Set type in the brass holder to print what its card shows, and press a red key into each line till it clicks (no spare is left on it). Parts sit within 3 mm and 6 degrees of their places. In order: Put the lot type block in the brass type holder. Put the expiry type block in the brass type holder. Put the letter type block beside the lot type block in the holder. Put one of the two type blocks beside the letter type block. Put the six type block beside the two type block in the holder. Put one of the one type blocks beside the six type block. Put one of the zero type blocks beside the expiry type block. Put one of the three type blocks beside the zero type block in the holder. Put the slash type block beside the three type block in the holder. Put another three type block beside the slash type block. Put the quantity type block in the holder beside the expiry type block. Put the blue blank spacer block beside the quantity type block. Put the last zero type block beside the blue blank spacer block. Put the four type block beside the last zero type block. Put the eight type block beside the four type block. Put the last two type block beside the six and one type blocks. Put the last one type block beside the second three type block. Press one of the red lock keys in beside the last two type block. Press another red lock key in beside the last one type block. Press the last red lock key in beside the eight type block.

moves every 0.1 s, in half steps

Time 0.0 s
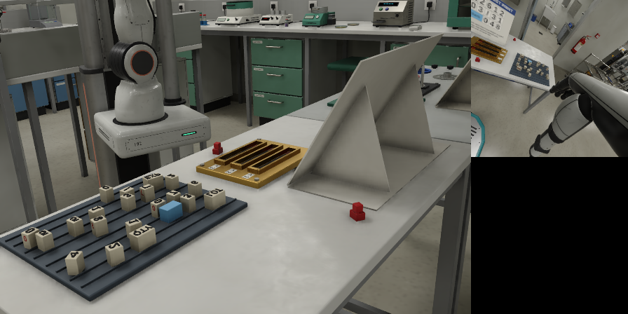C520 R358521520500600500549500413136t521485675i530648677m506649678r482650673l460647646e418465610

hold
Ri499500500m500497500
Ri497500500m500473498r500485502l500497502
Ri494500500m501438479r501441491l502469509
Ri493500499m502425446r502417458l509424494
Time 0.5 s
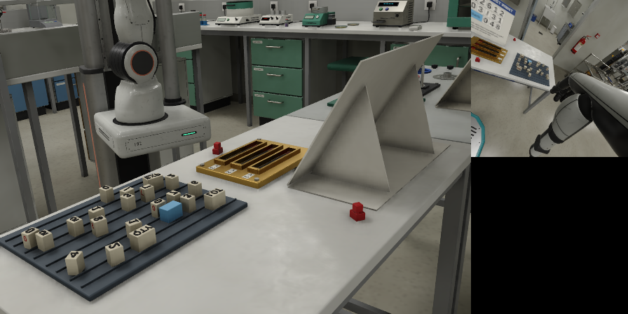C520 R358521520500600500549500413125t521485675i526649677m506613672r482622674l461636651e419465610

Rm503449441r503434425l510416453
Rm502480460r502473438l506450436
R502500500m501496486r501496470l501489454
Rm500499491r501500493l500502481
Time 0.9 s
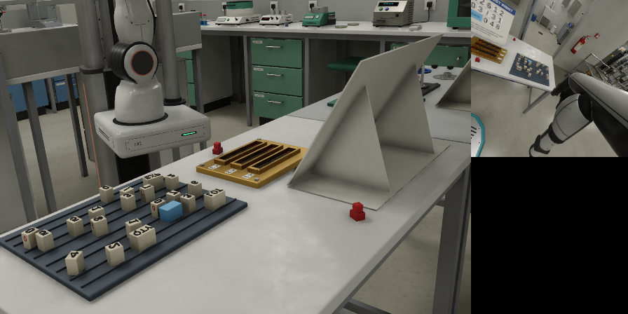C520 R358521520500600500549500413097t521484675i522643678m509562612r485557597l469554592e419465610

Ri500501500r500500497l501501494
R504502498t500506501i500496500l501501496
R510506494t500511501i500490500m500500499
R533514481500496500500t500513501i500488500
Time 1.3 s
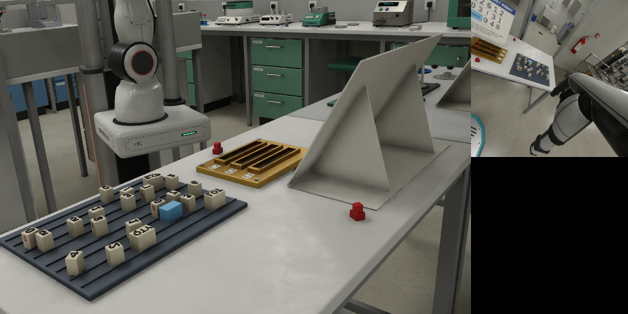C520 R359522520500600500549500413087t522491676i522637678m509562606r486557594l470555585e419465610

R562522467500494500500t500513500i500489500
R588530452500492500500t500513500i500488500
R607536441498492500500t500512500i500489500
R619546433498490500500t500512500i500489500
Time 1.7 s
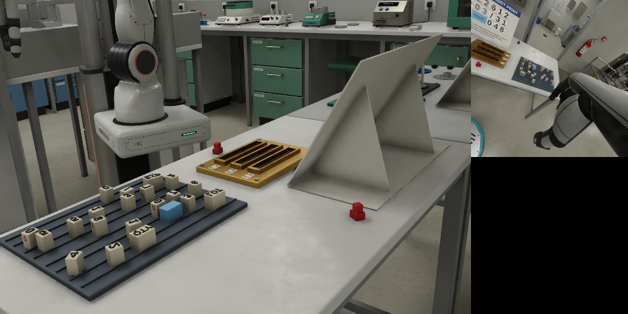C520 R376529510500600501554501416062t522508677i522621678m509562606r486557594l470555585e421465613

R621550433498490500500t500511500i500488500
R621556433496490500500t500510500i500488500
R619558435494490498500t500510500i500488500
R621564435496490498500t500510500i500489500
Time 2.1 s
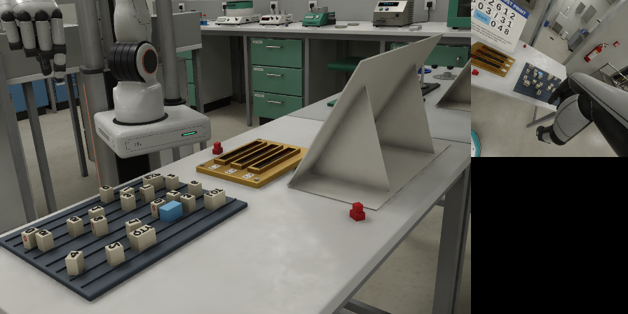C520 R399539497499600502559503420043t522520677i522608678m509562606r486557594l470555585e418465612

R619564435496490498500t500510500i500495500
R619564435494490498500t500510500i500496500
R621566433494490498500t500505499i500491498m500500498r500500499l500500499
R619566435494490498500t499500500i499498500m500501500r501500500l501500500
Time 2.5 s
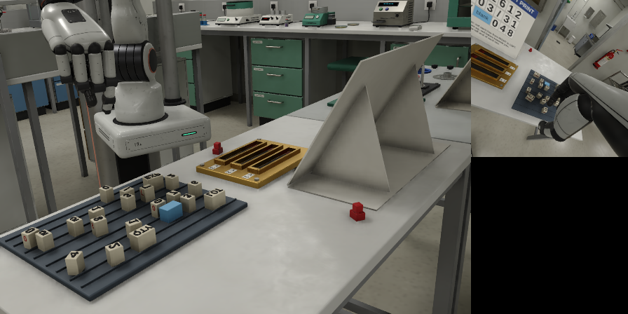C520 R429555481498600503567503425024t522534676i522597678m509561605r486557594l470556584e415465600

R617562435494490496500t500501500i500498500
R617558435494490496500t501510498i501492498m500500498r500501498l500500498
R621556433494490496500t500502500i499501500m500500501r499500500l500500501
R617550433494490498500i499504501m500500501l500500501
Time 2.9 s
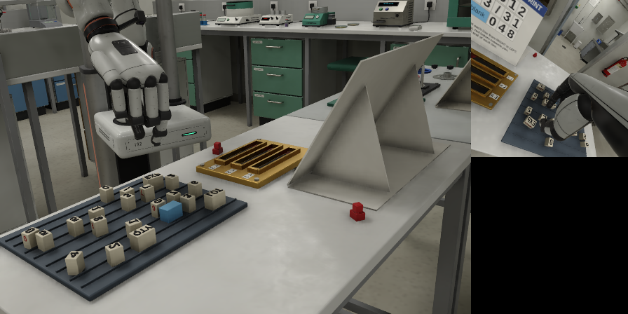C520 R455569466499600502572502431017t522539675i522592677m509562604r486557592l470555584e418469581

R619548433496490498500
R611540439496490496500
R594532448494492496500
R564520465494496496500
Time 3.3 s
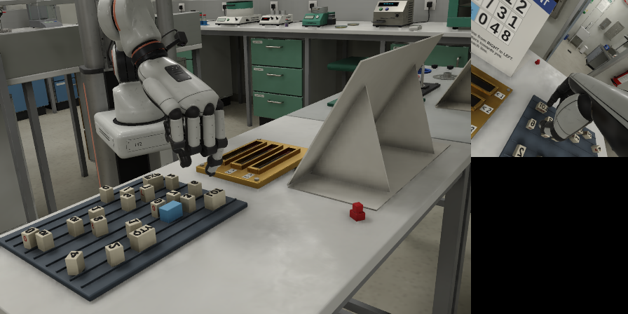C520 R476578454498600502577503436023t521535676i522598678m509562605r486557594l470555585e427477563

R535512482496498496500
R512508493
R502506498
R500504500
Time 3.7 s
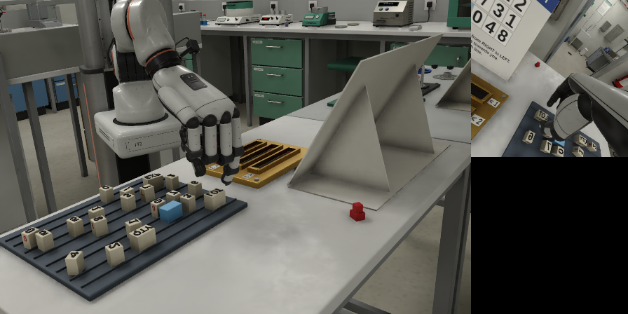C520 R484581450499600501578501438023t521535676i522598678m509562605r486557594l470555585e429480560

R500502500
hold
hold
hold
hold
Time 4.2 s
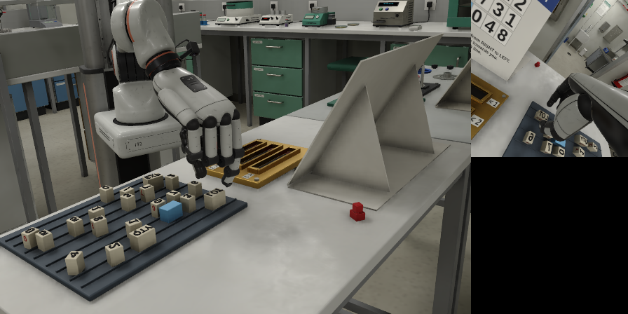C520 R484582450500600500578500437023t521535676i522598678m509562605r486557594l470555585e429480560

hold
R498496502
hold
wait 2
R498504500500498500500
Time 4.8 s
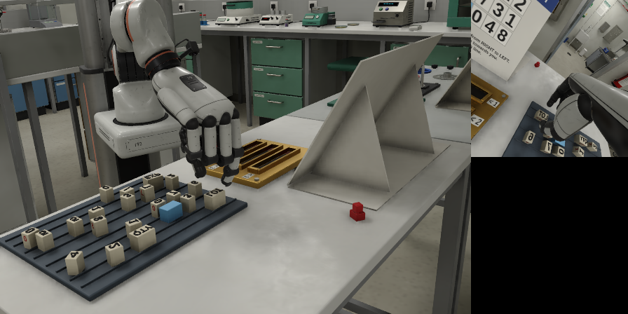C520 R484581450500600500578500437023t521535676i522598678m509562605r486557594l470555585e428480560

R496514498
R496524498
R498526500t500503500i500496500
R500522502t500505500i500494500
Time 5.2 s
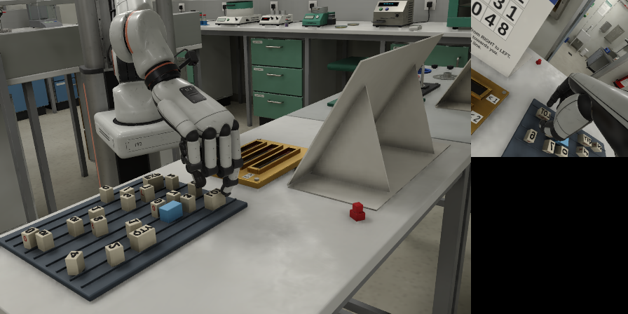C520 R483586450500600501579500438023t521536676i522597678m509562605r486557594l470555585e429481558

R500516502t500507500i500494499
R500510502t500504500i500494499
R498504502t500503500i500495500
R498500504t500503500
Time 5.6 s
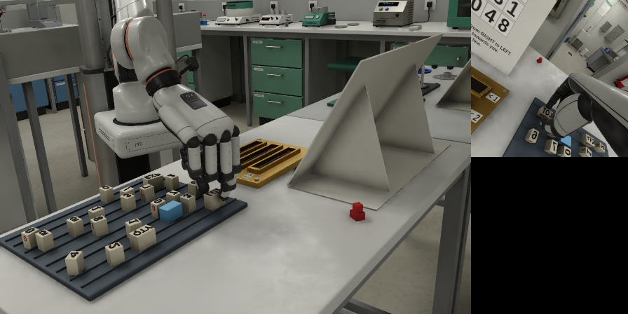C520 R483589450500600500578500438012t521542676i522589678m509562605r486557594l470555585e429482557

Rt500504500i500497500
R500498502t500499500i500499500
Rt500502499i500496499m500500499r500500499l500500499
Rt500509498i501489497m500500496r500500496l501500496
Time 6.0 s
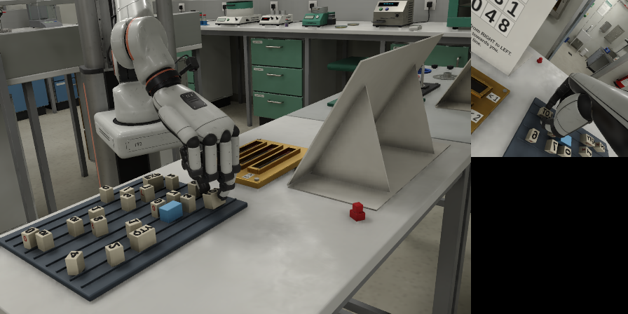C520 R483589450500600500578500438008t522545676i522586678m509562605r486557593l469555584e429482557

Rt501515496i502484495m500499495l501501496
Rt501516496i502484495m500500495r500500496l501501496
Rm500500495r500500496l501501496
Rm500500496r500501496
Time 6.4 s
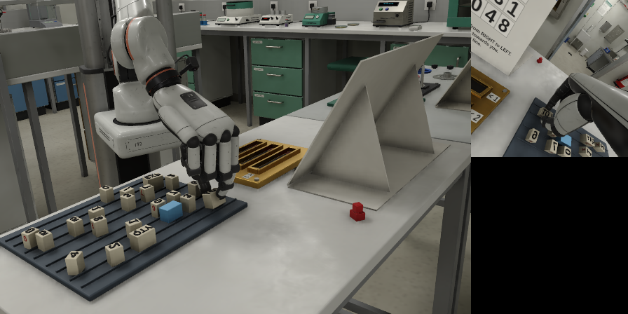C520 R483589450500600500578500438005t521546676i522583677m509562598r486557587l470557578e429482557

Ri502486495m500500496r500501496l501501497
Rm500500496r500501496l500501497
Rm500500496r500501496l500501497
Rm500500496r500501497l500501497
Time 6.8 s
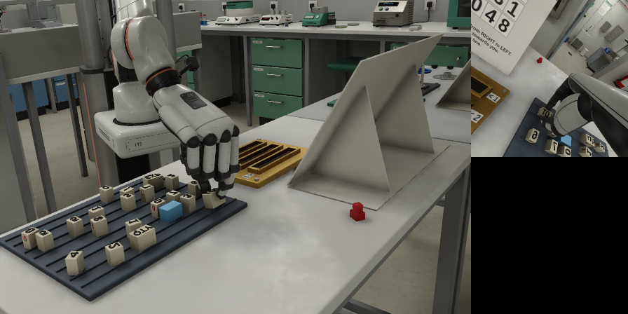C520 R483589450500600500578500438005t521546676i522583677m509562594r486558583l469558575e429482557

R500488500
R500476500m500501497r499502498l500501498
R500458502
R502448506
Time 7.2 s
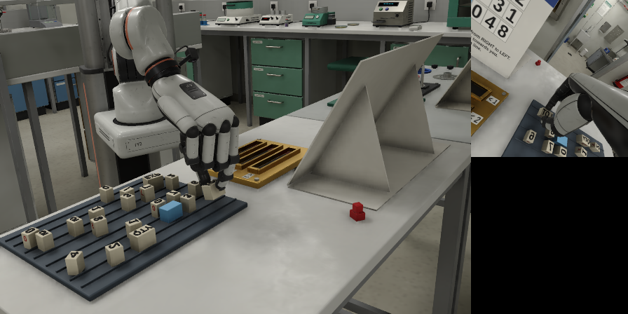C520 R483584450500600500578500438006t521546676i522583677m509563590r486560580l469559572e429481558

R509448520t502516495m500501499r500502499
R520460539
R537476566
R550490590
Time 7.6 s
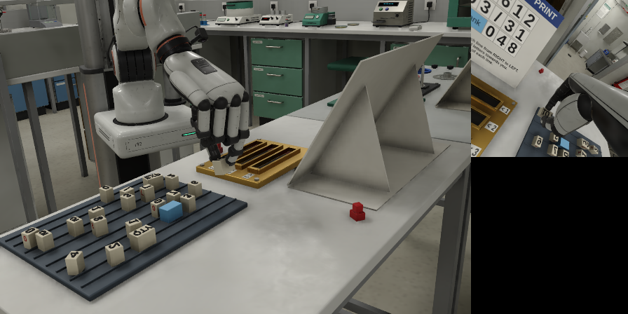C520 R488576458500600500578500438006t521546676i522583677m509564589r486561579l469559572e429476567

R557498605
R559498611
R555500605
R550504596
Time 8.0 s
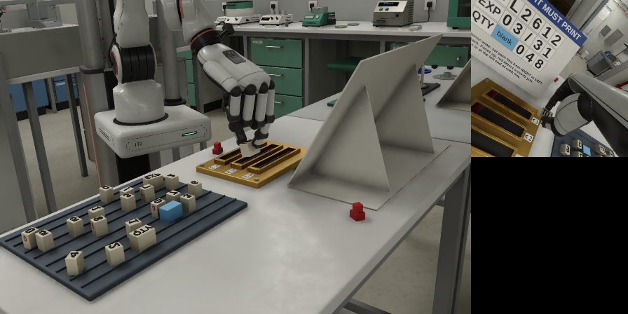C520 R502576483500600499578500438006t521546676i522583677m509564589r486561579l469559572e429469582

R537516570
R522526543502500500500
R509528520
R502524508
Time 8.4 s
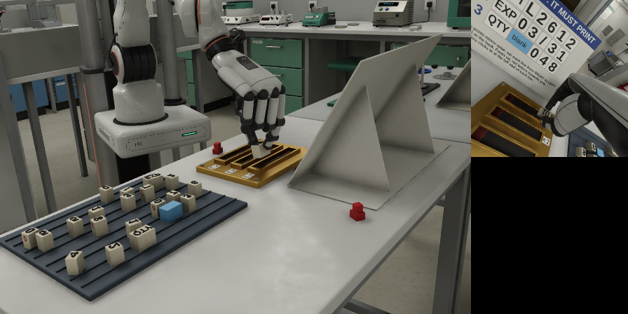C520 R507582492500600500578500438006t521546676i522583677m509564589r486561579l469559572e429468586

R498516502
R498508500
R498502500
hold
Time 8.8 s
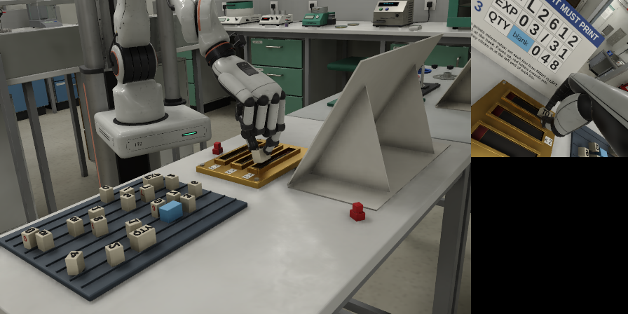C520 R507584492500600500578500438006t521546676i522583677m509564589r486561579l469559572e430469585

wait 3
R498500500
R498502496498502498500
R498502492
R498502496
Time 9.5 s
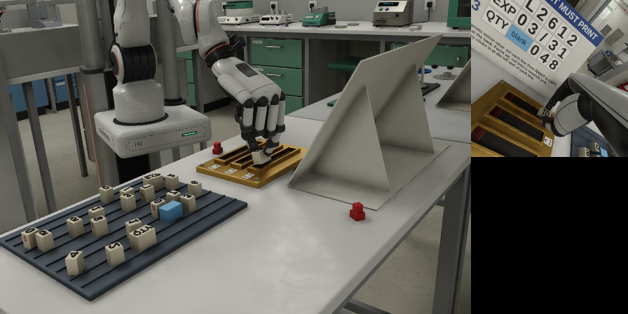C520 R507584491501600500578499437006t521546676i522583677m509564589r486561579l469559572e430469584

R498504498
R498506500
R496508500
R496508500
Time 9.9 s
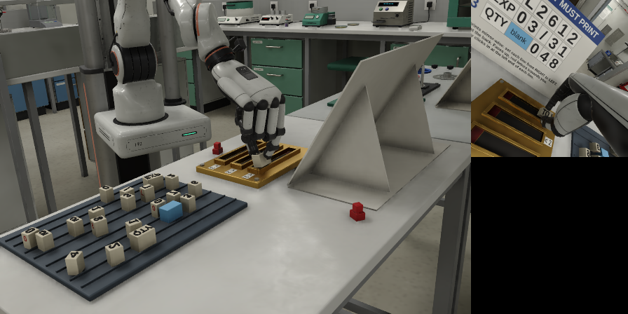C520 R507586490501600500578499437006t521546676i522583677m509564589r486561579l469559572e431469583

R496508500
R496510500
R496512500t502518495i502488497
R498514498
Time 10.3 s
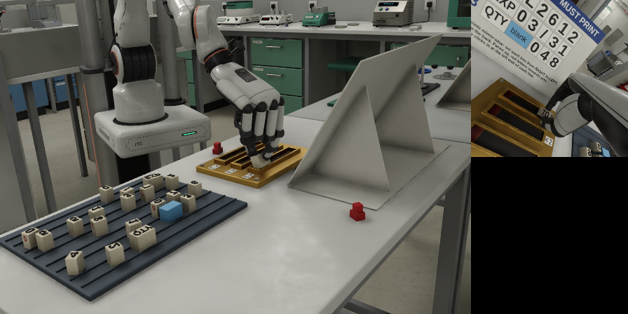C520 R506587490501600499578499437007t522544677i523581676m509564589r486561579l469559572e431469583

R500498500500500500500
Ri501492497
Rt500511497i501492498
R500502500t500503499i500499500m500499502r500500501l501500501
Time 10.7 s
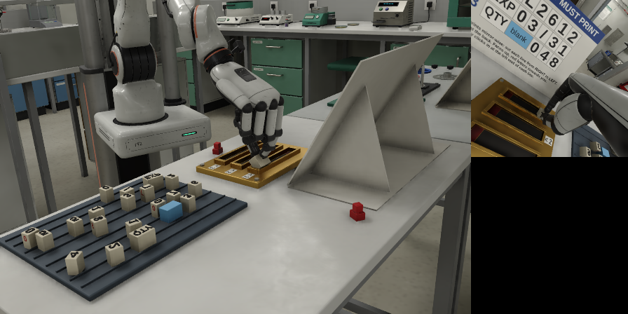C520 R506586490501600499578499437000t523554674i524575675m509564589r486561579l469559572e431469583

Rt499499501i499503502m500499504r500499503l501499503
Ri499504501m500499506r500498505l501498504
Ri500502501m500500503r500499502l500499502
R500498500t500501499i500498499m500500499r500501499l500501499
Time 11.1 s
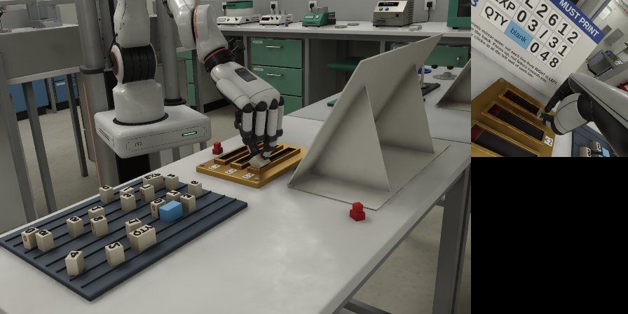C520 R506586490501600500578499437000t522551676i523577676m510563594r486560584l469558575e431469583

R500494500i500497499m500500497r500501497l500501498
R500484500t500500499i500499499m500500497l500501498
R500476502500504500500t500499500i500501500
R498472502502512498500t500495501i499507501m500500502r500499502l501499502
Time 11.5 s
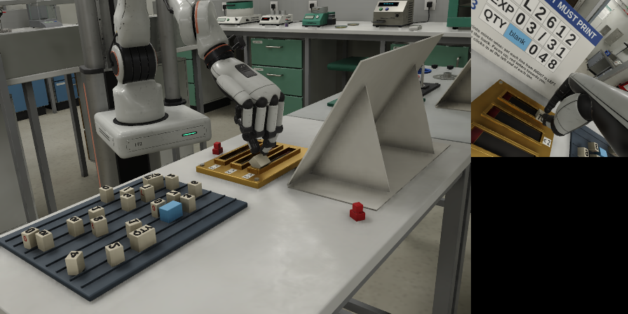C520 R507584490501600499577499436000t522551675i524575675m510563591r486560581l469559573e430469584

R496474502504522496500t499488502i498516502l500499502
R496484500506530494500t499483501i498521502m499499510r500498509l501497505
R496494502506536492500t500486501i499517502l501497505
R494500502504538492500t500492500i499510500m499501506r499500505l502497505
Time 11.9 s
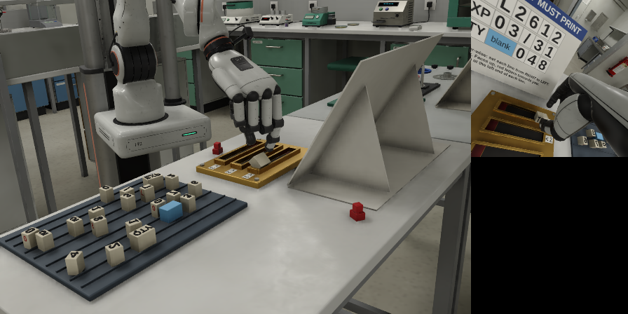C520 R506580490505600503564499423020t521537676i522594678m509562598r486558588l469556577e429468588

R494498502504538492500i499504500m500500503r500500503l501499504
R494498502504536492500t500499500m500500503r500500503
R494498502502534492500l500500502
R494500504502534492500m500500502r500499502l500501502
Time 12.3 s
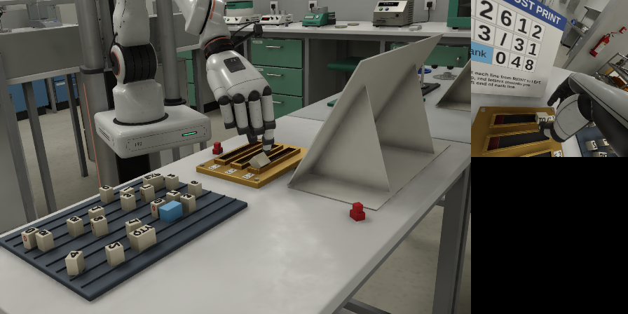C520 R506580490514599504536499407028t521532676i521601678m509562604r486558593l470554583e428467591

R496500504502534492500
R496498504502536492500
R494500504500536492500m500500501
R494500504500536492500
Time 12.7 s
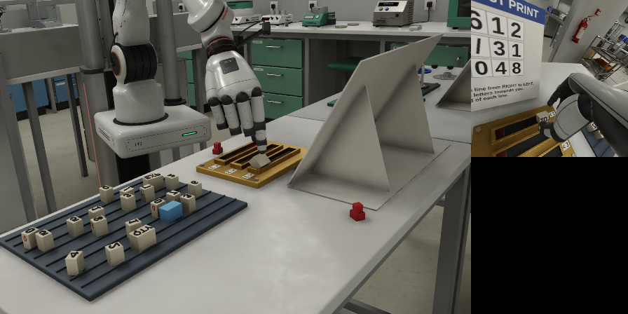C520 R505580491521598502514499401028t521532676i521601678m509562605r486557594l470555584e428467593

R494500506500536492500
R496500506500538492500
R494502506498546490500
R494500508497552488500
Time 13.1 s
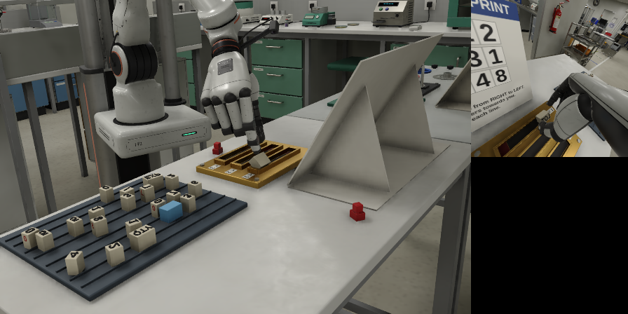C520 R505580491529596493479499402028t521532676i521601678m509562605r486557594l470555584e429467594

R496500510495554488500
R496502508495554488500
R498504508494550490500
R498502506496534494500
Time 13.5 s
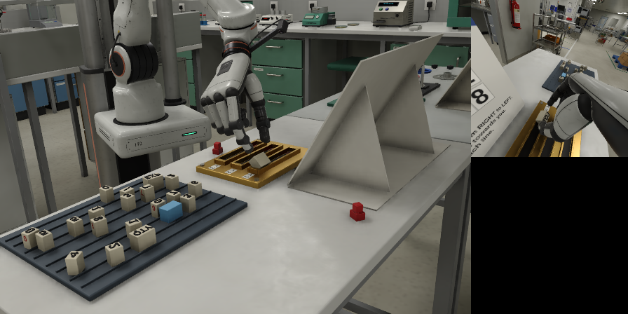C520 R504580492532592477443499418028t521532676i521601678m509562605r486557594l470555584e433467593

R498502504498516498500
R498504502500506500500
R500504500
R498504500
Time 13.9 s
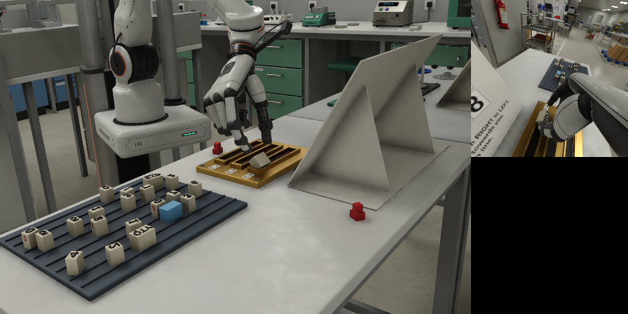C520 R504581492531591473437499422028t521532676i521601678m509562605r486557594l470555584e435468592

hold
hold
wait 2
R498502500
R500504500498500498500
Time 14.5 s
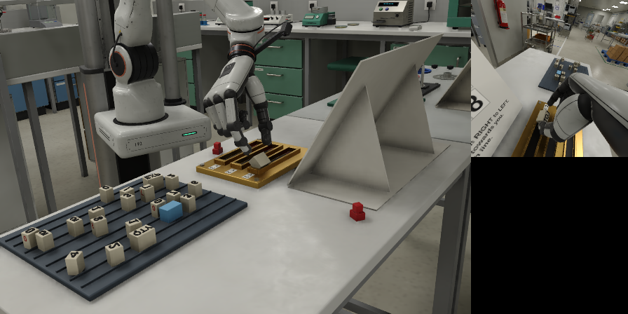C520 R504582492531591473437499422028t521532676i521601678m509562605r486557594l470555584e435468592

R500506498
R498506498498500498500
R498514498
R498522500
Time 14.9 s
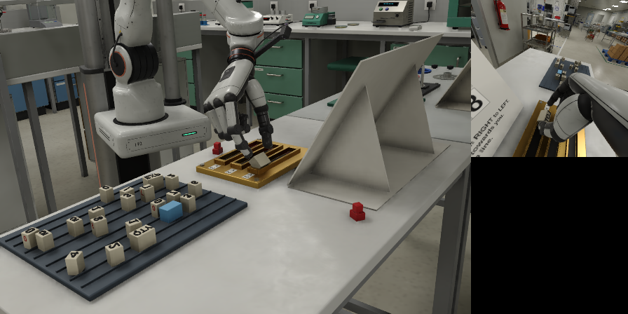C520 R504584491532590472437499422028t521532676i521601678m509562605r486557594l470555584e436468591

R498522502
R498516502t500502500i500497500
R498508502t500504500i500495500
R498504500t500504500i500495500
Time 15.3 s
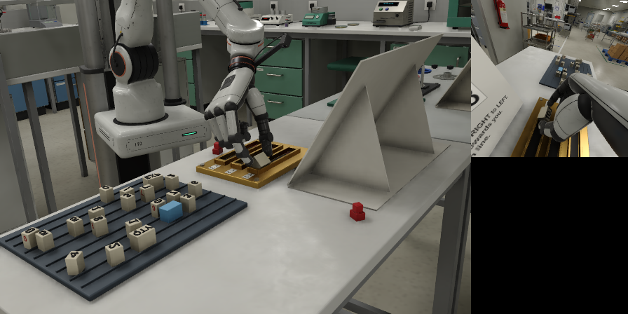C520 R504588491532590472437499422025t521534676i521599678m509562605r486557594l470555584e438469590

R498502500t500504500i500495500
Rt500503500
Rt500501500
Rt500505499i500493499m500500498r500500497l500500499
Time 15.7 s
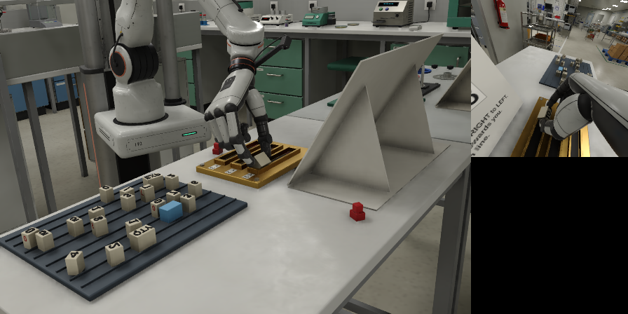C520 R504588491532590472437499422019t522538676i522595678m509562605r486557594l470555584e438469590

Rt500503500i500497500m499500500r499500500l500500501
Rt499500500i500499500m500500501
Rt500506499i501493498m500500499r500500499l501500499
Rt501513497i502486496m500500495r500500496l501501496
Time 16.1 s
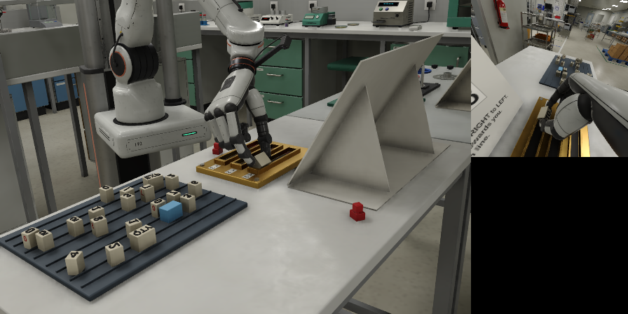C520 R504588491532590472437499422017t521538676i522592678m509562605r485557593l469555584e438469590

Rt502516496i502485496
Rt502517496i502484496m500500495r500500496l501501496
Rm500500496r500500496l501501497
Rm500500496r500501496l501501497
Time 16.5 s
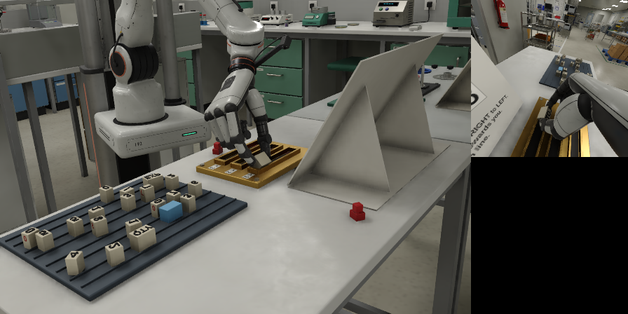C520 R504588491532590472437499422015t522540676i522591678m509562598r486557588l470557579e438469590

Rt501515496i502486496m500500496r500501496l500501497
Rt501514497i501487497m500500496r500501496l500501497
R498496500t501512497i501489497m500500496r500501496l500501497
R498486502m500501496r500501496l500501497
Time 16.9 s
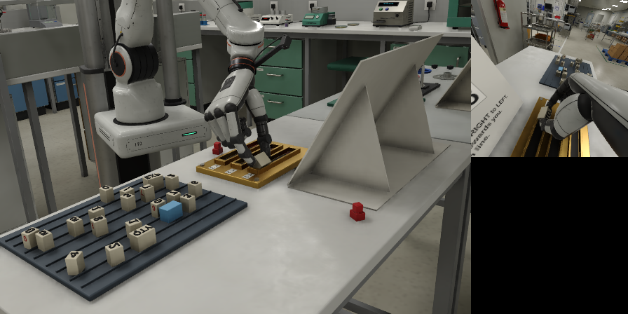C520 R504588491532590472437499422016t522540676i521591678m509562593r486558583l469558575e438469590

R498472502500502498500t501510498i502490497r500501497l500501497
R500460502m500502498r499502498
R500458500502500502500
R502464498509500512500t501511497i501489497r499502499
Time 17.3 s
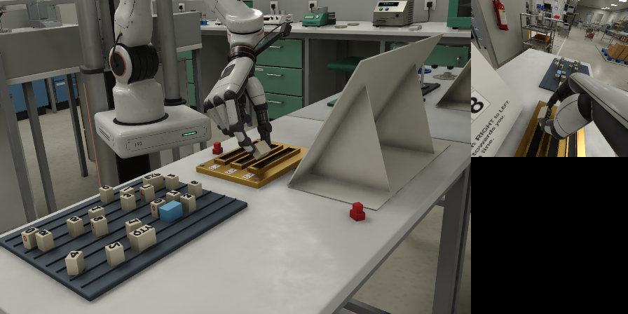C520 R505582491533590472436499423017t522539676i522591678m509564589r486560580l469559572e435468592

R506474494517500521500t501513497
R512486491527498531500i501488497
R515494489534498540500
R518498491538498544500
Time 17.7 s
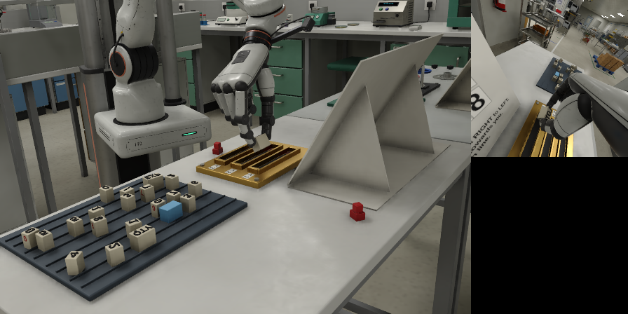C520 R505578491515598486437499423017t522540676i521591678m509564589r485561579l469559572e443472586

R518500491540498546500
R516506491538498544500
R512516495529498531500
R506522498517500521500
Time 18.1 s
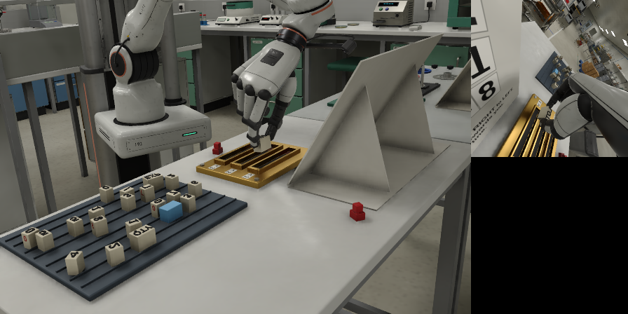C520 R508579491481597516437501422017t522540676i521592678m509564589r485561579l469559572e460485572

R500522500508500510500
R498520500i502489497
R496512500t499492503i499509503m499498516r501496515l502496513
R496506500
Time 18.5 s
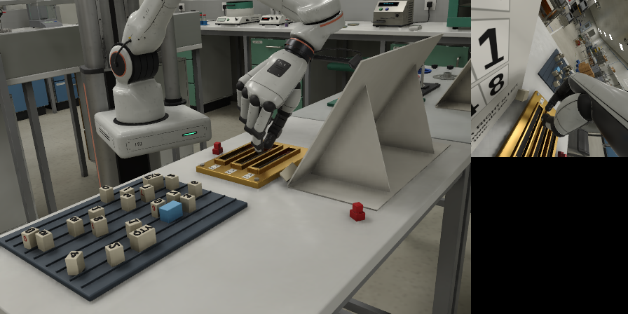C520 R508583491476595520437500422002t522549675i523583676m509562593r486559583l469557575e463489569

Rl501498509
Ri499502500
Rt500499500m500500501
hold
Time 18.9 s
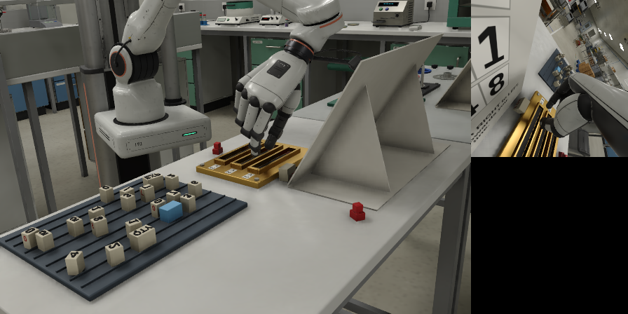C520 R508583491476595520437500422013t521542677i522591678m509562605r486557594l470555584e463489569

hold
hold
R498494500498500496500t500497500i500503500
R500488500492500490500t500491500i500508500
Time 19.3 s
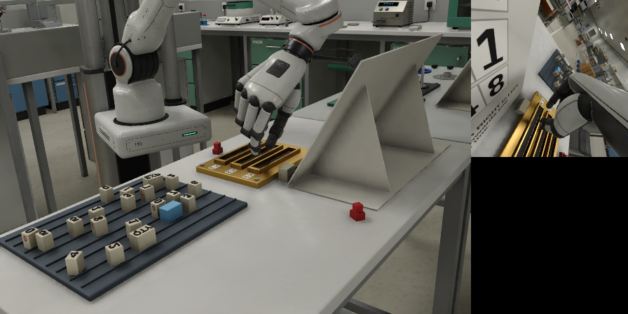C520 R508583490478596518437501422016t521540677i522593678m509562605r486557594l470555584e463488569

R504486498481498477500t500490500i500510500m499500500
R510488496470496463500
R512492495462496454500
R512496495460496450500
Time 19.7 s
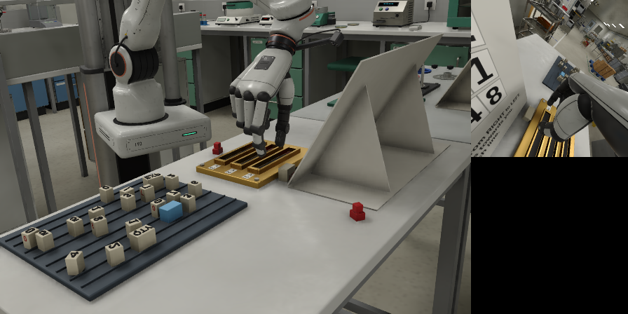C520 R512582488505600495440500420029t521531677i522601678m508562605r486557594l470555584e452478578

R514500495464496450500
R512500495466496454500
R510502496470498459500m501500500
R506502500479498469500
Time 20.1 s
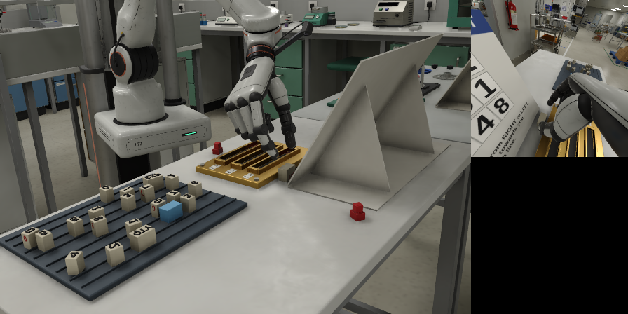C520 R517582485537589474442500418029t521531677i522602678m509562605r486557594l470555584e442471586

R502502500489498483500
R500502500i499500500
R498504500
hold
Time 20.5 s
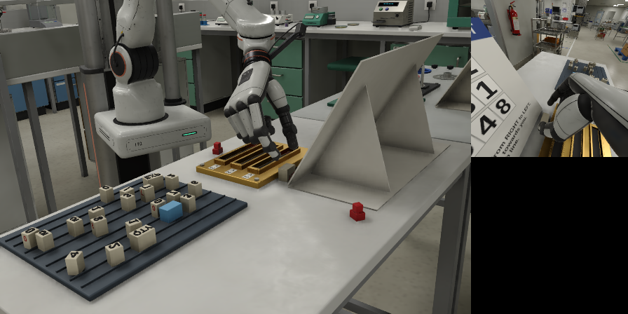C520 R518582485541587471443500418029t521531677i521602678m509562605r486557594l470555584e441471587

R498502500
hold
hold
R498498502
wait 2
R498504500500498498500
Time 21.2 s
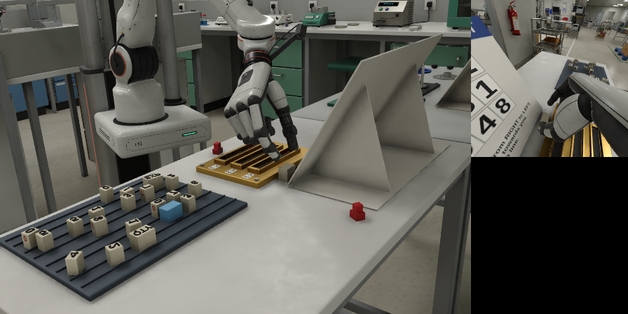C520 R518583485541587471443500418029t521531677i521602678m509562605r486557594l470555584e441471587

R498510500498496498500
R498514502498496498500
R498514502498496498500
R498524500
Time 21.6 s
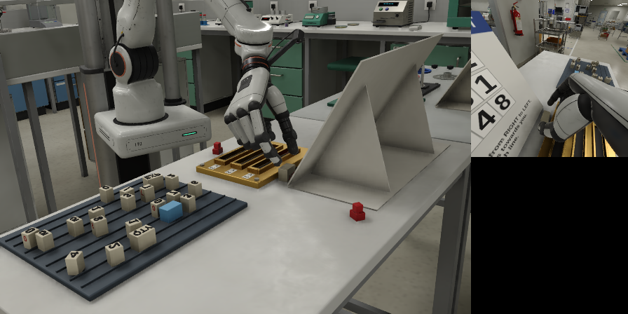C520 R518585485543586472445500416029t521531677i521602678m509562605r486557594l470555584e442471586

R498534500
R498530500
R498516500t500504500i500497500
R496508502t500506500i500495500
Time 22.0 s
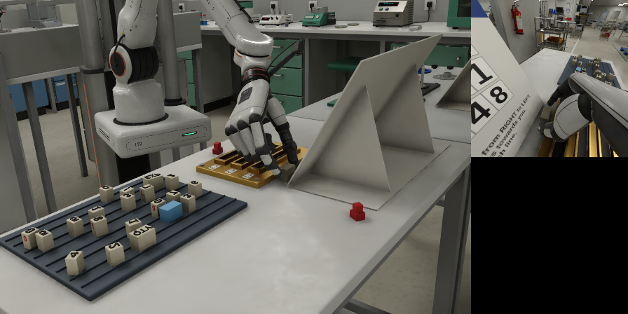C520 R519592485543586472446500416029t521531677i521602678m509562605r486557594l470555584e444473584

R496504502i500495500
Rt500505500i500495500
R498498500t500502499i500497499r500500499
Rt500507498i500492498m500500497r500501497l500501498
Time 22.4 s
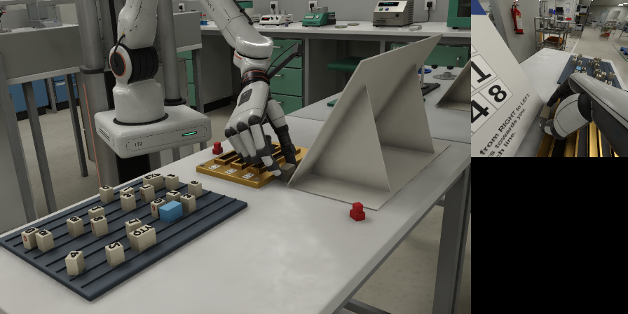C520 R518593485543586472446500416019t522539677i522596678m509562605r486557594l470555584e445473583

Rt500503500i500496500m500500501r499500500l500500501
Rt500503500i500497500m499500500r499500500l501500500
Rt501510498i501491498m500500497r500501497l500500497
Rt501516496i502485496m500500495r500500496l501500496
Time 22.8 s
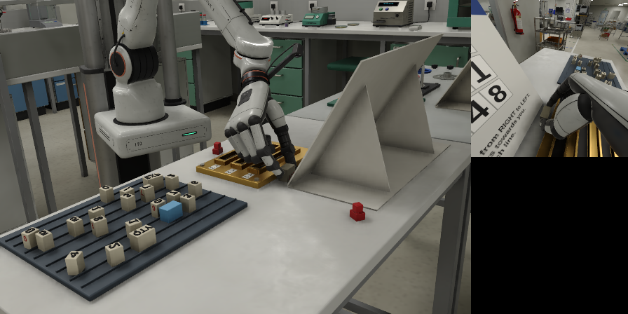C520 R518593485543586472446500416016t521540676i522594678m509562604r486557593l470556584e445473583

Rm500500495r500500496l501501496
Rt501516496i502484496m500500496r500500496l501501496
Rm500500496r500501496
Rm500500496r500501496l500501497
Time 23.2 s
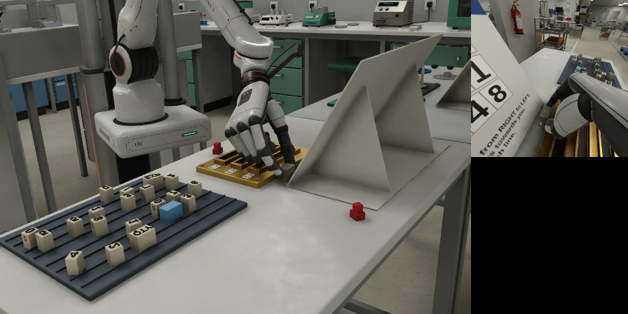C520 R518593485543586472446500416015t521541676i522593678m509562597r486558586l470557578e445473583

R498496502i502485496m500500496r500501496l500501497
R500486502t502515496i502486496m500500496r500501496l500501497
R500472502500500502500m500500496r500501496l500501497
R498454502t502514496m500501497r499501497
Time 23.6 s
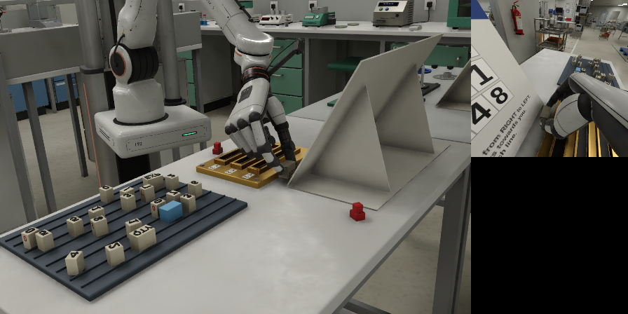C520 R519591485543586472446499416015t521541676i522593678m509562592r486559582l470558574e444472584

R498444504t501514497m500502498r499502498l500501498
R493442514502504502500m500502498
R487448529506510508500
R473464571513520517500
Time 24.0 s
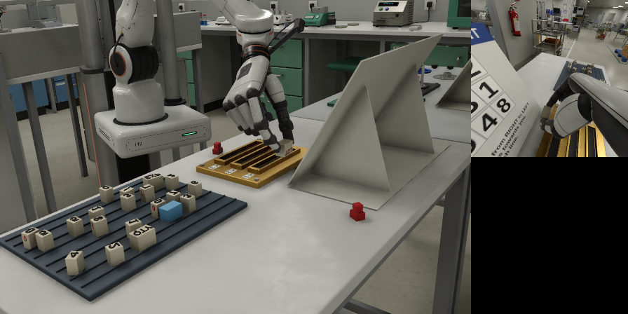C520 R517578488539588471442499418016t521541676i522592678m509564589r486560579l469559572e438469590

R459482608521530525500i501487497r500501500
R457492614525534527500t501513497i501488497
R462498596527532523500
R464500585527528521500t501512497i502488497
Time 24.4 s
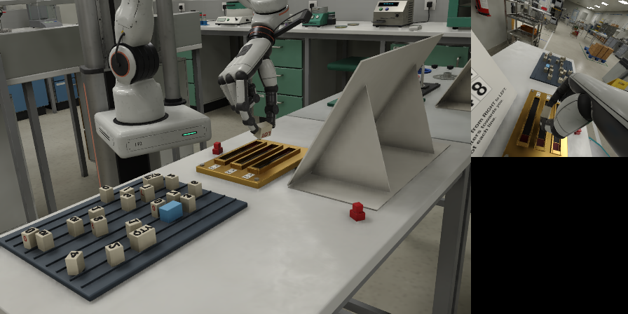C520 R507576511518596479425499434016t521541676i521593678m509564589r486561580l469559572e438468595

R464500583529530521500t501511497i502489497
R462500592537540524500
R461502602549550526500
R474502591557556525500t501512497i501488497
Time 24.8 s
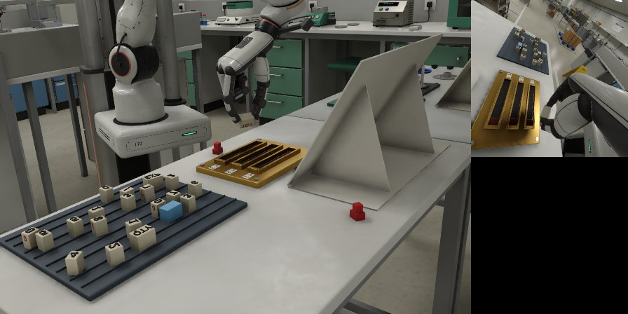C520 R499576529501600498411500454016t521541676i522593678m509564589r486561580l469559572e443470593

R491502572561558519500t502514497i502487497
R516506549566560511500
R537508528566558505500t501513497
R560510511564558497500
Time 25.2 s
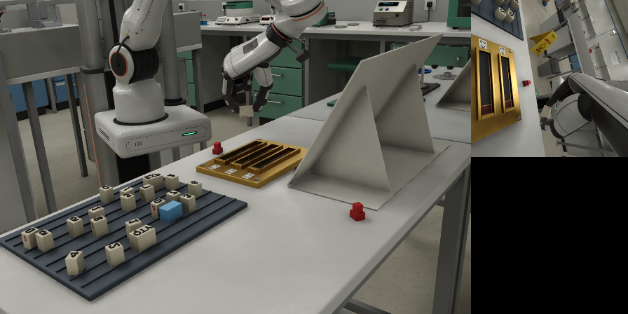C520 R501576547501588547400500502016t522541676i522593678m509564589r486561580l469559572e456480577

R574512503560556491500t501512497
R566520501549546488500t501511497i501488497
R554532502537536486500
R532542501521522489500
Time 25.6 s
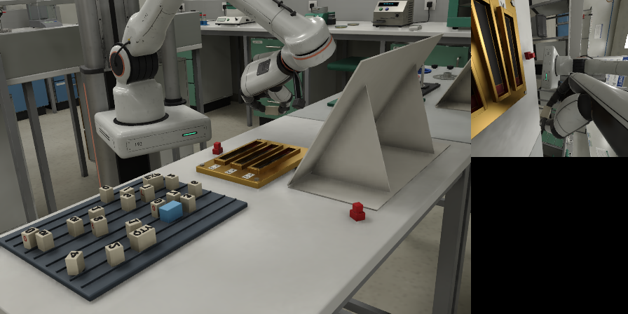C520 R517580549526565571406499535016t522541676i521593678m509564589r486561580l469559572e463494561

R512550499508512494500
R502544500
R496534500500502498500
R496520498
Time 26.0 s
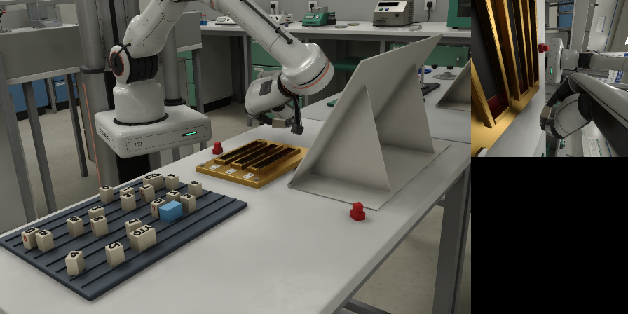C520 R520589549531561573408500540016t522541676i521593678m509564589r486561580l469559572e465499557

R496512498
R498504500
R496502502
R496500500
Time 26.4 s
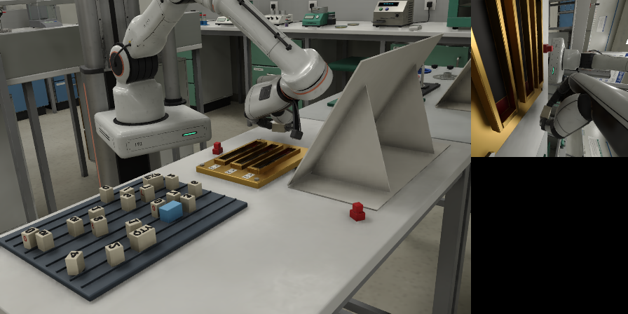C520 R519591549531561572408500540016t522541676i521593678m509564589r486561580l469559572e466500557

hold
hold
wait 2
R498502498496498498500
R498504494494496498500
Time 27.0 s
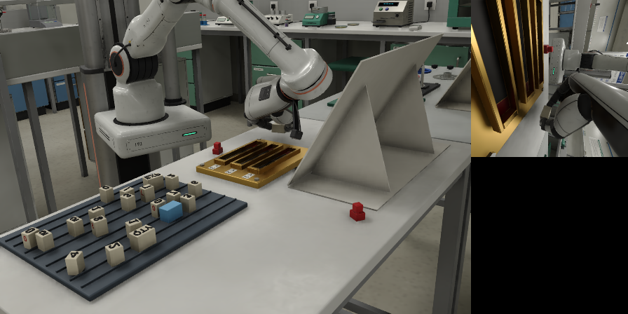C520 R519591549531562572408500540016t522541676i521593678m509564589r486561580l469559572e466500557

R498506496
R496508500
R496508502
R498506502
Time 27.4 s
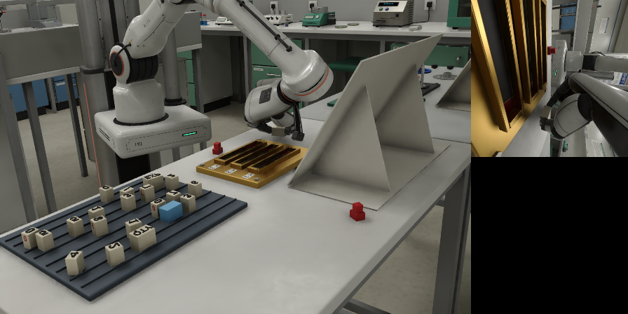C520 R519593548531563571408502538016t522541676i521593678m509564589r486561580l469559572e466500557

R498506500
R498506500
R498506500
R498506502t500512497i502487497
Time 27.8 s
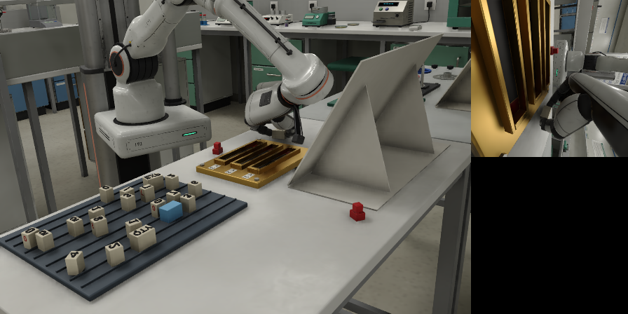C520 R519595548531563571408502538016t522541676i521593678m509564589r486561580l469559572e466501556

hold
R496502500
hold
hold
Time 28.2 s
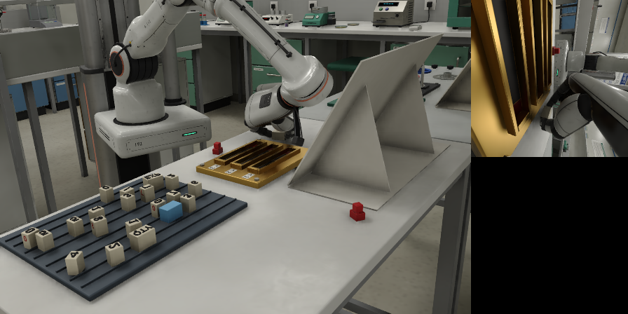C520 R519596548531563571408502538016t521541676i521593678m509564589r486561580l469559572e467501556

R498498502
hold
Rt500508498i501491498
Rt500503499i500497499
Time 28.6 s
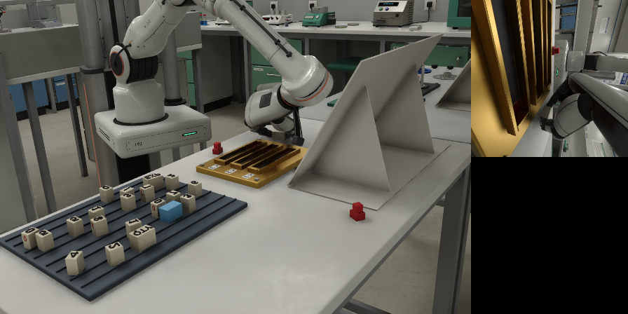C520 R519596548531563571408502538016t521541676i521593678m509564589r486561580l469559572e467501556

Rt500499500i500501500
Rt500499500i500501500
Rt500499500i500502500
Rt500498500i500502500
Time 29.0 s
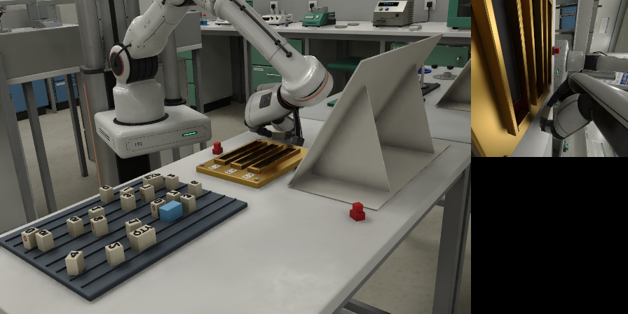C520 R519596548531563571408502538019t521539676i521595678m509564589r486561580l469559572e467501556

Rt500494500i500505500m500499502r500499502l500499502
Rm500499508r500500505
Rm500499508r500498505l501497507
Rt501499500m500500509r500497509l501499504
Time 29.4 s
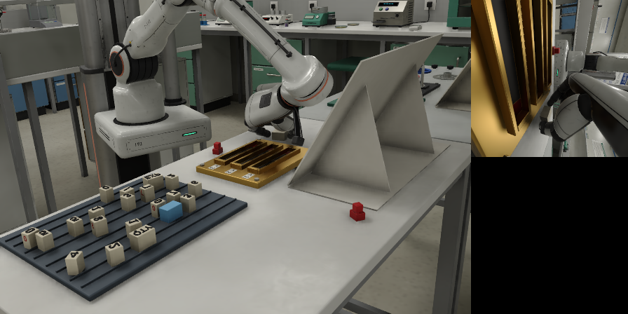C520 R519596548531563571408502538026t520534676i521600678m509563594r486560583l468558574e467501556

R498496500m500500504l501498507
R498488500m500500503r500499507l501499506
R498476500m499500503r500500503l501499505
R498460502r500500502
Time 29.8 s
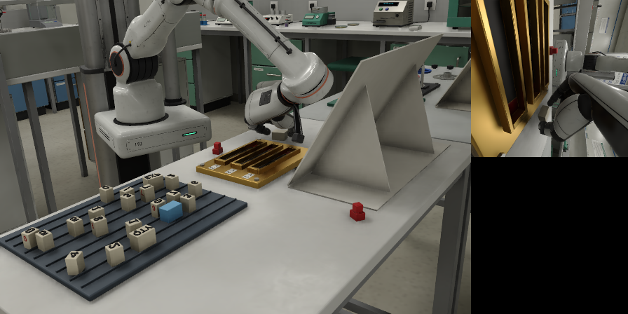C520 R519594548531563571408502538027t521533676i521601678m509562601r486557593l470555583e466500557

R498450502t500498500i500501500m500500503
R498450504494498502500i500501500m500500503l500500501
R500458506486498507500
R501472512469500515500m500500502
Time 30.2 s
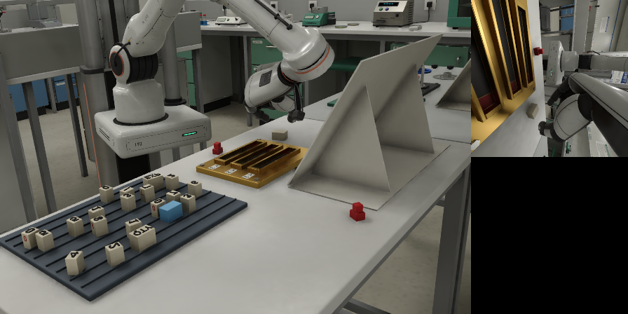C520 R519584548529568567407502538029t521532676i521602678m509562604r486557594l470555585e464495561

R503482516453500520500
R505486522439500527500
R507488524431502531500
R509492526427502531500
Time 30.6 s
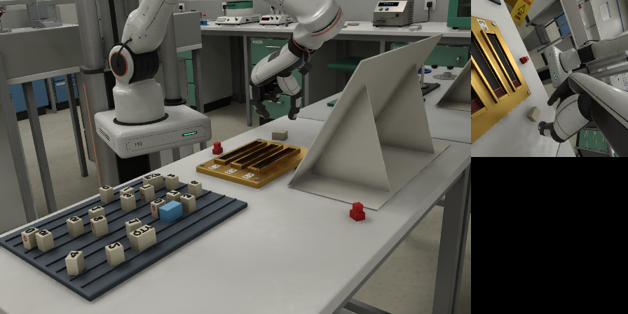C520 R520582550514594531408501538029t521531676i521602678m509562605r486557594l470555585e463485576

R507496526426500533500
R507498526428500533500
R507500526429502531500
R505502522441502525500
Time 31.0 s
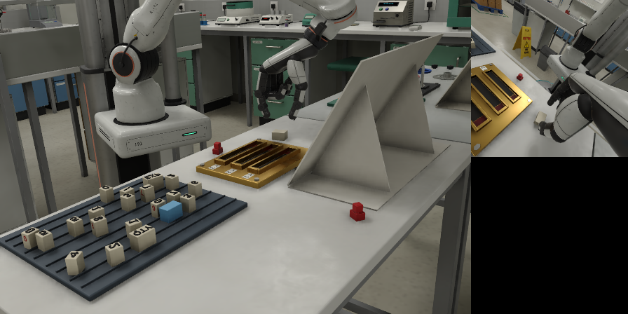C520 R521582553491597476408501538029t521531676i521602678m509562605r486557594l470555585e468483590

R503504516453502520500
R502502508469500513500
R498502504486500507500
R498502502
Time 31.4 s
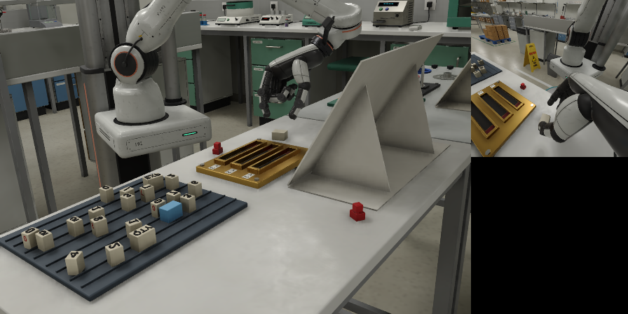C520 R522582554482587454408501538029t521531676i521602678m509562605r486557594l470555585e474487595

R498506502
hold
R496502500
hold
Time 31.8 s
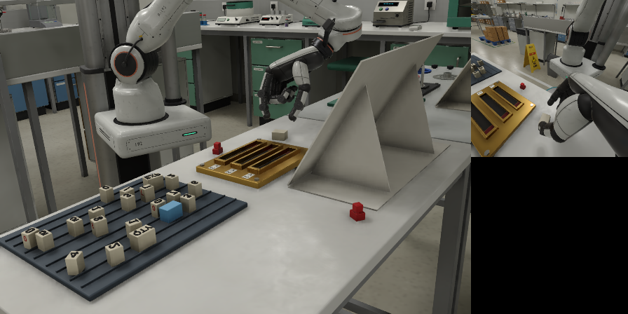C520 R521584554481586453408500539029t521531676i521602678m509562605r486557594l470555585e474487595

hold
hold
R498514500498500500500
R498532500
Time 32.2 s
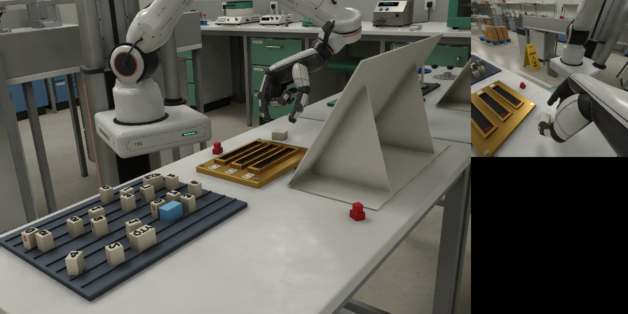C520 R521585554481586453408501539029t521531676i521602678m509562605r486557594l470555585e475488595

R498544502498502498500
R498544502
R498534502
R498520500t500502500i500497500
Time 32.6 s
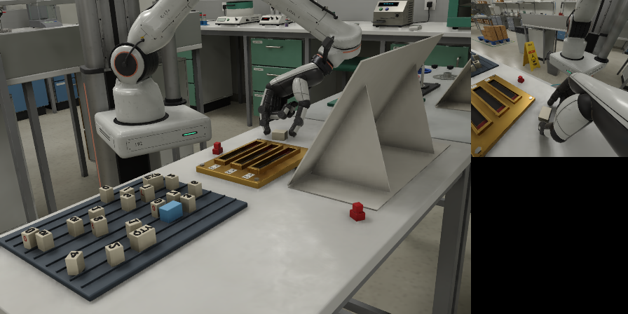C520 R521594554481585452408501540029t521531676i521602678m509562605r486557594l470555585e478491594

R498508500t500504500i500495500
R498504500i500495500
Rt500503500i500495500
R498500500500498500500t500503501i500494500
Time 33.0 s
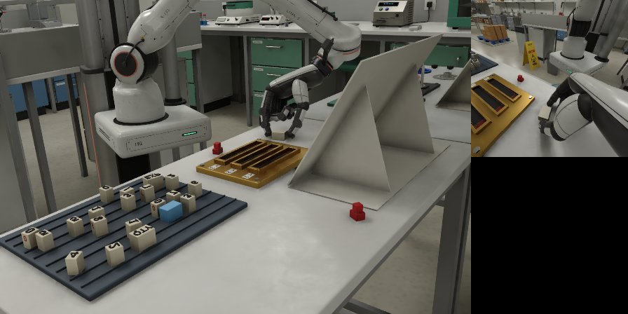C520 R521595554481586452408501539023t522536676i522598678m509562605r486557594l470555585e478491594

Rt500503500
Rt499504500i499495500
Rt499501499i499498499
Rt500507499i501492498m500500498r500500498l501500498
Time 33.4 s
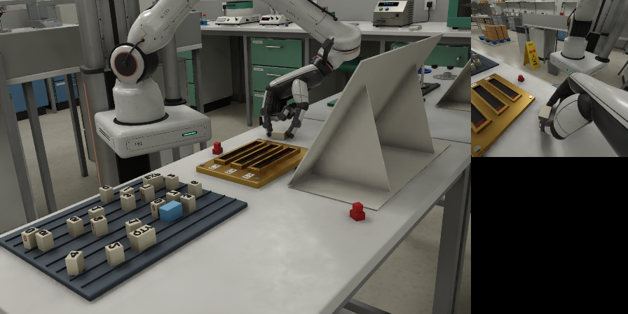C520 R521595554481586452408501539018t522538677i521594678m509562605r486557594l470555585e478491594

Rt501513497i502486496m500499495r500500496l501501496
Rt501518496i502483496r500500496
Ri502485496m500500495r500500496l501501496
Ri502485496m500500495r500500496l501501497
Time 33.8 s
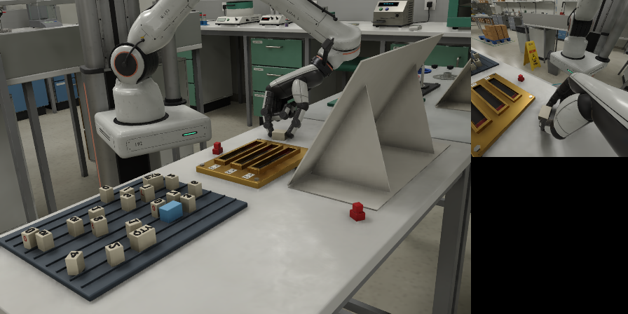C520 R522596554481586452408502539016t522539676i522591678m509562599r486557588l470557579e478491594

Rt501516496i502486496m500500496r500501496l501501497
Rt501514496i502487496m500500496r500501496l500501497
Rt500513497i501488497m500500496r500501496l500500497
Rt500510498i501491498m500500496r500501496l500501497
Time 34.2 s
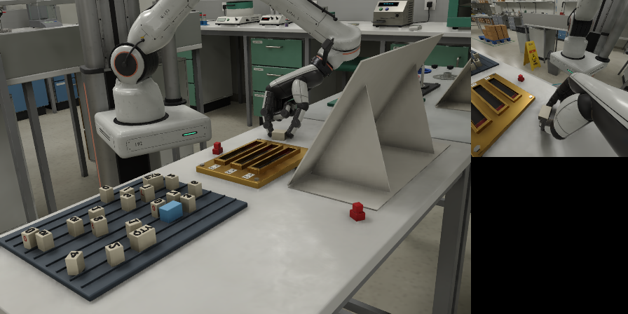C520 R522596554481586452408501539016t522539676i522591678m509562593r486558583l470558575e478491594

R498500500t500509498i501492498m500501496r499501496l500501497
R498498500t500511498i501490498r499501497
R498488500t500512497i501489497m500502498r499502498l500501498
R498472500t500510498i501491498l500501499
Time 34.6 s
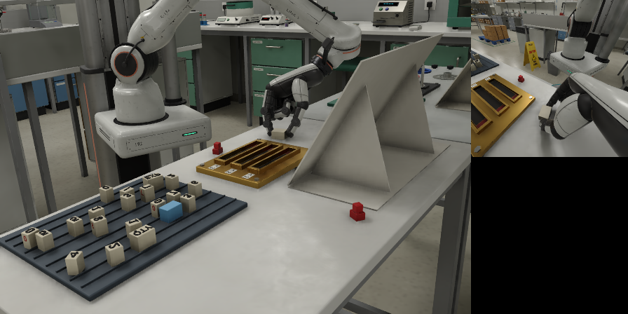C520 R521595554481586452408501539016t521540676i521592678m510563590r486559580l469559573e478491594

R498454500t501505499i501495499r500502499
R496442500500502500500t501504499i501496499m500500501r500501501l501499501
R496442498504502498500m500499503r500500502l501499502
R498450496512504495500t500506499i500495499r500499502l501499502
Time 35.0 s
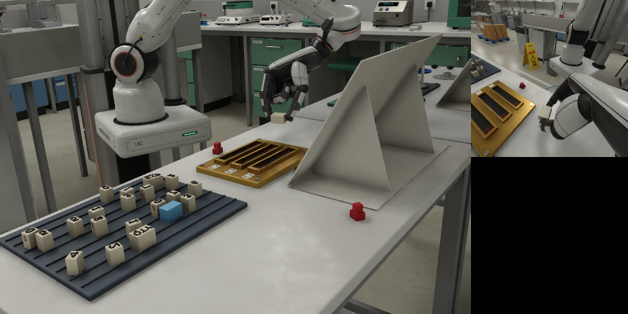C520 R521584554482587454408502539017t522539676i522592678m510563591r486560581l469559573e473487595

R496468490529506487500t500508498i501492498m500500501r500500501
R491484484547510478500t500510498i501490497m500501499r500501499l500500499
R487492479563514469500t501510498i502489497m500501498
R485494475574516461500t501509498i501490498r499501498
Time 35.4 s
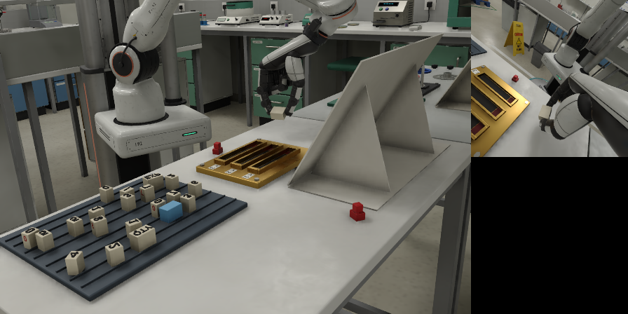C520 R521580553497600493412501547017t521540676i522592678m510564590r486561581l469559573e466483587

R485500475576516457500t501512497i501488497
R485502475576516453500t502514497i502487497l501501499
R483506477574516451500t501513497m499500499
R483510481566514453500t501512497i502488497
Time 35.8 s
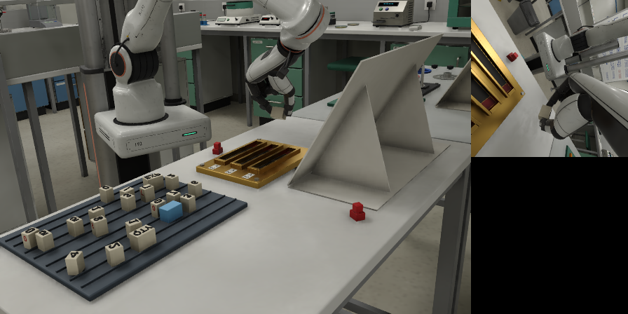C520 R520580550532583545418500558016t522540676i522592678m509564589r485561580l469560572e458484572

R485514485554512458500
R490518492539510470500t501511498i501489497
R494528498521506483500t501510498
R496540500508502494500t500508498i501491498
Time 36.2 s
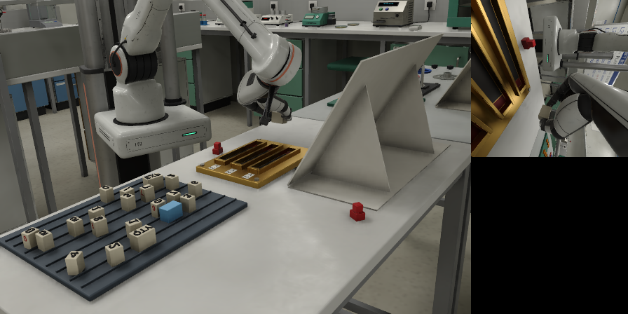C520 R519584549549562562422500562017t522540676i521592678m509564589r485561580l469560572e456490560

R496540502t500509498
R496532502t500508498i501492498
R496518502t501509498i501491498
R498508500
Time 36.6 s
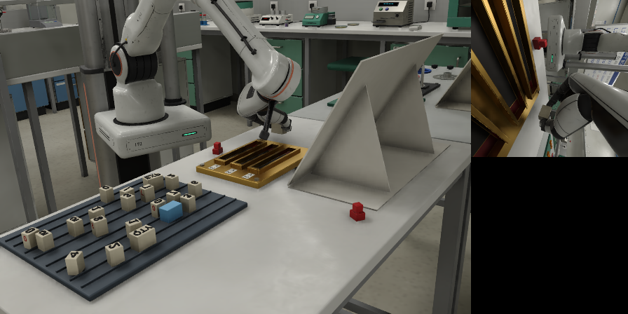C520 R519591550549561562422499562017t521540676i521592678m509564589r485561580l469560572e458493558

R498502500t501508498i501492498
R498500500498500498500t500504499i500495499m500500501
Rt500503499i500496499m500499503r500499502l501499502
Rt500504499m500499504r500499503l501498503
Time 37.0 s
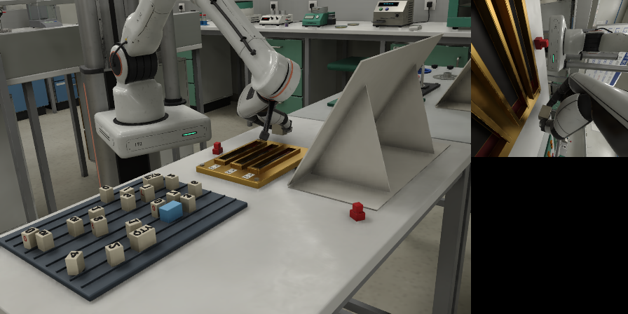C520 R519591549549562562422500562017t521539676i521592678m509563591r485560581l469559573e458493558

hold
Rt500505499i501494499
Rt500506499
Ri501493498m500501500r500500499l501501499
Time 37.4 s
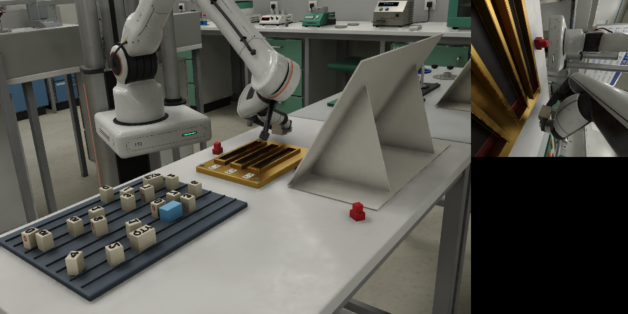C520 R519591549549562561422500562017t521539676i521593678m509562592r485560583l469558575e458493558

R498500502m500501499
R498502502500498504500
R500504502498496506500t501507499
R500506502m500500499r500501499l500500499
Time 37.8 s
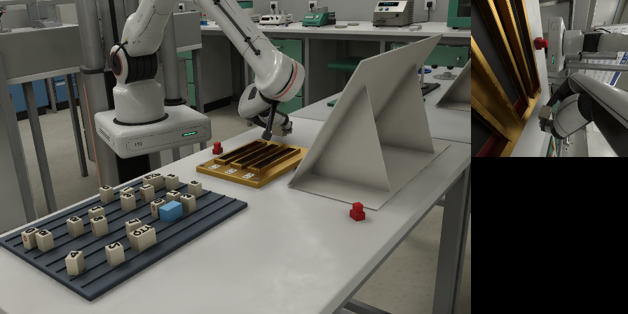C520 R519592550547563562421499561017t522539676i522592678m509563591r486560582l469558574e459493558

R498508502i501493499r500501498
R496508502m500500499l500501499
R498506502i501493499
R498504502t500506499i500494499l501500500
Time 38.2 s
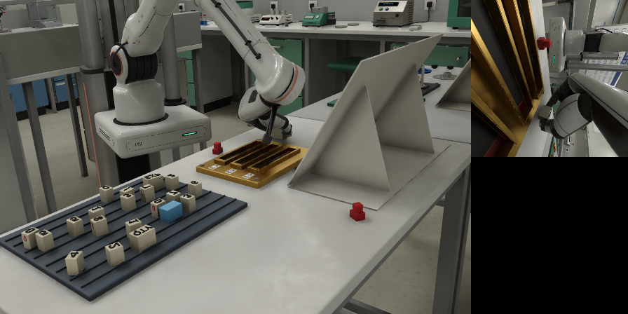C520 R519594550546563562421499561017t522539677i522592678m509563590r486561580l469559573e459494558

R498504500t500505499m500500501r500500501
R498504500i501495499m500500502r500499502l501499502
Rt500504499m500500503r500499502
Rt501503499i501496499m500499504r500499503l501499503
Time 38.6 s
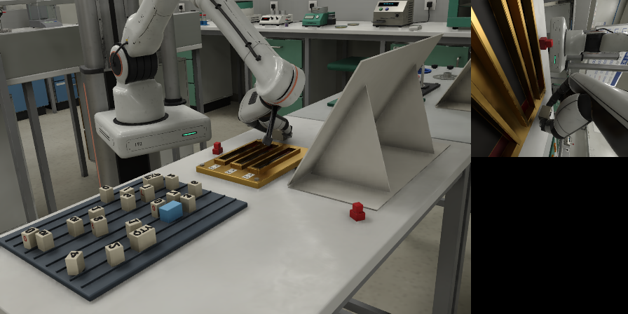C520 R519595550547563562421499561017t521539677i522593679m509563593r486560583l469558575e460495557

R498500502
Ri500496499m500500503r500499502
Rt501504499i500495499
Ri500496499m500500501
Rt500501500i500499500m500500499
Rt500499500i500501500r500501499
Rt500498500i500502500m500500499
Rt500498500i500502500
Rt500498500i500503500
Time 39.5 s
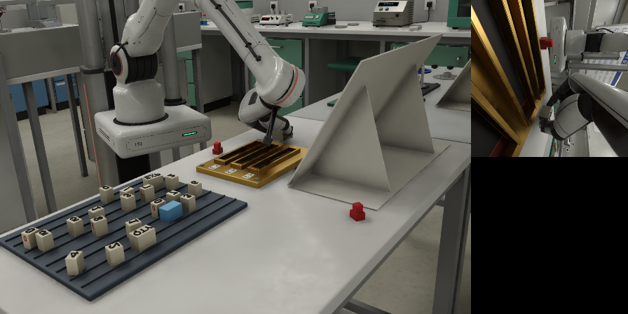C520 R519595550547563562421499561020t521537676i522595678m509562595r486560584l470557577e460495557

Rt500495500i500506500m500500503r500499502l500499502
Rt500497500r500497504l501498504
Rm500500503r500497505l501498504
Rm500500503r500498504l501499503
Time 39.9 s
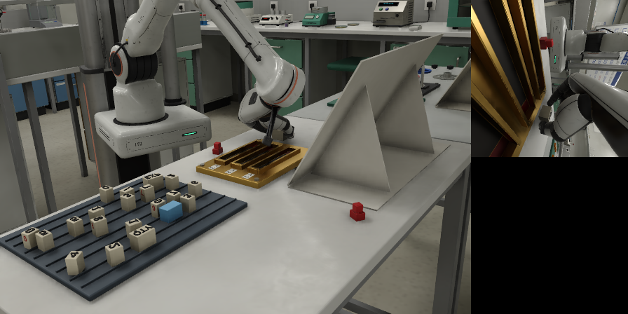C520 R519595550547564562421499561026t521534676i522600678m509562598r486557589l470555580e460495557

R496496500t501499500m500500503r500500503l500500503
R496486500m499500503r500500503
R498474502t500499500m499500503l500500502
R498462502m500500503r500501502
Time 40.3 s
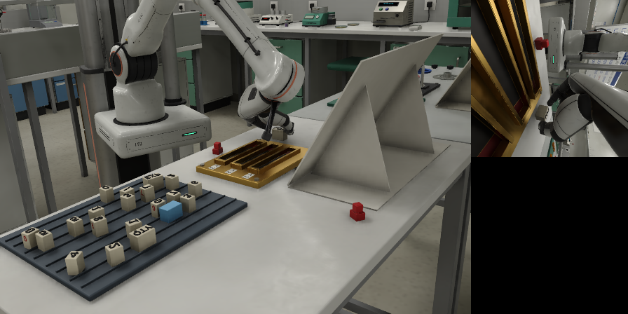C520 R519592550547564562421499561027t522533676i522601678m509562602r486556593l470555584e459493558

R498454502500498500500t500502500i500497499m500500504
R500458500496490504500t500503500i500495499
R504466500492480506500t500501500i500498500
R508480502484462509500t500502500i500497500
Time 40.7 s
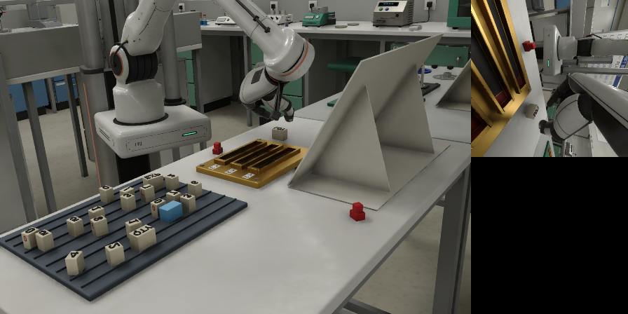C520 R519583550538568563415500552024t522535676i522598678m509561605r486557594l470555584e459491561

R510490502475448513500t500507499i500492499m500500496r499500496l501501497
R514494507467438513500t500501500i500498500m500501500r499500500l501500500
R514494509462430510500t499498500i499503500m500500502r500500501l500500501
R511494513458426506500l500500502
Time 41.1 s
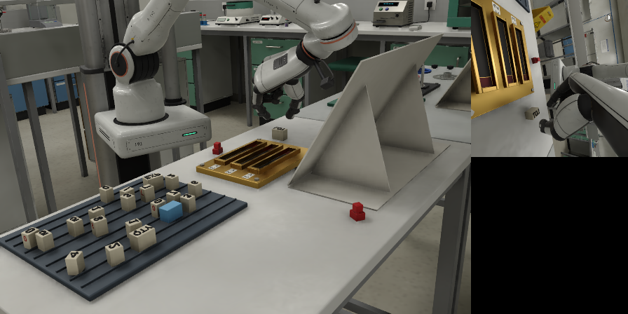C520 R520583550504585553400500507022t521536676i522597678m509562605r486557593l470555584e468492570

R507496512458428500500m500500501r500500501
R505494512458428494500
R501496512460428488500
R499496514463428482500
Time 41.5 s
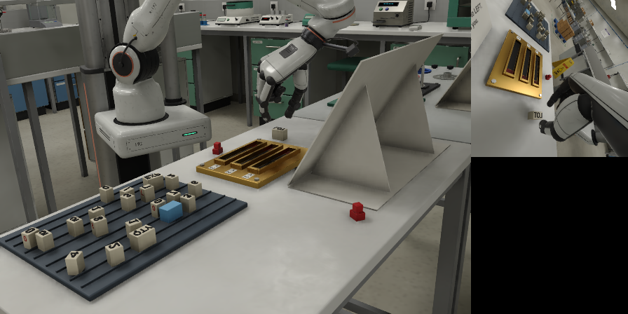C520 R520583551488596527408500460023t521535676i521598678m509562605r486557594l470556584e466483587

R497496514465432478500
R496496510471442479500
R496496508479454481500
R496498504489470487500
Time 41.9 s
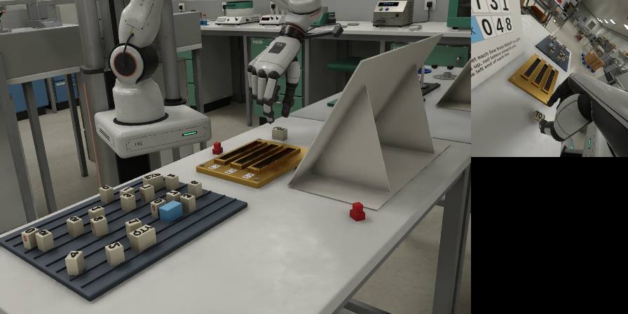C520 R520583552498600501437500423023t521535676i521598678m509562605r486557594l470556584e450472599

R496498504494484494500
R498502502
R498504500498500498500
R498504500
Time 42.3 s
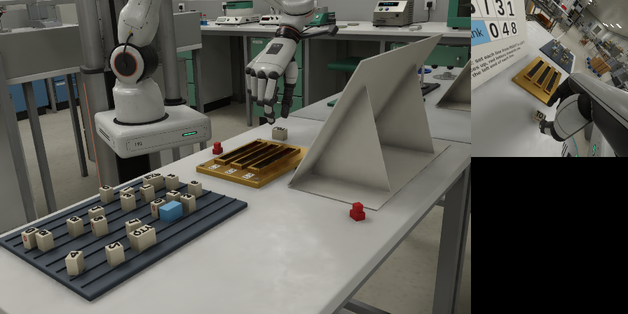C520 R520584552500600500440500420023t521535676i521598678m509562605r486557594l470556584e447470601

hold
hold
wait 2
R500510498
R502520498500502498500
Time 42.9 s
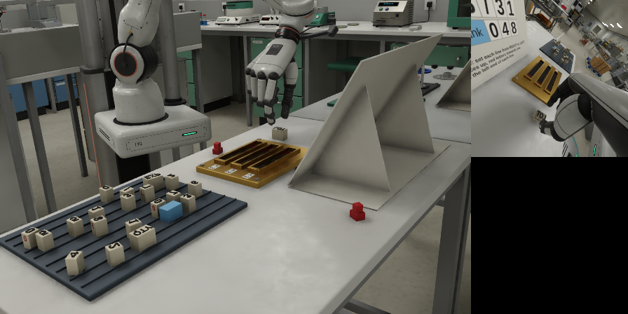C520 R521585552500600499440500420023t521535676i521598678m509562605r486557594l470556584e448471601

R500530498
R498534500t501502500i500498500
R498528500t500504500i500493500
R498516500500500498500t500506500
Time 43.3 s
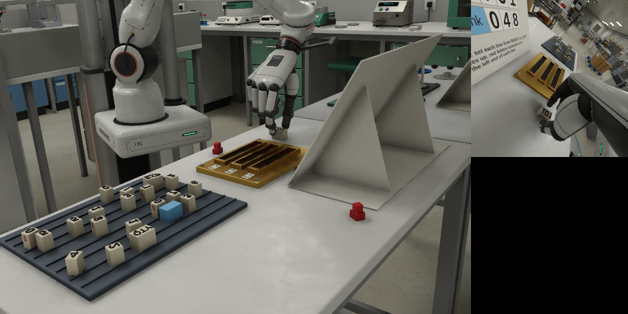C520 R521592551501600499439500421020t521537676i522596678m509562605r486557594l470556584e451472600

R496508500t500510500i500490500
R496504500t501500500i500499500
Rt501505499i501493498m500500497r500500498l501500498
Rt500501500i500497500m499500500r500499500l501500500
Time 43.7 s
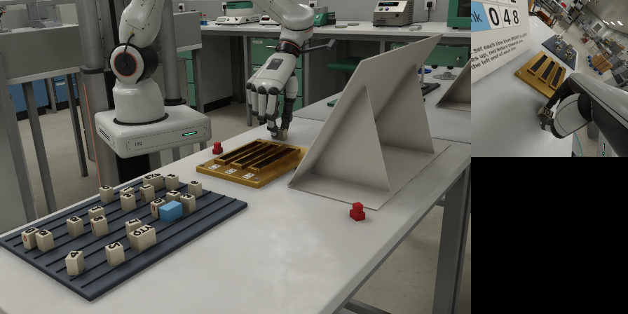C520 R521593551501600499439500421010t522543676i522588677m509562605r486557593l470556584e451472600

Rt500505501m500500501r500500501l500500501
Rt499500500i500501500m500500501r500500501l500500501
Rt500506498i501494497m500500497r500501497l500501497
Rt501512496i502487496m500499495r500500496l501501496
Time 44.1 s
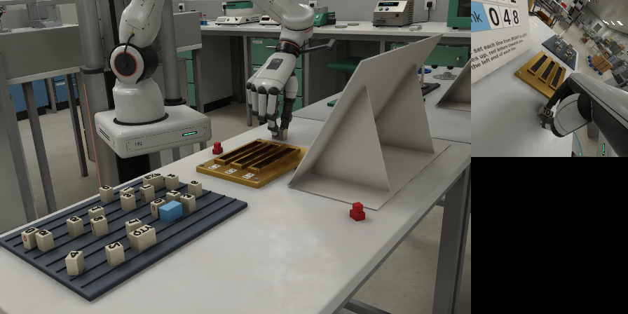C520 R521593551501600500439500421008t521545676i522586678m509562605r486557594l470556584e451472600

Rt502513496i502488496m500500495r500500496l501501496
Rt502514496i502487496m500500495r500500496l501501496
Rt502515496i502487496m500500496r500500496
Rt501514496m500500496r500501496l500501497
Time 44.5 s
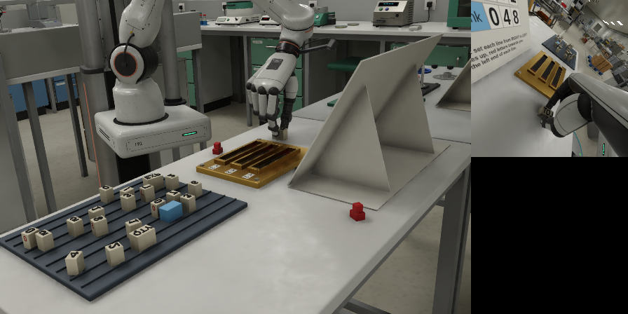C520 R521593551501600500439500421005t522546676i523584677m509562598r486557588l470557579e451472600

Rm500500496r500501496l500501497
R498496500m500500496r500501496l500501497
R498486500m500500496r500501496l500501497
R500472500m500501496l500501497
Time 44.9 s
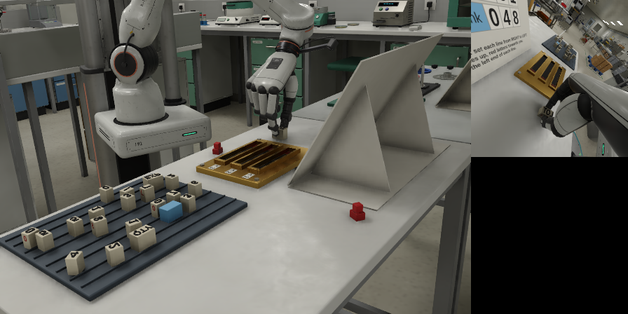C520 R521593551501600500439500421005t522547676i523585677m509562593r486558583l469559575e451472600

R500456500m500501497r499502498
R498446500
R494442492500494500500
R491450478500484500500t502514496m500501499r500502499
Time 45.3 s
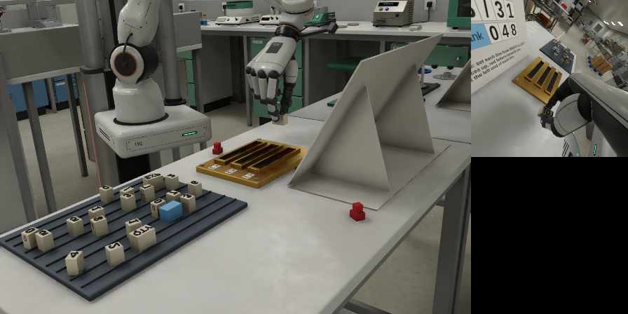C520 R521583551502600500439501420006t522547676i523585677m509563590r486560580l469559572e445470601

R486466451500464500500
R481480425500446500500
R476492407500434500500
R474496399500426500500
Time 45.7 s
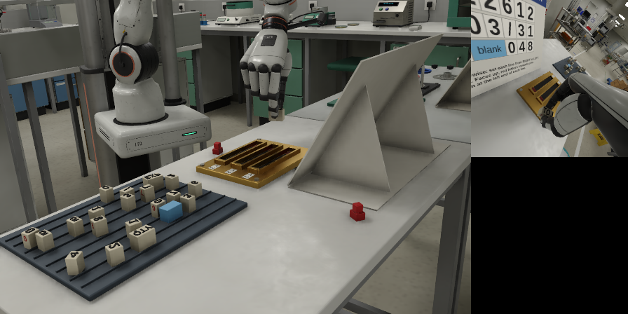C520 R518577536501600501473501404006t522547676i523585677m509564589r486561580l469559572e434467601

R472498399498426498500
R474498409496432496500
R477498421496440496500
R485496439496458496500
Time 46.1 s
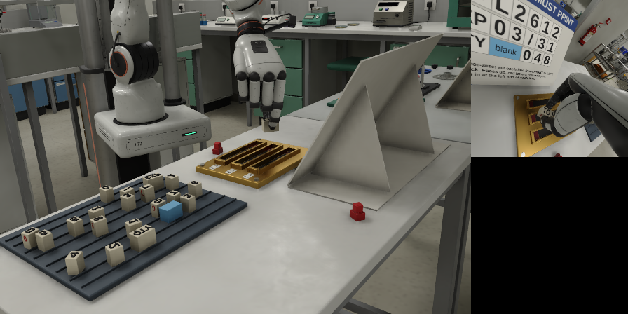C520 R513577516499600503526503403006t522547676i523585677m509564589r486561580l469559572e426465601

R488496453496468496500
R488496459496472498500
R488496459496472498500
R488498459498472498500
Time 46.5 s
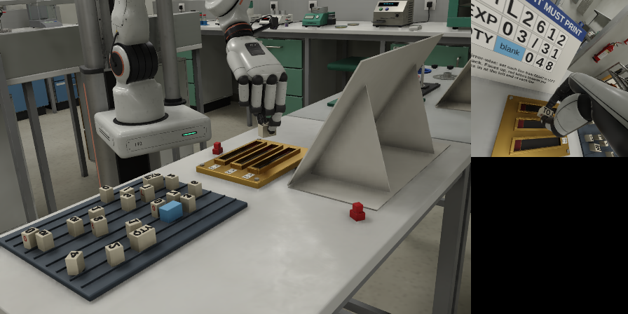C520 R511576507499600501545502411006t522547676i523585677m509564589r486561580l469559572e425466598

R488500461498474498500
R488502461498474498500
R490502464498476498500
R490502464500476498500
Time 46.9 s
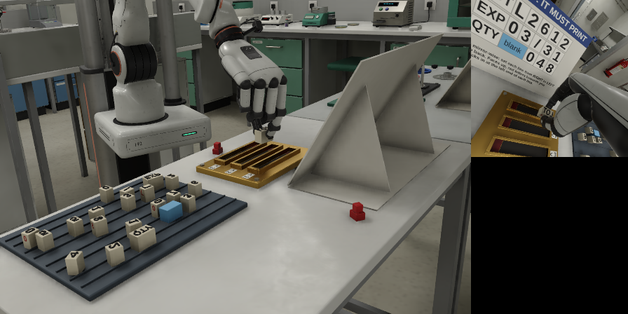C520 R509577498499600500565501424006t522547676i523585677m509564589r486561580l469559572e427466593

R489504466500476498500
R491514468500476498500
R493528474498480498500
R495534484498488498500
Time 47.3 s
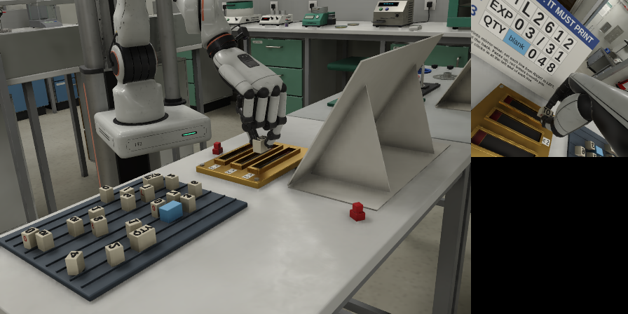C520 R507581491499600500577501436006t522547676i523585677m509564589r486561580l469559572e430468585

R494528496
R496516502
R498508504
R500502502
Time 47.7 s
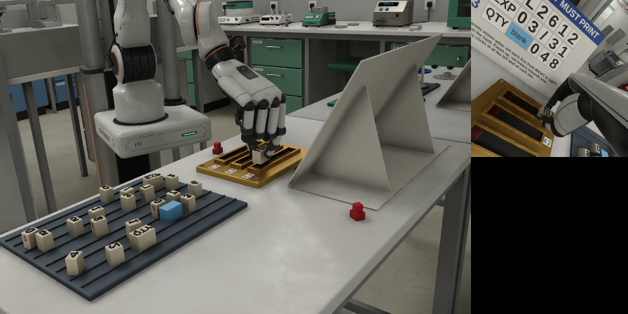C520 R507585490500600500578500438006t522547676i523585677m509564589r486561580l469559572e431469583

R500502502
hold
hold
hold
R498498500500502500500
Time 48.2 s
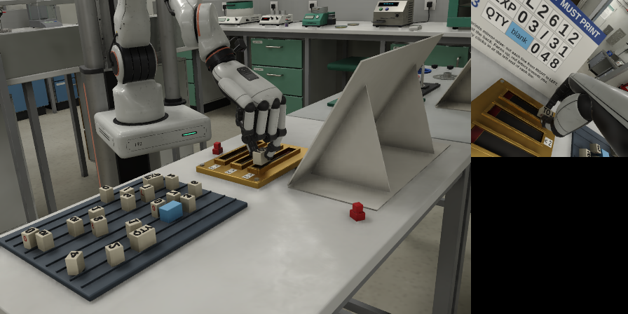C520 R507586490500600500578500438006t522547676i523585677m509564589r486561580l469559572e431469583

R496502500500504500500
R496506502500506500500
R496508502
R496508500t503515496
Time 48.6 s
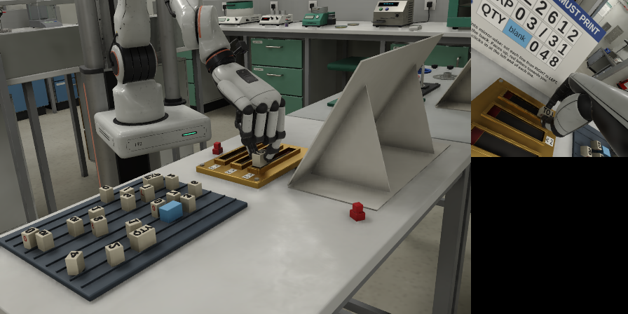C520 R507587490500600500576500435006t522547676i523585677m509564589r486561580l469559572e431470583

R496508498
R496508500
R496508500
R498508500
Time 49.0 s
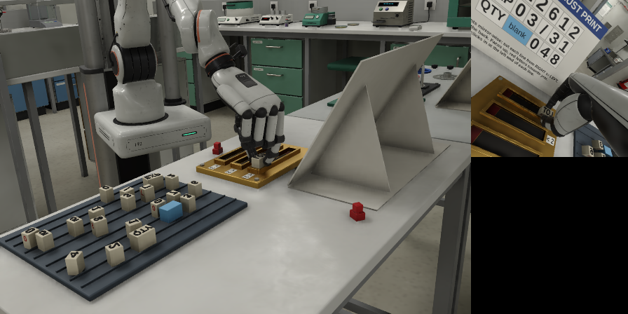C520 R506589489500600500576500435006t523547676i523585677m509564589r486561580l469559572e432470582

R498506500
hold
hold
R498498500
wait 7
Rt501511497i501490497
Rt500504499i500497499
Rt500499500i500501500
Rt500499500i500501500
Rt500498500i500502500r501500500l499500500
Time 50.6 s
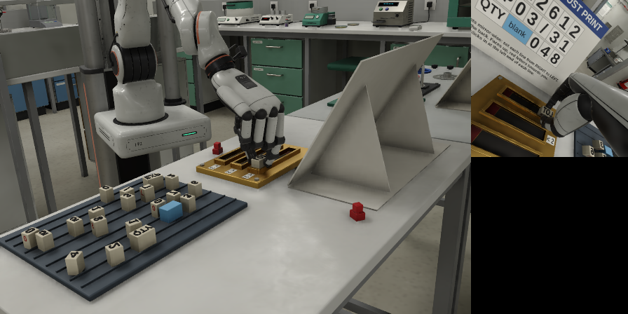C520 R506590489500600500576500435008t523545676i523586677m509564589r486561580l469559572e432470581

Rt500498500i500502500
Rt500497500i500503500
Rm500499502r499499502l501500502
R498496502t499498500i499503500m500500503r499497506l502498505
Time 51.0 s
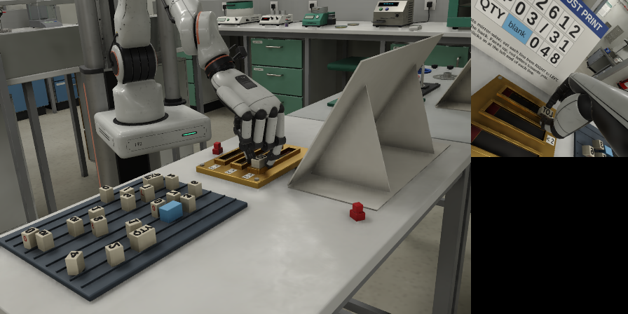C520 R506590489500600500576500435013t522542676i523590677m509563590r486560581l468559573e432470581

R498488502t499498500m500498509r499498504l502497507
R498476502i499502501m500499506r500496506l500499504
R490462498m499499510r500497505l501497504
R476458493500502500500t500496500i500504500r500498505l501498504
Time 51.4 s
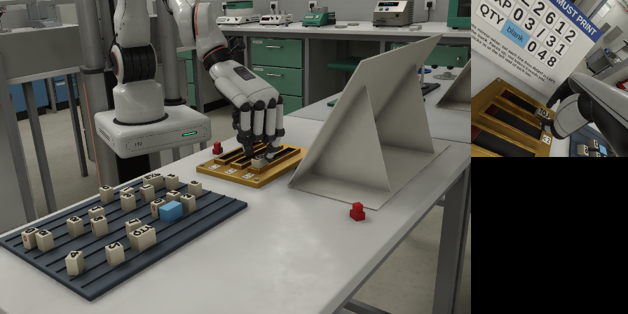C520 R505585489500600500576500435015t522541676i522593678m509562599r486556588l469556579e430469583

R445468484500506500500t500494501i500505500m500500507l501499504
R411484474502508500500r500500502
R387494467502510500500r500501502l500501502
R372498460500512500500r500501502
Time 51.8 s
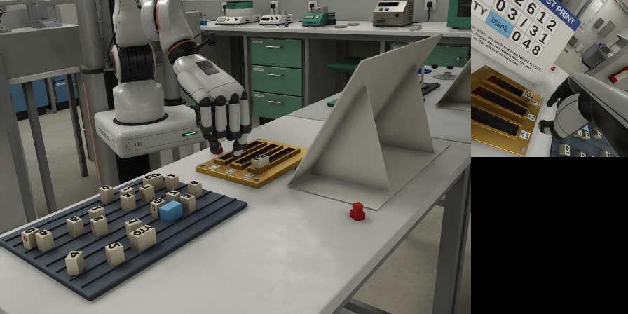C520 R485581482501600500572499430024t522535677i522598678m509562605r486556592l470555584e425468586

R366500460500512502500r500501502
R366502460500512502500
R382506463500512502500
R403508470502510502500
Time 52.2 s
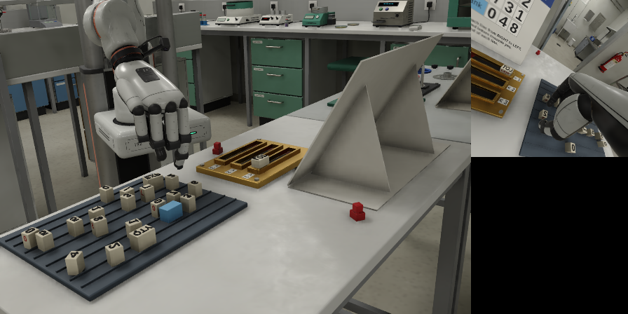C520 R458582473501600500565499424024t522534677i522598678m509562605r486557594l470556584e419467585

R437508481502506504500
R466506491500504504500
R488506499
R496506502
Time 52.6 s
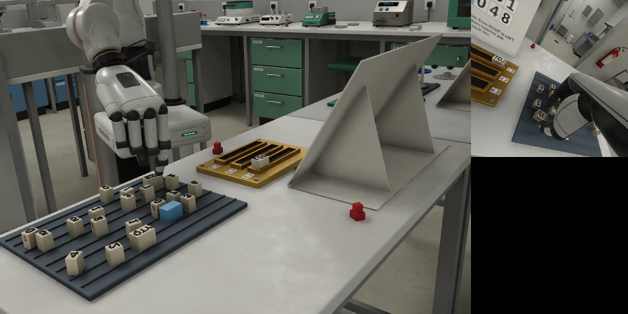C520 R451583471500600500563500423024t522534677i522598678m509562605r486557594l470556584e418468583

R500504502
R500502500
hold
R500500502
hold
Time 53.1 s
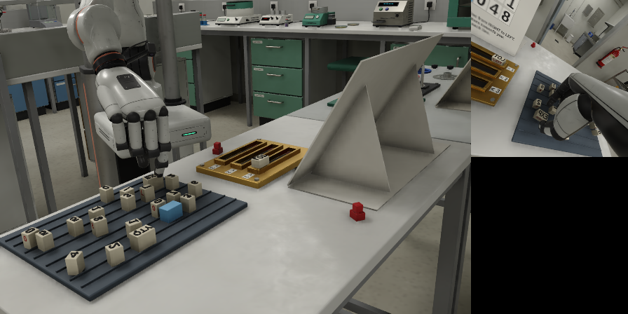C520 R451584471500600500563500423024t522534677i522598678m509562605r486557594l470556584e418468583

hold
hold
R500504502
R500510502500500498500
R500518502
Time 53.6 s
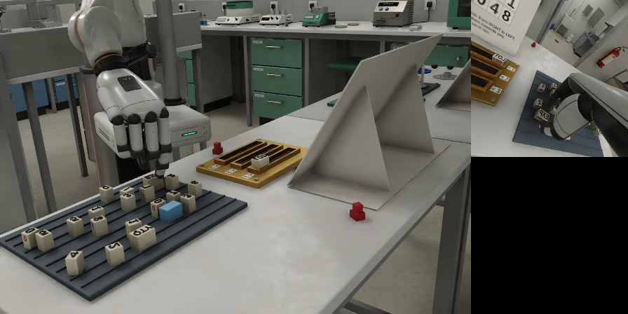C520 R451585471500600500563500423024t522534677i522598678m509562605r486557594l470556584e418468582

R500522502t500504500i500496500
R500520502t500506500i500494500
R500514500t500508500i500492500
R500510502i500494500
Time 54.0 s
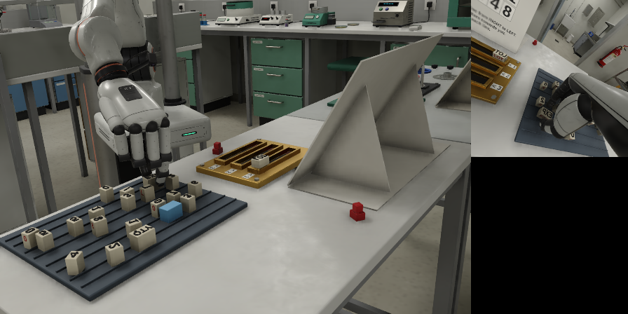C520 R451590471501600500563500423015t522540677i522592679m509562605r486557594l470556584e418469580

R500506502t500505500i500493500
Rt499505500
Rt499504499i500495499
Rt500509497i501491497m500500497r500501497l501500498
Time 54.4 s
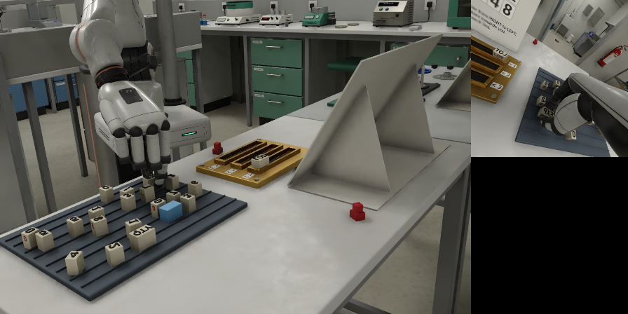C520 R451591471501600500563500423007t521545677i522586679m509562605r486557594l470556584e418469579

Rt502514496i503485495m500499495r500500496l501501496
Rt502517495i503483494r500500496
Rm500500495r500500496l501501496
Rt502517495m500500495r500500496l501501497
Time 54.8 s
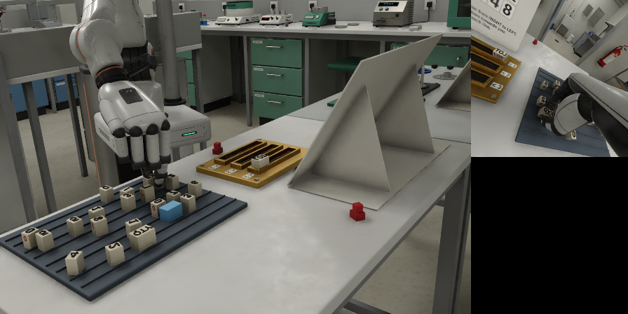C520 R451591471501600500563500423005t521547676i523584678m509561600r486557589l470557580e418469579

Rm500500496r500501496l500501497
Rm500500496r500501496l500500497
R500496502m500500496r499501496l500501497
R498486502500498500500m500500496r499501496l500501497
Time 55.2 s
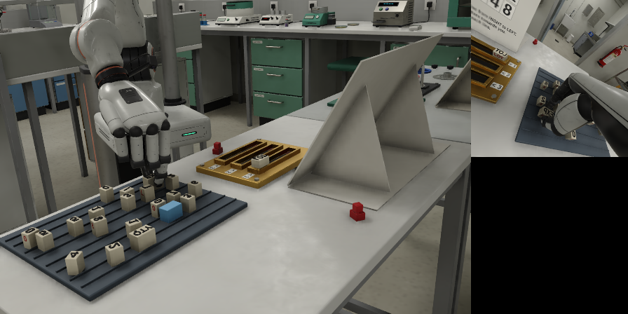C520 R451590471501600500563500423005t521547676i523584678m510562594r486558583l470558576e418469580

R498472502m500501496l500501497
R502456502r500502498
R508446504m500502498r500502498
R525448515500496500500
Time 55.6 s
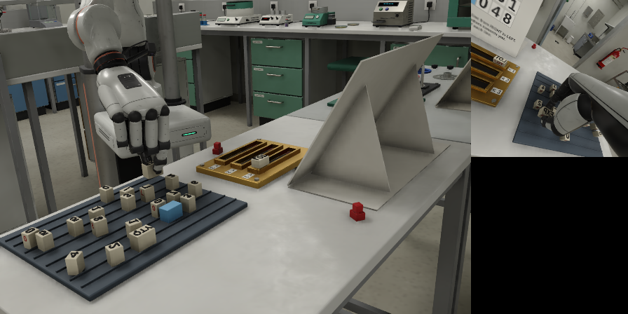C520 R452582472501600500564500423005t521547676i523584678m510563590r486560580l469559573e418468584

R547462528500492500500
R578478545500490500500
R600494558500488502500
R611500563500486500500
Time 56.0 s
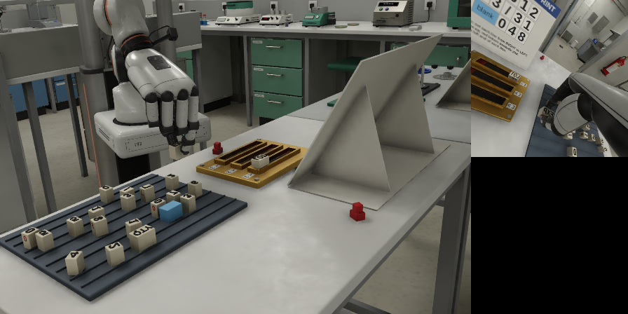C520 R465577479500600500568500427006t521547676i523584678m510564590r486560580l469559573e420466591

R613498565500484498500
R609500563500484498500
R598504556500486498500
R572518543502490498500
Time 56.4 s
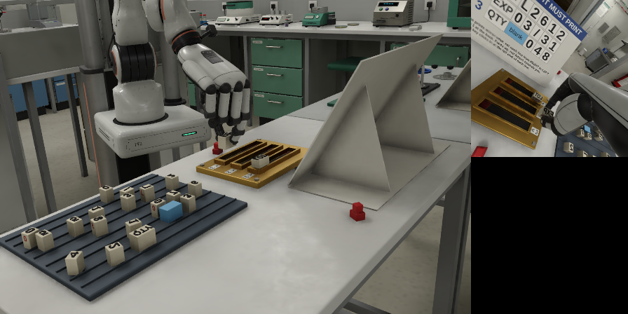C520 R491577494499600499577500436006t521547676i523584678m510564590r486560580l469559573e422466595

R541528526502494498500
R518532511
R504526504
R498518502t503517495i502484495r499501499
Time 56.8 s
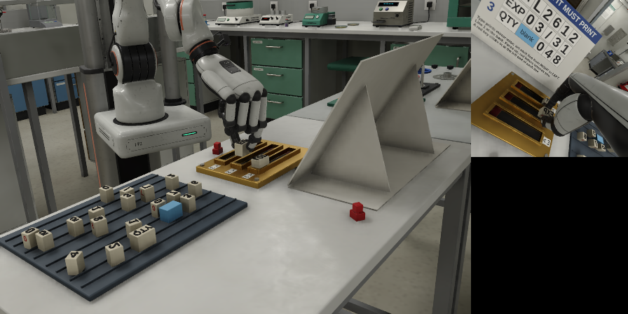C520 R497583498499600500579501438006t521547676i523584678m510564590r486560580l469559573e425466592

R498508500
R498504500
hold
hold
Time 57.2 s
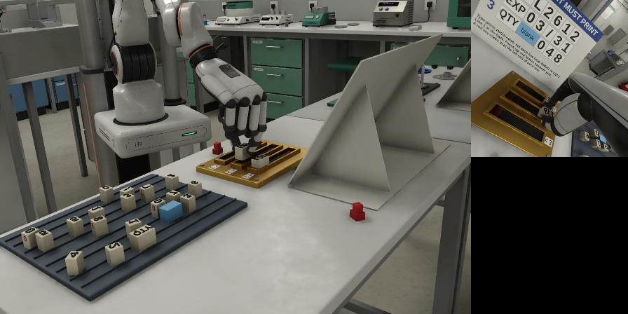C520 R497586498500600500579500438006t522547676i522584678m510564590r485561579l469559572e425467591

hold
hold
R498500500498502498500
R496506498
R496508498498502498500
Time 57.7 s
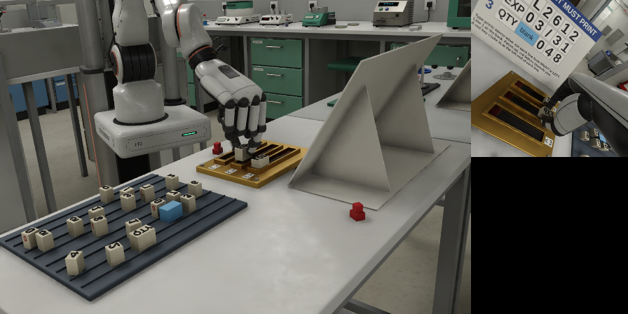C520 R497586498501600499578499438006t522547676i522584678m510564590r485561579l469559572e425467591

R498508498
R498508500
R496510500
R496510500
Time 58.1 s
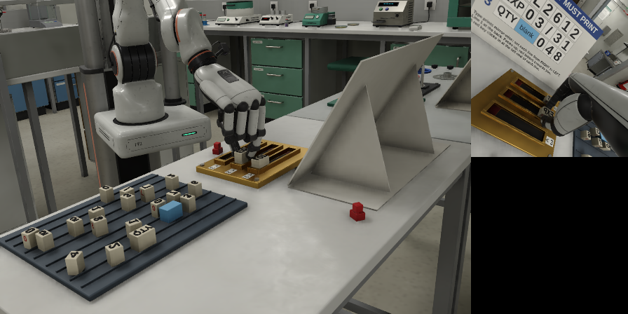C520 R497588497501600499578498437006t522547676i522584678m510564590r485561579l469559572e426467590

R496508498
R498506498
R498504500
R496504500
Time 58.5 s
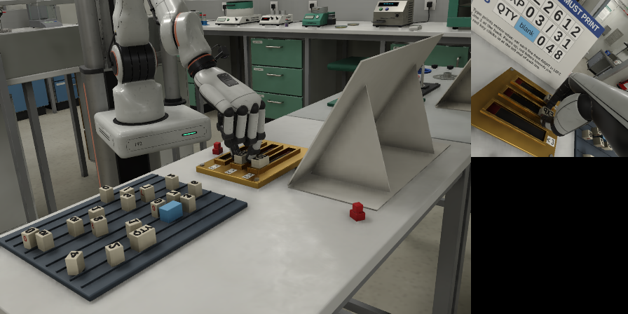C520 R497590497501600499578498437006t522547676i522584678m510564590r485561579l469559572e426467589

hold
hold
R498498500
hold
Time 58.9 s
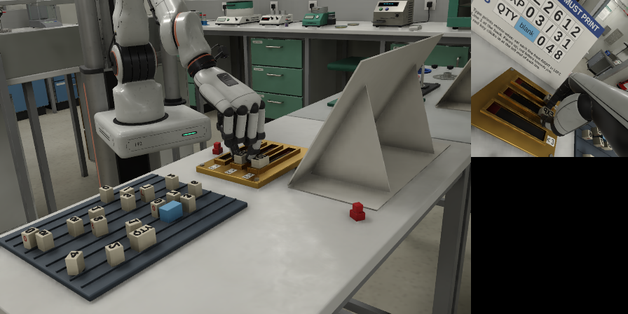C520 R497590497501600499578498437006t522547676i522584678m510564590r485561579l469559572e426467589

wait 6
Rt501513496i502488496
Rt500504499i500496499r501500500l499500500
Rt500499500i500501500
Rt500499500i500501500
Rt500498500i500502500
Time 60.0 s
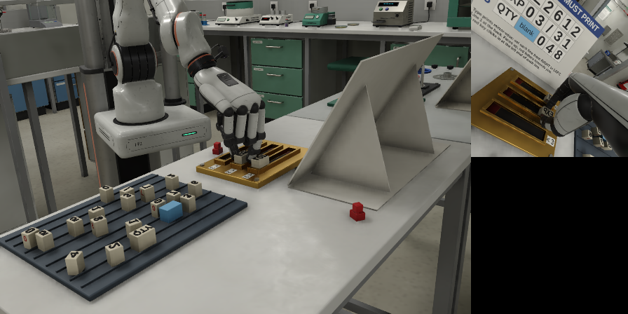C520 R497590497501600499578498437008t522545677i522586678m510564590r486561579l468559572e426467589

Rt500498500i500502500r499500500l501500500
Rt500496500i499504500
R500498502t500497500i499504500m500499502r499499502l501500502
Rt500499500i499504500
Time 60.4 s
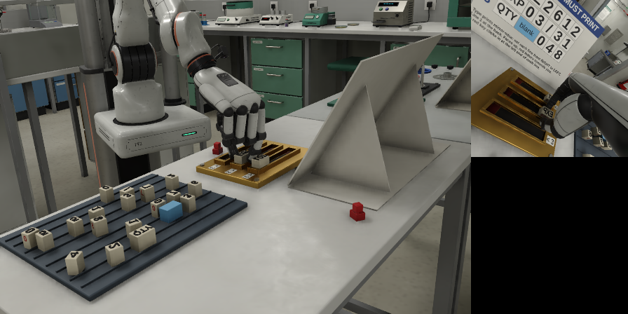C520 R497590497501600499578498437013t522541677i522588678m510564590r486560580l468559573e426467589

Ri499504500l501499501
Rm500500501
R498492500i499504501
R498482498i499505501
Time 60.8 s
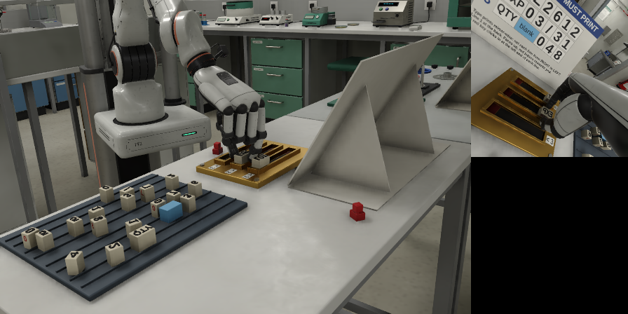C520 R497589497501600499578498437014t522541677i521592678m510563592r485560581l469558574e426467589

R494470496
R488462491t500498500i500503500m500500503r500499503l501500502
R469466477502502500500t499493500i500505500m499501505r501497505l502497504
R450478460502504500500i500504500m499500506r500498508l501498507
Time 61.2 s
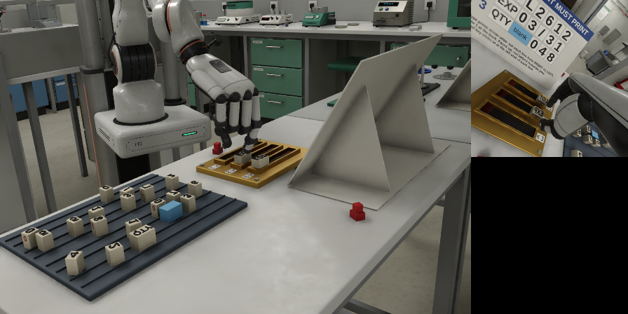C520 R492582493501600499577498436022t522537677i521598678m509563596r486557586l470556577e424466592

R427490441502506500500m499501505
R413498430502506500500m500500503r500501505l500501504
R405500424500506502500m500500503r500500503l501500503
R401500422500508502500m500500503r500500503
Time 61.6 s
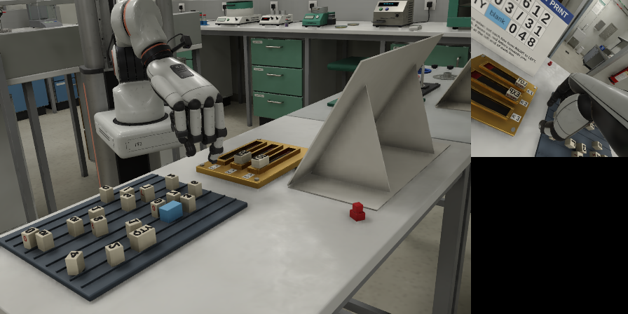C520 R473581477501600500574499433025t521535677i521599678m509563600r486557592l470556583e422468585

R401502422500508502500m500500503l500500502
R405504424500506502500m500500503l500500501
R421504436500506502500
R436506449m500500502
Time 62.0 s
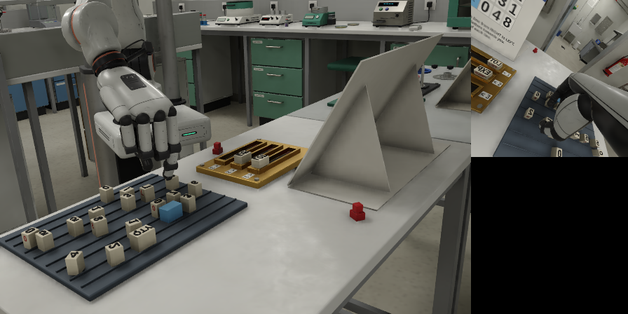C520 R454582461501600501571500430025t521535677i521599678m509563604r486557594l470556585e419471574

R461506470498504502500m500499502
R483504487
R494504498
R500504502
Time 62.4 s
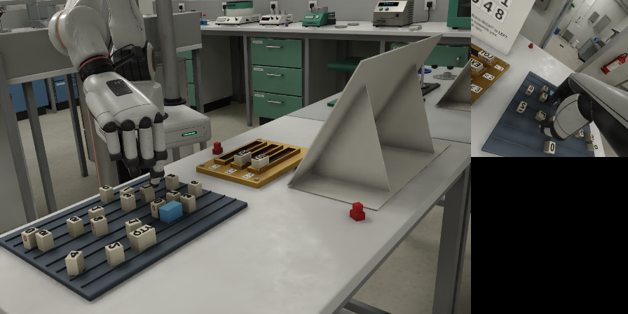C520 R450584458501600501570500429024t521535677i521599678m509562605r486557594l470556585e418473570

R500504502
hold
R500500502
hold
hold
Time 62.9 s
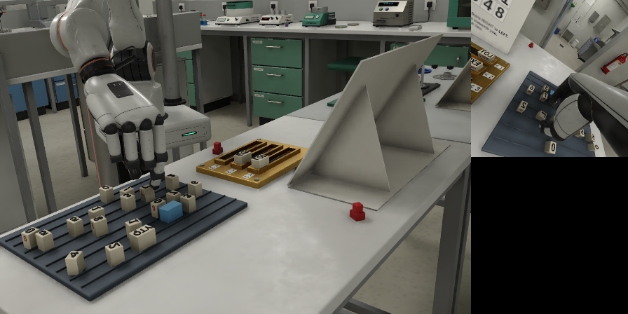C520 R450584458500600500570500429024t521535677i521599678m509562605r486557594l470556585e418473570

hold
R500502504500498500500
R502506504
R502514504
R500520502t500503500i500495499
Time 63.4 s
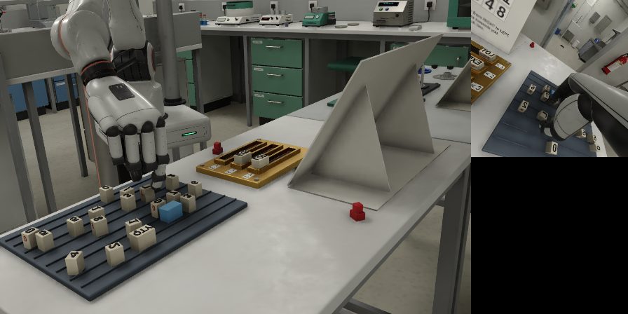C520 R451586458500600500571500429024t521535677i521599678m509562605r486557594l470556585e418473569

R500520502t500508500i500490500
R500514502t500512500i501487500
R500508504t500511500i501489500
R498504502t500503500
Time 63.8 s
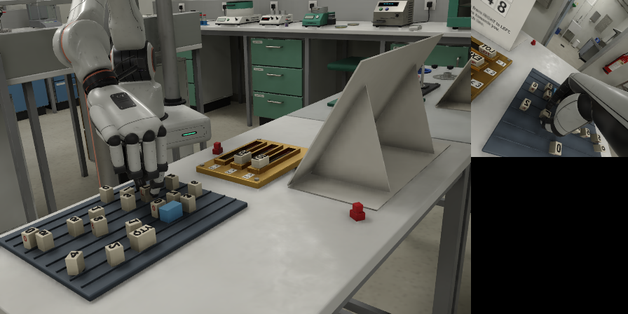C520 R451590458500600500571500429006t521546677i522586678m509562605r486557594l470556585e418474568

R498502502t500503500
Rt500503499i500496499
Rt501509497i501491497m500500496r500500497l501500497
R500498502t501514495i502485495m500499495r500500496l501501496
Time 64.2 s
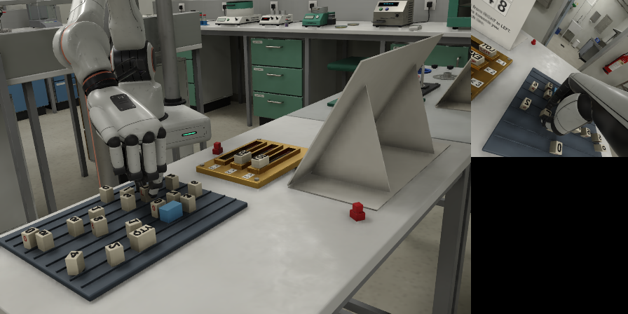C520 R451590458500600500571500429004t521548676i522583678m509562605r486557593l470556584e418474567

Rt502515495i503484494m500500495r500500496
Rt502516495m500500495r500500496l501501496
Ri503484495m500500495r500500496
Rm500500496r500501496l500501497
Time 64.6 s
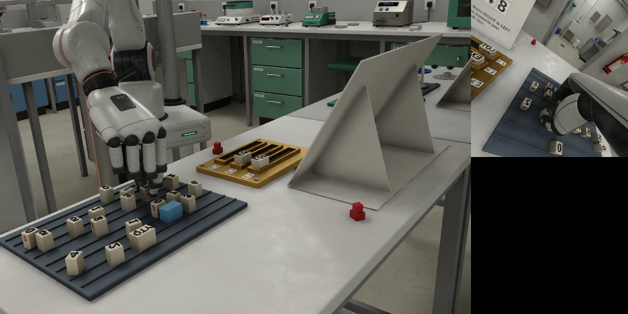C520 R451590458500600500571500429002t522549676i523582678m509562598r486557588l470557579e418474567

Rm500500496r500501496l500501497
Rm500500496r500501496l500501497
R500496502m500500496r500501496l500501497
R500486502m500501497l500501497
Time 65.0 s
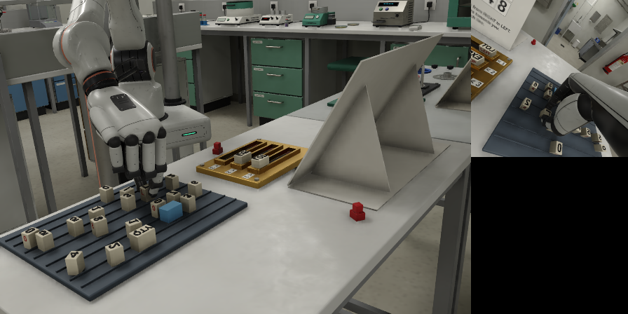C520 R451590458500600500571500429002t522549676i523582678m509562593r486558583l470558575e418474567

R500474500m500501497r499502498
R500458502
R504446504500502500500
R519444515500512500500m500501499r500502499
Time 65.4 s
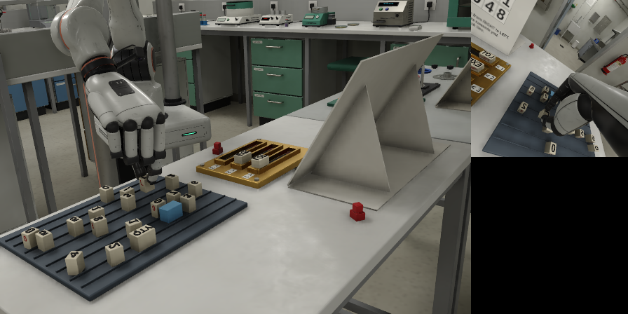C520 R451582459500600500570500429000t522556674i524574676m510563589r486560580l469559573e418472571

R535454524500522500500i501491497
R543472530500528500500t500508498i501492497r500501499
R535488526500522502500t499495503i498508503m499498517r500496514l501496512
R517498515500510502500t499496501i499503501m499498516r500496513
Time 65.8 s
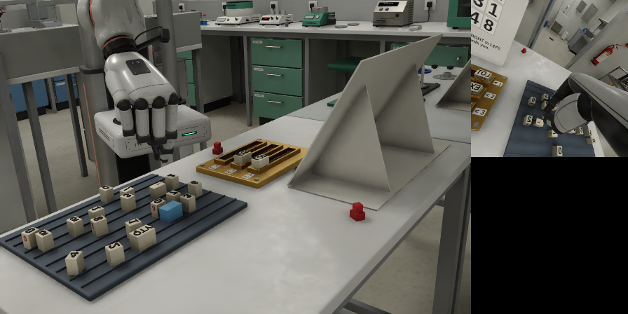C520 R459576464500600500557500418000t522556675i524575676m509562593r486559583l469557576e420469581

Rt500495502i499506502m499500512r500498510
Rt500499501r500500503
R500498502500500500500t500497501i499506501m500500501
R500498502498500502500t500492500i499509500
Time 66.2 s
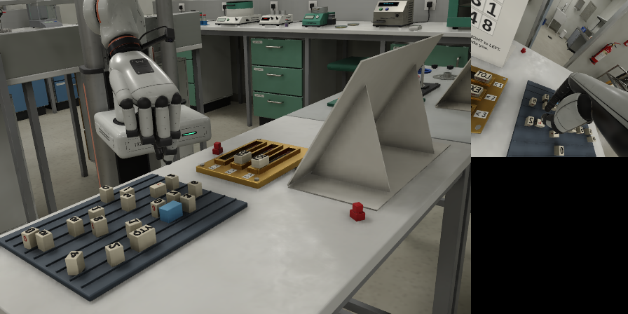C520 R459576464500600500556500417000t521552676i523581678m508562605r486557594l470555584e420469581

R500498502496498506500t500487500i499513500
R500502506489494516500t500486500i499515500
R500506510479488529500i499510500
R500506510479488529500
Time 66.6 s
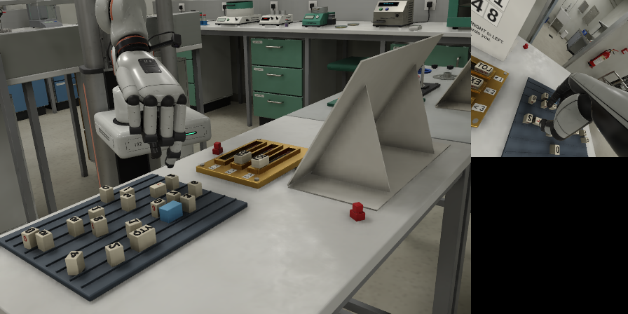C520 R459577464491599494558500419020t521537676i522595678m509562605r486557594l470555584e421468585

R500504508483492519500
R498506504487494515500
R500506506489494514500
R500506506489494514500
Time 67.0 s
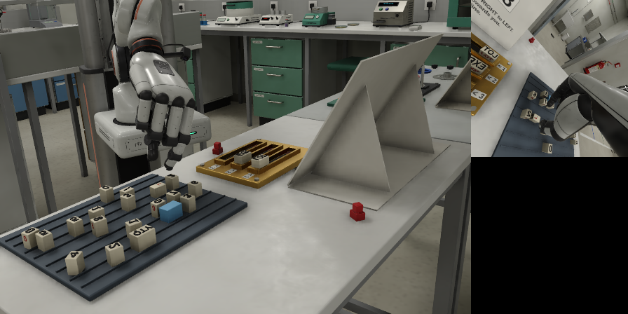C520 R458578465476595480564500423023t521535676i522598678m509562605r486557594l470555584e422467588

R500504506487494513500
R500506506487494513500
R500506504487494513500
R498506504489496514500
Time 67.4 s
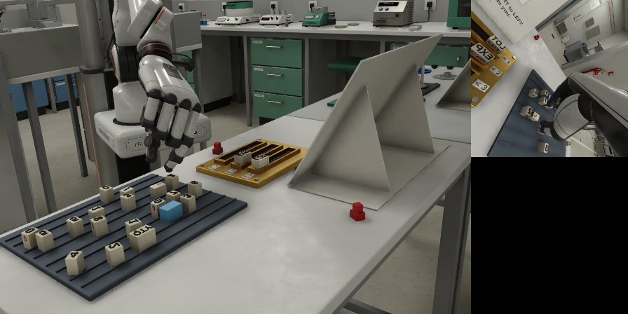C520 R458579465469590471567499425023t521535676i522598678m509562605r486557594l470555584e422467590

R498506504491496512500
R500508506492496510500
R498508506492496510500
R498506506492496510500
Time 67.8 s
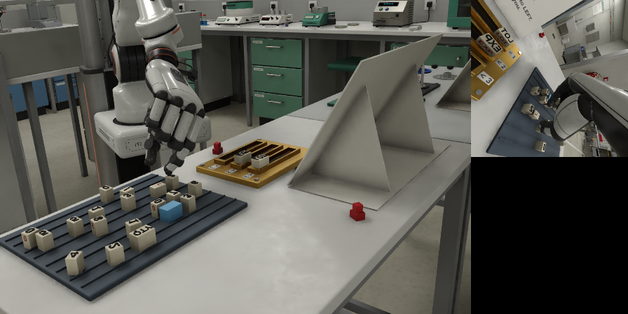C520 R457580465462585463569499427023t521535676i522598678m509562605r486557594l470555584e423467590

R498506504492496510500
R498508504490496510500
R498510504492496508500
R500508502494496506500
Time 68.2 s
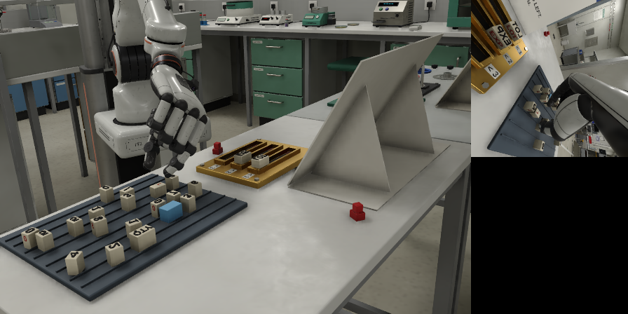C520 R457582466457579456571499430023t521535676i522598678m509562605r486557594l470555584e424467590

R500506502496498504500
R498506502
R498504502
R498502500
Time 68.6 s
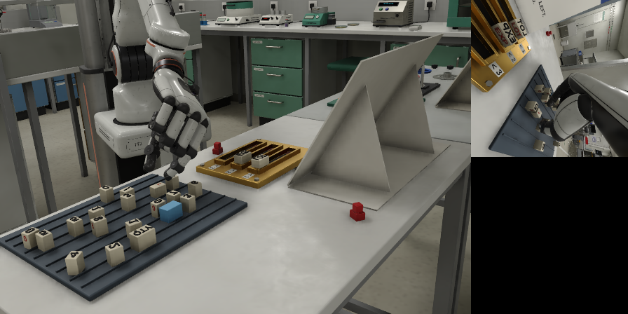C520 R457584466457577454572499430023t521535676i522598678m509562605r486557594l470555584e424467589

hold
hold
hold
R500506500
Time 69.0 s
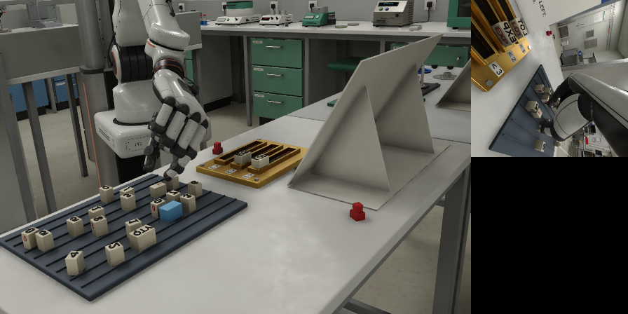C520 R457584465457577454572499430023t521535676i522598678m509562605r486557594l470555584e424467589

R500516498498500498500
R500526498
R498530500t500503500i500498500
R498524500t500509500i500492500
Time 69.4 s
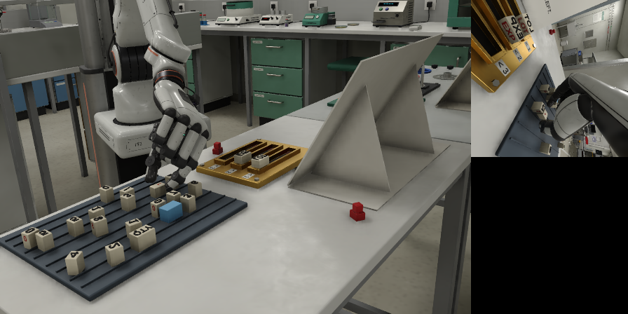C520 R457590465457577454572498430021t521537676i522597678m509562605r486557594l470555584e426468585

R500516502t500512500i500489500
R500510502t500511500i501488500
R498504502t500501499i500497499
Rt501506498i501493498m500500497r500500497l500501498
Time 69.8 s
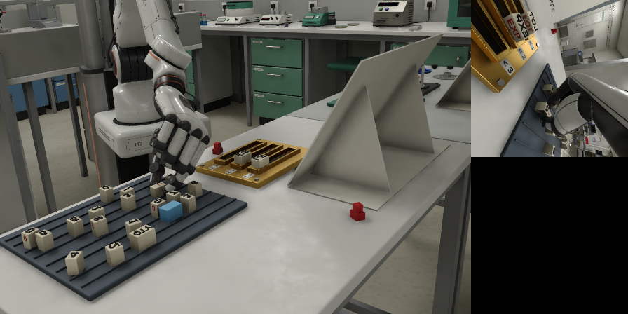C520 R457592465457577453572498431005t521547676i523585677m509562605r486557594l470555584e427469583

Rt500502500i499500500m500500501r500500501l501500500
Rt500497501i499503501m500500501r500500501
Rt500501500i500497499m500500499r500500499l501500500
Rt501510497i502488496m500499495r500500496l500500496
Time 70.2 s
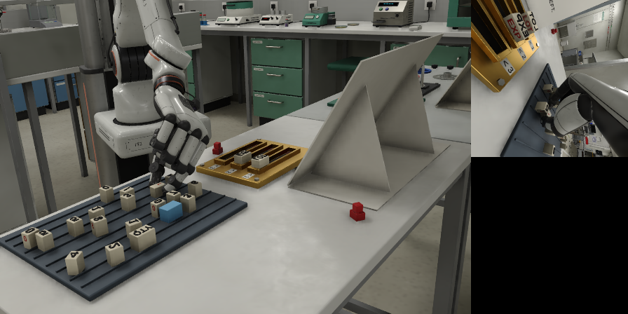C520 R457592465457577453572498431004t522547676i522584677m509562604r486557592l470555584e427469583

Rt501514496i502485496m500500495r500500496l501500496
Rm500500495r500500496l501501496
Rt501513496m500500496r500500496l501501496
Ri502489496m500500496r500501496
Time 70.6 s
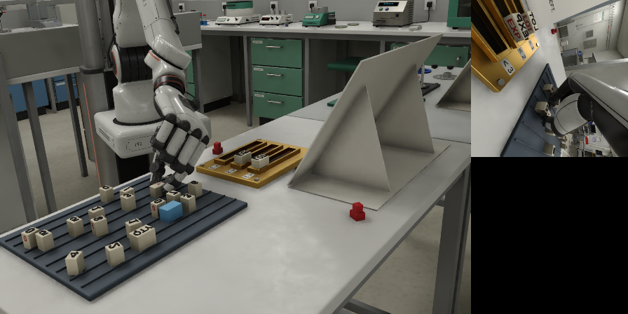C520 R457592465457577453572498431002t521548676i523582677m509562598r486557587l470556578e427469583

Rm500500496r500501496l500501497
Rm500500496r500501496l500501497
Rm500500496r499501496l500501497
R500498500m500500496r499501497l500501497
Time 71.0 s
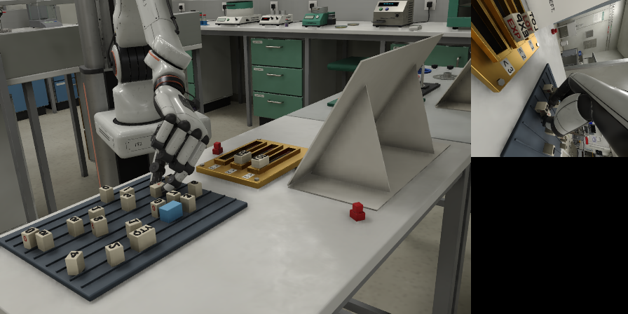C520 R457592465457577453572498431002t522549676i523582677m509562593r486558582l470558574e427469583

R500486500500500502500
R500472500m500501497r500502498l500501499
R500456500
R498448500
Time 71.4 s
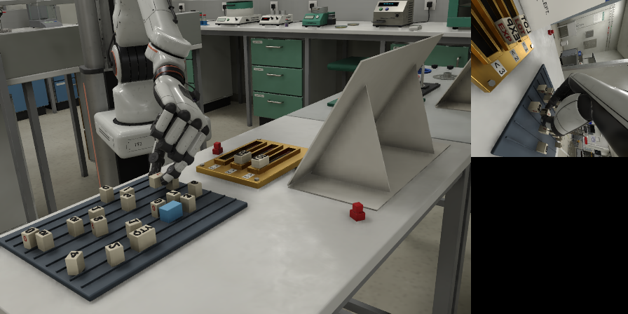C520 R457585465457577453572499431003t522549676i523582677m509563589r486560580l469559572e425468587

R498454498502508496500
R496468498506518492500
R494480496511534488500
R490490496513546483500
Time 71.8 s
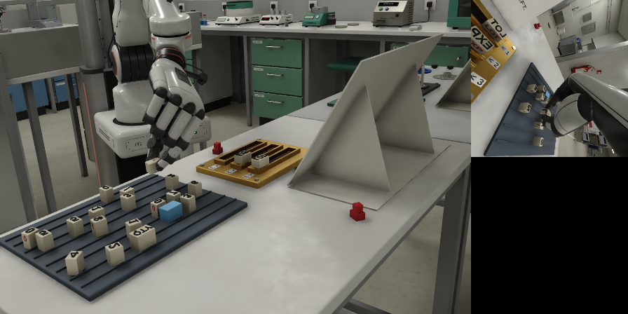C520 R456579464455583466558498418003t522549676i523582677m509563589r486560580l469559572e425467589

R488498497515556479500
R484494497513568471500
R482494497509576466500
R478494499506578464500
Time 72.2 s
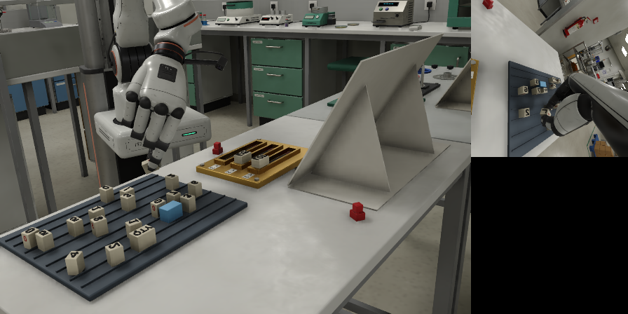C520 R453579465467594495509498400003t522549676i523582677m509563589r486560580l469559572e427468584

R474496503500580464500
R472496505493580466500
R474498507489578468500
R475498511483578469500
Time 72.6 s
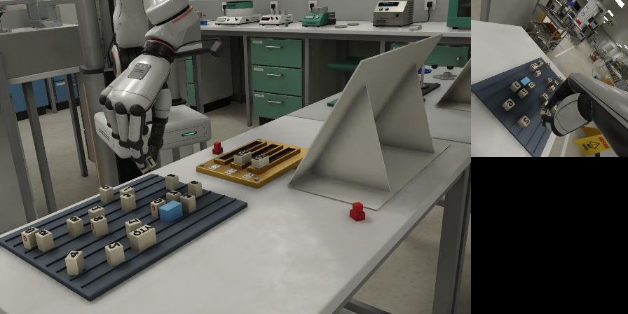C520 R449579467495600502451499413003t522549676i523582677m509563589r486560580l469559572e427469582

R475498513477580471500
R477500517473580475500
R481502517471578481500
R483502517469578487500
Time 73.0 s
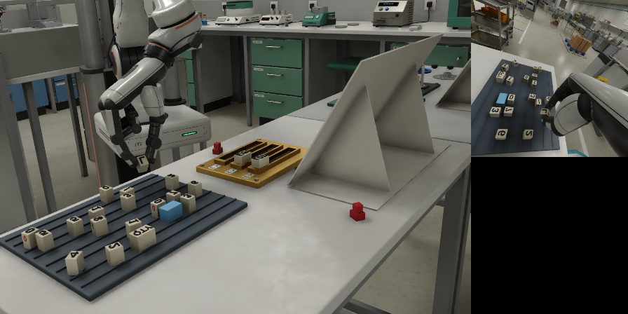C520 R446579469510597478410499457003t521549676i523582677m509563589r486560580l469559572e427469583

R485502517466578491500
R489504518464578494500
R493504516462580500500t502512496m500501500r499501499
R497504512464578506500
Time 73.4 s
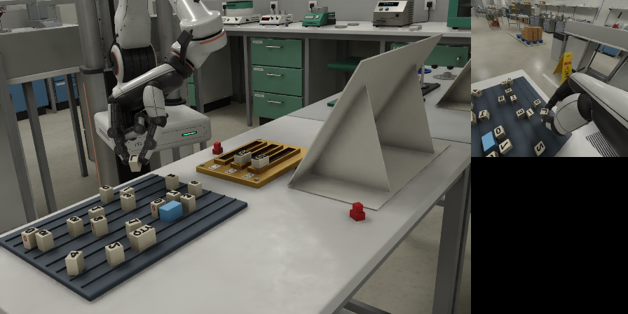C520 R443579471496588453400500508003t522549676i523582677m509564589r486560580l469559572e434471578

R498506510466574511500
R498508506469568515500
R500512504475556515500
R498524500483536511500
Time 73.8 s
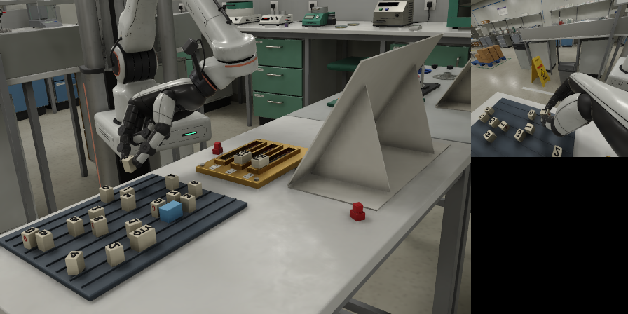C520 R442581472461574445419500558003t522549675i523582677m509564589r485561579l469559572e445481565

R496532500492518506500
R496530500
R498524502
R498514502500500500500
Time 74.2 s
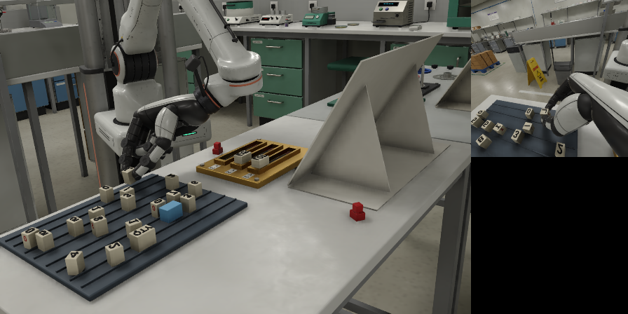C520 R441587472457572446422500562003t522549675i523582677m509564589r485561579l469559572e448486560

R498506500
hold
R498500500
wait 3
R500500502
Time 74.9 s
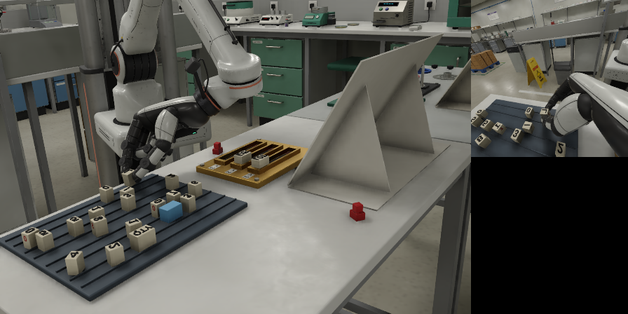C520 R441588472457572446422500562003t522549675i523582677m509564589r485561579l469559572e449487559

R500502500500504498500
R498502500500508496500
R496502498502508494500
R496502498502506496500
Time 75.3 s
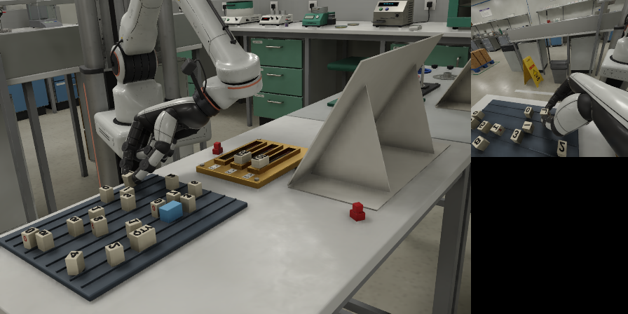C520 R441589472456574449425501566003t522549675i523582677m509564589r485561579l469559572e449488558

R498506500
R500508502
R498508502
R498508502
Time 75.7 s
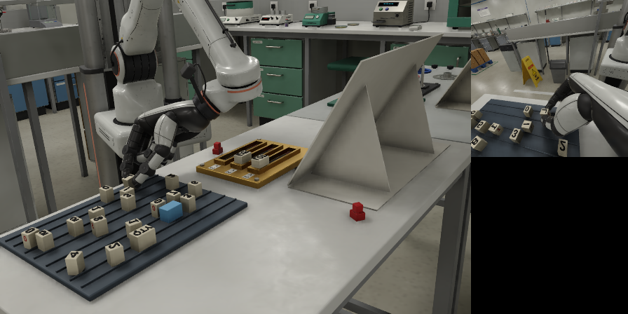C520 R441591472456574449425501566003t522549675i523582677m509564589r485561579l469559572e449489557

R498506502
R500504502
R498504500500500498500
R498504500
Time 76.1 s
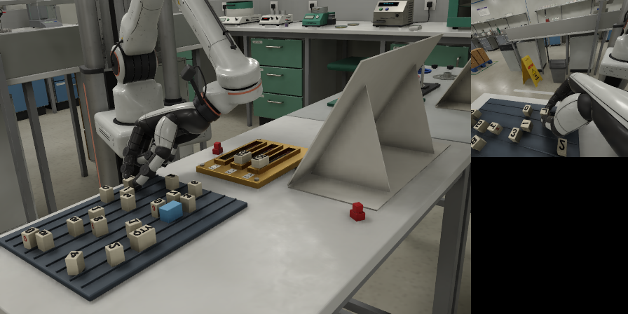C520 R441592472456574449425501567003t522549675i523582677m509564589r485561579l469559572e449489556

R498498500500500500500
hold
hold
hold
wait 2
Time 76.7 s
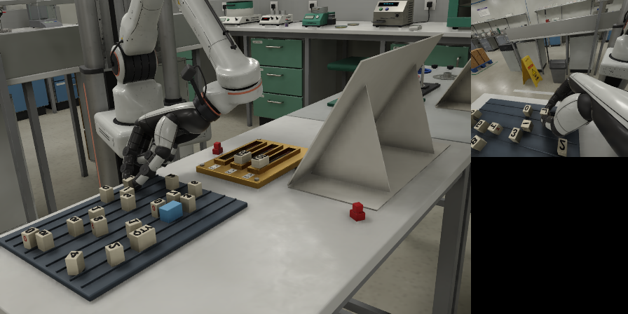C520 R441592472456574449425501567003t522548675i523582677m509564589r485561579l469559572e449489556

Rt502509498i501491497
Rt500503499i500497499
Rt500499500i500501500
Rt500499500i500501500
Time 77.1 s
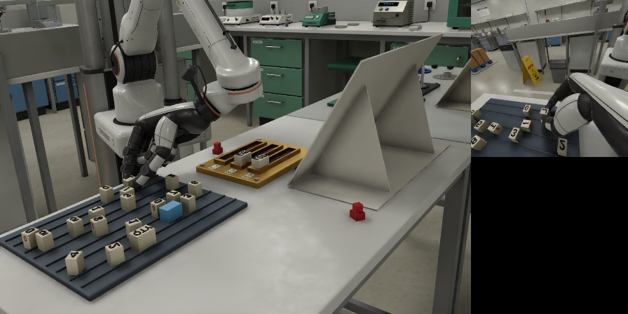C520 R441592472456574449425501567005t522547676i523583677m509564589r485561579l469559572e449489556

Rt500499500i500502500
Rt500498500i500502500
Ri500502500
Ri500502500m500500501r500500501l500500501
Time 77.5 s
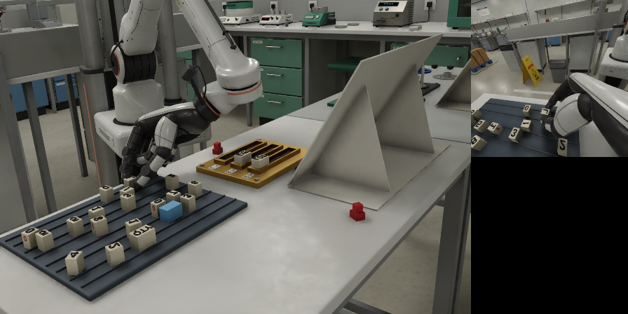C520 R441592472456574449425501567008t522545676i523585677m509564589r485561579l469559572e449489556

R498496502t500499500i499503500m500501505r501496504l500499502
R498486502t500498501i499504501m500498509r501497509l500497507
R498476502t499498501m499498511r500499506l501498505
R498464502502496498500r500500504l502497505
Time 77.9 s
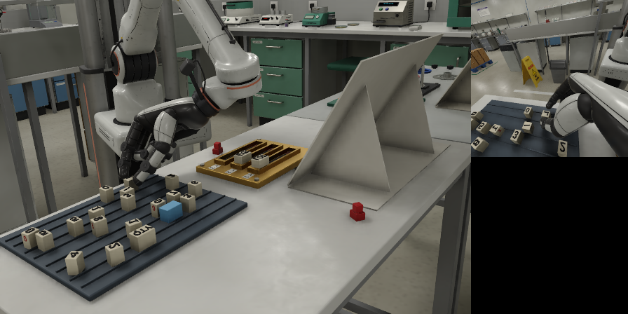C520 R441588472456574449425501566012t521543677i522590678m509562600r486558587l469556579e449488557

R496458500504490496500t499497500i499503500r500500503l502498504
R492468502508476492500t500492500i499508500m500500503
R488482501514458491500m500500503r500500503l500500502
R486488501523440489500r500500503l500501502
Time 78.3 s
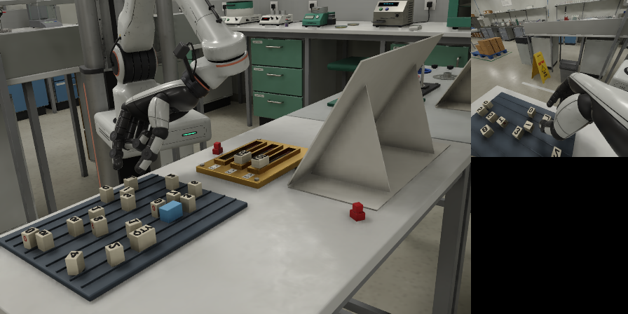C520 R440583472474581448411501546023t521535677i521597678m509562604r486557591l470554582e443480565

R486490499531428487500m500500501r500500503
R486492497534424489500l500501502
R486494493534424495500
R490494492534424501500
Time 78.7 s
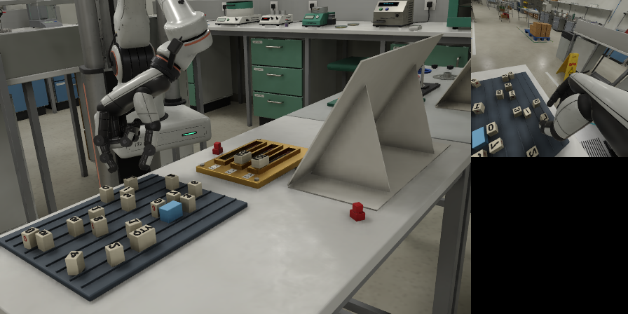C520 R439583471504593465400501491024t521535677i521598678m509562605r486557594l470556585e431471579

R492494490534422507500
R494494490532422511500
R498494490529426515500
R500496492523434517500
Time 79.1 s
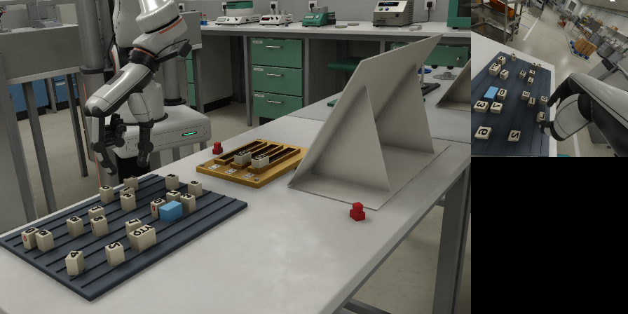C520 R439582470506600493422500438024t521535677i521598678m509562605r486557594l470556585e425468584

R502496494515446515500
R500498498508466508500
R500498500504482504500
R500502502
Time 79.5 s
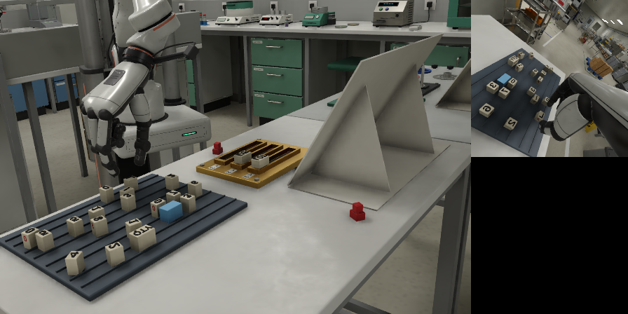C520 R439582470500600500438500421024t521535677i521598678m509562605r486557594l470556585e424468585

R500504500
hold
R498502502
R498500502
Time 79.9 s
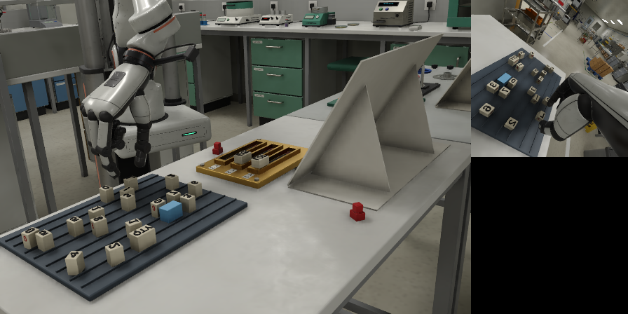C520 R439583470501600500438500422024t521535677i521598678m509562605r486557594l470556585e424468584

hold
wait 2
R500502502500502500500
R502504500500504500500
R502506500498506500500
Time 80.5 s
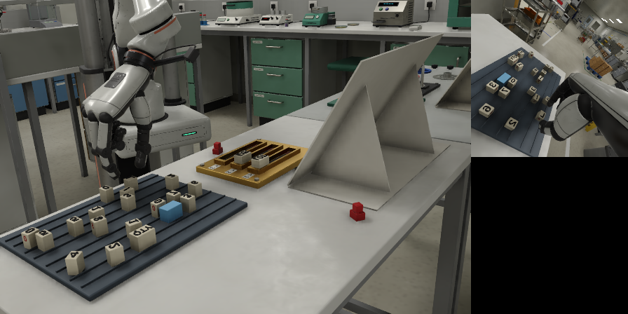C520 R439584470501600500436500423024t521535677i521598678m509562605r486557594l470556585e425468583

R502508500
R500516502498502500500
R500524502t500503500i500496500
R500522502t500505500i500494500
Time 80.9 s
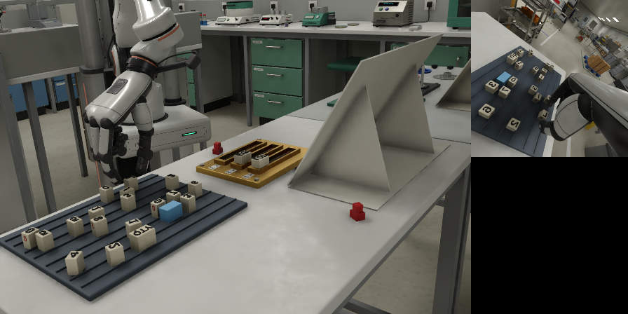C520 R439587470501600498435499424023t521535677i521597678m509562605r486557594l470556585e426469582

R498516502t500508500i500492500
R498510502t500510500i500494500m500500501
Rt500504500i500493500
R500500500t500504500
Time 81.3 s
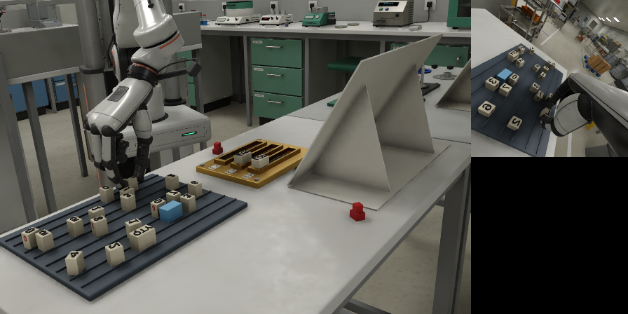C520 R439590470501600498435499424009t521545677i522588679m509562605r486557594l470556585e426469580

Rt500502499i500496499
Rt500509498i501492497m500500497r500500497l500500498
Rt501514496i502487496m500499495r500500496l501500496
Rt501515496i502486496r500500496l501501496
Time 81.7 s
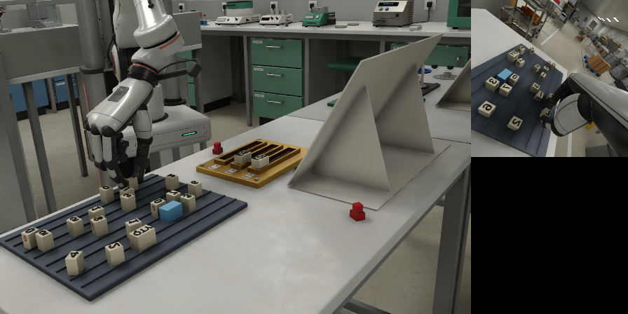C520 R439590470501600498435499424006t521546676i522585678m509562603r486557591l470556582e426470580

Rm500500495r499500496l501501496
Rm500500495r499500496l501501496
Rt502515496m500500496r500501496
Rm500500496r500501496l500501497
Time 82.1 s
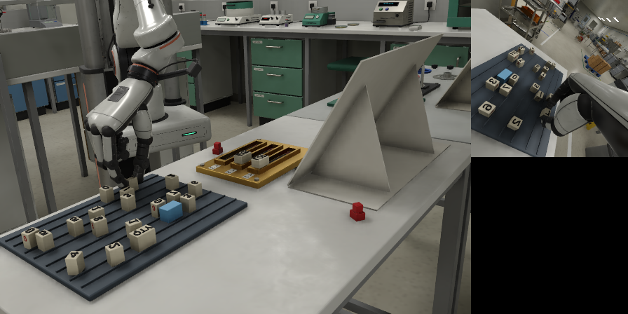C520 R439590470501600498435499424005t521547676i522584678m509562597r486557586l470557578e426470580

Rm500500496r500501496l500501497
Rm500500496r500501496l500501497
R500486502m500500496l500501497
R500472502500502500500m500501496r499502498
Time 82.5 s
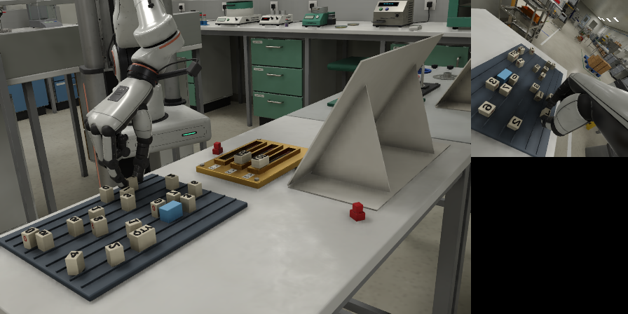C520 R439589470501600498435499424005t521547676i522585678m509562592r486559581l469559574e426469581

R500458502
R504450504502496500500
R520450509502486502500m500501499r500502499
R541456516500472500500
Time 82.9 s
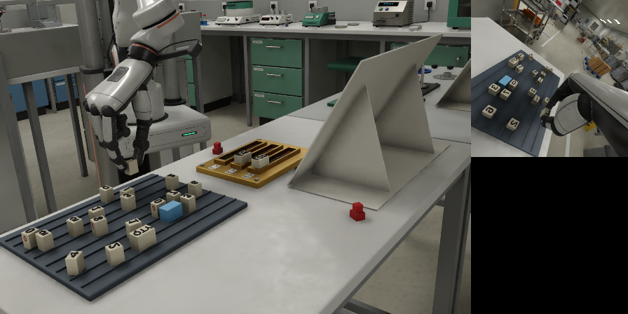C520 R440581470500600499436499423006t521547676i522585678m509563589r486560580l469559573e424468586

R571472525500454500500
R599486534502438500500
R614498541502426500500
R618500543500422498500
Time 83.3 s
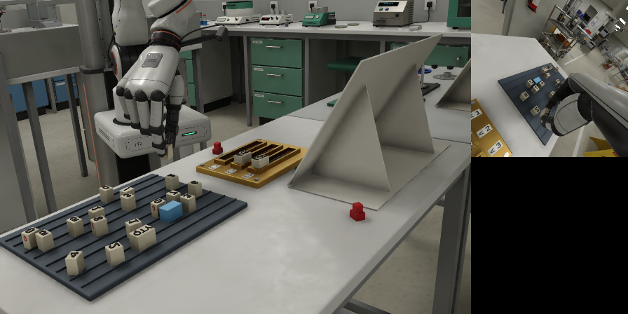C520 R461576477499600500478499403006t521547676i522585678m510564589r486561580l469559572e423466594

R606498539500430496500
R597498534502436496500
R587498530502442496500
R579498527500448494500
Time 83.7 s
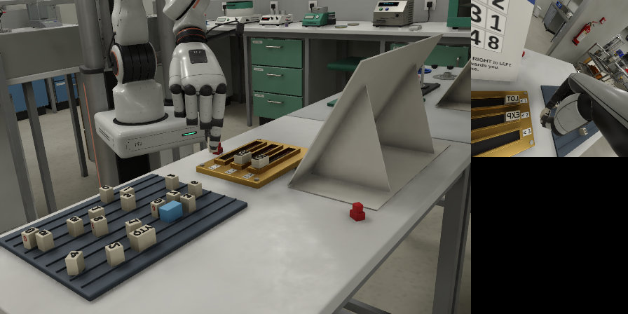C520 R481576485498600500522500402006t521547676i522585678m510564589r486561580l469559572e423466596

R573500525500452494500
R573502525502454496500
R573502525502454496500
R575504527502452496500
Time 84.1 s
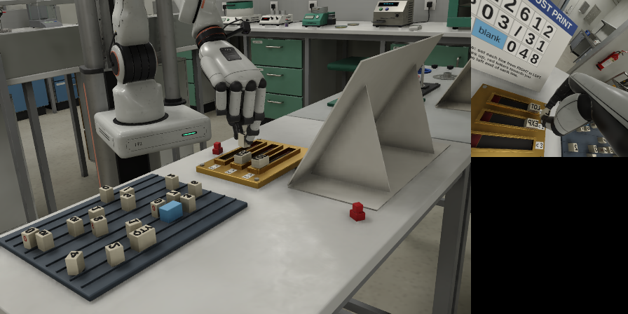C520 R500576491498600499560501420006t521547676i522585678m510564589r486561580l469559572e426466593

R563514525502458496500
R545530518502470496500
R528536511502482496500
R510532504
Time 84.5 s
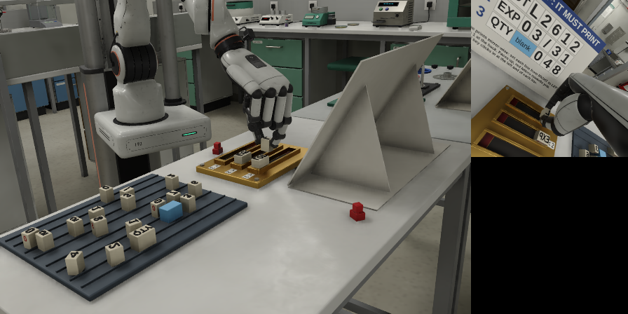C520 R511582495498600500578501437006t521547676i522585678m510564589r486561580l469559572e430468587

R500522502
R498512502
R498506502
R498502502500500498500
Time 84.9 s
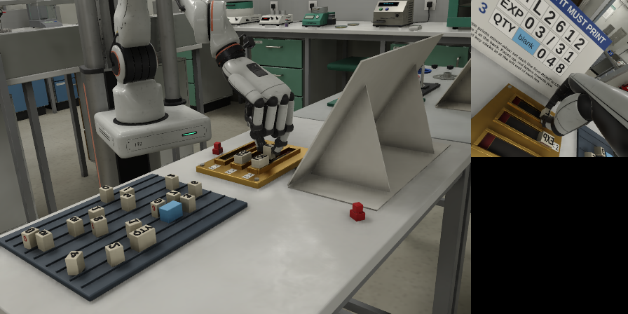C520 R511585495499600500578501437006t521547676i522585678m510564589r486561580l469559572e431469585

R498500500
hold
hold
hold
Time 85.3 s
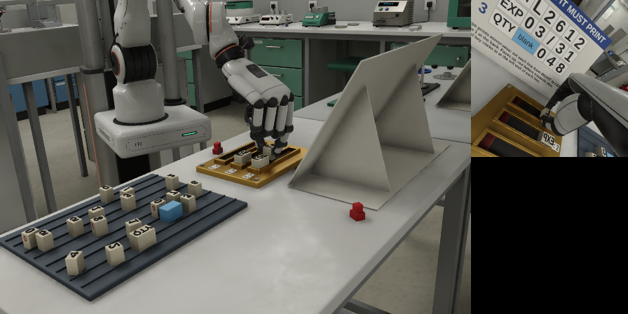C520 R511586495500600500578500438006t521547676i522585678m510564589r486561580l469559572e431469585

R496500502500500498500
R494504500500502494500
R492506498500502494500
R494508500
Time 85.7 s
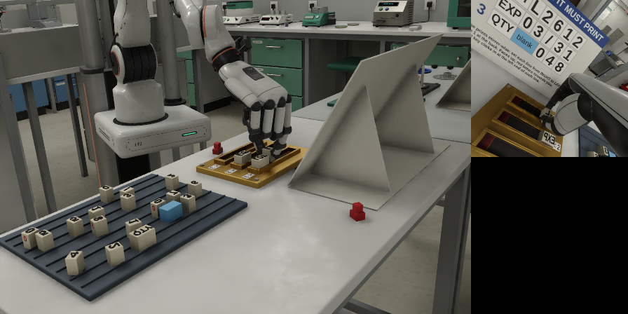C520 R511587495503600500578498437006t521547676i522585678m510564589r486561580l469559572e431469585

R496508500
R496508500
R496508498
R498508500t503515496
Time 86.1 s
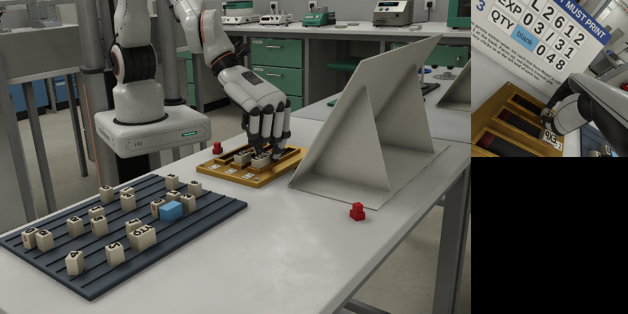C520 R510589494503600501578498437006t521547676i522585678m510564589r486561580l469559572e432469584

R498508500
R498506500
hold
R498504500
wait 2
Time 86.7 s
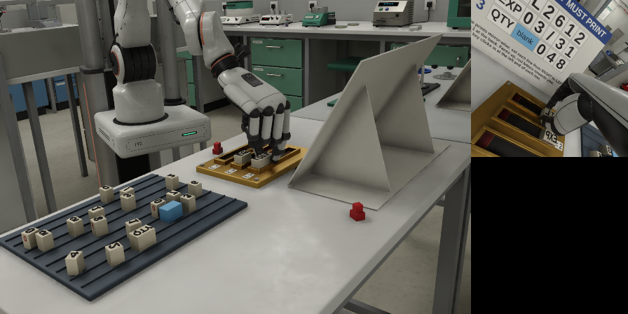C520 R510590494503600501578498437006t522547677i522584678m510564589r486561580l469559572e432470583

R498498500
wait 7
Rt501511497i501491497
Rt500503499i500497499
Rt500499500i500501500
Rt500499500i500501500
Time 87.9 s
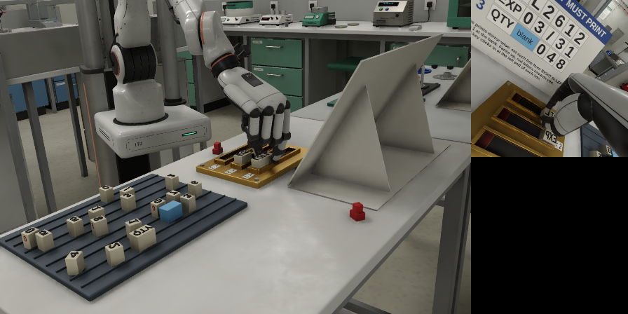C520 R510590494503600501578498437009t522545677i522586678m510564589r486561580l469559572e432469583

Rt500498500i500502500
Rt500498500i499502500r501500500l499500500
Rt500496500i499504500
Rt500498500m500500503r500499502l500499502
Rm500498507r499496505l502498505
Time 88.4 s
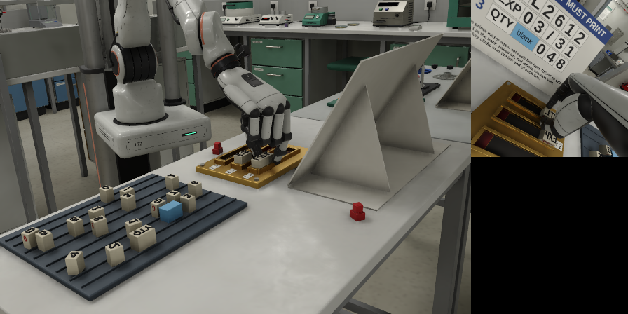C520 R510590494503600501578498437014t522541677i521590678m510564591r486560581l468558574e432470583

Ri500501500m500496508r499497509l502496506
R498496502m499500507l501498507
R498488502m499501506r500500504
R498476500m499501505r500500503l500501504
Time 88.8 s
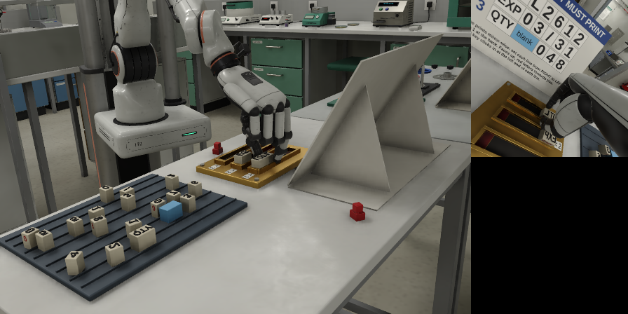C520 R510589494503600501578498437014t522541677i522591678m509562599r486558589l469555581e432469584

R490464496m500500503r500500503l501500503
R476460491t500497500i500503500m500500503r500500503
R449472478t500493500i500507500m500500503r500500502
R419484464500500502500m500500503r500499502
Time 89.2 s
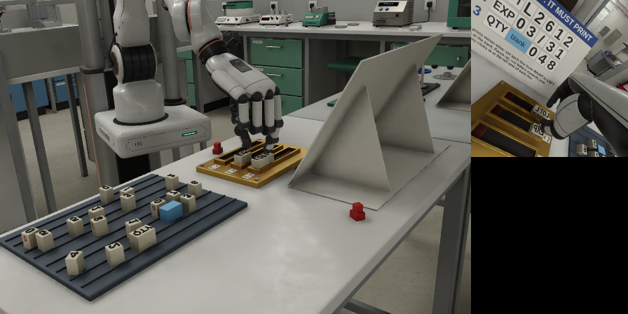C520 R505582492503600500577498437019t522538677i522595678m509562604r486558593l470555584e428468586

R396496453
R380498445500500502500
R376500443
R380502445500500504500
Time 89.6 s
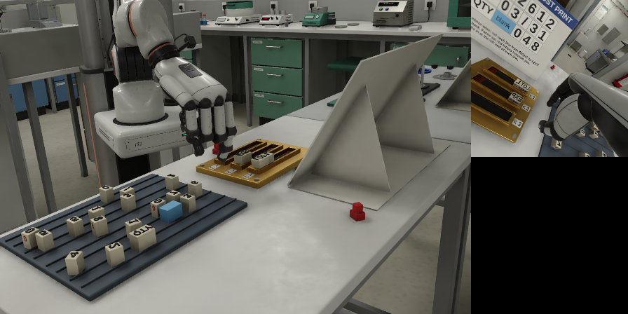C520 R477581478502600500578498437024t522535677i522598678m509562605r486557594l470555584e423468584

R396506451
R416508462
R447506478
R474506491500500504500
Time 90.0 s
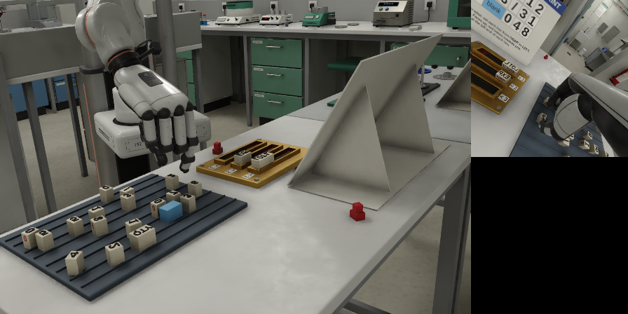C520 R462583471502600500578499437024t522535677i522598678m509562605r486557594l470555584e420470578

R490506498
R498506500
hold
R500500502
hold
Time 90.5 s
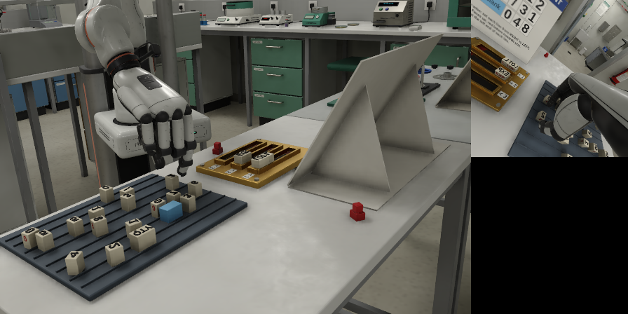C520 R461584471500600500578500437024t522535677i522598678m509562605r486557594l470555584e420470577

hold
hold
R500504502500498498500
R500508502
R498516502
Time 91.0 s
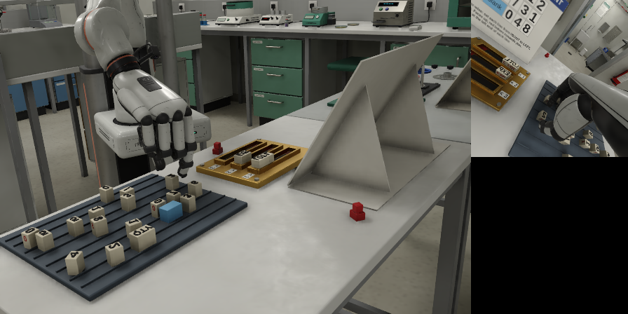C520 R461585471500600500578500438024t522535677i522598678m509562605r486557594l470555584e420470577

R498520502t500504500i500497500
R500520502t500506500i500494500
R500516502t500508500i500492500
R500510502t500506500
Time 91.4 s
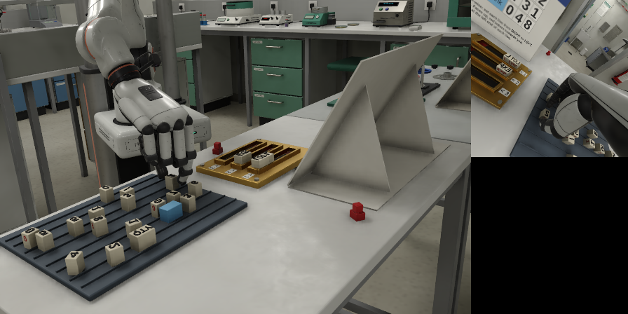C520 R461590471501600500578500438015t522541677i522593678m509562605r486557594l470555584e420471574

R498504502t500504500i500494500
Rt499504500i500495500
R500500502t500501500i500498500
Rt500504499i500495499m500500499r500501499
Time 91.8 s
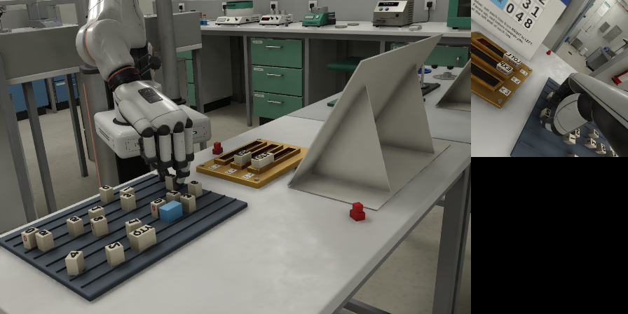C520 R461590471501600500578500438008t521545677i522587679m509562605r486557594l470555584e420471574

Rt501509497i501490497m500500496r500501496l500501497
Rt501515496i502485495m500499495r500500496l501500496
Rm500500495r500500496l501501496
Rt501514496m500500495r500500496l501501496
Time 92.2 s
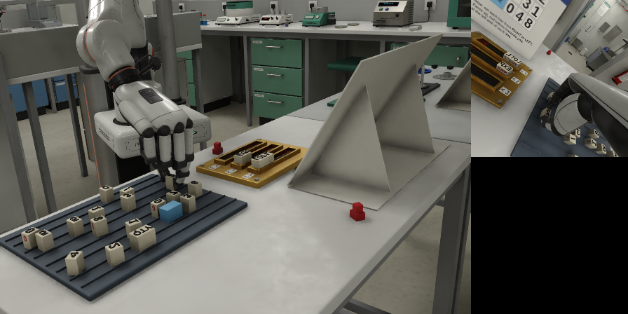C520 R461591471501600500578500438005t522547676i522585678m509562600r486557590l470556580e420471574

Rm500500496r500500496
Rm500500496r500501496l500501497
Rm500500496r500501496l500501497
Rm500500496r500501496l500501497
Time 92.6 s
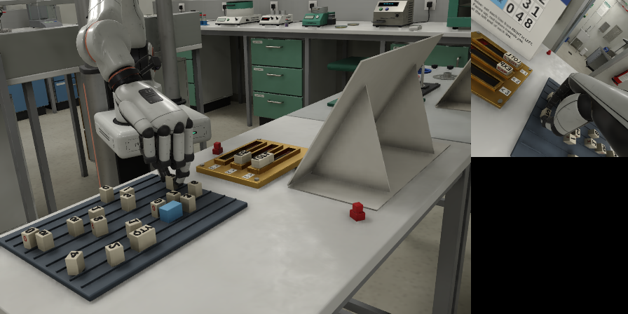C520 R461591471501600500578500438005t522547676i522585678m509562596r486558585l470557576e420471574

R498496502m500500496r499501496l500501497
R498486502
R498472500m500501497r499502498l500501498
R498458500
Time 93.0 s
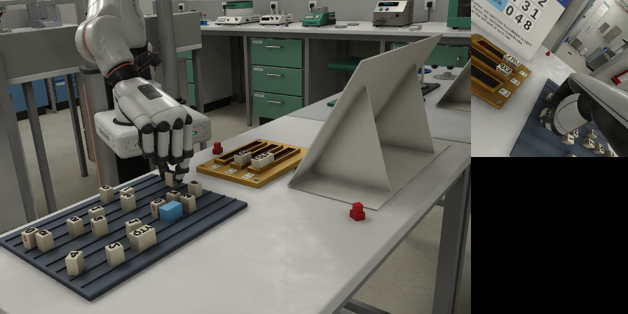C520 R461588471501600500578499438005t522547676i522585678m509563591r486559580l469559573e420471575

R502450504500498502500
R518448511m500501499r500502499
R539458522
R566476537
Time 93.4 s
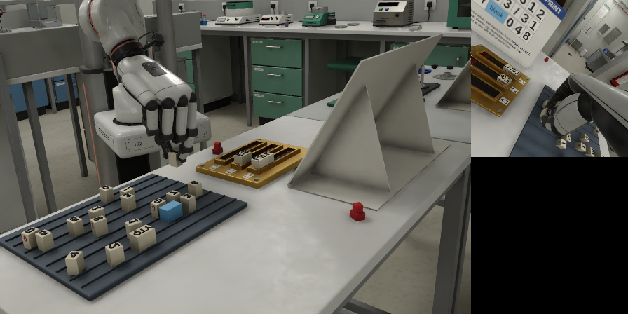C520 R465578473500600500579500438006t522547676i522585678m510564589r486561579l469559572e420469581

R588490548
R602496554
R608498559
R610498559
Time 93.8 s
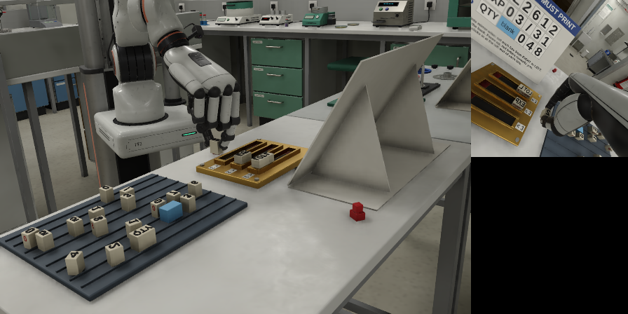C520 R487576484499600500579501438006t522547676i522585678m510564589r486561579l469559572e424467588

R607500561
R600502556
R588504548
R563518533
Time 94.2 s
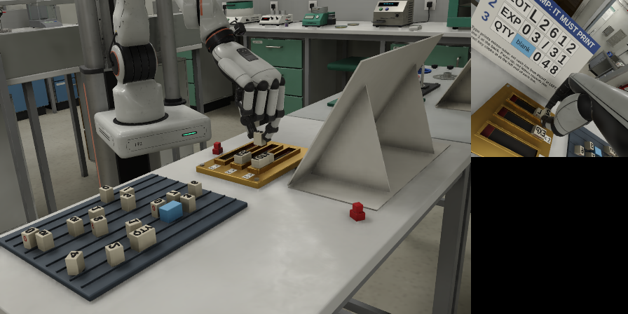C520 R507577495499600500579501438006t522547676i522585678m510564589r486561579l469559572e428467590

R535530520
R514532511
R502524504
R496514500
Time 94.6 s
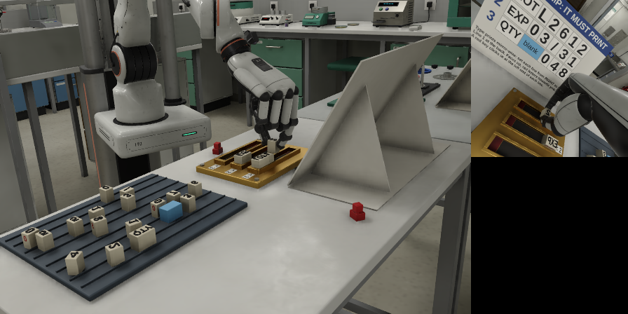C520 R514583499499600500579501438006t522547676i522585678m510564589r486561579l469559572e431468588

R496508500
R498504502
hold
hold
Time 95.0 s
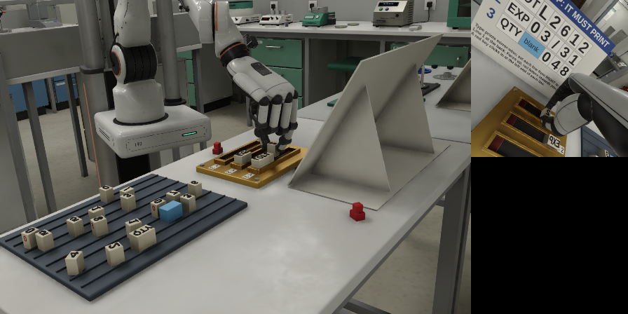C520 R514585499500600500579500438006t522547676i522585678m510564589r486561579l469559572e431468587

R498498500
R498498500500502500500
hold
hold
hold
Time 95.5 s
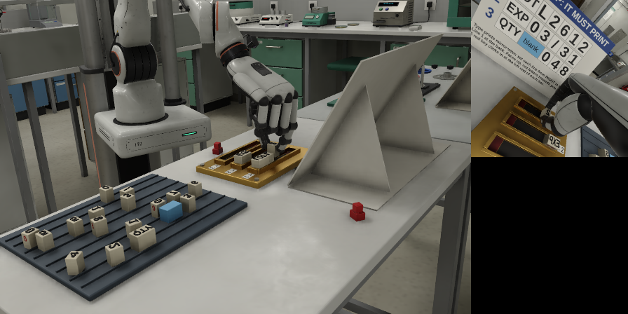C520 R514585499500600500578500438006t522547676i522585678m510564589r486561579l469559572e431468587

R496502498500502498500
R494506496500504496500
R494510498
R498508500
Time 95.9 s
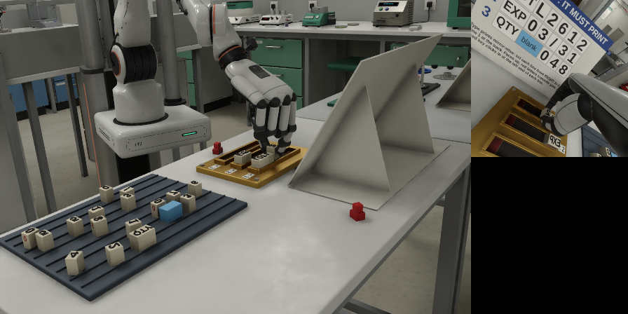C520 R513587498501600500577499436006t522547676i522585678m510564589r486561579l469559572e431469586

R498508500
R496508500
R496510498
R498508498
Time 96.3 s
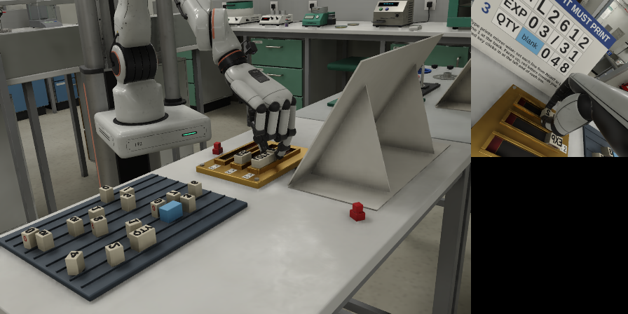C520 R513589498501600500577499436006t522547676i522584678m510564589r486561579l469559572e432469585

R498506500
R496504500
hold
hold
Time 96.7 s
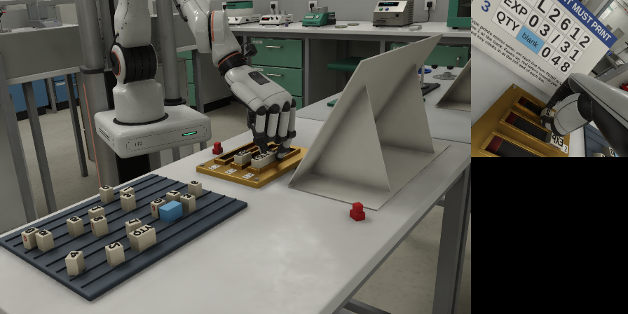C520 R513590498501600500577499436006t522547676i522584678m510564589r486561579l469559572e432469585

R498498500
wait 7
Rt500511497i502489497
Rt500504499i501496499
Rt500499500i500501500
Rt500499500
Rt500499500i499502500r501500500l499500500
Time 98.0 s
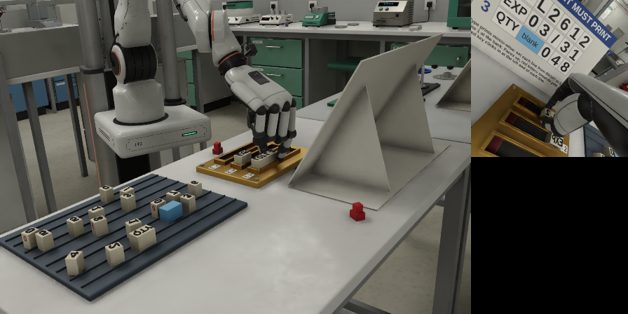C520 R513590498501600500577499436009t522545676i523586678m510564589r486561579l469559572e432469585

Rt500498500i499502500
Rt500495500i499506500m500499502r500499501l500499501
Rm500498507r499498506l501500504
Rm500499505r499498505l501498505
Rm499499509r500498509l502497508
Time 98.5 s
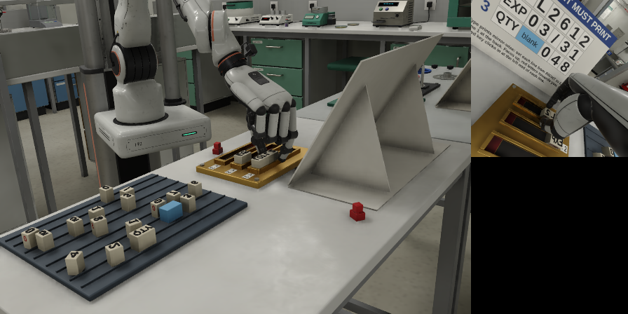C520 R513590498501600500577499436016t522540676i521593678m510562594r486559584l468558576e432469585

R498496502m499500506r500500505l501499505
R498490502m499501506r500501505l500501504
R498480500m500500503r500500503l500500502
R492466494m500500503l500500502
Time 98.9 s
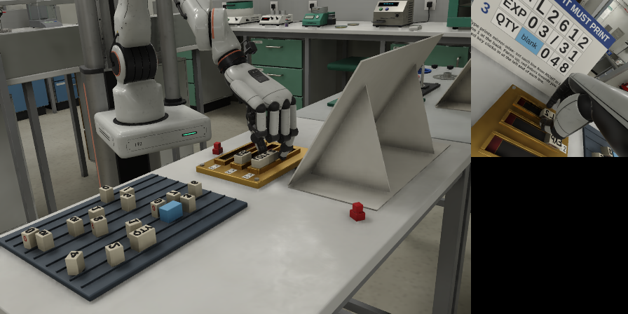C520 R513588498501600500577499436016t522540676i522593678m509562601r486559591l469557582e432469586

R485458487t500497500i500503500m500500503r500499502l501499502
R463466468t500495500i500505500m500500503r500499502
R440484447l501499501
R417496426502498500500m500500501r500499501
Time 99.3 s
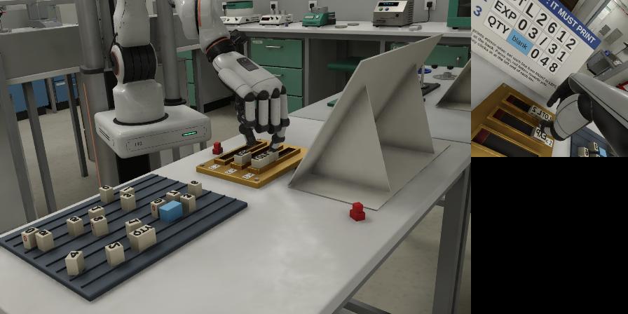C520 R508582493501600500577499436022t522536676i522597678m509562605r486558593l470556584e429468586

R406498414l500500501
R402500410500500502500
R402500412
R409504420500500502500
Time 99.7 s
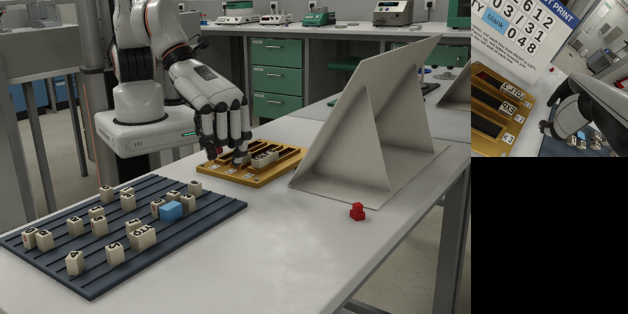C520 R488582474501600501578500437023t522535676i522598678m509562605r486557594l469556585e426471576

R425506433
R454506460
R477504481498500502500
R490504496
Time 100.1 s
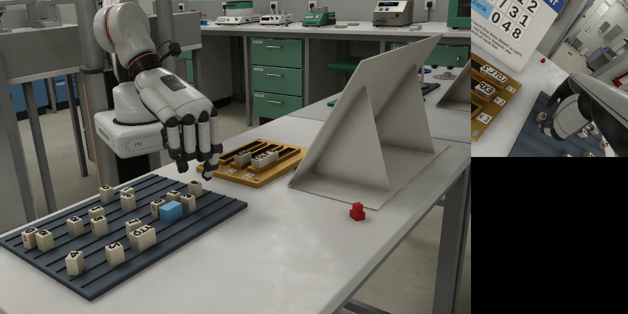C520 R474583461501600501578500438024t522535676i522598678m509562605r486557594l469556585e424474568

R496506500
R500504502
hold
hold
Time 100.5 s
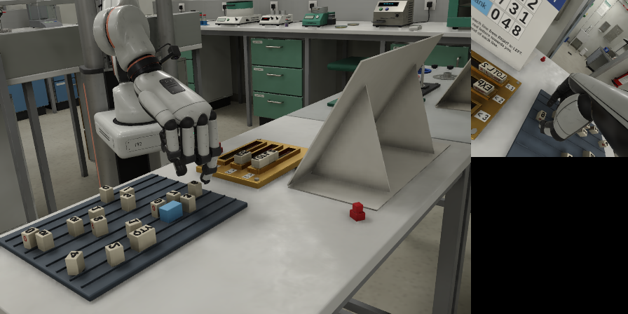C520 R473584460500600501578500438024t522535676i522598678m509562605r486557594l469556585e424475568

R500498502
hold
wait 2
R500502504
R500508504
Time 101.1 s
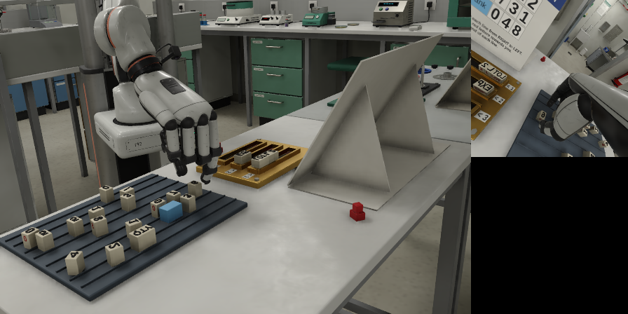C520 R473585461500600500578500437024t522535676i522598678m509562605r486557594l469556585e424475568

R500516504
R498520502t500502500i500497500
R498518502t500504500i500495500
R500512502t500507500i500493500
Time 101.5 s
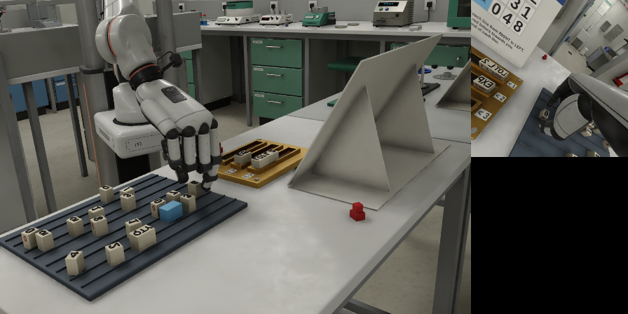C520 R473589461500600501578500438020t522537676i522595678m509562605r486557594l469556585e425475566

R500508502t500511500i500493500
R500506502i500495500
Rt499503500i500494500
Rt500499500i500498500
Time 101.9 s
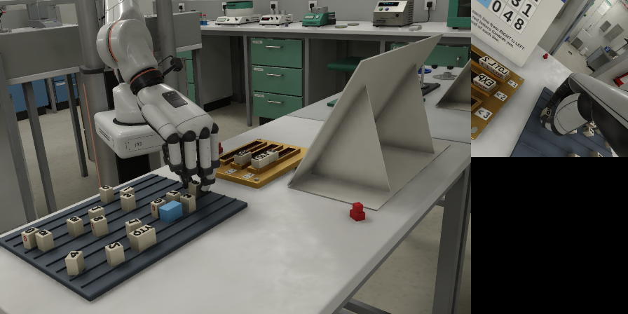C520 R474590461500600501578500437007t522546676i522588678m509562605r486557594l469556585e425476565

Rt500504499i500494498m500500499r500500498l501500498
Rt501511497i501490497m500499495r500500496l501500496
Rt501515496i502487496r500500496
Rm500500495r500500496l501501496
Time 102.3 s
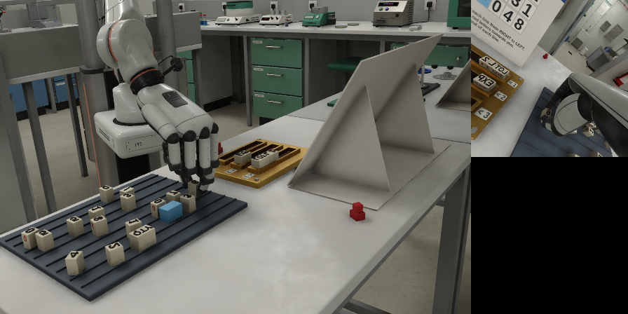C520 R474590461500600500578500437005t522547676i522585678m509562602r486557591l470556582e425476566

Rt501515496i502487496m500500495r500500496l501501496
Rr500500496
Rm500500496r500501496l500501497
Rm500500496r500501496l500501497
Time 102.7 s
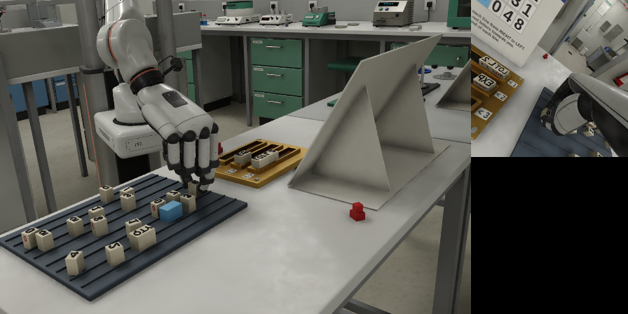C520 R474590461500600500578500437005t521547676i522585678m509562597r486557586l470557577e425476566

R498492500
R498480500500498500500m500500496r499501497l500501497
R498466500
R500452502t502514496m500501497r499502498
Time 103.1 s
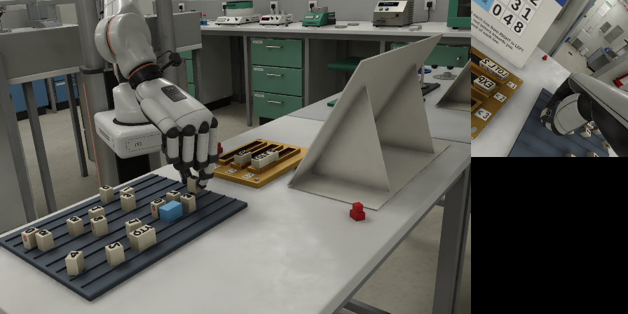C520 R473587461500600500579500438005t521547676i522585678m510562591r486558581l469559573e424475567

R508448510
R521452523m500502499r500502498l500501499
R542466542
R565482563
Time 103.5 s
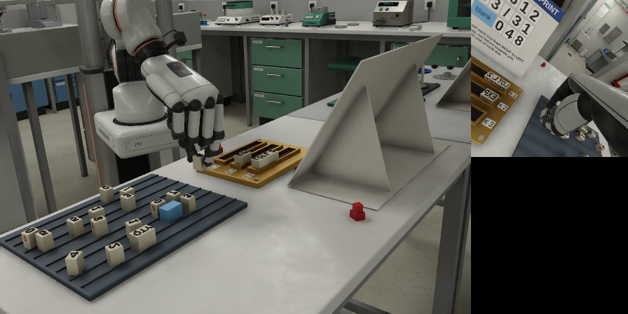C520 R476578464500600500578500438006t522547676i522585678m510564589r486560580l469560572e425472574

R579494578
R586498586
R590498590
R590498590
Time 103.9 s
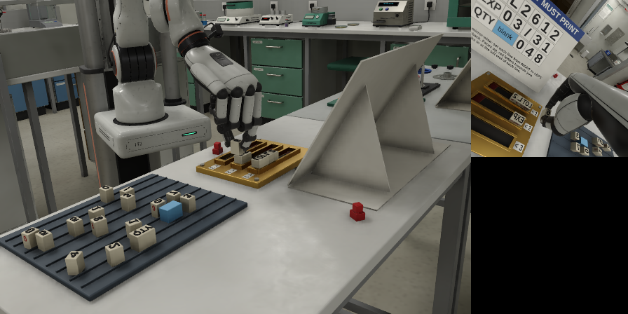C520 R494577481500600500578500438006t522547676i522585678m510564589r486560579l469560572e427468584

R584498586
R575502575
R559512561
R538526540
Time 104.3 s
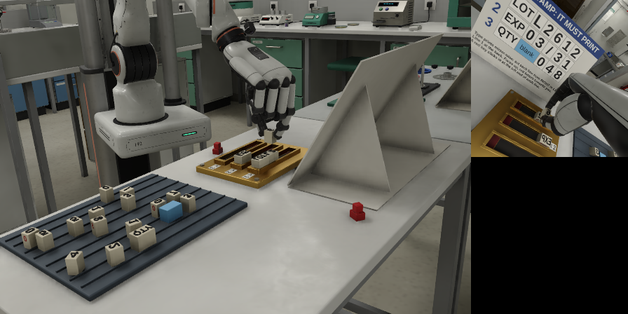C520 R514578500499600500578500438006t522547676i522585678m510564589r486560579l469560572e429467590

R519532519
R506530508
R498520504
R498510500
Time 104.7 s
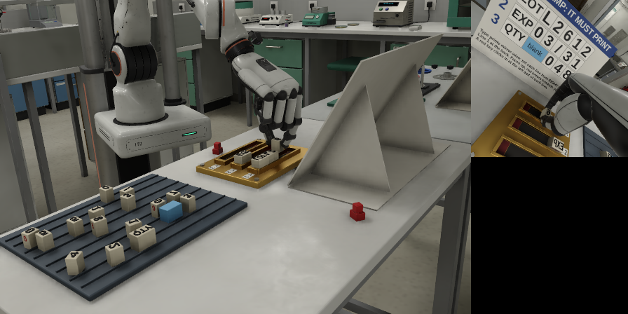C520 R516584503500600500579501438006t522547676i522585678m510564589r486560579l469560572e431468589

R498504500
R498502500
hold
hold
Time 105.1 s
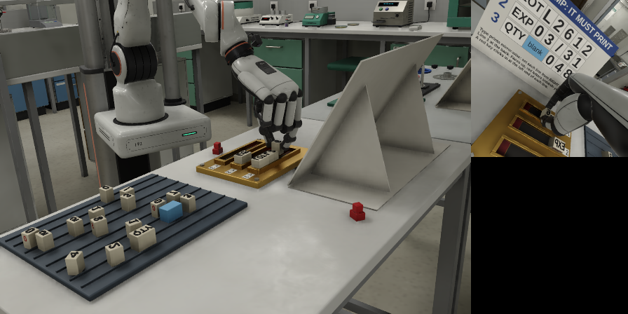C520 R517585503500600501579500438006t522547676i522585678m510564589r486560579l469560572e432468588

hold
hold
R498500502498502498500
R496504502494504496500
R494506502494504496500
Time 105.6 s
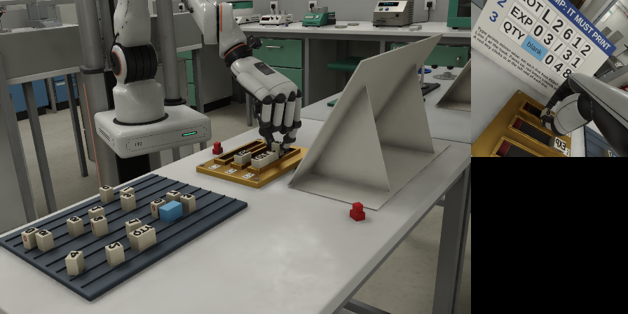C520 R516586502502600499578498437006t522547676i522585678m510564589r486560579l469560572e431468589

R496508502
R496508500
R496510500
R496508500
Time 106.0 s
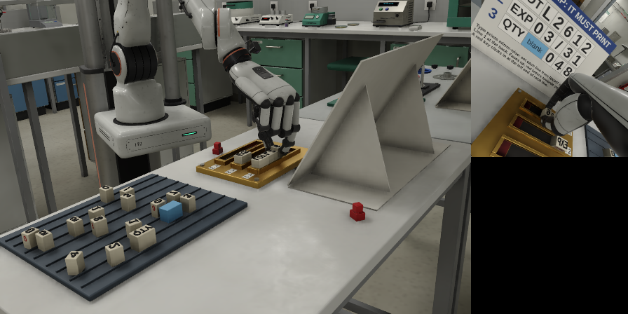C520 R516588502502600497577496436006t522547676i522585678m510564589r486560579l469560572e431468588

R496508500
R496508498
R498506500
R498502500
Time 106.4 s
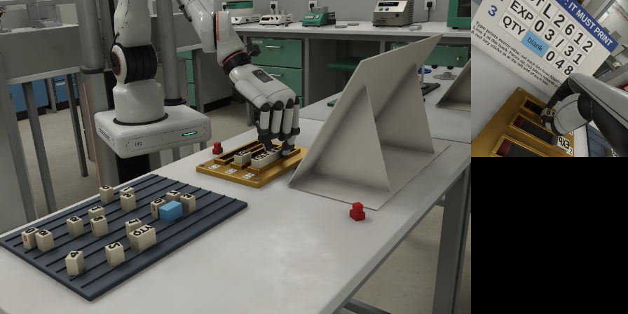C520 R516590502503600497577496436006t522547676i522585678m510564589r486560579l469560572e432468587

hold
hold
R498498500
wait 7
Rt501510497i502491497
Rt500503499i500497499
Rt500499500i500501500
Rt500499500
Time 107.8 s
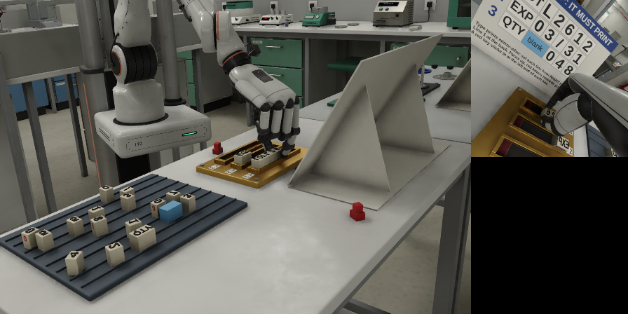C520 R516590502502600497577496436008t522546676i522587678m510564589r486560579l469560572e432468587

Rt500498500i500502500
Rt500498500i499502500r501500500l499500500
Rt500495500i499505500m500500503r501499502l499499502
Rm500497506r500499505l500498505
Ri500503500m499498510r499498505l502497508
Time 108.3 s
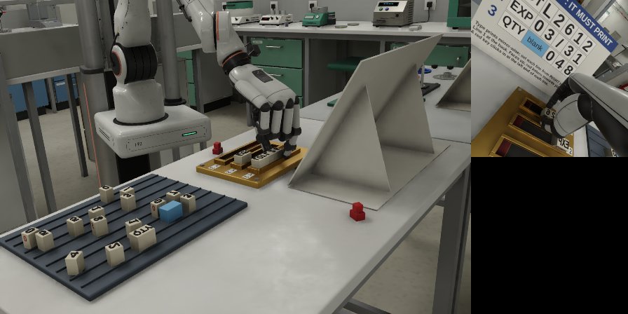C520 R516590502503600497577496436014t522542676i522591678m510563593r487559582l468559574e432468587

Rm499500507r499498509l501499504
R498496502t499498500m499501506l502497505
R498486502t499497501m500500503r500500506l501498504
R496472500498502500500i499500500m500500503r500500503
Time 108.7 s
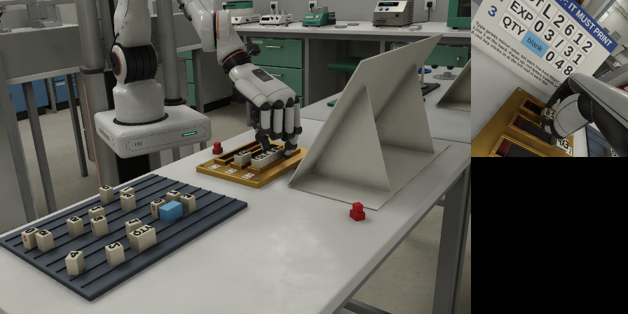C520 R516589502502600497577497436015t522541676i522593678m509562601r486557591l470555581e431468588

R490458492498506500500t500499500m500500503r500500502l500500502
R483452481500512500500t500498500i499503500m500500503
R466462460502526500500t500496500i500505500m500500503r500500501
R450478444502538500500l501501501
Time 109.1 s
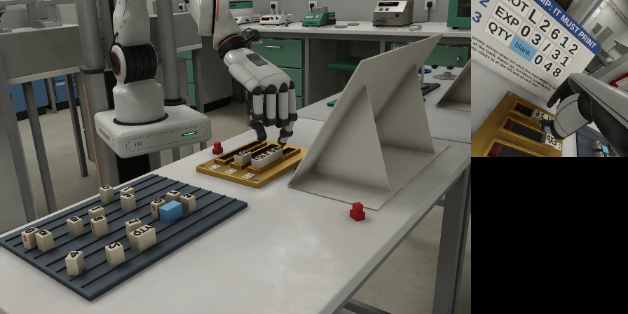C520 R512580497502600497570496428021t521537677i521596678m509562605r486557593l470555584e428467591

R445488434500542500500
R443496433500542502500
R441498431500544502500
R435498423500550502500
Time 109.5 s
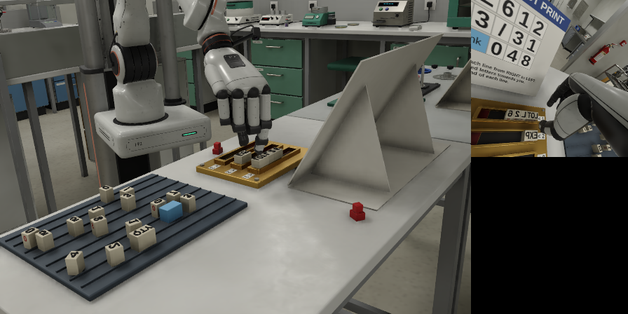C520 R500579482502600498543497410024t521535677i522598678m509562606r486557594l470556585e429468588

R426498411500558504500
R418500402500562504500
R413500394498568504500
R411498394498568504500
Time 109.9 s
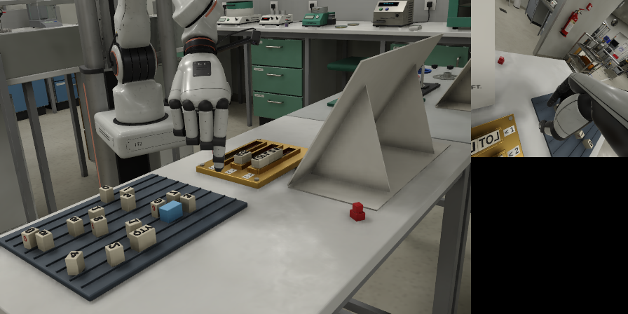C520 R483579462501600499498499400024t521535677i522598678m509562606r486557594l470556585e432471578

R409498392500570504500
R411500394500570504500
R413504394498570504500
R414508398498566504500
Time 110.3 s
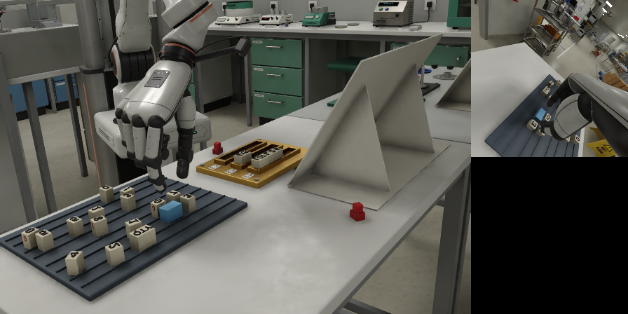C520 R463578437501600500447500415024t521535677i522598678m509562606r486557594l470556585e437482559

R428514415500554502500
R447516438500542502500
R470514465498524502500
R487510485498510502500
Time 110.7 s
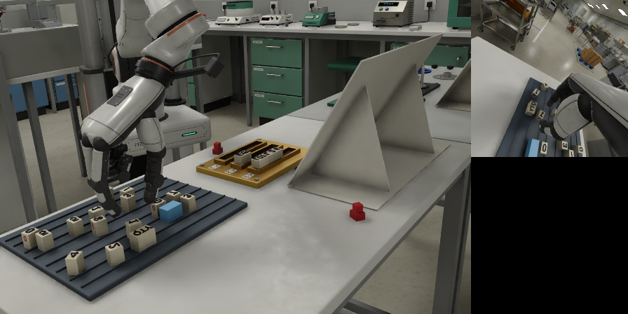C520 R452581423501600500423501437024t521535677i522598678m509562606r486557594l470556585e438496544

R494506496
R498508500
R500506502500500502500
hold
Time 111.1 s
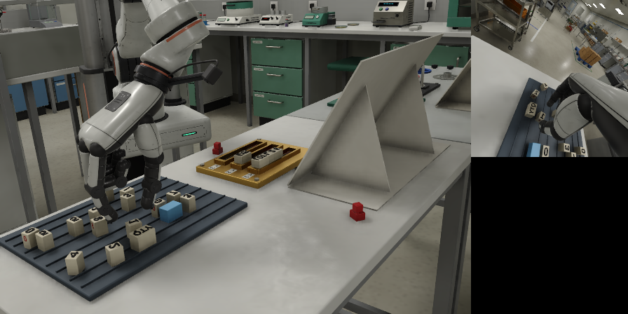C520 R451583422500600500422500438024t521535677i522598678m509562606r486557594l470556585e439497543

hold
hold
hold
R502504502498500498500
R502512504
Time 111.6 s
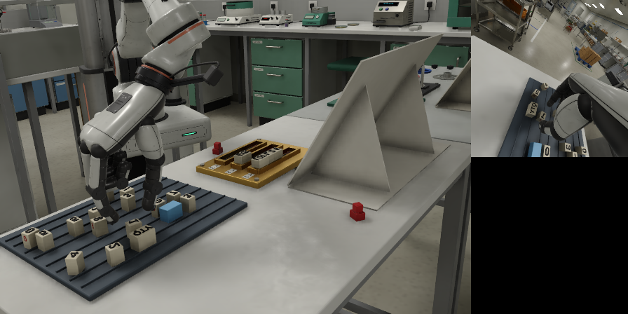C520 R451584422500600499422500438024t521535677i522598678m509562606r486557594l470556585e439497543

R500520504
R500524502t500505500i499497500
R500520502t500507500i499495500
R500514502t500509500i500493500
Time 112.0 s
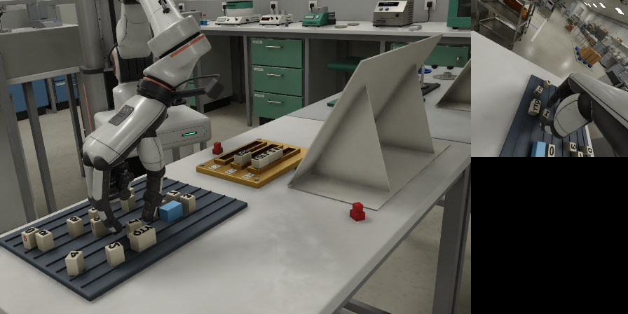C520 R451589422501600499422500438018t521539677i521596678m509562606r486557594l470556585e439498542

R500508502i500494500
R498506502t500505500i500494500
R498502502t500504500i501494500
Rt500503499i500496499m500500499
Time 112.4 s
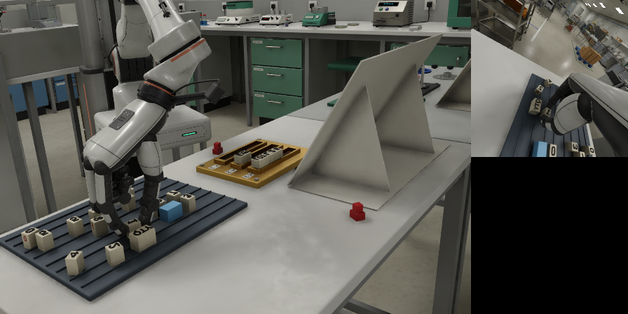C520 R451590423501600499422500438007t521546677i522587679m509562606r486557594l470556585e439499542

Rt500508498i501492498m500500497r500500497l500500497
Rt501513496i502488496m500499495r500500496l500500496
Rt501515496i502486496m500500495r500500496l501500496
Rm500500495r500500496l501501496
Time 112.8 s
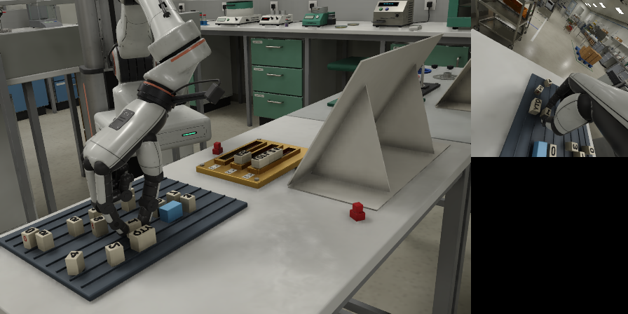C520 R451590423501600499422500438005t521548676i522586678m509562601r486557590l470556581e439499542

Rt502515496m500500496r500500496
Rm500500496r500501496l500501497
Rm500500496r500501496l500501497
R500498502m500500496r499501496l500501497
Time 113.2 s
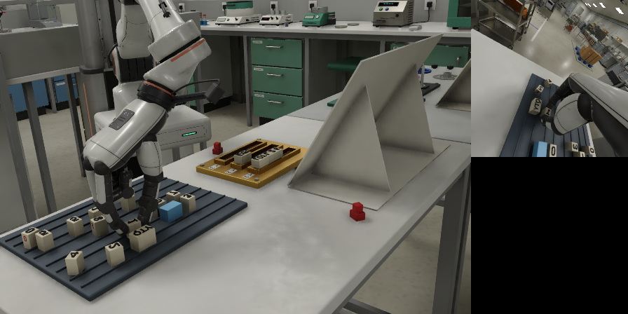C520 R451590422501600499422500438005t521548677i522586678m509562596r486557585l470557576e439499542

R500492502m500500496r499501496l500501497
R500480502m500500496l500501497
R502462504m500501497r500502498l500501498
R502448504
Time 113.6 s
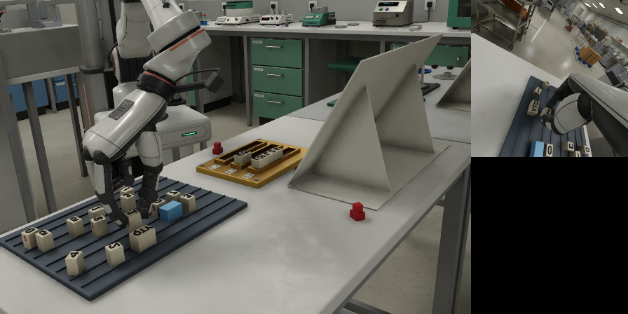C520 R452585423501600499422500438005t521548677i522586678m510563590r486559581l469559573e439497543

R509444514500494500500m500501498r500502499
R521448529500482500500
R540460552500468500500
R559476575500456500500
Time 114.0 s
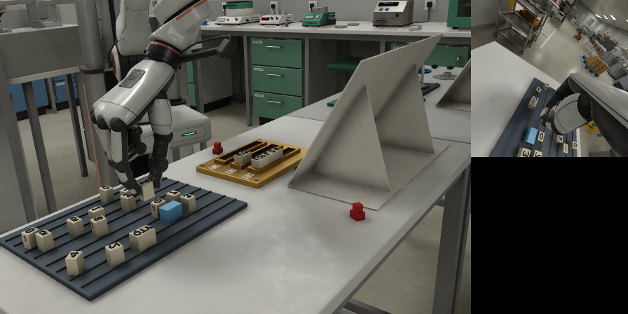C520 R458575431500600499434500425005t521548677i522586678m510564589r486560580l469559573e438488551

R574490591500446500500
R580496600500440500500
R580498602500438498500
R580498600502438498500
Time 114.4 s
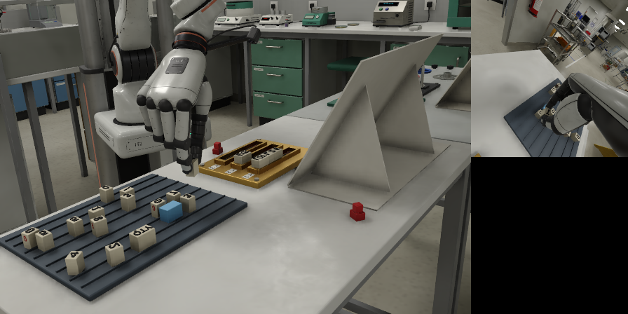C520 R476575453500600498475498403005t521548677i522586678m510564589r486560580l469559573e435475570

R580498600502438498500
R582500602502438498500
R584498604502438498500
R582498600502438498500
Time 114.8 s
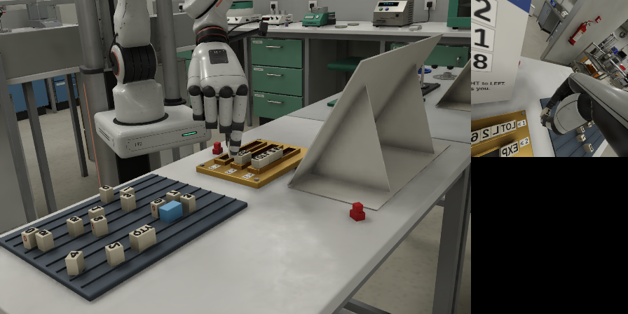C520 R494575475499600498522498402005t521548677i522586678m510564589r486560580l469559573e431469585

R578498595504440496500
R576498593504440496500
R574500591502442496500
R570506585504446496500
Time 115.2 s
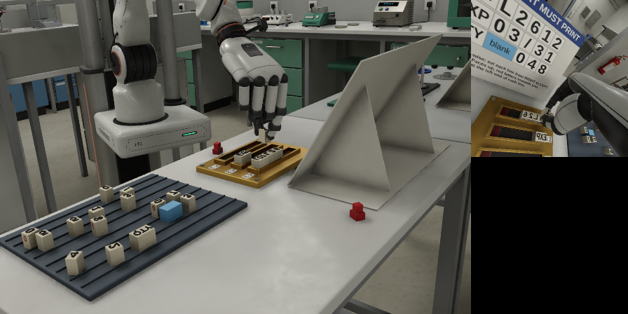C520 R511575496499600498562499422005t521548677i522586678m510564589r486560580l469559573e428467592

R563516575504454498500
R544530552504468496500
R527540533504480496500
R509536512
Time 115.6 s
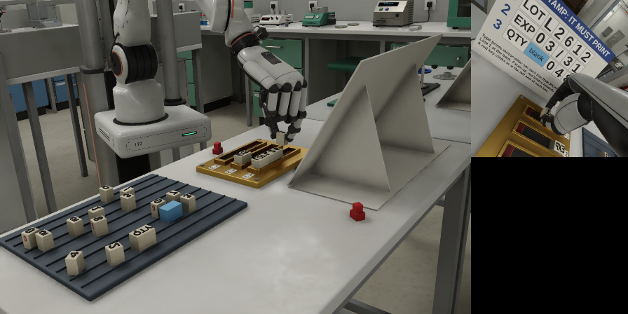C520 R520582506499600499578500437005t521548677i522586678m510564589r486560580l469559573e430467591

R502526504
R498514500
R498506500
R498502500
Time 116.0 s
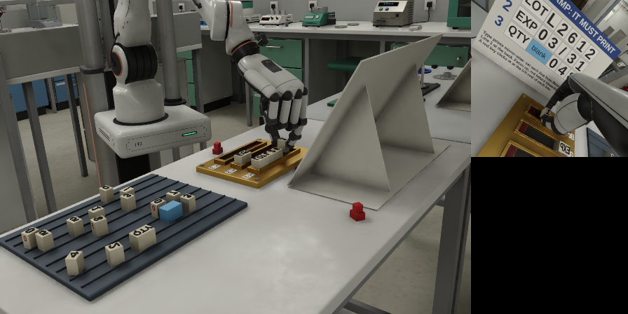C520 R520585506500600500578500437005t521548677i522586678m510564589r486560580l469559573e432468589

hold
hold
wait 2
R498500502498500498500
R494502504496500494500
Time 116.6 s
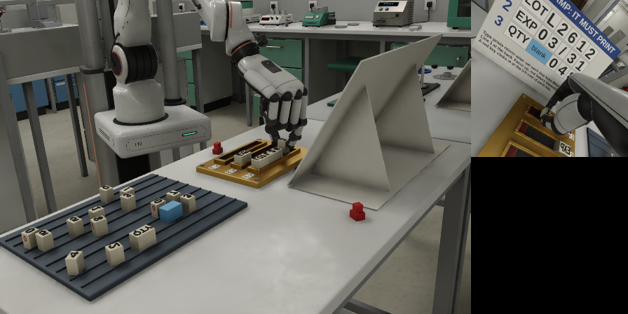C520 R520586506500600500578499437005t521548677i522586678m510564589r486560580l469559573e432468589

R490502504496500492500
R492500502496500494500
R496502500
R496506500
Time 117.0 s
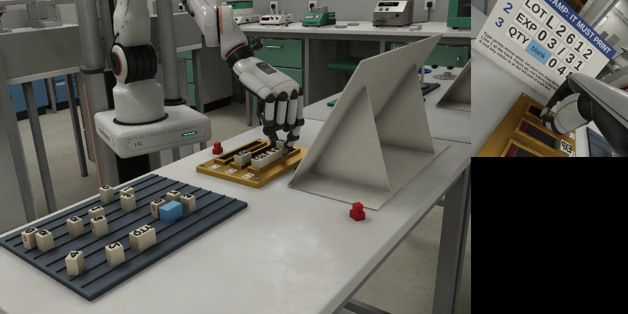C520 R519586506505600497578494437005t521548677i522586678m510564589r486560580l469559573e431467590

R496510500
R498508500
R498508500
R496508498
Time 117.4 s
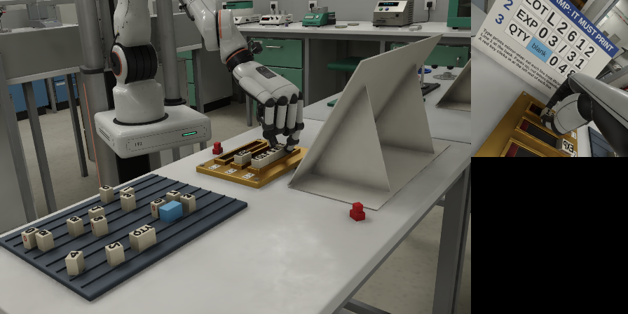C520 R519589506505600497578495437005t521548677i522586678m510564589r486560580l469559573e431468589

R496508498
R498506500
hold
R498504500
hold
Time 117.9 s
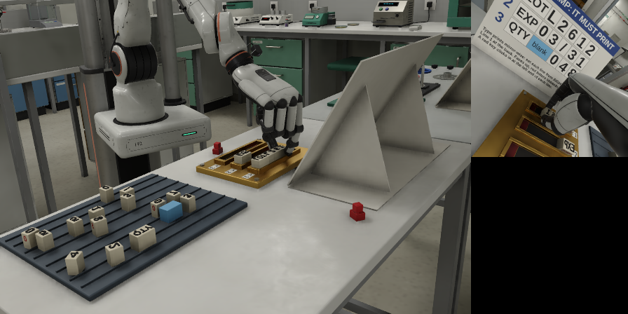C520 R518590505505600497578494438005t522548677i522586678m510564589r486560580l469559573e432468589

hold
R498498500
hold
hold
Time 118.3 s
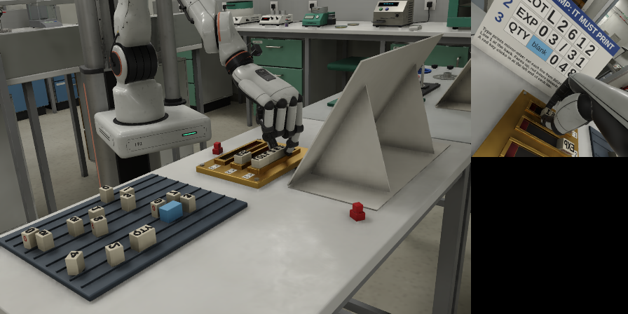C520 R518590505505600497578494437005t522548677i522586678m510564589r486560580l469559573e432468589

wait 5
Rt501512497i502489497
R498500500t501504499i501496499
R498504500t500499500i500501500
Rt500499500
Rt499498500i499502500
Ri499502500
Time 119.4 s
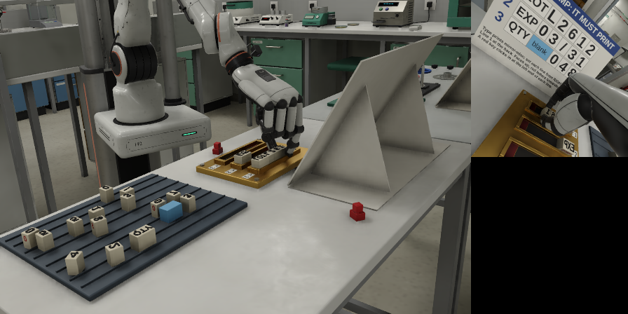C520 R518590505505600497578494438008t522546677i522588678m510564589r486560580l469559573e432468588

Rt500496500i500504500
Rt500495500i500502500
Rr501500500l499500500
Rt500496500
hold
Rr499500500l501500500
R500500500t500494501i500502500m500500503r499499502l501500502
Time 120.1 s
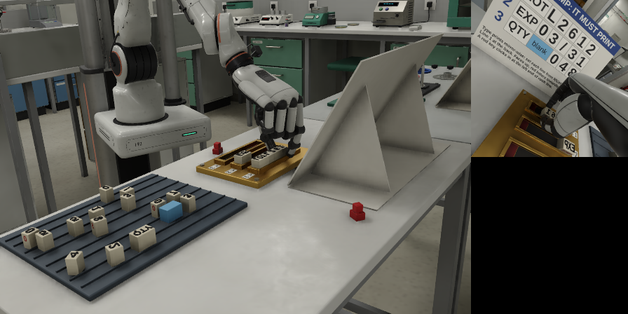C520 R518590505505600497578494437013t522543676i522591678m510564589r487560580l468559573e432468588

Rt500493501m500499507r500496505l502496504
R498498502t500493501m499499511r500498508l501498504
R498488504m499500507l502497505
R498476502t499493502m499501505r499500504l501499507
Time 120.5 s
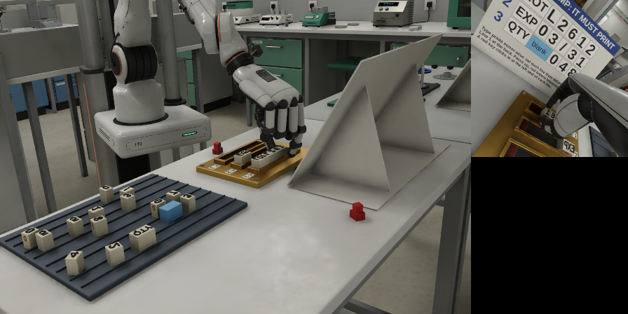C520 R519590505505600497578495437016t522540676i522593678m509562599r486558588l470556578e432468589

R494462498500504500500m500500503r499500503
R486456489502510498500t500502500i500497500m500499506r500500505l500500504
R467460471504526494500t500510499i500494500r500500504
R448476452506542492500
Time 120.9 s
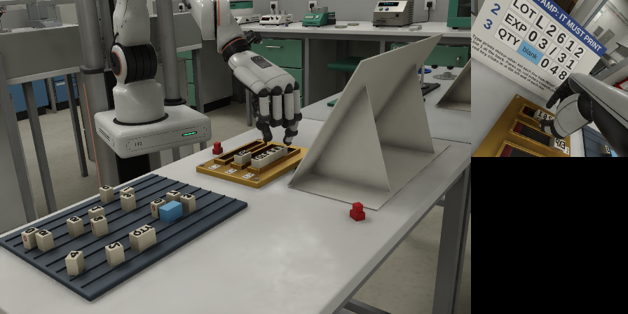C520 R517582503506600498574494433018t521537677i522592678m509562604r486557592l470555584e428467592

R442486447504546490500t500507500i500496500
R446496452502542492500t500502499i500497499
R450500456502540492500t501506498i501493498m500500498r500500498l500501499
R448500456502540492500t500501500i500499500m500500501r500500501l500501500
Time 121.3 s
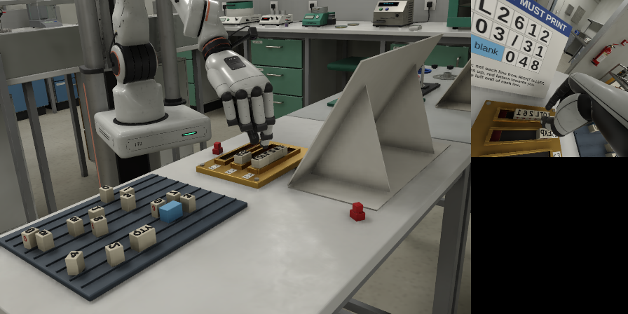C520 R505580491514599499544493410005t522547676i523584677m509562605r486557593l470555584e426466593

R450500458502538492500m500500501r500500501l500500501
R452498460500536494500i499503501
R452498460500538494500
R454498462498538494500
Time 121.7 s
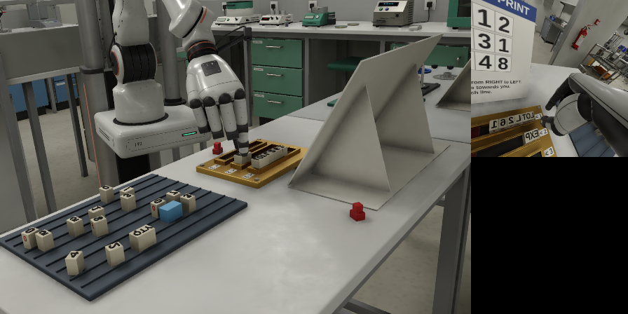C520 R495580482520598496516493402006t521546677i522586678m509562606r486557594l469555585e426467592

R452500460498538492500
R448500456496542492500
R444500454496546492500
R442500451496548492500
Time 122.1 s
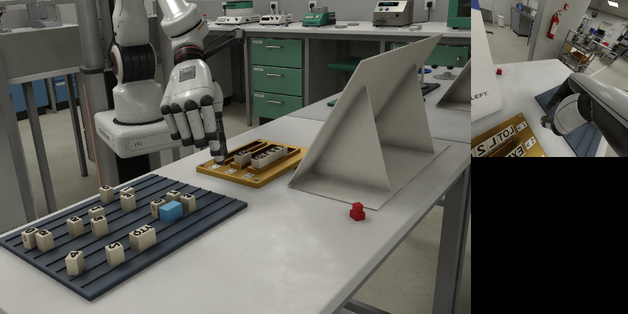C520 R484580472525596488484492402006t521546677i522586678m509562606r486557594l469555585e426467589

R434502443494556490500
R425504435490566490500
R429506439488562491500
R438510447488556493500
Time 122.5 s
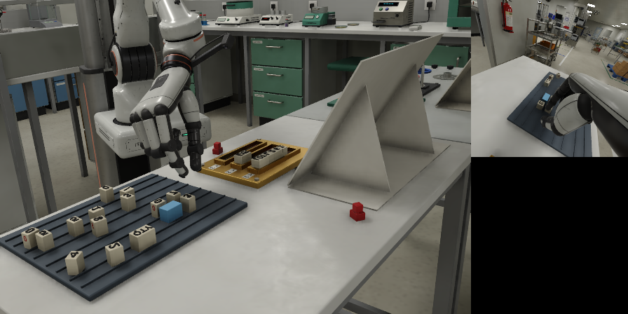C520 R469581458525593472443491418006t521546677i522586678m509562606r486557594l469555585e429469582

R458512464492540496500
R479510481496520498500
R490506494498508502500
R496506500498504502500
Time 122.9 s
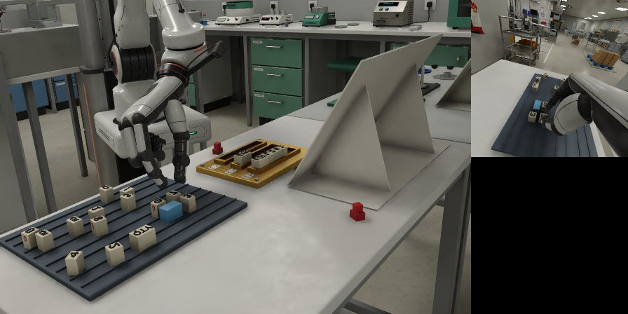C520 R463583452522591465428491431006t521546677i522586678m509562606r486557594l469555585e431471577

hold
R498502502
R498500502
hold
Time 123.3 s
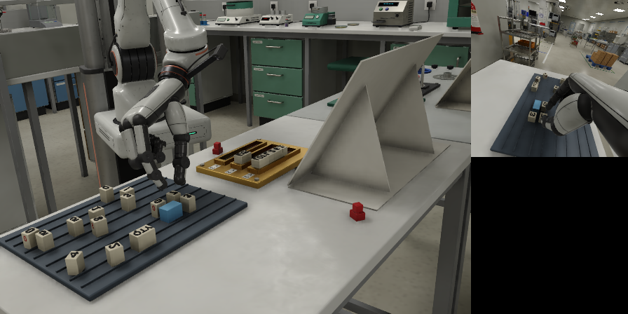C520 R463584452521591464428489432006t521546677i522586678m509562606r486557594l469555585e432472576

hold
R500502502t500499500i500501500
R500504500t500497500i500503500
R500504500
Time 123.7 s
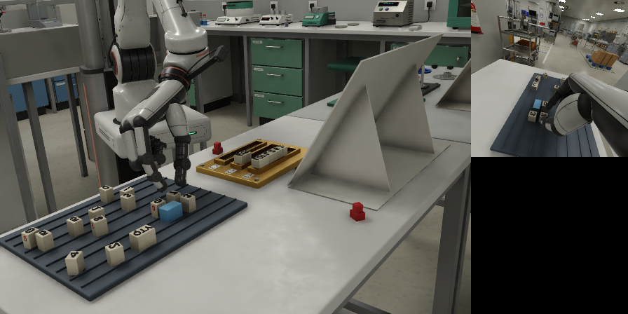C520 R463585452521591464428489432009t521544677i522587678m509562606r486557594l469555585e432472576

R500506500498500498500
R500514502
R498520502
R498518502
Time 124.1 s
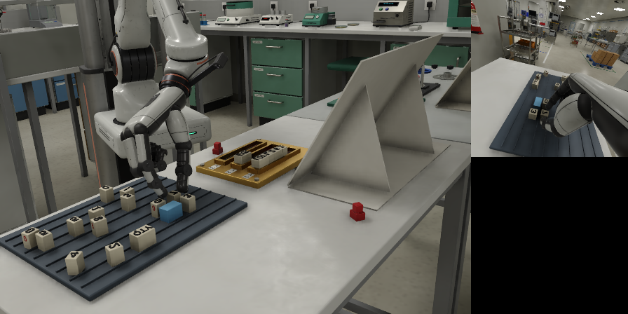C520 R463588452521591463428490432010t521543677i522588678m509562606r486557594l469555585e433473574

R498514502t500504500i500497500
R498508500t501503499i500498499
R496504498t501508498i501493498m500500498r500500498l501500498
Rt501512497i501489497m500499495r500500496l501501496
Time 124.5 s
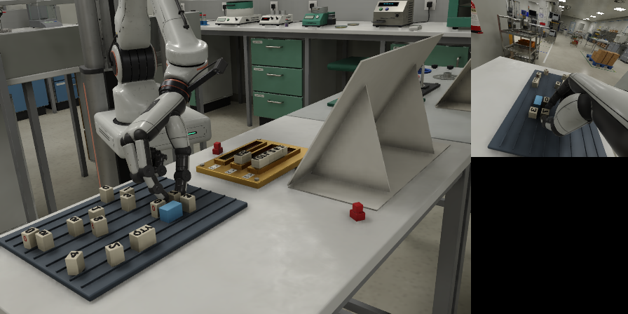C520 R463590451522591463428490432003t522548676i523584677m509562604r486557593l470555584e433473573

Rt499498501i499502501m500500501r500500501l501500500
Rt500502499i500498499m500500501r500500501l500500501
Rt500509497i501492497m500500496r500501497l500501497
Rt501512496i502488496m500500495r500500496l501500496
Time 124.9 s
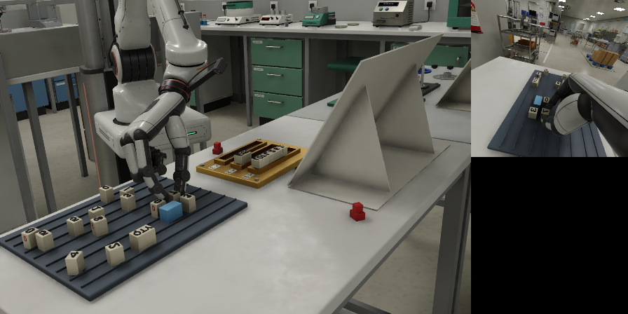C520 R463590451522591463428490432002t522549676i522583677m509562601r486558590l470556581e433473573

Rm500500495r500500496l501501496
Rt501512497m500500496r500500496l501501497
Rm500500496r500501496l501501497
Rm500500496r500501496l500501497
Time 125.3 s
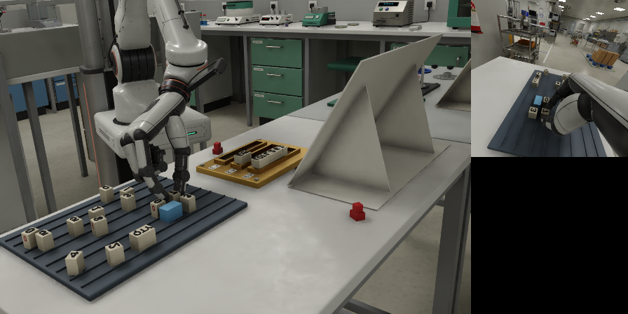C520 R463590451521591463428490432002t522549676i523583677m509562596r486558586l470557577e433473573

Rm500500496r500501496l500501497
R500486502i502489497m500500496r499501496l500501497
R500470502500500502500m500500496r499501497l500501497
R500456504
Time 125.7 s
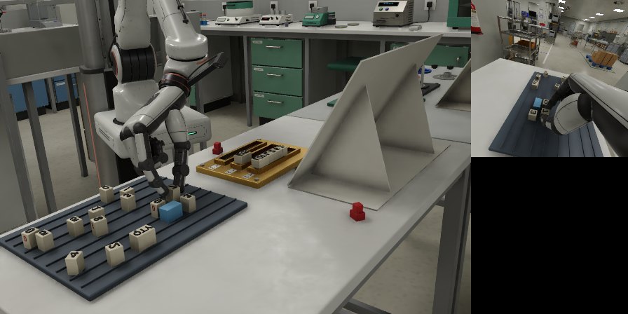C520 R463587451521591463428489432002t522549676i523583677m509562592r486559581l470559573e433473574

R498454508i501488496m500501498r500502498l500501499
R489462524
R480480539
R480506539
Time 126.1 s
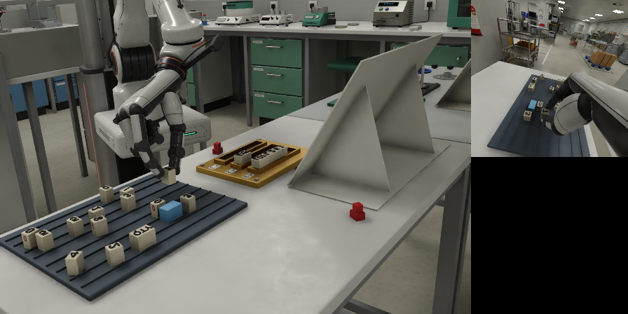C520 R460580457521591463428489432002t522549676i522583677m510563590r486560580l469560572e429470582

R487526527502500500500
R493532514
R498528506
R498518502
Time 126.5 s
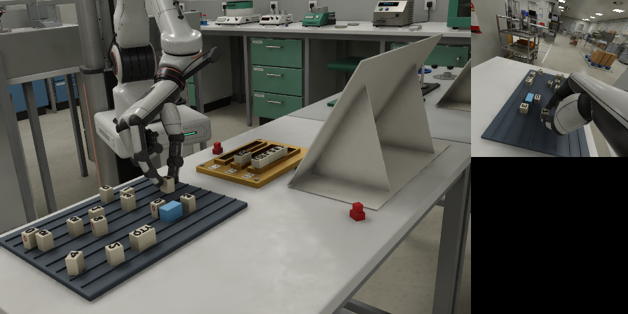C520 R459587459521591464428489432002t522549676i522583677m510563590r486560580l469560572e429470581

R498510500
R498504502
R500500502
hold
hold
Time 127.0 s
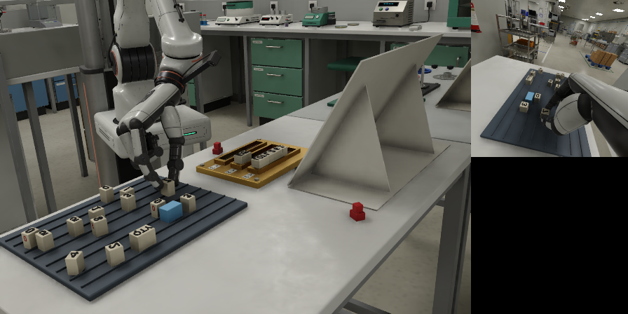C520 R459588459520591464428489432002t522549676i522583677m510563590r486560580l469560572e430470580

hold
R498502500502498498500
R498504498504496494500
R496506498504496494500
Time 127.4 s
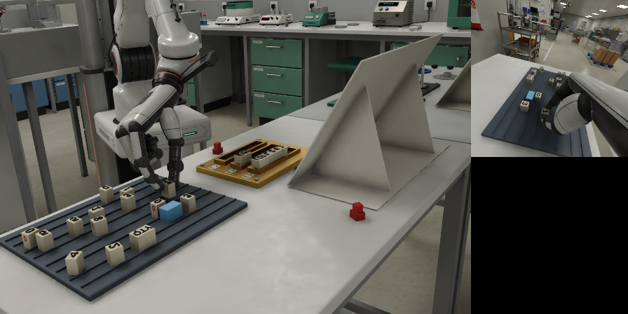C520 R459589459523591466429493430002t522549676i522583677m510563590r486560580l469560572e429470580

R498504500
R500504502
R500506502
R498506502
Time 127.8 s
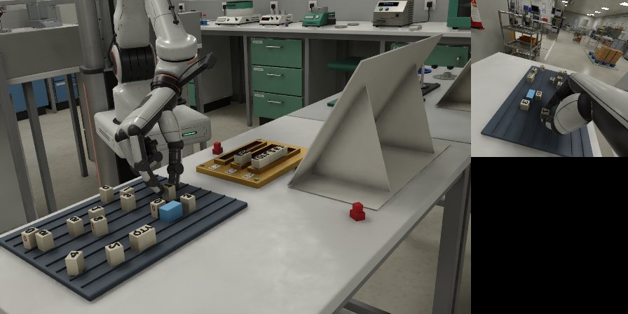C520 R459590459524591467429493430002t522549676i522583677m510563590r486560580l469560572e429470579

hold
hold
hold
Rt501506498i501494498
Rt500501500i500499500
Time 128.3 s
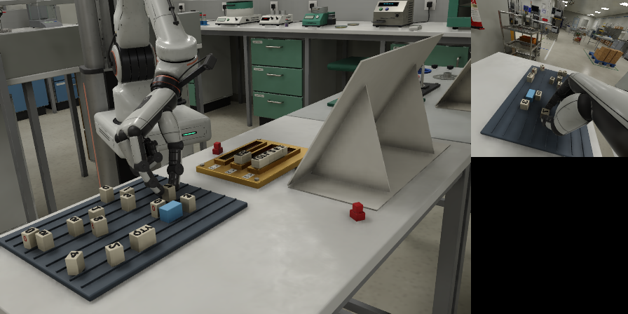C520 R459590459524591467429493430003t522549676i522583677m510563590r486560580l469560572e429470579

Rt500499500i500501500
Rt500499500i500502500
Rt500498500i500502500
Rt500498500i499502500
Rt500498500
Rt500498500i499502500m500500503r500500504l501497503
R500492502t500498500i500503500m499499510r500498505l500498504
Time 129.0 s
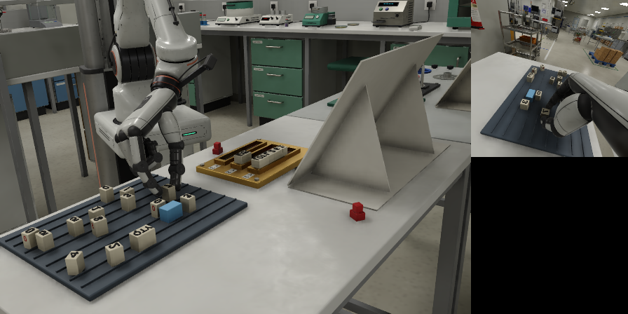C520 R459590459524591467429493430008t521545676i522587677m510563590r486560580l469560572e429470579

R500482502t500498500m499500508r500496506l501497508
R500472498m500500504r500498507l500499505
R498464492504498502500m500500503r500499506
R499466478512496509500t500493500i499507500m500500503r500501505l501500502
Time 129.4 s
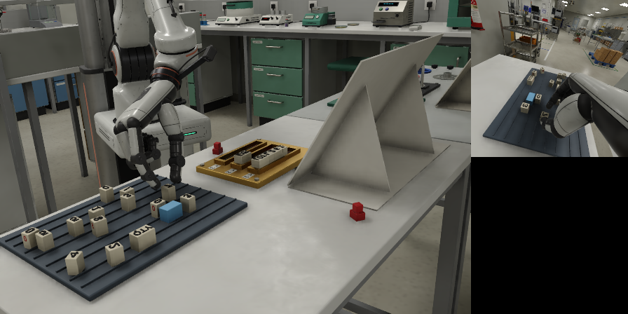C520 R459586459524591467429493430012t521543676i522590678m509562598r486557589l469556580e428470581

R500474460519494515500t500492501i499508501m500500503r500500503l501500502
R500486448525492519500m500500503r500500503l501500502
R501492436529492523500t500497500m500500503l500500502
R501496432531490525500m500500503l500500502
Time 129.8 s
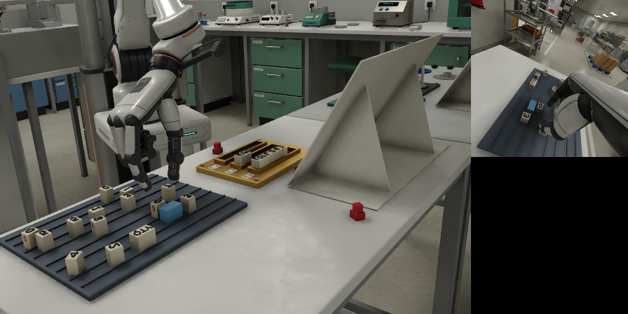C520 R459582450513598483433496426023t521536677i521598678m509562602r486557593l470556583e432475570

R502498448525490521500l500499502
R501500472513494513500
R498498490504498506500
R498500498
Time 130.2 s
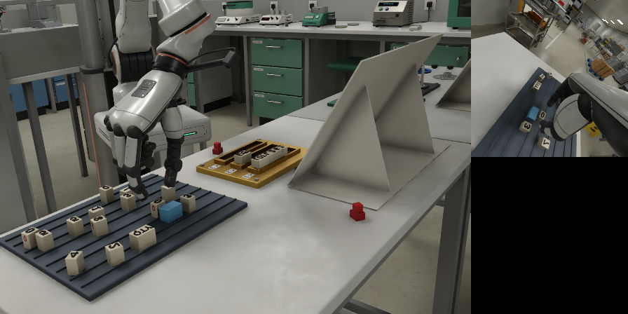C520 R459582441500600500437500423024t521535676i521598679m509562605r486557594l469555585e436482559

R500504500m499500501
hold
R498500502
R498498502
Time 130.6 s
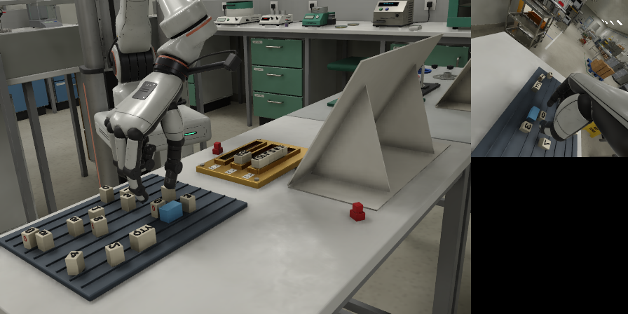C520 R459583441500600500437500423024t521535676i521598679m509562605r486557594l469555585e437482559

hold
hold
R498504502500496498500
R496512502498494498500
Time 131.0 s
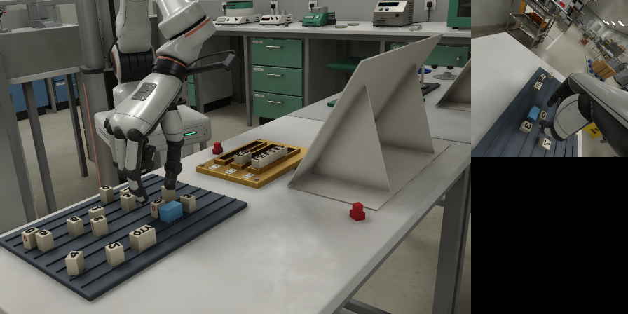C520 R459584441501600500438500422024t521535676i521598679m509562605r486557594l469555585e436482559

R496520502
R498522502t500502500i500495499
R500522502t500504500i500493499
R498516502t500507500i500491500
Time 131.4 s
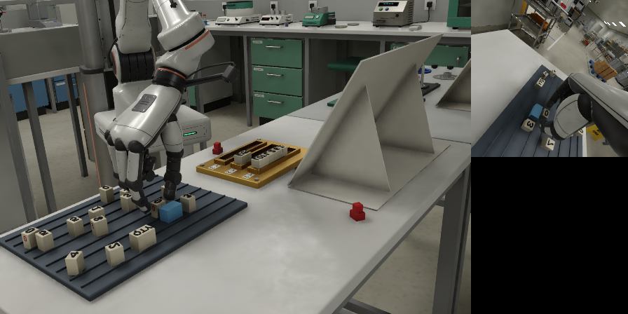C520 R458589441501600499439500421018t521538676i522593678m509562605r486557594l469555585e436483558

R498508500t500511500i500491500
R500504500t500502500i500498500r500500499l501500499
Rt501507499i502493498m500500497r500501497l501501497
Rt500502500i501498500m499500500r499500500l501500500
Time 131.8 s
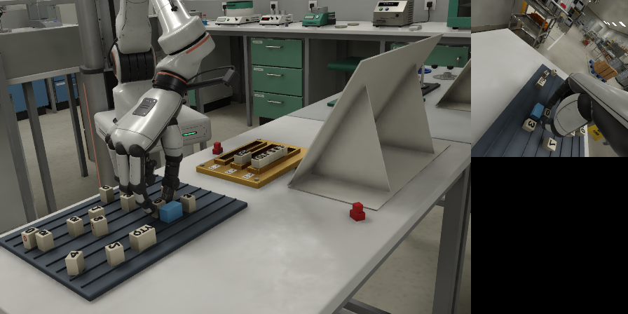C520 R458590441501600499439500421007t521545676i523586677m509562604r486557592l470556583e437483558

R498498502t500499500i499502500m500500501r500500501l500500501
Rt500502499i499497499m501500500r500500501l500500501
Rt501509497i501491497m501500496r500500496l500501497
Rt501514496i502486496l501501496
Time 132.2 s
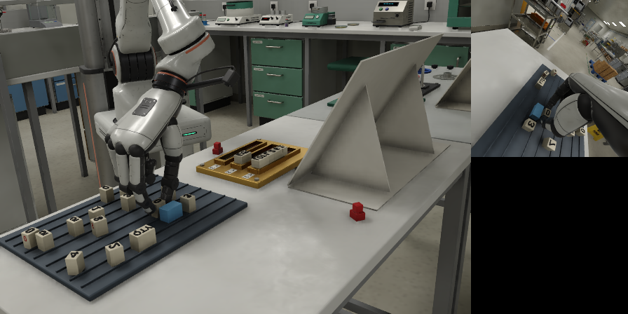C520 R458590441501600499439500421006t522546676i523585677m509562602r486557591l470556582e437483558

Rm500500495r500500496l501501496
Rm500500495r500500496l501501497
Rm500500496r500500496l501501497
Rm500500496r500501496l500501497
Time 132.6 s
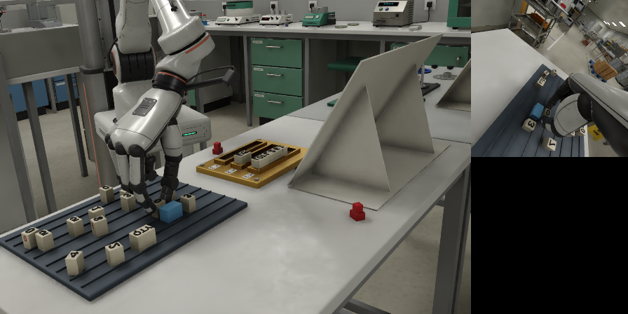C520 R458590441501600499439500421006t521546676i523584677m509562597r486557586l470557578e437483558

Rm500500496r500501496l500501497
hold
R500492502m500500496r500501496l500501497
R500480502
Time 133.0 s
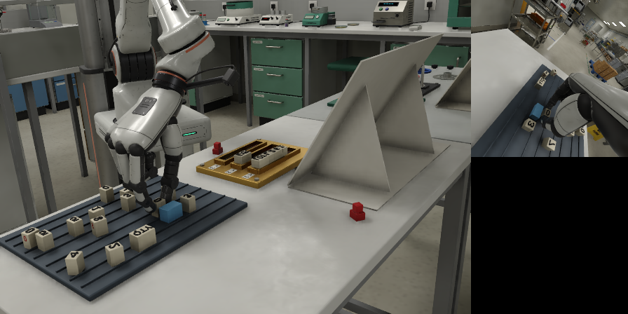C520 R458589441501600499439500421006t521546676i523584677m510563592r486558582l469559574e437483558

R500464502500502500500t502513497m500501496r499502498l500501498
R500450504
R505448512500508500500r499502499
R517452527500518500500
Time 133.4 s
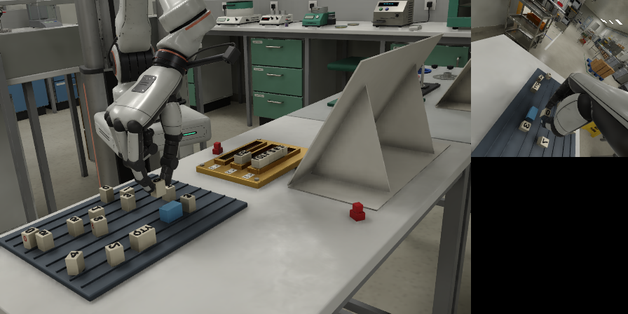C520 R459581442501600499436500423006t521547676i523585677m510563589r486560580l469560573e436481561

R534464550502534502500
R551482574502552502500
R564496591502566502500
R570500599504572502500
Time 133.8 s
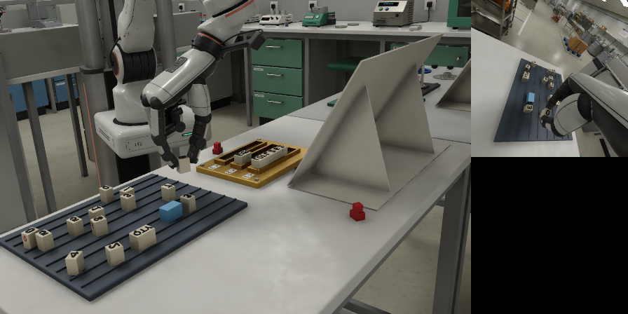C520 R469575457501600497413499451006t522547676i523585677m510563589r485561580l469560573e443481563

R573500605504574500500
R573502605506574500500
R573502607506576500500
R575502607506578500500
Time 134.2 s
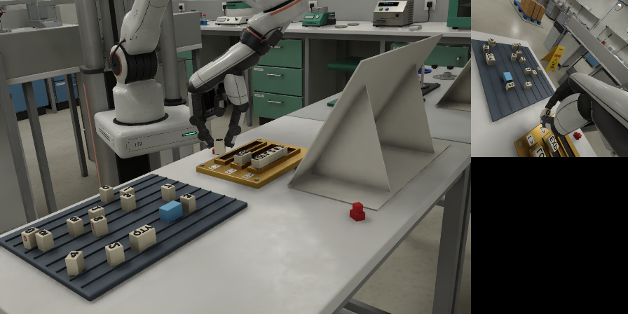C520 R487575483500600497401500514006t522547676i523585677m510563589r485561580l469560573e454487562

R570504601506574500500
R564508595506568498500
R553516580506556498500
R536528556504540498500
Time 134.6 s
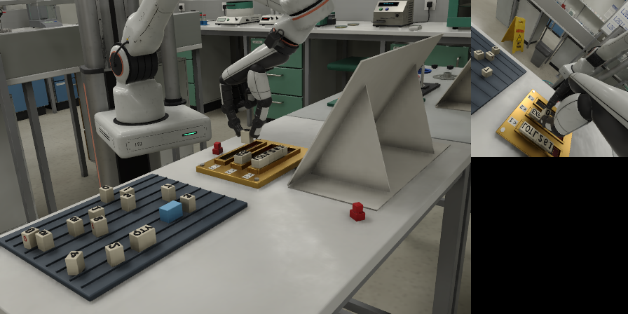C520 R500578501499600498418500557006t522547676i523585677m510563589r485561580l469560573e460492561

R519534533504522498500
R507532516504510498500
R500520506
R498512502
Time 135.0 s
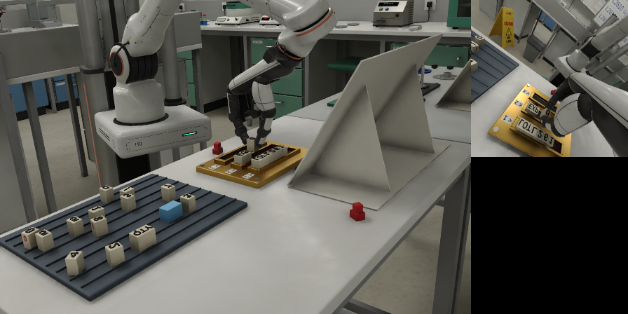C520 R502584504499600499422500562006t522547676i523585677m510563589r485561580l469560573e462494560

R496506500
hold
R498500502500500498500
hold
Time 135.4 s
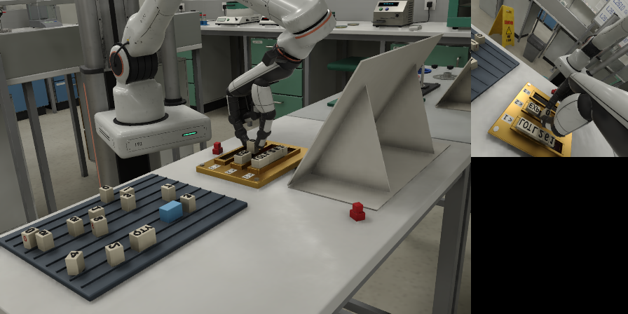C520 R502585504500600500422500562006t522547676i523585677m510563589r485561580l469560573e462494559

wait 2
R496500500
R494502496500502502500
R492504496500502504500
R494506498
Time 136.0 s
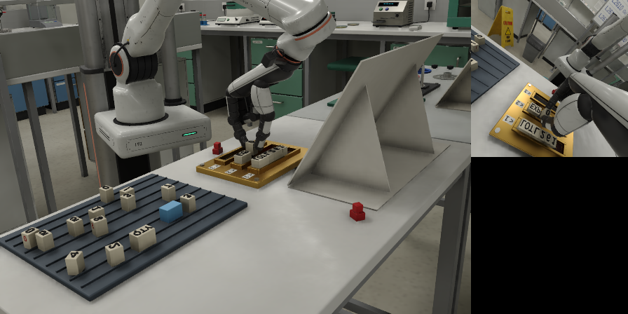C520 R501585503499600500422499563006t522547676i523585677m510563589r485561580l469560573e462495559

R496506500
R496506500
R496508500
R498508500
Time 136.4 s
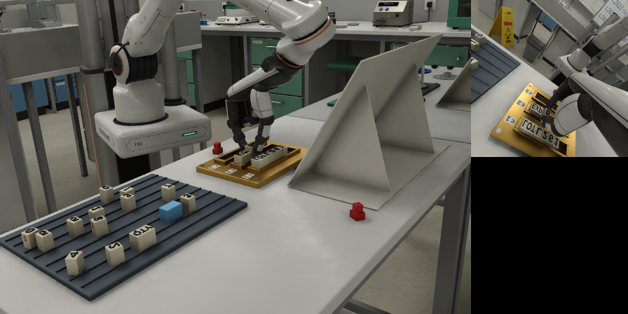C520 R501587503498600500422499563006t522547676i523585677m510563589r485561580l469560573e462496558

R498508498
R496508498
R494508500
R496506500
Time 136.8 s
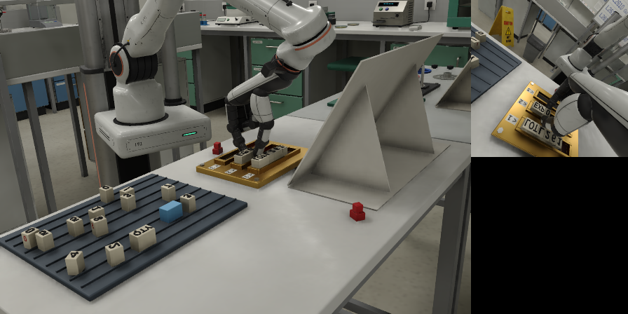C520 R501589503498600500422499563006t522547676i523585677m510563589r485561580l469560573e462496558

hold
hold
R498498500
hold
hold
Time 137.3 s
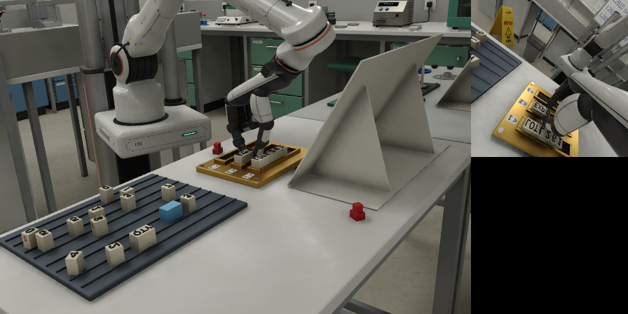C520 R501590502498600500422499563006t521547676i523585677m510563589r485561580l469560573e462496558

hold
Rt501511497i501489497r500501499
R498500502t501505499i501495499
R498502500t500499500i501500500r500499500
Rt500499500i500501500r500499500
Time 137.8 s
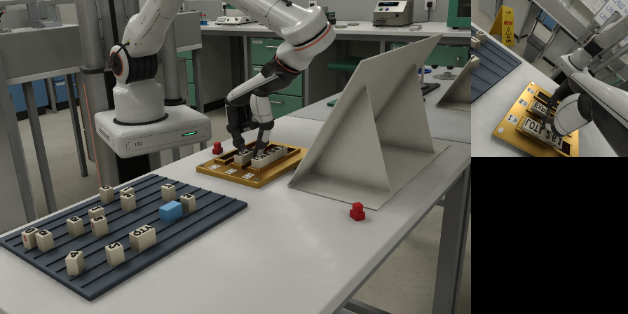C520 R501590502498600500422499563008t521546676i523586678m510563589r486560580l469560573e462496558

R498502500t500501500i500499500
Rt500501500i499499500
Rt500498500i499501499
Rt500497500i500502499
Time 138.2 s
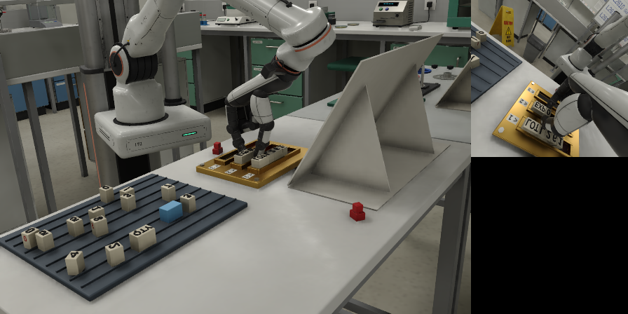C520 R501590502498600500422499563009t521546676i522587677m510563589r486560580l469560573e462497557

Rt500497500l499500500
Rt500496500
hold
R498490500i500499500
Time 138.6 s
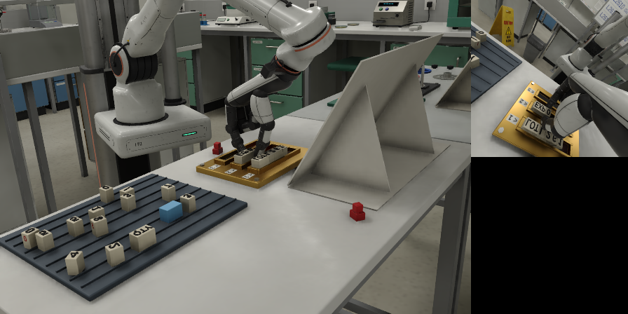C520 R501590502498600500422499563010t521545675i522589677m510563589r486560580l467560573e462497558

R498478500l501500500
R496462498500496498500
R492452494502488496500t500498500i499502500m500500502r500500502l501499501
R485454481506472490500t500494501i499508501m500499507r500498506l501499502
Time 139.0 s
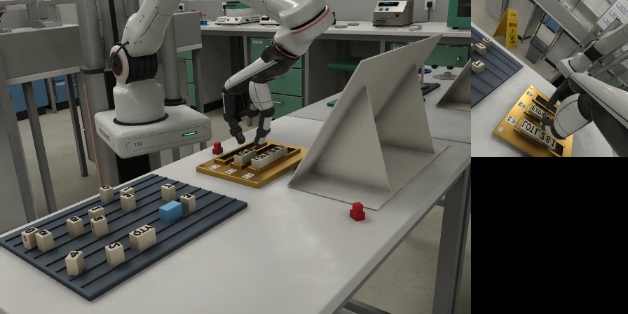C520 R500581501501600501418500557014t521541676i522590677m510563590r486560581l468559573e461494559

R477470467511452484500t500494501i499509501m500496508r500499505l501498504
R470484453511432478500m499499509r500498509l501497508
R466494446511420474500t500498500m499501506l501499505
R464498444509416472500m499502505r500499506l500500504
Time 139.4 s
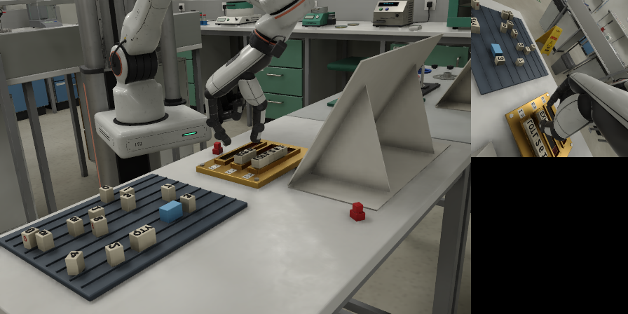C520 R495579491514598515401513509023t521536677i521598678m509562600r486557591l469556580e455489561

R464498442505414472500m500500503r500500503l501500502
R466498442499412472500m500500503r500500502l501500502
R470498445495410472500m500500503l501500502
R470498445491410472500
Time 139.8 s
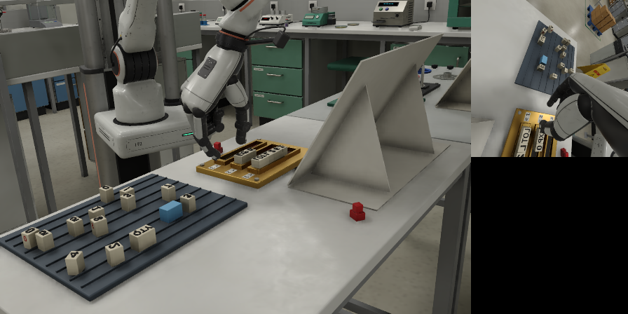C520 R488579479519594530423533446023t521535676i521598678m509561604r486557594l470556583e445481565

R470496445487412473500l500499502
R472496449483418477500
R476496453481424479500
R478496457479428481500
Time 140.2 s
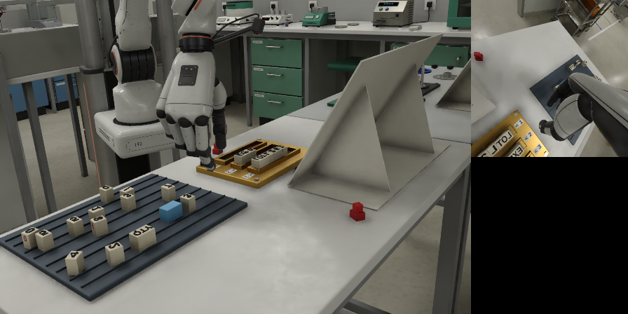C520 R483579468513594532476535409023t521535676i521598678m509561605r486557594l469555585e435476568

R478496461479436485500
R480496465481442487500
R480496465481444487500
R481498467480448489500
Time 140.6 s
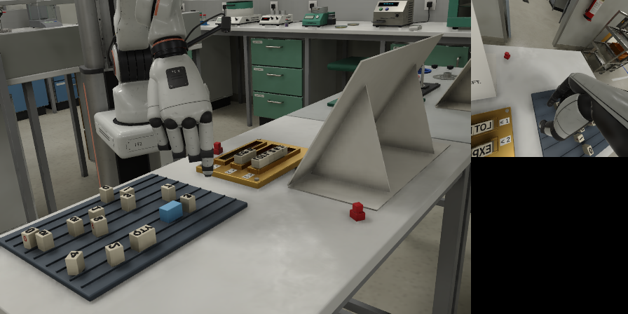C520 R479578460508597525523523405023t521535676i521598678m509561605r486557594l469555585e430476567

R481498469480452491500
R481500471480452493500
R481504469478452495500
R481506469478452497500
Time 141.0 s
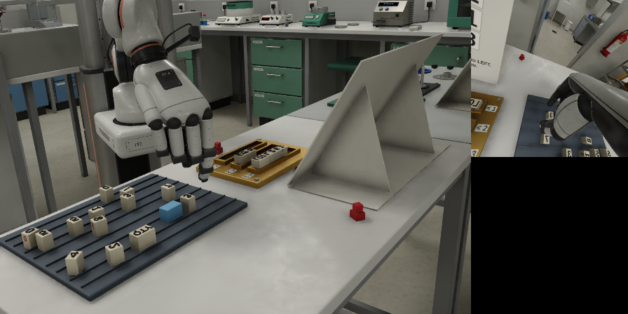C520 R475579452503599512558508419023t521535676i521598678m509561605r486557594l469555585e427477563

R481510469480452499500
R483514471480454499500
R487516479486466499500
R492512490492482500500
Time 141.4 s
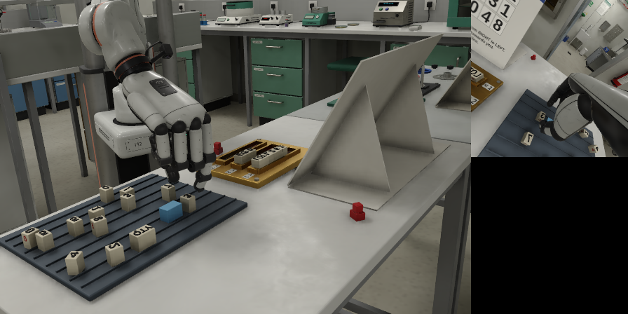C520 R471582446500600500579500439023t521535676i521598678m509561605r486557594l469555585e425481557

R496508496
R498506500
R500506502
hold
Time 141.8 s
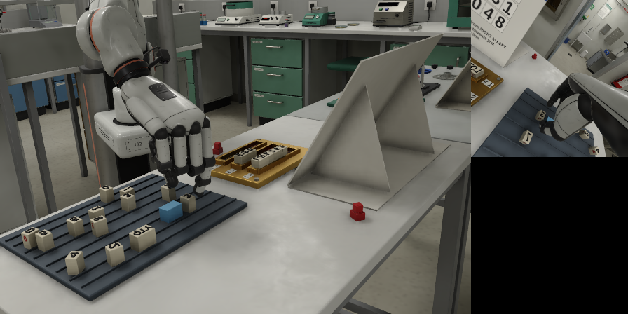C520 R471584445500600499580500440023t521535676i521598678m509561605r486557594l469555585e424482556

hold
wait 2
R502504502500498500500
R504510504502498500500
R502518504
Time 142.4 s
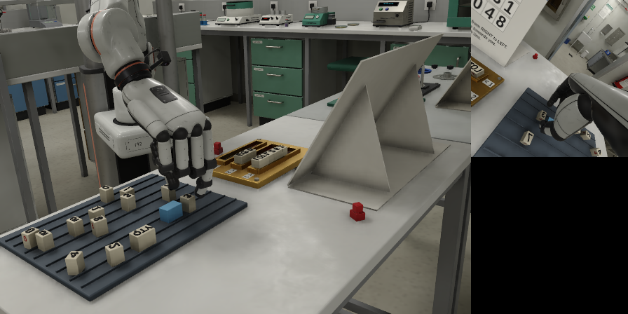C520 R472585446500600500580500441023t521535676i521598678m509561605r486557594l469555585e425482555

R500522502t500502500i500496500
R498520502t500505500i500494500
R498514502t500507500i500492500
R500508502t500510500i500494499
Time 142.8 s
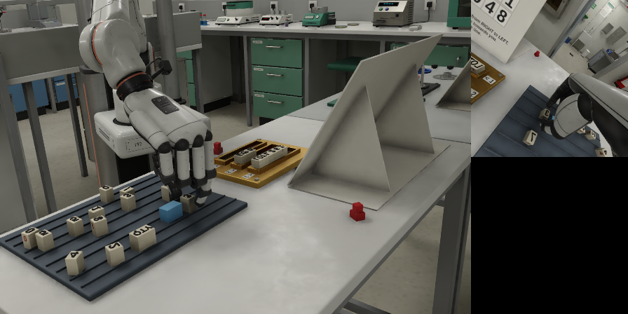C520 R472589446500600500580500441016t521540676i522593679m509561605r486557594l469555585e425483554

R500506502t500504500i500493499
Rt500503500i500494500
Rt500503500i500496500
Rt500504499i500498499l501500499
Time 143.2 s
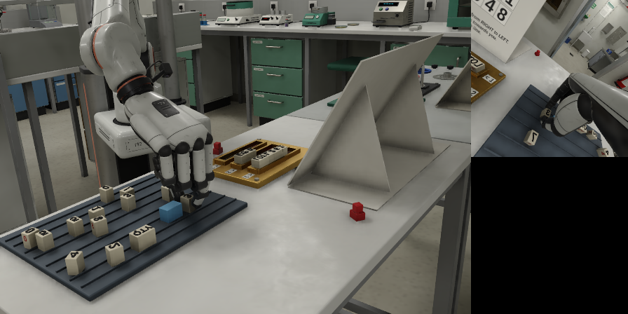C520 R472590446500600500580500441007t521545677i522586678m509561605r486557594l469555585e425484554

Rt501509497i501493497m500500496r500501496l501501497
Rt501514496i502488496r500500496l501501496
Ri502488496m500500495r500500496l501501496
Ri502488496m500500495r500500496l501501497
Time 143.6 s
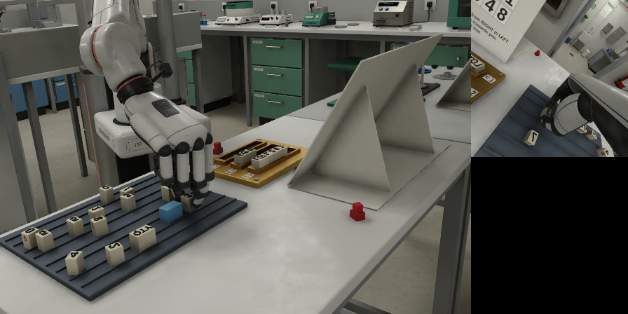C520 R472590446500600500580500441005t521548676i522586677m509562601r486557590l470557580e425483554

Rr500500496l501501497
Rm500500496r500501496l500501497
Rm500500496r500501496l500500497
R500490502m500500496r499501496l500501497
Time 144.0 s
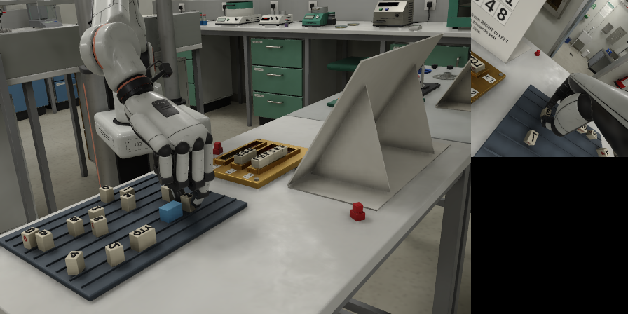C520 R472590446500600500580500441005t521547676i522585677m509562595r486558584l470558576e425483554

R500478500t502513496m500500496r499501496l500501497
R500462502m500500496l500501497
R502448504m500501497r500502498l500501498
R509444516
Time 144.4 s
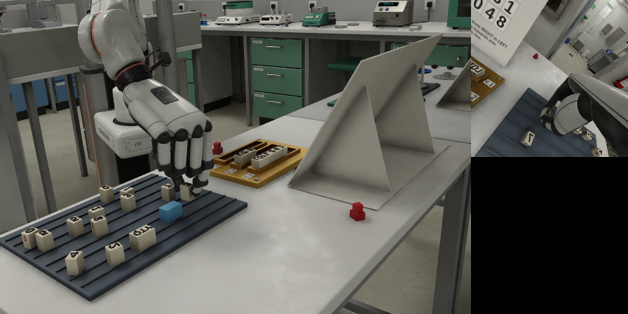C520 R472583446500600500580500441005t521548676i522586677m509563590r486559580l469559573e425482556

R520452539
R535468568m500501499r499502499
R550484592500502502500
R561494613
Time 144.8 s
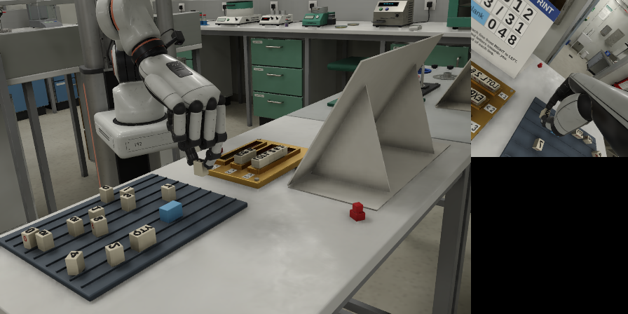C520 R479576459500600500580500440006t522548676i522586677m509564589r485561579l469560572e426474568

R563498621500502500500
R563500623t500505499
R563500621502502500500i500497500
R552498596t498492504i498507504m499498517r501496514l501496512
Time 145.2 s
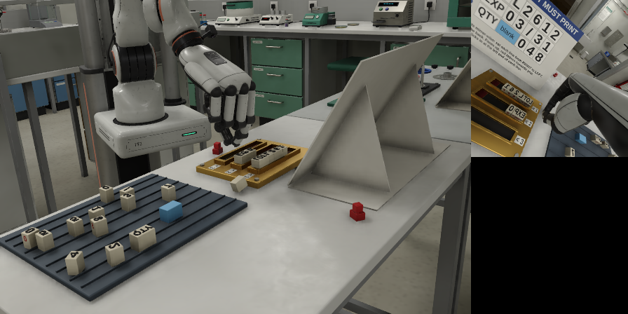C520 R493576486500600499579500438000t523558673i524576675m509564589r485561579l469560572e425467587

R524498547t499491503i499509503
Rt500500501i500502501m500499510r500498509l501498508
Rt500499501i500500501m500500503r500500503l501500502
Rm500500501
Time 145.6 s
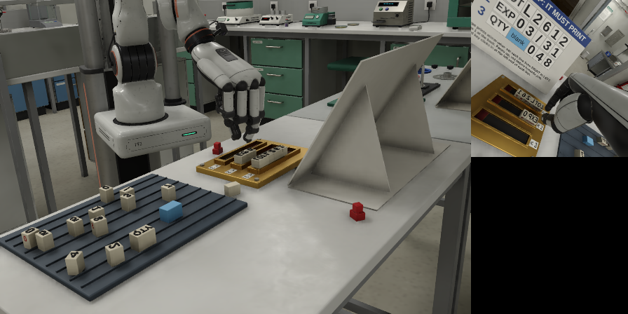C520 R496576491500600499579500438000t522553676i523582678m509561605r486557593l470556584e425467591

Rr500500501l500500501
R498500498500500500500t500496500i499503500
R497502488t500491499i499509499
R493508474t500486500i499514500
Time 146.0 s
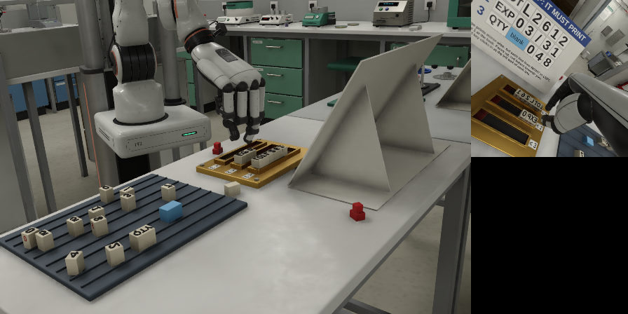C520 R496577490500600500579500438005t521547677i522585678m509562606r486557594l470556585e425467590

R490514454t500488500i499513500
R487516437
R485520431
R485520431
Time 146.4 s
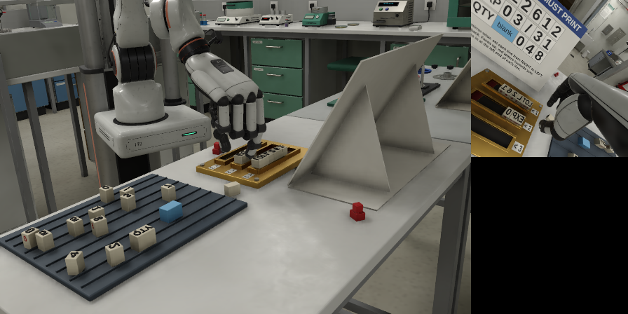C520 R494581478499600500579501439023t521536677i522598678m509562606r486557594l470556585e428470579

R489518441498502498500
R490512454
R493506470
R495502484
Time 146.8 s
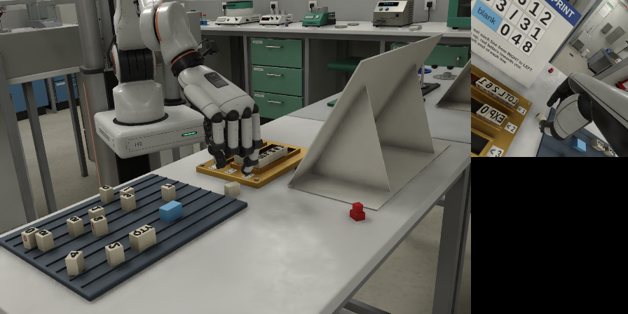C520 R492584467500600501578500438023t521535677i522598678m509562606r486557594l470556585e430474570

hold
hold
R500498502
hold
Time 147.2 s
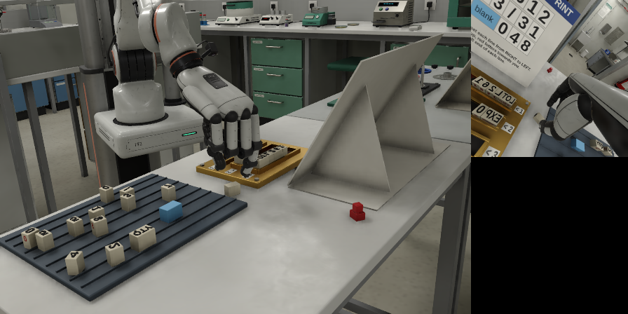C520 R492584466500600500578500438023t521535677i522598678m509562606r486557594l470556585e430474570

hold
R500494504498502504500
R500492504494504506500
R502492506488506509500
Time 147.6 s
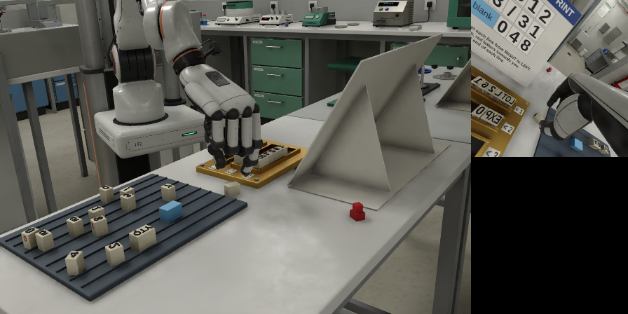C520 R492583466497600497577500436023t521535677i522598678m509562606r486557594l470556585e430474571

R502494506483508515500
R504496508481508517500
R506498506481508517500
R504498506483508515500
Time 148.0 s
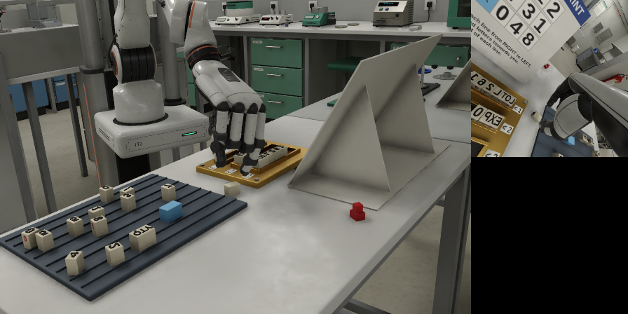C520 R493583467485598484572500431023t521535677i522598678m509562606r486557594l470556585e431472577

R504498506485506513500
R504498508487504513500
R504498506487506515500
R504500506487506515500
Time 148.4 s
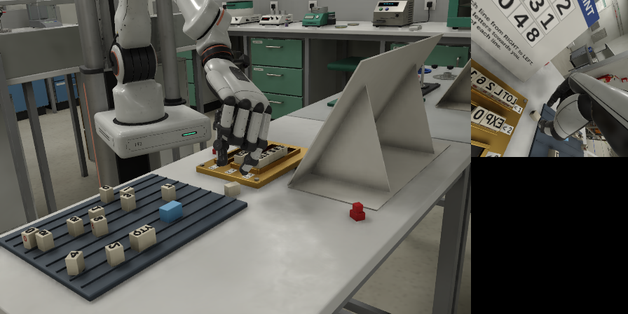C520 R493583467474594476569501428023t521535677i522598678m509562606r486557594l470556585e433471579

R504500504487506513500
R502500504487506513500
R502500504487506513500
R502500504485506515500
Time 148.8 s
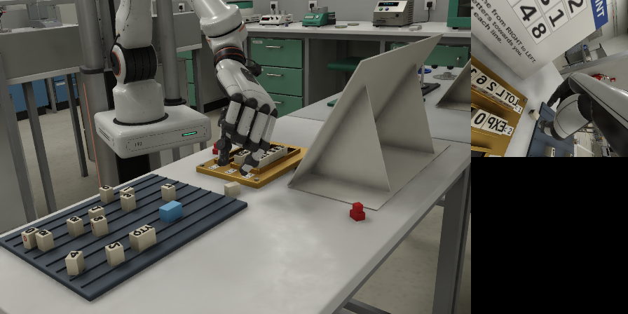C520 R493583467464588469565500424023t521535677i522598678m509562606r486557594l470556585e436471580

R504502506483508521500
R506506506479512529500
R508506506475514531500
R506502504481510523500
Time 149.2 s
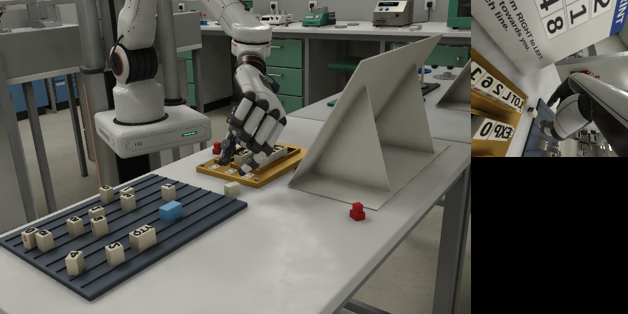C520 R494583468446574460559499419023t521535677i522598678m509562606r486557594l470556585e444474579

R502500502489506514500
R498502502
R498504502500500504500
R496504502
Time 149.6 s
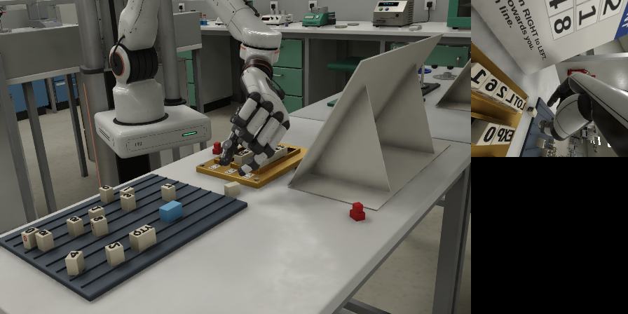C520 R494584468442570459557500418023t521535677i522598678m509562606r486557594l470556585e447476578

hold
hold
R498498500
hold
hold
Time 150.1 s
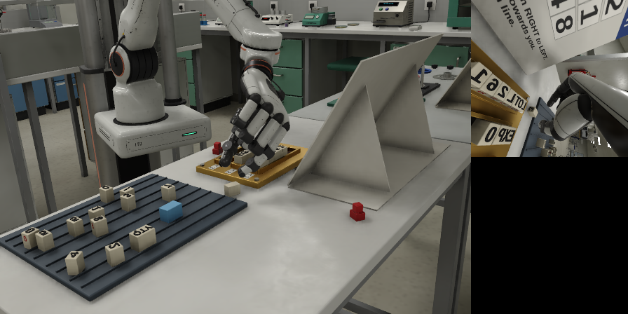C520 R494584468442570459557500418023t521535677i522598678m509562606r486557594l470556585e447476577

hold
R496510502498500498500
R496524502498502496500
R496536502
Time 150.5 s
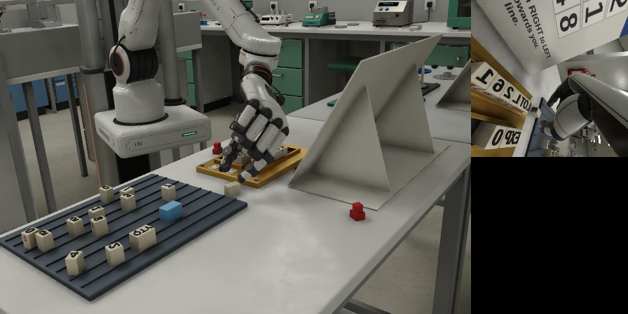C520 R494588468443571459556498417023t521535677i522598678m509562606r486557594l470556585e448477577

R498540500t500504500i500497500
R498532502t500506500i500492500
R498518502t500508500i501488500
R498508502t500511500i501488500
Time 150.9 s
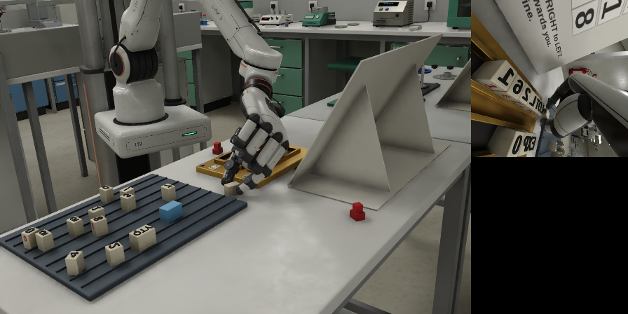C520 R494594468443571459556498417011t521543677i522588678m509562606r486557594l470556585e451479574

R498504500t500504499i500497499m500500499
Rt499500500i500498500m500501500
Rt500503500i500498500
Rt500505499i500495499m500500499r500500499l501500499
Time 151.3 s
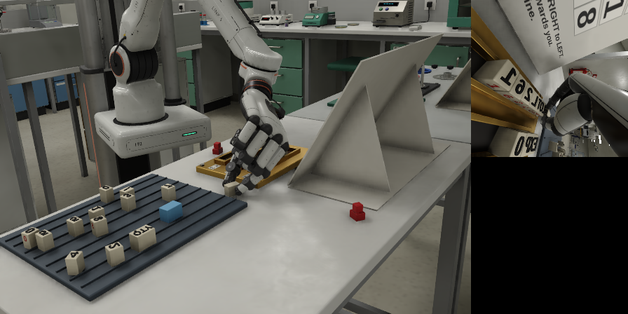C520 R494595468443571459556498417005t521547677i523584678m509562605r486557594l470556585e451479574

Rt501511497i501489497m500499495r500500496l501500496
Rt501514496i502485495
Rm500500495r500500496l501501496
Rt501514496m500500495r500500496l501501496
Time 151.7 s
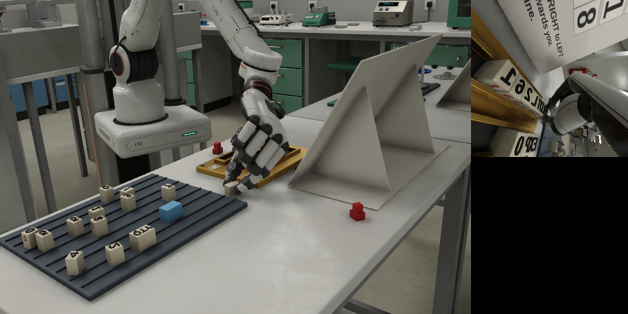C520 R494595468443571459556498417002t521548676i523582678m509562599r486557589l470556580e451479574

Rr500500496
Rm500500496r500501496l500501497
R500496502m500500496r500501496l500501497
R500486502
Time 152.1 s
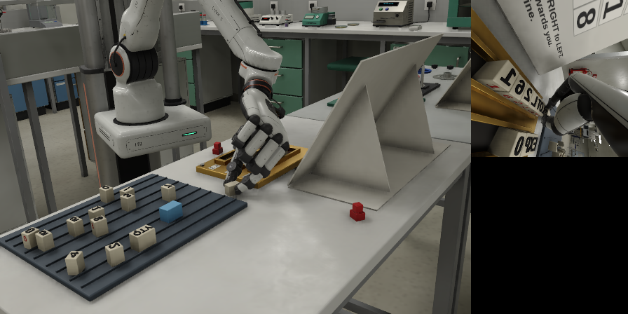C520 R494594468443571459557498418002t521548676i523582678m509562594r487558583l470558575e451479574

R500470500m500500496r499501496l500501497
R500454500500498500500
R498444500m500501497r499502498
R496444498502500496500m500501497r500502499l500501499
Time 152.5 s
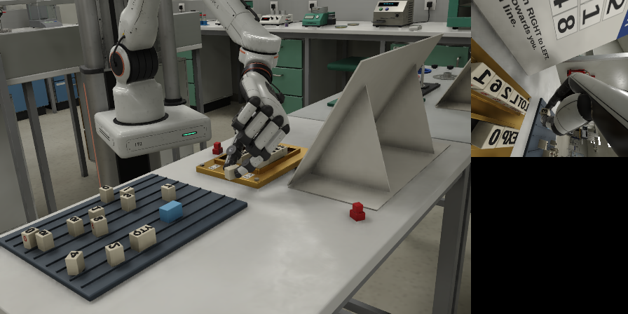C520 R494584468443571459557498418003t521548676i523582678m509563590r486559580l469559573e448476577

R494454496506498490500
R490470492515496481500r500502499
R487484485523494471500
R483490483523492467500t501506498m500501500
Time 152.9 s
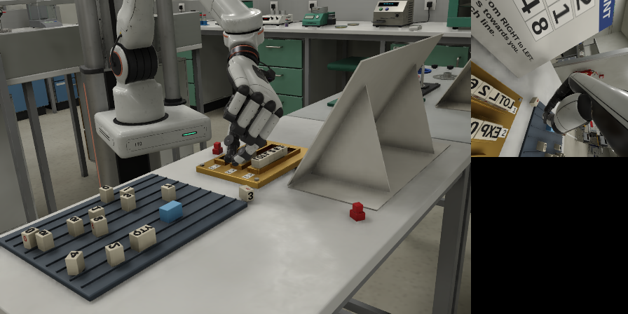C520 R493580466457584467560500420000t522557674i524574675m509563588r486561579l469560572e440473580

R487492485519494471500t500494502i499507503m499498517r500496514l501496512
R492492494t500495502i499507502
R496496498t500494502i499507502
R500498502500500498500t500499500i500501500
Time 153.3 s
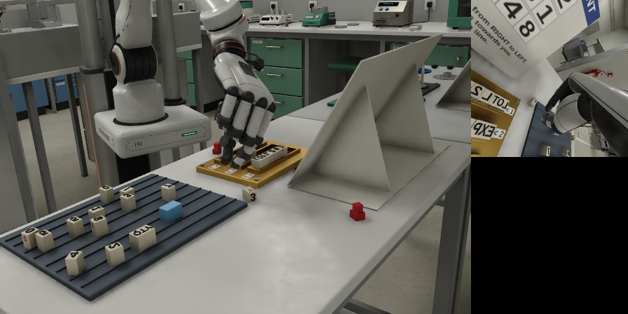C520 R492579464465589472562499421000t522551676i523581677m509561605r486557593l470556584e436472580

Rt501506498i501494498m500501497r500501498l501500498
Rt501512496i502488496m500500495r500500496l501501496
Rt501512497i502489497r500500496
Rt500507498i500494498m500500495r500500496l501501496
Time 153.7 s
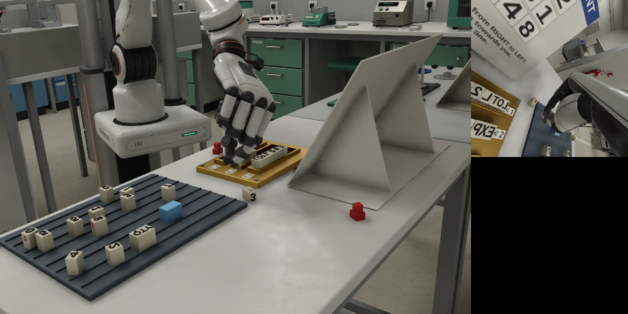C520 R492579464466590472562499421000t522558674i524575676m509562601r486557590l470556581e436471580

Rt499498501i499502501m500500496r500500496l501501497
R500498500502500498500t499496501i499504501r500500498l500500498
R502498498504502494500t500489502i499512502m500500502r500500502l501499502
R504498492511508486500t500482502i498519502m500498505r500498504l500500504
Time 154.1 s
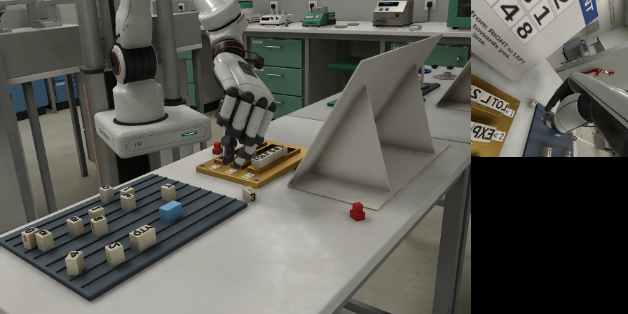C520 R493579464468591474561499420001t522550676i523583677m509562599r486557588l470556579e436472579

R509500486517514477500t500482501i498519501m500498506r500500503l500500504
R513502481521516467500m500500503r500500503l500500502
R515506479524516463500m500501502r500500503l500499502
R515508479524518463500m500501502r499500503l500499502
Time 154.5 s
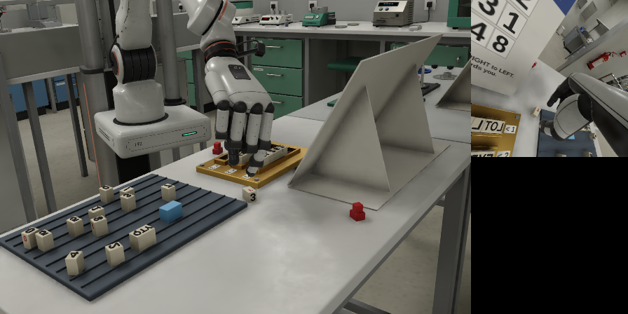C520 R497581461485599491552500415023t521535676i522598678m509561604r486556592l470556583e436474574

R511508484515514471500m500501502r499501502
R504506492509508482500l500500501
R500504498502504492500
R498506500
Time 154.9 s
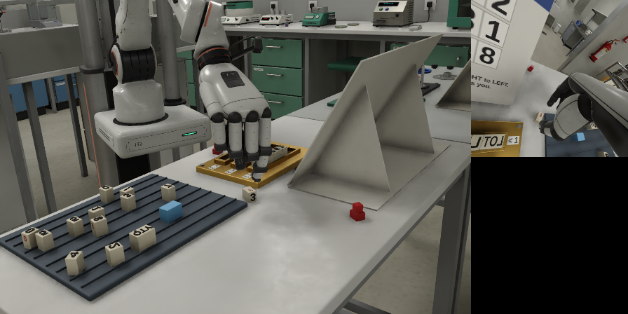C520 R500583459499600500546500411024t521534677i521599678m509562605r486557594l469556584e436476570

R498504502500500498500
R500502502
hold
hold
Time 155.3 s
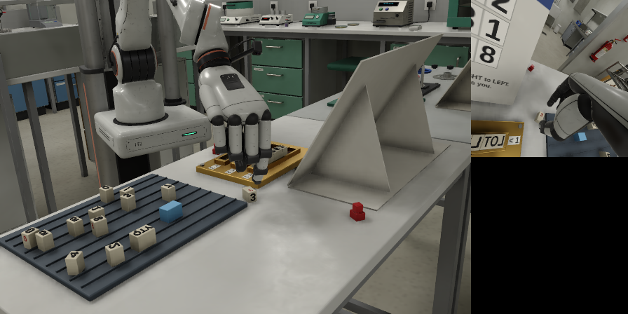C520 R500584459500600500546500411024t521534677i521599678m509562605r486557594l469556584e436476569

hold
R498510502
R498526502500502500500
R498538502
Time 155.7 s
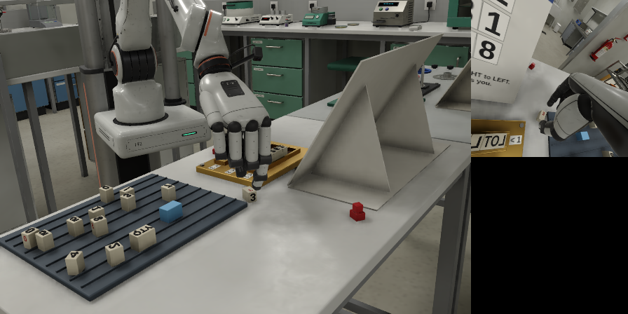C520 R500588460500600501545501411024t521534677i521599678m509562605r486557594l469556584e436476568

R498538502
R498532502
R498520502498500498500t500503500i500498500
R498508502t500508500i500492500
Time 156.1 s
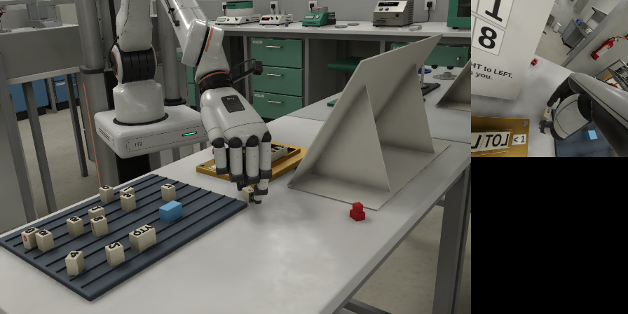C520 R500594460500600500545500411024t521535677i521599678m509562605r486557594l469556584e438478566

R498504502t500501500i500499500
Rt500506499i500494499m500500498r500500498l501500499
Rt500503500i500496500m499500500r501500500l501500500
Ri500497500m500500501r500500501
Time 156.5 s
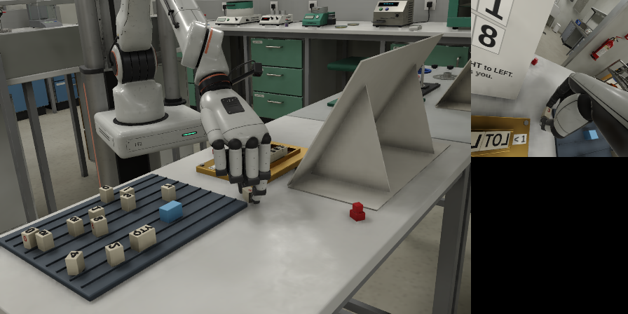C520 R500595460501600500545500411013t522542676i522592678m509562605r486557593l470556584e438478566

Rt500502500i500497500m500500501r500500501
Rt500503500i500496500
Rt500504500i500496500
Rt500501499i500498499
Rt501507498i501493498m500500497r500501497l500500498
Rt501512496i502488496m500499495r500500496l500500496
Rt501514496i502487496m500500495r500500496l501500496
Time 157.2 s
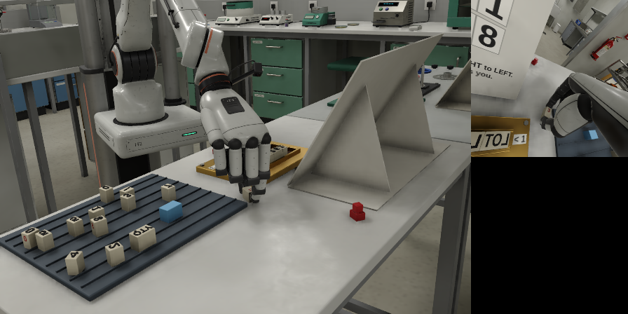C520 R500595460501600500545500411010t522544676i522589678m509562603r486557591l470556582e438478566

Rm500500495r500500496l501501496
Rm500500495r500500496l501501496
Rm500500496r500501496
Rm500500496r500501496l500501497
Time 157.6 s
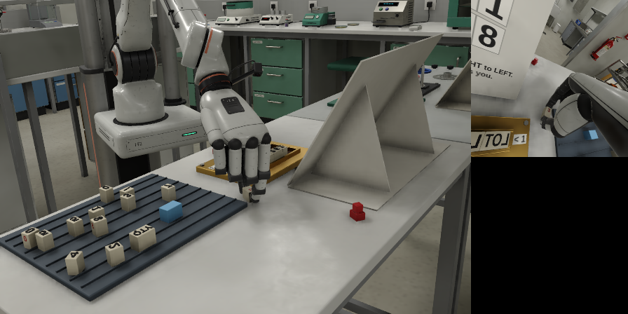C520 R500595460501600500545500411009t522545676i522588678m509562597r486557587l470557578e438478566

Rm500500496r499501496l500501497
R500496500t501513497m500500496r499501496l500501497
R500486500m500501496l500501497
R498476500502502500500r500502498
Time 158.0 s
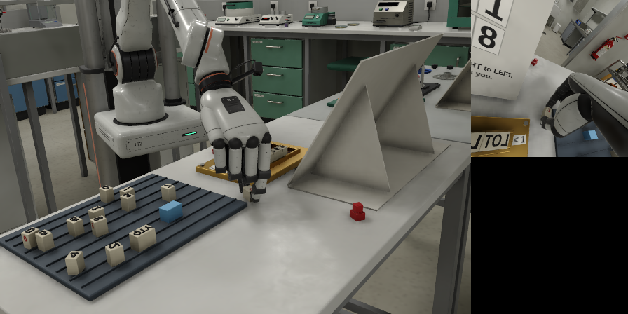C520 R500594459501600500545500411009t522545676i522588678m509562591r486558581l469559573e437478566

R496464500502506500500m500502498r500502498l500501499
R494462496500510500500
R486474493500522502500r499502499
R480488489500534502500
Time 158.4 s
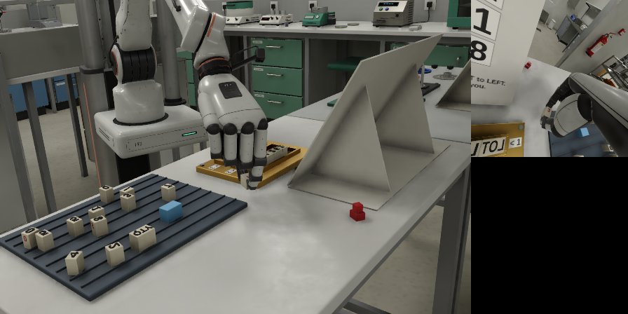C520 R499588459501600500539500408010t522545676i522589678m509564589r486560580l469560572e437476568

R477494485500542500500
R473496483500550502500
R471498481500554504500
R467498477500560504500
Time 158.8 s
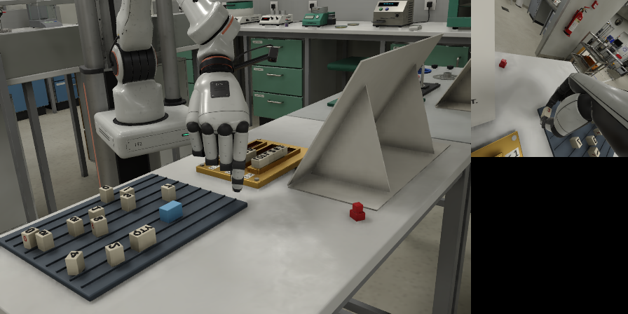C520 R494587455501600501506501400010t522545676i522589678m509564589r485561580l469560572e439478568

R461500472500570504500
R459502472500576504500
R463506474500568504500
R473508481500550504500
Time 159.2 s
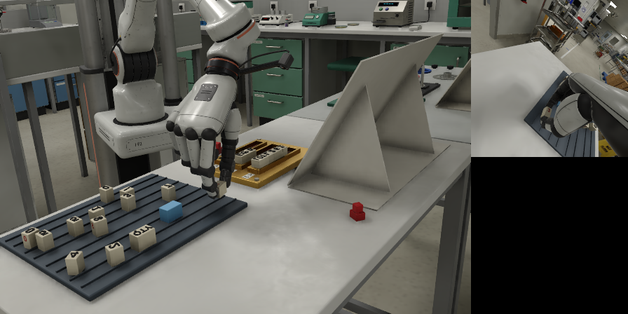C520 R486587449501600501455501411010t522545676i522589678m509564589r485561580l469560572e445484561

R482508489500530504500
R490506498500514504500
R496504500
R498504500
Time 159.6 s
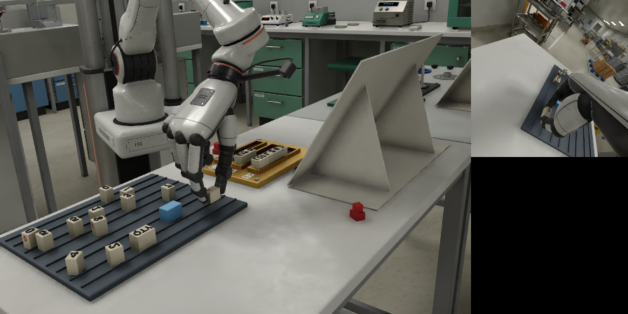C520 R482588447500600500438500422010t522545676i522589678m509564589r485561580l469560572e447487557

R498504502
R498502502
hold
hold
hold
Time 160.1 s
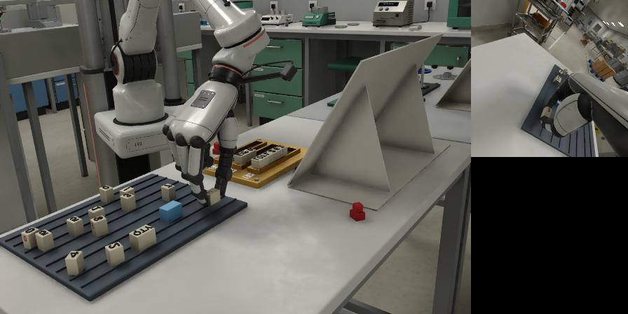C520 R482589447500600500438500422010t522545676i522589678m509564589r485561580l469560572e447487557

R500500502500502500500
R504502502502504502500
R506504504502506502500
R502506502
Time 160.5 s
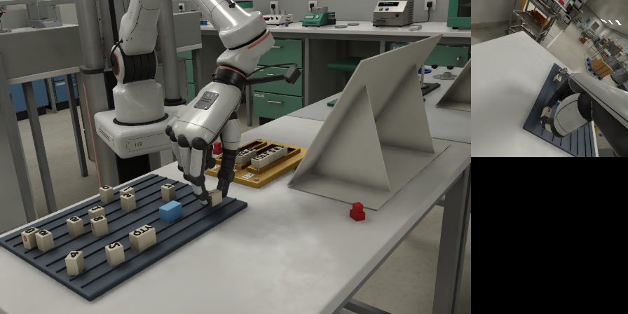C520 R483590447499600501435500424010t522545676i522589678m509564589r485561580l469560572e448489556

R498506502
R498506502
R500506502
hold
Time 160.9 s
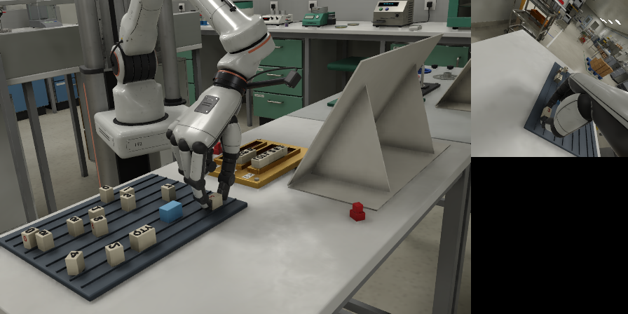C520 R483592447499600501435500424010t522545676i522589678m509564589r485561580l469560572e449489556

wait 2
Rt501508498i501492498
Rt500501500i500499500
Rt500499500i500501500
Rt500499500i500501500
Rt500498500i500502500
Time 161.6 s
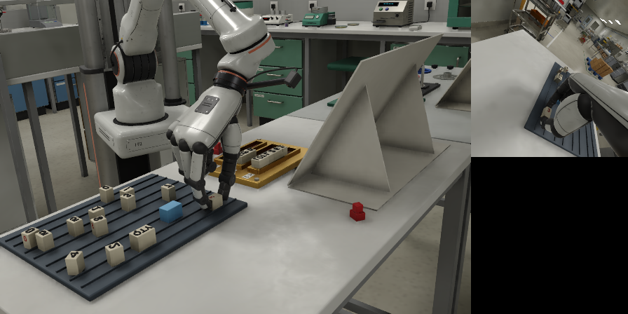C520 R483592447499600501435500424013t522543676i522590678m509564589r485561580l469560572e449489556

Rt500498500i500502500
Rt500497500i500502500
Rt500497500m500500503r500499502l500499502
Ri499502500m500499508r500500505l501497507
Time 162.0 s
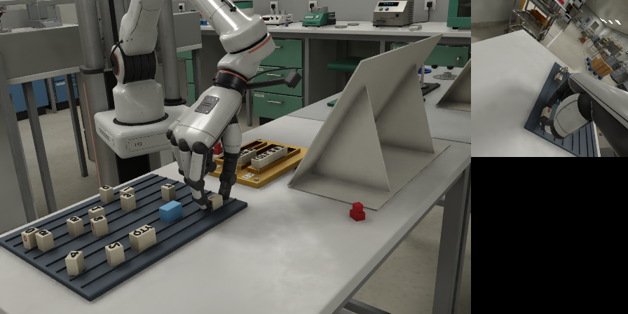C520 R483592447499600501435500424017t521540676i522593678m509564590r485561580l469559573e449489556

Rm500497510r500498505l501498505
R498494502t500499500m500499505r501495506l502497505
R498482502m499500503r501497506l501498504
R498468502m499500503r500498505l501498504
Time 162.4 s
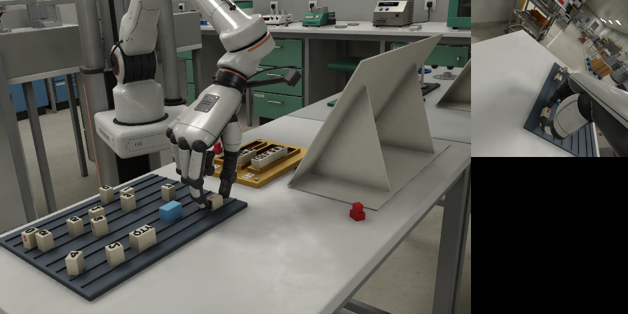C520 R483590447499600501435500424019t521538676i522595678m509562598r486556589l470555580e449489556

R498458500500498500500
R498460500498490498500t500496500i500503500m500500503r500500503l500500502
R496472502494476492500m500500503r500501502
R492486504491464486500m500500503r500501502l500501502
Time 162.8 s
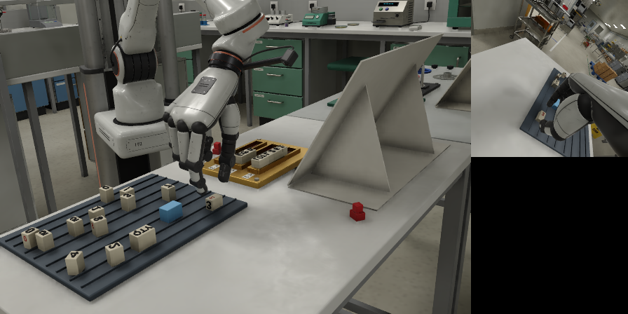C520 R483583447501600499443500418023t521535676i522598678m509561602r486556593l470555584e445484560

R490494502489454479500m500501503
R490498502491448476500m500501502
R490498502493454478500
R492496500495470484500
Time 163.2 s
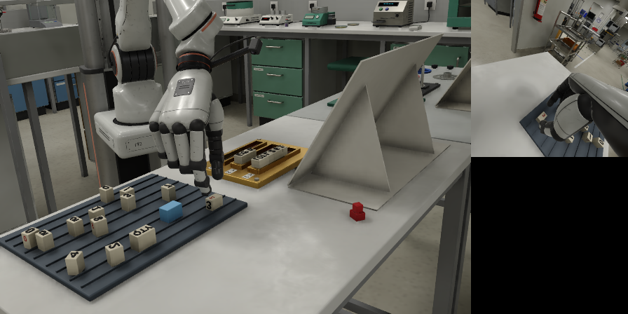C520 R483583447516599497475501403024t521535676i522599678m509562605r486557594l469555585e435477567

R494498500497478488500
R494498500499480488500
R494496500499480488500
R492498498499480488500
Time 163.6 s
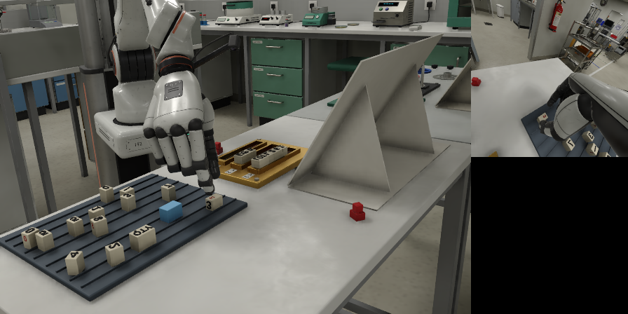C520 R482582447524597499492501400024t521534676i522599678m509562605r486557594l469555585e431475568

R492500498498482490500
R494500498498482490500
R494500500501480488500
R494500498501478488500
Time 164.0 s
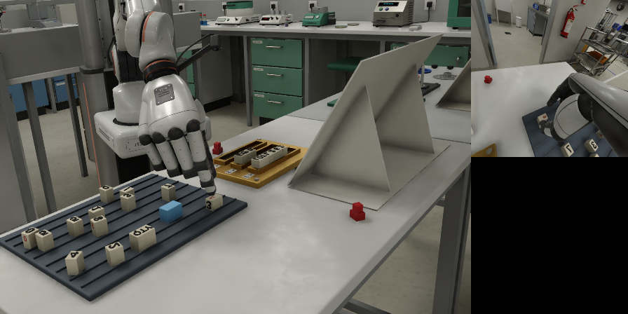C520 R482583447530595502505501400024t521534676i522599678m509562605r486557594l469555585e428476566

R494500496501478488500
R496498496503478488500
R496498498503476488500
R496498498503476488500
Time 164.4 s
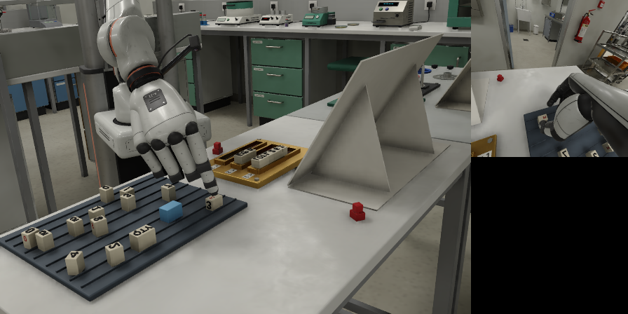C520 R481583446536593510524501403024t521534676i522599678m509562605r486557594l469555585e425478561

R496500496503476486500
R498500494507468482500
R496502492511456478500
R496502490513448477500
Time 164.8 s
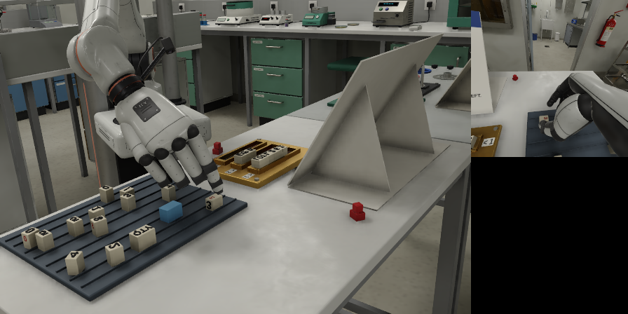C520 R481583445542588524548501413024t521534676i522599678m509562605r486557594l469555585e422486550

R496502490513450479500
R498500492513456481500
R498502494513464485500
R500502498510476490500
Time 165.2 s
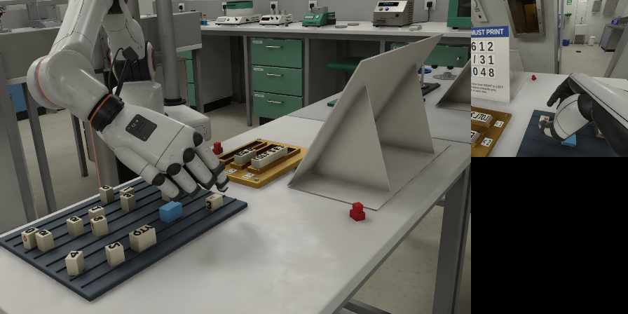C520 R481583444540579546575500434024t521534676i522599678m509562605r486557594l469555585e420505533

R500502502506488494500
R500502502
R498504502502500498500
R500504502
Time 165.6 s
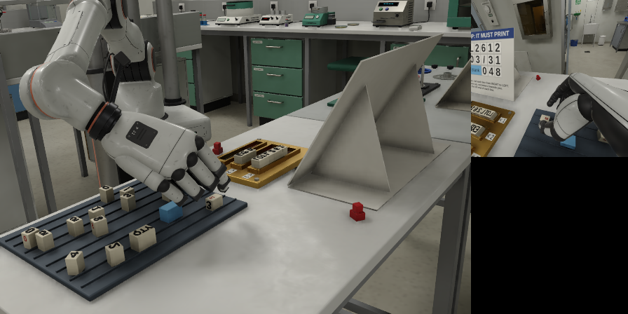C520 R481583445540577550578500438024t521534676i522599678m509562605r486557594l469555585e420511530

hold
hold
hold
hold
R502508506
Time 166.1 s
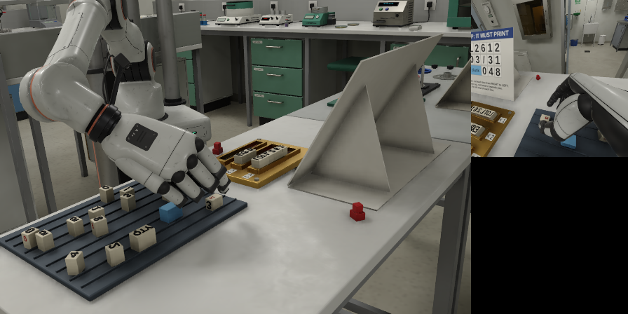C520 R481584445540577550578500438024t521534676i522599678m509562605r486557594l469555585e420511530

R506520508
R504530506
R502532504t500502500i499497500
R500526502500502500500t500508500i500491500
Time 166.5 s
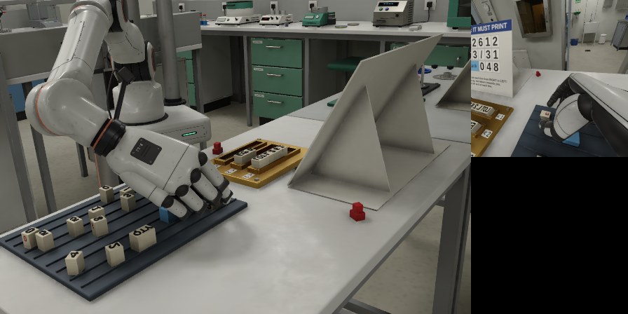C520 R482591445540577550578500438022t521536676i521597678m509562605r486557594l469555585e420512529

R500516502t500511500i500488500
R500508502t500511500i501488500
R500504502t500508500i500494500
R500502502t500503500i500497500
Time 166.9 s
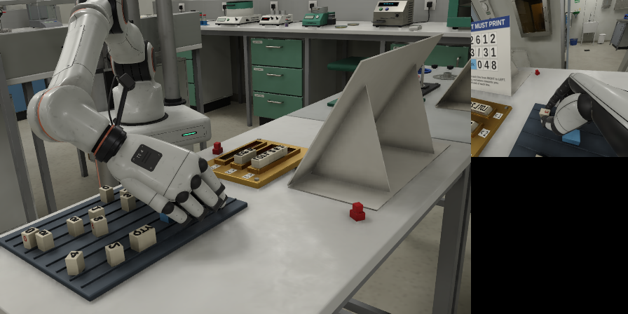C520 R482593445540577550578500437005t521547677i522585679m509562605r486557594l469555585e420513529

Rt500498500
Rt500504499i501493498m500500499r500500499l501500499
Rt501510497i502488496m500499495r500500496l501501496
Rt501514496i502485495
Rm500500495r500500496l501501496
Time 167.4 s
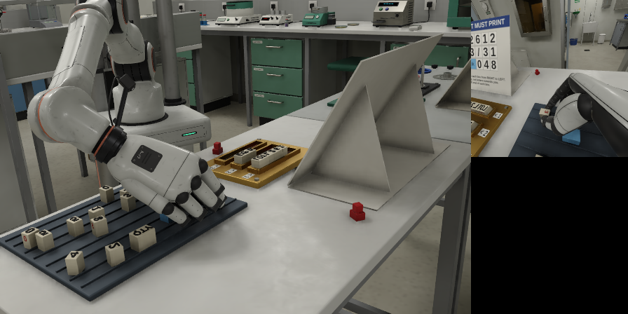C520 R482593445540577550578500437002t521548676i523582678m509562601r486557590l470556581e420513529

Rt501514496m500500495r500500496l501501496
Rr500500496
Rm500500496r500501496l500501497
Rm500500496r500501496l500501497
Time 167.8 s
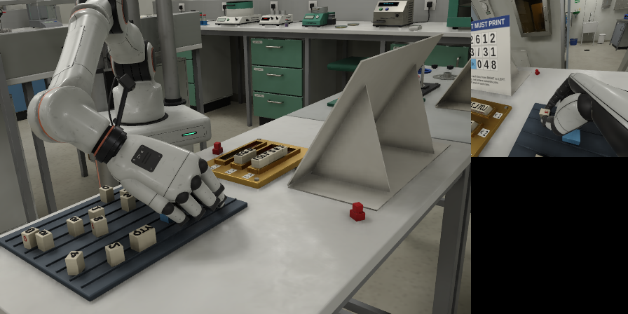C520 R482593445540577550578500437002t521548676i523582678m509562596r486557585l470557577e420513529

R500496502
R498486502m500500496r499501497l500501497
R498474502500500502500
R502462502499500512500t502514496m500501497r499502498l500501498
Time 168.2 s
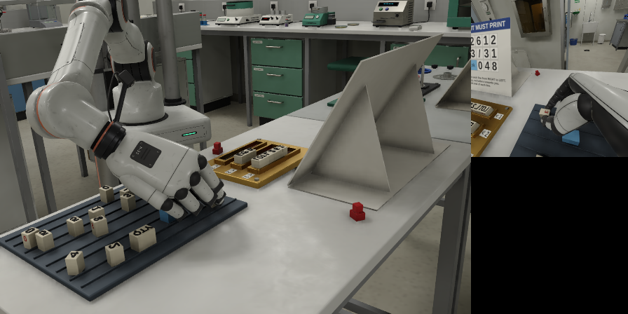C520 R481590445540577550578501437003t521548676i523582678m509562591r486558581l469559573e420512529

R508456504497500526500
R514464507486502549500
R518476511475504571500m500501499r500502499
R519484515463504572500
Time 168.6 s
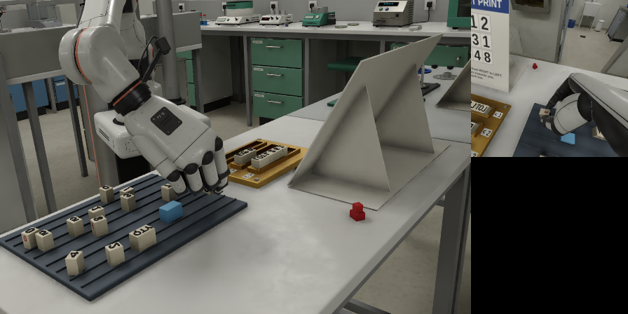C520 R482585446512590542572521434003t521548676i523582678m509564590r486560580l469559573e428501537

R517490515451502568500
R515492515449498560500
R513494515452494546500
R509498512456492534500
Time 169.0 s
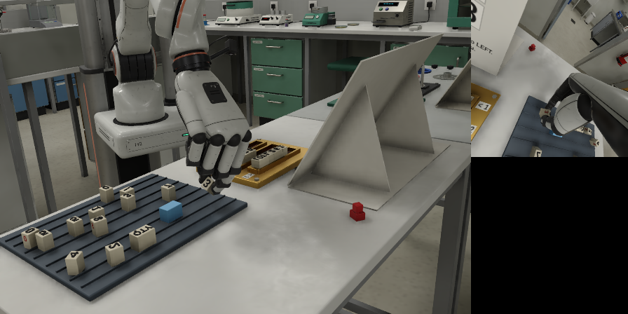C520 R483584447473596509561525425003t522548676i523582678m509564589r486561580l469559572e437486554

R507500512459492528500
R507502512463490526500
R507502514467488521500
R503504512473488515500
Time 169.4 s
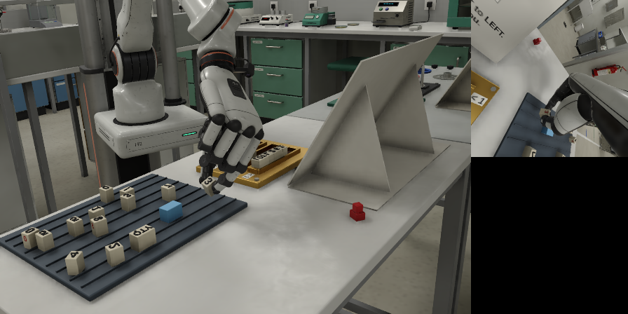C520 R484584447457588481563515423003t522548676i523582678m509564589r486561580l469559572e440480564

R502504510475488513500
R502506508477488513500
R502506510477488511500
R500506510477488511500
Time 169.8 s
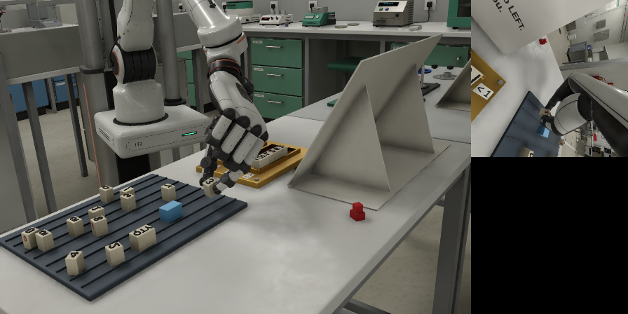C520 R484585448452580465567508427003t522548676i523582678m509564589r486561580l469559572e440477569

R500508510477486511500
R500512508479484511500
R498512508481484511500
R498510506486486507500
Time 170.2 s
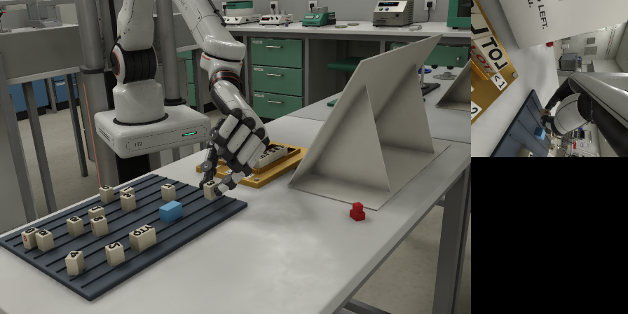C520 R484586448451568445576502435003t522548676i523582678m509564589r486561580l469559572e441476571

R498508504490492504500
R498508502496496502500
R500506502
R498502500
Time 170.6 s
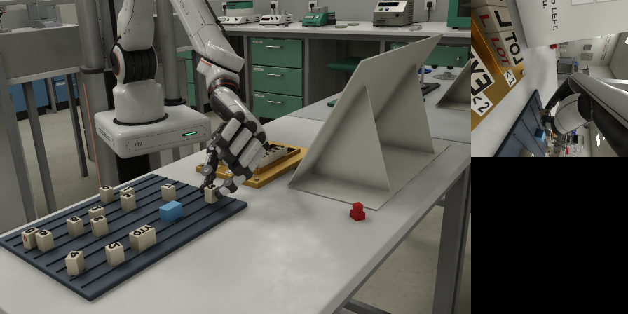C520 R485588449452565440578500438003t522548676i523582678m509564589r486561580l469559572e441477571

hold
R498500502
hold
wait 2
R498498500500498498500
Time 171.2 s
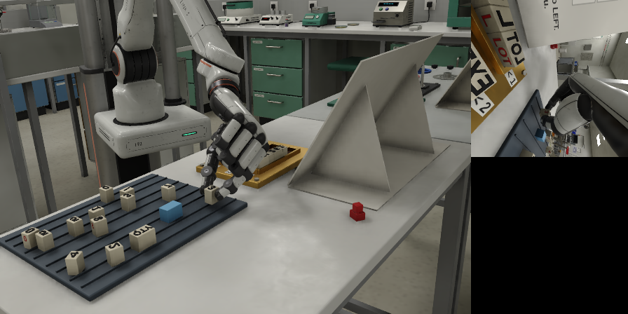C520 R485589449452565440578500438003t522548676i523582678m509564589r486561580l469559572e441477570

R496502500500494494500
R496506502500494492500
R496508502
R498508500500498498500
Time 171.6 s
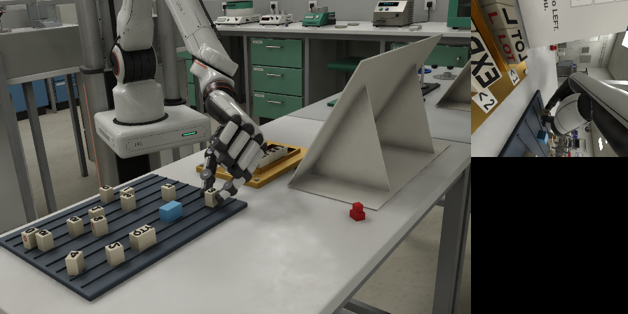C520 R485590449457566439580497440003t522548676i523582678m509564589r486561580l469559572e440477570

R498508500
R498506502
hold
hold
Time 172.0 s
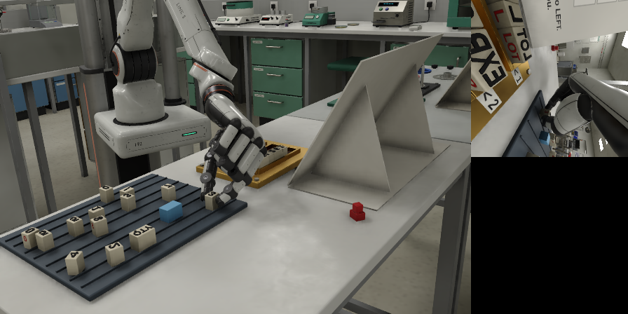C520 R485591448457567439581497441003t522548676i523582678m509564589r486561580l469559572e440477569

hold
Rt501509498i501492498
Rt500501500i500499500
Rt500499500i500501500
Rt500499500
Rt500498500i500502500
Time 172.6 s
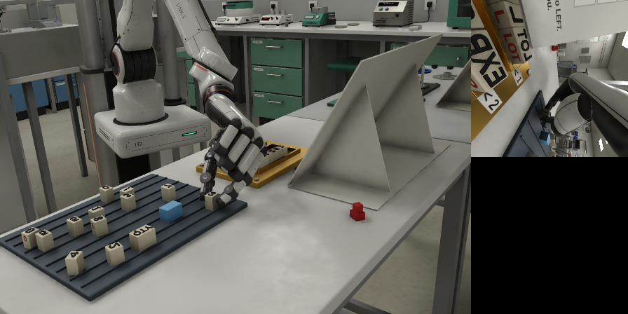C520 R485592448457567439581497441006t521546677i522583678m509564589r486561580l469559572e440477569

Rt500498500i499502500
Rt500495500i499507500m500498504r500498503l501498503
Rt500497500m500497506r500496505l501497504
Rm499499510r500498509l501498507
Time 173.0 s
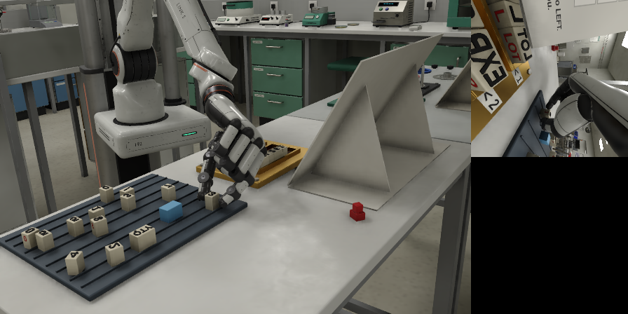C520 R485592448457567439581497441012t521542677i522590678m510562595r486558584l470557576e440477569

Rm499500508r500500506l500499505
R498494502m500500507r500500503
R498482502m500499505r500500503l500500502
R500470500500502500500m500500503l501500502
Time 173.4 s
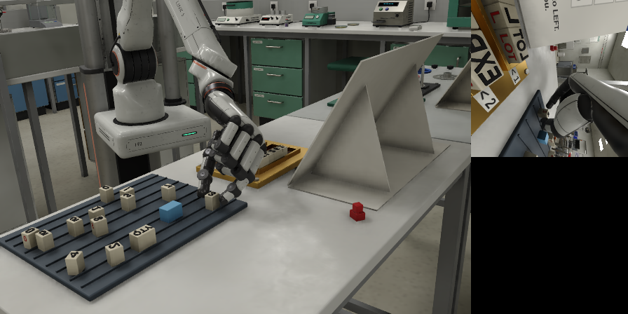C520 R485589449457567439581497441013t521542677i522591678m509561603r486558590l469556581e440476570

R500460500502504498500m500501502r500500503l501500502
R500460498504510496500t500496500i499504500m500501502r500500503l500500502
R498474494508522492500t500493500i499507500r500499502l500500502
R500486494510530490500i500506500
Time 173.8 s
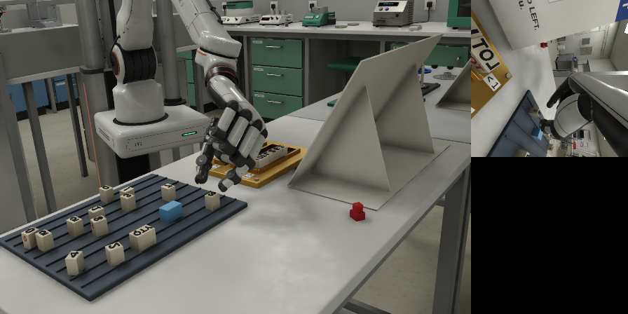C520 R484583448454571447573497431021t521537677i521596678m509562606r486557593l469556584e439475572

R500490492513538487500l501499501
R498490490517550481500
R498492490517560475500
R496494492515568469500
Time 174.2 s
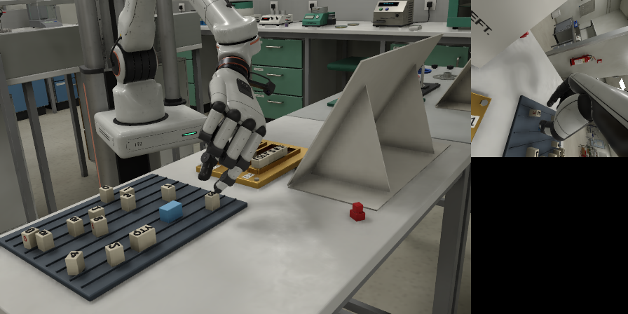C520 R484583447451584476540498408023t521535677i522598678m509562606r486557594l470555584e444479568

R492494490514574463500
R488492489508576460500
R486494493502578460500
R486494497496576462500
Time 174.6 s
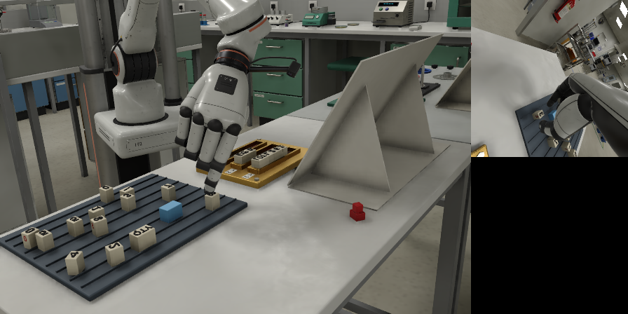C520 R484582447471596502490499400023t521535677i522598678m509562606r486557594l470555584e446484561

R484496497492574464500
R486498499489564472500
R488498501489554477500
R494496502491534486500
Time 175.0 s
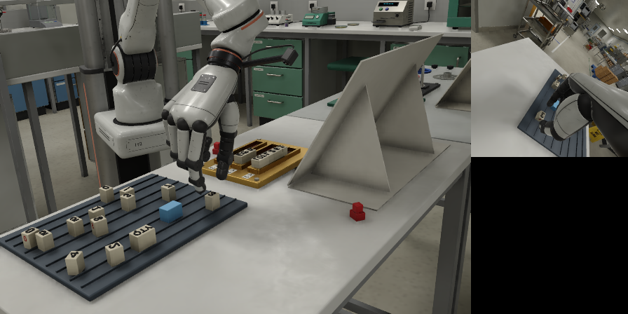C520 R483582447499600502441501419023t521535677i522598678m509562606r486557594l470555584e446485559

R496498502494516494500
R498502502498506500500
R498504502
R498502502
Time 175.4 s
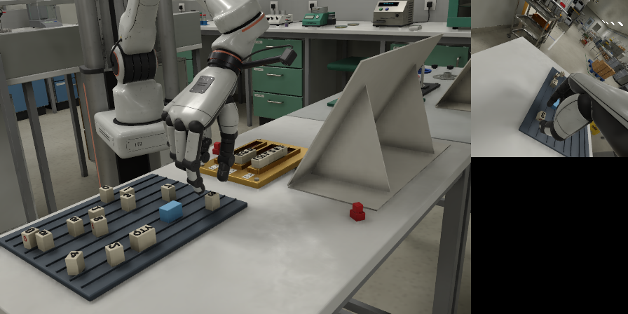C520 R483583447500600500437500422023t521535677i522598678m509562606r486557594l470555584e446486559

R498500502
hold
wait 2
R498502500500498500500
R498504500500494500500
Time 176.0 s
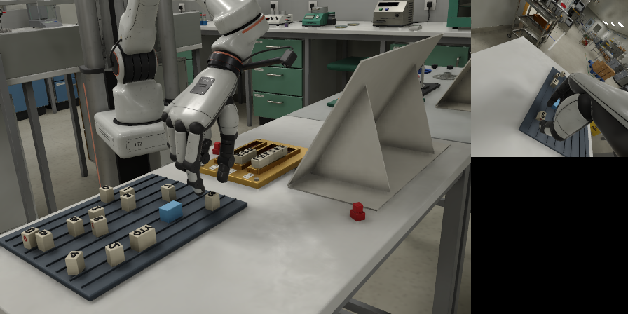C520 R483583447500600500438500422023t521535677i522598678m509562606r486557594l470555584e446486559

R498504502500492500500
R498504502498492498500
R498514502
R498522500t501504500i500497500
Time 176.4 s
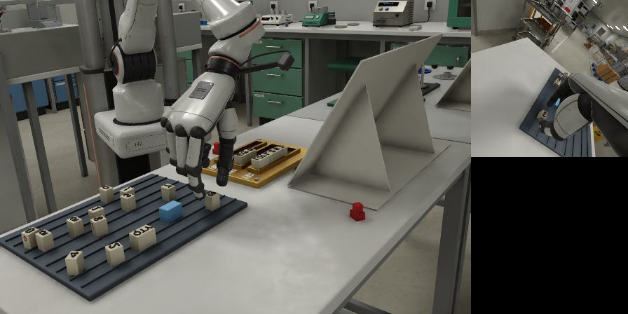C520 R482585447500600500442500418023t521535677i522598678m509562606r486557594l470555584e446485559

R498524500500500500500t501506500i500494500
R498516502t500508500i500492500
R498508502t500505500
R498504502t500504500i500494500
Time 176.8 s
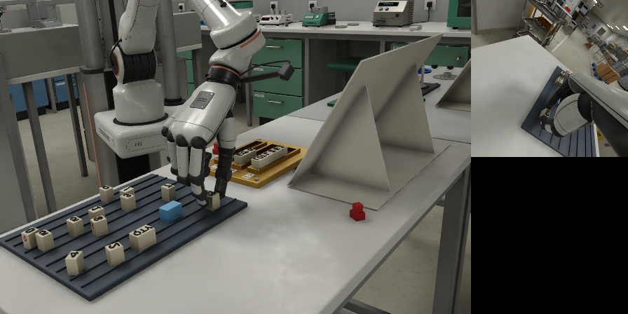C520 R482590447500600500442500418011t521543677i522590678m509562606r486557594l470555584e446486558

Rt500504500i500495500
Rt500504500
Rt500503499i501495499m500500499
Rt501508498i502490497m500500496r500501497l500501497
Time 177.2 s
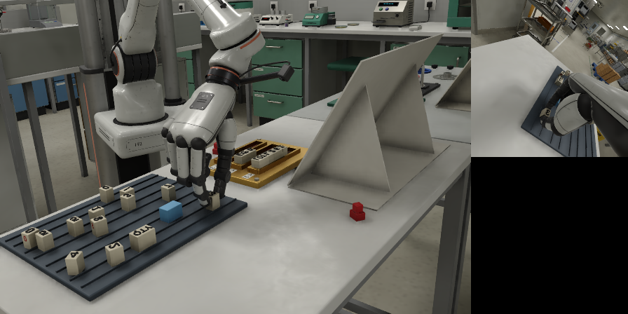C520 R482590447500600500442500418007t522546677i522586678m509562605r486557593l470555584e446486558

Rt501513496i502485495m500499495r500500496l501500496
Rt501514496m500500495r500500496l501501496
Rt501515496i502486496m500500495r500500496l501501496
Rm500500496r500500496
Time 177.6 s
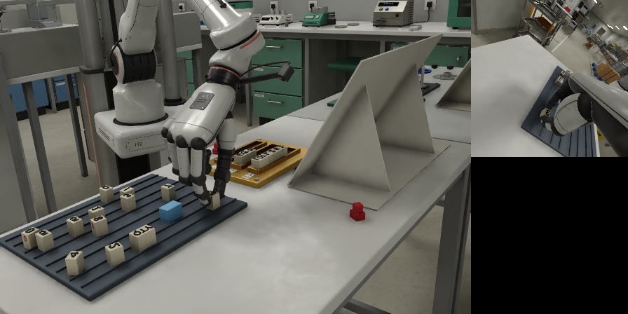C520 R482590447500600500442500418005t522546676i522584678m509562598r486557588l470557579e446486558

Rm500500496r500501496l500501497
Ri502486495m500500496r500501496l500501497
R500490502m500500496r499501496l500501497
R500478502m500500496r499501496l500501497
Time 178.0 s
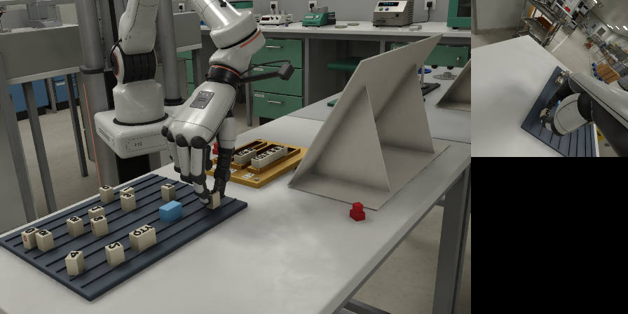C520 R483589447500600500442500418005t521546676i522584678m510562593r486558583l470558575e446486558

R502462502502498502500m500501496
R502450504r500502498l500501498
R505448516500490500500m500501498
R510456536500474498500
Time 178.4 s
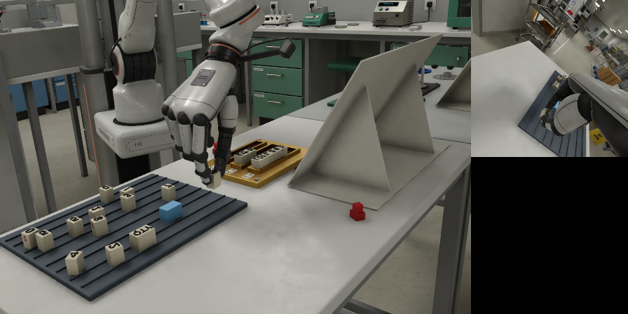C520 R484579449500600500447500415006t522546676i522584678m510564590r486560580l469559572e445483562

R521470565500454500500r499502499
R532486591500434500500
R537494608500424498500
R537498612500420496500
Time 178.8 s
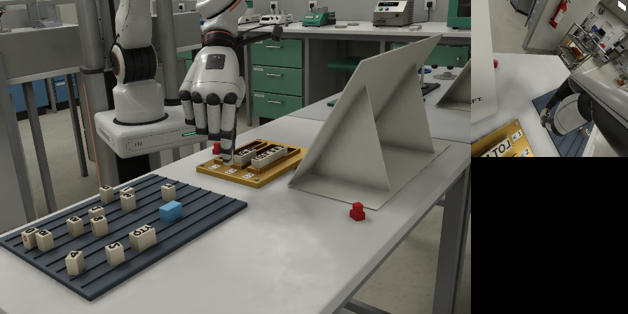C520 R490576466499600500488499401006t521546676i522584678m510564589r485561580l469559572e435472579

R536498604502426496500
R530498587502438498500
R525498569502450498500
R521500563504454496500
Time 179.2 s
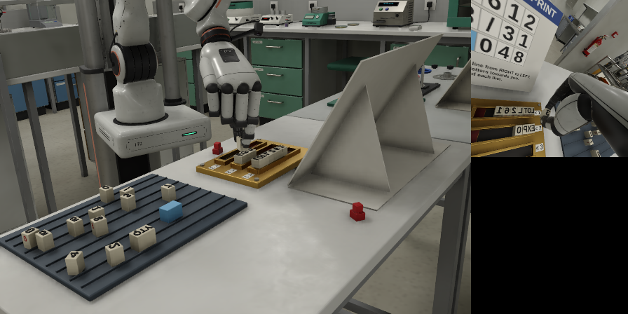C520 R498576488498600499541500409006t521546676i522584678m510564589r485561580l469559572e427467592

R519498559504456496500
R520500555502458496500
R522502557502460496500
R520506557504460498500
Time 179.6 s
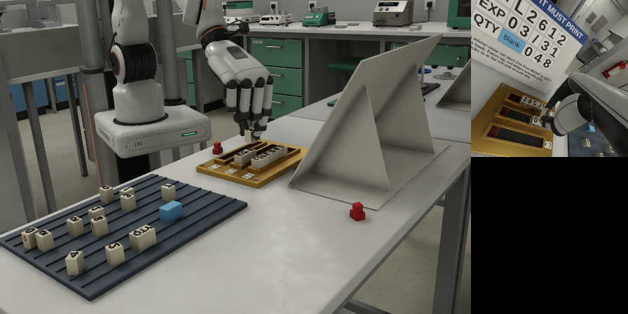C520 R502577500499600498567499426006t521546676i522584678m510564589r485561580l469559572e424466597

R516518547504466498500
R512530537504474498500
R507532518502486498500
R502528508
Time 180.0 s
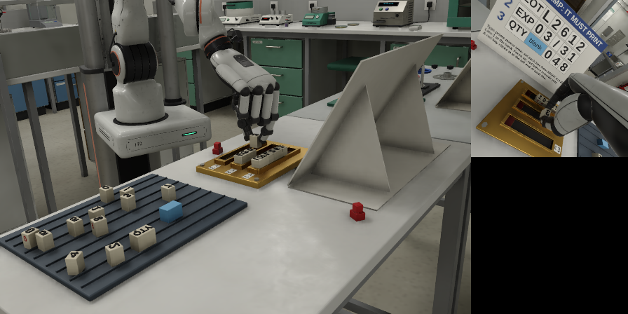C520 R505583507499600499579500438006t521546676i522584678m510564589r485561580l469559572e424466596

R498520502
R498510500
R498502500502500498500
hold
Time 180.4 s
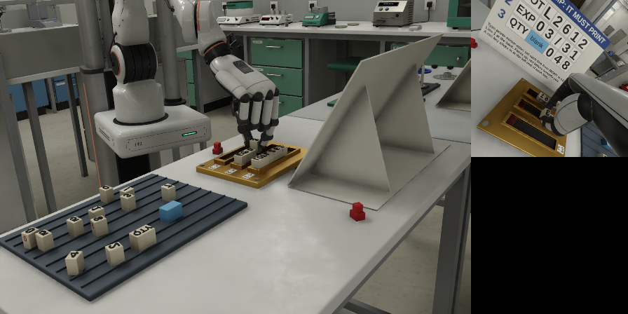C520 R504585507500600500578500438006t521546676i522584678m510564589r485561580l469559572e425466595

R500500500
Rt502515496
hold
R498498502
hold
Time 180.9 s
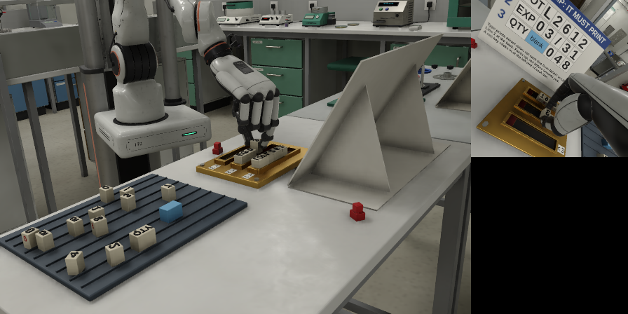C520 R505585507500600500578500438006t522546677i522584678m510564589r485561580l469559572e425466595

hold
hold
R498502498500504500500
R496506496
R496508498500502500500
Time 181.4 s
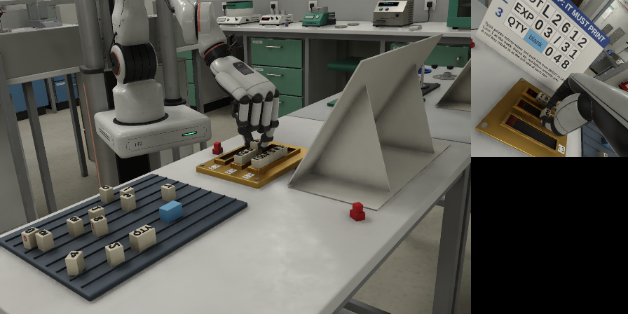C520 R504586506500600500577500437006t522546677i522584678m510564589r485561580l469559572e425466594

R496508500
R498508500
R496510500
R496510498
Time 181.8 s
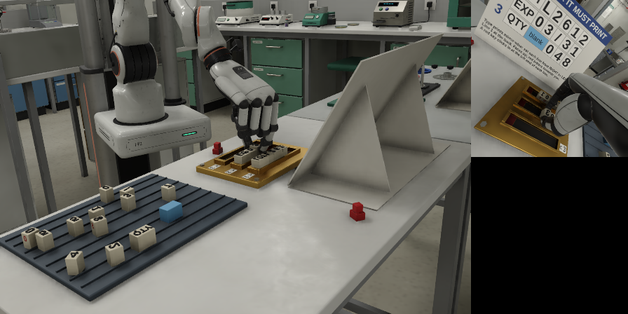C520 R504588506500600500577500436006t522546677i522584678m510564589r485561580l469559572e426466593

R496508498
R496504498
R496504500
hold
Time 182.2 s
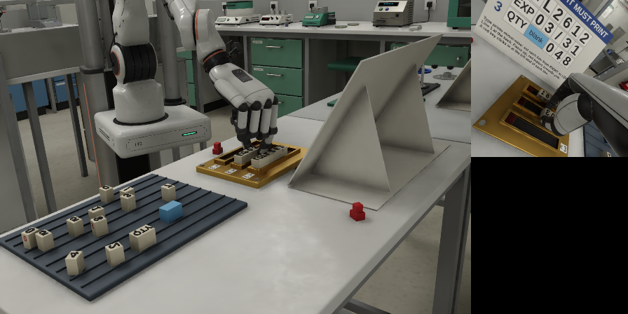C520 R504590505500600500577500436006t522546677i522584678m510564589r485561580l469559572e427467592

hold
R498498500
hold
R498500500
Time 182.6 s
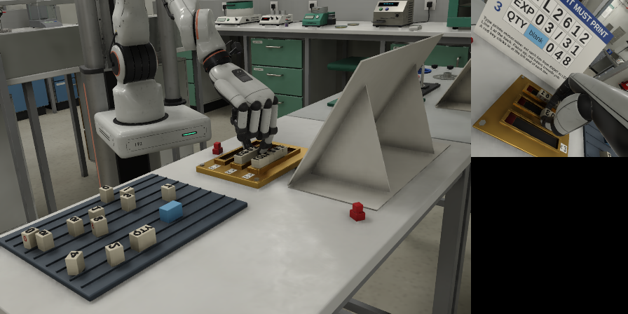C520 R504589505500600500577500436006t522546677i522584678m510564589r485561580l469559572e427467592

hold
R498498500
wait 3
Rt502514496i502488497
Rt501506498i501495498r501500500l499500500
Rt500499500i500500499
Ri500501500
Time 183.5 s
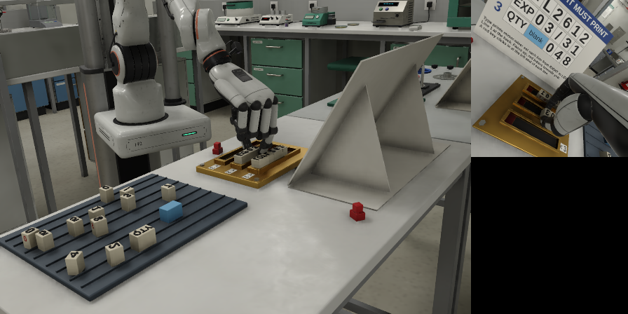C520 R504589505500600500577500436008t522545677i523585678m510564589r486561580l468559572e426467592

Rt500499500i500501500
Rt500498500i500502500r499500500l501500500
Rt500496500i499504500
Ri499505500m500499507r499499502l501500502
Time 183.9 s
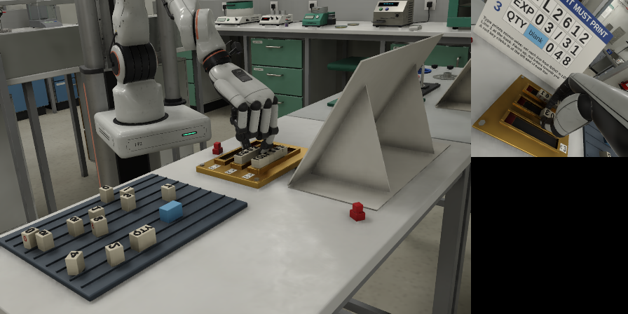C520 R504589505500600500577500436012t522542677i522587678m510564589r486561580l468559572e426467592

Rt500499500m500499506r500497509l502497508
Rt499500500i499505501m499499510r500498506l501498505
Rm499499507l501498507
R500494500i499505501m499500507r500498505l501499506
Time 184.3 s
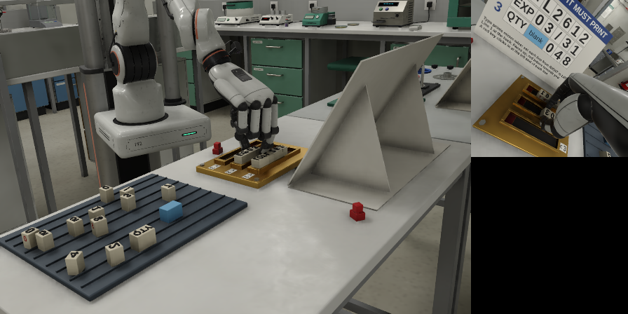C520 R504589505500600500577500436013t521541677i522589678m509561600r486559587l469557579e426466592

R498486500i499506501m500500503l501498504
R494470496500504502500m500500503r500498504l501500502
R488458491500508502500t500499500i499504500m500500503r500500503
R469462477500520500500t500494500i500505500r500501502l500500501
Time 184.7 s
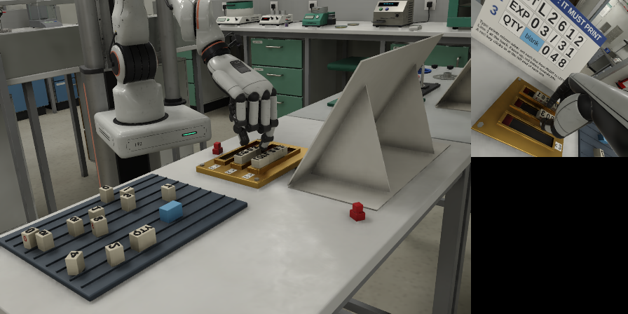C520 R503584505499600500575501434016t521541677i521595679m509561605r486556592l470555584e424466595

R446474458500538500500i500503500
R434486451500546500500
R432494449500546500500l501500500
R430498449498546502500
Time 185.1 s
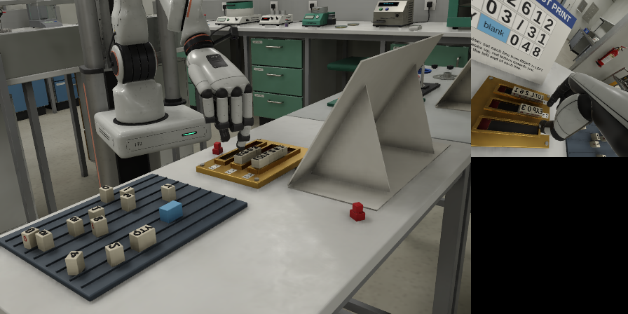C520 R490580494501600501551500414023t521535677i522598679m509562606r486557594l469555585e422465598

R430500449498548504500
R428498447498548504500
R423498441498552504500
R413500434500560504500
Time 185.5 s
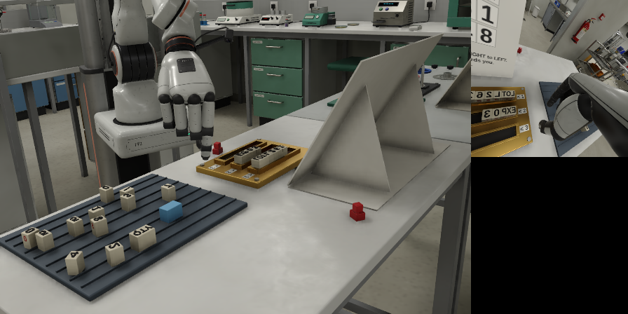C520 R474580482501600501516501401023t521535677i522598679m509562606r486557594l470555585e422466595

R401500426500568504500
R395500421498572504500
R397502423498570504500
R409508432498562506500
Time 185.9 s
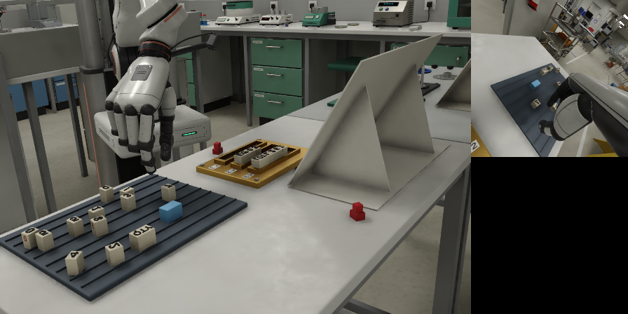C520 R455580468502600501470502404023t521535677i522598679m509562606r486557594l470555585e425468584

R422512443498554506500
R450510464498536506500
R475508483500518504500
R490506494
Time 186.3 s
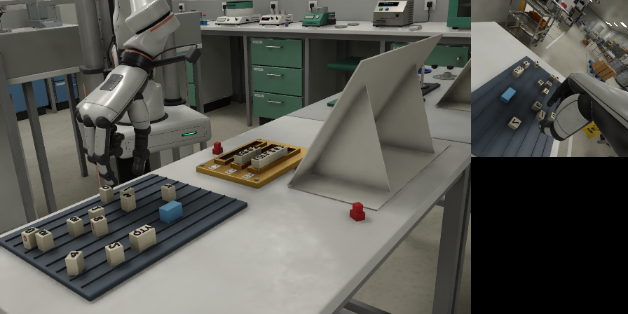C520 R441582457501600500440501420023t521535677i522598679m509562606r486557594l470555585e427472574

R496506500
R500504502498500502500
R500502504
hold
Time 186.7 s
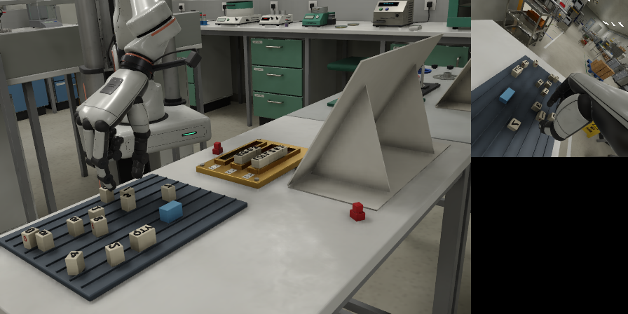C520 R441583456499600500439500421023t521535677i522598679m509562606r486557594l470555585e427472573

hold
hold
R500504502498500498500
R500510502
R500518502498500500500
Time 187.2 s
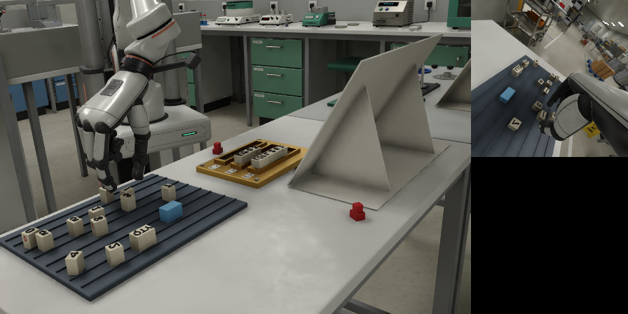C520 R441585456500600499439500421023t521535677i522598679m509562606r486557594l470555585e427473573

R500522500498500500500t500503500i500495500
R498522502t500506500i500493500
R498516502t500508500i500493500
R500510502t500510500i500493500
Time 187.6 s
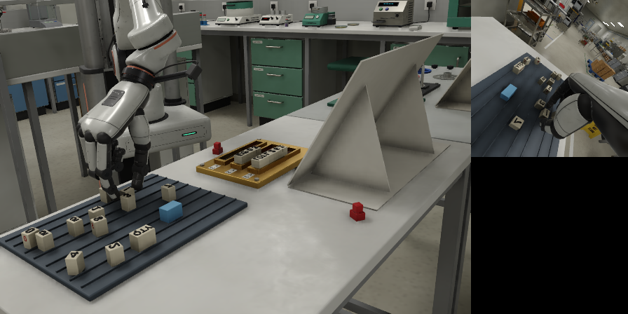C520 R441589456500600499439499421016t521539677i522593679m509561606r486557594l470555585e428473571

R500504502t500504500i500493500
Rt500504500i500495499
Rt500502499i501495498m500500499
Rt501508497i502492497m500500496r500501497l500501497
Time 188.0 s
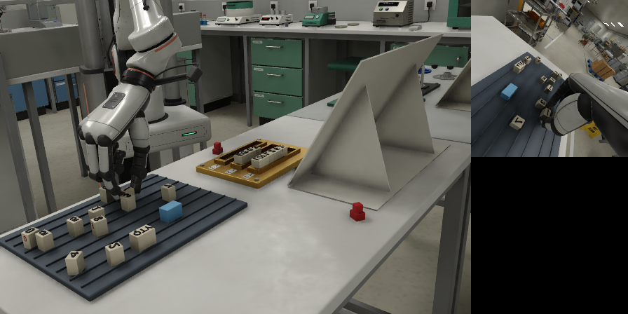C520 R441590456500600499439499421007t521545677i522586678m509562606r486557594l470555585e428474571

Rt501513496i502488496m500499495r500500496l501500496
Rt502515496i502487496m500500495r500500496l501501496
Rt501514496m500500495r500500496l501501496
Rm500500495r500500496
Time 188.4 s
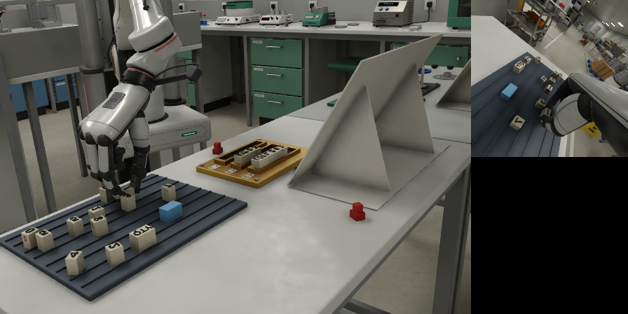C520 R441590456500600499439499421005t522547676i523585678m509562599r486557588l470557579e428474571

Rm500500496r500501496l500501497
Ri502486496m500500496r500501496l500501497
R500492502m500500496r500501496l500501497
R500480504m500500496r500501496l500501497
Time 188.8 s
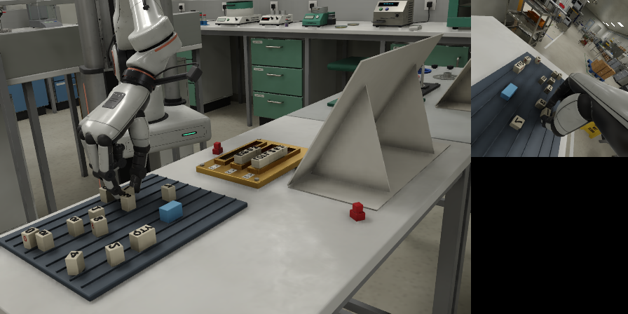C520 R441590456500600499439499421005t521547676i523585678m509562594r486558584l470558576e428473571

R500462504t502514496m500501496l500501497
R502448504r499502498l500501498
R513444513500490500500m500502498
R533450527500476500500
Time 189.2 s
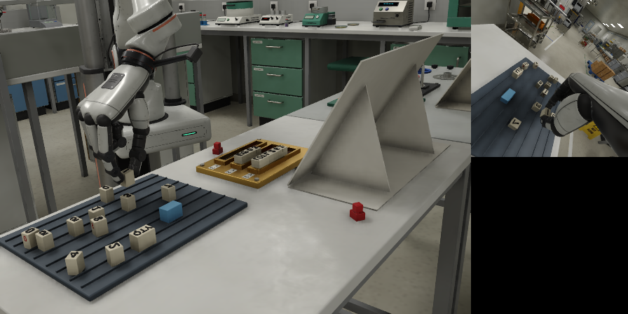C520 R441581457500600498440499420005t522547676i523585678m509563590r486560580l469559573e427471576

R558464549500460500500r500502499
R581484568502444500500
R597496580502436498500
R604498587502430498500
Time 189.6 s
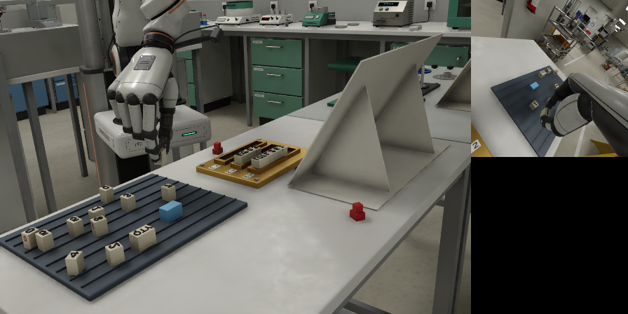C520 R459576471500600499476499403006t522547676i523585678m509564589r486561579l469559572e424467590

R602498585500430498500
R599498580502432496500
R595500576502436496500
R587500570502442496500
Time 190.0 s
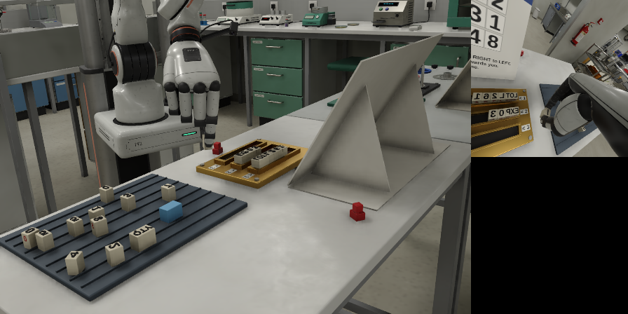C520 R481575488499600498527499404006t522547676i523585678m509564589r486561579l469559572e421465600

R581500566504444496500
R579500564504446496500
R577502561502448496500
R571510559502452496500
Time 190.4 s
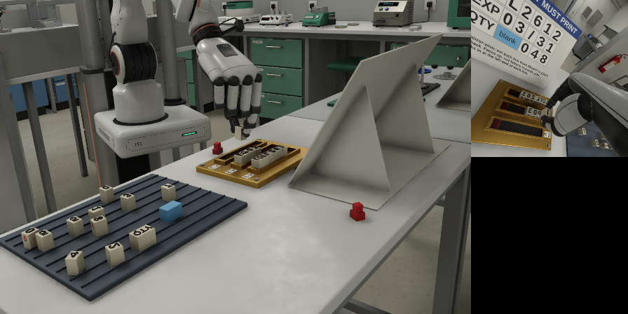C520 R498576503498600499563500423006t522547676i523585678m509564589r486561579l469559572e421465601

R558526547504462496500
R537536530504476496500
R517534513502488496500
R504528504
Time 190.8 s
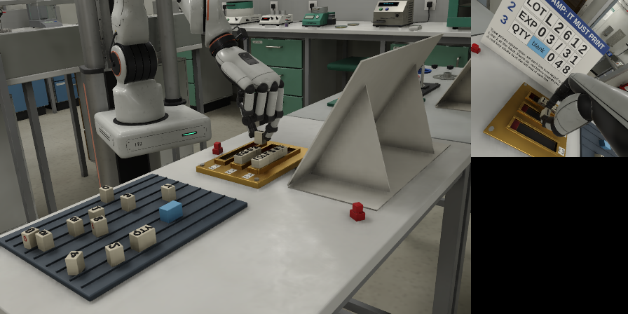C520 R507582510499600499578500438006t522547676i523585678m509564589r486561579l469559572e424466597

R498518502
R498510502
hold
R498500500
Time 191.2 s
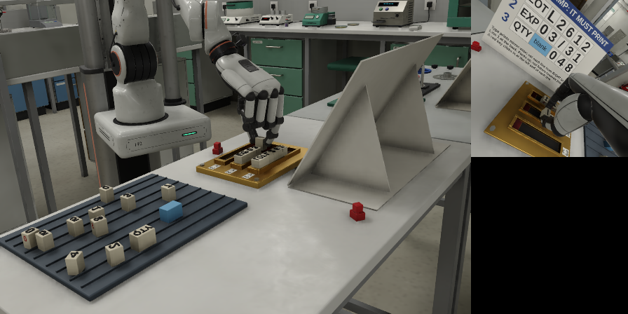C520 R507585510500600500578500438006t522547676i523585678m509564589r486561579l469559572e425466596

hold
hold
hold
R498500500500500498500
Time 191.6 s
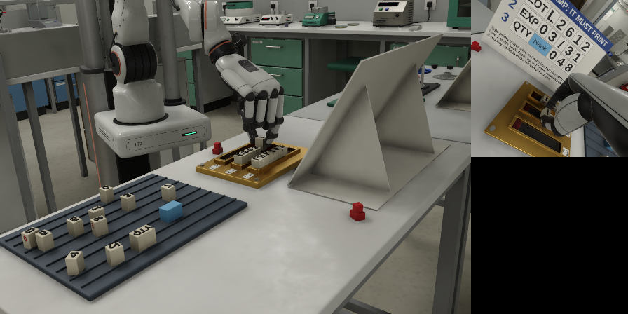C520 R507585510500600500578500438006t522547676i523585678m509564589r486561579l469559572e425466596

R496504500502504494500t503514496i501487496
R492508498502506492500
R492508496500504494500
R494508498500502496500
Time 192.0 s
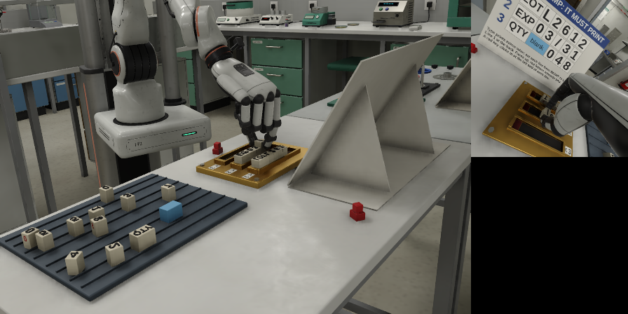C520 R507587509504600501576497435006t523547676i522585678m509564589r486561579l469559572e425466595

R496508500
R498508500
R498510500
R498510498
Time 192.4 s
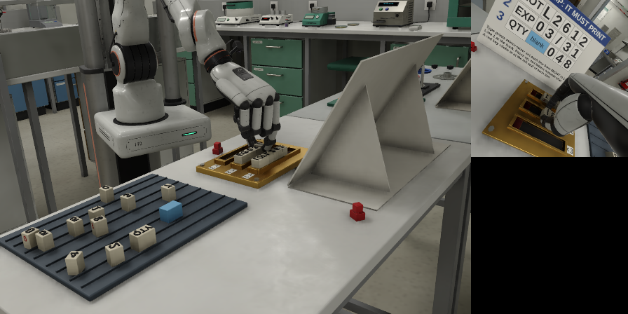C520 R506589509505600501576497435006t523547676i522585678m509564589r486561579l469559572e425466594

R498508498
R498506498
hold
R498504500
hold
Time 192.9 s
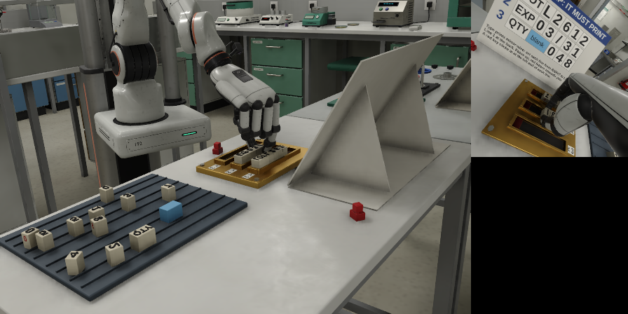C520 R506590509505600501576496435006t523547676i522584678m509564589r486561579l469559572e426466594

hold
R498500500
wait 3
R498498500
hold
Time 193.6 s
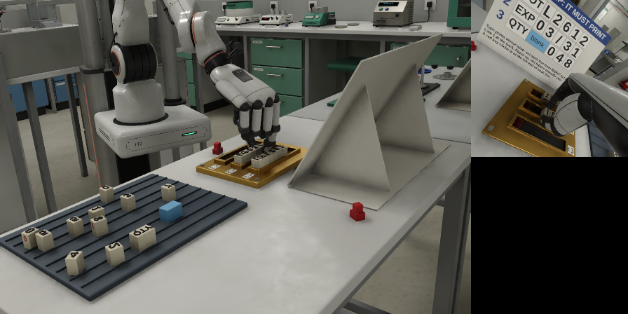C520 R506590509505600501576497435006t523547676i522585678m509564589r486561579l469559572e426466594

hold
Rt500514496i502487496
Rt501513496i502488496
Rt500506499i501495499
Rt501500500i500501500
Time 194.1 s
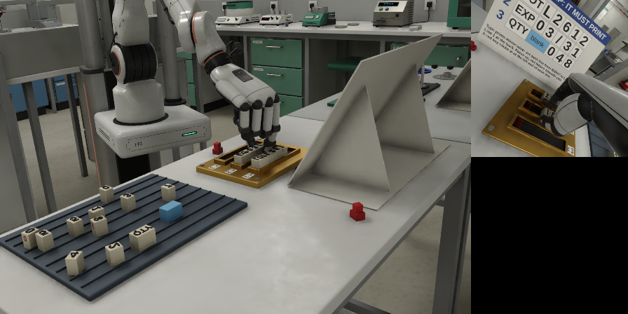C520 R506590509505600501576497435007t522547676i522585678m509564589r486561579l469559572e426466594

Rt500499500
Rt500498500i499501500
Rt500498500i499502500
Rt500497500i499504500
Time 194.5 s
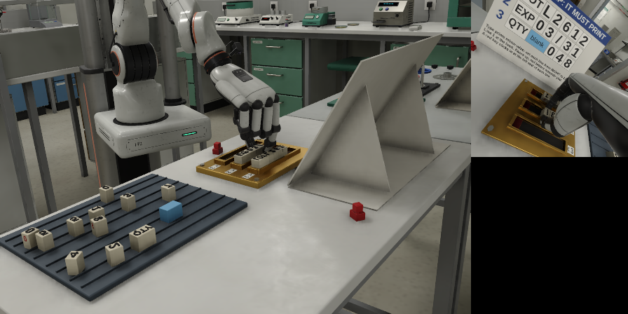C520 R506590509505600501576497435010t523544676i522587678m509564589r486561579l469559572e426466594

hold
Rt500499500i500503500m500497504r500497504l501498504
Ri500503500r501497504l500498504
Ri500503500m500499504r500499502
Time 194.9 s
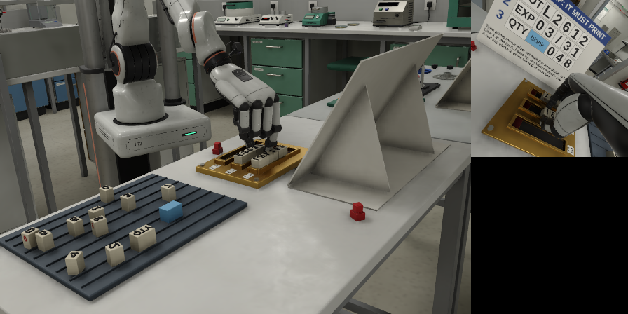C520 R506590509505600501576496435012t522542676i522589678m510561592r486559583l469557575e426466594

R500492500i499504500r500500502l500500501
R500482500m500501502
R494468496
R487456487t500498500i500502500m500500502r500500502l501500502
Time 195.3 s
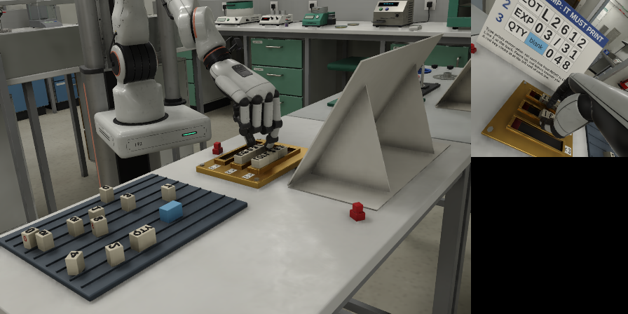C520 R506587509505600501576497435014t522542676i521593678m510562594r486559585l469557576e424466596

R465460468500500502500t499493500i500505500m499498505r500499503l501498504
R442476447m499498505r499501504l501498505
R421488426500498502500m500499505r499501504
R408496414m500500503r500500503l501500503
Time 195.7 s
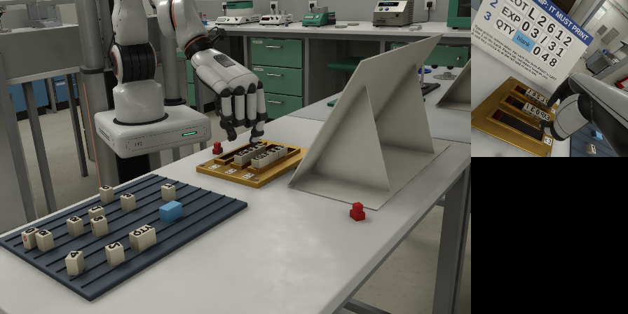C520 R494580497504600500576497436022t521535676i521598678m509560600r486559589l470555582e423466595

R400498408500498504500m500500503r500500503l501500503
R400500408m500501503r500499502
R396500403500500504500r500499502l500500501
R398500405500500504500m500501502
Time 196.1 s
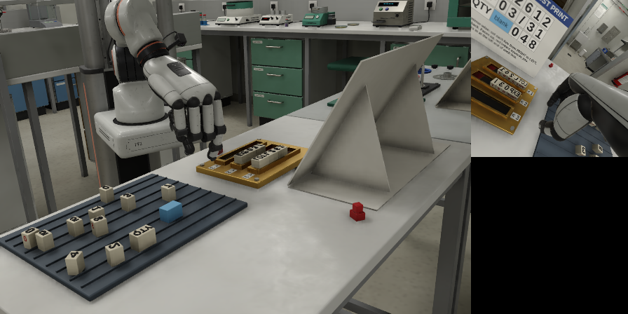C520 R472580476503600501577499437023t521535676i521599678m509561604r486558593l470555584e422469582

R400500408498500504500m499501502r500499501
R400502408498500504500
R411506418498500504500
R421510428
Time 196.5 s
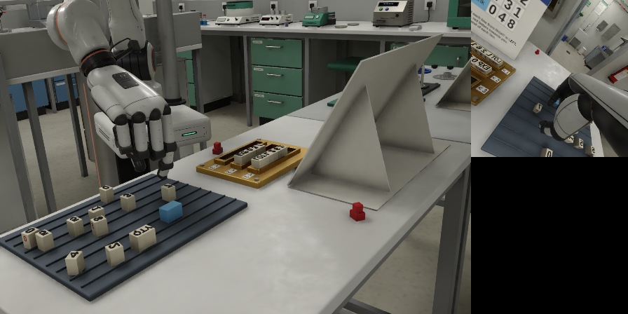C520 R451581456501600501578500437024t521535676i521599678m509561605r486557594l470555584e417475567

R446512452498500502500
R471508475498500502500
R488506491
R498504500
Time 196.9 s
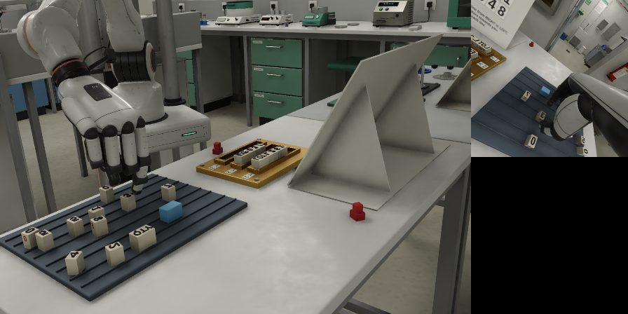C520 R443583449500600501578500437024t521535676i521599678m509561605r486557594l470555584e415478560

R502504502
hold
hold
R500498502
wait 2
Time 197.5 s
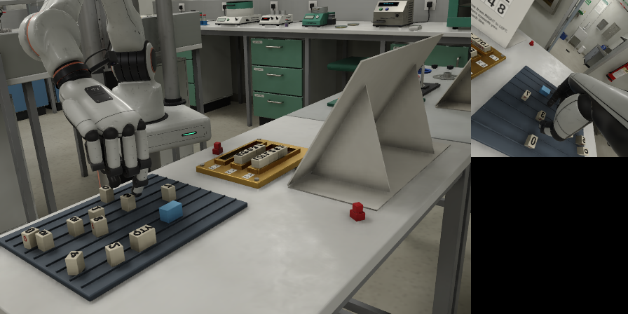C520 R443584448499600500578501437024t521535676i521599678m509561605r486557594l470555584e415478560

R500502504500498500500
R502508504
R502516504
R500522504t500502500i500497500
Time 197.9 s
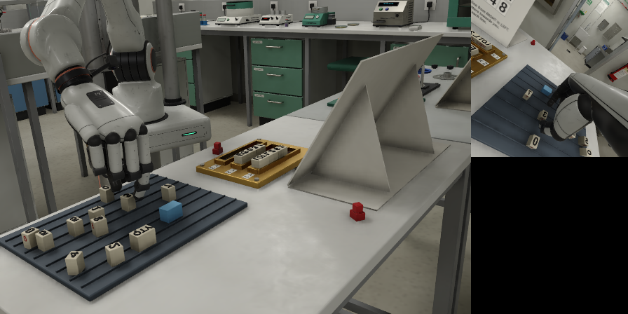C520 R443586449499600500578501438024t521535676i521599678m509561605r486557594l470555584e415479559

R498520502t500504500i500492500
R498514502t500507500i500488500
R500508502t500511500i501489500
R500506504t500503499i500497499m500500499
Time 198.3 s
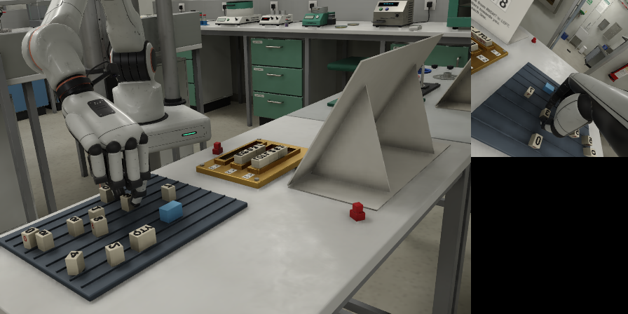C520 R443590449499600500578501438008t522544676i522587678m508562605r486557594l470555584e415480558

Rt500499500i500498500m501500500
Rt500501499i500496499
Rt500508499i501491498m500500497r500500497l500501497
Rt501511498i502489497m500499495r500500496l501501496
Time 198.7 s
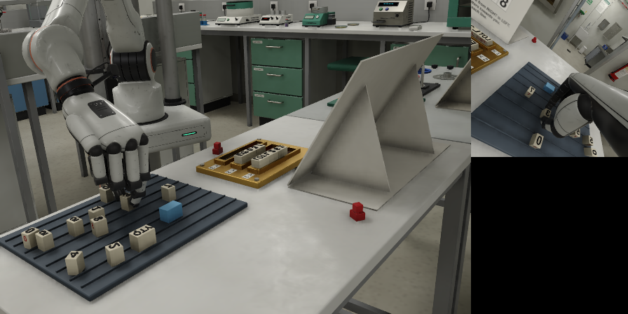C520 R443591449499600500578501438007t521545676i522584677m509562603r486557592l469556583e415480558

Rt501514497i502487496r500500496
Rm500500495r500500496l501501496
Rt501514496i502487496m500500495r500500496
Rm500500496r500501496l501501497
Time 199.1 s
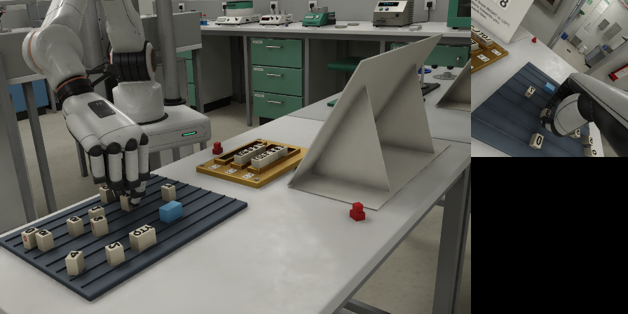C520 R443591449499600500578501438006t521546676i523583678m509562598r486557587l470557578e415480558

Rm500500496r500501496l500501497
Rm500500496r500501496l500501497
R500490500500500498500m500500496r500501496l500501497
R500478500m500501496l500501497
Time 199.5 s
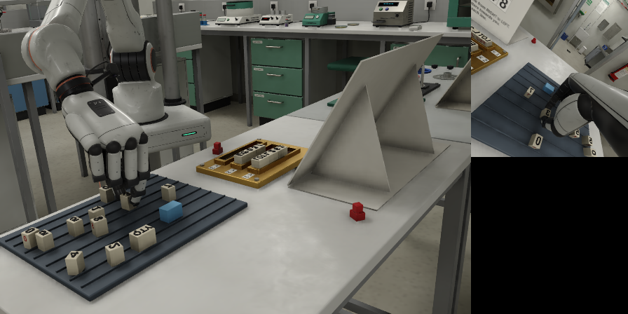C520 R443590449500600500578500438005t521546676i523584678m510562593r486558582l470558574e415480558

R500464500r499502498
R500450502m500502498r499502498
R509444512
R527444527
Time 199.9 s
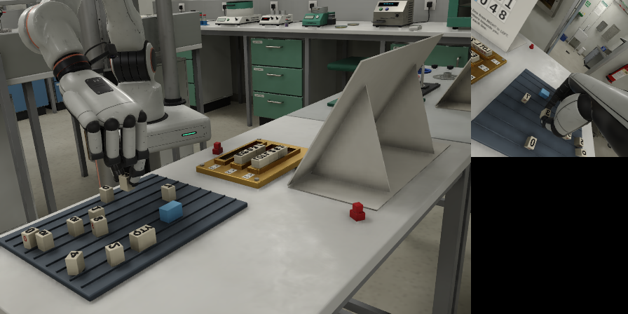C520 R444581449500600500578500438006t521546676i523584678m510564589r486560580l469559572e415477562

R548460548500500500500
R569480567
R586492584
R590496590
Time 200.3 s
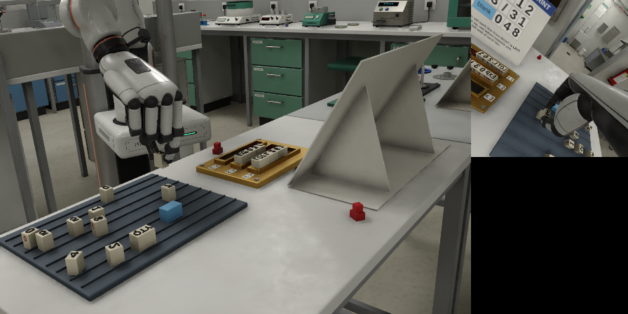C520 R461575465500600500578500438006t521546676i523584678m510564589r486560580l469559572e419471574

R592496594
R592496592t503513497r500501499
R594498592
R594498592
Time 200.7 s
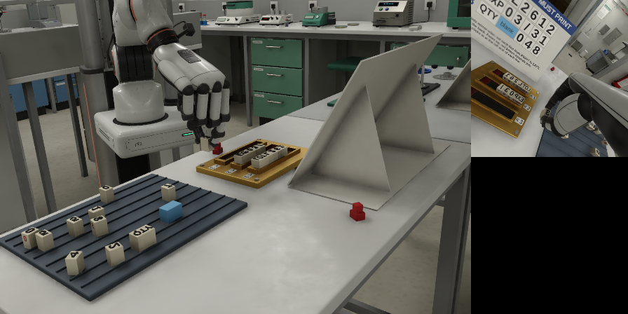C520 R479575483500600500578500438006t522546676i523584678m510564589r486561579l469559572e422467589

R592498590
R594498592
R590500590
R583504582
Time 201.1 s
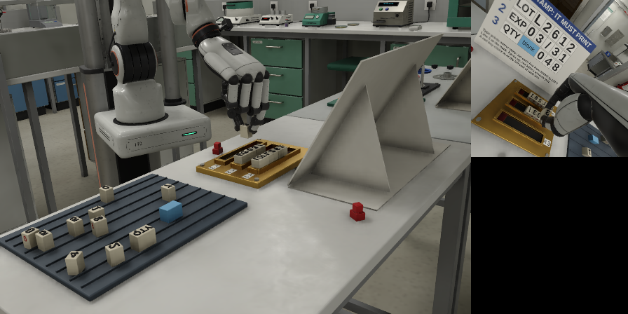C520 R501575505500600499578500438006t522546676i523584678m510564589r486561579l469559572e421465599

R563516563
R544530544
R523538525
R508532508
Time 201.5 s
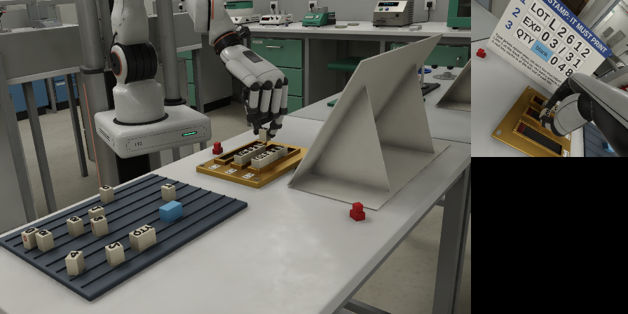C520 R510582514500600500578500438006t522546676i523584678m510564589r486561579l469559572e423465599

R500522502
R498512500
hold
R498502500
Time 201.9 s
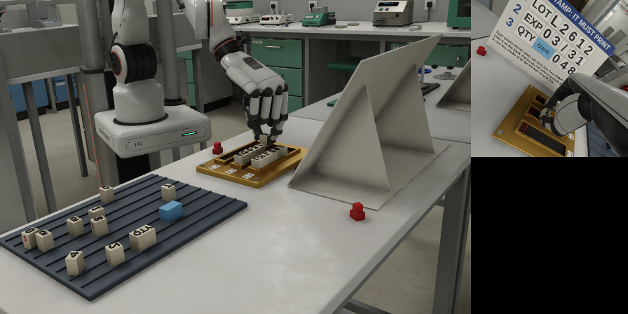C520 R510585514501600500578500438006t523546676i523584678m510564589r486561579l469559572e425466597

hold
hold
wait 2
R498500500
R496504498500500502500
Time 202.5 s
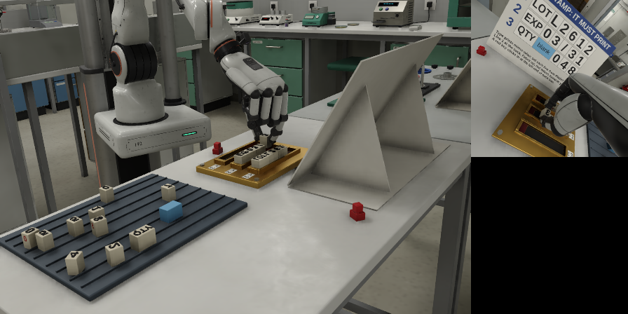C520 R510585514501600500578500438006t523546676i523584678m510564589r486561579l469559572e425466597

R496508498
R496510498498500502500t500512496
R496508498
R498508500
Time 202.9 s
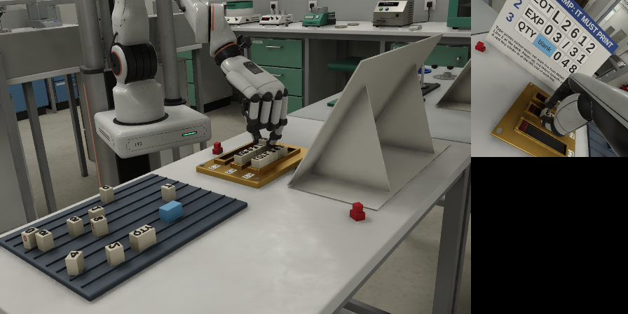C520 R510587513499600499578500438006t522547676i523584678m510564589r486561579l469559572e426466596

R496508500
R496508500
R496508498
R498508498
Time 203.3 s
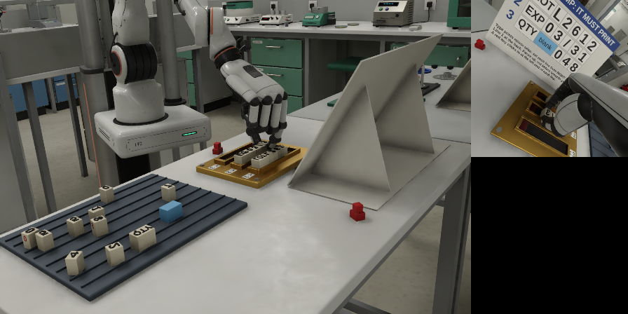C520 R509589513499600499578500438006t522547676i523584678m510564589r486561579l469559572e426466595

R498506500
hold
R496502500
hold
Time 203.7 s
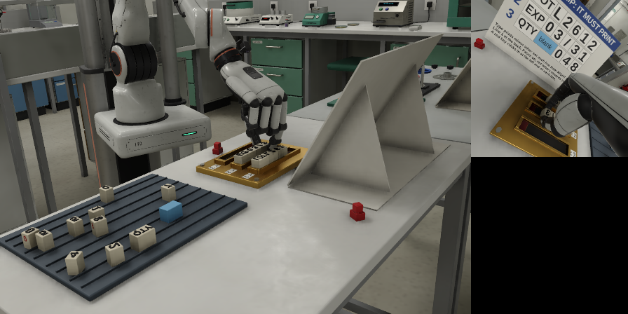C520 R509590512499600499578500438006t522546676i523584678m510564589r486561579l469559572e427466595

hold
R498498500
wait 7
Rt501510497i501489496
Rt500504499i500496499
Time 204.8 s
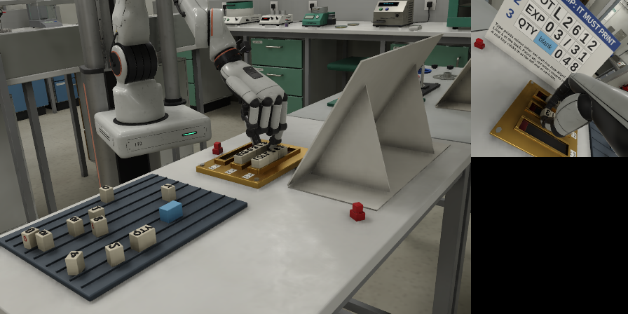C520 R509590512499600499578500438007t522546676i523584678m510564589r486561579l469559572e427466595

Rt500499500i500501500
Rt500499500i500501500
Rt500498500i500502500r501500500l499500500
Rt500498500i500502500
Rt500497500i500503500
Rt500499500m500500501r499500501l501500501
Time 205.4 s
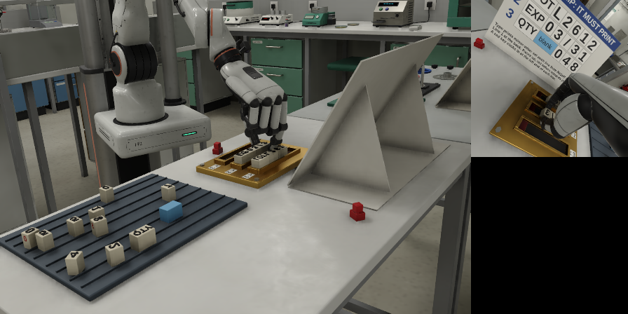C520 R509590512499600499578500438012t522542676i523587678m510564589r487561579l468559572e427466595

Rt500501500
Ri499503500
hold
R498490500i499503500
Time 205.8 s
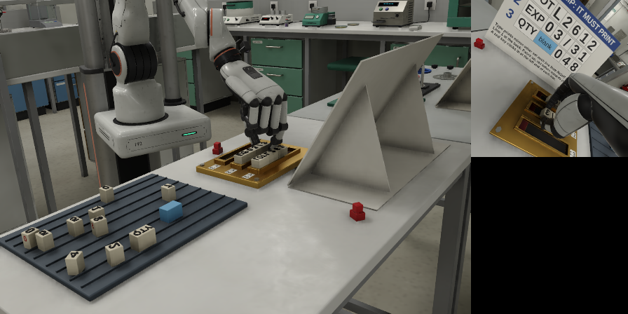C520 R509590512499600499578500438011t522543676i523587677m510564590r486561580l468559573e427466595

R498478500
R494464494
R489456485t500497500i500503500m500498504r500499502l501498503
R476458459t500492500i500507500m499498507r499500505l501499504
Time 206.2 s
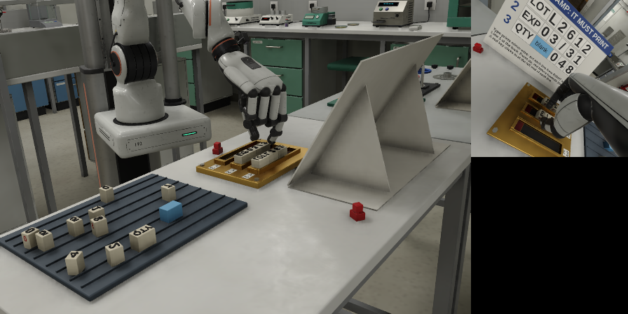C520 R509584511499600499578500438013t522543676i522590678m510564591r486561580l469559573e424466597

R463470432t499493500m499500507r500499506l501498507
R450486408i499504501m500500504r500499504
R441496393502502500500m500500503r500500503l500500504
R435500387t500499501m500500503r500497505l500500502
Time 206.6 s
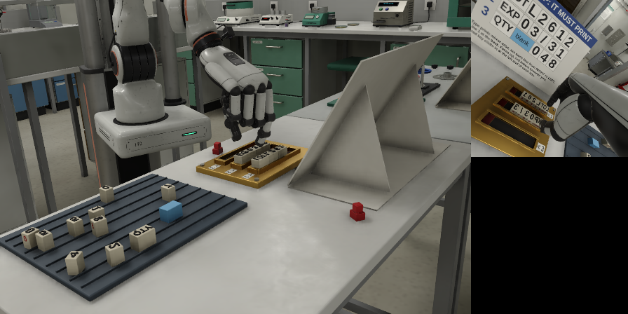C520 R498579492499600500578501438023t521536676i521598679m509562599r486559587l469557581e426467589

R433498385m500500503r500497505l500500502
R435498385m500500503r500498504l501500502
R435498385m500500503r500500502l501500502
R435500383m499500503l501499501
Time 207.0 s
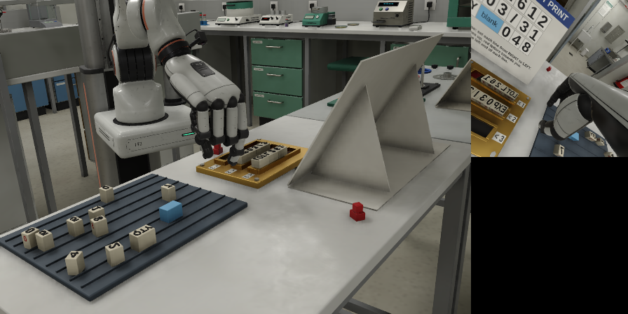C520 R484579466499600501578501438024t521535677i521598679m509562602r486557593l469557583e427473572

R435498387m499500503l501499501
R435498385
R435498385
R437502387498500498500
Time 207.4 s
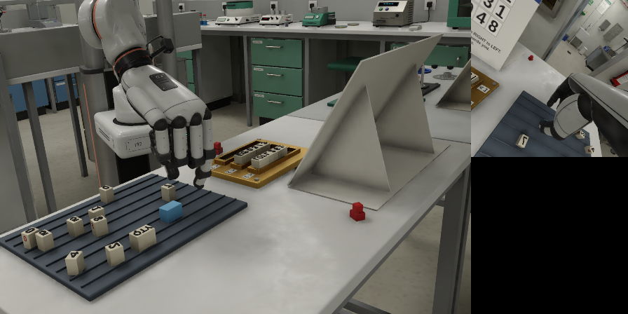C520 R470579441499600501578502438024t521535677i521598679m509561605r486557593l470556584e425483554

R437506387
R444512401
R457514422
R474512451496502500500
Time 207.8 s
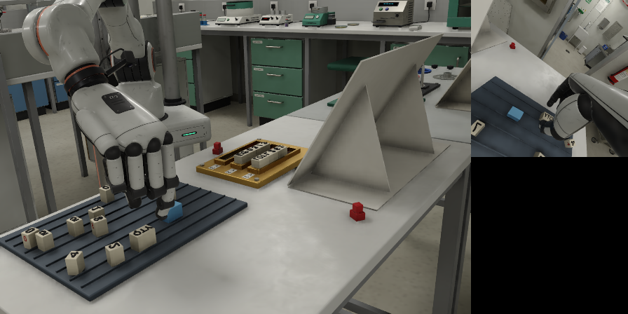C520 R459581421500600502578501438024t521535677i521598679m509561605r486557593l470556584e421501536

R487508475
R496504492
R500504500
R502502502
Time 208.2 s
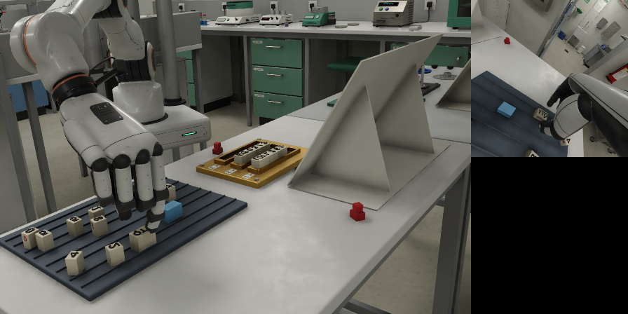C520 R456584415500600501578501437024t521535677i521598679m509561605r486557593l470556584e420505534

hold
R502498502
Ri501500500
hold
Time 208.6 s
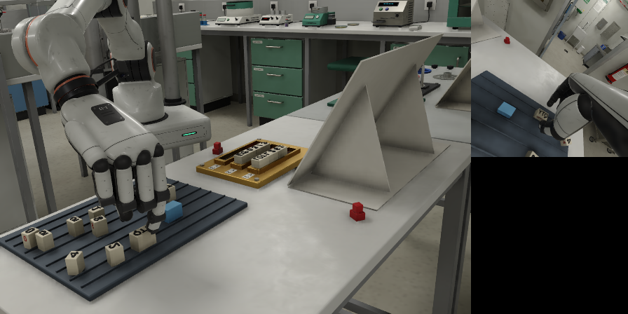C520 R456584415500600500578500437024t521535677i522599679m508561605r486557593l470556584e420504534

Ri500500499
hold
hold
Ri499500500
hold
hold
R500498504
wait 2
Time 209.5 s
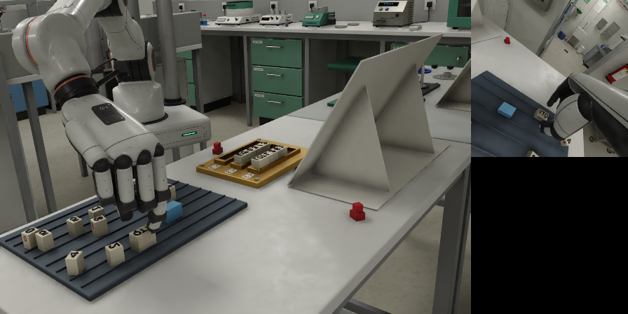C520 R456584415500600500578500437024t521535677i522598678m508562605r486557593l470556584e420504534

R504502502500498500500
R504508502
R504518502
R500522502t500504500i500498500
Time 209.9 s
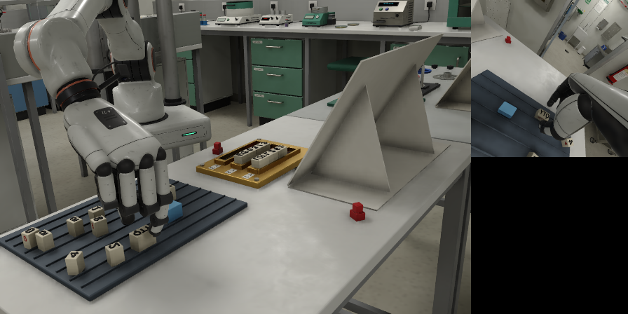C520 R457586415500600500578500438024t521535677i522598678m508562605r486557593l470556584e420505533

R500520504t500506500i500492500
R500514502500500500500t500508500i500493500
R500508502i500490500
R500504502t500505500i500495500
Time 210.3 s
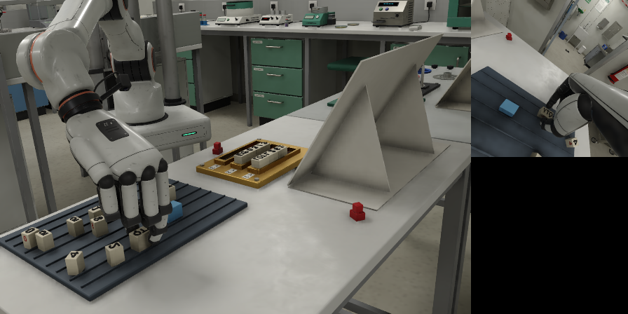C520 R457590415500600501578501438012t522543677i522591678m508562605r486557593l470556584e420506533

R500500502t500505500i501495500
Rt500504499i501496499
Rt500508498i501492498m500500497r500501497l500500497
Rt501513496i501487496m501500495r500500496
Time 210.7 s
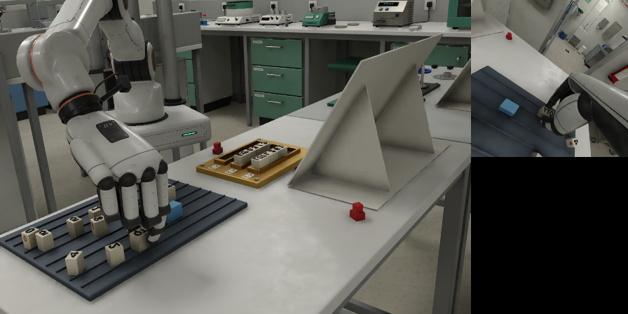C520 R457591415500600501578501438006t522546677i523586678m508562604r486557593l470556584e420506533

Rt501514496i501486496r500500496l501501496
Rt502515496i502486496m500500495r500500496l501501496
Rt501515496m500500496r500500496
Rm500500496r500501496l500501497
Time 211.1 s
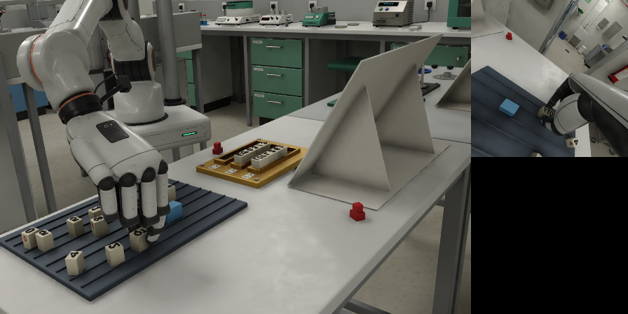C520 R457591415500600501578501438005t522547677i523585678m509562598r486557587l470557578e420506533

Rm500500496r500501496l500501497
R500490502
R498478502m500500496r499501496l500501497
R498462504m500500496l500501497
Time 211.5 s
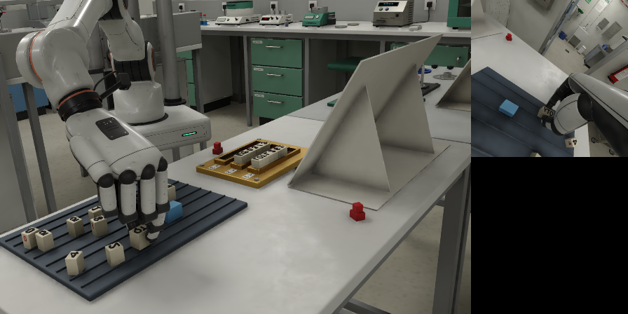C520 R457589415500600501578501438005t521547677i523585678m509562593r486558583l469558575e420506533

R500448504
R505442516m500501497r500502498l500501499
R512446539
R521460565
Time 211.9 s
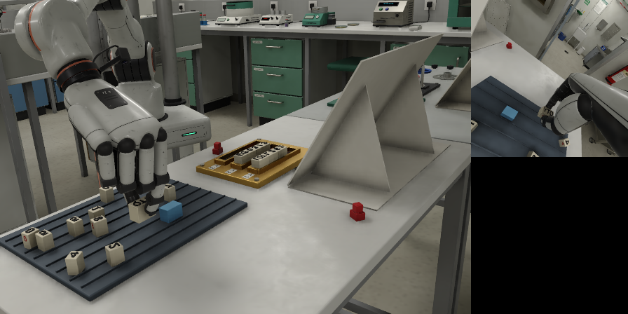C520 R458579418500600500578500438005t521547677i523585678m509563590r486559580l469559573e420499538

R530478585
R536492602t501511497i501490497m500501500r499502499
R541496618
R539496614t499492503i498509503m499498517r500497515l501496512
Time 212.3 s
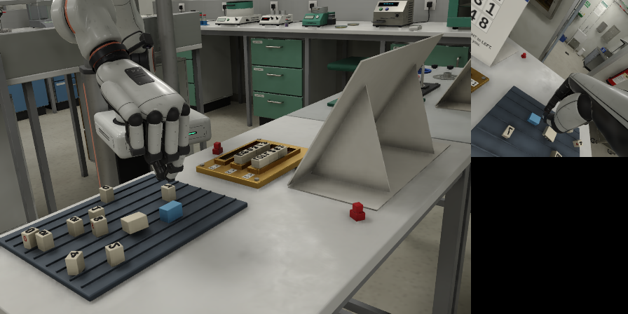C520 R464575437500600500578500438000t522558674i524575675m510564589r485561579l469560572e422482556

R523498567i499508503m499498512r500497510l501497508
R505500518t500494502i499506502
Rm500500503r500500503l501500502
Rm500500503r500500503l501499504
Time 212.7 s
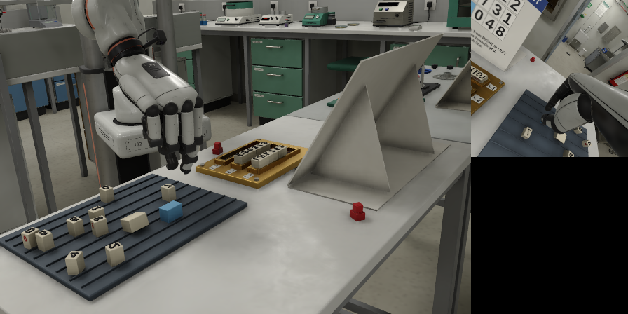C520 R468575449500600500578500438000t521551677i523583678m509562602r486558590l469556581e423478562

Rm500500503r500500503
Rt500498500i500502500m500500502r500499502
R498498502500504500500t500492500i499507500
R494498498500510498500t500487500i499513500
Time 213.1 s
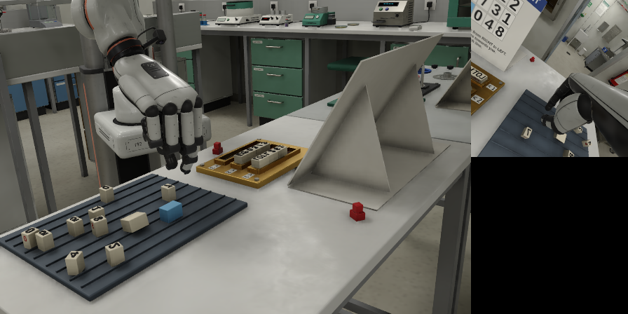C520 R468575448500600501578500438002t521549677i523584678m509562605r486557594l470555585e423478562

R488498491504524496500t500484500i499516500
R481498483506540492500t500488500i499513500
R473498479506554490500
R467500477507564488500
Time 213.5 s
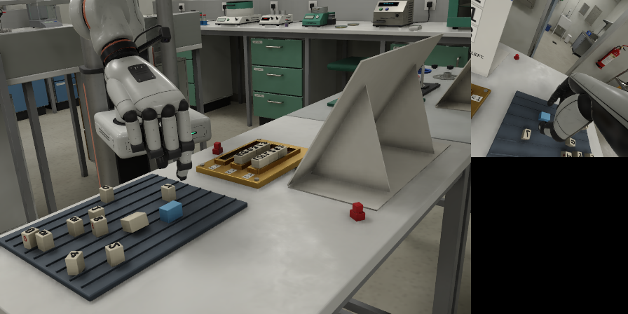C520 R465575445506600505557500418028t521532677i521602678m509562606r486557594l470555585e422477563

R469500479505562488500
R473498481502556490500
R473496483500554490500
R475500485500550490500
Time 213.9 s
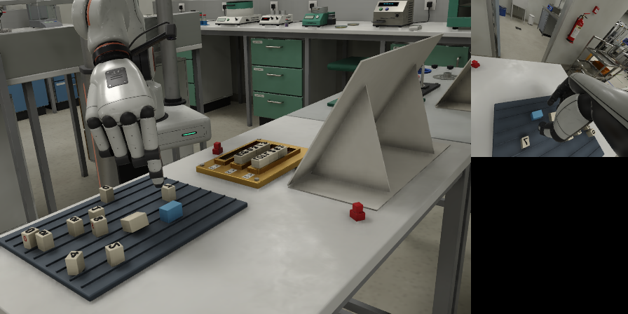C520 R459575440518598503515500401029t521531677i521602678m509562606r486557594l470555585e422475566

R479504487498546492500
R480504489498544494500
R480504489498544492500
R480506489496542492500
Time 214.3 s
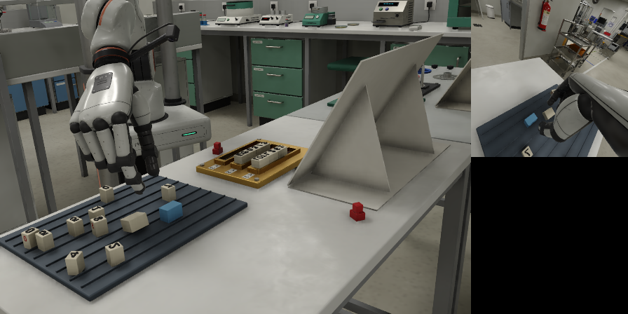C520 R455576436526596495481501402029t521531677i521602678m509561606r486557594l470555585e423475567

R482510491496538494500
R484512493496538494500
R482512491496540494500
R482516491496542496500
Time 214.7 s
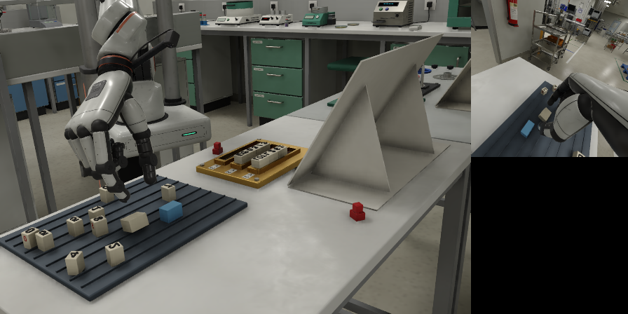C520 R451578433529594485453501412029t521531677i521602678m509561606r486557594l470555585e424475566

R482520491496544496500
R486518493494534496500
R492512496496518498500
R496510500498508500500
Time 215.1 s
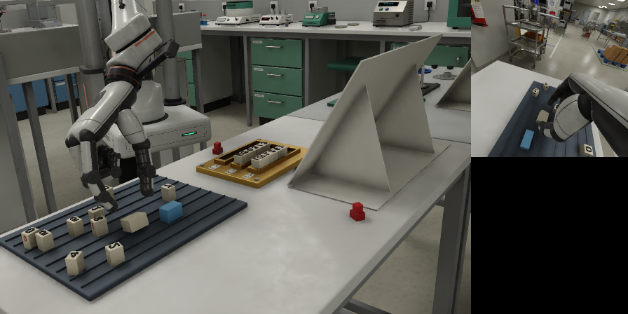C520 R448582431528593475433500426029t521531677i521602678m509561606r486557594l470555585e426477564

R498508502
R500506502
R500502502
hold
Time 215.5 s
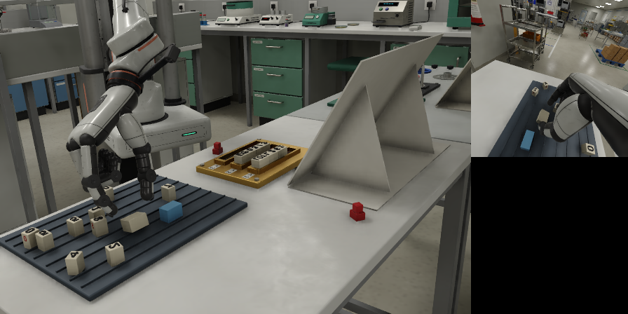C520 R448583431528592474432500427029t521531677i521602678m509561606r486557594l470555585e427477563

hold
hold
R498502502498500498500
R496506502496498498500
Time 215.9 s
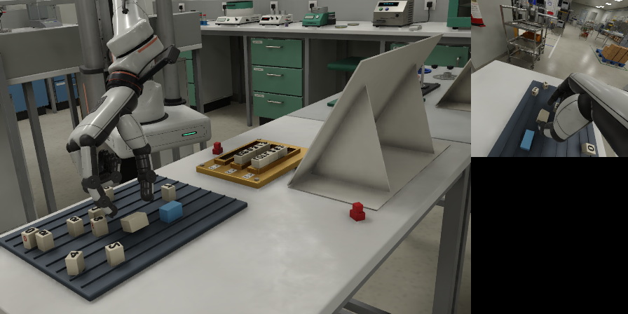C520 R448584431528592474432500427029t521531677i521602678m509561606r486557594l470555585e427477563

R496510502496498496500
R496510502496498496500
R498520504496498498500
R500528504
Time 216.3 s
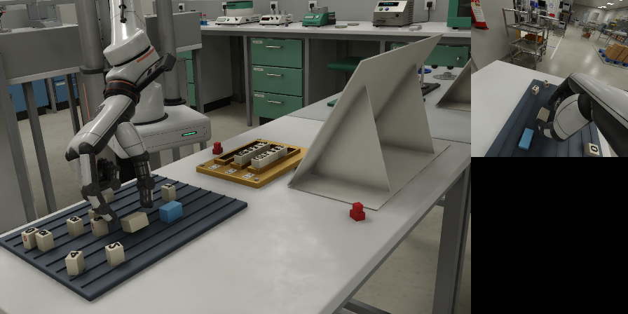C520 R448588431531591472433499425029t521531677i521602678m509561606r486557594l470555585e426477563

R500524502
R500514502t500504500i500497500
R498508502t500506500i500492500
R498506502i500495500
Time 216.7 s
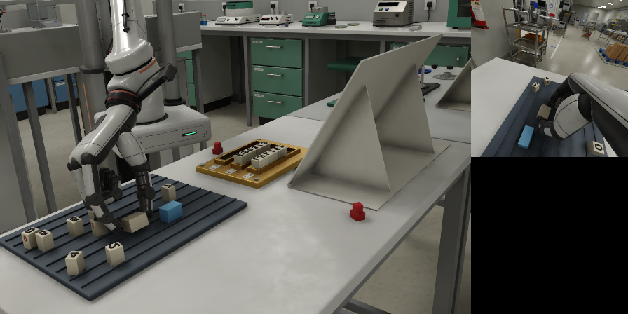C520 R448592431531591472433499425024t521535677i522599678m509561605r486557594l470555585e427479561

Rt500505500i500495500
Rt500504500i500495500
Rt500501500i500498500
Rt500506498i500493498m500501498r500501498l500500498
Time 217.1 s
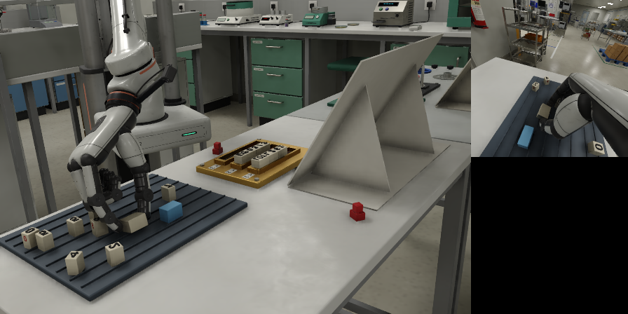C520 R448592431531591471433499425018t522539677i522594678m509561605r486557594l470555585e427479561

Rt500512497i501488497m500499495r500500496l501500496
Rt501515496i502485496m500500495r500500496l501501496
Rm500500495r500500496l501501496
Rm500500495r500500496l501501496
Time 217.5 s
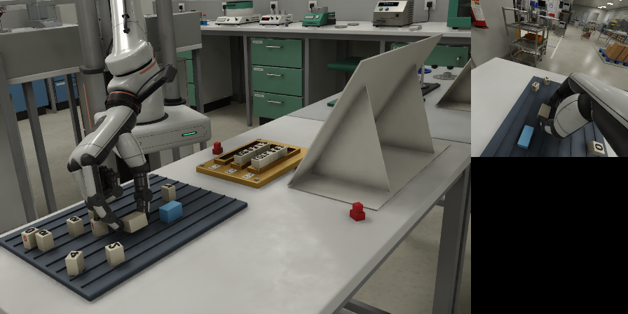C520 R448592431531591471433499425015t521541676i522592678m509562599r486557588l470557579e427479561

R500498502m500500496r500501496
Rm500500496r500501496l500501497
R500496502m500500496r500501496l500501497
R500486502m500500496r500501496l500501497
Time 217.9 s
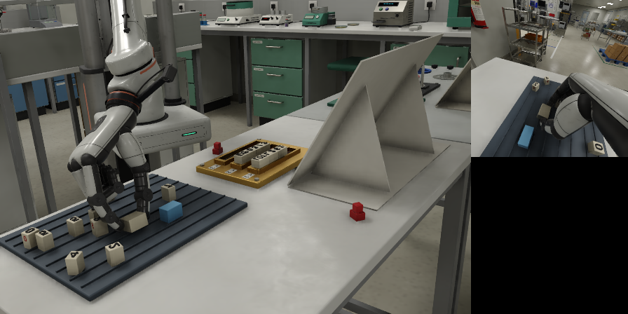C520 R448592431531591471433499425015t521541676i522592678m509562594r486558584l470558576e427479561

R502472504m500501496r500501497l500501497
R502456504
R500446504502500502500m500502498r499502498l500501498
R500450510510500510500
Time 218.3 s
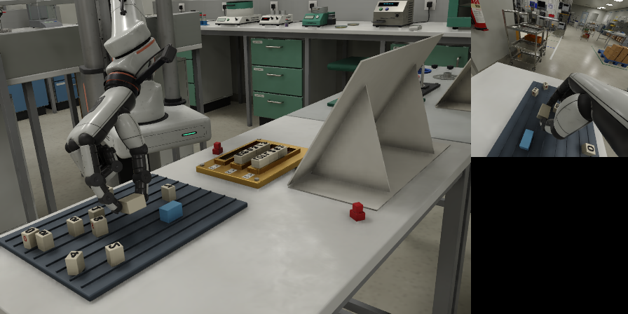C520 R448584431530591472433499426016t521541676i522592678m509563590r486559581l469559573e426476565

R505462520519498519500
R509478532531498531500
R512490545538496544500
R514498549544496548500
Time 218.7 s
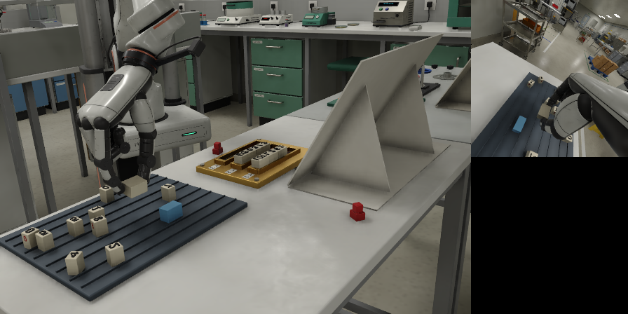C520 R448579441504600495435499424016t521541676i522592678m509564589r486560580l469559572e430477564

R512500551546498550500
R512504551546496552500
R514504553548496554500
R512506555548498554500
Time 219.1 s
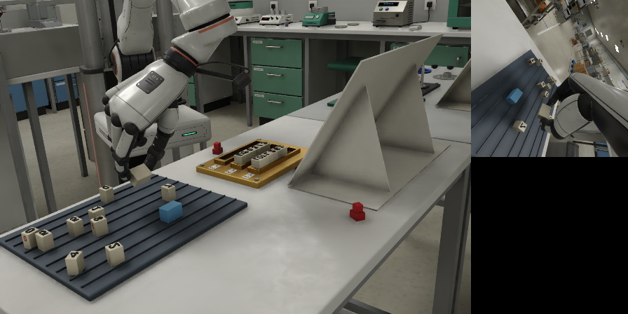C520 R449578453467590527436499423016t521541676i522592678m509564589r486560580l469559572e441487554

R512510557548498556500
R509514560550496558500
R510522554546498552500
R506532540534500538500
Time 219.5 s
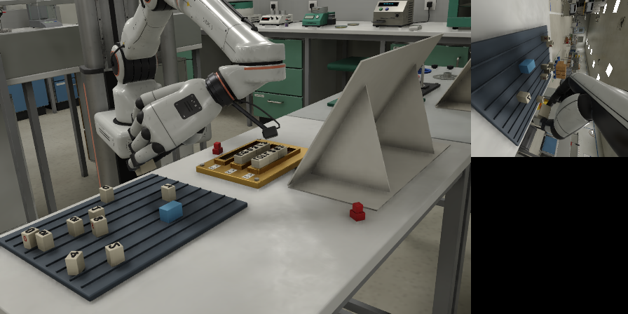C520 R450580465439563548438500422016t521541676i522592678m509564589r486560580l469559572e454503545

R501536522521500523500
R496532510
R496524504504500504500
R498512502
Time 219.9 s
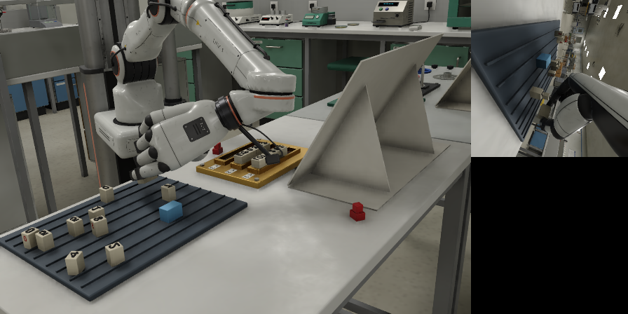C520 R450586468433552554438500422016t521541676i522592678m509564589r486560580l469559572e458510542

R500506502
R498502502
R498500500
hold
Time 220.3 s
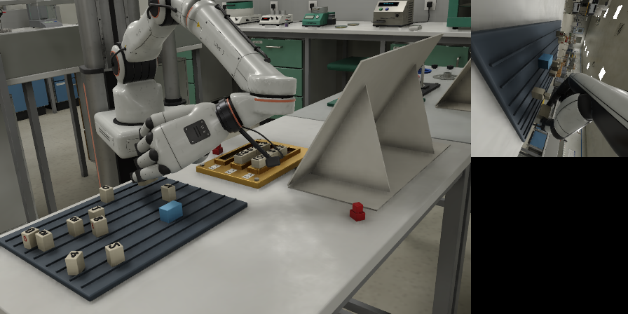C520 R450587468433551554438500422016t521541676i522592678m509564589r486560580l469559572e458511542

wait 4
R496500500
hold
hold
Rt502513497r500501499
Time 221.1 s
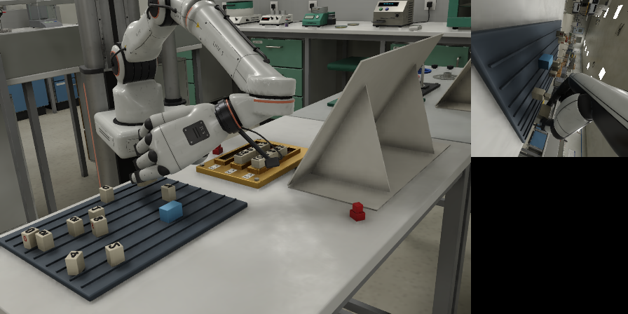C520 R449588468433551554438500422016t521541676i522592678m509564589r486560580l469559572e458511542

hold
hold
R498502502
R498506502
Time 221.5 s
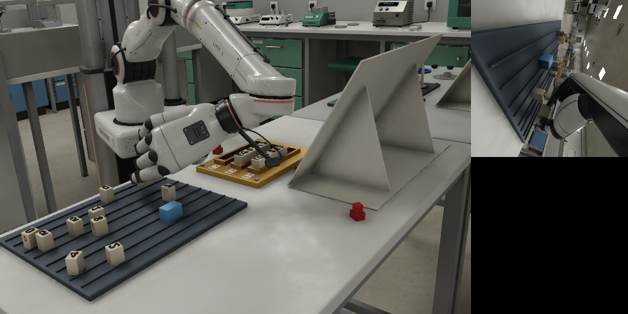C520 R449588468433551554438500422016t522541676i522592678m509564589r486561579l469559572e458511542

R500508502
R500508502
R500508502
R498508502
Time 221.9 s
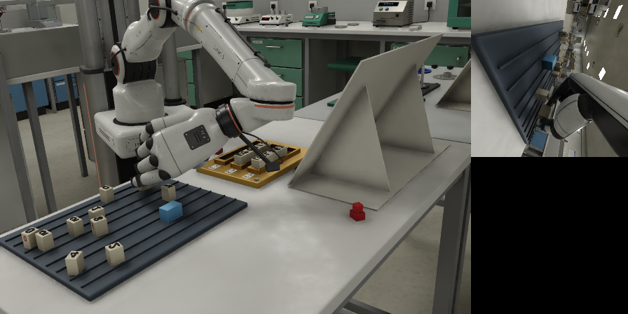C520 R450590468433551554438500422016t522541676i522592678m509564589r486561579l469559572e458512541

R498506500
R498506500
R498504502
hold
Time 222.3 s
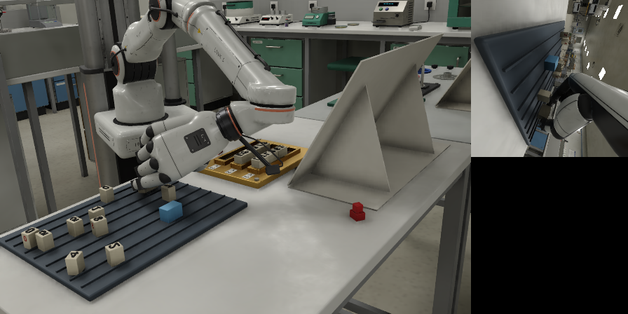C520 R450591468433551554438500422016t522540676i522592678m509564589r486561579l469559572e459513541

R498498502
hold
hold
hold
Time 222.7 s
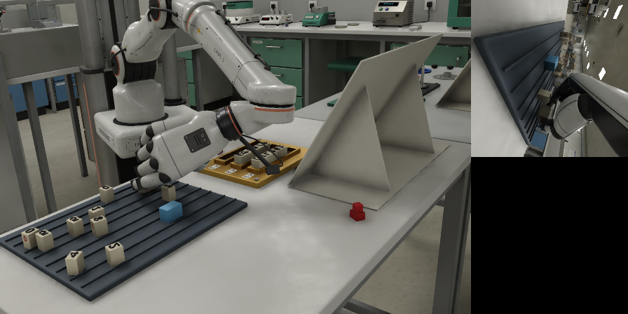C520 R450591468433551554438500422016t522540676i522592678m509564589r486561579l469559572e459513541

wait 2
Rt501508498i501493498
Rt500501500i500499500
Rt500499500i500501500
Rt500498500i500501500
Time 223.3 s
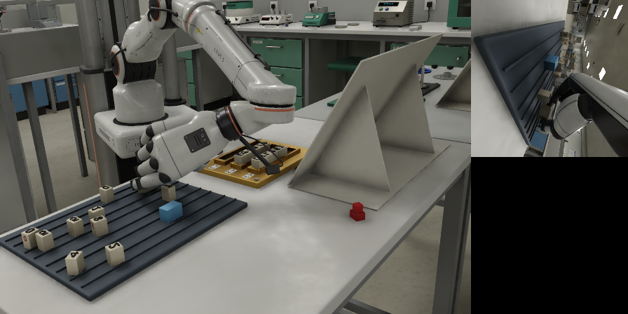C520 R450591468433551554438500422019t522539676i522594678m509564589r486561579l469559572e459513541

Rt500498500i500502500
Rt500498500i500502500
Rt500495500i500505500m500499505r500499502l500499502
Rt500495500i500505500m500498510r500497509l501497507
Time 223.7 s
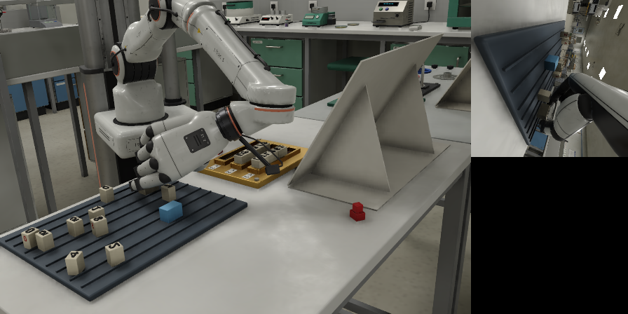C520 R450591468433551554438500422024t522535676i522598678m509563592r486560581l469559573e458513541

Rm500497511r500499507l501498505
Ri500502500m499500508r500499504l501498507
R498494502t500499500m500500503r500500503l501499506
R498482502m500500503l501499506
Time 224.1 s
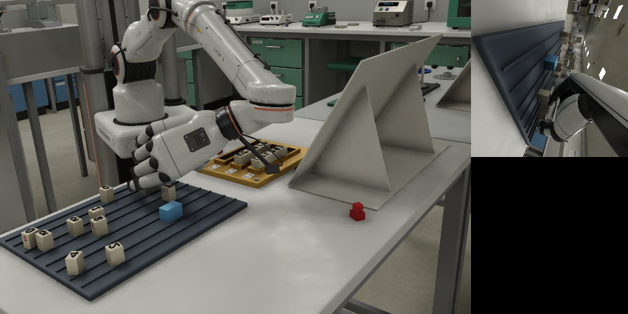C520 R450591468433551554438500422027t522533676i522601678m509562602r486558588l470556581e458513541

R500470502498498498500m500500503r500500503l500500503
R500464504496494496500m500501503r500500503
R500466506494484492500t500503500i500497500r500499504
R498476506491470484500r500499502l501500500
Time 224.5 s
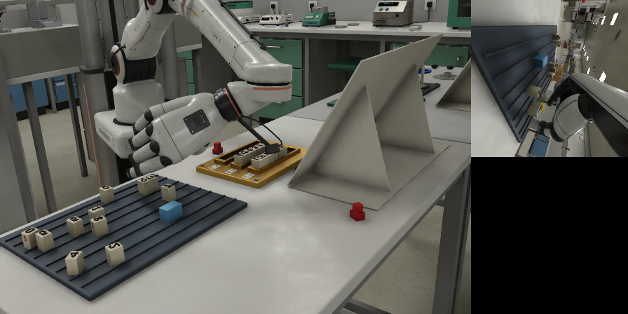C520 R450584468431556546445501416026t522534676i522600678m509562605r486557593l469556584e457505545

R498486510485460477500t500501500i499500500r500499501
R497492514485456471500t500501500i500498500
R499492514487454469500t500506499i500493499m500500497r500500498l500500498
R497492512489454466500t499500500i500499500m499500500r500500501l500500501
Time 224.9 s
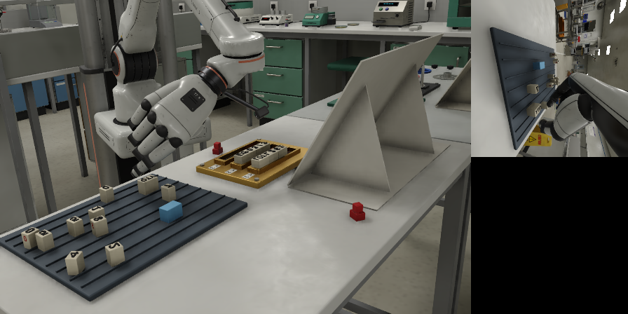C520 R449583469432570520472501404022t522536676i522597678m509562604r486557593l470556584e447483562

R495494512494454464500r500500501l500500501
R494494510496452464500t500497501m500500502
R492494510498454464500
R492496508499462470500
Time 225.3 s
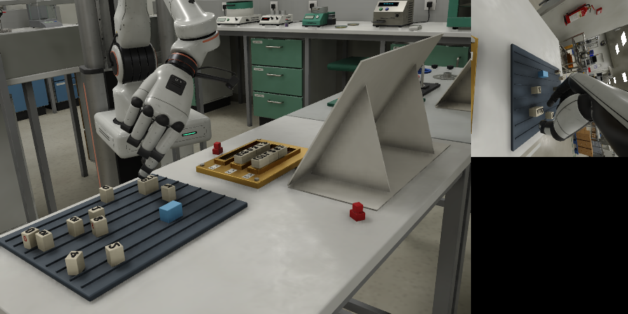C520 R449583469448585497508501400024t521535677i522598678m509562605r486557594l469555585e432471580

R494496506503468474500
R494496502505472478500
R494494502503472480500
R494496502503474480500
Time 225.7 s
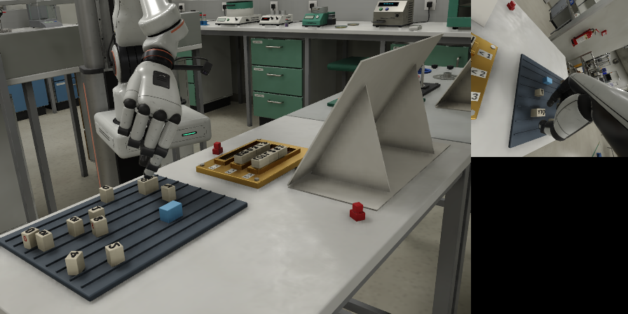C520 R449583470465593489533501406024t521535677i522598678m509562605r486557594l469555585e424467588

R492496502505478482500
R492496498505482486500
R494498498505484488500
R496498498504486490500
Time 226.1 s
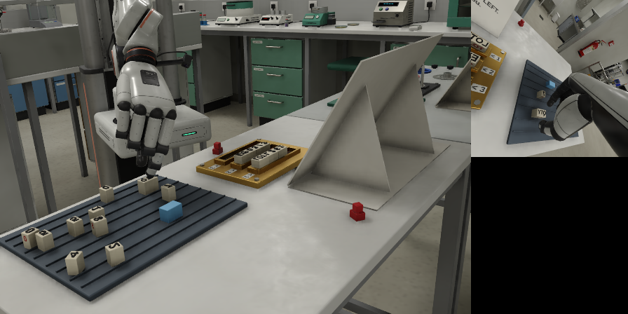C520 R449583470474596488545501411024t521535677i522598678m509562605r486557594l469555585e421467590

R494496498504488490500
R494498500504488490500
R494498500504486492500
R496498500504486492500
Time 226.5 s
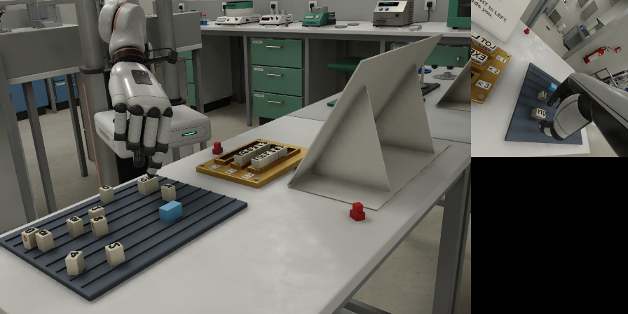C520 R449583469482598489555501417024t521535677i522598678m509562605r486557594l469555585e420467589

R498498500504486490500
R498500500506486490500
R496498498509480488500
R496498498513470485500
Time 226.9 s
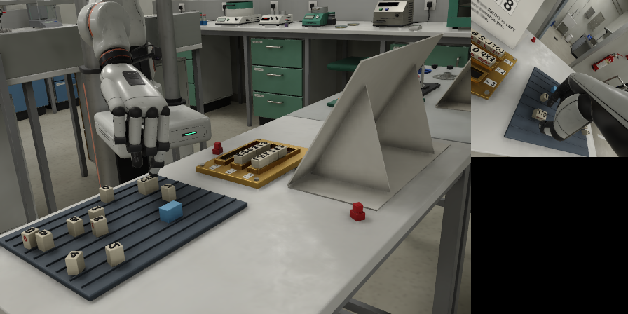C520 R449583469489599492564501423024t521535677i522598678m509562605r486557594l469555585e419467586

R496498496515466483500
R496498496513476485500
R496498500508486490500
R498502502
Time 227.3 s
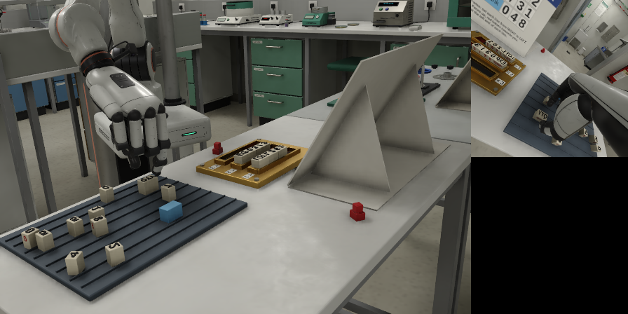C520 R449583469500600499578500438024t521535677i522598678m509562605r486557594l469555585e417470577

R500504502
R500504502
R500502502
hold
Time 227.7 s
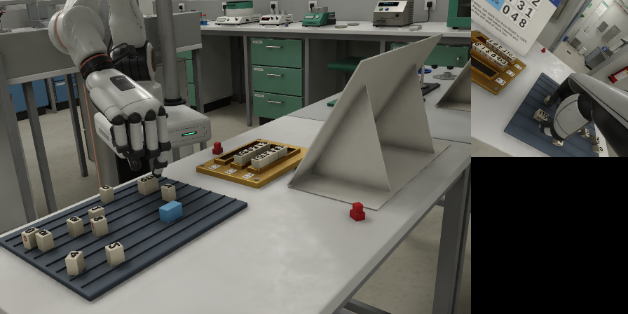C520 R449584469500600500578500437024t521535677i522598678m509562605r486557594l469555585e417470576

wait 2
R500504500
R500510500502500502500
R500518502
R500524502t500504500i500498500
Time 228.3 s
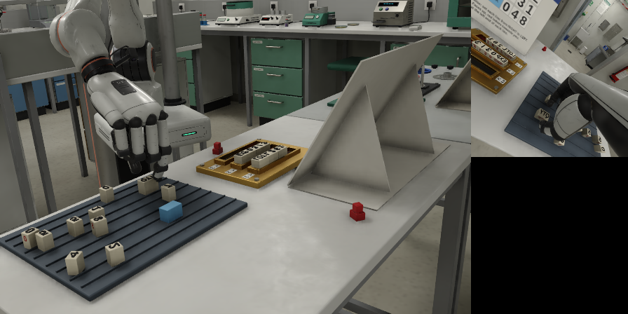C520 R449585469499600501578501437024t521535677i522598678m509562605r486557594l469555585e417471575

R500522502t500506500i500492500
R500516502t500508500i500489500
R500508502t500503500i500492500
R500504502t500505499i500497499m500500499r500500499l501500499
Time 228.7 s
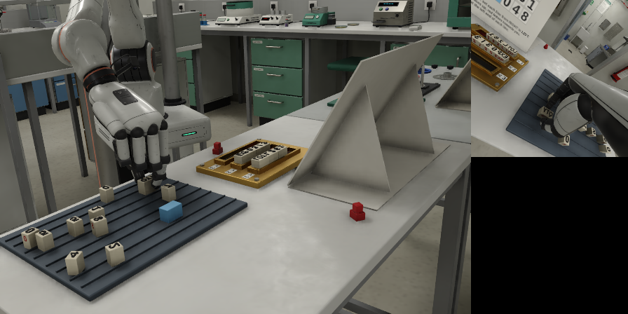C520 R449590469499600501578501438013t522542677i522590678m509562605r486557594l469555585e417472573

Rt500501500i500498500m499500500r499500500l501500500
Rt500504500i500497500
Rm500500501r500500501
Rt499505500i500496500
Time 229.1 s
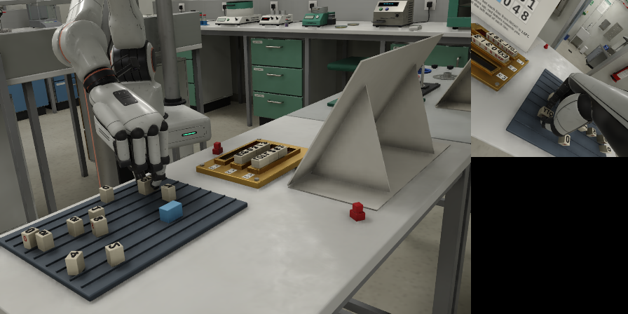C520 R449590469499600501578501437008t522545677i522586678m509562605r486557594l470555585e417472573

Rt500503499i500497499
Rt500508497i501492497m500500496r500501497l500501497
Rt501513496i502487496r500500496l501500496
Rt501514496i502487496m500500495r500500496l501501496
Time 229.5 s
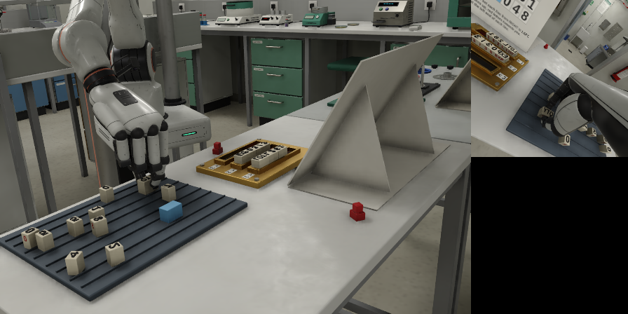C520 R449590469499600501578501437006t521546676i522585678m509562603r486557591l470556582e417472573

Rt502514496i502487496m500500495r500500496l501501496
Rr500500496
Rm500500496r500501496l500501497
Rm500500496r500501496l500501497
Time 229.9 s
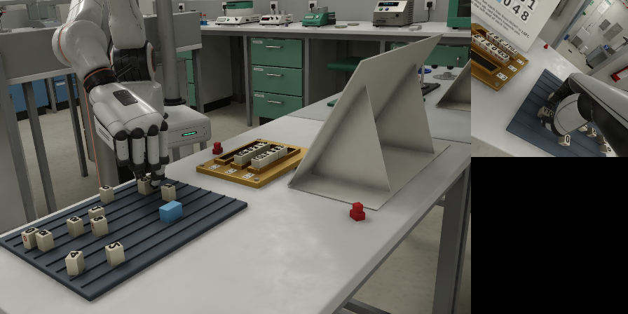C520 R449590469499600501578501437005t521547676i522584678m509563598r486557587l470557578e417472573

hold
Rm500500496r500501496l500501497
hold
Rm500500496r499501497l500501497
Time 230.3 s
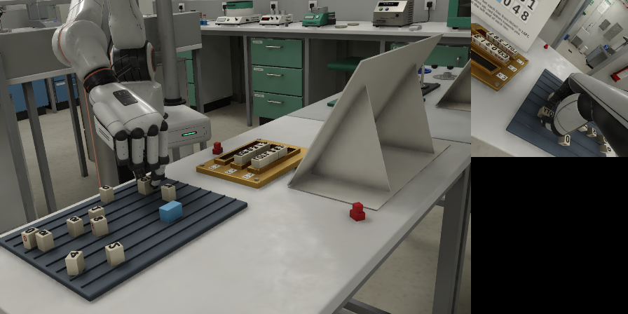C520 R449590469499600501578501437006t521547676i522584678m509563593r486559582l469559574e417472573

hold
Rm500501497r499502499
hold
hold
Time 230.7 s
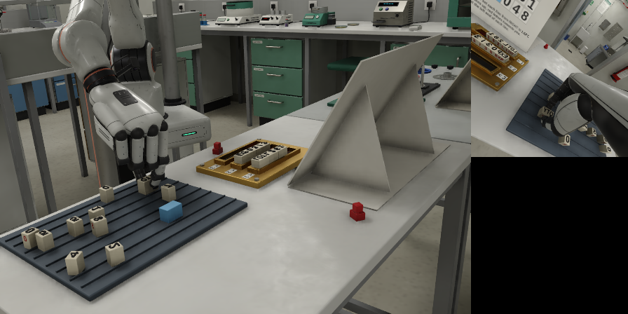C520 R449590469499600501578501437006t521547676i522585678m509564589r485560580l469559572e417472573

R500486500
R500472500500502498500
R502456502
R506446508
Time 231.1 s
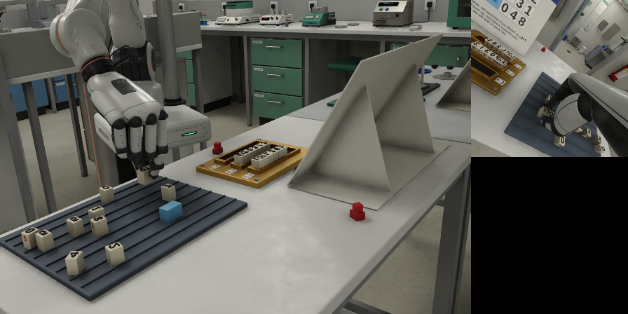C520 R449584469500600501577500437006t521547676i522585678m509564589r485560580l469559572e417471576

R521450523
R540462538
R565478561500498500500
R585490580
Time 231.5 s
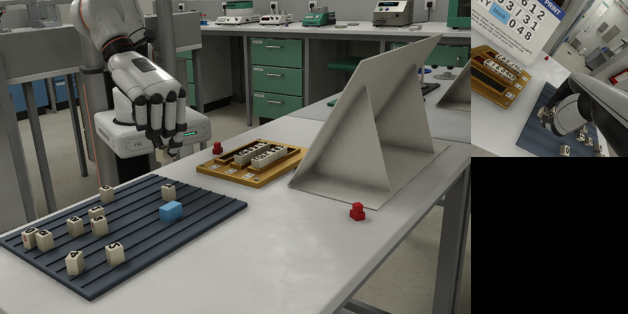C520 R460577479500600500578500437006t521547676i522584678m509564589r485560580l469559572e418467586

R594498590
R596498592
R590500586
R583504578
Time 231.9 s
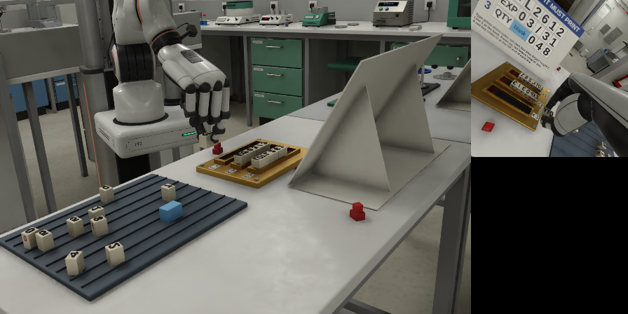C520 R481577498499600500578500437006t522547676i522585678m509564589r485560580l469559572e419465599

R561516559
R536528538500498498500
R515532517
R504528504
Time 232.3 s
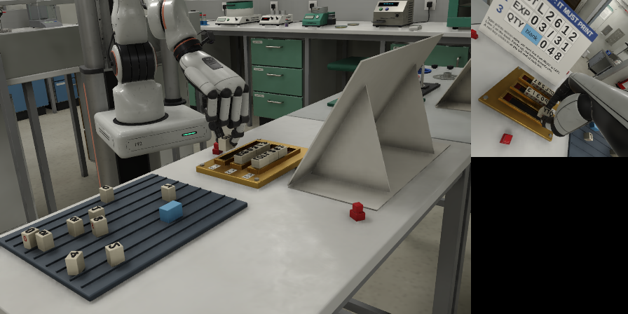C520 R488582505499600500578500438006t522547676i522585678m509564589r485560580l469559572e419465601

R498518500
R498508500
R498502500
hold
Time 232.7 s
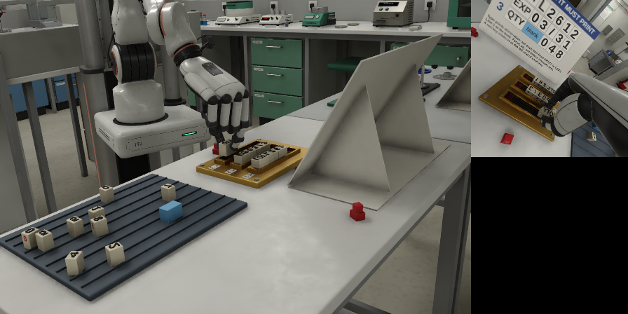C520 R488585505500600500578500438006t522547676i522585678m509564589r485560580l469559572e420465599

R500500500
hold
hold
hold
R496500500
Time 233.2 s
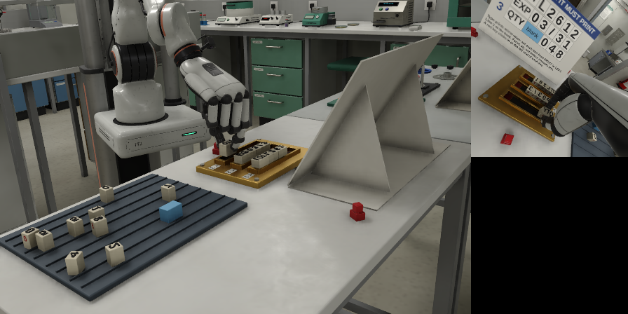C520 R488585505500600500578500438006t522547676i522585678m509564589r485560580l469559572e420465599

R494504500498502498500
R494506500498504498500
R498508502
R498508502
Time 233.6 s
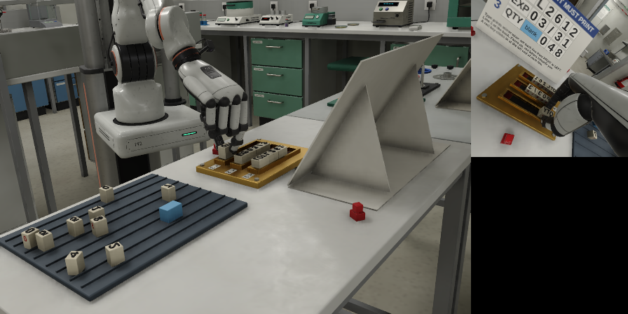C520 R488587505501600499577499436006t522547676i522585678m509564589r485560580l469559572e420465599

R498508500
R496508498
R498510498
R498508500
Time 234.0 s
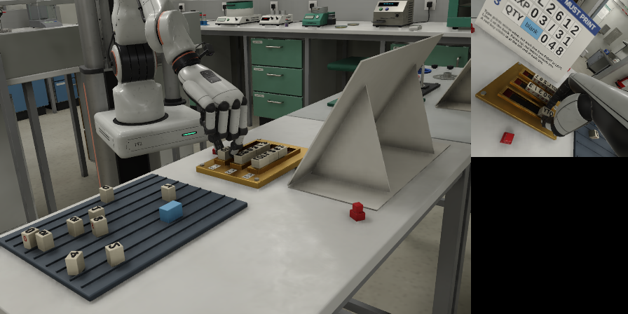C520 R488589504501600499577499437006t522547676i522584678m509564589r485560580l469559572e421465598

R498506500
hold
R498502500
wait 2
R498498500
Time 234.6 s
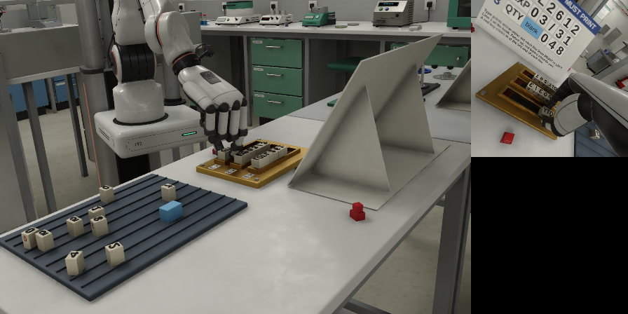C520 R487590504501600499577498437006t522547676i522584678m509564589r485560580l469559572e421465597

hold
R500500500
hold
R498498500
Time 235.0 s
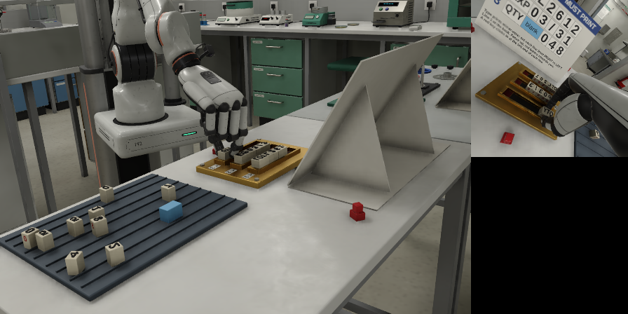C520 R488590504501600499577499437006t522547676i522584678m509564589r485560580l469559572e421465597

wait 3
Rt501510497i501491497r500501499
Rt500503499i500497499r501500500l499500500
Rt500499500i500501500
Rt500499500i500501500
Rt500498500i500502500
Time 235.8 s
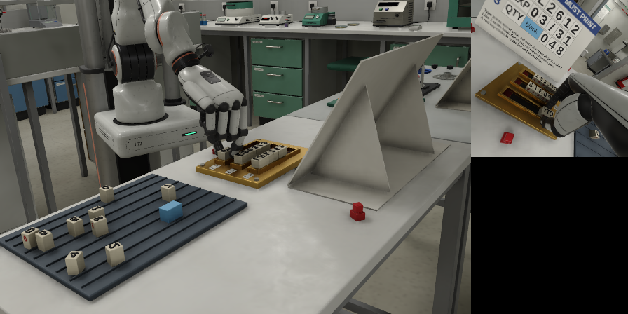C520 R487590504501600499577498437009t522545676i522586678m509564589r486560580l468559572e421465597

Rt500498500i500502500r499500500l501500500
Rt500497500i499503500
Rt500499500i499503500m500499502r499499502l501500502
hold
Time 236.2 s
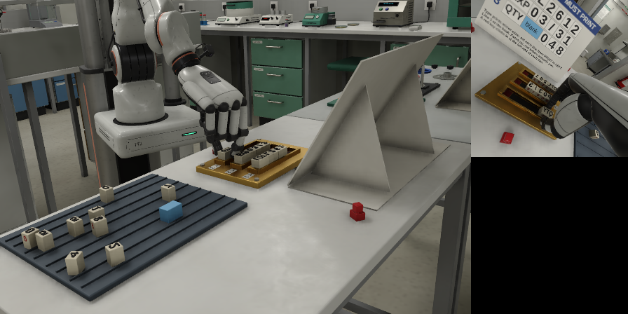C520 R487590504501600499577498437012t521542676i522588678m509564589r486560580l468559572e421465597

Rm500500502l501499501
R500498502i500503500
R498488500
R498476498
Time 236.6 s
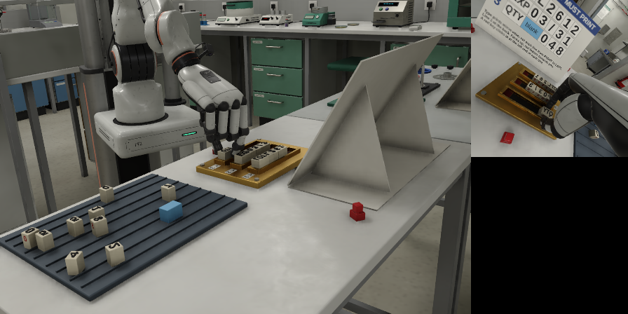C520 R487589504501600499577498436013t521543676i522590677m510563591r485559582l469558574e421465598

R496464492
R491460478t500495500i500504500m500500503r500500504l500500503
R480468447500498500500t500493500i500506500m500496506r500499505l500499505
R470482417t500494500m500497507l501499504
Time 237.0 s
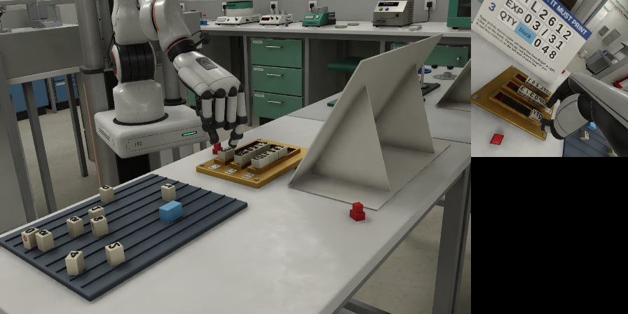C520 R485581498501600499578498437019t521538676i522595678m510562595r486559585l468558577e420465598

R461494392m499498506r500500503l501500502
R455498378500498500500r500500503l502498504
R454500372500498500500t500499500m500500503r500500503l501498504
R456500372m500500503r500500503l501498504
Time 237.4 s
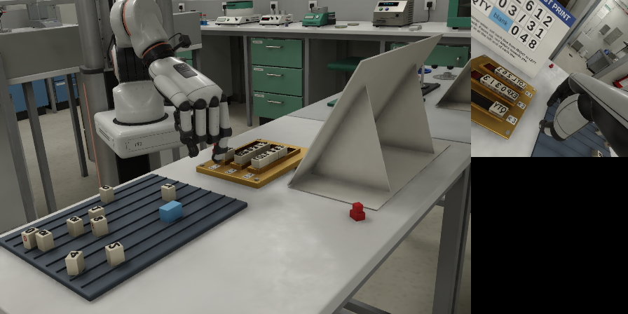C520 R477580473501600500579499438022t521536676i522598678m509560601r486558590l470555582e423470578

R456500372498498502500i499500500m500501503r500500503l500500503
R457502380
R461506392m500501502r500499502
R468508413m500501502
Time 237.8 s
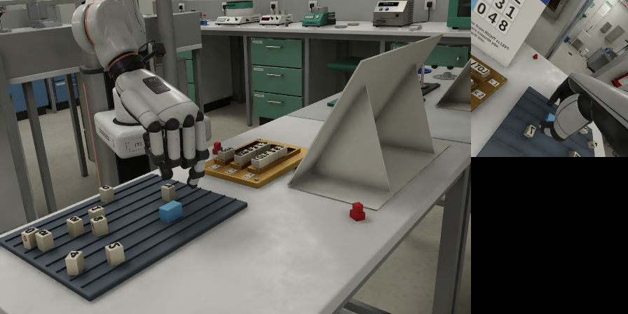C520 R467582446500600501580501439023t521535676i521599678m509560603r486558593l469555585e423481557

R482508447496500500500m500501502
R493504478
R498502494
R500504500
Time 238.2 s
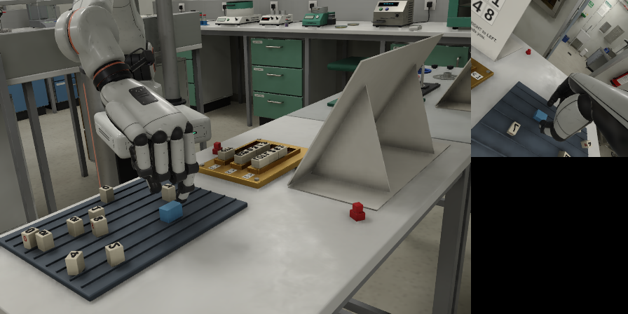C520 R465583438500600500580500440023t521535676i521599678m509561605r486557594l469555585e422485551

hold
R500502504
hold
R500498502
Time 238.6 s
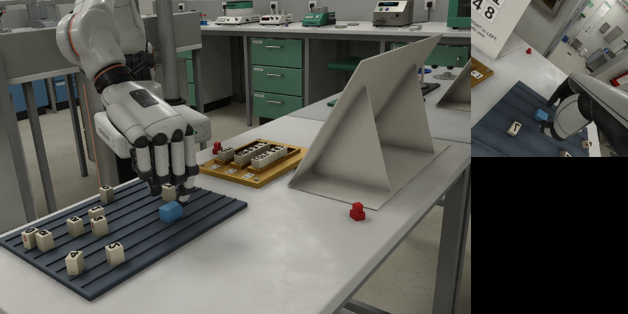C520 R465584438500600500580500439023t521535676i521599678m509561605r486557594l469555585e422485551

hold
hold
hold
R502502502
R502508500502500500500
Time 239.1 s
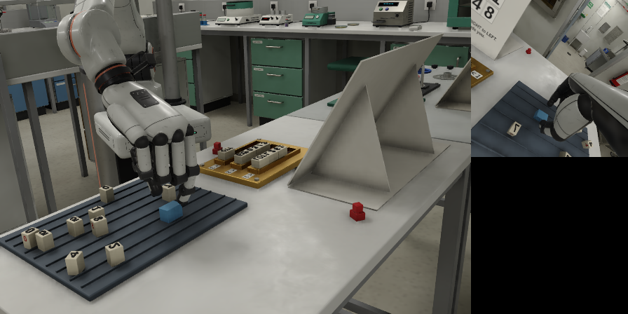C520 R465584438500600500579500439023t521535676i521599678m509561605r486557594l469555585e423485551

R500518502
R500522502t500501500i500498500
R500520502t500507500i500493500
R500514502t500501500i500499500
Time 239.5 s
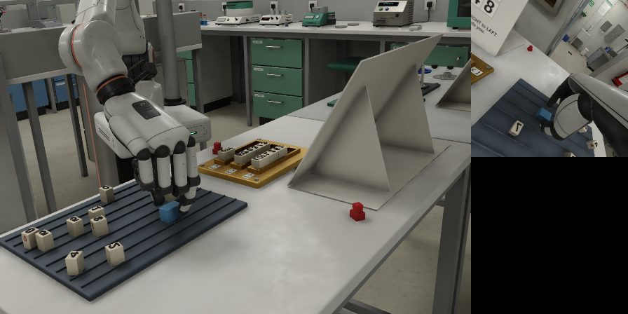C520 R465589438500600501580501439018t521539676i521595678m509561605r486557594l469555585e423487549

R500510502t501505499i501495499m500501498r500500498l501500498
R500504502t500502500i500496500m500501500r500500501l501500500
Rt500508501i500491501r500500501
R498498502t500500501i500499500r500500501
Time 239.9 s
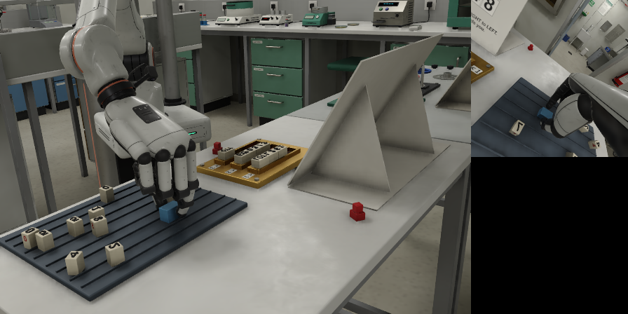C520 R465591438500600501580501439010t522544677i522589678m509562605r486557594l470555585e423487549

Rt501508499i501493498m500500497r500500496l500501497
Rt501513496i502488496m500499495l501500496
R500498502t501515496i502486497m500500495r500500496l501501496
Rm500500495r500500496l501501496
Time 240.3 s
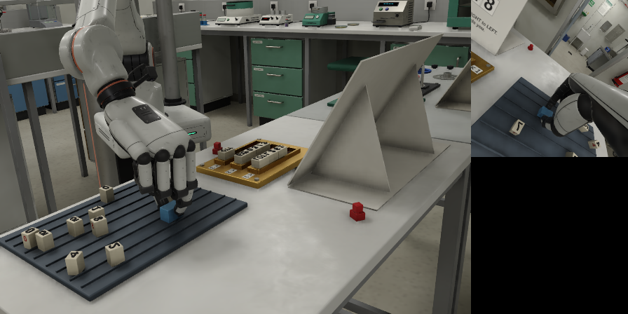C520 R465591438500600501580501439005t522547676i523585677m509562600r486557590l470556581e423487549

Rm500500496r500500496
Ri501488496m500500496r500501496l500501497
Rm500500496r500501496l500501497
Rt501513496m500500496r500501496l500501497
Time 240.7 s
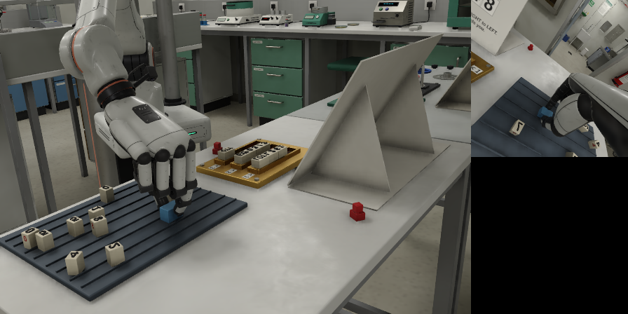C520 R465591438500600501580500439005t522547676i522585677m510562594r486558584l470558576e423487549

Rm500500496r500501496l500501497
R500496502m500501496l500501497
R500486502r499502498l500501498
R500472500498500500500
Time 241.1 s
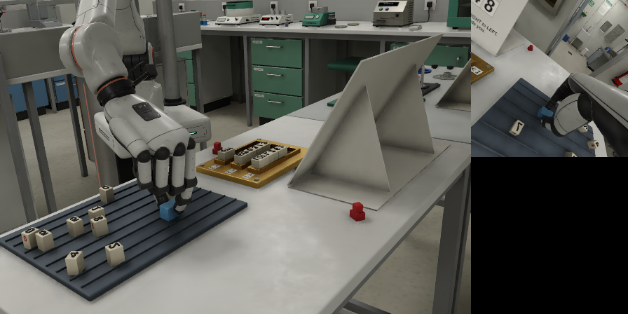C520 R465589438500600500580500439006t522547676i522585677m510563590r486560580l469559573e423487549

R500454502
R502444508m500501499r500502499
R509444524
R518454547
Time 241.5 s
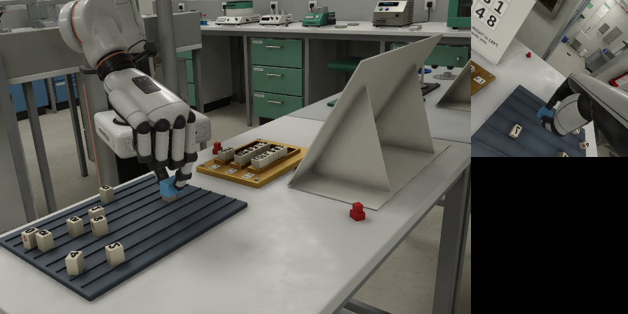C520 R466578441500600499579500439006t522547676i522585677m510564589r486561579l469559572e423483554

R531472579
R541488606
R545496620502502500500
R547498622
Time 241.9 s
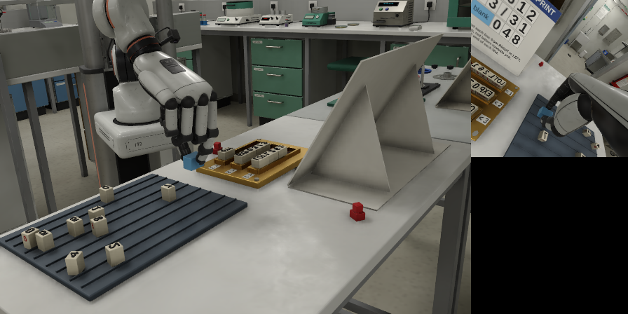C520 R475576465500600499579499438006t522547676i522585677m510564589r486561579l469559572e424473572

R549500626
R549500624
R549498624502500500500
R547498622
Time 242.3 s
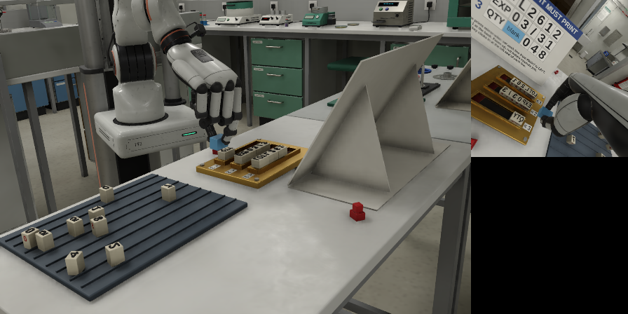C520 R486576492500600499578499438006t522547676i522585677m510564589r486561579l469559572e422466592

R543504614
R538510598
R527524571
R514534543502500500500
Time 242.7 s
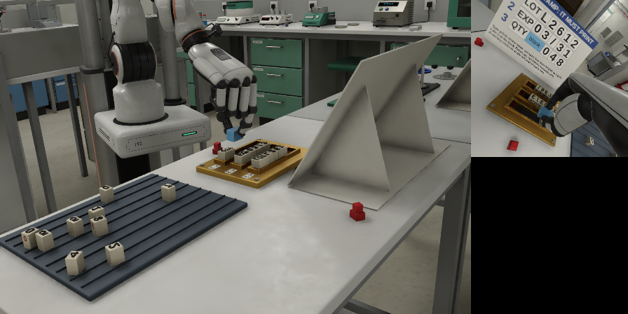C520 R493580511500600499578499438006t522547676i522585677m510564589r486561579l469559572e418465605

R507536518
R502530506
R498518500
R498508500
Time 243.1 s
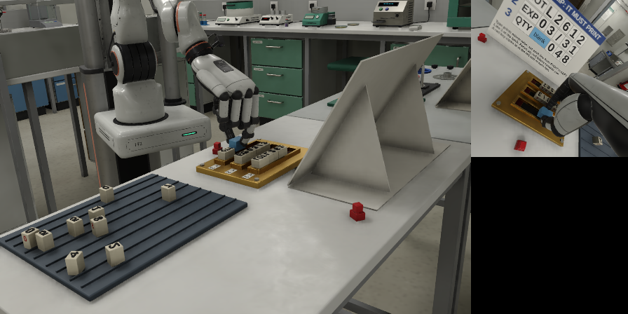C520 R494585512500600499578500438006t522547676i522585677m510564589r486561579l469559572e419465603

R500502500
hold
R498500500
hold
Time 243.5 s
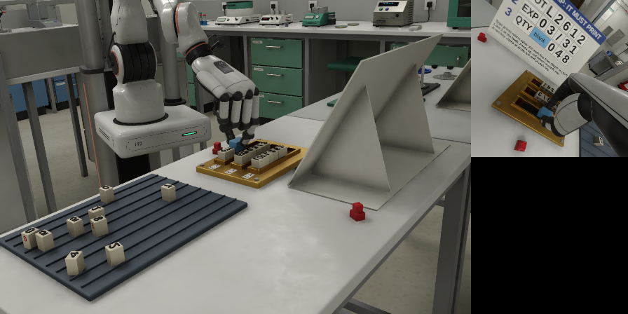C520 R494586512500600499578500438006t522547676i522585677m510564589r486561579l469559572e419465602

hold
hold
R498498502500500498500
R496500502498500494500
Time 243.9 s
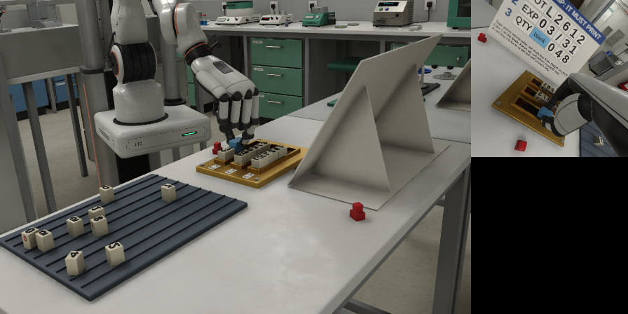C520 R494586512501600499578499438006t522547676i522585677m510564589r486561579l469559572e419465603

R494502502496500490500
R494502500496500490500
R494504500
R496506500498502496500
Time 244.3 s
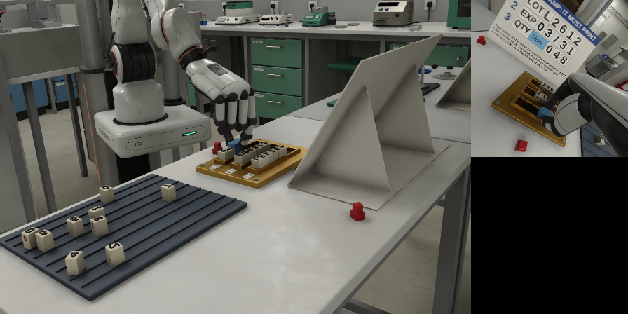C520 R493587512507600497578493438006t522547676i522585677m510564589r486561579l469559572e419465603

R498508500
R496510498500500500500
R496510498
R498510498
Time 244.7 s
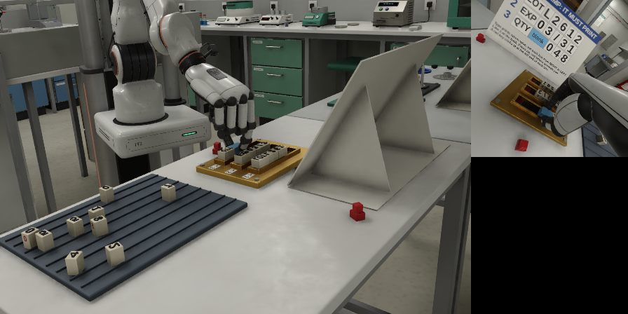C520 R493589512507600497578492438006t522547676i522585677m510564589r486561579l469559572e419465602

R498508500
R498504500t501512497i502488496
R496504500
hold
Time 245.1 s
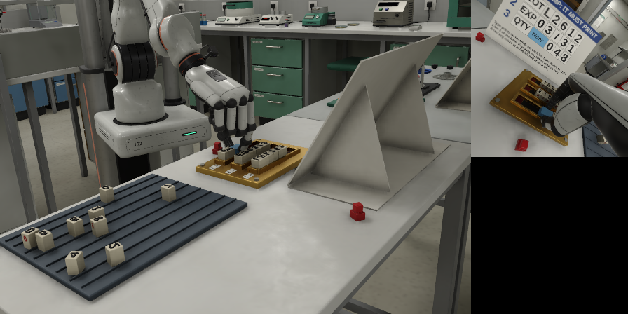C520 R493590511507600497578492438006t522547676i522585677m510564589r486561579l469559572e420465601

hold
R498500500
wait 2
R498500500
hold
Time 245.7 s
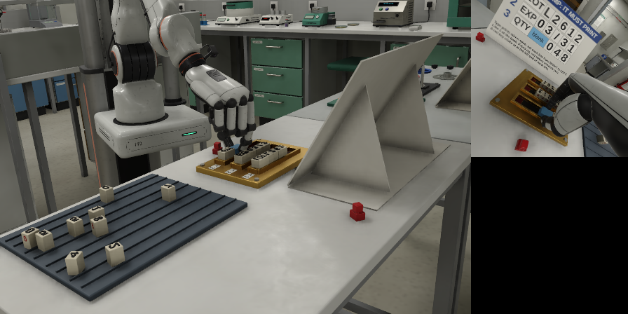C520 R493590511507600497578492438007t522547676i522585677m510564589r486561579l469559572e420465601

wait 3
Rt500511497
Rt500505499i501494499
Rt500499500i500501500
hold
R498500500t500498500i500501500
Rt500498500i500502500r501500500l499500500
Rt500498500
hold
Rr499500500l501500500
R500492502t500499500i499501500m500500503r499497503l502498503
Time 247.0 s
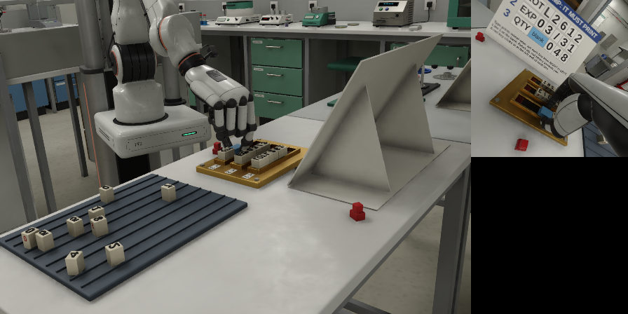C520 R493590511507600497578492438012t522543676i523588678m510564589r487561579l468559572e420465601

R500482502i499502500m499498510r499498505l501499505
R496470498t499498500i499502500m499499507r500496507l501499504
R490460492i500502500m500497507r500498508l501498507
R471462477t500493500i500507500m500498506r500499506
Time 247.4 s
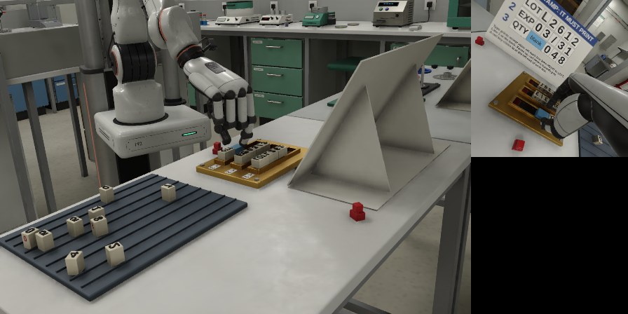C520 R492584511507600497578492438014t521542676i522592678m509562597r486557588l469557578e418465605

R448470456502500502500r500501505l500500504
R425486437m500500503r500500503l500500503
R409496424502500504500m500501503r500500502
R400500418502500504500r500500501
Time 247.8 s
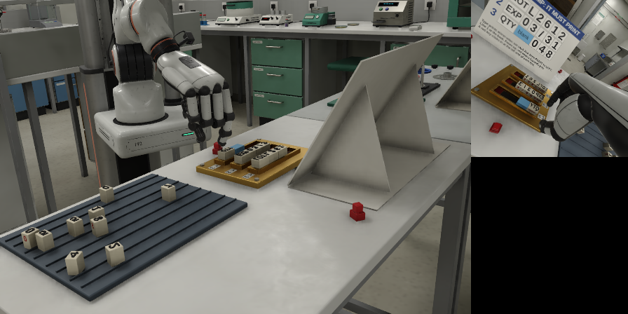C520 R477580498506600498578494438022t521536676i522598678m509561603r486557593l469556584e418465601

R400500416502500504500
R400500416502500506500
R396498413
R398500413500502506500
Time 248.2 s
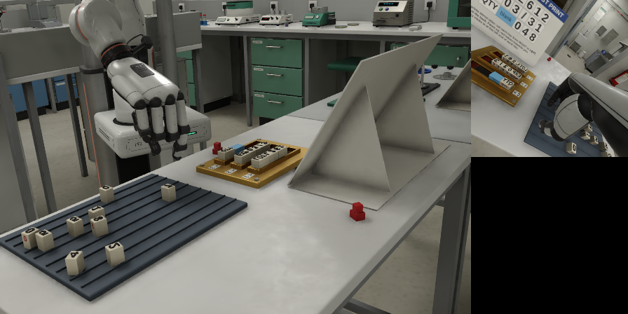C520 R454580479503600499579497438023t521535676i522598678m509561605r486557593l469556584e417467586

R402504418500502506500
R409508424
R421510434500500504500
R448510456500500504500
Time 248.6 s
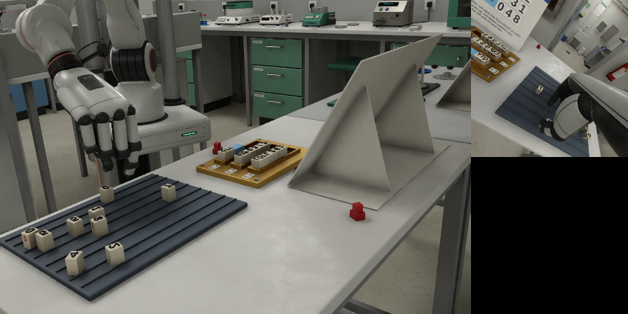C520 R436581464501600500578499438023t521535676i522598678m509561605r486557593l469556584e412473571

R473508479
R490504494
R498504500
R500504502
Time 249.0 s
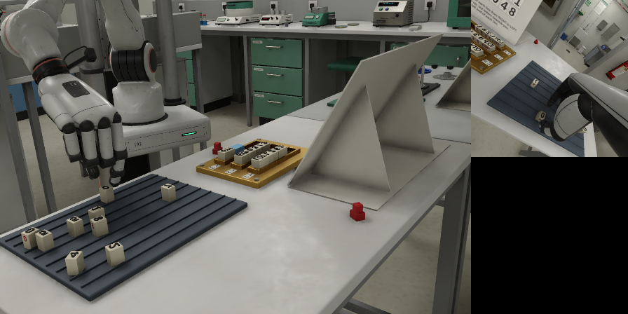C520 R430584459500600501578500438023t521535676i522598678m509561605r486557593l469556584e411474568

hold
R502500502
hold
hold
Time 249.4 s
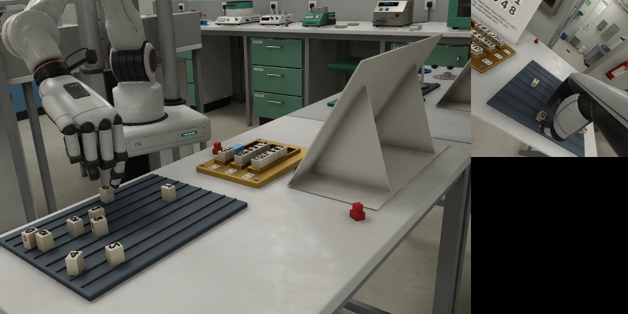C520 R430584459500600500578500438023t521535676i522598678m509561605r486557593l469556584e411474568

hold
R500502502
R502508504
R502518504
R500522502t500501500i500499500
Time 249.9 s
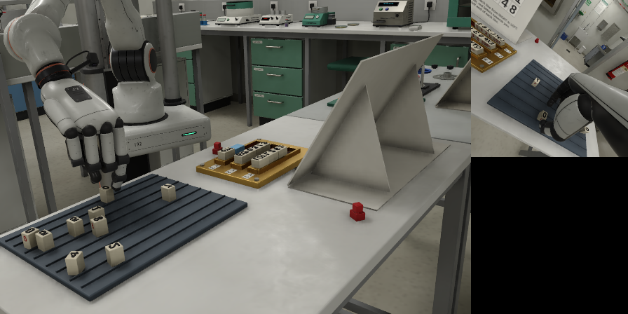C520 R431586459500600500578500438023t521535676i522598678m509561605r486557593l469556584e411475567

R498520502t500503500i500493500
R500514502t500506500i500489500
R500508502t500510500i500489500
R500504502t500509500i500496500
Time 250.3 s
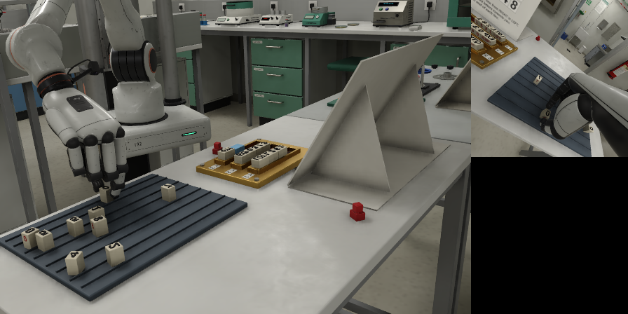C520 R431590459500600500578500438011t522542676i522588678m509561605r486557593l469556584e411476565

Rt500498500i500499500
R500500502t500501499i501495498m499501499r500500499l501500499
Rt501508498i502488497m500500496r500500496l501501496
Rt501514497i502485496m500500495r500500496
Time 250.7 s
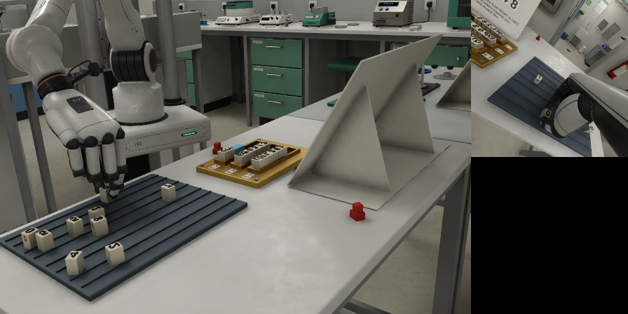C520 R431591459500600500578500438008t522544676i523585677m509562604r486557593l470556583e411476565

Ri502488497m500500495r500500496l501501496
Ri502487496m500500495r500500496l501501497
Rm500500496r500501496l500501497
Rm500500496r500501496l500501497
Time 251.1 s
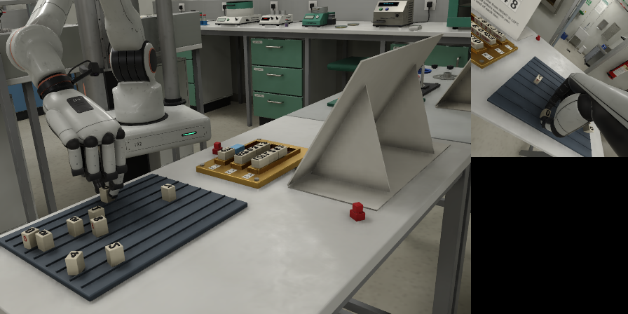C520 R431591459500600500578500438006t522545676i523583677m509562597r486558586l470558578e411476565

Rm500500496r500501496l500501497
R500496502m500500496r499501496l500501497
R500488502m500500496r499501497l500501497
R498474502500498500500
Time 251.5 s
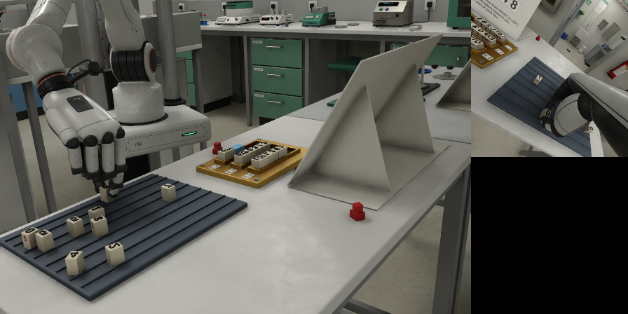C520 R431590459500600500578500438006t522545676i523583677m509562592r486559581l469559574e411475566

R500458502t501513496m500502498r500502498
R504446504
R517444515
R535454532
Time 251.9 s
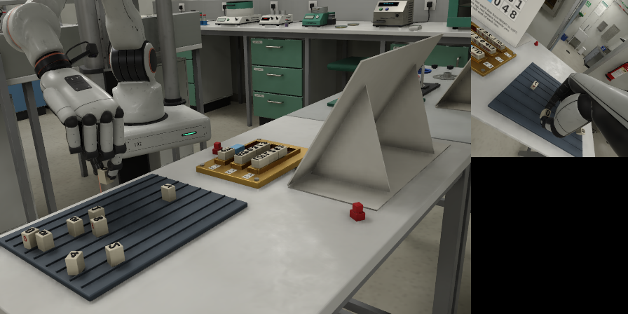C520 R431581459500600500579500438007t522545676i523583677m509564589r486560580l469559573e412473570

R558468553
R577484567
R589494580
R592498584
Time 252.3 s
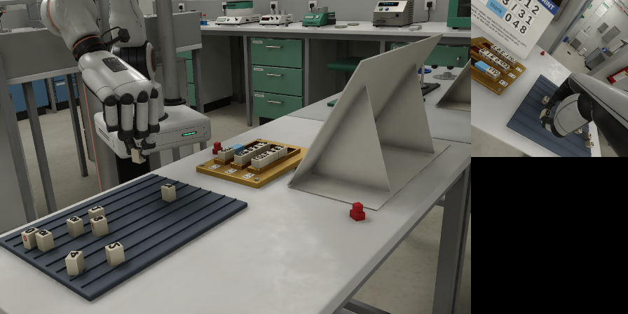C520 R448575474500600500579500438007t522545676i523583677m509564589r486560580l469559573e416468584

R594498584
R596498584
R596498586
R592498584
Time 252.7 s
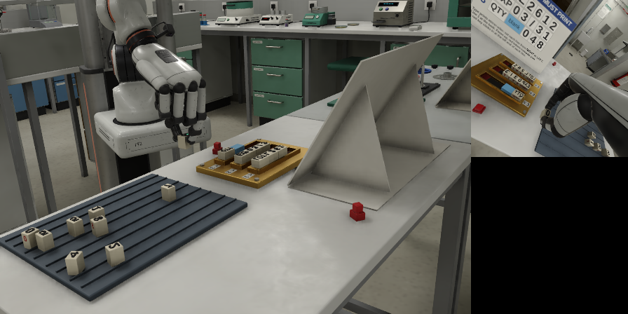C520 R469575492499600500578501438007t522545676i523583677m509564589r486560580l469559573e418465599

R594498584
R594500584
R587504576
R575510567
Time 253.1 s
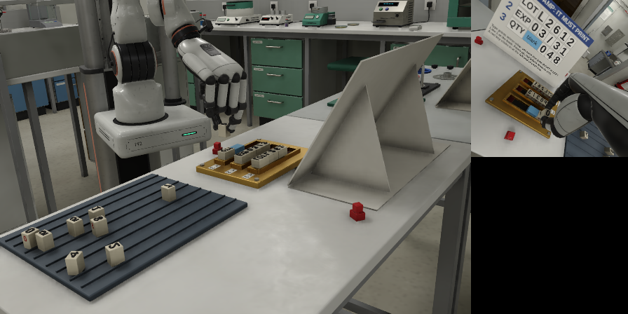C520 R489576510499600500578501438007t522545676i523583677m509564589r486560580l469559573e416465608

R552524548
R533536531
R513534513
R502526502
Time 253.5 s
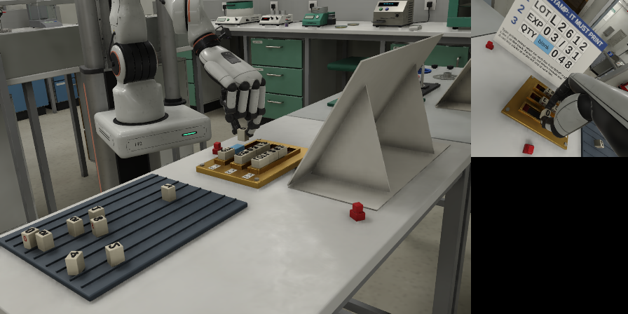C520 R498583518499600500579501438007t522545676i523583677m509564589r486560580l469559573e417465606

R498516500
R498510500
hold
R498500500t502512497m500500499r499501499
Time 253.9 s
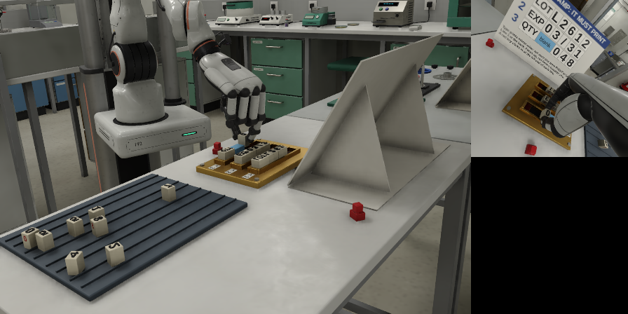C520 R498585518500600500579500438007t522545676i523583677m509564589r486560580l469559573e418465605

hold
hold
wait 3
R498500500
hold
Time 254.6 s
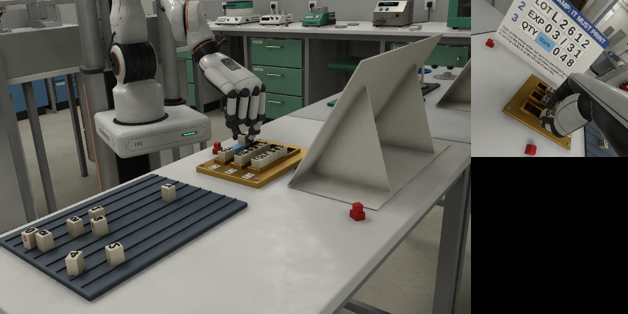C520 R498585518500600500579500438007t522545676i523583677m509564589r485561579l469560572e418465605

hold
hold
R500500498500502500500
R500500494500506500500
R500502494500506500500
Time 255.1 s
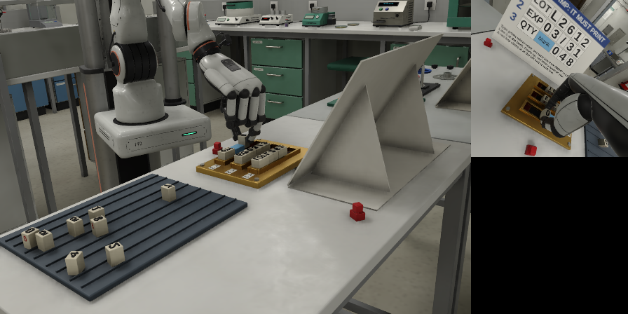C520 R498586518500600500578500437007t522545676i523583677m509564589r485561579l469560572e419465604

hold
R498504498
R496506500
R496508500
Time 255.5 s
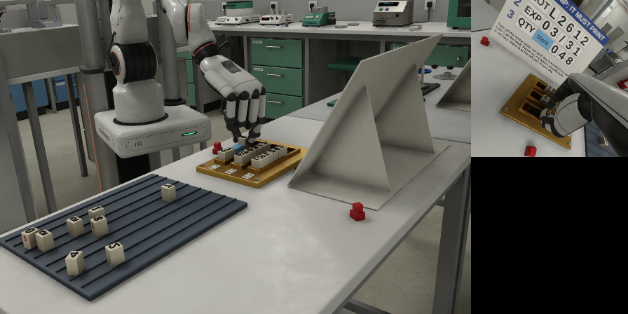C520 R498587517500600500577500436007t522545676i523583677m509564589r485561579l469560572e419465604

R498508500
R498510498
R496510498
R496508498
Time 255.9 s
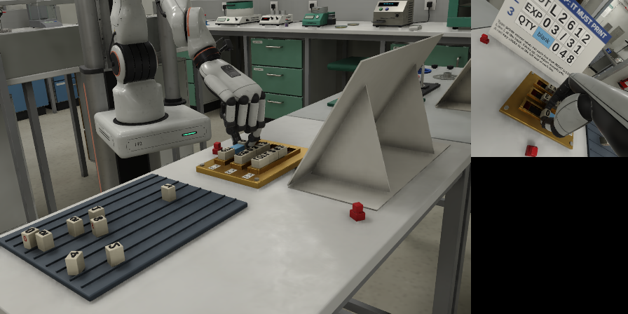C520 R497589516500600500577500436007t522545676i523583677m509564589r485561579l469560572e420465602

R496504500500502500500
R496502500
R498502500500500500500
hold
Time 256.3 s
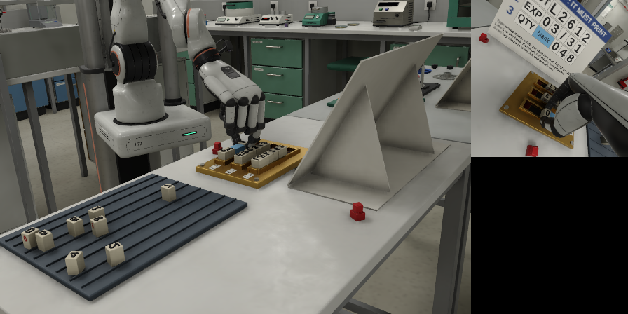C520 R497590516500600500576500435007t522545676i523583677m509564589r485561579l469560572e420465602

hold
R498498500
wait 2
R498500500
R498498500
hold
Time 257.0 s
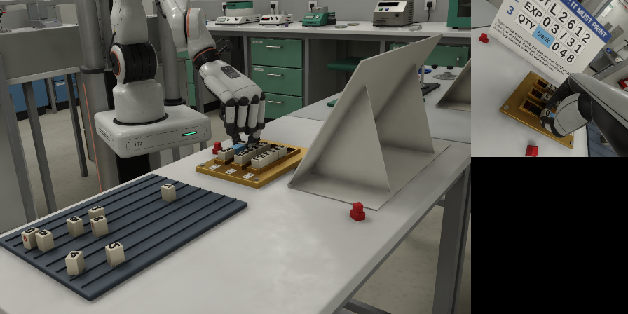C520 R497589516500600501576500435007t522545676i523583677m509564589r485561579l469560572e420465602

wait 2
Ri501488496
R498500500t501506499i501494499r501500500l499500500
R496502500t500499500i501500500
R496504500i500501500
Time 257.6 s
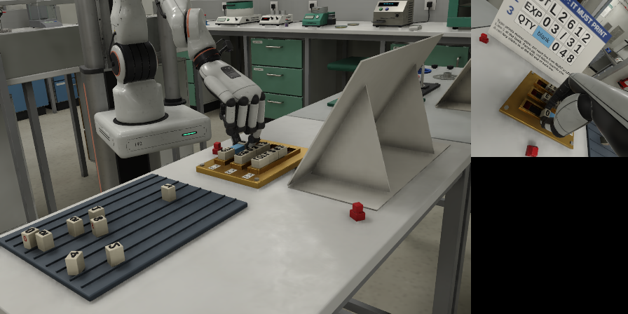C520 R497589516500600500576500435008t523544676i523584678m509564589r486561579l468560572e420465602

Rt500499500i500502500
Rt500499500r499500500l501500500
hold
R498500502
Ri499500500
R498498502t500499500i499502499
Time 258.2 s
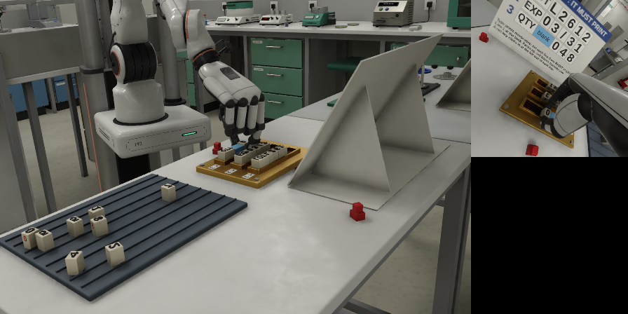C520 R497590516500600500576500435011t522543676i523586678m509564589r486561580l468560572e420465602

Rt500500499i499502499
Rt500500499
Rt500501500
R498492500t500500501i500502500
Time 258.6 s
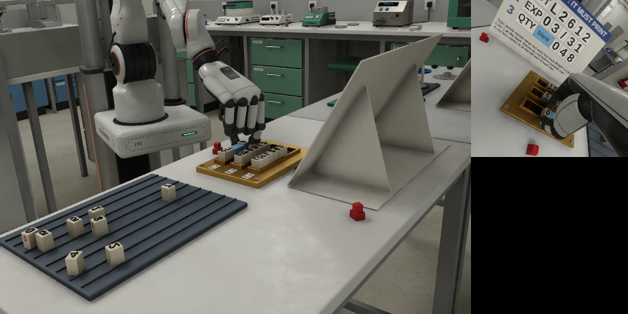C520 R497590516500600500576500435011t522543675i523587677m509564589r486561580l468560572e420465602

R498478500
R496462494i500502500m500499503r500499502l501499502
R491452484500504500500t499498500i499503501r500498506l501498505
R478454459500510500500t499493500i499509501m500498510r500498505l501497507
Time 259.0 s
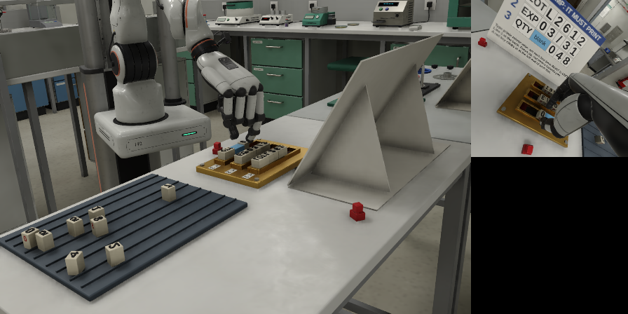C520 R496583515500600500575500434013t522542676i522590677m509563591r486559582l469558575e418465605

R461464430500516500500t499493500m500499506r500498509l501499503
R446482404502522500500m500497507l501500502
R439494387500526502500m499498505r500499506l501500502
R435500379500530502500m499499505r500500503
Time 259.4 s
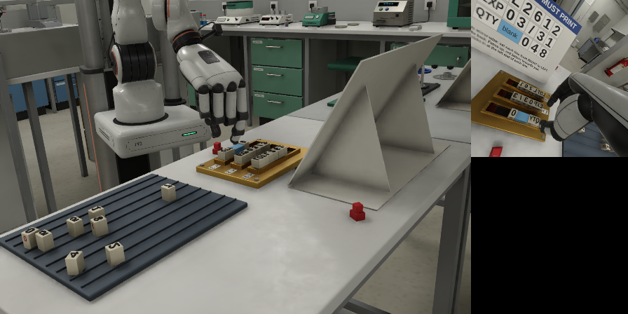C520 R486578495500600501564501423022t521535676i522598678m509559600r486557591l469557580e420465599

R433500379498530502500r500500502l500500502
R433500381496530502500m500501502l500500502
R433498377496530502500m500501502r500500501l500500502
R435498379496528502500m500501502l501500502
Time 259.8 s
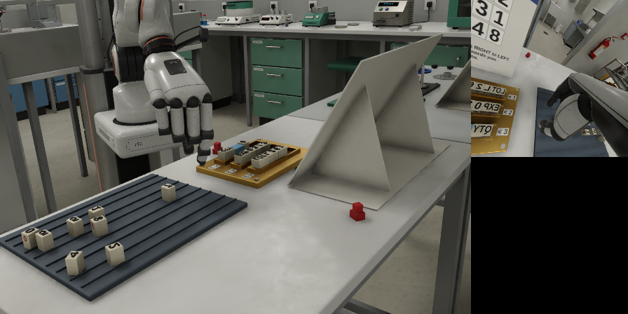C520 R473578472501600502548502412023t521535676i522599678m509560603r486557593l469557582e424468583

R433500379496530502500m500502502
R433500379496530502500l501499501
R435498379496528502500l500499501
R433498377496530502500
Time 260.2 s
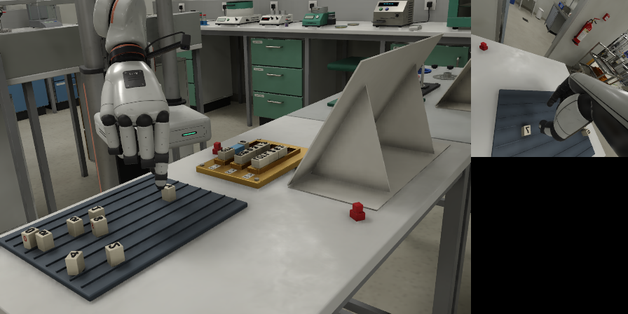C520 R458578442501600502525502403024t521535676i522598678m509562605r486557594l470556584e424476566

R433500377496530502500
R435502379494530502500
R435506381494530504500
R441514389496526504500
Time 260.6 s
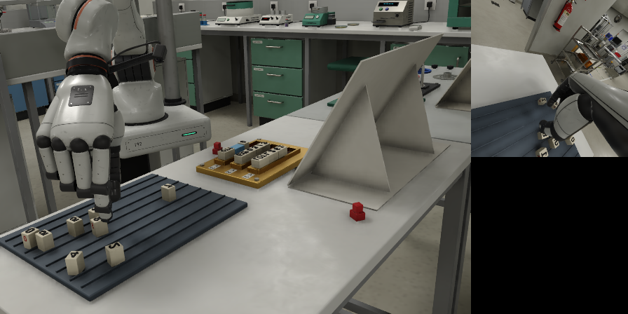C520 R443579415501600502502502400024t521535676i522598678m509562605r486557594l469556584e423490546

R452518406496522502500
R465516434494516502500
R480512463494510502500
R495508486
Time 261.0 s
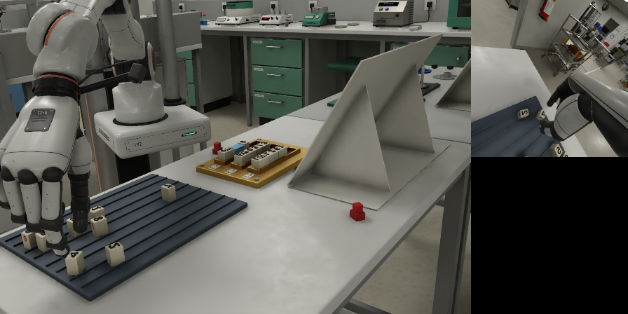C520 R435583399500600502490502401024t521535676i522598678m509562605r486557594l469556584e422504534

R500506496
R502504500
hold
hold
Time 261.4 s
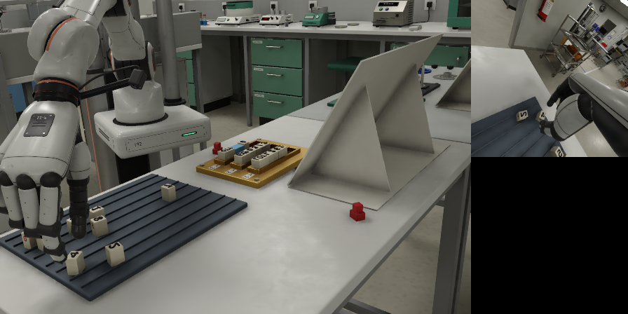C520 R435584399500600500490500401024t521535676i522598678m509562605r486557594l469556584e422504534

hold
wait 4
R502498504
hold
hold
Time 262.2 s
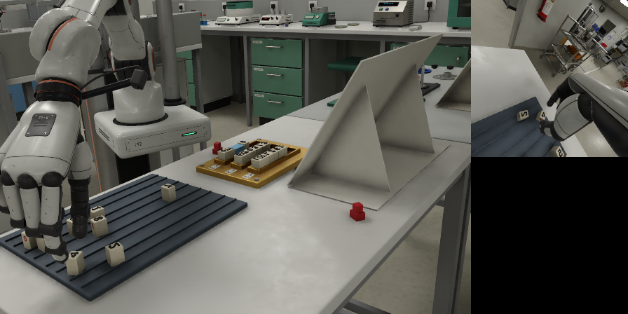C520 R435584399500600500490500401024t521535676i522598678m509562605r486557594l469556584e422504534

hold
R500502502
R500508502500500498500
R500516502
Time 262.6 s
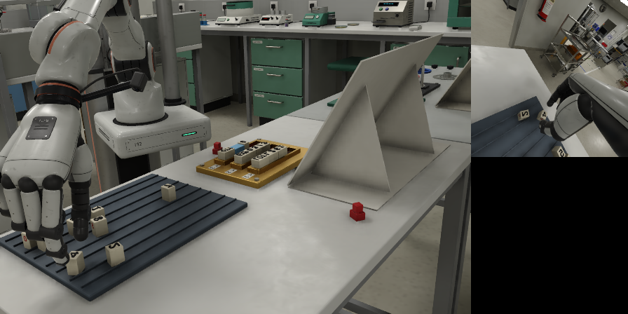C520 R435586399501600500490500401024t521535676i522598678m509562605r486557594l469556584e422504534

R500520502t500502500i499498500
R500520504t500504500i499492500
R500514504500500500500t500507500i500489500
R500508502t500511500i501489500
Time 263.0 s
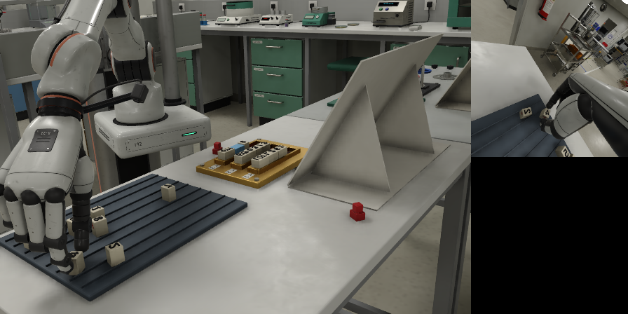C520 R435590399501600500490500401013t521541676i522590678m509562605r486557594l469556584e422505534

R500504502t500503500i500497499r500500499
R500502502t500499500i500498500r500500499
Rt500500499i500498500
Rt501507498i501492498m500500497r500500498l501500498
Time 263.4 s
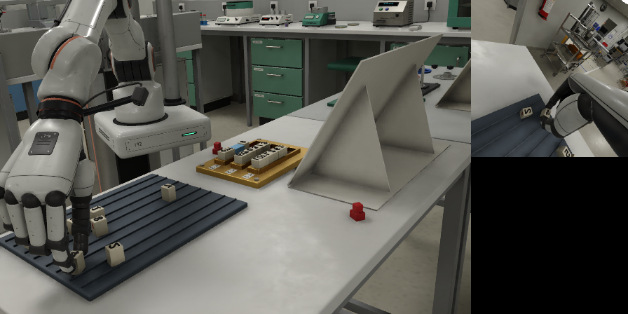C520 R435591399501600500490500401009t521544676i522586678m509562605r486557593l469556584e422505533

Rt501511498i502489497m500499495r500500496l501501496
Rt501514497i502487496r500500496
Rm500500495r500500496l501501496
Ri502487496m500500495r500500496l501501497
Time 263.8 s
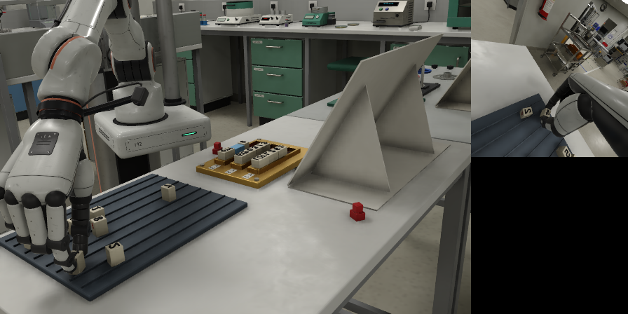C520 R435591399501600500490500401006t521546676i522584678m509562599r486557588l470557579e422505533

Rt501513496m500500496r500501496l501501497
Rm500500496r500501496l500501497
Rm500500496r500501496l500501497
R500490502m500500496r499501496l500501497
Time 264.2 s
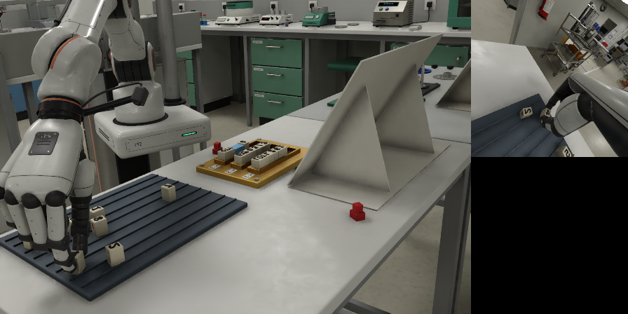C520 R435591399501600500490500401005t521546676i523584678m509562594r486558584l470558575e422505533

R502478504m500500496l500501497
R502460504m500501497r499502498
R502446504
R507440516500496500500m500502498r500502499
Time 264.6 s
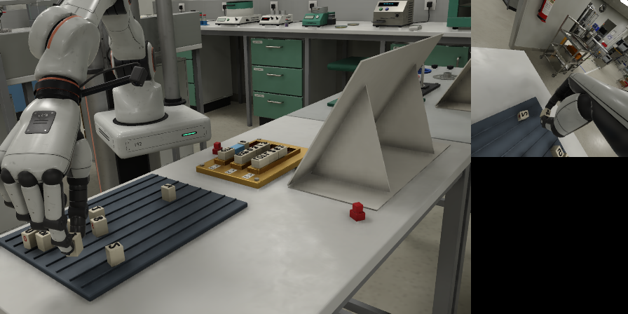C520 R435582399501600500490500400006t521546676i523584678m509563590r485560580l469559573e422503535

R518442535500492500500
R533452562500486500500
R548470588502480500500
R557486607502476500500
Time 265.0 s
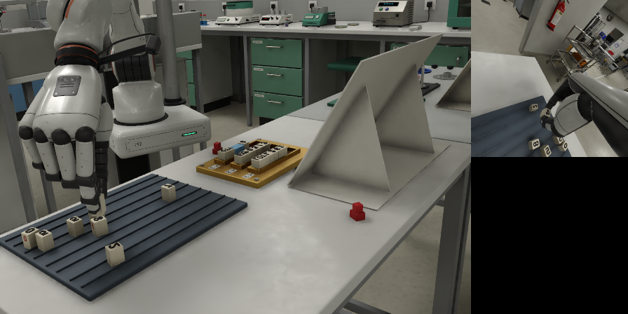C520 R442574411501600500500500400007t521546676i523584678m509564589r486560580l469559572e423490546

R561494617502472500500
R563498619502472500500
R563500617502474500500
R565500619504472498500
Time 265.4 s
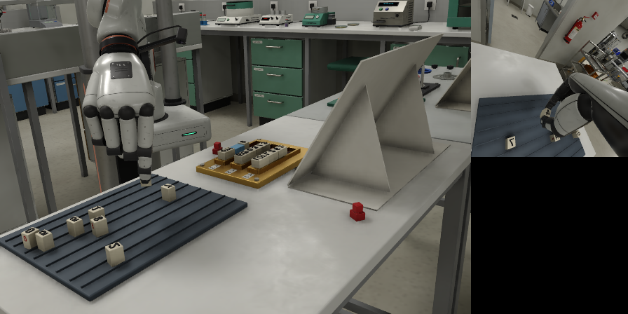C520 R456573436500600499520499402007t521546676i523584678m509564589r486560580l469559572e424476565

R563498619504472498500
R561498617504472498500
R563500619504472498500
R563500615504472498500
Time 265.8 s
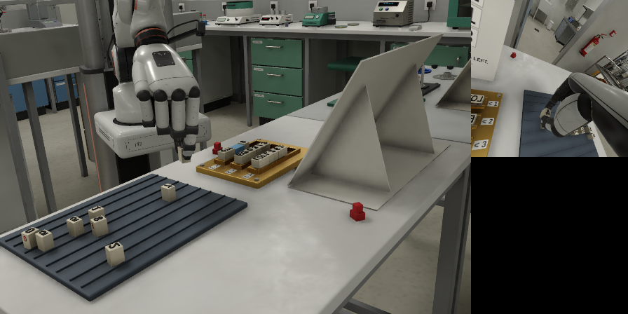C520 R471573465500600499543499409007t521546676i523584678m509564589r486560580l469559572e423469583

R563498617504472500500
R563498619504472500500
R563500617504472498500
R565500617504472498500
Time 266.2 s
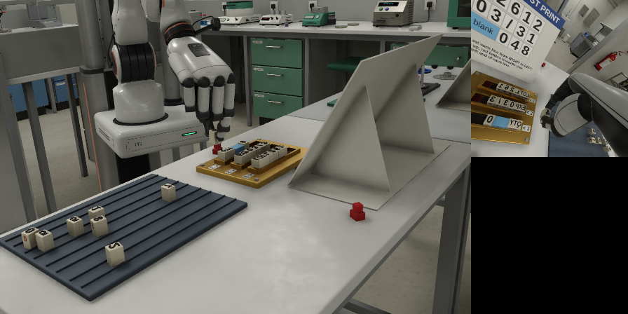C520 R485573491499600499560499420007t521546676i523584678m509564589r486560580l469559572e421465598

R565498619504472498500t503513497r500501499
R561504615504472498500
R555512605504474498500
R546526584504480498500
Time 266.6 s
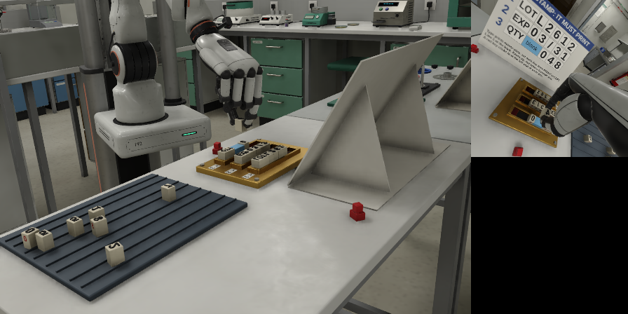C520 R496574512499600498574499432007t522546676i523584678m509564589r486561580l469559572e416465608

R532538557504486498500
R519542533504492498500
R507536512
R502526504
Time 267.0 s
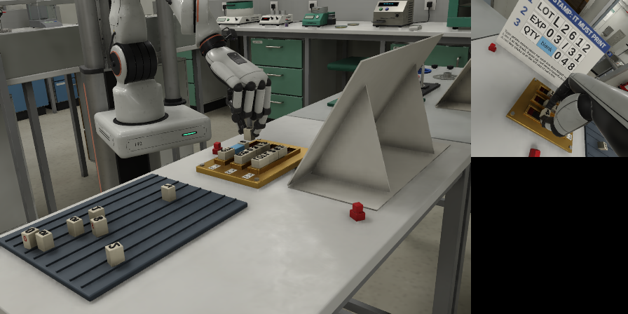C520 R501583521499600499578500438007t522546676i523584678m509564589r486561580l469559572e417465607

R498512500
R498504500
Rt501513496
R500502500
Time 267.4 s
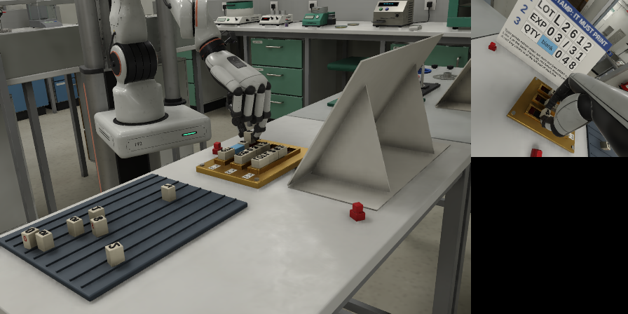C520 R501585521500600500578500437007t522546676i523584678m509564589r486561580l469559572e418465606

hold
hold
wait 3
R496500500
hold
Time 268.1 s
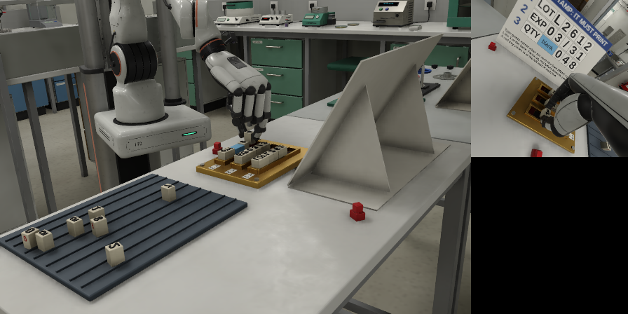C520 R501585521500600500578500437007t522546676i523584678m509564589r486561580l469559572e418465606

hold
hold
R498500500
R496504498502498500500
R494508496
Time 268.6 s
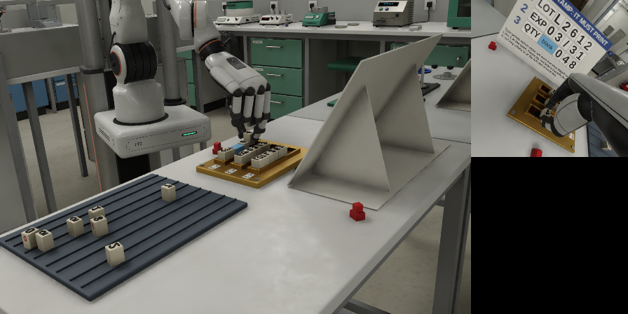C520 R501585521500600500578500438007t522546676i523584678m509564589r486561580l469559572e418465605

R494508496502498500500
R496508498
R496508498
R496508500
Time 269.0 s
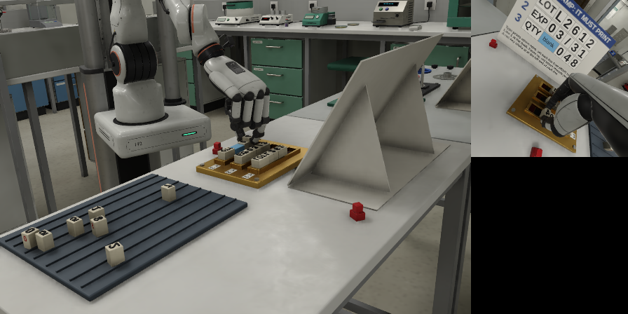C520 R500588520500600502579501439007t522546676i523584678m509564589r486561580l469559572e419465603

R498508500
R498510500
R496508498
R496504498
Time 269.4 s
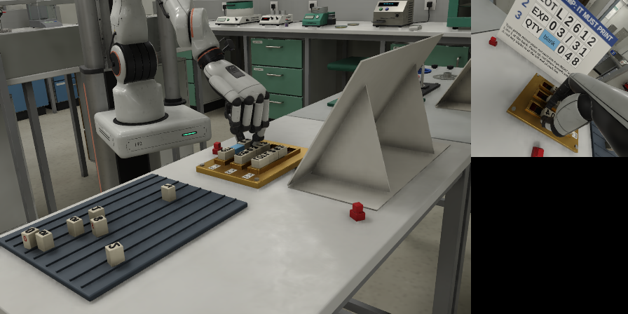C520 R500590520500600502579501439007t523546676i523584678m509564589r486561580l469559572e420465602

hold
Rt500513496
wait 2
R498498500
hold
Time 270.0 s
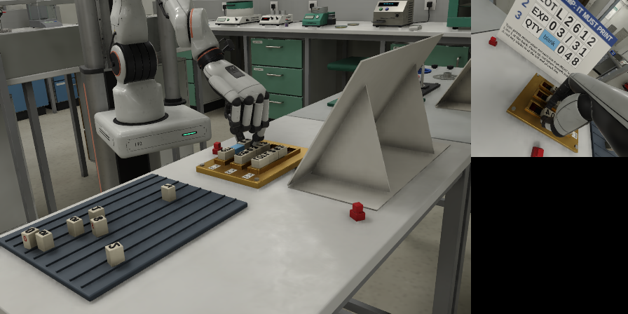C520 R500590520500600502579501439007t523546676i523584678m509564589r486561580l469559572e420465602

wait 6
Rt499511497i501490497
Rt500504499i501496499
Rt500499500i500501500
Rt500499500i500501500
Rt500498500i500501500
Rt500498500i500502500r501500500l499500500
Rt500497500i499503500
Rt500499500
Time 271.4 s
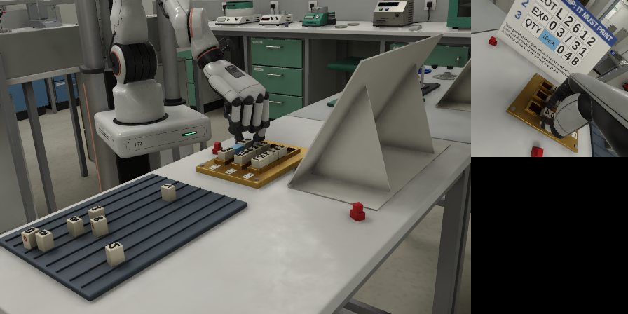C520 R500590520500600501579501439012t522543676i523587678m509564589r487561580l468559572e420465602

Ri499503500m500499502r499499501l501499501
Rt500501500
Ri500503500m500500501
R500490500
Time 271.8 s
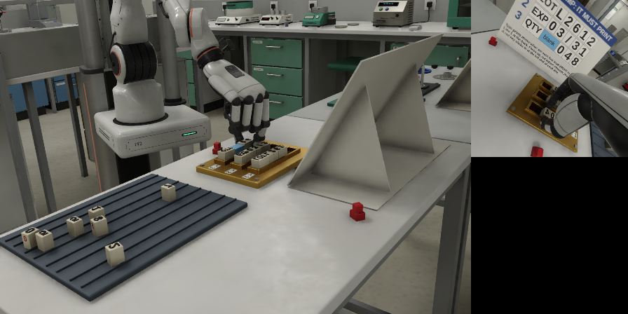C520 R500590520500600501579501439012t522543676i522588677m509564590r486560581l469558573e420465602

R498478498i500504500
R494464494500504500500i500501500
R487456485500508500500t500497500i500503500m500498504r500499503l501500502
R472458461500522500500t499493500i499506500m500498506r500498506l501499505
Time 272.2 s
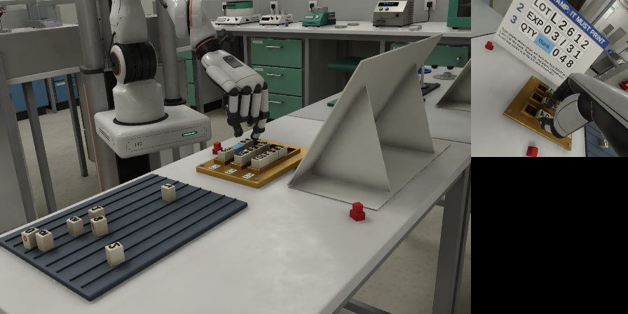C520 R498583518500600501577501436014t522542676i522592678m509563591r486560581l469558574e417465606

R453470434500536500500t499493500m500496507r500499504l501499504
R440484415500546502500m499500509r500497505l501498507
R434494407498550502500m499501507r500497505
R432500405498552502500m500502505l501499505
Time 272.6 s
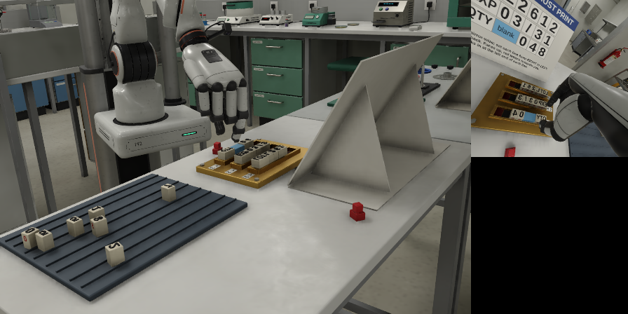C520 R487578501501600502553501415023t521536676i521598678m509561602r486556589l470556582e418465604

R432500405498552502500m500500503r500500503
R432500403498554504500l500500502
R426500399498558504500m500500502r500501502
R423498393496560504500
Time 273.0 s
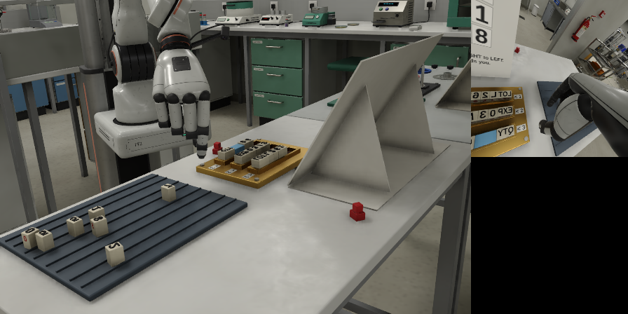C520 R472579480502600502514502401023t521535676i521598678m509561605r486556592l470555585e423466594

R421498388496562504500r500501502
R421498386496562506500
R421500390498562506500
R423500391498562506500
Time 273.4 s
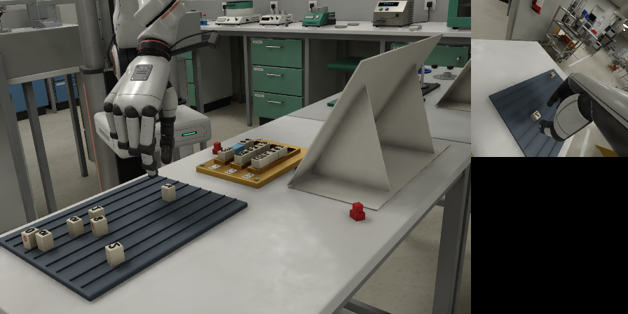C520 R456578455502600502468502405023t521535676i521598678m509561605r486557594l470556585e427471576

R423504389496562506500
R425510393496558504500
R436516411498550504500
R449516430498540504500
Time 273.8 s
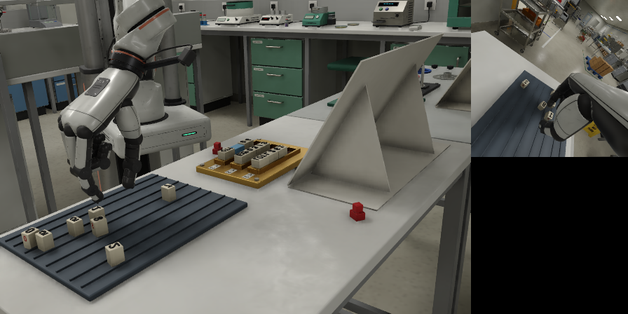C520 R440580433501600501431501427023t521535676i521598678m509561605r486557594l470556585e431484555

R470514457498524504500
R485510481498512504500
R496508496498504502500
R500508502
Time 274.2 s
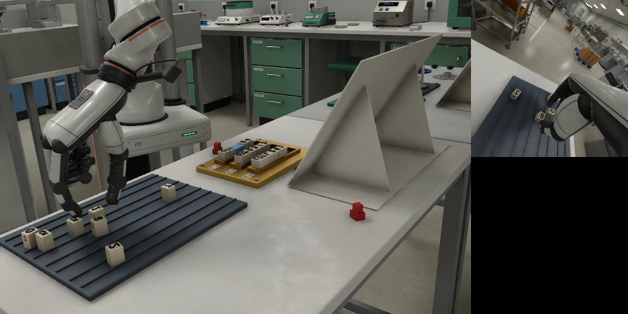C520 R435582426500600500423500437023t521535676i521598678m509561605r486557594l470556585e431490548

hold
R500500502
hold
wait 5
R500498504
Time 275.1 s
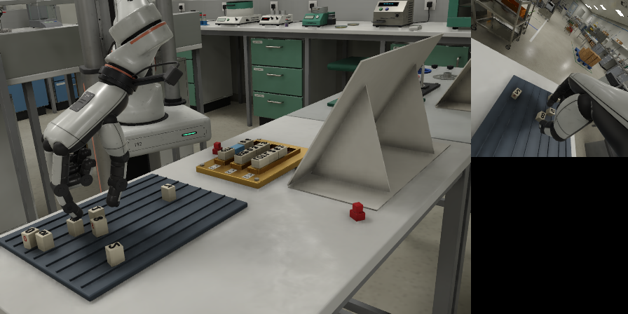C520 R436583426500600500423500436023t521535676i521598678m509561605r486557594l470556585e432490548

hold
R500498502
hold
hold
R500502502
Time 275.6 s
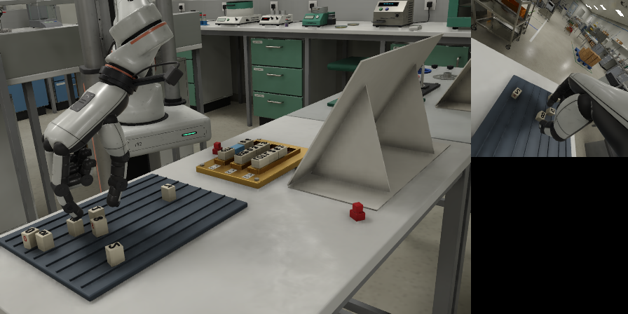C520 R436583426500600500423500436023t521535676i521598678m509561605r486557594l470556585e432490548

R500508502498502498500
R500518502
R498524502i500500501
R498522502t500505500i500495500
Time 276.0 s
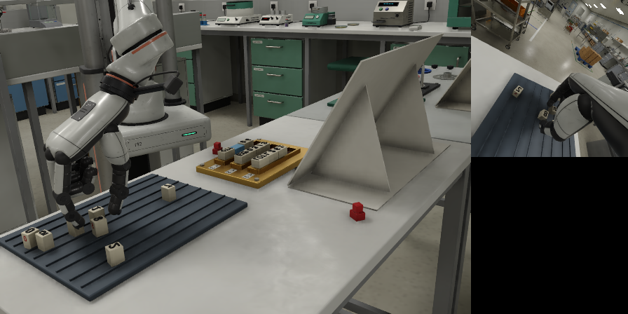C520 R436588426501600499422500437023t521535676i522598678m509561605r486557594l470556585e432490547

R500516502t500501501i500499500
R500510502t500504500i500495499m500500499r500500499l500500499
R500506502t500501500i500497500m500501500r499500500l501500500
R500502502t500507500i500491500
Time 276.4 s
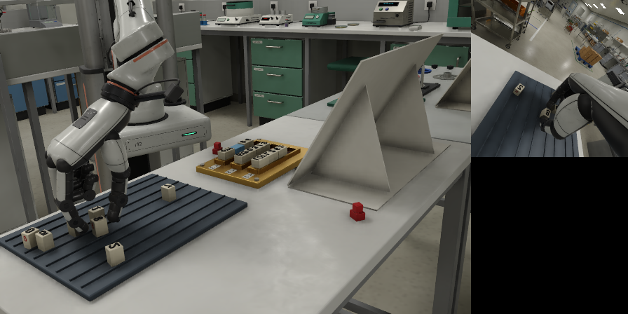C520 R436590426501600499423500437017t522539676i522594678m509562605r486557594l470556584e432491546

R500500502t500501500i500499500
Rt500506499i500495499m500500498r500501498l500500498
Rt500502500i500497500m499500500r501500500l500499500
Rt500503500l500500501
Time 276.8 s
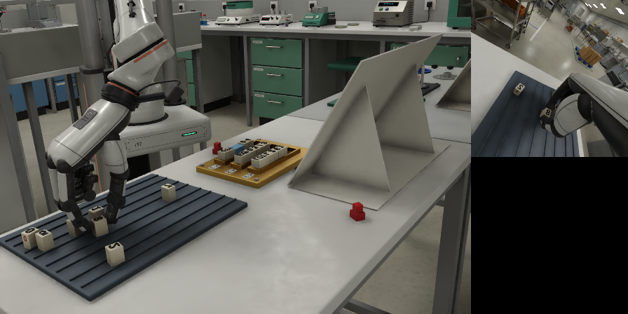C520 R436590426501600499423500437009t522544676i522588678m509562605r486557593l470555584e432491546

Rt500502501i500497501r500500501l500500501
Rt499503500i500496500
Rt500501500i500498500
Rt501506498i501494498m500500498r500500498l501500498
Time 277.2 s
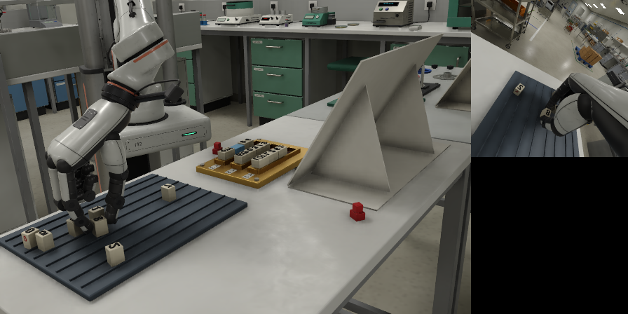C520 R436590426501600499422500437007t521545677i522586679m508562605r486557594l469555585e432491546

Rt501512496i502488496m500500495r500500496l501501496
Rt501514496i502486495r500500496
Rm500500495r500500496l501501496
Rt501515496i502486496m500500496r500500496l501501496
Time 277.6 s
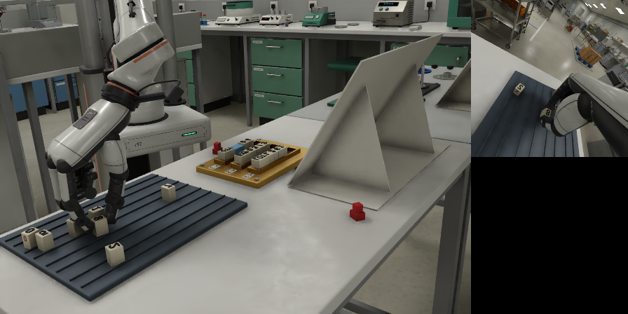C520 R436590426501600499422500437006t522546676i522584678m509563600r486557589l470556580e432491546

Ri502487496m500500496r500500496
Rm500500496r500501496l500501497
R500494502m500500496r500501496l500501497
R500482502m500500496r499501496l500501497
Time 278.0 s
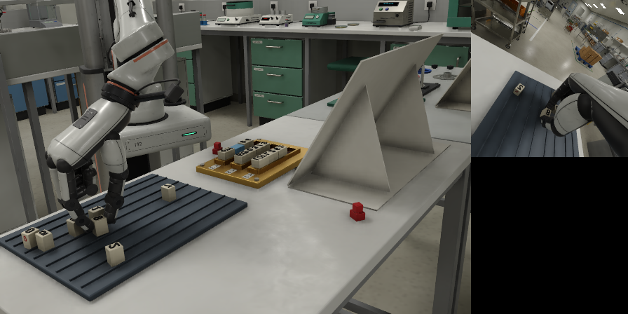C520 R436590426501600499422500437006t521547676i522584678m509563595r486558584l470558576e432491546

R500468504m500500496r499501497l500501497
R500452504m500501496r499502498
R504446508500502500500
R515444525500508500500m500500498r500502498
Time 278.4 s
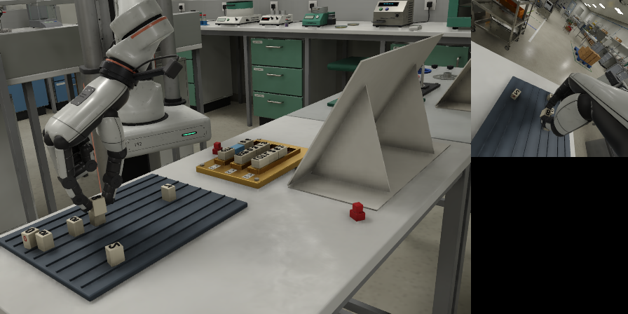C520 R436580428501600499421500438006t521547676i522584678m509564590r486559581l469559573e431489549

R530452545502516500500
R547470570502526500500
R562488589502536500500
R572496603502540502500
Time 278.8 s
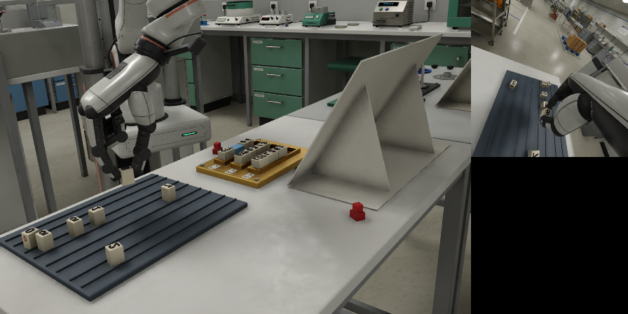C520 R446574441501600498412500453006t521547676i522584678m509564589r486560580l469559573e435484556

R571498605504542502500
R571500609504542500500
R575500611504542500500
R573500609506542500500
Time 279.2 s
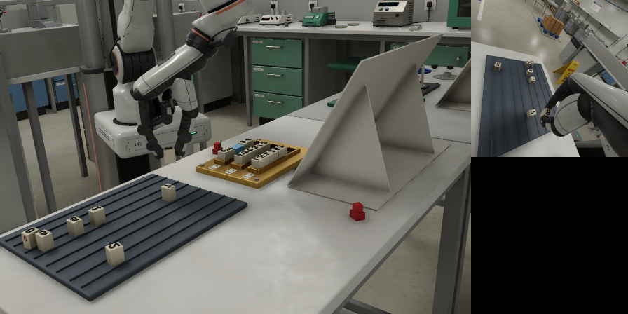C520 R464574467500600497401500487006t521547676i522584678m509564589r486560580l469559573e442481563

R573502607506544500500
R573502607506544500500
R573500609506542500500
R573500609504544498500
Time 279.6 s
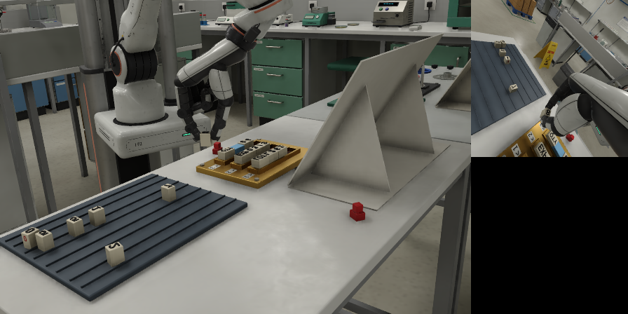C520 R478574488500600498401500515006t521547676i522584678m509564589r486560580l469559573e449482567

R573502609504544498500
R571502607506542498500
R571502605506542498500
R566508599504540498500
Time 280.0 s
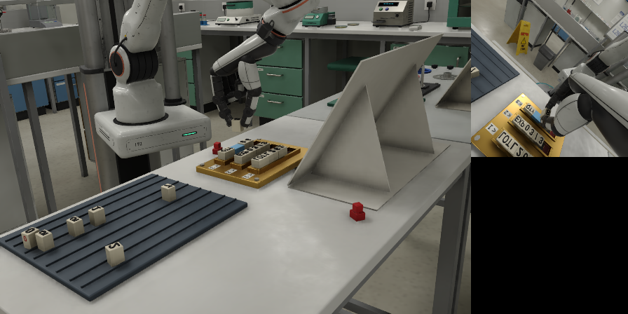C520 R496574514500600498413501549006t521547676i522584678m509564589r486560580l469559573e454482571

R554520582504532498500t502514496r499501499
R539534562504524498500
R522540537504514498500
R507536516504506498500
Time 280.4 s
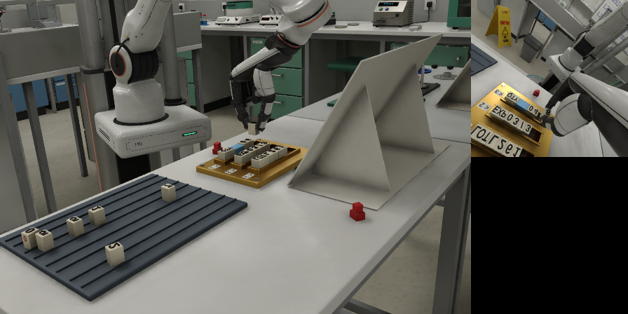C520 R504582525499600499421500562006t522547676i522584678m509564589r485561579l469559572e458484572

R500528506
R496516500
R496506500
R496502500500500498500
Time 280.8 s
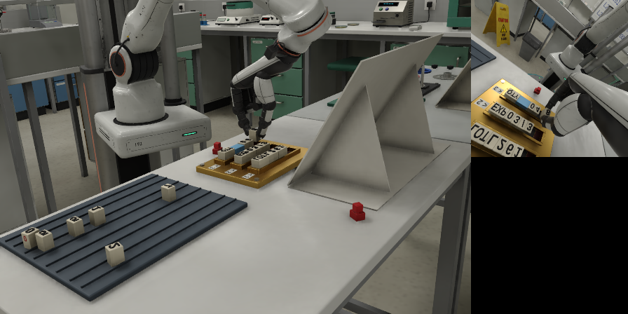C520 R504585525500600500422500562006t522547676i522584678m509564589r485561579l469559572e459485571

hold
R498500502
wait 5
R496496500
hold
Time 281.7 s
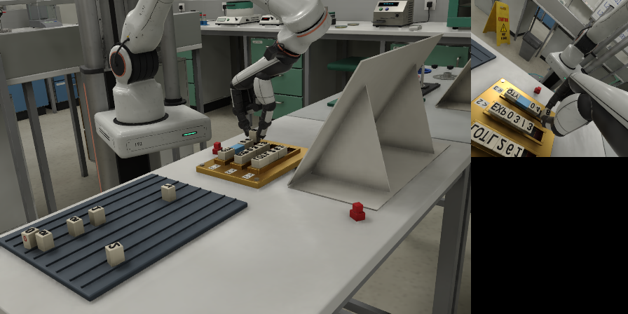C520 R504585525500600500422500562006t522547676i522584678m509564589r485561579l469559572e459485571

R496498500
hold
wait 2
R494502500500502502500
R492506496500504504500
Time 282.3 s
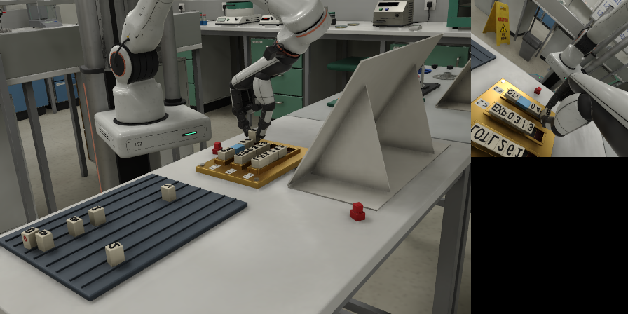C520 R503586525499600500422499562006t522547676i522584678m509564589r485561579l469559572e459485571

R494508496500504504500
R496506498
R496506500
R496508500
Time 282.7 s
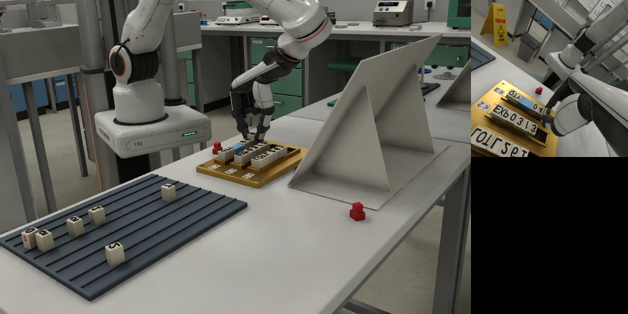C520 R503587524498600500423498564006t522547676i522584678m509564589r485561579l469559572e460486569

R496508498
R496508498
R496506500
R496506500t503515496
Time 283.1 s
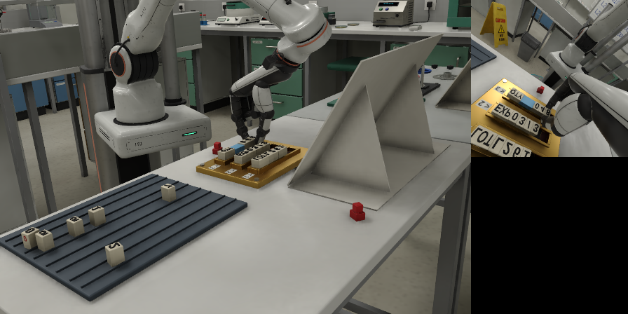C520 R502590524497600500423498564006t522547676i522584678m509564589r485561579l469559572e460487569

hold
hold
R498498500
hold
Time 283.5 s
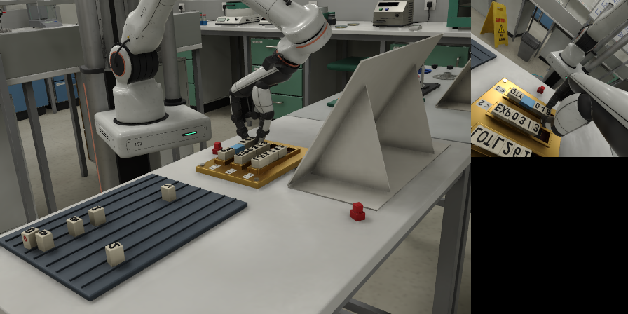C520 R502590524498600500423498564006t522547676i522585678m509564589r485561579l469559572e460487569

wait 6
Rt503512497i502488496
Rt501505499i501495499r501500500l499500500
Rt500499500i500501500
Rt500499500i500501500
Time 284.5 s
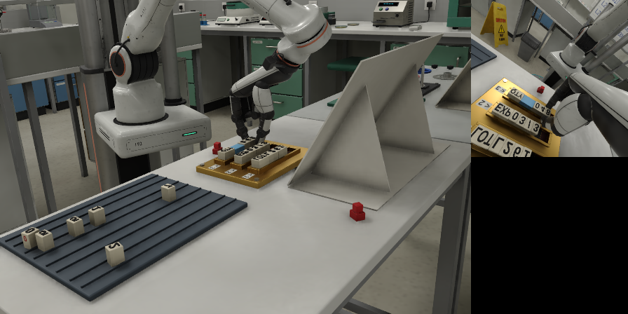C520 R502590524498600500423498564007t522546676i522585678m509564589r486561579l468559572e460487569

Rt500498500i500501500
Rt500498500i499502500r499500500l501500500
R498498502t500497500i499503500
Ri499504500m500500501l501500501
Rt500499500m500500503r500496504l501498505
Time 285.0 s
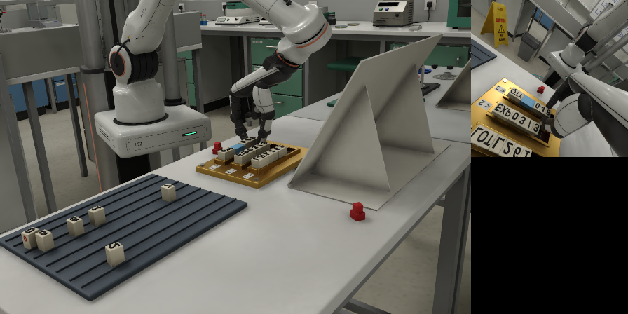C520 R502590524498600500423498564013t521542676i522590678m509564590r486560580l468559573e460487569

Rm500498510r500497509
Rm500499507r500498506l501498508
R496488500m500497507r500500503
R496476500m500498505r500500503l501499505
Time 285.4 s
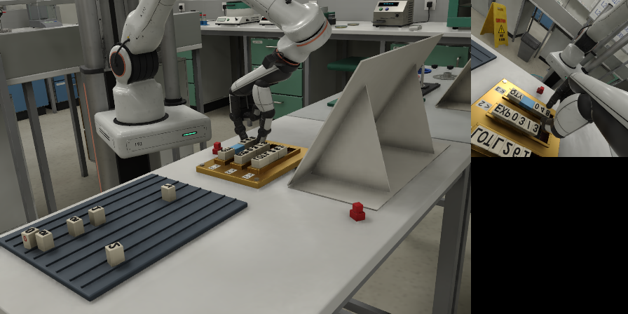C520 R502588524498600500423498564013t521542676i521592679m509560599r486557588l469556582e460487569

R492462492500498498500m500499505
R489450481500494500500t500499500i500500499r500500503l501500502
R476452455500486500500t500493500i500506499m500501502r500500503
R463468426500476500500m499501502r500500503
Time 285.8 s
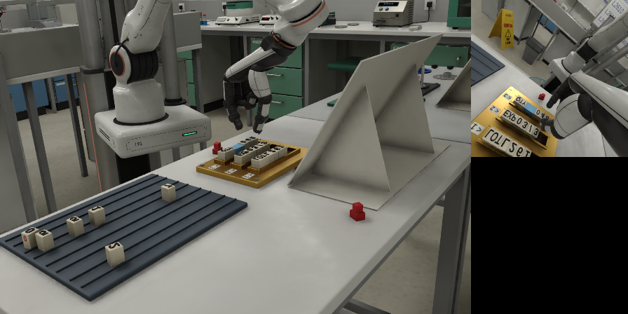C520 R499579517499600500418499557018t521538676i522595678m509560603r486557592l470556584e457485569

R450484398500468500500m499501502
R443496383500464500500m500501502
R439500375498460500500m500501501r500500501
R439500377496460500500
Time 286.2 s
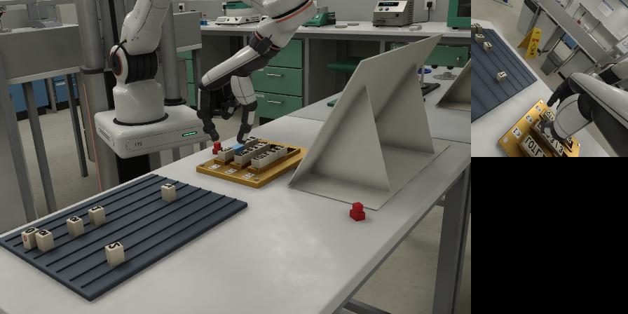C520 R487578491499600501406499533023t521535676i522598678m509561605r486557593l470556584e456488562

R439498373496458500500
R437500373496458500500
R439500375496458500500
R439498373496458500500
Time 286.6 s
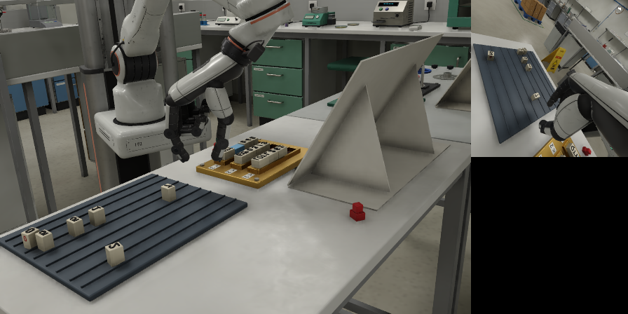C520 R475578464500600501400500502023t521535676i522598678m509562605r486557594l470556584e452493553

R439498373496460500500
R440498371494458500500
R440500371494458498500
R441500375494460498500
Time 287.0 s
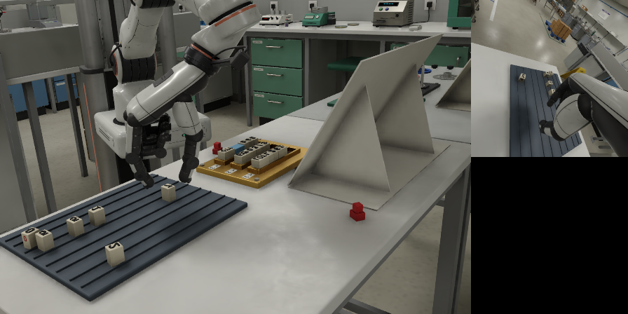C520 R464578440500600502403500475023t521535676i522598678m509562605r486557594l470556584e448501543

R440502371494460498500
R443508375494460498500
R447514386494464500500
R456516404494470498500
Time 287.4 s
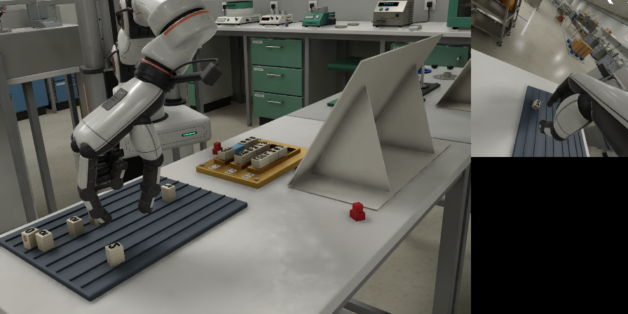C520 R451580411500600502416501446023t521535676i522598678m509562605r486557594l470556584e442517531

R471514435494478498500
R485510465494488500500
R497506484
R498504492
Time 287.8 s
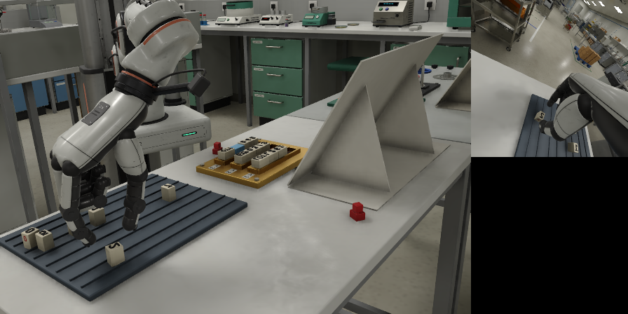C520 R448583404500600501420500440023t521535676i522598678m509562605r486557594l470556584e440526527

R500504498
R500502500
hold
hold
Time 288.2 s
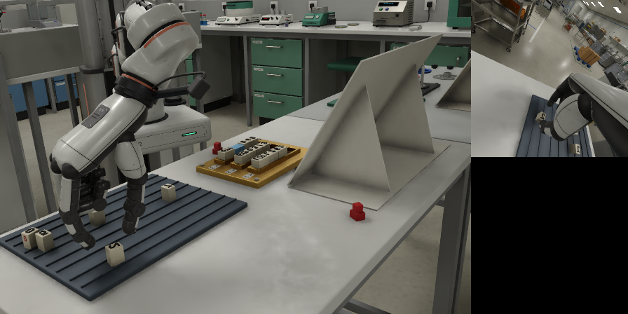C520 R448584403500600500420500440023t521535676i522598678m509562605r486557594l470556584e440526527

hold
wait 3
R502498504
R502498506
hold
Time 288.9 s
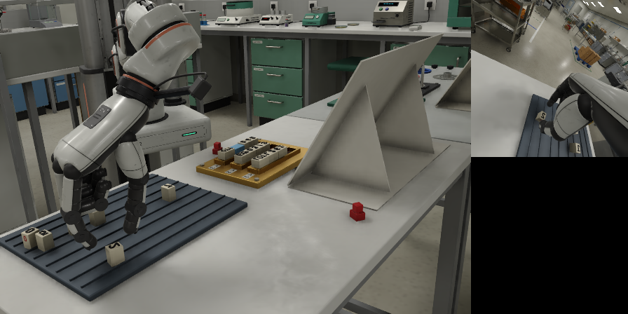C520 R448584404500600500420500440023t521535676i522598678m509562605r486557594l470556584e440526527

hold
hold
R500504504
R500510506
R500516506
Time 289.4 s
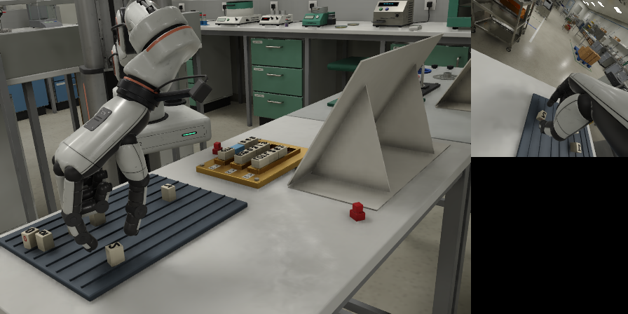C520 R448585404500600500420500440023t521535676i522598678m509562605r486557594l470556584e440524527

R500520504t500502500i500499500
R500520502500500498500t500505500i500493500
R500516502t500507500i500490500
R500508502t500511500i500489500
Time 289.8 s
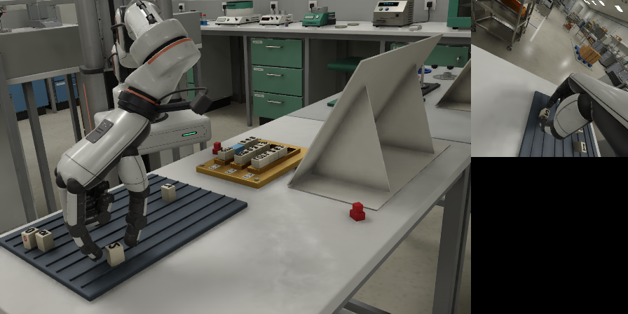C520 R448589404501600500420501440018t521539676i522594678m509562605r486557594l470556584e440524527

R500504504t500502500i500499500
Rt501507498i501494498m500500497r500501497l500500498
Rt500502500i500497500m500501500r500500501l500500501
Rt500502500i500498500m500499500r500500501l501500500
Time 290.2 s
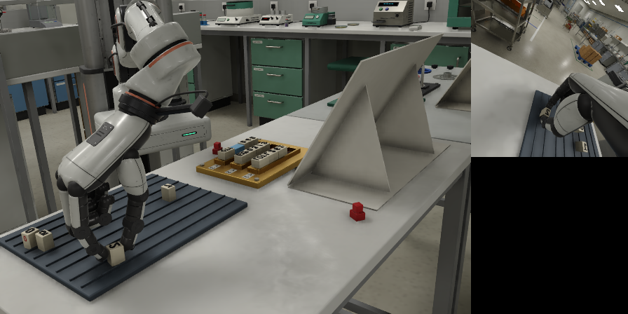C520 R448590404501600500420501440007t522546676i522587677m509562604r486557592l470556583e440523528

Rt501507498i501493498m500500497r500500497l501500498
Rt501513496i502487496m500500495l501500496
Rr500500496
Rt501513496i502488496m500500496r500500496l501501496
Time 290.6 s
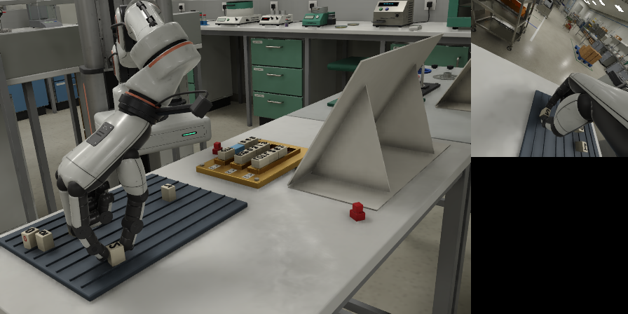C520 R448590404501600500420501440005t522547676i523585677m509562600r486557590l470556581e440523528

Rm500500496r500500496
Rm500500496r500501496l501501497
Rt501512497m500500496r500501496l500501497
R500492502m500500496r500501496l500501497
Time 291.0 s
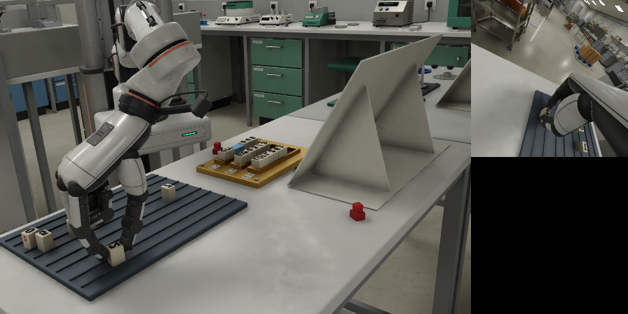C520 R448590404501600500420501440005t522547676i523585677m509562595r486558584l470558576e440523528

R500480502498500502500m500500496r499501496l500501497
R502464504m500500496l500501497
R502446506500498500500m500501497r499502498
R507440514500494500500
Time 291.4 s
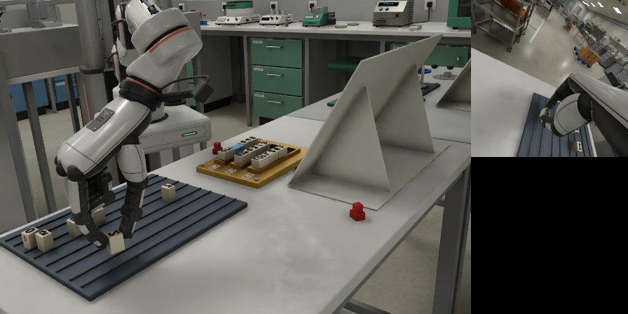C520 R449583405500600499421500439005t522547676i523585677m509563590r486559580l469559573e440522528

R517450529500488500500
R528460541500482500500m500501499r500502499
R534474552500476500500
R538486558500472500500
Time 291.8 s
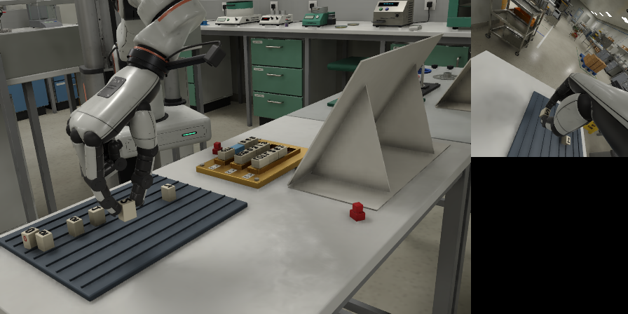C520 R453575411500600499427499431006t522547676i523585677m509564589r486561580l469559572e439504538

R541494562500472500500
R547494570500468498500
R558496587500458498500
R566496599500452500500
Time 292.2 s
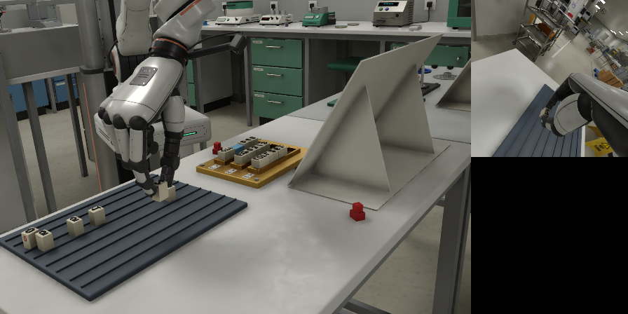C520 R465574428500600499451499413006t522547676i523585677m509564589r486561579l469559572e438487553

R573498609502448500500
R577498611502446498500
R577498611502446498500
R575498609502446498500
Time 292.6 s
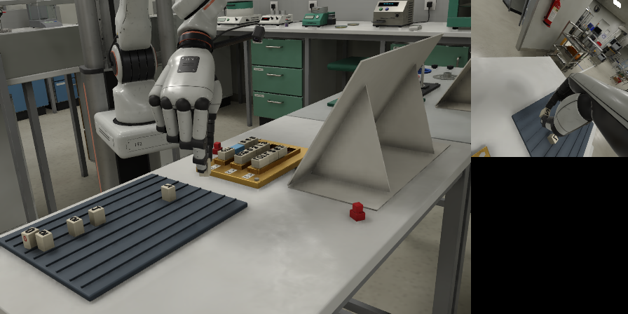C520 R482574452499600498489498401006t522547676i523585677m509564589r486561579l469559572e435474572

R575500609502446498500
R577498611504444498500
R577498611504444498500
R577498609502444498500
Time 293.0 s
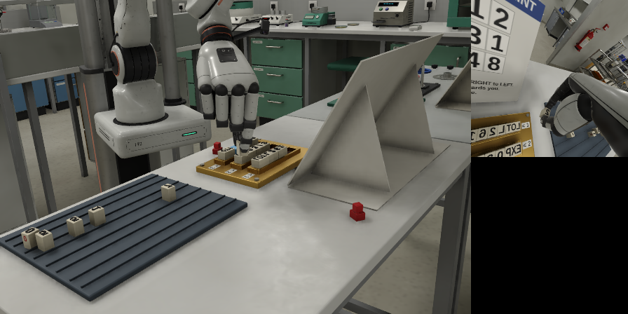C520 R499574476499600498531499405006t522547676i523585677m509564589r486561579l469559572e431469586

R577498607504446498500
R575500607504446498500
R572508601504448498500
R562516587504456496500
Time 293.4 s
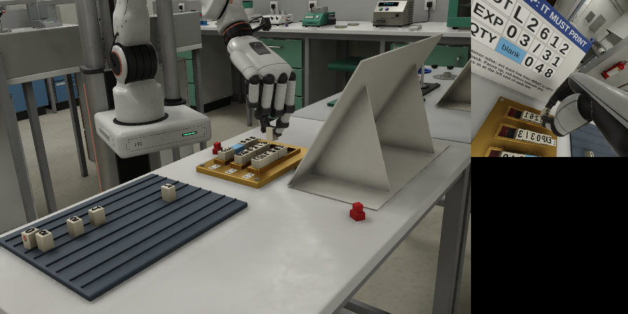C520 R513575497498600497563499422006t522547676i523585677m509564589r486561579l469559572e429467593

R547532566504468496500
R528542539504480496500
R513540517504490498500
R504528504
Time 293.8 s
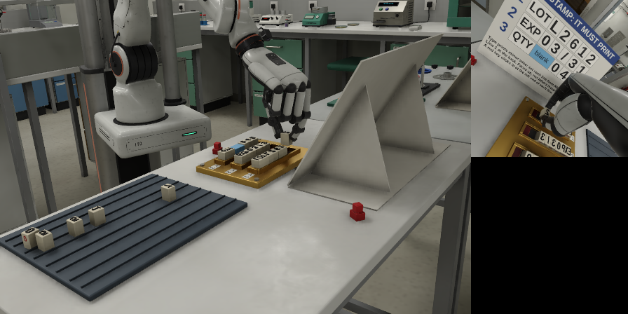C520 R522583509499600498578500438006t522547676i523585677m509564589r486561579l469559572e431467592

R500516502
R500506500
R500502500
hold
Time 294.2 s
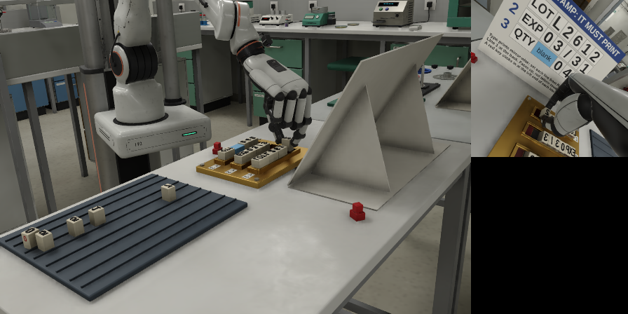C520 R522586509499600499578500438006t522547676i523585677m509564589r486561579l469559572e432468590

R498498500500500498500
hold
hold
R498498502
hold
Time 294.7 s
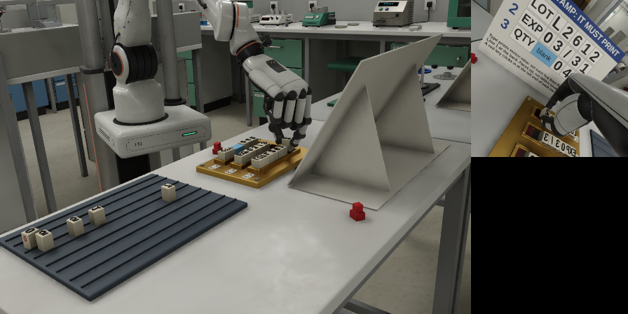C520 R522586509500600499578500438006t522547676i523585677m509564589r486561579l469559572e432468590

hold
R496498500
hold
Rt502513496
hold
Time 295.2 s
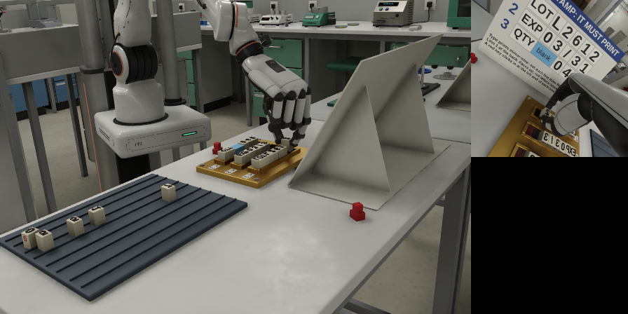C520 R522586509500600499578499438006t522547676i523585677m509564589r486561579l469559572e432468590

hold
R498498500
R496498498502502500500
R494500498502504500500
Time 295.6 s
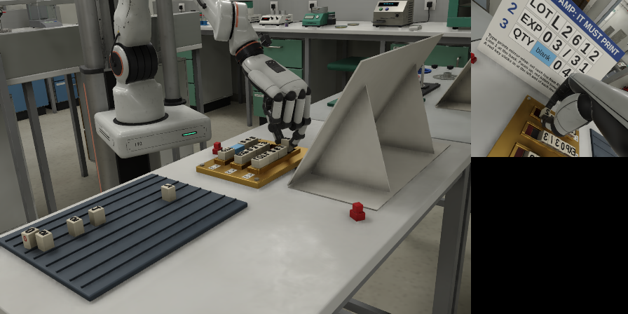C520 R522586509500600500578500437006t522547676i523585677m509564589r486561579l469559572e432468590

R494504498
R494508500
R496508500
R496508498
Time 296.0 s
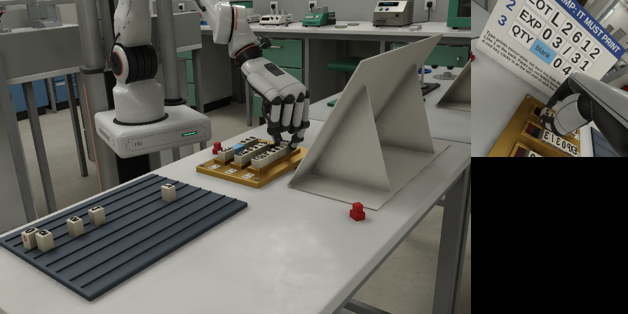C520 R521588509500600500577500436006t522548676i523585677m509564589r486561579l469559572e433468590

R496508498
R496508500
R498506500
R498504500
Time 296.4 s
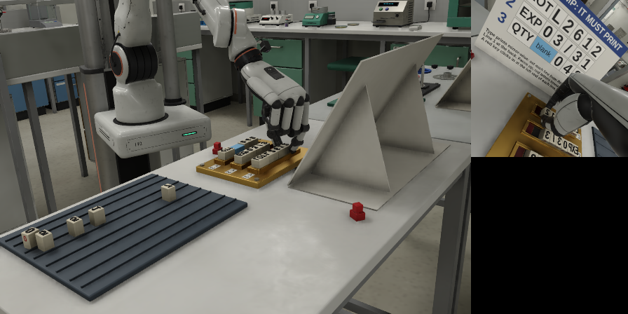C520 R521590508500600500577500436006t522547676i523585677m509564589r486561579l469559572e433468589

R496502500
hold
hold
R498498500
hold
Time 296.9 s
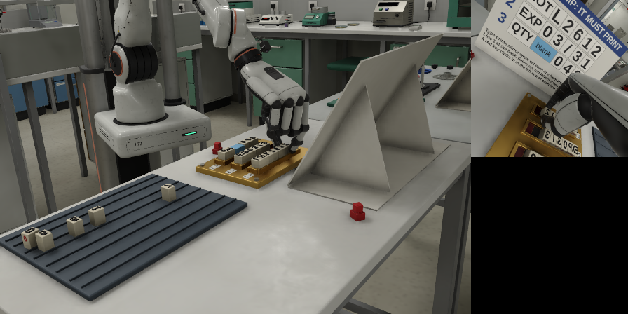C520 R521590508500600500577500436006t522547676i523585677m509564589r486561579l469559572e433468589

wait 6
Rt502510497i501490497
Rt500504499i500496499
Rt500499500i500501500
Ri500501500r501500500l499500500
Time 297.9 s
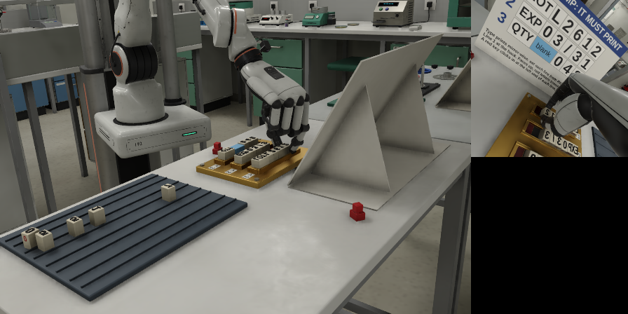C520 R521589508500600500577500436008t522546676i523587677m509564589r486561579l469559572e433468589

Rt500499500i500502500
Rt500499500
hold
R498490502r499500500l501500500
R498478502
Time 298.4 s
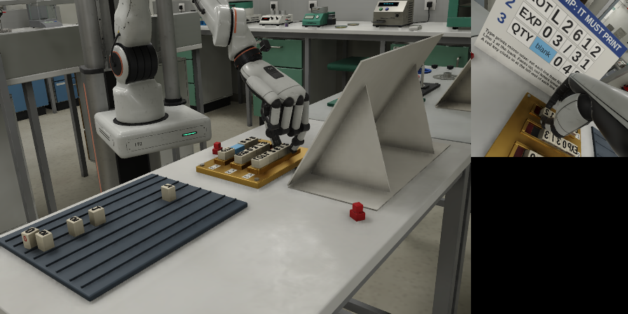C520 R521588508500600500577500436010t522545676i523588677m509564589r486561579l468559572e433468589

R492462496500504500500t500499500i500501500m500498504r499499502l501500502
R483454487500508500500t499499501i499501501m499497517r500496514l502496512
R461456470500520500500i499502500
R436468451500532500500t500504499i500496499m500500508r500499508l501499507
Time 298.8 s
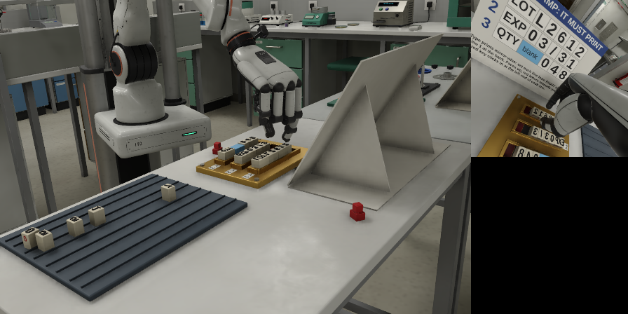C520 R517581505500600500572500430010t521544677i522590678m509561603r486557591l470555582e429467592

R413484434500542500500t500503500i500496500m500501502r500500503l500500502
R397496421500552502500t500505499i500496499m500501500r499500500
R394500417500554502500t501509498i501492498m500500496r500500496l500501497
R394498417498554502500t500499500i500501500m500500501r500500501l500500501
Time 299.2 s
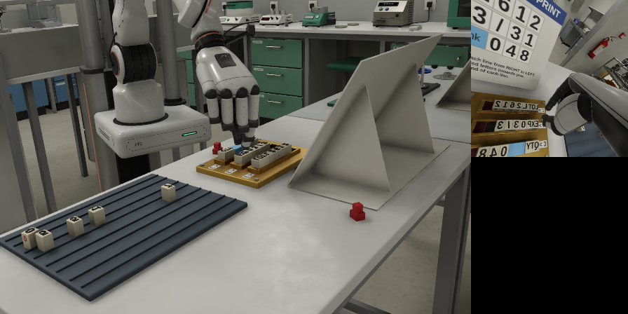C520 R494579486502600501538500407000t522552675i523582676m509562602r486557591l470556582e426467592

R394498417498554504500t500501500i500498500m499500500r500501500l501500500
R392500415498556504500t500505499i500495499m500500496r500501497l501501497
R392500415498556504500t500508498i501491498m500500495r500500496l501501496
R390500415498556506500t499495502i499505502m500500503r500499502l500500502
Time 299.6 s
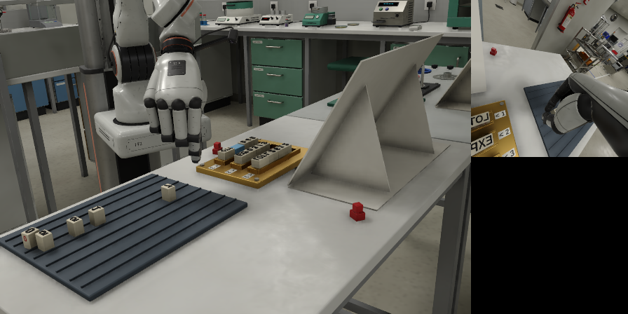C520 R471579468502600501496501400000t522556674i523577676m509562600r486557589l470556580e426468586

R392500417498554506500m500500503r500500503l500499504
R392500415498556504500m500500503r500500503
R394502417500556504500t500498500m500500502
R394508417500556504500r500500501
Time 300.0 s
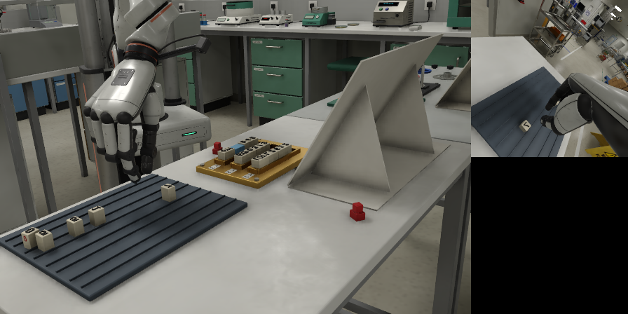C520 R450579451502600501461502408005t521547677i522586678m509562604r486557593l470556584e427472573

R407514426498548504500
R423516441498540506500
R446514460498528506500
R473512479498514504500
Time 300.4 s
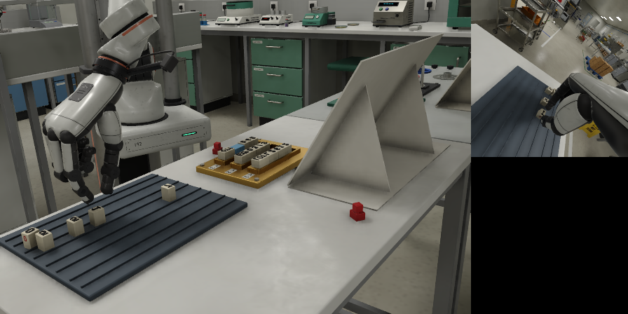C520 R433582437501600501434501425005t521547677i522586678m509562605r486557594l470556584e427480560

R490508494498506502500
R496506500
R500504502
hold
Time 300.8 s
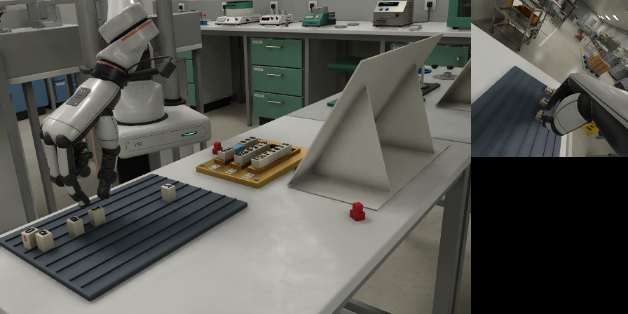C520 R432583436500600500433500426005t521547677i522586678m509562605r486557594l470556584e427481558

R500500502
hold
hold
R500498502
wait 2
R502498502
hold
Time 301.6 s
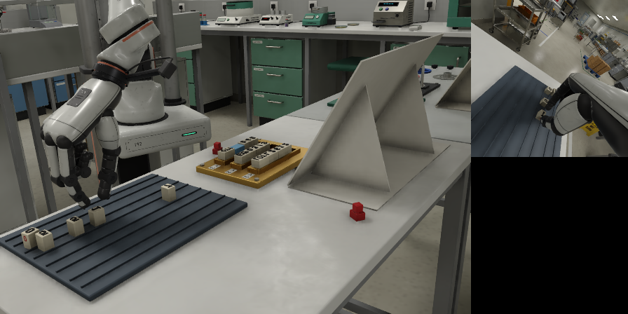C520 R432584437500600500433500426005t521547677i522586678m509562605r486557594l470556584e427481558

hold
hold
R500500502t500496500i499504500
R500504500498498500500t500495500i499505500
R500504500
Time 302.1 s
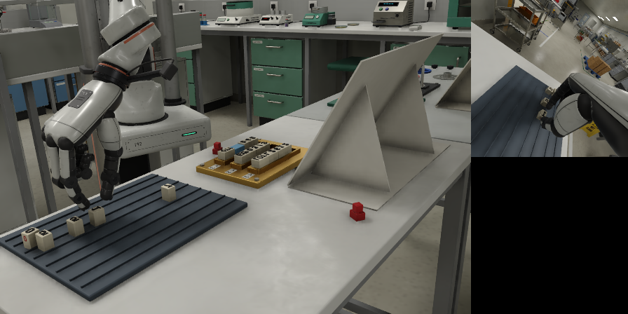C520 R432585436500600499434500425011t521543677i522589678m509562606r486557594l470556584e428481558

R500504500498498500500
R500512502
R500522502
R500522502
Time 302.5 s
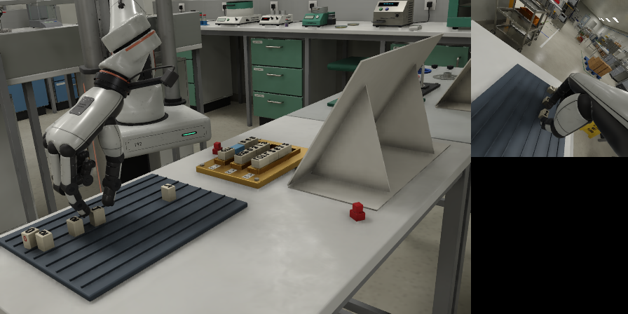C520 R432587436500600499434499425012t521542677i521590678m509562606r486557594l470556584e428481557

R500516502t500504500i500496500
R498510502t500503499i500497499
R496506500t501508498i501492498m500500497r500500498l500500498
Rt500499500i500499500m499500500r499500500l500500501
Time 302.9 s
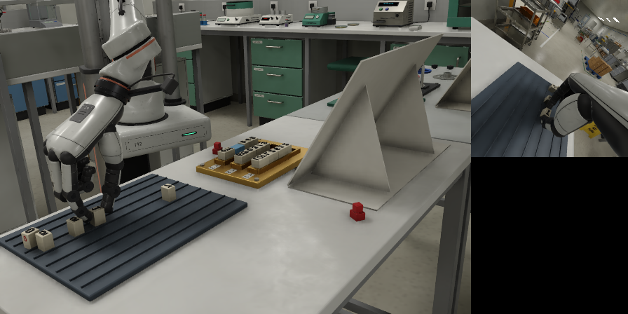C520 R432590436500600499434499425007t521546676i522586678m509562605r486557593l470556584e428482556

Rt500504499i501495499m500500499r500500499l500500499
Rt501510498i502490497m500500496r500501496l501501497
Rt501514496i502486495r500500496
Rm500500495r500500496l501501496
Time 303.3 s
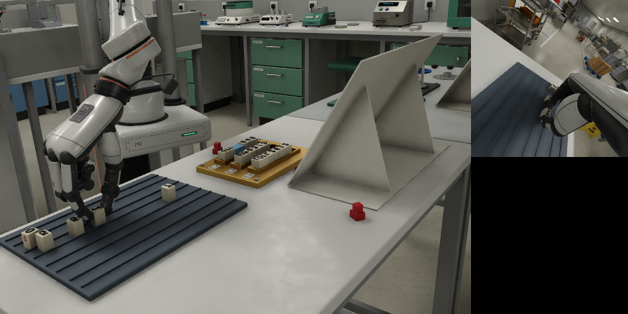C520 R432590436500600499434499425005t521547676i523585677m509562601r486558589l470556581e428482556

Rm500500496r500500496l501501497
Ri502488496m500500496r500501496l501501497
Rm500500496r500501496l500501497
Rm500500496r500501496l500501497
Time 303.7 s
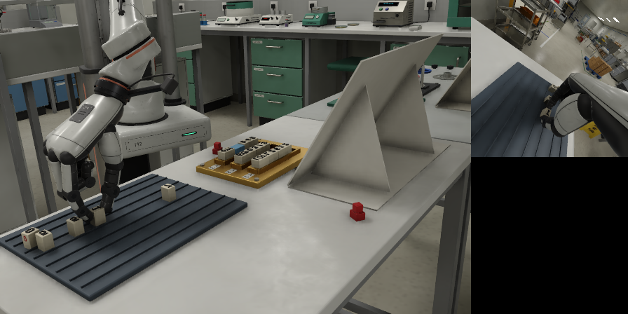C520 R432590436500600499434499425005t521547676i523585677m509562595r486558584l470558576e428482556

R500496500m500500496r500501496l500501497
R500484500t502513497m500500496r499501497l500501497
R500470502
R502452504500498498500m500501497r499502498
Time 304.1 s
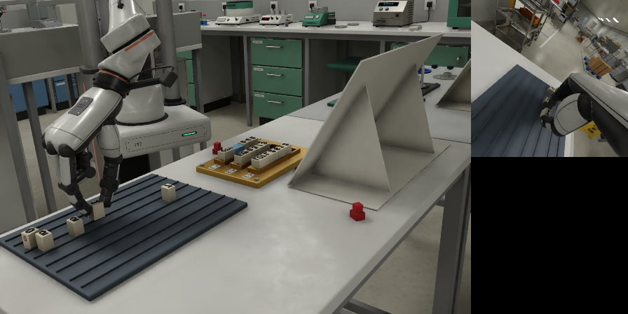C520 R432586436500600499434499425005t522547676i523585677m509563591r486559581l469559573e428481557

R506442508502496498500
R519442523500488500500
R540452542500478500500
R563468565500464500500
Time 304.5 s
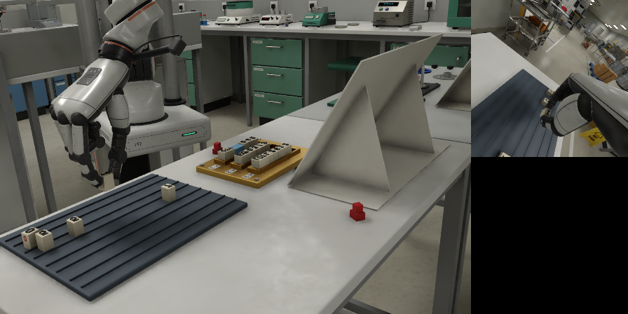C520 R439575442501600499444499417006t522547676i523585677m509564589r485560580l469559573e427476565

R582484584502452500500
R590496594502448500500
R594498596500446498500
R596498598502444498500
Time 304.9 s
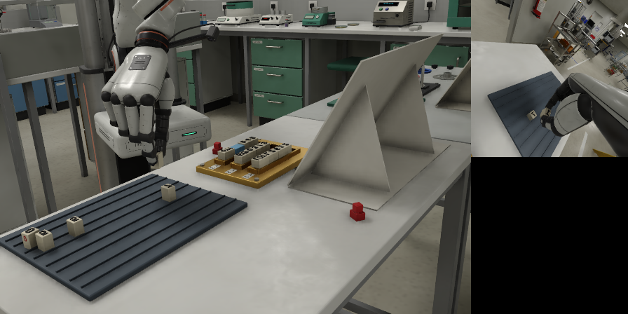C520 R456574460500600499476499403006t522547676i523585677m509564589r485560580l469559573e425469583

R594498596502444498500
R594500596502444496500
R594500596502446496500
R598498598504444496500
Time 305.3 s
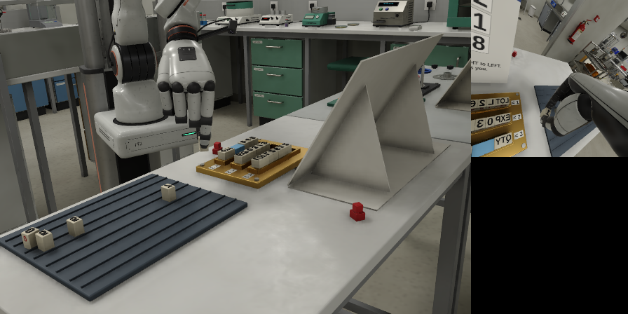C520 R480574484499600498524499403006t522547676i523585677m509564589r485560580l469559573e422466596

R598498598504444498500
R596500594502446496500
R596502596504444496500
R592506592504446496500
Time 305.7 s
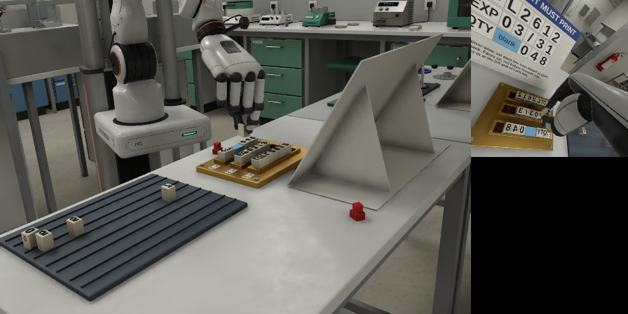C520 R500574505499600499561500421006t522547676i523585677m509564589r485560580l469559573e420465602

R583510582504452496500
R561526563504464496500
R538538540504478496500
R519540521504490496500
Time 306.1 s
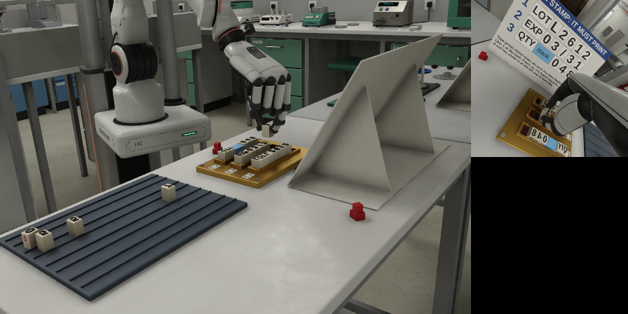C520 R512581517499600499578501437006t522547676i523585677m509564589r485560580l469559573e423465601

R506532508
R500520502
R500510500500500498500
hold
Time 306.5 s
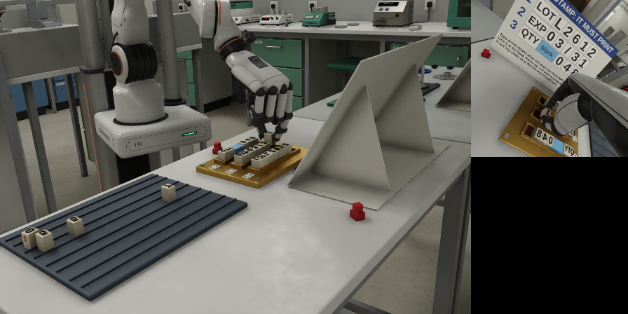C520 R513585517500600500578500438006t522547676i523585677m509564589r485560580l469559573e425465598

R498500502
R498500500
R498500500
hold
hold
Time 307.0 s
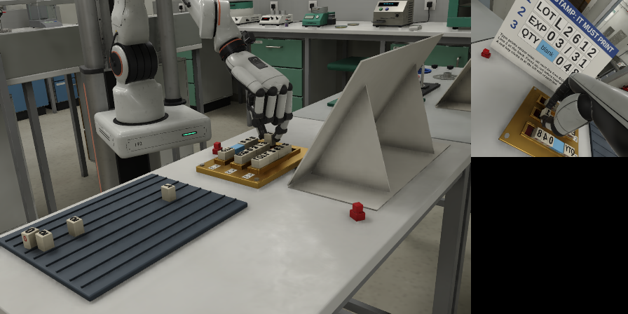C520 R513585517500600500578500438006t522547676i523585677m509564589r485560580l469559573e425465598

hold
hold
R496498500
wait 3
R498502500
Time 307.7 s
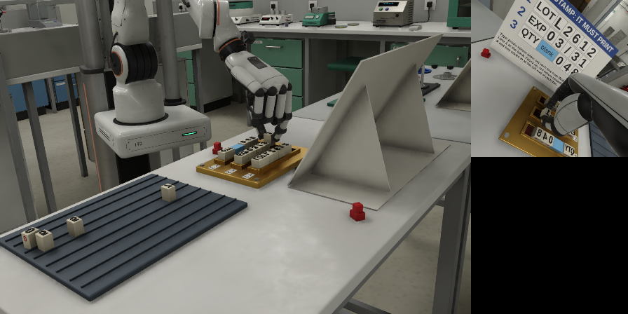C520 R513585517500600500578500438006t522547676i523585677m509564589r485560580l469559573e425465598

R498506498502502502500
R498508498
R498508498502502502500
R496510500
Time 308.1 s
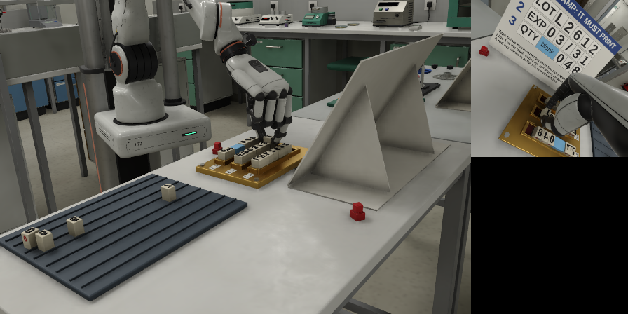C520 R512587516499600502577502437006t522547676i523585677m509564589r485560580l469559573e426466597

R496508500
R496508498
R498508498
R498508500
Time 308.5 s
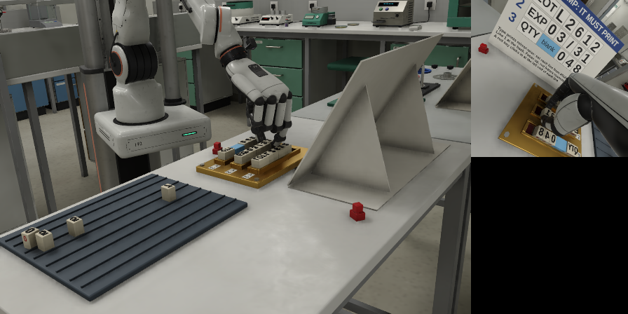C520 R512589516498600501577502437006t522547676i523585677m509564589r485560580l469559573e427466596

R496506500
R496504498
R496504500
hold
hold
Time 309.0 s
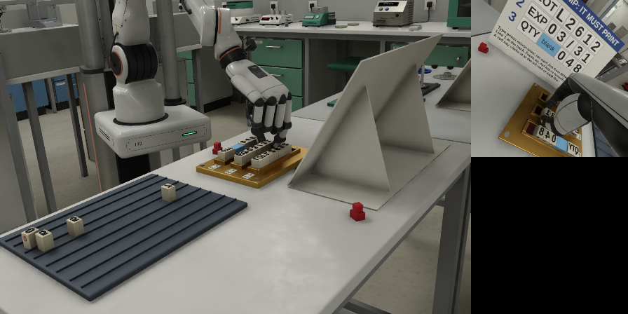C520 R512590516499600501577502437006t522547676i523585677m509564589r485560580l469559573e427466595

R498498500
hold
R498500500
hold
R498498500
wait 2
Rt502514496i501489497r500501499
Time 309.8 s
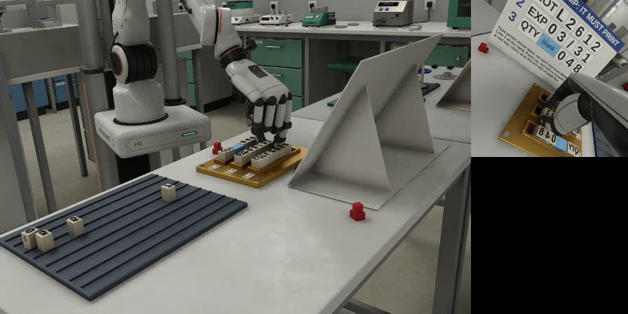C520 R512590516498600501577502437006t522547676i523585677m509564589r485560580l469559573e427466595

Rt502513496i501490497
Rt501506499i501495499
Rt500499500i501500500r500499500l499500500
Rt500499500i500501500
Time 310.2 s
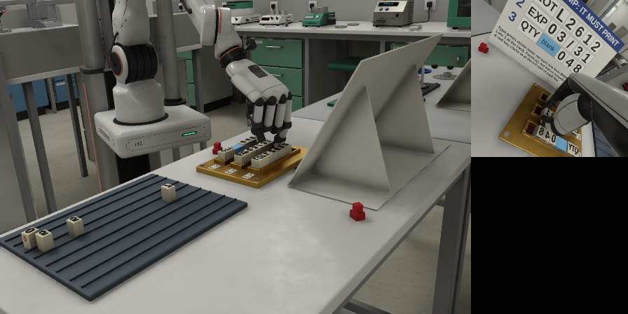C520 R512590516499600501577502437008t522546676i523586678m509564589r486560580l468559573e427466595

Rt500498500i499501500
Rt500498500i499502500
hold
Rl501500500
Ri500502500
R498492500
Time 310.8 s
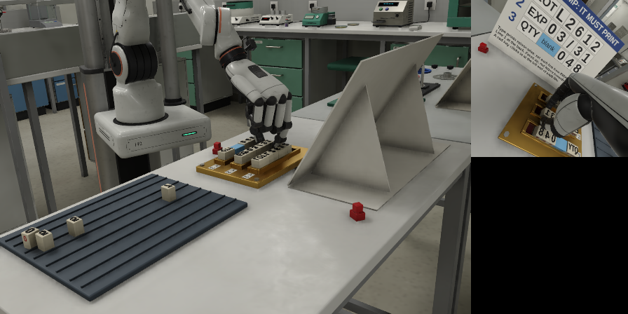C520 R512590516499600501577502437011t522543676i522587677m509564589r486560580l468559573e427466595

R498480500
R500462492t500499500m500500502r500500501l501499501
R503446480502502498500t500498500i500501500m500500503r500500505l501498505
R508438444504508494500t499493500i499507500m500498510r500499505l501499505
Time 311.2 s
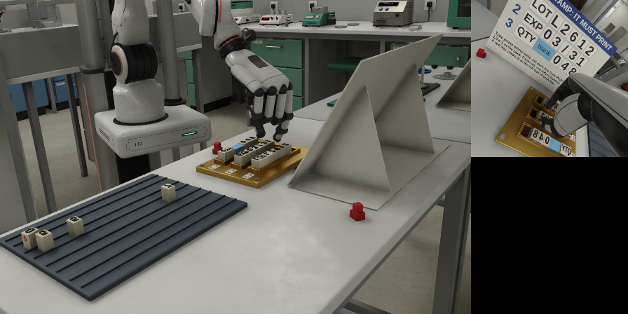C520 R512582514499600502577502436013t522543676i522590678m509563591r486560582l469558574e425466597

R510446406506514490500t499492500i499508500m500499506r500498509l501499504
R510464372509518488500m500497507l501497505
R509482346511522484500t500498500m500498505r500499507l501498505
R509496342511524484500m500499505r500500503l501499504
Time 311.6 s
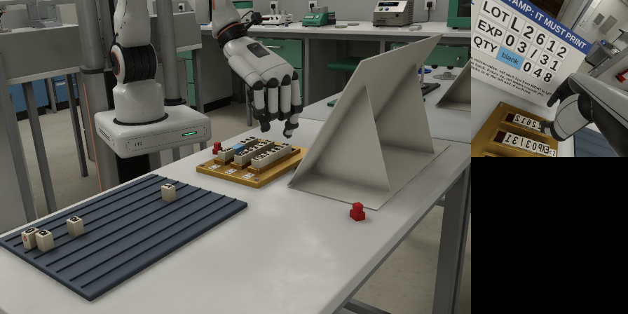C520 R516574488508599509568501427022t521535676i522598678m509560601r486557591l469555582e432470583

R513500340509524482500r500500502
R525506351507524482500m499501502r500500501l500500502
R536516365505524482500m499501502
R557526384505522482500m500501502
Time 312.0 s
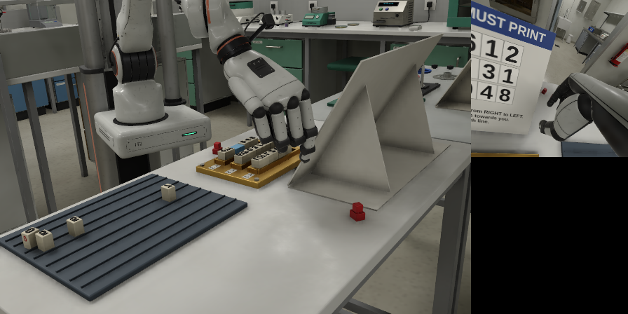C520 R522575456521597515555501416023t521535676i522598678m509560603r486557593l469555584e440483559

R578530401505522480500m500501502
R589534422505522482500
R589532444503518484500m500501501
R568524465501512488500
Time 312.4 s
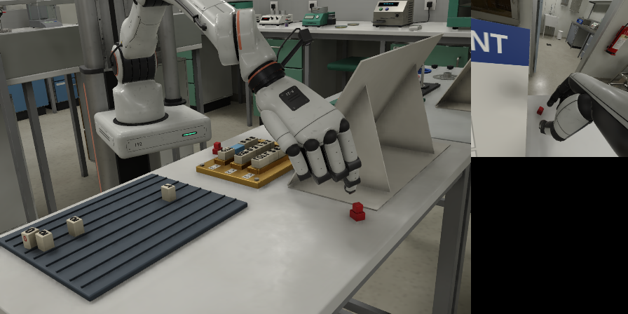C520 R540583439534592518543502410023t521535676i522598678m509561605r486557594l469555585e450502544

R539516482498508492500
R518508495
R508504502
R502504502
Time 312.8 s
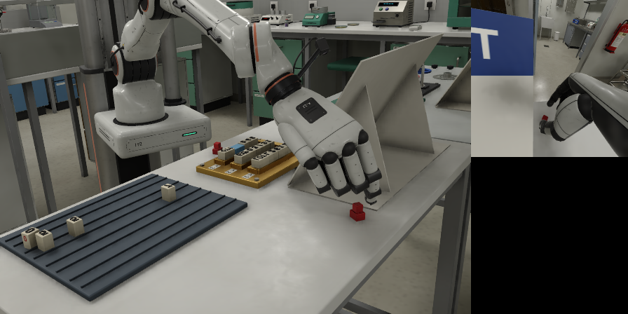C520 R546585436537591517540501408023t521535676i522598678m509561605r486557594l469555585e453507541

hold
R498500502
hold
R498498502
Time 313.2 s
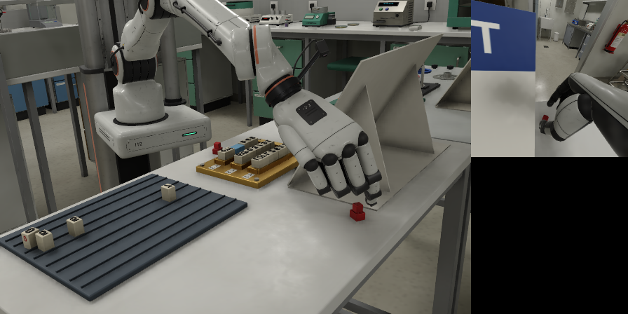C520 R546586436537591516540500408023t521535676i522598678m509561605r486557594l469555585e453507542

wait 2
R498500502500504500500
R498504502500506500500
R498504504500506500500
R496506504500506500500
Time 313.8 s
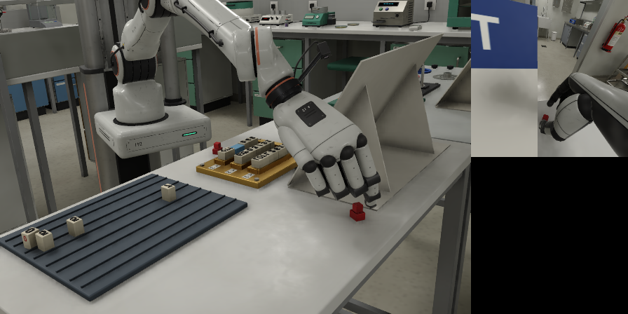C520 R546587436538591515537500407023t521535676i522598678m509561605r486557594l469555585e453506542

R496514502
R498522500500502500500t501502500i500498500
R498522502t500508500i500493500
R498514502t500511500i500489500
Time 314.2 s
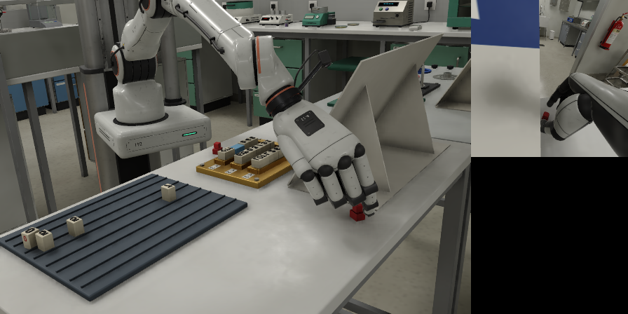C520 R546591436538591515535501406021t521536676i522597678m509561605r486557594l469555585e454507542

R498506502498500500500t500511500i501489500
R498504502t500499500i500499500
Rt500504499i500495499m500500498r500500499l501501499
Rt500503500i500496500m499500500r500500501l501500500
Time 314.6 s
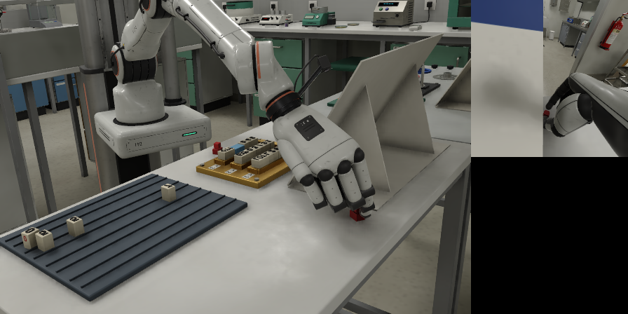C520 R545593436538591514535500406008t521545676i522588678m509562606r486557594l469555585e454507542

Rt500503500
Rt500503501i500497501m500500501r500500501
Rt500503500i500497500
Rt500501500i500499500
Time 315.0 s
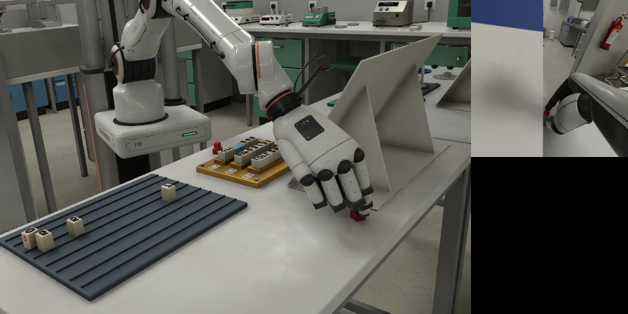C520 R545593436538591514535500406001t521550677i522583679m509562605r486557594l470555585e454507542

Rt500504498i501494498m500500499r500500498l500500499
Rt501509497i502490497m500499495r500500496l501500496
Rt501512496i502488496r500500496
Ri502488496m500500495r500500496l501501496
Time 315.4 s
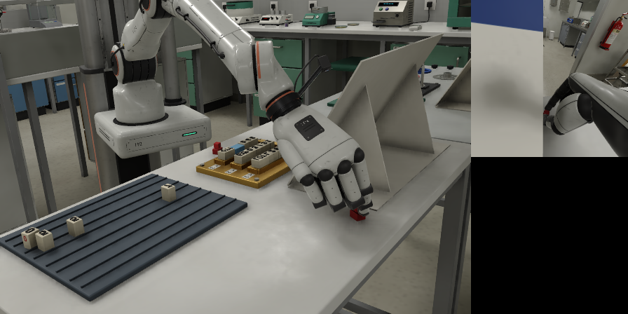C520 R546593436538591514535500406000t522550676i523581678m509561601r486557591l470555581e454507542

Rt501513497i502488496m500500495r500500496l501501496
Rr500500496
Rm500500496r499501496l500501497
Rt501512496m500500496r499501496l500501497
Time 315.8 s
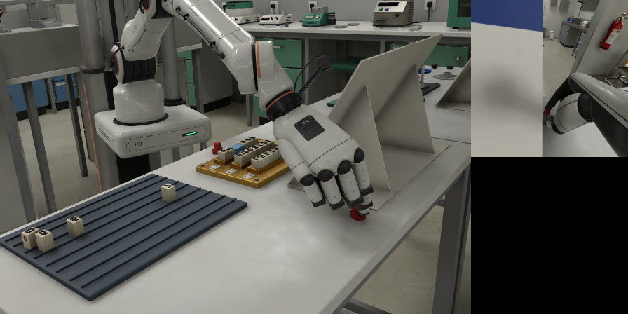C520 R545593436538591514535500406000t521551677i523581678m509561596r486557586l470557577e454507542

R498486502
R492472506t501510497i501489497m500500496r500501496l500501497
R471464523m500501496
R448464542502498500500i501489496r500502498l500501498
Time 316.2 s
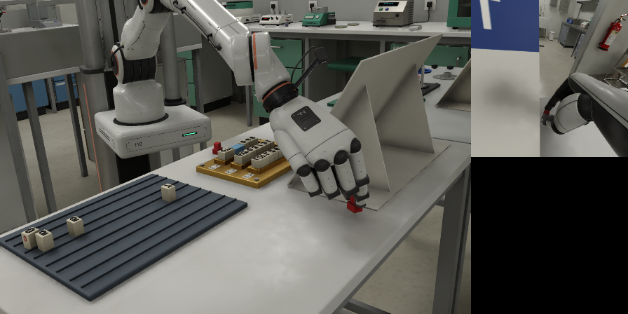C520 R543588438538591514535500406000t521551676i523581678m509562591r486558581l469558573e452502545

R440464551t502509497i502490496m500502498r499502499l500501499
R438466555502496502500t501508497i501492497r499502499
R435466567502492502500t501509497r499502499
R433464577504490502500t502512496i502489496
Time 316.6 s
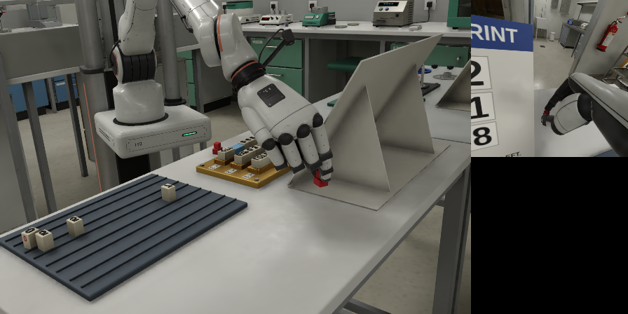C520 R529581450538591514537499407001t521550676i523581678m509564589r485560580l469559572e443487556

R432464581504488504500t502513496i502488496
R436464587506486504500
R443466604506478504500
R459468616506472504500
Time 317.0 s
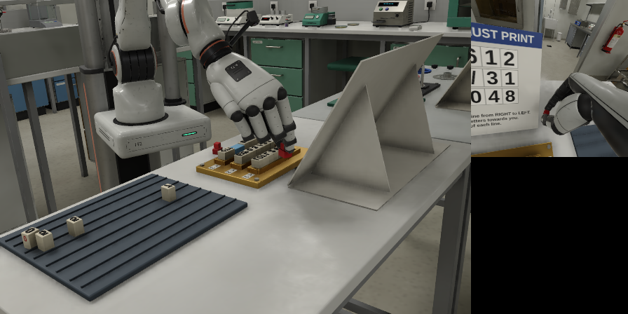C520 R516573470535592519546501411000t522551676i523581678m509564589r485561580l469559572e433474571

R485480609506470504500
R508492600506468502500
R526500589506470500500
R534502586504472498500
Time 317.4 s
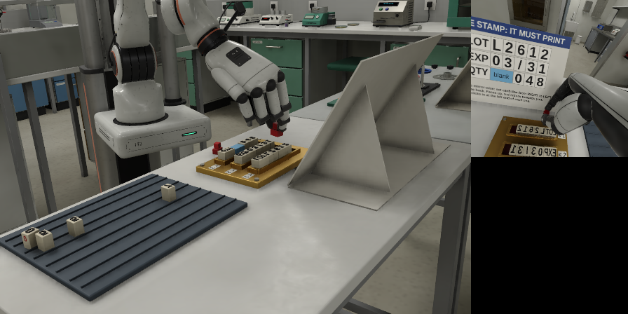C520 R516571492529592527563503423000t522551676i523581678m509564589r485561580l469559572e429470581

R538512584502472498500
R538522582500474496500
R531538567500480496500
R518548547500488496500
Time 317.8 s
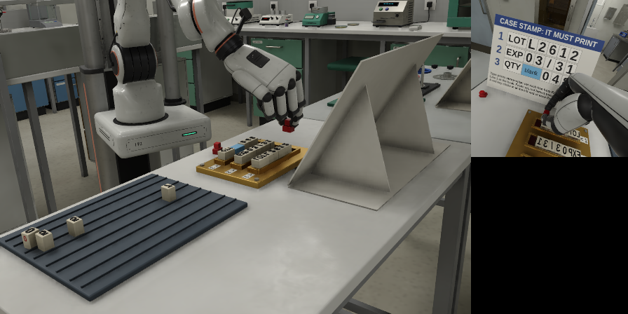C520 R523576509525592531576501435000t522551676i523581678m509564589r485561580l469559572e430469584

R509548526
R504534510
R500518504500498498500
R498510502
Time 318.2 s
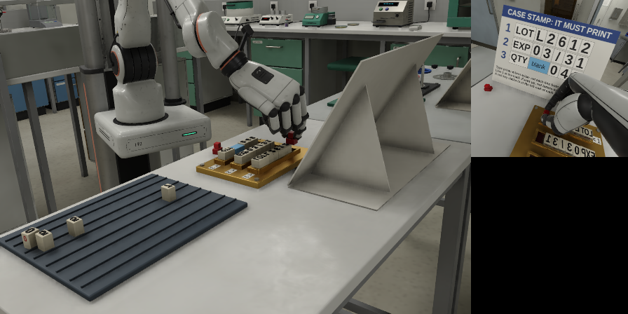C520 R525583512525591532578500437000t522551676i523581678m509564589r485561580l469559572e433470582

R498504502
hold
hold
R498498500
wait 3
R496500500500502500500
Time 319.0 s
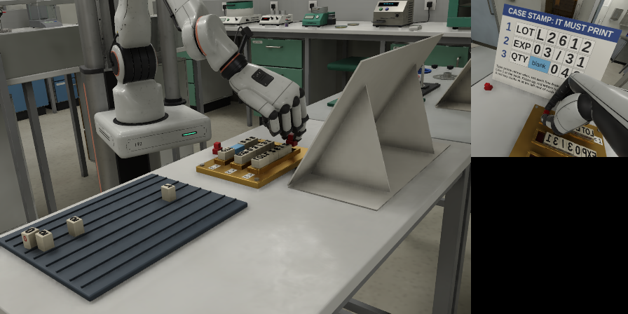C520 R525585513525591532578500438000t522551676i523581678m509564589r485561580l469559572e433470581

R494504498498504498500
R492504498
R494506498
R498506500
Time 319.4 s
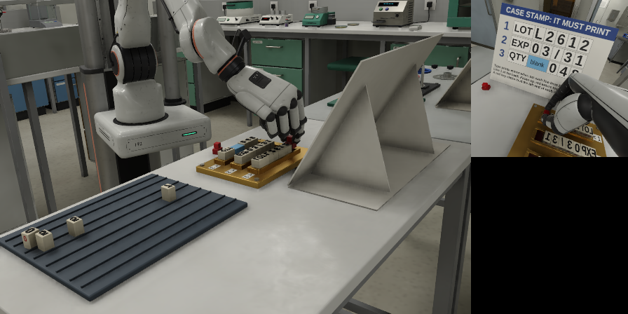C520 R524586512527591531577499436000t522551676i523581678m509564589r485561580l469559572e433470581

R498508502
R498508502
R498508500
R498508500
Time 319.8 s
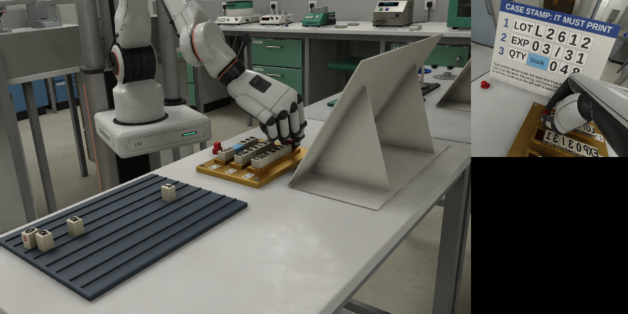C520 R524588512527591531577499436000t522551676i523581678m509564589r485561580l469559572e433471580

R498510502
R498508502
R498504500
hold
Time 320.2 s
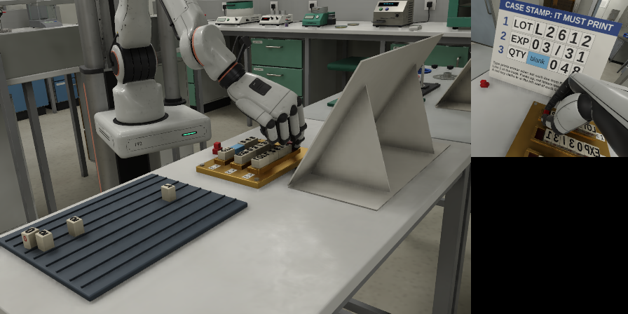C520 R524589512527591531577499436000t522551676i523580678m509564589r485561580l469559572e434471579

hold
R498504502
R498510502
R498514502
R498518502
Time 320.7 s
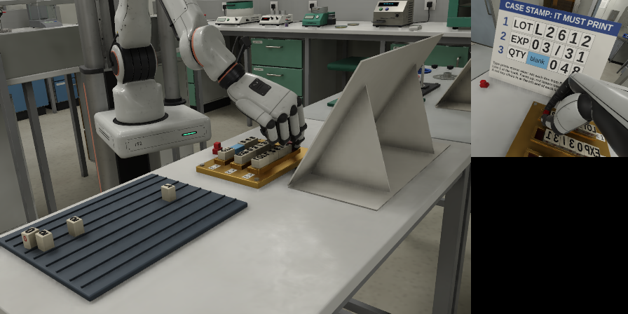C520 R524589512527591530577498436001t522550676i523580678m509564589r485561580l469559572e434471579

R498524502
R496528504500500502500
R496532504
R496536504
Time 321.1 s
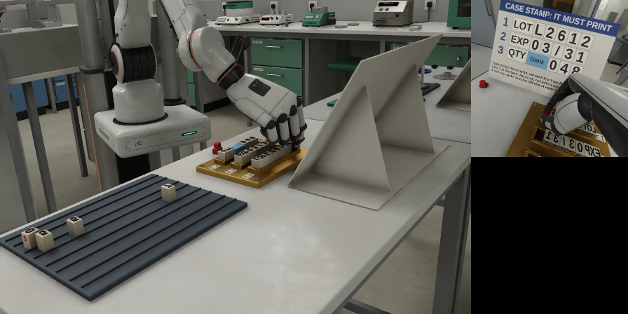C520 R524590511528591530577497436001t523549676i524578677m509564589r485561580l469559572e434471579

R500500500500500500500
R500500500
hold
hold
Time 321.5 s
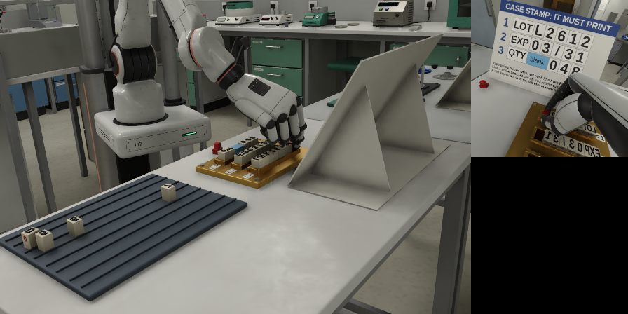C520 R524589511528591530577497436001t523549676i523579677m509564589r485561580l469559572e434471579

hold
hold
R500498498
R500494498
hold
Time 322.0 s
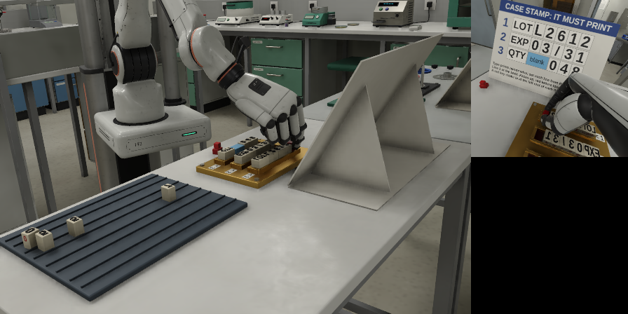C520 R524589511528591530577497436001t523549676i523579677m509564589r485561580l469559572e434471579

hold
hold
R500488498
R500482498
R500480500
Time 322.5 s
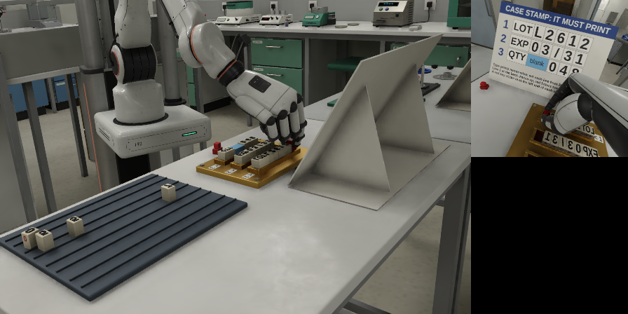C520 R524588511528591530577497436001t523549676i523579678m509564589r485561580l469559572e433471580

R500482500i502488496
R500488500
R498494500
hold
Rt501512497i502487495
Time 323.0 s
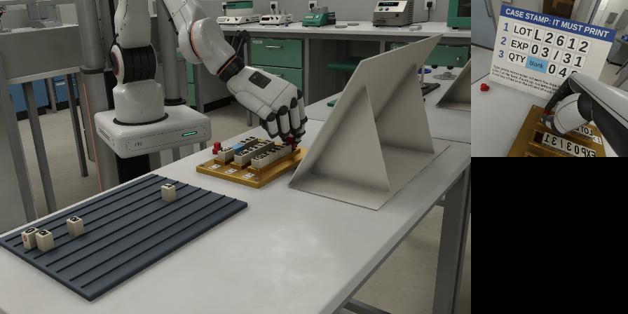C520 R524585511528591530577497436001t522550676i523580678m509564589r485561580l469559572e433470581

hold
hold
R498496504500500502500
R496494508500500506500
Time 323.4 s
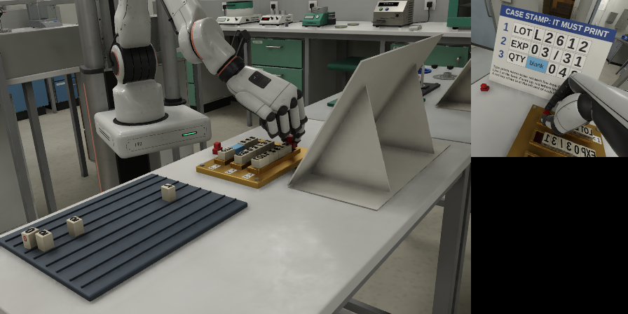C520 R524585511528591530577497436001t522549676i523579677m509564589r485561580l469559572e432470581

R496496506500502506500
hold
R498504502500500502500
R498506502
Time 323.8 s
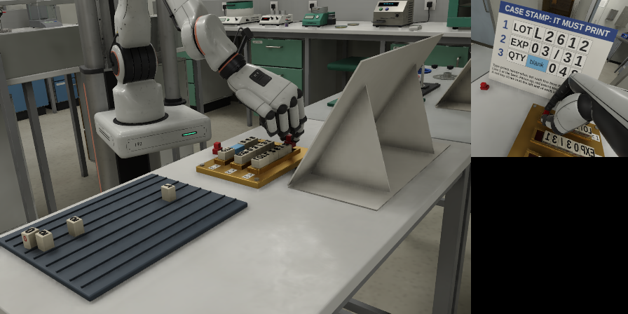C520 R524585512525592529576500435001t522549676i523579677m509564589r485561580l469559572e432470582

R500508502
R498508502
R498510502
R498508500
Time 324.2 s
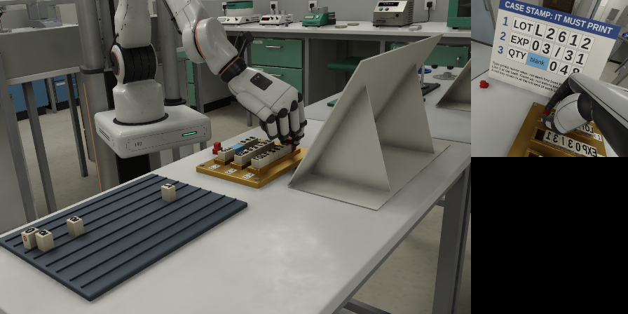C520 R524587512525592529577500436001t522550676i523580677m509564589r485561580l469559572e433470581

R498508502
hold
hold
hold
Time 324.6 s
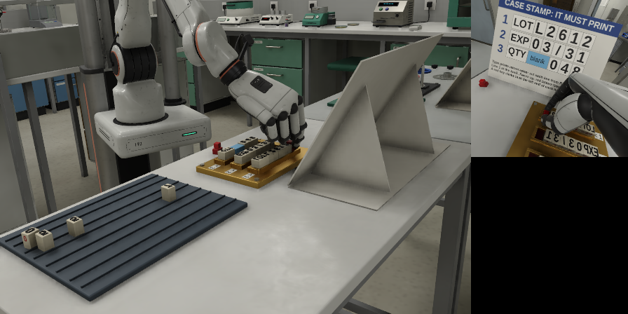C520 R524589512525592529577500436001t522550676i523580677m509564589r485561580l469559572e433471581

R498500500
R498506500
R498510502
R498510502
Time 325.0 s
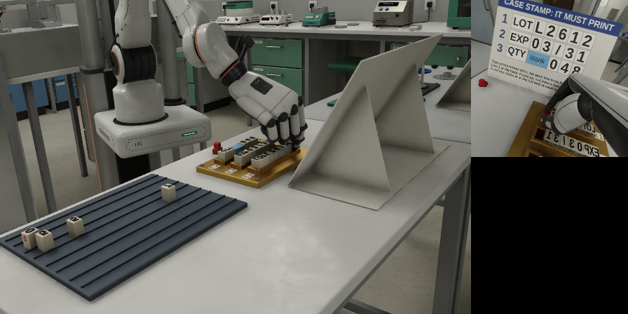C520 R524589512525592529576499436001t522549676i523579677m509564589r485561580l469559572e434471580

R496516502
R496520502
R496524504t500514496i501489497
R496528504
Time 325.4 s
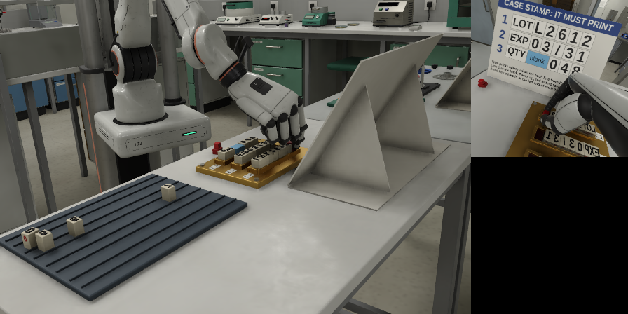C520 R524590512526592529576499435001t523549677i523578677m509564589r485561580l469559572e434471580

R496534504
R496538504
R500500500500500500500
hold
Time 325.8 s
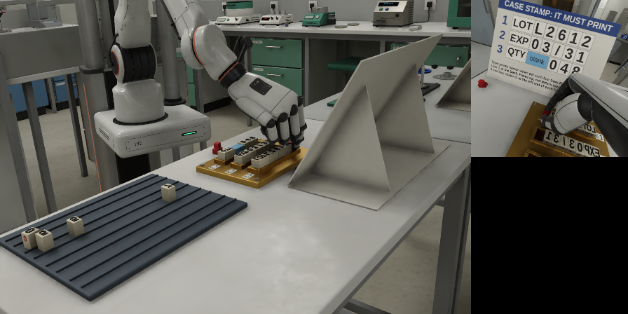C520 R524589511527592529576498436001t522549677i523579678m509564589r485561580l469559572e434471580

hold
hold
hold
hold
R500498498t501513496i502490496
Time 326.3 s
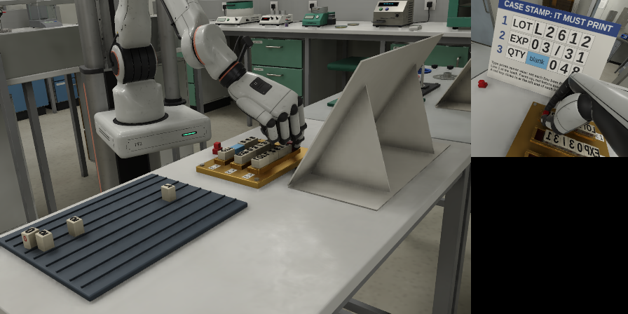C520 R524589511527592529576498435001t522549677i523579678m509564589r485561580l469559572e434471580

R500494498
Rt501512497i502491497
hold
Rt500513496i501489496
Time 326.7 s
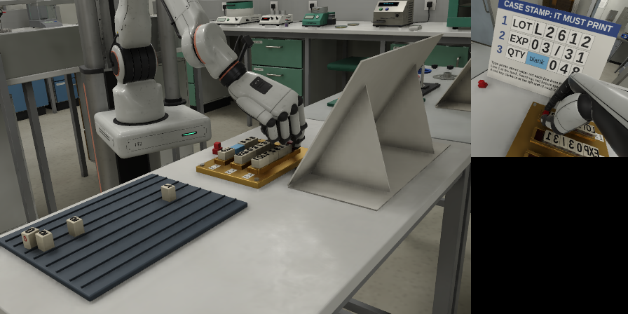C520 R524589511526592529576498435001t522549677i524579678m509564589r485561580l469559572e434471580

R500496500
Rt501512496i502490496
Rt501512497
hold
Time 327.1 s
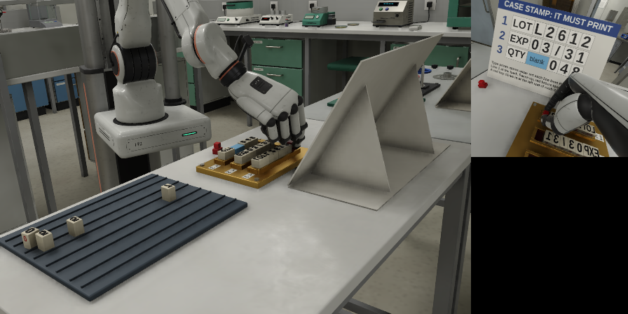C520 R524589511526592529576498435001t522549676i524579677m509564589r485561580l469559572e434471580

R500488498t501514496i501489496
R500480498
R500476500
R500478500
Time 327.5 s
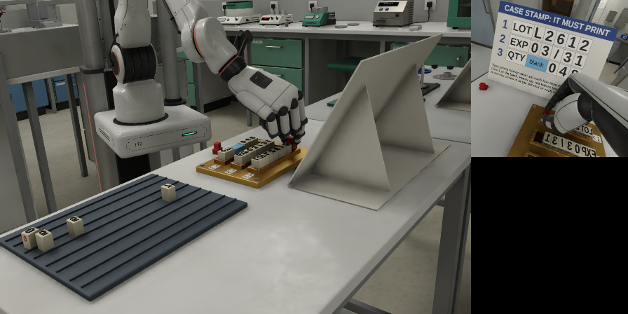C520 R524586511527592529576498435001t522549676i523579677m509564589r485561580l469559572e433470581

R498484500
hold
hold
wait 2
R498500502
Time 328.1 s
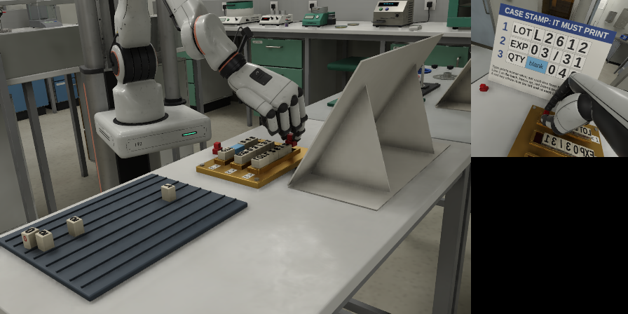C520 R524584511527592529576498435001t522549676i523579677m509564589r485561580l469559572e432470582

R498504504500498502500
R498506506500498504500
R500506504
R498508502
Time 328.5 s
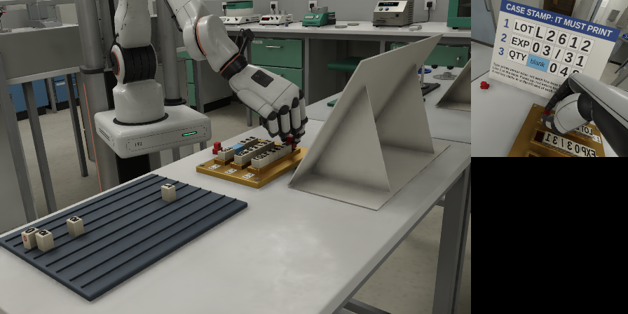C520 R524586512525592529577499436001t522549676i523579677m509564589r485561580l469559572e433470582

R498510500
R498508500
R498508500
R498506500
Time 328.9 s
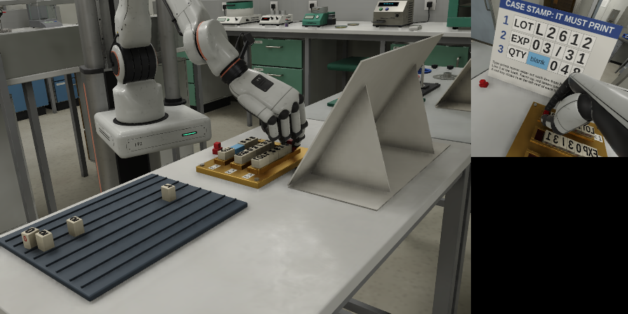C520 R524588512525592529577500436001t522549676i523579677m509564589r485561580l469559572e433471581

hold
R498500502
hold
hold
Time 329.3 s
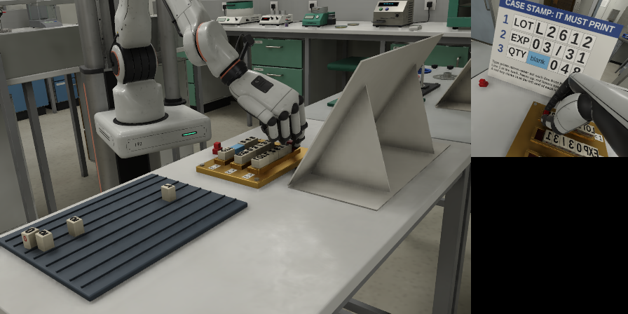C520 R524589512525592529577499436001t522549676i523579677m509564589r485561580l469559572e434471580

R498500500
R498504500
R498508502
R498510502
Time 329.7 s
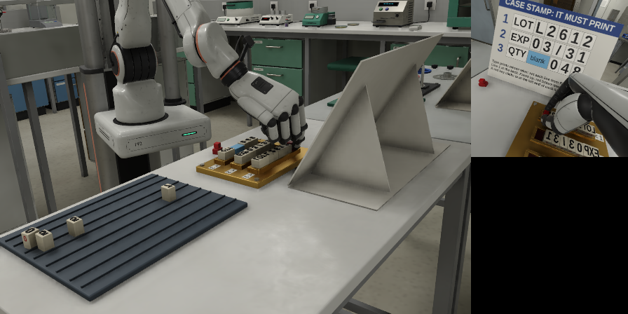C520 R524589512525592529577499436001t522549676i523579677m509564589r485561580l469559572e434471580

R498516502
R498520502
R498524502
R498528502
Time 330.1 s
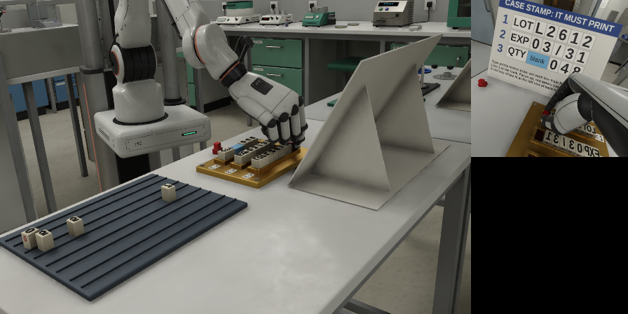C520 R525590511526592529577498436001t523548677i523578677m509564589r485561580l469559572e434471579

R498534504
R498538504
R496542504
R500500498500500500500
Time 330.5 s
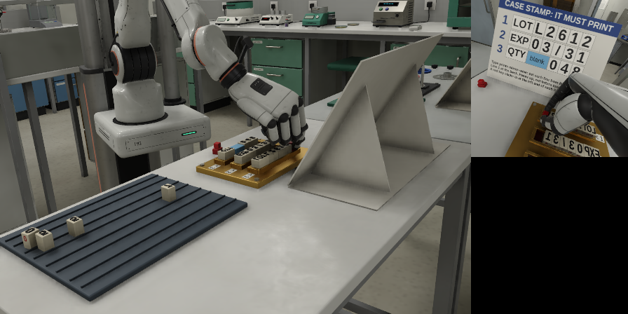C520 R525590511527592529577498436002t523547677i524577677m509564589r485561580l469559572e434471579

hold
R502502498
hold
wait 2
R500498498
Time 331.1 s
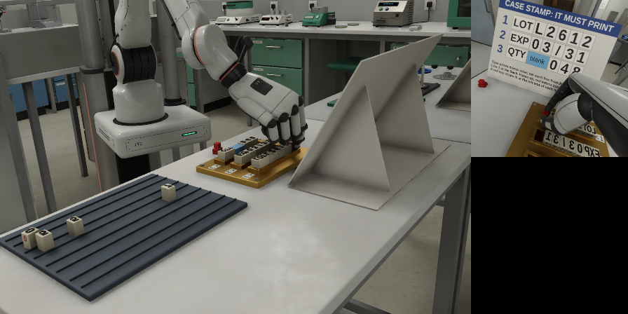C520 R525590511526592529577498436002t523547677i523577677m509564589r485561580l469559572e434471579

R500494498
hold
hold
hold
R498498500
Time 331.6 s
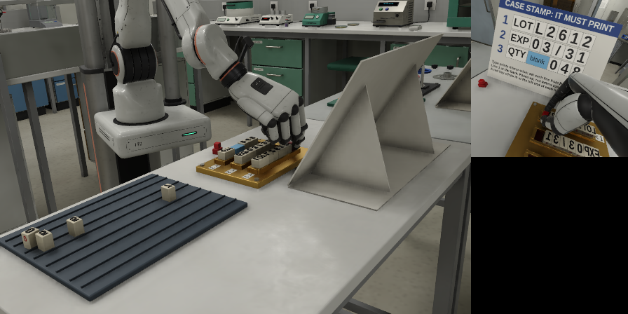C520 R525590511526592529577498436002t522547677i523577677m509564589r485561580l469559572e434471580

hold
hold
hold
R498498500
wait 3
Rt500511497i501493497
R500496498t500503499i500498499r501500500l499500500
R500494498t500499500i500501500
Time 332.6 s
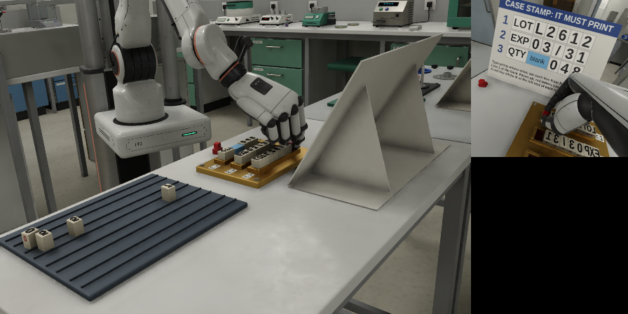C520 R524590511526592529577498436002t522548677i523578677m509564589r485561580l469559572e434471580

R500494498t500499500i500501500
Rt500499500i500502500
Rr499500500l501500500
R498498502t500499499i499503500
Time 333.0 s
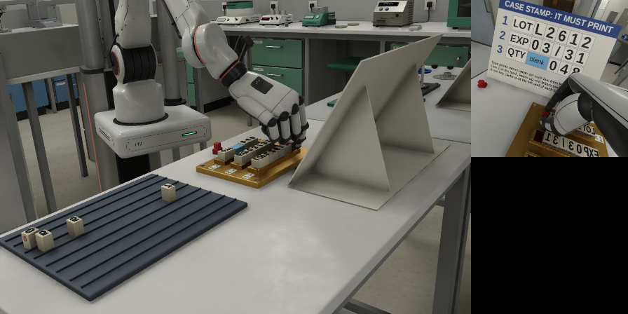C520 R525589511526592529577498436007t522544677i523580677m509564589r486561580l468559572e434471580

hold
R498496502
R498486502
R496476502t500502501i500503501m500497504r500499502l501499502
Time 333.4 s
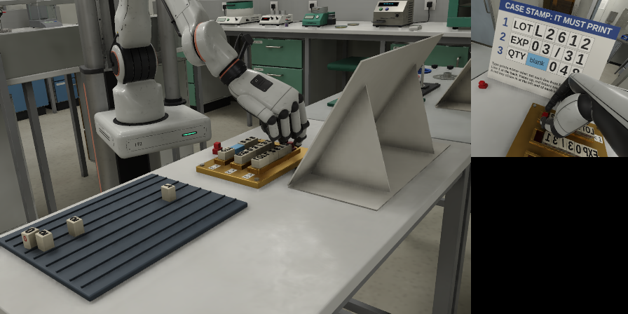C520 R525587511527592529577498436008t522543676i523582677m509564589r485561580l468559572e433471581

R492466504500504500500i499504501m500499505r500497509l502496505
R486462507498512502500t500498500i499508501m500499510r500499507l501498505
R467470517494526508500t499491499i499512500r500499504l501499504
R453484524493538512500t499490499i499511500m499500504r500500503l500501505
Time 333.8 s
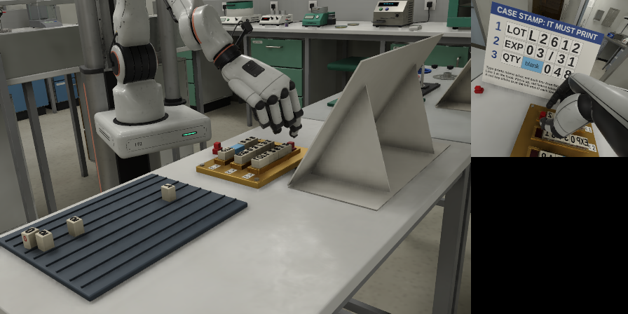C520 R521581513527593524569498428014t522541677i522591678m509562599r486559587l469556578e428467589

R459492520494532508500m499500503
R475496511496522506500m500500503r500500503l500500504
R482500507498516506500m500500503r500500503
R482500509498514506500m500500503
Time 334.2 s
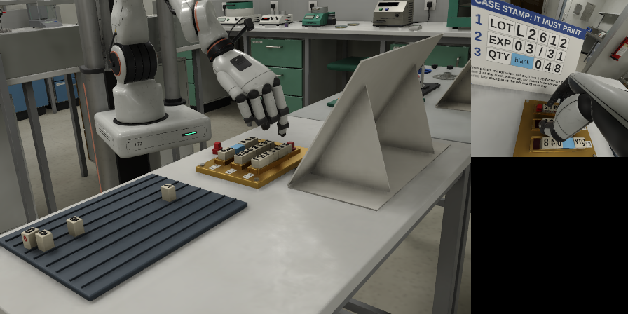C520 R515580515527595515554498416024t521535676i521598678m509562602r486558591l469556583e422465600

R480502509498514506500m500500503r500499502l501499501
R482498507498514506500
R482500509498514506500r500499501l501499501
R482498509498516506500
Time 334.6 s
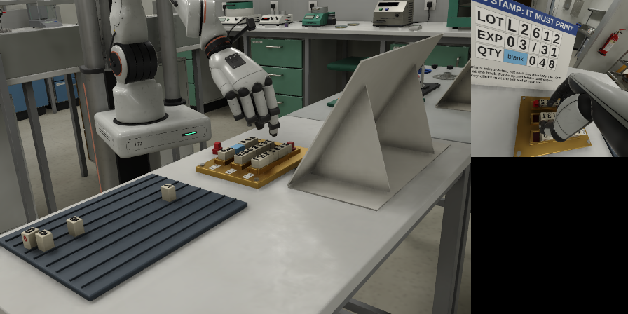C520 R511580517525596511544499410024t521534676i521598678m509561605r486557593l470555584e419465604

R481500511500516506500
R482498509498516506500
R478500509498518506500
R477500511500518506500
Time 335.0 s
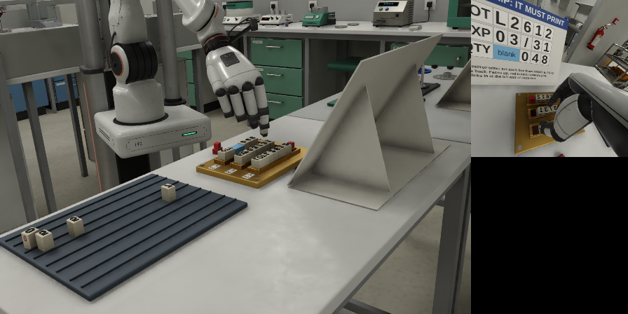C520 R506580519523597506532499405024t521534676i521598678m509561605r486557593l470555585e416465608

R475500511500520508500
R476500509500520508500
R478500509500520508500
R475500511500522508500
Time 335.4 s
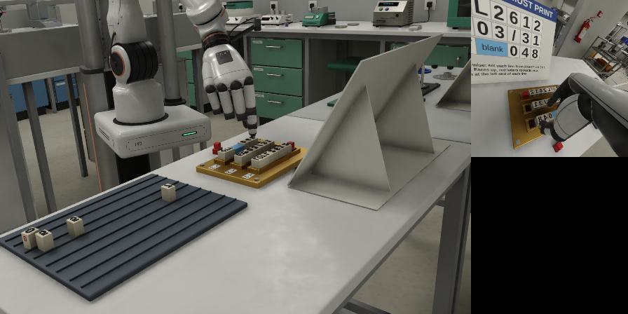C520 R500580521518598502514499401024t521534676i521598678m509561605r486557593l470555585e413465610

R475500511500522508500
R459502516501536512500
R441506525503554518500
R433508529503560520500
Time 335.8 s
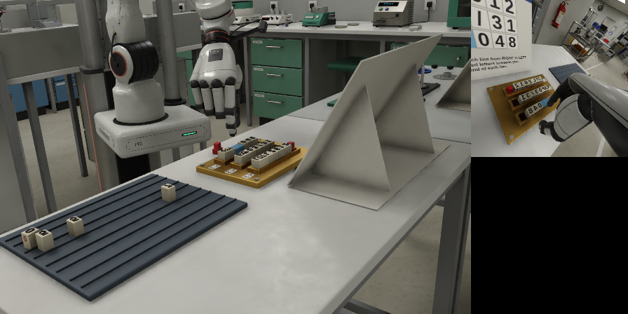C520 R490581524510599497483499402024t521534676i521598678m509561605r486557593l470555585e412465611

R439512525505556520500
R455514518507544516500
R474512511508524510500
R486510505506510506500
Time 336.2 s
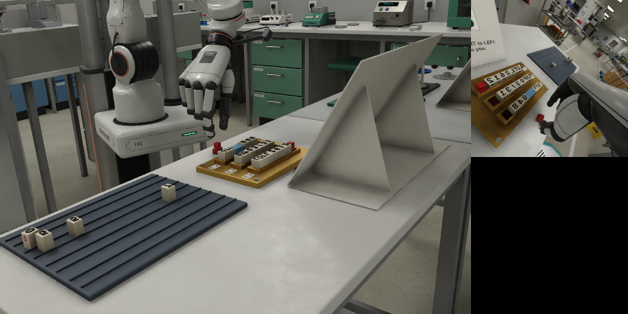C520 R481583528501600499457500410024t521534676i521598678m509561605r486557593l470555585e416465608

R494508502
R498506502
hold
R498502500500500500500
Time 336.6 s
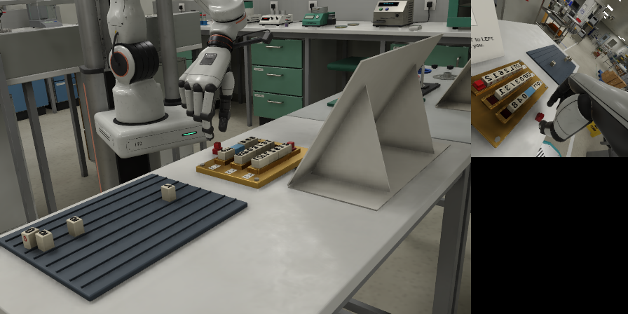C520 R481584528500600500456500410024t521534676i521598678m509561605r486557593l470555585e417465607

hold
hold
hold
R498502500500502498500
R498506500498504498500
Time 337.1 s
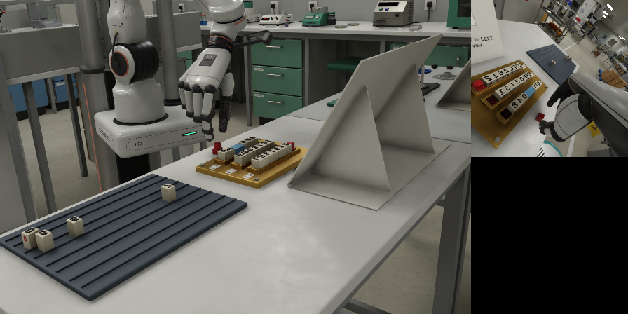C520 R481585528500600500456500410024t521534676i521598678m509561605r486557593l470555585e417465607

R498508500498504498500
R498510502500504500500
R498518500
R498526500t500501500i500498500
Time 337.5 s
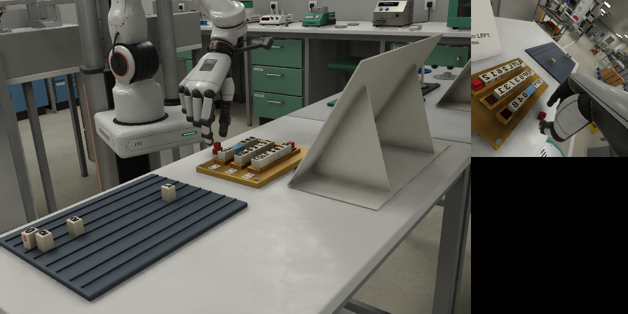C520 R481589528501600499453500412024t521534676i521598678m509561605r486557593l470555585e420465606

R498524500t500507500i500492500
R498516500t500511500i500488500
R498510500t500510500i501488500
R498506502t500509501i500494500
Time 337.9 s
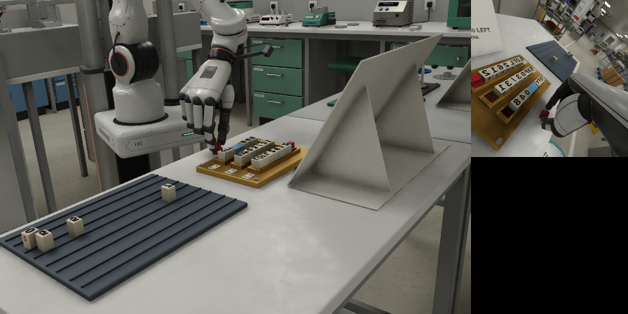C520 R481592528501600499453500412007t521545676i522586678m509562605r486557593l470555585e422465604

Rt500498500
Rt501502499i501494499m500500499r500500499l500501499
Rt500502500i500497500m499500500r500500501l501500500
Ri500497500r500500501
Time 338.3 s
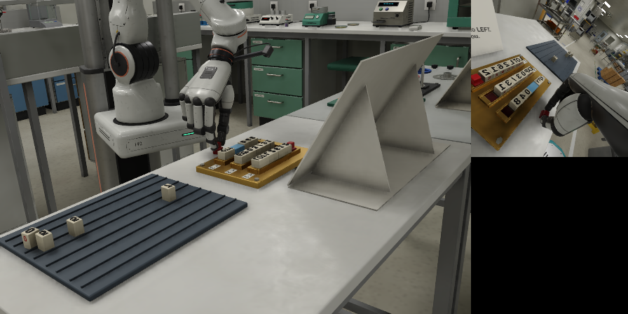C520 R481592528501600499453500412003t521548676i522582678m509562605r486557594l470555584e422465604

Rt500499500i500501500m500500501
Rt500503499i501495499m500500499r500500499l500500499
Rt501508497i502490497m500500496r500500496l500500497
Rt501513496i502487495m500500495r500500496l501500496
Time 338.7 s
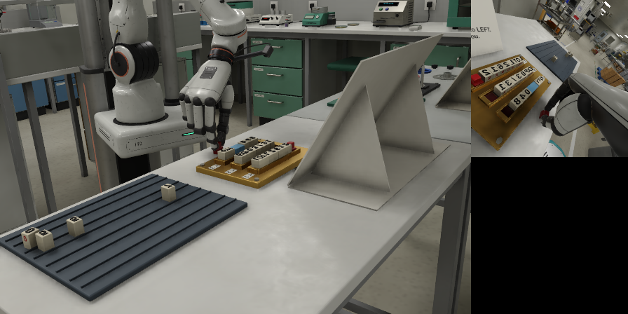C520 R481592528501600499453500412001t522549676i523579678m509562602r486557591l470555583e422465604

Ri502488496m500500495r500500496l501501496
Rm500500495r500500496l501501496
Rt501512497m500500496r500500496l501501496
Rm500500496r500501496l500501497
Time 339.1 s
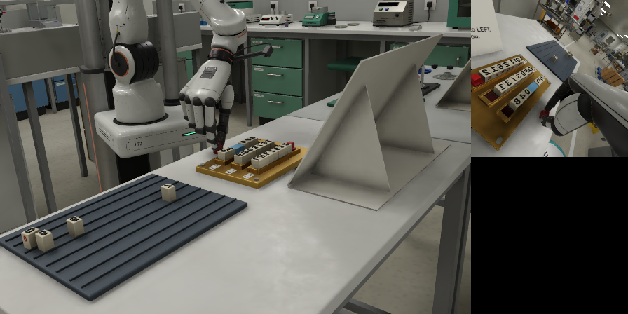C520 R481592528501600499453500412000t521549676i524579678m509562597r486557586l470556577e422465604

Rm500500496r500501496l500501497
R498496500m500500496r500501496l500501497
R498486498m500500496r500501496l500501497
R500472498m500501496
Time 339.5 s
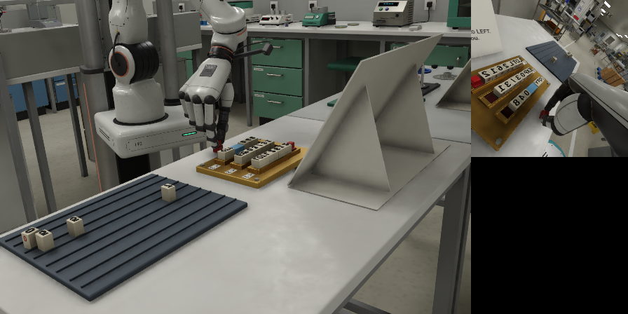C520 R481591528501600499453500412000t521549676i524579678m509562592r486558582l470558574e421465604

R504456498500494498500r499502498l500501498
R512446497500484498500
R530448491500464500500
R549456488500444500500t502512497m500501499r500502499l500501500
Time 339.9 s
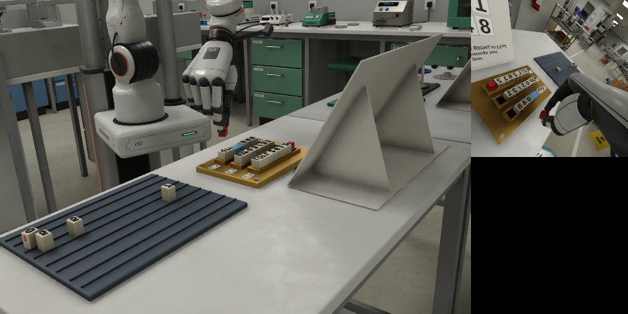C520 R486580527501600500472500404001t521549676i524579678m509563590r486560580l469559572e415465609

R563476485500428500500
R569490483500420500500
R563498487498428498500
R555496488498436496500
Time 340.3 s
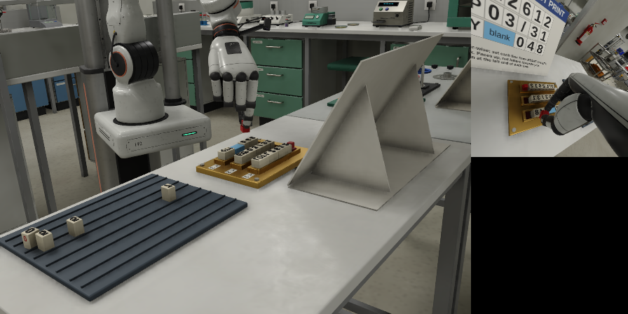C520 R498578524499600500521500402001t522549676i524579678m509564589r486561579l469560572e414465610

R546498490500442496500
R538498490500454496500
R530498489498462496500
R528498491498466496500
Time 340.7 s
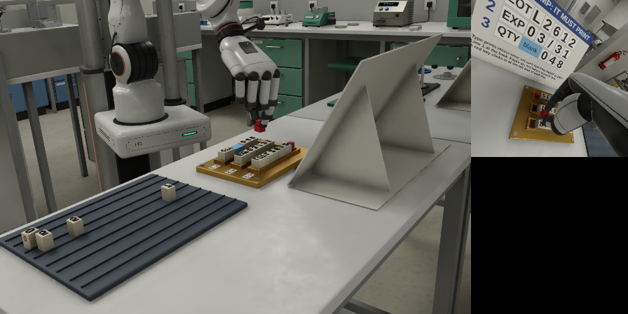C520 R507577522499600500555501416001t522549676i524579678m509564589r486561579l469560572e417465607

R526500493500468496500
R526502493500470496500
R526516493500470498500
R522526493500472498500
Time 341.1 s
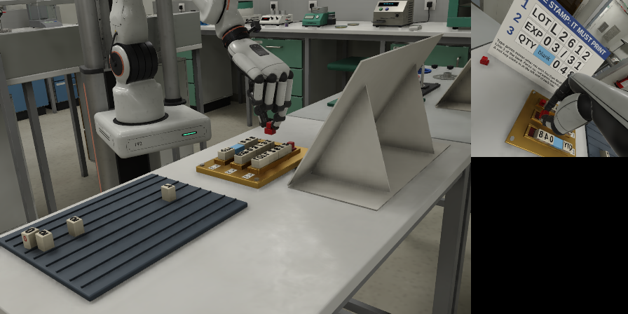C520 R514580520499600499575500434001t522549676i524579678m509564589r486561579l469560572e421465603

R512528497
R502524500500496496500
R498516502
R498510502
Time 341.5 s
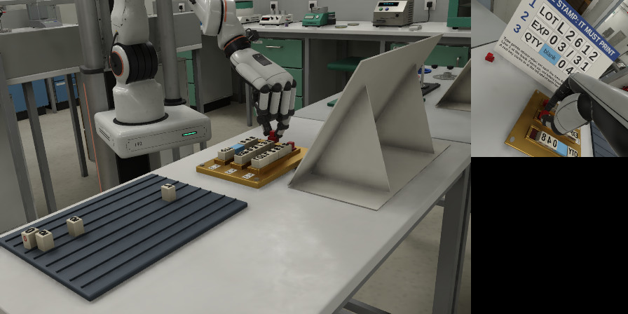C520 R515584520500600500578499438001t522549676i524579678m509564589r486561579l469560572e424465599

hold
R498502502
hold
hold
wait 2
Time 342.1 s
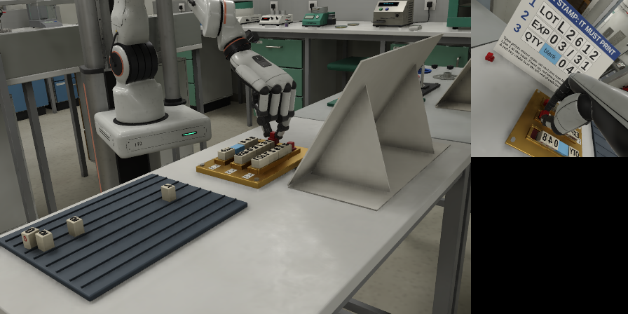C520 R515585520501600500578499437001t522549676i524579678m509564589r486561579l469560572e424465599

R498504498
R498508496498502502500
R498508498
R498508500
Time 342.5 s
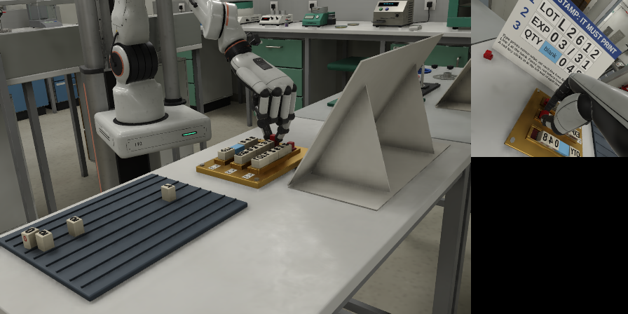C520 R515586519500600499577499437001t522549676i524579678m509564589r486561579l469560572e425466598

R498510500
R498510500
R498508502
R498508502
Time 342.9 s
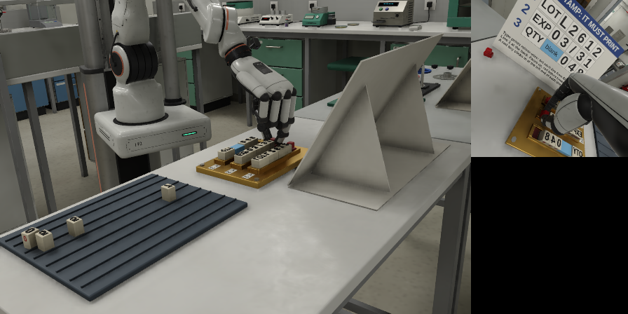C520 R515589520500600499577499437001t522549676i524579678m509564589r486561579l469560572e426466597

R498506500
hold
hold
hold
R498508500
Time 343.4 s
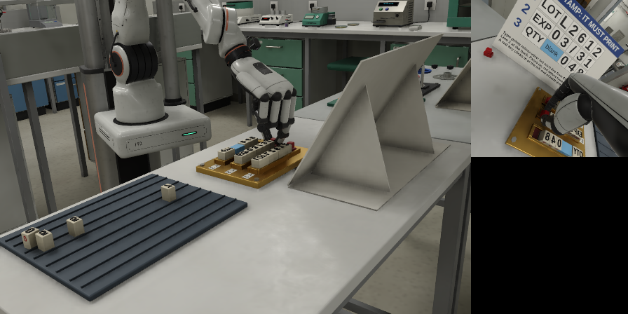C520 R515589520500600499578499437001t522549676i524579678m509564589r486561579l469560572e426466597

R498512500
R498516502
R498520502
R498524502
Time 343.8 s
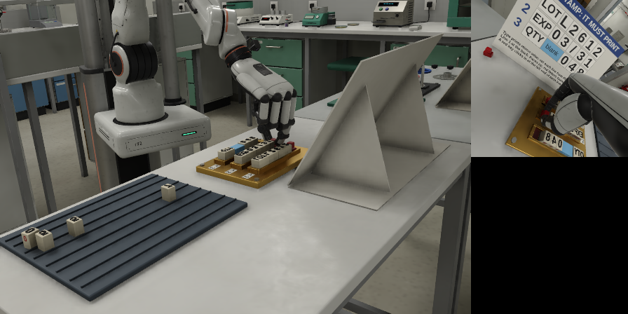C520 R516590519500600498577499437001t522548676i524578677m509564589r486561579l469560572e427466597

R496528502
R496532502
R496536502
R496540502
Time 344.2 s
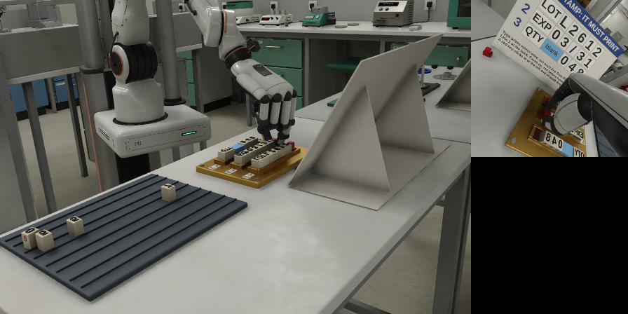C520 R516590519501600498578498437002t522547676i524578677m509564589r486561579l469560572e427466596

R496546504
R500502498500500500500
hold
hold
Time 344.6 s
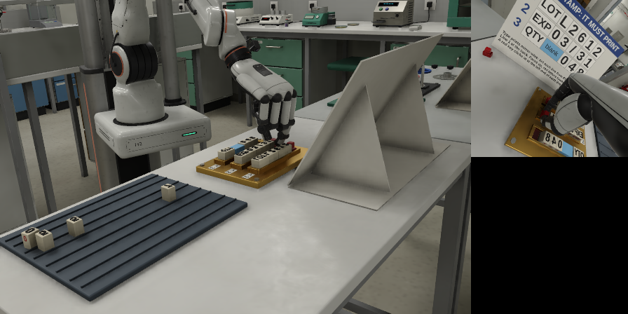C520 R516590519501600498578498437002t523547677i524578677m509564589r486561579l469560572e427466597

R500504498
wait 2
R500500498
R500496498
hold
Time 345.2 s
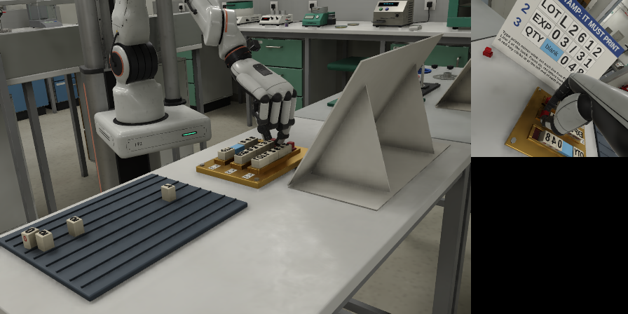C520 R516590519501600498578498437002t523547677i524578677m509564589r486561579l469560572e427466597

hold
hold
R500494496
hold
R500492498
hold
hold
R498498500500500500500
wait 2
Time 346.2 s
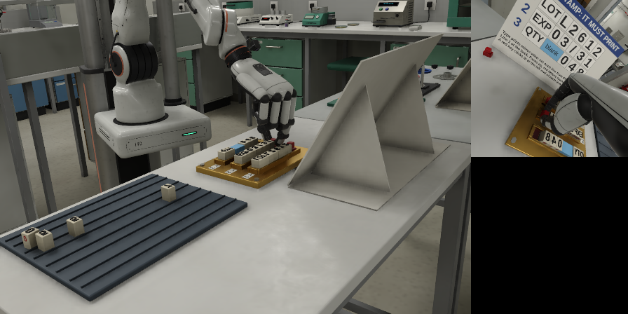C520 R516589519500600498577499437002t523548677i524578678m509564589r486561579l469560572e427466597

hold
R498498500
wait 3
Rt500513496i501491497
Rt500506498i500495498
R500494498t500499500i501500500
Ri500501500
R500494498t500499500i500502500
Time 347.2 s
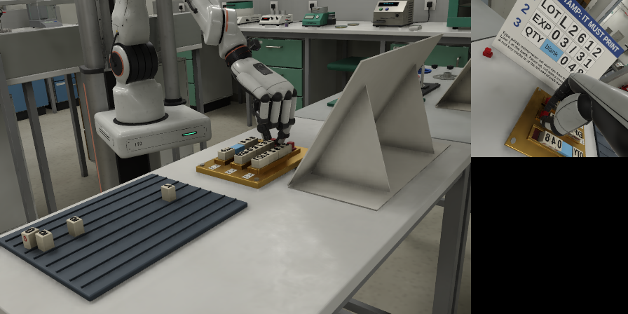C520 R516589519501600498577499437005t523545677i524578678m509564589r486561579l469560572e427466597

Rt500499500i499503500
hold
Rt500501499i500501500
R496498502
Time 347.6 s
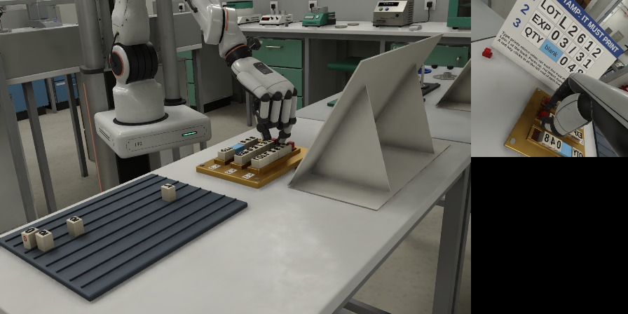C520 R516589519501600498577499437007t522544677i524581678m509564589r486561579l469560572e427466597

Rt500499499i500502500
hold
R498494500t500499500i499502500m500500501r500500501l500500501
R498482500t500502500i499504500m500500503r500499502l500499502
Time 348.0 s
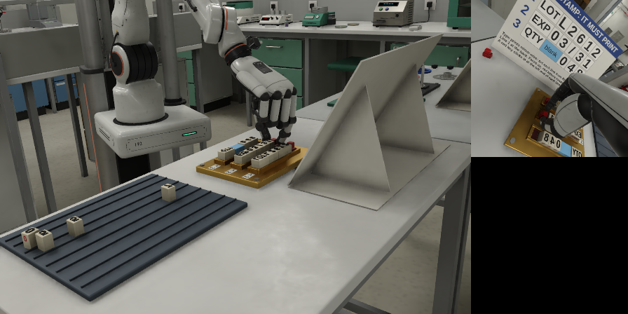C520 R516588519501600498577499437009t522543676i523583677m509564589r486561580l468560573e426466597

R502470502500498498500t499503501m500498510r500497509l501497507
R506460506500492500500t499500501i499505501m500498512r500498506l502497509
R515466513500482500500t499494500i499509500m500500507r500496506l501499505
R529476519500470500500t500490500i499511500m500500503r500498505l500500502
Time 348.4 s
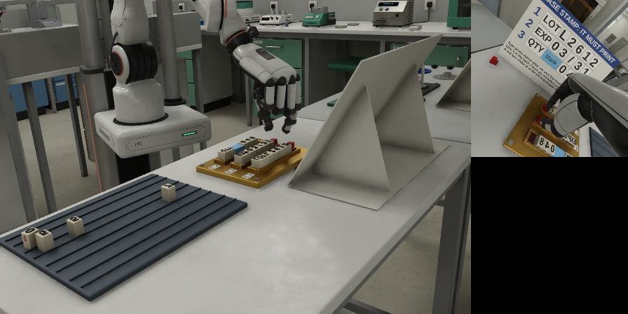C520 R518581521501600498583498445015t521541677i522592678m509563601r486556588l469557581e424465600

R537488524502460500500t500492500m500500503l500500502
R547492530502452500500r500500503
R555496534502446498500m500500503r500501502l501500502
R560500539502440498500r500501502l501499502
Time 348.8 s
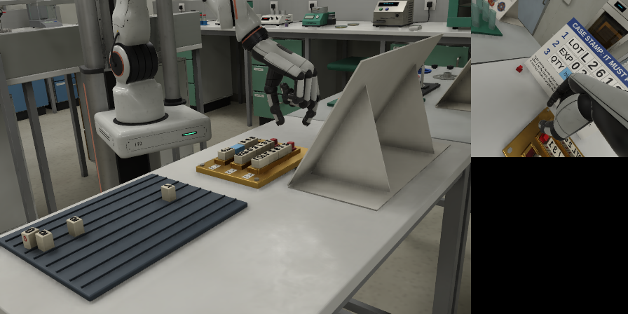C520 R528579527500600498597499474024t521535677i522598678m509562604r486556592l469557583e429466595

R568500543502432498500
R576498549502424498500
R582498552502418498500
R582500552504418500500
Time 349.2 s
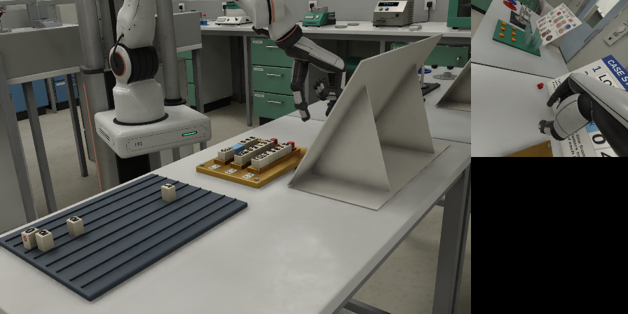C520 R544579537501600498596500529024t521535677i522598678m509562605r486557594l470556584e442471585

R580502554504418500500
R578504551504420500500
R574506549504426500500
R570510547504430500500
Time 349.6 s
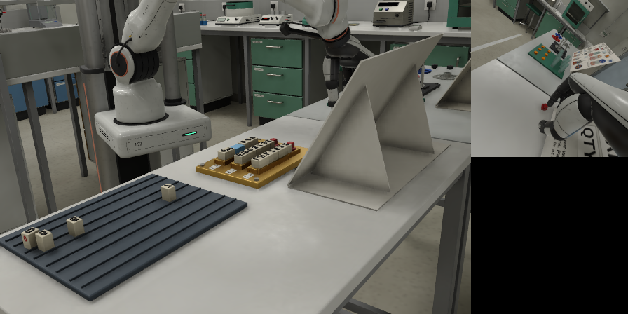C520 R561580548500600499562501578024t521535677i522598678m509562605r486557594l470556584e462485575

R558512541502440500500
R545514532502452500500
R529512521502468500500
R514510511502486500500
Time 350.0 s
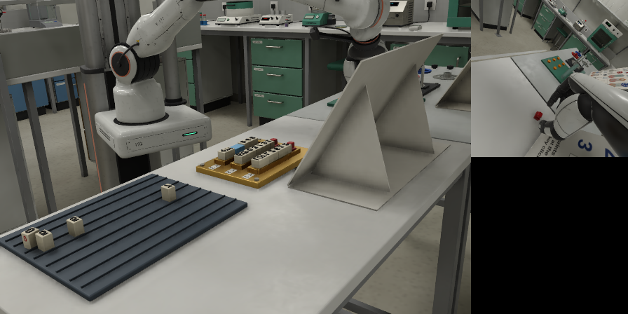C520 R572583555500600499529501596024t521535677i522598678m509562605r486557594l470556584e477500572

R502506504502496500500
R498506502
R498504502500500500500
R498502502
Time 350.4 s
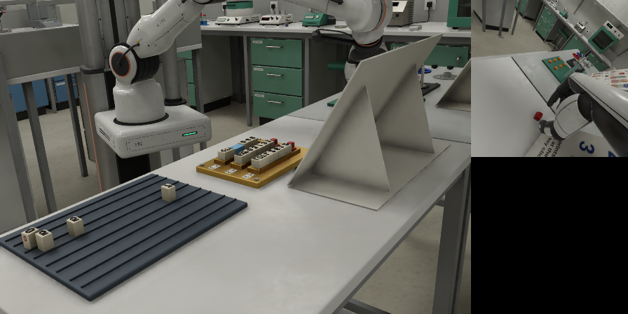C520 R572584556500600500528500596024t521535677i522598678m509562605r486557594l470556584e478501572

hold
hold
hold
R496502502500502500500
R494506504500506498500
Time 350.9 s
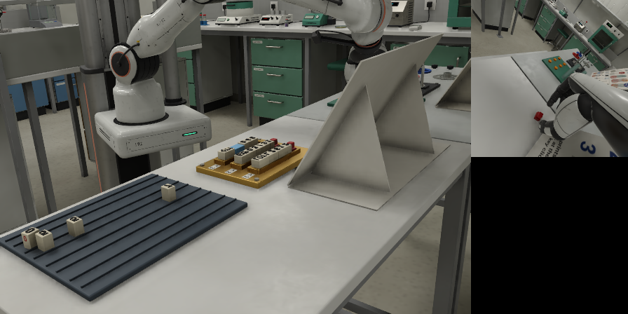C520 R572585556500600500529500596024t521535677i522598678m509562605r486557594l470556584e478501572

R494508504500508498500
R494510504
R496520504498502500500
R496528502t500504500i500498500
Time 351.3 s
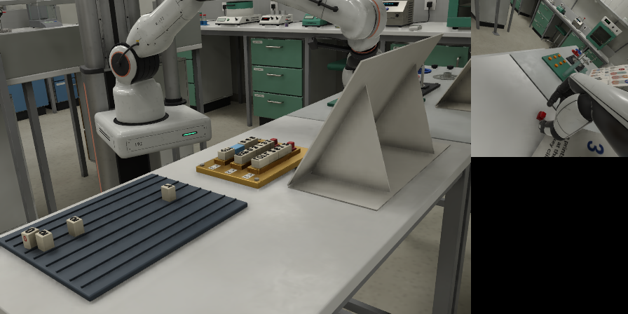C520 R571589557500600499532501595024t521535677i522598678m509562605r486557594l470556584e477499572

R496524502t500509500i500492500
R496516500t500513500i500489500
R498508500t500511500i501488500
R498504500t500502499i500498499
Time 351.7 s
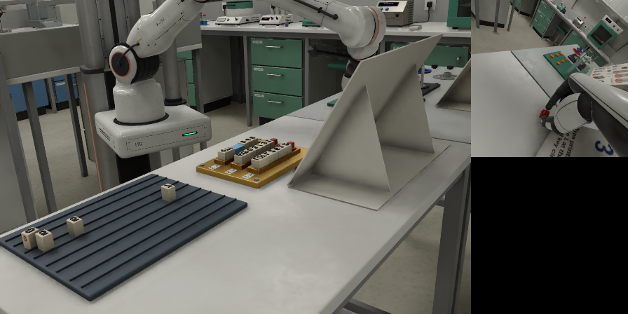C520 R571593556500600499532501595006t522547677i522587678m509562605r486557594l470556584e478500572

Rt500506498i500494498m500500498r500500498l500500498
Rt500499500i500499500m499500501r499500500l500500501
Rt500503499i500497500m500499499r500500499l500500499
Rt501507498i501494498m500500496r500501497l500501497
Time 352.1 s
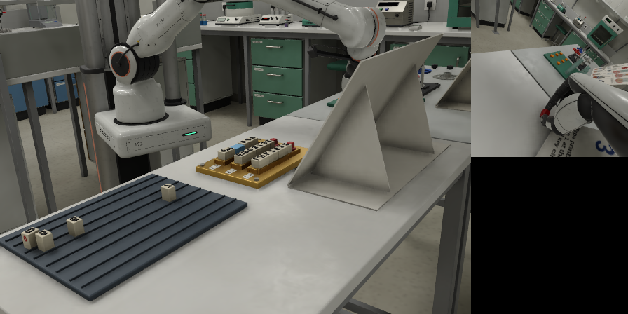C520 R571593556500600499532501595001t522550676i522584677m509562604r486557593l470556583e478500572

Rt501512497i502489497m500500495r500500496l501501496
Rm500500495r500500496l501501496
Rm500500496r500500496l501501497
Rt500511497i501490497m500500496r500501496l501501497
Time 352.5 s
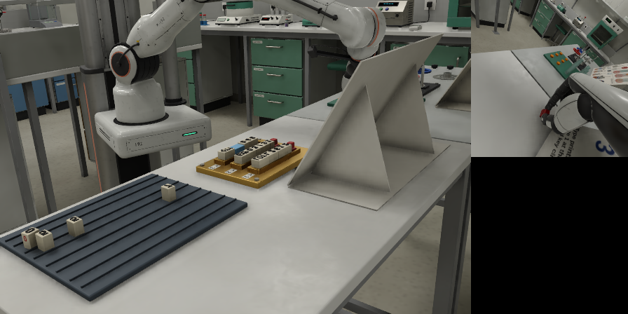C520 R571593556500600499532501595000t522552676i523582677m509562598r486557587l470557578e478500572

Rt501511497i501489497m500500496r500501496l500501497
Rm500500496r500501496l500501497
Rm500500496r499501496l500501497
R498496500m500500496r499501497l500501497
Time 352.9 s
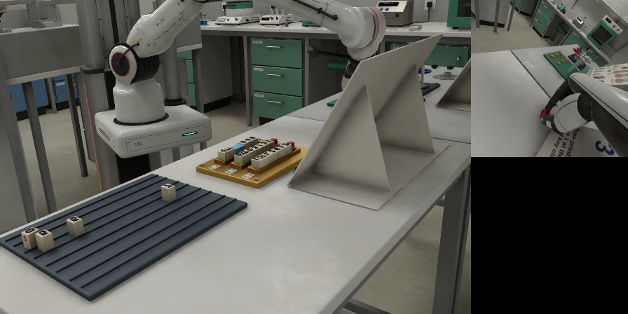C520 R571593556500600499532501595000t521552676i523582678m509563593r486558582l469559574e478500572

R500486500502502500500
R498472500m500501497r500502498
R492454500500506500500
R482444495500514500500
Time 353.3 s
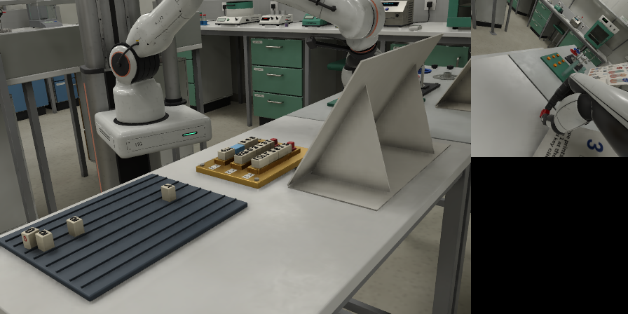C520 R571588556500600500534500594000t521552676i523582678m509564589r486560580l469559573e476498572

R461440484500530500500
R439448475502548500500
R423462471500562500500
R417480468500566500500
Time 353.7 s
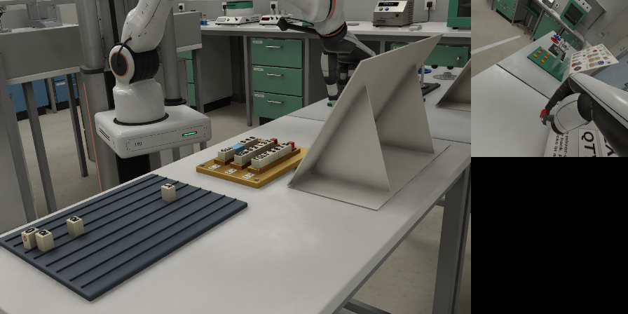C520 R560577551500600500563500577000t521552676i523582678m509564589r486560580l469559573e460483577

R411490466500572500500
R404496462500576500500
R398498459498582500500
R400498460498580502500
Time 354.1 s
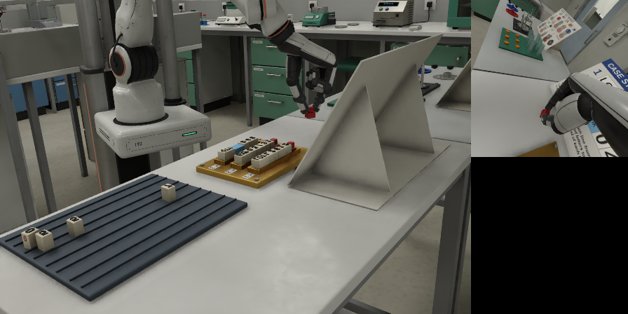C520 R537576541501600501598499521000t521552676i523582678m509564589r486560580l469559573e438469589

R402498462498578502500
R404498462498576502500
R411500466498570502500
R427502471496558504500
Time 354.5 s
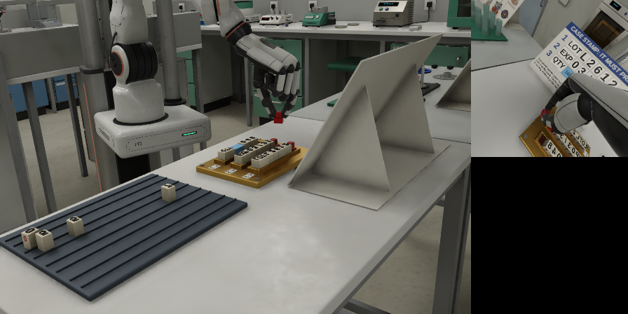C520 R517577533502600502594499465000t521552676i523582678m509564589r486560580l469559573e421465603

R435504473496552506500
R449510478498542504500
R459524482498534504500
R472532489498520504500
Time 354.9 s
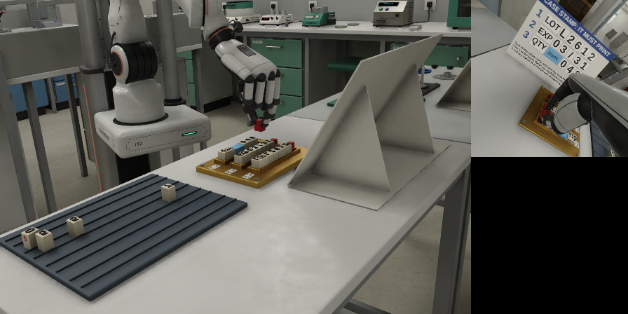C520 R507579529502600502580500440000t521552676i523582678m509564589r486560580l469559573e415465609

R488530493498508504500
R496522498
R500512500
R500506500
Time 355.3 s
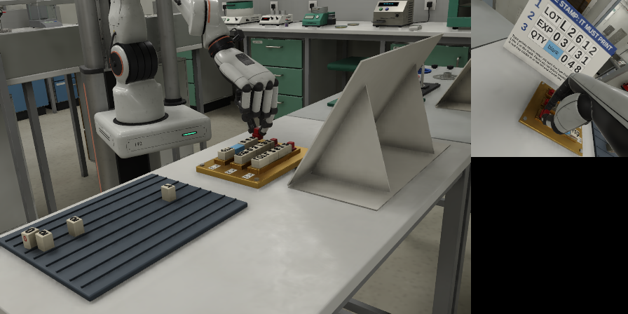C520 R506585528500600501578501437000t521552676i523582678m509564589r486560580l469559573e416465608

hold
R498500500
hold
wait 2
R498502500498500496500
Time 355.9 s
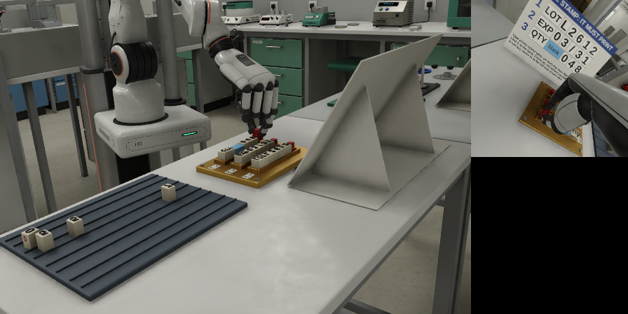C520 R506585528500600500578500437000t521552676i523582678m509564589r486560580l469559573e417465607

R494504500498498492500
R488506495496498490500
R490508494496500492500
R494508496
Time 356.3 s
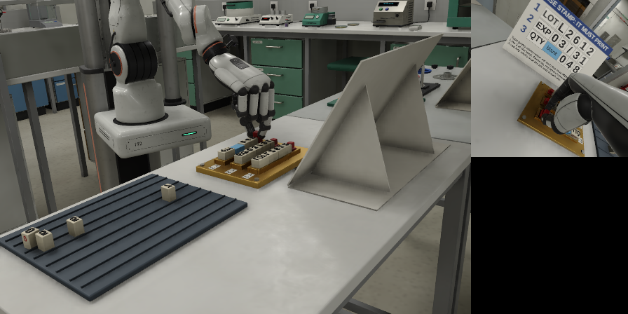C520 R505586527506600498578494438000t522552676i523582678m509564589r486560580l469559573e416465608

R498510500
R498510500
R498510500
R498508500
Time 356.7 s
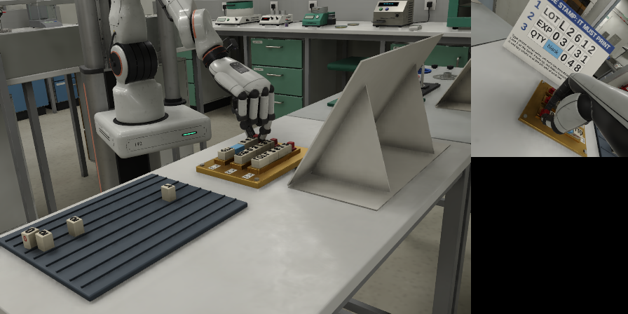C520 R505589527506600498578494438000t522552676i523582678m509564589r486560580l469559573e417465607

R498506500
hold
hold
hold
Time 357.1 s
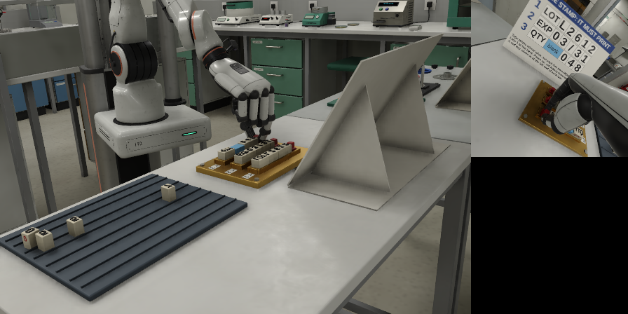C520 R505589527507600498578494438000t522552676i523582678m509564589r486560580l469559573e417465606

R498506500
R498512500
R498514500
R496518500
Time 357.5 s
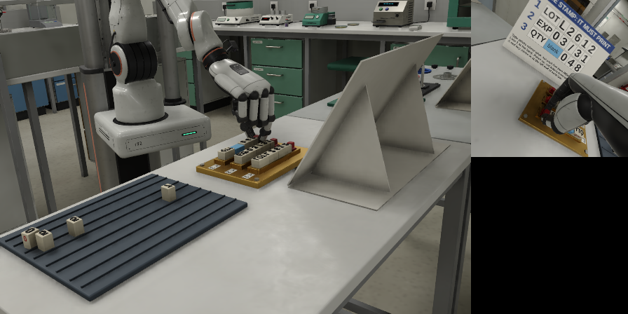C520 R505590527507600498578493438000t522552676i523582677m509564589r486560580l469559573e418464606

R498524500
R498528502
R496532502
R500502498500500500500
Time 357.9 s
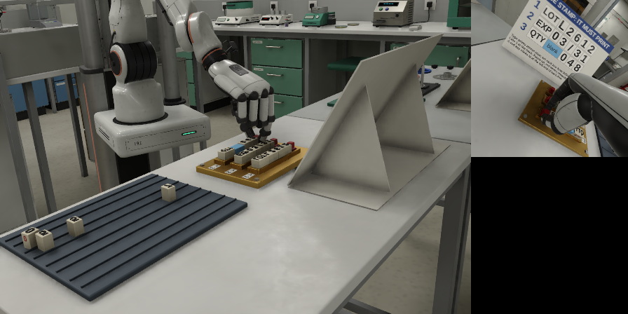C520 R505590527508600498578492438000t523551676i523581677m509564589r486560580l469559573e418464605

hold
Rt499509497i501492497
R500502498t500511497i501492497m500500501
hold
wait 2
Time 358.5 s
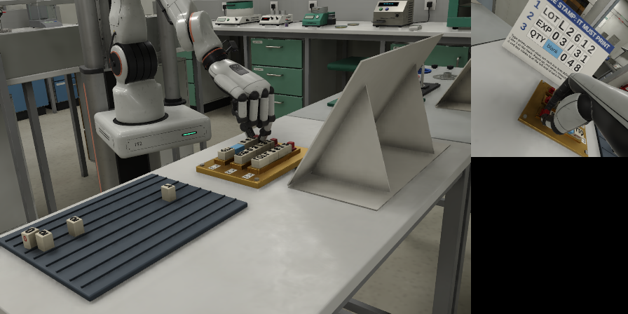C520 R505590527508600498578493438000t523551676i523581677m509564590r486560580l469559573e418465606

R500498498
R500496498
R500496498t500513496i502491497m500500499r499501500
hold
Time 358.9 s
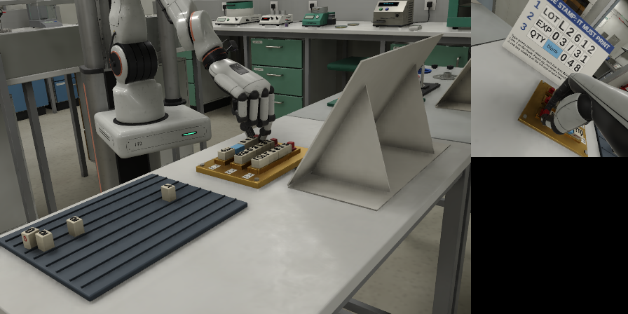C520 R505589527507600498578493438000t523551676i523581677m509564590r486560580l469559573e418465606

hold
R502488498
R502482498
R500478498
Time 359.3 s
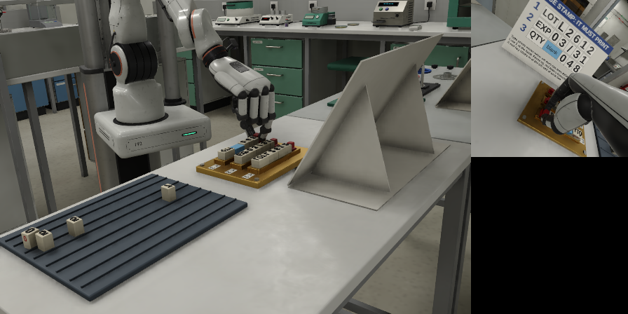C520 R505588527507600498578493438000t523551676i523581677m510564589r485561580l469559573e417465607

R500480496
R500486498
R500494500
hold
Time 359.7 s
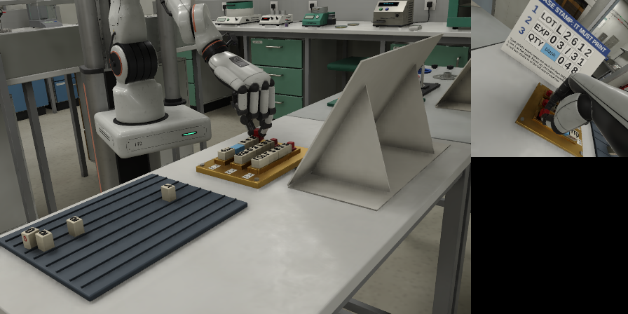C520 R505585526507600498578493438000t522552676i523582677m510564589r485561580l469559573e416465608

hold
hold
R498500502500500502500
R498502504496500508500
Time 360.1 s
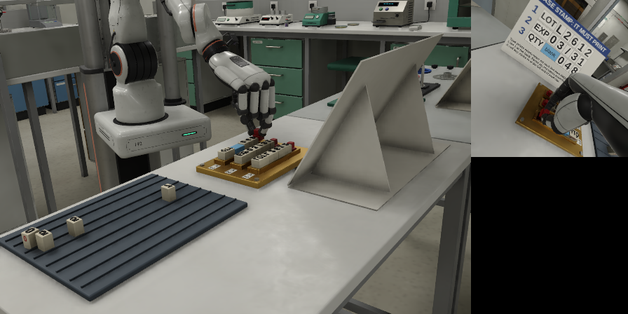C520 R505585527507600498578493438000t522552676i523582677m510564589r485561580l469559573e416465608

R500502506494498510500t502512497i501490497r500501499
R502502506491498512500
R502502502494500510500
R502504500
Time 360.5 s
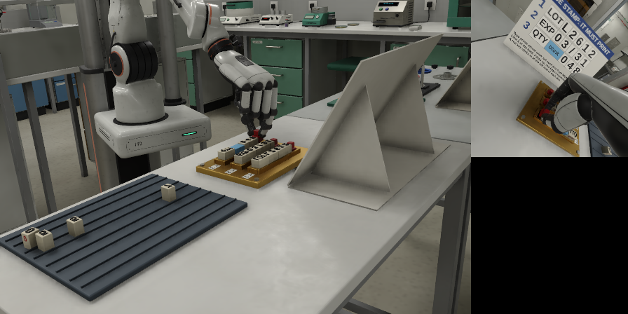C520 R505586527500600493579496439000t523552676i523582678m510564589r485561580l469559573e416465608

R498506500
R498508502
R498510502
R498510500
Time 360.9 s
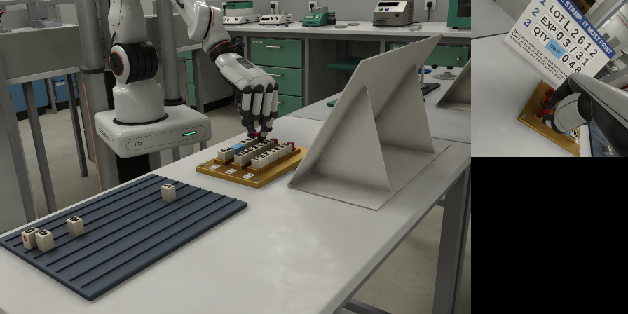C520 R505587527499600492579497439000t523552676i523582678m510564589r485561580l469559573e417465607

R500510498
R500510500
R500508500
hold
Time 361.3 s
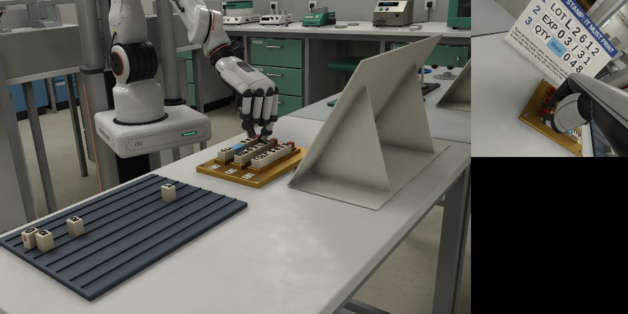C520 R505589527499600492579497439000t523552676i523582678m510564589r485561580l469559573e418465606

hold
R498506500
R498510500
R498514498
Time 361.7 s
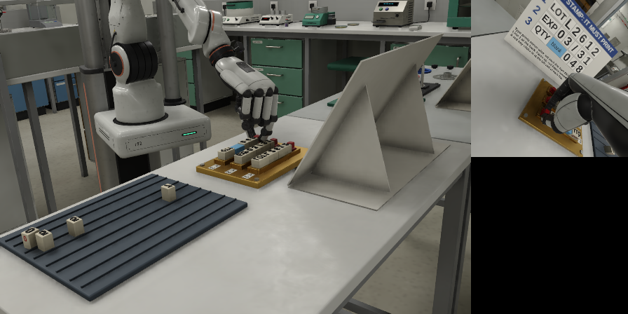C520 R505589527499600492579496439000t523552676i523582678m510564589r485561580l469559573e418465606

R498518498
R498522500
R498528500t500513496i502489497
R498532500
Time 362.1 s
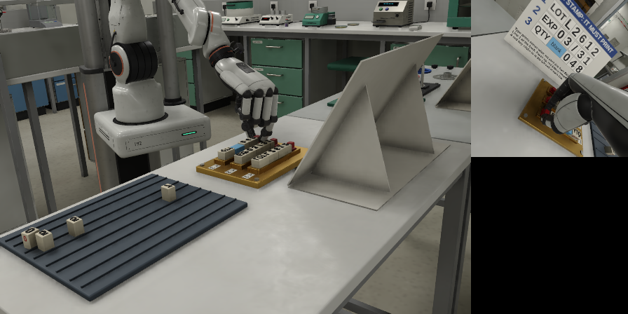C520 R505590527499600492579495439000t523551676i523581677m510564589r485561580l469559573e418464606

R498536500
R498540502
R498546502
R500502498500500500500
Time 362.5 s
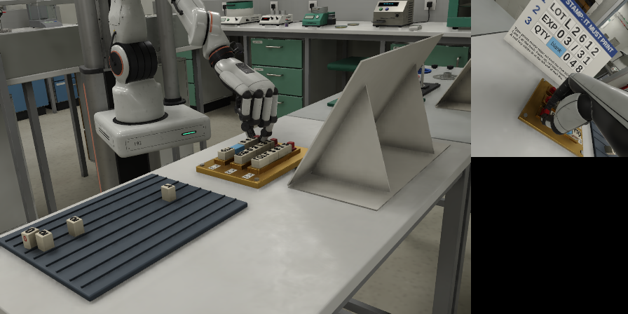C520 R505590527500600492579495439000t524551676i524581678m510564589r485561580l469559573e419464605

hold
hold
R500504500
hold
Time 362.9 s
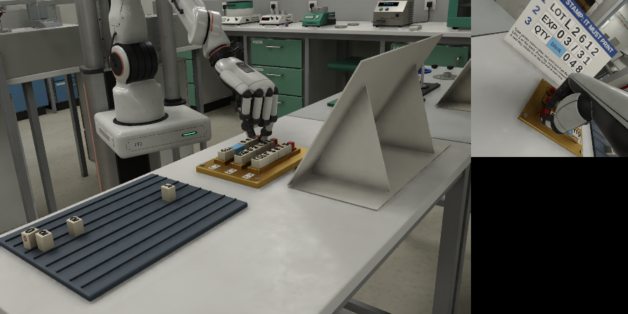C520 R505590527499600492579496439000t523551676i524581678m510564589r485561580l469559573e418465606

R500504498
R500504500
R500500500
R500496500
hold
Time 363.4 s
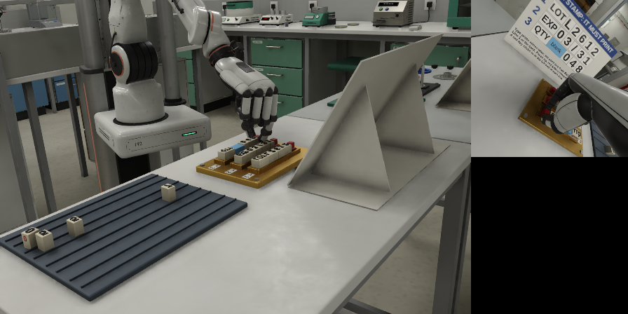C520 R505589527499600492579496439000t523551676i524581678m510564589r485561580l469559573e417465607

R500496500500500500500
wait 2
Rt500512496i501491496
Rt500505498i500496498
Rt500499500i500500501
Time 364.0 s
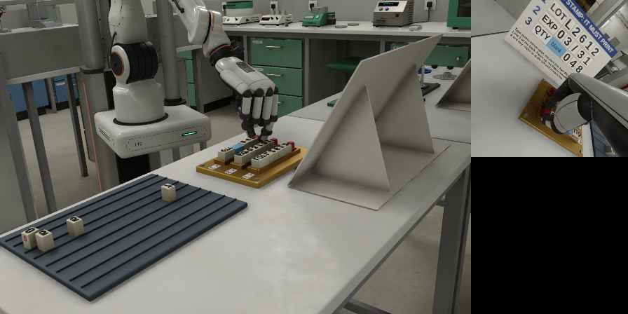C520 R505589527499600492579496439001t523551676i523582678m510564589r485561580l469559573e417465607

R498496498t500499500i500501500
Rt500499500i500502500
R498500500t500499500i500503500
Rt500498500i500503500
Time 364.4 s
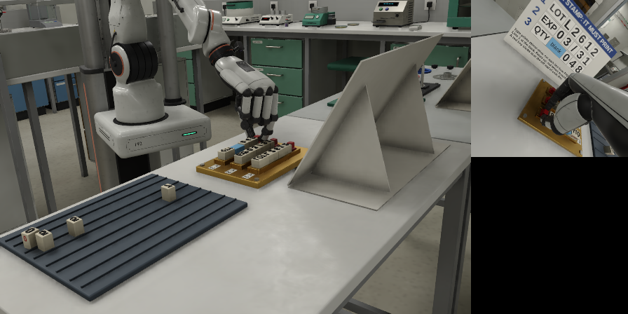C520 R505589527499600492579496439005t523548677i523585678m510564589r485561580l469559573e417465607

Rt500498500
Rm500500501r500500501l500500501
R498492502t499499500i499501500m500500503r500500504l500500504
R498482500m500498510r500497508l501497507
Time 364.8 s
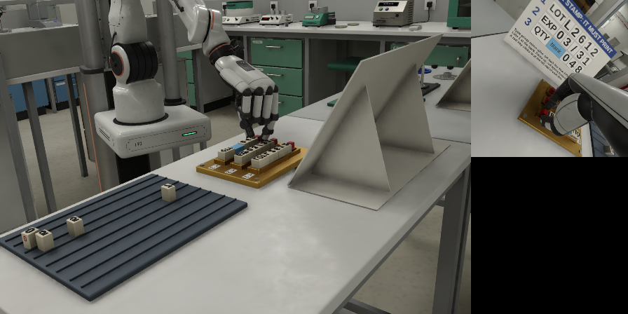C520 R505589527499600492579496439007t523547677i523586678m510563590r486561581l468559574e417465607

R496466500t499499500m499499507r500498505l501498504
R492454500t499498500i499501500m499497507r500497506l501497505
R476440499t499493500i499507500m500498505r500497505l501498504
R458432496t499488500i499512500m500499505r500498505l501498504
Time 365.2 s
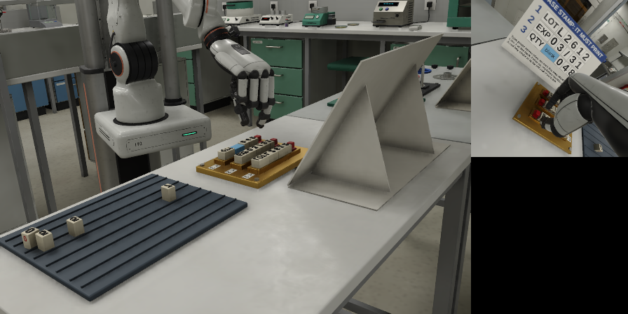C520 R502577527499600492579495439013t522542677i522591678m509560601r486556591l470555582e411465613

R440426493t499484500i499516500r500500503l501500503
R426426493t500487500i500513500m500501502r500501502
R426432493t500492500i500508500m500501502
R436440493m500501502
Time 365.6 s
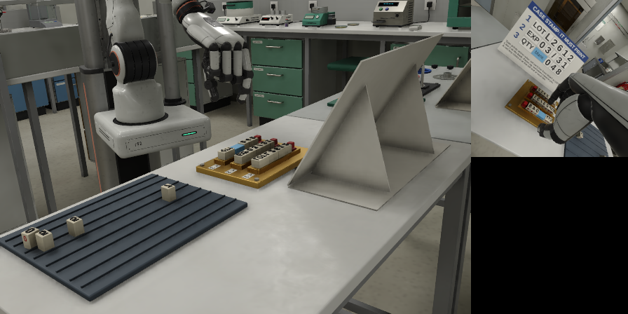C520 R487561526500600491579494439036t521526677i522607678m509561604r486557593l470555584e403468627

R458454496
R476468497
R488488497
R496500498
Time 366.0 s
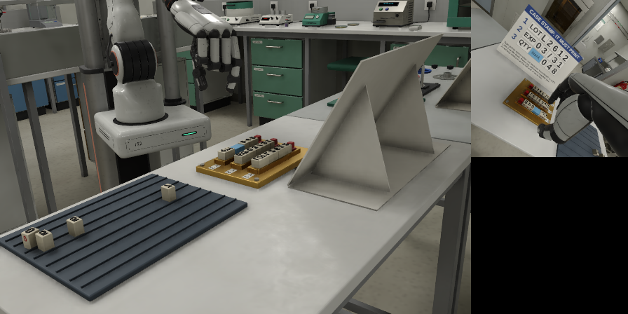C520 R482556525500600492579495439037t521526677i522607678m509561605r486557594l470555584e401469633

hold
hold
hold
hold
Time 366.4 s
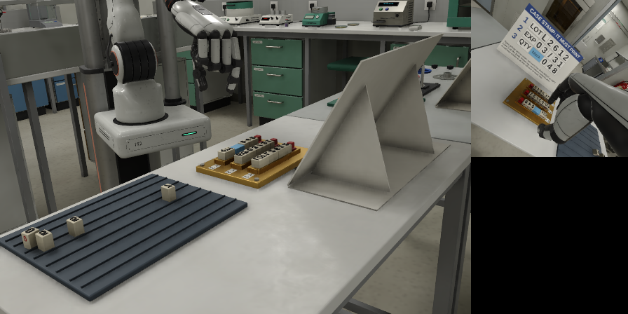C520 R482556525499600492579496439037t521526677i522607678m509561605r486557594l470555584e402469632

hold
hold
hold
hold
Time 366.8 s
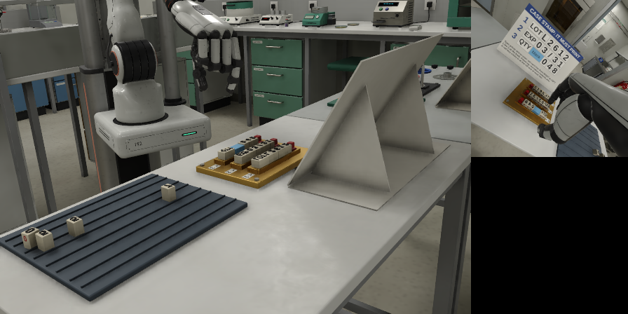C520 R482556525499600492579496439037t521526677i522607678m509561605r486557594l470555584e402469632

done
